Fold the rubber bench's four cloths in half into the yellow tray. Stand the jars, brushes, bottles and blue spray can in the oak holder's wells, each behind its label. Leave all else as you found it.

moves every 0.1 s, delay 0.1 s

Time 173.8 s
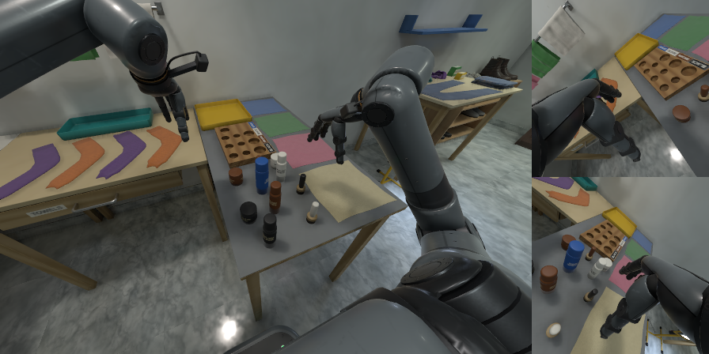C542 R542566356499600500461500592096t517487622i529606624m506607625r482607621e599587300 L447552361500600500539500408096t517513622i529394623m506393625r482393621e400524271 E477543

hold
E490499
E465497
E431495
E400493
E382492
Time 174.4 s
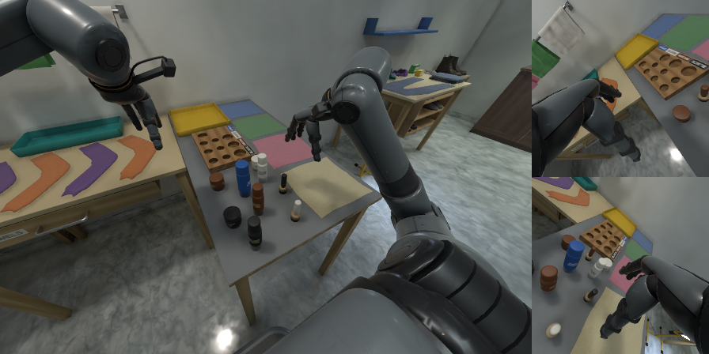C542 R521567361499600500446500584096t517487622i529606624m506607625r482607621e586588316 L425553350500600500554500416096t517513622i529394623m506393625r482393621e395524253 E467542

E381492
E398493
E431495
hold
hold
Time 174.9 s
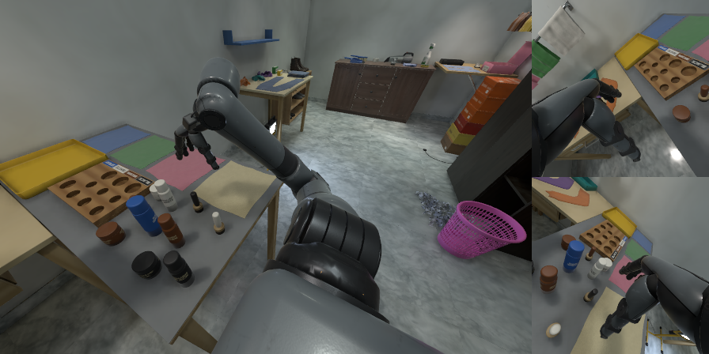C540 R452567352500600499411500545096t517487622i529606624m506607625r482607621e532588347 L376553294500600500590500456096t517513622i529394623m506393625r482393621e400525195 E437540

hold
hold
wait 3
R500498500 L500498500
R500493500e500493500 L500493500e500493500
R500487500e501487500 L500487500e500486500
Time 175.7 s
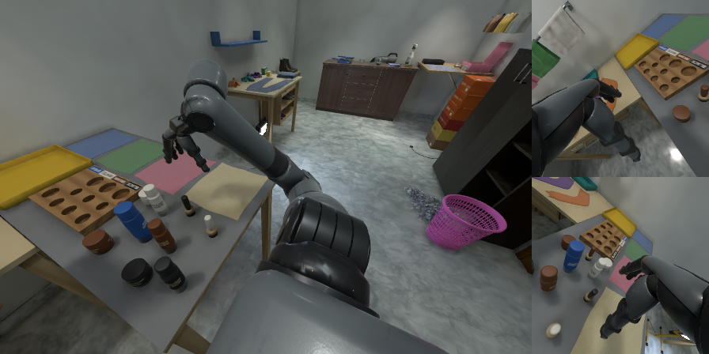C539 R449567351500600499409500542096t517487622i529606624m506607625r482607621e528588348 L374553290500600500591500458096t517513622i529394623m506393625r482393621e401525192 E435540

R500481499e500481500 L501481500e500481500
R501476499e498478501 L501476499e500479500
R500473500e497476502 L500473499e501477501
R500476500e499477501 L499476500e500478500
R500478500e500478500 L500478500e500478500
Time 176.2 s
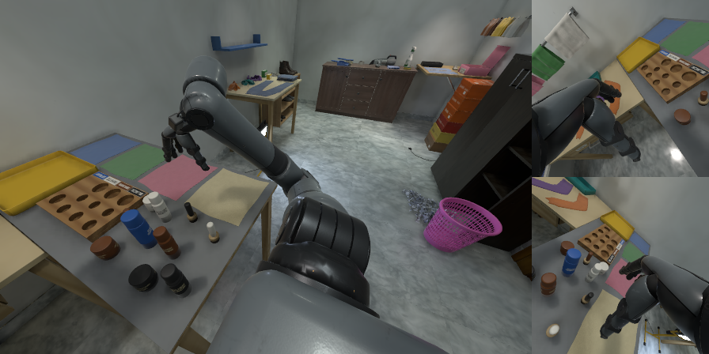C539 R448565351500600499409500542096t517487622i529606624m506607625r482607621e527586349 L374551290500600500591500458096t517513622i529394623m506393625r482393621e401523192 E435540

R500479500e501478500 L501479500e500478500
R500478500e500479500 L501478500e500479500
R500479500e500479500 L500479500e500479500
R500479500e500479500 L500479500e500479500
R500480499e500480500 L500479500e500479500
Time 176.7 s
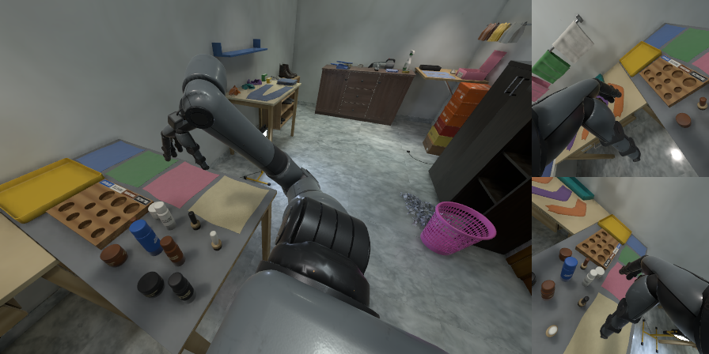C539 R448565351500600499409500542096t517487622i529606624m506607625r482607621e527587349 L374551290500600500591500458096t517513622i529394623m506393625r482393621e401525193 E435540

R500479499e500480500 L500479500e500479500
R500480500e501480499 L500481500e500480500
R501479500e501479500 L500479500e500479500
R500480500e501480500 L500480500e500480500
R500480500e500480500 L500480500e500480500
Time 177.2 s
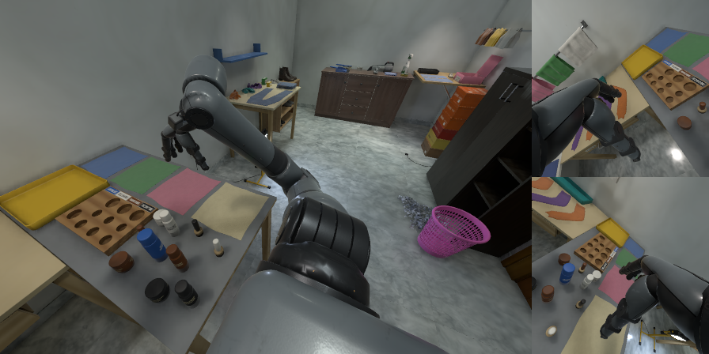C539 R449566351500600499409500542096t517487622i529606623m506607625r482607621e527587349 L374552290500600500591500458096t517513622i529394623m506393625r482393621e401524193 E435540

R500482500e501481499 L500482499e500481499
R500485500e503484497 L500485499e499482499
R500491500e503490497 L500491500e499488499
L500497500
R500500500
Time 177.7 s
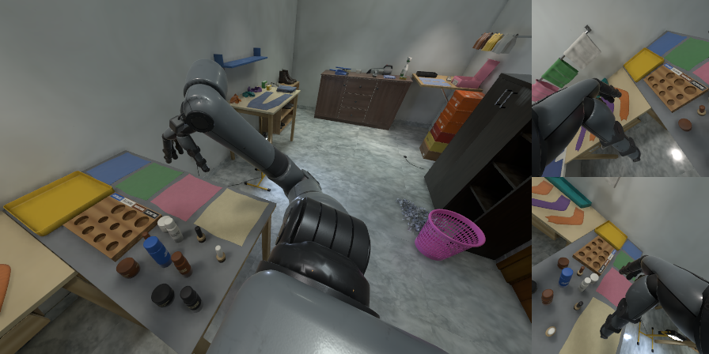C539 R448567351500600500409500542096t517487622i529606623m506607625r482607621e528588348 L374553290500600501591500458096t517513622i529394623m506393625r482393621e401525192 E435540

hold
hold
hold
hold
L500500499
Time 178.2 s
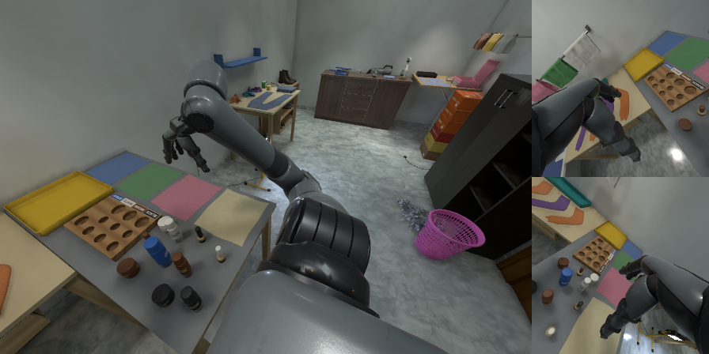C539 R449567351500600499409500542096t517487622i529606623m506607625r482607621e528588348 L374554290500600500591500458096t517513622i529394623m506393625r482393621e401525192 E435540

L499502497501499498500
L497504494503498497500
L495506492504497496500e497510489
L494507488505495494500e496514488
L493509485505494493500e496516484
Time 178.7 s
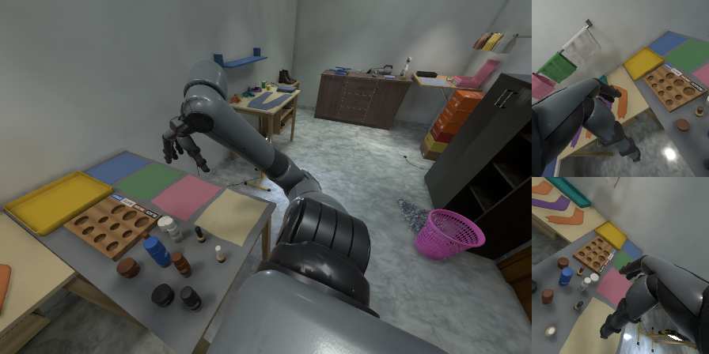C539 R449567351500600499409500542096t517487622i529606623m506607625r482607621e528588348 L373556287506600506593497463096t517513622i529394623m506393625r482393621e399529188 E435540

L492511483506493492500e496518482
L491512480507492491500e497521478
L489513475508490490500e498523475
L488514471508489490500e500524472
L487515468508488490500e503522469
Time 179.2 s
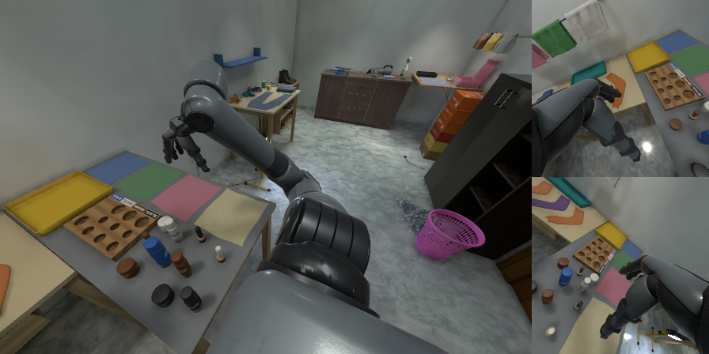C539 R449567351500600499409500542096t517487622i529606623m506607625r482607621e528589348 L369562277519596520596486475096t517513622i529394623m506393625r482393621e398538178 E435540

L488516464508487490500e506522466
L488516461508485491500e509523463
Re501498500 L489516458508484491500e512522463
L490517454507483491500e516520462
L492517451505483492500e519517462
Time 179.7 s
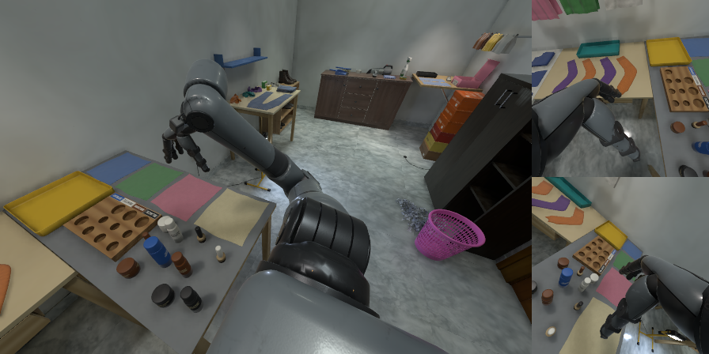C539 R449567351500600499409500542096t517487622i529606623m506607625r482607621e528588348 L363570257526588541596472498096t517513622i529394623m506393625r482393621e402550160 E435540

L495516450504482493500e522512462
L498515451503482494500e525507462
L499512451503482496500e528502464
L499507453503481497500e530496465
L501504455502481499500e531490468
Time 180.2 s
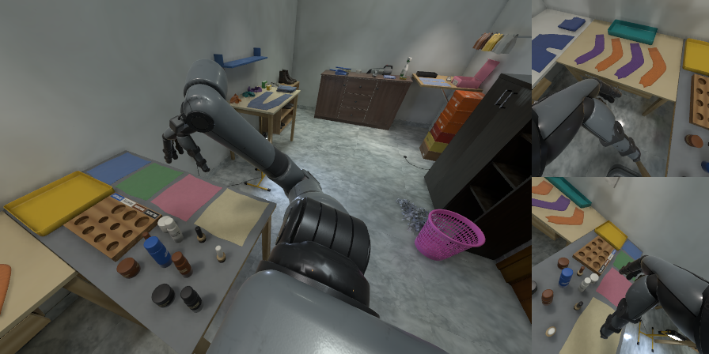C539 R449568351500600499409500542096t517487622i529606623m506607625r482607621e529589348 L360578230518581555588462527096t517513622i529394623m506393625r482393621e415556139 E435540

L503502460501482500500e529486473
L506500467500483500500e527481478
L509500473499485501500e525475484
L512500479498487501500e523472488
L513500486497489502500e519470493
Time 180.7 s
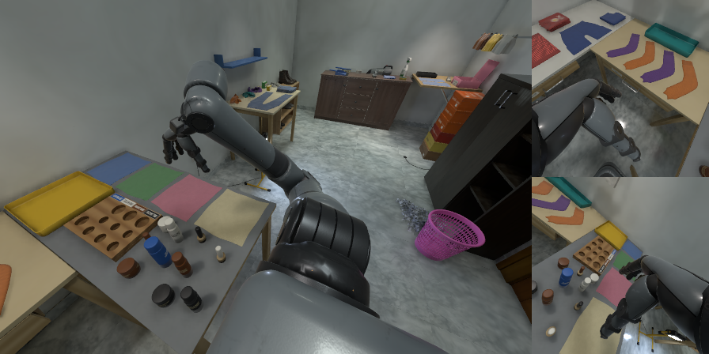C539 R449567351500600499409500542096t517487622i529606623m506607625r482607621e529588348 L363578212499581559576462553096t517513622i529394623m506393625r482393621e431547125 E435540

L510499494495494506500e516465498
L505498500489502512500e512457506
L502499507482511517500e507453513
L503501514478518519500e504453520
L509509524477524518500e499455527
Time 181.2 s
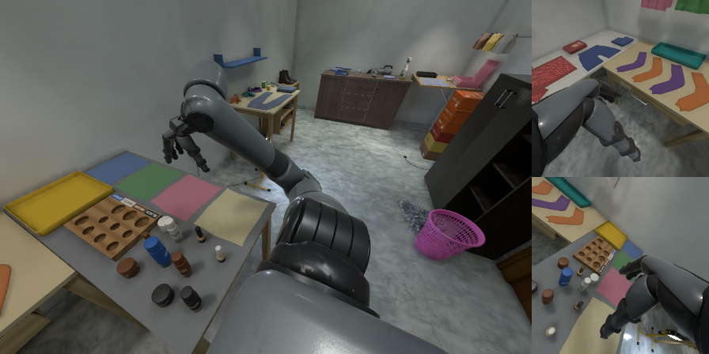C539 R449567351500600499409500542096t517487622i529606623m506607625r482607621e528588348 L365578211483588544582487556096t517513622i529394623m506393625r482393621e438527125 E435540

L513512528479525515500e497462529
L517518530481525510500e493471530
L521522530483526507500e491476531
L525525529485525505500e491481530
L528526527488524503500e491487528
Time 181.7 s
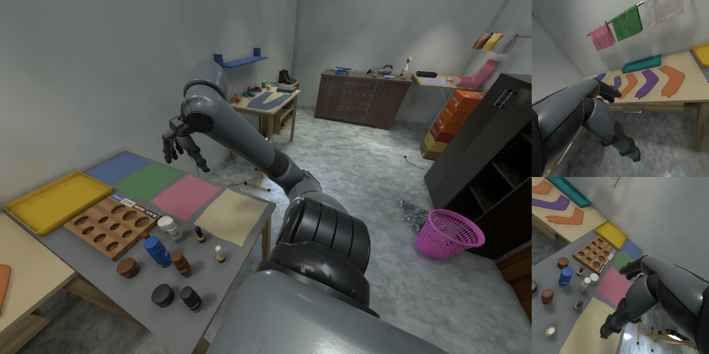C539 R449567351500600500409500542096t517487622i529606623m506607625r482607621e528588348 L376589227478596518598522504096t517513622i529394623m506393625r482393621e435506145 E435540

L529526525489522501500e490491526
L528525522491520500500e490493524
L526523517493518500500e492495521
L524519513495515499500e494497517
L520515510496511498500e494499513
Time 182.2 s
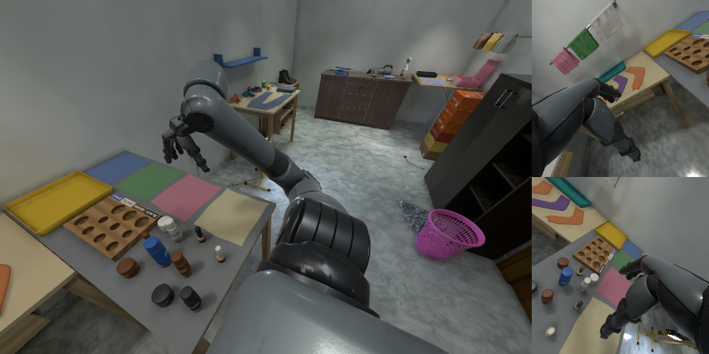C539 R449567351500600499409500542096t517487622i529606623m506607625r482607621e528588348 L390601237482598509593520469096t517513622i529394623m506393625r482393621e431502156 E435540

L514511507497508499500
L508506503498505499500
L504502501
hold
L500500500
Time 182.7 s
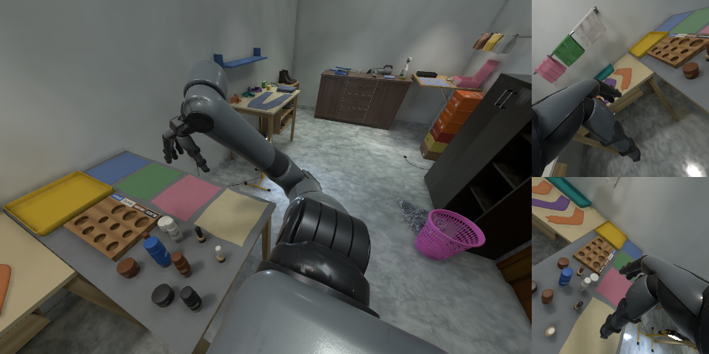C539 R449567351500600499409500542096t517487622i529606623m506607625r482607621e528588348 L395605240485599507589517458096t517513622i529394623m506393625r482393621e429502161 E435540

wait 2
R499502500
R497508499e498508496
R493518498500501500500e496514492
R488528497500502499500e496520488
R484536494500502499500e495525483
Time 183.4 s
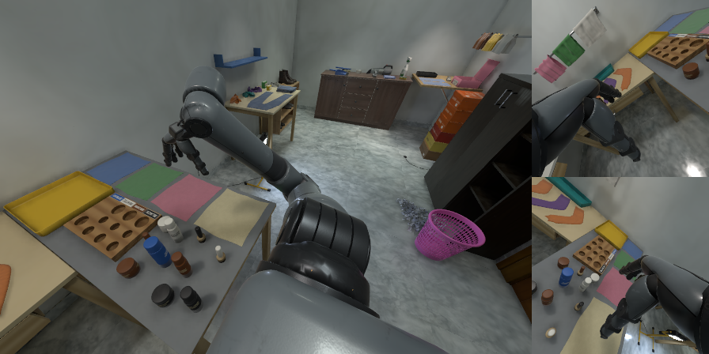C539 R447571351500600499410500543096t517487622i529606623m506607625r482607621e528591346 L395605240485599507589517458096t517513622i529394623m506393625r482393621e429502161 E435540

R482542488e494531477
R481546481501501500500e494535471
R481546473502501501500e493536465
R482543466502500502500e494535460
R483537460502499503500e494532456
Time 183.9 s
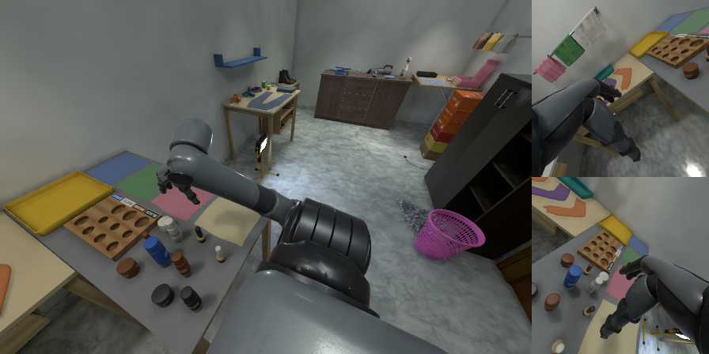C539 R438593342500600500411500545096t517487622i529606623m506607625r482607621e524607333 L395605240485599507589517458096t517513622i529394623m506393625r482393621e429502161 E435540

R484528456503498504500e494528455
R487519455503498505500e495523455
R490511457503499506500e496519456
R492504461503499506500e496514460
R494499467502499506500e496510466
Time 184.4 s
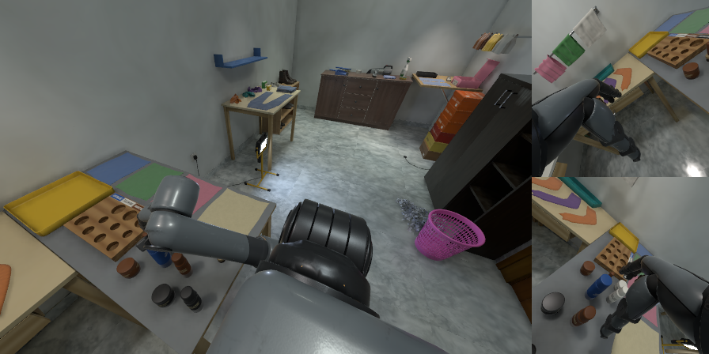C539 R429607318491599505410489543096t517487622i529606623m506607625r482607621e521623305 L395605240485599507589517458096t517513622i529394623m506393625r482393621e429502161 E435540

R496497475501499505500e497506474
R497497484501499503500e498504482 L500500500
R499498492
hold
hold
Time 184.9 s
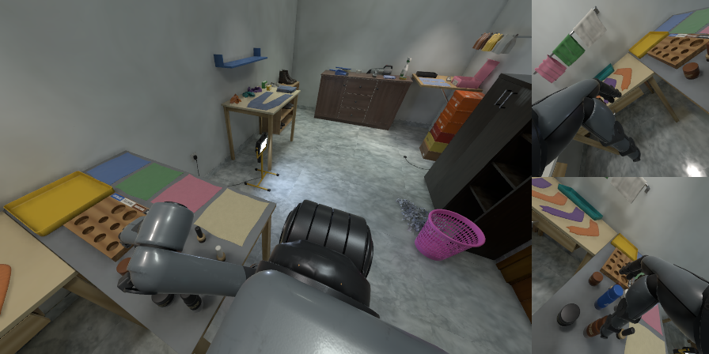C539 R427605308484598508411483541096t517487622i529606623m506607625r482607621e520625297 L395605240485599507589517458096t517513622i529394623m506393625r482393621e429502161 E435540

hold
hold
hold
L501500500502498499500
L501499500505495496500e501501495
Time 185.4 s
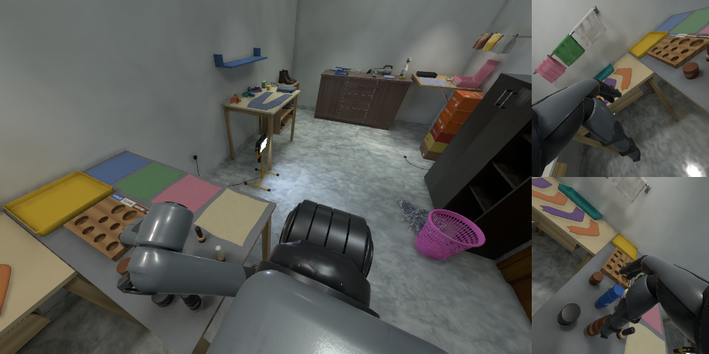C539 R427605308485599507411483541096t517487622i529606623m506607625r482607621e520625297 L395605240485599507590517459096t517513622i529394623m506393625r482393621e429502161 E435540

L502498499510491491500e504501491
L503496500515487487500e505501487
L505495501519482484500e506503484
L505492503524478480500e507504481
L505487507529474475500e508506477
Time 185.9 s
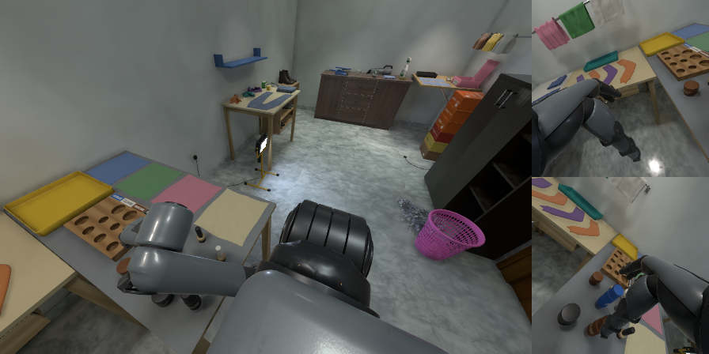C539 R427605308485599507411483541096t517487622i529606623m506607625r482607621e520625297 L398603242504593536599500489096t517513622i529394623m506393625r482393621e432503153 E435540

L504481510533471472500e509509475
L501475512538468468500e510512473
L498468514542465464500e509515471
L492461514546463461500e508519471
L487456512550463457500e508523471
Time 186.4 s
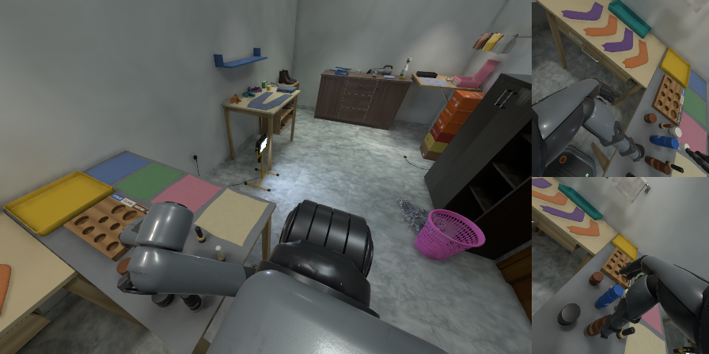C539 R427605308485599507411483541096t517487622i529606623m506607625r482607621e520625297 L397586250505537593572435523096t517513622i529394623m506393625r482393621e436510139 E435540

L481451508553464454500e507527472
L474450502555465450500e504531474
L470453495557468448500e502534477
L466458489558470447500e499537480
L464466485559474445500e496539484
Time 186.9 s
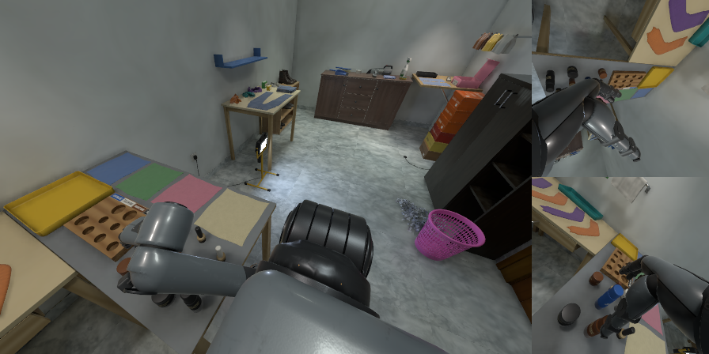C539 R427605308485599507411483541096t517487622i529606623m506607625r482607621e520625297 L383560250448468579498408461096t517513622i529394623m506393625r482393621e439522128 E435540

L462477480559476445500e494540488
L465487480559480447500e492540494
L467500481556482448500e491538497
L471508486553484451500e488537501
L476516491550486454500e487534504
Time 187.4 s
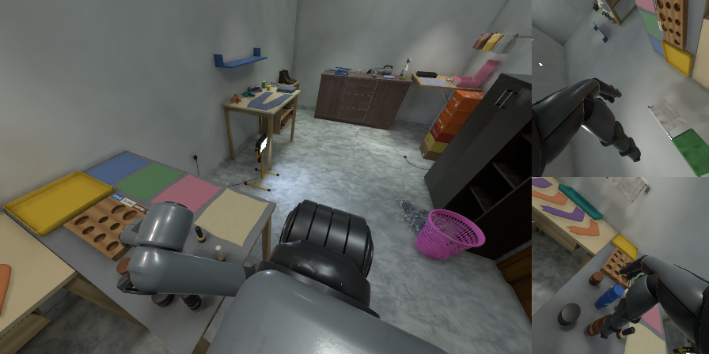C539 R427605308485599507411483541096t517487622i529606623m506607625r482607621e520625297 L362553238402499519481512403096t517513622i529394623m506393625r482393621e435542123 E435540

L480522495546487458500e486530507
L485526499541488462500e487527509
L491527503535489466500e488523509
R500500500 L495527505530491470500e489521511
L497524507525492475500e491518509
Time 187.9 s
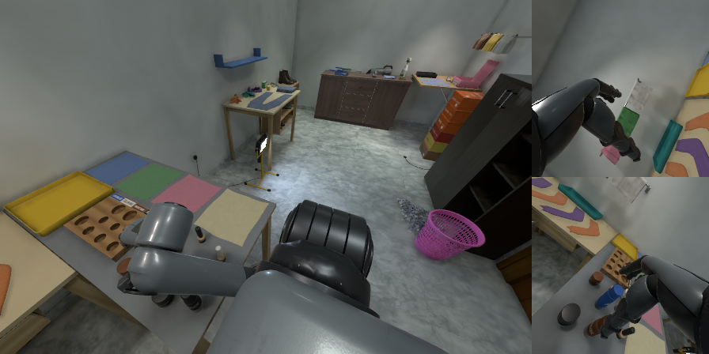C539 R427605308485599507411483541096t517487622i529606623m506607625r482607621e520625297 L354569237421558521540574446096t517513622i529394623m506393625r482393621e427560127 E435540

L499520507519492480500e491513509
L500517506514494484500e493509507
L501512504510496489500e496507505
L501506502505498494500e498503503
L501502501e499500501
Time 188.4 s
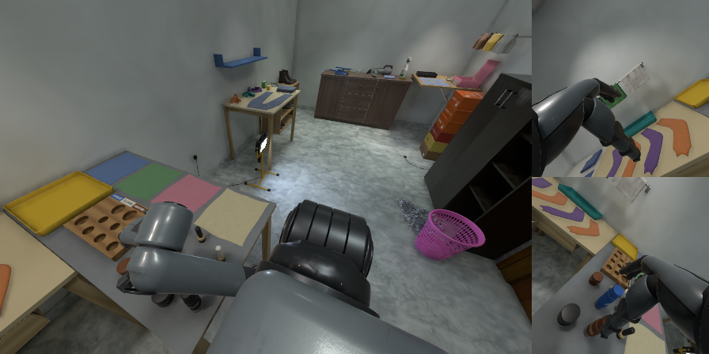C539 R427605308485599507411483541096t517487622i529606623m506607625r482607621e520625297 L354578240436571530564571470096t517513622i529394623m506393625r482393621e424565131 E435540

hold
L500500500500500500500
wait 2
B499500494
B496500483
B493500468
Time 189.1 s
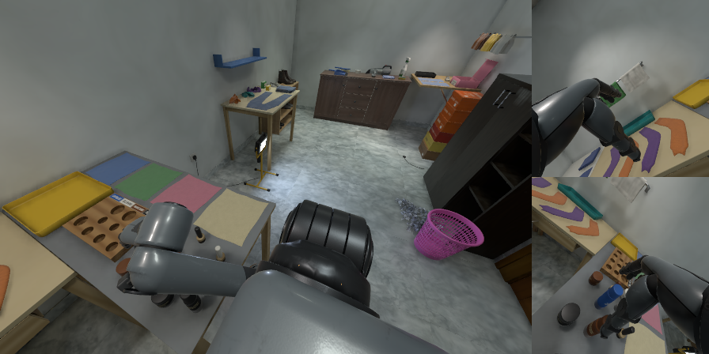C539 R427606308485599507411483541096t517487622i529606623m506607625r482607621e520625297 L354578240436571530564571470096t517513622i529394623m506393625r482393621e425565131 E435540

R502500501 L502499501 B491500456
L502499502 B489501446
R501500501 B487501438
R501499501500501501500 L500500501 B485501431
B484501426
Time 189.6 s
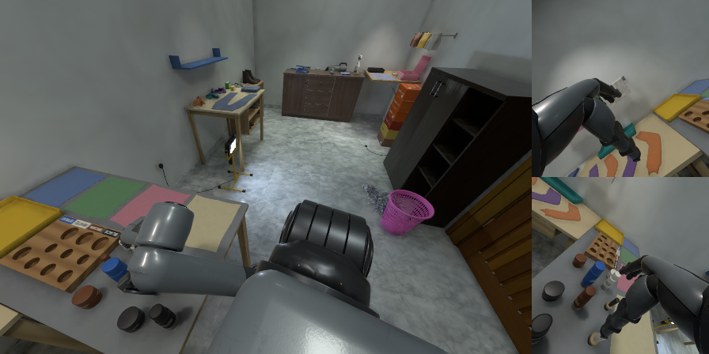C539 R427605308484598507411483542096t517487622i529606623m506607625r482607621e521625297 L354578240436571530564571470096t517513622i529394623m506393625r482393621e424565131 E435540

R501500500500500500500 B483501423
R501500500 L501499501 B483501421
B483501422
B484501426
B485501432
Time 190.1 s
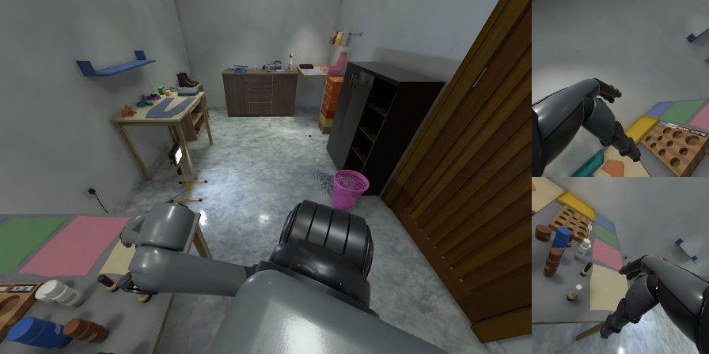C539 R427605308484598507411483542096t517487622i529606623m506607625r482607621e518625297 L354578241436571530564571470096t517513622i529394623m506393625r482393621e425566129 E435540

B486501439
L500500499 B488501447
R499500499 B491501458
L500500498 B494500470
B496500483
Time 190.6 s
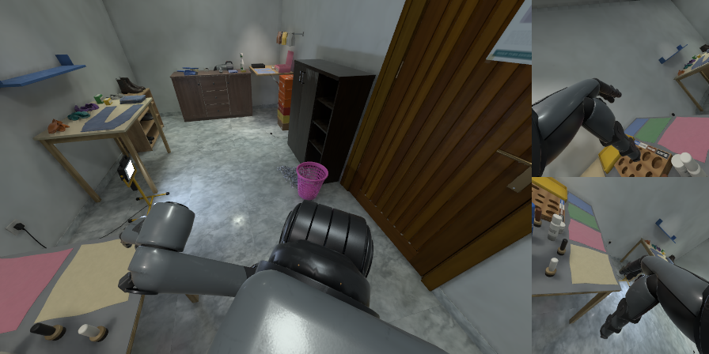C539 R427605308484598507411483542096t517487622i529606623m506607625r482607621e519625297 L354578241436571530564571470096t517513622i529394623m506393625r482393621e424566130 E435540

R499500499 B498500492
R499500499 L499500498 B500500492
B500500484
B500500471
R501500501 L501500502 B500500460
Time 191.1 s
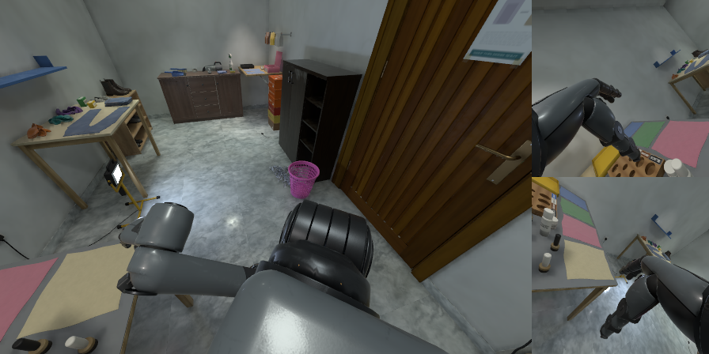C539 R427605308484598508411483542096t517487622i529606623m506607625r482607621e520625297 L354578240436571530564571470096t517513622i529394623m506393625r482393621e424565131 E435540

L501500503 B500500451
R501500501 B500500443
R501500501 L500500501 B500500435
B500500429
B500500425
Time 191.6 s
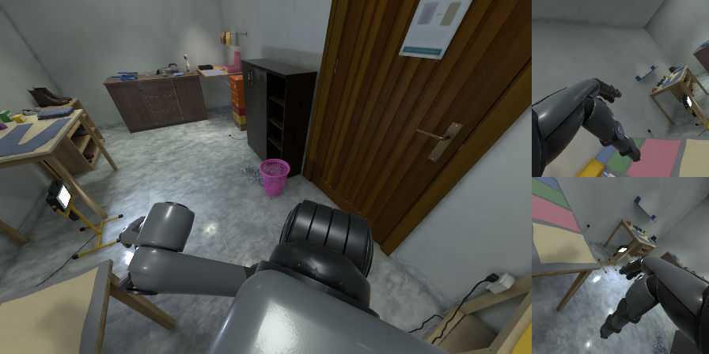C539 R427605308484598507411483542096t517487622i529606623m506607625r482607621e520625297 L354578241436571530564571470096t517513622i529394623m506393625r482393621e424565131 E435540

B500500422
B500500419
B500500418
B500500420
B500500423
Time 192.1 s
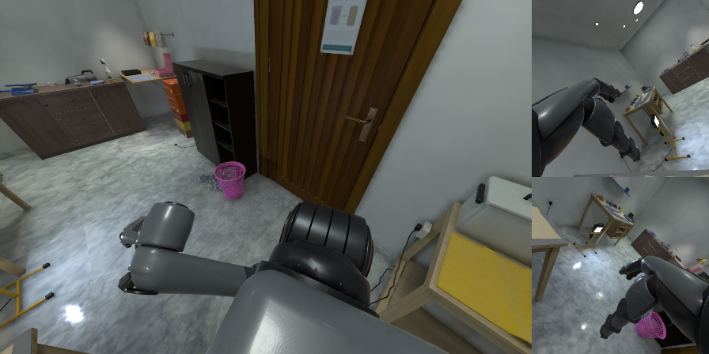C539 R427605308484598507411483542096t517487622i529606623m506607625r482607621e520625297 L354578240436571530564571470096t517513622i529394623m506393625r482393621e424565131 E435540

B500500427
B500500432
B500500440
B500500448
B500500458
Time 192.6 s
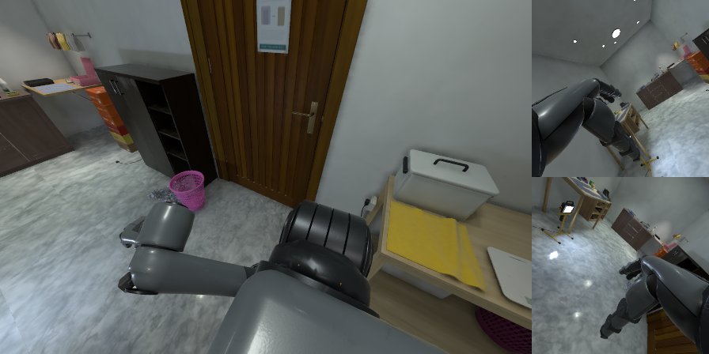C539 R427605308484598507411483542096t517487622i529606623m506607625r482607621e520625297 L354578240436571530564571470096t517513622i529394623m506393625r482393621e424565131 E435540

B500500467
L500500499 B500500478
R499500499 L500500498 B500500489
B502500498
L500500498 B508500501
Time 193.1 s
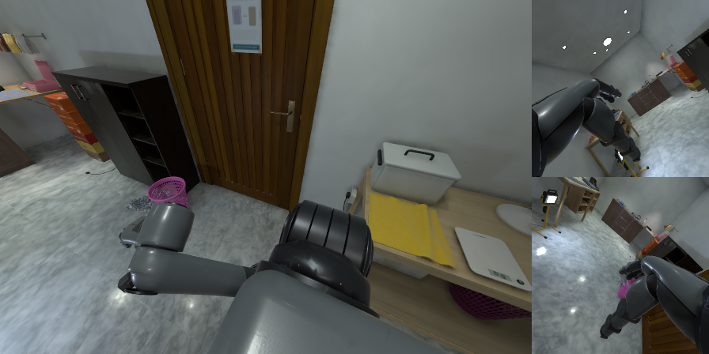C539 R427606308484598507411483542096t517487622i529606623m506607625r482607621e520625297 L354578240436571530564571470096t517513622i529394623m506393625r482393621e424565131 E435540

B515500501
R498501501 B523500501
B530500500
B537500500
B543500500
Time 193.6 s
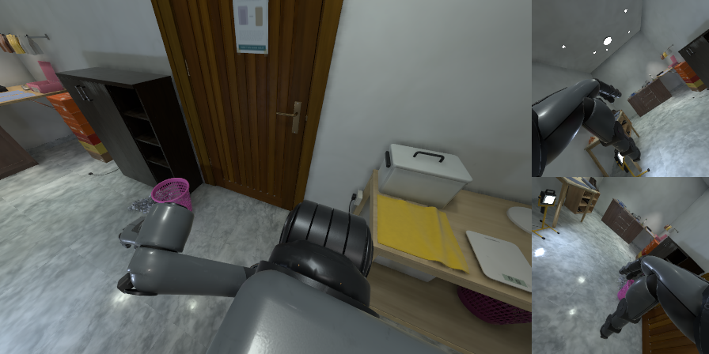C539 R427605308484598507411482542096t517487622i529606623m506607625r482607621e522625296 L354578240436571530564571470096t517513622i529394623m506393625r482393621e426565130 E435540

B549500501
B555500501
B560500500
B564500500
B567500501
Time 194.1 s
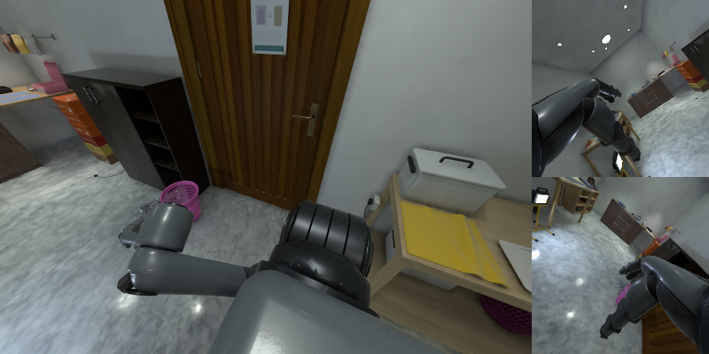C539 R427605308484598507411483542096t517487622i529606623m506607625r482607621e520625297 L354578240436571530564571470096t517513622i529394623m506393625r482393621e424565131 E435540

B570500501
B571500501
B572500501
B573500501
B572500501
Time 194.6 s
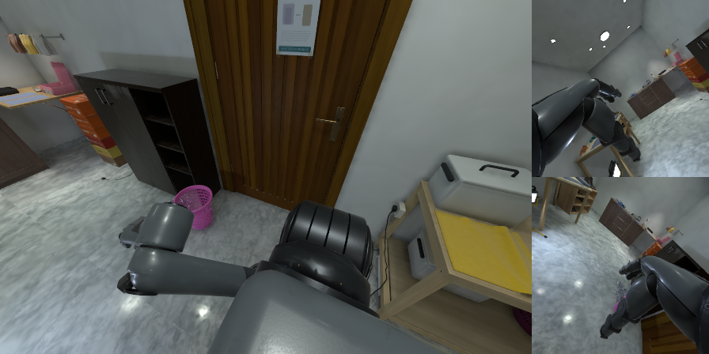C539 R427605308484598507411483542096t517487622i529606623m506607625r482607621e524625295 L354578240436571530564571470096t517513622i529394623m506393625r482393621e428565129 E435540

B570500500
B568500500
B565500501
L501499500 B561500501
B557500501
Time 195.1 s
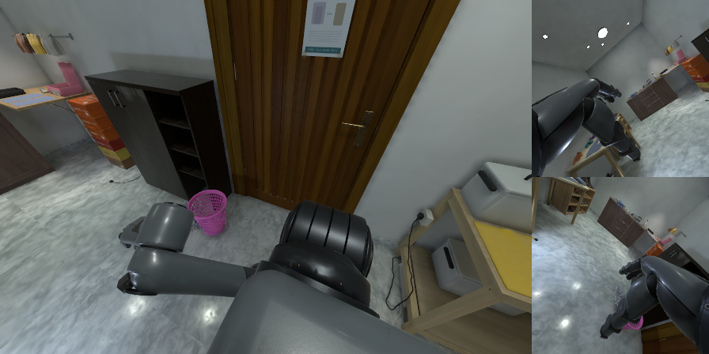C539 R427606308484599507411483542096t517487622i529606623m506607625r482607621e520625297 L354578240436571530564571470096t517513622i529394623m506393625r482393621e424565131 E435540

B551500500
B545500500
B539500500
B533500500
B525500500
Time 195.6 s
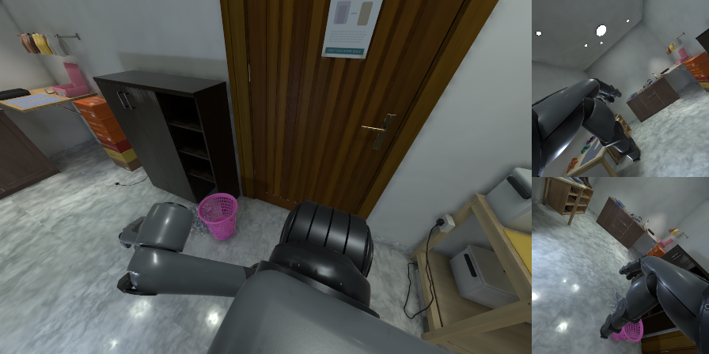C539 R427606308484599507411483542096t517487622i529606623m506607625r482607621e522625296 L354578240436571530564571470096t517513622i529394623m506393625r482393621e426565130 E435540

B518500500
B510500501
B504500501
B504500505
B509500511
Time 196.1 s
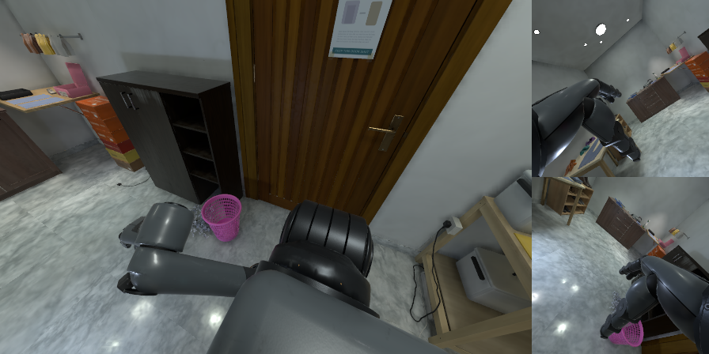C539 R427606308484599507411483542096t517487622i529606623m506607625r482607621e520625297 L354578240436571530564571470096t517513622i529394623m506393625r482393621e424565131 E435540

B514501520
B520501527
R497501500 L498502499 B525501533
R498500499 B530501537
B535502544
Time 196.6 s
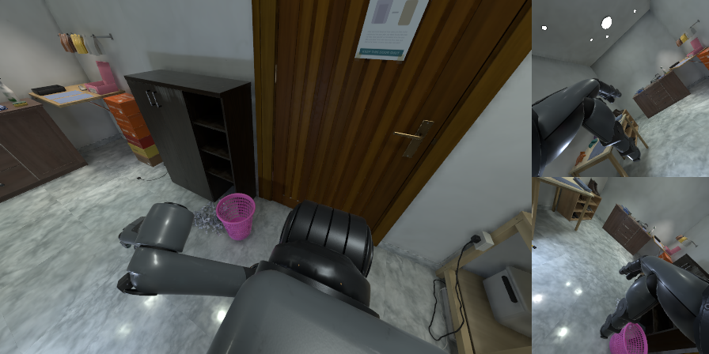C539 R427606308484598507411483542096t517487622i529606623m506607625r482607621e522625296 L354578240436571530564571470096t517513622i529394623m506393625r482393621e424565131 E435540

L499500500 B540502550
B544503555
B547503560
R499500499 L499500499 B551503565
R500500499500499500500 B554504568
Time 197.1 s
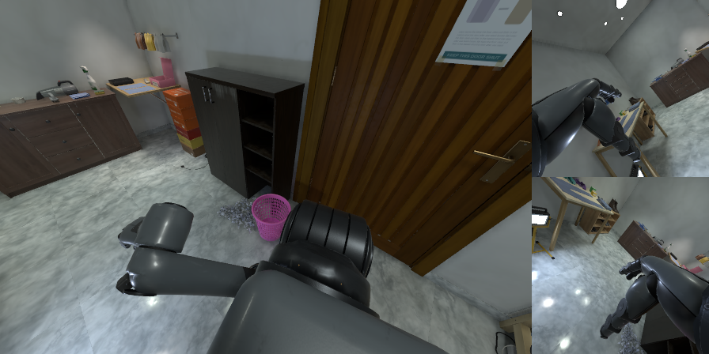C539 R427605308484598507411483542096t517487622i529606623m506607625r482607621e520625297 L354578240436571530564571470096t517513622i529394623m506393625r482393621e424565130 E435540

R499500499 B557504573
L499501499500499500500 B560505577
B563505578
B564505580
B565505581
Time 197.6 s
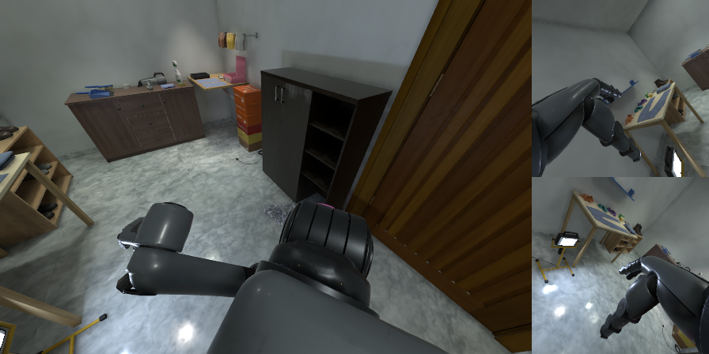C539 R427605308484598507411483541096t517487622i529606623m506607625r482607621e525625295 L354578239436571529564571470096t517513622i529394623m506393625r482393621e425565132 E435540

B566506583
B566506584
B566506583
B566506582
B565506581
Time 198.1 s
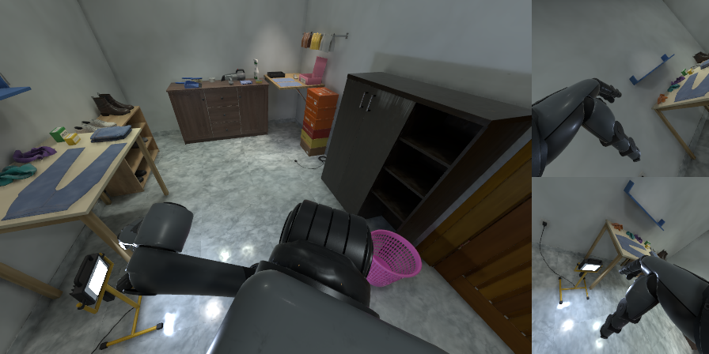C539 R427605308484598507411483541096t517487622i529606623m506607625r482607621e525625295 L354578239436571529564571470096t517513622i529394623m506393625r482393621e425565132 E435540

B563505579
B562505577
B559505575
B557505573
B554504566
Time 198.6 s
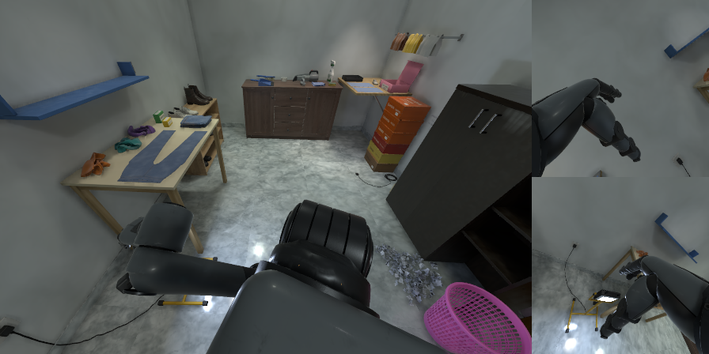C539 R427606308484599507410483541096t517487622i529606623m506607625r482607621e525625295 L354578239436571529564571470096t517513622i529394623m506393625r482393621e424565132 E435540

L501499499 B551504561
B547503557
L501499500 B542503551
R502499500 B538502544
B534502539
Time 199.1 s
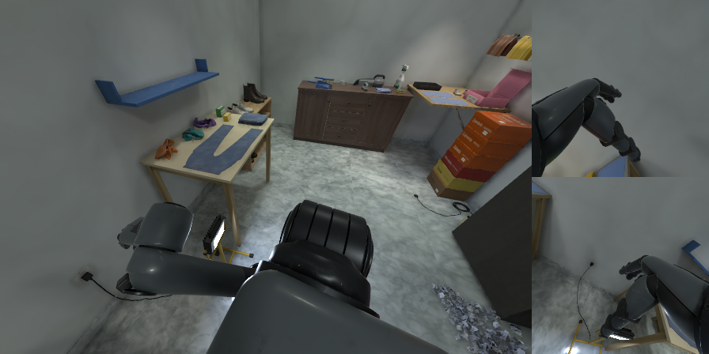C539 R427606308484599507410483541096t517487622i529606623m506607625r482607621e520625297 L354578240436571529564571470096t517513622i529394623m506393625r482393621e425565131 E435540

B529502533
L501500501 B524501527
B519501518
B514501513
R502499501500501500500 L502499501500501500500 B508501508
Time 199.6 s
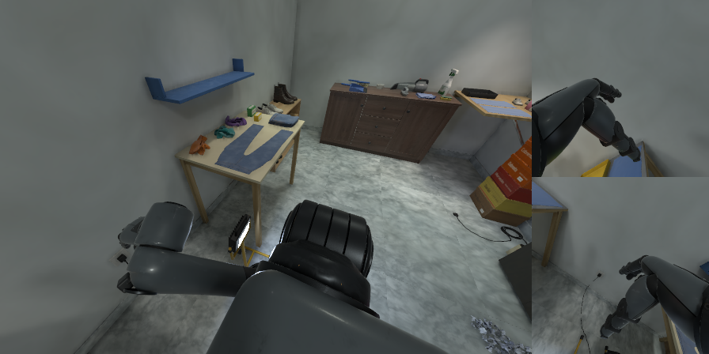C539 R427606308484599507410483541096t517487622i529606623m506607625r482607621e520625297 L354578240436571529564571470096t517513622i529394623m506393625r482393621e424565131 E435540

B504501503
B507501501
B518501502
R499501500 B532501500
B544500494
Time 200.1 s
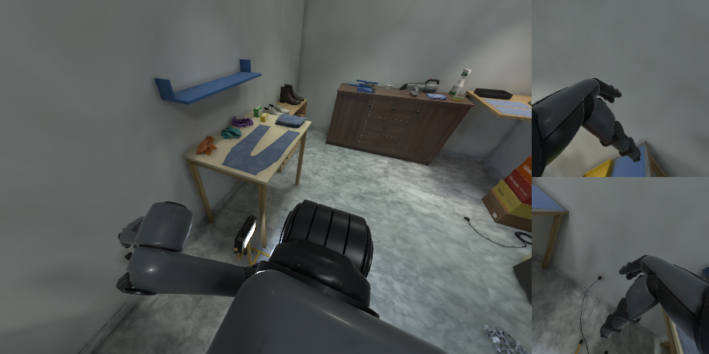C539 R426605308484598508411482542096t517487622i529606623m506607625r482607621e518625298 L354577240436570530564571470096t517513622i529394623m506393625r482393621e422565132 E435540

B554499490
B560499491
B563499493
B562499493
B558498494
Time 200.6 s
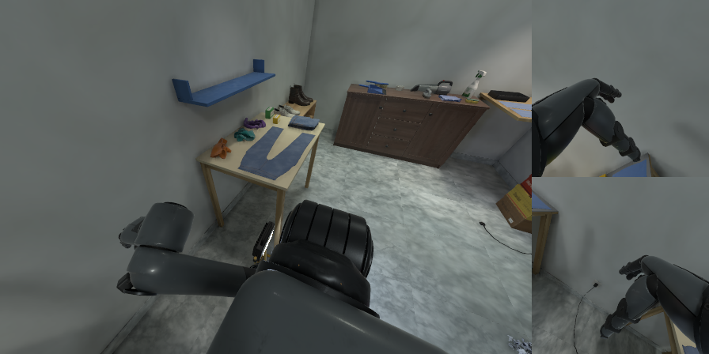C539 R427605308485599507411483542096t517487622i529606623m506607625r482607621e520625297 L354578240436571530564571470096t517513622i529394623m506393625r482393621e424565131 E435540

B552498495
B543498497
B531498499
B518498500
R503498498
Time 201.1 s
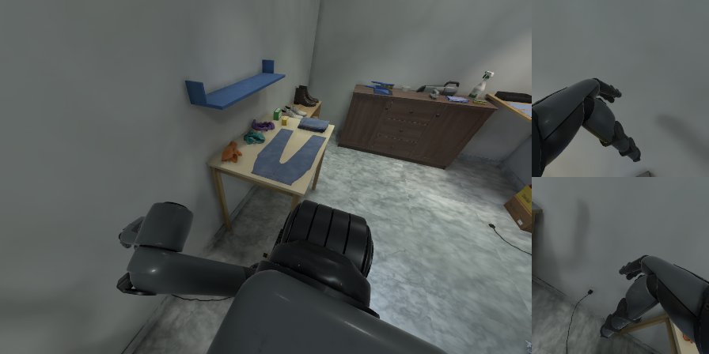C539 R428606308485599507411483542096t517487622i529606623m506607625r482607621e522625296 L355579240436571530564570470096t517513622i529394623m506393625r482393621e426565130 E435540

hold
hold
hold
hold
hold
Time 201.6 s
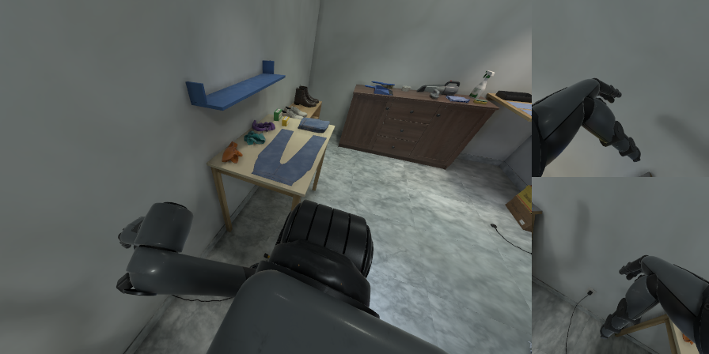C539 R427605308484599507411483542096t517487622i529606623m506607625r482607621e520625297 L354578240436571530564571470096t517513622i529394623m506393625r482393621e424565131 E435540

hold
hold
hold
hold
B500500500 E504500
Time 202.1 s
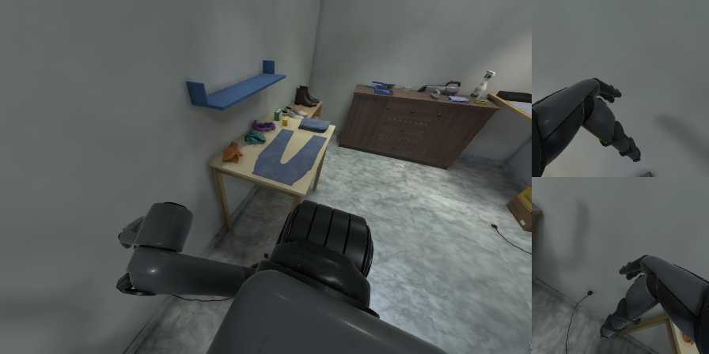C539 R427605308484599507411483542096t517487622i529606623m506607625r482607621e520625297 L354578240436571530564571470096t517513622i529394623m506393625r482393621e424565131 E435540

E518500
E541501
E569501
E596502
E621502
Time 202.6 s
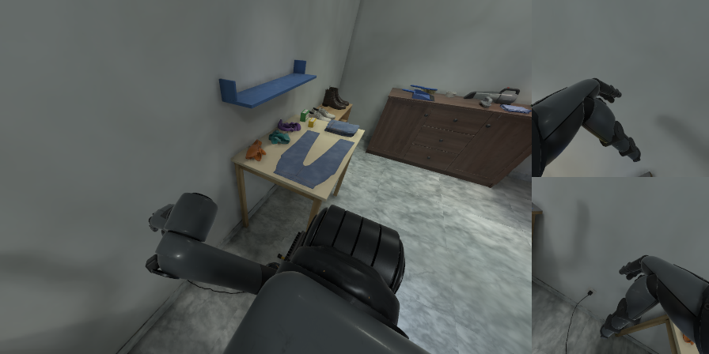C540 R448605324487599511424483562096t517487622i529606623m506607625r482607621e535625290 L361578276445571545555571455096t517513622i529394623m506393625r482393621e402565153 E449540

E642502
E658502
E668503
E673503
E673503
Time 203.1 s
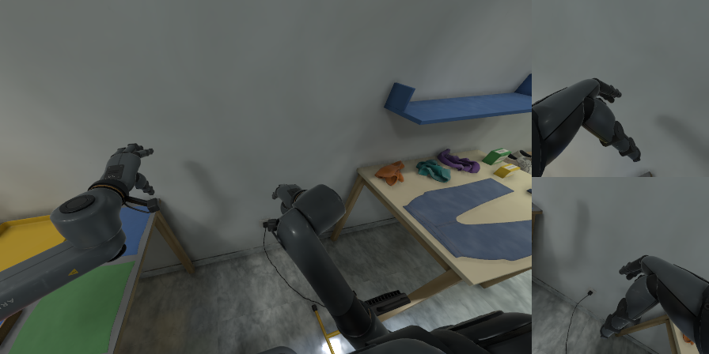C540 R524605336498599517486483598096t517487622i529606623m506607625r482607621e566625253 L427578359490571570510571430096t517513622i529394623m506393625r482393621e375565241 E492541

E666503
E653503
E635502
E613502
E587501
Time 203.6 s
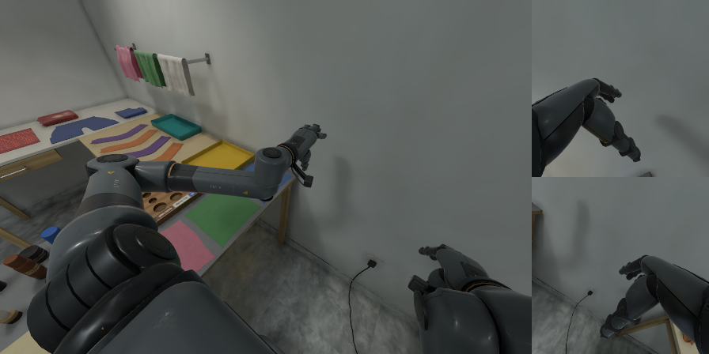C541 R597605279512599512568483571096t517487622i529606623m506607625r482607621e558624195 L556578369549571551451571449096t517513622i529394623m506393625r482393621e430565337 E543542

E558501
hold
hold
hold
hold
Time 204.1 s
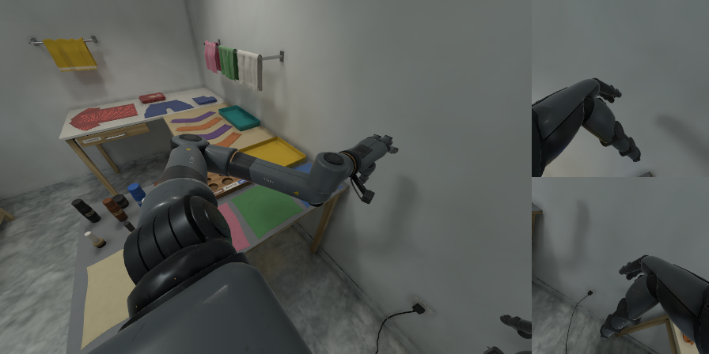C541 R605605259514599510581483556096t517487622i529606623m506607625r482607621e549624184 L582578356558571540442571460096t517513622i529394623m506393625r482393621e453565350 E555542

hold
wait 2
B504500500
B515500500
B531500501
B542500503
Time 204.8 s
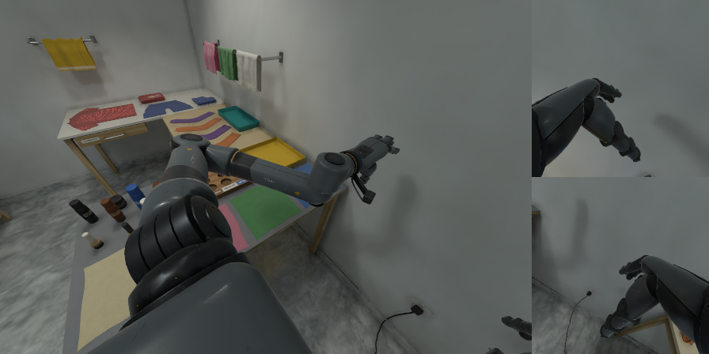C541 R605604259515598510581482556096t517487622i529606623m506607625r482607621e551624185 L583577356558570541442571460096t517513622i529394623m506393625r482393621e455565351 E555542

B542500505
B533501504
B518501504
B506500505
B503501508
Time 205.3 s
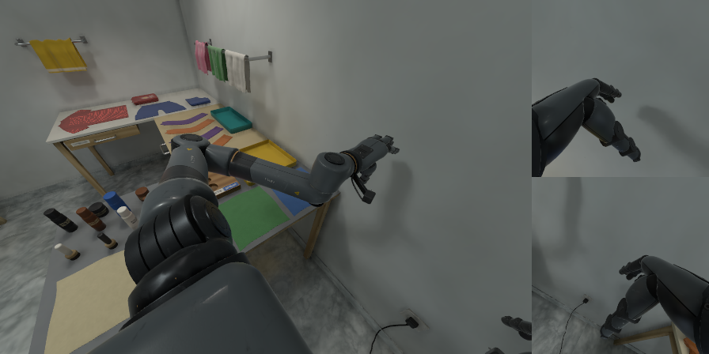C542 R604605259514599509581484557096t517487622i529606623m506607625r482607621e547624183 L582578356558571540442570459096t517513622i529394623m506393625r482393621e451564349 E555542

B506501516
B511501526
R503502504 L503503504 B515501535
B518501544
B520501551
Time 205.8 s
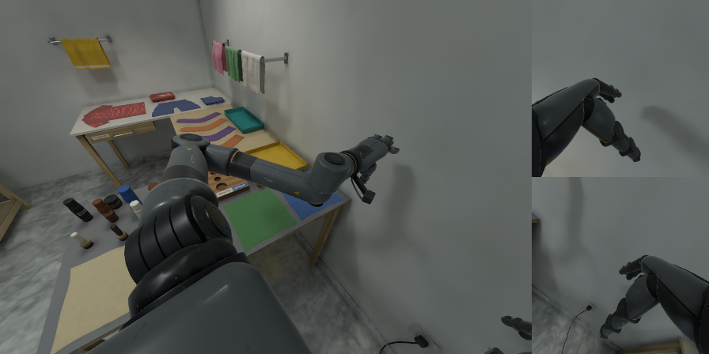C541 R605605259514599510581483556096t517487622i529606623m506607625r482607621e548624184 L582578356558571540442570459096t517513622i529394623m506393625r482393621e452564350 E555542

L498499500 B523502558
B526502564
R501501502 L501501502 B528502568
B530502572
B532503577
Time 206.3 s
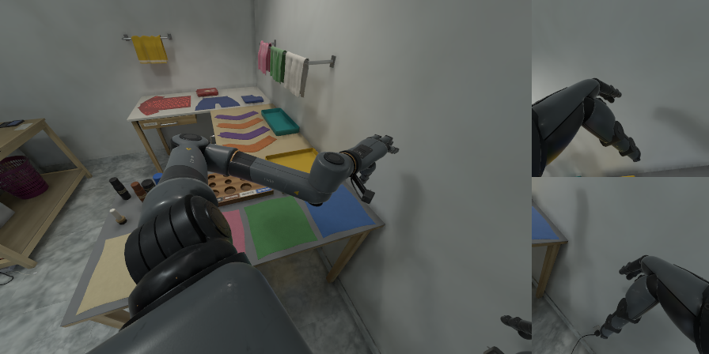C541 R605605259514599510581483556096t517487622i529606623m506607625r482607621e546624182 L582578356558571540442571460096t517513622i529394623m506393625r482393621e454564350 E555542

L498499500 B533503581
B534503582
B534503582
B534503582
B534503581
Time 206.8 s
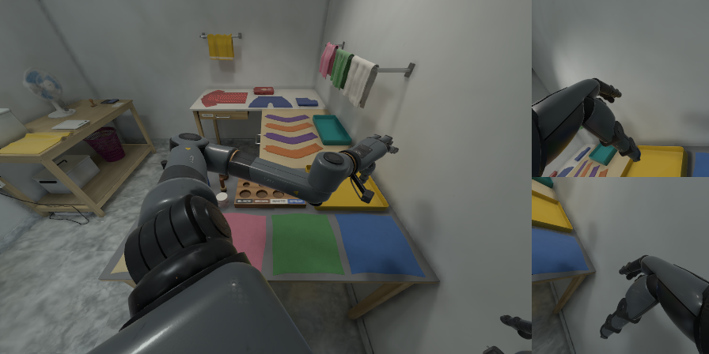C541 R605605259514599510581483556096t517487622i529606623m506607625r482607621e546624182 L582578356558571540442571460096t517513622i529394623m506393625r482393621e454564350 E555542

L499500500 B533503580
B532503578
B531503575
B530503570
B528503566
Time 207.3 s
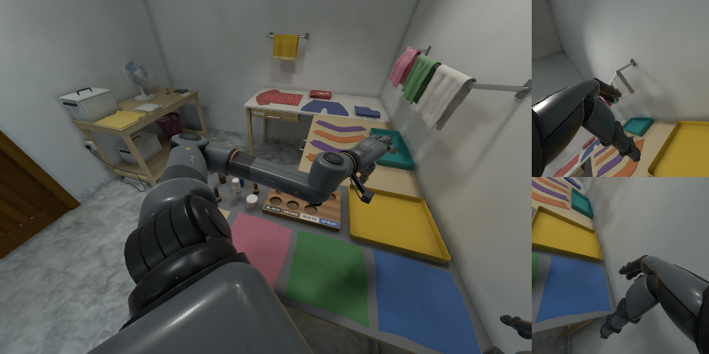C541 R605605259514599510581483556096t517487622i529606623m506607625r482607621e546624182 L582578356558571540442571460096t517513622i529394623m506393625r482393621e454564350 E555542

B525502559
B522502553
B520502547
L500499498 B517502542
R500500499 B514501533
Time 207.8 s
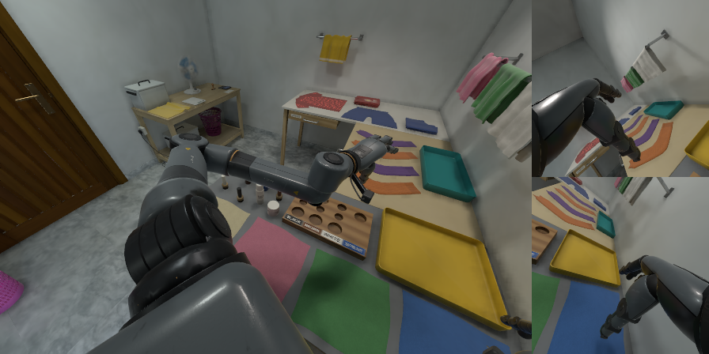C541 R605605259514599510581483556096t517487622i529606623m506607625r482607621e548624183 L582578356558571540442571460096t517513622i529394623m506393625r482393621e453564350 E555542

B510501525
L500499499 B507501518
R500499498 B503501511
R500499498 L500499499
hold
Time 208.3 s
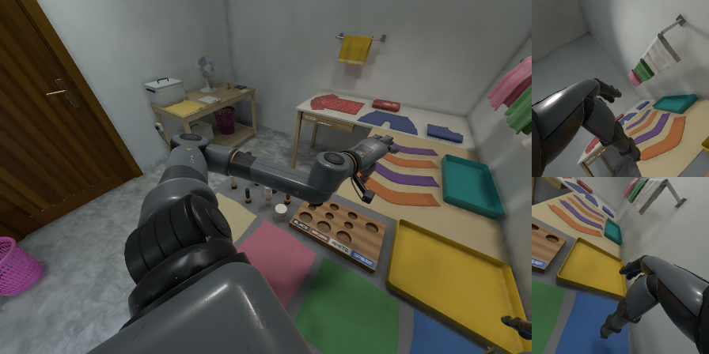C541 R605605259514599510581483556096t517487622i529606623m506607625r482607621e549624184 L582578356558571540442571459096t517513622i529394623m506393625r482393621e452564349 E555542

L500500499
hold
hold
hold
hold
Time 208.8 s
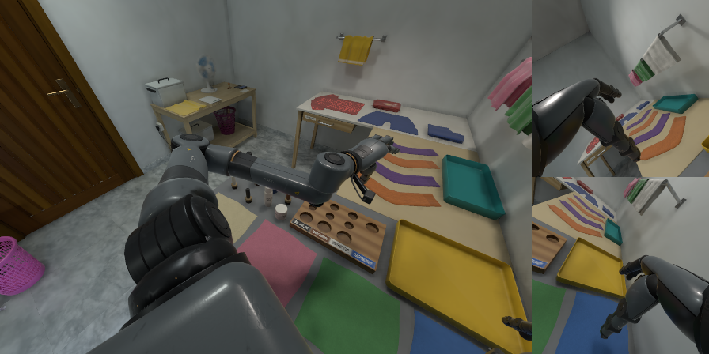C541 R605605259514599510581483556096t517487622i529606623m506607625r482607621e549624184 L582578356558571540442571460096t517513622i529394623m506393625r482393621e453565350 E555542

hold
hold
B500500500 E497501
E480505
E451513
E416522
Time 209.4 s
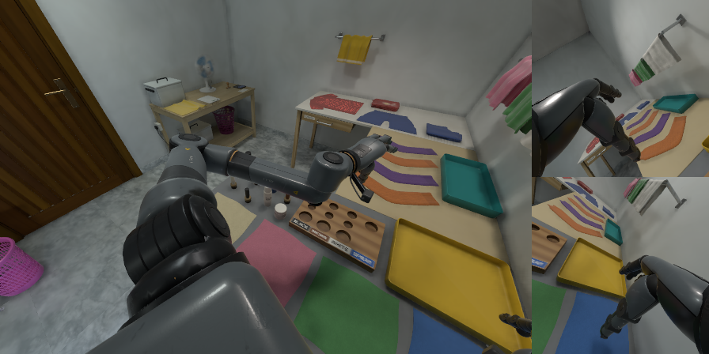C542 R604605261514599510580483558096t517487622i529606623m506607625r482607621e550624185 L580578358557571542443571458096t517513622i529394623m506393625r482393621e450565349 E554542

E387529
E371533
E371533
E386530
E417522
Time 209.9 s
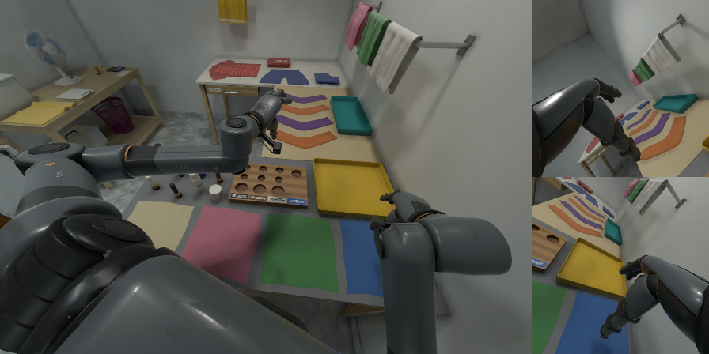C550 R574602313506599516537483591096t517487622i529606623m506607625r482607621e568622220 L501575382526571566474571434096t517513622i529394623m506393625r482393621e396562306 E522551

E452513
hold
hold
hold
hold
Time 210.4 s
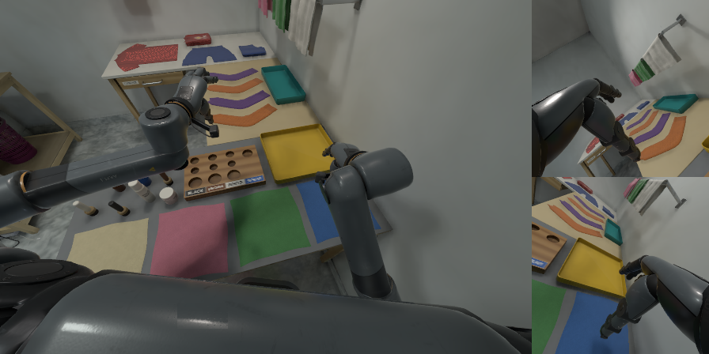C554 R548601332502599517509483598096t517487622i529606623m506607625r482607621e569621241 L459574377506571570494571430096t517513622i529394623m506393625r482393621e380561274 E505555

hold
hold
R499500499t500504501i500496501m500496500r500496500 L501503495498499500500t500496501i500504501m500504500r500504500
R498501499499499500500t500509502i499491501m500490500r501490500 L503506490496499500500t500491502i499509501m500510500r501510500
R498502498499498500500t500511501i499489501m500488500r501488500 L505511484494498501500t500489501i499511501m500512500r501512500
R497504498499498500500t500512501i499488500m500488500r501489500 L506515478492497501500t500488501i499512500m500512500r501512500
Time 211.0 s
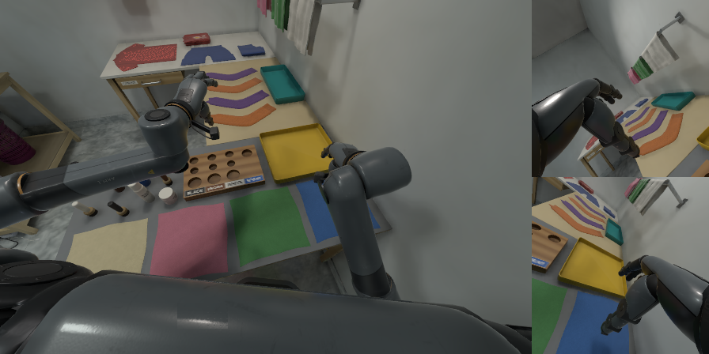C554 R547602331501599516507484598086t517495624i528597625m506598625r483598621e569621241 L460577373505574567495567426086t517505624i528403625m506402625r483402621e380561273 E505555

R495506497498497500500t500512500i499488500m500488500r501488500 L508519473490497500500t500488500i499512500m500512500r501512500
R494507497498497500500t500512500i499488500m500488500r501488500 L508521472489497500500t500489500i499512500m500512500r501512500
R495507498498497501500t500507500i500499500m500493500r501494500 L507519476491497501500i500501500m500507500r501506500
R496507498t500508500i500496500m500498500r501494500 L506515481493497501500t500492500i500504500m500502500r501506500
R496507498499498500500t500501500m500498500r500498500 L508514483493498500500t500499500m500502500r500502500e510536498
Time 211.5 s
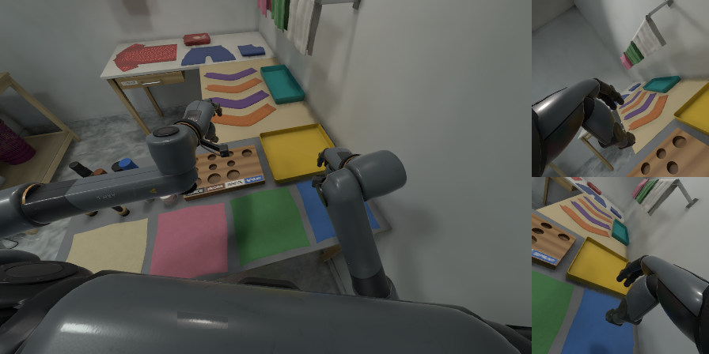C554 R545605330500599513503487599060t517509624i527586625m506585625r484585621e569621239 L463586360501584555499555416060t517491624i527414625m506415625r484416621e380563273 E505555

R496507498499498500500t500503500i500495500m500496500r500497500 L508514483494498500500t500497500i500505500m500504500r500503500e525577485
R496508498499498500500t500506500i500497500m500497500 L504515482494497500500t500494500m500503500e541595473
R495509497499497500500t501518498i499491499m500494499 L502516482493496500500t501481498i499509499m500505499e551584468
R495511497498497500500t500503500i500497500m500498500 L504519480492496500500t500497500i500503500m500502500e554565468
R494513497498497500500t500495500i500501500m500500501 L507523477492496501500t500505500i500499500m500500501e550548468
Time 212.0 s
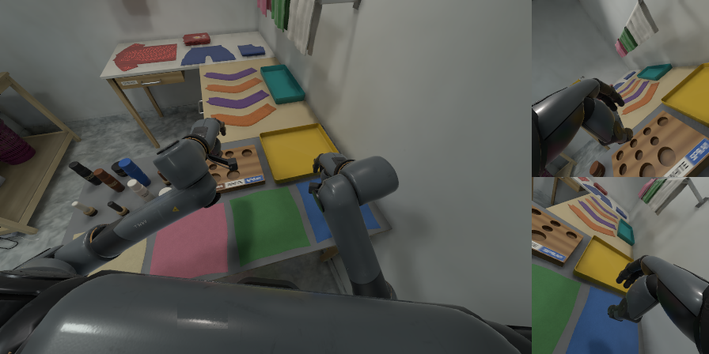C554 R542609329500599511499489599041t517521623i526578624m506580624r484582621e569621236 L466595350500590543503543410041t518479623i526422624m506420624r484419621e396598264 E505555

R493515497498496500500m500502500 L508527475491496500500m500499500e539532470
R492516496498496500500m500501500 L508528474491496500500m500499500e523517476
R492517496498496500500 L508528475491496500500e512508480
R492518496498496500500 L507528476491497499500e506504482
R492518496498496500500 L507529476491497499500
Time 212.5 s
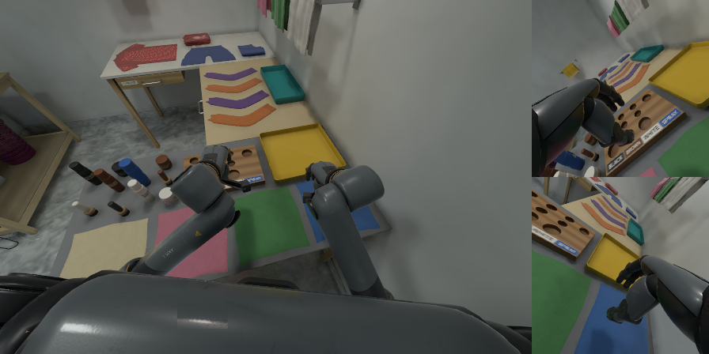C554 R538618327500600507492493599052t517513624i527581625m506581625r484582621e570620231 L470610336497596528510528405052t517487624i527419625m506419625r484419621e413614249 E505555

R492519497499496500500 L508529476492496499500
R492520496499496500500 L508529477492496499500
R491520496498496500500 L507530478492496499500
R491522496498496500500 L507531479493496499500
R491526496498496500500 L507532480493497499500e501498483
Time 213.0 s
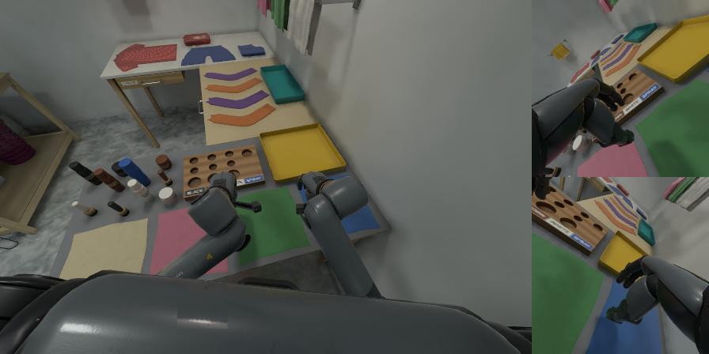C554 R533628325500600504484496599052t517512624i527581625m506581625r484582621e571620226 L474626323498599513517514402052t517487624i527419625m506419625r484419621e416614238 E505555

R490528496498496500500 L508533480494497499500e501498485
R490529496498496500500 L508534480494496499500e502498485
R491529496498496500500 L507531483494496499500
R492525496499497500500 L506526486495497499500
R494519497500498500500 L505520490497498499500
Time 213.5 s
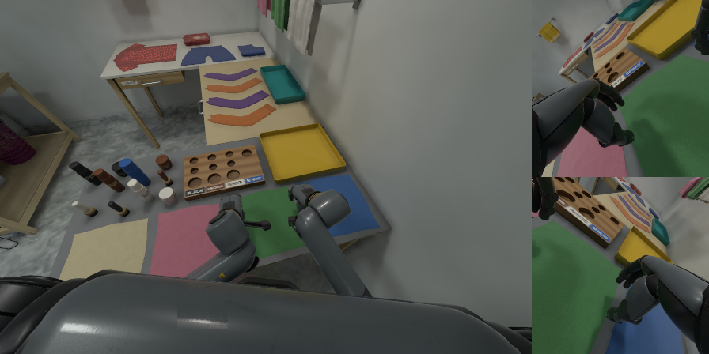C554 R528644323500600500477500597052t517512624i527581625m506581625r484582621e572619222 L478643312499600503524503403052t517488624i527419625m506419625r484419621e417614230 E505555

R496513498500498500500 L503513493498499499500
R498507499 L501507496
hold
L500501500
hold
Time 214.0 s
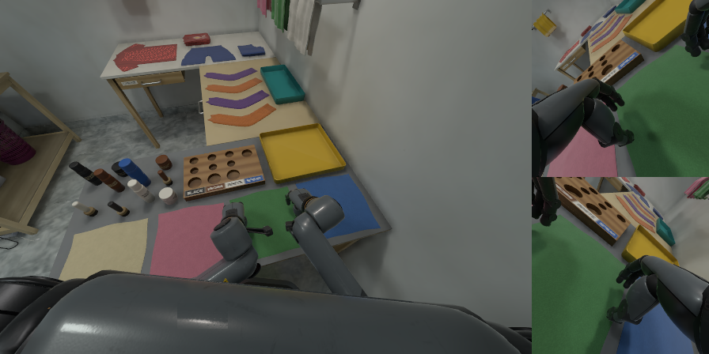C554 R527648322500600500475500597052t517512624i527581625m506581625r484582621e573618220 L479648309500600500525500403052t517488624i527419625m506419625r484419621e418613227 E505555

hold
R500501500 L500500500
R500503500 L500502500
R499505500 L500505500
R499507501499500500500 L500508499
R500508501 L501509499
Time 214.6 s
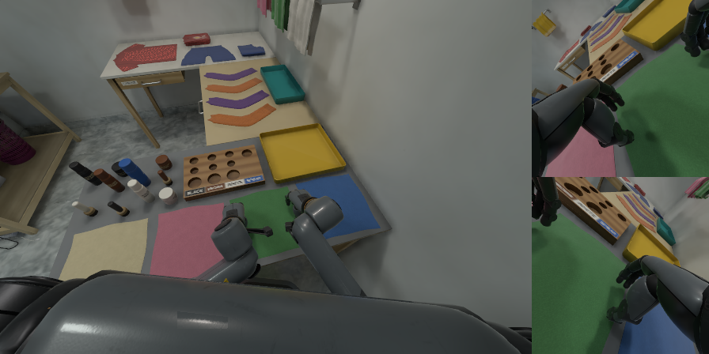C554 R527650322500600500475500597052t517512624i527581625m506581625r484582621e573618220 L479650309500600500525500403052t517488624i527419625m506419625r484419621e418613227 E505555

R500509501 L501509500
R500507501 L500507500
R500505501 L500505499
hold
hold
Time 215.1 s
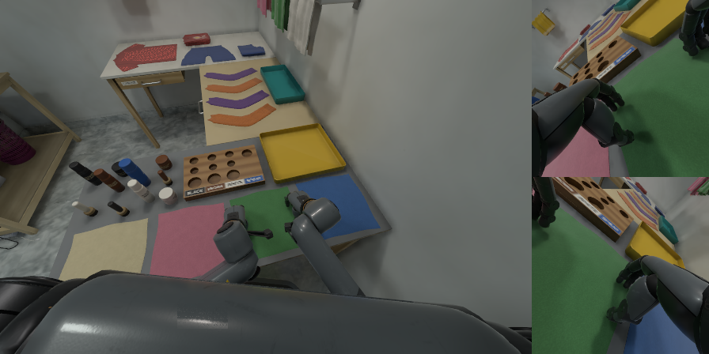C554 R527654323500600499475501597052t517512624i527581625m506581625r484582621e573618220 L479654309500600500525500403052t517488624i527419625m506419625r484419621e418613226 E505555

hold
R500501500 L500501500
R500502500 L500502501
R500503499 L500503500
R500503500 L500503500
R499503500 L500503500
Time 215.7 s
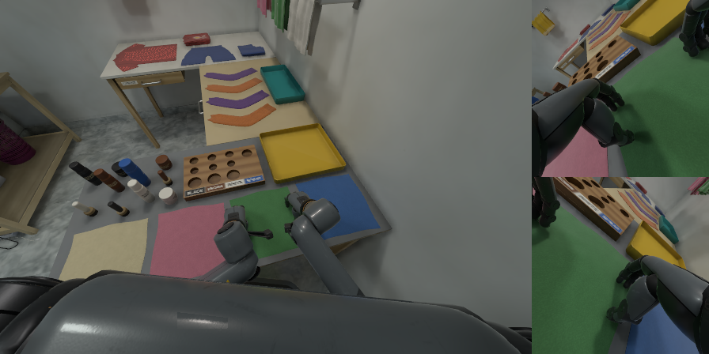C554 R527654323500600500475500597052t517512624i527581625m506581625r484582621e573618220 L479655309500600500525500403052t517488624i527419625m506419625r484419621e418613226 E505555

R500504500 L500503500
R500504499 L500504500
Rm500501501 L500504500
Ri500501500 L500503501
L500503501
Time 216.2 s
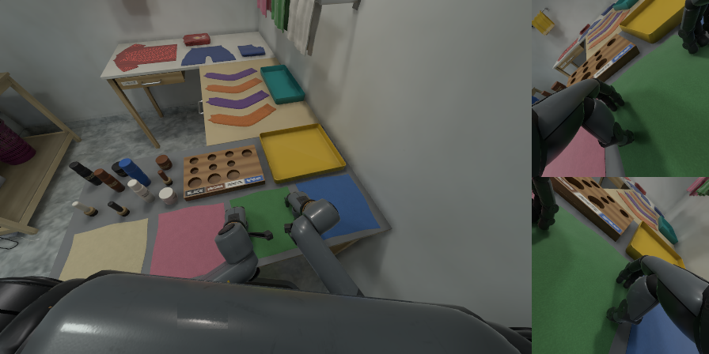C554 R527655323500600500475499597052t517512624i527581625m506581624r484582621e573618220 L479656309500600500525500403052t517488624i527419625m506420624r484419621e418613226 E505555

Rt499500500m500501501
L500503500t500499500
hold
Lm500499501
Rt500501500i500499500 Li500501500
Rt500505500i500495500m500495500r500495500 Lt500494500i500505500m500504500r500505500
Lm500505500
Ri500495500r500495500 Lt500495500i500505500r500505500
Rt500505500i500495500m500501500r500495500 Lt500499500i500505500m500500501r500505500
R500503499i500495500r500495500 Li500505500r500505500
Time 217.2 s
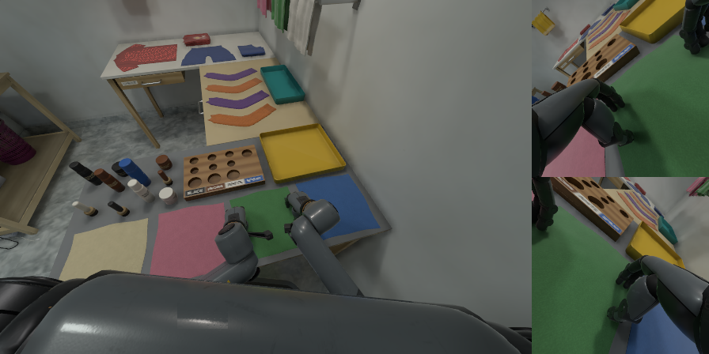C554 R527655323500600501475499597047t517514624i526576625m506580624r485577621e573618220 L479656309500600501525501403048t517487624i526424625m506421624r485424621e418613226 E505555

Ri500495500r500495500 Li500505500r500505500
Rt500505500i500495500r500495500 Li500505500r500505500
R500504500t500505500i499494500r500495500 Li500505500r500505500
Rt500505500i500497500r500495500 Li500505500r500505500
Rt500506499i500499499r500494500 Li500505500r500505500
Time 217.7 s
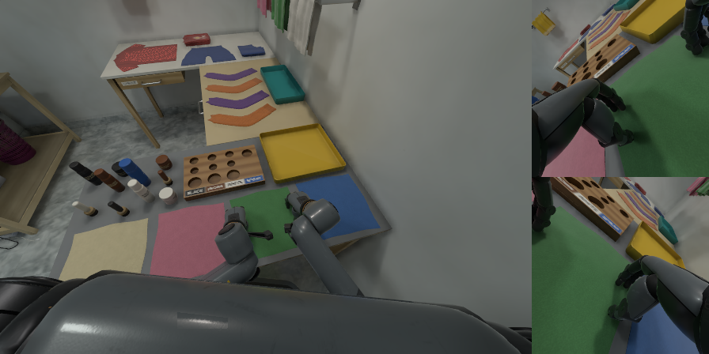C554 R527655323500600500475499597044t517517624i526574625m506581624r485570621e573618220 L479656309500600501525501403045t517487624i525431625m506420625r485431621e418613226 E505555

R500504499t500506499r500495500 L500503500i500505500r500505500
Rr500494500 Li500505500r500505500
Rt501508499i500494499m500498500r499506500 Li500505500r500505500
R500503500t502519496i499488498m500494499 L500503500499500499500i499505500r500505500
Rt503530491i499482496m500490499 Li499506500r500506500
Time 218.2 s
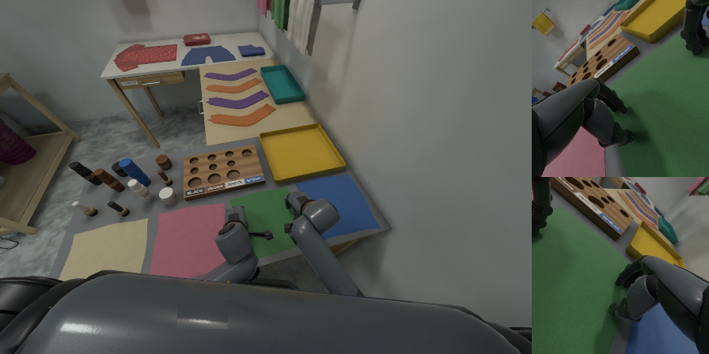C554 R527655323500600500475500597040t517521623i526573624m506581624r486563621e573618220 L479656309500600501525501403041t517487624i525439625m506420625r486438621e418613227 E505555

Rt503528490i499484496m500489498r500502500 Li499506500r500506500
R500503499t502519493i499488497m500489499r500498500 Li499506500m500499500r501506500
R500503499i499492498m500490499r500495500 Li499508499m500499500r501506500
R500500500500500500500t498485508i500504504m500499502r501494500 L500500500500500500500t500495500i500505499m500501500r500498500
Rt498486507i500503503m500504502r501494500 Lt500492500i500505498m500503500r499494500
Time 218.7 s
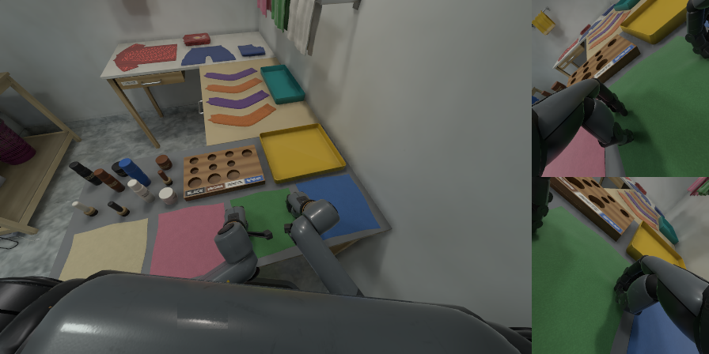C554 R526655323500600500475500597000t518548616i524557622m506571623r486568621e573618220 L479656309500600501526501403038t517486624i524444626m506421625r487447621e418613226 E505555

Rt499489506i500501502r501494500 Li500503499
Rt500499502i500497501r501494500 Lt500494499i500502499m500503499r500497500
Rt500502500r501494500 Lt500495500i500503500m500504500r500501500
Rt500503500i500495500r501494500 Lt501487497i499508497m500506499r500502500
Rt500505500i499493500r501494500 Lt502477494i499514495m500509499r500502500
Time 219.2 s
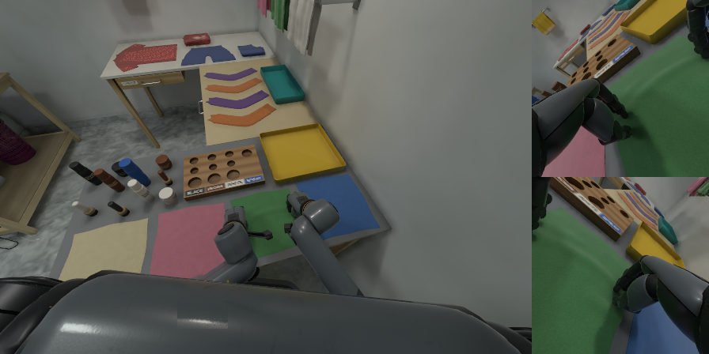C554 R526654323500600501475499597012t517537624i524557625m506574625r486559621e573618220 L479656309500600501526501403024t517478623i524450624m506425624r486442621e418613226 E505555

Rt500503500i499493499r501494499 Lt503470489i499518491m500511497r500503500
Rt500503500i499492498r501494499 Li499514493m500509498r500504500
Rt500504500i500496499r501494500 Lt503478491i499515492m500507498r500505500
Lt501505503i500497501m500498502
Rt500505500 Lt501503504m500500503r501506499
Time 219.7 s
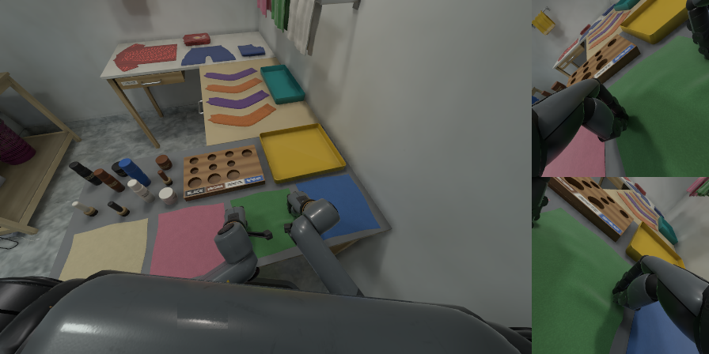C554 R526654323500600501475499597006t517542624i524552625m506575625r487549621e573618220 L479656309500600501526501403000t516462620i523455623m506438622r487447621e418613226 E505555

R501502500t501510496i499492497m500496499r499508500 Lt501501503
Rt503522490i499484493m500492498r499508500 Lt501496501m500503501
Rt505533483i498477490m500488497r499506500 Lt500494500m500505500r500501500
Rt506530484 Lt500494500m500505500
Lt500494500m500505500
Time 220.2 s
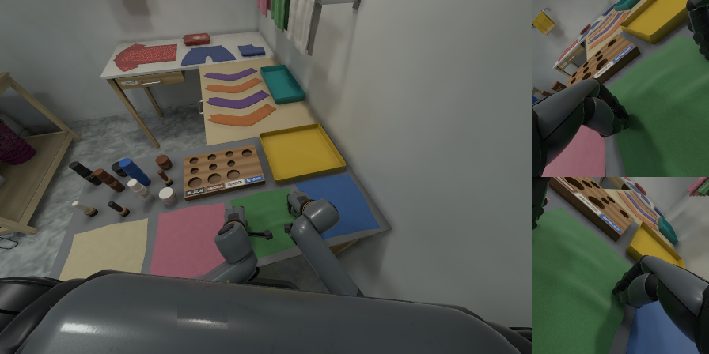C554 R526655323500600500475500597000t513551621i524550625m506566623r487555621e573618220 L479656309500600501526501403001t516463624i524451624m506439625r487452621e418613226 E505555

Rt508522488i499482491r500499500 Lt501493500m500505500
Lt501492499m500506499
R500501500 L500501500t501492499m500506500
R500502500 L500502500i500501500m500505500
R500502500m500497499 Lm500505500
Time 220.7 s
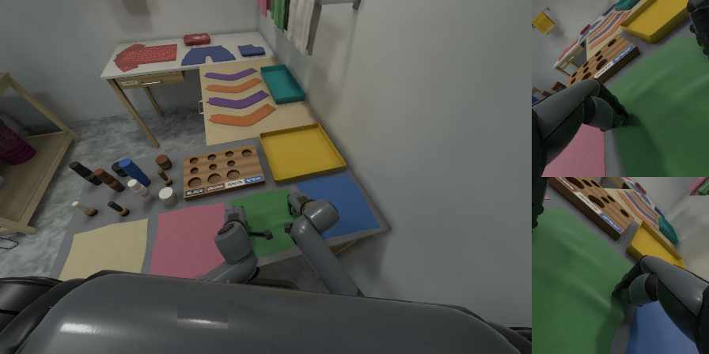C554 R527655323500600500475500597000t512554619i523546623m506565622r487554621e573618220 L479656309500600501526501403000t516460625i524449625m506447624r487452621e418613226 E505555

R500503500 Lt501491497i500504498m500501499
L500503501t503479492i499512495m500504497
Lt505467486i499518492m500507496
L499502501t506463482i498520491m500509495
hold
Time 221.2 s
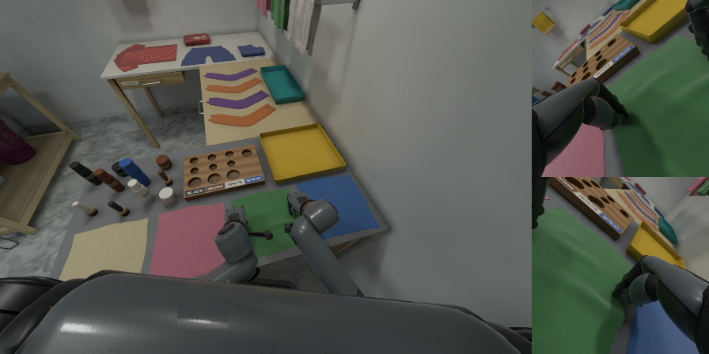C554 R526655323500600501475499597000t512554619i523546623m506565622r487554621e573618220 L480656309501600501525501403000t515457624i524449625m506449624r487452621e418613226 E505555

hold
hold
L500502501
hold
R500502500
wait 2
R500501499 L499501500
R500499500 L499499500
R500497500 L500497501
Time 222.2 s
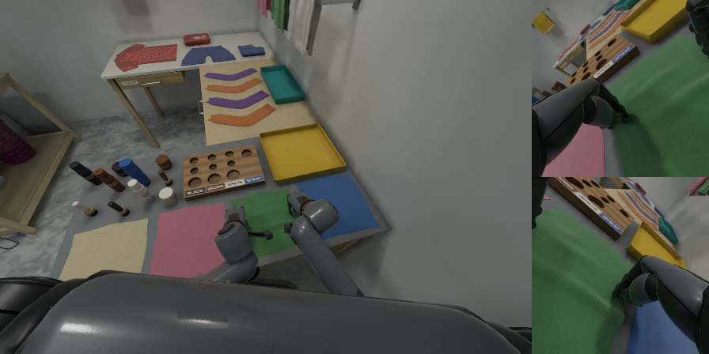C554 R526655323500600500475500597000t512554619i523545623m506565622r487554621e573618220 L479656309500600501526501403000t515455624i524450625m506449624r487452621e418613226 E505555

R500493500 L500494501
R500491500 L500491500
R500491500 L500491499
R500492500 L500492500499500500500
R500493500t508516491i499489494m500498500 L500493500t502501500i500500499m500500501r500496500
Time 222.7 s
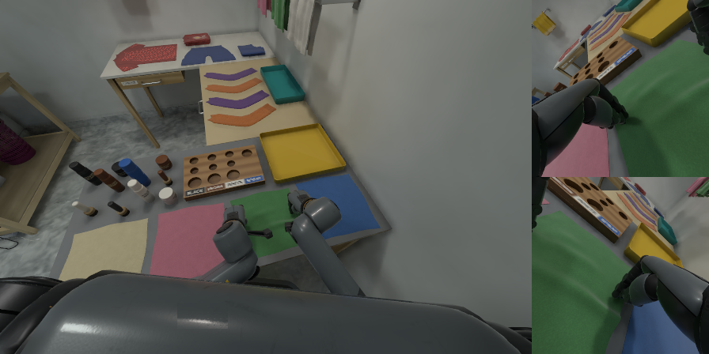C554 R527652323500600500475500597000t512554619i523545623m506565622r487554621e573619220 L479653309500600501526501403000t515455624i524450625m506449624r487452621e418613226 E505555

R500495501t506509496i500494495m500500501 L501495500t502503500i500499500
R500497500t505501500i500499497m500503501 L501497500r500497500
Rt503493504i500504499m500504501
Rt503491504i500505501m500504501 Lt501497499i500503499m500501499
Li500502499
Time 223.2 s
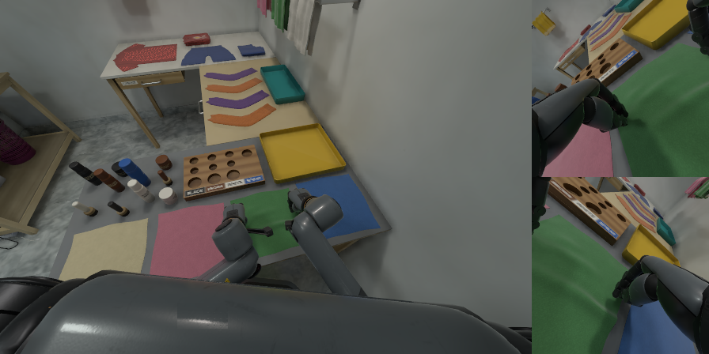C554 R527649323500600500475500597000t512553620i523546621m506569624r487554621e572619221 L479651309500600500526500403000t516459624i524448625m506449625r487449621e419614226 E505555

Rt502493503 Lt501497499
R500500500t502489504i500506503m500496501r500497500
Rt501489504
Rt501489503m500495500
Rm500494500 Lt500499500i500498501m500501499
Ri500505502m500494500 Lt500512502i502483504m500506492r500504497
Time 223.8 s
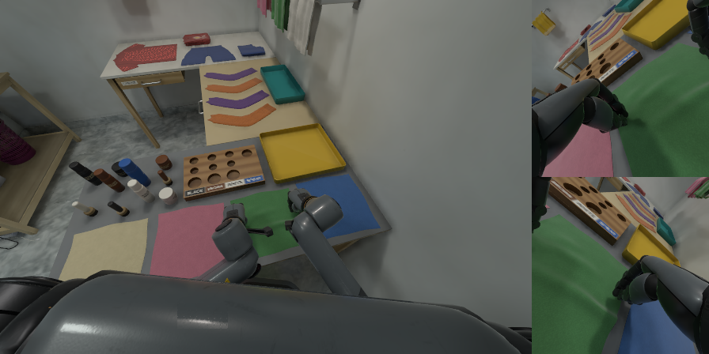C554 R527649323500600500475500597000t511549622i524548622m506566625r487551621e573619221 L479651309500600500526500403000t516459624i524448625m506449624r487449621e419614226 E505555

Rt501492502m500494500 Lt499525503i503464503m500513474r501515481
Ri500506502m500494500 Lt498543500i504459500m500509459r501516461
Rm500494500 Lt501542497i503463495m500501461r500507453
Rt501499500i500501500m500494499
Rt502500500i500502500m500494499 Lt502517496r499496486
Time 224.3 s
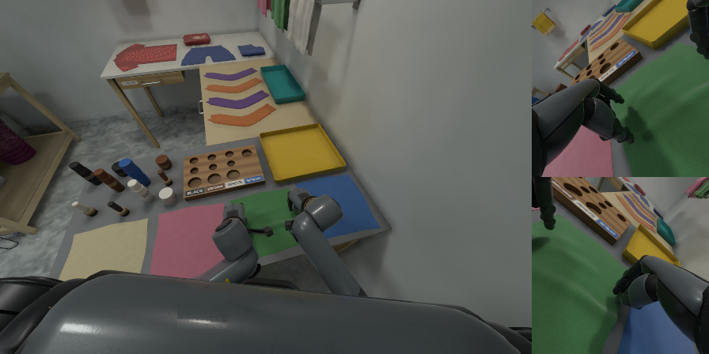C554 R527649323500600500475500597000t512541624i524553624m506557625r487551621e572619221 L479651309500600500526500403046t515496626i528406627m506460584r488466583e419613226 E505555

Rt502505498i500500499m500499499 Lm500498497r500498497
Lr500498497
Rt501505499i500499500
Rt500496502i500508503m500499499r500499499
Rt498480504i502523505m500488483r501491490
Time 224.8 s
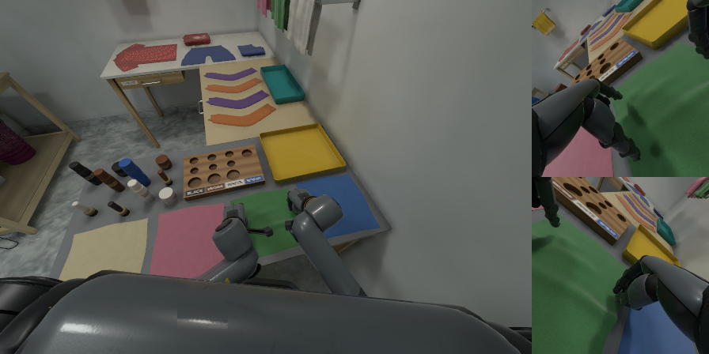C554 R527649323500600500475500597000t514543623i524554624m506555624r487551621e572619221 L479651309500600500526500403068t517512622i528399625m506456575r487460567e419613226 E505555

Rt499464502i504542501m500486466r501483470
Rt501450497i504541498m500490459r500488454
Rt503461495i503529495m500499469r499499458
Rt503475495
hold
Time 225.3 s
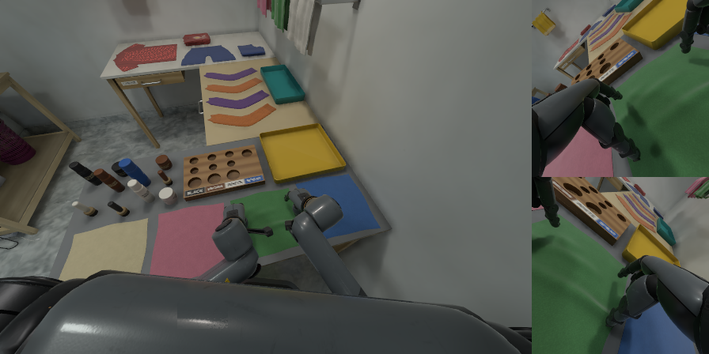C554 R527649323500600500475500597064t515492623i529602625m506542580r487538572e572619221 L479651309500600500526500403068t517513622i529399625m506456575r487460566e419613226 E505555

Rt501497499m500501497r500501497
Ri500501500
hold
Rt501500500
hold
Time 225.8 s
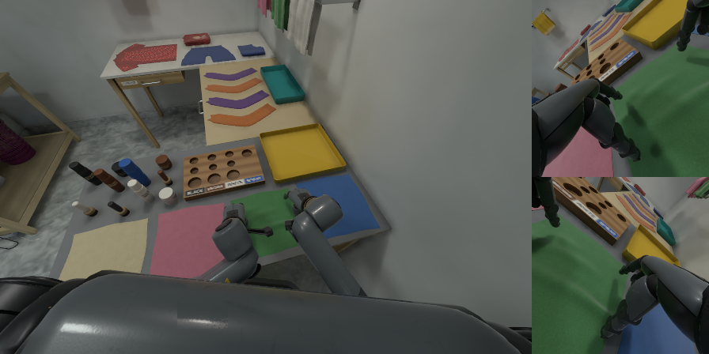C554 R527649323500600500475500597071t516487622i529606624m506544575r487540567e572619221 L479651309500600500526500403068t517513622i529399625m506456575r487460566e419613226 E505555

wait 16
Rt500503501i500499500 Lt500498501i500498500
R500501500t500511502i500494502 L499501500t500489502i500503500
R500503501i499491501 L499503500
R500505501i499492501 L499506500i500505500
R500507501 L499507500i500504500
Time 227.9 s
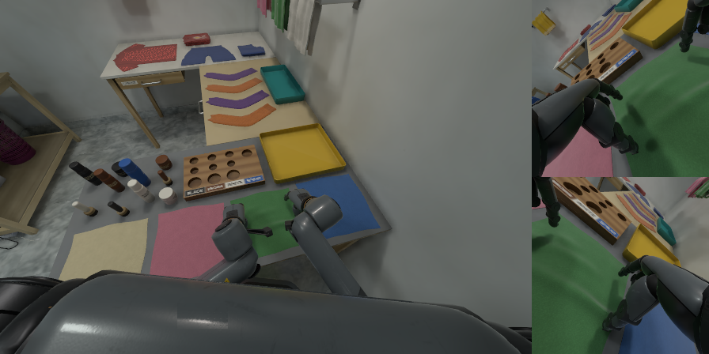C554 R527650323500600500475500597058t517497624i528598625m506544575r487540567e572619221 L479652309500600500526500403058t517503624i528402625m506456575r487460566e418613226 E505555

R501507500t499500500i500501500 L499507500500500501500t500497501i500504501
R501506500t500506501i500495501m500500499 L499507500t500488501i499512501m500500498r500500498
R501505500499500499500t500501500i500498500m500501500 L500505500t500498500i500502500m500501500r500500501
R500504501t500504501i499495501m500500499 L500503500t500492500i499508500m500500498r500500499
R499501501500500500500t500511501i499489501m500500497r500500498 Lt500507499i501494499m500500501r500500501
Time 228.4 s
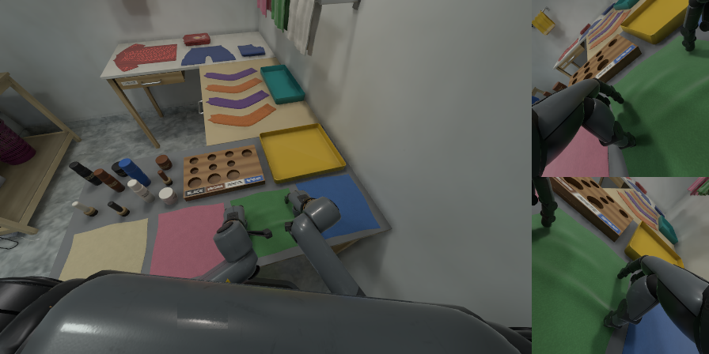C554 R527653323501600499475501597052t517501624i528593626m506544575r487540567e573619221 L479655309499600500526500403045t517496625i527411626m506456574r487460566e418613226 E505555

R500500500t500498499i500501499m500500501r500501500
Rt500501500i500499500m500500501 L500500500
Rt500507500i500495500m500500498r500501498 Lm500500501
Rt500496499i500504499m500500501r500500501
R500501500t500494499m500500501 L500501500
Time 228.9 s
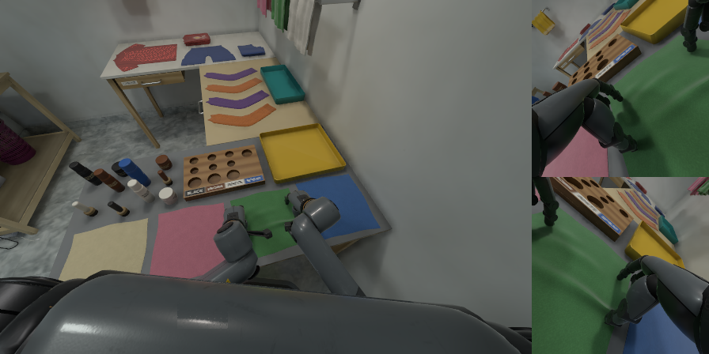C554 R527654324500600500475501597041t517507625i527586626m506544573r487541565e573619221 L479655309499600500526500403054t517501624i528406625m506456575r487460566e418613226 E505555

R500502500 L500502500
R500503500 L500503500
R500504500 L500504500
R500504500 L500504500
R500504499 L500504500
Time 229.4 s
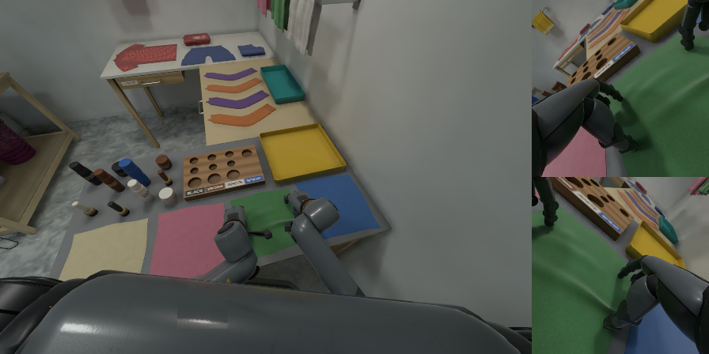C554 R527655324500600500475500597054t517499624i528594625m506544575r487540567e573619221 L479656310499600500525500403054t517502624i528406625m506456575r487460566e418613226 E505555

R500505500
hold
L500504500
Ri500500501
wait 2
Ri500501500
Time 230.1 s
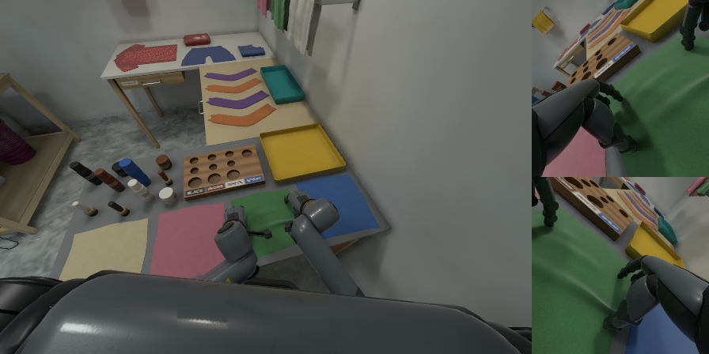C554 R527655324500600501475499597054t517498624i528593626m506544575r487540567e573619221 L479657310500600500526500403054t517502624i528406625m506456575r487460566e418613226 E505555

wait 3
R500504499500500500500 L500504500499501500500
Rt501500500i500502499
L500504500499500500500
R500505500 L500503500
hold
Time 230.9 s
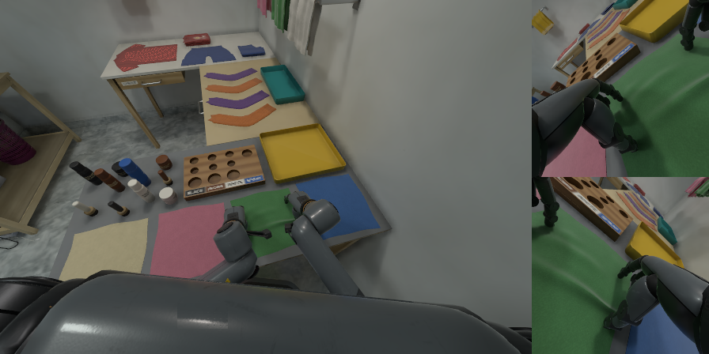C554 R527655324500600501475499597054t516499623i528594625m506544575r487540567e573618220 L479656310500600500525500403054t517502624i528406625m506456575r487460566e418613226 E505555

L500504500t500499499
hold
hold
R500504500i500500501
hold
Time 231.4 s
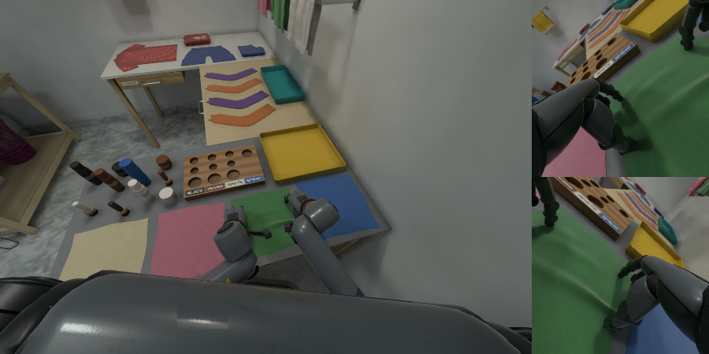C554 R527655324500600501475499597054t516499623i528595625m506544575r487540567e573619221 L479657310500600500525500403054t517501623i528406625m506456575r487460566e418613226 E505555

Rt501506500i500494500 Lt500494501i500505500
Ri500497500
R500504500500500500500
R500504500i500495501 L500504500t500492501i500506501
Rt501520501i499482500m500500498r500500498 Lt501480501i499518501m500500497r500500498
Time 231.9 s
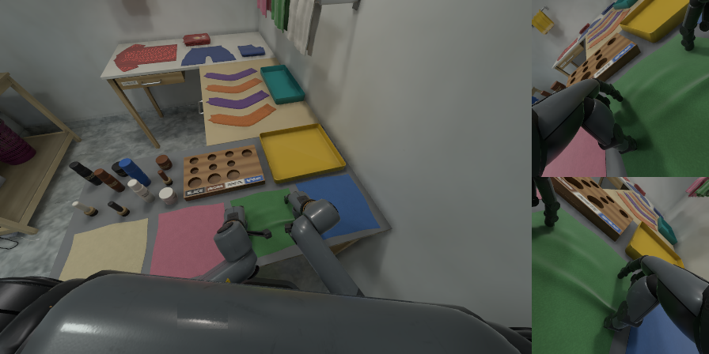C554 R527655324500600501475499597053t516499623i528593625m506544575r487540567e573618220 L479657310500600500525500403052t517500623i528406625m506456575r487460566e418613226 E505555

Rt502532499i498470498m500500497r500500497 Lt502468498i498530498r500500497
Rt502537497i497465496 Lt502467497i498532497m500500497
Rt503533495i498474495m500500497r500500497 Lt502473496i498525496m500500497r500500497
Rt502526495i499489496m500500497r500500497 L499504501t501479496i499514497m500500497r500500497
R500504504t501490500i502520503m500500503r500500503 Lt501487498i500503500m500500497
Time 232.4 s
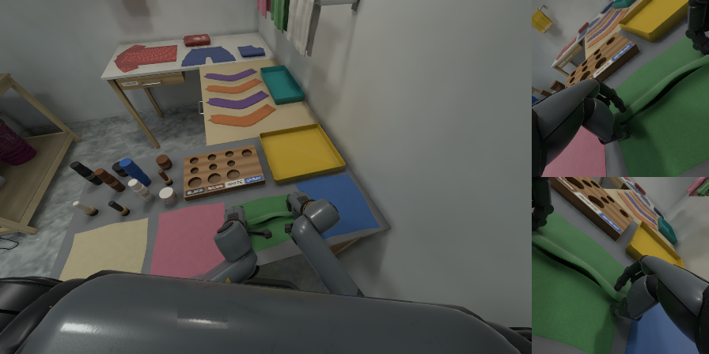C554 R527655324500600501475499597004t517530621i525557621m506544571r487541563e572618221 L479657310500600499525499403007t517472622i525439622m506456570r487460562e418613227 E505555

Rt500473502i503528504 Lt500495499i500499501m500500497r500500497
R500501501500500500500t500465501i503527503 L500500500500500500500t500498500i500500501m500500497
R500502498t500467499i502520501 Lt500497500i500501500m500500497r500499497
Rt499474497i501513499 Lt500497500i500502500m500500497
Ri501510499 Lt500497500i500503500m500500497r500499498
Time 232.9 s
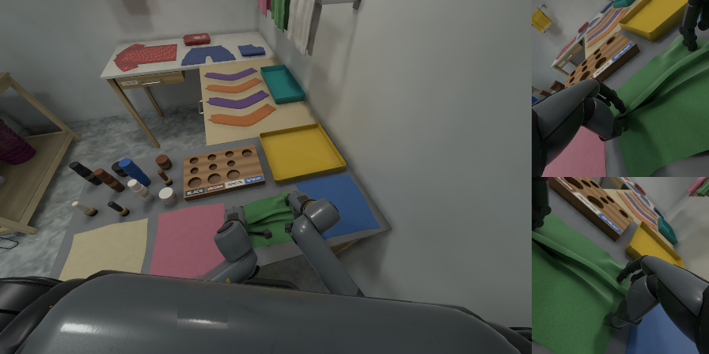C554 R527655323500600501475499597055t517494622i527586625m506544575r487541567e573618220 L479657309500600499525499403000t518464621i525440623m506456566r487459558e418613226 E505555

Rt500506501 Lt500497500m500499498r500499498
Rt500511502i500497500 Lt500499500i500501500r500499499
Rt500517502i499493501 Lt499507502i500495501m500500502r500500502
Rt500515501i499492501 L500501500t499519503i502484502m500500506r500502506
R500503501t500506501i500497501 Lt499526502i502478502m500502509r500502508
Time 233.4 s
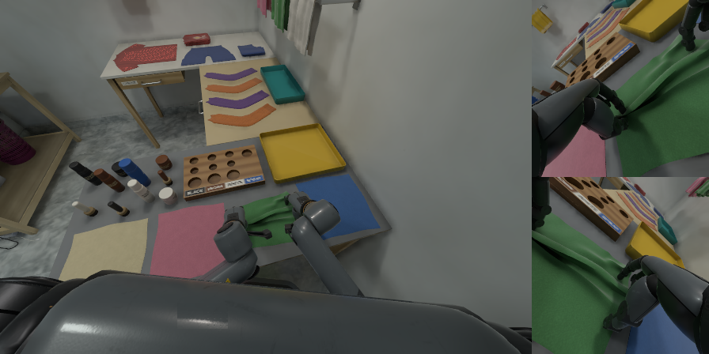C554 R527655323500600501475499597050t517500623i527589625m506544575r487541567e573618220 L479657309500600499525499403001t518465622i525440623m506455565r487458558e418613226 E505555

Rt501514501i499484500m500500498r500500498 Lt499525501i502478501m500500509r500502507
R500504500t502526499i498472496m500500497r500500497 Lt500521499i502481500r500500505
Rt502535496i497465493 Lt500513499i502484500
Rt502536494i497470491m500500497r500500497 Lt500502500i501487500m500500501
Rt502527495i499488497m500500497r500500497 Lt500497501
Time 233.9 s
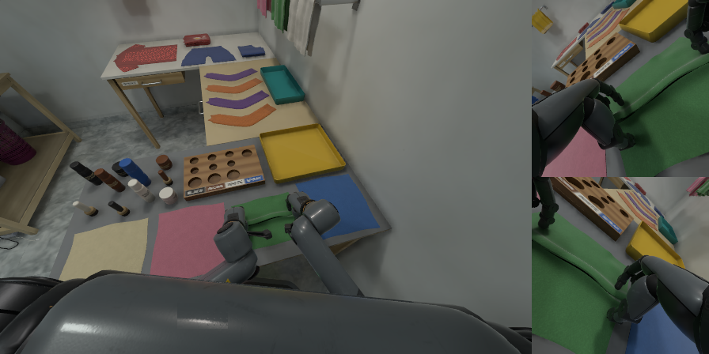C554 R527655323500600500475500597017t516518624i525558621m506544572r487541564e573618221 L479656309500600499525499403042t517495623i527417625m506456575r487460567e418613226 E505555

R500503503t501512497i500499501m500500497 L500503503t500495501
R500502502t500501500i500505504m500500497r500500497 L500504502t500496500i500500501
Rt500499501i500505503m500500497 Lt500487499i499512499m500500497r500500498
R500503502t500497502i500505503m500500497r500500497 Lt501476497i498523497r500500497
Rm500500497r500501498 Lt502470494i497531493m500500497
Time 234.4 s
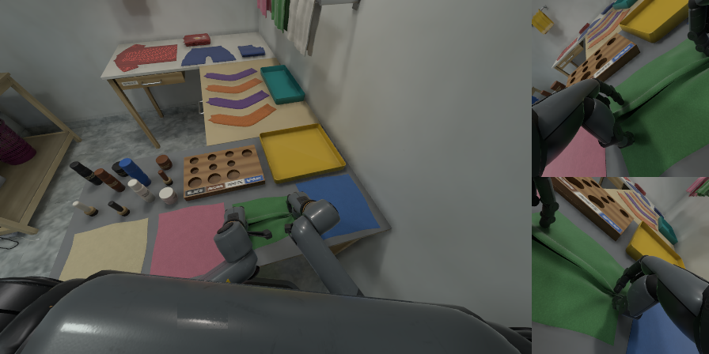C554 R527655324500600501475499597000t517533621i524554621m506544567r487541560e573618220 L479656310500600500525500403034t517488623i527418625m506456574r487460566e418613226 E505555

Rt499497501i500504502m500500499r500501499 Lt502477496i498524495m500500497r500500497
Ri500503502m500500501r500501501 Lt501485498i499509499m500500497r500500497
Rt499496501m500500503r500500503 Lt500497501i500499502m500500497
Ri500504502m500500504r500499504 Lt500501501i501495503m500500497r500500497
Rm500500504r500499504 Lt500503501m500500497
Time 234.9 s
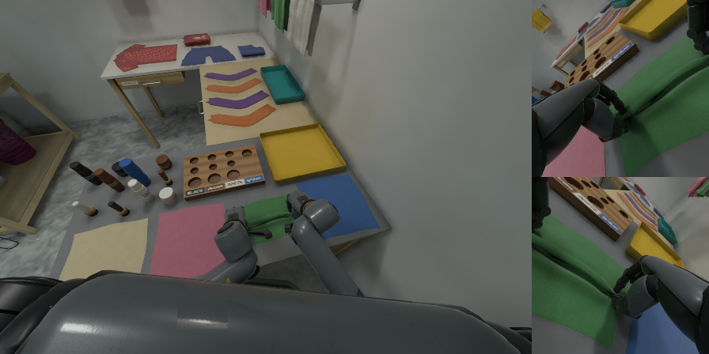C554 R527655324499600501475499597001t517532622i524555623m506544568r487541560e573618220 L479657309500600499525499403001t518467621i525443622m506456569r487460562e418613226 E505555

Rm500500503 L499502501i500498502m500500497r500500497
R501505500499500499500t500492502i501509503m500500502r500500502 Lt499507503i500494503m500500499r500500499
R501505500498500499500t499478504i502525506m500500503r500500502 Lt499520504i502478505m500500503r500500503
Rt500467503i504542504m500500504r500500503 Lt499534503i503465504m500500506r500501506
Rt500465500i504541501 Lt500538500i504461501m500500506
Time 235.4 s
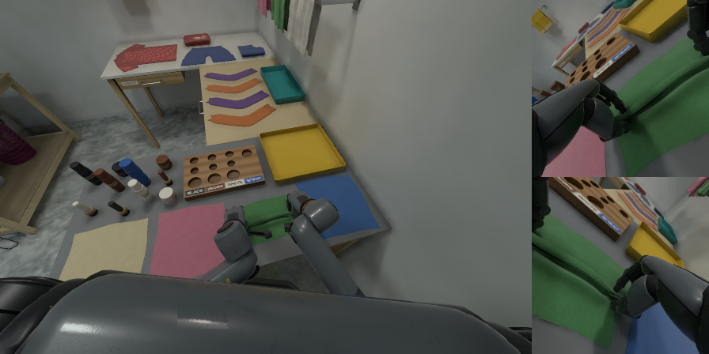C554 R527654324500600501475499597014t517523625i525562626m506544572r487541564e573619221 L479656310500600499525499403011t517474624i525437625m506456568r487460561e418613226 E505555

Rt500469495i504545495 Lt500533496i504459498m500500506r500500505
Rt500483496i504542491 Lt500516497i504459492
Rt500494499i504535489 Lt500505499i503470490m500500502
R499504502t500501500i503526489 Li502480491
R500502501 L500501501500500500500t500498500i500502501
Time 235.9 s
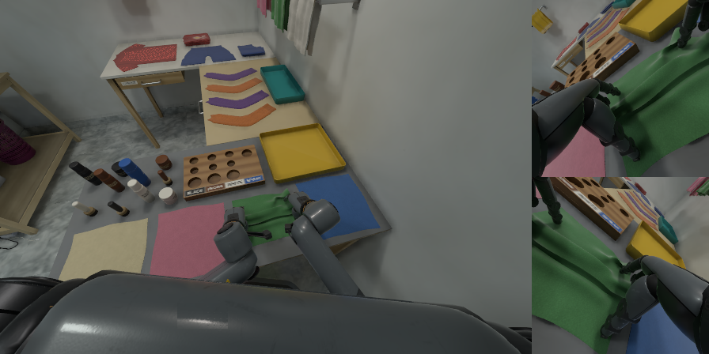C554 R527655323500600500475500597075t517487622i530613621m506544575r487541566e573618220 L479657309500600499525499403075t517513622i530386620m506456575r487460567e418613225 E505555

Rt500515504i498481507m500500499r500500499 Lt500495501i499511505
R500502500t500526505i497463511m500500497r500500497 Lt500495502i499514507
R500503500t500522505i497467510 L500502501t500495502i499509504
Rt501498499i500497501m500500501r500500501 Lt500495502i499508503
Rt501491498 L500503500
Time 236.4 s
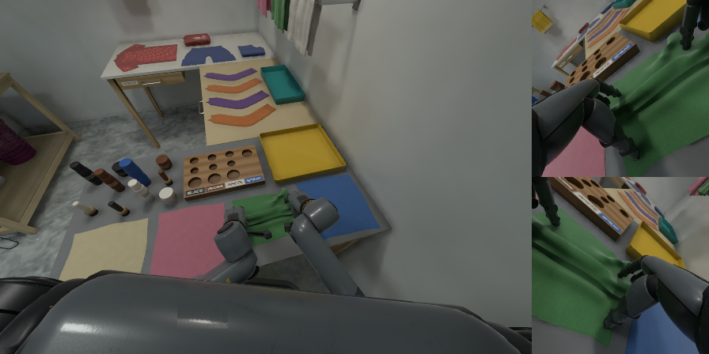C554 R527655324500600500475500597054t516499625i528595626m506544573r487541564e573619221 L479657310500600499525499403070t517512622i529394623m506456575r487460567e418613226 E505555

R501505499t502489497i501508498 L500504500t500494502i499508503
Rt501490497i501508498r500500501 Li499508503
Rt501493498i501508498 Lt500494502i499509503
Rt500499500i501508497 L500504500t500493502
R500503502t500503501i501508497 L500504500i499508503
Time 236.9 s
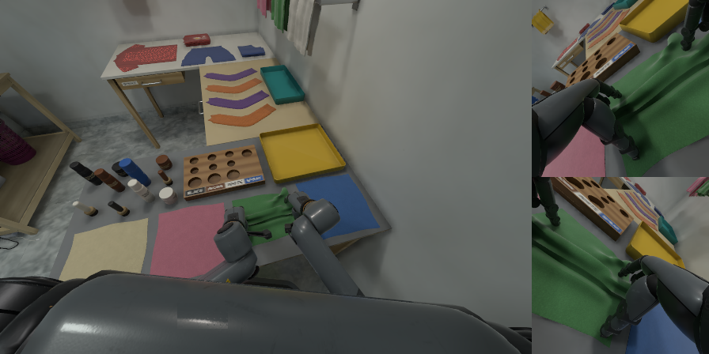C554 R527655324500600501475499597069t517487622i528599626m506544575r487541566e573618221 L479657310500600500525500403068t517511623i529396624m506456575r487460567e418613226 E505555

Li499508502
Ri501507497 Li499508502
R500504501 L500504499
Rt499500500 L500504499
R500503501i501508497 L500504499
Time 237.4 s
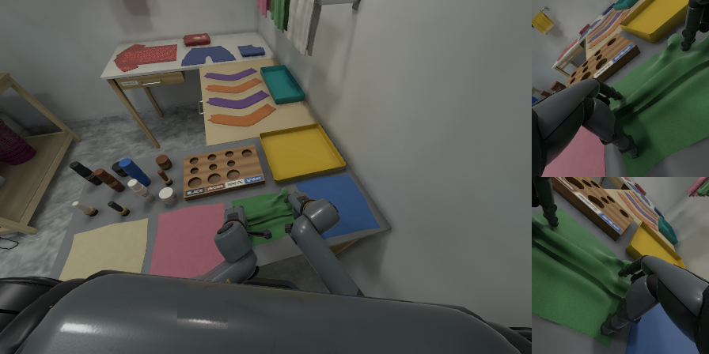C554 R527655324500600501475499597065t517490623i528600625m506544575r487541566e573618220 L479657310500600500525500403063t516508623i528402626m506456575r487460567e418613226 E505555

hold
Ri501508497 Li500501500
Ri501508497 Lt501497501i500500499
Rt500501500 Li500499500
Li500498500
R500503501 Lt501498501i500498499
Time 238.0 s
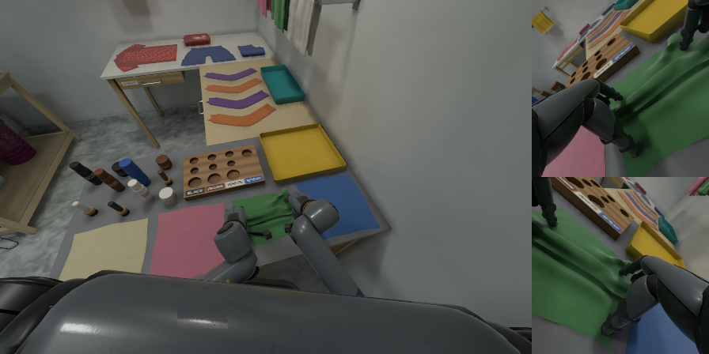C554 R527655324500600500475500597068t517490623i529604624m506544575r487541566e573618220 L479656310500600500525500403062t517508623i528402626m506456575r487460567e418613226 E505555

Li500498499
R500502501501500500500i501504499 L500502500501500501500t501499500i500497499
R500500500504500501500 L500501499504499502500t501500500
R500499500506500502500i500502499 L500500499506499502500i500496498
R500499499508500502500t500503501i500496502 L500499499508500502500
R500501499507500502500t500504501i499495502 L500501499506500502500t501499500
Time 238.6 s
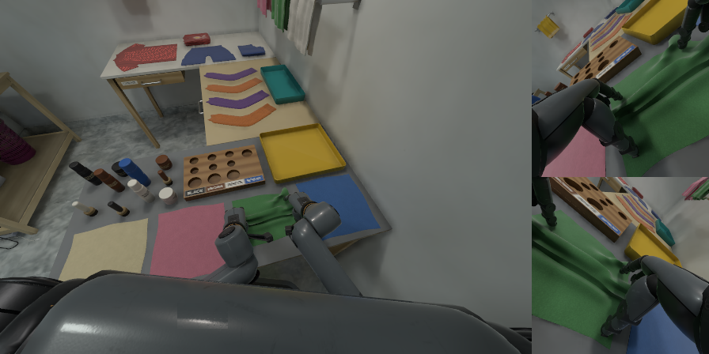C554 R527655323499600505475495597071t517489622i529607623m506544575r487541566e573618217 L479656309498600505526505403063t517509623i528402626m506456575r487460567e418613224 E505555

L500503499503500501500
R501504499t501505501 L500504499
R501504498i500499500 L501504498
R502503495t501506501 L501503495
R503503492t502506501 L502503492t501500500
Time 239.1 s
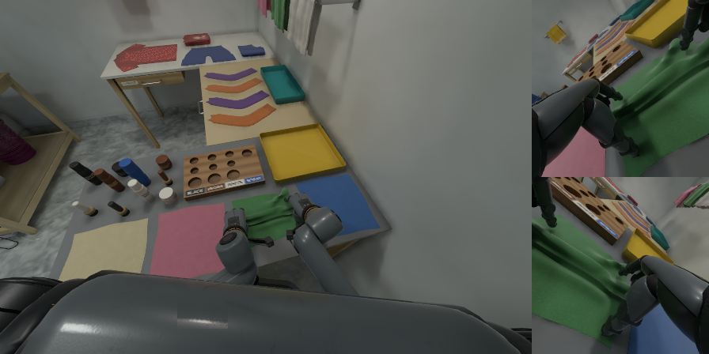C554 R527654323497599510475489596066t516490622i529602625m506544575r487541566e574617214 L479655308497599510525510404062t517507623i528402626m506456575r487460567e417612223 E505555

R503503490 L503503490
R503503489 L503504488t501505499
R503504488 L503504486t501508498
R503504486 L504504485
R503504485t502492499 L504504486t500511497
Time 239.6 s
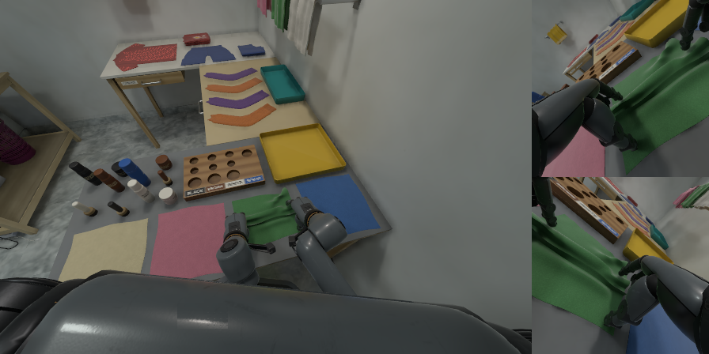C554 R528653318497599511475489596053t517504624i529602625m506544575r487541566e575614208 L480655303497599510525510404055t517501624i528402626m506456575r487460567e417610219 E505555

R504504485 L504504486t501510497
R504504486 L504504486t501508498
R504504487t502492499 L503503486t501506499
R504505487 L503503486t501506499
R503504487 L503504487t501504499
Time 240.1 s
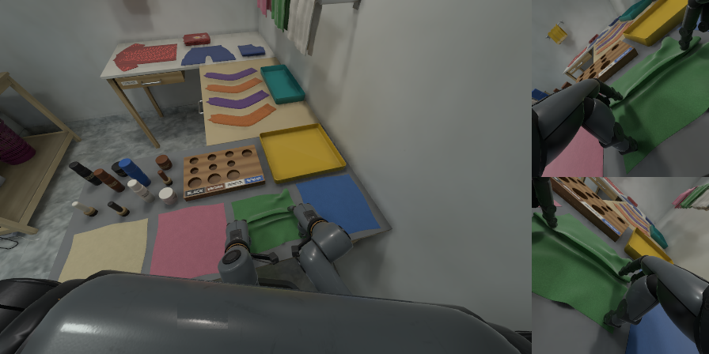C554 R530653312497599511475488596053t519504624i529602625m506544575r487541566e576612203 L482655298497599510525511404056t518502623i528402626m506456575r487460567e417609216 E505555

R503504488 L503504489t501504499
R503504491 L503503491
R502504493 L502503493
L502503495
Rt499491499
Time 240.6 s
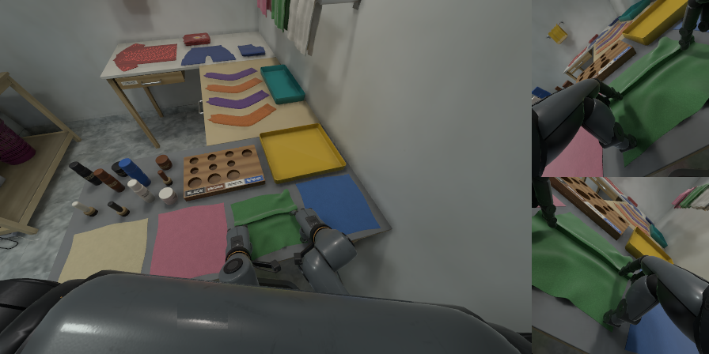C554 R531653308497599511475488596052t520505624i529602625m506544575r487541566e577609198 L483655294497599510525511404051t519497624i528402626m506456575r487460567e417608214 E505555

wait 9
Rt499492499
hold
hold
hold
hold
hold
hold
Rt499492499
hold
hold
Lt501508500
hold
hold
hold
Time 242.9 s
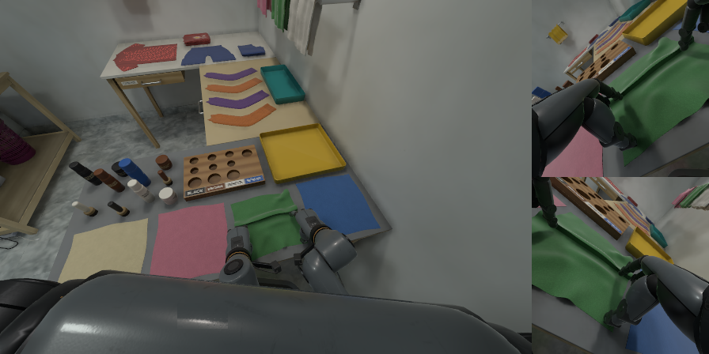C554 R531654308497599511475489596052t519504624i529602625m506544575r487541566e577609198 L483655294497599510525511404051t519496624i528402626m506456575r487460567e417608214 E505555

hold
Rt498492499
hold
R502504495 L501503495
R503503492 L502503492
R504503489 L503503489
R504504487500499500500 L504503487
R504504487t500493499 L503503487
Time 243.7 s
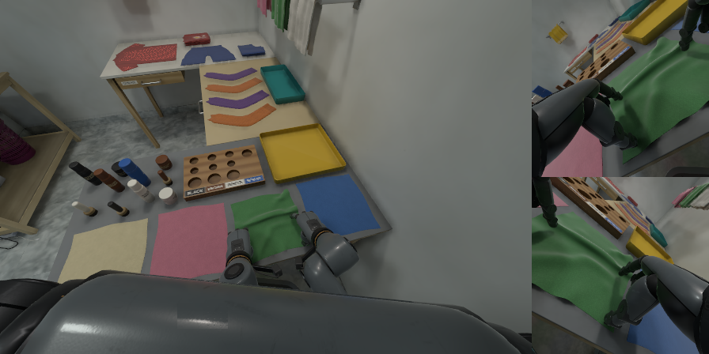C554 R532654305497599511475489596053t517504624i529602625m506544575r487541566e577607195 L484655290497599510525511404051t519497624i528402626m506456575r487460567e417607212 E505555

R504504488 L503503488
R503504491 L502504490
R502504493t501492500 L502504492
hold
hold
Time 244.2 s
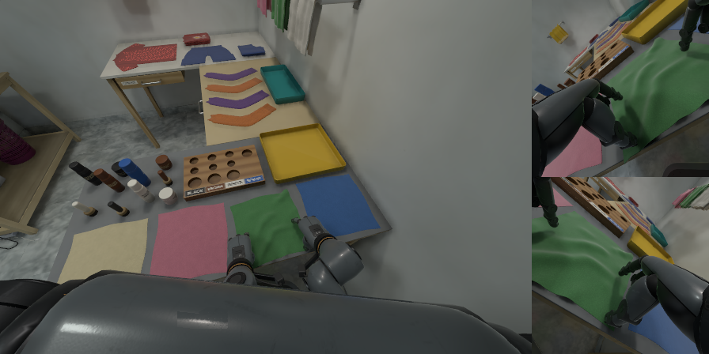C554 R533654301497599511475489596051t518505624i529602625m506544575r487541566e578605192 L485655287497599511525511404050t519495625i528402626m506456575r487460567e416606210 E505555

R501504497t501490499 Lt499510498
hold
Rt502490498 Lt499509499
Lt499510499
R501504497t502491499
R501503498 L500503497t499510499
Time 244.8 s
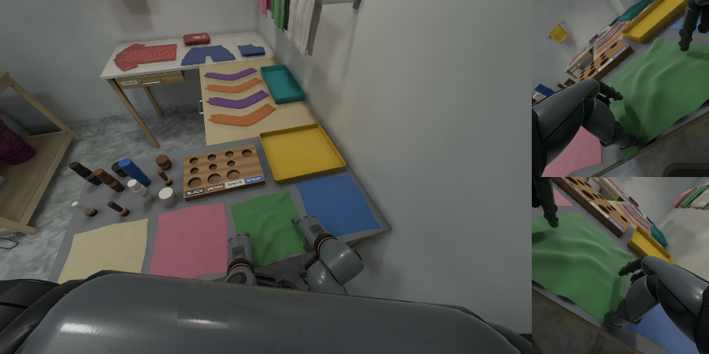C554 R533654301497599511475489596053t518504624i529602625m506544575r487541566e578604192 L485655287497599510525511404049t519495624i528402626m506456575r487460567e416606210 E505555

R500501499 L500500498t499509499
R500497500 L500497500
R499493502t501494499 L499492502t499505499
R499490504t499495499 L499489504t499505500
R499491504500500499500t498495500 L499492504t499506500
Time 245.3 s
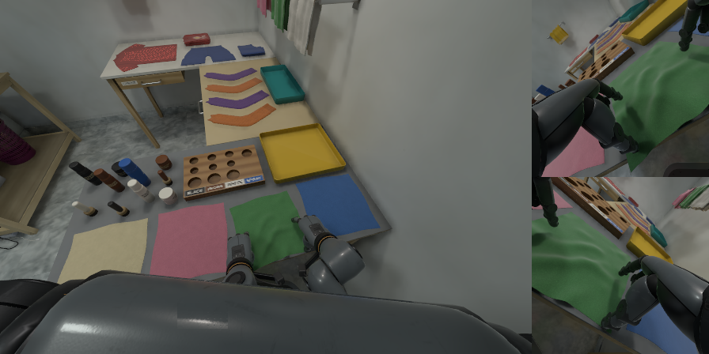C554 R532652302497599511475489596060t520496623i529602625m506544575r487541566e578605192 L484653288497599510525511404058t518504623i528401626m506456575r487460567e416606210 E505555

R500494503t497495500 L499495503
R500498501
L500499500
hold
R500500500
R500500501t500506500i500495500 Lt500494500i500501499
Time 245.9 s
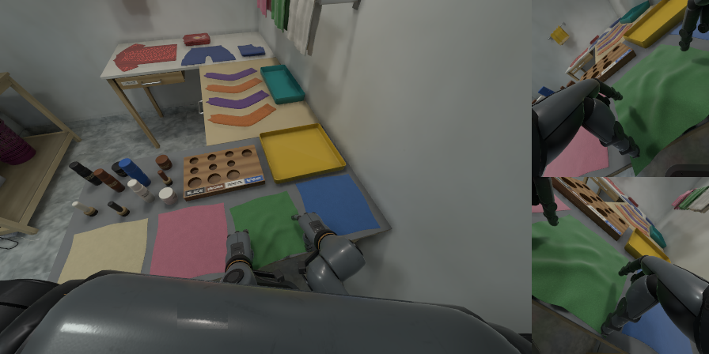C554 R532650303498599511475489596066t517491623i529602625m506544575r487541566e578606194 L484651288497599511525511404064t517509623i528401626m506456575r487460567e417606210 E505555

R499500503499500500500t500511500i499489500 L500501503499500500500t500488500i500506499
R498500506t500513500i499487500 L499500505498499500500t499486500i499508499
R498500510498500500500t500512500i499488500 L498500509498499499500t499487500
R497500513497500500500t500513500i499487500 L497500511497500499500t500487500i500506499
R496499515497500499500t500504500i500497500 L497500513497500499500t500493500i499510500
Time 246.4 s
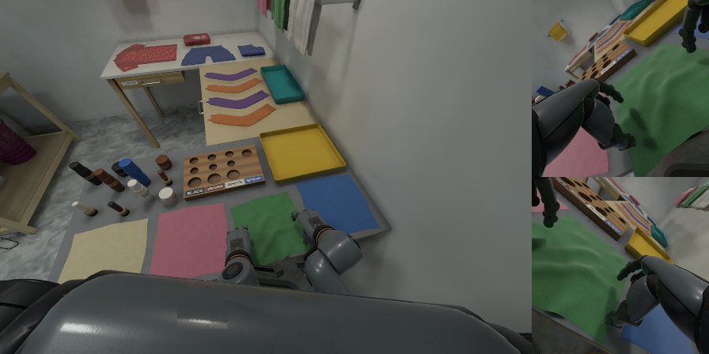C554 R531649307498600508474492596041t517507624i527584625m506544575r487541566e577609199 L484651292498600507526507404041t517491623i527411625m506456575r487460567e418608212 E505555

R496499515t500512500i499490500m500500499r500500499 L497500513497499499500t500494500i499512500
R497500514498499500500t500502500i500497500m500500501r500500501 L497500512497499499500t500497500i500504500
R497500514497499500500t500503500i500495500m500500501 L497499512497499499500t500498500i500504500
R497499513t500501500m500500501r500500501 L498499511i500502500
R497499512498499499500t500509499i499488498m500500498r500500499 L497500510498499500500t500499500i499505499
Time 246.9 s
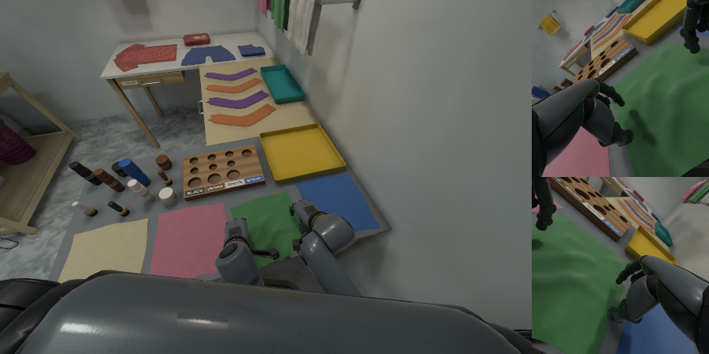C554 R529649313499600503473496596031t517514624i526578625m506544575r487541567e576614208 L482651298499600502527502404031t517485623i526421625m506456575r487460567e420610215 E505555

R497500510t500499500i500499500m500500499r500500499 L497500509498499500500t500501500i500501500
R498501510499499500500t500499500i500502500 L498501508499499499500t500499500e501504508
R498503509499499500500m500500501 L498504507499499499500i500499500e500503507
R498506507r500500501 L498506507499499500500
R499508505500499500500 L499508506500499500500
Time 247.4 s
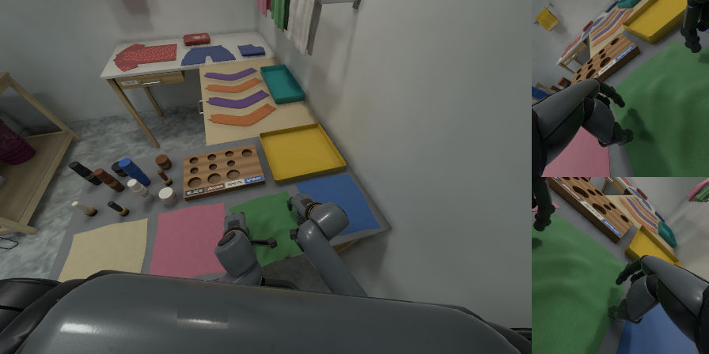C554 R528650318499600501471499596029t517515623i526577625m506544575r487541566e576617215 L481652302500600499529499404029t517485623i526423625m506456575r487460567e422612218 E505555

R499509504500499500500 L499509504500499500500
R499507502 L500507502500499500500
R499505501 L500504501
R500502501
hold
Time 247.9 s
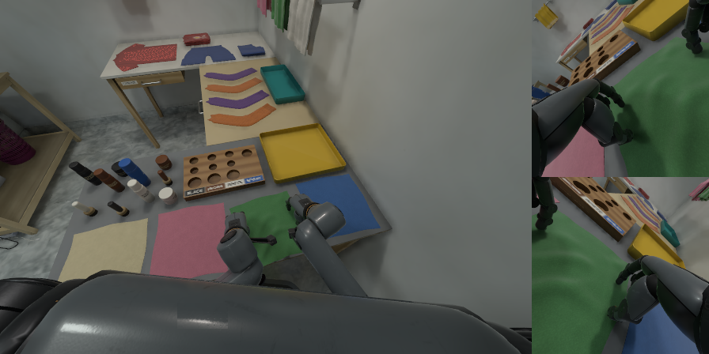C554 R528654320499600501471499596029t517515623i526577625m506544575r487541567e575617217 L481655304500600499531499405028t517485623i526423625m506456575r487460567e423613219 E505555

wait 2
R500501500 L500501500
R500503500 L500503500
R500504500 L500504500
R500504499 L500504500
R500504499 L500504500
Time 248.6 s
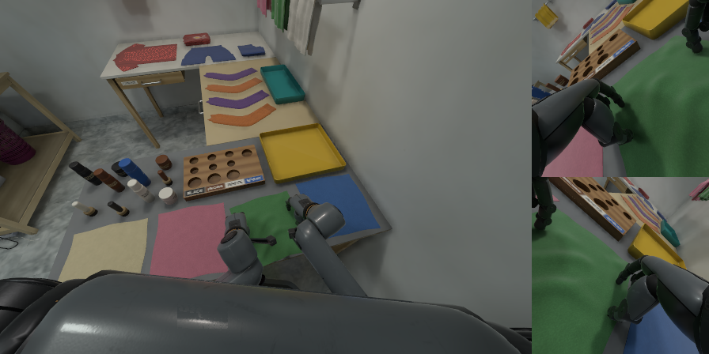C554 R528654320499600501471499596029t517515623i526577625m506544575r487541567e575617217 L481656304500600499531499405028t517485623i526423625m506456575r487460567e423613219 E505555

hold
R500505500
L500504500i500500501
R500504500
Rt500501501
hold
Ri500500501
hold
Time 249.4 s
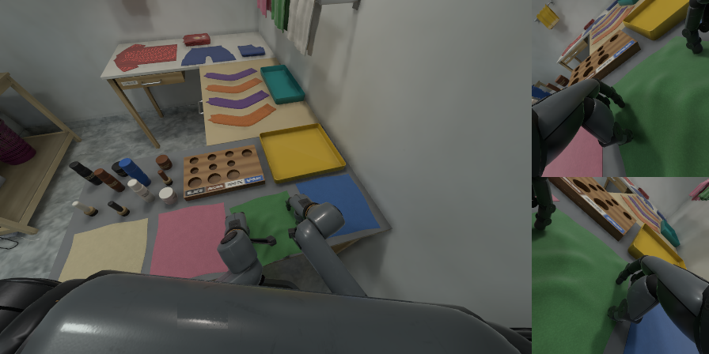C554 R528654321499600501471499596029t516516624i526577625m506544575r487541567e575617218 L481656304500600500531500405028t517485623i526423625m506456575r487460567e422613219 E505555

Rt501500500 Li500499500
Rt501502500i500498500 Lt500499500i500502500
Rt500506500i499495500 Lt500495500i500505500
R500504500499499500500
L500503499
Rt501509499i499490498m500500499r500500499 Lt500499500i500503499
Rt502520495i498479494m500500497r500500497 L500504499t501486498i499516497m500500498r500500498
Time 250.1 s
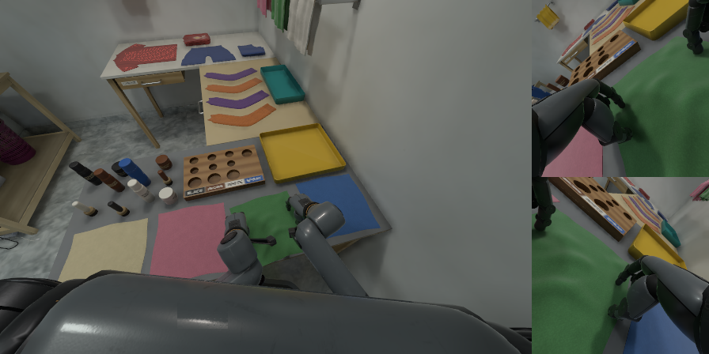C554 R527654321499600501470499595026t516517624i526575626m506544575r487541567e576617218 L480656304500600500531500405025t517481624i526424625m506456575r487460567e422613219 E505555

Rt502526493i498474492 Lt502475494i498527492m500500497r500500497
Rt502521495i499485495m500500497r500500497 Lt503469491i498531489
Rt501507499i500498500m500500497r500500497 Li498519492m500500497r500500497
Rt500497502i500505503m500500497r500500497 Lt501493498i500504500m500500497r500500497
Rt500494503i501507504m500500497r500500497 Lt500499500i500499502m500500497
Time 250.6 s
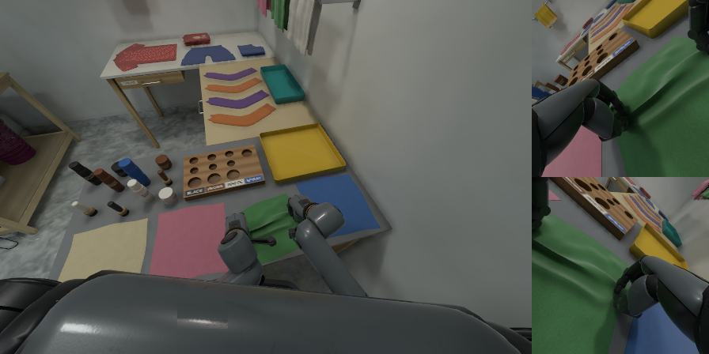C554 R528655320499600500470500595000t518537620i524553620m506544570r487541563e576617217 L480657303500600499531499405000t518463620i524447619m506456571r487460563e422613219 E505555

Rt499493502i500506503m500500497r500500497 Lt499502502i500496503m500500497r500500497
Rt499498501i500502502m500500497 Lt500498500i500500501m500500497r500500497
R500503500t499498501i500502502m500500497r500501498 L500502500t500500501i500500501m500500497
R500504499t499498501i500503502m500500499 L500503500t499502501i500499501m500500497r500499498
Rm500500501r500501501 L500504500t499503502i500497502
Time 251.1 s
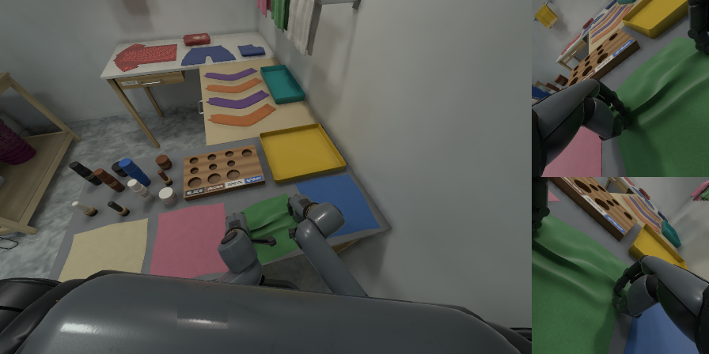C554 R527655320499600501470499595000t517534622i524555623m506544566r487541559e576617218 L481657304500600499531499405000t518462621i524446622m506456567r487460559e422613219 E505555

Rm500500503r500500502 Lt499504502r500498500
Rt499497501m500500503r500499503 Lt499505502i500496502m500500502r500499501
Ri500504502m500500503r500499503 L500504500m500500503r500500503
Rt499496502m500500503r500499503 Lm500500504r500501503
Rm500500503 Lm500500504r500501503
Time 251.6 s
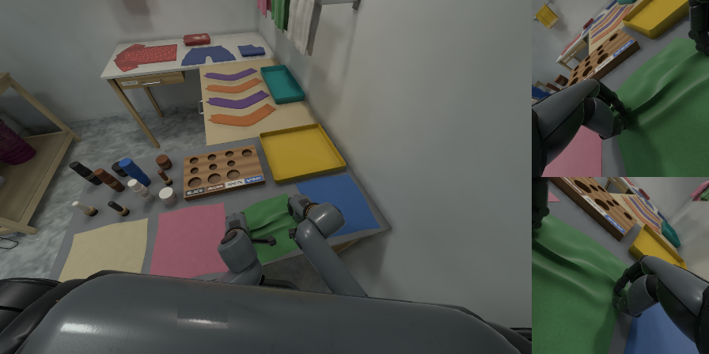C554 R527655320499600501470499595000t517535622i524555623m506544570r487541562e576617218 L481657304500600500531499405000t518462622i524446623m506456567r487459560e423613219 E505555

Rr500500502 L500503500i500495502r500501503
R501505500t499497501i500503501m500500502 Lt499506502m500500503
Lr500500502
Rr500500501 Lt499505502m500500502r500500502
Rm500500501
Rr500500501 Lm500500501
hold
Li500497501m500500501
Lt499504501
Rt500494501i501507502 Lt499500500i500501500m500500499
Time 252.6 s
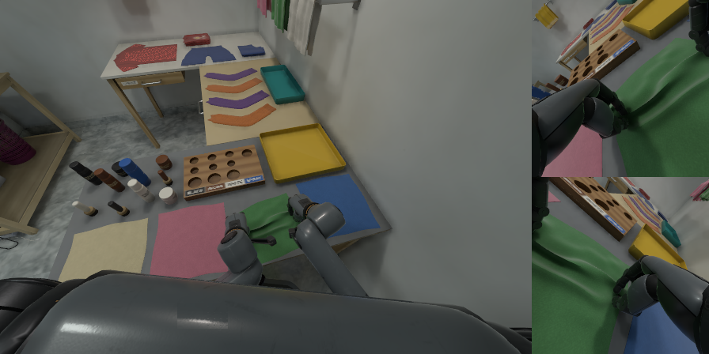C554 R528655321499600501470499595000t517535623i524555623m506544574r487541565e576617218 L481656304500600500531499405000t517463622i524445623m506456573r487460565e423613219 E505555

Rt499486501i501516502m500500501r500500501 Lt500496499i499505499m500500497r500500497
Rt499479501i502523502
Rt499478501i502524501m500500501r500500501 Lt500495498i499505498m500500497
Rt500479500i502521500 Lt500494498i499506498m500500497r500500497
Rt500480500i502519500 L500503499m500500497
Rt500480500i502518500 Lm500500497r500500497
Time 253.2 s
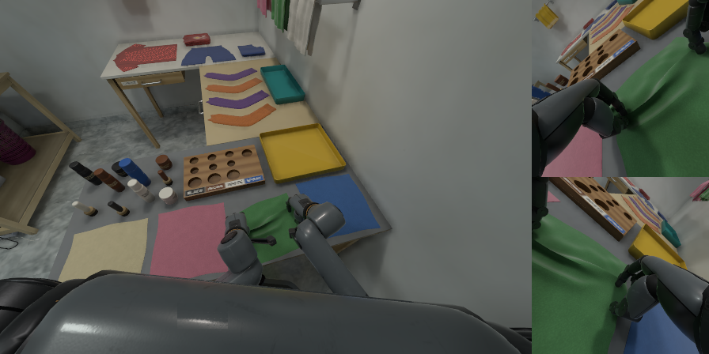C554 R528655321499600501470499595018t517523623i526571624m506544575r487541566e576617218 L481656304500600500531500405000t517462622i524446623m506456569r487460562e423613219 E505555

Rt500482500i502518500 Lm500500497r500499497
Rt499485500i501517500 Lm500500497
Ri501511501 L500504500m500500497r500499498
Rt500500501i500496501 Lm500499498r500499499
R501504499t500507500i499489500m500500497r500500497 Lr500499499
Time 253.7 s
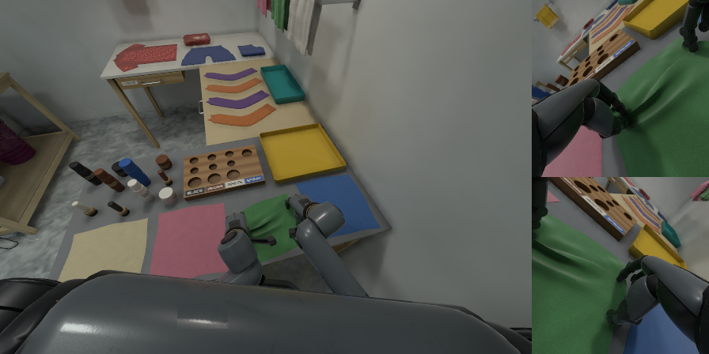C554 R528655321499600501470499595038t517510623i527583624m506544575r487541566e576617218 L481656304500600500531500405000t517462622i524447623m506456565r487459558e423613219 E505555

Rt500512500i499487499 L500503499m500499499r500499499
Rm500500497r500500497
Rt500509500i499490499m500500497r500500497
Rt500507500i500496500m500500497r500500497 L500504499
R500503501m500500497
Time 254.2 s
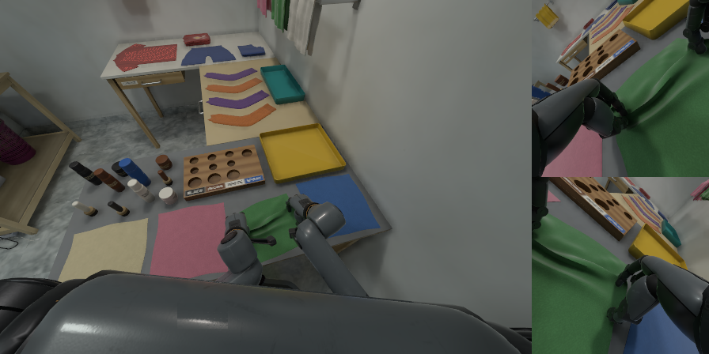C554 R528655320499600500470500595028t517513623i526570624m506544571r487541563e576617218 L481656304500600500531500405000t517462622i524446624m506455563r486457556e423613219 E505555

Rt500505500i500501501m500500497r500500497
R500503501r500501499
Rm500500501r500501500
Rr500500502
Rt500504500m500500503r500500503 L500503499
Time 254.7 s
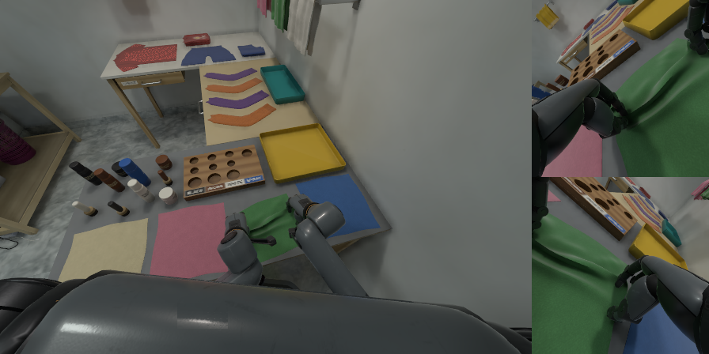C554 R528655320499600500470500595026t517514624i526569624m506544569r487541560e576617218 L481656304500600500531500405000t517462622i524447623m506455563r486457556e422613219 E505555

Rm500500503r500499503
Rm500500503r500500503
hold
Rm500500502
Rr500500501
R501503498
R501503495
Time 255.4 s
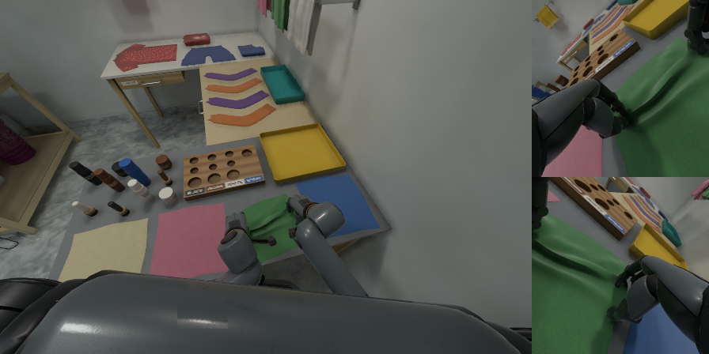C554 R528655320499600500470500595026t517514624i526569624m506544573r487541564e576617218 L481656304500600500531500405000t517462622i524447624m506455563r486457556e423613219 E505555

R502503492
R503503489
R503503487m500500501r500500501
R503503486t500498500i500498500
R504504486
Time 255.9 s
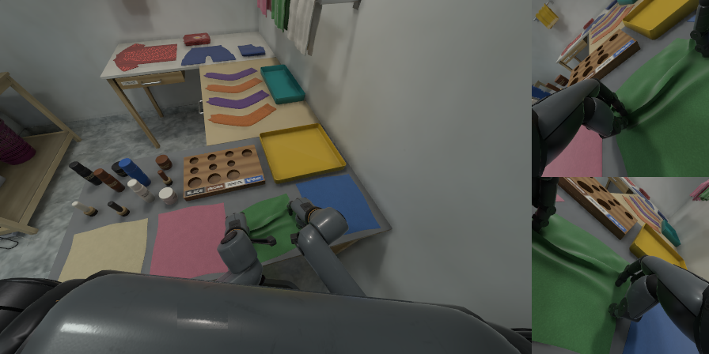C554 R529654316499600501470499595020t517521623i526572625m506544573r487541565e577616213 L481656304500600500531500405000t517462622i524447623m506455563r486457556e423613219 E505555

R504504486
R504504486
R503504487
R503504490
R502504492
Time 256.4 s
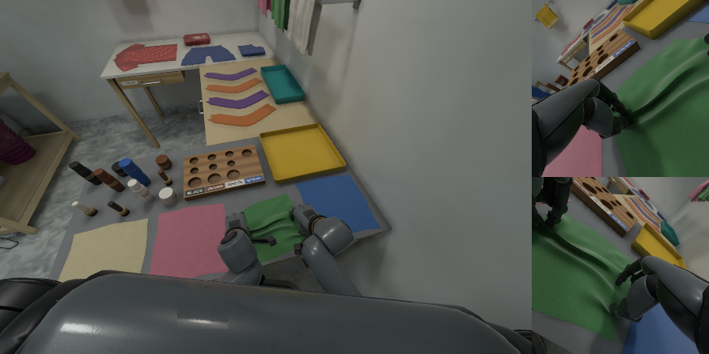C554 R530654310499600501470498595022t517521623i526574625m506544574r487541566e578613206 L481656304500600500531500405000t517462622i524447623m506455563r486457556e423613219 E505555

hold
hold
hold
R501500499
R501499498498501499500t500496501i500499500
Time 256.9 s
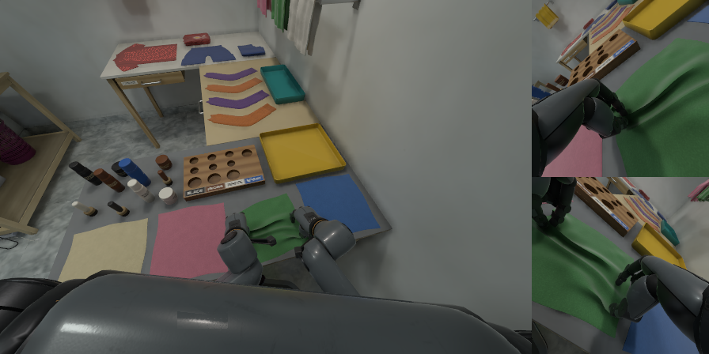C554 R531654308499600501470499595022t517520623i526573625m506544574r487541566e578612205 L481656304500600500531500405000t517462622i524447623m506455563r486457556e423613219 E505555

R501496499499501498500t500494501i501504500m500500501r500499501
R500493501499501498500t500494500i501507500 L500503499500500500500
R498493504
R497496506
R496500509i500501500
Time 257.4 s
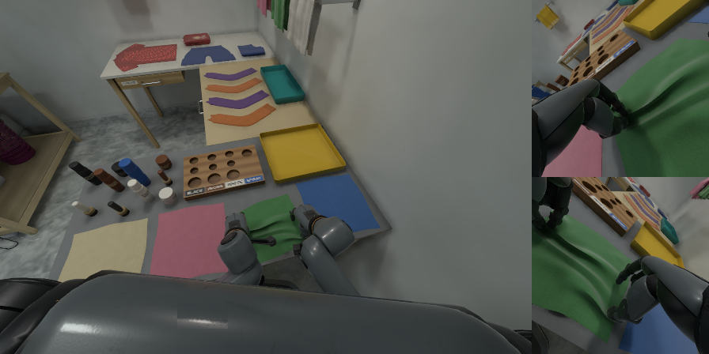C554 R530652309501600499471501596031t517514624i526578625m506544575r487540567e577613207 L481656304500600500531500405000t517462622i524447623m506455563r486457556e422612219 E505555

R495501511
R496501511
R497502510
R498504507
R499506504
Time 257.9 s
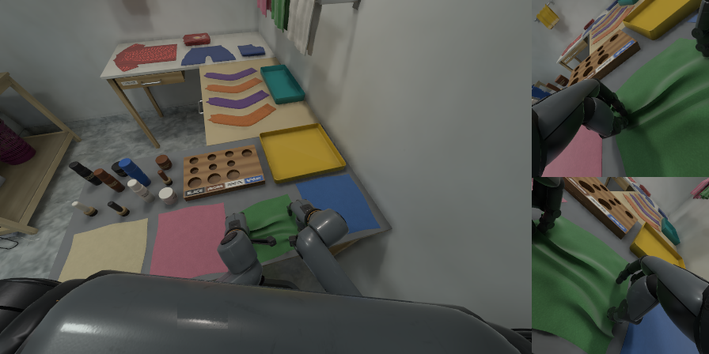C554 R528653314501600499471501596032t517513623i526579625m506544575r487540567e575616213 L481656304500600500531500405000t517462622i524447623m506455563r486457556e422612219 E505555

R500506502
R500504502
R500503501
hold
Ri500502500
Ri500503500
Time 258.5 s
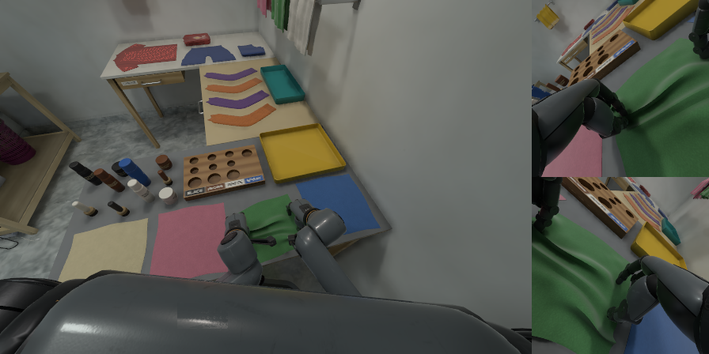C554 R528654315501600500471500596031t517513623i526577625m506544575r487540567e575616213 L481656304500600500531500405000t517462622i524447623m506455563r486457556e422612219 E505555

hold
Ri500503500
R500504500i500503500
Ri500504500
R501504500
R501505500
hold
Ri501505501
Rt500501500
Ri501506501
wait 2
Rt500505500i500497500
Ri500496500
Rt500505500
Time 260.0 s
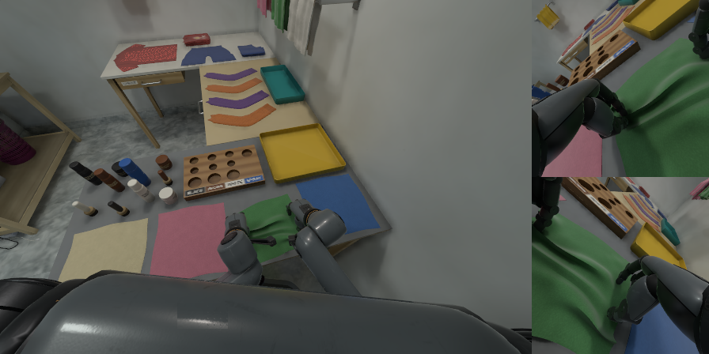C554 R528655316500600500471500596029t517515624i526577625m506544575r487540567e575616213 L481656304500600500531500405000t517462622i524447623m506455563r486457556e422612219 E505555

R501504499t500505500i500496500
R501505499i500496500
Rt500504500
Rt500505500i500495500
hold
Rt500505500i500500501
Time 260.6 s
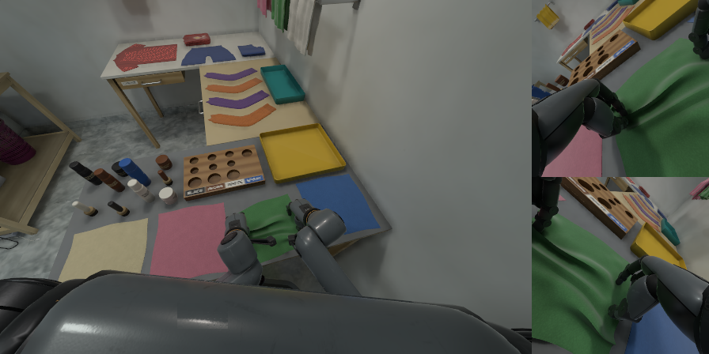C554 R528654316500600500471500596025t517518624i526576625m506544575r487540567e575616213 L481656304501600500531500405000t517462622i524447623m506455563r486457556e422612219 E505555

Rt500505500i500501500
Rt500505500
Rt500505500
R501505499t500506500i500499500
Ri500499500
Rt500507499
Rt501506499i500496500
Rt501509498i500492499m500500497r500500498
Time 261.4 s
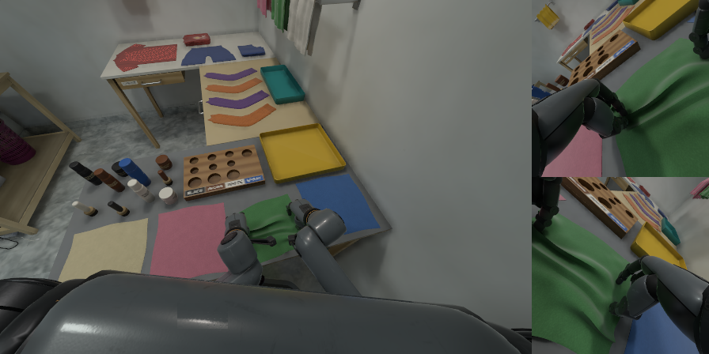C554 R528654315501600500471500596022t517523624i526577625m506544575r487540567e575616213 L481656304500600500531500405000t517462622i524447623m506455563r486457556e422612219 E505555

R501504500t501511497i499489498r500500497
Rm500500497
R501505499i499491499m500500497r500500497
Rt500503499i499493499m500500497r500500497
R501505498t500502500m500500497
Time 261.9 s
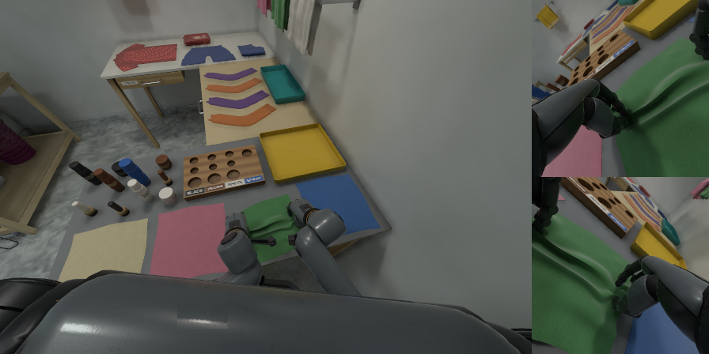C554 R528655316500600500471500596007t518534621i526571624m506544571r487540564e575616213 L481656304500600500531500405000t517462622i524447623m506455563r486457556e422612219 E505555

Rt500502500m500500497r500500497
Rt500502500i499494499m500500497
Rt500502500i499493499m500500497r500500497
R501506497t500502500m500500497r500501498
Rm500500497r500501498
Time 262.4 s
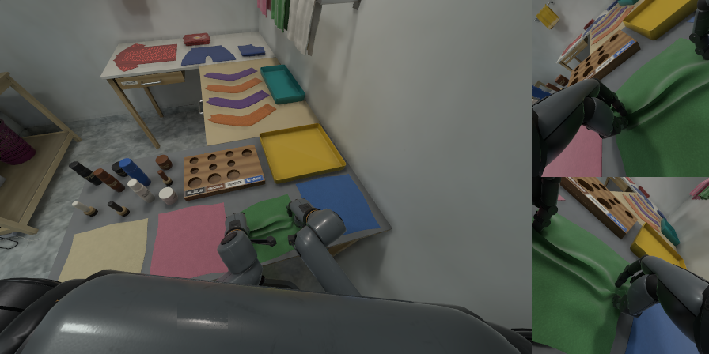C554 R528655316500600501471500596004t518537621i526570624m506544566r487540559e575616213 L481656304501600500531500405000t517462622i524447623m506455563r486457556e422612219 E505555

Rt500502500i499492499m500501498
Rr500501499
hold
Rt500502499i499491498r500501499
Rt500502500r500501499
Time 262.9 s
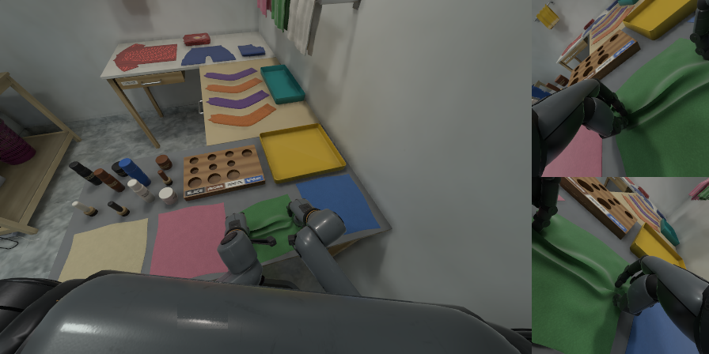C554 R528655316500600501471499596002t518539621i526569624m506545564r487542557e575616213 L481656304501600500531500405000t517462622i524447623m506455563r486457556e422612219 E505555

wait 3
Ri499491498
hold
hold
R502505497t500505498i499487497 Lt501490497i499509496
Rt501506497i499485496 Lt501489496i499511495
R501504497t501506498
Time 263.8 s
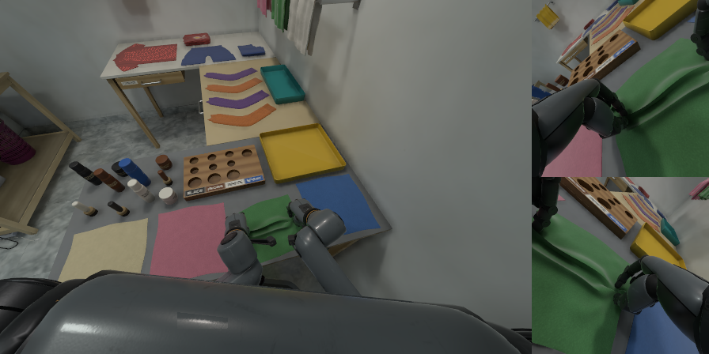C554 R528655316500600501471500596000t518542621i525564623m506545564r486543556e575616213 L481656304501600500531500405000t517462622i524447623m506455563r486457556e422612219 E505555

Rt500505499i499491498 L500502499
hold
hold
Rt501507498i499490497
hold
R501503499
Rt501507497 L500503500
Ri499489496
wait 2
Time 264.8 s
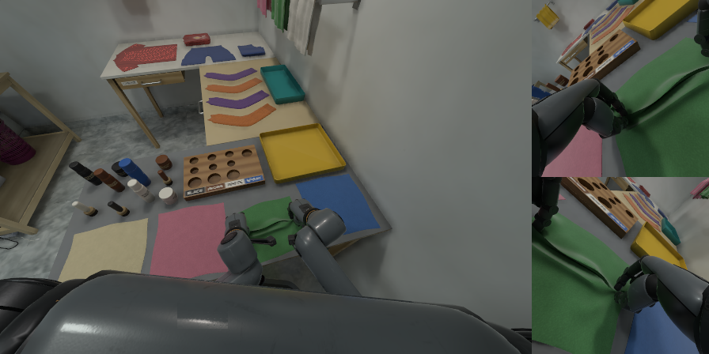C554 R528655316501600500471500596000t517544621i525560623m506545564r486543556e575616213 L481656304500600500531500405000t517462622i524447623m506455563r486457556e422613219 E505555

R501502499 L500501499
R501500498 L500500499
R500498499 L500497500
R500495499 L500494500
R500492500 L500492500
R500491500 L500491500
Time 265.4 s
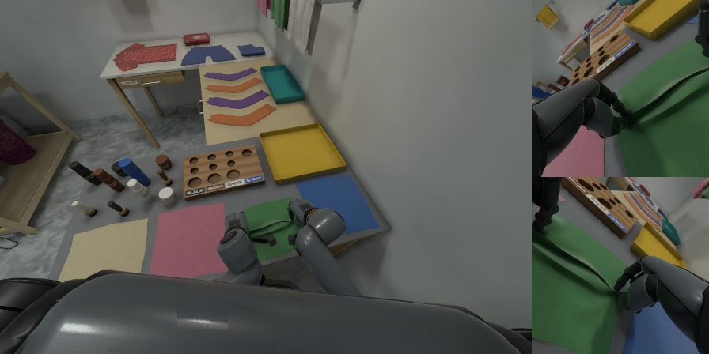C554 R528653315501600499471501596000t517544621i525559623m506545564r486543556e575616213 L480654304500600500531500405000t516461622i524447623m506455563r486457556e423613218 E505555

R500491500 L500491500
R500491500 L500491500
R500491500 L500491500
R500491501 L500491500
R500492501 L500492500
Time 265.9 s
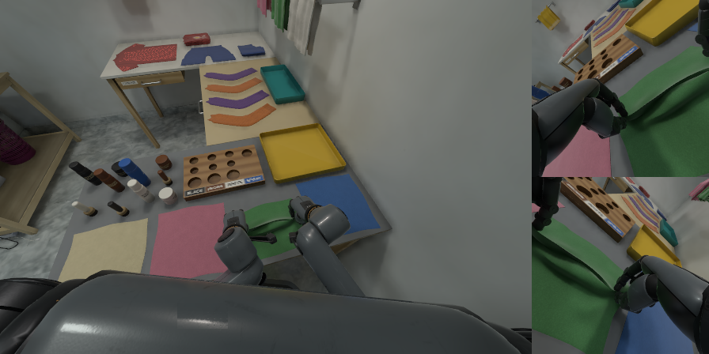C554 R528648315501600499471501596000t517544621i525559623m506545564r486543556e575616214 L480650304500600500531500405000t515461622i524447623m506455563r486457556e423613218 E505555

R499493500 L500494500
R499495500 L500496500
R500497500 L500497500
hold
hold
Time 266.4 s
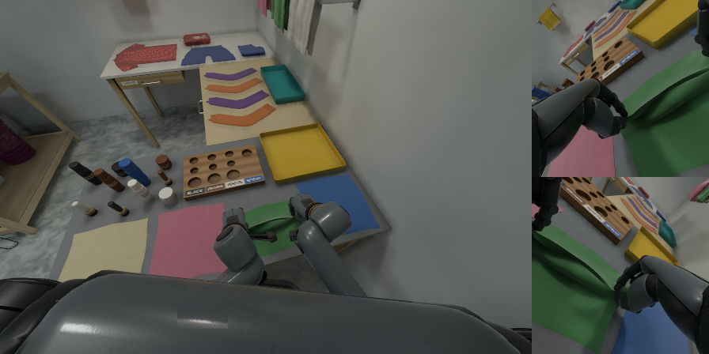C554 R528645315501600499471501596000t517544621i525559623m506545564r486543556e575617215 L481647304500600500531500405000t515461621i524448623m506455563r486457556e424613218 E505555

hold
hold
hold
hold
R500496500 L500496500
R500491501 L500490500
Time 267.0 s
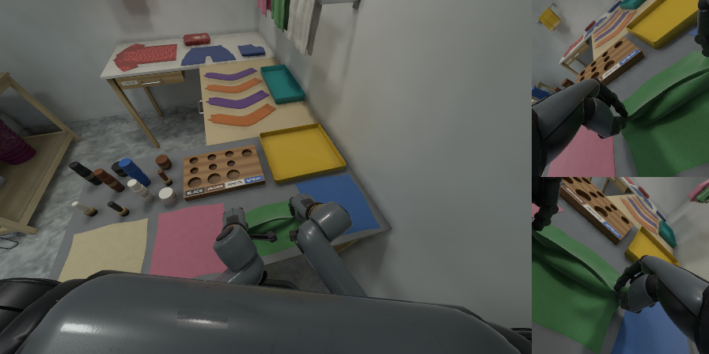C554 R528645315501600499471501596000t517544621i525559623m506545564r486543556e575617215 L481647304500600500531500405000t515460621i524448623m506455563r486457556e424613218 E505555

R499485502 L500484500500501501500
R499480503500501501500 L499480501500502501500
R499476504 L499478502e502503507
R499476505 L499483502500501500500
R499485504
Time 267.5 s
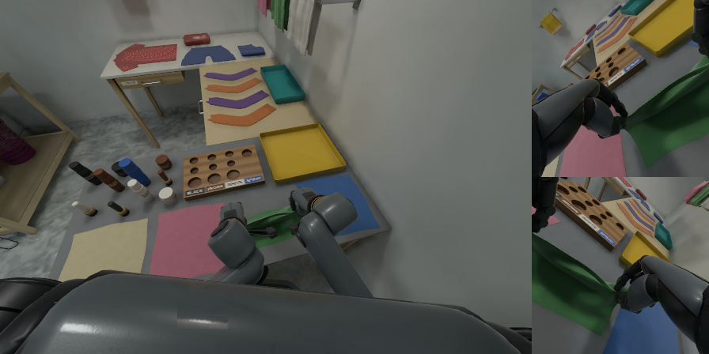C554 R528635317500600499472501596000t517544621i525559623m506545564r486543556e574618219 L480638304500600500529500404000t515460621i524448623m506455563r486457556e425614220 E505555

hold
L500500500
hold
R500500500
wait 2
R500498503501501500500 L500497502
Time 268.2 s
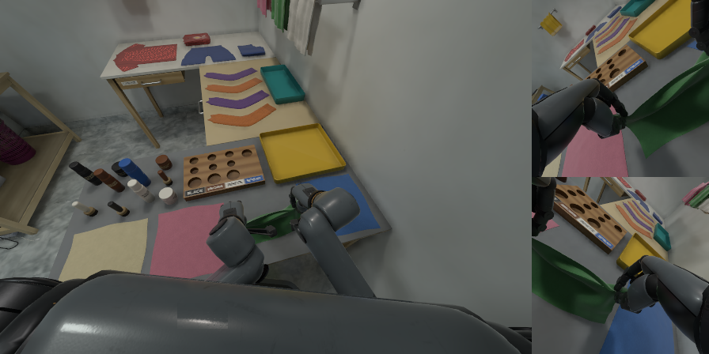C554 R527633317500600499472501596000t517544621i525559623m506545564r486543556e573619221 L480637304500600500529500404000t514460621i524448623m506455563r486457556e426615221 E505555

R500496507 L500494506
R501494512501501500500 L500491511501501500500
R501492516501501500500 L500488515502502500500
R502489519502501501500 L501486518502502500500
R504487521503502501500 L503484520502502501500
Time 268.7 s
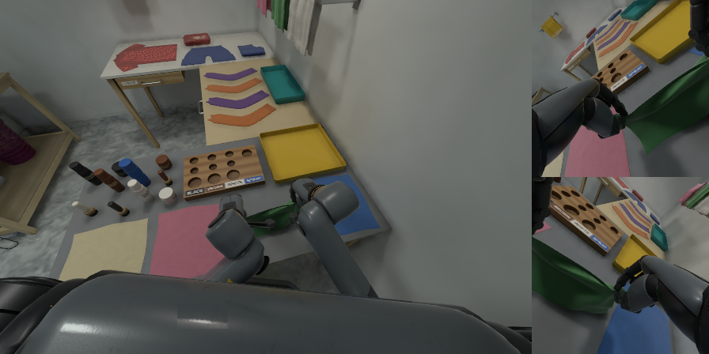C554 R528631322500600501474499596000t517544621i525559623m506545564r486543556e572620226 L480633309500600501527501404000t514460621i524448623m506455563r486457556e428616225 E505555

R506486521503502501500 L505483520502502501500
R507484521503501500500 L507482520503502501500
R509483520503501500500 L508481520503501501500
R511482520503502501500 L510481519503501500500
R513482520503502501500 L512482519503501500500e514504529
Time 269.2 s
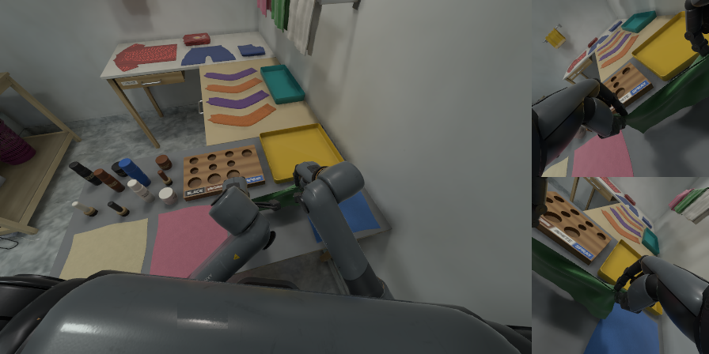C554 R531623333499600506476494597000t517544621i525559623m506545564r486543556e571620237 L483624320498600505524506403000t514460621i524448623m506455563r486457556e435620237 E505555

R514483519503501501500 L514484519503501501500
R515486520504501501500 L514487520504501501500
R515489521504501500500 L514490520504501501500
R514492521503501500500 L514493521503502501500
R514494521503501501500 L513495522503502501500
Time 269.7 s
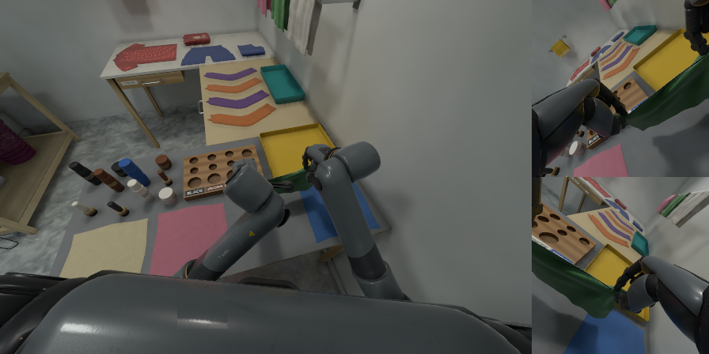C554 R538615344498599512479488597000t517544621i525559623m506545564r486543556e572620246 L490616331497599511522512403000t514460621i524448623m506455563r486457556e443621251 E505555

R514496522504501501500 L513496522504501500500
R514497523504501500500 L514496522504501500500
R515497523504501500500 L514497523503501500500
R515498523503501501500 L514498523503501500500e501494525
R515498524504502501500 L515498524504501501500e492491532
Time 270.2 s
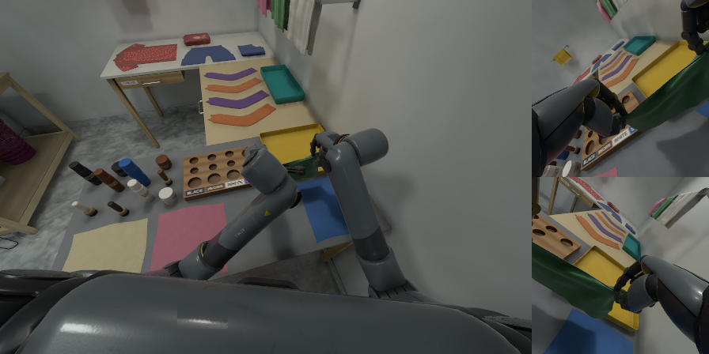C554 R545612357497598517480482596000t517544621i525559623m506545564r486543556e574618253 L498614343496599517520517404000t514460621i524448623m506455563r486457556e449620262 E505555

R514498524 L514498524504501501500e488489536
R513498522503501500500 L512499521503501500500e489488532
R511499518503501500500 L510500518502501500500e491489526
R508500512503500500500 L508500512502501500500e493491519
R506499508 L505500507e494494513
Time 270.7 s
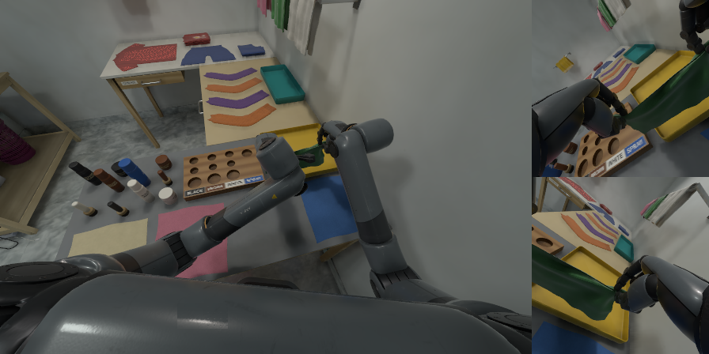C554 R553612368496597522482477596000t517544621i525559623m506545564r486543556e575616259 L505613355495597522518523404000t514460621i524448623m506455563r486457556e445614278 E505555

L502500503e496496507
L500500501
hold
hold
hold
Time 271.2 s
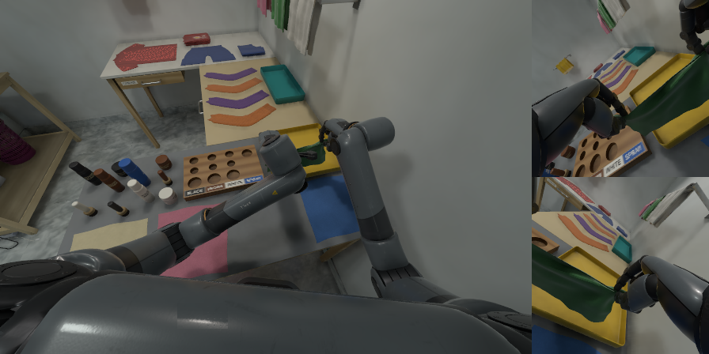C554 R554611371496597524482476595000t517544621i525559623m506545564r486543556e576615260 L506613357496597524518524405000t514460621i524448623m506455563r486457556e443612282 E505555

hold
hold
hold
hold
hold
R502500504501501501500 L501500504501500500500
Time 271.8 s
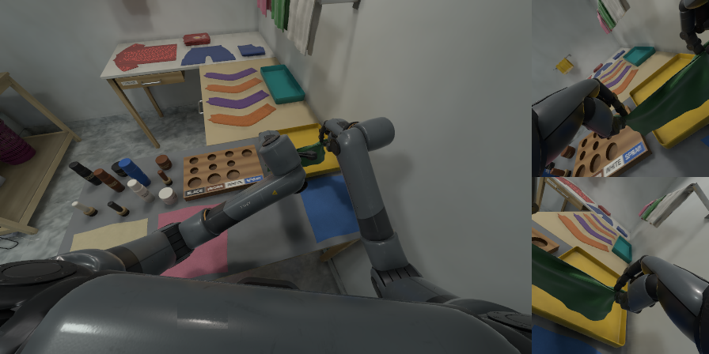C554 R554611371496597524482476595000t517544621i525559623m506545564r486543556e576615260 L506613357496597524518524405000t514460621i524448623m506455563r486457556e443612282 E505555

R503500509 L503500508
R504500514502501500500 L505500513502500500500e499494511
R506501518503501500500 L506501518503500501500e498491515
R506502523504501501500 L507502523504501501500e498489517
R506502525504501501500 L508502525504501500500e500489516
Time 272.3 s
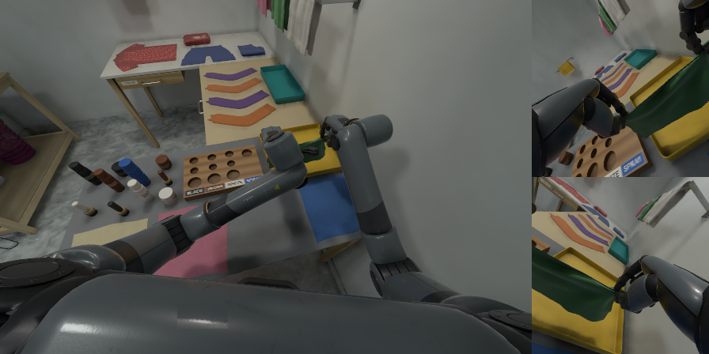C554 R556612379495596528484472595000t517544621i525559623m506545564r486543556e576614265 L509613366494596528517528406000t514460621i524448623m506455563r486457556e443609288 E505555

R506502526504501501500 L507503526504500500500
R506503526504501501500 L506503526504500500500
R505504526504501501500 L505503526504501500500
R504504526504501500500 L504504526504501500500
R502504526504501500500 L503504526503501500500
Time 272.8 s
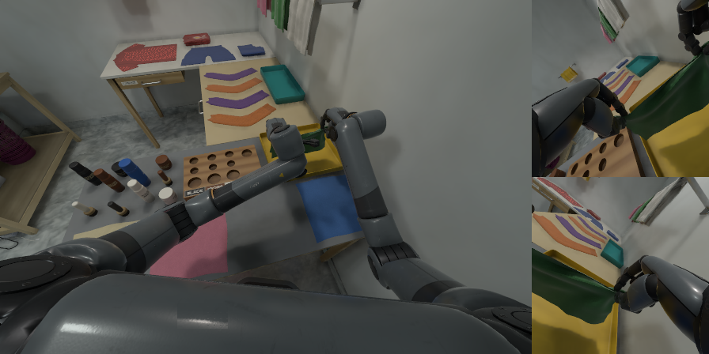C554 R559614392494594533486466593000t517544621i525559623m506545564r486543556e575611271 L511615379494594534516534407000t514460621i524448623m506455563r486457556e445605293 E505555

R501504526504501500500 L502504526503501500500
R501504525503501501500 L501504526504501500500
R500505525503501501500 L500505525
R500506525503500500500 L500506525503500500500e503491510
R499507525503500500500 L499507526503501500500
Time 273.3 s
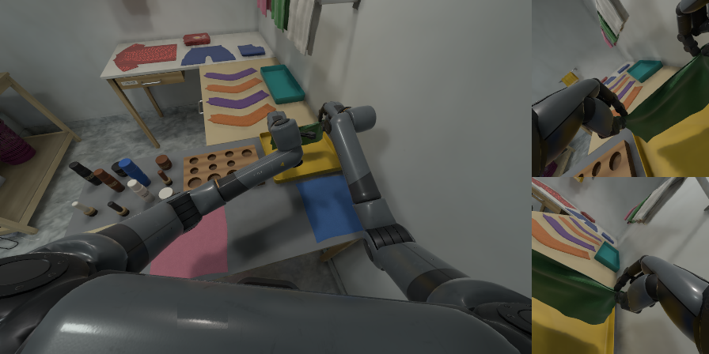C554 R559616406494592539487461591000t517544621i525559623m506545564r486543556e573606279 L512618393494592538515539409000t514460621i524448623m506455563r486457556e448601298 E505555

R499508525503501500500 L498508526503501501500
R498509525503501500500 L498509525503501500500t504490497e502488511
R497510525503501500500e495485517 L498510525503501500500e500485514
R497510525503501501500e498483518 L496510525e503486512
R498509522 L497509522502500500500
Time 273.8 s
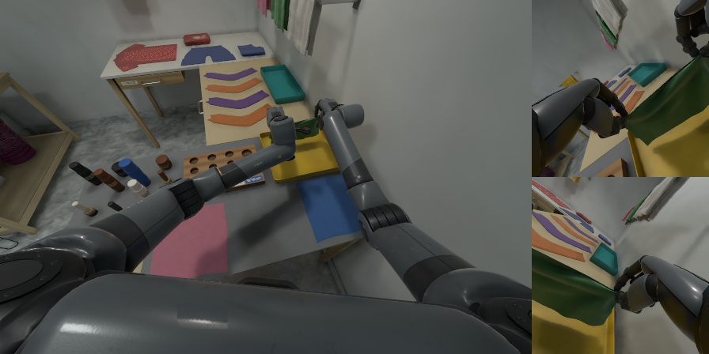C554 R558621420494590543488457589000t517544621i525559623m506545564r486543556e570599289 L511622407493590543514544411000t514460621i524448623m506455563r486457556e450595304 E505555

R498507517502500500500 L498508518
R498505511 L498506512502501500500
R499503507 L498503507
R499501503501500500500 L499501503
R500499501
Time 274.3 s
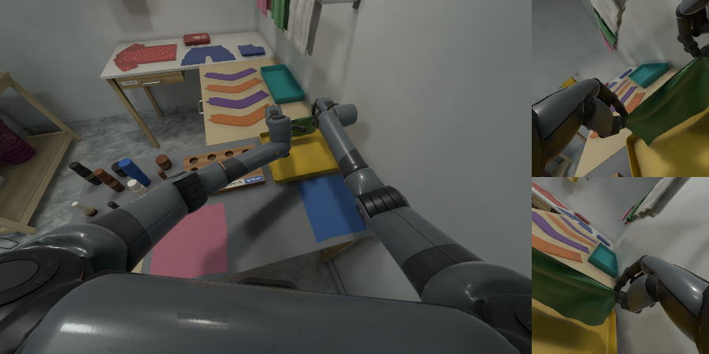C554 R557624428494589545488455588000t517544621i525559623m506545564r486543556e567592296 L510626415493589545513546412000t514460621i524448623m506455563r486457556e453591307 E505555

hold
hold
hold
hold
hold
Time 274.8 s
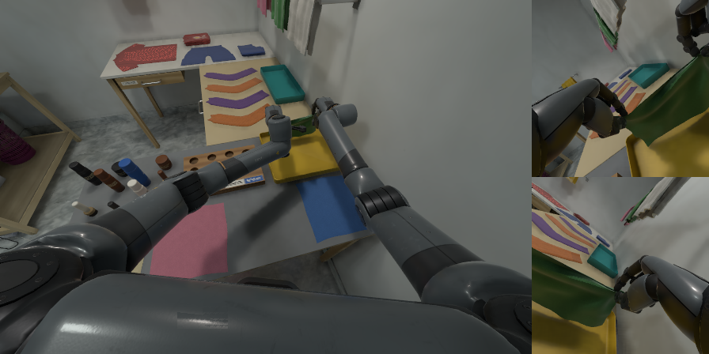C554 R557624428494589545488454588000t517544621i525559623m506545564r486543556e567592296 L510626414493589545513546412000t514460621i524448623m506455563r486457556e453591307 E505555

hold
hold
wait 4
R500501498 L500501498
R501502496 L501502495
R502504493499500500500 L502503492499500500500
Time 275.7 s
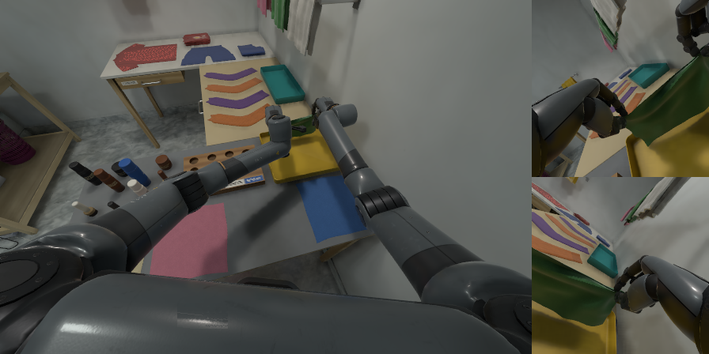C554 R557624428494589545488454588000t517544621i525559623m506545564r486543556e567592296 L510626414493589545513546412000t514460621i524448623m506455563r486457556e453592307 E505555

R502504490 L503505490
R502506488 L503507488
R503508487 L504508487499500499500
R503508486499500500500 L503507487
R503508486 L503508487
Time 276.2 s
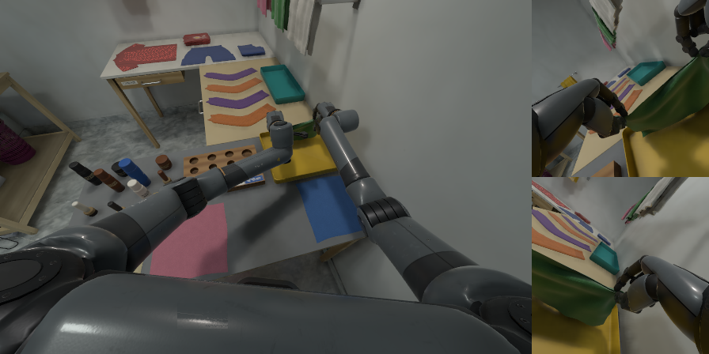C554 R558627422494589544489455589000t517544621i525559623m506545564r486543556e569597291 L511629409494590544514544411000t514460621i524448623m506455563r486457556e451595304 E505555

R503508487499500499500 L503509487499500500500
R503509487 L504509487
R503509487 L503509487
R503510487499500500500 L503508487
R503509487 L504509487499500500500
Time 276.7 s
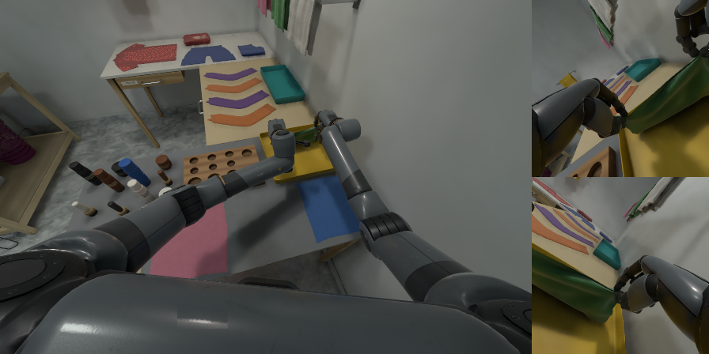C554 R560632415495590543488456589000t517544621i525559623m506545564r486543556e571603284 L513634402494590543514544411000t514460621i524448623m506455563r486457556e450598301 E505555

R503509487 L504509487e498504497
R504510487 L503510487
R503510488499500500500 L503510487499500500500
R503509488 L503510488
R503510487499500500500 L503509488499500500500
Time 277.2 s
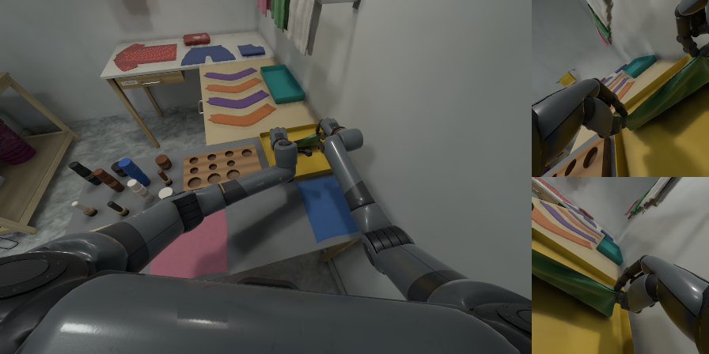C554 R562638408495591542489458590000t517544621i525559623m506545564r486543556e573608276 L515639394494591542514542410000t514460621i524448623m506455563r486457556e449602297 E505555

R503510487 L503510487
R503510488499499500500 L503510488499500500500
R503510488498499500500 L503510489499500500500
R503511488498500500500 L503511488498500500500
R503511488 L503510488
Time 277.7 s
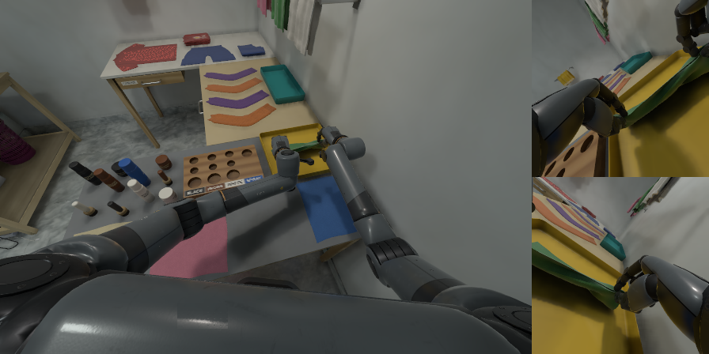C554 R563642402495591540488459590000t517544621i525559623m506545564r486543556e575610272 L517644388494591541514541410000t514460621i524448623m506455563r486457556e449604295 E505555

R503509488499500500500 L503510488499500500500
R503510488498500500500 L503510487499500499500
R503509488 L503509487
R503510487499500500500 L503509488499500500500
R503508487499500500500 L503509488
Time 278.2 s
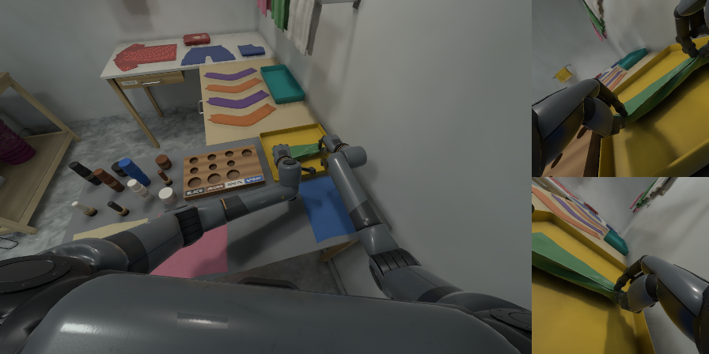C554 R565648395495592538488461592000t517544621i525559623m506545564r486543556e576613266 L518649382495592539514539409000t514460621i524448623m506455563r486457556e449607291 E505555

R503507489 L503507489499500500500
R502506491 L503506490499500500500
R501504493 L502504493499500500500e499500499
R501503496 L501503496
R501502498499500500500
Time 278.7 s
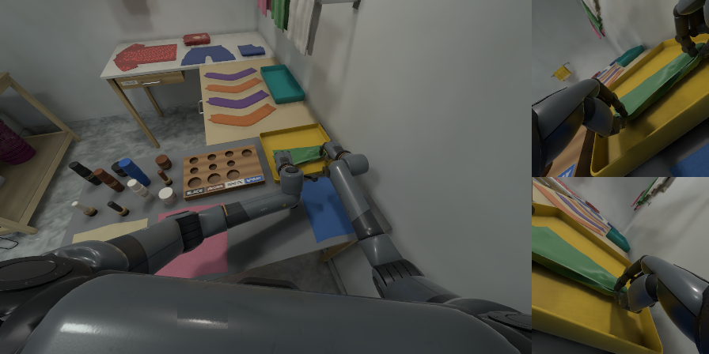C554 R566652390495593537488462592000t517544621i525559623m506545564r486543556e577615261 L520653376495593537514537408000t514460621i524448623m506455563r486457556e449608289 E505555

L500501499
hold
hold
R500499499t502507498i499491497 L500499499i499510496
R500498498t501500500i500496499m500499502r500499502 L500498498t503497499i500503498m500501503r500501502
R501498497t501487502i501505501m500500506r500499505 L501498497t503510501i501490501m500502507r500501505
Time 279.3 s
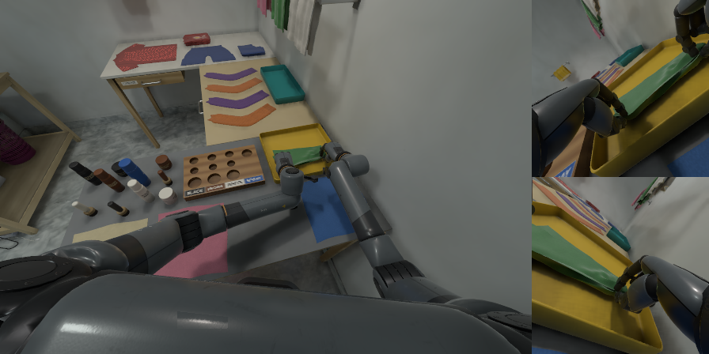C554 R567652389495593537488463592000t516544621i525559623m506545564r486543556e577615260 L520654376495593537514537408000t514460621i524448623m506455563r486457556e449608289 E505555

R501497496t500478503i501512502m500499510r500500507 L501497496t503518502i502481502m500501507r500502509
R501497496t500478502i501514502m500500509r500500507 L501497496t502520502i502480502m500501508r500501508
R501497497i501509501r500499505 L501497497t500513501i501488501m500500506
R500497497t500494500r500498504 L501498497
Rm500500501r500499502 Lt500501500m500499502r500500501
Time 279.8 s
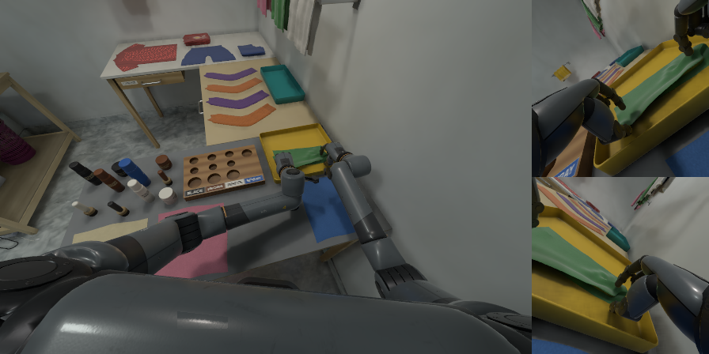C554 R567651387495593537488463592019t517522623i526571625m506544574r487541565e578615258 L520652374494593537514537408019t517478623i526428625m506457573r487459566e449609288 E505555

L500499499
hold
hold
hold
R501495499500500499500t500495500i500505500 L500495500499500500500t500506500i501494500
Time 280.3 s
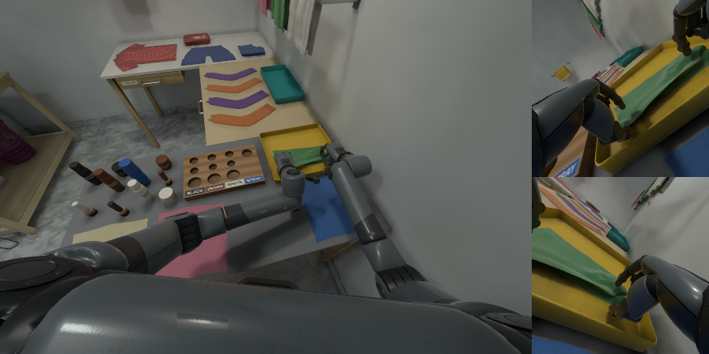C554 R567650387495593537488463592022t517520623i526572625m506544575r487540567e578615258 L521652373495593537514537408021t517480623i526428625m506456575r487459567e449609288 E505555

R501489499499500499500t500492500i501508500 L500489499498500500500t500508500i501492500
R500482498497500499500t500493500 L500482497497500499500
R500477496496501499500 L501477496496500499500
R501476494495501499500 L501476494495500500500
R502478492494501499500 L503478492495500500500e500497504
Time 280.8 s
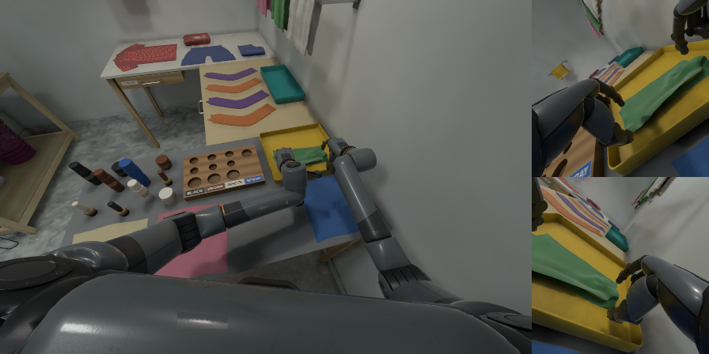C554 R568642385497594533488467594033t517513623i527580625m506544575r487540567e580615258 L521644372496595532514532406032t517487623i527420625m506456575r487459567e448609288 E505555

R504479489494502499500 L505480489494500499500e498495508
R506481486495502499500 L506482486494501499500e497494509
R508483482495502498500 L507483483495501499500e499497505
R511484479495503498500 L509484480495501498500e504500500
R513486475495503498500 L512485477495501498500e507502496
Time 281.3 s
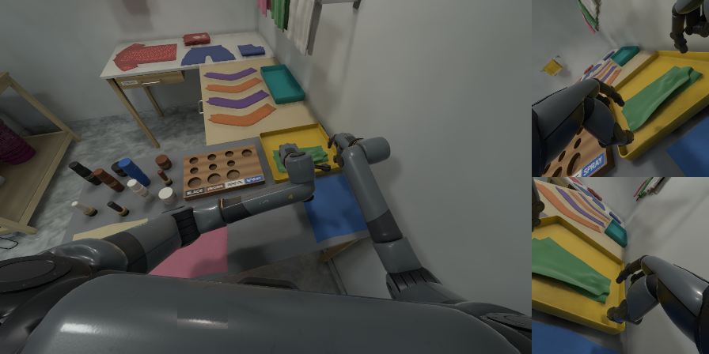C554 R571632377500597523491477597033t517513623i527580625m506544575r487540567e583614257 L524633364498597523514523404033t517487623i527420625m506456575r487459567e448607291 E505555

R514487473495503498500 L513487475495501498500e508503495
R516489470494503498500 L514490472495501497500e508504494
R517491469494503498500 L515492470495501497500
R516494470496503498500 L514494472496501498500
R514497474497503498500 L513496476497501498500
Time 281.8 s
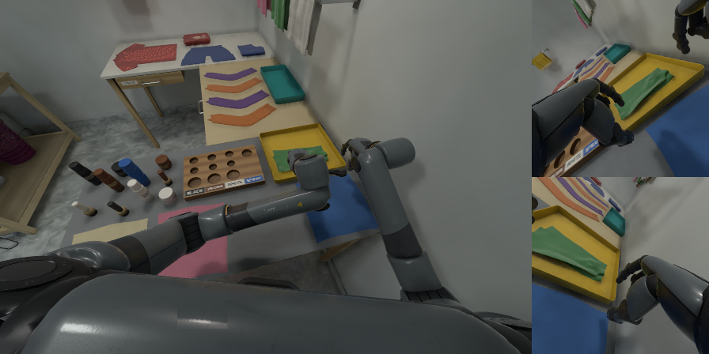C554 R580626361505599514496486599033t517513623i527580625m506544575r487540567e588614249 L532628349503599514513513402033t517487623i527420625m506456575r487459567e452609288 E505555

R510499481497502498500 L509498483498501498500
R507499488 L506500489
R503500494 L503501495
R500501498499500500500
hold
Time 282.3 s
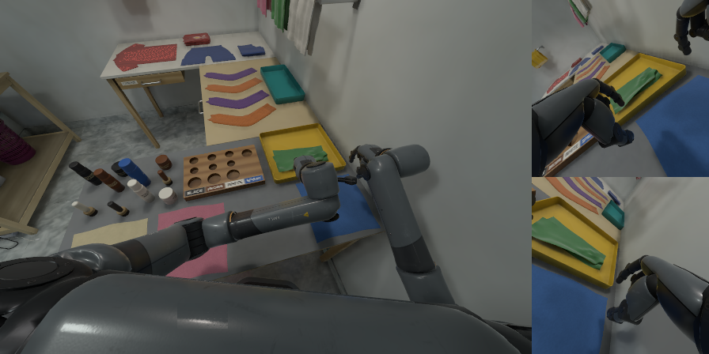C554 R584626354507599511499489599033t517513623i527580625m506544575r487540567e590614242 L536627343506599512512511401033t517487623i527420625m506456575r487459567e454610285 E505555

hold
L498500505
L496500511501500501500
L493501519502500502500
R500500501 L492502524503499502500
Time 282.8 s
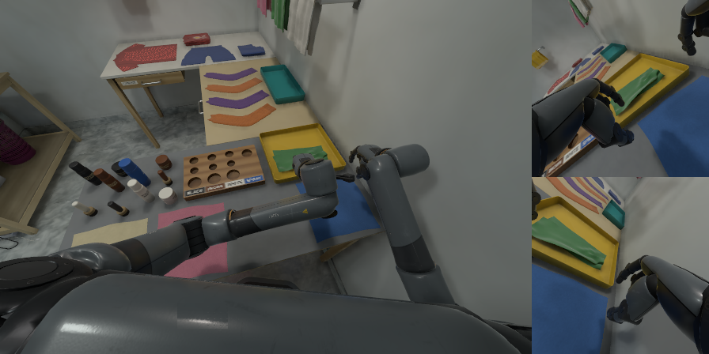C554 R584626354507599511499489599033t517513623i527580625m506544575r487540567e590614242 L534628347504599513512512401033t517487623i527420625m506456575r487459567e454609287 E505555

L490504529503498502500
L490505532503498502500e496492512
L489507532503499502500e495492512
L489509531504498502500e496493510
L490511529503498502500
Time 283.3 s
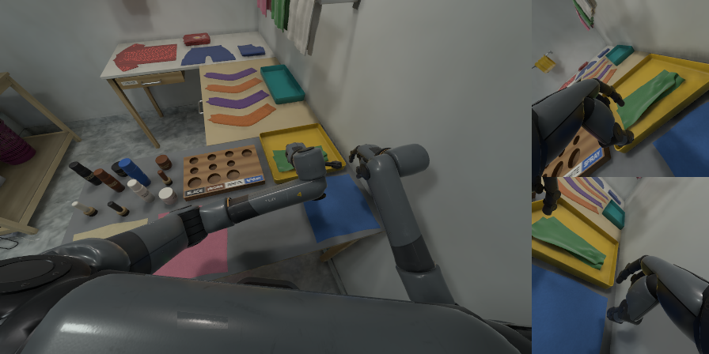C554 R584626354507599511499489599033t517513623i527580625m506544575r487540567e590614242 L529630362500598518514517403033t517487623i527420625m506456575r487459567e452606291 E505555

L491511528503498502500
L491512527503498501500
L491513526503499501500
L492514525502499501500
L492515524502498501500
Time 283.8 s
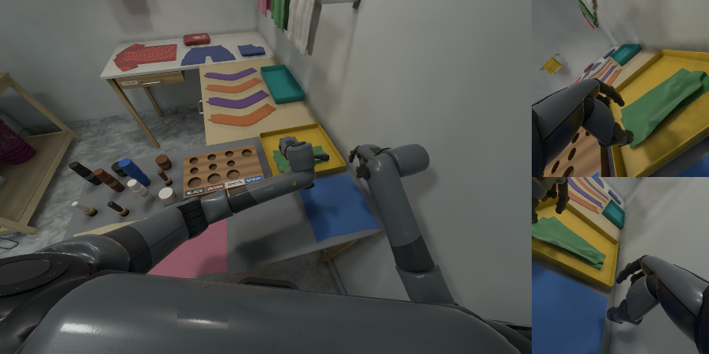C554 R584626354507599511499489599033t517513623i527580625m506544575r487540567e590614242 L523638379496597522517523404033t517487623i527420625m506456575r487459567e453603296 E505555

L493518522502498500500
L494522520502498500500
L495522516501498500500
L496520513
L497515509
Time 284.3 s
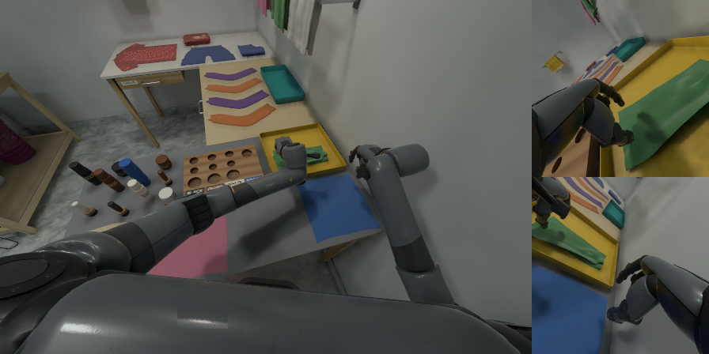C554 R584626354507599511499489599033t517513623i527580625m506544575r487540567e590614242 L520648388494597524520525405033t517487623i527420625m506456575r487459567e456601297 E505555

L498509505501499499500
L499504502
hold
hold
hold
hold
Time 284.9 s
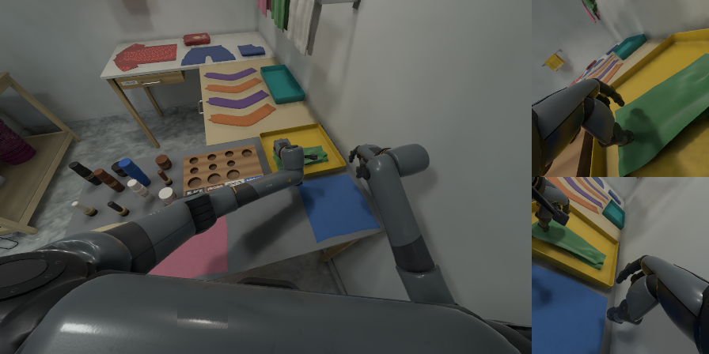C554 R584626354507599511499489599033t517513623i527580625m506544575r487540567e590614242 L519651390495597525521525406033t517487623i527420625m506456575r487459567e458600298 E505555

hold
L500501500
hold
L500501501
L499501501
L499501500
hold
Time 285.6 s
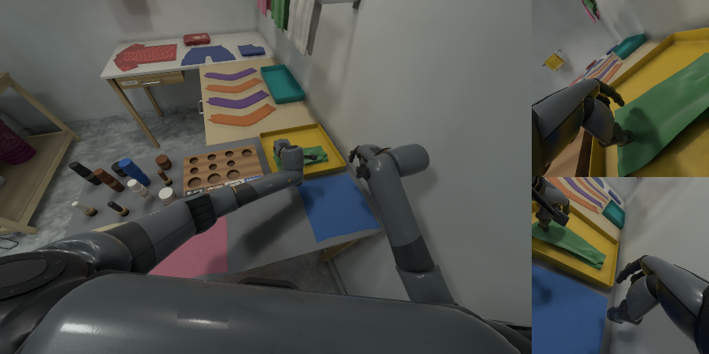C554 R584626354507599511499489599033t517513623i527580625m506544575r487540567e590614242 L519652390495597525521525406033t517487623i527420625m506456575r487459567e458600298 E505555

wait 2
L501501498
L501501495
L502501492
L502502491
L503502490
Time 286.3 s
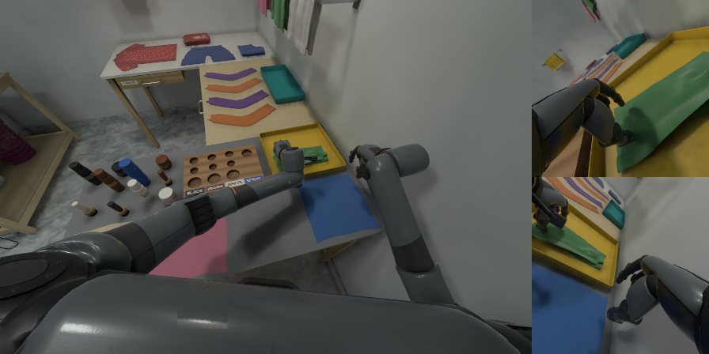C554 R584626354507599511499489599033t517513623i527580625m506544575r487540567e590614242 L520653388495597525521525406033t517487623i527420625m506456575r487459567e457601297 E505555

L503501490
L503502489
L502502490
L502503491
L502503493t499503500
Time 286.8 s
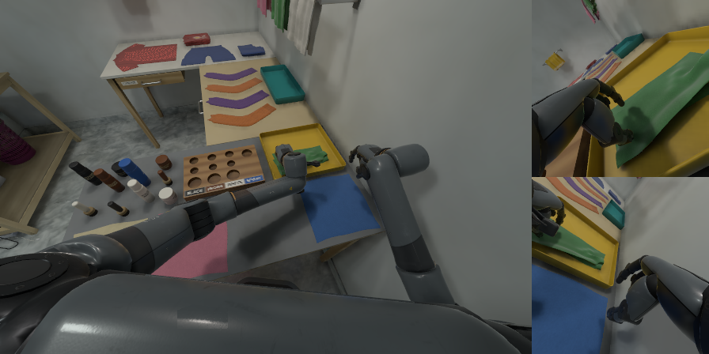C554 R584626354507599511499489599033t517513623i527580625m506544575r487540567e590614242 L521653383495597525521525406031t517485623i527420625m506456575r487459567e456604294 E505555

L501503495
Lt499505501
hold
Lt500506501
L500500500t500507500
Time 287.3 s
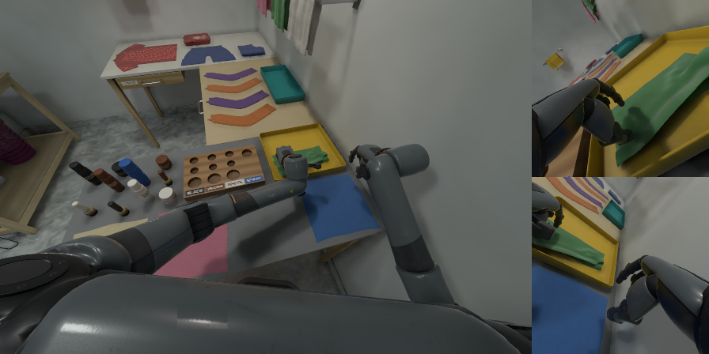C554 R584626354507599511499489599033t517513623i527580625m506544575r487540567e590614242 L522653381495597525521525406030t517484624i527420625m506456575r487459567e456604294 E505555

L500499500499500500500
L499497501t500506500
L499494503498500500500
L498492505496500500500t500499500
L496494508493498499500t500497500
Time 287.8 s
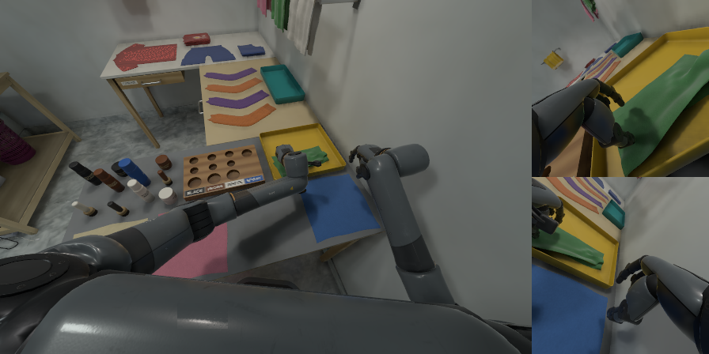C554 R584626354507599511499489599033t517513623i527580625m506544575r487540567e590614242 L522651382495597522521522405037t517492624i527420625m506456575r487459567e456604294 E505555

L493498512490497498500t500496500
L491501513489496498500
L491503512489495497500
L495505508491495497500
L498507503493496498500
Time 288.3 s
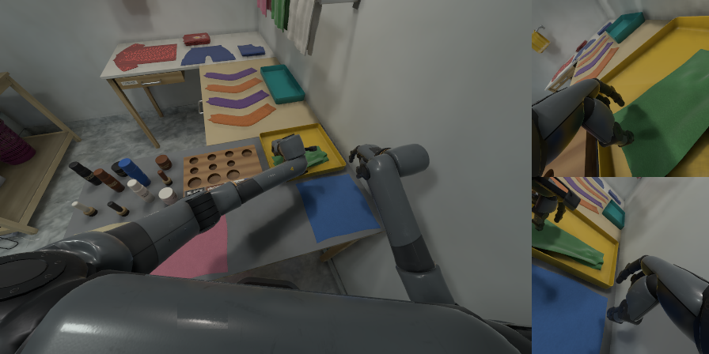C554 R584626354507599511499489599033t517513623i527580625m506544575r487540567e590614242 L518652387499600503529504404033t517488624i527420625m506456575r487459567e460600298 E505555

L499507501496498499500
L500505500498499499500
L500502500499499500500
hold
hold
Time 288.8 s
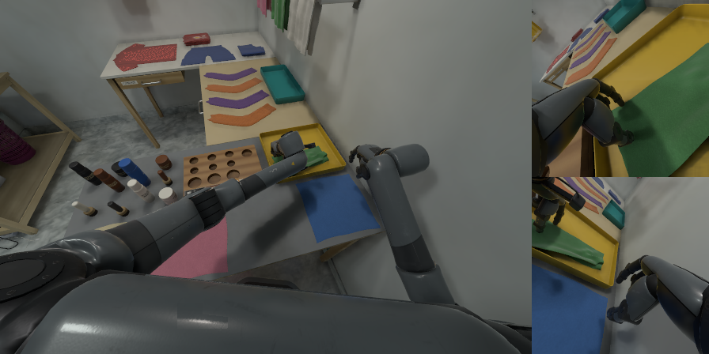C554 R584626354507599511499489599033t517513623i527580625m506544575r487540567e590614242 L518654387500600497532498405033t517488624i527420625m506456575r487459567e463598299 E505555

hold
L499501500
L499502500
L500503500
L500503500
L500503500t500501500i500501500
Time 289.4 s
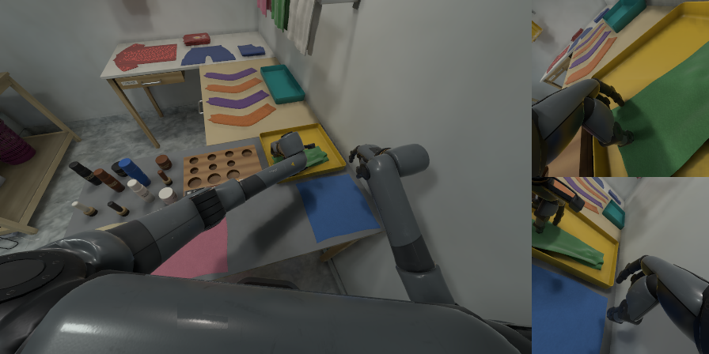C554 R584626354507599511499489599033t517513623i527580625m506544575r487540567e590614242 L518655387500600498532498405033t517488624i527420625m506456575r487459567e463598299 E505555

Lt500496500i499505500m500500499r500500499
R500500500 L500503500t500492499i499509499m500500497r500500497
L500504500t500491499i499510499
Lm500500497r500500497
L500503499m500500497r500500497
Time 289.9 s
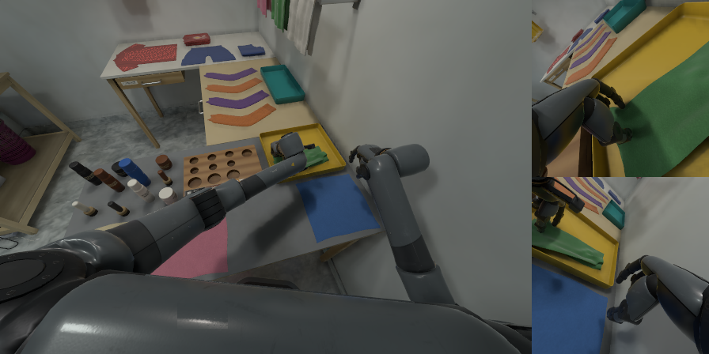C554 R584626354507599511499489599033t517513623i527580625m506544575r487540567e590614242 L518655388500600498532498405023t517482623i526428624m506456573r487459564e464598299 E505555

Lm500500497
Lt500500501i500500501m500500497r500499498
Lm500500499
Lm500500501r500500501
Lt500499500i500501500m500500502r500501502
Lt501495499i500505499
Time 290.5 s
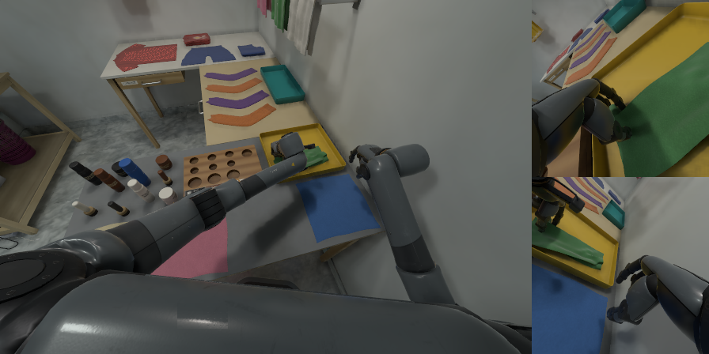C554 R584626354507599511499489599033t517513623i527580625m506544575r487540567e590614242 L518655387500600498532498405020t517480624i526430625m506456570r487459562e464598299 E505555

Lt501491498i499508498m500500499r500500499
Li500508499m500500497r500500497
Lt500493499i499506499
Lt500495500m500500497r500500497
Lt500496500i500503500m500500497
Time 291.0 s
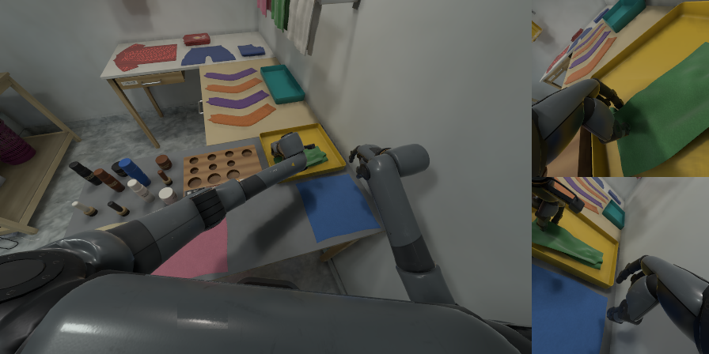C554 R584626354507599511499489599033t517513623i527580625m506544575r487540567e590614242 L518656387500600498532498405007t517471622i525439623m506456568r487459560e464598299 E505555

Lt501496500i500503500m500500497r500499498
Lt501496499i500504499m500500497
Lt501495499i500504499m500499498r500499499
Lt500495499r500499499
Lr500499499
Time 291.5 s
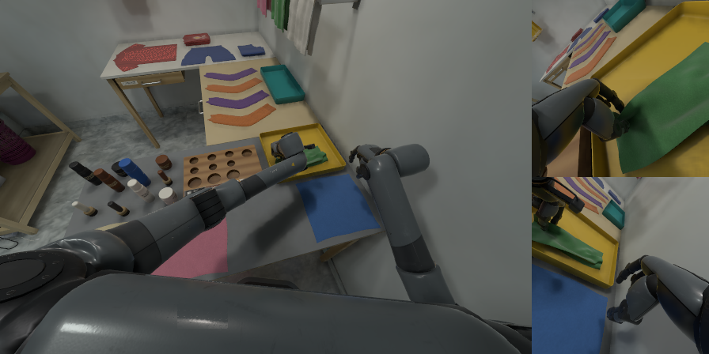C554 R584626354507599511499489599033t517513623i527580625m506544575r487540567e590614242 L518656387500600497532498405001t518467622i524443622m506455564r487458557e464598299 E505555

Li500502500r500499499
L500500500
L500498500t500502501i500498501m500501503r500501502
L499495500t500508502i501491502m500500506r500502506
L499490500t499511502i501487502m500502509r500501507
L500488500t500509501m500501508r500500507
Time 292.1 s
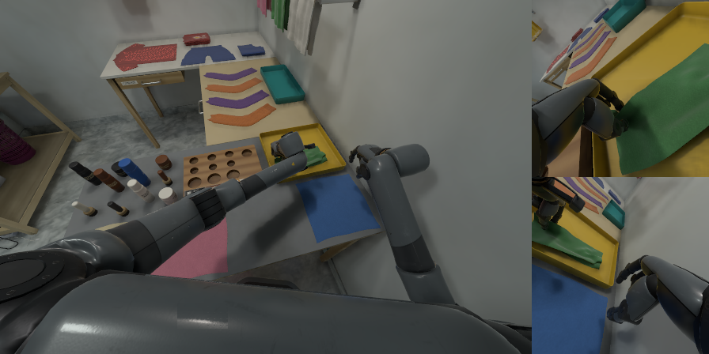C554 R584626354507599511499489599033t517513623i527580625m506544575r487540567e590614242 L518654387500600497532498405005t517469623i525439624m506456567r487459560e463598299 E505555

L500490500m500500506r500501505
L500493500
Lt500501500
hold
hold
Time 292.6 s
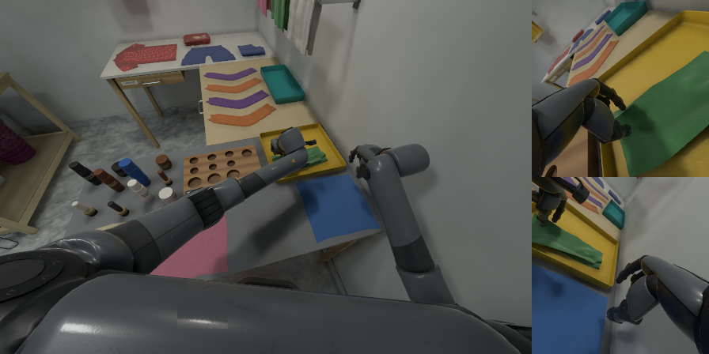C554 R584626354507599511499489599033t517513623i527580625m506544575r487540567e590614242 L518650387500600497532498405016t517476623i526431625m506456575r487460566e463598299 E505555

hold
L501495498
L502490495501501500500
L502484491503502500500
L504479487503503501500e486503500
L506477482503504501500e482499505
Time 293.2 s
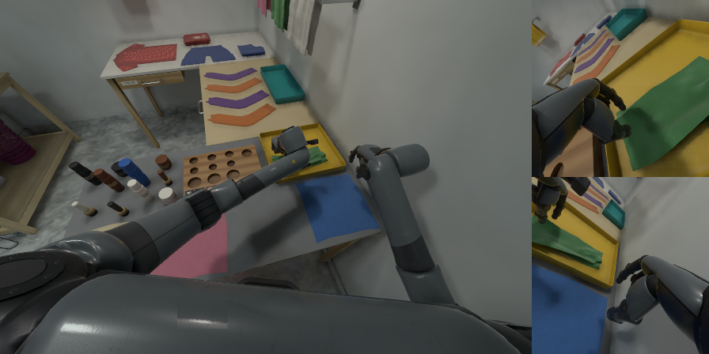C554 R584626354507599511499489599033t517513623i527580625m506544575r487540567e590614242 L519645384500600500530500405016t517476623i526431625m506456575r487460566e461599298 E505555

L507478480502504500500e481497507
L508483478501504500500e485499503
L509487477500504499500e489499502
L510490475500503499500e490499502
L511491473500503499500e493501500
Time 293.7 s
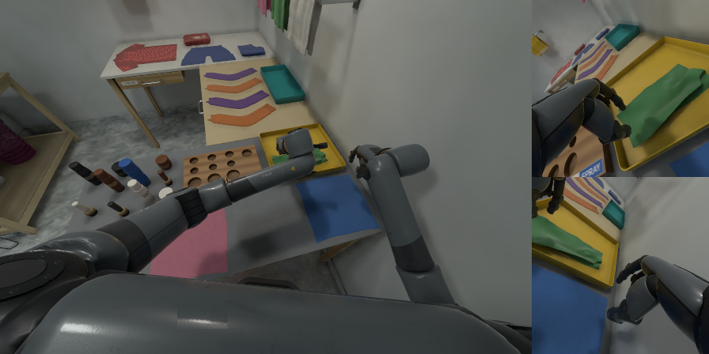C554 R584626354507599511499489599033t517513623i527580625m506544575r487540567e590614242 L523636373501600504523504403016t517476623i526431625m506456575r487460566e452599300 E505555

L512492472499504499500
L512493471499504498500
L513494469499504498500
L513496468499503498500
L512497471498503497500
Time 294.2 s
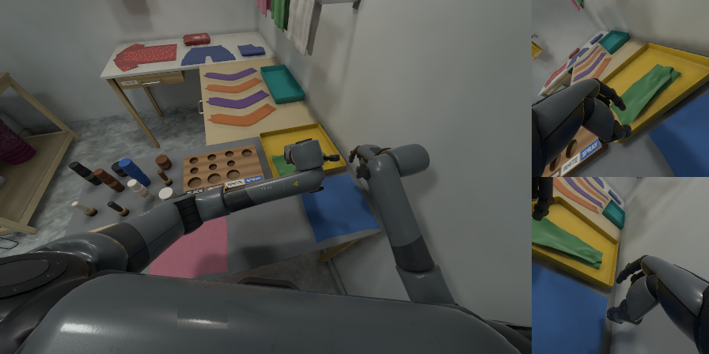C554 R584626354507599511499489599033t517513623i527580625m506544575r487540567e590614242 L530631356504600503516503401016t517476623i526431625m506456575r487460566e450602297 E505555

L510498476
L508499483499502499500
L505500488499501499500
L502500494
hold
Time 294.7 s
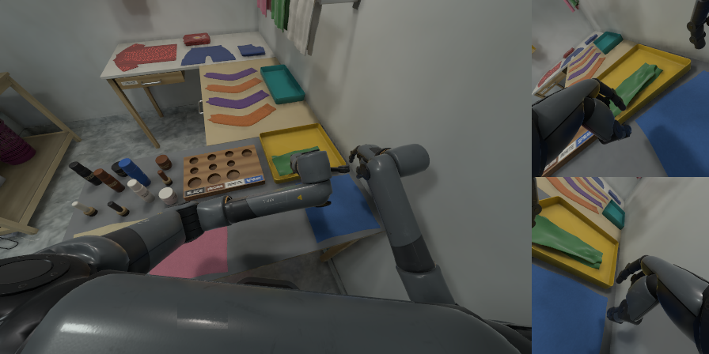C554 R584626354507599511499489599033t517513623i527580625m506544575r487540567e590614242 L534631347507600501514500401016t517476623i526431625m506456575r487460566e451605294 E505555

hold
R501502498499500500500t500504500i500497500 L502502497
R503505496498500500500t500506500i499491500 L505504494499501500500e501499501
R506509493496500500500t500506500i499490500 L507506490
R508512491495500500500t500504500i499495500 L509508487499500500500
R508515489494500500500t500504500i500496500 L511512484498500500500
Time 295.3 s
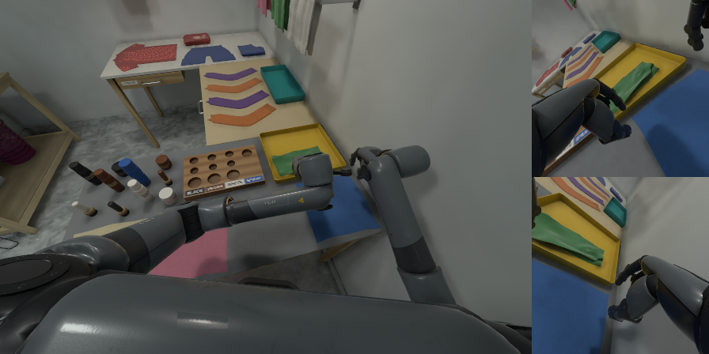C554 R585628352507599508498492600025t517517624i526573625m506544575r487540567e590614241 L536632345507600500513499401016t517476623i526431625m506456575r487460566e452605293 E505555

R509517488494501500500 L511514483498500500500
R509519489495501500500t500504500 L510516484498500499500
R508520490495500500500t500501500i500497499 L509517486498500499500
R506520491496500500500t500506499i499493498m500500498r500500499 L507517488
R506520492497500500500t500501500i500501500m500499500r500500501 L506518490498500500500
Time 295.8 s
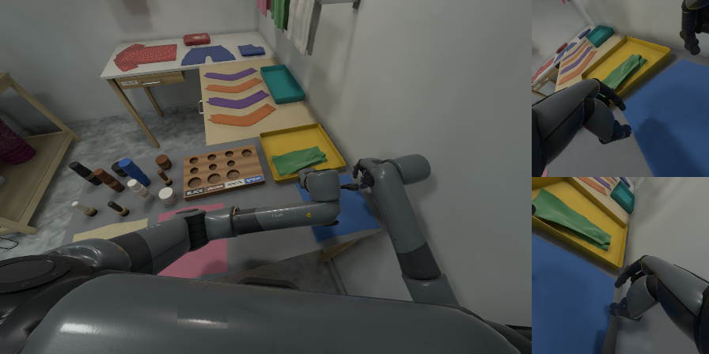C554 R590638346507600498499502600018t517522624i525569625m506544575r487540567e591613237 L541640337508600497513496401016t517476623i526431625m506456575r487460566e455607289 E505555

R505521492498500500500t500501500m500500501r500500501 L505520491
R505522493498500500500m500500501r500500501 L504519492
R504520494 L502518494499500500500
R503516496 L502516496e499501499
R501511497 L501512498
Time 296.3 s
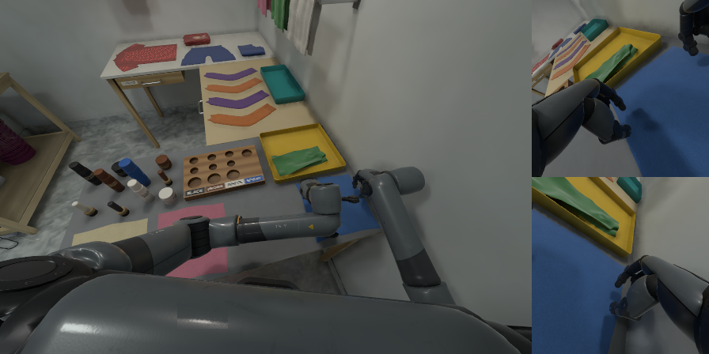C554 R592649342507600493499507600017t517524623i526569625m506544575r487540567e591614233 L544650332507600495513494401016t517476623i526431625m506456575r487460566e456610286 E505555

R500507499 L500507499
R500504499
L500501500
hold
hold
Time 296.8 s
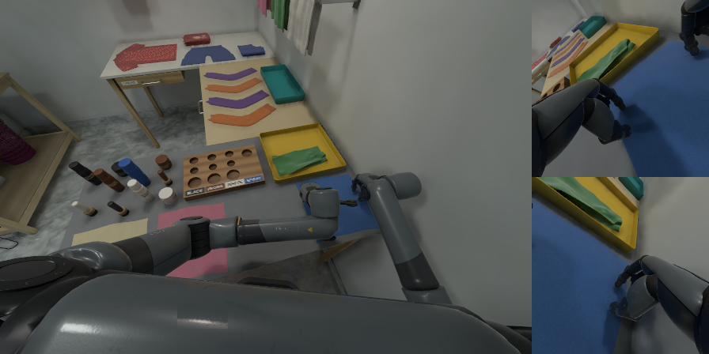C554 R593652341507600493499507600017t517524623i526569625m506544575r487540567e590614232 L544654331508600494513493401016t517476623i526431625m506456575r487460566e456610286 E505555

hold
R500500500 L500500500
R500501500 L500501500
R500502500 L500502500
R500503500 L500503500
R500503500
R500502500 L500502499
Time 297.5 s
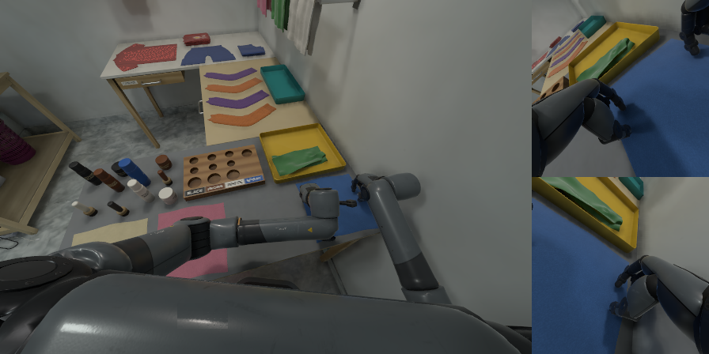C554 R593654341507600494499507600017t517524623i526569625m506544575r487540567e590614232 L544655331507600494513493401016t517476623i526431625m506456575r487460566e456610286 E505555

R500502499 L500502499
R500502499 L500502500
R500502500 L500502500
R500502500 L500502500
hold
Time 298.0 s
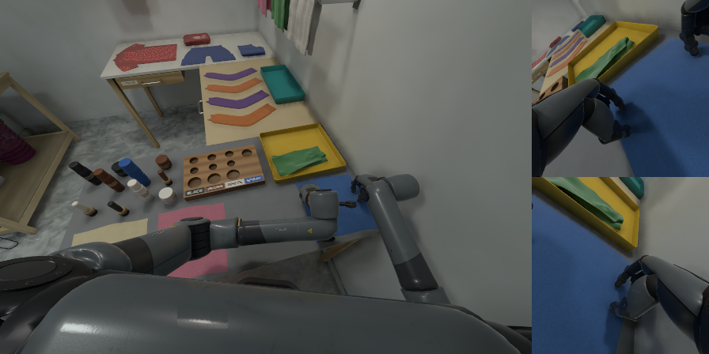C554 R593654341507600494499506600016t517524623i526569625m506544575r487540567e590614231 L544656331508600494513494401016t517476623i526431625m506456575r487460566e456610286 E505555

L500502500499500500500
hold
hold
R501502499 L500502498
R501502497 L501502496
R502502494499500500500 L502502494
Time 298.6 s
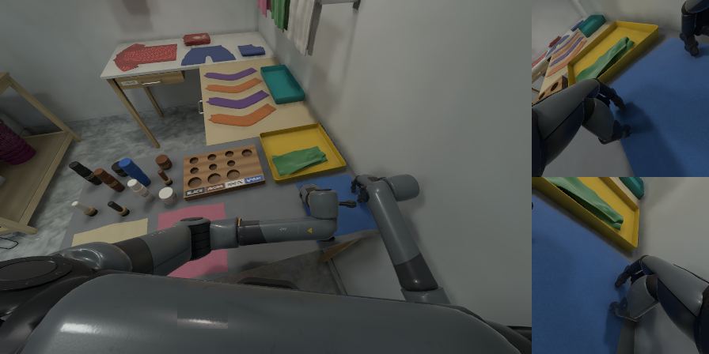C554 R593654341507600494499506600017t517524623i526569625m506544575r487540567e590614231 L545656331508600494513493401016t517476623i526431625m506456575r487460566e457610286 E505555

R503502491i500499500 L503502491
R503503489i500497500 L503502490i500503500
R503502489i500495499 L503502489
R504502489 L503502489i500504500
R503502491i499493499 L502502490i500505500
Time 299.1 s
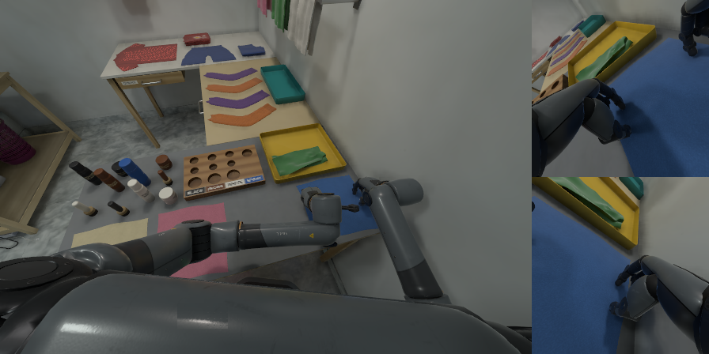C554 R594654337507600494499506600019t517524623i526573626m506544575r487540567e590614227 L546656328508600494513493401018t517476623i526428625m506456575r487460566e457611284 E505555

R503502493 L502502492i500506499
R502502494 L501502494i499507499
Ri500496499 L501502496
Li500505499
hold
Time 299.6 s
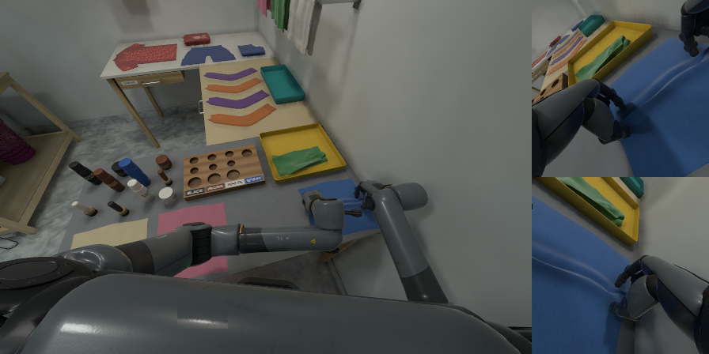C554 R595655334507600494499506600016t517524623i525568625m506544575r487540567e590613224 L546656324508600494513493401016t517476623i525432625m506456575r487460566e458611283 E505555

R501501499i500498500
L500501499
R501502499501500500500i500499500 L500501499501500500500i500502500
R501503498503500500500 L500502499502500500500i500501500
R501503497505500500500i500501500 L500503498503500500500
R501503497505499499500i500501501 L500503498504500501500i500499500
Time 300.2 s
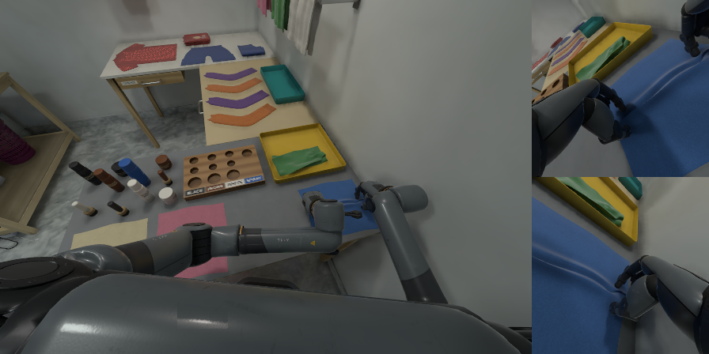C554 R595655334507600497499503600015t517524623i525567624m506544575r487540567e590613223 L546656324508600496513495401015t517476623i525433625m506456575r487460566e458611283 E505555

R501503498504499499500i500501501 L500503499503500501500
R501503499502500500500i500501501
hold
Ri500502500
Li500499500
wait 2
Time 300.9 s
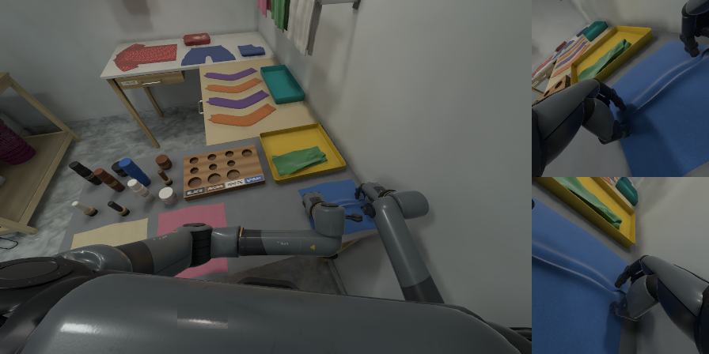C554 R595655334507600502499498600016t517524623i525569625m506544575r487540567e588613220 L547656324507600500513499401016t517476623i525432625m506456575r487460566e457612283 E505555

Ri500502500 Li500499500
Rt500499501 Lt499501501
Rt500504500i500496500 Lt500496500i500504500
Ri500496500 Li500503500
Rt500505500 Lt500495500i500504500
Rt500505500i499495500 L500503501t500495500i500505500
hold
Rt500506500i499495500 Lt500494500i500505500
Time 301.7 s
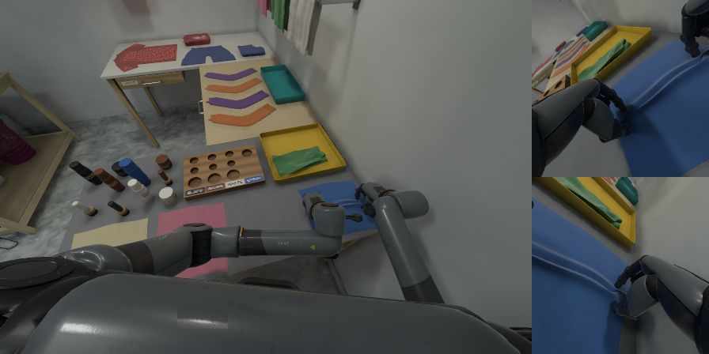C554 R595655334507600502499498600012t517526624i525565625m506544575r487540567e589613220 L547656324508600500513499401012t517474624i525435625m506456575r487460566e458612283 E505555

Rt500502500i499494500 Lt500499500i499506500
R501503502i499494500 L500503502t500499499
Ri499494500 Li499506500
Rt500502499i499493499 L500503501i499507499
Ri499493499 Li499507499
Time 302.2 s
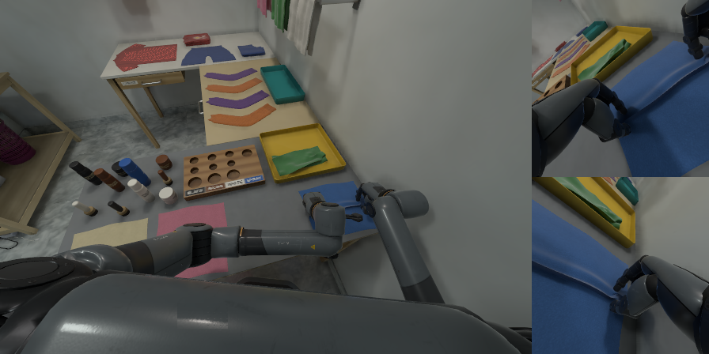C554 R595655334507600502499498600010t516525625i525559626m506544575r487540567e589613220 L547656324507600500513499401009t517474624i525440626m506456575r487460566e458611283 E505555

R501503500i499492499 Lt500499500i500505499
Lt500495499i499507497m500500499
Ri499492498 Lt501491498i499511496m500500497r500500497
Rt501503500i500496499 Lt501489498i499513495
Rt501507499i500492497m500500499r500500498 Lm500500497r500500497
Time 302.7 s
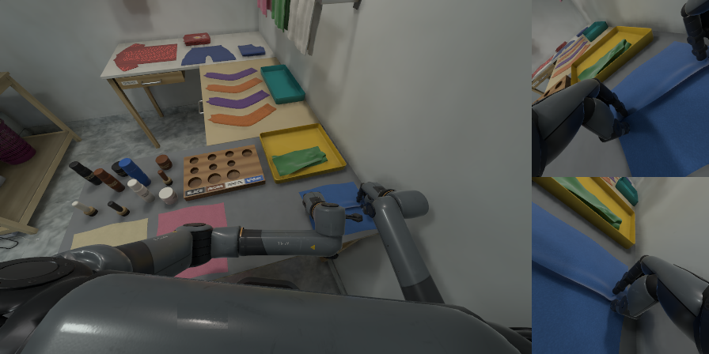C554 R595655334507600502499498600004t516528624i524552625m506544575r487540567e588613220 L547656324507600500513499401001t517469623i524448624m506456573r487460565e458612282 E505555

R501503499t501511498i499489496m500500497r500500497 Lm500500497r500500497
Rt501512497i499487495 Lm500500497r500500497
Ri499490496m500500497r500500497 Lt500492498m500500497r500500497
Rt502511497i499490495m500500497r500500497 Li499508497m500500497r500500497
R501503500m500500497r500500497 Lm500500497
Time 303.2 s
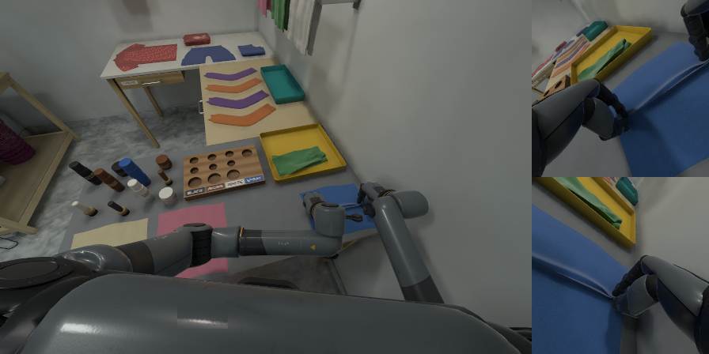C554 R595655334507600502499498600000t516532623i524547624m506544572r487540564e588613220 L547656324507600500513499401000t517467623i524449623m506456569r487460561e458612283 E505555

Ri499490496m500500497r500500497 L500503501m500500497r500499498
Rt502512497m500500497r500500497 Lm500500497r500499498
Rm500500497 Lt501492498m500500497
R501504500m500500497r500501497 L500502500m500499498r500499499
Rm500500497
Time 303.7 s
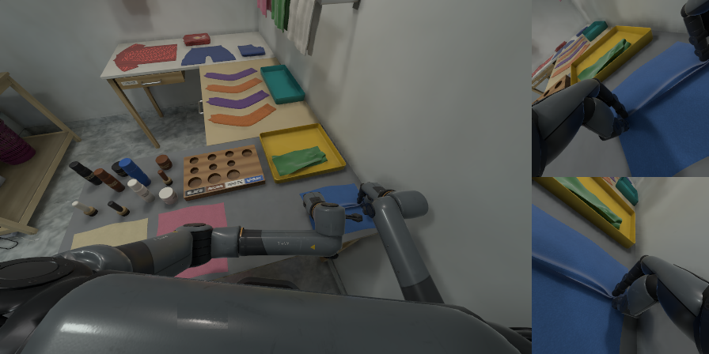C554 R595655334507600502499498600000t516532623i523547624m506544567r487540559e588613220 L547656324507600500513499401000t517467623i524450624m506456565r487459558e458612283 E505555

Rm500500497 Lr500499499
R501503500m500501498r500501499 L500503501i499508497r500499499
hold
Rr500501499
hold
Li499508497
Lt500491498
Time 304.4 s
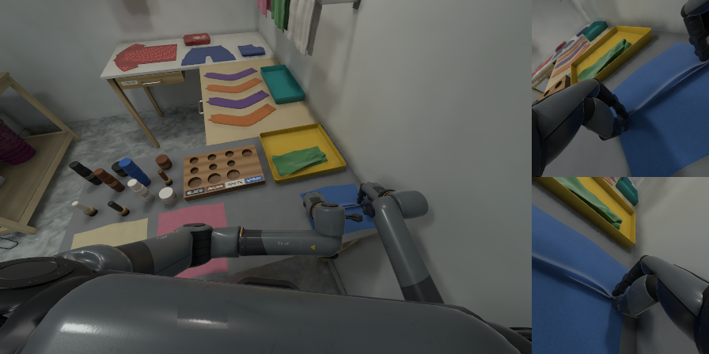C554 R595655334507600502499498600000t515532623i523547624m506545564r486543556e588613220 L547656324508600500513499401000t517467623i524451624m506455563r486457556e458612283 E505555

R501501500t503516496i499485493 L500501500t501487496i499512495
R501497500t503517495 L500497500t501485495i499513494
R501490500i499484492 L500490500
R501482500t503517495 L500482500i499513494
R500476500 L499476500
R500472501 L499473500501500500500
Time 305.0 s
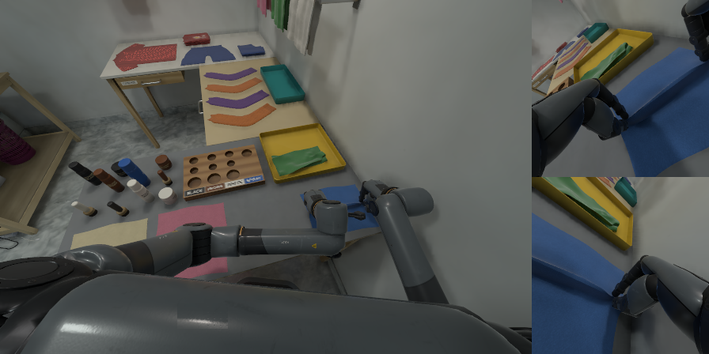C554 R595650333507600502499498600000t515533623i524548624m506545564r486543556e589613220 L546651324507600500513499401000t516466623i524452624m506455563r486457556e457611283 E505555

R499471503 L499471502i499513494
R497470506501499500500 L497470505502500501500e502494509
R495470510 L495471508502500501500e501493511
R493470513502499501500 L493472511503500502500t503486496i499513494
R492473515502498501500 L492474513503500502500
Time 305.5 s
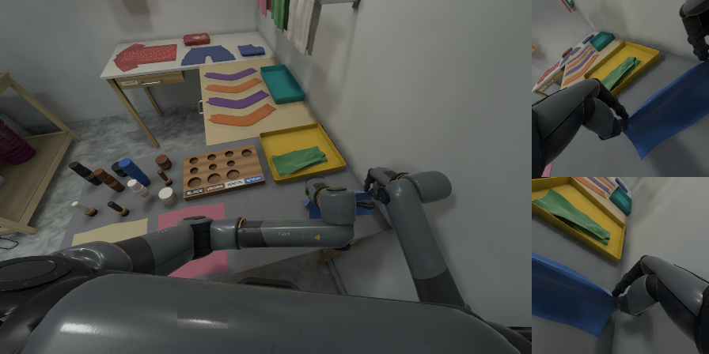C554 R593634337507600504498497600000t515533623i524548624m506545564r486543556e593612224 L545635326507600503513502401000t516466623i524452624m506455563r486457556e458609286 E505555

R491477516502498501500 L491478513504500502500
R490481517503498501500 L490482515504500502500i499514494
R490485517503499502500 L490486516504500502500
R489488518503499502500 L489488517503499501500t503485495
R488490520503498501500 L488490519503499502500t503483495i499515493
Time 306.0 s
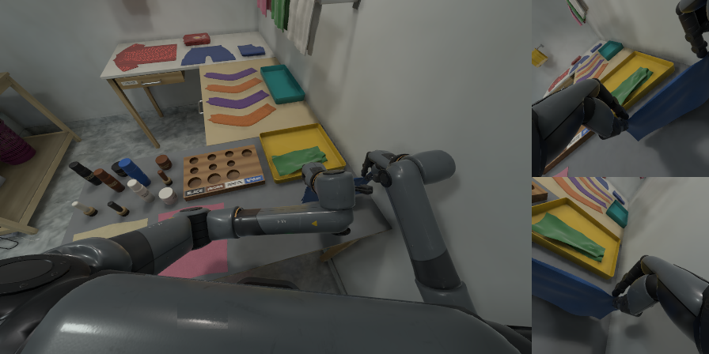C554 R587623347504600509495491599000t515533623i524548624m506545564r486543556e594612236 L539624335503599510513509401000t516466623i523453624m506455563r486457556e456606291 E505555

R487491523504498501500 L486491521504499502500
R486491525504499502500 L485491523504499502500e489493511
R485492525504499502500 L485492524504500502500t503483495e489492511
R485493526504498502500 L485492525504500502500e489493510
R485494527505498502500 L485494526504499502500t503483495e489493509
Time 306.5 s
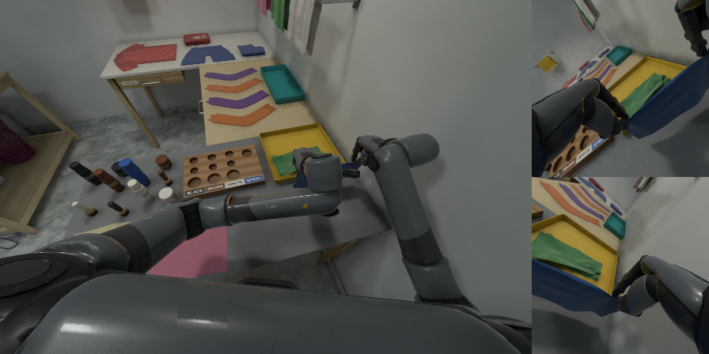C554 R579618360500599516492485598000t515533623i524548624m506545564r486543556e592612248 L532619348499599517514517402000t516465624i523453624m506455563r486457556e451602296 E505555

R486495528505499502500 L486495527504499502500t503482494
R487497528505499501500 L486496527504499501500i499515492
R488498527505499501500 L487498527504500501500
R489499527505499501500 L489499526504500501500
R490499527504499501500 L490499526505500501500
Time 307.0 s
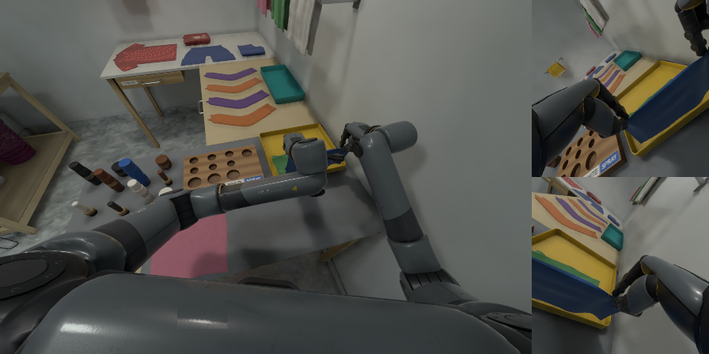C554 R572616375497597524490476597000t515533623i524548624m506545564r486543556e589611259 L524618363496597524514524404000t515464623i524453624m506455563r486457556e447599300 E505555

R491500527504500500500 L491500526505500501500
R491501527505500500500 L491501527504500500500
R492501528505500500500 L491502527504500500500e494492507
R492501528505499501500 L491502527505500501500
R491502528505499501500 L491502527505500501500
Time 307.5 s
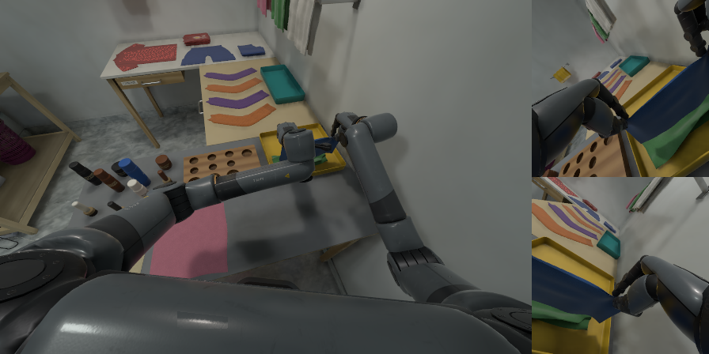C554 R568617389497595530490470595000t515533623i524548624m506545564r486543556e585609268 L520618376495595530514531406000t515464623i524453624m506455563r486457556e444596303 E505555

R492503527505500500500 L491502527505500500500
R492502527505500500500 L491502527504500500500
R492502528505500500500 L491503527504500500500
R493502528504500500500 L492503527504500500500
R493503527504500501500 L492504527504500500500e500492506
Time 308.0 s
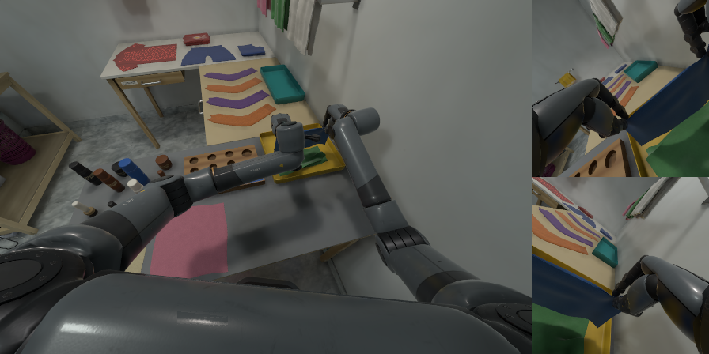C554 R562618406496592538489462592000t515533623i524548624m506545564r486543556e579604280 L515619393494592538514539409000t515464623i523453624m506455563r486457556e443593306 E505555

R494504527504500501500 L493504527504500500500e501491507
R494505526504500500500 L493504526504500501500
R494506526504500500500 L493507526504500501500
R494508526504500500500 L493510526503500500500
R494512525503500500500 L493513525503500500500
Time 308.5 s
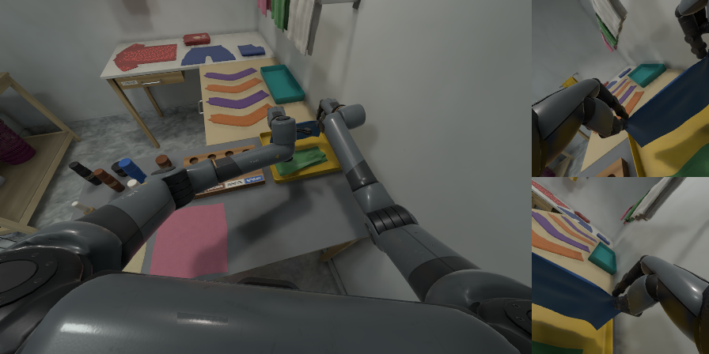C554 R559620419495590543489456589000t515533623i524548624m506545564r486543556e574599288 L511621406493590544514544411000t515464623i523453624m506455563r486457556e445589309 E505555

R495514525503500500500 L494514525503500500500
R495515523503500501500 L494515523503500500500
R496513520 L495513519
R497510514502501500500 L496511514
R498506509 L497508509501500500500
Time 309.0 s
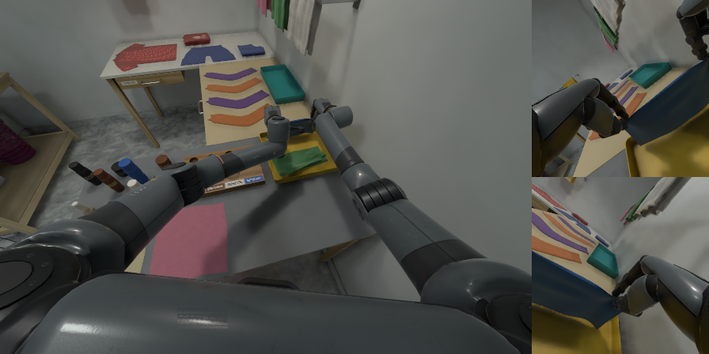C554 R555627432494588547490453587000t515533623i524548624m506545564r486543556e565589299 L508628418492588547513548413000t515464623i523453624m506455563r486457556e451587310 E505555

R499504505 L498504505
hold
hold
hold
hold
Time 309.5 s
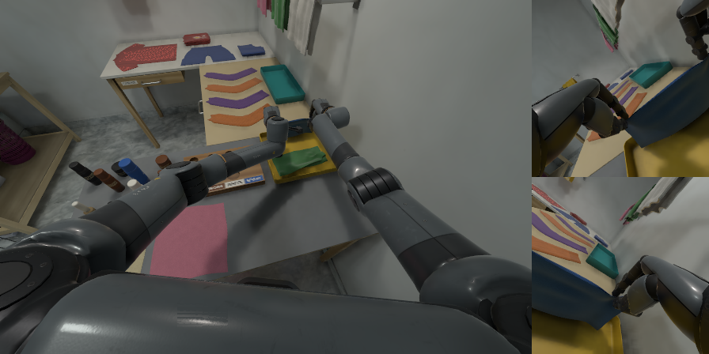C554 R555629434495588548490452587000t515533623i524548624m506545564r486543556e561584302 L508630420492588548513548413000t515464623i523453624m506455563r486457556e454586310 E505555

hold
hold
hold
hold
R501500497 L500500497
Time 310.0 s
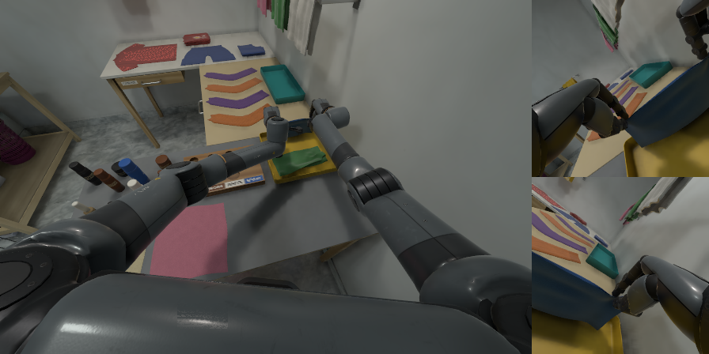C554 R555629434495588548490452587000t515533623i524548624m506545564r486543556e561584302 L508630420492588548513548413000t515464623i523453624m506455563r486457556e454586310 E505555

R502500495 L501500495
R502501491 L502501492
R503500489 L502501489500501500500
R504502486 L503502486
R503502485499499500500 L503503485e491504497
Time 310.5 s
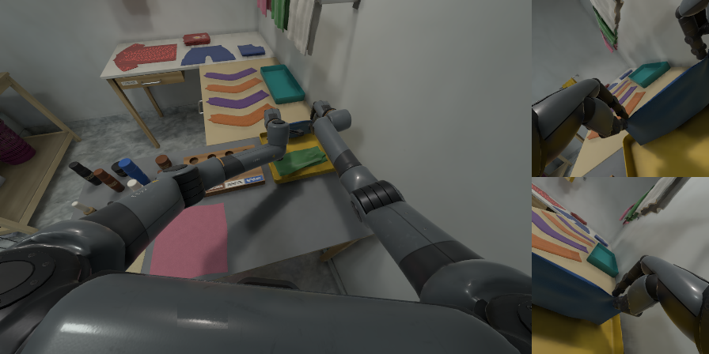C554 R556629429495588548490452587000t515533623i524548624m506545564r486543556e565592296 L509631415493588548513548413000t515464623i523453624m506455563r486457556e451589309 E505555

R503503484 L504504485499500500500e493504498
R503503485 L504505485e494505496
R504505486 L503506485499500500500
R503505486499500500500 L503505486
R503507486 L503507487499500500500
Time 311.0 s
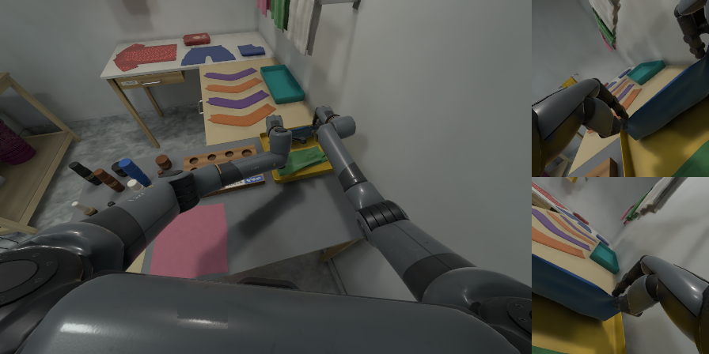C554 R558631422494588547490453587000t514533623i524548624m506545564r486543556e569598290 L511633408493588547513547413000t515464623i523453624m506455563r486457556e448591307 E505555

R503508487499500500500 L503509487
R503510488499500500500 L503510487499500500500
R503511488 L503511488498500500500
R503511489499500499500 L503511489
R504512489498500499500 L503511488499500500500
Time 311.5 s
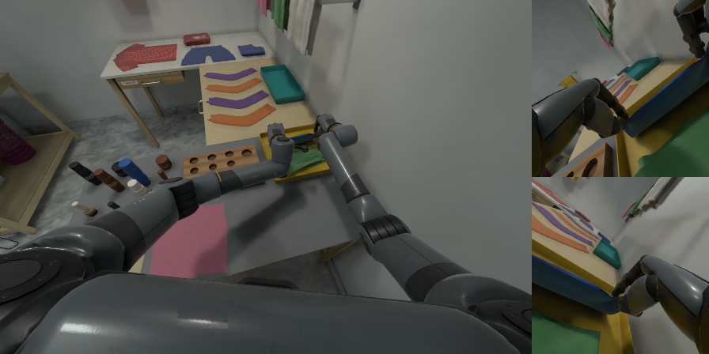C554 R560637414495589545490454588000t514533623i524547624m506545564r486543556e571604282 L513639401493589545513545412000t515464623i523453624m506455563r486457556e447595304 E505555

R503511489498500500500 L503511488499500499500
R503512488 L503511489498500499500
R503511489499499500500 L503511489498500500500
R503511489498499500500 L503511488
R503511489498500500500 L503511489499500500500
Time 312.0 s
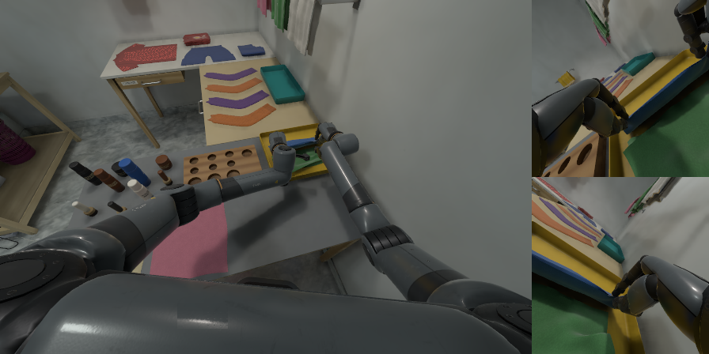C554 R561643408495590543489457590000t514534623i524547624m506545564r486543556e573607277 L514645395494590543513543411000t515464623i523453624m506455563r486457556e447598301 E505555

R503512489 L502512490498500500500
R502512489498500500500 L502512490498500500500e499503498
R502511490 L502512490498500500500e499502498
R502510492499500499500 L502510491
R502509493499500499500 L502509492499500500500
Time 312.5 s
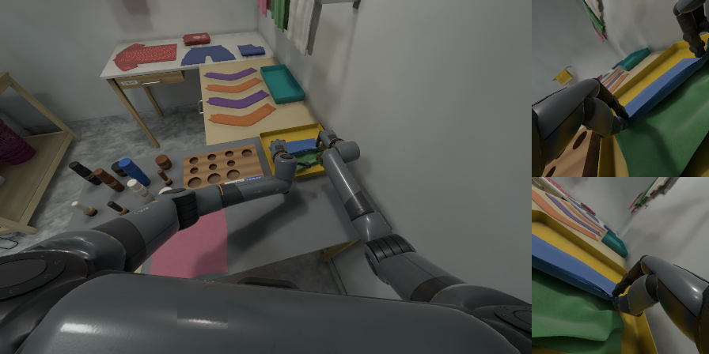C554 R563649403495591540489460591000t514534623i524547624m506545564r486543556e574610273 L516651389494591540513540410000t515464623i523453624m506455563r486457556e447600299 E505555

R502506495499500500500 L500506495499500500500
R501504497 L500504497
hold
hold
hold
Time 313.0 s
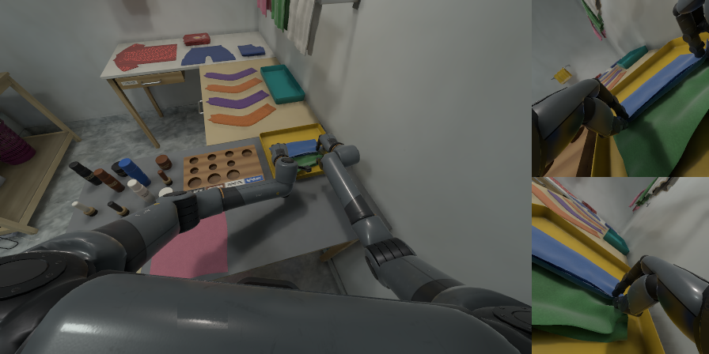C554 R563651401495592539489460591000t514533623i524547624m506545564r486543556e574611272 L516653388494592539513540409000t515464623i523453624m506455563r486457556e448601299 E505555

R501499499t504514496i499487494m500500501r500500501 L500500499t504486495i499513494m500500501r500500501
R501498497t503504499i500500499m500499505r500499504 L500499498t503496498i500499499m500501505r500501504
R501497496t503494500i502516501m500498508r500497507 L500497497t502507500i502482502m500503508r500503507
R501496496t503490500i502521501m500500506r500499506 L501496495t502511500i502481501m500501507r500501506
R501496496t502488501i502522501m500500506r500500506 L501496495t502513501i502479501m500500506r500500506
R501496495t500493500i501511500m500500505r500500504 L501496496t500508501i501490500m500499504r500500504
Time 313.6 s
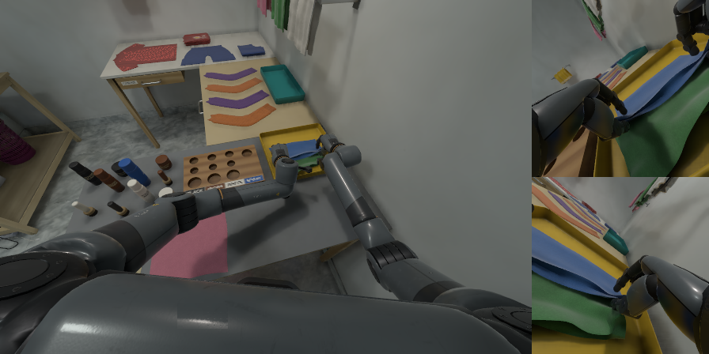C554 R564650399495592539489460591013t517526623i525566625m506544571r487541564e575611270 L516652386494592539513540409011t517474623i525435625m506457572r487459564e447601298 E505555

R501498496i500503500 L501497497t500503500
R501498498 L501498498
Lm500500501r500500501
hold
Rt500500501
hold
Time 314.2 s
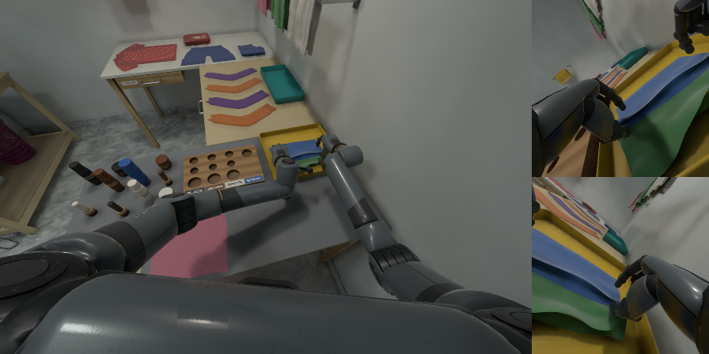C554 R564649398495592539489460591017t517523623i526569625m506543575r487540566e576612269 L517651385494592539513540409017t517477623i526430625m506456575r487460567e446601298 E505555

L501499499
R500495499499500500500 L501494499499500499500
R500489498498500500500 L501489498498500499500
R500483496497500500500 L501482496497499499500
R500479495496500499500 L501478494496499500500
R501478492495500499500 L501478491496500500500
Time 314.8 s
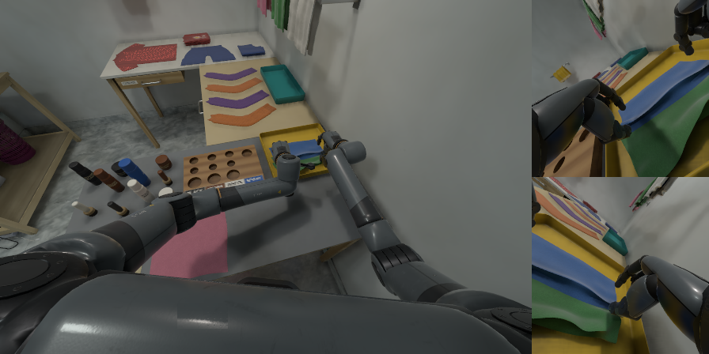C554 R564642397496593535489464593017t517523624i526569625m506543575r487540566e578611269 L517644383495593535514536408017t517477623i526430625m506456575r487460567e445601298 E505555

R500480489495500500500 L502481489495500499500e494497503
R500483485495500500500 L501483487495500499500
R500484483496500499500 L499484486496501500500
R499486480496501499500 L498485483496501500500
R498487477496502500500 L497486481496501500500
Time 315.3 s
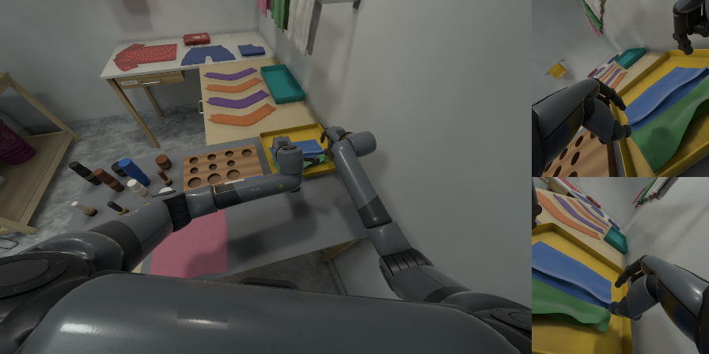C554 R564633388497596528490472595017t517523624i526569625m506543575r487540566e581612265 L517635376497596528514528405017t517477623i526430625m506456575r487460567e441600298 E505555

R498487474496502500500 L495488479496502500500
R498489471495502500500 L494489478496502499500
R497491468495502500500 L493490476496502499500
R497491465496502499500 L492491474496502500500
R496493462497502499500 L491493472497503501500e485503492
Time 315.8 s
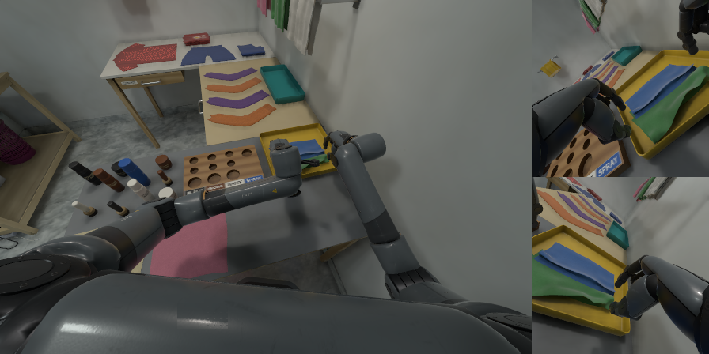C554 R563627372499598521494479598017t517523624i526569625m506543575r487540566e583615255 L514629363499598521510521403017t517477623i526430625m506456575r487460567e435603294 E505555

R496495460497503500500 L491494471497503500500e484503491
R496497463497503500500 L491497472497503500500
R496498468498502500500 L492498477498503500500
R497499477498502500500 L494499484
R498500485 L496500489499501500500
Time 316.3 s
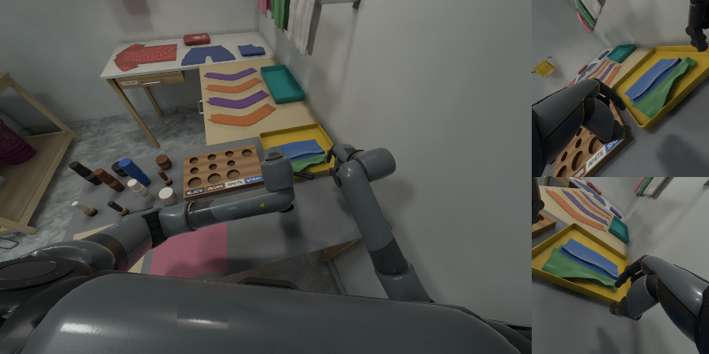C554 R562626355500598518498482598017t517523624i526569625m506543575r487540566e583617243 L510627351500598518505518402017t517477623i526430625m506456575r487460567e429605290 E505555

R499501493
hold
hold
hold
B500500506
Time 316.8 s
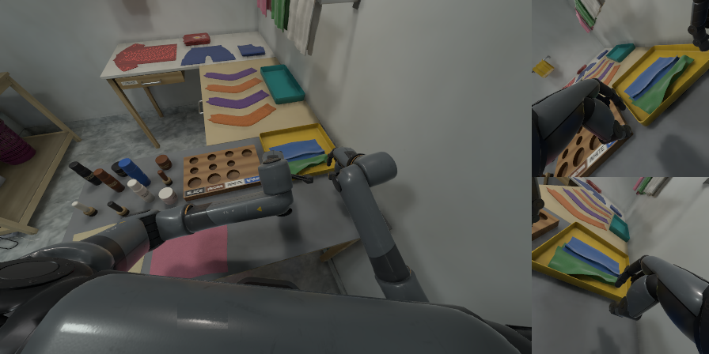C554 R562626352500599517499483599017t517523624i526569625m506543575r487540566e582617239 L510627349500599517505517402017t517477623i526430625m506456575r487460567e427606288 E505555

B500500518
B500500532
R498499500 L498500500 B500500545
B500500555
R498499501 B500500563
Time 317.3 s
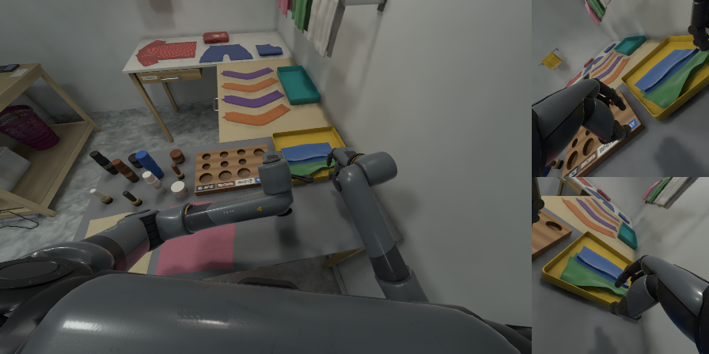C554 R561626352500599517499483599017t517523624i526569625m506543575r487540566e582617238 L509627349500599517505517402017t517477623i526430625m506456575r487460567e429605290 E505555

B500500569
L499500500 B500500575
B500500578
R499500500 B500500578
B500500576
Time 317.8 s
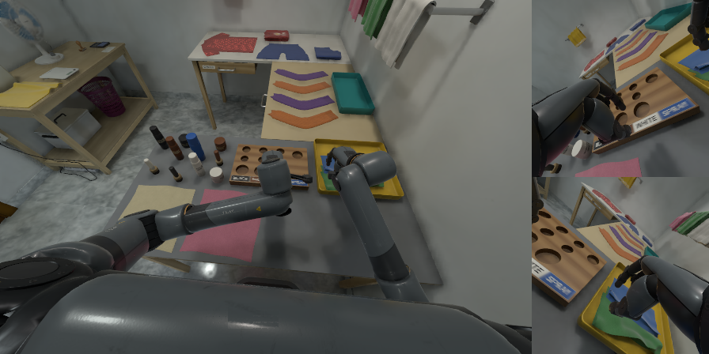C554 R561625352500599517499483599017t517523624i526569625m506543575r487540566e582617237 L509627349500599517505517402017t517477623i526430625m506456575r487460567e429605290 E505555

B500500572
B500500566
R501500499 B500500558
B500500547
L501500499 B500500536
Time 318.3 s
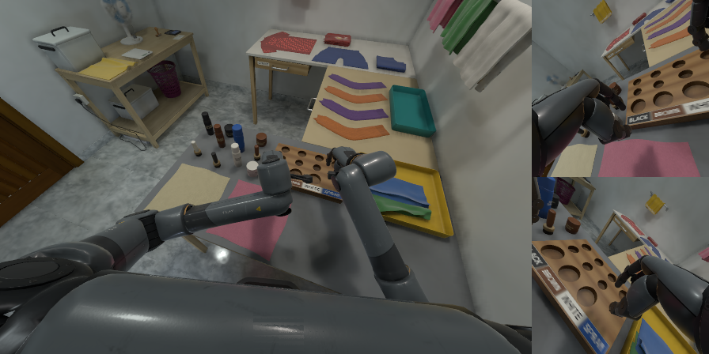C554 R561626352500599517499483599017t517523624i526569625m506543575r487540566e582617238 L509627349500599517505517402017t517477623i526430625m506456575r487460567e428605289 E505555

B500500523
R502500499 L502500500 B500500511
hold
hold
hold
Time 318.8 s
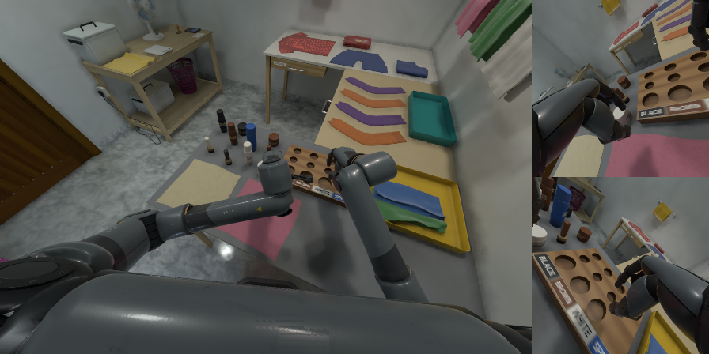C554 R562626352500599517499483599017t517523624i526569625m506543575r487540566e582617240 L510627349500599517505517402017t517477623i526430625m506456575r487460567e427606288 E505555

hold
R496500496499501500500 L497500499499501500500
R492500491499502500500 L494500498499502500500
R487501485498504500500 L490501497498503500500
R483502480497505500500 L488502496497504500500
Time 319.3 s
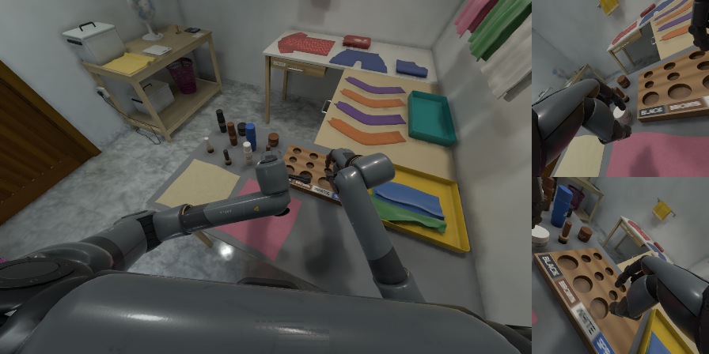C554 R559626349500599516501484599017t517523624i526569625m506543575r487540566e581618238 L508627348500599516503516401017t517477623i526430625m506456575r487460567e426605287 E505555

R479503478497506500500 L485503496497506500500
R477506476496506500500 L483504495497506500500
R476507475496506500500 L482506495497506501500
R477508476496507500500 L482508494496506501500
R477509478496507501500 L482509495496506500500
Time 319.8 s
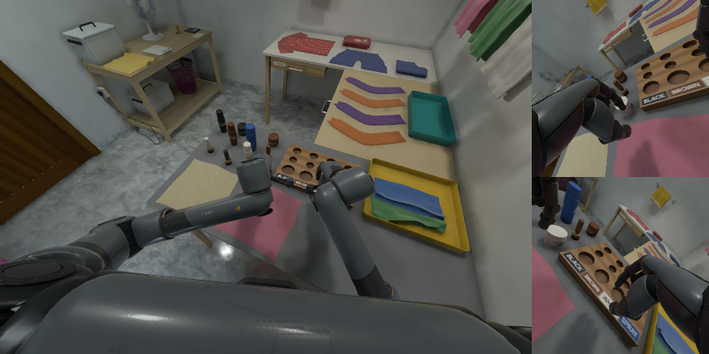C554 R548628337501600510512490599017t517523624i526569625m506543575r487540566e574620232 L499630345501600510492510401017t517477623i526430625m506456575r487460567e416604283 E505555

R477511479496506501500 L482510495496505500500
R478512480496506500500 L482511495496505501500e480491491
R479513481496506500500e498500494 L483512495497505501500e480490491
R480513482496505501500e506499497 L483513495497505500500
R481514483496505501500e500500496 L482514495496505500500
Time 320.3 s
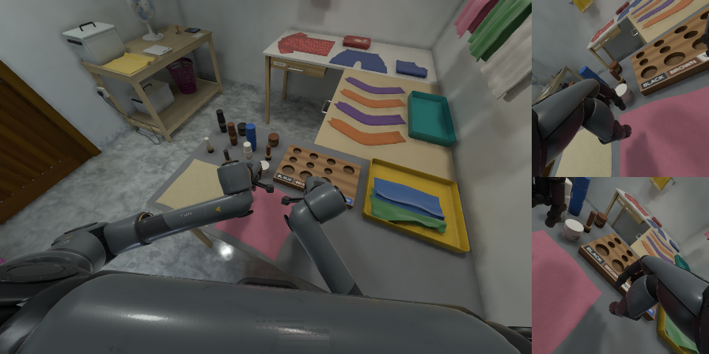C554 R535635325501600502525498597017t517523624i526569625m506543575r487540566e569620225 L489637342501600502482502402017t517477623i526430625m506456575r487460567e403599276 E505555

R481516484496505501500e492500493 L482515495496504501500
R481518485496505501500e496500495 L482517494497504501500
R481521487497505501500e502500499 L482521494497504501500
R483524488497505501500e502500499 L483525495497504501500
R486524490497504501500e497500497 L485524496497504501500
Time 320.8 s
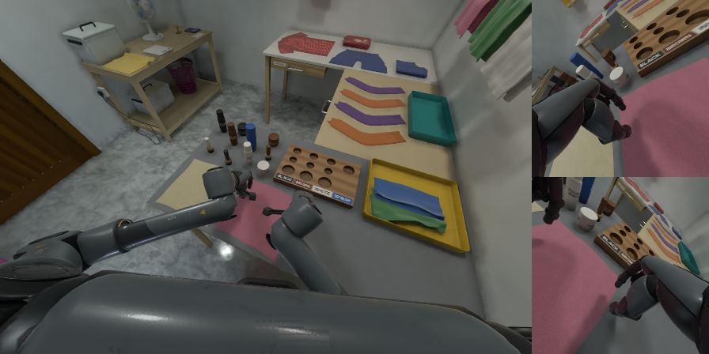C554 R525645317499600496534504594017t517523624i526569625m506543575r487540566e567620224 L479647339499600496474496404017t517477623i526430625m506456575r487460567e396595270 E505555

R488520492498503501500e495500496 L488520496
R491514495499502501500 L491515497499501500500
R495509497499501501500 L494510498499501500500
R498505499
hold
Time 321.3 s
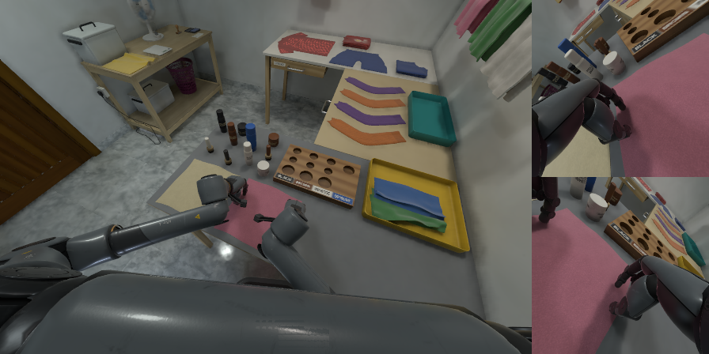C554 R521652314498600494537507593017t517523624i526569625m506543575r487540566e566620222 L475654337498600494471493405017t517477623i526430625m506456575r487460567e394594268 E505555

R500500500 L500500500
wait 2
R500501500 L500501500
R500502500
R500502500 L500502500
R500502499 L500502500
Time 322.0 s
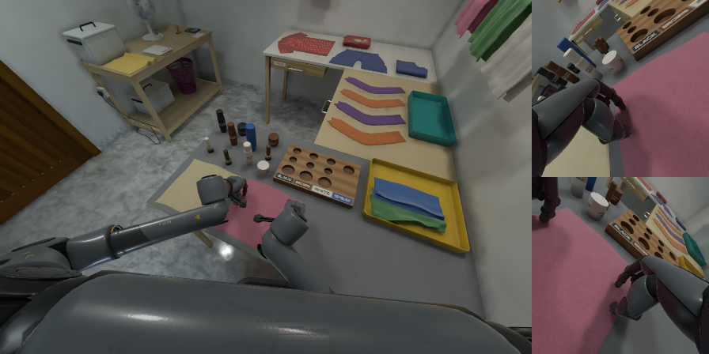C554 R521653314497600494537507593017t517523624i526569625m506543575r487540566e566620222 L475654337498600493471493405017t517477623i526430625m506456575r487460567e393594267 E505555

R500502499 L500502499
R500503500 L500502499
L500502500
R500502500 L500502500
L500503500
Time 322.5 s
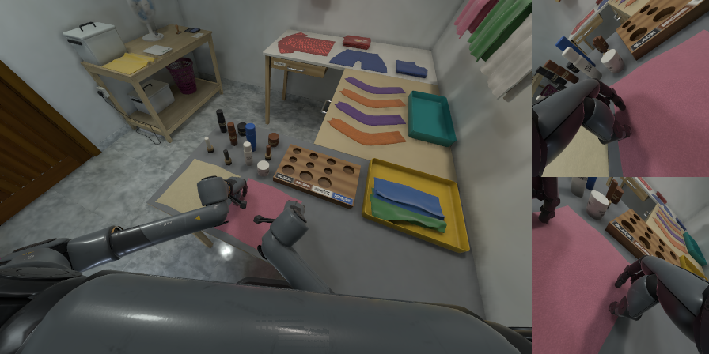C554 R521654314497600494537507593017t517523624i525569625m506543575r487540566e566620222 L475655337498600493471493405017t517477623i526430625m506456575r487460567e394594267 E505555

hold
hold
R500503499
R499502497 L499502497
R498502495 L498502495
R497502493 L497502493
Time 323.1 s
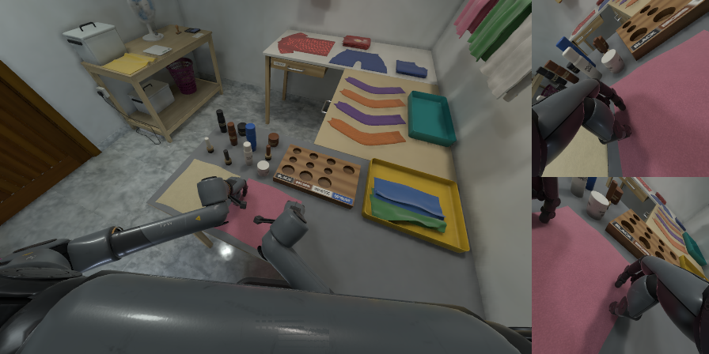C554 R521654314497600494537506593017t517523624i526570625m506543575r487540566e566620222 L474656337498600494471494405017t517477623i526430625m506456575r487460567e394594267 E505555

R496502491 L496502491i500502500
R495502490 L495502490i500504500
R495502490i500496500 L495502490i500505500
R495502491i500495500 L495502491i500506499
R496502492i500494499 L496502492i500507499
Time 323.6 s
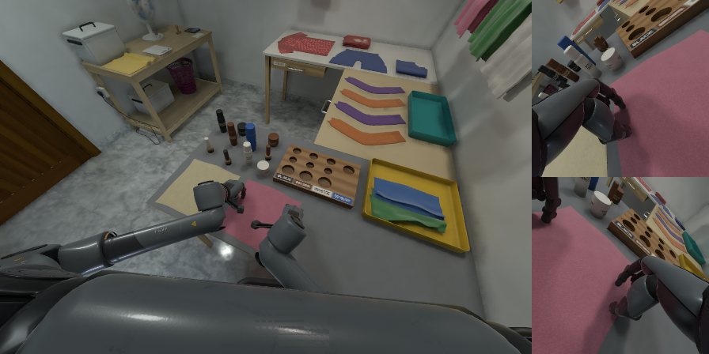C554 R519654310497600495537506593019t517523624i526573626m506543575r487540566e566619219 L473655333499600494471494405018t517477623i526427626m506456575r487460567e391593264 E505555

R497502494i499492499 L497502494
R498502495 L498502496i500505499
Ri500494499
hold
hold
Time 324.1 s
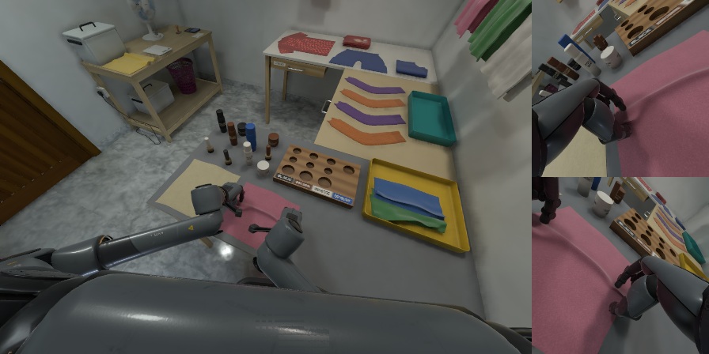C554 R518654308497600494537506593016t517523624i525567625m506543575r487540566e565619217 L472656331498600494471494405016t517477623i525432625m506456575r487460567e391592262 E505555

Li500502500
R500501499i500499500
R500502499501501499500i500500499 L499502499501500500500
R500503499503501498500i500501500 L499503498503500499500i500501500
R500503498504500498500 L499503498504500499500
R500502498504500498500i500502501 L499503498503500500500
L499503499502500500500i500500499
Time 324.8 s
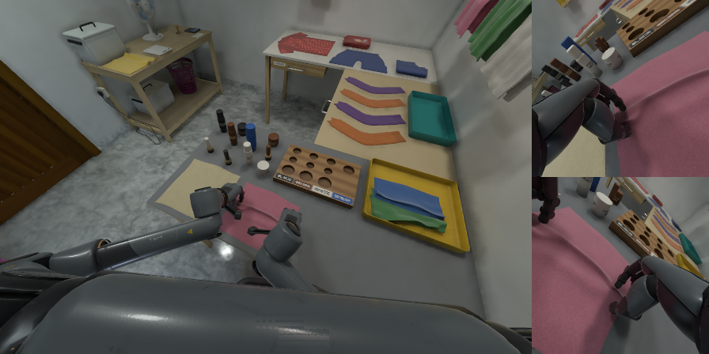C554 R518654308499600498538502592015t517523624i525567624m506543575r487540566e566619217 L472656331500600498471498404016t517477623i525432625m506456575r487460567e390593260 E505555

R500503500i500501500 Li500500499
Ri500501500 Li500499500
hold
Rt499499499i500501500
Lt500496500i500503500m500500499r500500499
Lt500492499i499507499m500500497r500500497
L500503500i499506499
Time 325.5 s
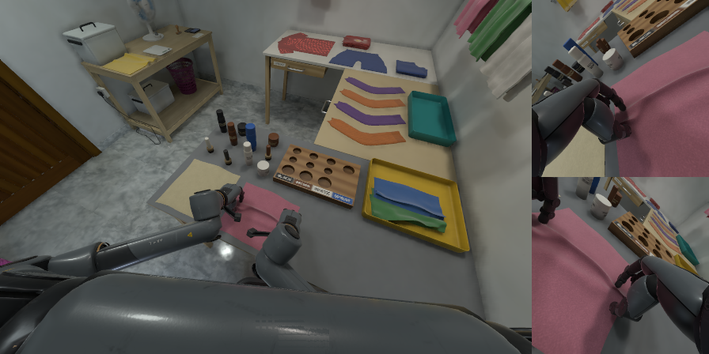C554 R518654308500600500538500592016t517524623i525568624m506543575r487540566e567619217 L472656331500600500471500404015t517476623i525432625m506456575r487460566e390593259 E505555

Rt500502500i500499500m500500499 Lt500494499i499504499m500500497r500500497
Rt500507499i499494499m500500498r500500498 Lt501496500m500500497r500500497
Rt501511498i499490497m500500497r500500497 Lt501498500i500499500m500500497r500500497
Rt501511498i499489497m500500497 Lt501497500
Rm500500497r500500497 Lt501493498i500504499r500499499
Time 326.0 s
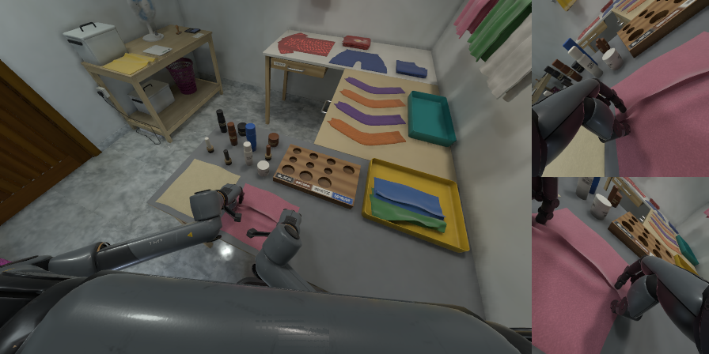C554 R518655308500600500538500592007t517529622i525560622m506543572r487540564e567619217 L472656331500600500471500404010t517473623i525436624m506456569r487460561e390593259 E505555

Rt501507499i500497500m500500497r500500497 Lt501490498i499507499m500500497r500499498
R501502502m500500497 L500502502r500499498
Rt500506499m500500497r500500497 Li500505499m500500497r500499497
Ri500498500m500500497 L500502501t501494499i500505499m500500497
Rt501507499m500500497r500501497 L500502500r500499498
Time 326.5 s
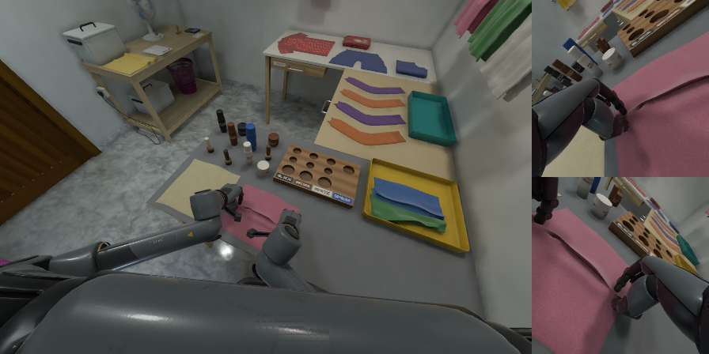C554 R517655307500600499538500592002t517532622i524557622m506543568r487540560e567619217 L472656331500600500471500404000t517465622i524443623m506456566r487458558e390593259 E505555

Ri500498500m500500497 Lt501495499i500503499m500499498
Rt501507499i500498500m500500497r500501498 L500503501t501494499i500504499
Ri500498500m500501498r500501499 Lr500500499
Rt501507499i500498500r500501499
Rt501508498i500497499m500501499r500501499 Lt501494499i500504499
L500502501
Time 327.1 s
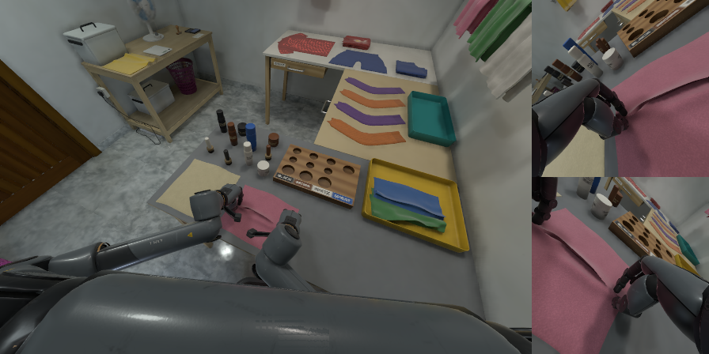C554 R517655308500600500538500592000t517534623i524555623m506544564r487542557e567619217 L472656331500600500471500404000t517464622i524445623m506455564r486457556e390593259 E505555

Ri500497499 Lt501493498
Li500505498
hold
Lt500493498
Rt501508498i500497499 Lt501492498i500506498
Rt501511497i499493498 Lt501488496i499509496
Rt501512496i499493497 Li499510496
Ri499492497 Lt501488496
R501502501t501512497 L500502502
Rt501512497
hold
Ri499491496
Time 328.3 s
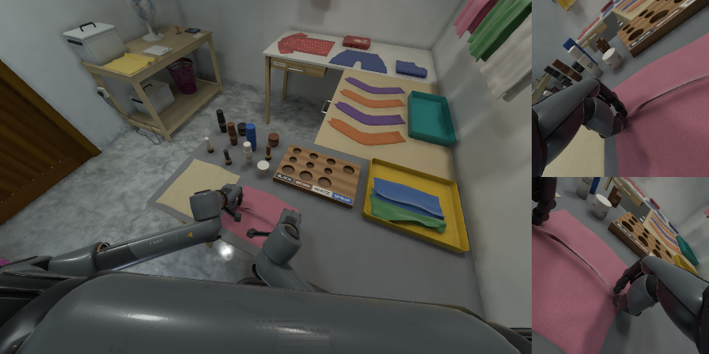C554 R518654308500600500538500592000t517537622i524553623m506545563r486543556e567619217 L472656331500600500471500404000t517463622i524446623m506455564r486457556e390593259 E505555

Rt501512496
hold
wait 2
R501501501 L500500501
R501498501 L500497502
R501494502 L500493502
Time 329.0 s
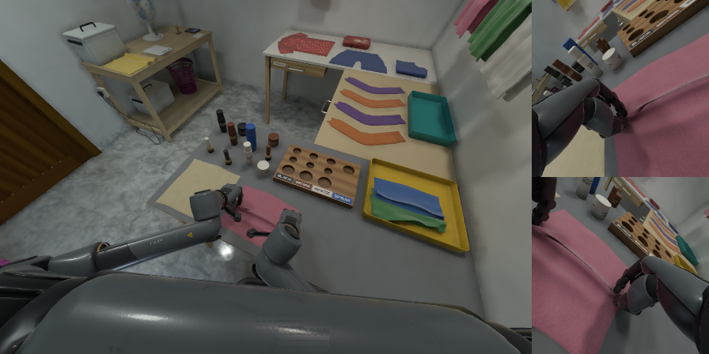C554 R518654308500600500538500592000t517539622i524554623m506545563r486543556e567619216 L472656331500600500471499404000t517462622i524446623m506455564r486457556e390593259 E505555

R501491501i499490496 L500490501
R500487501 L501487501t502489496
R500485501 L501485501
R500486501 L500486501
R500489501 L500489501
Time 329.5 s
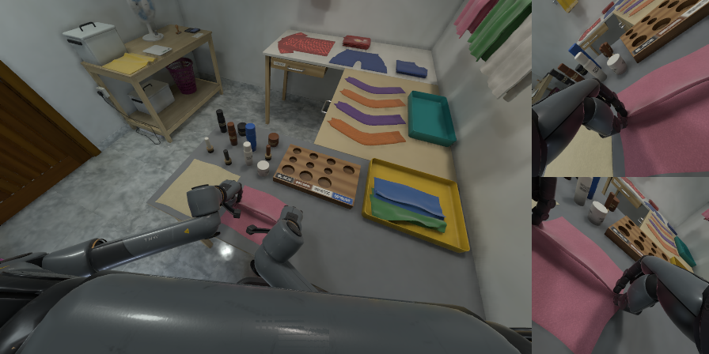C554 R518648308500600500538500592000t516539622i524554623m506545563r486543556e565619217 L472650331500600500471500404000t516461622i524447623m506455564r486457556e389591260 E505555

R500492501 L500493500
R500495501 L500495500
R500498500
hold
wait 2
R501497501501500500500 L501496501
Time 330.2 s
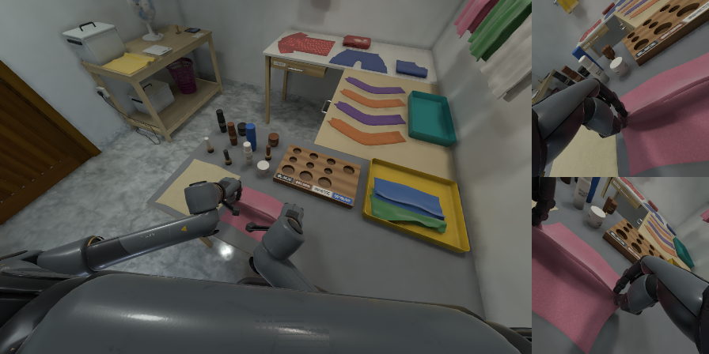C554 R518645308500600500538500592000t516539622i524553623m506545563r486543556e564619218 L472647331500600500471500404000t516461622i524447623m506455564r486457556e388590260 E505555

R502492503 L502492502
R504486505501499500500 L503487504501500500500
R505483507502499499500 L504482505502500499500
R506480510502499499500e502502512 L505479506503499499500
R507477512503498499500e507503519 L505478506503498499500
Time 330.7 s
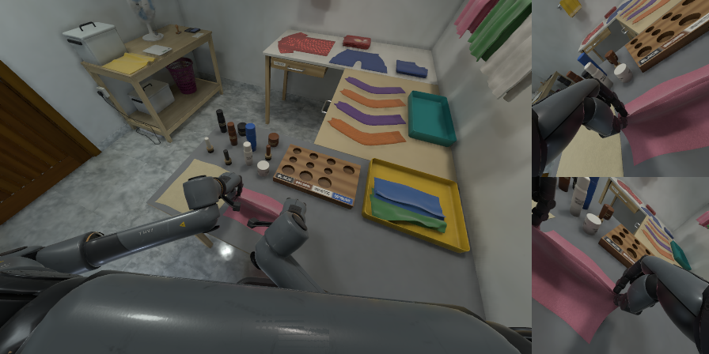C554 R520639311501600502537497593000t516539622i524553623m506545563r486543556e564620219 L473640333501600502471502404000t516461622i524447623m506455564r486457556e388589262 E505555

R508477513503498499500e507502518 L506477507503498499500
R508479514503498499500e504502516 L506479508503498499500
R508480515503497499500 L507481507503498499500
R509482515503497499500 L507482507503498499500
R509483516503497499500 L507483507503497500500e505502511
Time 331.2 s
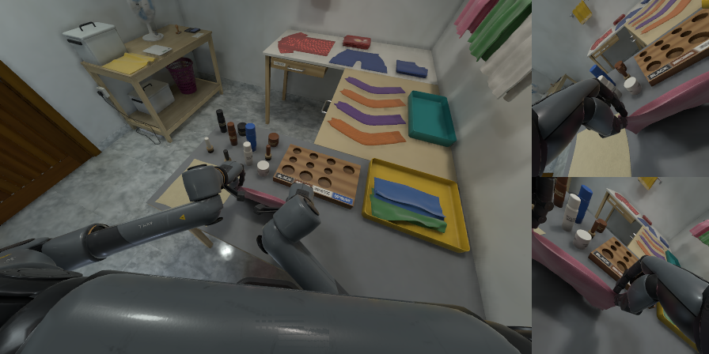C554 R524626319503600508532491594000t515539622i524553623m506545563r486543556e567621229 L477628338502600508475509404000t516461622i524447623m506455564r486457556e391590267 E505555

R510483517504497499500 L508483508504496500500
R511484518504496499500 L508484508504496499500
R511484518504495499500 L508485507504496499500
R512485519504495499500 L509485506504495500500
R512486520504494499500 L509486507504494500500
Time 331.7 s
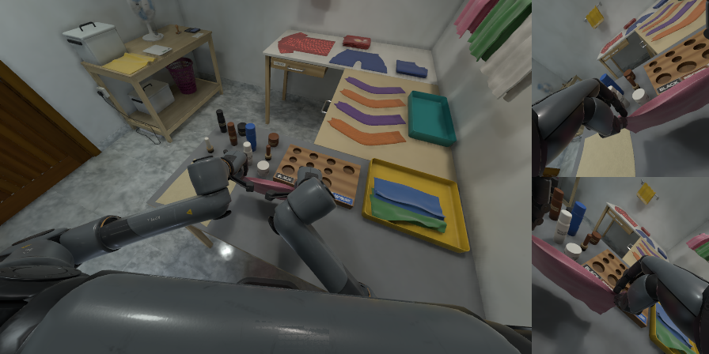C554 R529619328503599515525485596000t515539622i524553623m506545563r486543556e569621235 L481620342503599515482515403000t516461622i524447623m506455564r486457556e394592271 E505555

R513488521505494499500 L509488507504494499500
R513489521505494499500 L509489507504494499500
R512490519504494499500 L509491506504494500500
R510492516503495500500 L508493505503495500500
R507495512503497500500 L505495504502496500500
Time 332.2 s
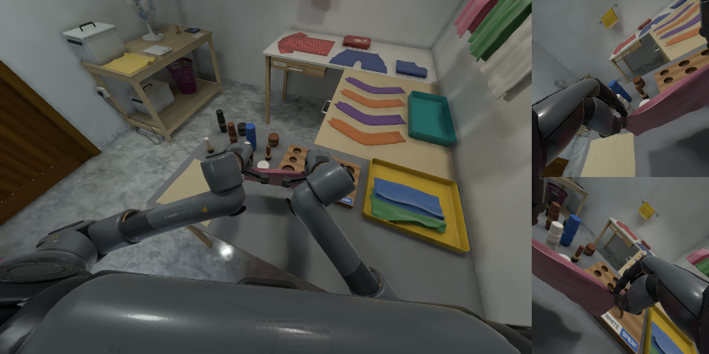C554 R537612340503597523514477596000t515539622i524553623m506545563r486543556e574619242 L486614346501597523494523403000t516461622i524447623m506455564r486457556e403598279 E505555

R504497508502498500500 L503498502501497500500
L501499500501499500500
hold
hold
hold
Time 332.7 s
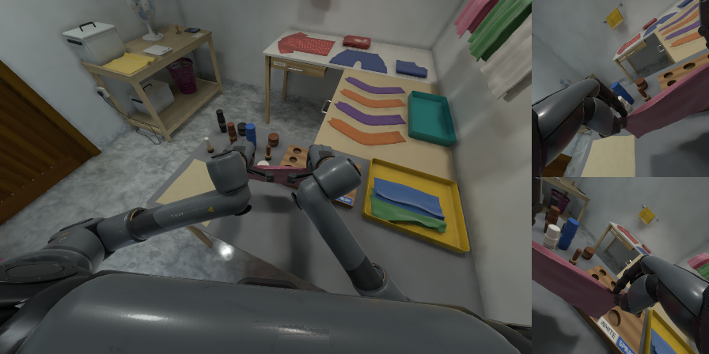C554 R538611342503597524512475596000t515540622i524553623m506545563r486543556e575619243 L487613346501597524496524403000t516460622i524447623m506455564r486457556e405598280 E505555

hold
B500500497
B500500488
B500500474
R502500500 L502500500 B500500460
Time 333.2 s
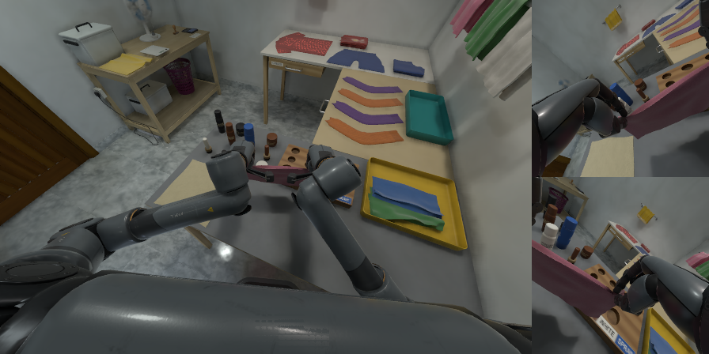C554 R538611342503597524512475596000t515540622i524553623m506545563r486543556e575619243 L487613346501597524496524403000t516460622i524447623m506455564r486457556e404598279 E505555

B500500448
B500500439
B500500432
R501500499 L500499500 B500500427
L501499500 B500500424
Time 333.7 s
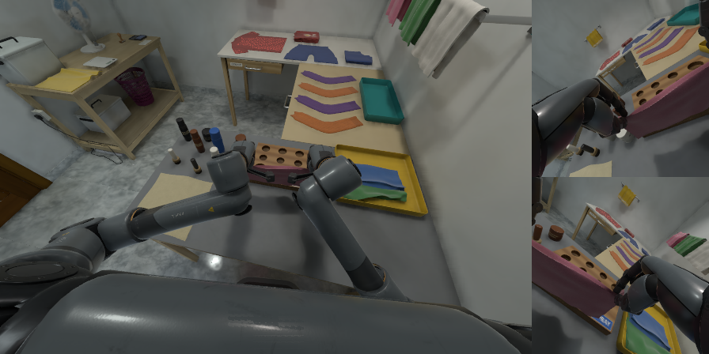C554 R538612342503597524512475596000t515540622i524552623m506545563r486543556e575619244 L487613346501597524496524403000t516460622i524447623m506455564r486457556e403598277 E505555

L501500500 B500500422
B500500423
B500500427
B500500432
B500500441
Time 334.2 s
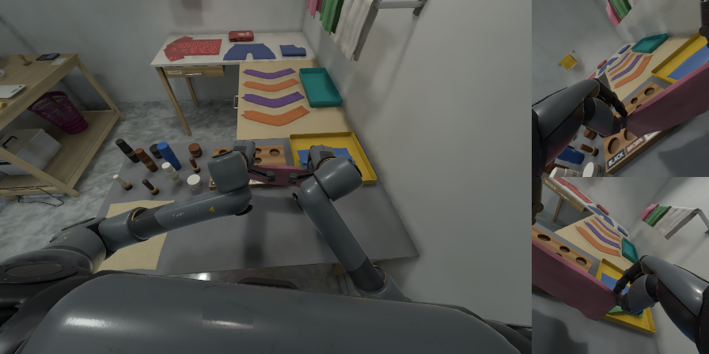C554 R538612342503597524512475596000t515540622i524552622m506545563r486543556e575619244 L487613346501597524496524403000t516460622i524447623m506455564r486457556e403598277 E505555

R499499500 B500500450
L499500500 B500500462
B500500474
R499500500 B500500487
R498500500 L498499500
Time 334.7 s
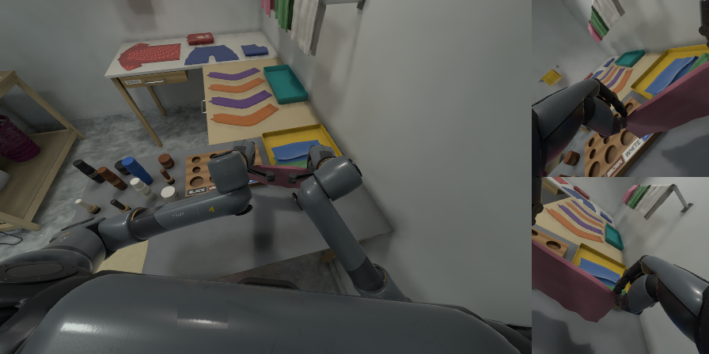C554 R538612342502597524512475596000t514540622i524552622m506545563r486543556e575619242 L487613347501597524496524403000t516460622i524447623m506455564r486457556e405598280 E505555

hold
hold
hold
hold
hold
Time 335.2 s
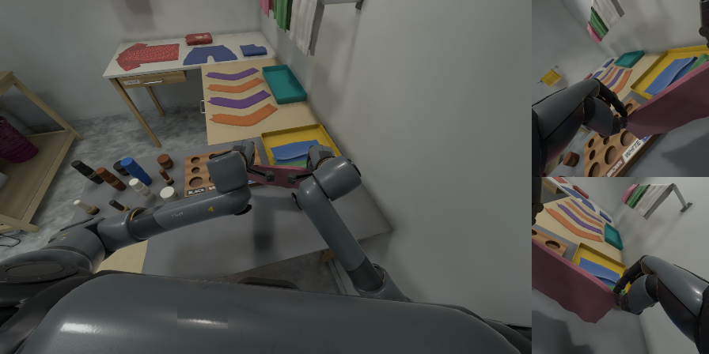C554 R538612342503597524512475596000t514540622i524552622m506545563r486543556e575619242 L487613347501597524496524403000t516460622i524447623m506455564r486457556e405598280 E505555

hold
hold
hold
hold
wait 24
R502500504500499500500 L502500502
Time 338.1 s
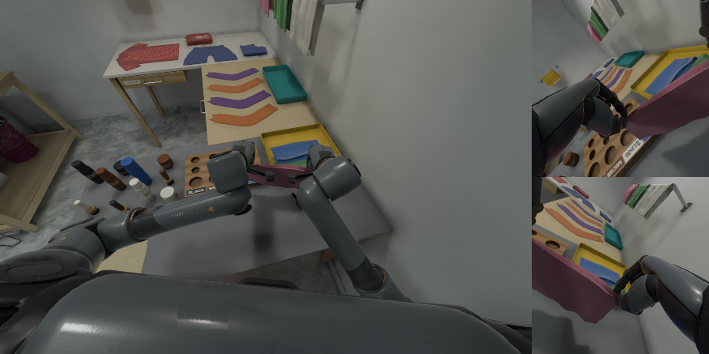C554 R538612342503597524512475596000t515540622i524552622m506545563r486543556e575619242 L487613347501597524496524403000t516460622i524447623m506455564r486457556e405598280 E505555

R505500508 L504500505500499500500
R508500513501498500500 L508500508501497500500
R510500518501497500500 L510500511501496500500
R513500522502496500500 L512500514502496500500
R514500525502495500500 L513501516502497500500
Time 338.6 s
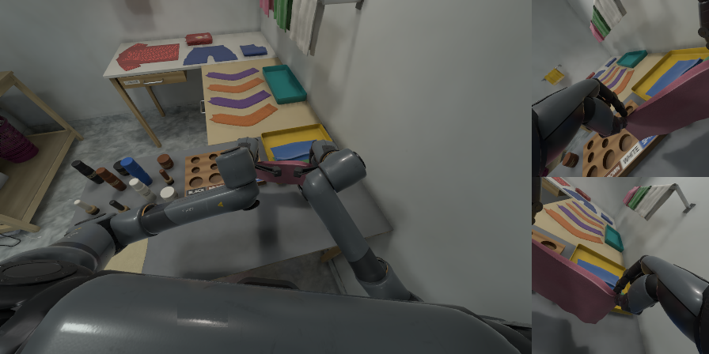C554 R542612350502597526507474596000t515540622i524552622m506545563r486543556e577618246 L491613352500597526501526403000t516460622i524447623m506455564r486457556e411600284 E505555

R514500526502495500500 L514500517502497500500
R514500527502496500500 L513500518502496500500
R513500527502496500500 L513500518502496500500
R513500526502496500500 L512501518502497500500
R512500526503497500500 L512501518502497500500e515496513
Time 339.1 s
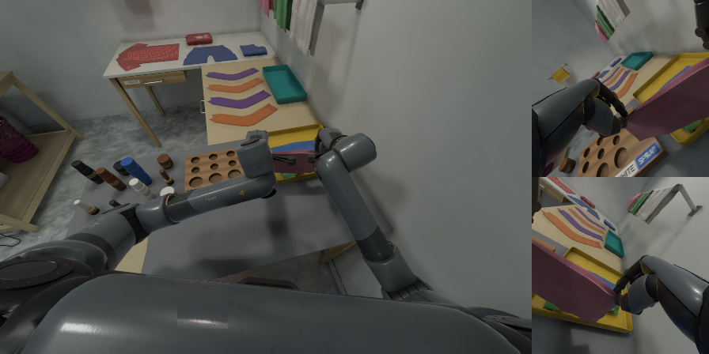C554 R548612363500596528500472596000t515540622i524552622m506545563r486543556e580616253 L498613360498596528507529404000t516460622i524447623m506455564r486457556e419601290 E505555

R512501526503497500500 L512501519502497500500
R511501526503497500500 L511500519503497500500
R511501527503498500500 L511500520503497500500
R511501527503498500500 L511501520503498500500
R512501527502498501500 L512501521503498500500
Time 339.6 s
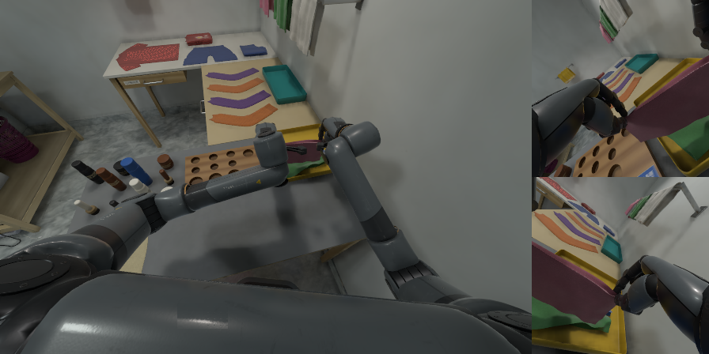C554 R555613379498594533494467594000t515540622i524552622m506545563r486543556e583612262 L504614372495594533512533406000t516460622i524447623m506455564r486457556e429599297 E505555

R512502528503498501500 L513502521502498500500
R513502528503498500500 L513503522503498500500
R513503528503498500500 L513503523503498500500e515492512
R512503529503498500500 L512503523503498500500
R511504529504499500500 L511504524503499500500
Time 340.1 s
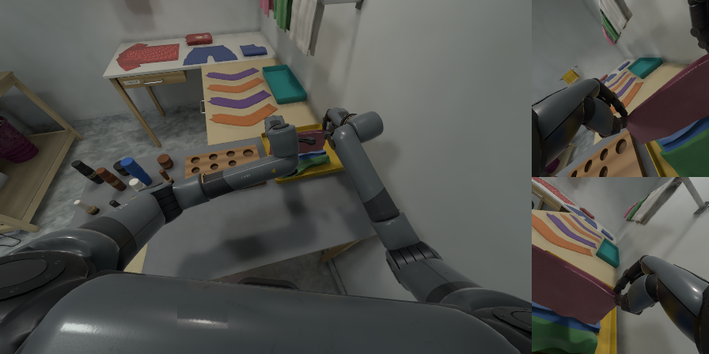C554 R560614393496593536491463593000t515540622i524552622m506545563r486543556e585608270 L510615383494593536515537408000t516460622i524447623m506455564r486457556e437596302 E505555

R510504528504499500500 L510505524503499501500
R507506527503499500500 L508505524503499501500
R505506527503499501500 L505506523503499500500
R501506526503499501500 L501507523503499500500
R498507525503499500500 L498507523503500500500
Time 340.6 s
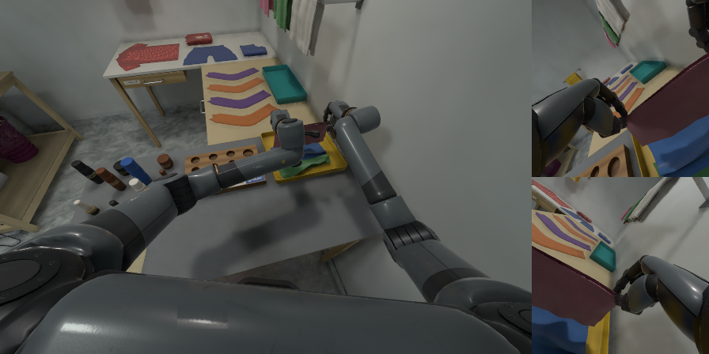C554 R564617408494591541490458590000t515540622i524552622m506545563r486543556e583602279 L515618396492591541517542411000t516460622i524447623m506455564r486457556e446592306 E505555

R496510524503500500500 L496510522503500500500
R495513522503500500500 L494513522503500500500
R495514519503500500500 L494514520503500500500e505494504
R496513516 L495513517
R497510511502500500500 L496510512
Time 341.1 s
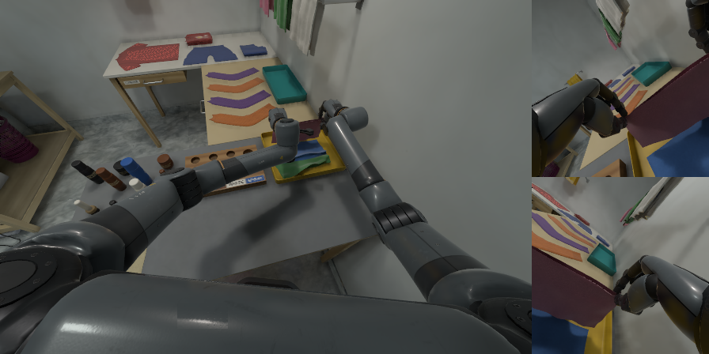C554 R562624421494589545489454588000t515540622i524552622m506545563r486543556e576597289 L512625409491589545517546413000t516460622i524447623m506455564r486457556e451589308 E505555

R498505507 L498507507501500500500
R499502503
L499500500
hold
hold
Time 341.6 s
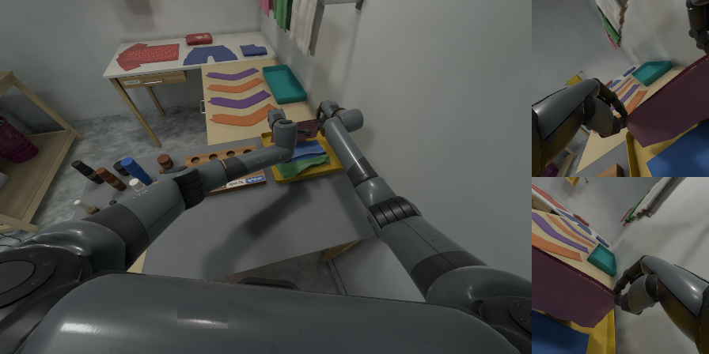C554 R561625423494588547489453588000t515540622i524552622m506545563r486543556e574596291 L512627411491588546517547413000t516460622i524447623m506455564r486457556e452589309 E505555

hold
hold
hold
R501500499
hold
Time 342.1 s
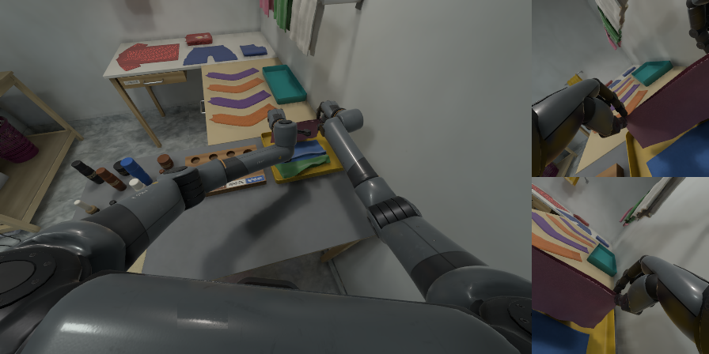C554 R561625423494588547489453588000t515540622i524552622m506545563r486543556e575596291 L512627411491588546517547413000t516460622i524447623m506455564r486457556e452589309 E505555

hold
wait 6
R500500498 L500500498
R501500495 L501500495
R502500491500501500500 L502500491
R502499489 L503501488
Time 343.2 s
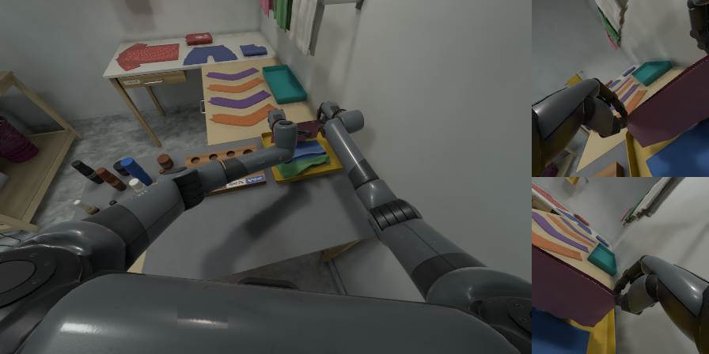C554 R562625422494588547489453588000t515540622i524552622m506545563r486543556e575597290 L512627409491588546517547413000t516460622i524447623m506455564r486457556e452589308 E505555

R502501486 L503502486
R503502485 L503503485
R504504484499500500500 L504504485499501500500
R504505485 L504505485
R504507485 L504507485499500500500
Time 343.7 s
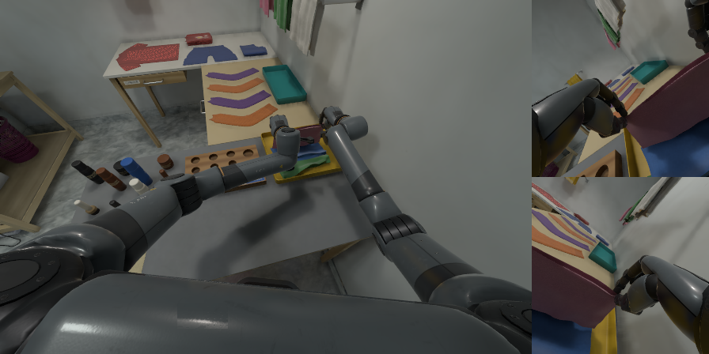C554 R564627413495589546490454588000t515540622i524552622m506545563r486543556e579603281 L514628401491589546516546413000t516460622i524447623m506455564r486457556e449593306 E505555

R503508485499499500500 L504508485
R503508486 L504508485499500500500
R503508487499500500500 L503509486
R503510487498500499500 L503509487499500500500e498504497
R503510487 L503509488498500500500e498503497
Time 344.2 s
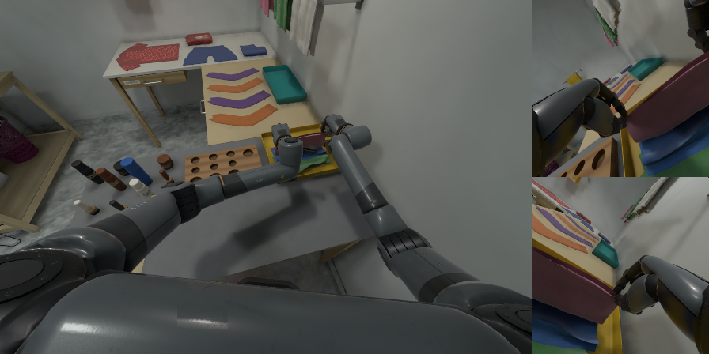C554 R566631406495589544489455589000t515540622i524552622m506545563r486543556e581607275 L516633393491589544517545412000t516460622i524447623m506455564r486457556e448596303 E505555

R503511488499500500500 L502511488e499505496
R503511488499500500500 L503512487498500499500e500506495
R503511488498500500500 L503511488
R503511488 L503511489499500500500
R502511488499500500500 L503512488499500500500
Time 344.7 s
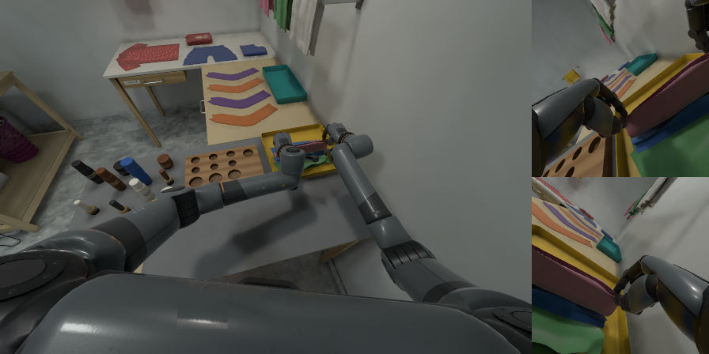C554 R567637399495591542489458590000t515540622i524552622m506545563r486543556e583609269 L518639387492590542517543411000t516460622i524447623m506455564r486457556e448599300 E505555

R502512488499500500500 L503511488499500500500
R503511488498500500500 L503511488498500500500
R503512488 L502512488
R503511489499500500500 L503511488
R503512489499500500500 L503511489499500499500
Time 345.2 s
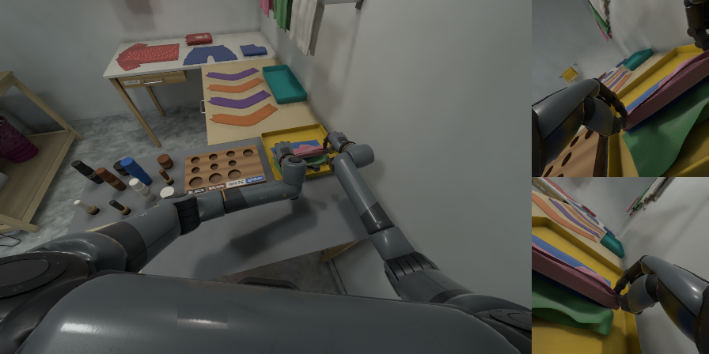C554 R569644393495591540489460591000t515540622i524552622m506545563r486543556e583612263 L520645380492591540517541410000t516460622i524447623m506455564r486457556e448602297 E505555

R502510490499500500500 L502510490
R502508492 L501508492499500500500
R501505495499500500500 L501505495
R501504496 L501504497499500500500
hold
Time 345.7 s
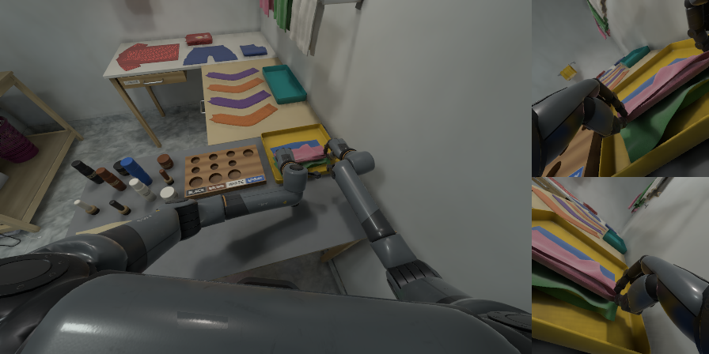C554 R570647389495592539489461591000t515540622i524552622m506545563r486543556e584613260 L520649377493592539517539410000t516460622i524447623m506455564r486457556e448604295 E505555

hold
hold
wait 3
R500499499t504508497i500494497m500500501r500500501 L500500498t502492497i500507497r500500501
R501498498t503498500i500503500m500499505r500499504 L500499497t501502500i500498500m500501505r500501504
R501498496t502487501i501513502m500499509r500497507 L501498496t501512502i501488502m500502508r500503507
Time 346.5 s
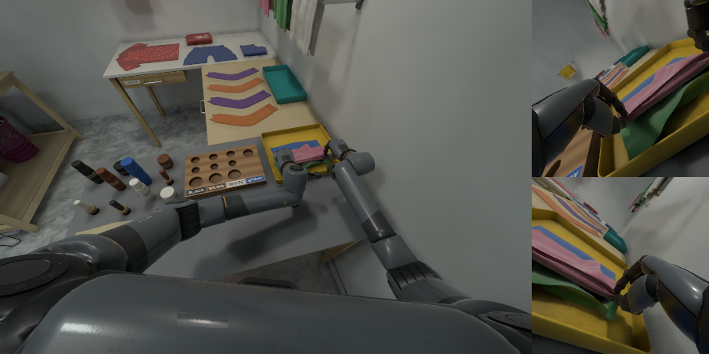C554 R570648389495592539489461592000t515540622i524552622m506545564r486543557e584613259 L521649376493592538517539409000t516460622i524447623m506455564r486458557e448604295 E505555

R501497494t502484502i501516503m500501508r500499506 L501497495t501516502i502485502m500500507r500501506
R501497494t500485502i501514502m500501506r500500506 L502496494i501486502m500500506r500500506
R501497495t500492501m500500504r500500504 L501497494i501493501m500499504r500500504
R501498496t500497500 L501498496
R500499497 L500499498
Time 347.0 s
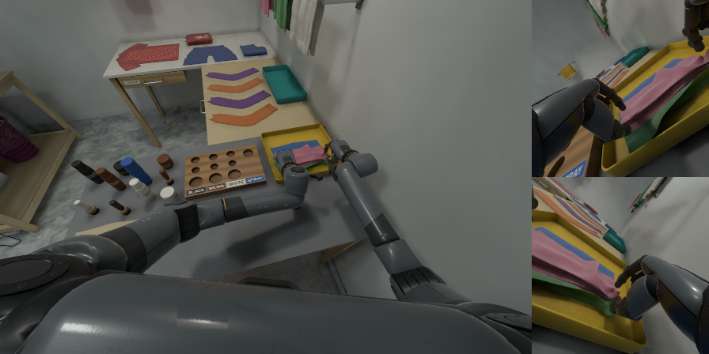C554 R571646386495592539489461592017t516523624i526569625m506544574r487541566e585613257 L521648374493592538517539409016t517476624i526431625m506456574r487459566e448605294 E505555

Rr500500501 L500499499m500500501r500500501
hold
R500499500
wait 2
R500500500
R500498500 L501497499e499497503
R500493499499500499500 L501492499499500500500
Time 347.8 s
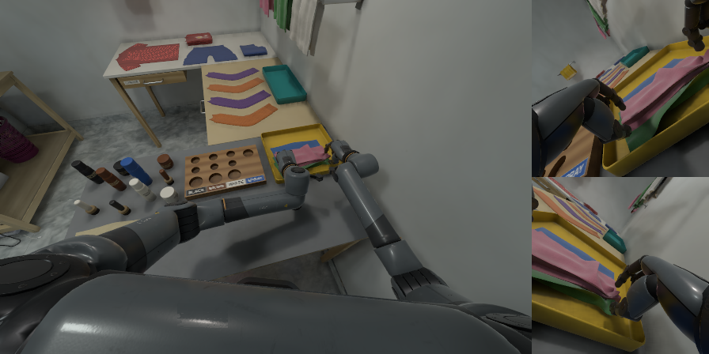C554 R571646385495592539489461592017t517523623i526570625m506544575r487540567e586613256 L521648373493592538517539409017t517477624i526430625m506456575r487460567e448605294 E505555

R500486497498500499500e509496501 L501486498498500500500
R501481495497500500500 L501481495497501499500
R501479493496501500500 L501478493496501499500
R501479491496502499500 L501479491496502500500
R500480488496502499500 L500480490496502500500
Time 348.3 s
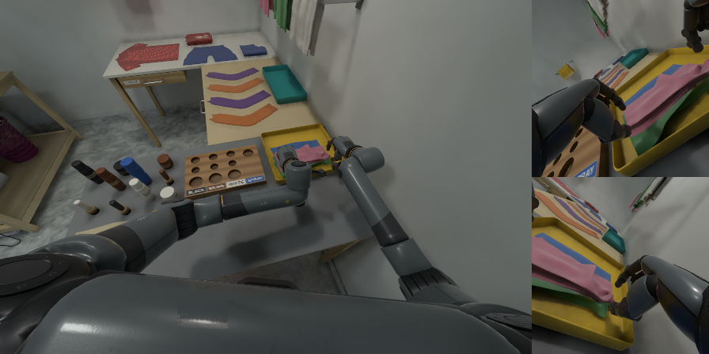C554 R571639383496594535490465593017t517523623i526570625m506544575r487540567e589611256 L522640371494594534517535408017t517477624i526430625m506456575r487460567e446604295 E505555

R498482485495502500500 L497482488496502499500
R496483483495503500500 L495483486496503499500
R494484480496504500500 L492484485496504500500e486499499
R491485478496504500500 L489485484496505500500e483499499
R489487476496504499500 L488486482496505500500
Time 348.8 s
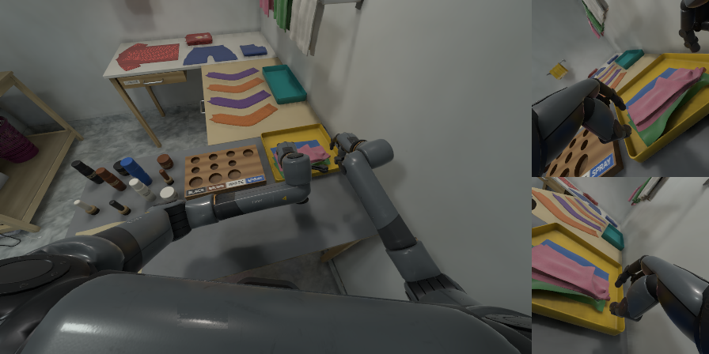C554 R570629375498596528495472596017t517523623i526570625m506544575r487540567e591611253 L520630364497596528512528405017t517477624i526430625m506456575r487460567e441604294 E505555

R487489473496505499500 L486488480496506500500
R485489471496505500500 L484489479497506500500
R483491469496506500500 L481491478497506500500
R482493466497506500500 L479492477497507500500
R482495467497506500500 L479494477497507501500
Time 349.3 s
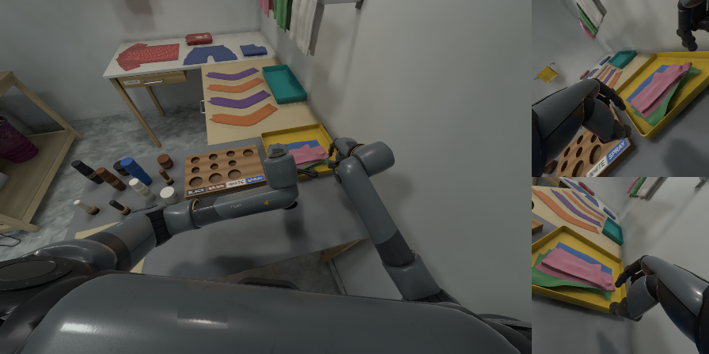C554 R563623360501598521504479598017t517523623i526570625m506544575r487540567e588614246 L512624353500598522501522402017t517477624i526430625m506456575r487460567e430605290 E505555

R484497470497506500500 L481497479497506501500e474497488
R487499476498504500500 L485499484498505500500e478496490
R491500484498503500500 L490500489499504500500
R495500492 L495500494499502500500
R498500497 L498500498
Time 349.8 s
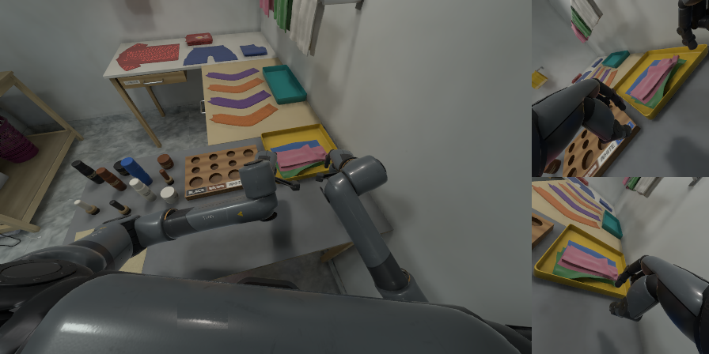C554 R556621345503598518513482598017t517523623i526570625m506544575r487540567e584617238 L504622343502598518490518402017t517477624i526430625m506456575r487460567e418604284 E505555

hold
hold
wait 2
R499500500
hold
hold
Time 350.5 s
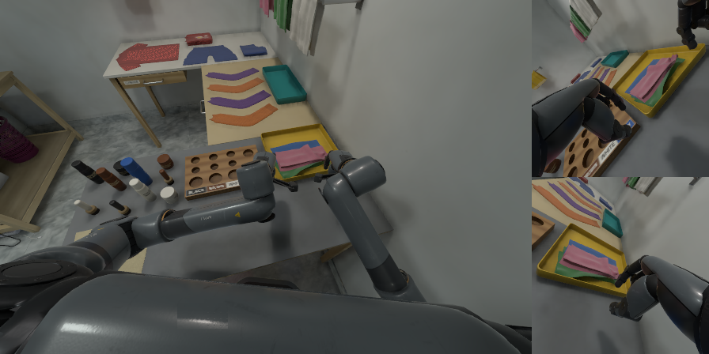C554 R555621344503599517513483598017t517523623i526570625m506544575r487540567e583617238 L503622343502598517490517402017t517477624i526430625m506456575r487460567e417604283 E505555

hold
B500500502
B500500509
B500500519
R499500500 L499500500 B500500531
B500500541
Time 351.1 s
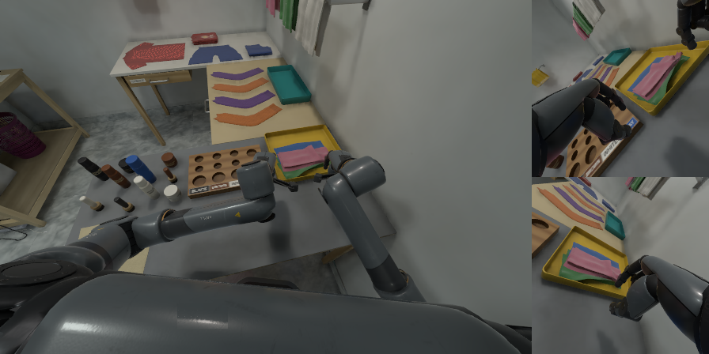C554 R555621344503599517513483598017t517523623i526570625m506544575r487540567e583617238 L503622343502598517490517402017t517477624i526430625m506456575r487460567e417604283 E505555

L498500500 B500500550
R499500500 B500500557
R499500500 B500500564
B500500570
B500500575
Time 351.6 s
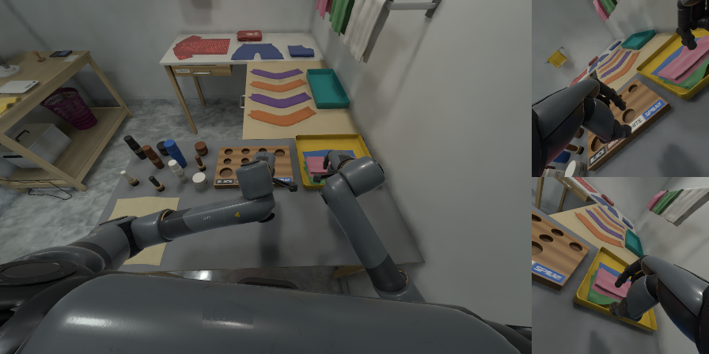C554 R555621344503599517513483598017t517523623i526570625m506544575r487540567e583617236 L503622343502598517490517402017t517477624i526430625m506456575r487460567e418604285 E505555

R499500500 B500500578
L499500499 B500500581
B500500582
B500500582
L500499500 B500500580
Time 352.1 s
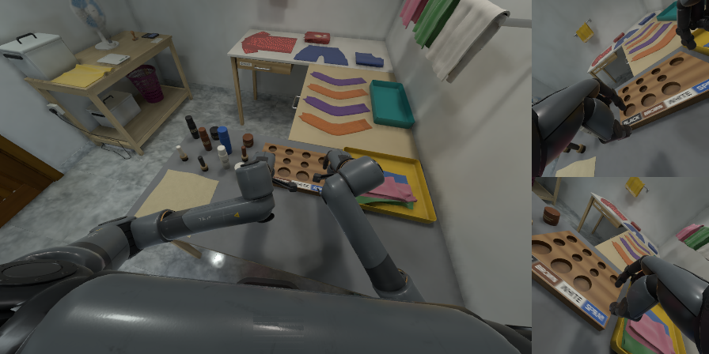C554 R555621344503599517513483598017t517523623i526570625m506544575r487540567e583617235 L503622343502598517490517402017t517477624i526430625m506456575r487460567e418604286 E505555

B500500577
B500500572
B500500566
B500500559
B500500552
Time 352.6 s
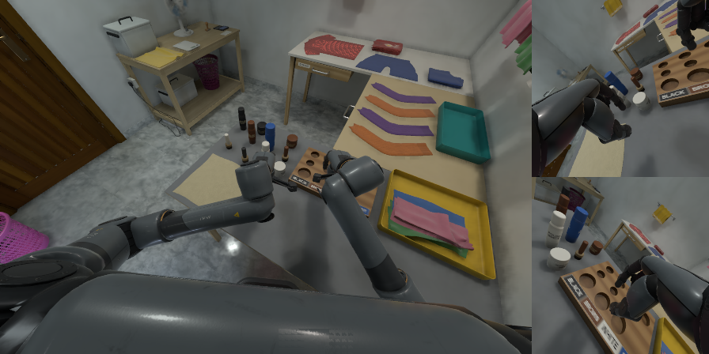C554 R555621344503599517513483598017t517523623i526570625m506544575r487540567e583617236 L503622343502598517490517402017t517477624i526430625m506456575r487460567e418604285 E505555

R501500500 L501500500 B500500543
B500500534
B500500524
R501500499 L501500500 B500500514
R502500499 L502500500
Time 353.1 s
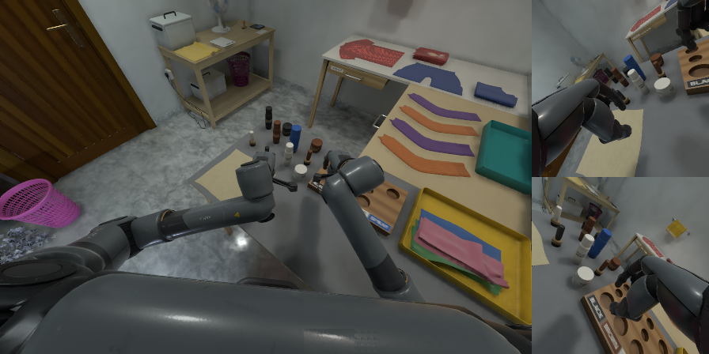C554 R555621345503599517513483598017t517523623i526570625m506544575r487540567e583617237 L503622343502598517490517402017t517477624i526430625m506456575r487460567e417604284 E505555

hold
hold
hold
hold
R494500498500501500500 L495500502500501500500
R488500495499502500500 L490501505499502500500
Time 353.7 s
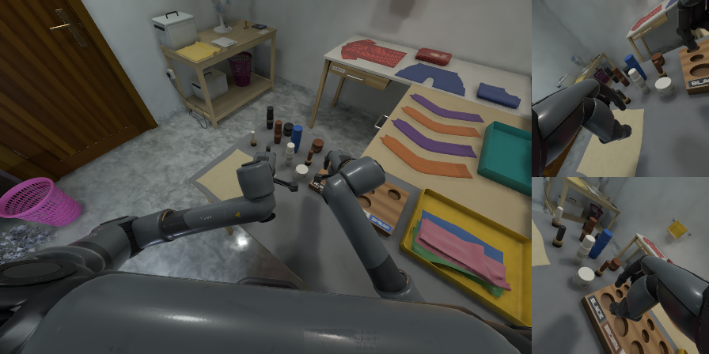C554 R555621344503599517513483598017t517523623i526570625m506544575r487540567e583617237 L503622343502598517490517402017t517477624i526430625m506456575r487460567e416604283 E505555

R480500493498503500500 L483503509498503500500
R472502492498503500500 L477505513498504500500
R466504491497504500500 L472506516497505500500
R464505490497505501500 L470507518497506500500
R463506492497506501500 L470509518497506501500
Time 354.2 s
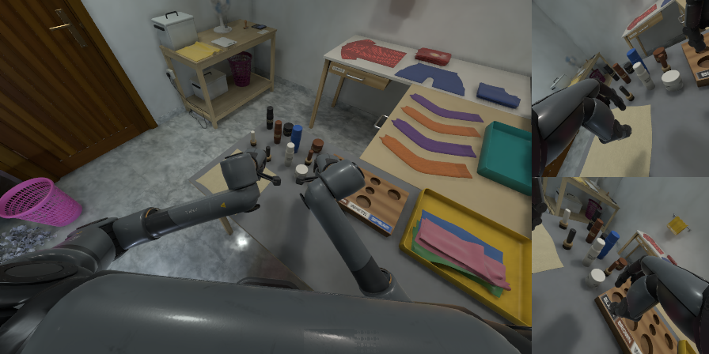C554 R541622340503599513520487597017t517523623i526570625m506544575r487540567e574620240 L492625349503599513483513402017t517477624i526430625m506456575r487460567e405599280 E505555

R464508494496506501500e479503513 L471509519497506501500e478482496
R465508497496506501500e489500520 L472510520497506501500
R467509499496506501500e497497526 L473511521497506501500
R469510502497507501500e499495529 L474511521497506501500
R471511504497507502500e497494529 L475511521497505501500
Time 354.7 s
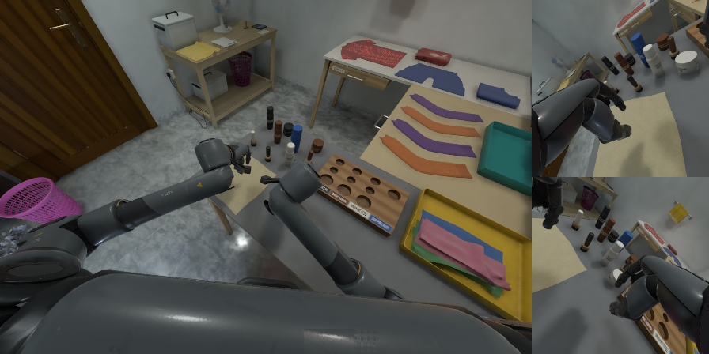C554 R523627338503600507531493595017t517523623i526570625m506544575r487540567e568619252 L477630359502600507471507404017t517477624i526430625m506456575r487460567e396590278 E505555

R472512507497507502500e487496524 L476512521497506501500
R472513509496507502500e477498518 L476513521497506501500
R472515511496507502500 L477513523497506501500
R471517513497507502500 L478514524497506501500
R472520514497508502500 L480516524497506502500
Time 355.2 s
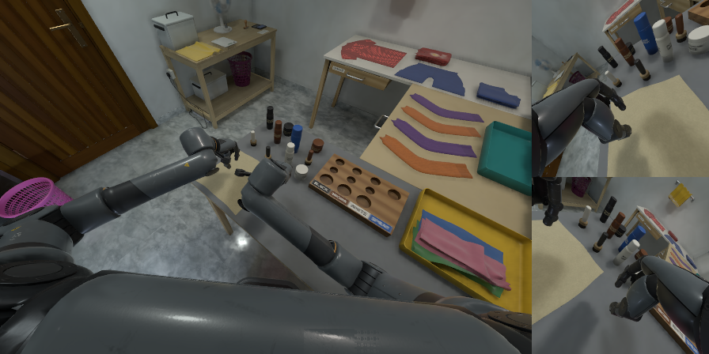C554 R509633341501600500543499591017t517523623i526570625m506544575r487540567e560618260 L465636370500600501462501408017t517477624i526430625m506456575r487460567e394585281 E505555

R474522514497508502500e479492517 L482518523497506502500
R478524514498507502500e490489523 L484520521497506501500
R482524513498506502500e497488524 L485522518498505501500
R487523511499504502500e499490520 L488522514499504501500
R491521508499503501500e500492515 L492520509499503501500
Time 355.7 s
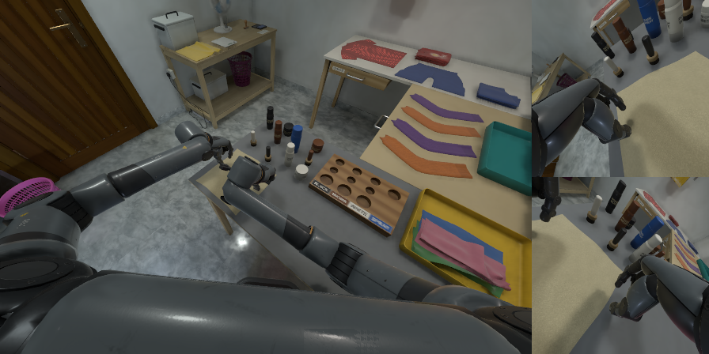C554 R495645348498600495554505584017t517523623i526570625m506544575r487540567e551613271 L455647381498600495452494413017t517477624i526430625m506456575r487460567e397583288 E505555

R494516504e499495508 L495515506
R497509502500501501500e498498503 L497510503500501501500
R499504501 L498505501
R500501500
hold
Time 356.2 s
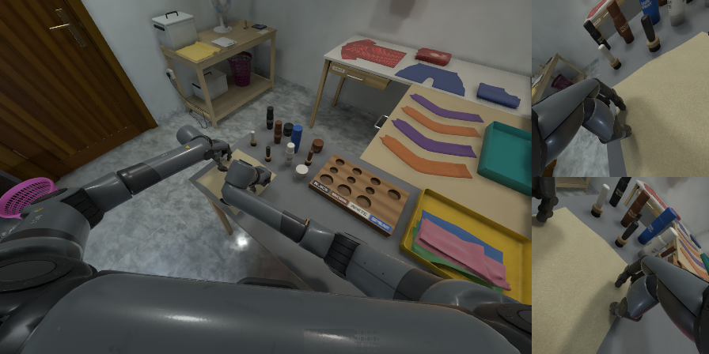C554 R492653351496600494557507582017t517523623i526570625m506544575r487540567e550611275 L452654384496600494449493414017t517477624i526430625m506456575r487460567e400584290 E505555

hold
L500500500
R500501500 L500501500
R500502500
R500502499 L500502499
R500502499 L500502499
R500502500 L500502500
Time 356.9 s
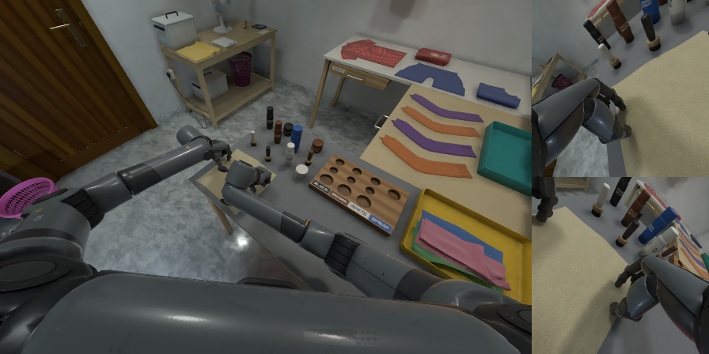C554 R492653351496600494557507582017t517523623i526570625m506544575r487540567e550611275 L452655384496600494449493414017t517477624i526430625m506456575r487460567e400584290 E505555

R500503500 L500502500
R500503500 L501502500
R500503500 L501503500
L500503500
hold
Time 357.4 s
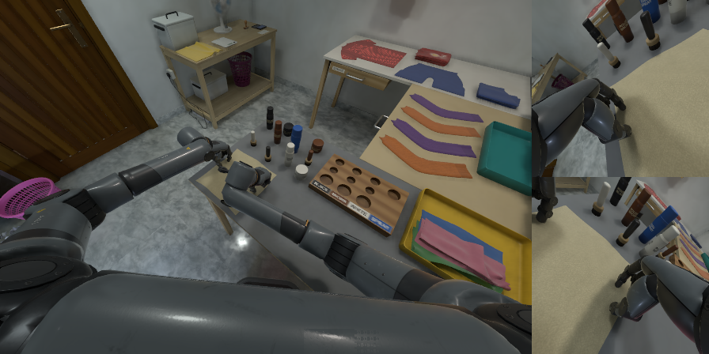C554 R492654351496600495557506582017t517523623i526569624m506544575r487540567e550611275 L452656385496600494449493414017t517477624i526431625m506456575r487460567e400585290 E505555

Ri500500501
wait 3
R499503499 L500503499
R498503498 L498503497
R497503496 L497503495
R495503494 L495503493
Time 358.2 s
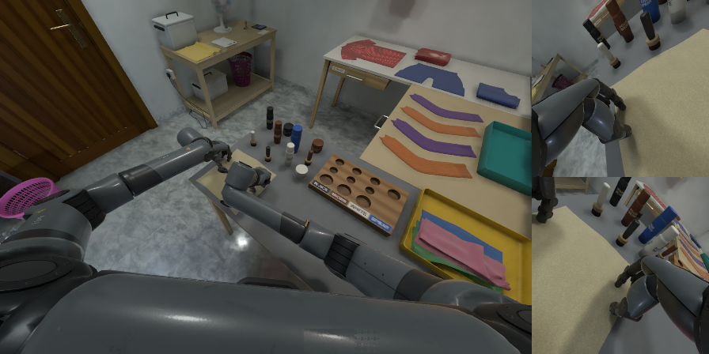C554 R492654351496600495557506582017t517523623i526570625m506544575r487540567e549611275 L451656384496600495449494414017t517477624i526430625m506456575r487460567e400585290 E505555

R493503492 L494503492
R492502491i499495499 L492503492i500504499
R492502492 L492503492499500500500i500505499
R493502493i499492498 L492503492i500506499
R494501494 L493503493
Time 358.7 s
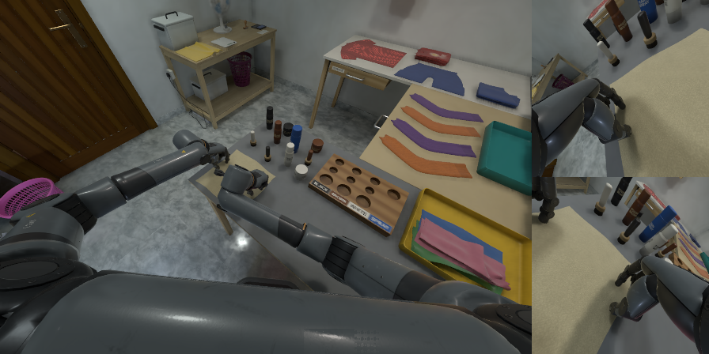C554 R489654348496600495557506582018t517523623i526572626m506544575r487540567e548611273 L449656381497600495449494414018t517477624i526428625m506456575r487460567e397584287 E505555

R496501495i499495499 L495502495i500506499
R498501497 L497502496
hold
Ri500499500 L499502499
hold
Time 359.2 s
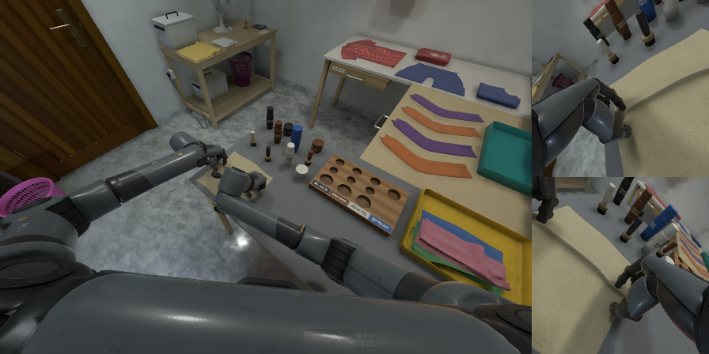C554 R487654346496600495557507582016t517523623i525566624m506544575r487540567e547612272 L447656379497600494449494414016t517477624i525432624m506456575r487460567e395584285 E505555

Ri500501500
hold
R500502499501500499500i500502500 L499503499501500500500i500502500
R500503499503500497500i500502501 L499503499502500499500
R499503499504500497500i500502501 L498503498503500498500i500501500
R499503499504500497500 L498504498503500498500
Ri500502501
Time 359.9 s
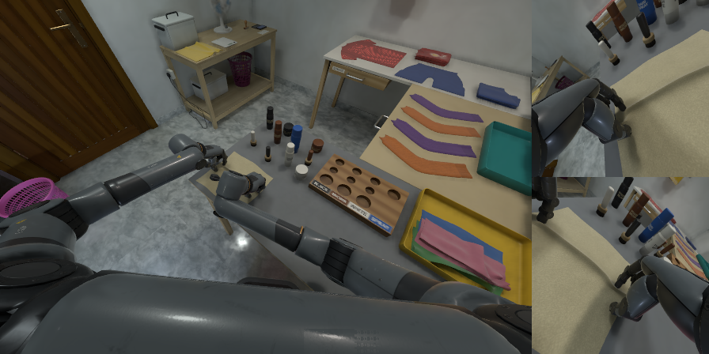C554 R487654345499600499557501582016t517523623i525568625m506544575r487540567e547612272 L447656379499600499449498414016t517477624i525432625m506456575r487460567e395584284 E505555

L499503500i500501500
L499503500500500500500i500500501
hold
Ri500502500 L499504500
Rt500500501 Li500499500
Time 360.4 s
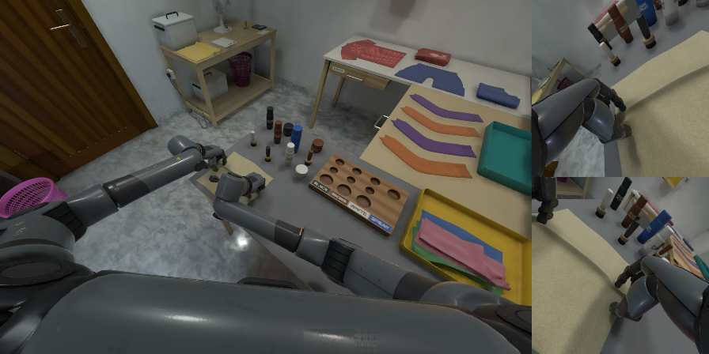C554 R487654345500600501557499582017t517524624i526570625m506544575r487540567e547612272 L447656379500600500449500414016t517477624i525433625m506456575r487460567e394585283 E505555

hold
Lt499500500i500498500
Li500498500
Ri500499500 Li500498500
R501503501499500500500 Li500497500
R501504501498500500500 L499503500
Rt500499500 Lt499500499
Ri500499500
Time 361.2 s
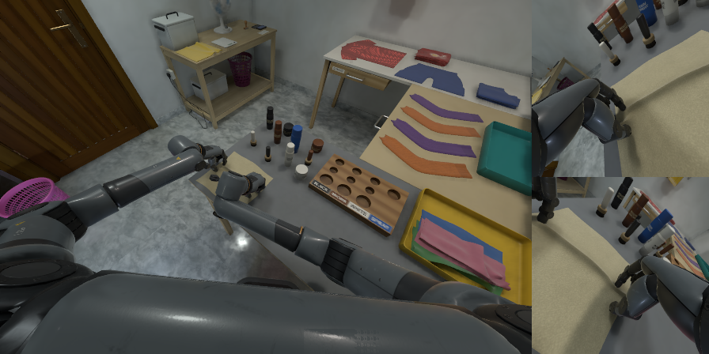C554 R487654346499600499557501582017t517524624i526570625m506544575r487540567e547612273 L447656379500600500449500414016t517476624i525431625m506456575r487460567e394585283 E505555

R500503500
hold
Lt501498500i500501500
Rt500500499 Lt501494500i500505499m500500498r500500498
Rt500506500i499495500 Lt501490499i499509498m500500497r500500497
L500503500
Rt500505500i499494500 L500504500t501491498i500508498m500500497r500500497
Rt500505500i500498500 Lt501492498m500500497r500500497
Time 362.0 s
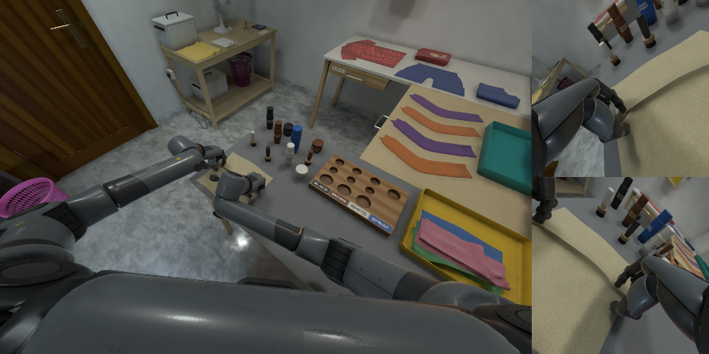C554 R487654346500600499557501582012t517528624i525569626m506544575r487540567e547612273 L447656379500600500449499414008t517472623i525439623m506456572r487460564e394585283 E505555

Rt500505499 L500503501i500503499m500500497
Rt500505500i500499499 Li500503500m500500497r500500497
Rt500505500 Lm500500497
Lt500496500i500503500m500500497r500500497
Rt500505500 L499503499i500503499m500500497r500499497
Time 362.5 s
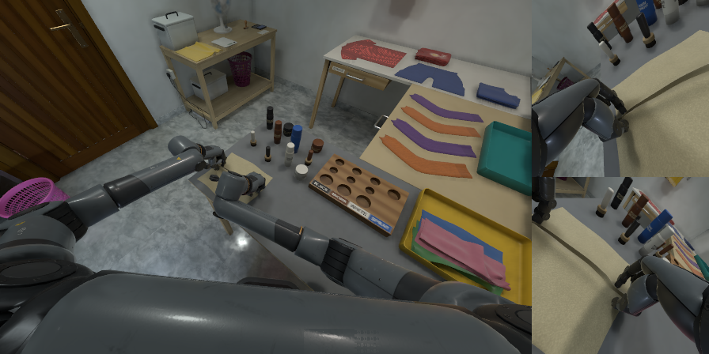C554 R487654345500600499557500582007t517533624i525569625m506544575r487540567e547612272 L447656379500600500449500414001t518466621i525441623m506456568r487460560e394585283 E505555

R501503500t500505500i500499500 Lt500496500i500504499m500500497
Rt500506500 L499503500t500496499i500504499
R501503501t500507499 Li500504499m500499498r500499499
L500504500t500496499i500505499
Rt500507498i499494499m500500499r500500499 Lr500499499
Rt501510497i499490498m500500497r500500497
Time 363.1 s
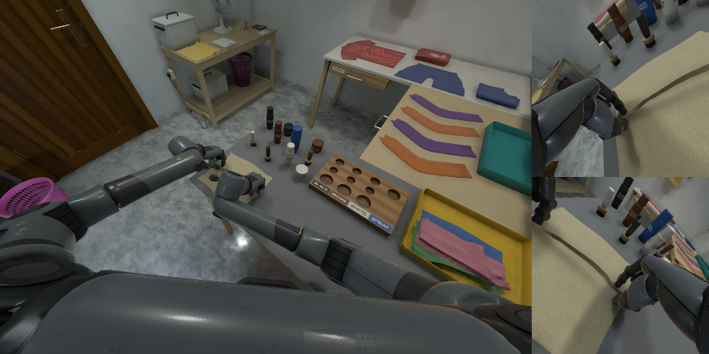C554 R487654345499600499557501582003t517537625i526569625m506544575r487540567e547612273 L447657379500600500449500414000t518464622i524443623m506455564r487458557e394585283 E505555

Rt501512496i499488497 L499504500
Rm500500497r500500497 Lt500495499
Rm500500497r500500497
R500502500i500494498m500500497r500500497 L499503500i499505499
R500503500m500500497r500500497
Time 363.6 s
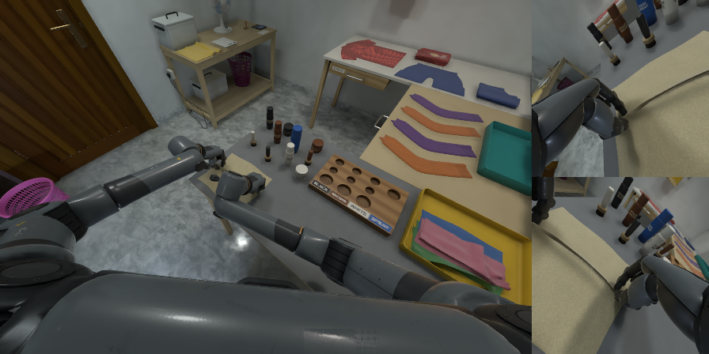C554 R487655346500600499557501582000t517547622i525562624m506544571r487540563e547612273 L447656379500600500449500414000t517464622i524443623m506455563r486457556e394585283 E505555

Rm500500497r500500497 Lt500494499
Rm500500497 Li499506498
Rm500500497r500501497
Rm500500497 Lt500493498
Rm500500497
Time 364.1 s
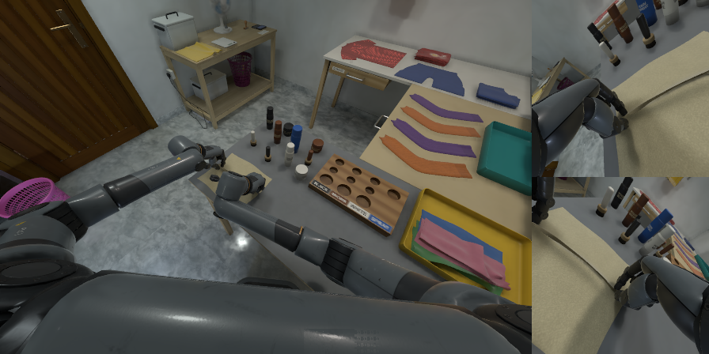C554 R487655346500600499557501582000t517547622i525562624m506544566r487541558e547612273 L447656379500600500449500414000t517464623i524444623m506455563r486457556e394585283 E505555

Rm500501498r500501499
hold
Rr500501499
hold
Rt501508497i499490497 Lt501489496i499510496
Rt501509496 L499503500t501488496i499511496
Ri499489496 Li499512496
hold
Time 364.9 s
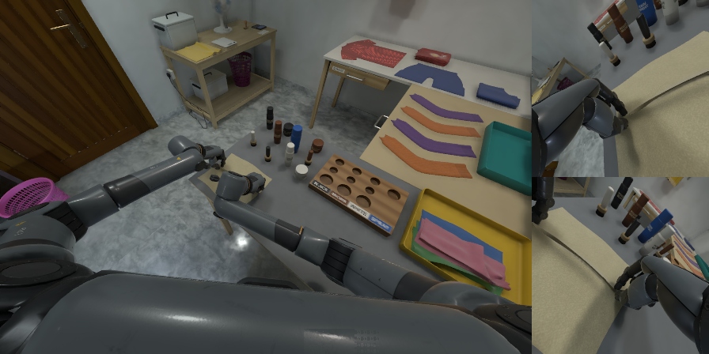C554 R487655346500600499557501582000t516548621i525561623m506545564r486543556e547612272 L447656379500600500449500414000t517463622i524445624m506455563r486457556e394585283 E505555

Lt501488496
Lt501487496i499512495
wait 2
R500500500 L499501500
R500498500e504498505 L499499500
R500494500e506497508 L499495500
R500489501t502508497e505496508 L500491500
R500486501e502497505 L500486500t502488496
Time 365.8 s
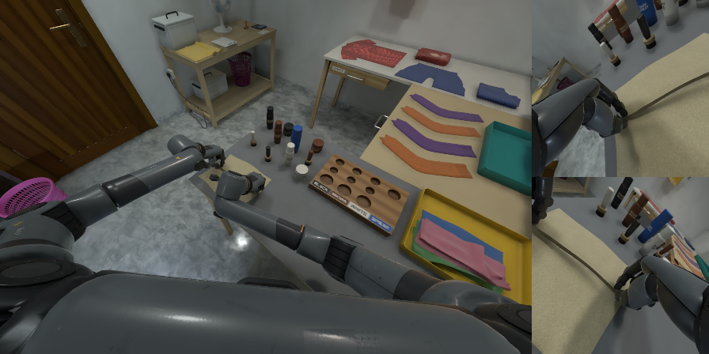C554 R487653345500600499557501582000t516548621i525561623m506545564r486543556e549611275 L447654379500600499449499414000t516461622i524446623m506455563r486457556e394583282 E505555

R499485500i499490497e500498503 L500484499i499511495
R499486500e500498503 L500486499
R499489500 L501489500
R500493501t502509496i499490496 L500492501
R500495500e503497505 L500495500
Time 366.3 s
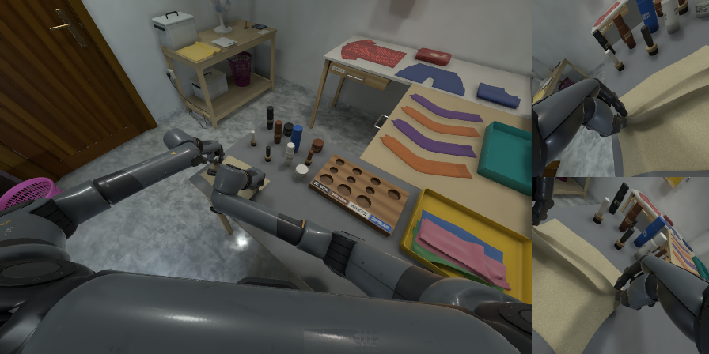C554 R487647345500600499557501582000t516547621i525560624m506545564r486543556e549610276 L447648378500600500449499414000t516461622i524446623m506455563r486457556e392581282 E505555

R500497500
hold
hold
Ri499490497
hold
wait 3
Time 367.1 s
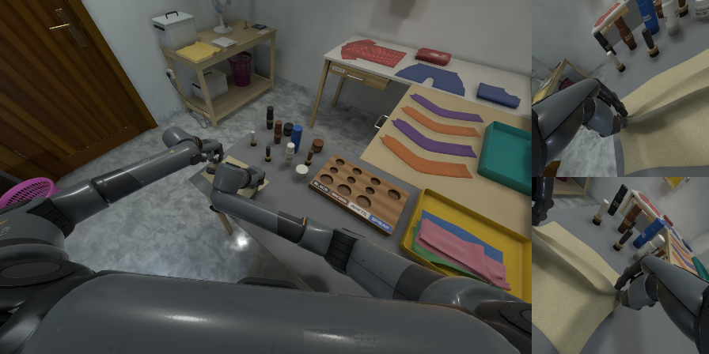C554 R487645345500600499557501582000t515547621i525559624m506545564r486543556e550609277 L447647378500600500449499414000t516461622i524446623m506455563r486457556e391580282 E505555

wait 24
R501495500 L501495500
R501489500501500500500 L501489501
R501483500 L501482501501500499500
R502477500502500499500 L503477500
R504473500502500498500 L503473499502500499500
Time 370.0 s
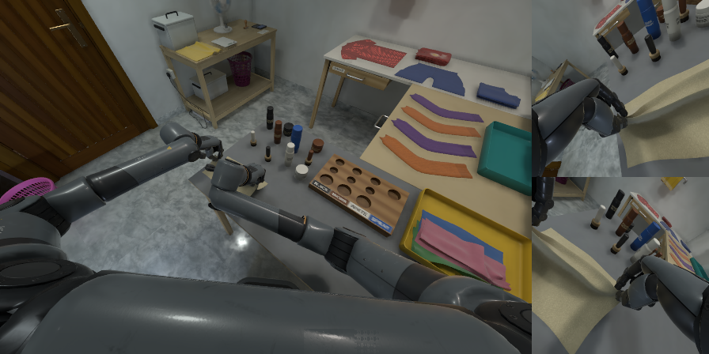C554 R488638346500600501557499582000t515547621i525559624m506545564r486543556e550608278 L448640379501600500449501414000t516461622i524446623m506455563r486457556e390578282 E505555

R506472500502499498500 L504472498502499499500
R508474501503499499500 L504474497502499498500
R510476500503499499500e509497506 L506475496502499498500
R513478499502498498500 L508478492502498499500
R516480498503496498500 L510480489503496499500
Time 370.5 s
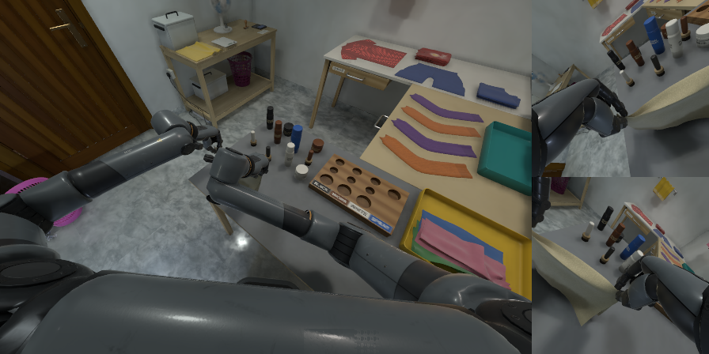C554 R492626346503600505556494583000t515547621i525559624m506545564r486543556e552607280 L451627378503600505450505413000t516461622i524446623m506455563r486457556e387574280 E505555

R521482496503495498500 L513482485503495498500
R525483494503494498500 L517483482503494498500
R528485493503493498500 L520485479503493498500
R530487494503492498500 L521487479503492498500
R529489495503492498500e535498493 L521489480503492499500
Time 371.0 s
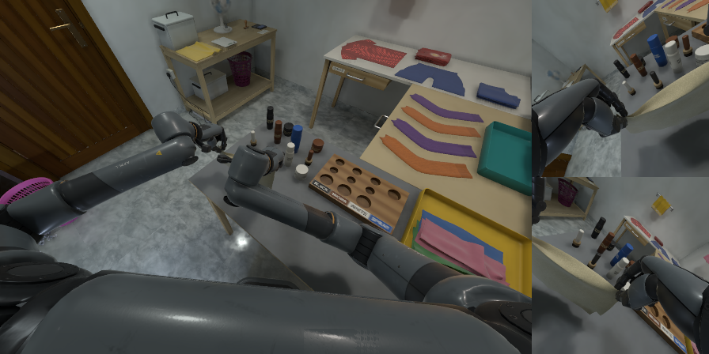C554 R506616343505599512544487589000t515547621i525559623m506545564r486543556e568608278 L460618368505599512462513408000t516461622i524446623m506455563r486457556e385576275 E505555

R528491495503492498500 L522491481503492499500
R528494496502492498500 L522494481503492499500
R528495498502492498500 L522495481503492499500
R528495499503492499500 L522495482502492500500
R528495499503492499500 L523495483502491500500
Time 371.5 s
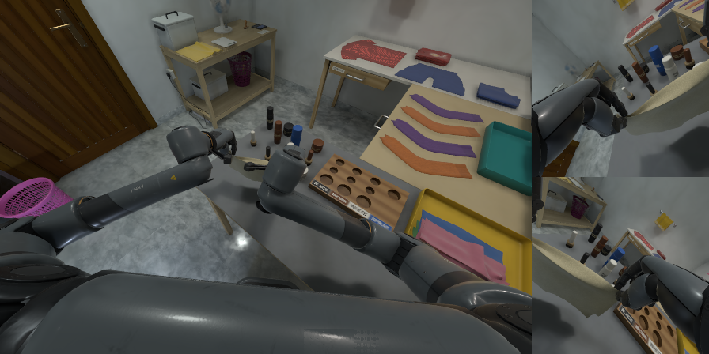C554 R520613342506598517531482593000t515547621i525559623m506545564r486543556e582607274 L471614359505598518476519405000t516461622i524446623m506455563r486457556e389584274 E505555

R529496499502492499500 L525496483503491500500
R529497500502492499500e534489480 L525497482503491500500e520518511
R525498501502493500500e531488480 L522498484502492500500e519515511
R521498501502494500500 L518498488501494500500e518513510
R515499500502495500500 L513500492501495500500e514510507
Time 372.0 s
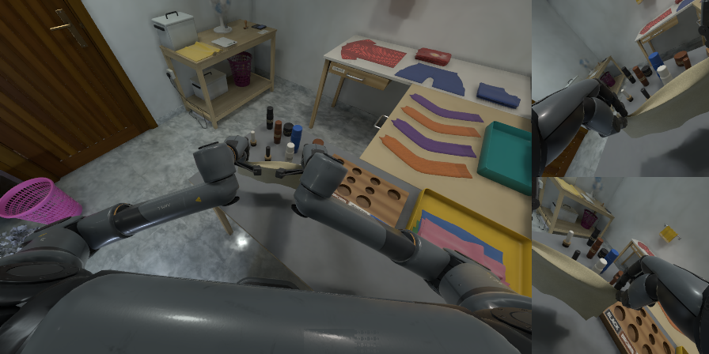C554 R535611342504597523517477596000t515547621i525559623m506545564r486543556e601601262 L484612349502597523492523403000t516461622i524446623m506455563r486457556e400595279 E505555

R509500500501497500500 L508500495
R504500501 L504500497500499500500
hold
R500500500
hold
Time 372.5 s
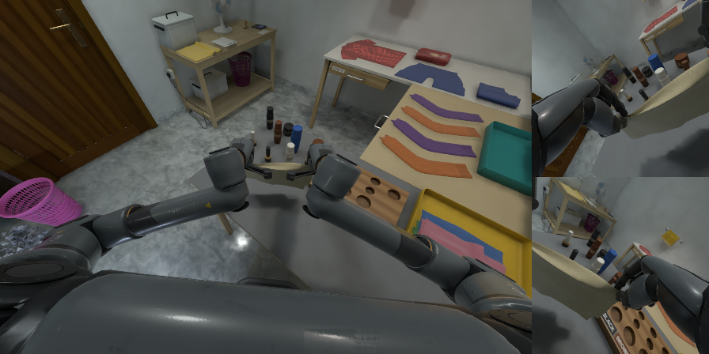C554 R538611343503597524514476596000t515547621i525559623m506545564r486543556e604600259 L486612348501597524495524403000t516461622i524446623m506455563r486457556e403596281 E505555

hold
B500500498
B500500491
B500500479
R501500500 B500500467
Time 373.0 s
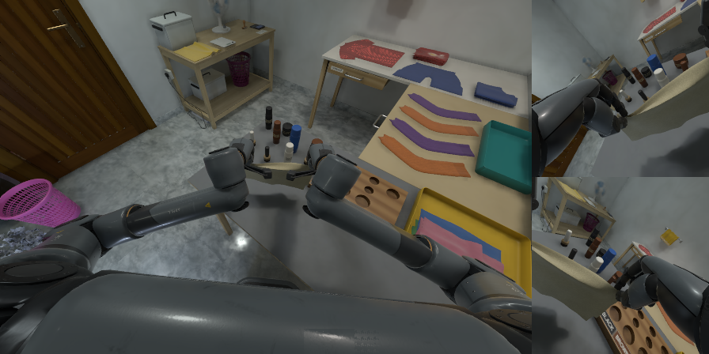C554 R538611342503597524514476596000t515547621i525559623m506545564r486543556e604600260 L486612348502597524495524403000t516461622i524446623m506455563r486457556e403596280 E505555

L502500500 B500500458
R502500499 B500500451
B500500443
B500500436
R501500500 B500500430
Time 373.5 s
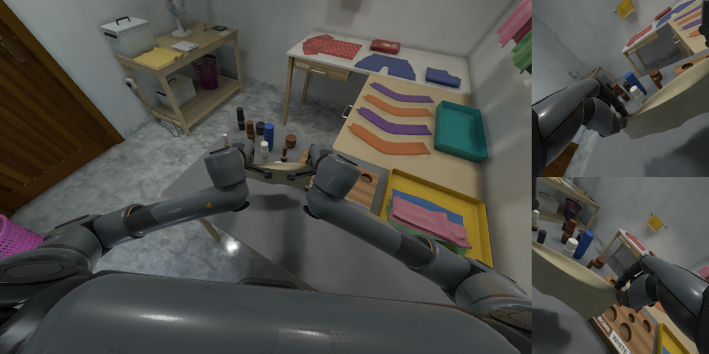C554 R538611342503597524514476596000t515547621i525559623m506545564r486543556e604600261 L487612348502597524495524403000t516461622i524446623m506455563r486457556e402596278 E505555

B500500425
L501500500 B500500421
B500500419
B500500418
B500500418
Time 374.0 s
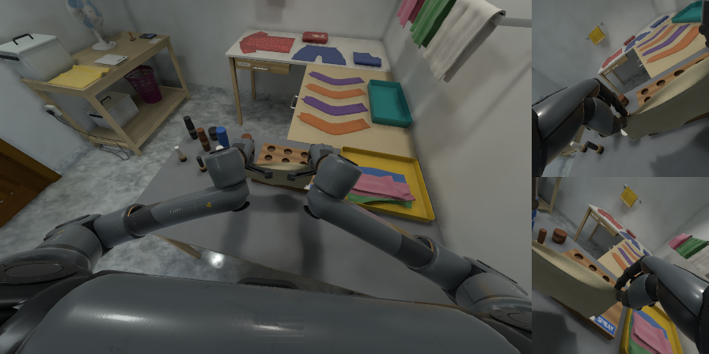C554 R538611342503597524514476596000t515547621i525559623m506545564r486543556e603600261 L487612348501597524495524403000t516461622i524446623m506455563r486457556e402596278 E505555

B500500419
B500500423
B500500427
B500500433
B500500439
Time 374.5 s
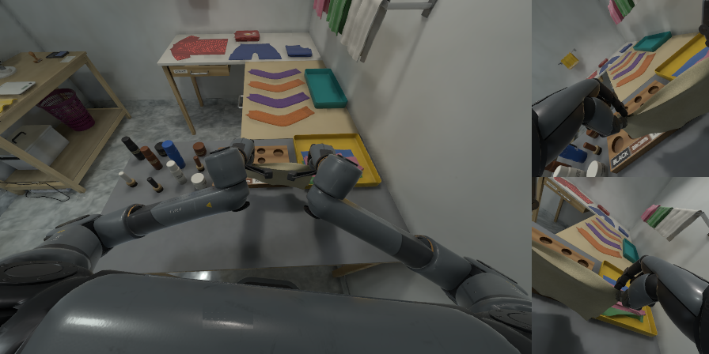C554 R538611342503597524514476596000t515547621i525559623m506545564r486543556e605600258 L487612348501597524495524403000t516461622i524446623m506455563r486457556e403596281 E505555

B500500447
B500500456
R499499500 L499500499 B500500465
B500500475
R499500500 B500500485
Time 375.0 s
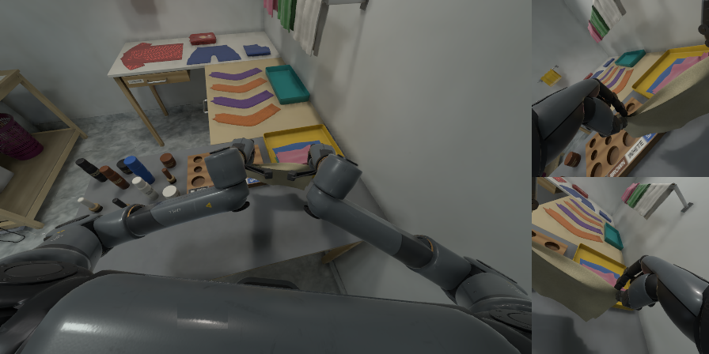C554 R538611342503597524514476596000t515547621i525559623m506545564r486543556e604600259 L487612348501597524495524403000t516461622i524446623m506455563r486457556e403596280 E505555

R498500500 L498500500
hold
hold
hold
R501500500
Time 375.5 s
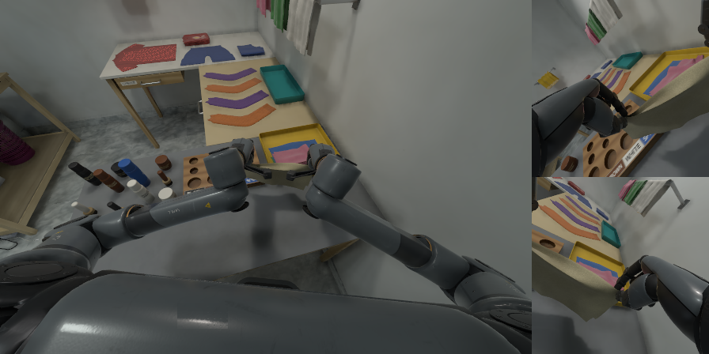C554 R538611342503597524514476596000t515547621i525559623m506545564r486543556e604600259 L486612348501597524495524403000t516461622i524446623m506455563r486457556e403596280 E505555

hold
hold
hold
hold
hold
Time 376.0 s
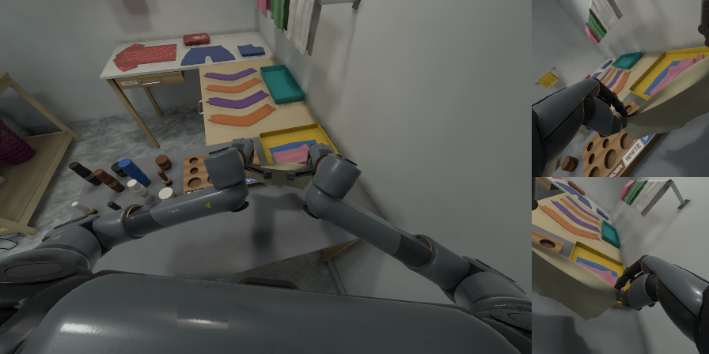C554 R538611343503597524514476596000t515547621i525559623m506545564r486543556e604600259 L486612348501597524495524403000t516461622i524446623m506455563r486457556e403596280 E505555

hold
hold
hold
hold
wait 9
Re493508496
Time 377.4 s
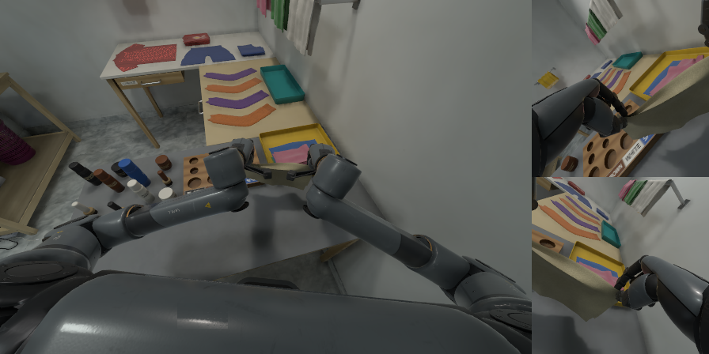C554 R538611342503597524514476596000t515547621i525559623m506545564r486543556e604600259 L486612348501597524495524403000t516461622i524446623m506455563r486457556e403596280 E505555

Re481520489
R499500500e472526484
Re468526482
Re466524482
Re465522482
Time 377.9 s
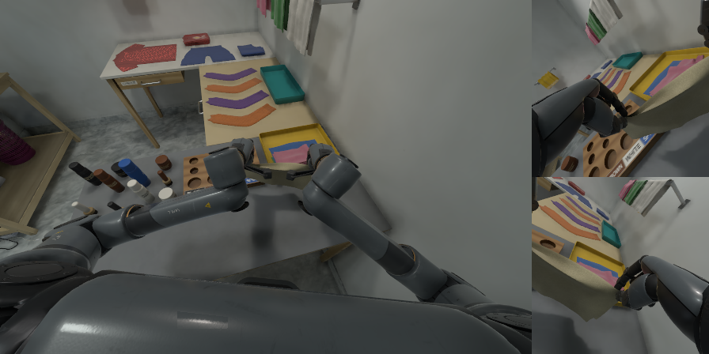C554 R538611343503597524514476596000t515547621i525559623m506545564r486543556e590612251 L486613348501597524495524403000t516461622i524446623m506455563r486457556e403596280 E505555

Re463519483
R500500499e469514486
Re484507493
hold
hold
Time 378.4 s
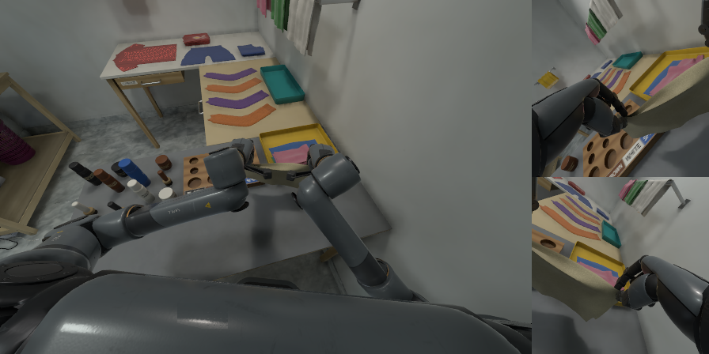C554 R538611342503597524514476596000t515547621i525559623m506545564r486543556e578618246 L486612348501597524495524403000t516461622i524446623m506455563r486457556e403596280 E505555

hold
R502500504500499500500 L502499502500499500500
R504499508501498500500 L504499504
R507498513501497500500 L507499507501498500500
R509498517501496500500 L509499509502496500500
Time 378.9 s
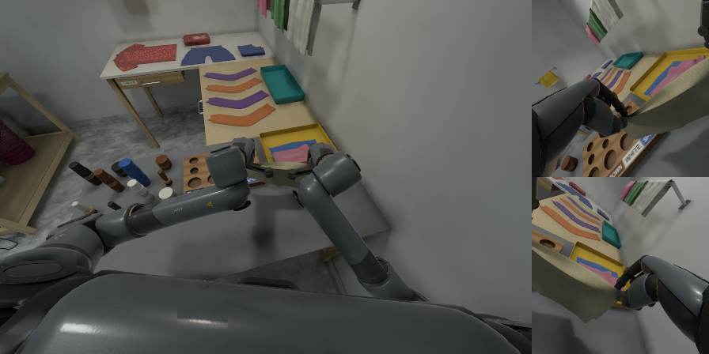C554 R539611344503597524513476596000t515547621i525559623m506545564r486543556e579618246 L487612349501597524496524403000t516461622i524446623m506455563r486457556e405597282 E505555

R512498521501495500500 L512498512502495500500
R513498524502494500500 L513498514502495500500
R513497525503494500500 L513498515502496500500
R512498525502495500500 L512498515502496500500
R511498525502496500500 L511498516502496500500
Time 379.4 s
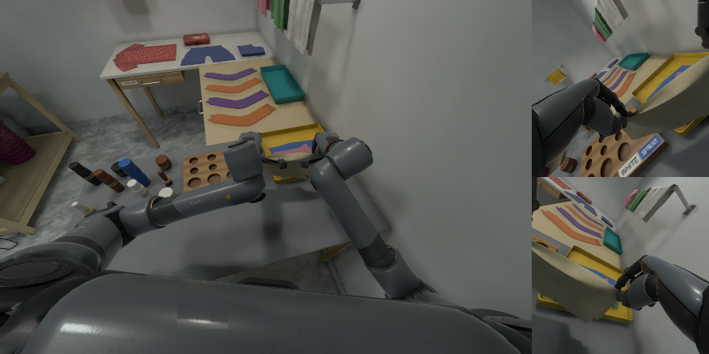C554 R544610356501596527504473596000t515547621i525559623m506545564r486543556e582615252 L493611355499596527503527404000t516461622i524446623m506455563r486457556e413599288 E505555

R511498526503496500500 L511499516502496500500
R511499526503496500500 L511499517502496500500e516497513
R511499525502496500500 L511499517502496500500e515495513
R511499525502497500500 L510499518502497501500
R510499526503497500500 L510500518503498500500
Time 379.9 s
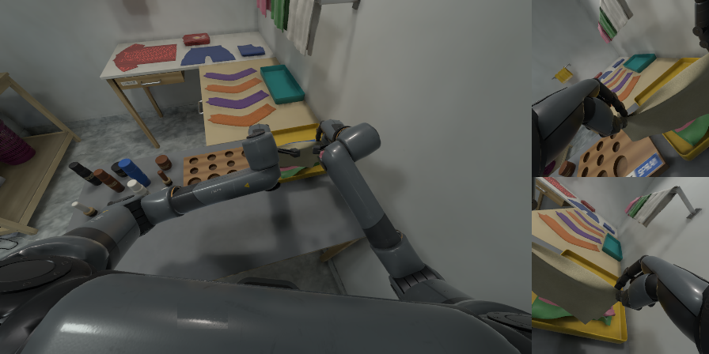C554 R550610370499595530496470595000t515547621i525559623m506545564r486543556e586612259 L499611365497595530511530405000t516461622i524446623m506455563r486457556e422598295 E505555

R509500526503497500500 L510500519503498500500
R510500526503498500500 L510500519502498500500
R510500527503499501500 L511500521502498500500
R511500527503499501500 L511501522503497500500
R511501527503498500500 L512501523503498501500
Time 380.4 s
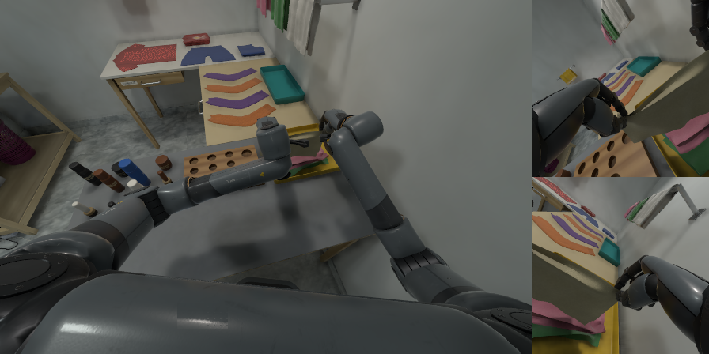C554 R555610384497594534492466594000t515547621i525559623m506545564r486543556e587608267 L504611375495594534514534407000t516461622i524446623m506455563r486457556e431596300 E505555

R511501527503498500500 L511500523503498501500e515491512
R510501528503499500500 L510501524503498500500
R509501528503499500500 L510502525503499500500
R507502527503499501500 L508502525503499500500
R506502527503499501500 L506502524503499500500
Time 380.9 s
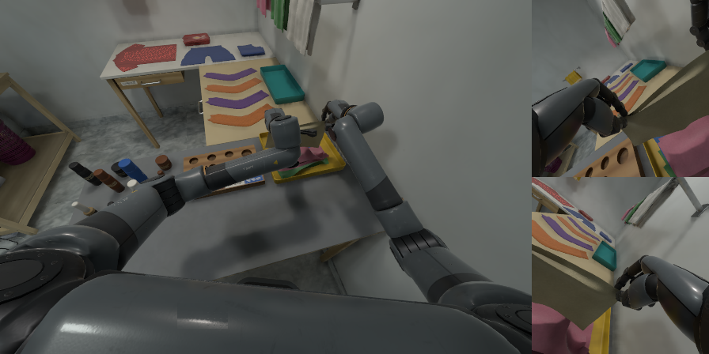C554 R560610400496592538489461592000t515547621i525559623m506545564r486543556e587603276 L510612389492592538518539410000t516461622i524446623m506455563r486457556e440592306 E505555

R504502526503499500500 L504502524503499500500
R502502526503499500500 L502503524503499500500
R498503525503500500500 L499503524503499500500
R496504524503500500500 L496504523
R495507523503500500500 L494507522502500501500e504492506
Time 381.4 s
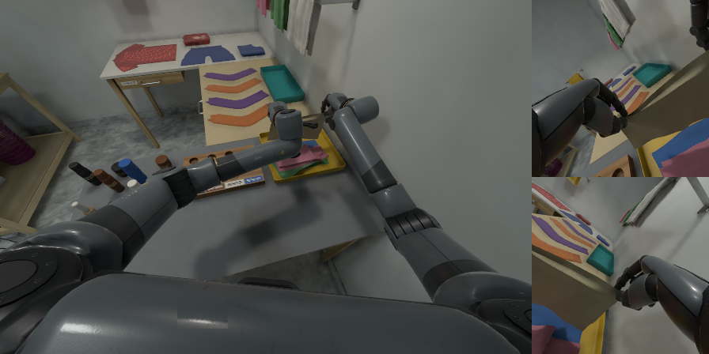C554 R562612414494590542488457590000t515547621i525559623m506545564r486543556e583597286 L512613402491590542519543412000t516460622i524446623m506455563r486457556e447589309 E505555

R494510522503500500500 L494510522503500501500
R494513522 L493513523503500500500
R494515522502500501500 L494516522502501500500
R495514520503501501500 L494515520502501500500
R496512516 L495512517502500500500
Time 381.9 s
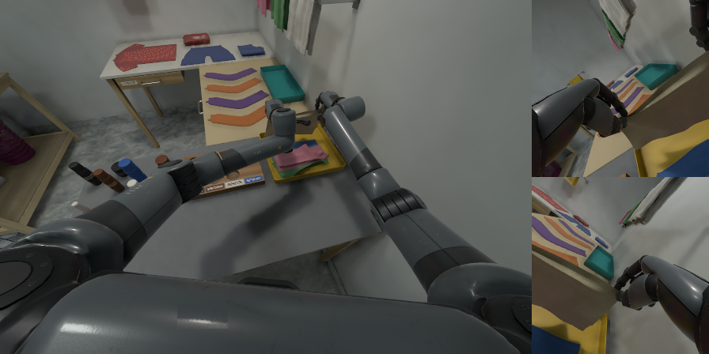C554 R559617427494589546488454588000t515547621i525559623m506545564r486543556e575591295 L509619414490588545519547414000t516460622i524446623m506455563r486457556e451585311 E505555

R497509510 L497509511
R499505506501500500500 L498506506501500500500
R500502503 L499502503
hold
hold
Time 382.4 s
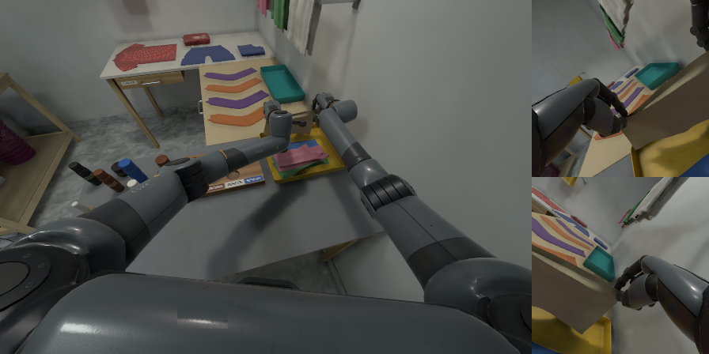C554 R557622432493588548488452587000t515547621i525559623m506545564r486543556e569586300 L507623420489587547519549415000t516460622i524446623m506455563r486457556e455584311 E505555

hold
hold
hold
hold
hold
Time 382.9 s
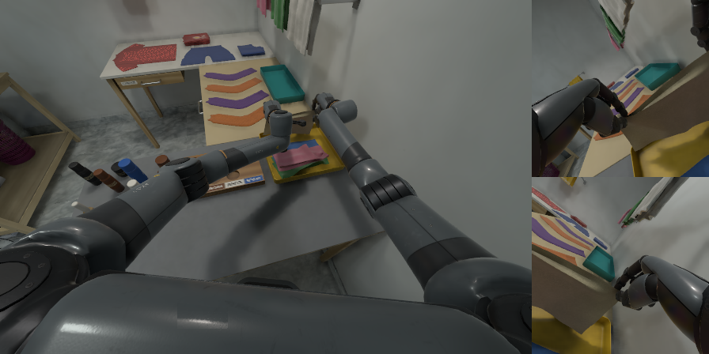C554 R557622432494588548488452587000t515547621i525559623m506545564r486543556e569586300 L507623420489587547519549415000t516460622i524446623m506455563r486457556e455584311 E505555

hold
hold
hold
hold
hold
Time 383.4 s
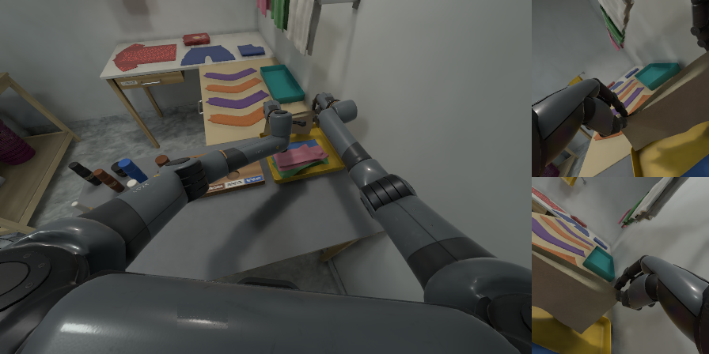C554 R557622432494588548488452587000t515547621i525559623m506545564r486543556e569586300 L507623420489587547519549415000t516460622i524446623m506455563r486457556e455584311 E505555

hold
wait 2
R501501499 L501502499
R502503497 L502505497
R503505495 L503507495
R504507493 L503508494
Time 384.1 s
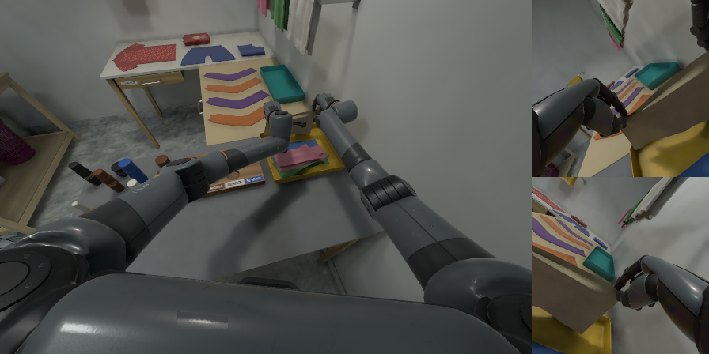C554 R558622432494588548488452587000t515547621i525559623m506545564r486543556e570587299 L508624420489587547519548415000t516460622i524446623m506455563r486457556e455585311 E505555

R504508491 L503510491
R504508489 L503510489
R504508487 L503509487
R503507486499500500500 L503507486499501500500
R503507485 L503507485
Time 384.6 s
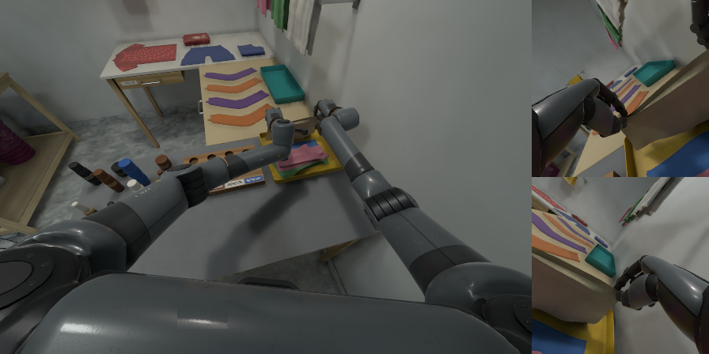C554 R560626427494588548489452587000t515547621i525559623m506545564r486543556e573593294 L510629415490587548519549415000t516460622i524446623m506455563r486457556e454588309 E505555

R504507485499500499500 L503507486499500499500
R504508486 L504508486e496504497
R503509487499500500500 L504508486499500500500
R503510487 L503509487498500500500
R503510487499500500500 L503510487
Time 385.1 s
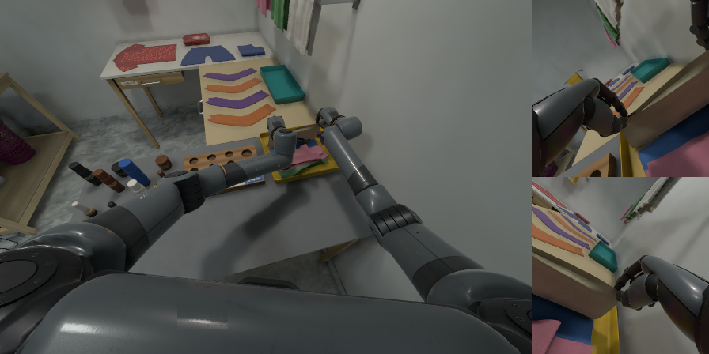C554 R562631419494588546488453588000t515547621i525559623m506545564r486543556e576599287 L512633407491588546519547414000t516460622i524446623m506455563r486457556e451591307 E505555

R503509488499500500500 L504510487499500500500
R504509488498500500500 L504510487499500500500
R504510487 L503510487498500500500
R503510488499500500500 L503510488
R503511488498500500500 L503509488499500500500
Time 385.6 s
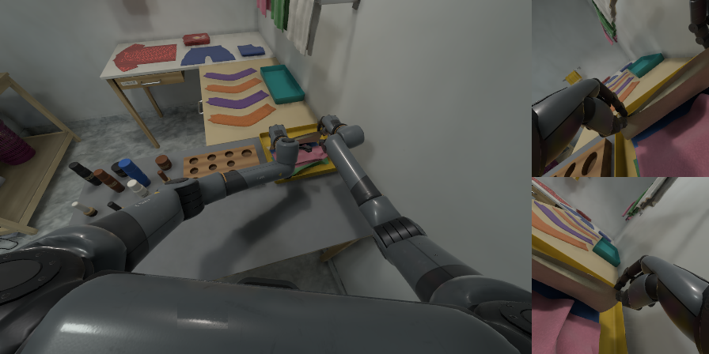C554 R563636412494589544489455589000t515547621i525559623m506545564r486543556e579603281 L513639400491589544519545413000t516460622i524446623m506455563r486457556e450595304 E505555

R503510488 L503510488498500499500
R503510487498500499500 L503510488
R504510487 L503510488498500500500
R503510488498500500500 L503510487498500500500
R503510488 L503510488498500500500
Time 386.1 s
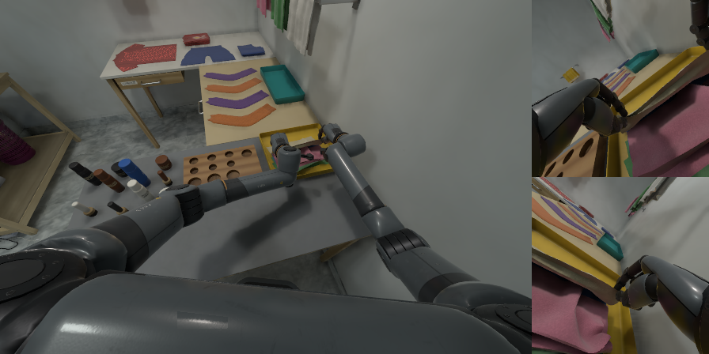C554 R565642406495591542488458590000t515547621i525559623m506545564r486543556e580607275 L515644394491591541519542411000t516460622i524446623m506455563r486457556e450598301 E505555

R503508490498500500500 L502509490498500500500
R503507491 L502507491
R501505494 L502505494499500499500
R501503496 L501503496
R500502499499500500500
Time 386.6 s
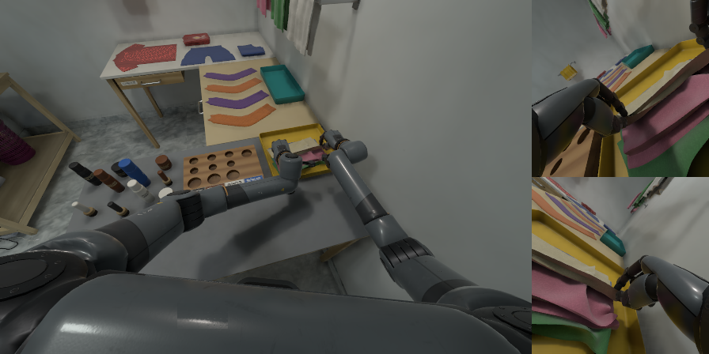C554 R567646400495592540489460591000t515547621i525559623m506545564r486543556e582609271 L517649388492592538520539410000t516460622i524446623m506455563r486457556e450600299 E505555

hold
R500500500
hold
hold
R500499498t503502499i500495498m500499502r500499502 L500500499t502495498i500505498m500501503r500501502
R501499497t502487502i500504500m500500506r500499505 L500499497t501507500i501494500m500502507r500501505
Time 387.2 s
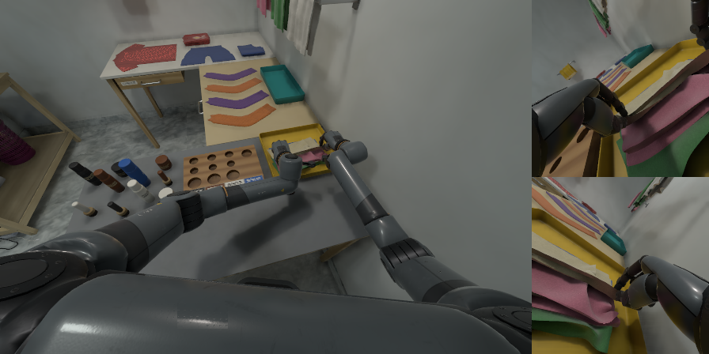C554 R567646400495592539489461591000t515547621i525559623m506545564r486543556e582609270 L517649388492592538520539410000t516461622i524446623m506455563r486457556e450600299 E505555

R501499496t502478502i501509501m500499510r500498509 L501499495t501515501i501486501m500501507r500502509e497499501
R501498494t502477502i501511502m500500509r500499508 L502498494t501516502i502484502m500501508r500501508
R501497493t501485501 L502498494i501489501m500500506
R502498494t500494501i500503501 L501499494t500505501
R502499496t500499500m500500501r500500501 L501499495t500501500r500500501
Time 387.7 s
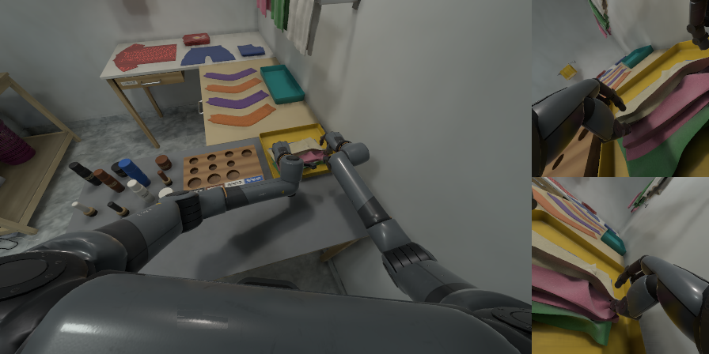C554 R567646397495592539489461591016t517524623i526569625m506544574r487541566e583610268 L517648385492592539520539410016t517476624i526431625m506457574r487459566e449601299 E505555

R501499497 L501499497
hold
R500500500 L500500499
hold
hold
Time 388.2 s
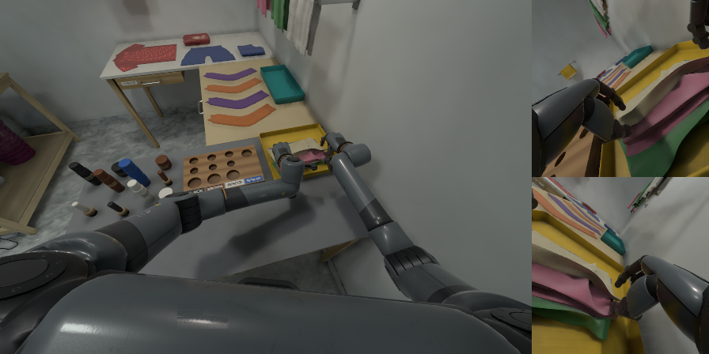C554 R568645396495592539489461591016t517524623i526569625m506544575r487541567e584610267 L518648384492592538520539410016t517476624i526431624m506457575r487459567e449601298 E505555

R500495499 L500495499499500500500
R500489497498499500500 L500489498498501500500
R501482495497500499500e512495500 L501482495497501500500
R500478493496500499500 L502477493496501500500
R500477490496500500500 L502476491496502499500
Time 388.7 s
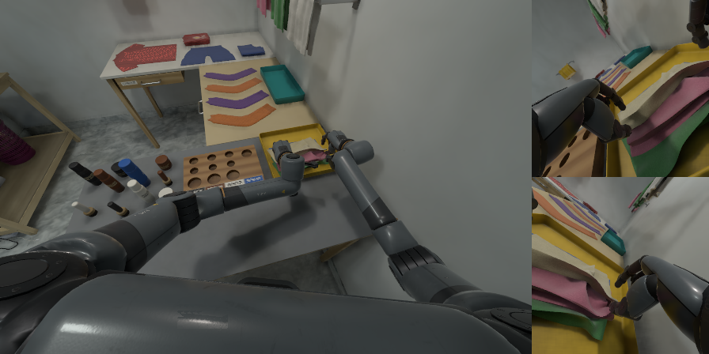C554 R568641395496593537488463592017t517524623i526569625m506544575r487541567e586609267 L518644383492593536519537409016t517476624i526431624m506457575r487459567e448601299 E505555

R500477488496501500500 L500476489496503499500
R499478485496501500500 L498478486496503500500
R498479483496501499500 L496478485496503500500e488498501
R496480481496502499500 L492480484496503500500e485498500
R493481479496503500500 L489480483496504500500e483499498
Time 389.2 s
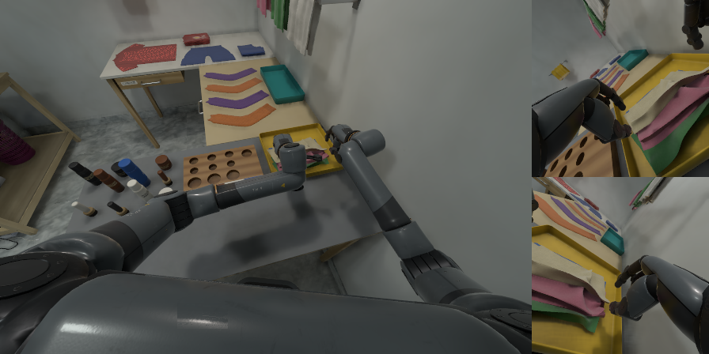C554 R568629388497595530489470595017t517524623i526569625m506544575r487541567e591607264 L518631376495596529515530406016t517476624i526430624m506457575r487459567e443600299 E505555

R491482476496503500500 L486481481496504500500
R489483475496503500500 L484482480496504500500
R488484473496503500500 L481483479496504500500
R486486471496503500500 L479485477497504500500
R484488468496504499500 L476487475497504500500
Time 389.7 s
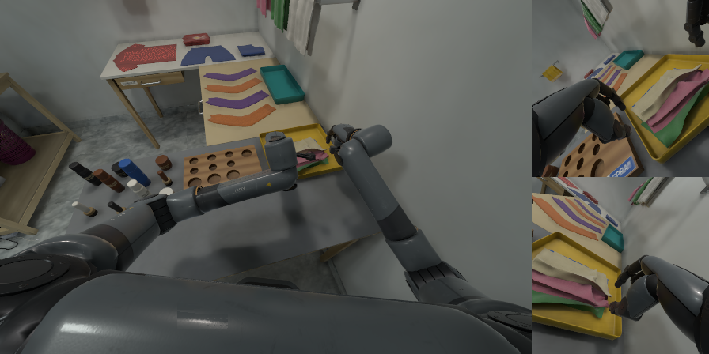C554 R563619373499597523495477597017t517524623i526569625m506544575r487541567e592609257 L509621365498597522507522403016t517476624i526430624m506457575r487459567e429601295 E505555

R482489466497505499500 L474489474497504500500
R480491464497505500500 L471490473497504500500e467499483
R479494463497505500500 L470492472498505500500e465497481
R481496467498505500500 L472495475498505500500e467496479
R484498471498504500500 L475498479498504500500
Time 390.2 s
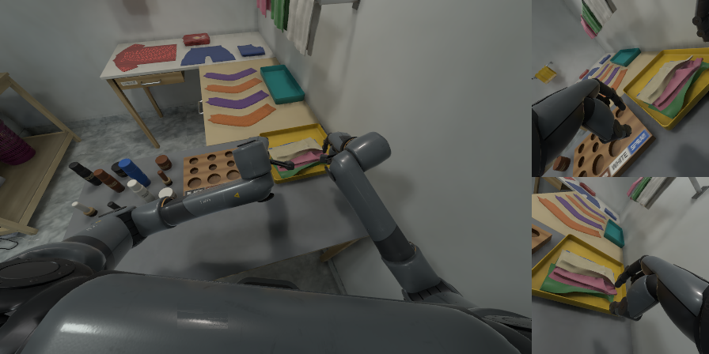C554 R553614354501598519504481598017t517524623i526569625m506544575r487541567e589613249 L494615350500598519498519402016t517476624i526430624m506457575r487459567e412600284 E505555

R488499479 L482499485
R492500487499502500500 L489500490500501500500
R496501494 L496500495
L499500499
R500500500
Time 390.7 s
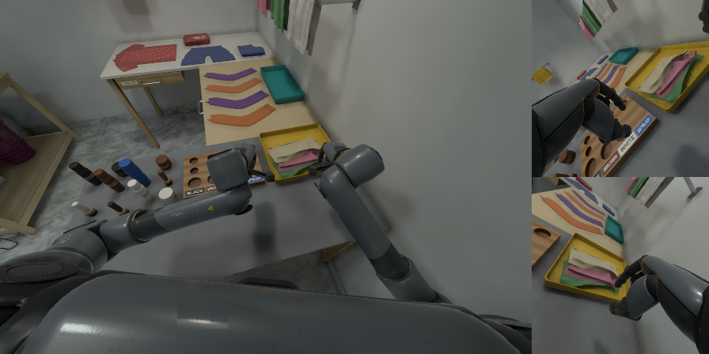C554 R549614346502598518509482598017t517524623i526569625m506544575r487541567e587615246 L488615344501598518495518402016t517476624i526430624m506457575r487459567e406600279 E505555

hold
B499500500
B490500500
B475500500
B461500501
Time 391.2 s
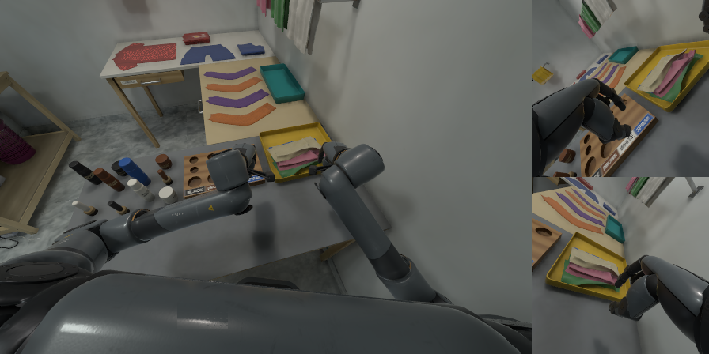C555 R549614345502599516508483598017t517524623i526569625m506544575r487541567e587615244 L487616343501599517495517402016t517476624i526430624m506457575r487459567e406599277 E505555

B453500501
B454500501
B462500500
B478500500
B493500503
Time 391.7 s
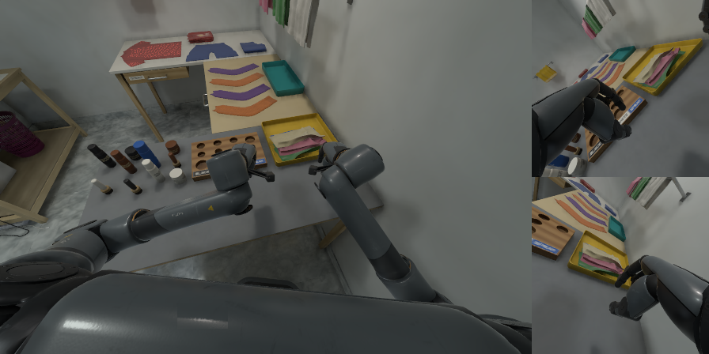C554 R549613346502598518508482598017t517524623i526569625m506544575r487541567e587615249 L488614345501598518495518402016t517476624i526430624m506457575r487459567e406600282 E505555

B500500510
B501500521
L499500499 B501500533
R498498498 L498498497500500500500 B500500544
B500500553
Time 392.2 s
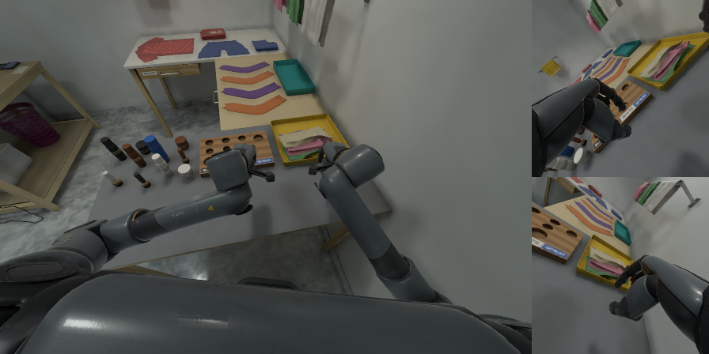C554 R549614346502598517508483598017t517524623i526569625m506544575r487541567e587615246 L487615344501598517495517402016t517476624i526430624m506457575r487459567e406600279 E505555

L499500501 B500500561
B500500567
R499500500 B500500573
L499500499 B500500577
L499500499 B500500580
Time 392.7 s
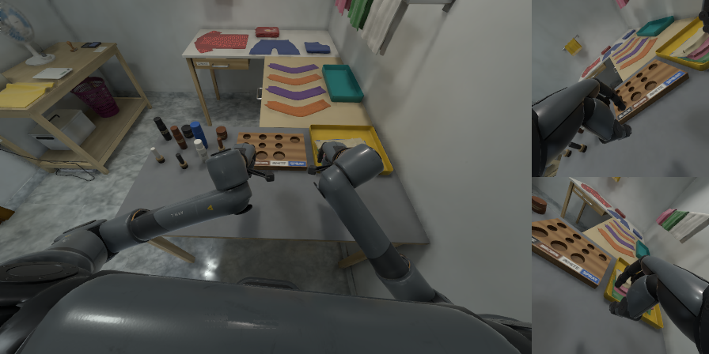C554 R549614346502598517508483598017t517524623i526569625m506544575r487541567e587615246 L487615344501599517495517402016t517476624i526430624m506457575r487459567e406600279 E505555

B500500581
B500500580
B500500578
B500500574
B500500568
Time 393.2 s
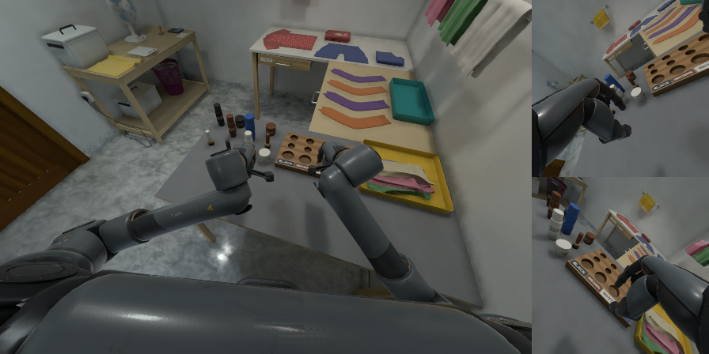C554 R549614346502598517508483598017t517524623i526569625m506544575r487541567e587615244 L487615344501599517495517402016t517476624i526430624m506457575r487459567e407599281 E505555

B500500561
B500500553
B500500544
R501500499 B500500534
L501500500 B500500523
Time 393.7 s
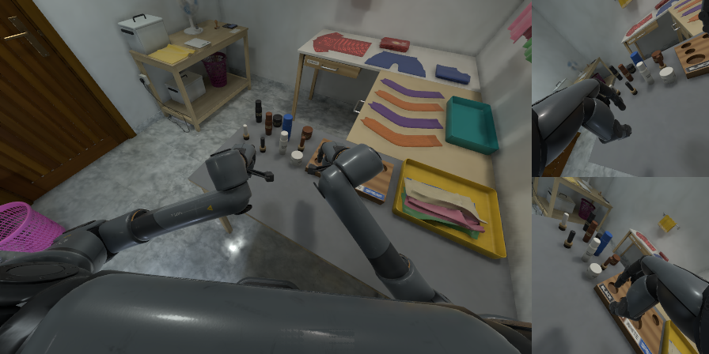C554 R549614346502598517508483598017t517524623i526569625m506544575r487541567e587615245 L487615344501599517495517402016t517476624i526430624m506457575r487459567e406599280 E505555

B500500511
R502500500 L502500500 B505500502
B518500499
B533500499
B545500500
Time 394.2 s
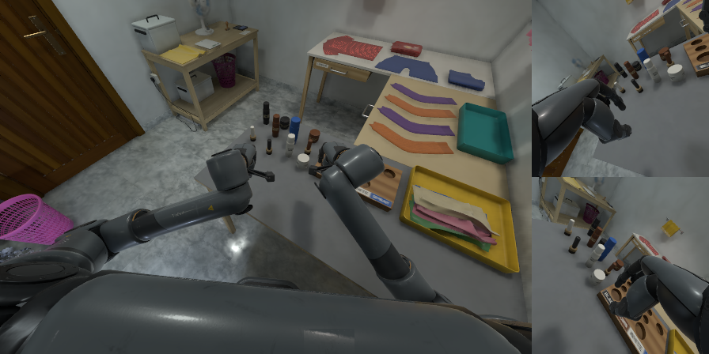C554 R549613347502598518508482598017t517524623i526569625m506544575r487541567e587615248 L487614345501598518495518402016t517476624i526430624m506457575r487459567e406600281 E505555

B550500500
B546500500
B535500500
L500497495 B520500500
B506500496
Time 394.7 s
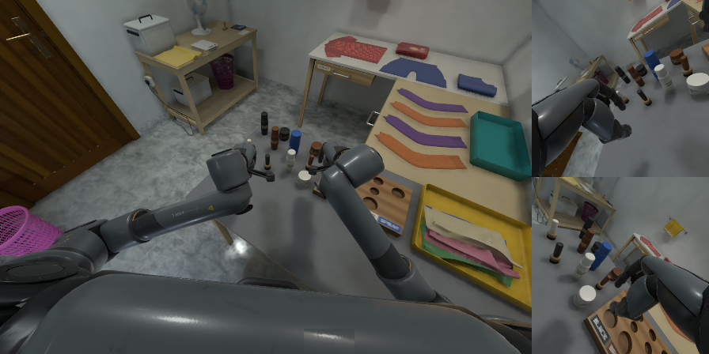C555 R549614345502599517508483598017t517524623i526569625m506544575r487541567e587615243 L487615343501599517495517402016t517476624i526430624m506457575r487459567e406600276 E505555

B499500487
B499500475
R501500500 L501500500 B500500461
B500500450
R502501500 L502500501 B500500440
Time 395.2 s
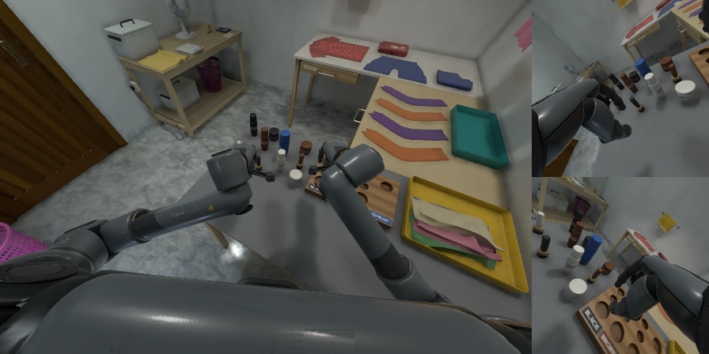C554 R549614346502598517508483598017t517524623i526569625m506544575r487541567e587615248 L488615344501598517495517402016t517476624i526430624m506457575r487459567e405600277 E505555

L502499499500501500500 B500500433
R501499498 B500500427
B500500424
B500500422
B500500423
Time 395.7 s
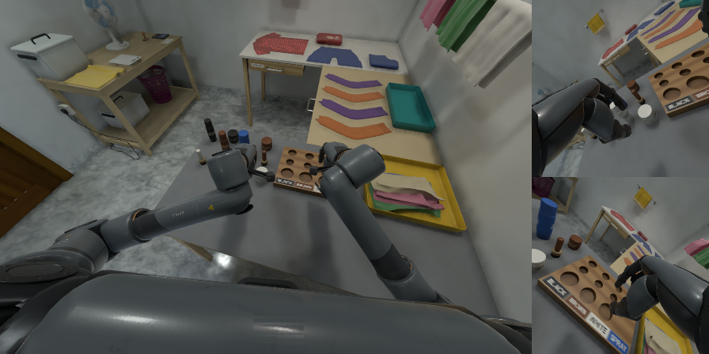C554 R549614346502598517508483598017t517524623i526569625m506544575r487541567e586615248 L488615344501599517494517402016t517476624i526430624m506457575r487459567e404600276 E505555

B500500425
B500500430
B500500437
B500500446
L499500500 B500500456
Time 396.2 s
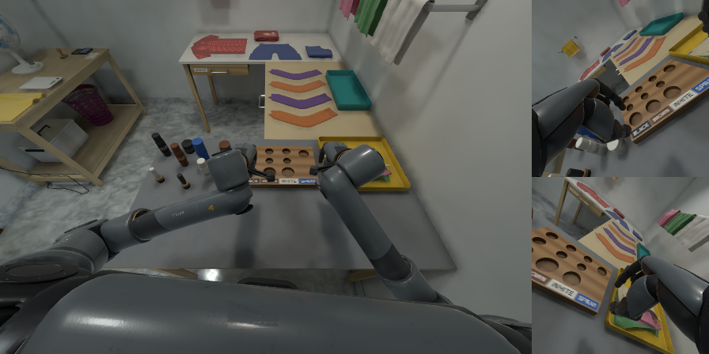C554 R549614346502598517508483598017t517524623i526569625m506544575r487541567e587615245 L488615344501599517494517402016t517476624i526430624m506457575r487459567e406600279 E505555

R499500500 B500500468
B500500481
R498499500 L498500500
R498499501
hold
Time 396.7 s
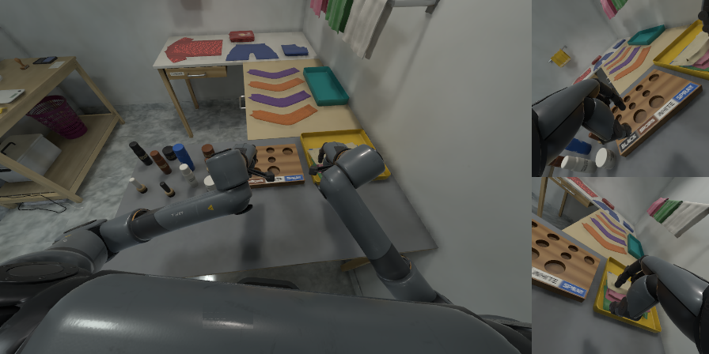C554 R549614346502598517508483598017t517524623i526569625m506544575r487541567e587615246 L488615344501599517494517402016t517476624i526430624m506457575r487459567e406600279 E505555

hold
hold
hold
E510495
E531485
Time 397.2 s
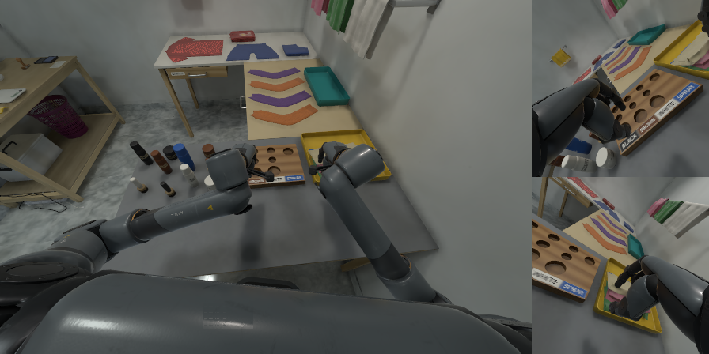C554 R549614346502598517509483598017t517524623i526569625m506544575r487541567e587615246 L488615344501599517494517402016t517476624i526430624m506457575r487459567e406600279 E505555

E554475
E561472
E546479
hold
hold
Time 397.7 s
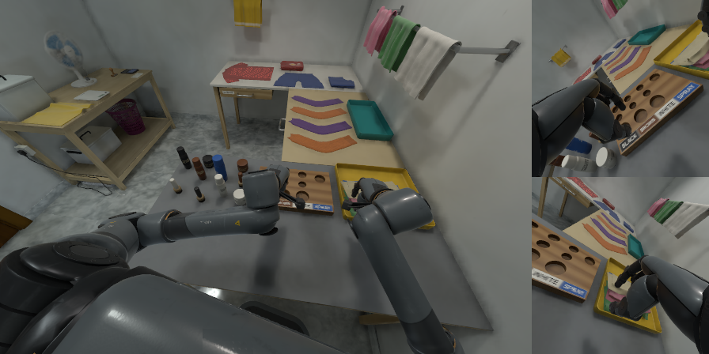C548 R574615330506598516532483593017t517524623i526569625m506544575r487541567e587616223 L514617342505599516471517406016t517476624i526430624m506457575r487459567e419601299 E519549

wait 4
Li500500501
Lt500503501i500496502m500500503
Lt499513502i501485503m500495520
Lt500526501i502476501m500474542
Lt500531498i503469497m500450545
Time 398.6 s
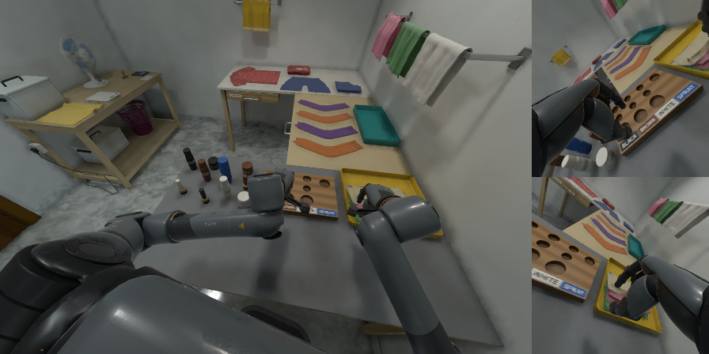C547 R576616328506598516533483593017t517524623i526569625m506544575r487541567e587617222 L516617342506599516469517406029t516484625i526421627m506456587r487459567e420601300 E520548

Lt501524496m500442529
Li501487497m500460510
Lt500506498m500480500
Lm500493499
hold
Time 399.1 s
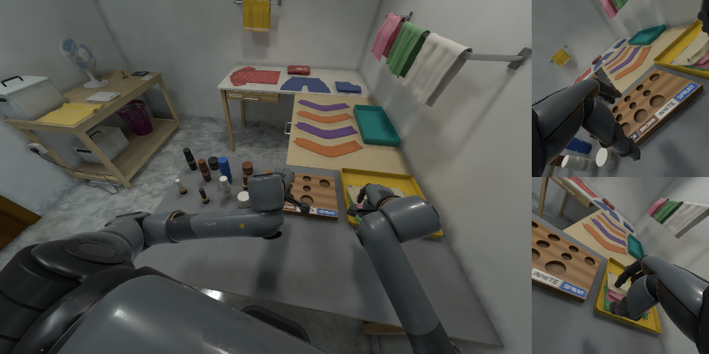C547 R576616328506598516533483593017t517524623i526569625m506544575r487541567e587617222 L516617342506599516469517406096t517512622i529395624m506394625r487459567e420601300 E520548

hold
hold
R503500499500499500500 L497500506499499500500t500491502i500503501m500503500
R506500499500497500500 L494500513498497500500t500488502i499508501m500508500
R511501498501494500500 L490501521497496501500i499511501m500512500
R514502497501493500500 L487501528496494501500t500494500i499510499m500512500
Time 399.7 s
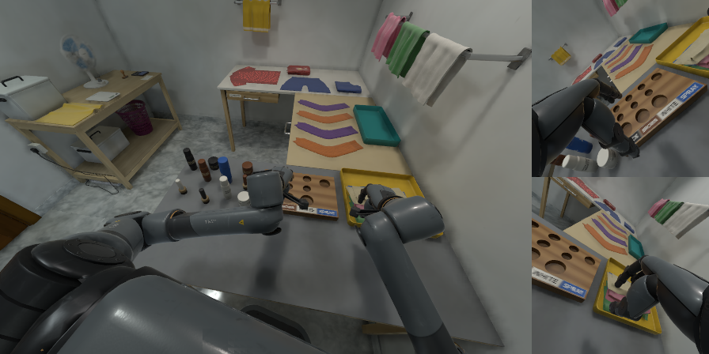C547 R578615328506598517530482594017t517524623i526569625m506544575r487541567e588616219 L514617346505599514472515405087t517504624i528402626m506398625r487459567e420601301 E520548

R517502496501492500500 L483502535495493501500t500495500m500505500
R518501496501491500500 L481502539495492501500t500496500i500498499m500505500
R518501496501491500500 L480504539496492501500t500498500i500499500m500501500
R517501497501491500500 L481505538496492501500t500494500i500503500m500503500r500500499
R517502497501492500500 L481506537496492501500t500499500i500502500r500501500e500492509
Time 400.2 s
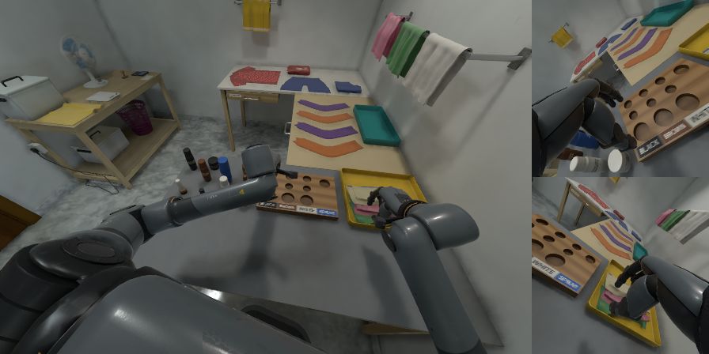C547 R586616326503598519517481597017t517524623i526569625m506544575r487541567e593613213 L506618363502600507483507402074t517498624i528407625m506408625r487459567e420598303 E520548

R516502497501492500500 L481506537497493501500t500496500m500502500
R514502497500493500500 L480507536498493501500t500501500i500499500r500500501
R513501498500494500500 L480508534498493500500i500501500
R512501498501494500500 L481509533499493500500i500501500
R512501498501494500500 L481510533500494500500
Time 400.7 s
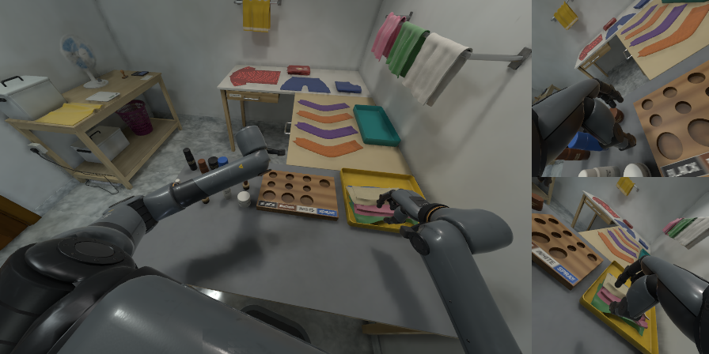C547 R594617325501598520503480598017t517524623i526569625m506544575r487541567e598609208 L495622382500600500497500400069t517495624i528410625m506410625r487460567e420595308 E520548

R511500498500495500500 L481512532501494500500
R509500498500496500500 L481517531500494500500
R508501499500496500500 L481522529500494500500
R508501499500496500500 L482524528501495500500
R506500499500497500500 L484524524501496500500
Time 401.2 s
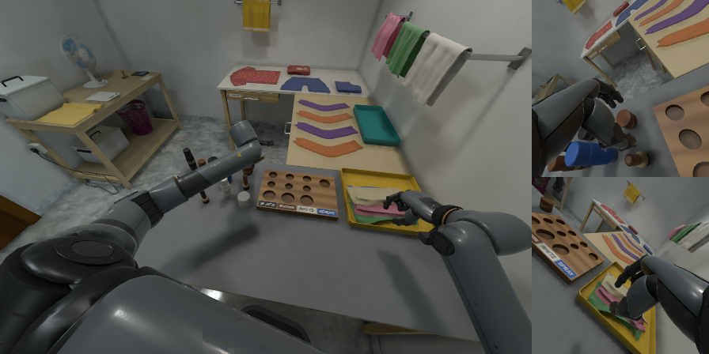C547 R600618324499598521493479598017t517524623i526569625m506544575r487541567e602606206 L483632400500600499509499400069t517496624i528410625m506410625r487460567e424594311 E520548

R504500499500498500500 L487521519501496500500
R503500499 L491515513e503498503
R502500499500499500500 L494509508501499500500
L496504504
hold
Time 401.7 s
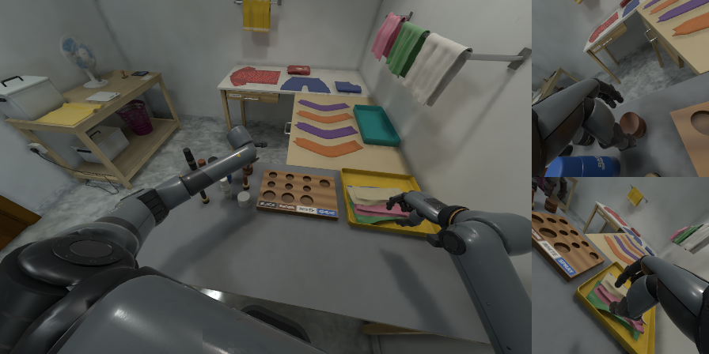C547 R602618324498598521490479597017t517524623i526569625m506544575r487541567e602605205 L478640408500600500513500401069t517496624i528410625m506410625r487460567e426594312 E520548

hold
hold
L500503500
L500506500500499501500
L501509500
L501511501
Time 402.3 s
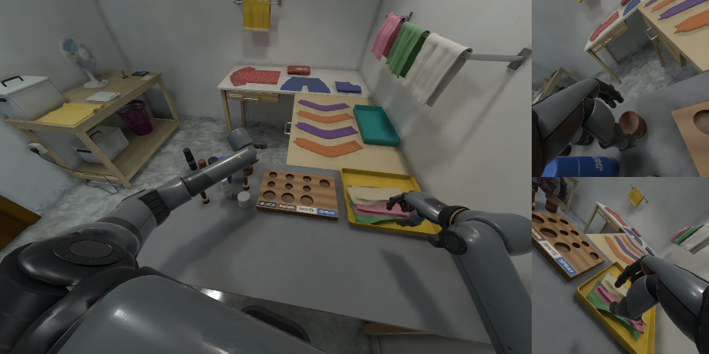C547 R601618324498598521490479597017t517524623i526569625m506544575r487541567e602605205 L478642409500600500514500401069t517496624i528410625m506410625r487460567e426594312 E520548

L500514501
L500516501
L501515500
L500513500
L500509500
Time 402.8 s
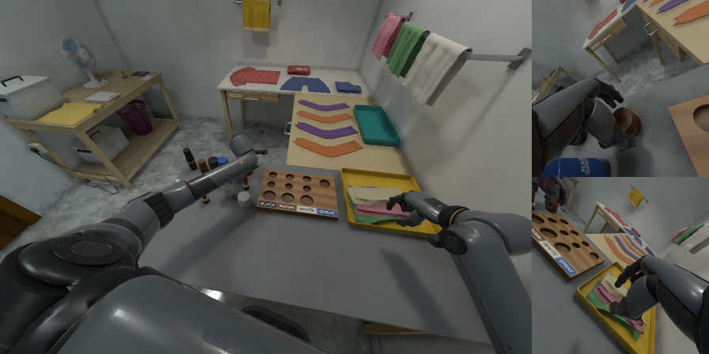C547 R601618324498598521490479597017t517524623i526569625m506544575r487541567e602605205 L478650409499600500514500401069t517496624i528410625m506410625r487460567e429596311 E520548

L500505500
hold
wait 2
Lt500495500i500504500m500505500
hold
Li500504500m500505500
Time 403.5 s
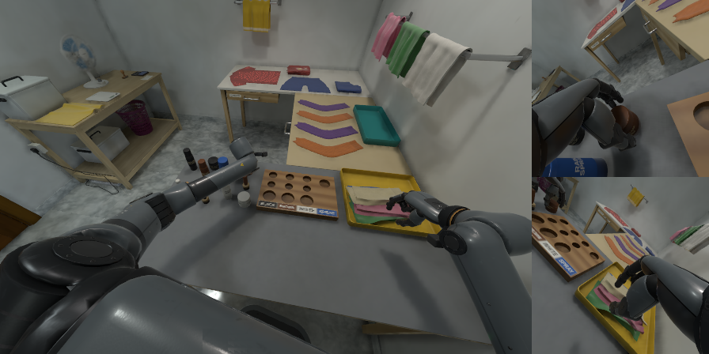C547 R601618324498598521490479597017t517524623i526569625m506544575r487541567e602605205 L478652409499600500514500401065t517494624i527412625m506412625r487460567e429597311 E520548

Lt500496500i500505500m500505500
Lt500496500m500505500
Lt500496500i500505500m500505500
Lt499496500i500505500m500505500
Lt499501500i500505500m500505500
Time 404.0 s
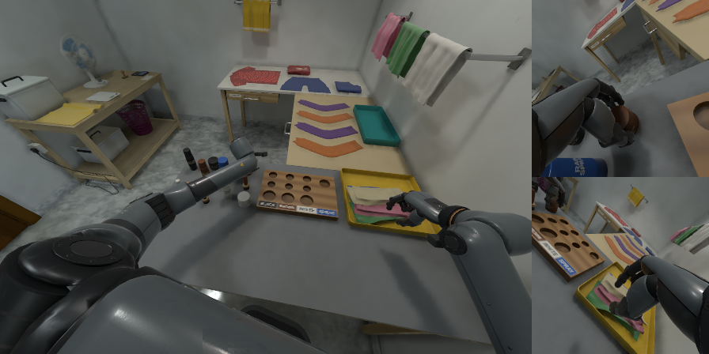C547 R601618324498598521490479597017t517524623i526569625m506544575r487541567e602605205 L478652409499600500514500401053t517488624i527418625m506420625r487460567e429597311 E520548

Li500505500m500505500
Lt500502500i500505500m500505500
Li500505500m500499500
Li499505500
Li499505500m500498500
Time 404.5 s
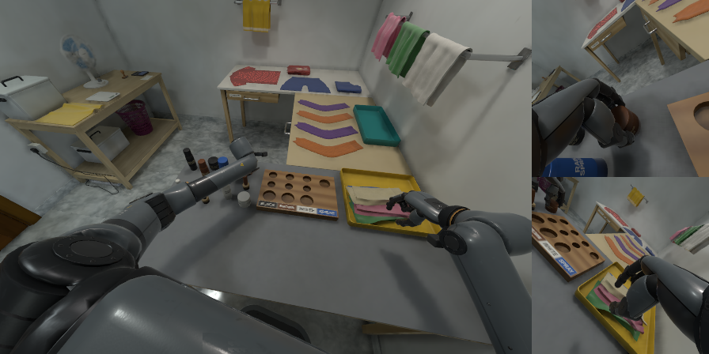C547 R601618324498598521490479597017t517524623i526569625m506544575r487541567e602605205 L478652409499600500514500401048t517490624i526425625m506424625r487460567e429597311 E520548

Lt500497500i500501500m500502500
Lt501491500i500503499m500505499r500500498
Lt501486499i500504499m500507498r500500497
Lt501485498i500506498m500506498
Lt501486498i499508498m500507498r500500497
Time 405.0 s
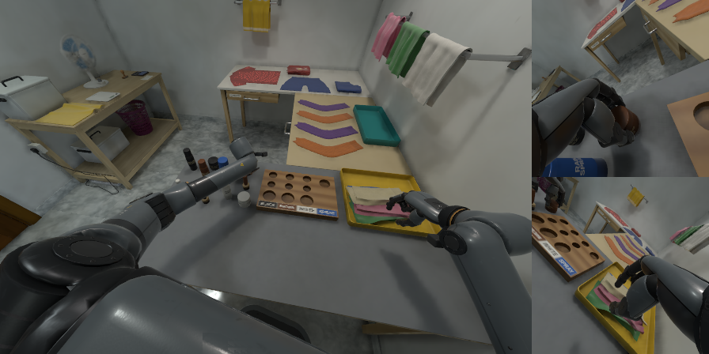C547 R601618324498598521490479597017t517524623i526569625m506544575r487541567e602605205 L478652409499600500514500401045t517488624i526427625m506425624r487460565e429597311 E520548

L500500500r500500497
Lm500508499r500500497
Lr500500497
L500496499
L500491499500500499500m500507498r500500497
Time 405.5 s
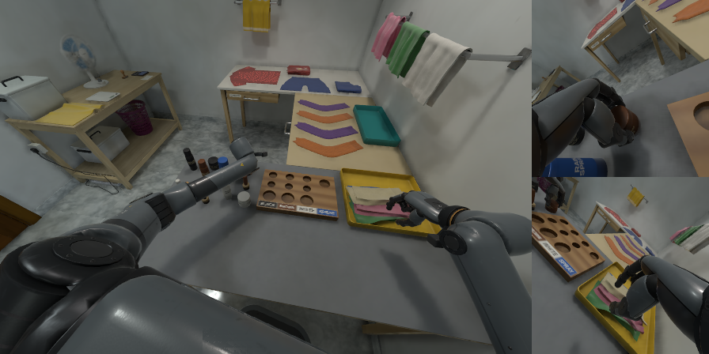C547 R601618324498598521490479597017t517524623i526569625m506544575r487541567e602605205 L478652409499600500514500401044t517487623i526428624m506426625r487460561e429597311 E520548

L500483500
L502476500
L511472498500503500500r500499498
L523471496500505500500
L531476493500507500500
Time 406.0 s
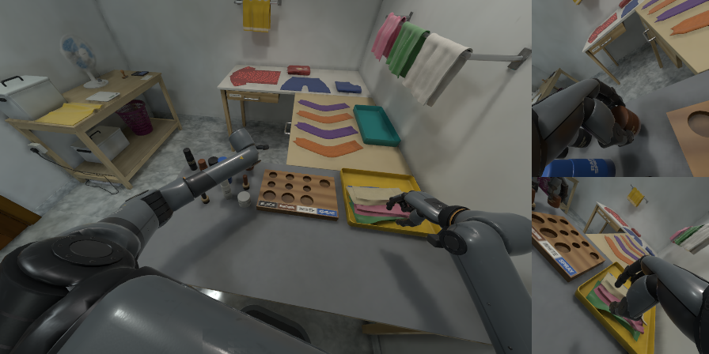C547 R601618324498598521490479597017t517524623i526569625m506544575r487541567e603605205 L481641408500600500512500401044t517487623i526428624m506426625r487459557e428595312 E520548

L533485490500508500500r500498499e509497507
L531493484499508500500e506499503
L530496477500508500500e503502499
L529497470500509500500
L528498466500509500500
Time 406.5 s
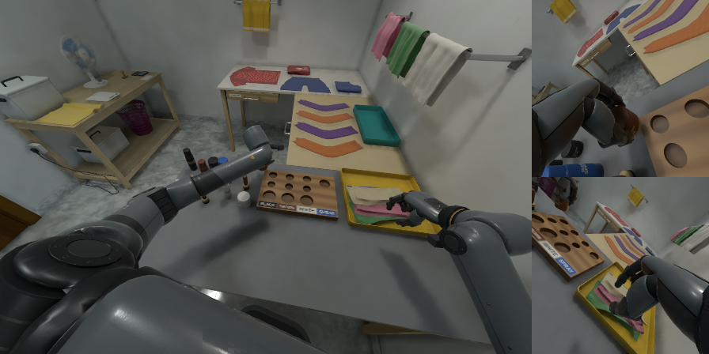C547 R601618323498598521490479597017t517524623i526569625m506544575r487541567e602605205 L498635400500600500497500400044t517487623i526428624m506426625r486457556e431594313 E520548

L528497465500508500500
L527499465499508500500
L525500466499508500500
R500500500 L524502468500507500500
L523505468500506500500
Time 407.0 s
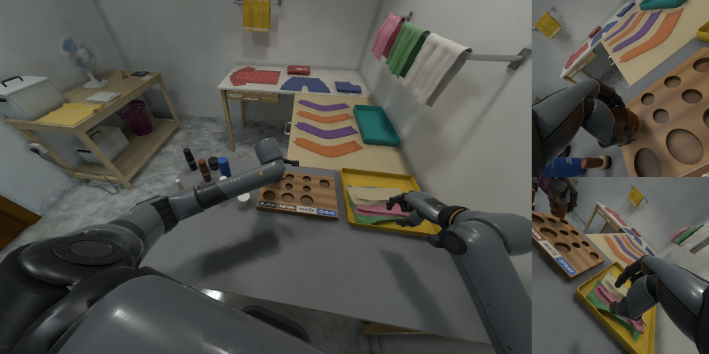C547 R601618324498598521490479597017t517524623i526569625m506544575r487541567e602605205 L513635382500600500482500402044t517487623i526428624m506426625r486457556e432599310 E520548

L523507468500506500500e503507495
L521509469499506500500e503506496
L516509473499505500500
L512507479t500486498i500507499
L508504486500502500500
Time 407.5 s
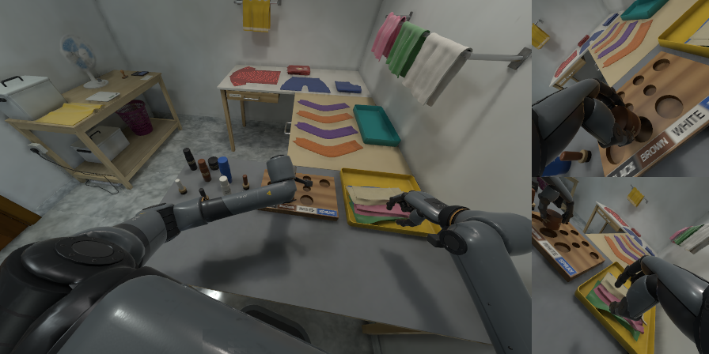C547 R601618324498598521490479597017t517524623i526569625m506544575r487541567e602605205 L523639366500600500472500404044t517487623i526428624m506426625r486457556e434602307 E520548

L505502492
hold
L500500500
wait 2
L499501500
L499503500
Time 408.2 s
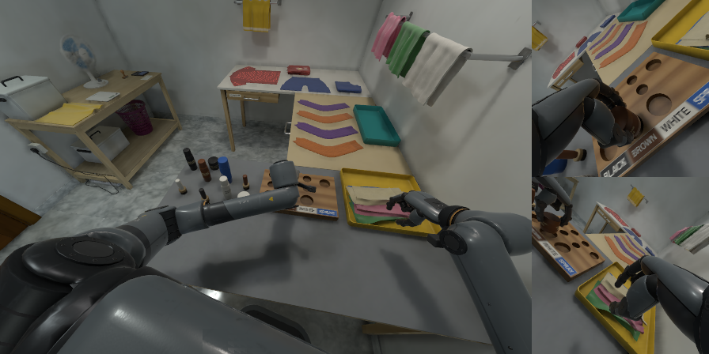C547 R601618324498598521490479597017t517524623i526569625m506544575r487541567e602605205 L525640363500600500471500404044t516487623i526428624m506426625r486457556e434604306 E520548

L500505500
L500505501
L500505500
L500505500
L500505500
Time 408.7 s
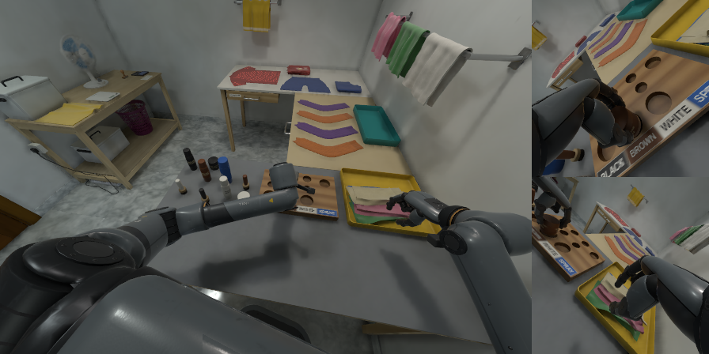C547 R601618324498598521490479597017t517524623i526569625m506544575r487541567e602605205 L525642363500600500471500404044t516487623i526428624m506426625r486457556e434604305 E520548

L500505500
L500506499
L500506499
L500506499
L500499500
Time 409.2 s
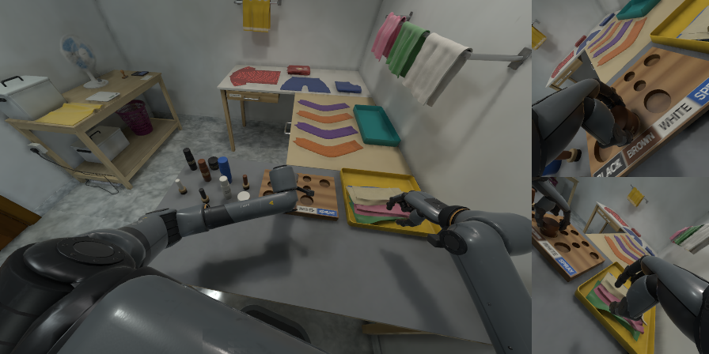C547 R601618324498598521490479597017t517524623i526569625m506544575r487541567e602605205 L525646363500600500471500404044t516487623i526428624m506425625r486457556e435605304 E520548

L500495499t502486499
L500496499
hold
hold
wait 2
L500501499
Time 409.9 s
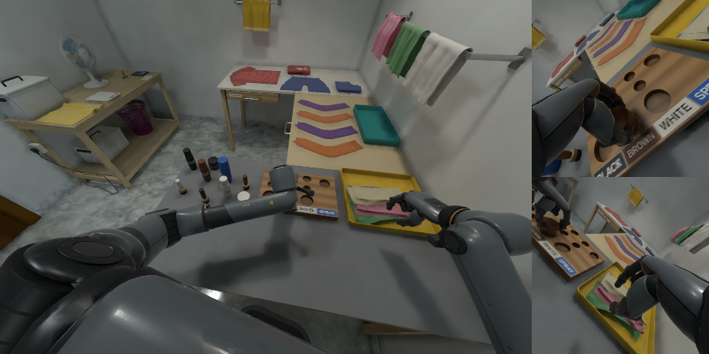C547 R601618324498598521490479597017t517524623i526569625m506544575r487541567e602605205 L525645363500600500471500404044t516487623i526428624m506425625r486457556e435605304 E520548

L500502499
L501503500
L501503500
L501503500
L500503500
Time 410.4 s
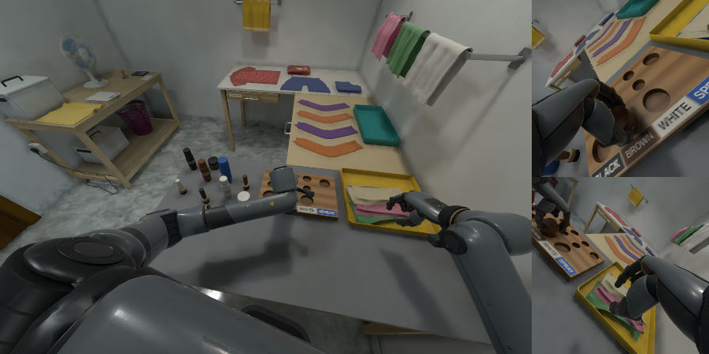C547 R601618324498598521490479597017t517524623i526569625m506544575r487541567e602605205 L525647363500600500471500404044t516487623i526428624m506425625r486457556e435605304 E520548

L499503500
L499503500
L500503500
L500502500
L500502500
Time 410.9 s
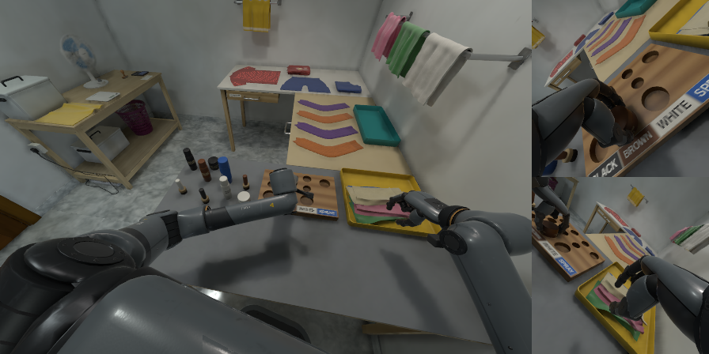C547 R601618324498598521490479597017t517524623i526569625m506544575r487541567e602605205 L525648364500600500471500404044t516487623i526428624m506425625r486457556e435605304 E520548

L500503500
L500503499
L500504499
L500506500
L500500500500500500500
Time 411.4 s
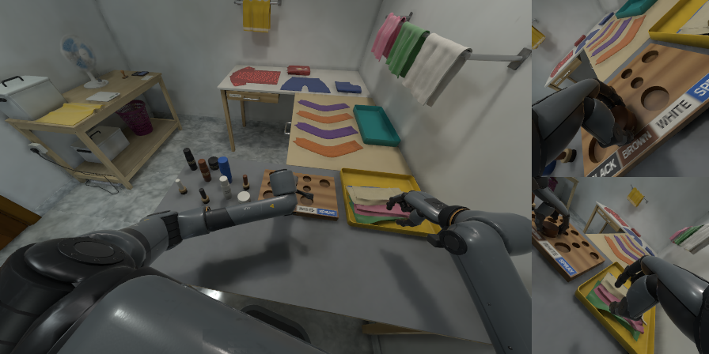C547 R602618324498598521490479597017t517524623i526569625m506544575r487541567e602605206 L525649364500600500471500404044t516487623i526428624m506426624r486457556e435606304 E520548

hold
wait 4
Lt502489499i500506499m500506499
Lt501496500i500502500m500502500
Lt500501500i500499500m500499500
Li500499500m500499500
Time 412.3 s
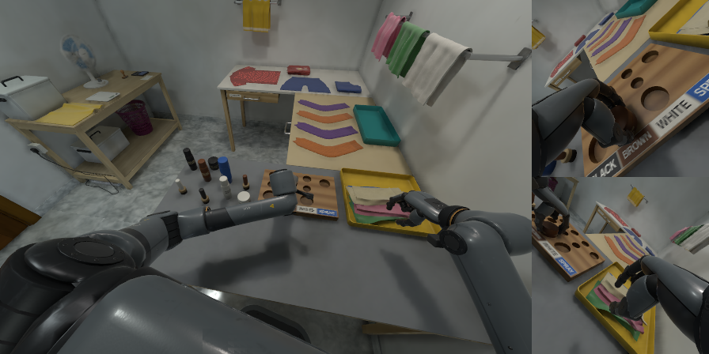C547 R601618324498598521490479597017t517524623i526569625m506544575r487541567e602605206 L525649364500600500471500404046t517488624i526427625m506425625r486457556e435606304 E520548

Lt500502500i500498500m500498500
Lt500502500i500498500m500498500
Lt500505500i501494500m500494500r500501501
Lt500506500i501489500m500491500r500501505
Lt500503500r500503506
Lt501500500r500502508
Lt500498500r500501505
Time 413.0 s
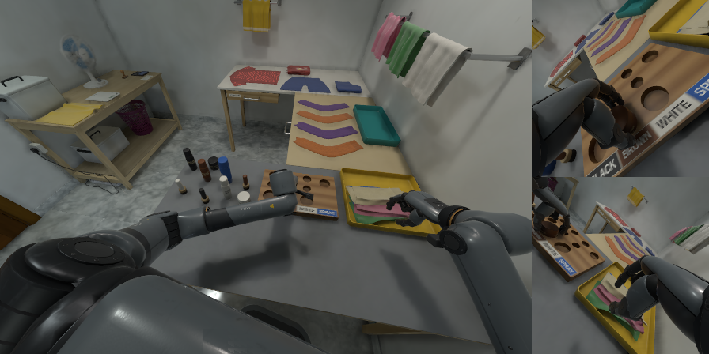C547 R601618324498598521490479597017t517524623i526569625m506544575r487541567e602605205 L525649364500600500471500404062t517494624i527417625m506416625r487458560e435606304 E520548

Li500499500r500500504
hold
hold
Lr500500501
L500497500
L500494500
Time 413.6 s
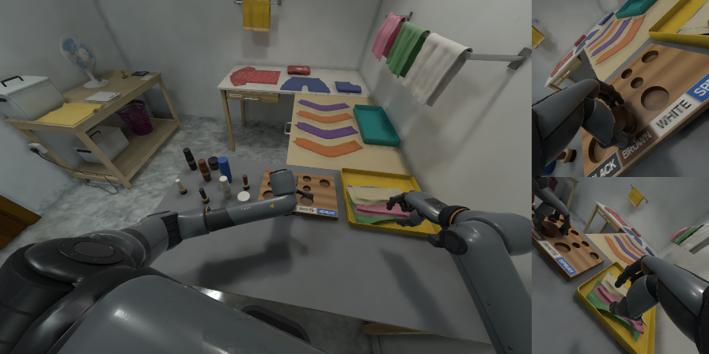C547 R601618324498598521490479597017t517524623i526569625m506544575r487541567e602605206 L525649364500600500471500404062t517492624i527414625m506414625r487460566e435606304 E520548

L499490500
L499486499
L500483500
L500482500
L498484501
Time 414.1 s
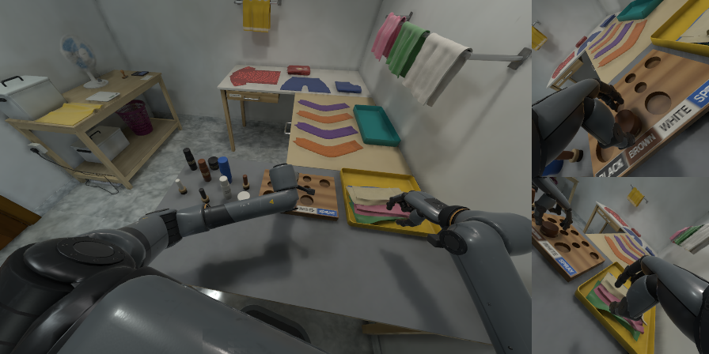C547 R601618324498598521490479597017t517524623i526569625m506544575r487541567e602605206 L525642364500600500471500404062t517492624i527414625m506414625r487460567e435605305 E520548

L496487502
L495491502
L496494501
L497497501
hold
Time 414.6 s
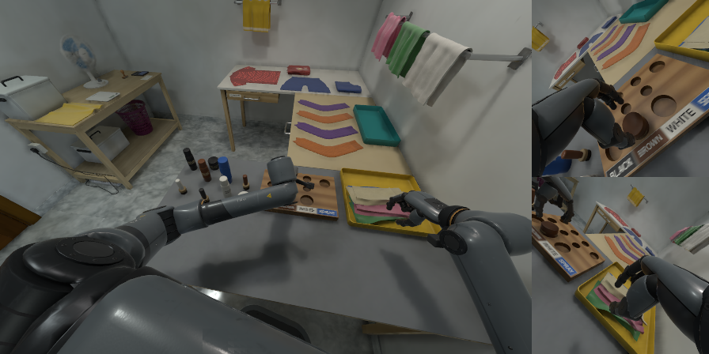C547 R601618324498598521490479597017t517524623i526569625m506544575r487541567e602605205 L523636364500600500471500404062t517492624i527414625m506414625r487460567e434604306 E520548

L500500500
hold
L500500500t500497500i500502500m500502500
L496498502t500492500i499508500m500508500
L490496504t500498500i500501500m500501500
L483494507500499500500t500494500i500503500m500503500r500500499
L477492510500498500500t500498500i500503500m500503500r500501500
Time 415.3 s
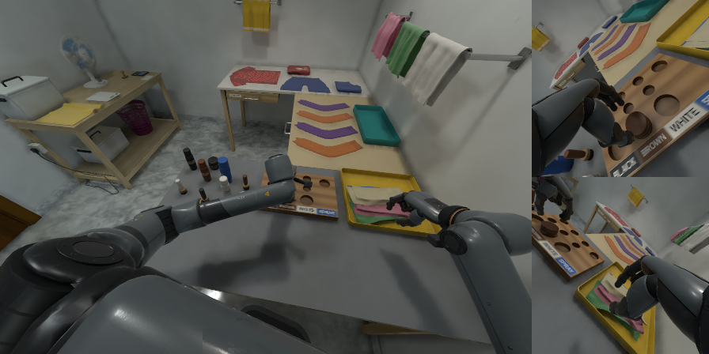C547 R601618324498598521490479597017t517524623i526569625m506544575r487541567e602605205 L520635366500600500471500404053t517488624i527418625m506418625r487460567e431603305 E520548

L471491512499498500500t500496500m500505500r500500501e479491499
L467492514499498500500t500496500i500505500m500505500r500500501
L465494515500498500500t500499500i500501500m500501500
L465496515500498500500t500495500i500503500m500503500r500500499
L465499514500498500500t500499500m500502500
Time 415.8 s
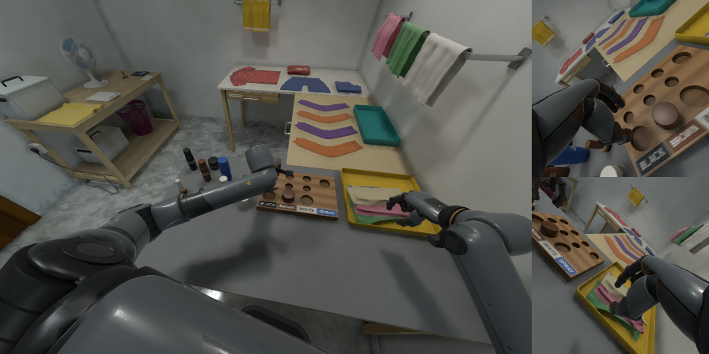C547 R601618324498598521490479597017t517524623i526569625m506544575r487541567e602605205 L506632372500600500475500403044t517483624i526423625m506423625r487460567e422599304 E520548

L465501514500497500500t500498500
L464503514500497501500
L465504514500498501500
L469505512500498500500e483491493
L474504510
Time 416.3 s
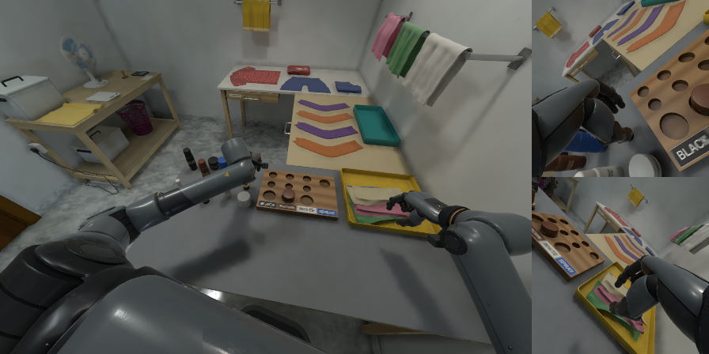C547 R601618324498598521490479597017t517524623i526569625m506544575r487541567e602605205 L487632379500600499478499402040t517482624i526425625m506425625r487460566e411595299 E520548

L481504507500498500500
L488503504
L494502502
L498500501
hold
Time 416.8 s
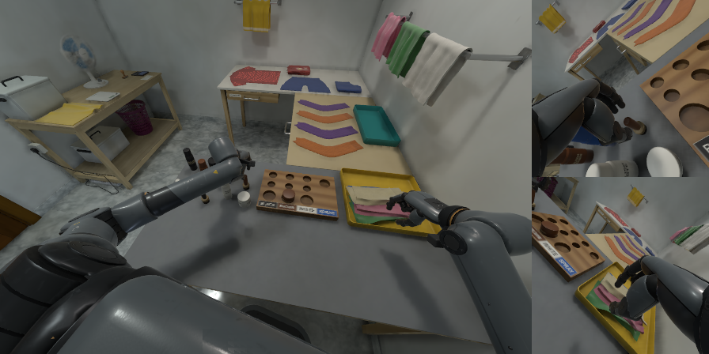C547 R601618324498598521490479597017t517524623i526569625m506544575r487541567e602605206 L478634383500600499481499402040t517482624i526425625m506425625r487460566e407593297 E520548

hold
L500502499
L501505499
L501508498501500500500
L500511498
L500514498
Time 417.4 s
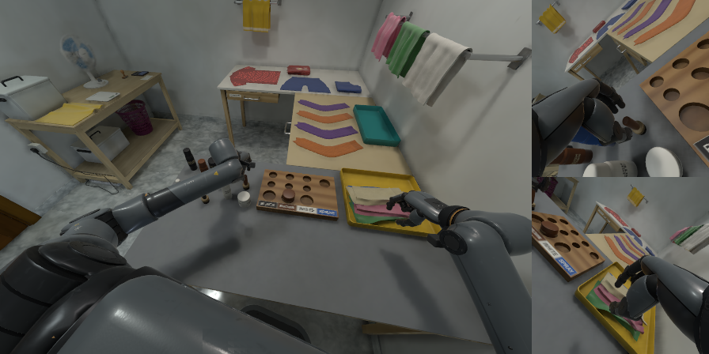C547 R601618324498598521490479597017t517524623i526569625m506544575r487541567e602605205 L478637382500600500481500402040t517482624i526425625m506425625r487460566e407594296 E520548

L500515499
L500514499
L500511500
L500508500
L500505500
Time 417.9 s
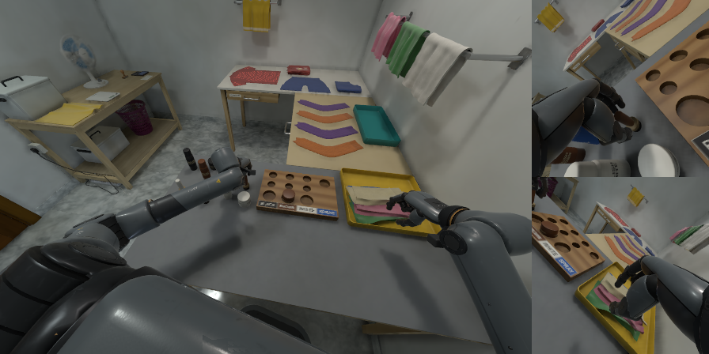C547 R601618324498598521490479597017t517524623i526569625m506544575r487541567e602605205 L478643382500600500481500402040t517482624i526425625m506425625r487460566e408596295 E520548

hold
hold
hold
Lt500496500i500505500m500505500
hold
Lt500496500i500505500m500505500
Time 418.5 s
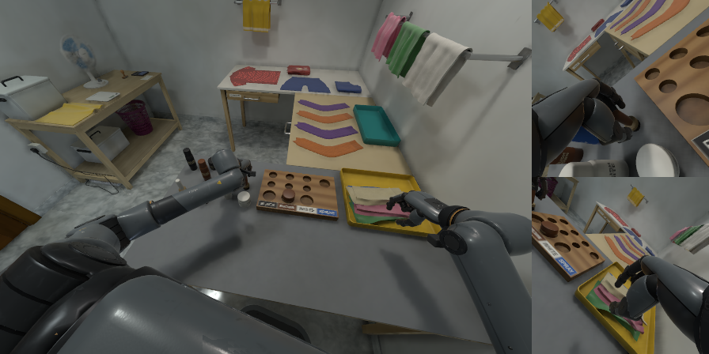C547 R601618324498598521490479597017t517524623i526569625m506544575r487541567e602605205 L478644382500600500481500402036t517480624i526427625m506427625r487460566e408597295 E520548

Lt500496500i500505500m500505500
Lt500496500i500505500m500505500
Lt500496500i500505500m500505500
Lt500495500i499505500m500505500
Lt500495500i499505500m500505500
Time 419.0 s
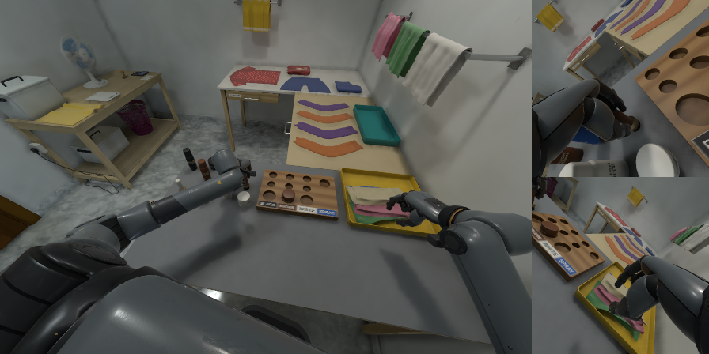C547 R601618324498598521490479597017t517524623i526569625m506544575r487541567e602605205 L478644382500600500481500402022t517474624i525435625m506436625r487460566e408597295 E520548

Lt500495500i499505500m500505500
Lt500495500i499506500m500505500
Lt500498500i499506500m500503500
Li500501499m500501499
Lt501493498i500502498m500503498
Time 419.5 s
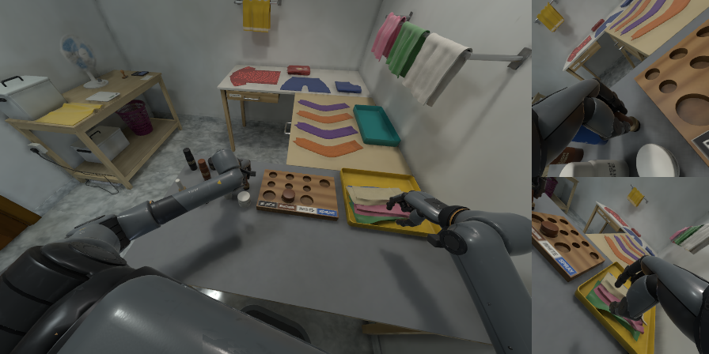C547 R601618324498598521490479597017t517524623i526569625m506544575r487541567e602605206 L478644382500600500481500402014t517471624i525441625m506440625r487460566e408597295 E520548

Lt501487496i500504498m500505497r500500497
Lt501487496
Li500506499m500506498r500500497
Lr500500497
L500500500i499507498r500500497
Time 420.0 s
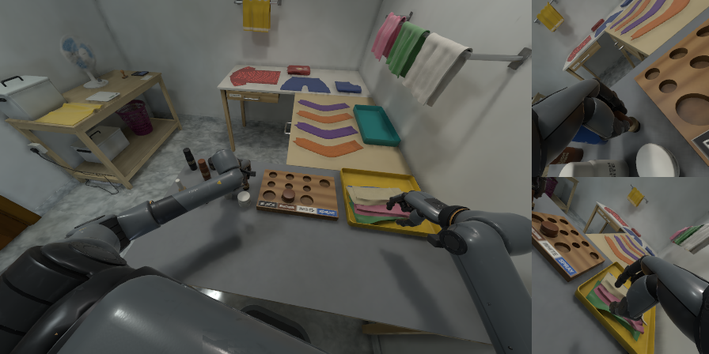C547 R601618324498598521490479597017t517524623i526569625m506544575r487541567e602605205 L478644382500600500481500402011t517468623i525440625m506440625r487460563e408597295 E520548

Lm500507497
Lr500500497
Lt501488497
L500496500r500499497
L500491500
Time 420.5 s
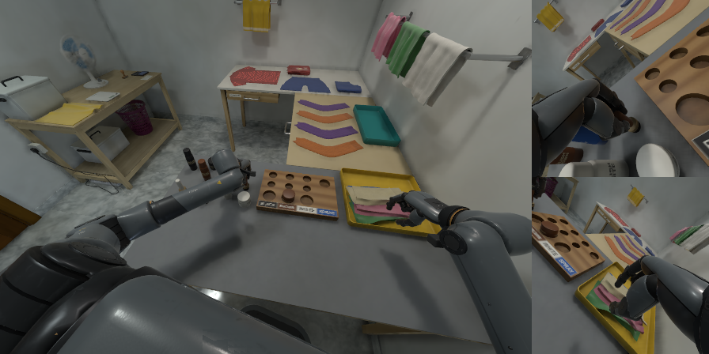C547 R601618324498598521490479597017t517524623i526569625m506544575r487541567e602605205 L478644382500600500481500402011t517468623i525441625m506440625r487460558e408596295 E520548

L500484500
L502479500r500499499
L511476500500501500500
L525477500500502501500
L535482499499504501500
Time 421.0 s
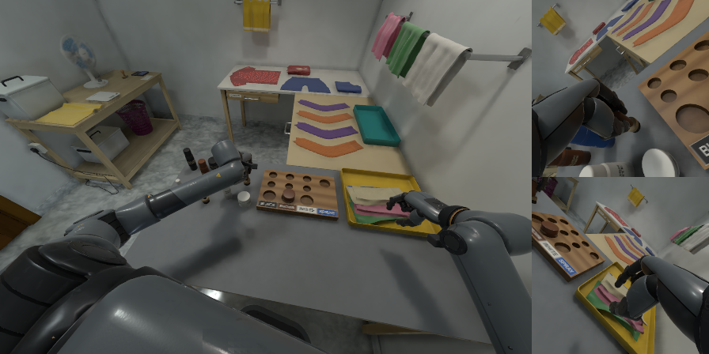C547 R602618324498598521490479597017t517524623i526569625m506544575r487541567e603605206 L481635382500600501480501402011t517468624i525441625m506440625r487458557e408595297 E520548

L538489499499504500500e521500519
L538495498500504500500
L538497498500505500500
L539498497500505500500
L540499497500505500500
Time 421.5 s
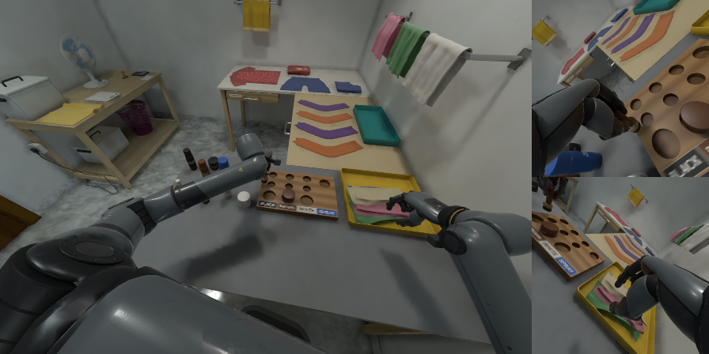C547 R602618324498598521490479597017t517524623i526569625m506544575r487541567e602605205 L502630381499600500472499404011t517468624i525441625m506440625r487458557e420596306 E520548

L539500497500505500500
L538502497501504499500
L535504496501503499500
L529507496500502500500
L521507498500502500500
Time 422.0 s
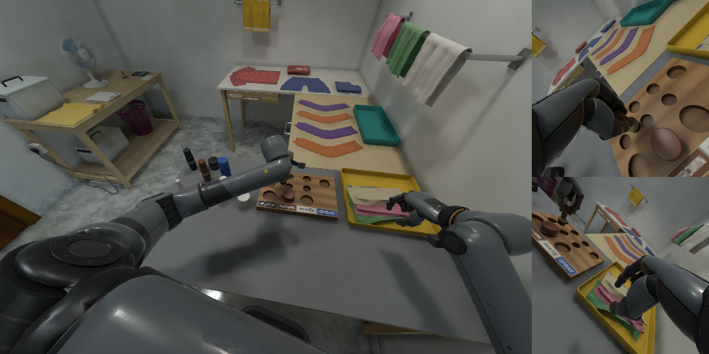C547 R601618324498598521490479597017t517524623i526569625m506544575r487541567e602605205 L522632380500600500465500406011t517468624i525441625m506440625r487458557e434598312 E520548

L515506498
L508503499
hold
hold
hold
L500501500
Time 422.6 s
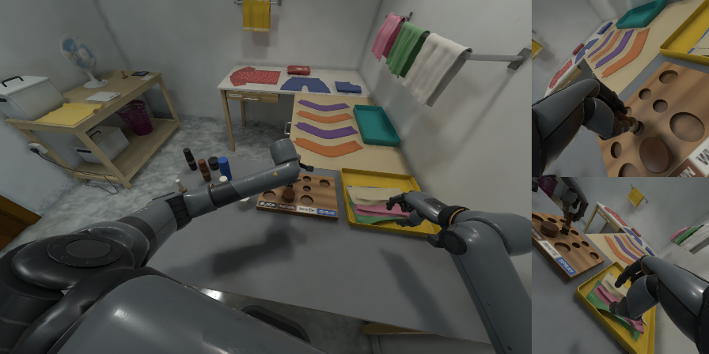C547 R601618324498598521490479597017t517524623i526569625m506544575r487541567e602605205 L527634379500600500464500407011t517468624i525441625m506440625r487458557e440599313 E520548

L500503499
L500505499
L500505499
L500505499
L500505499
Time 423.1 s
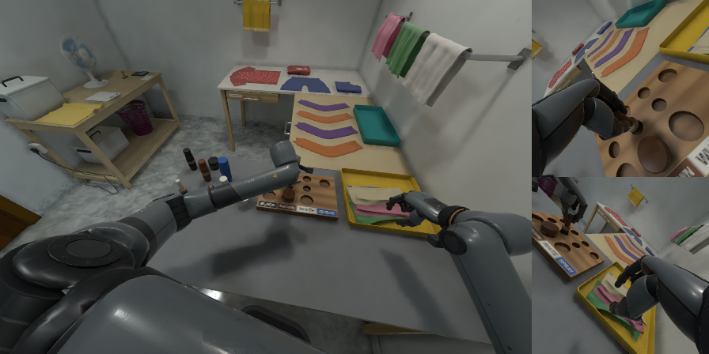C547 R601618324498598521490479597017t517524623i526569625m506544575r487541567e602605205 L527636379500600500464500407011t517468624i525441625m506440625r487458557e440599312 E520548

L500506500e498499501
L500506500
L500505501
L500505500
L500505499
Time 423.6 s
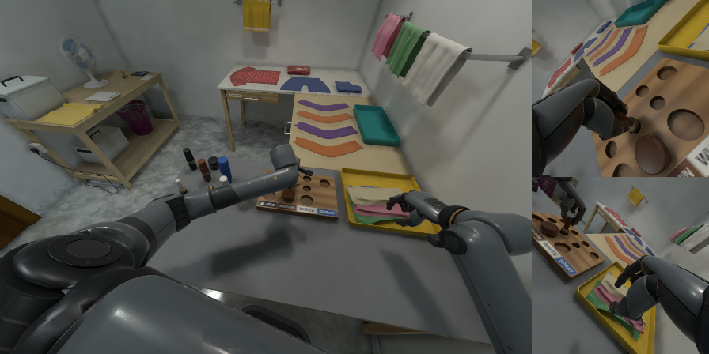C547 R601618324498598521490479597017t517524623i526569625m506544575r487541567e602605205 L527639379500600500464500407011t517468624i525441625m506440625r487458557e440599312 E520548

L500505499
L500505500
L500505500
L500505500
L500505500
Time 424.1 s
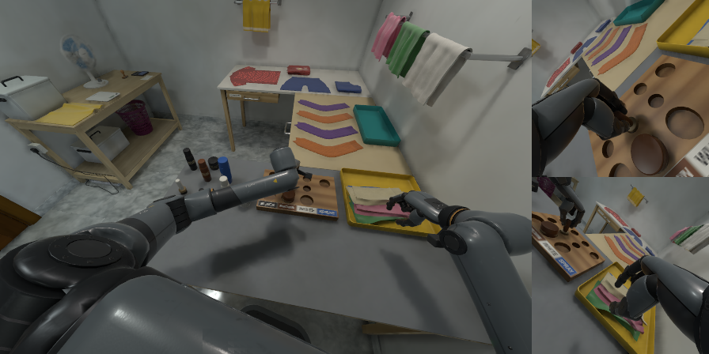C547 R601618324498598521490479597017t517524623i526569625m506544575r487541567e602605205 L527642379500600500464500407011t517468624i525441625m506440625r487458557e440600311 E520548

L500504500
hold
L500500500
hold
hold
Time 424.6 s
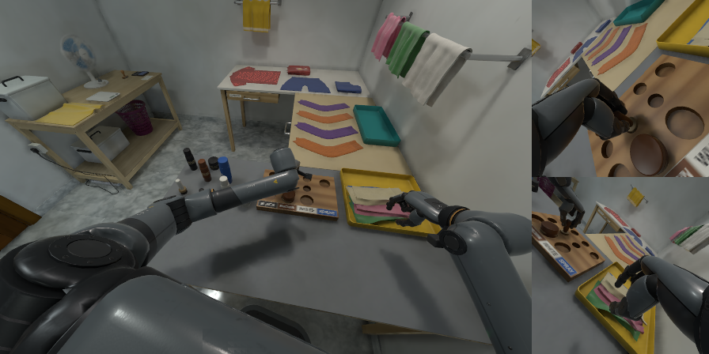C547 R601618324498598521490479597017t517524623i526569625m506544575r487541567e602605206 L527642379500600500464500407011t517468624i525441625m506440625r487458557e440600311 E520548

hold
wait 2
Lt500493498i500504499m500504499r500499500
Lt500499500i500501500m500501500r500499500
L499500500t500501500i500499500m500499500r500501500
Lt500501500i500498500m500498500r500501500
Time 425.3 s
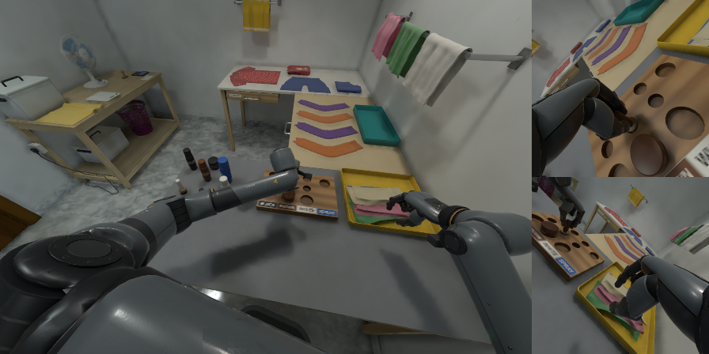C547 R601618324498598521490479597017t517524623i526569625m506544575r487541567e602605206 L527642379500600500464500407013t517469624i525441625m506440625r486457557e440600311 E520548

Lt500502500i500498500
Lt500502500i500497500m500497500
Lt500507500i501491500m500492500r500501503
Lt500507500i501490500m500491500r500501505
Lt500505500r500500507
Lr500501506
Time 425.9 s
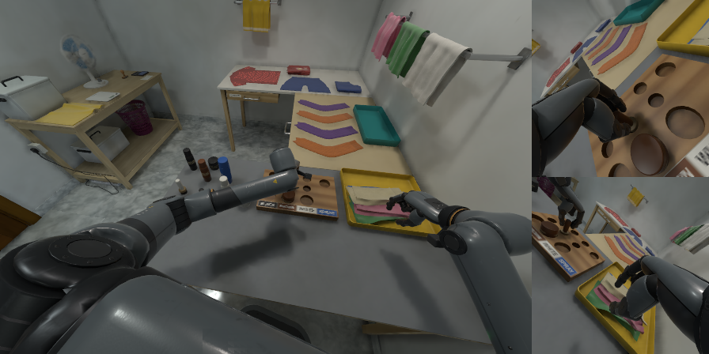C547 R601618324498598521490479597017t517524623i526569625m506544575r487541567e602605205 L527642379500600500464500407027t517476624i525432625m506432625r487459559e440600311 E520548

Lr500500505
hold
hold
Lr500500501
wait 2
L500499500
L500495500
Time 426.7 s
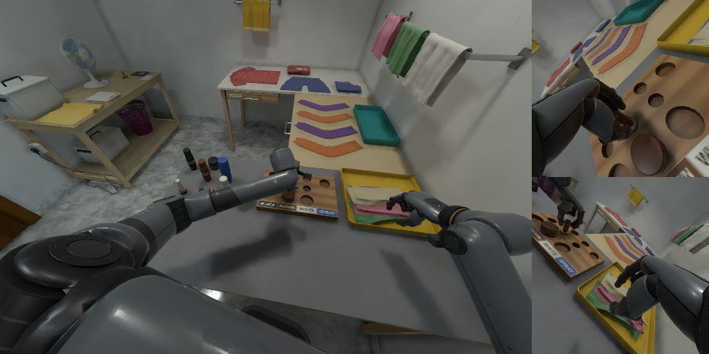C547 R601618324498598521490479597017t517524623i526569625m506544575r487541567e602605205 L527642379500600500464500407033t517478624i526429625m506428625r487460567e440600311 E520548

L500490500
L500485500
L499482499
L498482499
L497485499
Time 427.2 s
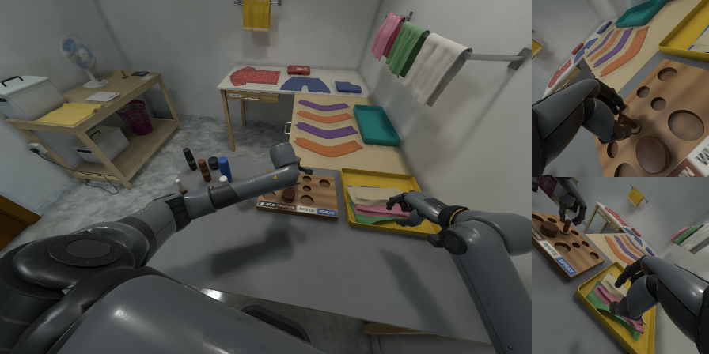C547 R601618324498598521490479597017t517524623i526569625m506544575r487541567e602605205 L527636379500600500464500407033t517478624i526429625m506428625r487460567e439599312 E520548

L496489500
L497494500
hold
L499499500
hold
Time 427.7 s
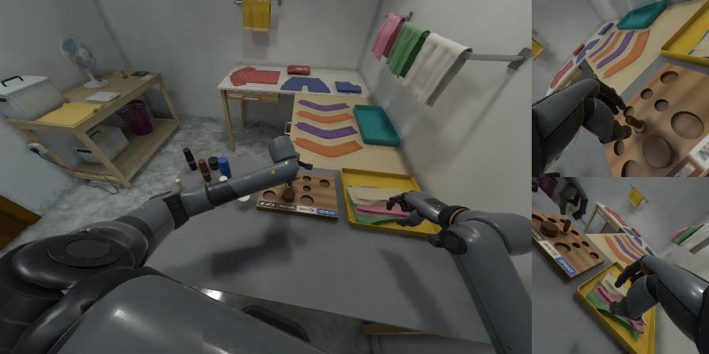C547 R601618324498598521490479597017t517524623i526569625m506544575r487541567e602605205 L526631379500600500464500407033t517478624i526429625m506428625r487460567e438598313 E520548

hold
L495500498t500503500i500497500m500497500
L488500495t500509500i501491500m500491500
L480501492t500514500i501486500m500486500
L473501490500501500500t500516500i501484500m500485500
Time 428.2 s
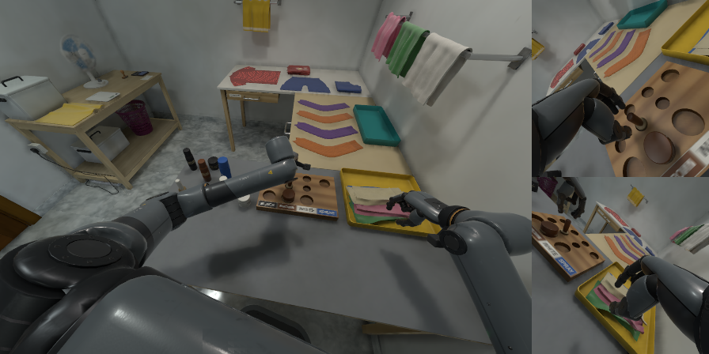C547 R601618324498598521490479597017t517524623i526569625m506544575r487541567e602605205 L522631377500600500464500407043t517482624i526423625m506423625r487460567e433598311 E520548

L467501488
L463501488
L462503487499501500500e463495482
L462503487e463492480
L462505487e466492478
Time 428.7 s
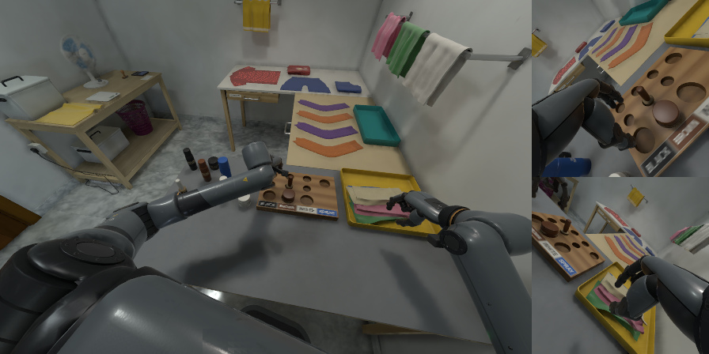C547 R601618324498598521490479597017t517524623i526569625m506544575r487541567e602605205 L506632371500600500463500407069t516496624i527410625m506411625r487460567e419598304 E520548

L463508487500501500500e467492476
L463512488e469491475
L465514489
L469515490
L474513492
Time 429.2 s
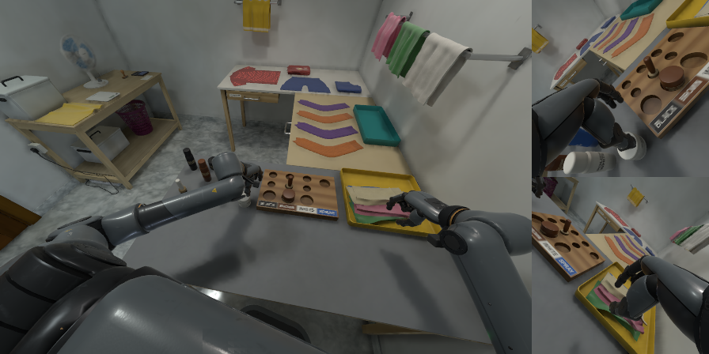C547 R602618324498598521490479597017t517524623i526569625m506544575r487541567e602605206 L486636365500600500461500408070t516496624i528410625m506411625r487460567e402593291 E520548

L482510494
L489506497
L495503499
hold
hold
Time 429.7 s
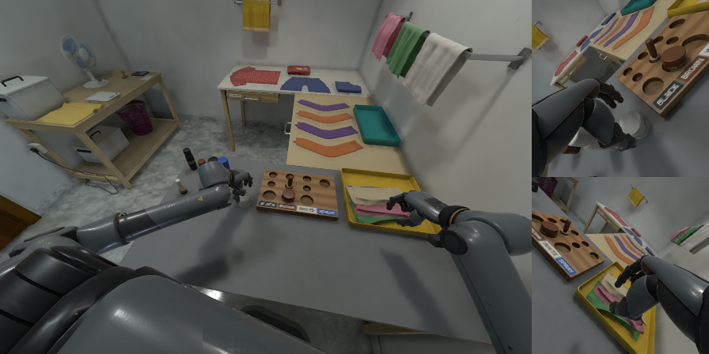C547 R601618324498598521490479597017t517524623i526569625m506544575r487541567e602605205 L477641362500600500461500408070t516496624i528410625m506411625r487460567e396590284 E520548

hold
L500502499500501500500
L500505499
L500508498
L501511498
L501514498
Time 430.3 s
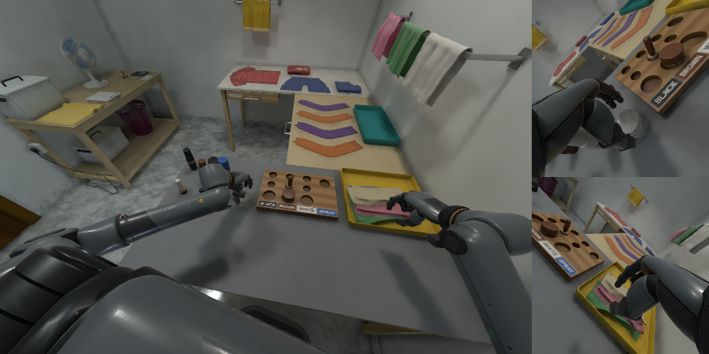C547 R601618324498598521490479597017t517524623i526569625m506544575r487541567e602605205 L477643361500600500460500408070t516496624i528410625m506411625r487460567e396591283 E520548

L500515499
L500514500
L500512500
L500508500
L500504500
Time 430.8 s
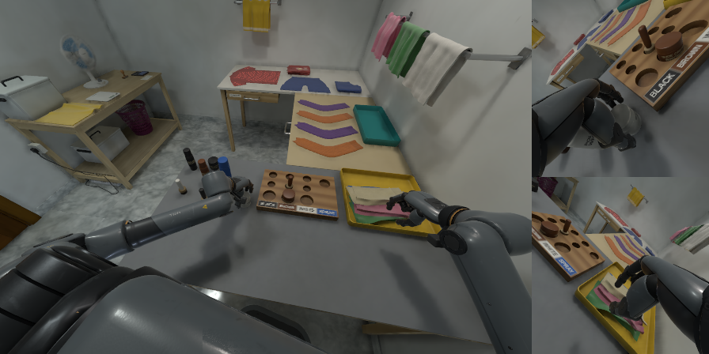C547 R601618324498598521490479597017t517524623i526569625m506544575r487541567e602605205 L477651361500600500460500408070t516496624i528410625m506411625r487460567e398594282 E520548

L500502500
hold
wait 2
Lt500496500i500503500m500505500
hold
hold
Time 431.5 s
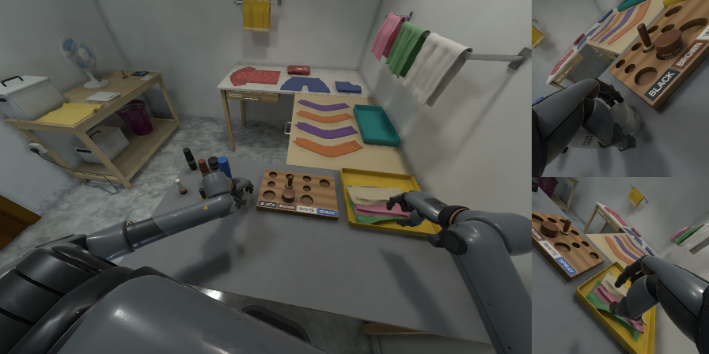C547 R601618324498598521490479597017t517524623i526569625m506544575r487541567e602605206 L477651361500600500460500408069t516496624i527410625m506411625r487460567e398595282 E520548

Lt500496500i500503500m500505500
Li500503500m500505500
Lt500497500i500503500m500505500
Lt500496500i500503500m500506500
Li500504500m500506500
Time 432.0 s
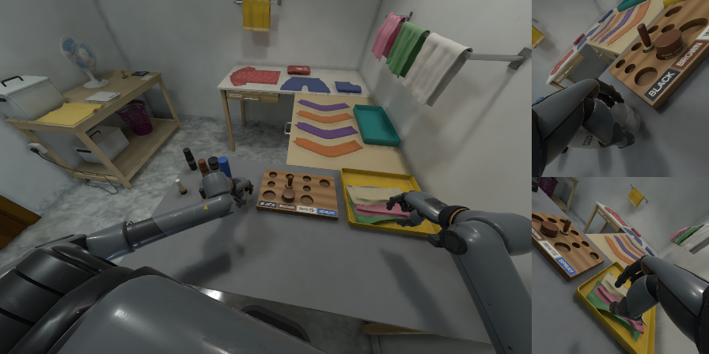C547 R601618324498598521490479597017t517524623i526569625m506544575r487541567e602605206 L477651361500600500460500408056t517490624i527415625m506420625r487460567e398595282 E520548

Lt500496500m500500499
Lt500496500i500504500
Lt500501500i500505500
hold
Li499506500
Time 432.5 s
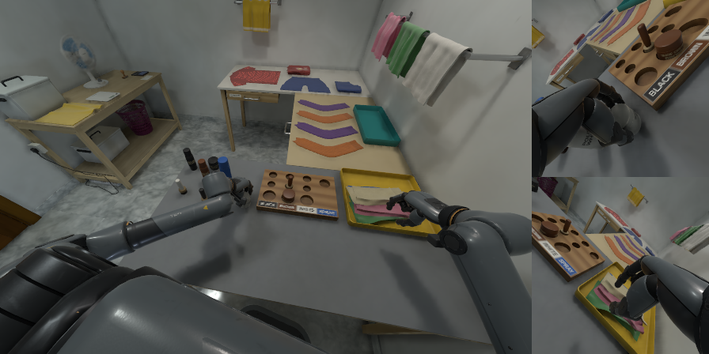C547 R601618324498598521490479597017t517524623i526569625m506544575r487541567e602605206 L477651361500600500460500408049t517487624i526421625m506421624r487460567e398595282 E520548

Lt500499500i500501500
Lt501493499i500502499m500502500r500500499
Lt501488499i500504499m500505500r500500497
Lt501486498i500506499m500506499
Li499507499r500500497
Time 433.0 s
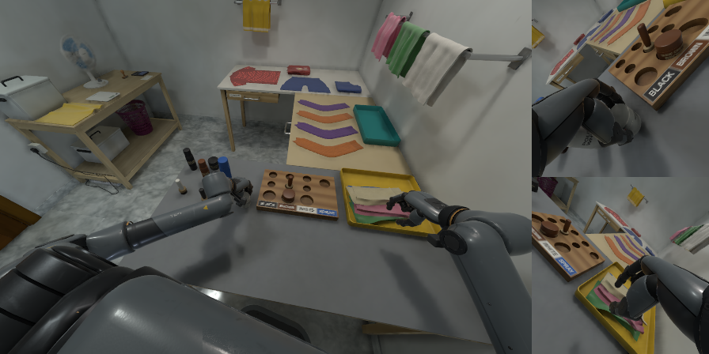C547 R601618324498598521490479597017t517524623i526569625m506544575r487541567e602605205 L477651361500600500460500408045t517484623i526423625m506423624r487460564e398594282 E520548

Lt501487499i499509499m500506499r500500497
Lr500500497
Lr500500497
Lt501487498r500500497
hold
L500497500r500499497
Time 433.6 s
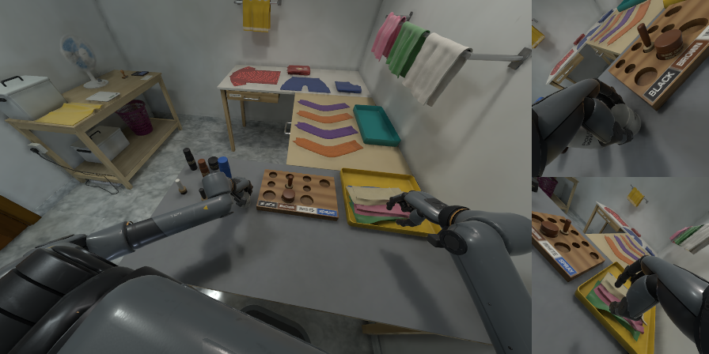C547 R601618324498598521490479597017t517524623i526569625m506544575r487541567e602605205 L477651361500600500460500408044t517485624i526424625m506423624r487459560e398595282 E520548

L500491499
L500484499
L501480499r500499499
L508477497
L521476494
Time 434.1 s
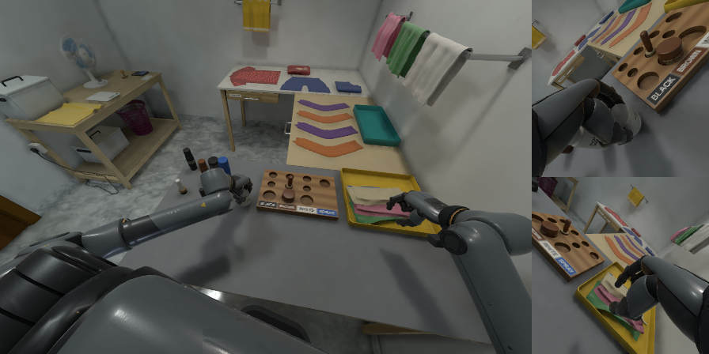C547 R602618324498598521490479597017t517524623i526569625m506544575r487541567e602605206 L478645361500600500461500408044t517485624i526424625m506423624r487458557e397592283 E520548

L532478491e514506516
L537483490e520510519
L539487491
L538490493
L537492495
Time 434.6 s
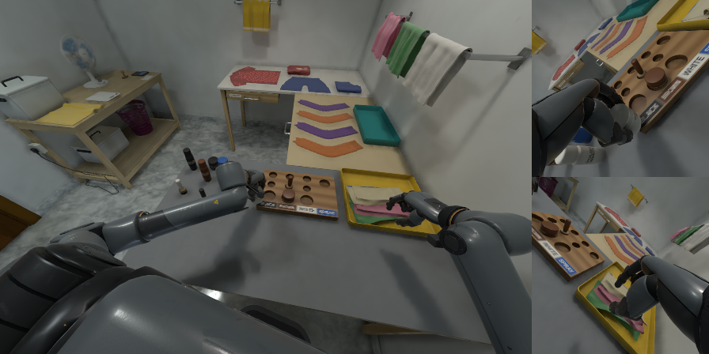C547 R601618324498598521490479597017t517524623i526569625m506544575r487541567e602605205 L494636357500600500461500408044t517485624i526424625m506423624r486458557e405597290 E520548

L538493495
L539494495
L538495496
L538496496
L537497497
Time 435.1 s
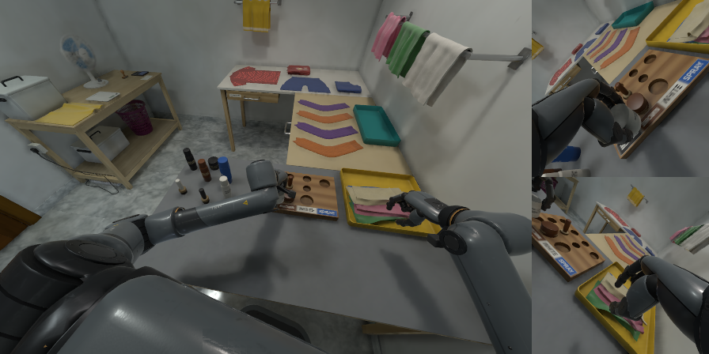C547 R601618324498598521490479597017t517524623i526569625m506544575r487541567e602605205 L514633354500600500461500408044t517485624i526424625m506423624r486458557e422603300 E520548

L538499500e533501515
L539500506
L539502511
L536505513
L528509511
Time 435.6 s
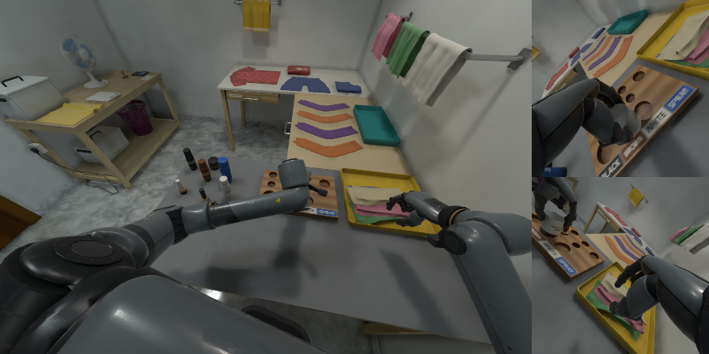C547 R601618324498598521490479597017t517524623i526569625m506544575r487541567e602605205 L537633357500600500461500408044t517485624i526424625m506423624r486458557e445604308 E520548

L518513507
L509515504
L503514501
L501509500
L501504500
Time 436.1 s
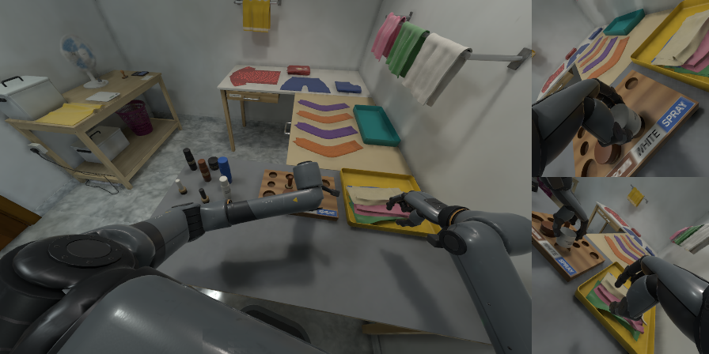C547 R601618324498598521490479597017t517524623i526569625m506544575r487541567e602605205 L544640360500600500461500408044t517485624i526424625m506423624r486458557e449604308 E520548

hold
hold
hold
L499500500
L499502500
L499504501
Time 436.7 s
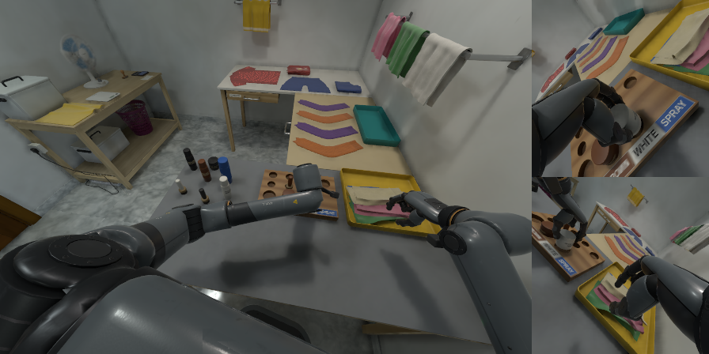C547 R601618324498598521490479597017t517524623i526569625m506544575r487541567e602605205 L544641360500600500461500408044t517485624i526424625m506423624r486458557e450604308 E520548

L499505501
L499505500
L499505500
L500505500
L500505500
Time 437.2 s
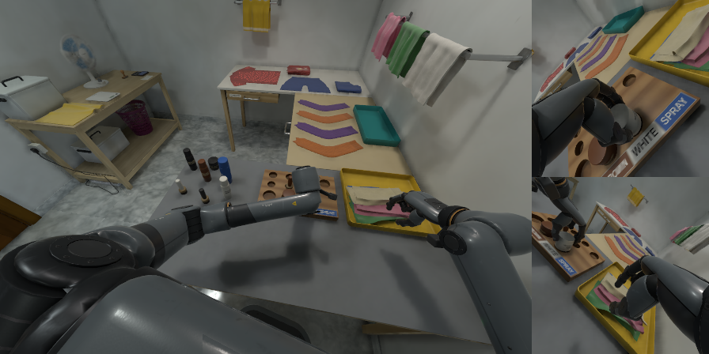C547 R601618324498598521490479597017t517524623i526569625m506544575r487541567e602605205 L544644360500600500461500408044t517485624i526424625m506423624r486458557e449605307 E520548

L500505500
L500505500
L500505499
L500505499
L500505500
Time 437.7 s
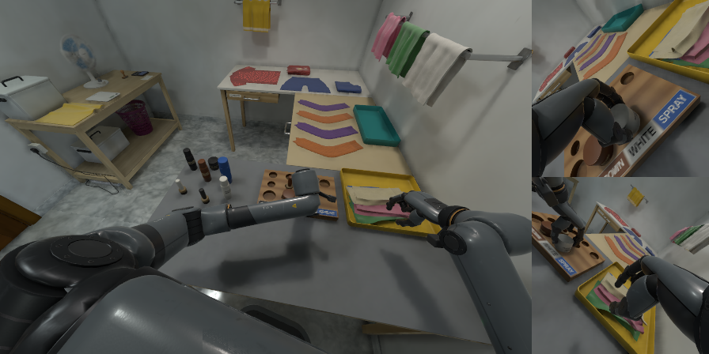C547 R601618324498598521490479597017t517524623i526569625m506544575r487541567e602605205 L544647360500600500461500408044t517485624i526424625m506423624r486458557e449606307 E520548

L500505500
L499505500
L499505500
L500504500
hold
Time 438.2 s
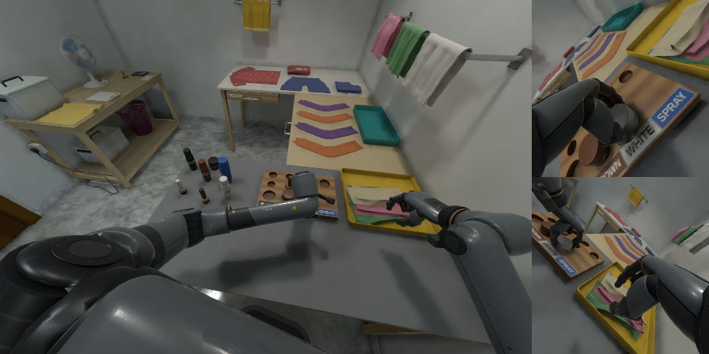C547 R601618324498598521490479597017t517524623i526569625m506544575r487541567e602605206 L544649360500600500461500408044t516485623i526424625m506423624r486458557e449606306 E520548

L500500500
hold
hold
L499500500
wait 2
Lt501493499i500504499m500503499
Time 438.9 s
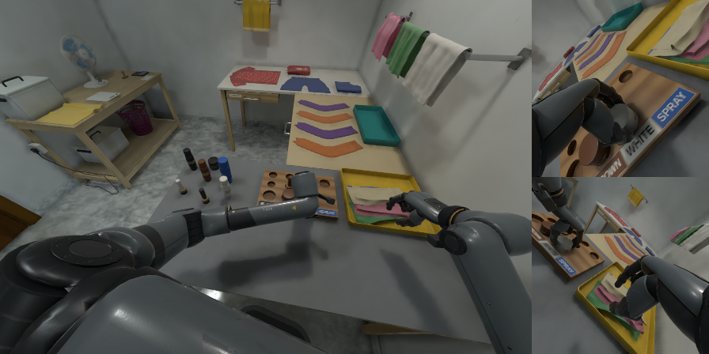C547 R601618324498598521490479597017t517524623i526569625m506544575r487541567e602605205 L544649360500600500461500408044t516485623i526424625m506423624r486458557e449606306 E520548

Lt500499500i500501500m500501500
Lt500501500i500499500m500499500
Lt500501500i500498500m500498500
Lt500502500i500498500m500497500
Lt500502500i500497500m500497500
Lt500507500i501492500m500493500r500501503
Lt500505500r500502506
Lm500495500r500502508
hold
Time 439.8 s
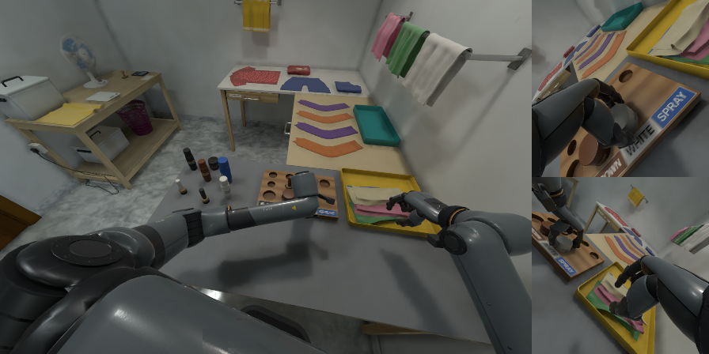C547 R601618324498598521490479597017t517524623i526569625m506544575r487541567e602605205 L544649360500600500461500408059t516492623i527416625m506416624r487459559e449606306 E520548

Lr500500504
hold
Lt501500500
Lr500500501
L500498500
L500495500
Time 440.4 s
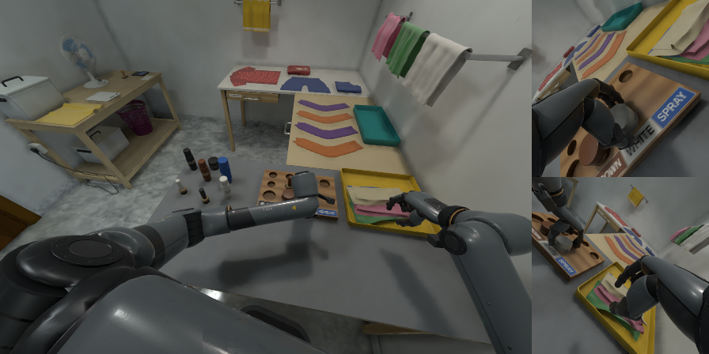C547 R601618324498598521490479597017t517524623i526569625m506544575r487541567e602605205 L544649360500600500461500408062t517493623i527414625m506414624r487460566e449606306 E520548

L500491500
L500487500
L500483500
L499480500
L498479500
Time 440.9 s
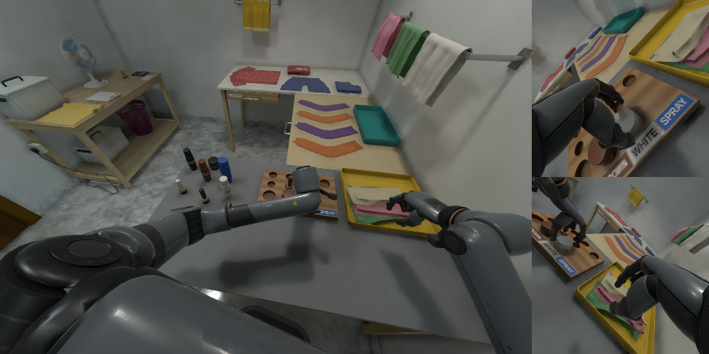C547 R601618324498598521490479597017t517524623i526569625m506544575r487541567e602605205 L544642360500600500461500408062t517493623i527414625m506414624r487460567e449605307 E520548

L497482499
L497487498
L497491498
L497494499
hold
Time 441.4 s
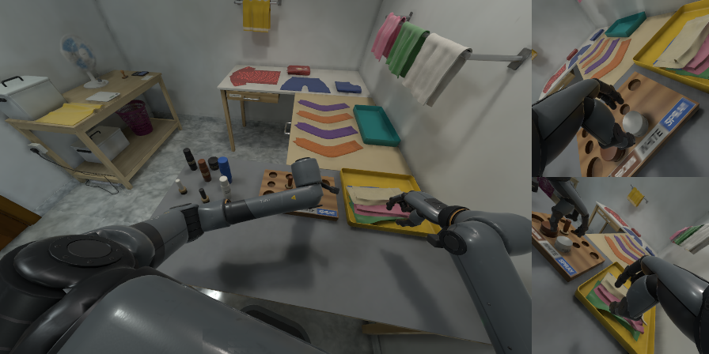C547 R601618324498598521490479597017t517524623i526569625m506544575r487541567e602605205 L543635360500600500461500408062t517493623i527414625m506414624r487460567e449604308 E520548

hold
hold
L494497499t500494500i500505500m500505500
L486492499500499500500t500489500i499511500m500511500
L476487499500498500500t500496500i500501500m500501500
L468484499500497500500t500492500i500503500m500503500r500500498e475498498
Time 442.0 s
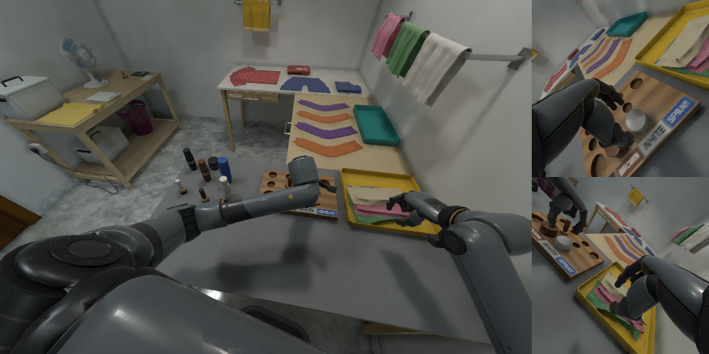C547 R601618324498598521490479597017t517524623i526569625m506544575r487541567e602605205 L538632359500600500462500408049t517486624i526421625m506421625r487460567e444604307 E520548

L460482500500496500500t500498500i500503500m500503500r500500501e469496496
L455483501499496501500t500497500m500505500r500500501
L453487503499496501500t500501500i500501500m500501500r500500501
L452492505500496500500t500494500i500502500m500502500r500500499
L451494506500495500500t500499500r500500499
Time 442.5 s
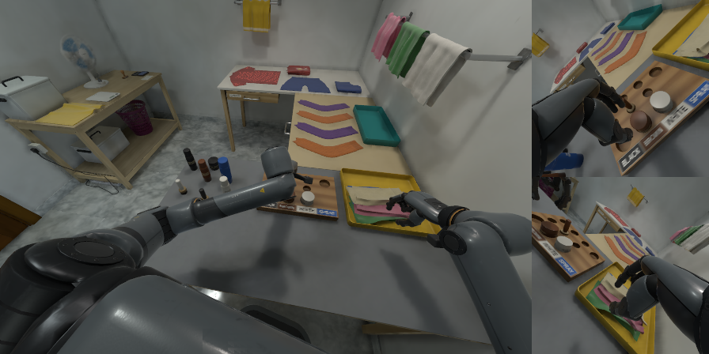C547 R601618324498598521490479597017t517524623i526569625m506544575r487541567e602605205 L518625360500600500467500405043t517483624i526424625m506423624r487460567e430603304 E520548

L450495506500495501500t500497500i500503500
L450496506500495501500t500502500i500501500r500500501
L450496506499495500500t500501500e466488481
L450496507499495500500
L449497507500496501500
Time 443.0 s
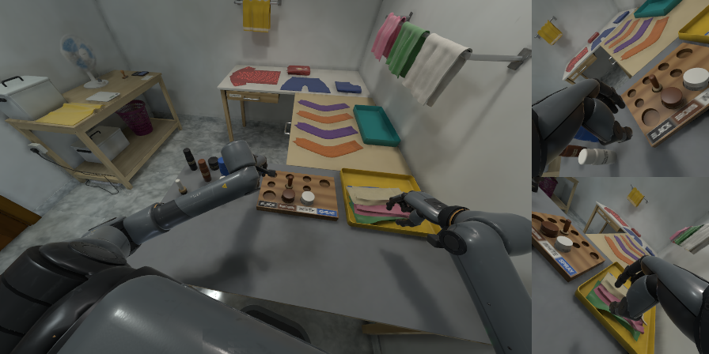C547 R601618324498598521490479597017t517524623i526569625m506544575r487541567e602605205 L491622363500600500476500403039t517481624i526426625m506425624r487460567e411599294 E520548

L449498507500495501500
L449498507500495500500
L449499508500495500500
L449499508500495501500
L449500508500495501500
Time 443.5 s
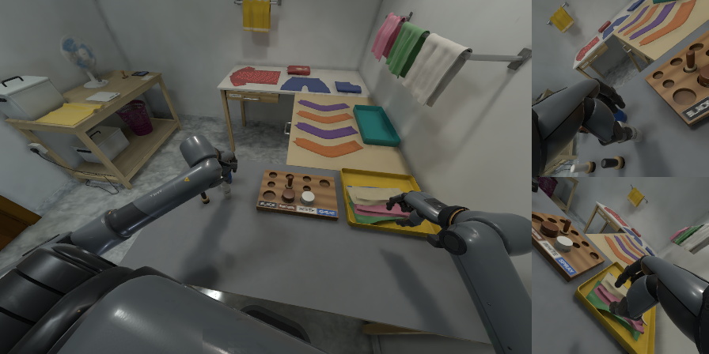C547 R601618324498598521490479597017t517524623i526569625m506544575r487541567e602605205 L464620367501600500484500401040t517481624i526425625m506425624r487460567e397593281 E520548

L450502509500495500500
L449504509500494500500
L449506509500494501500
L450508508500495501500
L451509508500495500500
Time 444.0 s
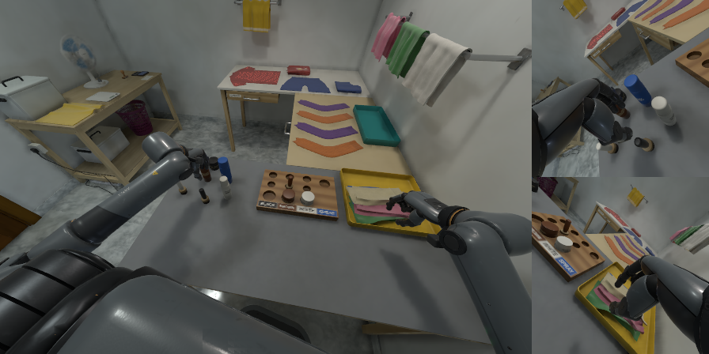C547 R601618324498598521490479597017t517524623i526569625m506544575r487541567e602605205 L436622371500600499494499400040t517481624i526425625m506425624r487460567e390589269 E520548

L453512508500496500500e495495489
L456514508501497501500
L463518506501497501500
L471520504
L481517503
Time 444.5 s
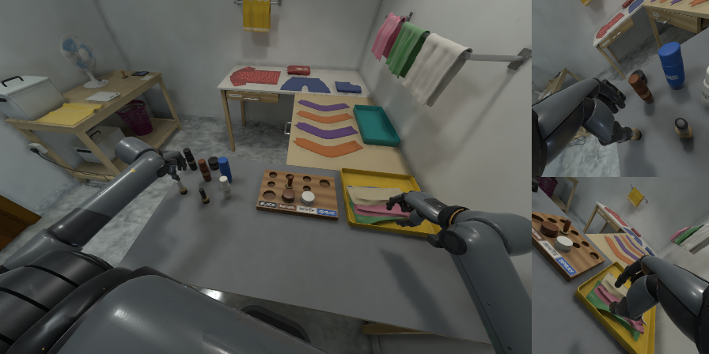C547 R602618324498598521490479597017t517524623i526569625m506544575r487541567e602605205 L411630375500600500501500400040t517481624i526425625m506425624r487460567e389588263 E520548

L488512502
hold
hold
hold
L500500500
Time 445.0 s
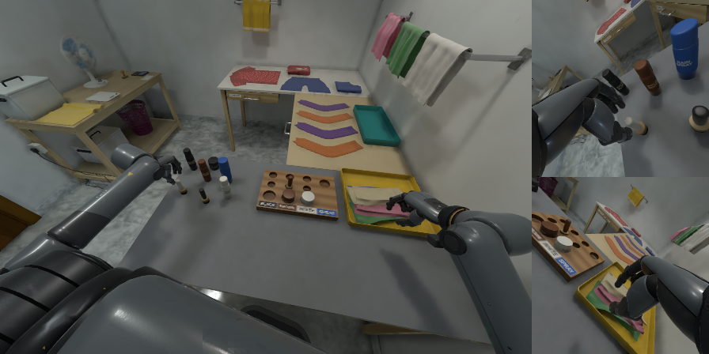C547 R601618324498598521490479597017t517524623i526569625m506544575r487541567e602605205 L406634376500600500501500400040t517481624i526425625m506425624r487460567e389589263 E520548

L500501500
L500502499
L500504499500499500500
L501508499
L501511499
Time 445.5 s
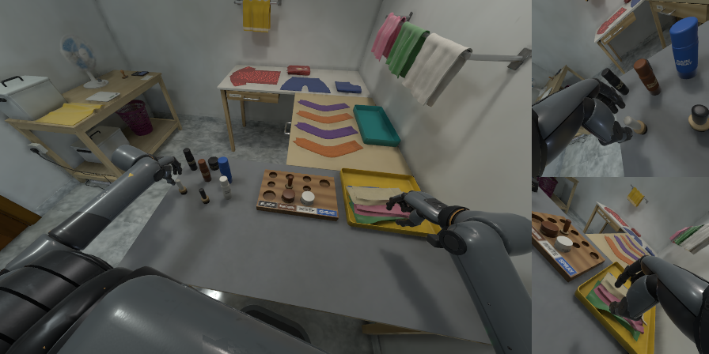C547 R602618324498598521490479597017t517524623i526569625m506544575r487541567e602605205 L406635375500600500502500400040t517481624i526425625m506425624r487460567e389589263 E520548

L501514499
L500516500
L500514500
L500511500
L500508500
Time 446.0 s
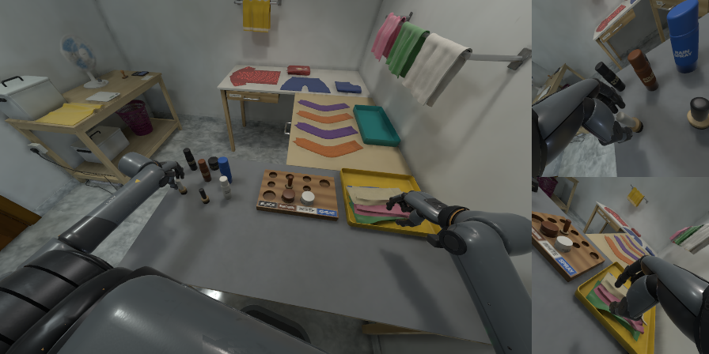C547 R602618324498598521490479597017t517524623i526569625m506544575r487541567e602605205 L407642375500600500502500400040t517481624i526425625m506425624r487460567e391592262 E520548

L500505500
hold
hold
hold
Lt500495500i499505500m500505500
hold
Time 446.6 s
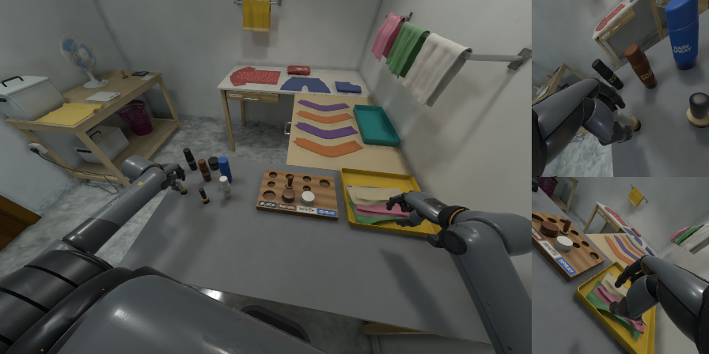C547 R601618324498598521490479597017t517524623i526569625m506544575r487541567e602605205 L407645375500600500502500400038t517481624i526426625m506426624r487460567e392593262 E520548

Li499506500m500505500
Lt500496500i499506500m500505500
Lt500496500i499506500m500505500
Lt500496500i499506500m500505500
Lt500496500i499506500m500505500
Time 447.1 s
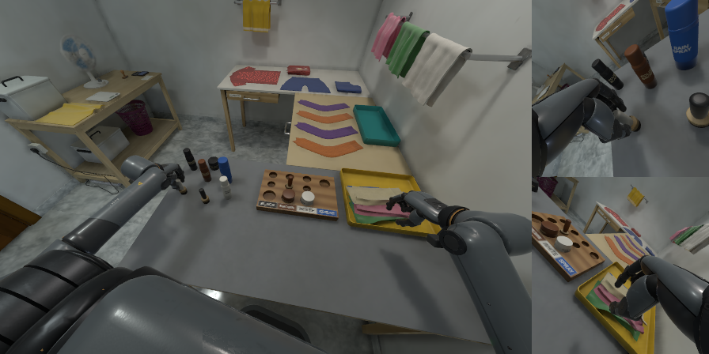C547 R601618324498598521490479597017t517524623i526569625m506544575r487541567e602605205 L407645375500600500502500400024t517474624i525435625m506433625r487460567e392593262 E520548

Lt500496500i499506500m500505500
Lt500495500i499506500m500505500
Lt500495500i499507500m500505500
Lt499500500i500503500m500502500
Lt500495499i500503499m500502499r500500499
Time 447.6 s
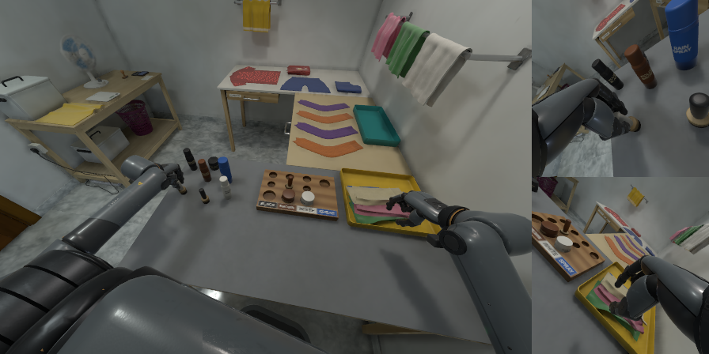C547 R601618324498598521490479597017t517524623i526569625m506544575r487541567e602605205 L407645375500600500502500400013t517471624i524442626m506440625r487460567e392593262 E520548

Lt501489497i500505498m500503498r500500497
Lt502484495i500506497m500505497
Lr500500497
Lt502486496i499508497m500507497r500500497
Li499509497m500508497r500500497
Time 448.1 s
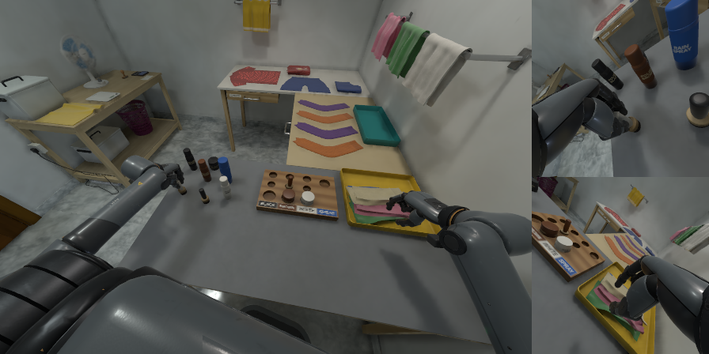C547 R602618324498598521490479597017t517524623i526569625m506544575r487541567e602605205 L407645375500600500502500400011t517468623i524442625m506439624r487460564e392593262 E520548

Lr500500497
Lr500500497
L500496500
L500490500r500499497
L500481499
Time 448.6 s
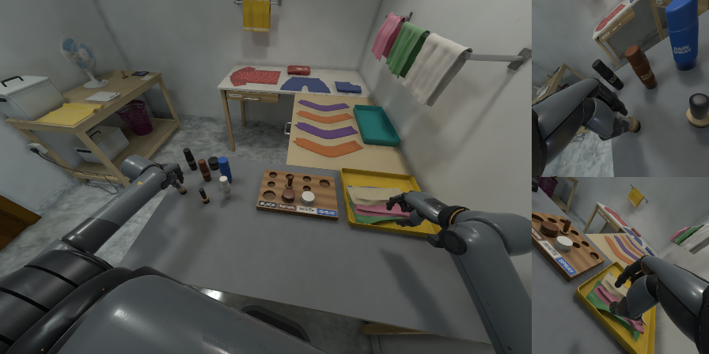C547 R602618324498598521490479597017t517524623i526569625m506544575r487541567e602605205 L407644375500600500502500400010t517469623i524443625m506440624r487460559e391592262 E520548

L500472499
L503464496500501500500r500499499
L509458491500503499500
L517461485499504499500
L524471482499504500500
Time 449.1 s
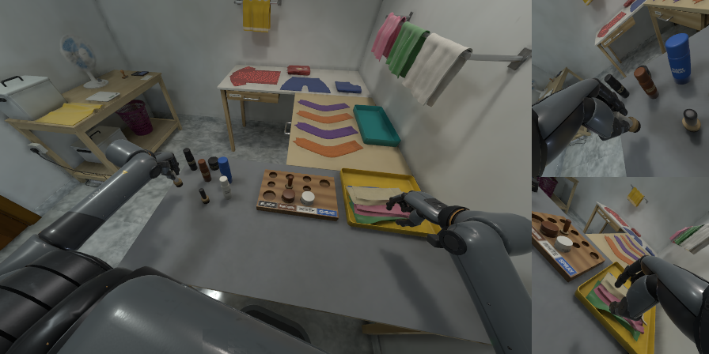C547 R602618324498598521490479597017t517524623i526569625m506544575r487541567e602605205 L409626373501600500500500400010t517469623i524443625m506440624r487458557e388587261 E520548

L532481479500504500500e496494492
L541486477500504500500
L546490479499504500500
L547495483499504500500
L547498487500505500500
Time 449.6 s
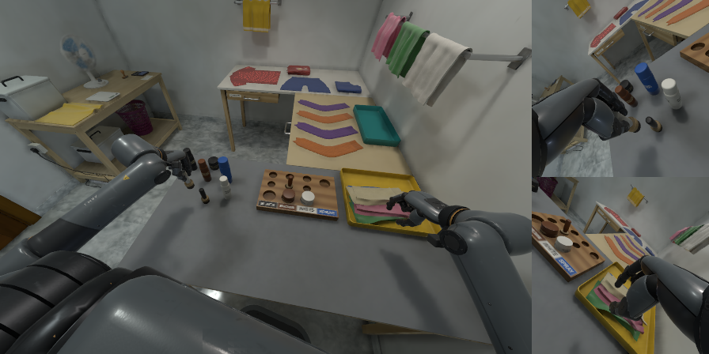C547 R602618324498598521490479597017t517524623i526569625m506544575r487541567e602605206 L430617362500600500492500400010t517469623i524443625m506440624r487458557e386585258 E520548

L546499490500505500500
L546499491499505499500
L547499491499505499500
L548500491500505500500
L547500492500505500500
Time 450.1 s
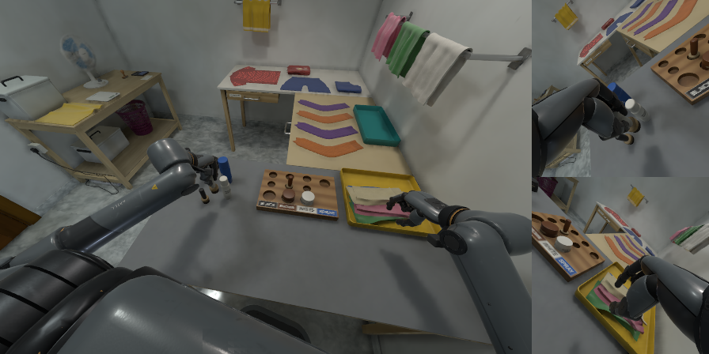C547 R602618324498598521490479597017t517524623i526569625m506544575r487541567e602605206 L455617356500600500484500401010t517469623i524443625m506440624r487458557e389587267 E520548

L547499494500505499500
L547499497500504499500
L548500499500504499500
L549500501500504500500
L549499503500504500500
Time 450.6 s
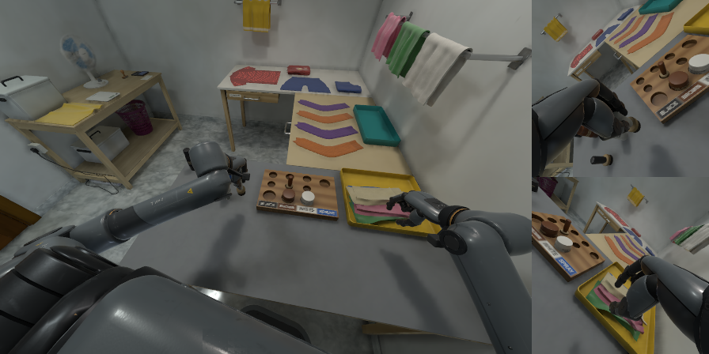C547 R602618324498598521490479597017t517524623i526569625m506544575r487541567e602605206 L481617355500600500476500403010t517469623i524443625m506440624r487458557e397591285 E520548

L549499505500504499500
L548500507500504499500
L548500508500504499500
L547500509500504500500
L546500510500503500500
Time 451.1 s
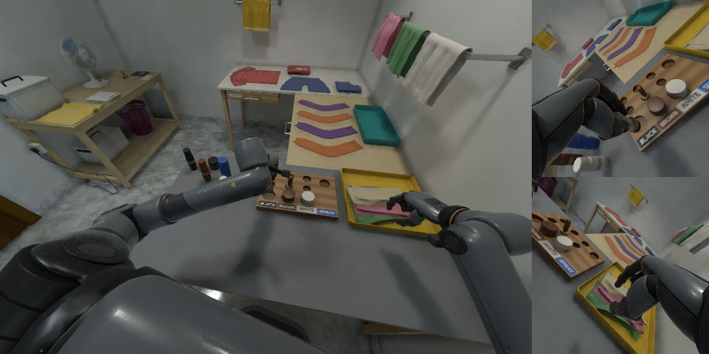C547 R601618324498598521490479597017t517524623i526569625m506544575r487541567e602605205 L509617359500600500469500405010t517469623i524443625m506440624r487458557e421597305 E520548

L545500512500503499500
L544501515500503499500e536496519
L543504519501504499500e536493518
L544508525501504499500e538492516
L541512526e537493513
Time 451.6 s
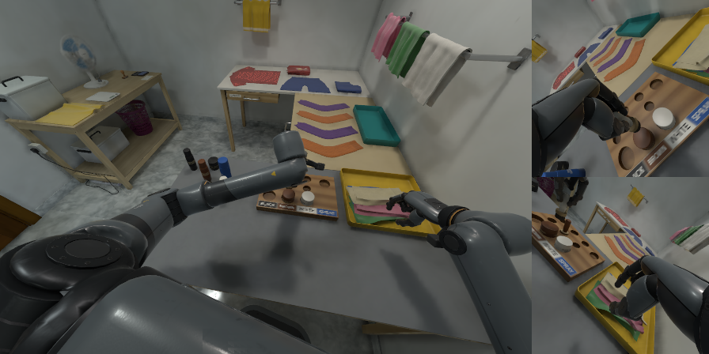C547 R601618324498598521490479597017t517524623i526569625m506544575r487541567e602605206 L534619368500600500463499407010t517469623i524443625m506440624r487458557e442595316 E520548

L536515523500502499500
L527520516
L516524510
L508524505501500499500
L503520502
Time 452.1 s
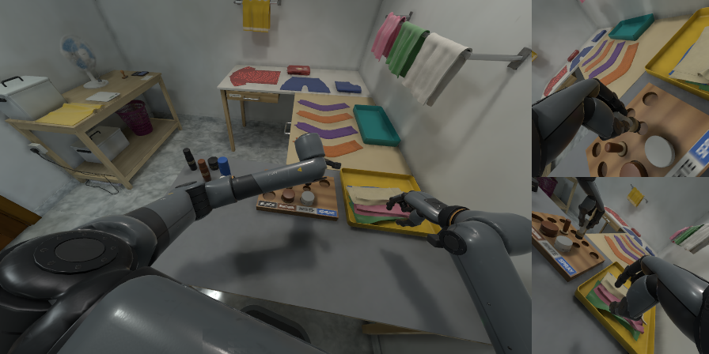C547 R601618324498598521490479597017t517524623i526569625m506544575r487541567e602605205 L546629376500600499461499408010t517469623i524443625m506440624r487458557e454594318 E520548

L501513500
hold
hold
hold
L499501500
L499504500
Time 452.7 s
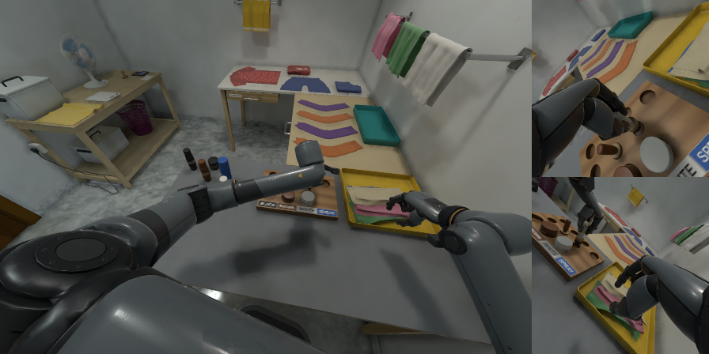C547 R601618324498598521490479597017t517524623i526569625m506544575r487541567e602605206 L547633376500600500461500408010t517469623i524443625m506440624r487458557e455596317 E520548

L500505500
L500505499
L500505499
L499506500
L500506500
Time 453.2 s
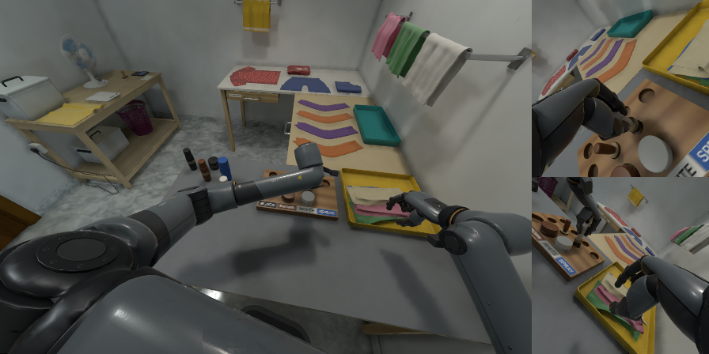C547 R601618324498598521490479597017t517524623i526569625m506544575r487541567e602605205 L547636376500600500461500408010t517469623i524443625m506440624r487458557e454596316 E520548

L500505500
L500505500
L500505500
L500505500
L500505500
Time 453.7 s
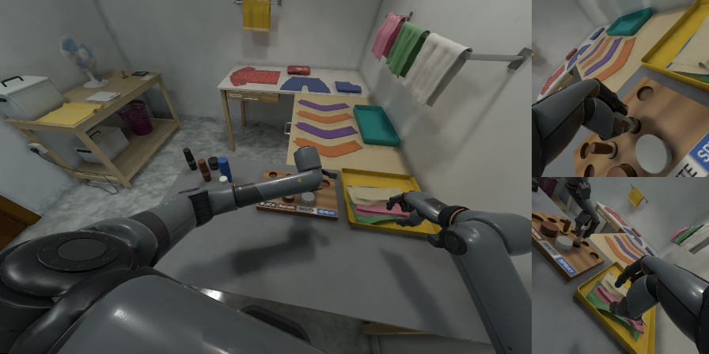C547 R601618324498598521490479597017t517524623i526569625m506544575r487541567e602605205 L547639376500600500461500408010t517469623i524443625m506440624r487458557e455597315 E520548

L500505500
L500505500
L500505500
L500505499
L500505499
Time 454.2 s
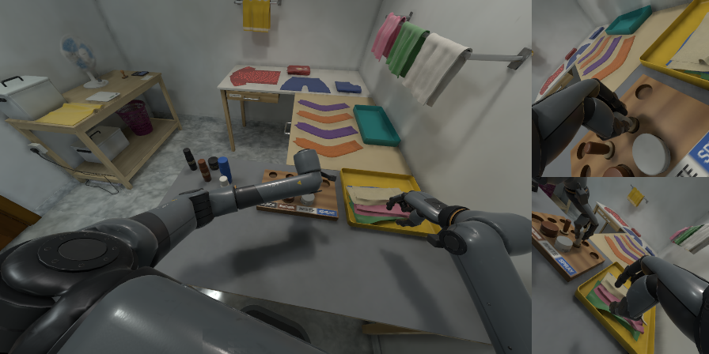C547 R601618324498598521490479597017t517524623i526569625m506544575r487541567e602605205 L547641376500600500461500408010t517469623i524443625m506440624r487458557e455598315 E520548

L500506500
L499505500
L500500500
L499500501
L499500501
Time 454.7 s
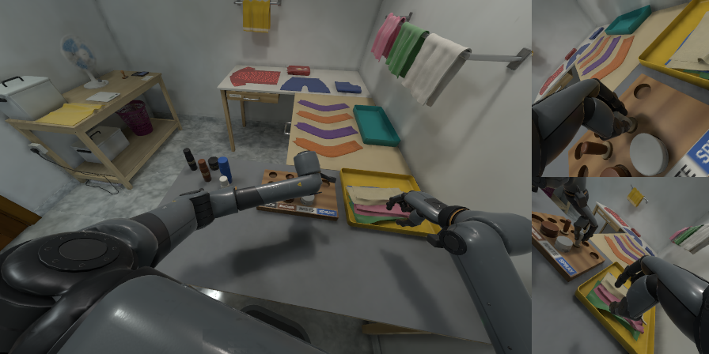C547 R601618324498598521490479597017t517524623i526569625m506544575r487541567e602605206 L547642376500600500461500408010t517469623i524444625m506440624r487458557e455598315 E520548

hold
hold
hold
Lt502488497i500506498m500506498r500499499
Lt501495499i500502499m500503499r500499500
L499501500t500501500i500499500m500499500r500501500
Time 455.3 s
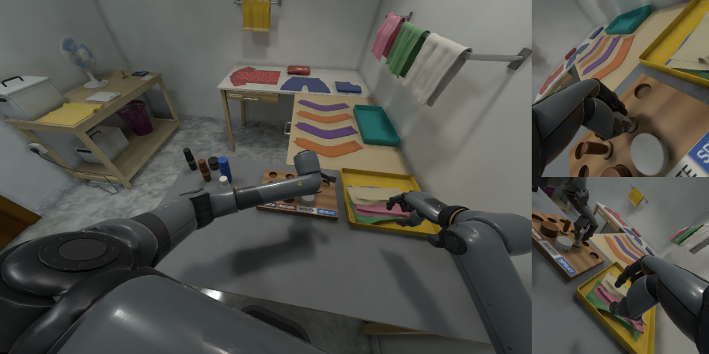C547 R601618324498598521490479597017t517524623i526569625m506544575r487541567e602605206 L547642376500600500461500408010t517469623i524444625m506440624r487458557e455598315 E520548

Lt500501500i500499500r500501501
Lt500502500i500498500m500498500
Lt500502500i500498500m500498500
Lt500504500i500495500m500495500
L500499500t500508500i501488500m500491500r500501504
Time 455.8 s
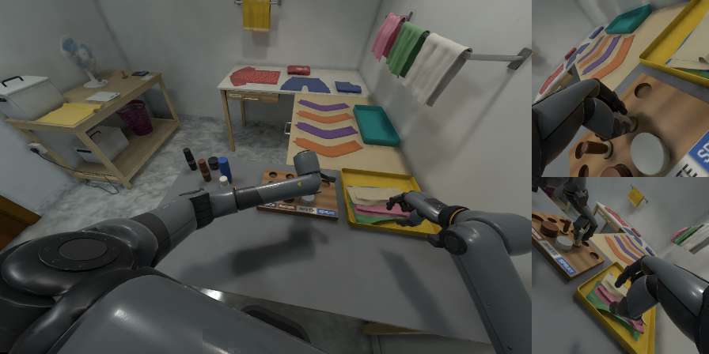C547 R601618324498598521490479597017t517524623i526569625m506544575r487541567e602605205 L547643376500600500461500408016t517471624i525441625m506438625r487458557e455598314 E520548

Lt500506500r500501505
Lt500503500r500501505
Lr500501506
hold
hold
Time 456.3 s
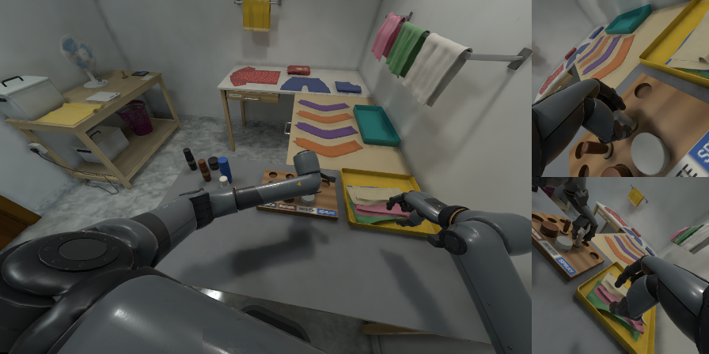C547 R601618324498598521490479597017t517524623i526569625m506544575r487541567e602605205 L547643376500600500461500408032t517478624i526429625m506429625r487460563e455598314 E520548

hold
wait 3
L500498500
L500495500
L500491500
L500487500
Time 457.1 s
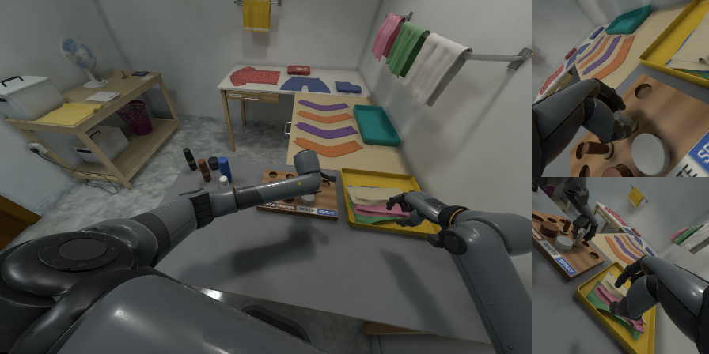C547 R601618324498598521490479597017t517524623i526569625m506544575r487541567e602605205 L547642376500600500461500408032t517478624i526429625m506429625r487460566e455598315 E520548

L500484500
L499483499
L498484499
L497486500
L497490499
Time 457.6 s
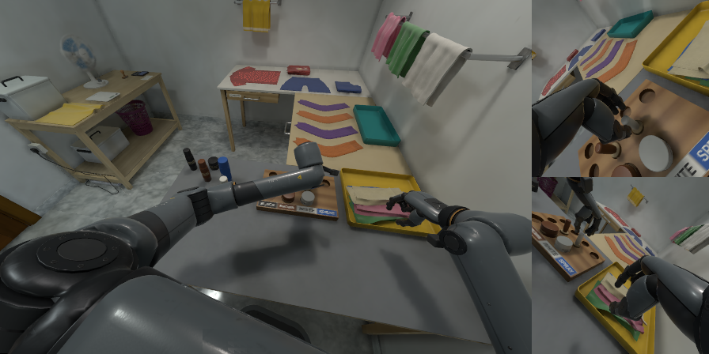C547 R601618324498598521490479597017t517524623i526569625m506544575r487541567e602605205 L546633376501600500461500408032t517478624i526429625m506429625r487460566e454596316 E520548

L497494499
L498497500
hold
hold
hold
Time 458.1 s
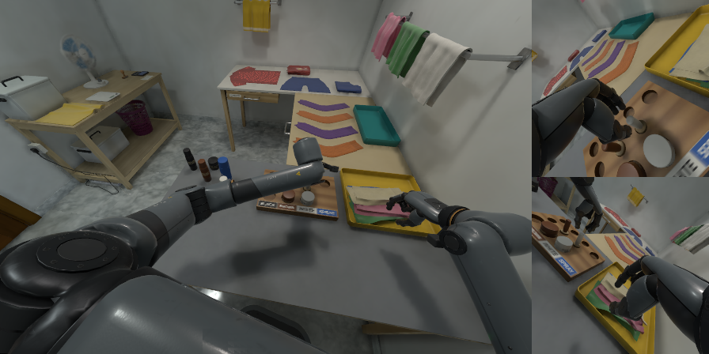C547 R601618324498598521490479597017t517524623i526569625m506544575r487541567e602605205 L545631376500600500461500408032t517478624i526429625m506429625r487460566e453596317 E520548

L493498499t500504500i500496500m500496500
L484496498t500509500i501491500m500491500
L473493497
L465491496
L458490495500499500500e462499494
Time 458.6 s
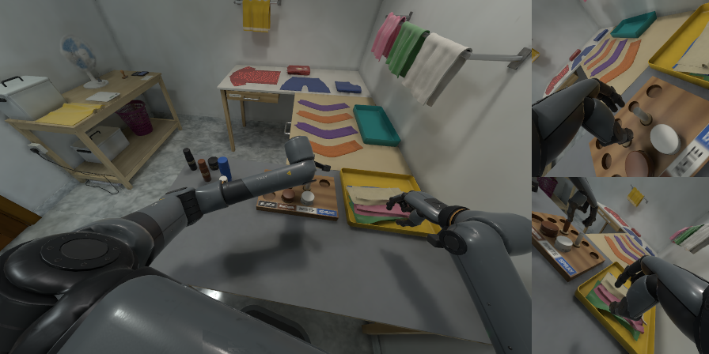C547 R601618324498598521490479597017t517524623i526569625m506544575r487541567e602605205 L537628375501600500461500408048t517485624i526421625m506421625r487460566e447597316 E520548

L452490495
L450491496
L449493496499499501500
L450495496
L450498497
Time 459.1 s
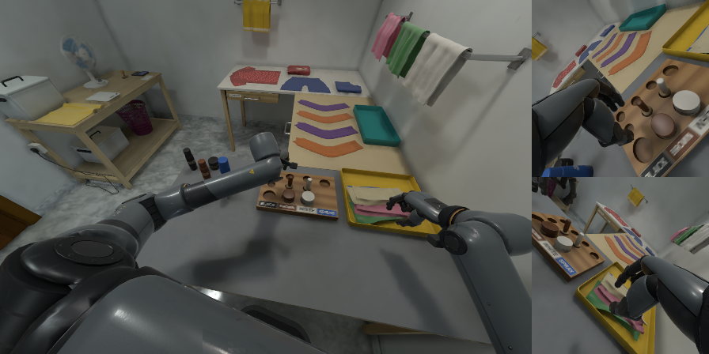C547 R602618324498598521490479597017t517524623i526569625m506544575r487541567e602605205 L511623372500600500462500407050t517486624i527420625m506420625r487460566e425596310 E520548

L449500497
L449500497500499500500
L449500498
L449501498e464481474
L449502498e466478473
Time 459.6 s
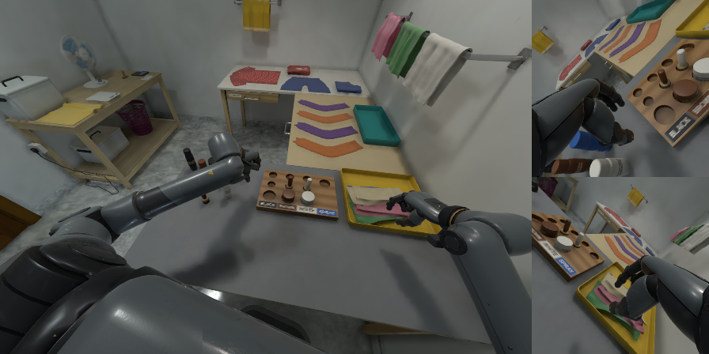C547 R602618324498598521490479597017t517524623i526569625m506544575r487541567e602605205 L484623371501600500463501407050t517486624i527420625m506420625r487460566e404591296 E520548

L450502499500499501500
L456503499
L464503499
L474502500
L484501500
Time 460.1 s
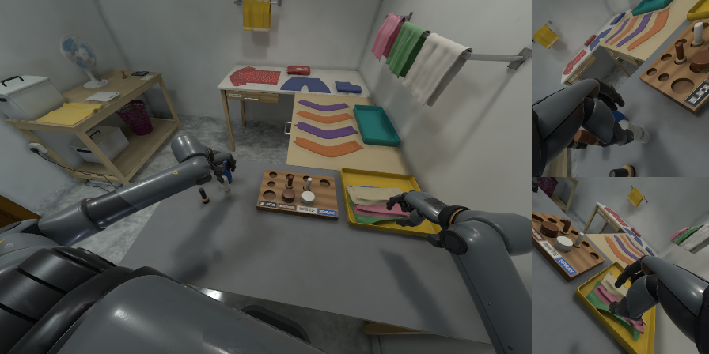C547 R602618324498598521490479597017t517524623i526569625m506544575r487541567e603605206 L461624370500600500464500407050t517486624i527420625m506420625r487460566e390581283 E520548

L492501500
hold
hold
hold
L500502500
L501505499500499500500
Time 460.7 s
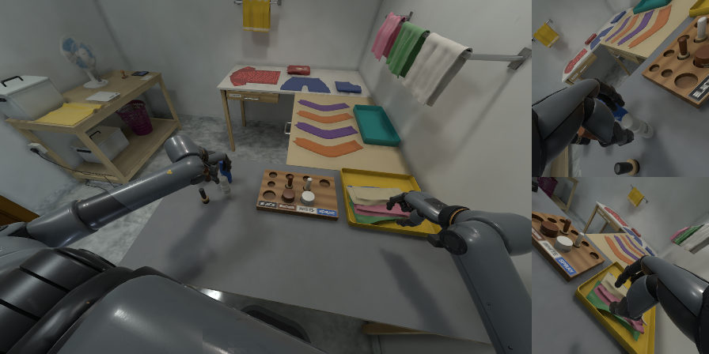C547 R601618324498598521490479597017t517524623i526569625m506544575r487541567e602605206 L458625370500600500464500407050t517486624i527420625m506420625r487460566e388579280 E520548

L501508498
L501511498
L501514498499500499500
L500515499
L500514500500500500500
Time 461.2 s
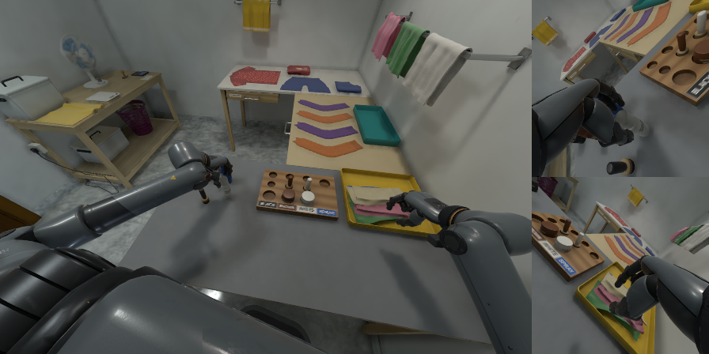C547 R601618324498598521490479597017t517524623i526569625m506544575r487541567e602605206 L458630369500600499464500407050t517486624i527420625m506420625r487460566e389582279 E520548

L500512500
L500508500
L500505500
hold
hold
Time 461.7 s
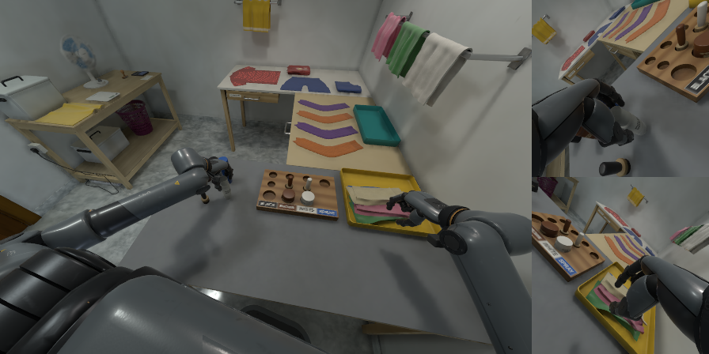C547 R601618324498598521490479597017t517524623i526569625m506544575r487541567e602605206 L458635369500600500464500407050t517486624i527420625m506420625r487460566e390584278 E520548

hold
Lt500493500i500505500m500505500
hold
Li500505500m500505500
Lt500495500i499506500m500505500
Lt500496500i499506500m500505500
Lt500496500i499506500m500505500
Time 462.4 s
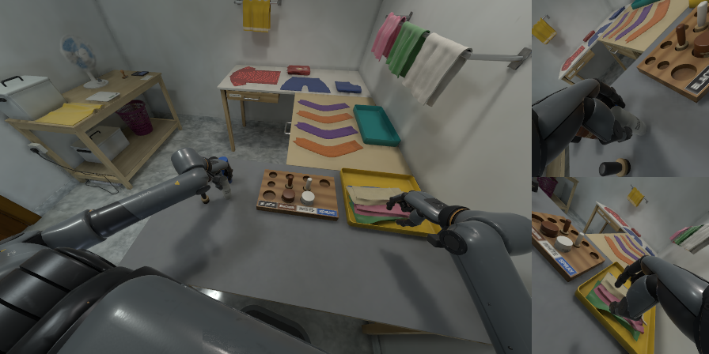C547 R601618324498598521490479597017t517524623i526569625m506544575r487541567e602605206 L458635369500600500464500407037t517479624i526426625m506425625r487460566e390584278 E520548

Lt500496500i499506500m500505500
Lt500495500i499506500m500505500
Lt500495500i499506500m500505500
Lt500499499i500502499m500501499
Lt500493498i500504499m500503499r500500499
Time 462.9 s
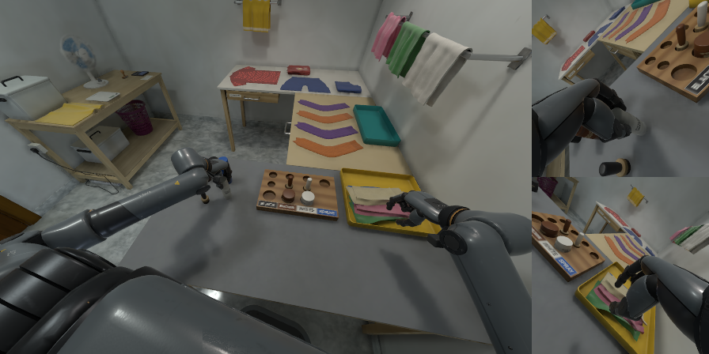C547 R601618324498598521490479597017t517524623i526569625m506544575r487541567e602605206 L458635369500600500464500407026t517475624i525434625m506432625r487460566e390584278 E520548

Lt501486496i500506498m500505498r500500497
Lt501482496i499508498m500507498
Lt502484496r500500497
Lt502484496i499509497m500508497r500500497
hold
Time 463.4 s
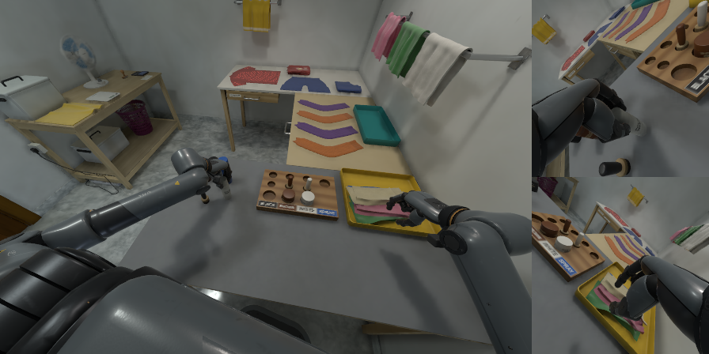C547 R601618324498598521490479597017t517524623i526569625m506544575r487541567e602605205 L458635369500600500464500407024t517474623i525434625m506432625r487460563e390584278 E520548

Lr500500497
Lr500500497
hold
L500496499
L500490499i499509498r500499498
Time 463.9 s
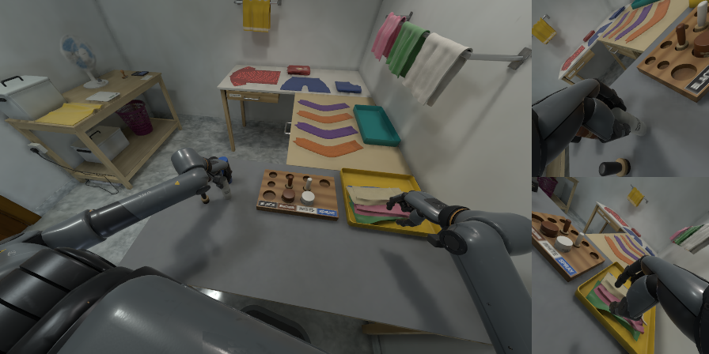C547 R601618324498598521490479597017t517524623i526569625m506544575r487541567e602605205 L458635369500600500464500407024t517474623i525435625m506433624r487460559e390584278 E520548

L501484500
L503480501
L513479503r500498499
L527480507
L538484511
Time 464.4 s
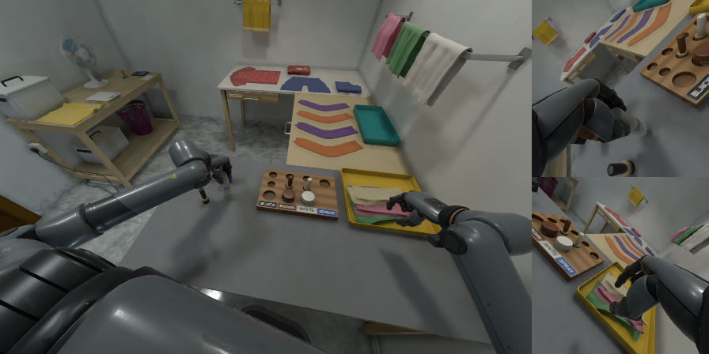C547 R602618324498598521490479597017t517524623i526569625m506544575r487541567e603605206 L460627370500600500465500406024t517474623i525434625m506433624r487459557e390582281 E520548

L543488514
L542492517
L538494520501501500500
L535495524
L534495527500501500500
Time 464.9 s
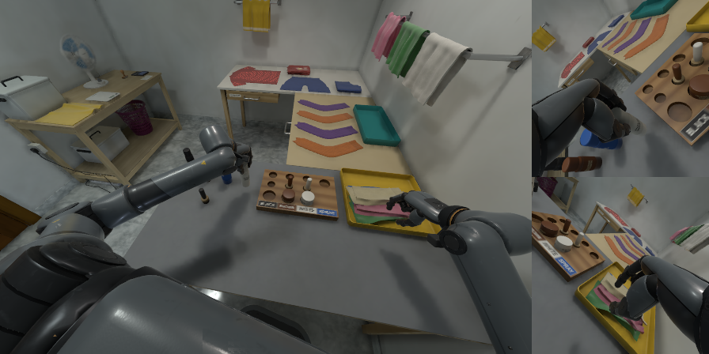C547 R601618324498598521490479597017t517524623i526569625m506544575r487541567e602605205 L483621379500600500464500407024t517474623i525434625m506433624r486457556e407588302 E520548

L534496529500502500500
L534497528
L535497525501501499500
L535497520501501499500
L535498514
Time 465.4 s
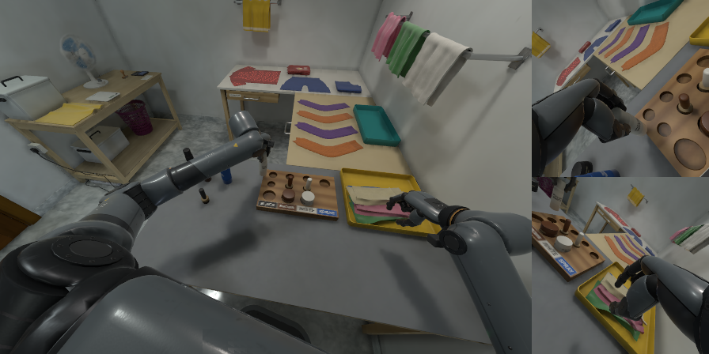C547 R601618323498598521490479597017t517524623i526569625m506544575r487541567e602605205 L500620392500600499462499407024t517474623i525434625m506433624r486457556e422589314 E520548

L536499507501501500500
L538500502
L540499500501501500500
L542500498t503484496
L542500496501501499500e530496507
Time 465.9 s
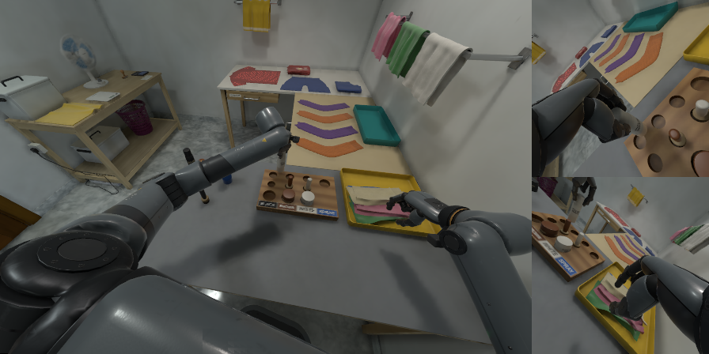C547 R601618324498598521490479597017t517524623i526569625m506544575r487541567e602605205 L520620397499600500461499408024t517474623i525434625m506433624r486457556e439588321 E520548

L541502494e529495506
L540504492500501500500
L536506490500501500500
L530507489
L522507491500501499500
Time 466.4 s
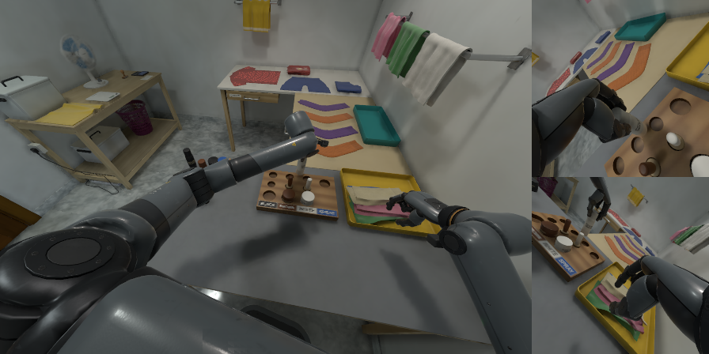C547 R601618324498598521490479597017t517524623i526569625m506544575r487541567e602605205 L542622393500600500459500409024t517474623i525434625m506433624r486457556e456586323 E520548

L514505493
L507503496501501500500
hold
hold
hold
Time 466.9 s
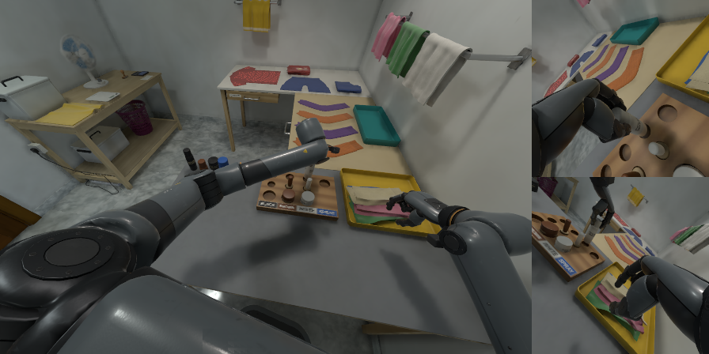C547 R601618324498598521490479597017t517524623i526569625m506544575r487541567e602605205 L549624390500600500458500409024t517474623i525434625m506433624r486457556e461587322 E520548

L500500500
L500503500
L500505500
L499505500
L499505500
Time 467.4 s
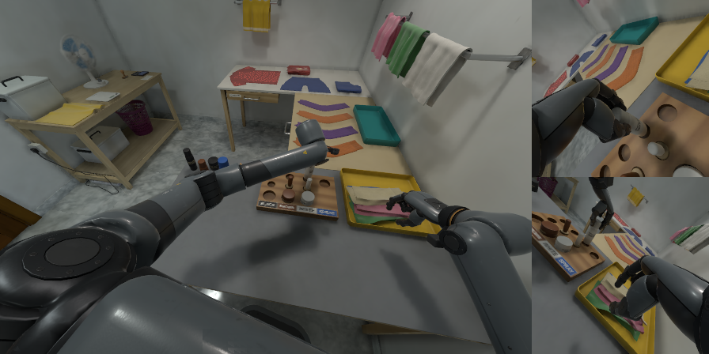C547 R601618324498598521490479597017t517524623i526569625m506544575r487541567e602605205 L549626390500600500458500409024t517474623i525434625m506433624r486457556e461588322 E520548

L499505500
L500505500
L500505500
L500505499
L500505499
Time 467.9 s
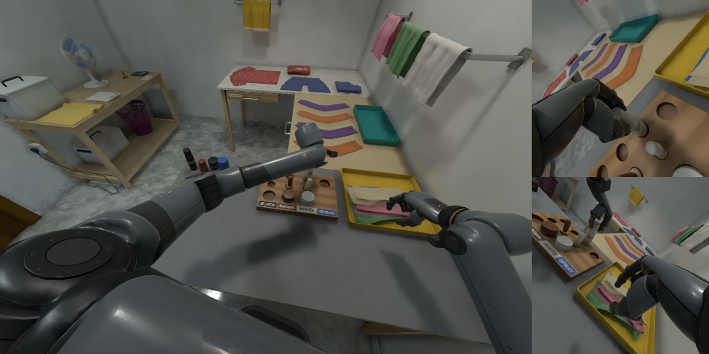C547 R601618324498598521490479597017t517524623i526569625m506544575r487541567e602605205 L549629390500600500458500409024t517474623i525434625m506433624r486457556e461589321 E520548

L500505500
L500505500
L500505500
L500505500
L500505500
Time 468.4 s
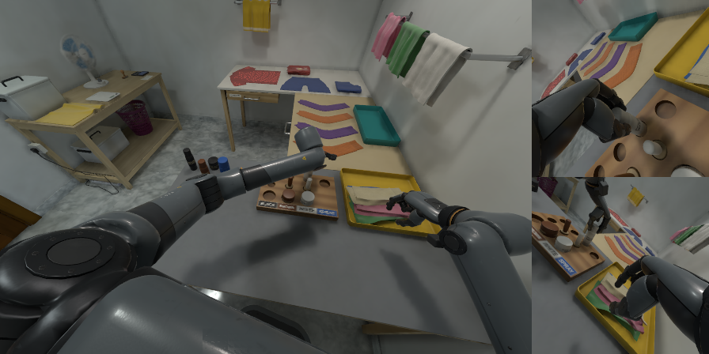C547 R601618324498598521490479597017t517524623i526569625m506544575r487541567e602605205 L549632390500600500458500409024t517474623i525434625m506433624r486457556e461589321 E520548

L500504500
L500503499
hold
L500500500
hold
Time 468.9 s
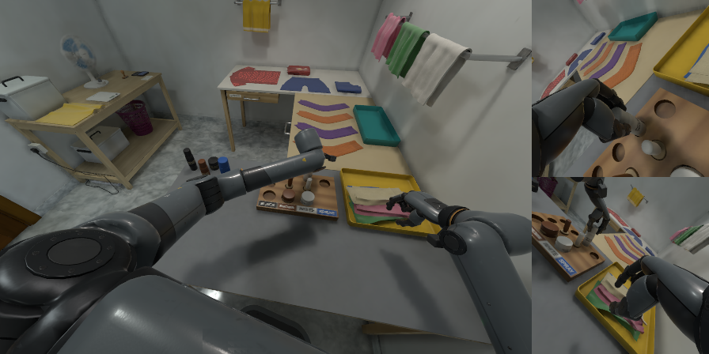C547 R602618324498598521490479597017t517524623i526569625m506544575r487541567e602605206 L549633391500600501458501409023t517474623i525434625m506433624r486457556e462590321 E520548

hold
hold
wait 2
Lt501486497m500506498
Lt500494499i500504499m500503499
Lt500501500i500499500m500499500
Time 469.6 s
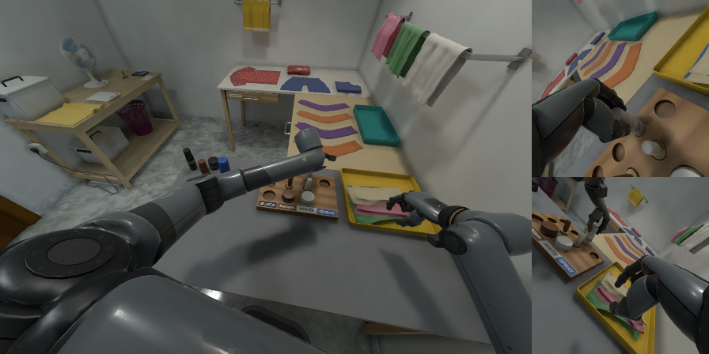C547 R601618324498598521490479597017t517524623i526569625m506544575r487541567e602605206 L549633391500600500458500409024t517474624i525434625m506433624r486457556e462590321 E520548

hold
Lt500501500i500498500m500498500
Lt500502500i500498500m500498500
Lt500504500i500496500m500496500
Lt500509500i501489500m500490500r500502504
Lr500501505
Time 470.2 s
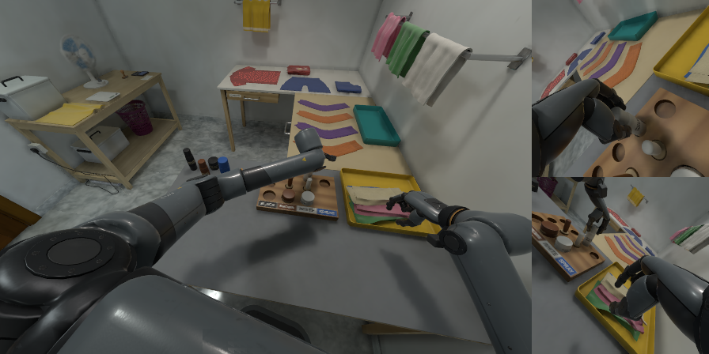C547 R601618324498598521490479597017t517524623i526569625m506544575r487541567e602605205 L549633391500600500458500409032t517478624i526430625m506428625r486457556e462590320 E520548

Li501494500m500495500r500501505
Lt500502500r500501506
Lr500501505
Lr500501504
Lr500500502
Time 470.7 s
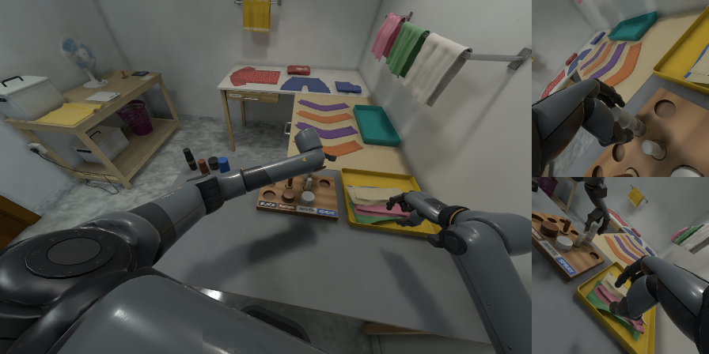C547 R601618324498598521490479597017t517524623i526569625m506544575r487541567e602605205 L549633391500600500458500409046t517485624i526422625m506422625r487460566e461590320 E520548

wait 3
L499498500
L499495500
L500491499
L500487499
L500485500
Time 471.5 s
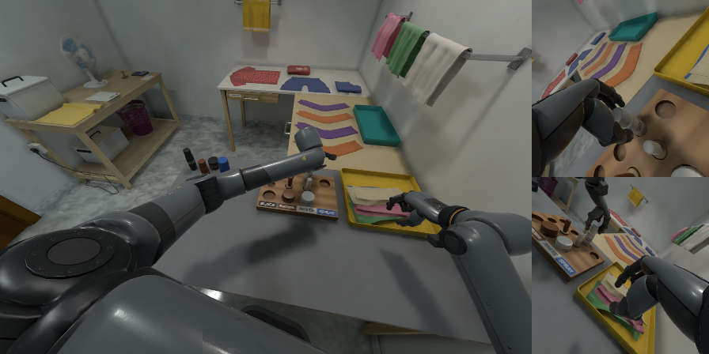C547 R601618324498598521490479597017t517524623i526569625m506544575r487541567e602605205 L549630390500600501458500409046t517485624i526422625m506422625r487460566e461589321 E520548

L500483500
L498484500
L496486500
L496489500
L497493500
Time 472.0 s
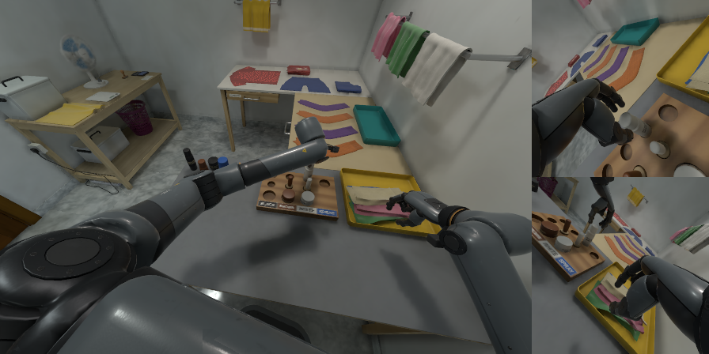C547 R601618324498598521490479597017t517524623i526569625m506544575r487541567e602605205 L548623390500600501458501409046t517485624i526422625m506422625r487460566e460588322 E520548

L499497500
hold
hold
L493499500t500503500i500496500m500497500
L485497500500499500500t500508500i501492500m500492500
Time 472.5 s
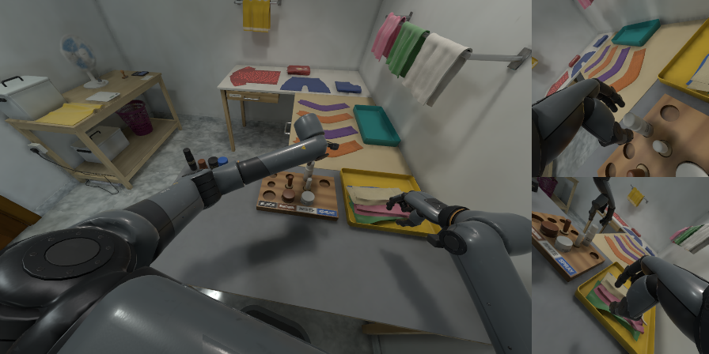C547 R601618324498598521490479597017t517524623i526569625m506544575r487541567e602605205 L547621390500600500458500409046t517485624i526422625m506422625r487460566e459587322 E520548

L474496501499498500500
L466495501499497500500
L459495502500497500500
L454495502500497500500e463502495
L452496502499497500500e462501493
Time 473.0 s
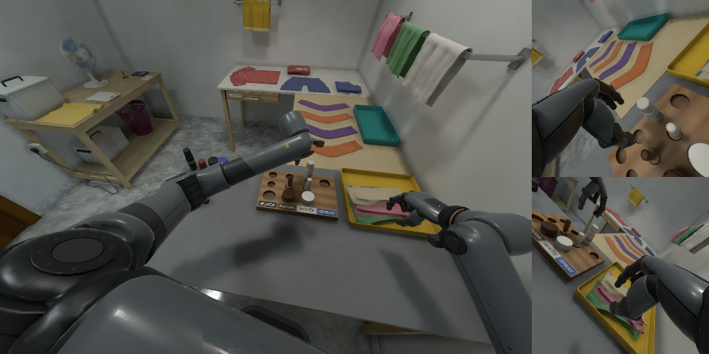C547 R601618324498598521490479597017t517524623i526569625m506544575r487541567e602605205 L533619391500600500461500408062t517492624i527414625m506414625r487460566e448590321 E520548

L452496502499497500500e463500491
L452497501500497500500
L452498501500497500500
L452500502499496501500
L452501502499496501500
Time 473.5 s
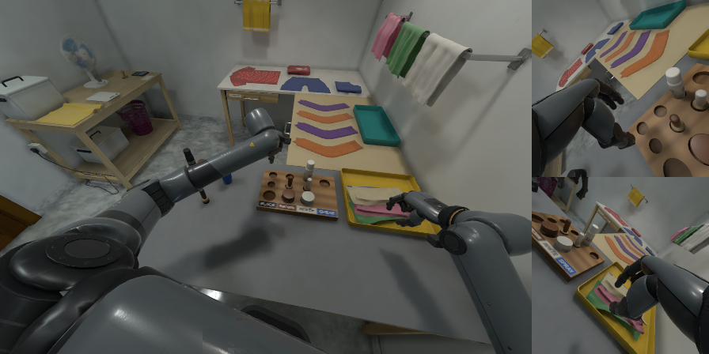C547 R601618324498598521490479597017t517524623i526569625m506544575r487541567e602605205 L507617391501600500466501406062t517492624i527414625m506414625r487460566e428590315 E520548

L452501502500497500500
L452502502500497500500
L452503501499497500500
L452504501499497500500
L452504502500497501500e473490481
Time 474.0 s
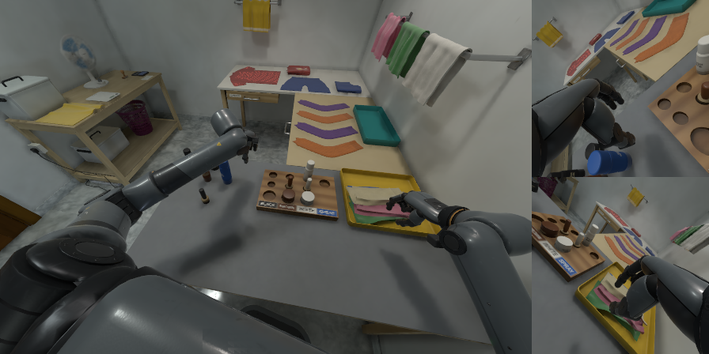C547 R602618324498598521490479597017t517524623i526569625m506544575r487541567e602605205 L481618392501600500472500404062t517492624i527414625m506414625r487460566e411588306 E520548

L453505502500497501500e475489482
L459505501500498500500
L466505501500498500500
L476504501
L485503501
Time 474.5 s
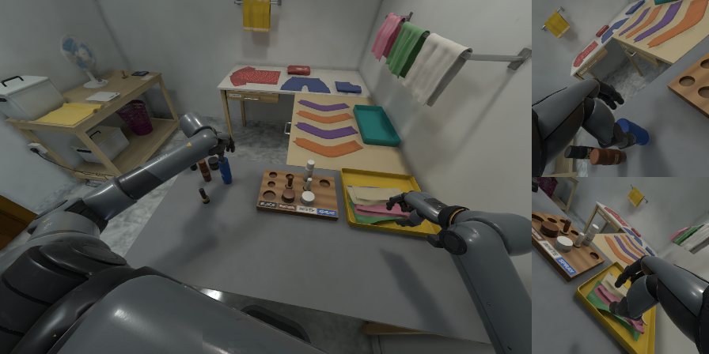C547 R602618324498598521490479597017t517524623i526569625m506544575r487541567e602605205 L458620393500600500477500403062t517492624i527414625m506414625r487460566e399584297 E520548

L493501500500499500500
hold
L500500500
hold
hold
L501502499
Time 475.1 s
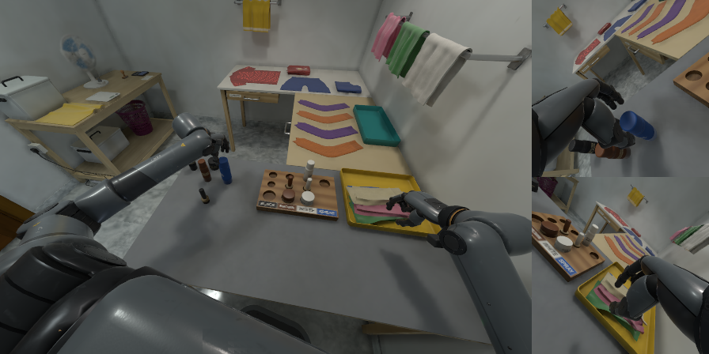C547 R601618324498598521490479597017t517524623i526569625m506544575r487541567e602605205 L454621393500600500478500403062t517492624i527414625m506414625r487460566e398583295 E520548

L501505499
L502508498
L501511498500500501500
L501514499
L501516499
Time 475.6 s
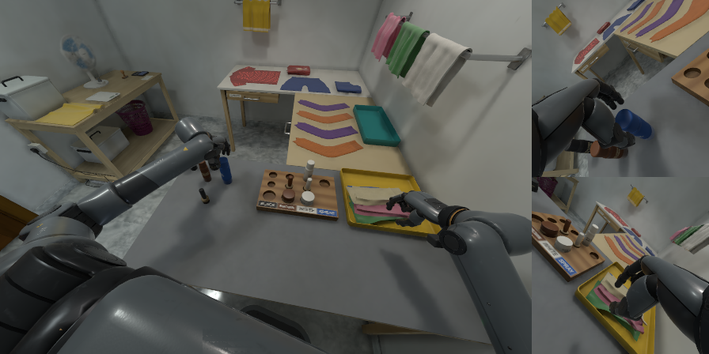C547 R601618324498598521490479597017t517524623i526569625m506544575r487541567e602605205 L454625392500600500478500403062t517492624i527414625m506414625r487460566e398585294 E520548

L501514500
L500511500
L500508500
L500505500
L500502500
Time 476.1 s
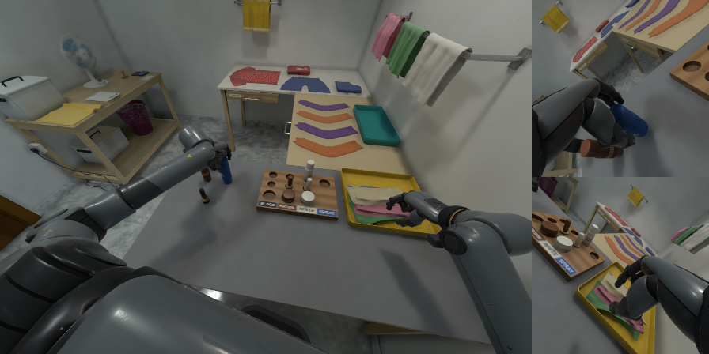C547 R601618324498598521490479597017t517524623i526569625m506544575r487541567e602605205 L454631392499600500478500403062t517492624i527414625m506414625r487460566e399587293 E520548

hold
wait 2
Lt500495500i500503500m500505500
hold
Lt500495500m500505500
Lt500496500i500503500m500505500
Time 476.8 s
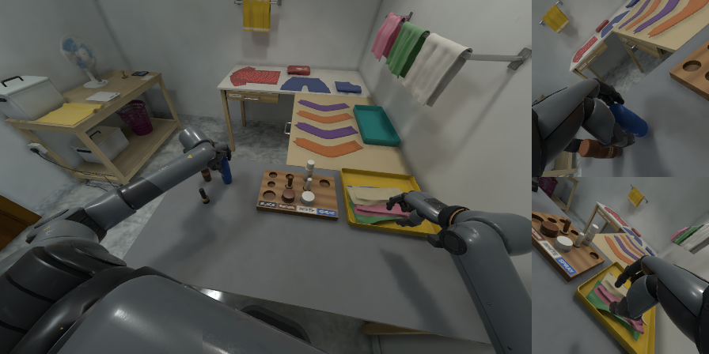C547 R601618324498598521490479597017t517524623i526569625m506544575r487541567e602605205 L454631392499600500478500403056t517489624i527416625m506417625r487460566e399588293 E520548

Lt500496500i500504500m500505500
Lm500505500
Lt500496500i500505500m500505500
Lt500496500i500505500m500505500
Lt500496500i499506500m500505500
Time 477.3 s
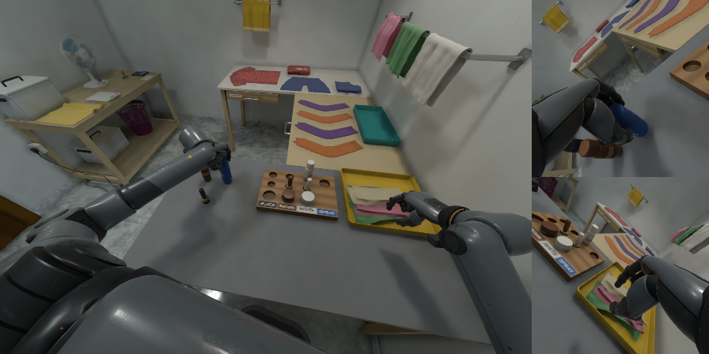C547 R601618324498598521490479597017t517524623i526569625m506544575r487541567e602605205 L454631392500600500478500403045t517484624i526421625m506424625r487460566e399588293 E520548

Lt500496500i499506500m500505500
Lt500501500i499507500m500500499
Li499507500
Lt500496499i500503499m500502499
Lt501487498i500504498m500506499r500500498
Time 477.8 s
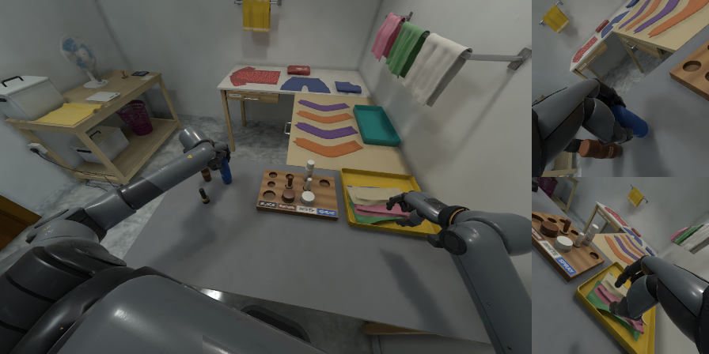C547 R601618324498598521490479597017t517524623i526569625m506544575r487541567e602605205 L454631392500600500478500403039t517484624i526429625m506427624r487460566e399588293 E520548

Lt501486498r500500497
Lt501489498
Lt501488498i500506499m500506499r500500497
Lt501487498i499507499m500507498r500500497
hold
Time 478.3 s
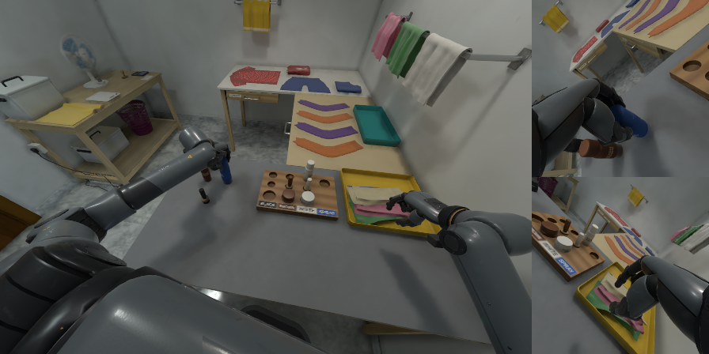C547 R601618324498598521490479597017t517524623i526569625m506544575r487541567e602605205 L454631392499600500478500403036t517481623i526429624m506428624r487460563e399588293 E520548

Lt501486498r500500497
Lm500507498
L500496500t501485497r500499497
L500490500i499508498m500508498
L501482500r500499498
L503476499t501484497r500499499
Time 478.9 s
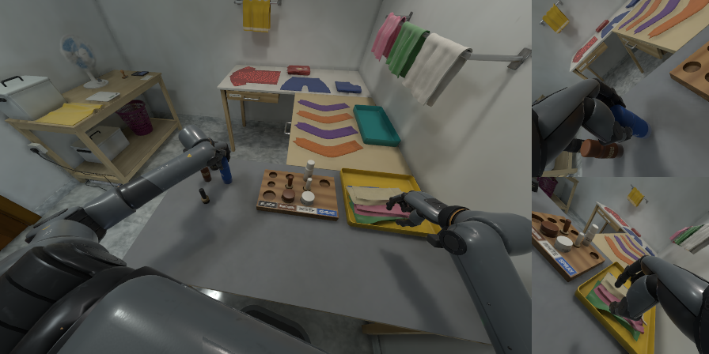C547 R602618324498598521490479597017t517524623i526569625m506544575r487541567e602605205 L455630392500600500478500403035t517481624i526429625m506429624r487459558e399587293 E520548

L512472497t501483497r500499499
L525472494500501500500t501481496i499509498m500509497r500499499
L538475492500502500500
L546478491499502500500
L548480490499503499500t502482496
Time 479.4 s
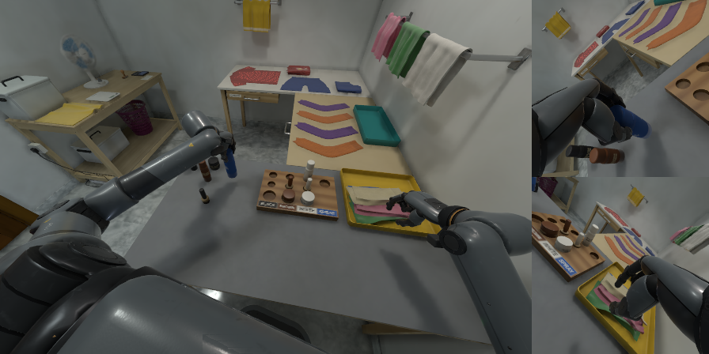C547 R602618324498598521490479597017t517524623i526569625m506544575r487541567e602605205 L467615390500600500476500403035t516481623i526429624m506429624r486457556e404585301 E520548

L545483490500503499500
L543485489500503500500
L542485489500503500500
L543486488500504500500e522498519
L544488488500504500500
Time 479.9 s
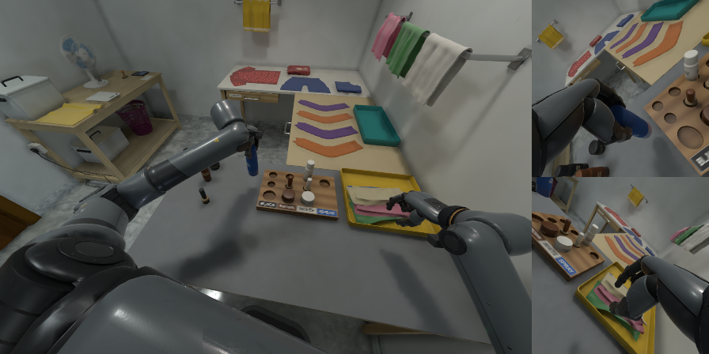C547 R602618324498598521490479597017t517524623i526569625m506544575r487541567e602605205 L489608385500600499472500404035t517480623i526429624m506429624r486457556e413586309 E520548

L544490488500504500500
L544492489500504499500
L544494490500503499500
L544496491500503500500
L545498492500503500500
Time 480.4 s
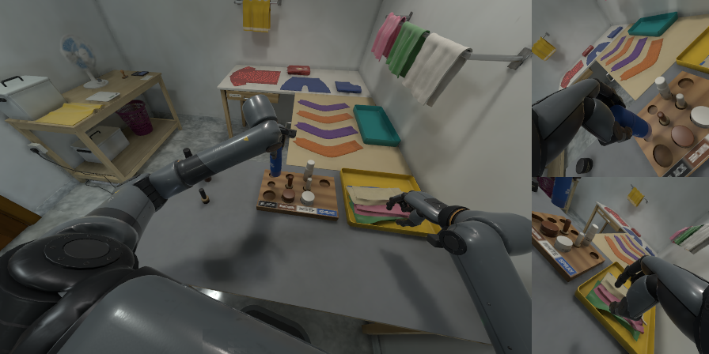C547 R601618324498598521490479597017t517524623i526569625m506544575r487541567e602605205 L515603379500600499465499406035t517480623i526429624m506429624r486457556e432586320 E520548

L546499492501503500500
L547499492501503500500
L546499492500503499500
L545499492500503499500
L543500493500503500500
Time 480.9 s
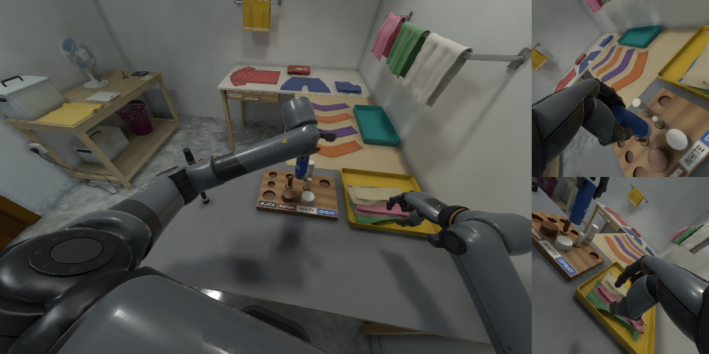C547 R601618324498598521490479597017t517524623i526569625m506544575r487541567e602605205 L540603375500600499460499409035t517480623i526429624m506429624r486457556e451585324 E520548

L543502500501503500500e534489505
L544507509501503499500
L541513517500503499500
L533520519
L522524517
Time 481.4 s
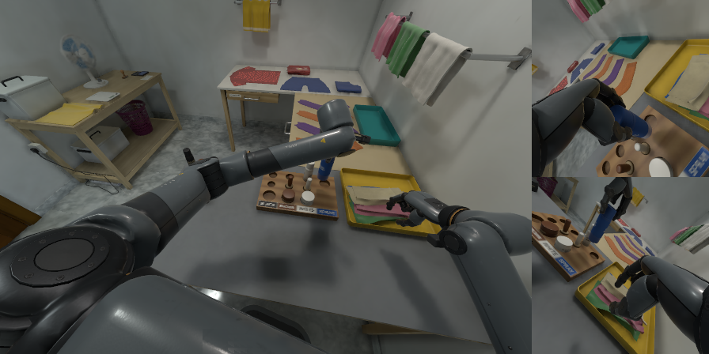C547 R601618324498598521490479597017t517524623i526569625m506544575r487541567e602605205 L563607379500600499455499411035t517480623i526429624m506429624r486457556e471579325 E520548

L512527512t503482496m500510496
L505525508
L502520504
L500512502
hold
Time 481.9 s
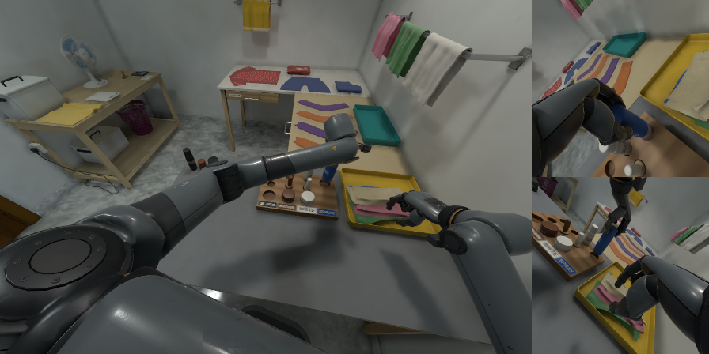C547 R601618324498598521490479597017t517524623i526569625m506544575r487541567e602605205 L568619383500600499455499411035t518481624i526429624m506429624r486457556e475581322 E520548

hold
hold
hold
L499501500t500481496i499508498
L499503501
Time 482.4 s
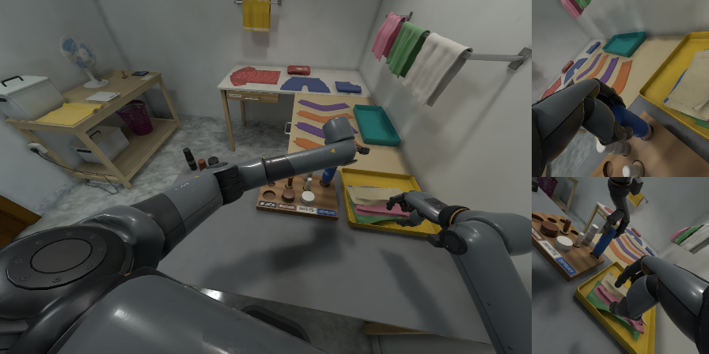C547 R601618324498598521490479597017t517524623i526569625m506544575r487541567e602605205 L568620384501600499455500411035t518481624i526429624m506429624r486457556e475581322 E520548

L499504501
L499505500
L498505500
L499505500
L499505500
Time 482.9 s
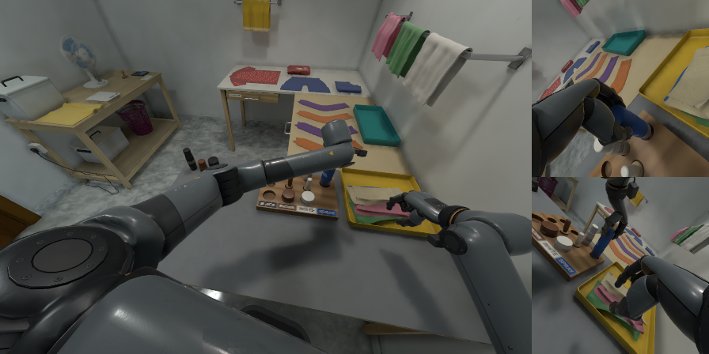C547 R601618324498598521490479597017t517524623i526569625m506544575r487541567e602605205 L567623384501600499455500411035t517480623i526429624m506429624r486457556e475582322 E520548

L500505500
L500505500
L500505500
L500505500
L500504500
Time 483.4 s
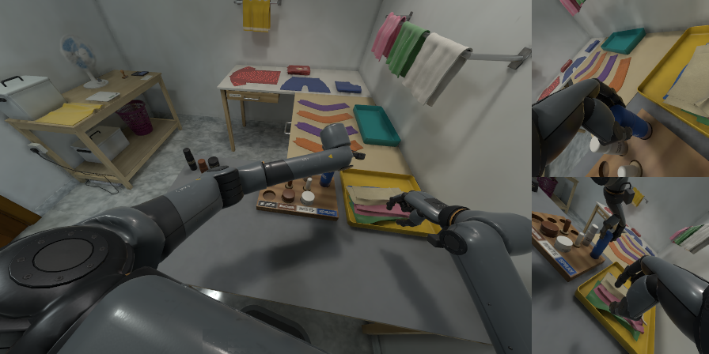C547 R601618324498598521490479597017t517524623i526569625m506544575r487541567e602605205 L567626384500600499455500411035t517480623i526429624m506429624r486457556e475583321 E520548

L500504500
L499505500
L499505500
L500504500
L500503499
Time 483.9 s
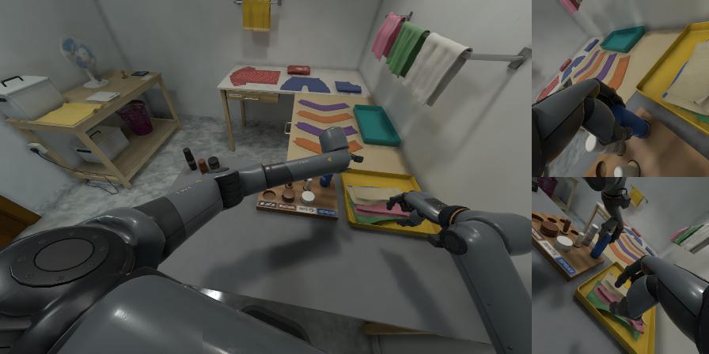C547 R601618324498598521490479597017t517524623i526569625m506544575r487541567e602605205 L567629384501600499455500411035t517480623i526429624m506429624r486457556e475584321 E520548

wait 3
Lt501491499i500504500m500505499
Lt500501500i500501500m500501500
Li500499500m500499500
Lt500501500i500498500m500498500
Lt500501500i500497500m500498500
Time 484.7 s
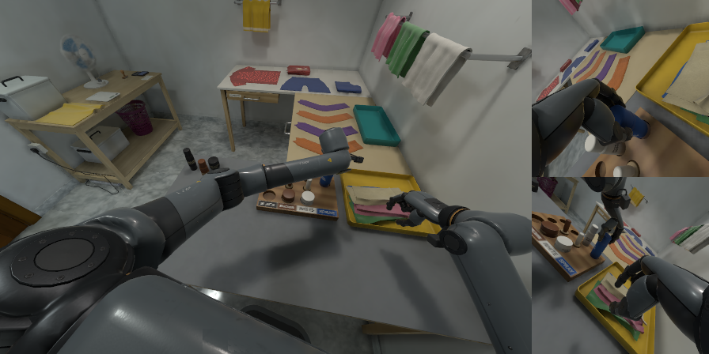C547 R601618324498598521490479597017t517524623i526569625m506544575r487541567e602605206 L567629384501600500455500411038t517483624i526429625m506428624r486457556e475584321 E520548

Lt500502500i500497500m500497500
L500501500t500508500i501491500m500491500r500501504
L500500500t500507500i501491500m500491500r500502506
Lt500505500r500502508
hold
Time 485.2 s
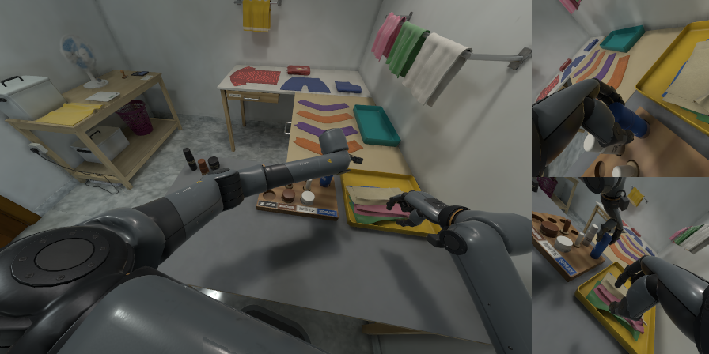C547 R601618324498598521490479597017t517524623i526569625m506544575r487541567e602605206 L567629384500600499455500411052t517488624i527420625m506419624r487459560e475584321 E520548

Lr500500504
hold
Lr500500502
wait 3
L500498500
L500496500
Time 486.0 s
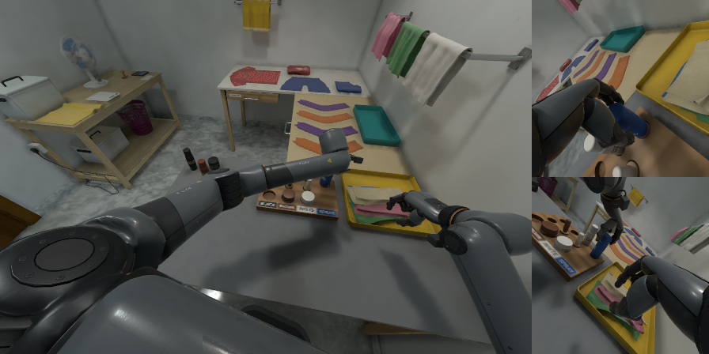C547 R601618324498598521490479597017t517524623i526569625m506544575r487541567e602605206 L567629384500600499455500411056t517490624i527417625m506417624r487460567e475584321 E520548

L500492500
L500488500e498493504
L500484500
L499482500
L499483499
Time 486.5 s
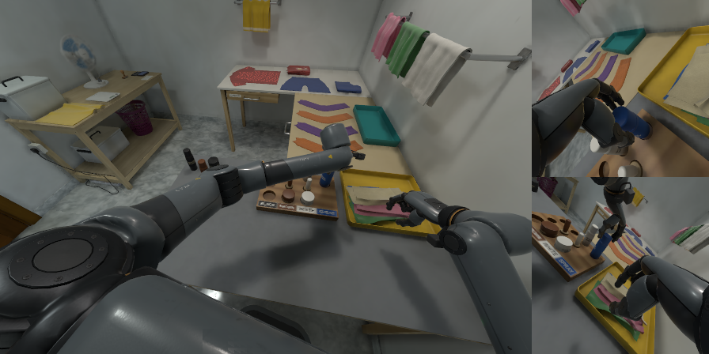C547 R601618324498598521490479597017t517524623i526569625m506544575r487541567e602605205 L567624384501600500455500411056t517490624i527417625m506417624r487460567e475582322 E520548

L497485500
L496488500
L496492500
L498496500
L499499500
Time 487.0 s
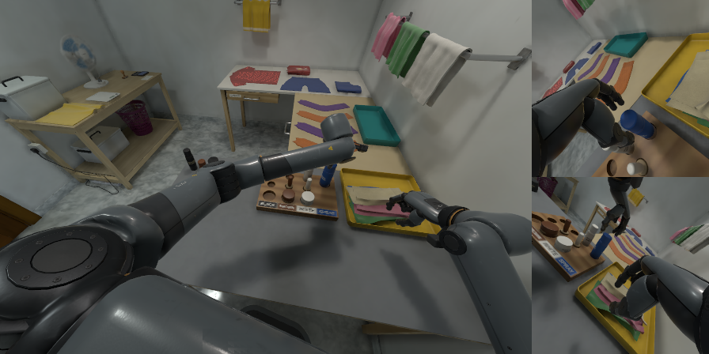C547 R601618324498598521490479597017t517524623i526569625m506544575r487541567e602605205 L566617384501600500455500411056t517490624i527417625m506417624r487460567e473580323 E520548

hold
hold
L493499499t500499500i500501500
L484498499500499500500t500494500i500503500m500502500r500500499
L472498499500498500500t500498500i500502500r500501500
L462498498500498501500t500495500i500502500m500502500r500500499
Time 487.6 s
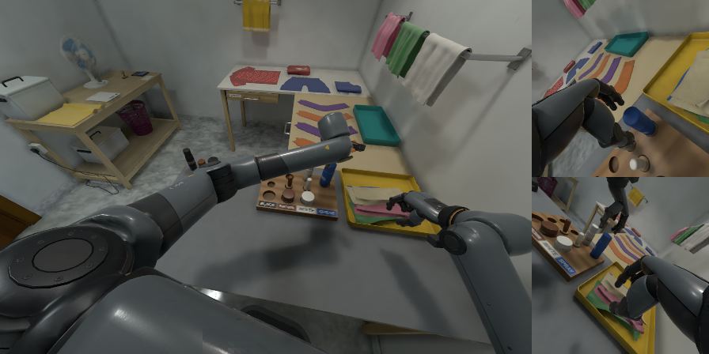C547 R601618324498598521490479597017t517524623i526569625m506544575r487541567e602605205 L562617384501600500455500411055t517489624i527418625m506417624r487460567e470582324 E520548

L454497498500497501500t501489499i500506500m500506500r500500498
L449497498500496500500t500498500i500501500m500501500r500499500e455509498
L447498500500496500500t500503500r500500501e454506496
L447499502500496501500e456504494
L447500503499496501500t500504500
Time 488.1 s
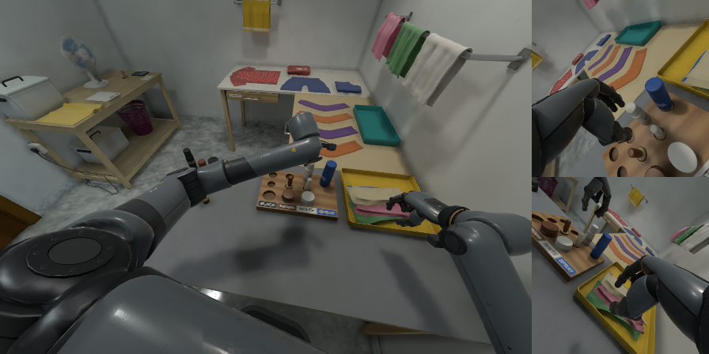C547 R601618324498598521490479597017t517524623i526569625m506544575r487541567e602605205 L538615383500600501461501408045t517483624i526421625m506421624r487460566e448587323 E520548

L447501504499496500500
L447501506500495500500
L447502506500495501500
L447502506499495501500
L447503506499495500500
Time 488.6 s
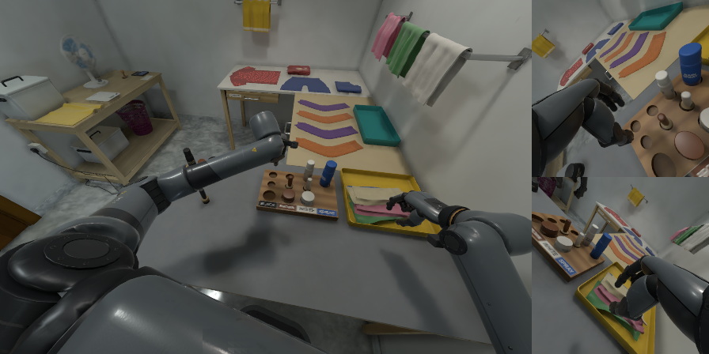C547 R602618324498598521490479597017t517524623i526569625m506544575r487541567e602605205 L510615385500600501468501405050t517487624i527420625m506420624r487460567e426588316 E520548

L447503507500495500500e464491482
L447503507500495500500
L447504507500495500500
L448505507499495500500
L448505507500495501500
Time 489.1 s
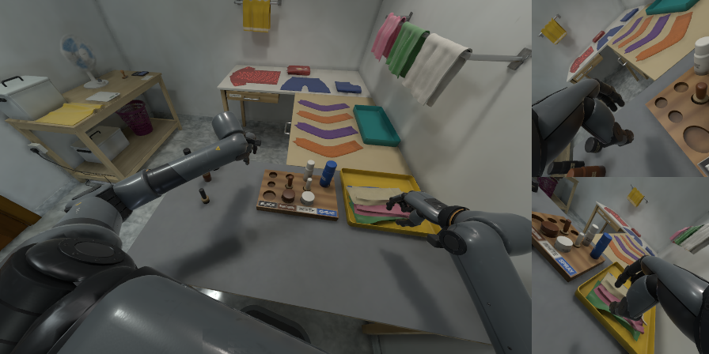C547 R602618324498598521490479597017t517524623i526569625m506544575r487541567e602605205 L481617389500600501477501403050t517487624i527420625m506420624r487460567e408584306 E520548

L448505507500495501500
L447505508500495500500
L448506508500496500500
L448508507500496500500
L449509507500496500500e485488485
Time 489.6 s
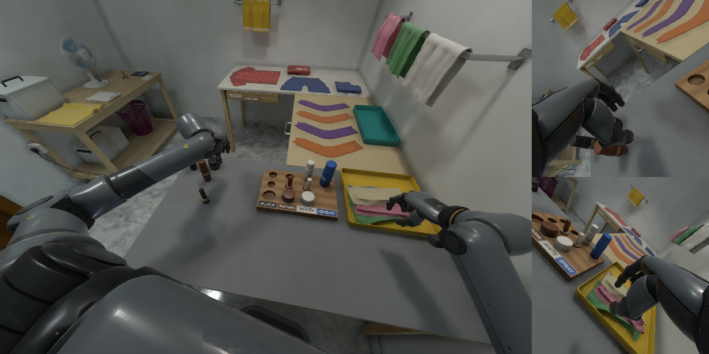C547 R602618324498598521490479597017t517524623i526569625m506544575r487541567e602605205 L450620393500600500486500401050t517487624i527420625m506420624r487460567e394578293 E520548

L455508507500497500500
L464507506500497501500
L475505504
L484504502
L492502501500499500500
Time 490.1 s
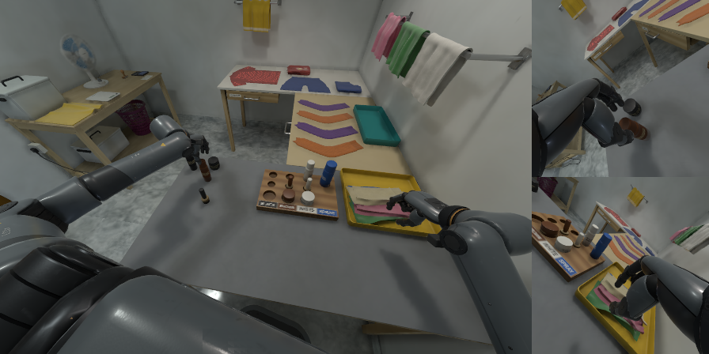C547 R602618324498598521490479597017t517524623i526569625m506544575r487541567e603605205 L432623395500600500491500400050t517487624i527420625m506420624r487460567e390574289 E520548

hold
hold
hold
L501502499
L501505498
L502508498
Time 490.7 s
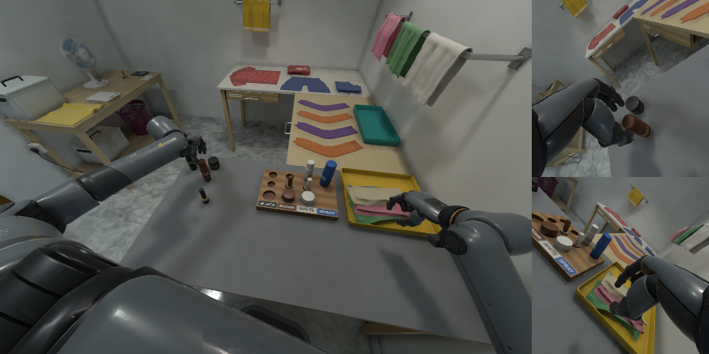C547 R601618324498598521490479597017t517524623i526569625m506544575r487541567e602605205 L430624396500600500491500400050t517487624i527420625m506420624r487460567e390574289 E520548

L502511498
L502514499
L501516499
L500514500500501500500
L500512500
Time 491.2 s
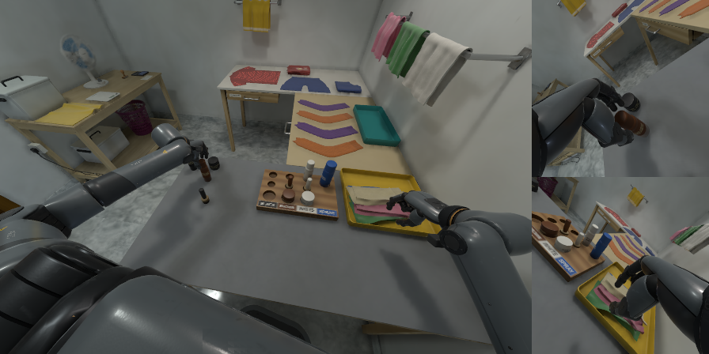C547 R601618324498598521490479597017t517524623i526569625m506544575r487541567e602605205 L430632395500600500491500400050t517487624i527420625m506420624r487460567e391578288 E520548

L500508500
L500505500
L500502500
hold
hold
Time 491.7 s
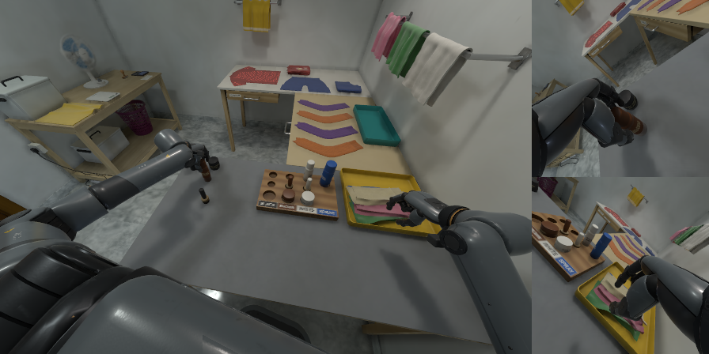C547 R601618324498598521490479597017t517524623i526569625m506544575r487541567e602605205 L430635395500600500491500400050t517487624i527420625m506420624r487460567e392579288 E520548

Lt500495500i500505500m500504500
hold
Lt500495500i500505500m500504500
Lt500496500i500505500m500504501
Lt500496500i500505500m500504501
Lt500496500i500505500m500504500
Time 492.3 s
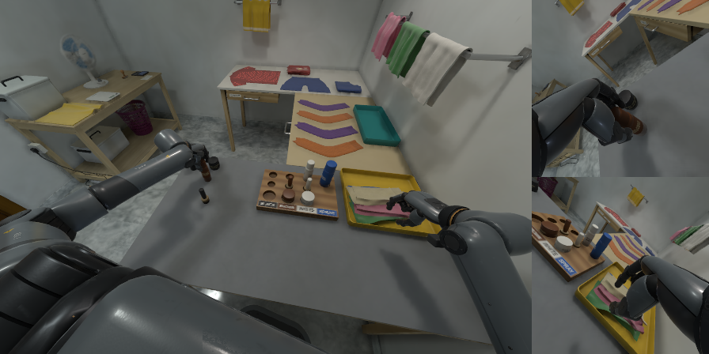C547 R601618324498598521490479597017t517524623i526569625m506544575r487541567e602605206 L430635395500600500491500400038t517481624i526427625m506425625r487460567e392579288 E520548

Lt500496500i500505500m500506500
Lt500496500i500505500m500506500
Lt500496500i499505500m500505500
Lt500496500i499505500m500506500
Lt500500499i500501500m500501500
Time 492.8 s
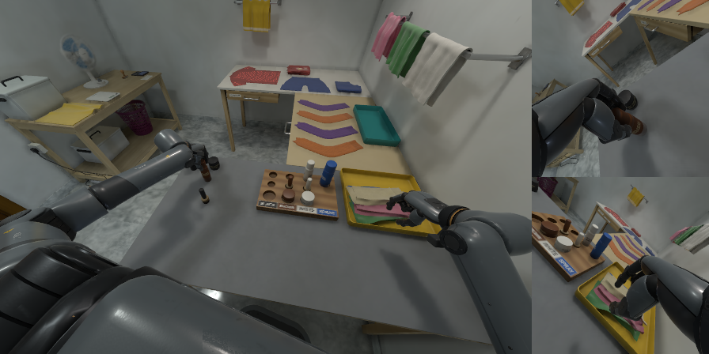C547 R601618324498598521490479597017t517524623i526569625m506544575r487541567e602605205 L430635395500600500491500400027t517476624i525433625m506432625r487460567e392579288 E520548

Lt500494499i500503499m500503499r500500499
Lt501487497i500505498m500505497r500500497
Lt501483496i499507498m500507497
Lr500500497
Lt502484496i499508498m500508497r500500497
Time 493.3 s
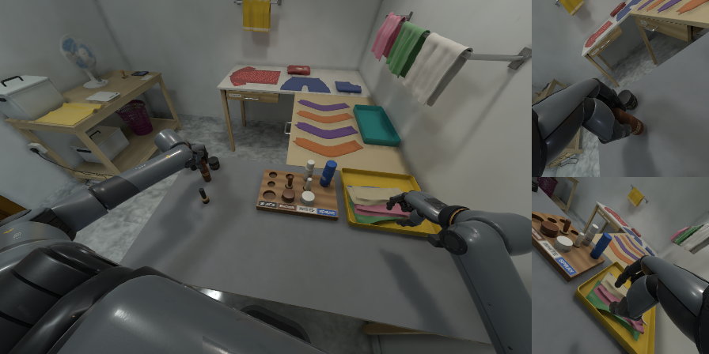C547 R602618324498598521490479597017t517524623i526569625m506544575r487541567e602605205 L430635395500600500491500400024t517475623i525435625m506433624r487460564e392579288 E520548

Lr500500497
Lr500500497
Lr500500497
L500496500
L500489499r500499498
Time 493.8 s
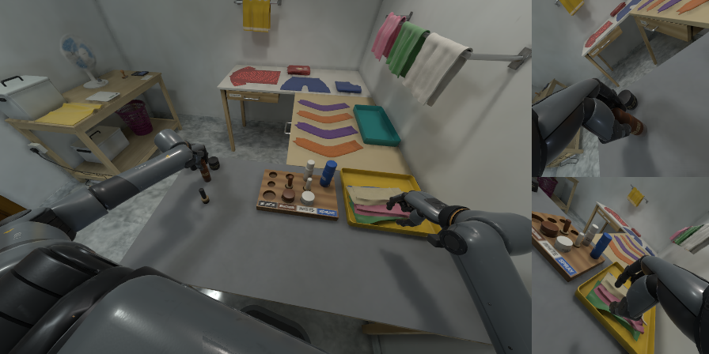C547 R601618324498598521490479597017t517524623i526569625m506544575r487541567e602605205 L430635395500600500491500400024t517475623i525435625m506433624r487460559e392579288 E520548

L502482499
L505479499
L516478500500501500500r500499498
L533480499500502500500
L545485499500504500500
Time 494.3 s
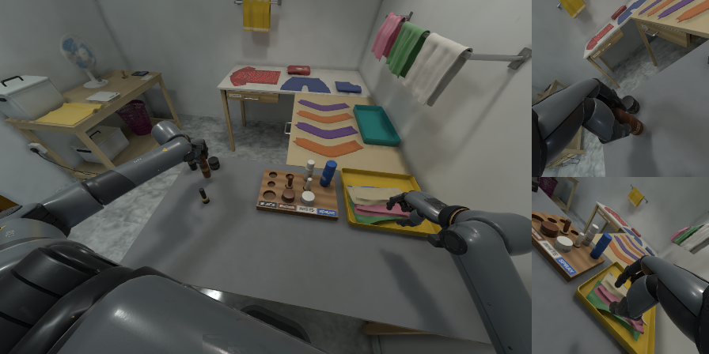C547 R602618324498598521490479597017t517524623i526569625m506544575r487541567e603605206 L435625395500600500490500401024t517475623i525435625m506433624r487458557e392577291 E520548

L549490499500504500500
L548493500500504500500
L546495501500504500500
L545496502500505500500
L545497503500505500500e522506521
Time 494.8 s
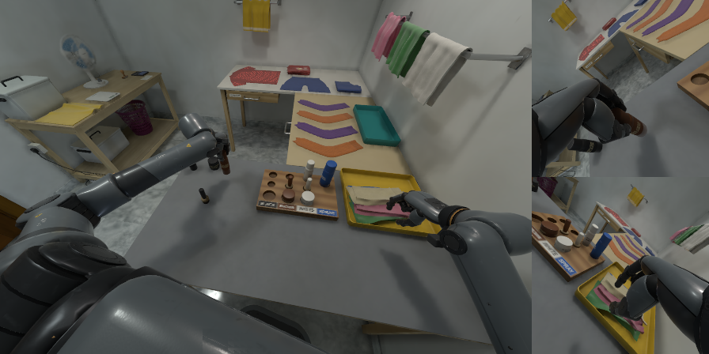C547 R601618324498598521490479597017t517524623i526569625m506544575r487541567e602605205 L458621395500600500484500401024t517475623i525435625m506433624r487458556e399581299 E520548

L545498504500505499500
L545498504500505499500
L546498503500505500500
L546498502501504500500
L545498501501504500500
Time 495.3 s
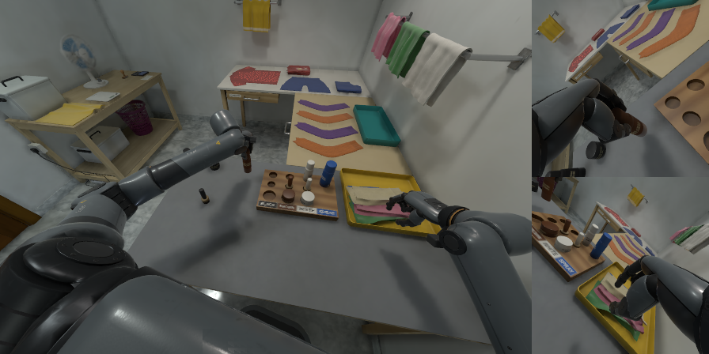C547 R601618324498598521490479597017t517524623i526569625m506544575r487541567e602605205 L485620397500600500474500404024t517475623i525435625m506433624r487458556e416586312 E520548

L545498499500505500500
L545499498500505500500
L544501496500504500500
L544502495500504499500
L544504495501504499500
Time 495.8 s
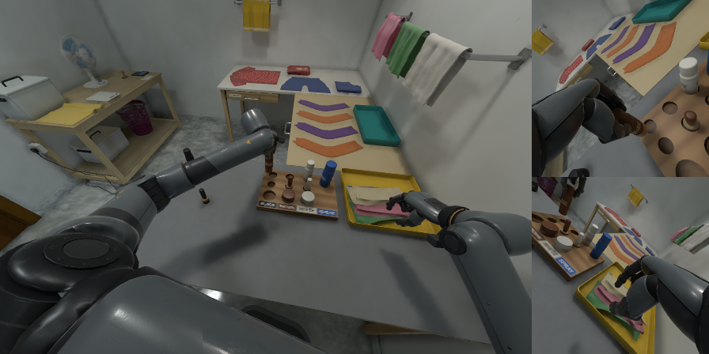C547 R601618324498598521490479597017t517524623i526569625m506544575r487541567e602605205 L507621396499600500467499406024t517475623i525435625m506433624r487458556e429587318 E520548

L540506495501503500500e527500508
L535506495500502500500
L526505496500502500500
L517504497
L509502498
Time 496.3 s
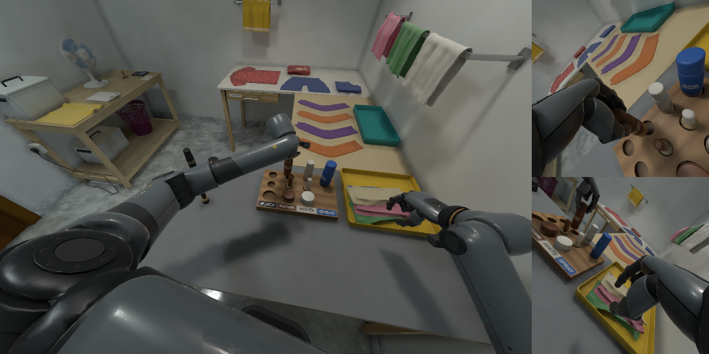C547 R601618324498598521490479597017t517524623i526569625m506544575r487541567e602605205 L527624394500600500462499408024t517475623i525435625m506433624r487458556e443588322 E520548

hold
hold
hold
hold
hold
L500502500
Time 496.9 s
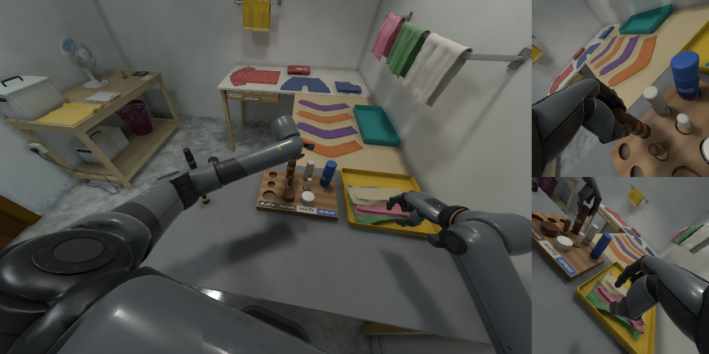C547 R601618324498598521490479597017t517524623i526569625m506544575r487541567e602605205 L529624394500600500462500408024t517475623i525435625m506433624r487458556e445588322 E520548

L500504500
L500505500
L500505500
L500505499
L500505499
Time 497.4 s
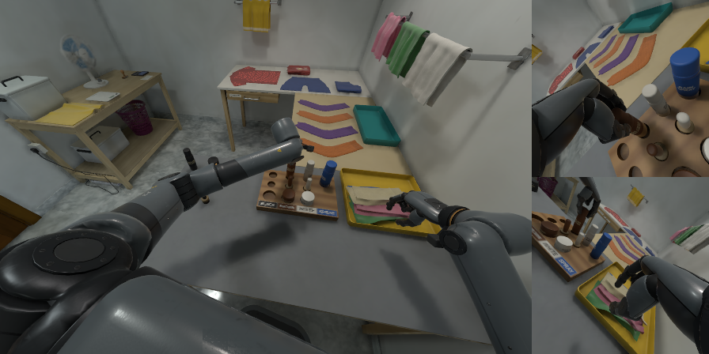C547 R601618324498598521490479597017t517524623i526569625m506544575r487541567e602605205 L529627394500600500462500408024t517475623i525435625m506433624r487458556e445589321 E520548

L500505500
L500505500
L500505500
L500505500
L500505499
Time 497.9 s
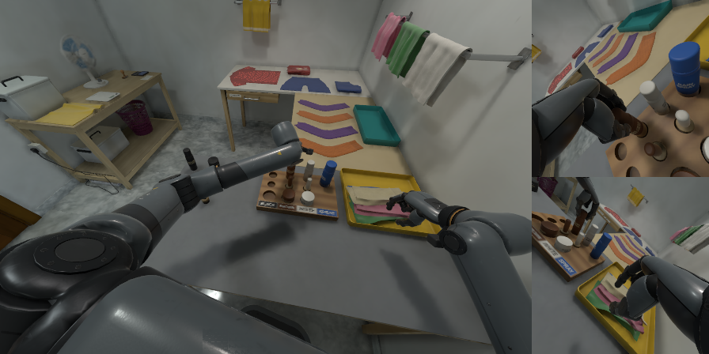C547 R601618324498598521490479597017t517524623i526569625m506544575r487541567e602605205 L529630394500600500462500408024t517475623i525435625m506433624r487458556e445590320 E520548

L500505499
L500505500
L500505500
L500505500
L500504500
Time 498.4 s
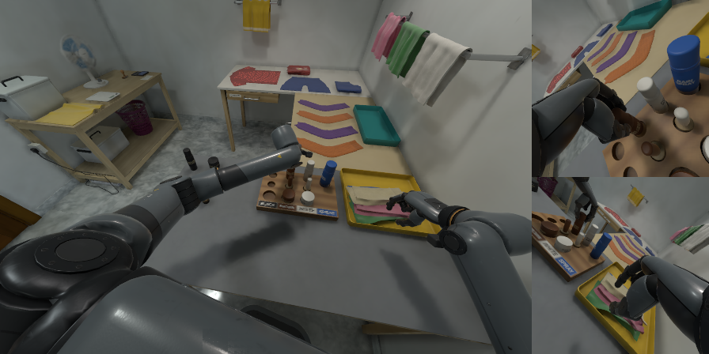C547 R601618324498598521490479597017t517524623i526569625m506544575r487541567e602605205 L529633394500600500462500408024t517474623i525435625m506433624r487458556e446591320 E520548

L499503500
hold
L499503500
L500500501
L500500500
hold
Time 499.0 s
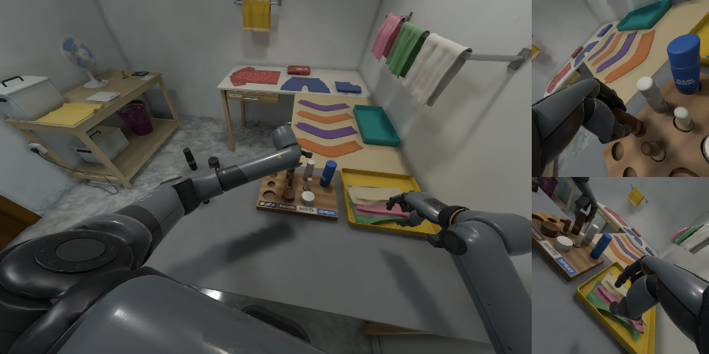C547 R601618324498598521490479597017t517524623i526569625m506544575r487541567e602605206 L529633394500600500462500408024t517474623i525435625m506433624r487458556e446591320 E520548

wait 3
Lt502485497m500507498r500499500
Lt501493499i500504499m500503499
Lt500501500i500499500m500500499r500501500
Lm500499500r500501500
Lt500502500i500498500m500498500
Lt500502500i500498500m500498500
Lt500503500i500497500m500497500
Lt500508500i501489500m500491500r500501504
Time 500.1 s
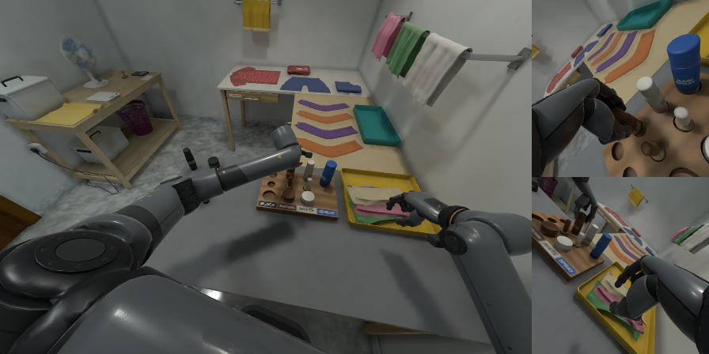C547 R601618324498598521490479597017t517524623i526569625m506544575r487541567e602605205 L529633394500600500462500408029t517477623i525433625m506431624r487458556e446591320 E520548

Lt500507500r500502506
Lr500502506
Lr500501506
Lr500500505
hold
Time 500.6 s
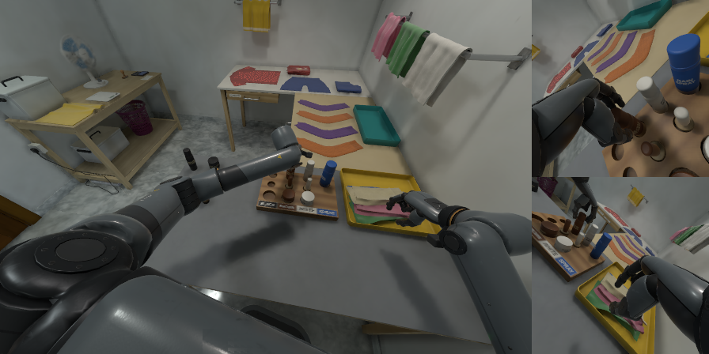C547 R601618324498598521490479597017t517524623i526569625m506544575r487541567e602605205 L529633394500600500462500408046t517484623i526422625m506422625r487461564e446591320 E520548

Lr500499502
hold
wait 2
L500498499
L499496499
L499492500
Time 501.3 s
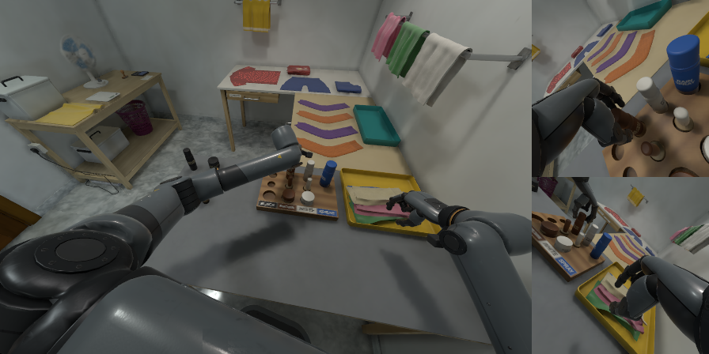C547 R601618324498598521490479597017t517524623i526569625m506544575r487541567e602605205 L529632394500600500462500408046t516485623i526422625m506422625r487460567e446591320 E520548

L500488500
L500484500
L500483500
L499483500
L497486500
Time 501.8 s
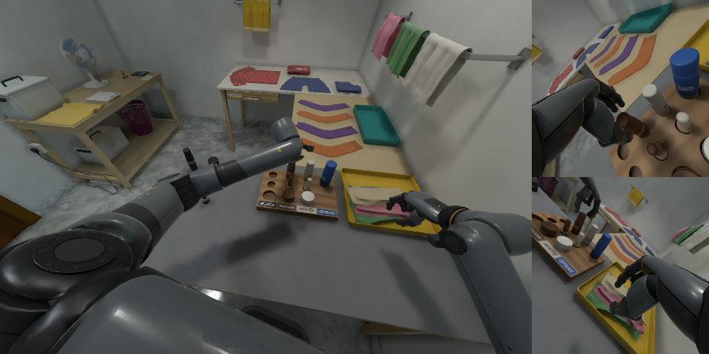C547 R601618324498598521490479597017t517524623i526569625m506544575r487541567e602605205 L529625394500600500461500408046t516485623i526422625m506422624r487460567e445589321 E520548

L496490501
L497493501
L498496500
hold
hold
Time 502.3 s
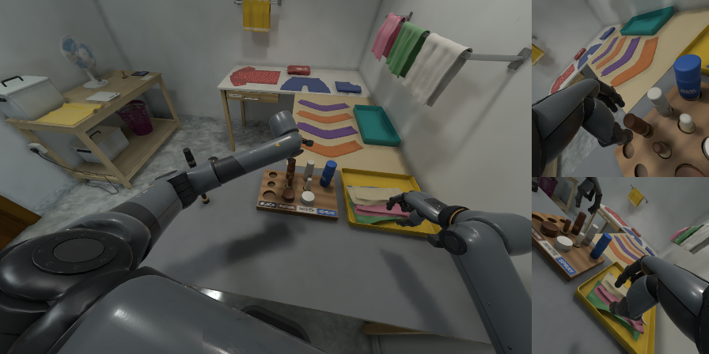C547 R601618324498598521490479597017t517524623i526569625m506544575r487541567e602605205 L528621394500600500462500408046t516485623i526422625m506422624r487460567e444588322 E520548

L499500500i500499500m500499500
L493500502t500506500i501494500m500494500
L485500504500498500500t500512500i501488500m500488500
L475501507500496500500
L466502509500495500500
L458502511500494499500
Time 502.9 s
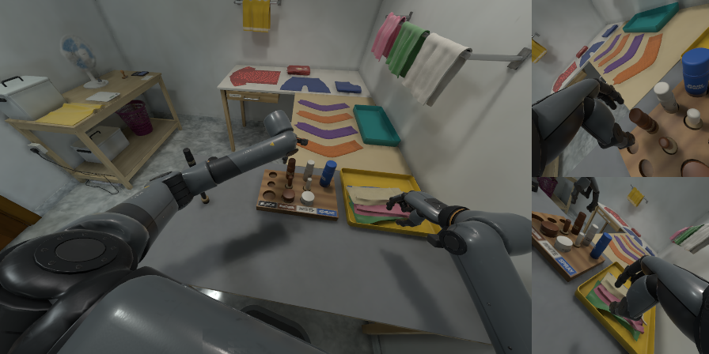C547 R601618324498598521490479597017t517524623i526569625m506544575r487541567e602605205 L520621396500600500465500406068t516495624i527411625m506411625r487460567e438588320 E520548

L452503513500493500500e470497492
L451504514500493500500
L451505514500493500500
L452507514500493500500
L451509514500493500500
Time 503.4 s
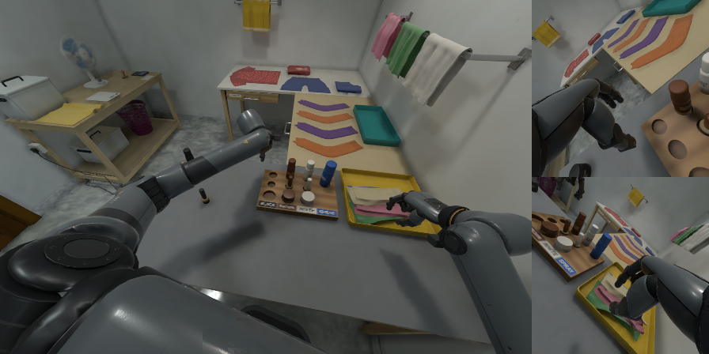C547 R602618324498598521490479597017t517524623i526569625m506544575r487541567e602605205 L494623403500600500477500403070t516497623i527410625m506410624r487460567e423587315 E520548

L452511513500493500500
L452512514500494500500
L452513514500494500500
L452514513500493500500e485495493
L452515512500494500500
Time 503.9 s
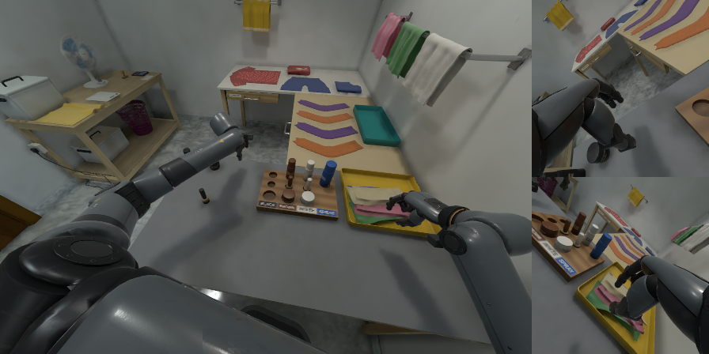C547 R602618324498598521490479597017t517524623i526569625m506544575r487541567e602605205 L471629410501600500488500401070t516497623i527410625m506410624r487460567e416587311 E520548

L452514512500494501500
L452515511500495500500
L454516510500496500500
L460515509500496500500
L467512507501497501500
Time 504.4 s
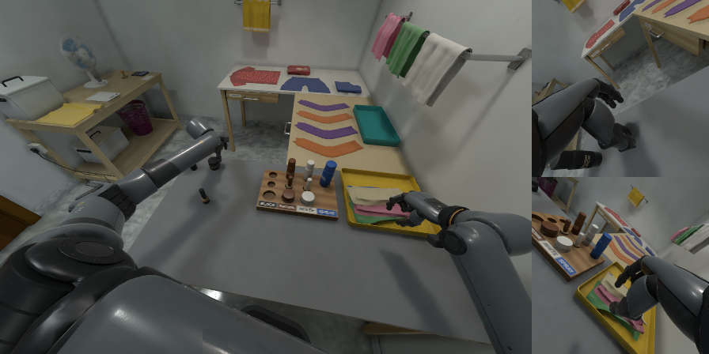C547 R602618324498598521490479597017t517524623i526569625m506544575r487541567e602605205 L443638416501600500498500400070t516497623i527410625m506410624r487460567e410585308 E520548

L476509504501498500500
L485506502
L493502502500499500500
hold
L501500500
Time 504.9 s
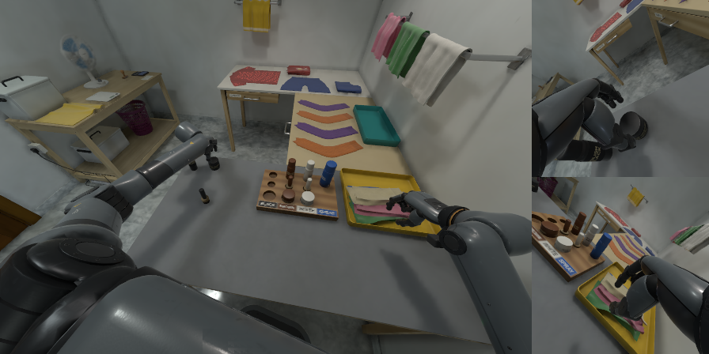C547 R602618324498598521490479597017t517524623i526569625m506544575r487541567e602605205 L434641418501600500501500400070t516497623i527410625m506410624r487460567e409585307 E520548

hold
hold
L500502499
L501504498500500501500
L502508496
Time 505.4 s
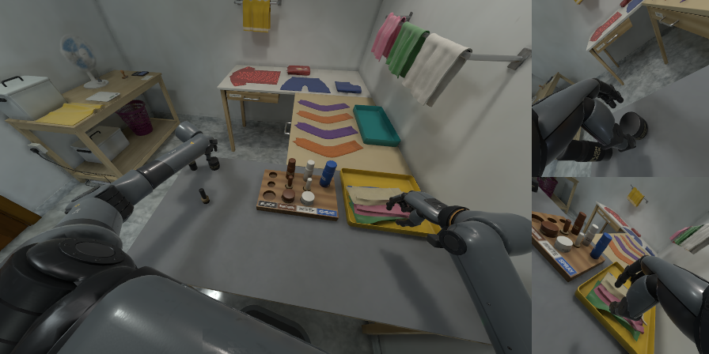C547 R601618324498598521490479597017t517524623i526569625m506544575r487541567e602605205 L434642418501600500501500400070t516497623i527410625m506410624r487460567e409585307 E520548

L502511496
L501514497
L501515498
L500514499
L500511500
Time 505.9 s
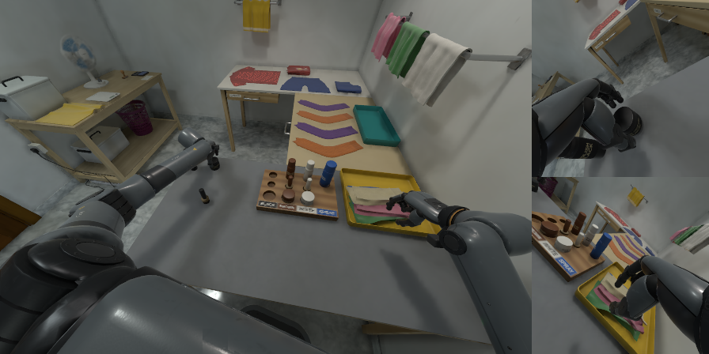C547 R602618324498598521490479597017t517524623i526569625m506544575r487541567e602605205 L435649416500600500501500400070t516497623i528410625m506410624r487460567e411588306 E520548

L500508500
L501505500
hold
L500500500
hold
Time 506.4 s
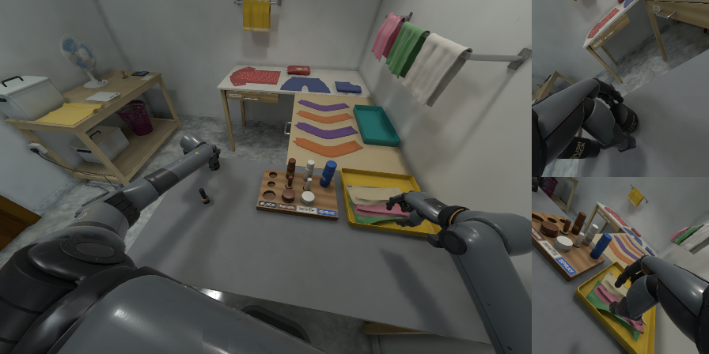C547 R601618324498598521490479597017t517524623i526569625m506544575r487541567e602605205 L435652416500600500501500400070t516497623i527410625m506410624r487460567e412589306 E520548

hold
Lt500494500i500505500m500505500
hold
Lm500505500
Lt500495500i500505500m500505500
Lt500495500i500505500m500505500
Li500505500m500505500
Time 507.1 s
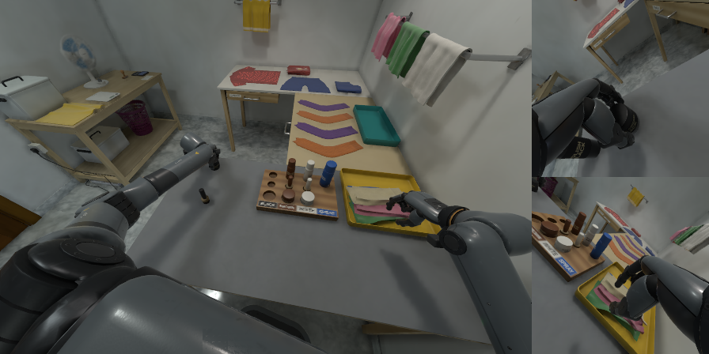C547 R601618324498598521490479597017t517524623i526569625m506544575r487541567e602605205 L435652416500600500501500400057t516490623i527417625m506417625r487460567e412589306 E520548

Lt500496500i500505500m500505500
Lt500496500i500505500m500499500
Lt500496500i500505500m500498500
Lt500501500i500505500
Lt501498500i500501500m500503500
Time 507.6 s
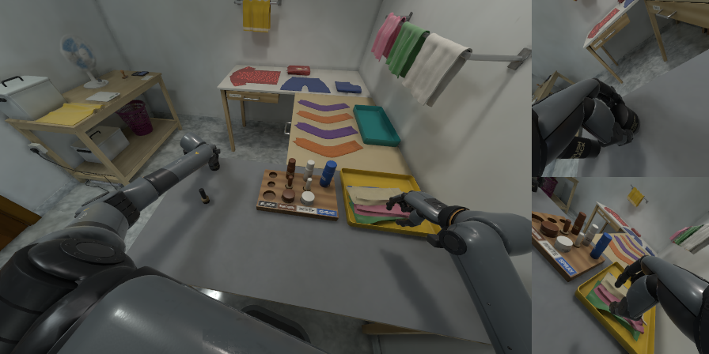C547 R601618324498598521490479597017t517524623i526569625m506544575r487541567e602605205 L434652416500600500501500400049t516486624i526423625m506418625r487460567e412589306 E520548

Lt501492499i500503499m500506499r500500498
Lt501486498i500505499m500508498r500500497
Lm500506499
Lt501487498i499507499m500507499r500500497
Lr500500497
hold
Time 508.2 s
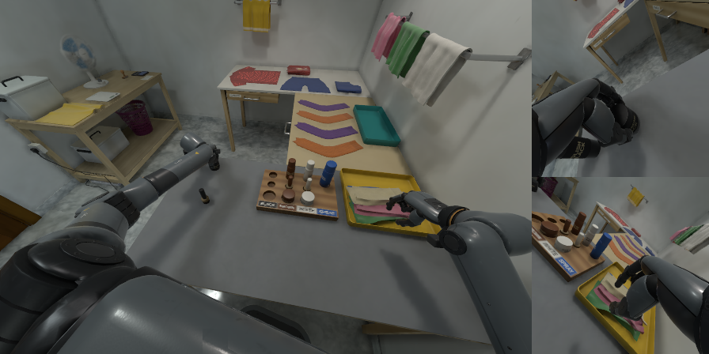C547 R601618324498598521490479597017t517524623i526569625m506544575r487541567e602605205 L435652416500600500501500400045t517484623i526423624m506422624r487460563e412589306 E520548

Lr500500497
hold
L500496500
L500490500r500499497
L502484498
L506481495
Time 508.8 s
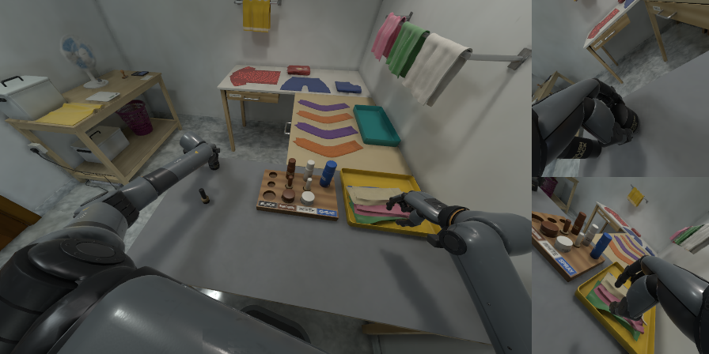C547 R601618324498598521490479597017t517524623i526569625m506544575r487541567e602605205 L434650416500600500501500400045t517484623i526423624m506422624r487459559e411588306 E520548

L516480489500501500500e490493496
L529482481500503500500r500499499
L537487475500504500500
L538491475499504500500
L537494475499504500500
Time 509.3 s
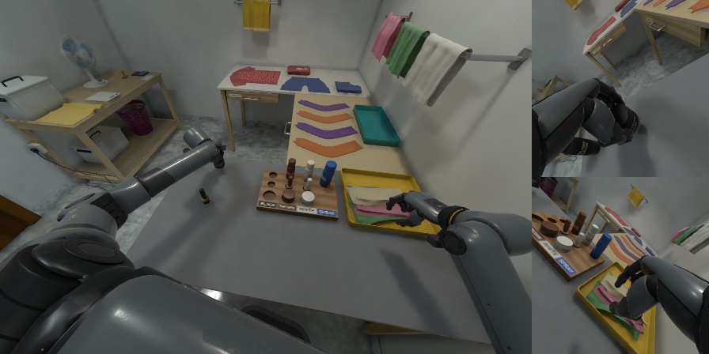C547 R602618324498598521490479597017t517524623i526569625m506544575r487541567e602605205 L446641409499600501498501400045t517484623i526423624m506422624r487458557e406587303 E520548

L536496476500504499500
L535497475500504499500
L535497475499504500500
L535497474499504500500e503505499
L535497474500504500500e504505500
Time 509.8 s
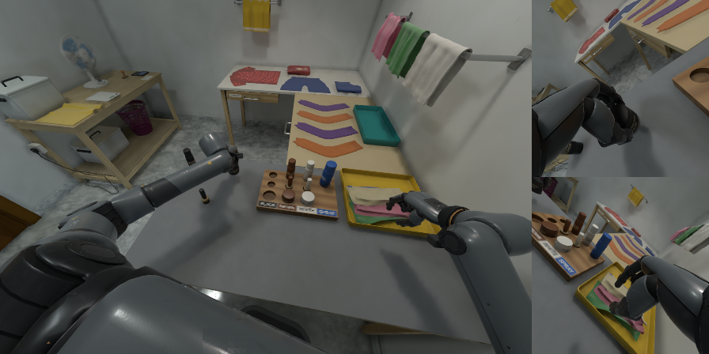C547 R602618324498598521490479597017t517524623i526569625m506544575r487541567e602605205 L465639396500600500491500400045t517484623i526423624m506422624r486458556e407591300 E520548

L535498474500504500500e506507500
L536498474499504500500
L535499474499504500500
L535499475500504500500
L535501475500504500500
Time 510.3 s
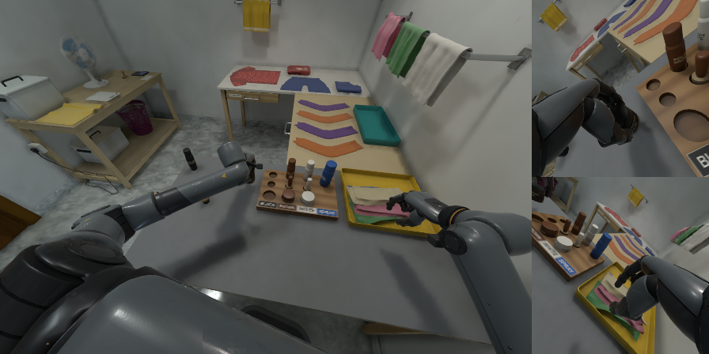C547 R601618324498598521490479597017t517524623i526569625m506544575r487541567e602605205 L484638382499600500484500401045t517484623i526423624m506422624r486458556e410595300 E520548

L535503475500505500500
L532505476500504499500
L527505480499503499500
L520505485499503500500t500488499e509504502
L514503490e505501502
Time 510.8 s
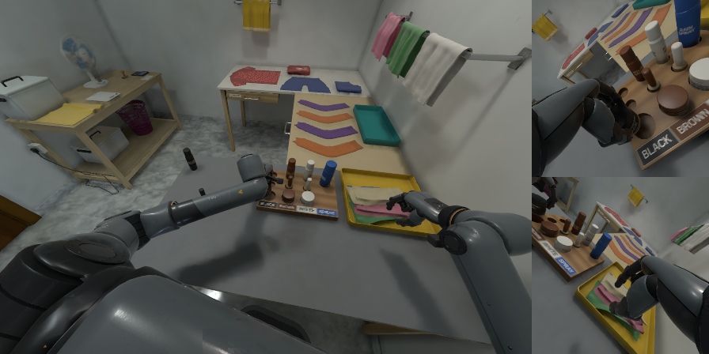C547 R601618324498598521490479597017t517524623i526569625m506544575r487541567e602605205 L503640369500600500476500403045t517484623i526423624m506422624r486458556e419601300 E520548

L507502494500501500500
hold
hold
hold
L500501500
L500503500
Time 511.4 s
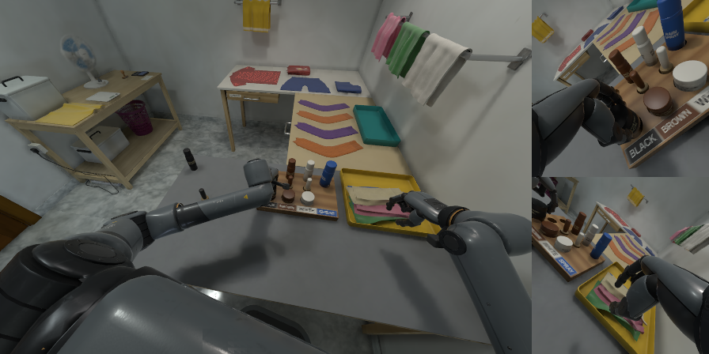C547 R601618324498598521490479597017t517524623i526569625m506544575r487541567e602605205 L505641366500600500475500403045t516484624i526424624m506422624r486458556e419601300 E520548

L499505499
L499505499
L499505499
L499505500
L499505500
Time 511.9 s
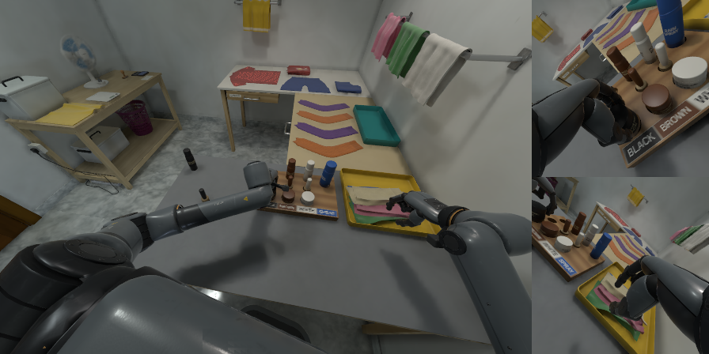C547 R601618324498598521490479597017t517524623i526569625m506544575r487541567e602605205 L505644366500600500475500403045t516484624i526424624m506422624r486458556e419602299 E520548

L500505500
L500505500
L500504500
L500505500
L500505500
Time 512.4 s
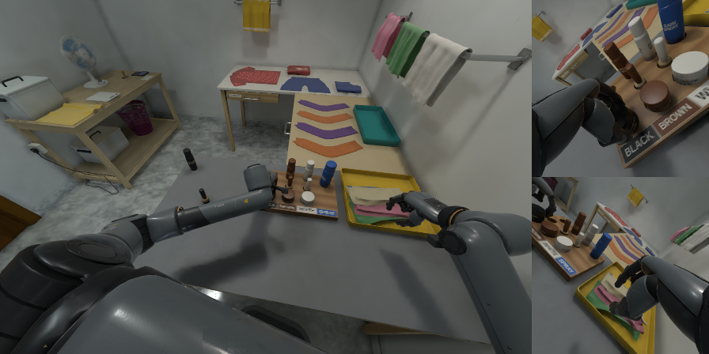C547 R601618324498598521490479597017t517524623i526569625m506544575r487541567e602605205 L505647366500600500475500403045t516484624i526424624m506422624r486458556e419602299 E520548

L500505500
L500505500
L500505499
L500505499t502487498
L500505499
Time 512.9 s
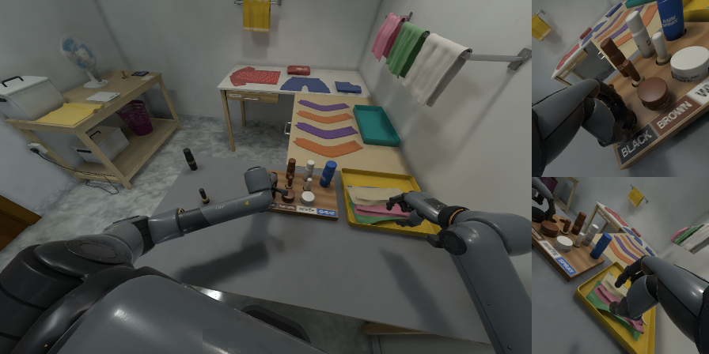C547 R601618324498598521490479597017t517524623i526569625m506544575r487541567e602605205 L505649366500600500475500403045t516484624i526424624m506422624r486458556e420603298 E520548

L500500500
hold
hold
hold
hold
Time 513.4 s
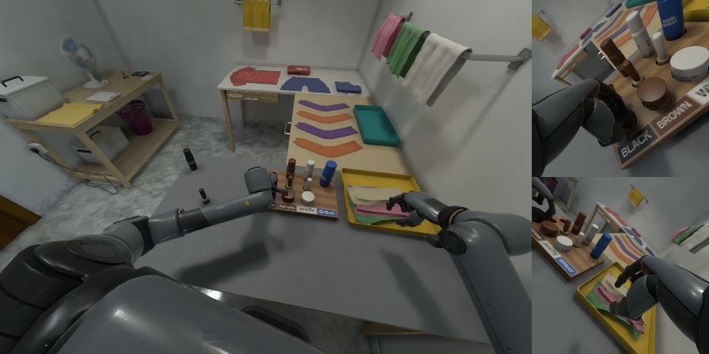C547 R601618324498598521490479597017t517524623i526569625m506544575r487541567e602605205 L505649366500600500475500403044t517484623i526424624m506422624r486458556e420603298 E520548

hold
Lt501490499i500505500m500505499
Lt500496500i500502500m500502500
Lt500501500i500499500m500499500
Lt500501500i500499500m500499500
Lt500502500i500498500m500498500
Lt500502500i500498500m500498500
Lt500505500i501494500m500495500r500500501
Lt500506500i501493500m500494500r500501505
Lr500502506
Lr500502507
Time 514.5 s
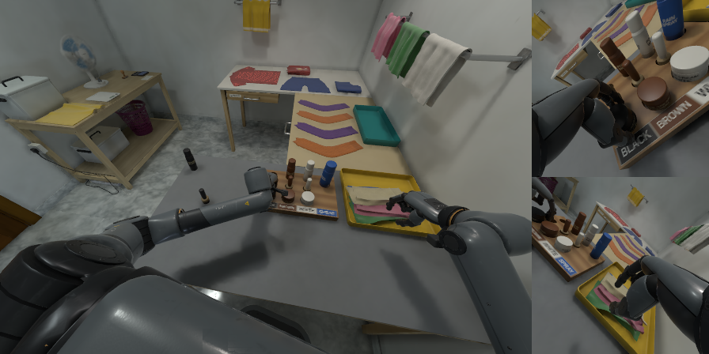C547 R601618324498598521490479597017t517524623i526569625m506544575r487541567e602605205 L505649366500600500475500403060t516492624i527415625m506415624r487459560e420603298 E520548

Lr500501505
Lr500500504
hold
hold
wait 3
L499496499
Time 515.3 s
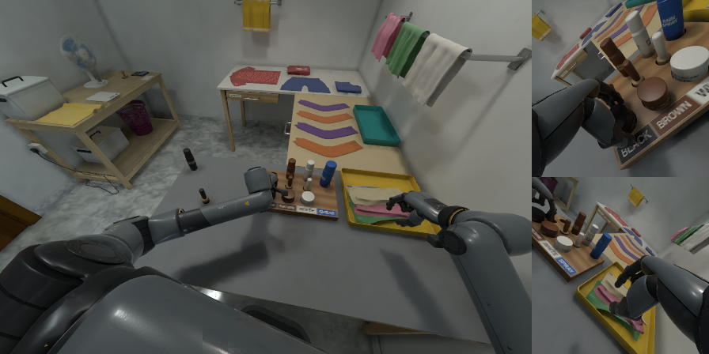C547 R601618324498598521490479597017t517524623i526569625m506544575r487541567e602605205 L505649366500600500475500403062t516493624i527415625m506414624r487460566e420603298 E520548

L499492499
L500487500
L500483501
L499482500
L497483500
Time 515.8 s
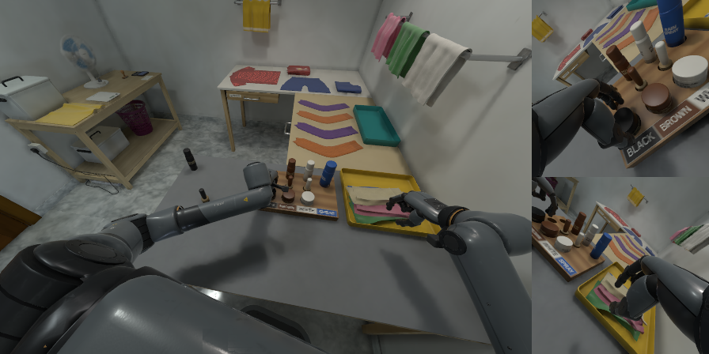C547 R601618324498598521490479597017t517524623i526569625m506544575r487541567e602605205 L505642366500600500475500403062t516493624i527415625m506414624r487460566e419602299 E520548

L496487500
L496492500
hold
L499499500
hold
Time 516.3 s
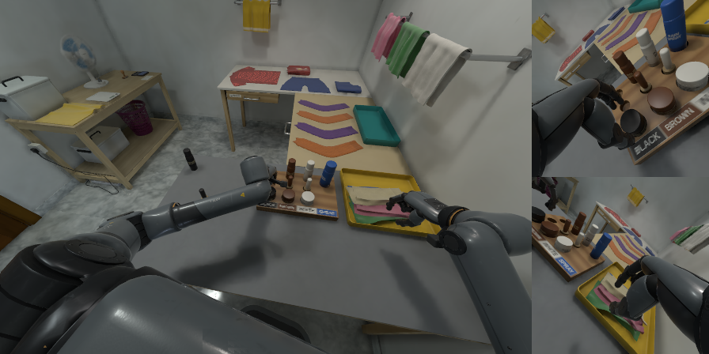C547 R601618324498598521490479597017t517524623i526569625m506544575r487541567e602605205 L503638366500600500475500403062t516493624i527415625m506414624r487460566e418601300 E520548

hold
L494498499t500498500i500502500m500502500
L486497499501499500500t500492500i499508500m500508500
L477495499t501499500i500501500m500501500
L469492499500498500500t501494500i500502500m500502500r500500499
L461492499499497500500t500499500i500502500m500502500r500500501e471485486
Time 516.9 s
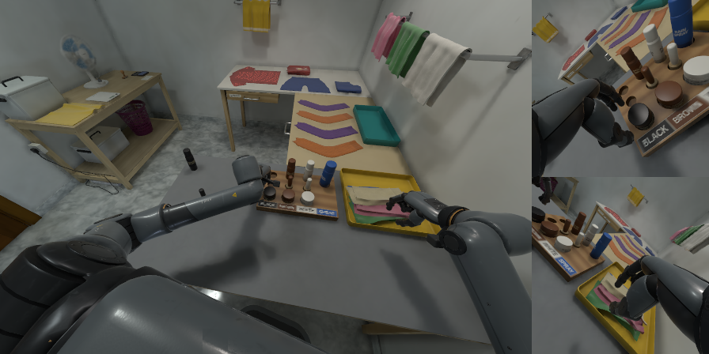C547 R601618324498598521490479597017t517524623i526569625m506544575r487541567e602605205 L496637366500600501476501403054t517489624i527419625m506418625r487460566e413599297 E520548

L457493499500497500500t500496500i500505500m500505500e468482482
L455494499500497500500t500496500i500505500m500505500r500500501
L454495498500497500500t500496500i500504500m500505500
L455497498500497500500t500501500i500501500m500501500
L455499498500496501500t500496500i500503500m500502500r500500499
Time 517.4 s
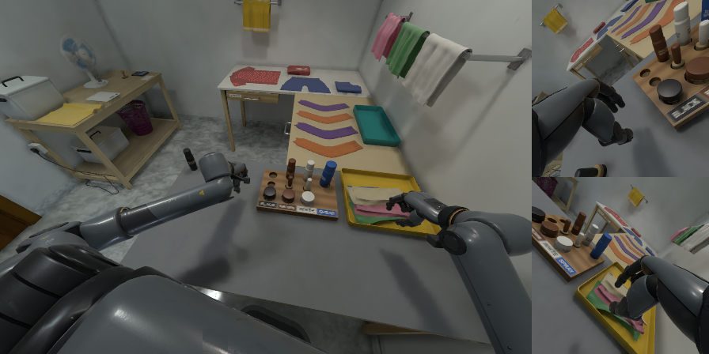C547 R602619324498598521490479597017t517524623i526569625m506544575r487541567e602605205 L473633365500600501481501402043t517484624i526424625m506424625r487460567e397590287 E520548

L455500499500496501500t500499500i500501500r500500499
L454501499500497500500t500497500i500502500m500502500
L454502499500497500500t500492499i500504499m500504499r500500498
L455502498500496500500t500499500i500499500m500500501r500500501
L460502499500496500500i500499500m500499500
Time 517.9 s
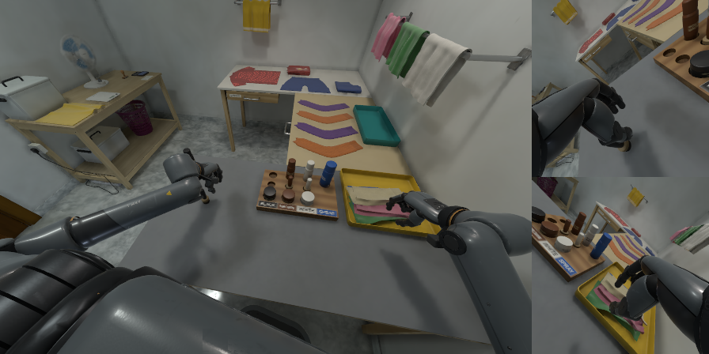C547 R602619324498598521490479597017t517524623i526569625m506544575r487541567e602605205 L448633364500600501487501401036t517479623i526427624m506427624r487460565e386580273 E520548

L467502499500497501500e492487484
L477502500
L486502500
L493501500500499500500
hold
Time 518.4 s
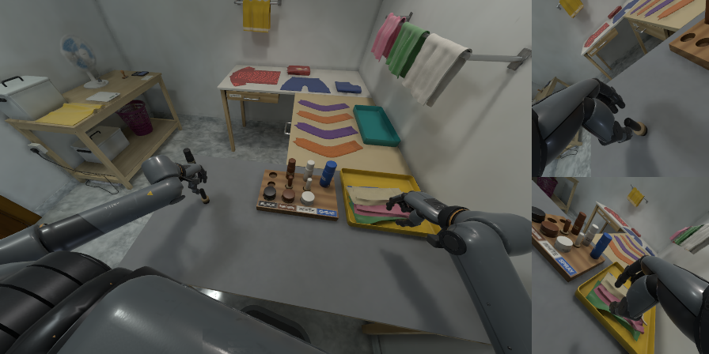C547 R601618324498598521490479597017t517524623i526569625m506544575r487541567e602605205 L435634364500600501491501400039t517481624i526425625m506425624r487460567e382574265 E520548

hold
hold
L501503499
L501505498499500500500
L501508498
L502511499
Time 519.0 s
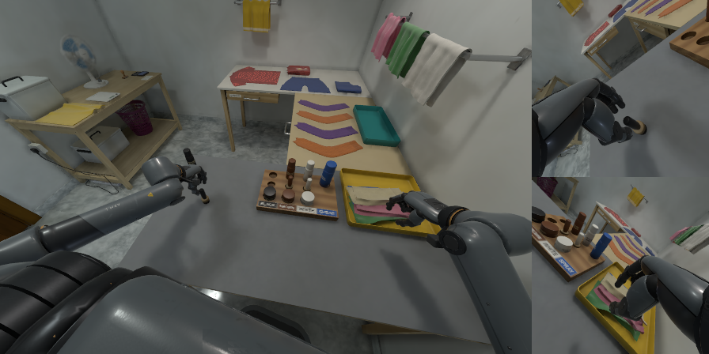C547 R601618324498598521490479597017t517524623i526569625m506544575r487541567e602605205 L435636363500600500491500400039t517481624i526425625m506425624r487460567e383575264 E520548

L501514499
L500515500
L500514499
L500512499
L500508500
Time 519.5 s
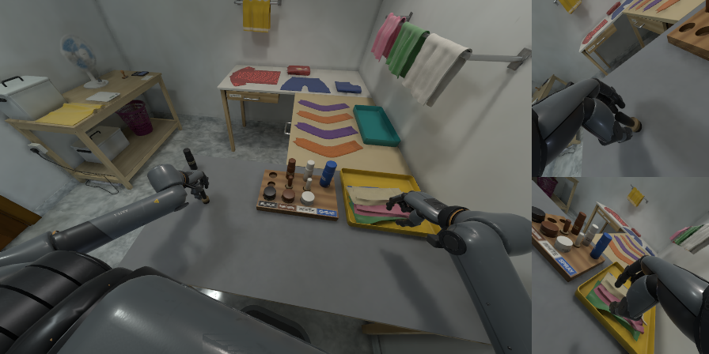C547 R601618324498598521490479597017t517524623i526569625m506544575r487541567e602605205 L435643363500600500491500400039t517481624i526425625m506425624r487460567e384579264 E520548

L501505501
hold
hold
hold
Lt500495500i500505500m500505500
hold
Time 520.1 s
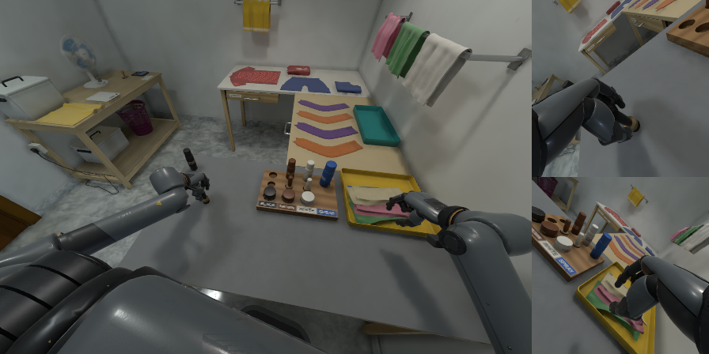C547 R601618324498598521490479597017t517524623i526569625m506544575r487541567e602605205 L435645363500600500491500400039t517481624i526425625m506425624r487460567e385580264 E520548

Lt500495500
Lt500496500i500505500m500505500
Lt500496500m500505500
Lt500496500i500504500m500505500
Lt500496500i500505500m500505500
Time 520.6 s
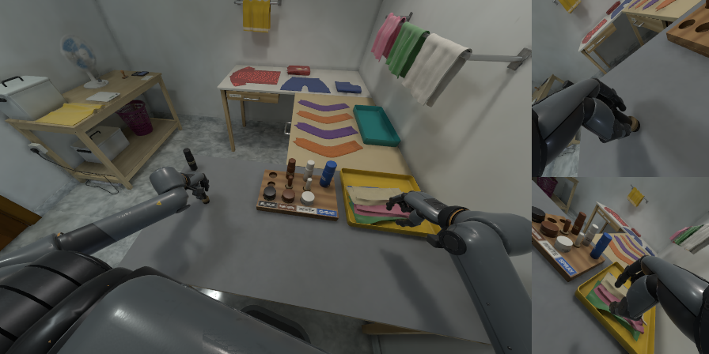C547 R601618324498598521490479597017t517524623i526569625m506544575r487541567e602605205 L435645363500600500491500400024t517474624i525433625m506433624r487460567e385580264 E520548

Lt500496500m500505500
Lt500496500i500505500m500505500
Lt500496500i500505500m500505500
Lt500498500i500505500m500501500
Lt499500500i500505500
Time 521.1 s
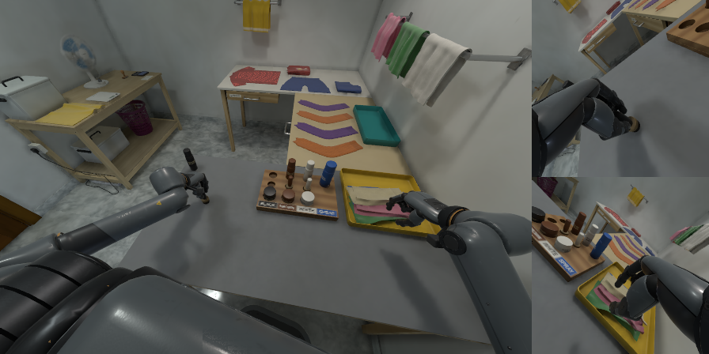C547 R601618324498598521490479597017t517524623i526569625m506544575r487541567e602605205 L435645363500600500491500400014t517470624i525439625m506439625r487460567e385580264 E520548

Lt500496499i500501500m500502499
Lt500491498i500502499m500505499r500500498
Lt501488497i500503498m500506498r500500497
hold
Li500505498m500507497r500500497
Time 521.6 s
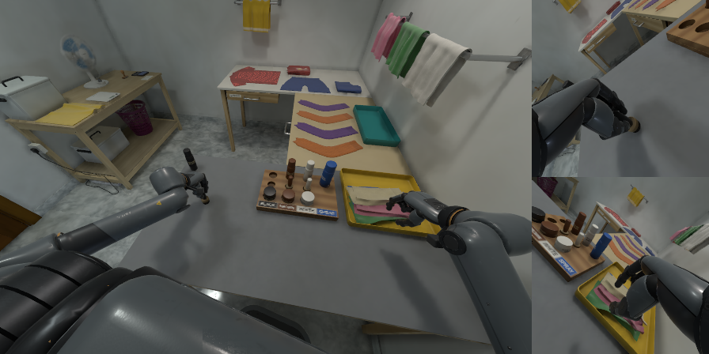C547 R601618324498598521490479597017t517524623i526569625m506544575r487541567e602605205 L435645363500600500491500400012t517468624i525441624m506439625r487459565e385580264 E520548

Lt501490497r500500497
hold
Lt501489497r500500497
hold
L500496499r500500497
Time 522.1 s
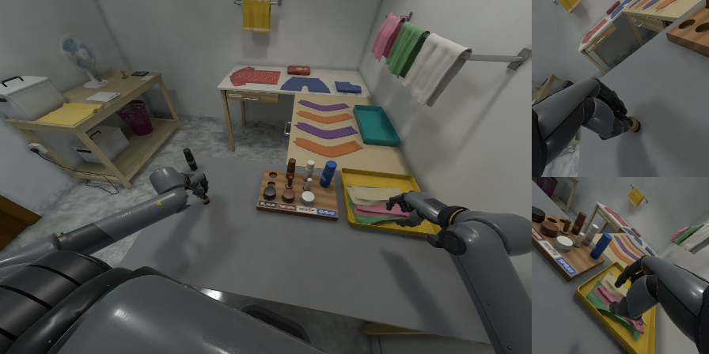C547 R601618324498598521490479597017t517524623i526569625m506544575r487541567e602605205 L435645363500600500491500400011t517468624i525441624m506439625r487459561e385580264 E520548

L500490499t501488497m500508497r500499497
L501484501
L505480502
L515479507499501500500i500505499r500499499e498491515
L530480514500503500500t501487496
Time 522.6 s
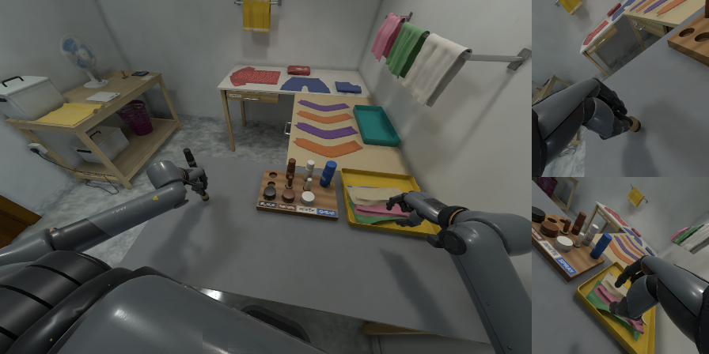C547 R602618324498598521490479597017t517524623i526569625m506544575r487541567e602605205 L437638364500600500491500400011t517468624i525441624m506439625r487458557e384578265 E520548

L539485518500503501500r500499499
L541490518500503501500i500506498
L540494517500504500500m500509496
L540496516500504499500
L540496517500504499500
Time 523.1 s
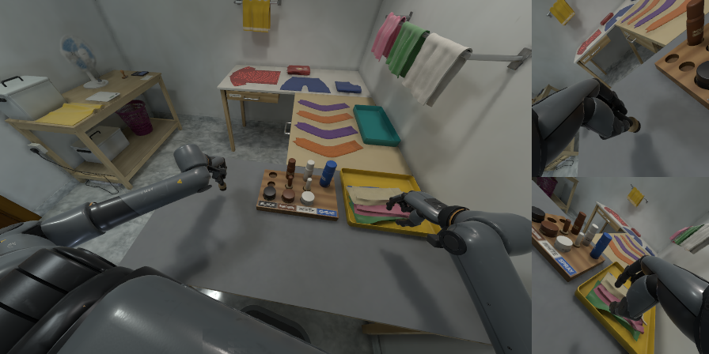C547 R601618324498598521490479597017t517524623i526569625m506544575r487541567e602605205 L457632373499600499485499401011t517468624i525441624m506439625r486457556e389581282 E520548

L541497517500505500500
L542498516500505500500
L542498514501505500500
L541498511501505499500
L541498508500505499500
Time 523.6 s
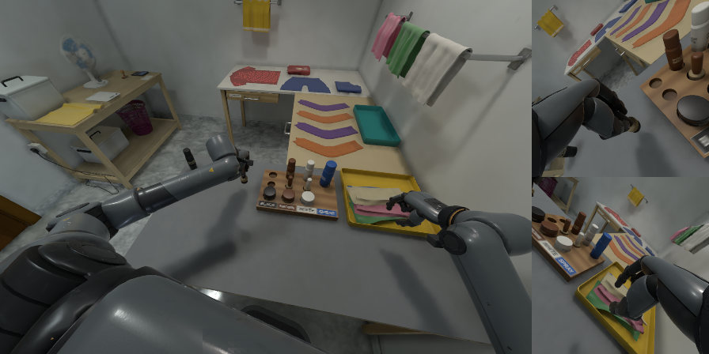C547 R601618324498598521490479597017t517524623i526569625m506544575r487541567e602605205 L482631382500600499476499403011t517468624i525441624m506439625r486457556e406590300 E520548

L541500504500504500500
L541502501501504500500
L538505499501504500500
L532507497500503500500
L524506497500502499500
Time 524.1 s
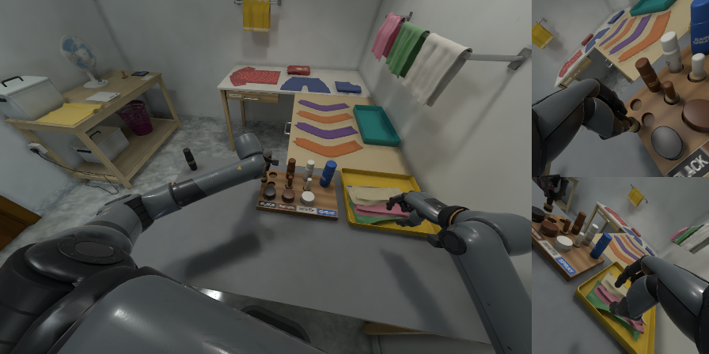C547 R601618324498598521490479597017t517524623i526569625m506544575r487541567e602605205 L501632383499600500469499405011t517468624i525441624m506439625r486457556e418594307 E520548

L516504498500502499500
L509503498
hold
L501500500
hold
hold
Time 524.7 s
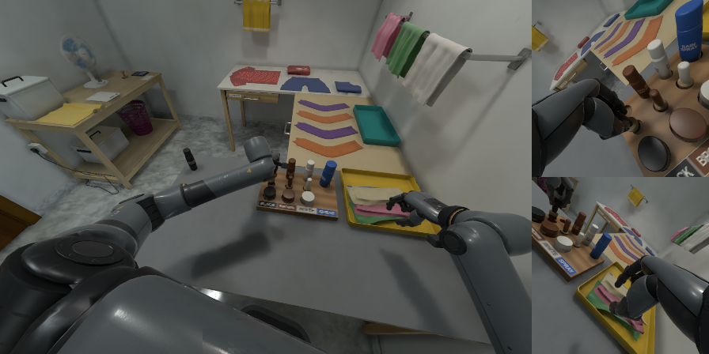C547 R601618324498598521490479597017t517524623i526569625m506544575r487541567e602605205 L507634382500600499467499406011t517468624i525441624m506439625r486457556e424596309 E520548

L500501500
L500503500e498498501
L500505500
L501505501
L501506500
L500505500
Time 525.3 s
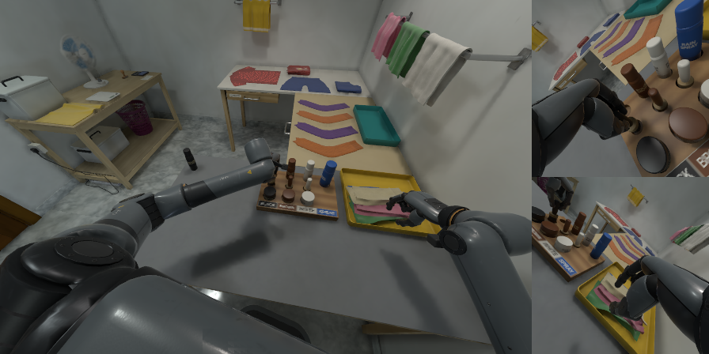C547 R601618324498598521490479597017t517524623i526569625m506544575r487541567e602605205 L507636382500600499467499406011t517468624i525441624m506439625r486457556e424595309 E520548

L499505500
L500505500
L500505500
L500505500
L500505500
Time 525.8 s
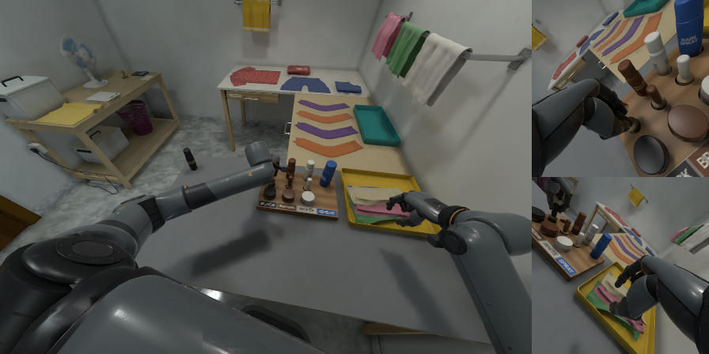C547 R601618324498598521490479597017t517524623i526569625m506544575r487541567e602605205 L507639382500600499467499406011t517468624i525441624m506439625r486457556e424596309 E520548

L500505500
L500506500
L500506500
L500505499
L500505499
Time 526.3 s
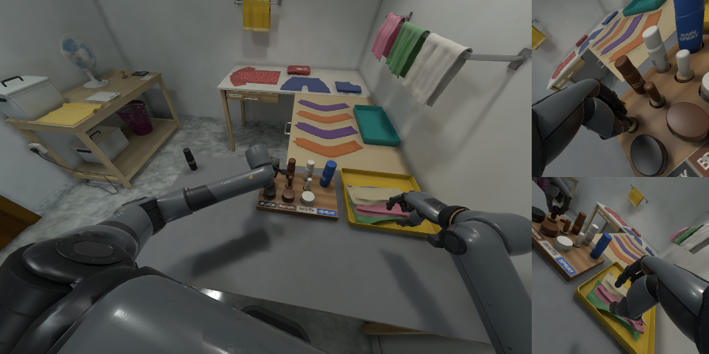C547 R601618324498598521490479597017t517524623i526569625m506544575r487541567e602605205 L507642382500600499467499406011t517468624i525441624m506440625r486457556e425597308 E520548

L500505500
L499504500500500500500
L500500500
Lt502486496
hold
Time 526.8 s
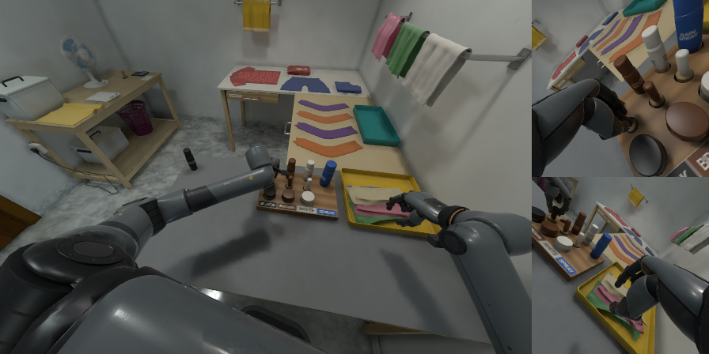C547 R601618324498598521490479597017t517524623i526569625m506544575r487541567e602605205 L507642382500600500467500406011t517468624i525442624m506440625r486457556e425597308 E520548

hold
hold
hold
L499500500t501493498i500503499m500504498
Lt499500500i500501500m500501500
Lt500501500i500499500m500499500
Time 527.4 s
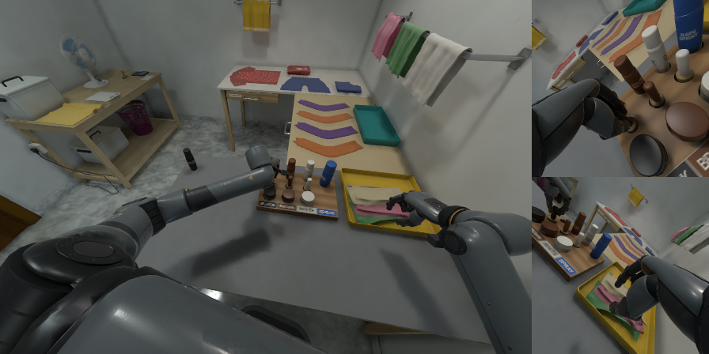C547 R601618324498598521490479597017t517524623i526569625m506544575r487541567e602605205 L507642382500600500467500406011t518468624i525441624m506440625r486457556e425597308 E520548

Lt500501500i500498500m500498500
Lt500502500i500497500m500497500
Lt500502500i500497500m500497500
Lt500508500i501491500m500492500r500501504
Li501491500m500492500r500501505
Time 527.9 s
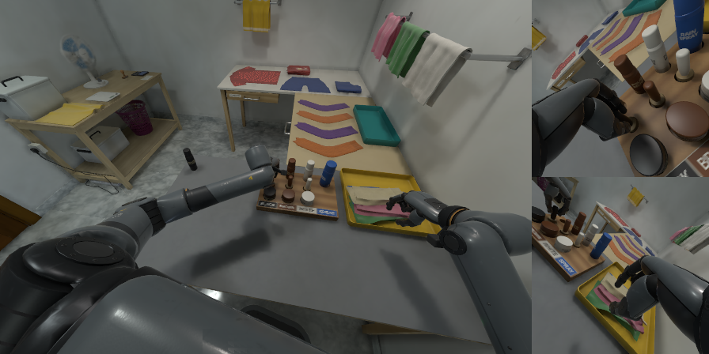C547 R601618324498598521490479597017t517524623i526569625m506544575r487541567e602605205 L507642382500600499467499406018t517472624i525438625m506436625r486457556e425597308 E520548

Lt500505500r500501505
Lr500501505
Lr500501505
Li500499500r500501504
hold
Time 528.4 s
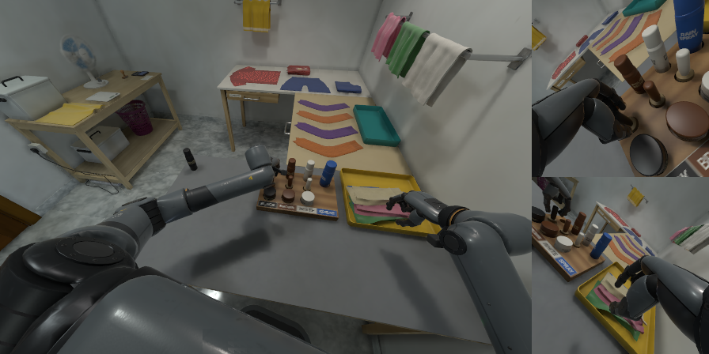C547 R601618324498598521490479597017t517524623i526569625m506544575r487541567e602605205 L507642382500600500467500406032t517478624i526429625m506429625r487460566e425597308 E520548

Lr500500501
Lr500500501
hold
L500499500
L500496500
L500492500
L500488500
L500485500
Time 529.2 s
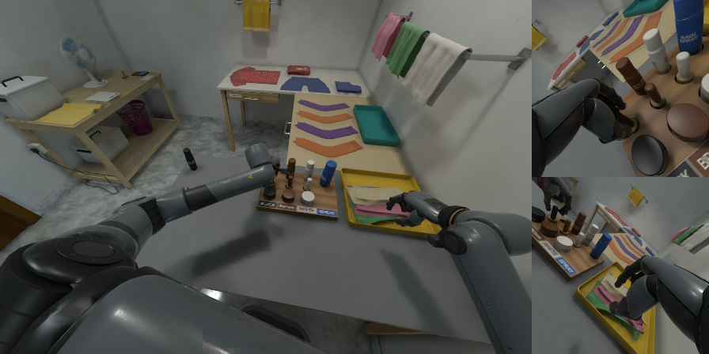C547 R601618324498598521490479597017t517524623i526569625m506544575r487541567e602605205 L507640382500600500467500406032t517478624i526429625m506429625r487460567e425597308 E520548

L500483500
L499483500
L497485500
L497489501
L497493502
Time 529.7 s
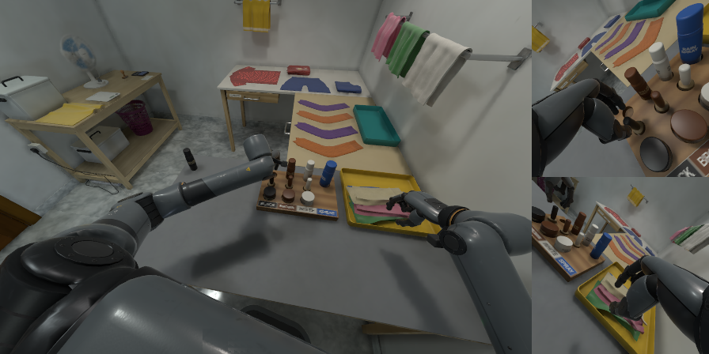C547 R601618324498598521490479597017t517524623i526569625m506544575r487541567e602605205 L507632382500600500467500406032t517478624i526429625m506429625r487460567e423595310 E520548

L498496501
hold
hold
hold
L493499502500499500500t500505499i500495500m500495499
L486497505500498500500t500509499i501491500m500491499
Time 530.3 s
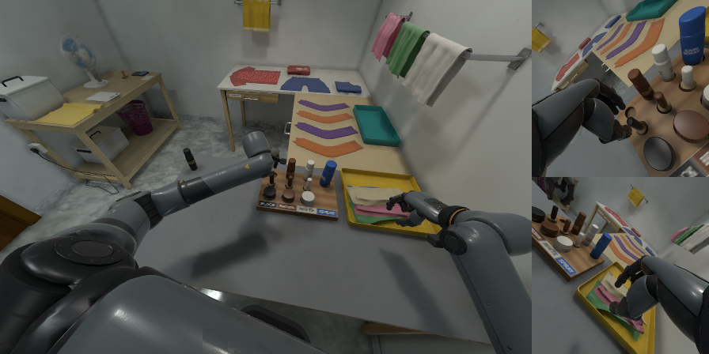C547 R601618324498598521490479597017t517524623i526569625m506544575r487541567e602605205 L506630383500600500467500405033t517478624i526429625m506428625r487460567e422594310 E520548

L477495508500497500500t500508500m500492500
L469492511500496500500
L462492513500495500500
L457492515500495500500e477487493
L455492516500494500500
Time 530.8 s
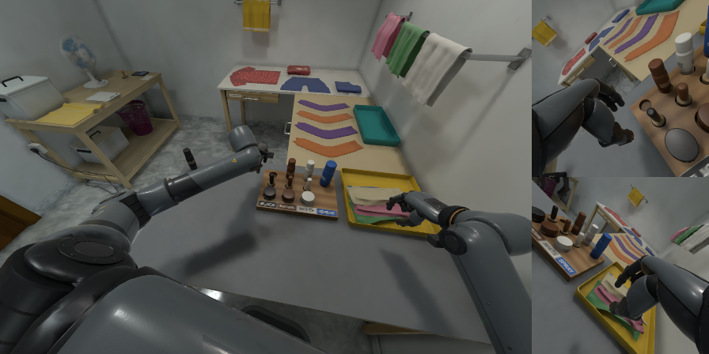C547 R601618324498598521490479597017t517524623i526569625m506544575r487541567e602605205 L492627387500600500473500404050t517486624i527420625m506420625r487460567e416591308 E520548

L454492516501494500500
L455494515500494501500
L455495515500494501500
L455497515500494500500
L454498515500494500500
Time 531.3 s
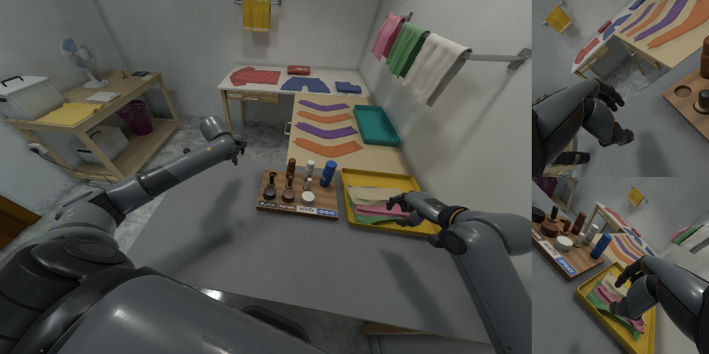C547 R602618324498598521490479597017t517524623i526569625m506544575r487541567e602605205 L468624396500600500484500401050t517486624i527420625m506420625r487460567e405585303 E520548

L454499515500494500500
L455500515500495500500
L455500515500495500500e490489495
L454501515500494501500e491489496
L454500515501494501500
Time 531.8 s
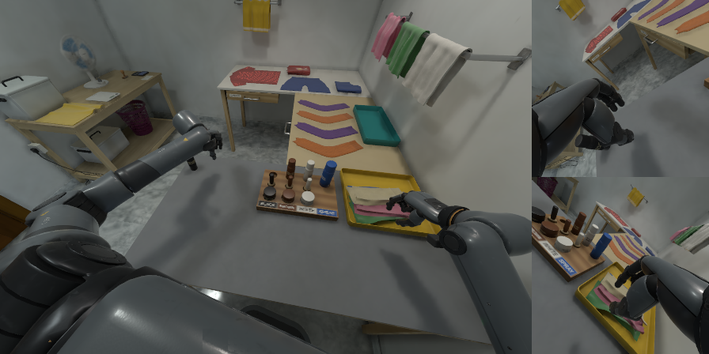C547 R601618324498598521490479597017t517524623i526569625m506544575r487541567e602605205 L444623404501600500494500400050t517486624i527420625m506420625r487460567e399580300 E520548

L454501514501494500500
L454501514500495500500
L455502513500495500500
L460501512500495501500
L468502510500496501500
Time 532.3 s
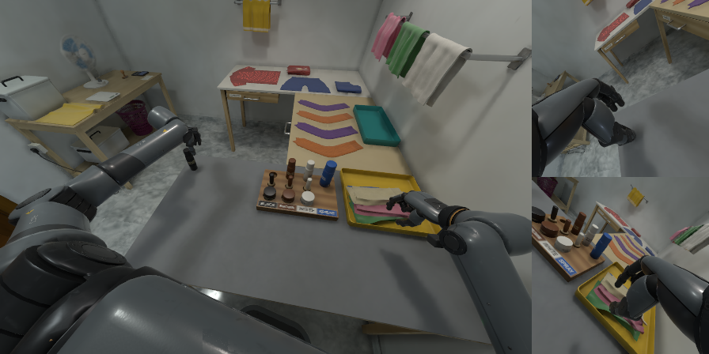C547 R602618324498598521490479597017t517524623i526569625m506544575r487541567e602605205 L419624411500600500504500400050t517486624i527420625m506420625r487460567e397577299 E520548

L478501507
L486501504501498500500
L493500502
hold
hold
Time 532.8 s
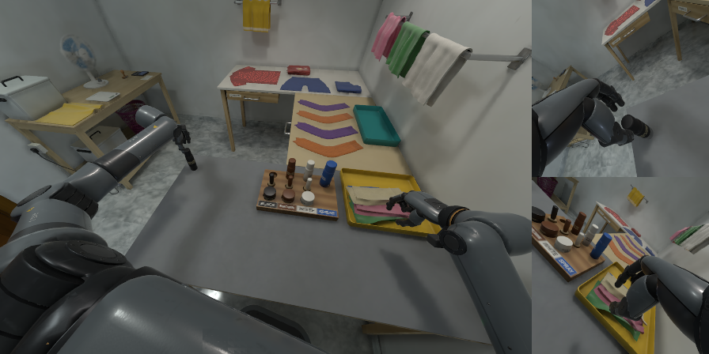C547 R601618324498598521490479597017t517524623i526569625m506544575r487541567e602605205 L408624414500600500509500400050t517486624i527420625m506420625r487460567e398576301 E520548

L500500500
hold
L500502499
L501505499
L501508498
L501511498
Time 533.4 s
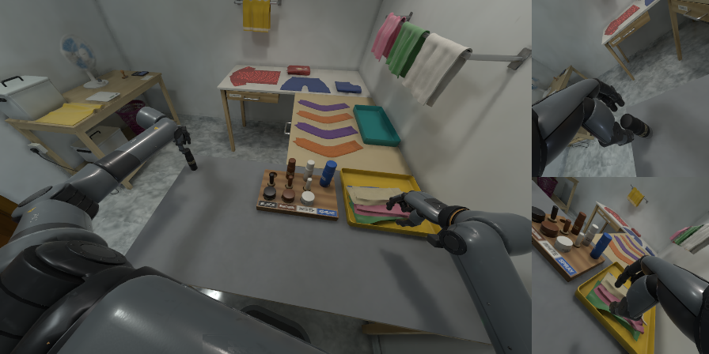C547 R601618324498598521490479597017t517524623i526569625m506544575r487541567e602605205 L408626414500600500509500400050t517486624i527420625m506420625r487460567e398577300 E520548

L502514499499500500500
L501516499
L500514500
L500512500
L500508500
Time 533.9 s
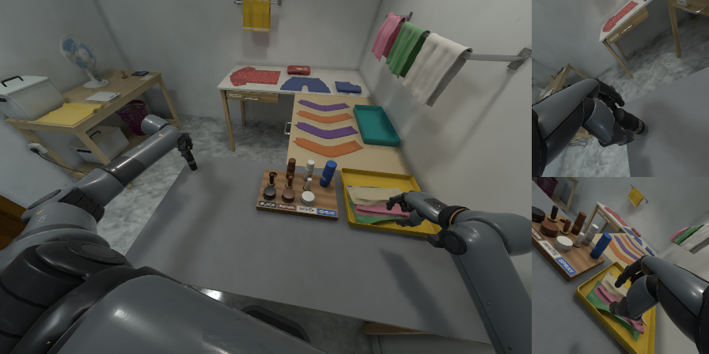C547 R601618324498598521490479597017t517524623i526569625m506544575r487541567e602605205 L408633414500600499509499400050t517486624i527420625m506420625r487460567e399579300 E520548

L500505500
hold
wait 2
Lt500493500i500505500m500505500
hold
Lm500505500
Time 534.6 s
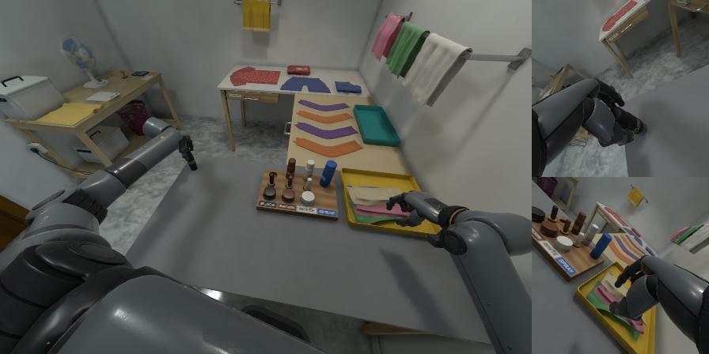C547 R601618324498598521490479597017t517524623i526569625m506544575r487541567e602605205 L408635414500600499509499400048t517485624i527421625m506421625r487460567e400580301 E520548

Lt500495500i500505500m500505500
Lt500496500i500505500m500505500
Lt500496500i500505500m500505500
Lt500495500i500505500m500505500
Lt500495500i500505500m500505500
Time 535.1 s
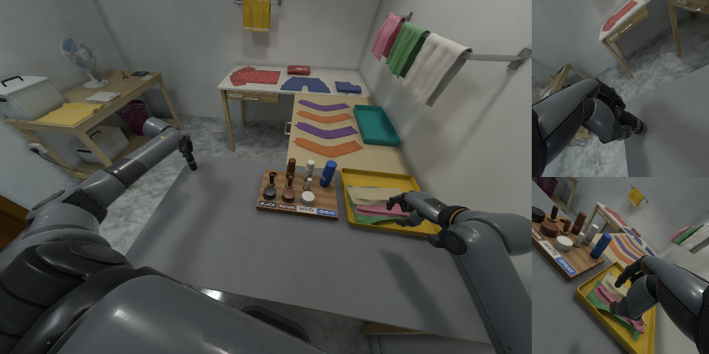C547 R601618324498598521490479597017t517524623i526569625m506544575r487541567e602605205 L408635414500600499509499400031t517477624i526429625m506429625r487460567e400580300 E520548

Lt500495500i500505500m500506500
Lt500500499i500505500m500500499
Lt500494498i500502499m500503498r500500499
Lt501487497i500503499m500505498r500500497
Lt501484496i500504498m500507498
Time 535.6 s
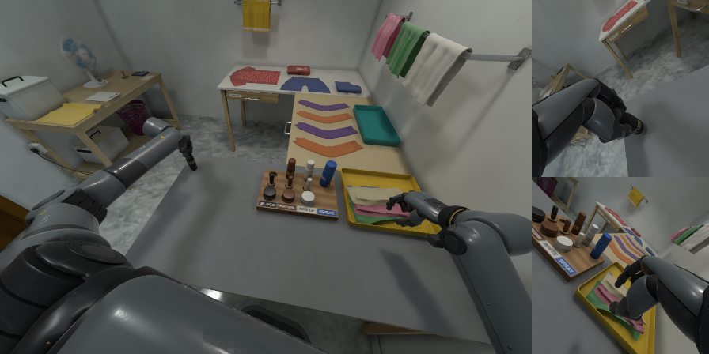C547 R601618324498598521490479597017t517524623i526569625m506544575r487541567e602605205 L408635414500600499509499400026t517475624i525433625m506432624r487460566e400580300 E520548

Lt501488498i500504499m500505499r500500497
Li500505499m500506498r500500497
Lt501489497r500500497
Lm500507498r500500497
Lt501488497r500500497
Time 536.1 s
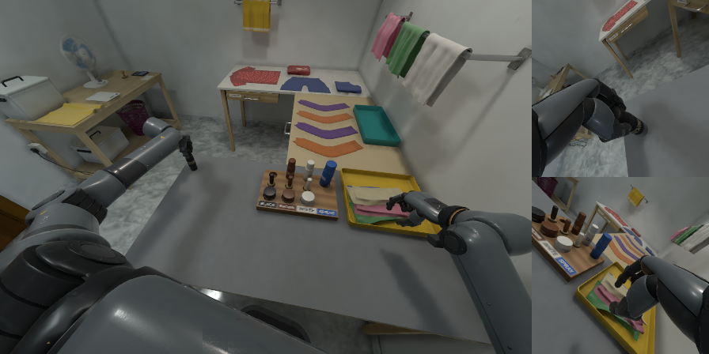C547 R601618324498598521490479597017t517524623i526569625m506544575r487541567e602605205 L408635414500600499509499400024t517473624i525433625m506432625r487460562e400580301 E520548

Li500506499
L500496499r500499497
L500489499t501487497
L503483499
L507480499501501500500i500506498r500499499
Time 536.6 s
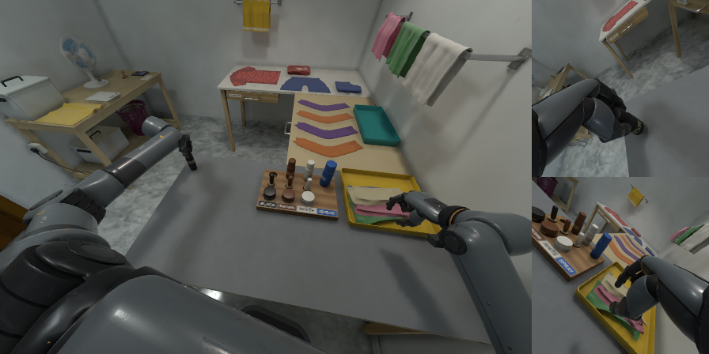C547 R602618324498598521490479597017t517524623i526569625m506544575r487541567e602605205 L408632413500600499509499400024t517473623i525433625m506432625r487459557e399579300 E520548

L520481497500503500500t501486496i499507498m500508497
L537483494500504500500t501485496r500499499e498496500
L548487492500505500500e501499502
L549491492500506499500e504502503
L548493492500506499500
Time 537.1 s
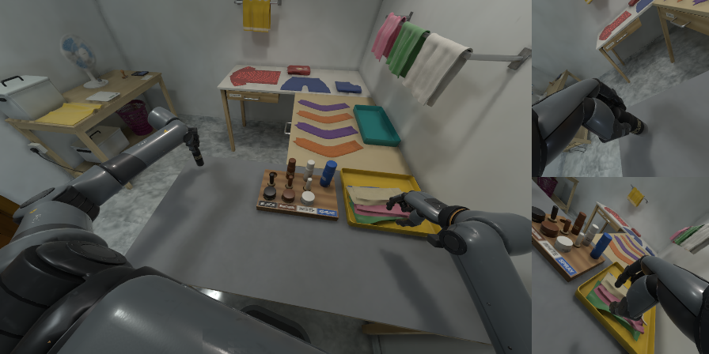C547 R602618324498598521490479597017t517524623i526569625m506544575r487541567e602605205 L422624411500600500503500400024t517473623i525433625m506432625r486458556e398577300 E520548

L546495492500506500500
L545495492500507500500
L546496492500507500500
L546495492500507500500
L546496492500507500500
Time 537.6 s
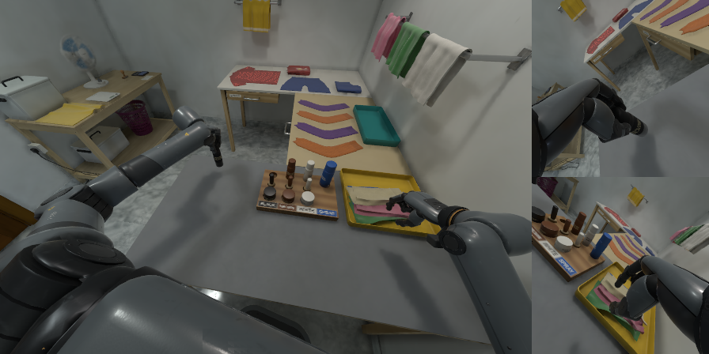C547 R602619324498598521490479597017t517524623i526569625m506544575r487541567e602605205 L447622407500600500491500400024t517473623i525433625m506432625r486458556e403581303 E520548

L546496492500507499500
L546497492500507499500
L545498492500506500500
L546498492500506500500
L546498492500506500500e519503513
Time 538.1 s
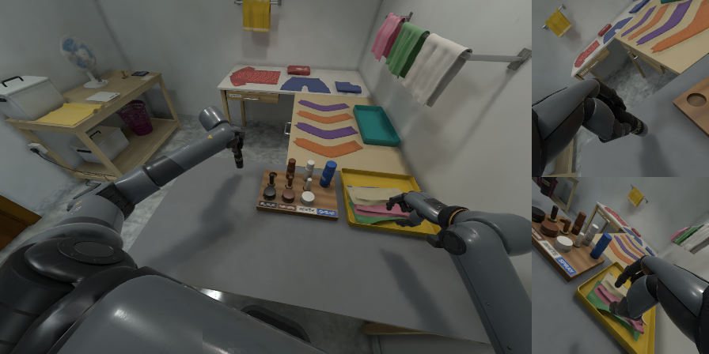C547 R601619324498598521490479597017t517524623i526569625m506544575r487541567e602605205 L472621403500600500479500402024t517473623i525433625m506432625r486458556e411585309 E520548

L545499492500506500500
L545501492500506500500
L545504491500506499500
L540507492500505499500
L535508493500504500500
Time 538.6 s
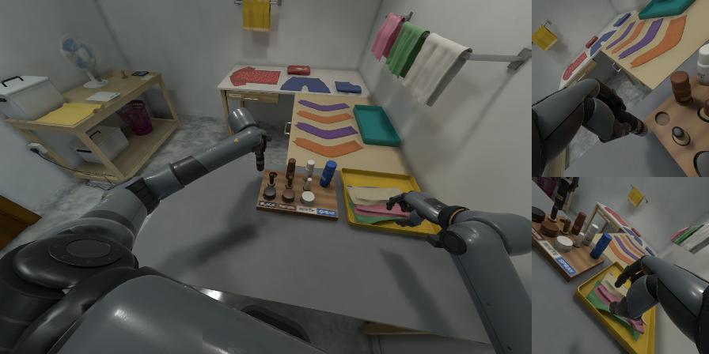C547 R601618324498598521490479597017t517524623i526569625m506544575r487541567e602605205 L496621399500600500469500405024t517473623i525433625m506432625r486458556e423587315 E520548

L527506494501503500500
L517504495
L509501497500501500500
L503500499
L501500500
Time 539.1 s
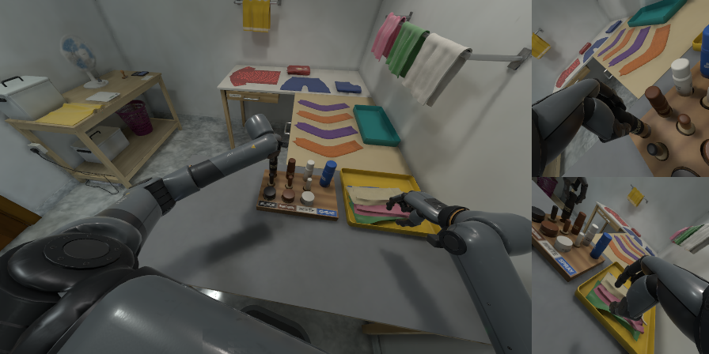C547 R601618324498598521490479597017t517524623i526569625m506544575r487541567e602605205 L509624397500600500464500407024t517473623i525433625m506432625r486458556e430589317 E520548

hold
hold
L499501500
L499503500
L499505500
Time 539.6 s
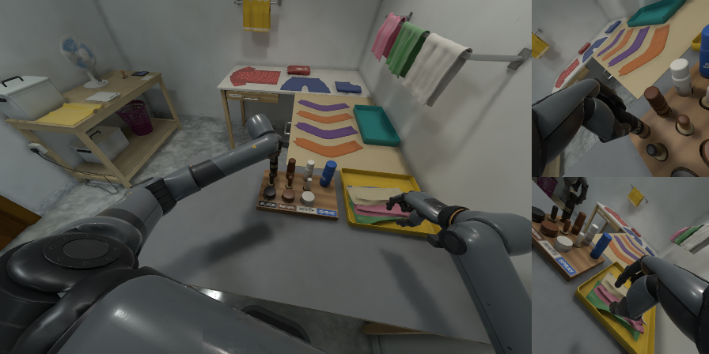C547 R601618324498598521490479597017t517524623i526569625m506544575r487541567e602605205 L509625397500600500464500407024t517473623i525433625m506432625r486458556e431589317 E520548

L499505500
L499505500
L500505499
L501505499
L500505500
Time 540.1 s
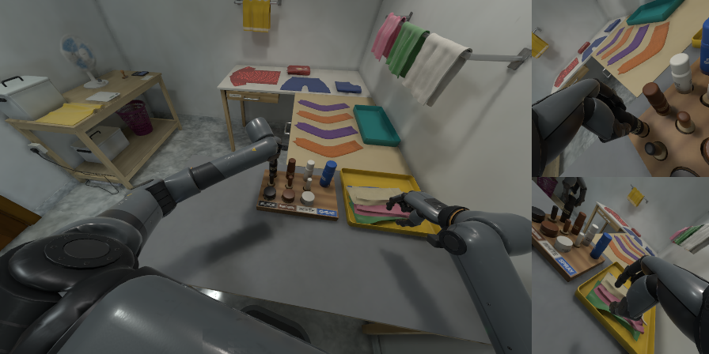C547 R601618324498598521490479597017t517524623i526569625m506544575r487541567e602605205 L509628397500600500464500407024t517473623i525433625m506432625r486458556e431591316 E520548

L500505500
L500505500
L500504500
L500505500
L500505500
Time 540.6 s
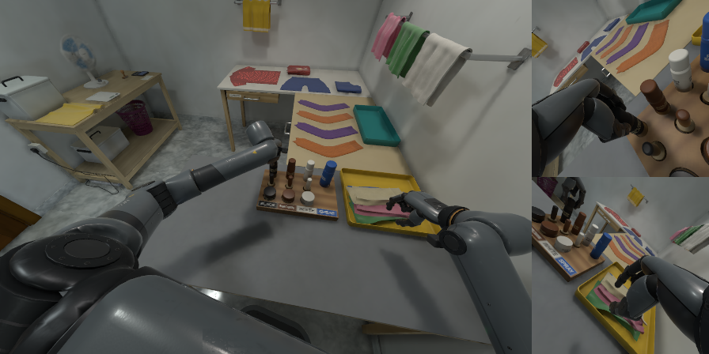C547 R601618324498598521490479597017t517524623i526569625m506544575r487541567e602605205 L509631397500600500464500407024t517473623i525433625m506432625r486458556e431591316 E520548

L500505500
L500505500
L500505499
L499503499
L499503500
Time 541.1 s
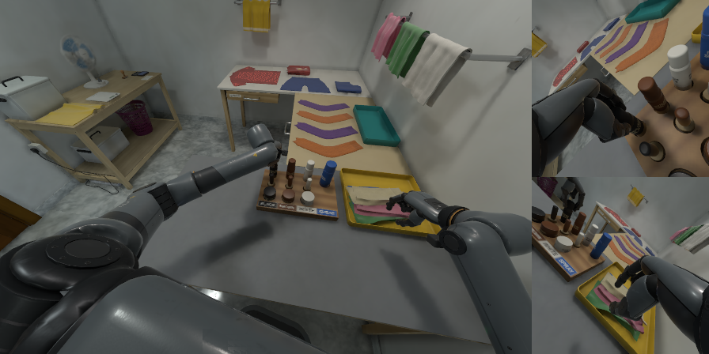C547 R601618324498598521490479597017t517524623i526569625m506544575r487541567e602605206 L509633397500600501464501407024t517473623i525433625m506432624r486458556e431592316 E520548

hold
L500500500
hold
hold
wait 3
L499501500t502488497i500506498m500506498
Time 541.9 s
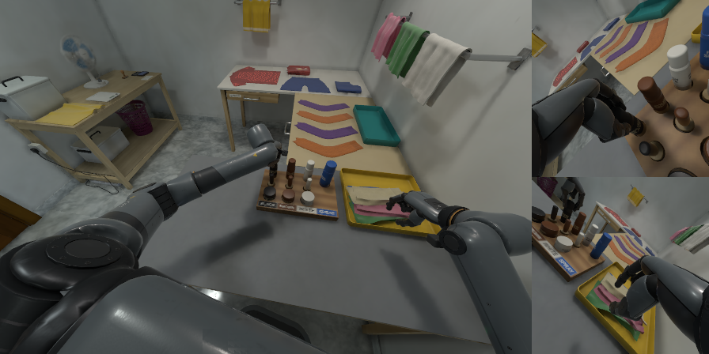C547 R601618324498598521490479597017t517524623i526569625m506544575r487541567e602605205 L509633397500600500464500407024t517473623i525433624m506432624r486458556e431592316 E520548

Lt501496499i500502499m500502499
Lt500501500i500499500m500499500
Li500499500m500499500
Lt500502500i500498500m500498500
Lt500502500i500498500m500498500
Lt500505500i500495500m500495500r500500501
Lt500510500i501490500m500490500r500501505
Lm500492500r500502507
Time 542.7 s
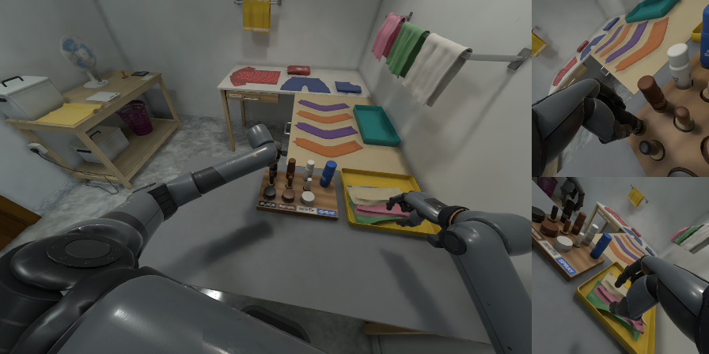C547 R601618324498598521490479597017t517524623i526569625m506544575r487541567e602605205 L509633397500600500464500407031t517477624i526430624m506429624r486458556e431592315 E520548

Lr500502507
Lr500501505
Lr500500504
hold
hold
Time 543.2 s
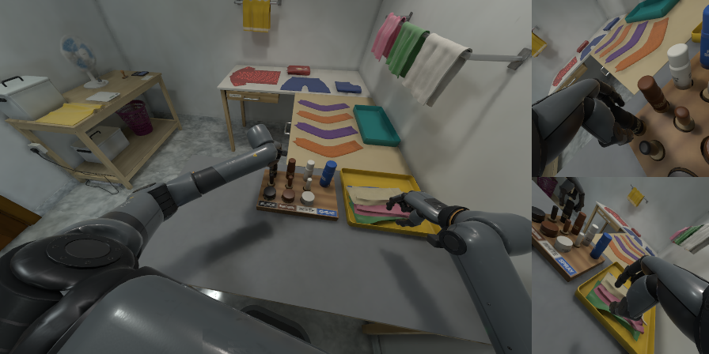C547 R601618324498598521490479597017t517524623i526569625m506544575r487541567e602605205 L509633397500600500464500407048t517485624i527421624m506421624r487460565e431592315 E520548

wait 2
L500499500
L500497500
L500494500
L500491500
L500487500
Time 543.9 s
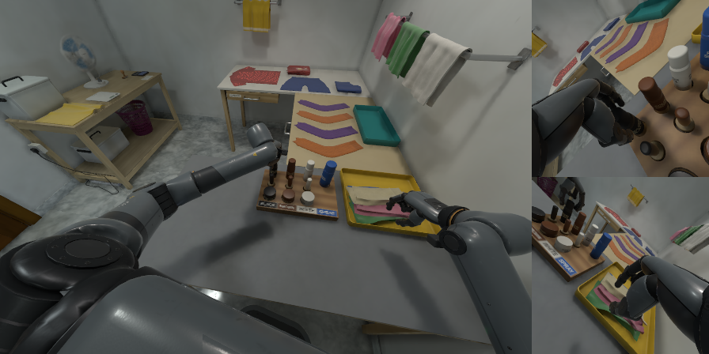C547 R601618324498598521490479597017t517524623i526569625m506544575r487541567e602605205 L509632397500600500464500407048t517486623i527421624m506421624r487459567e431592316 E520548

L500484500
L499483500
L499484499
L498486498
L497491499
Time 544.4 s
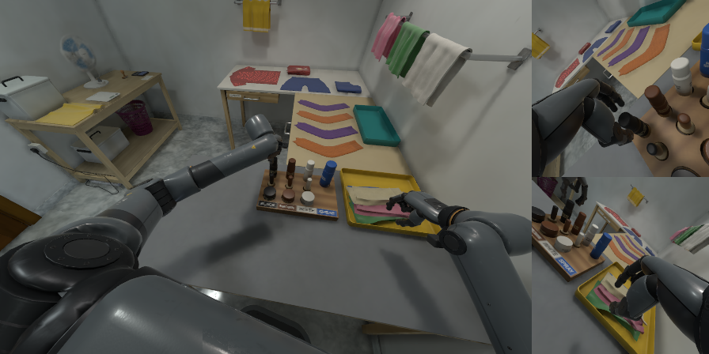C547 R601618324498598521490479597017t517524623i526569625m506544575r487541567e602605205 L509623396500600500464500407048t517486623i527421624m506421624r487459567e430589317 E520548

L497494499
hold
hold
hold
L496496497t500502500i500498500m500498500
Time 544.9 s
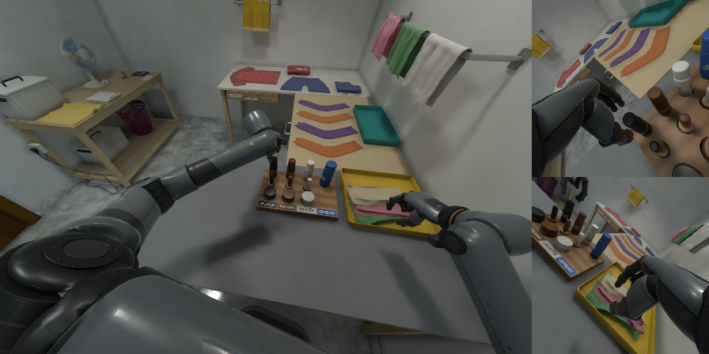C547 R601618324498598521490479597017t517524623i526569625m506544575r487541567e602605205 L508621396500600500464500407048t517486624i527421624m506421624r487459567e430589317 E520548

L491492493t500508500i501492500m500492500
L484488487t500511500i501490500m500489500
L478485483
L472487478
L469491476m500499500
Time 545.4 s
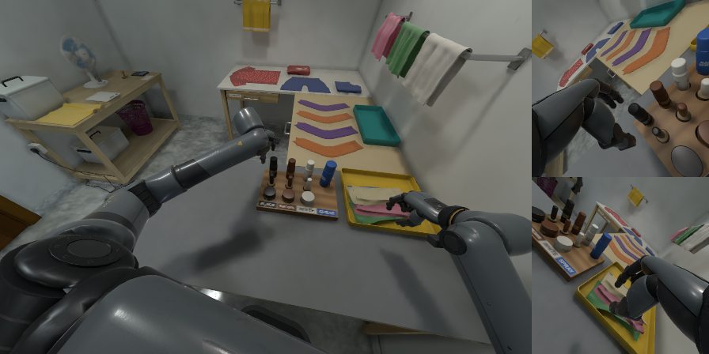C547 R601618324498598521490479597017t517524623i526569625m506544575r487541567e602605205 L500615390500600501464501407068t517496624i527411624m506410625r487459567e422588314 E520548

L467494474
L466496474
L465497474e465490473
L464498474
L463498473
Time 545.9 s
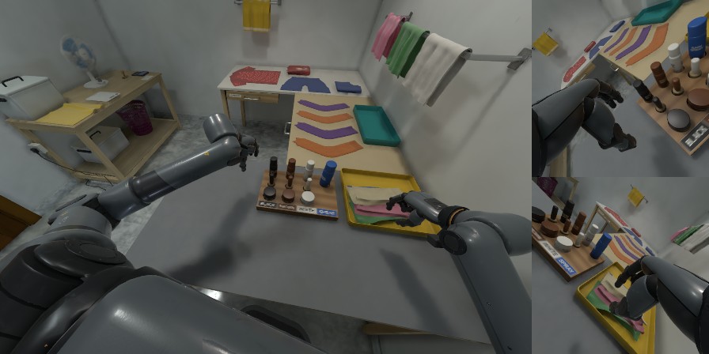C547 R601618324498598521490479597017t517524623i526569625m506544575r487541567e602605205 L482613376500600501464501407070t517497623i527411624m506410624r487459567e404586301 E520548

L464499473
L468499476
L474499480499499500500
L481500486
L488501492
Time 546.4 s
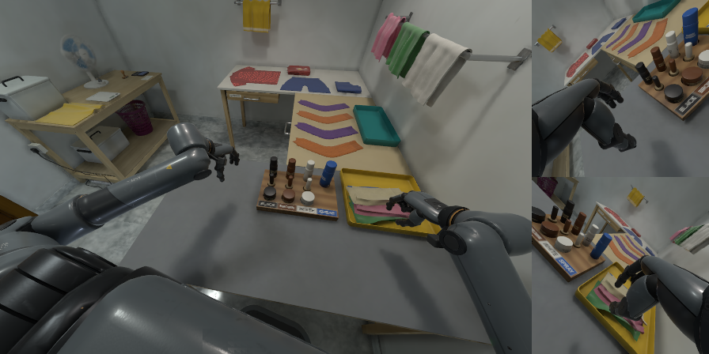C547 R602618324498598521490479597017t517524623i526569625m506544575r487541567e602605206 L466612364501600501464501407070t517497623i527411624m506410624r487459567e390580283 E520548

L494500497
hold
hold
hold
hold
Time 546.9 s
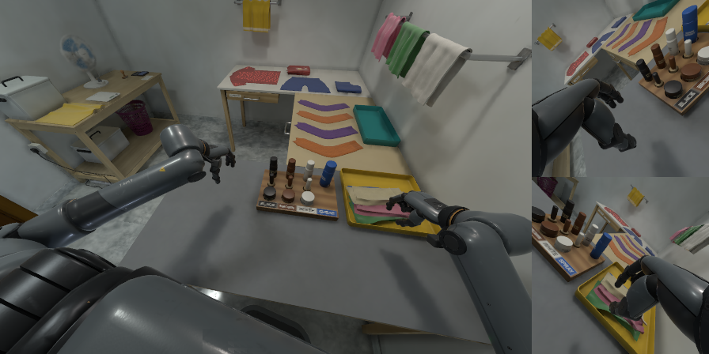C547 R601618324498598521490479597017t517524623i526569625m506544575r487541567e602605205 L464612362500600500464500407070t517497623i527411624m506410624r487459567e388579280 E520548

hold
hold
hold
hold
hold
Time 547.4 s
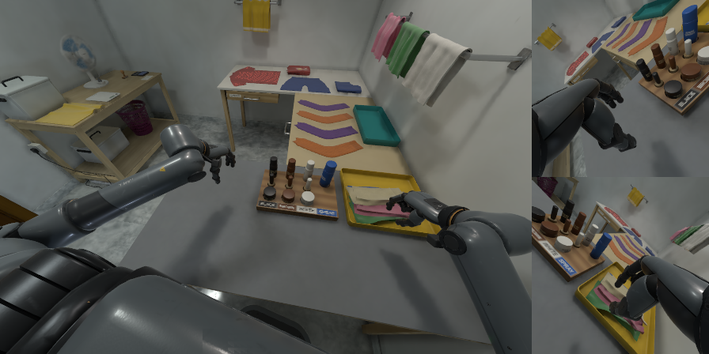C547 R601618324498598521490479597017t517524623i526569625m506544575r487541567e602605205 L463612362500600500464500407070t517497623i527411624m506410624r487459567e388579280 E520548

hold
hold
hold
hold
hold
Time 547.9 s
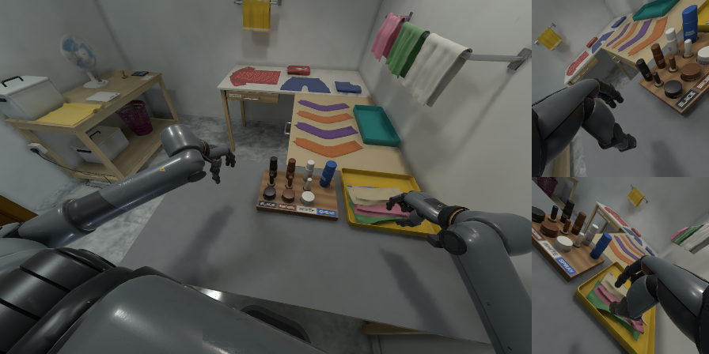C547 R601618324498598521490479597017t517524623i526569625m506544575r487541567e602605205 L463612362500600500464500407070t517497623i527411624m506410624r487459567e388579280 E520548

done
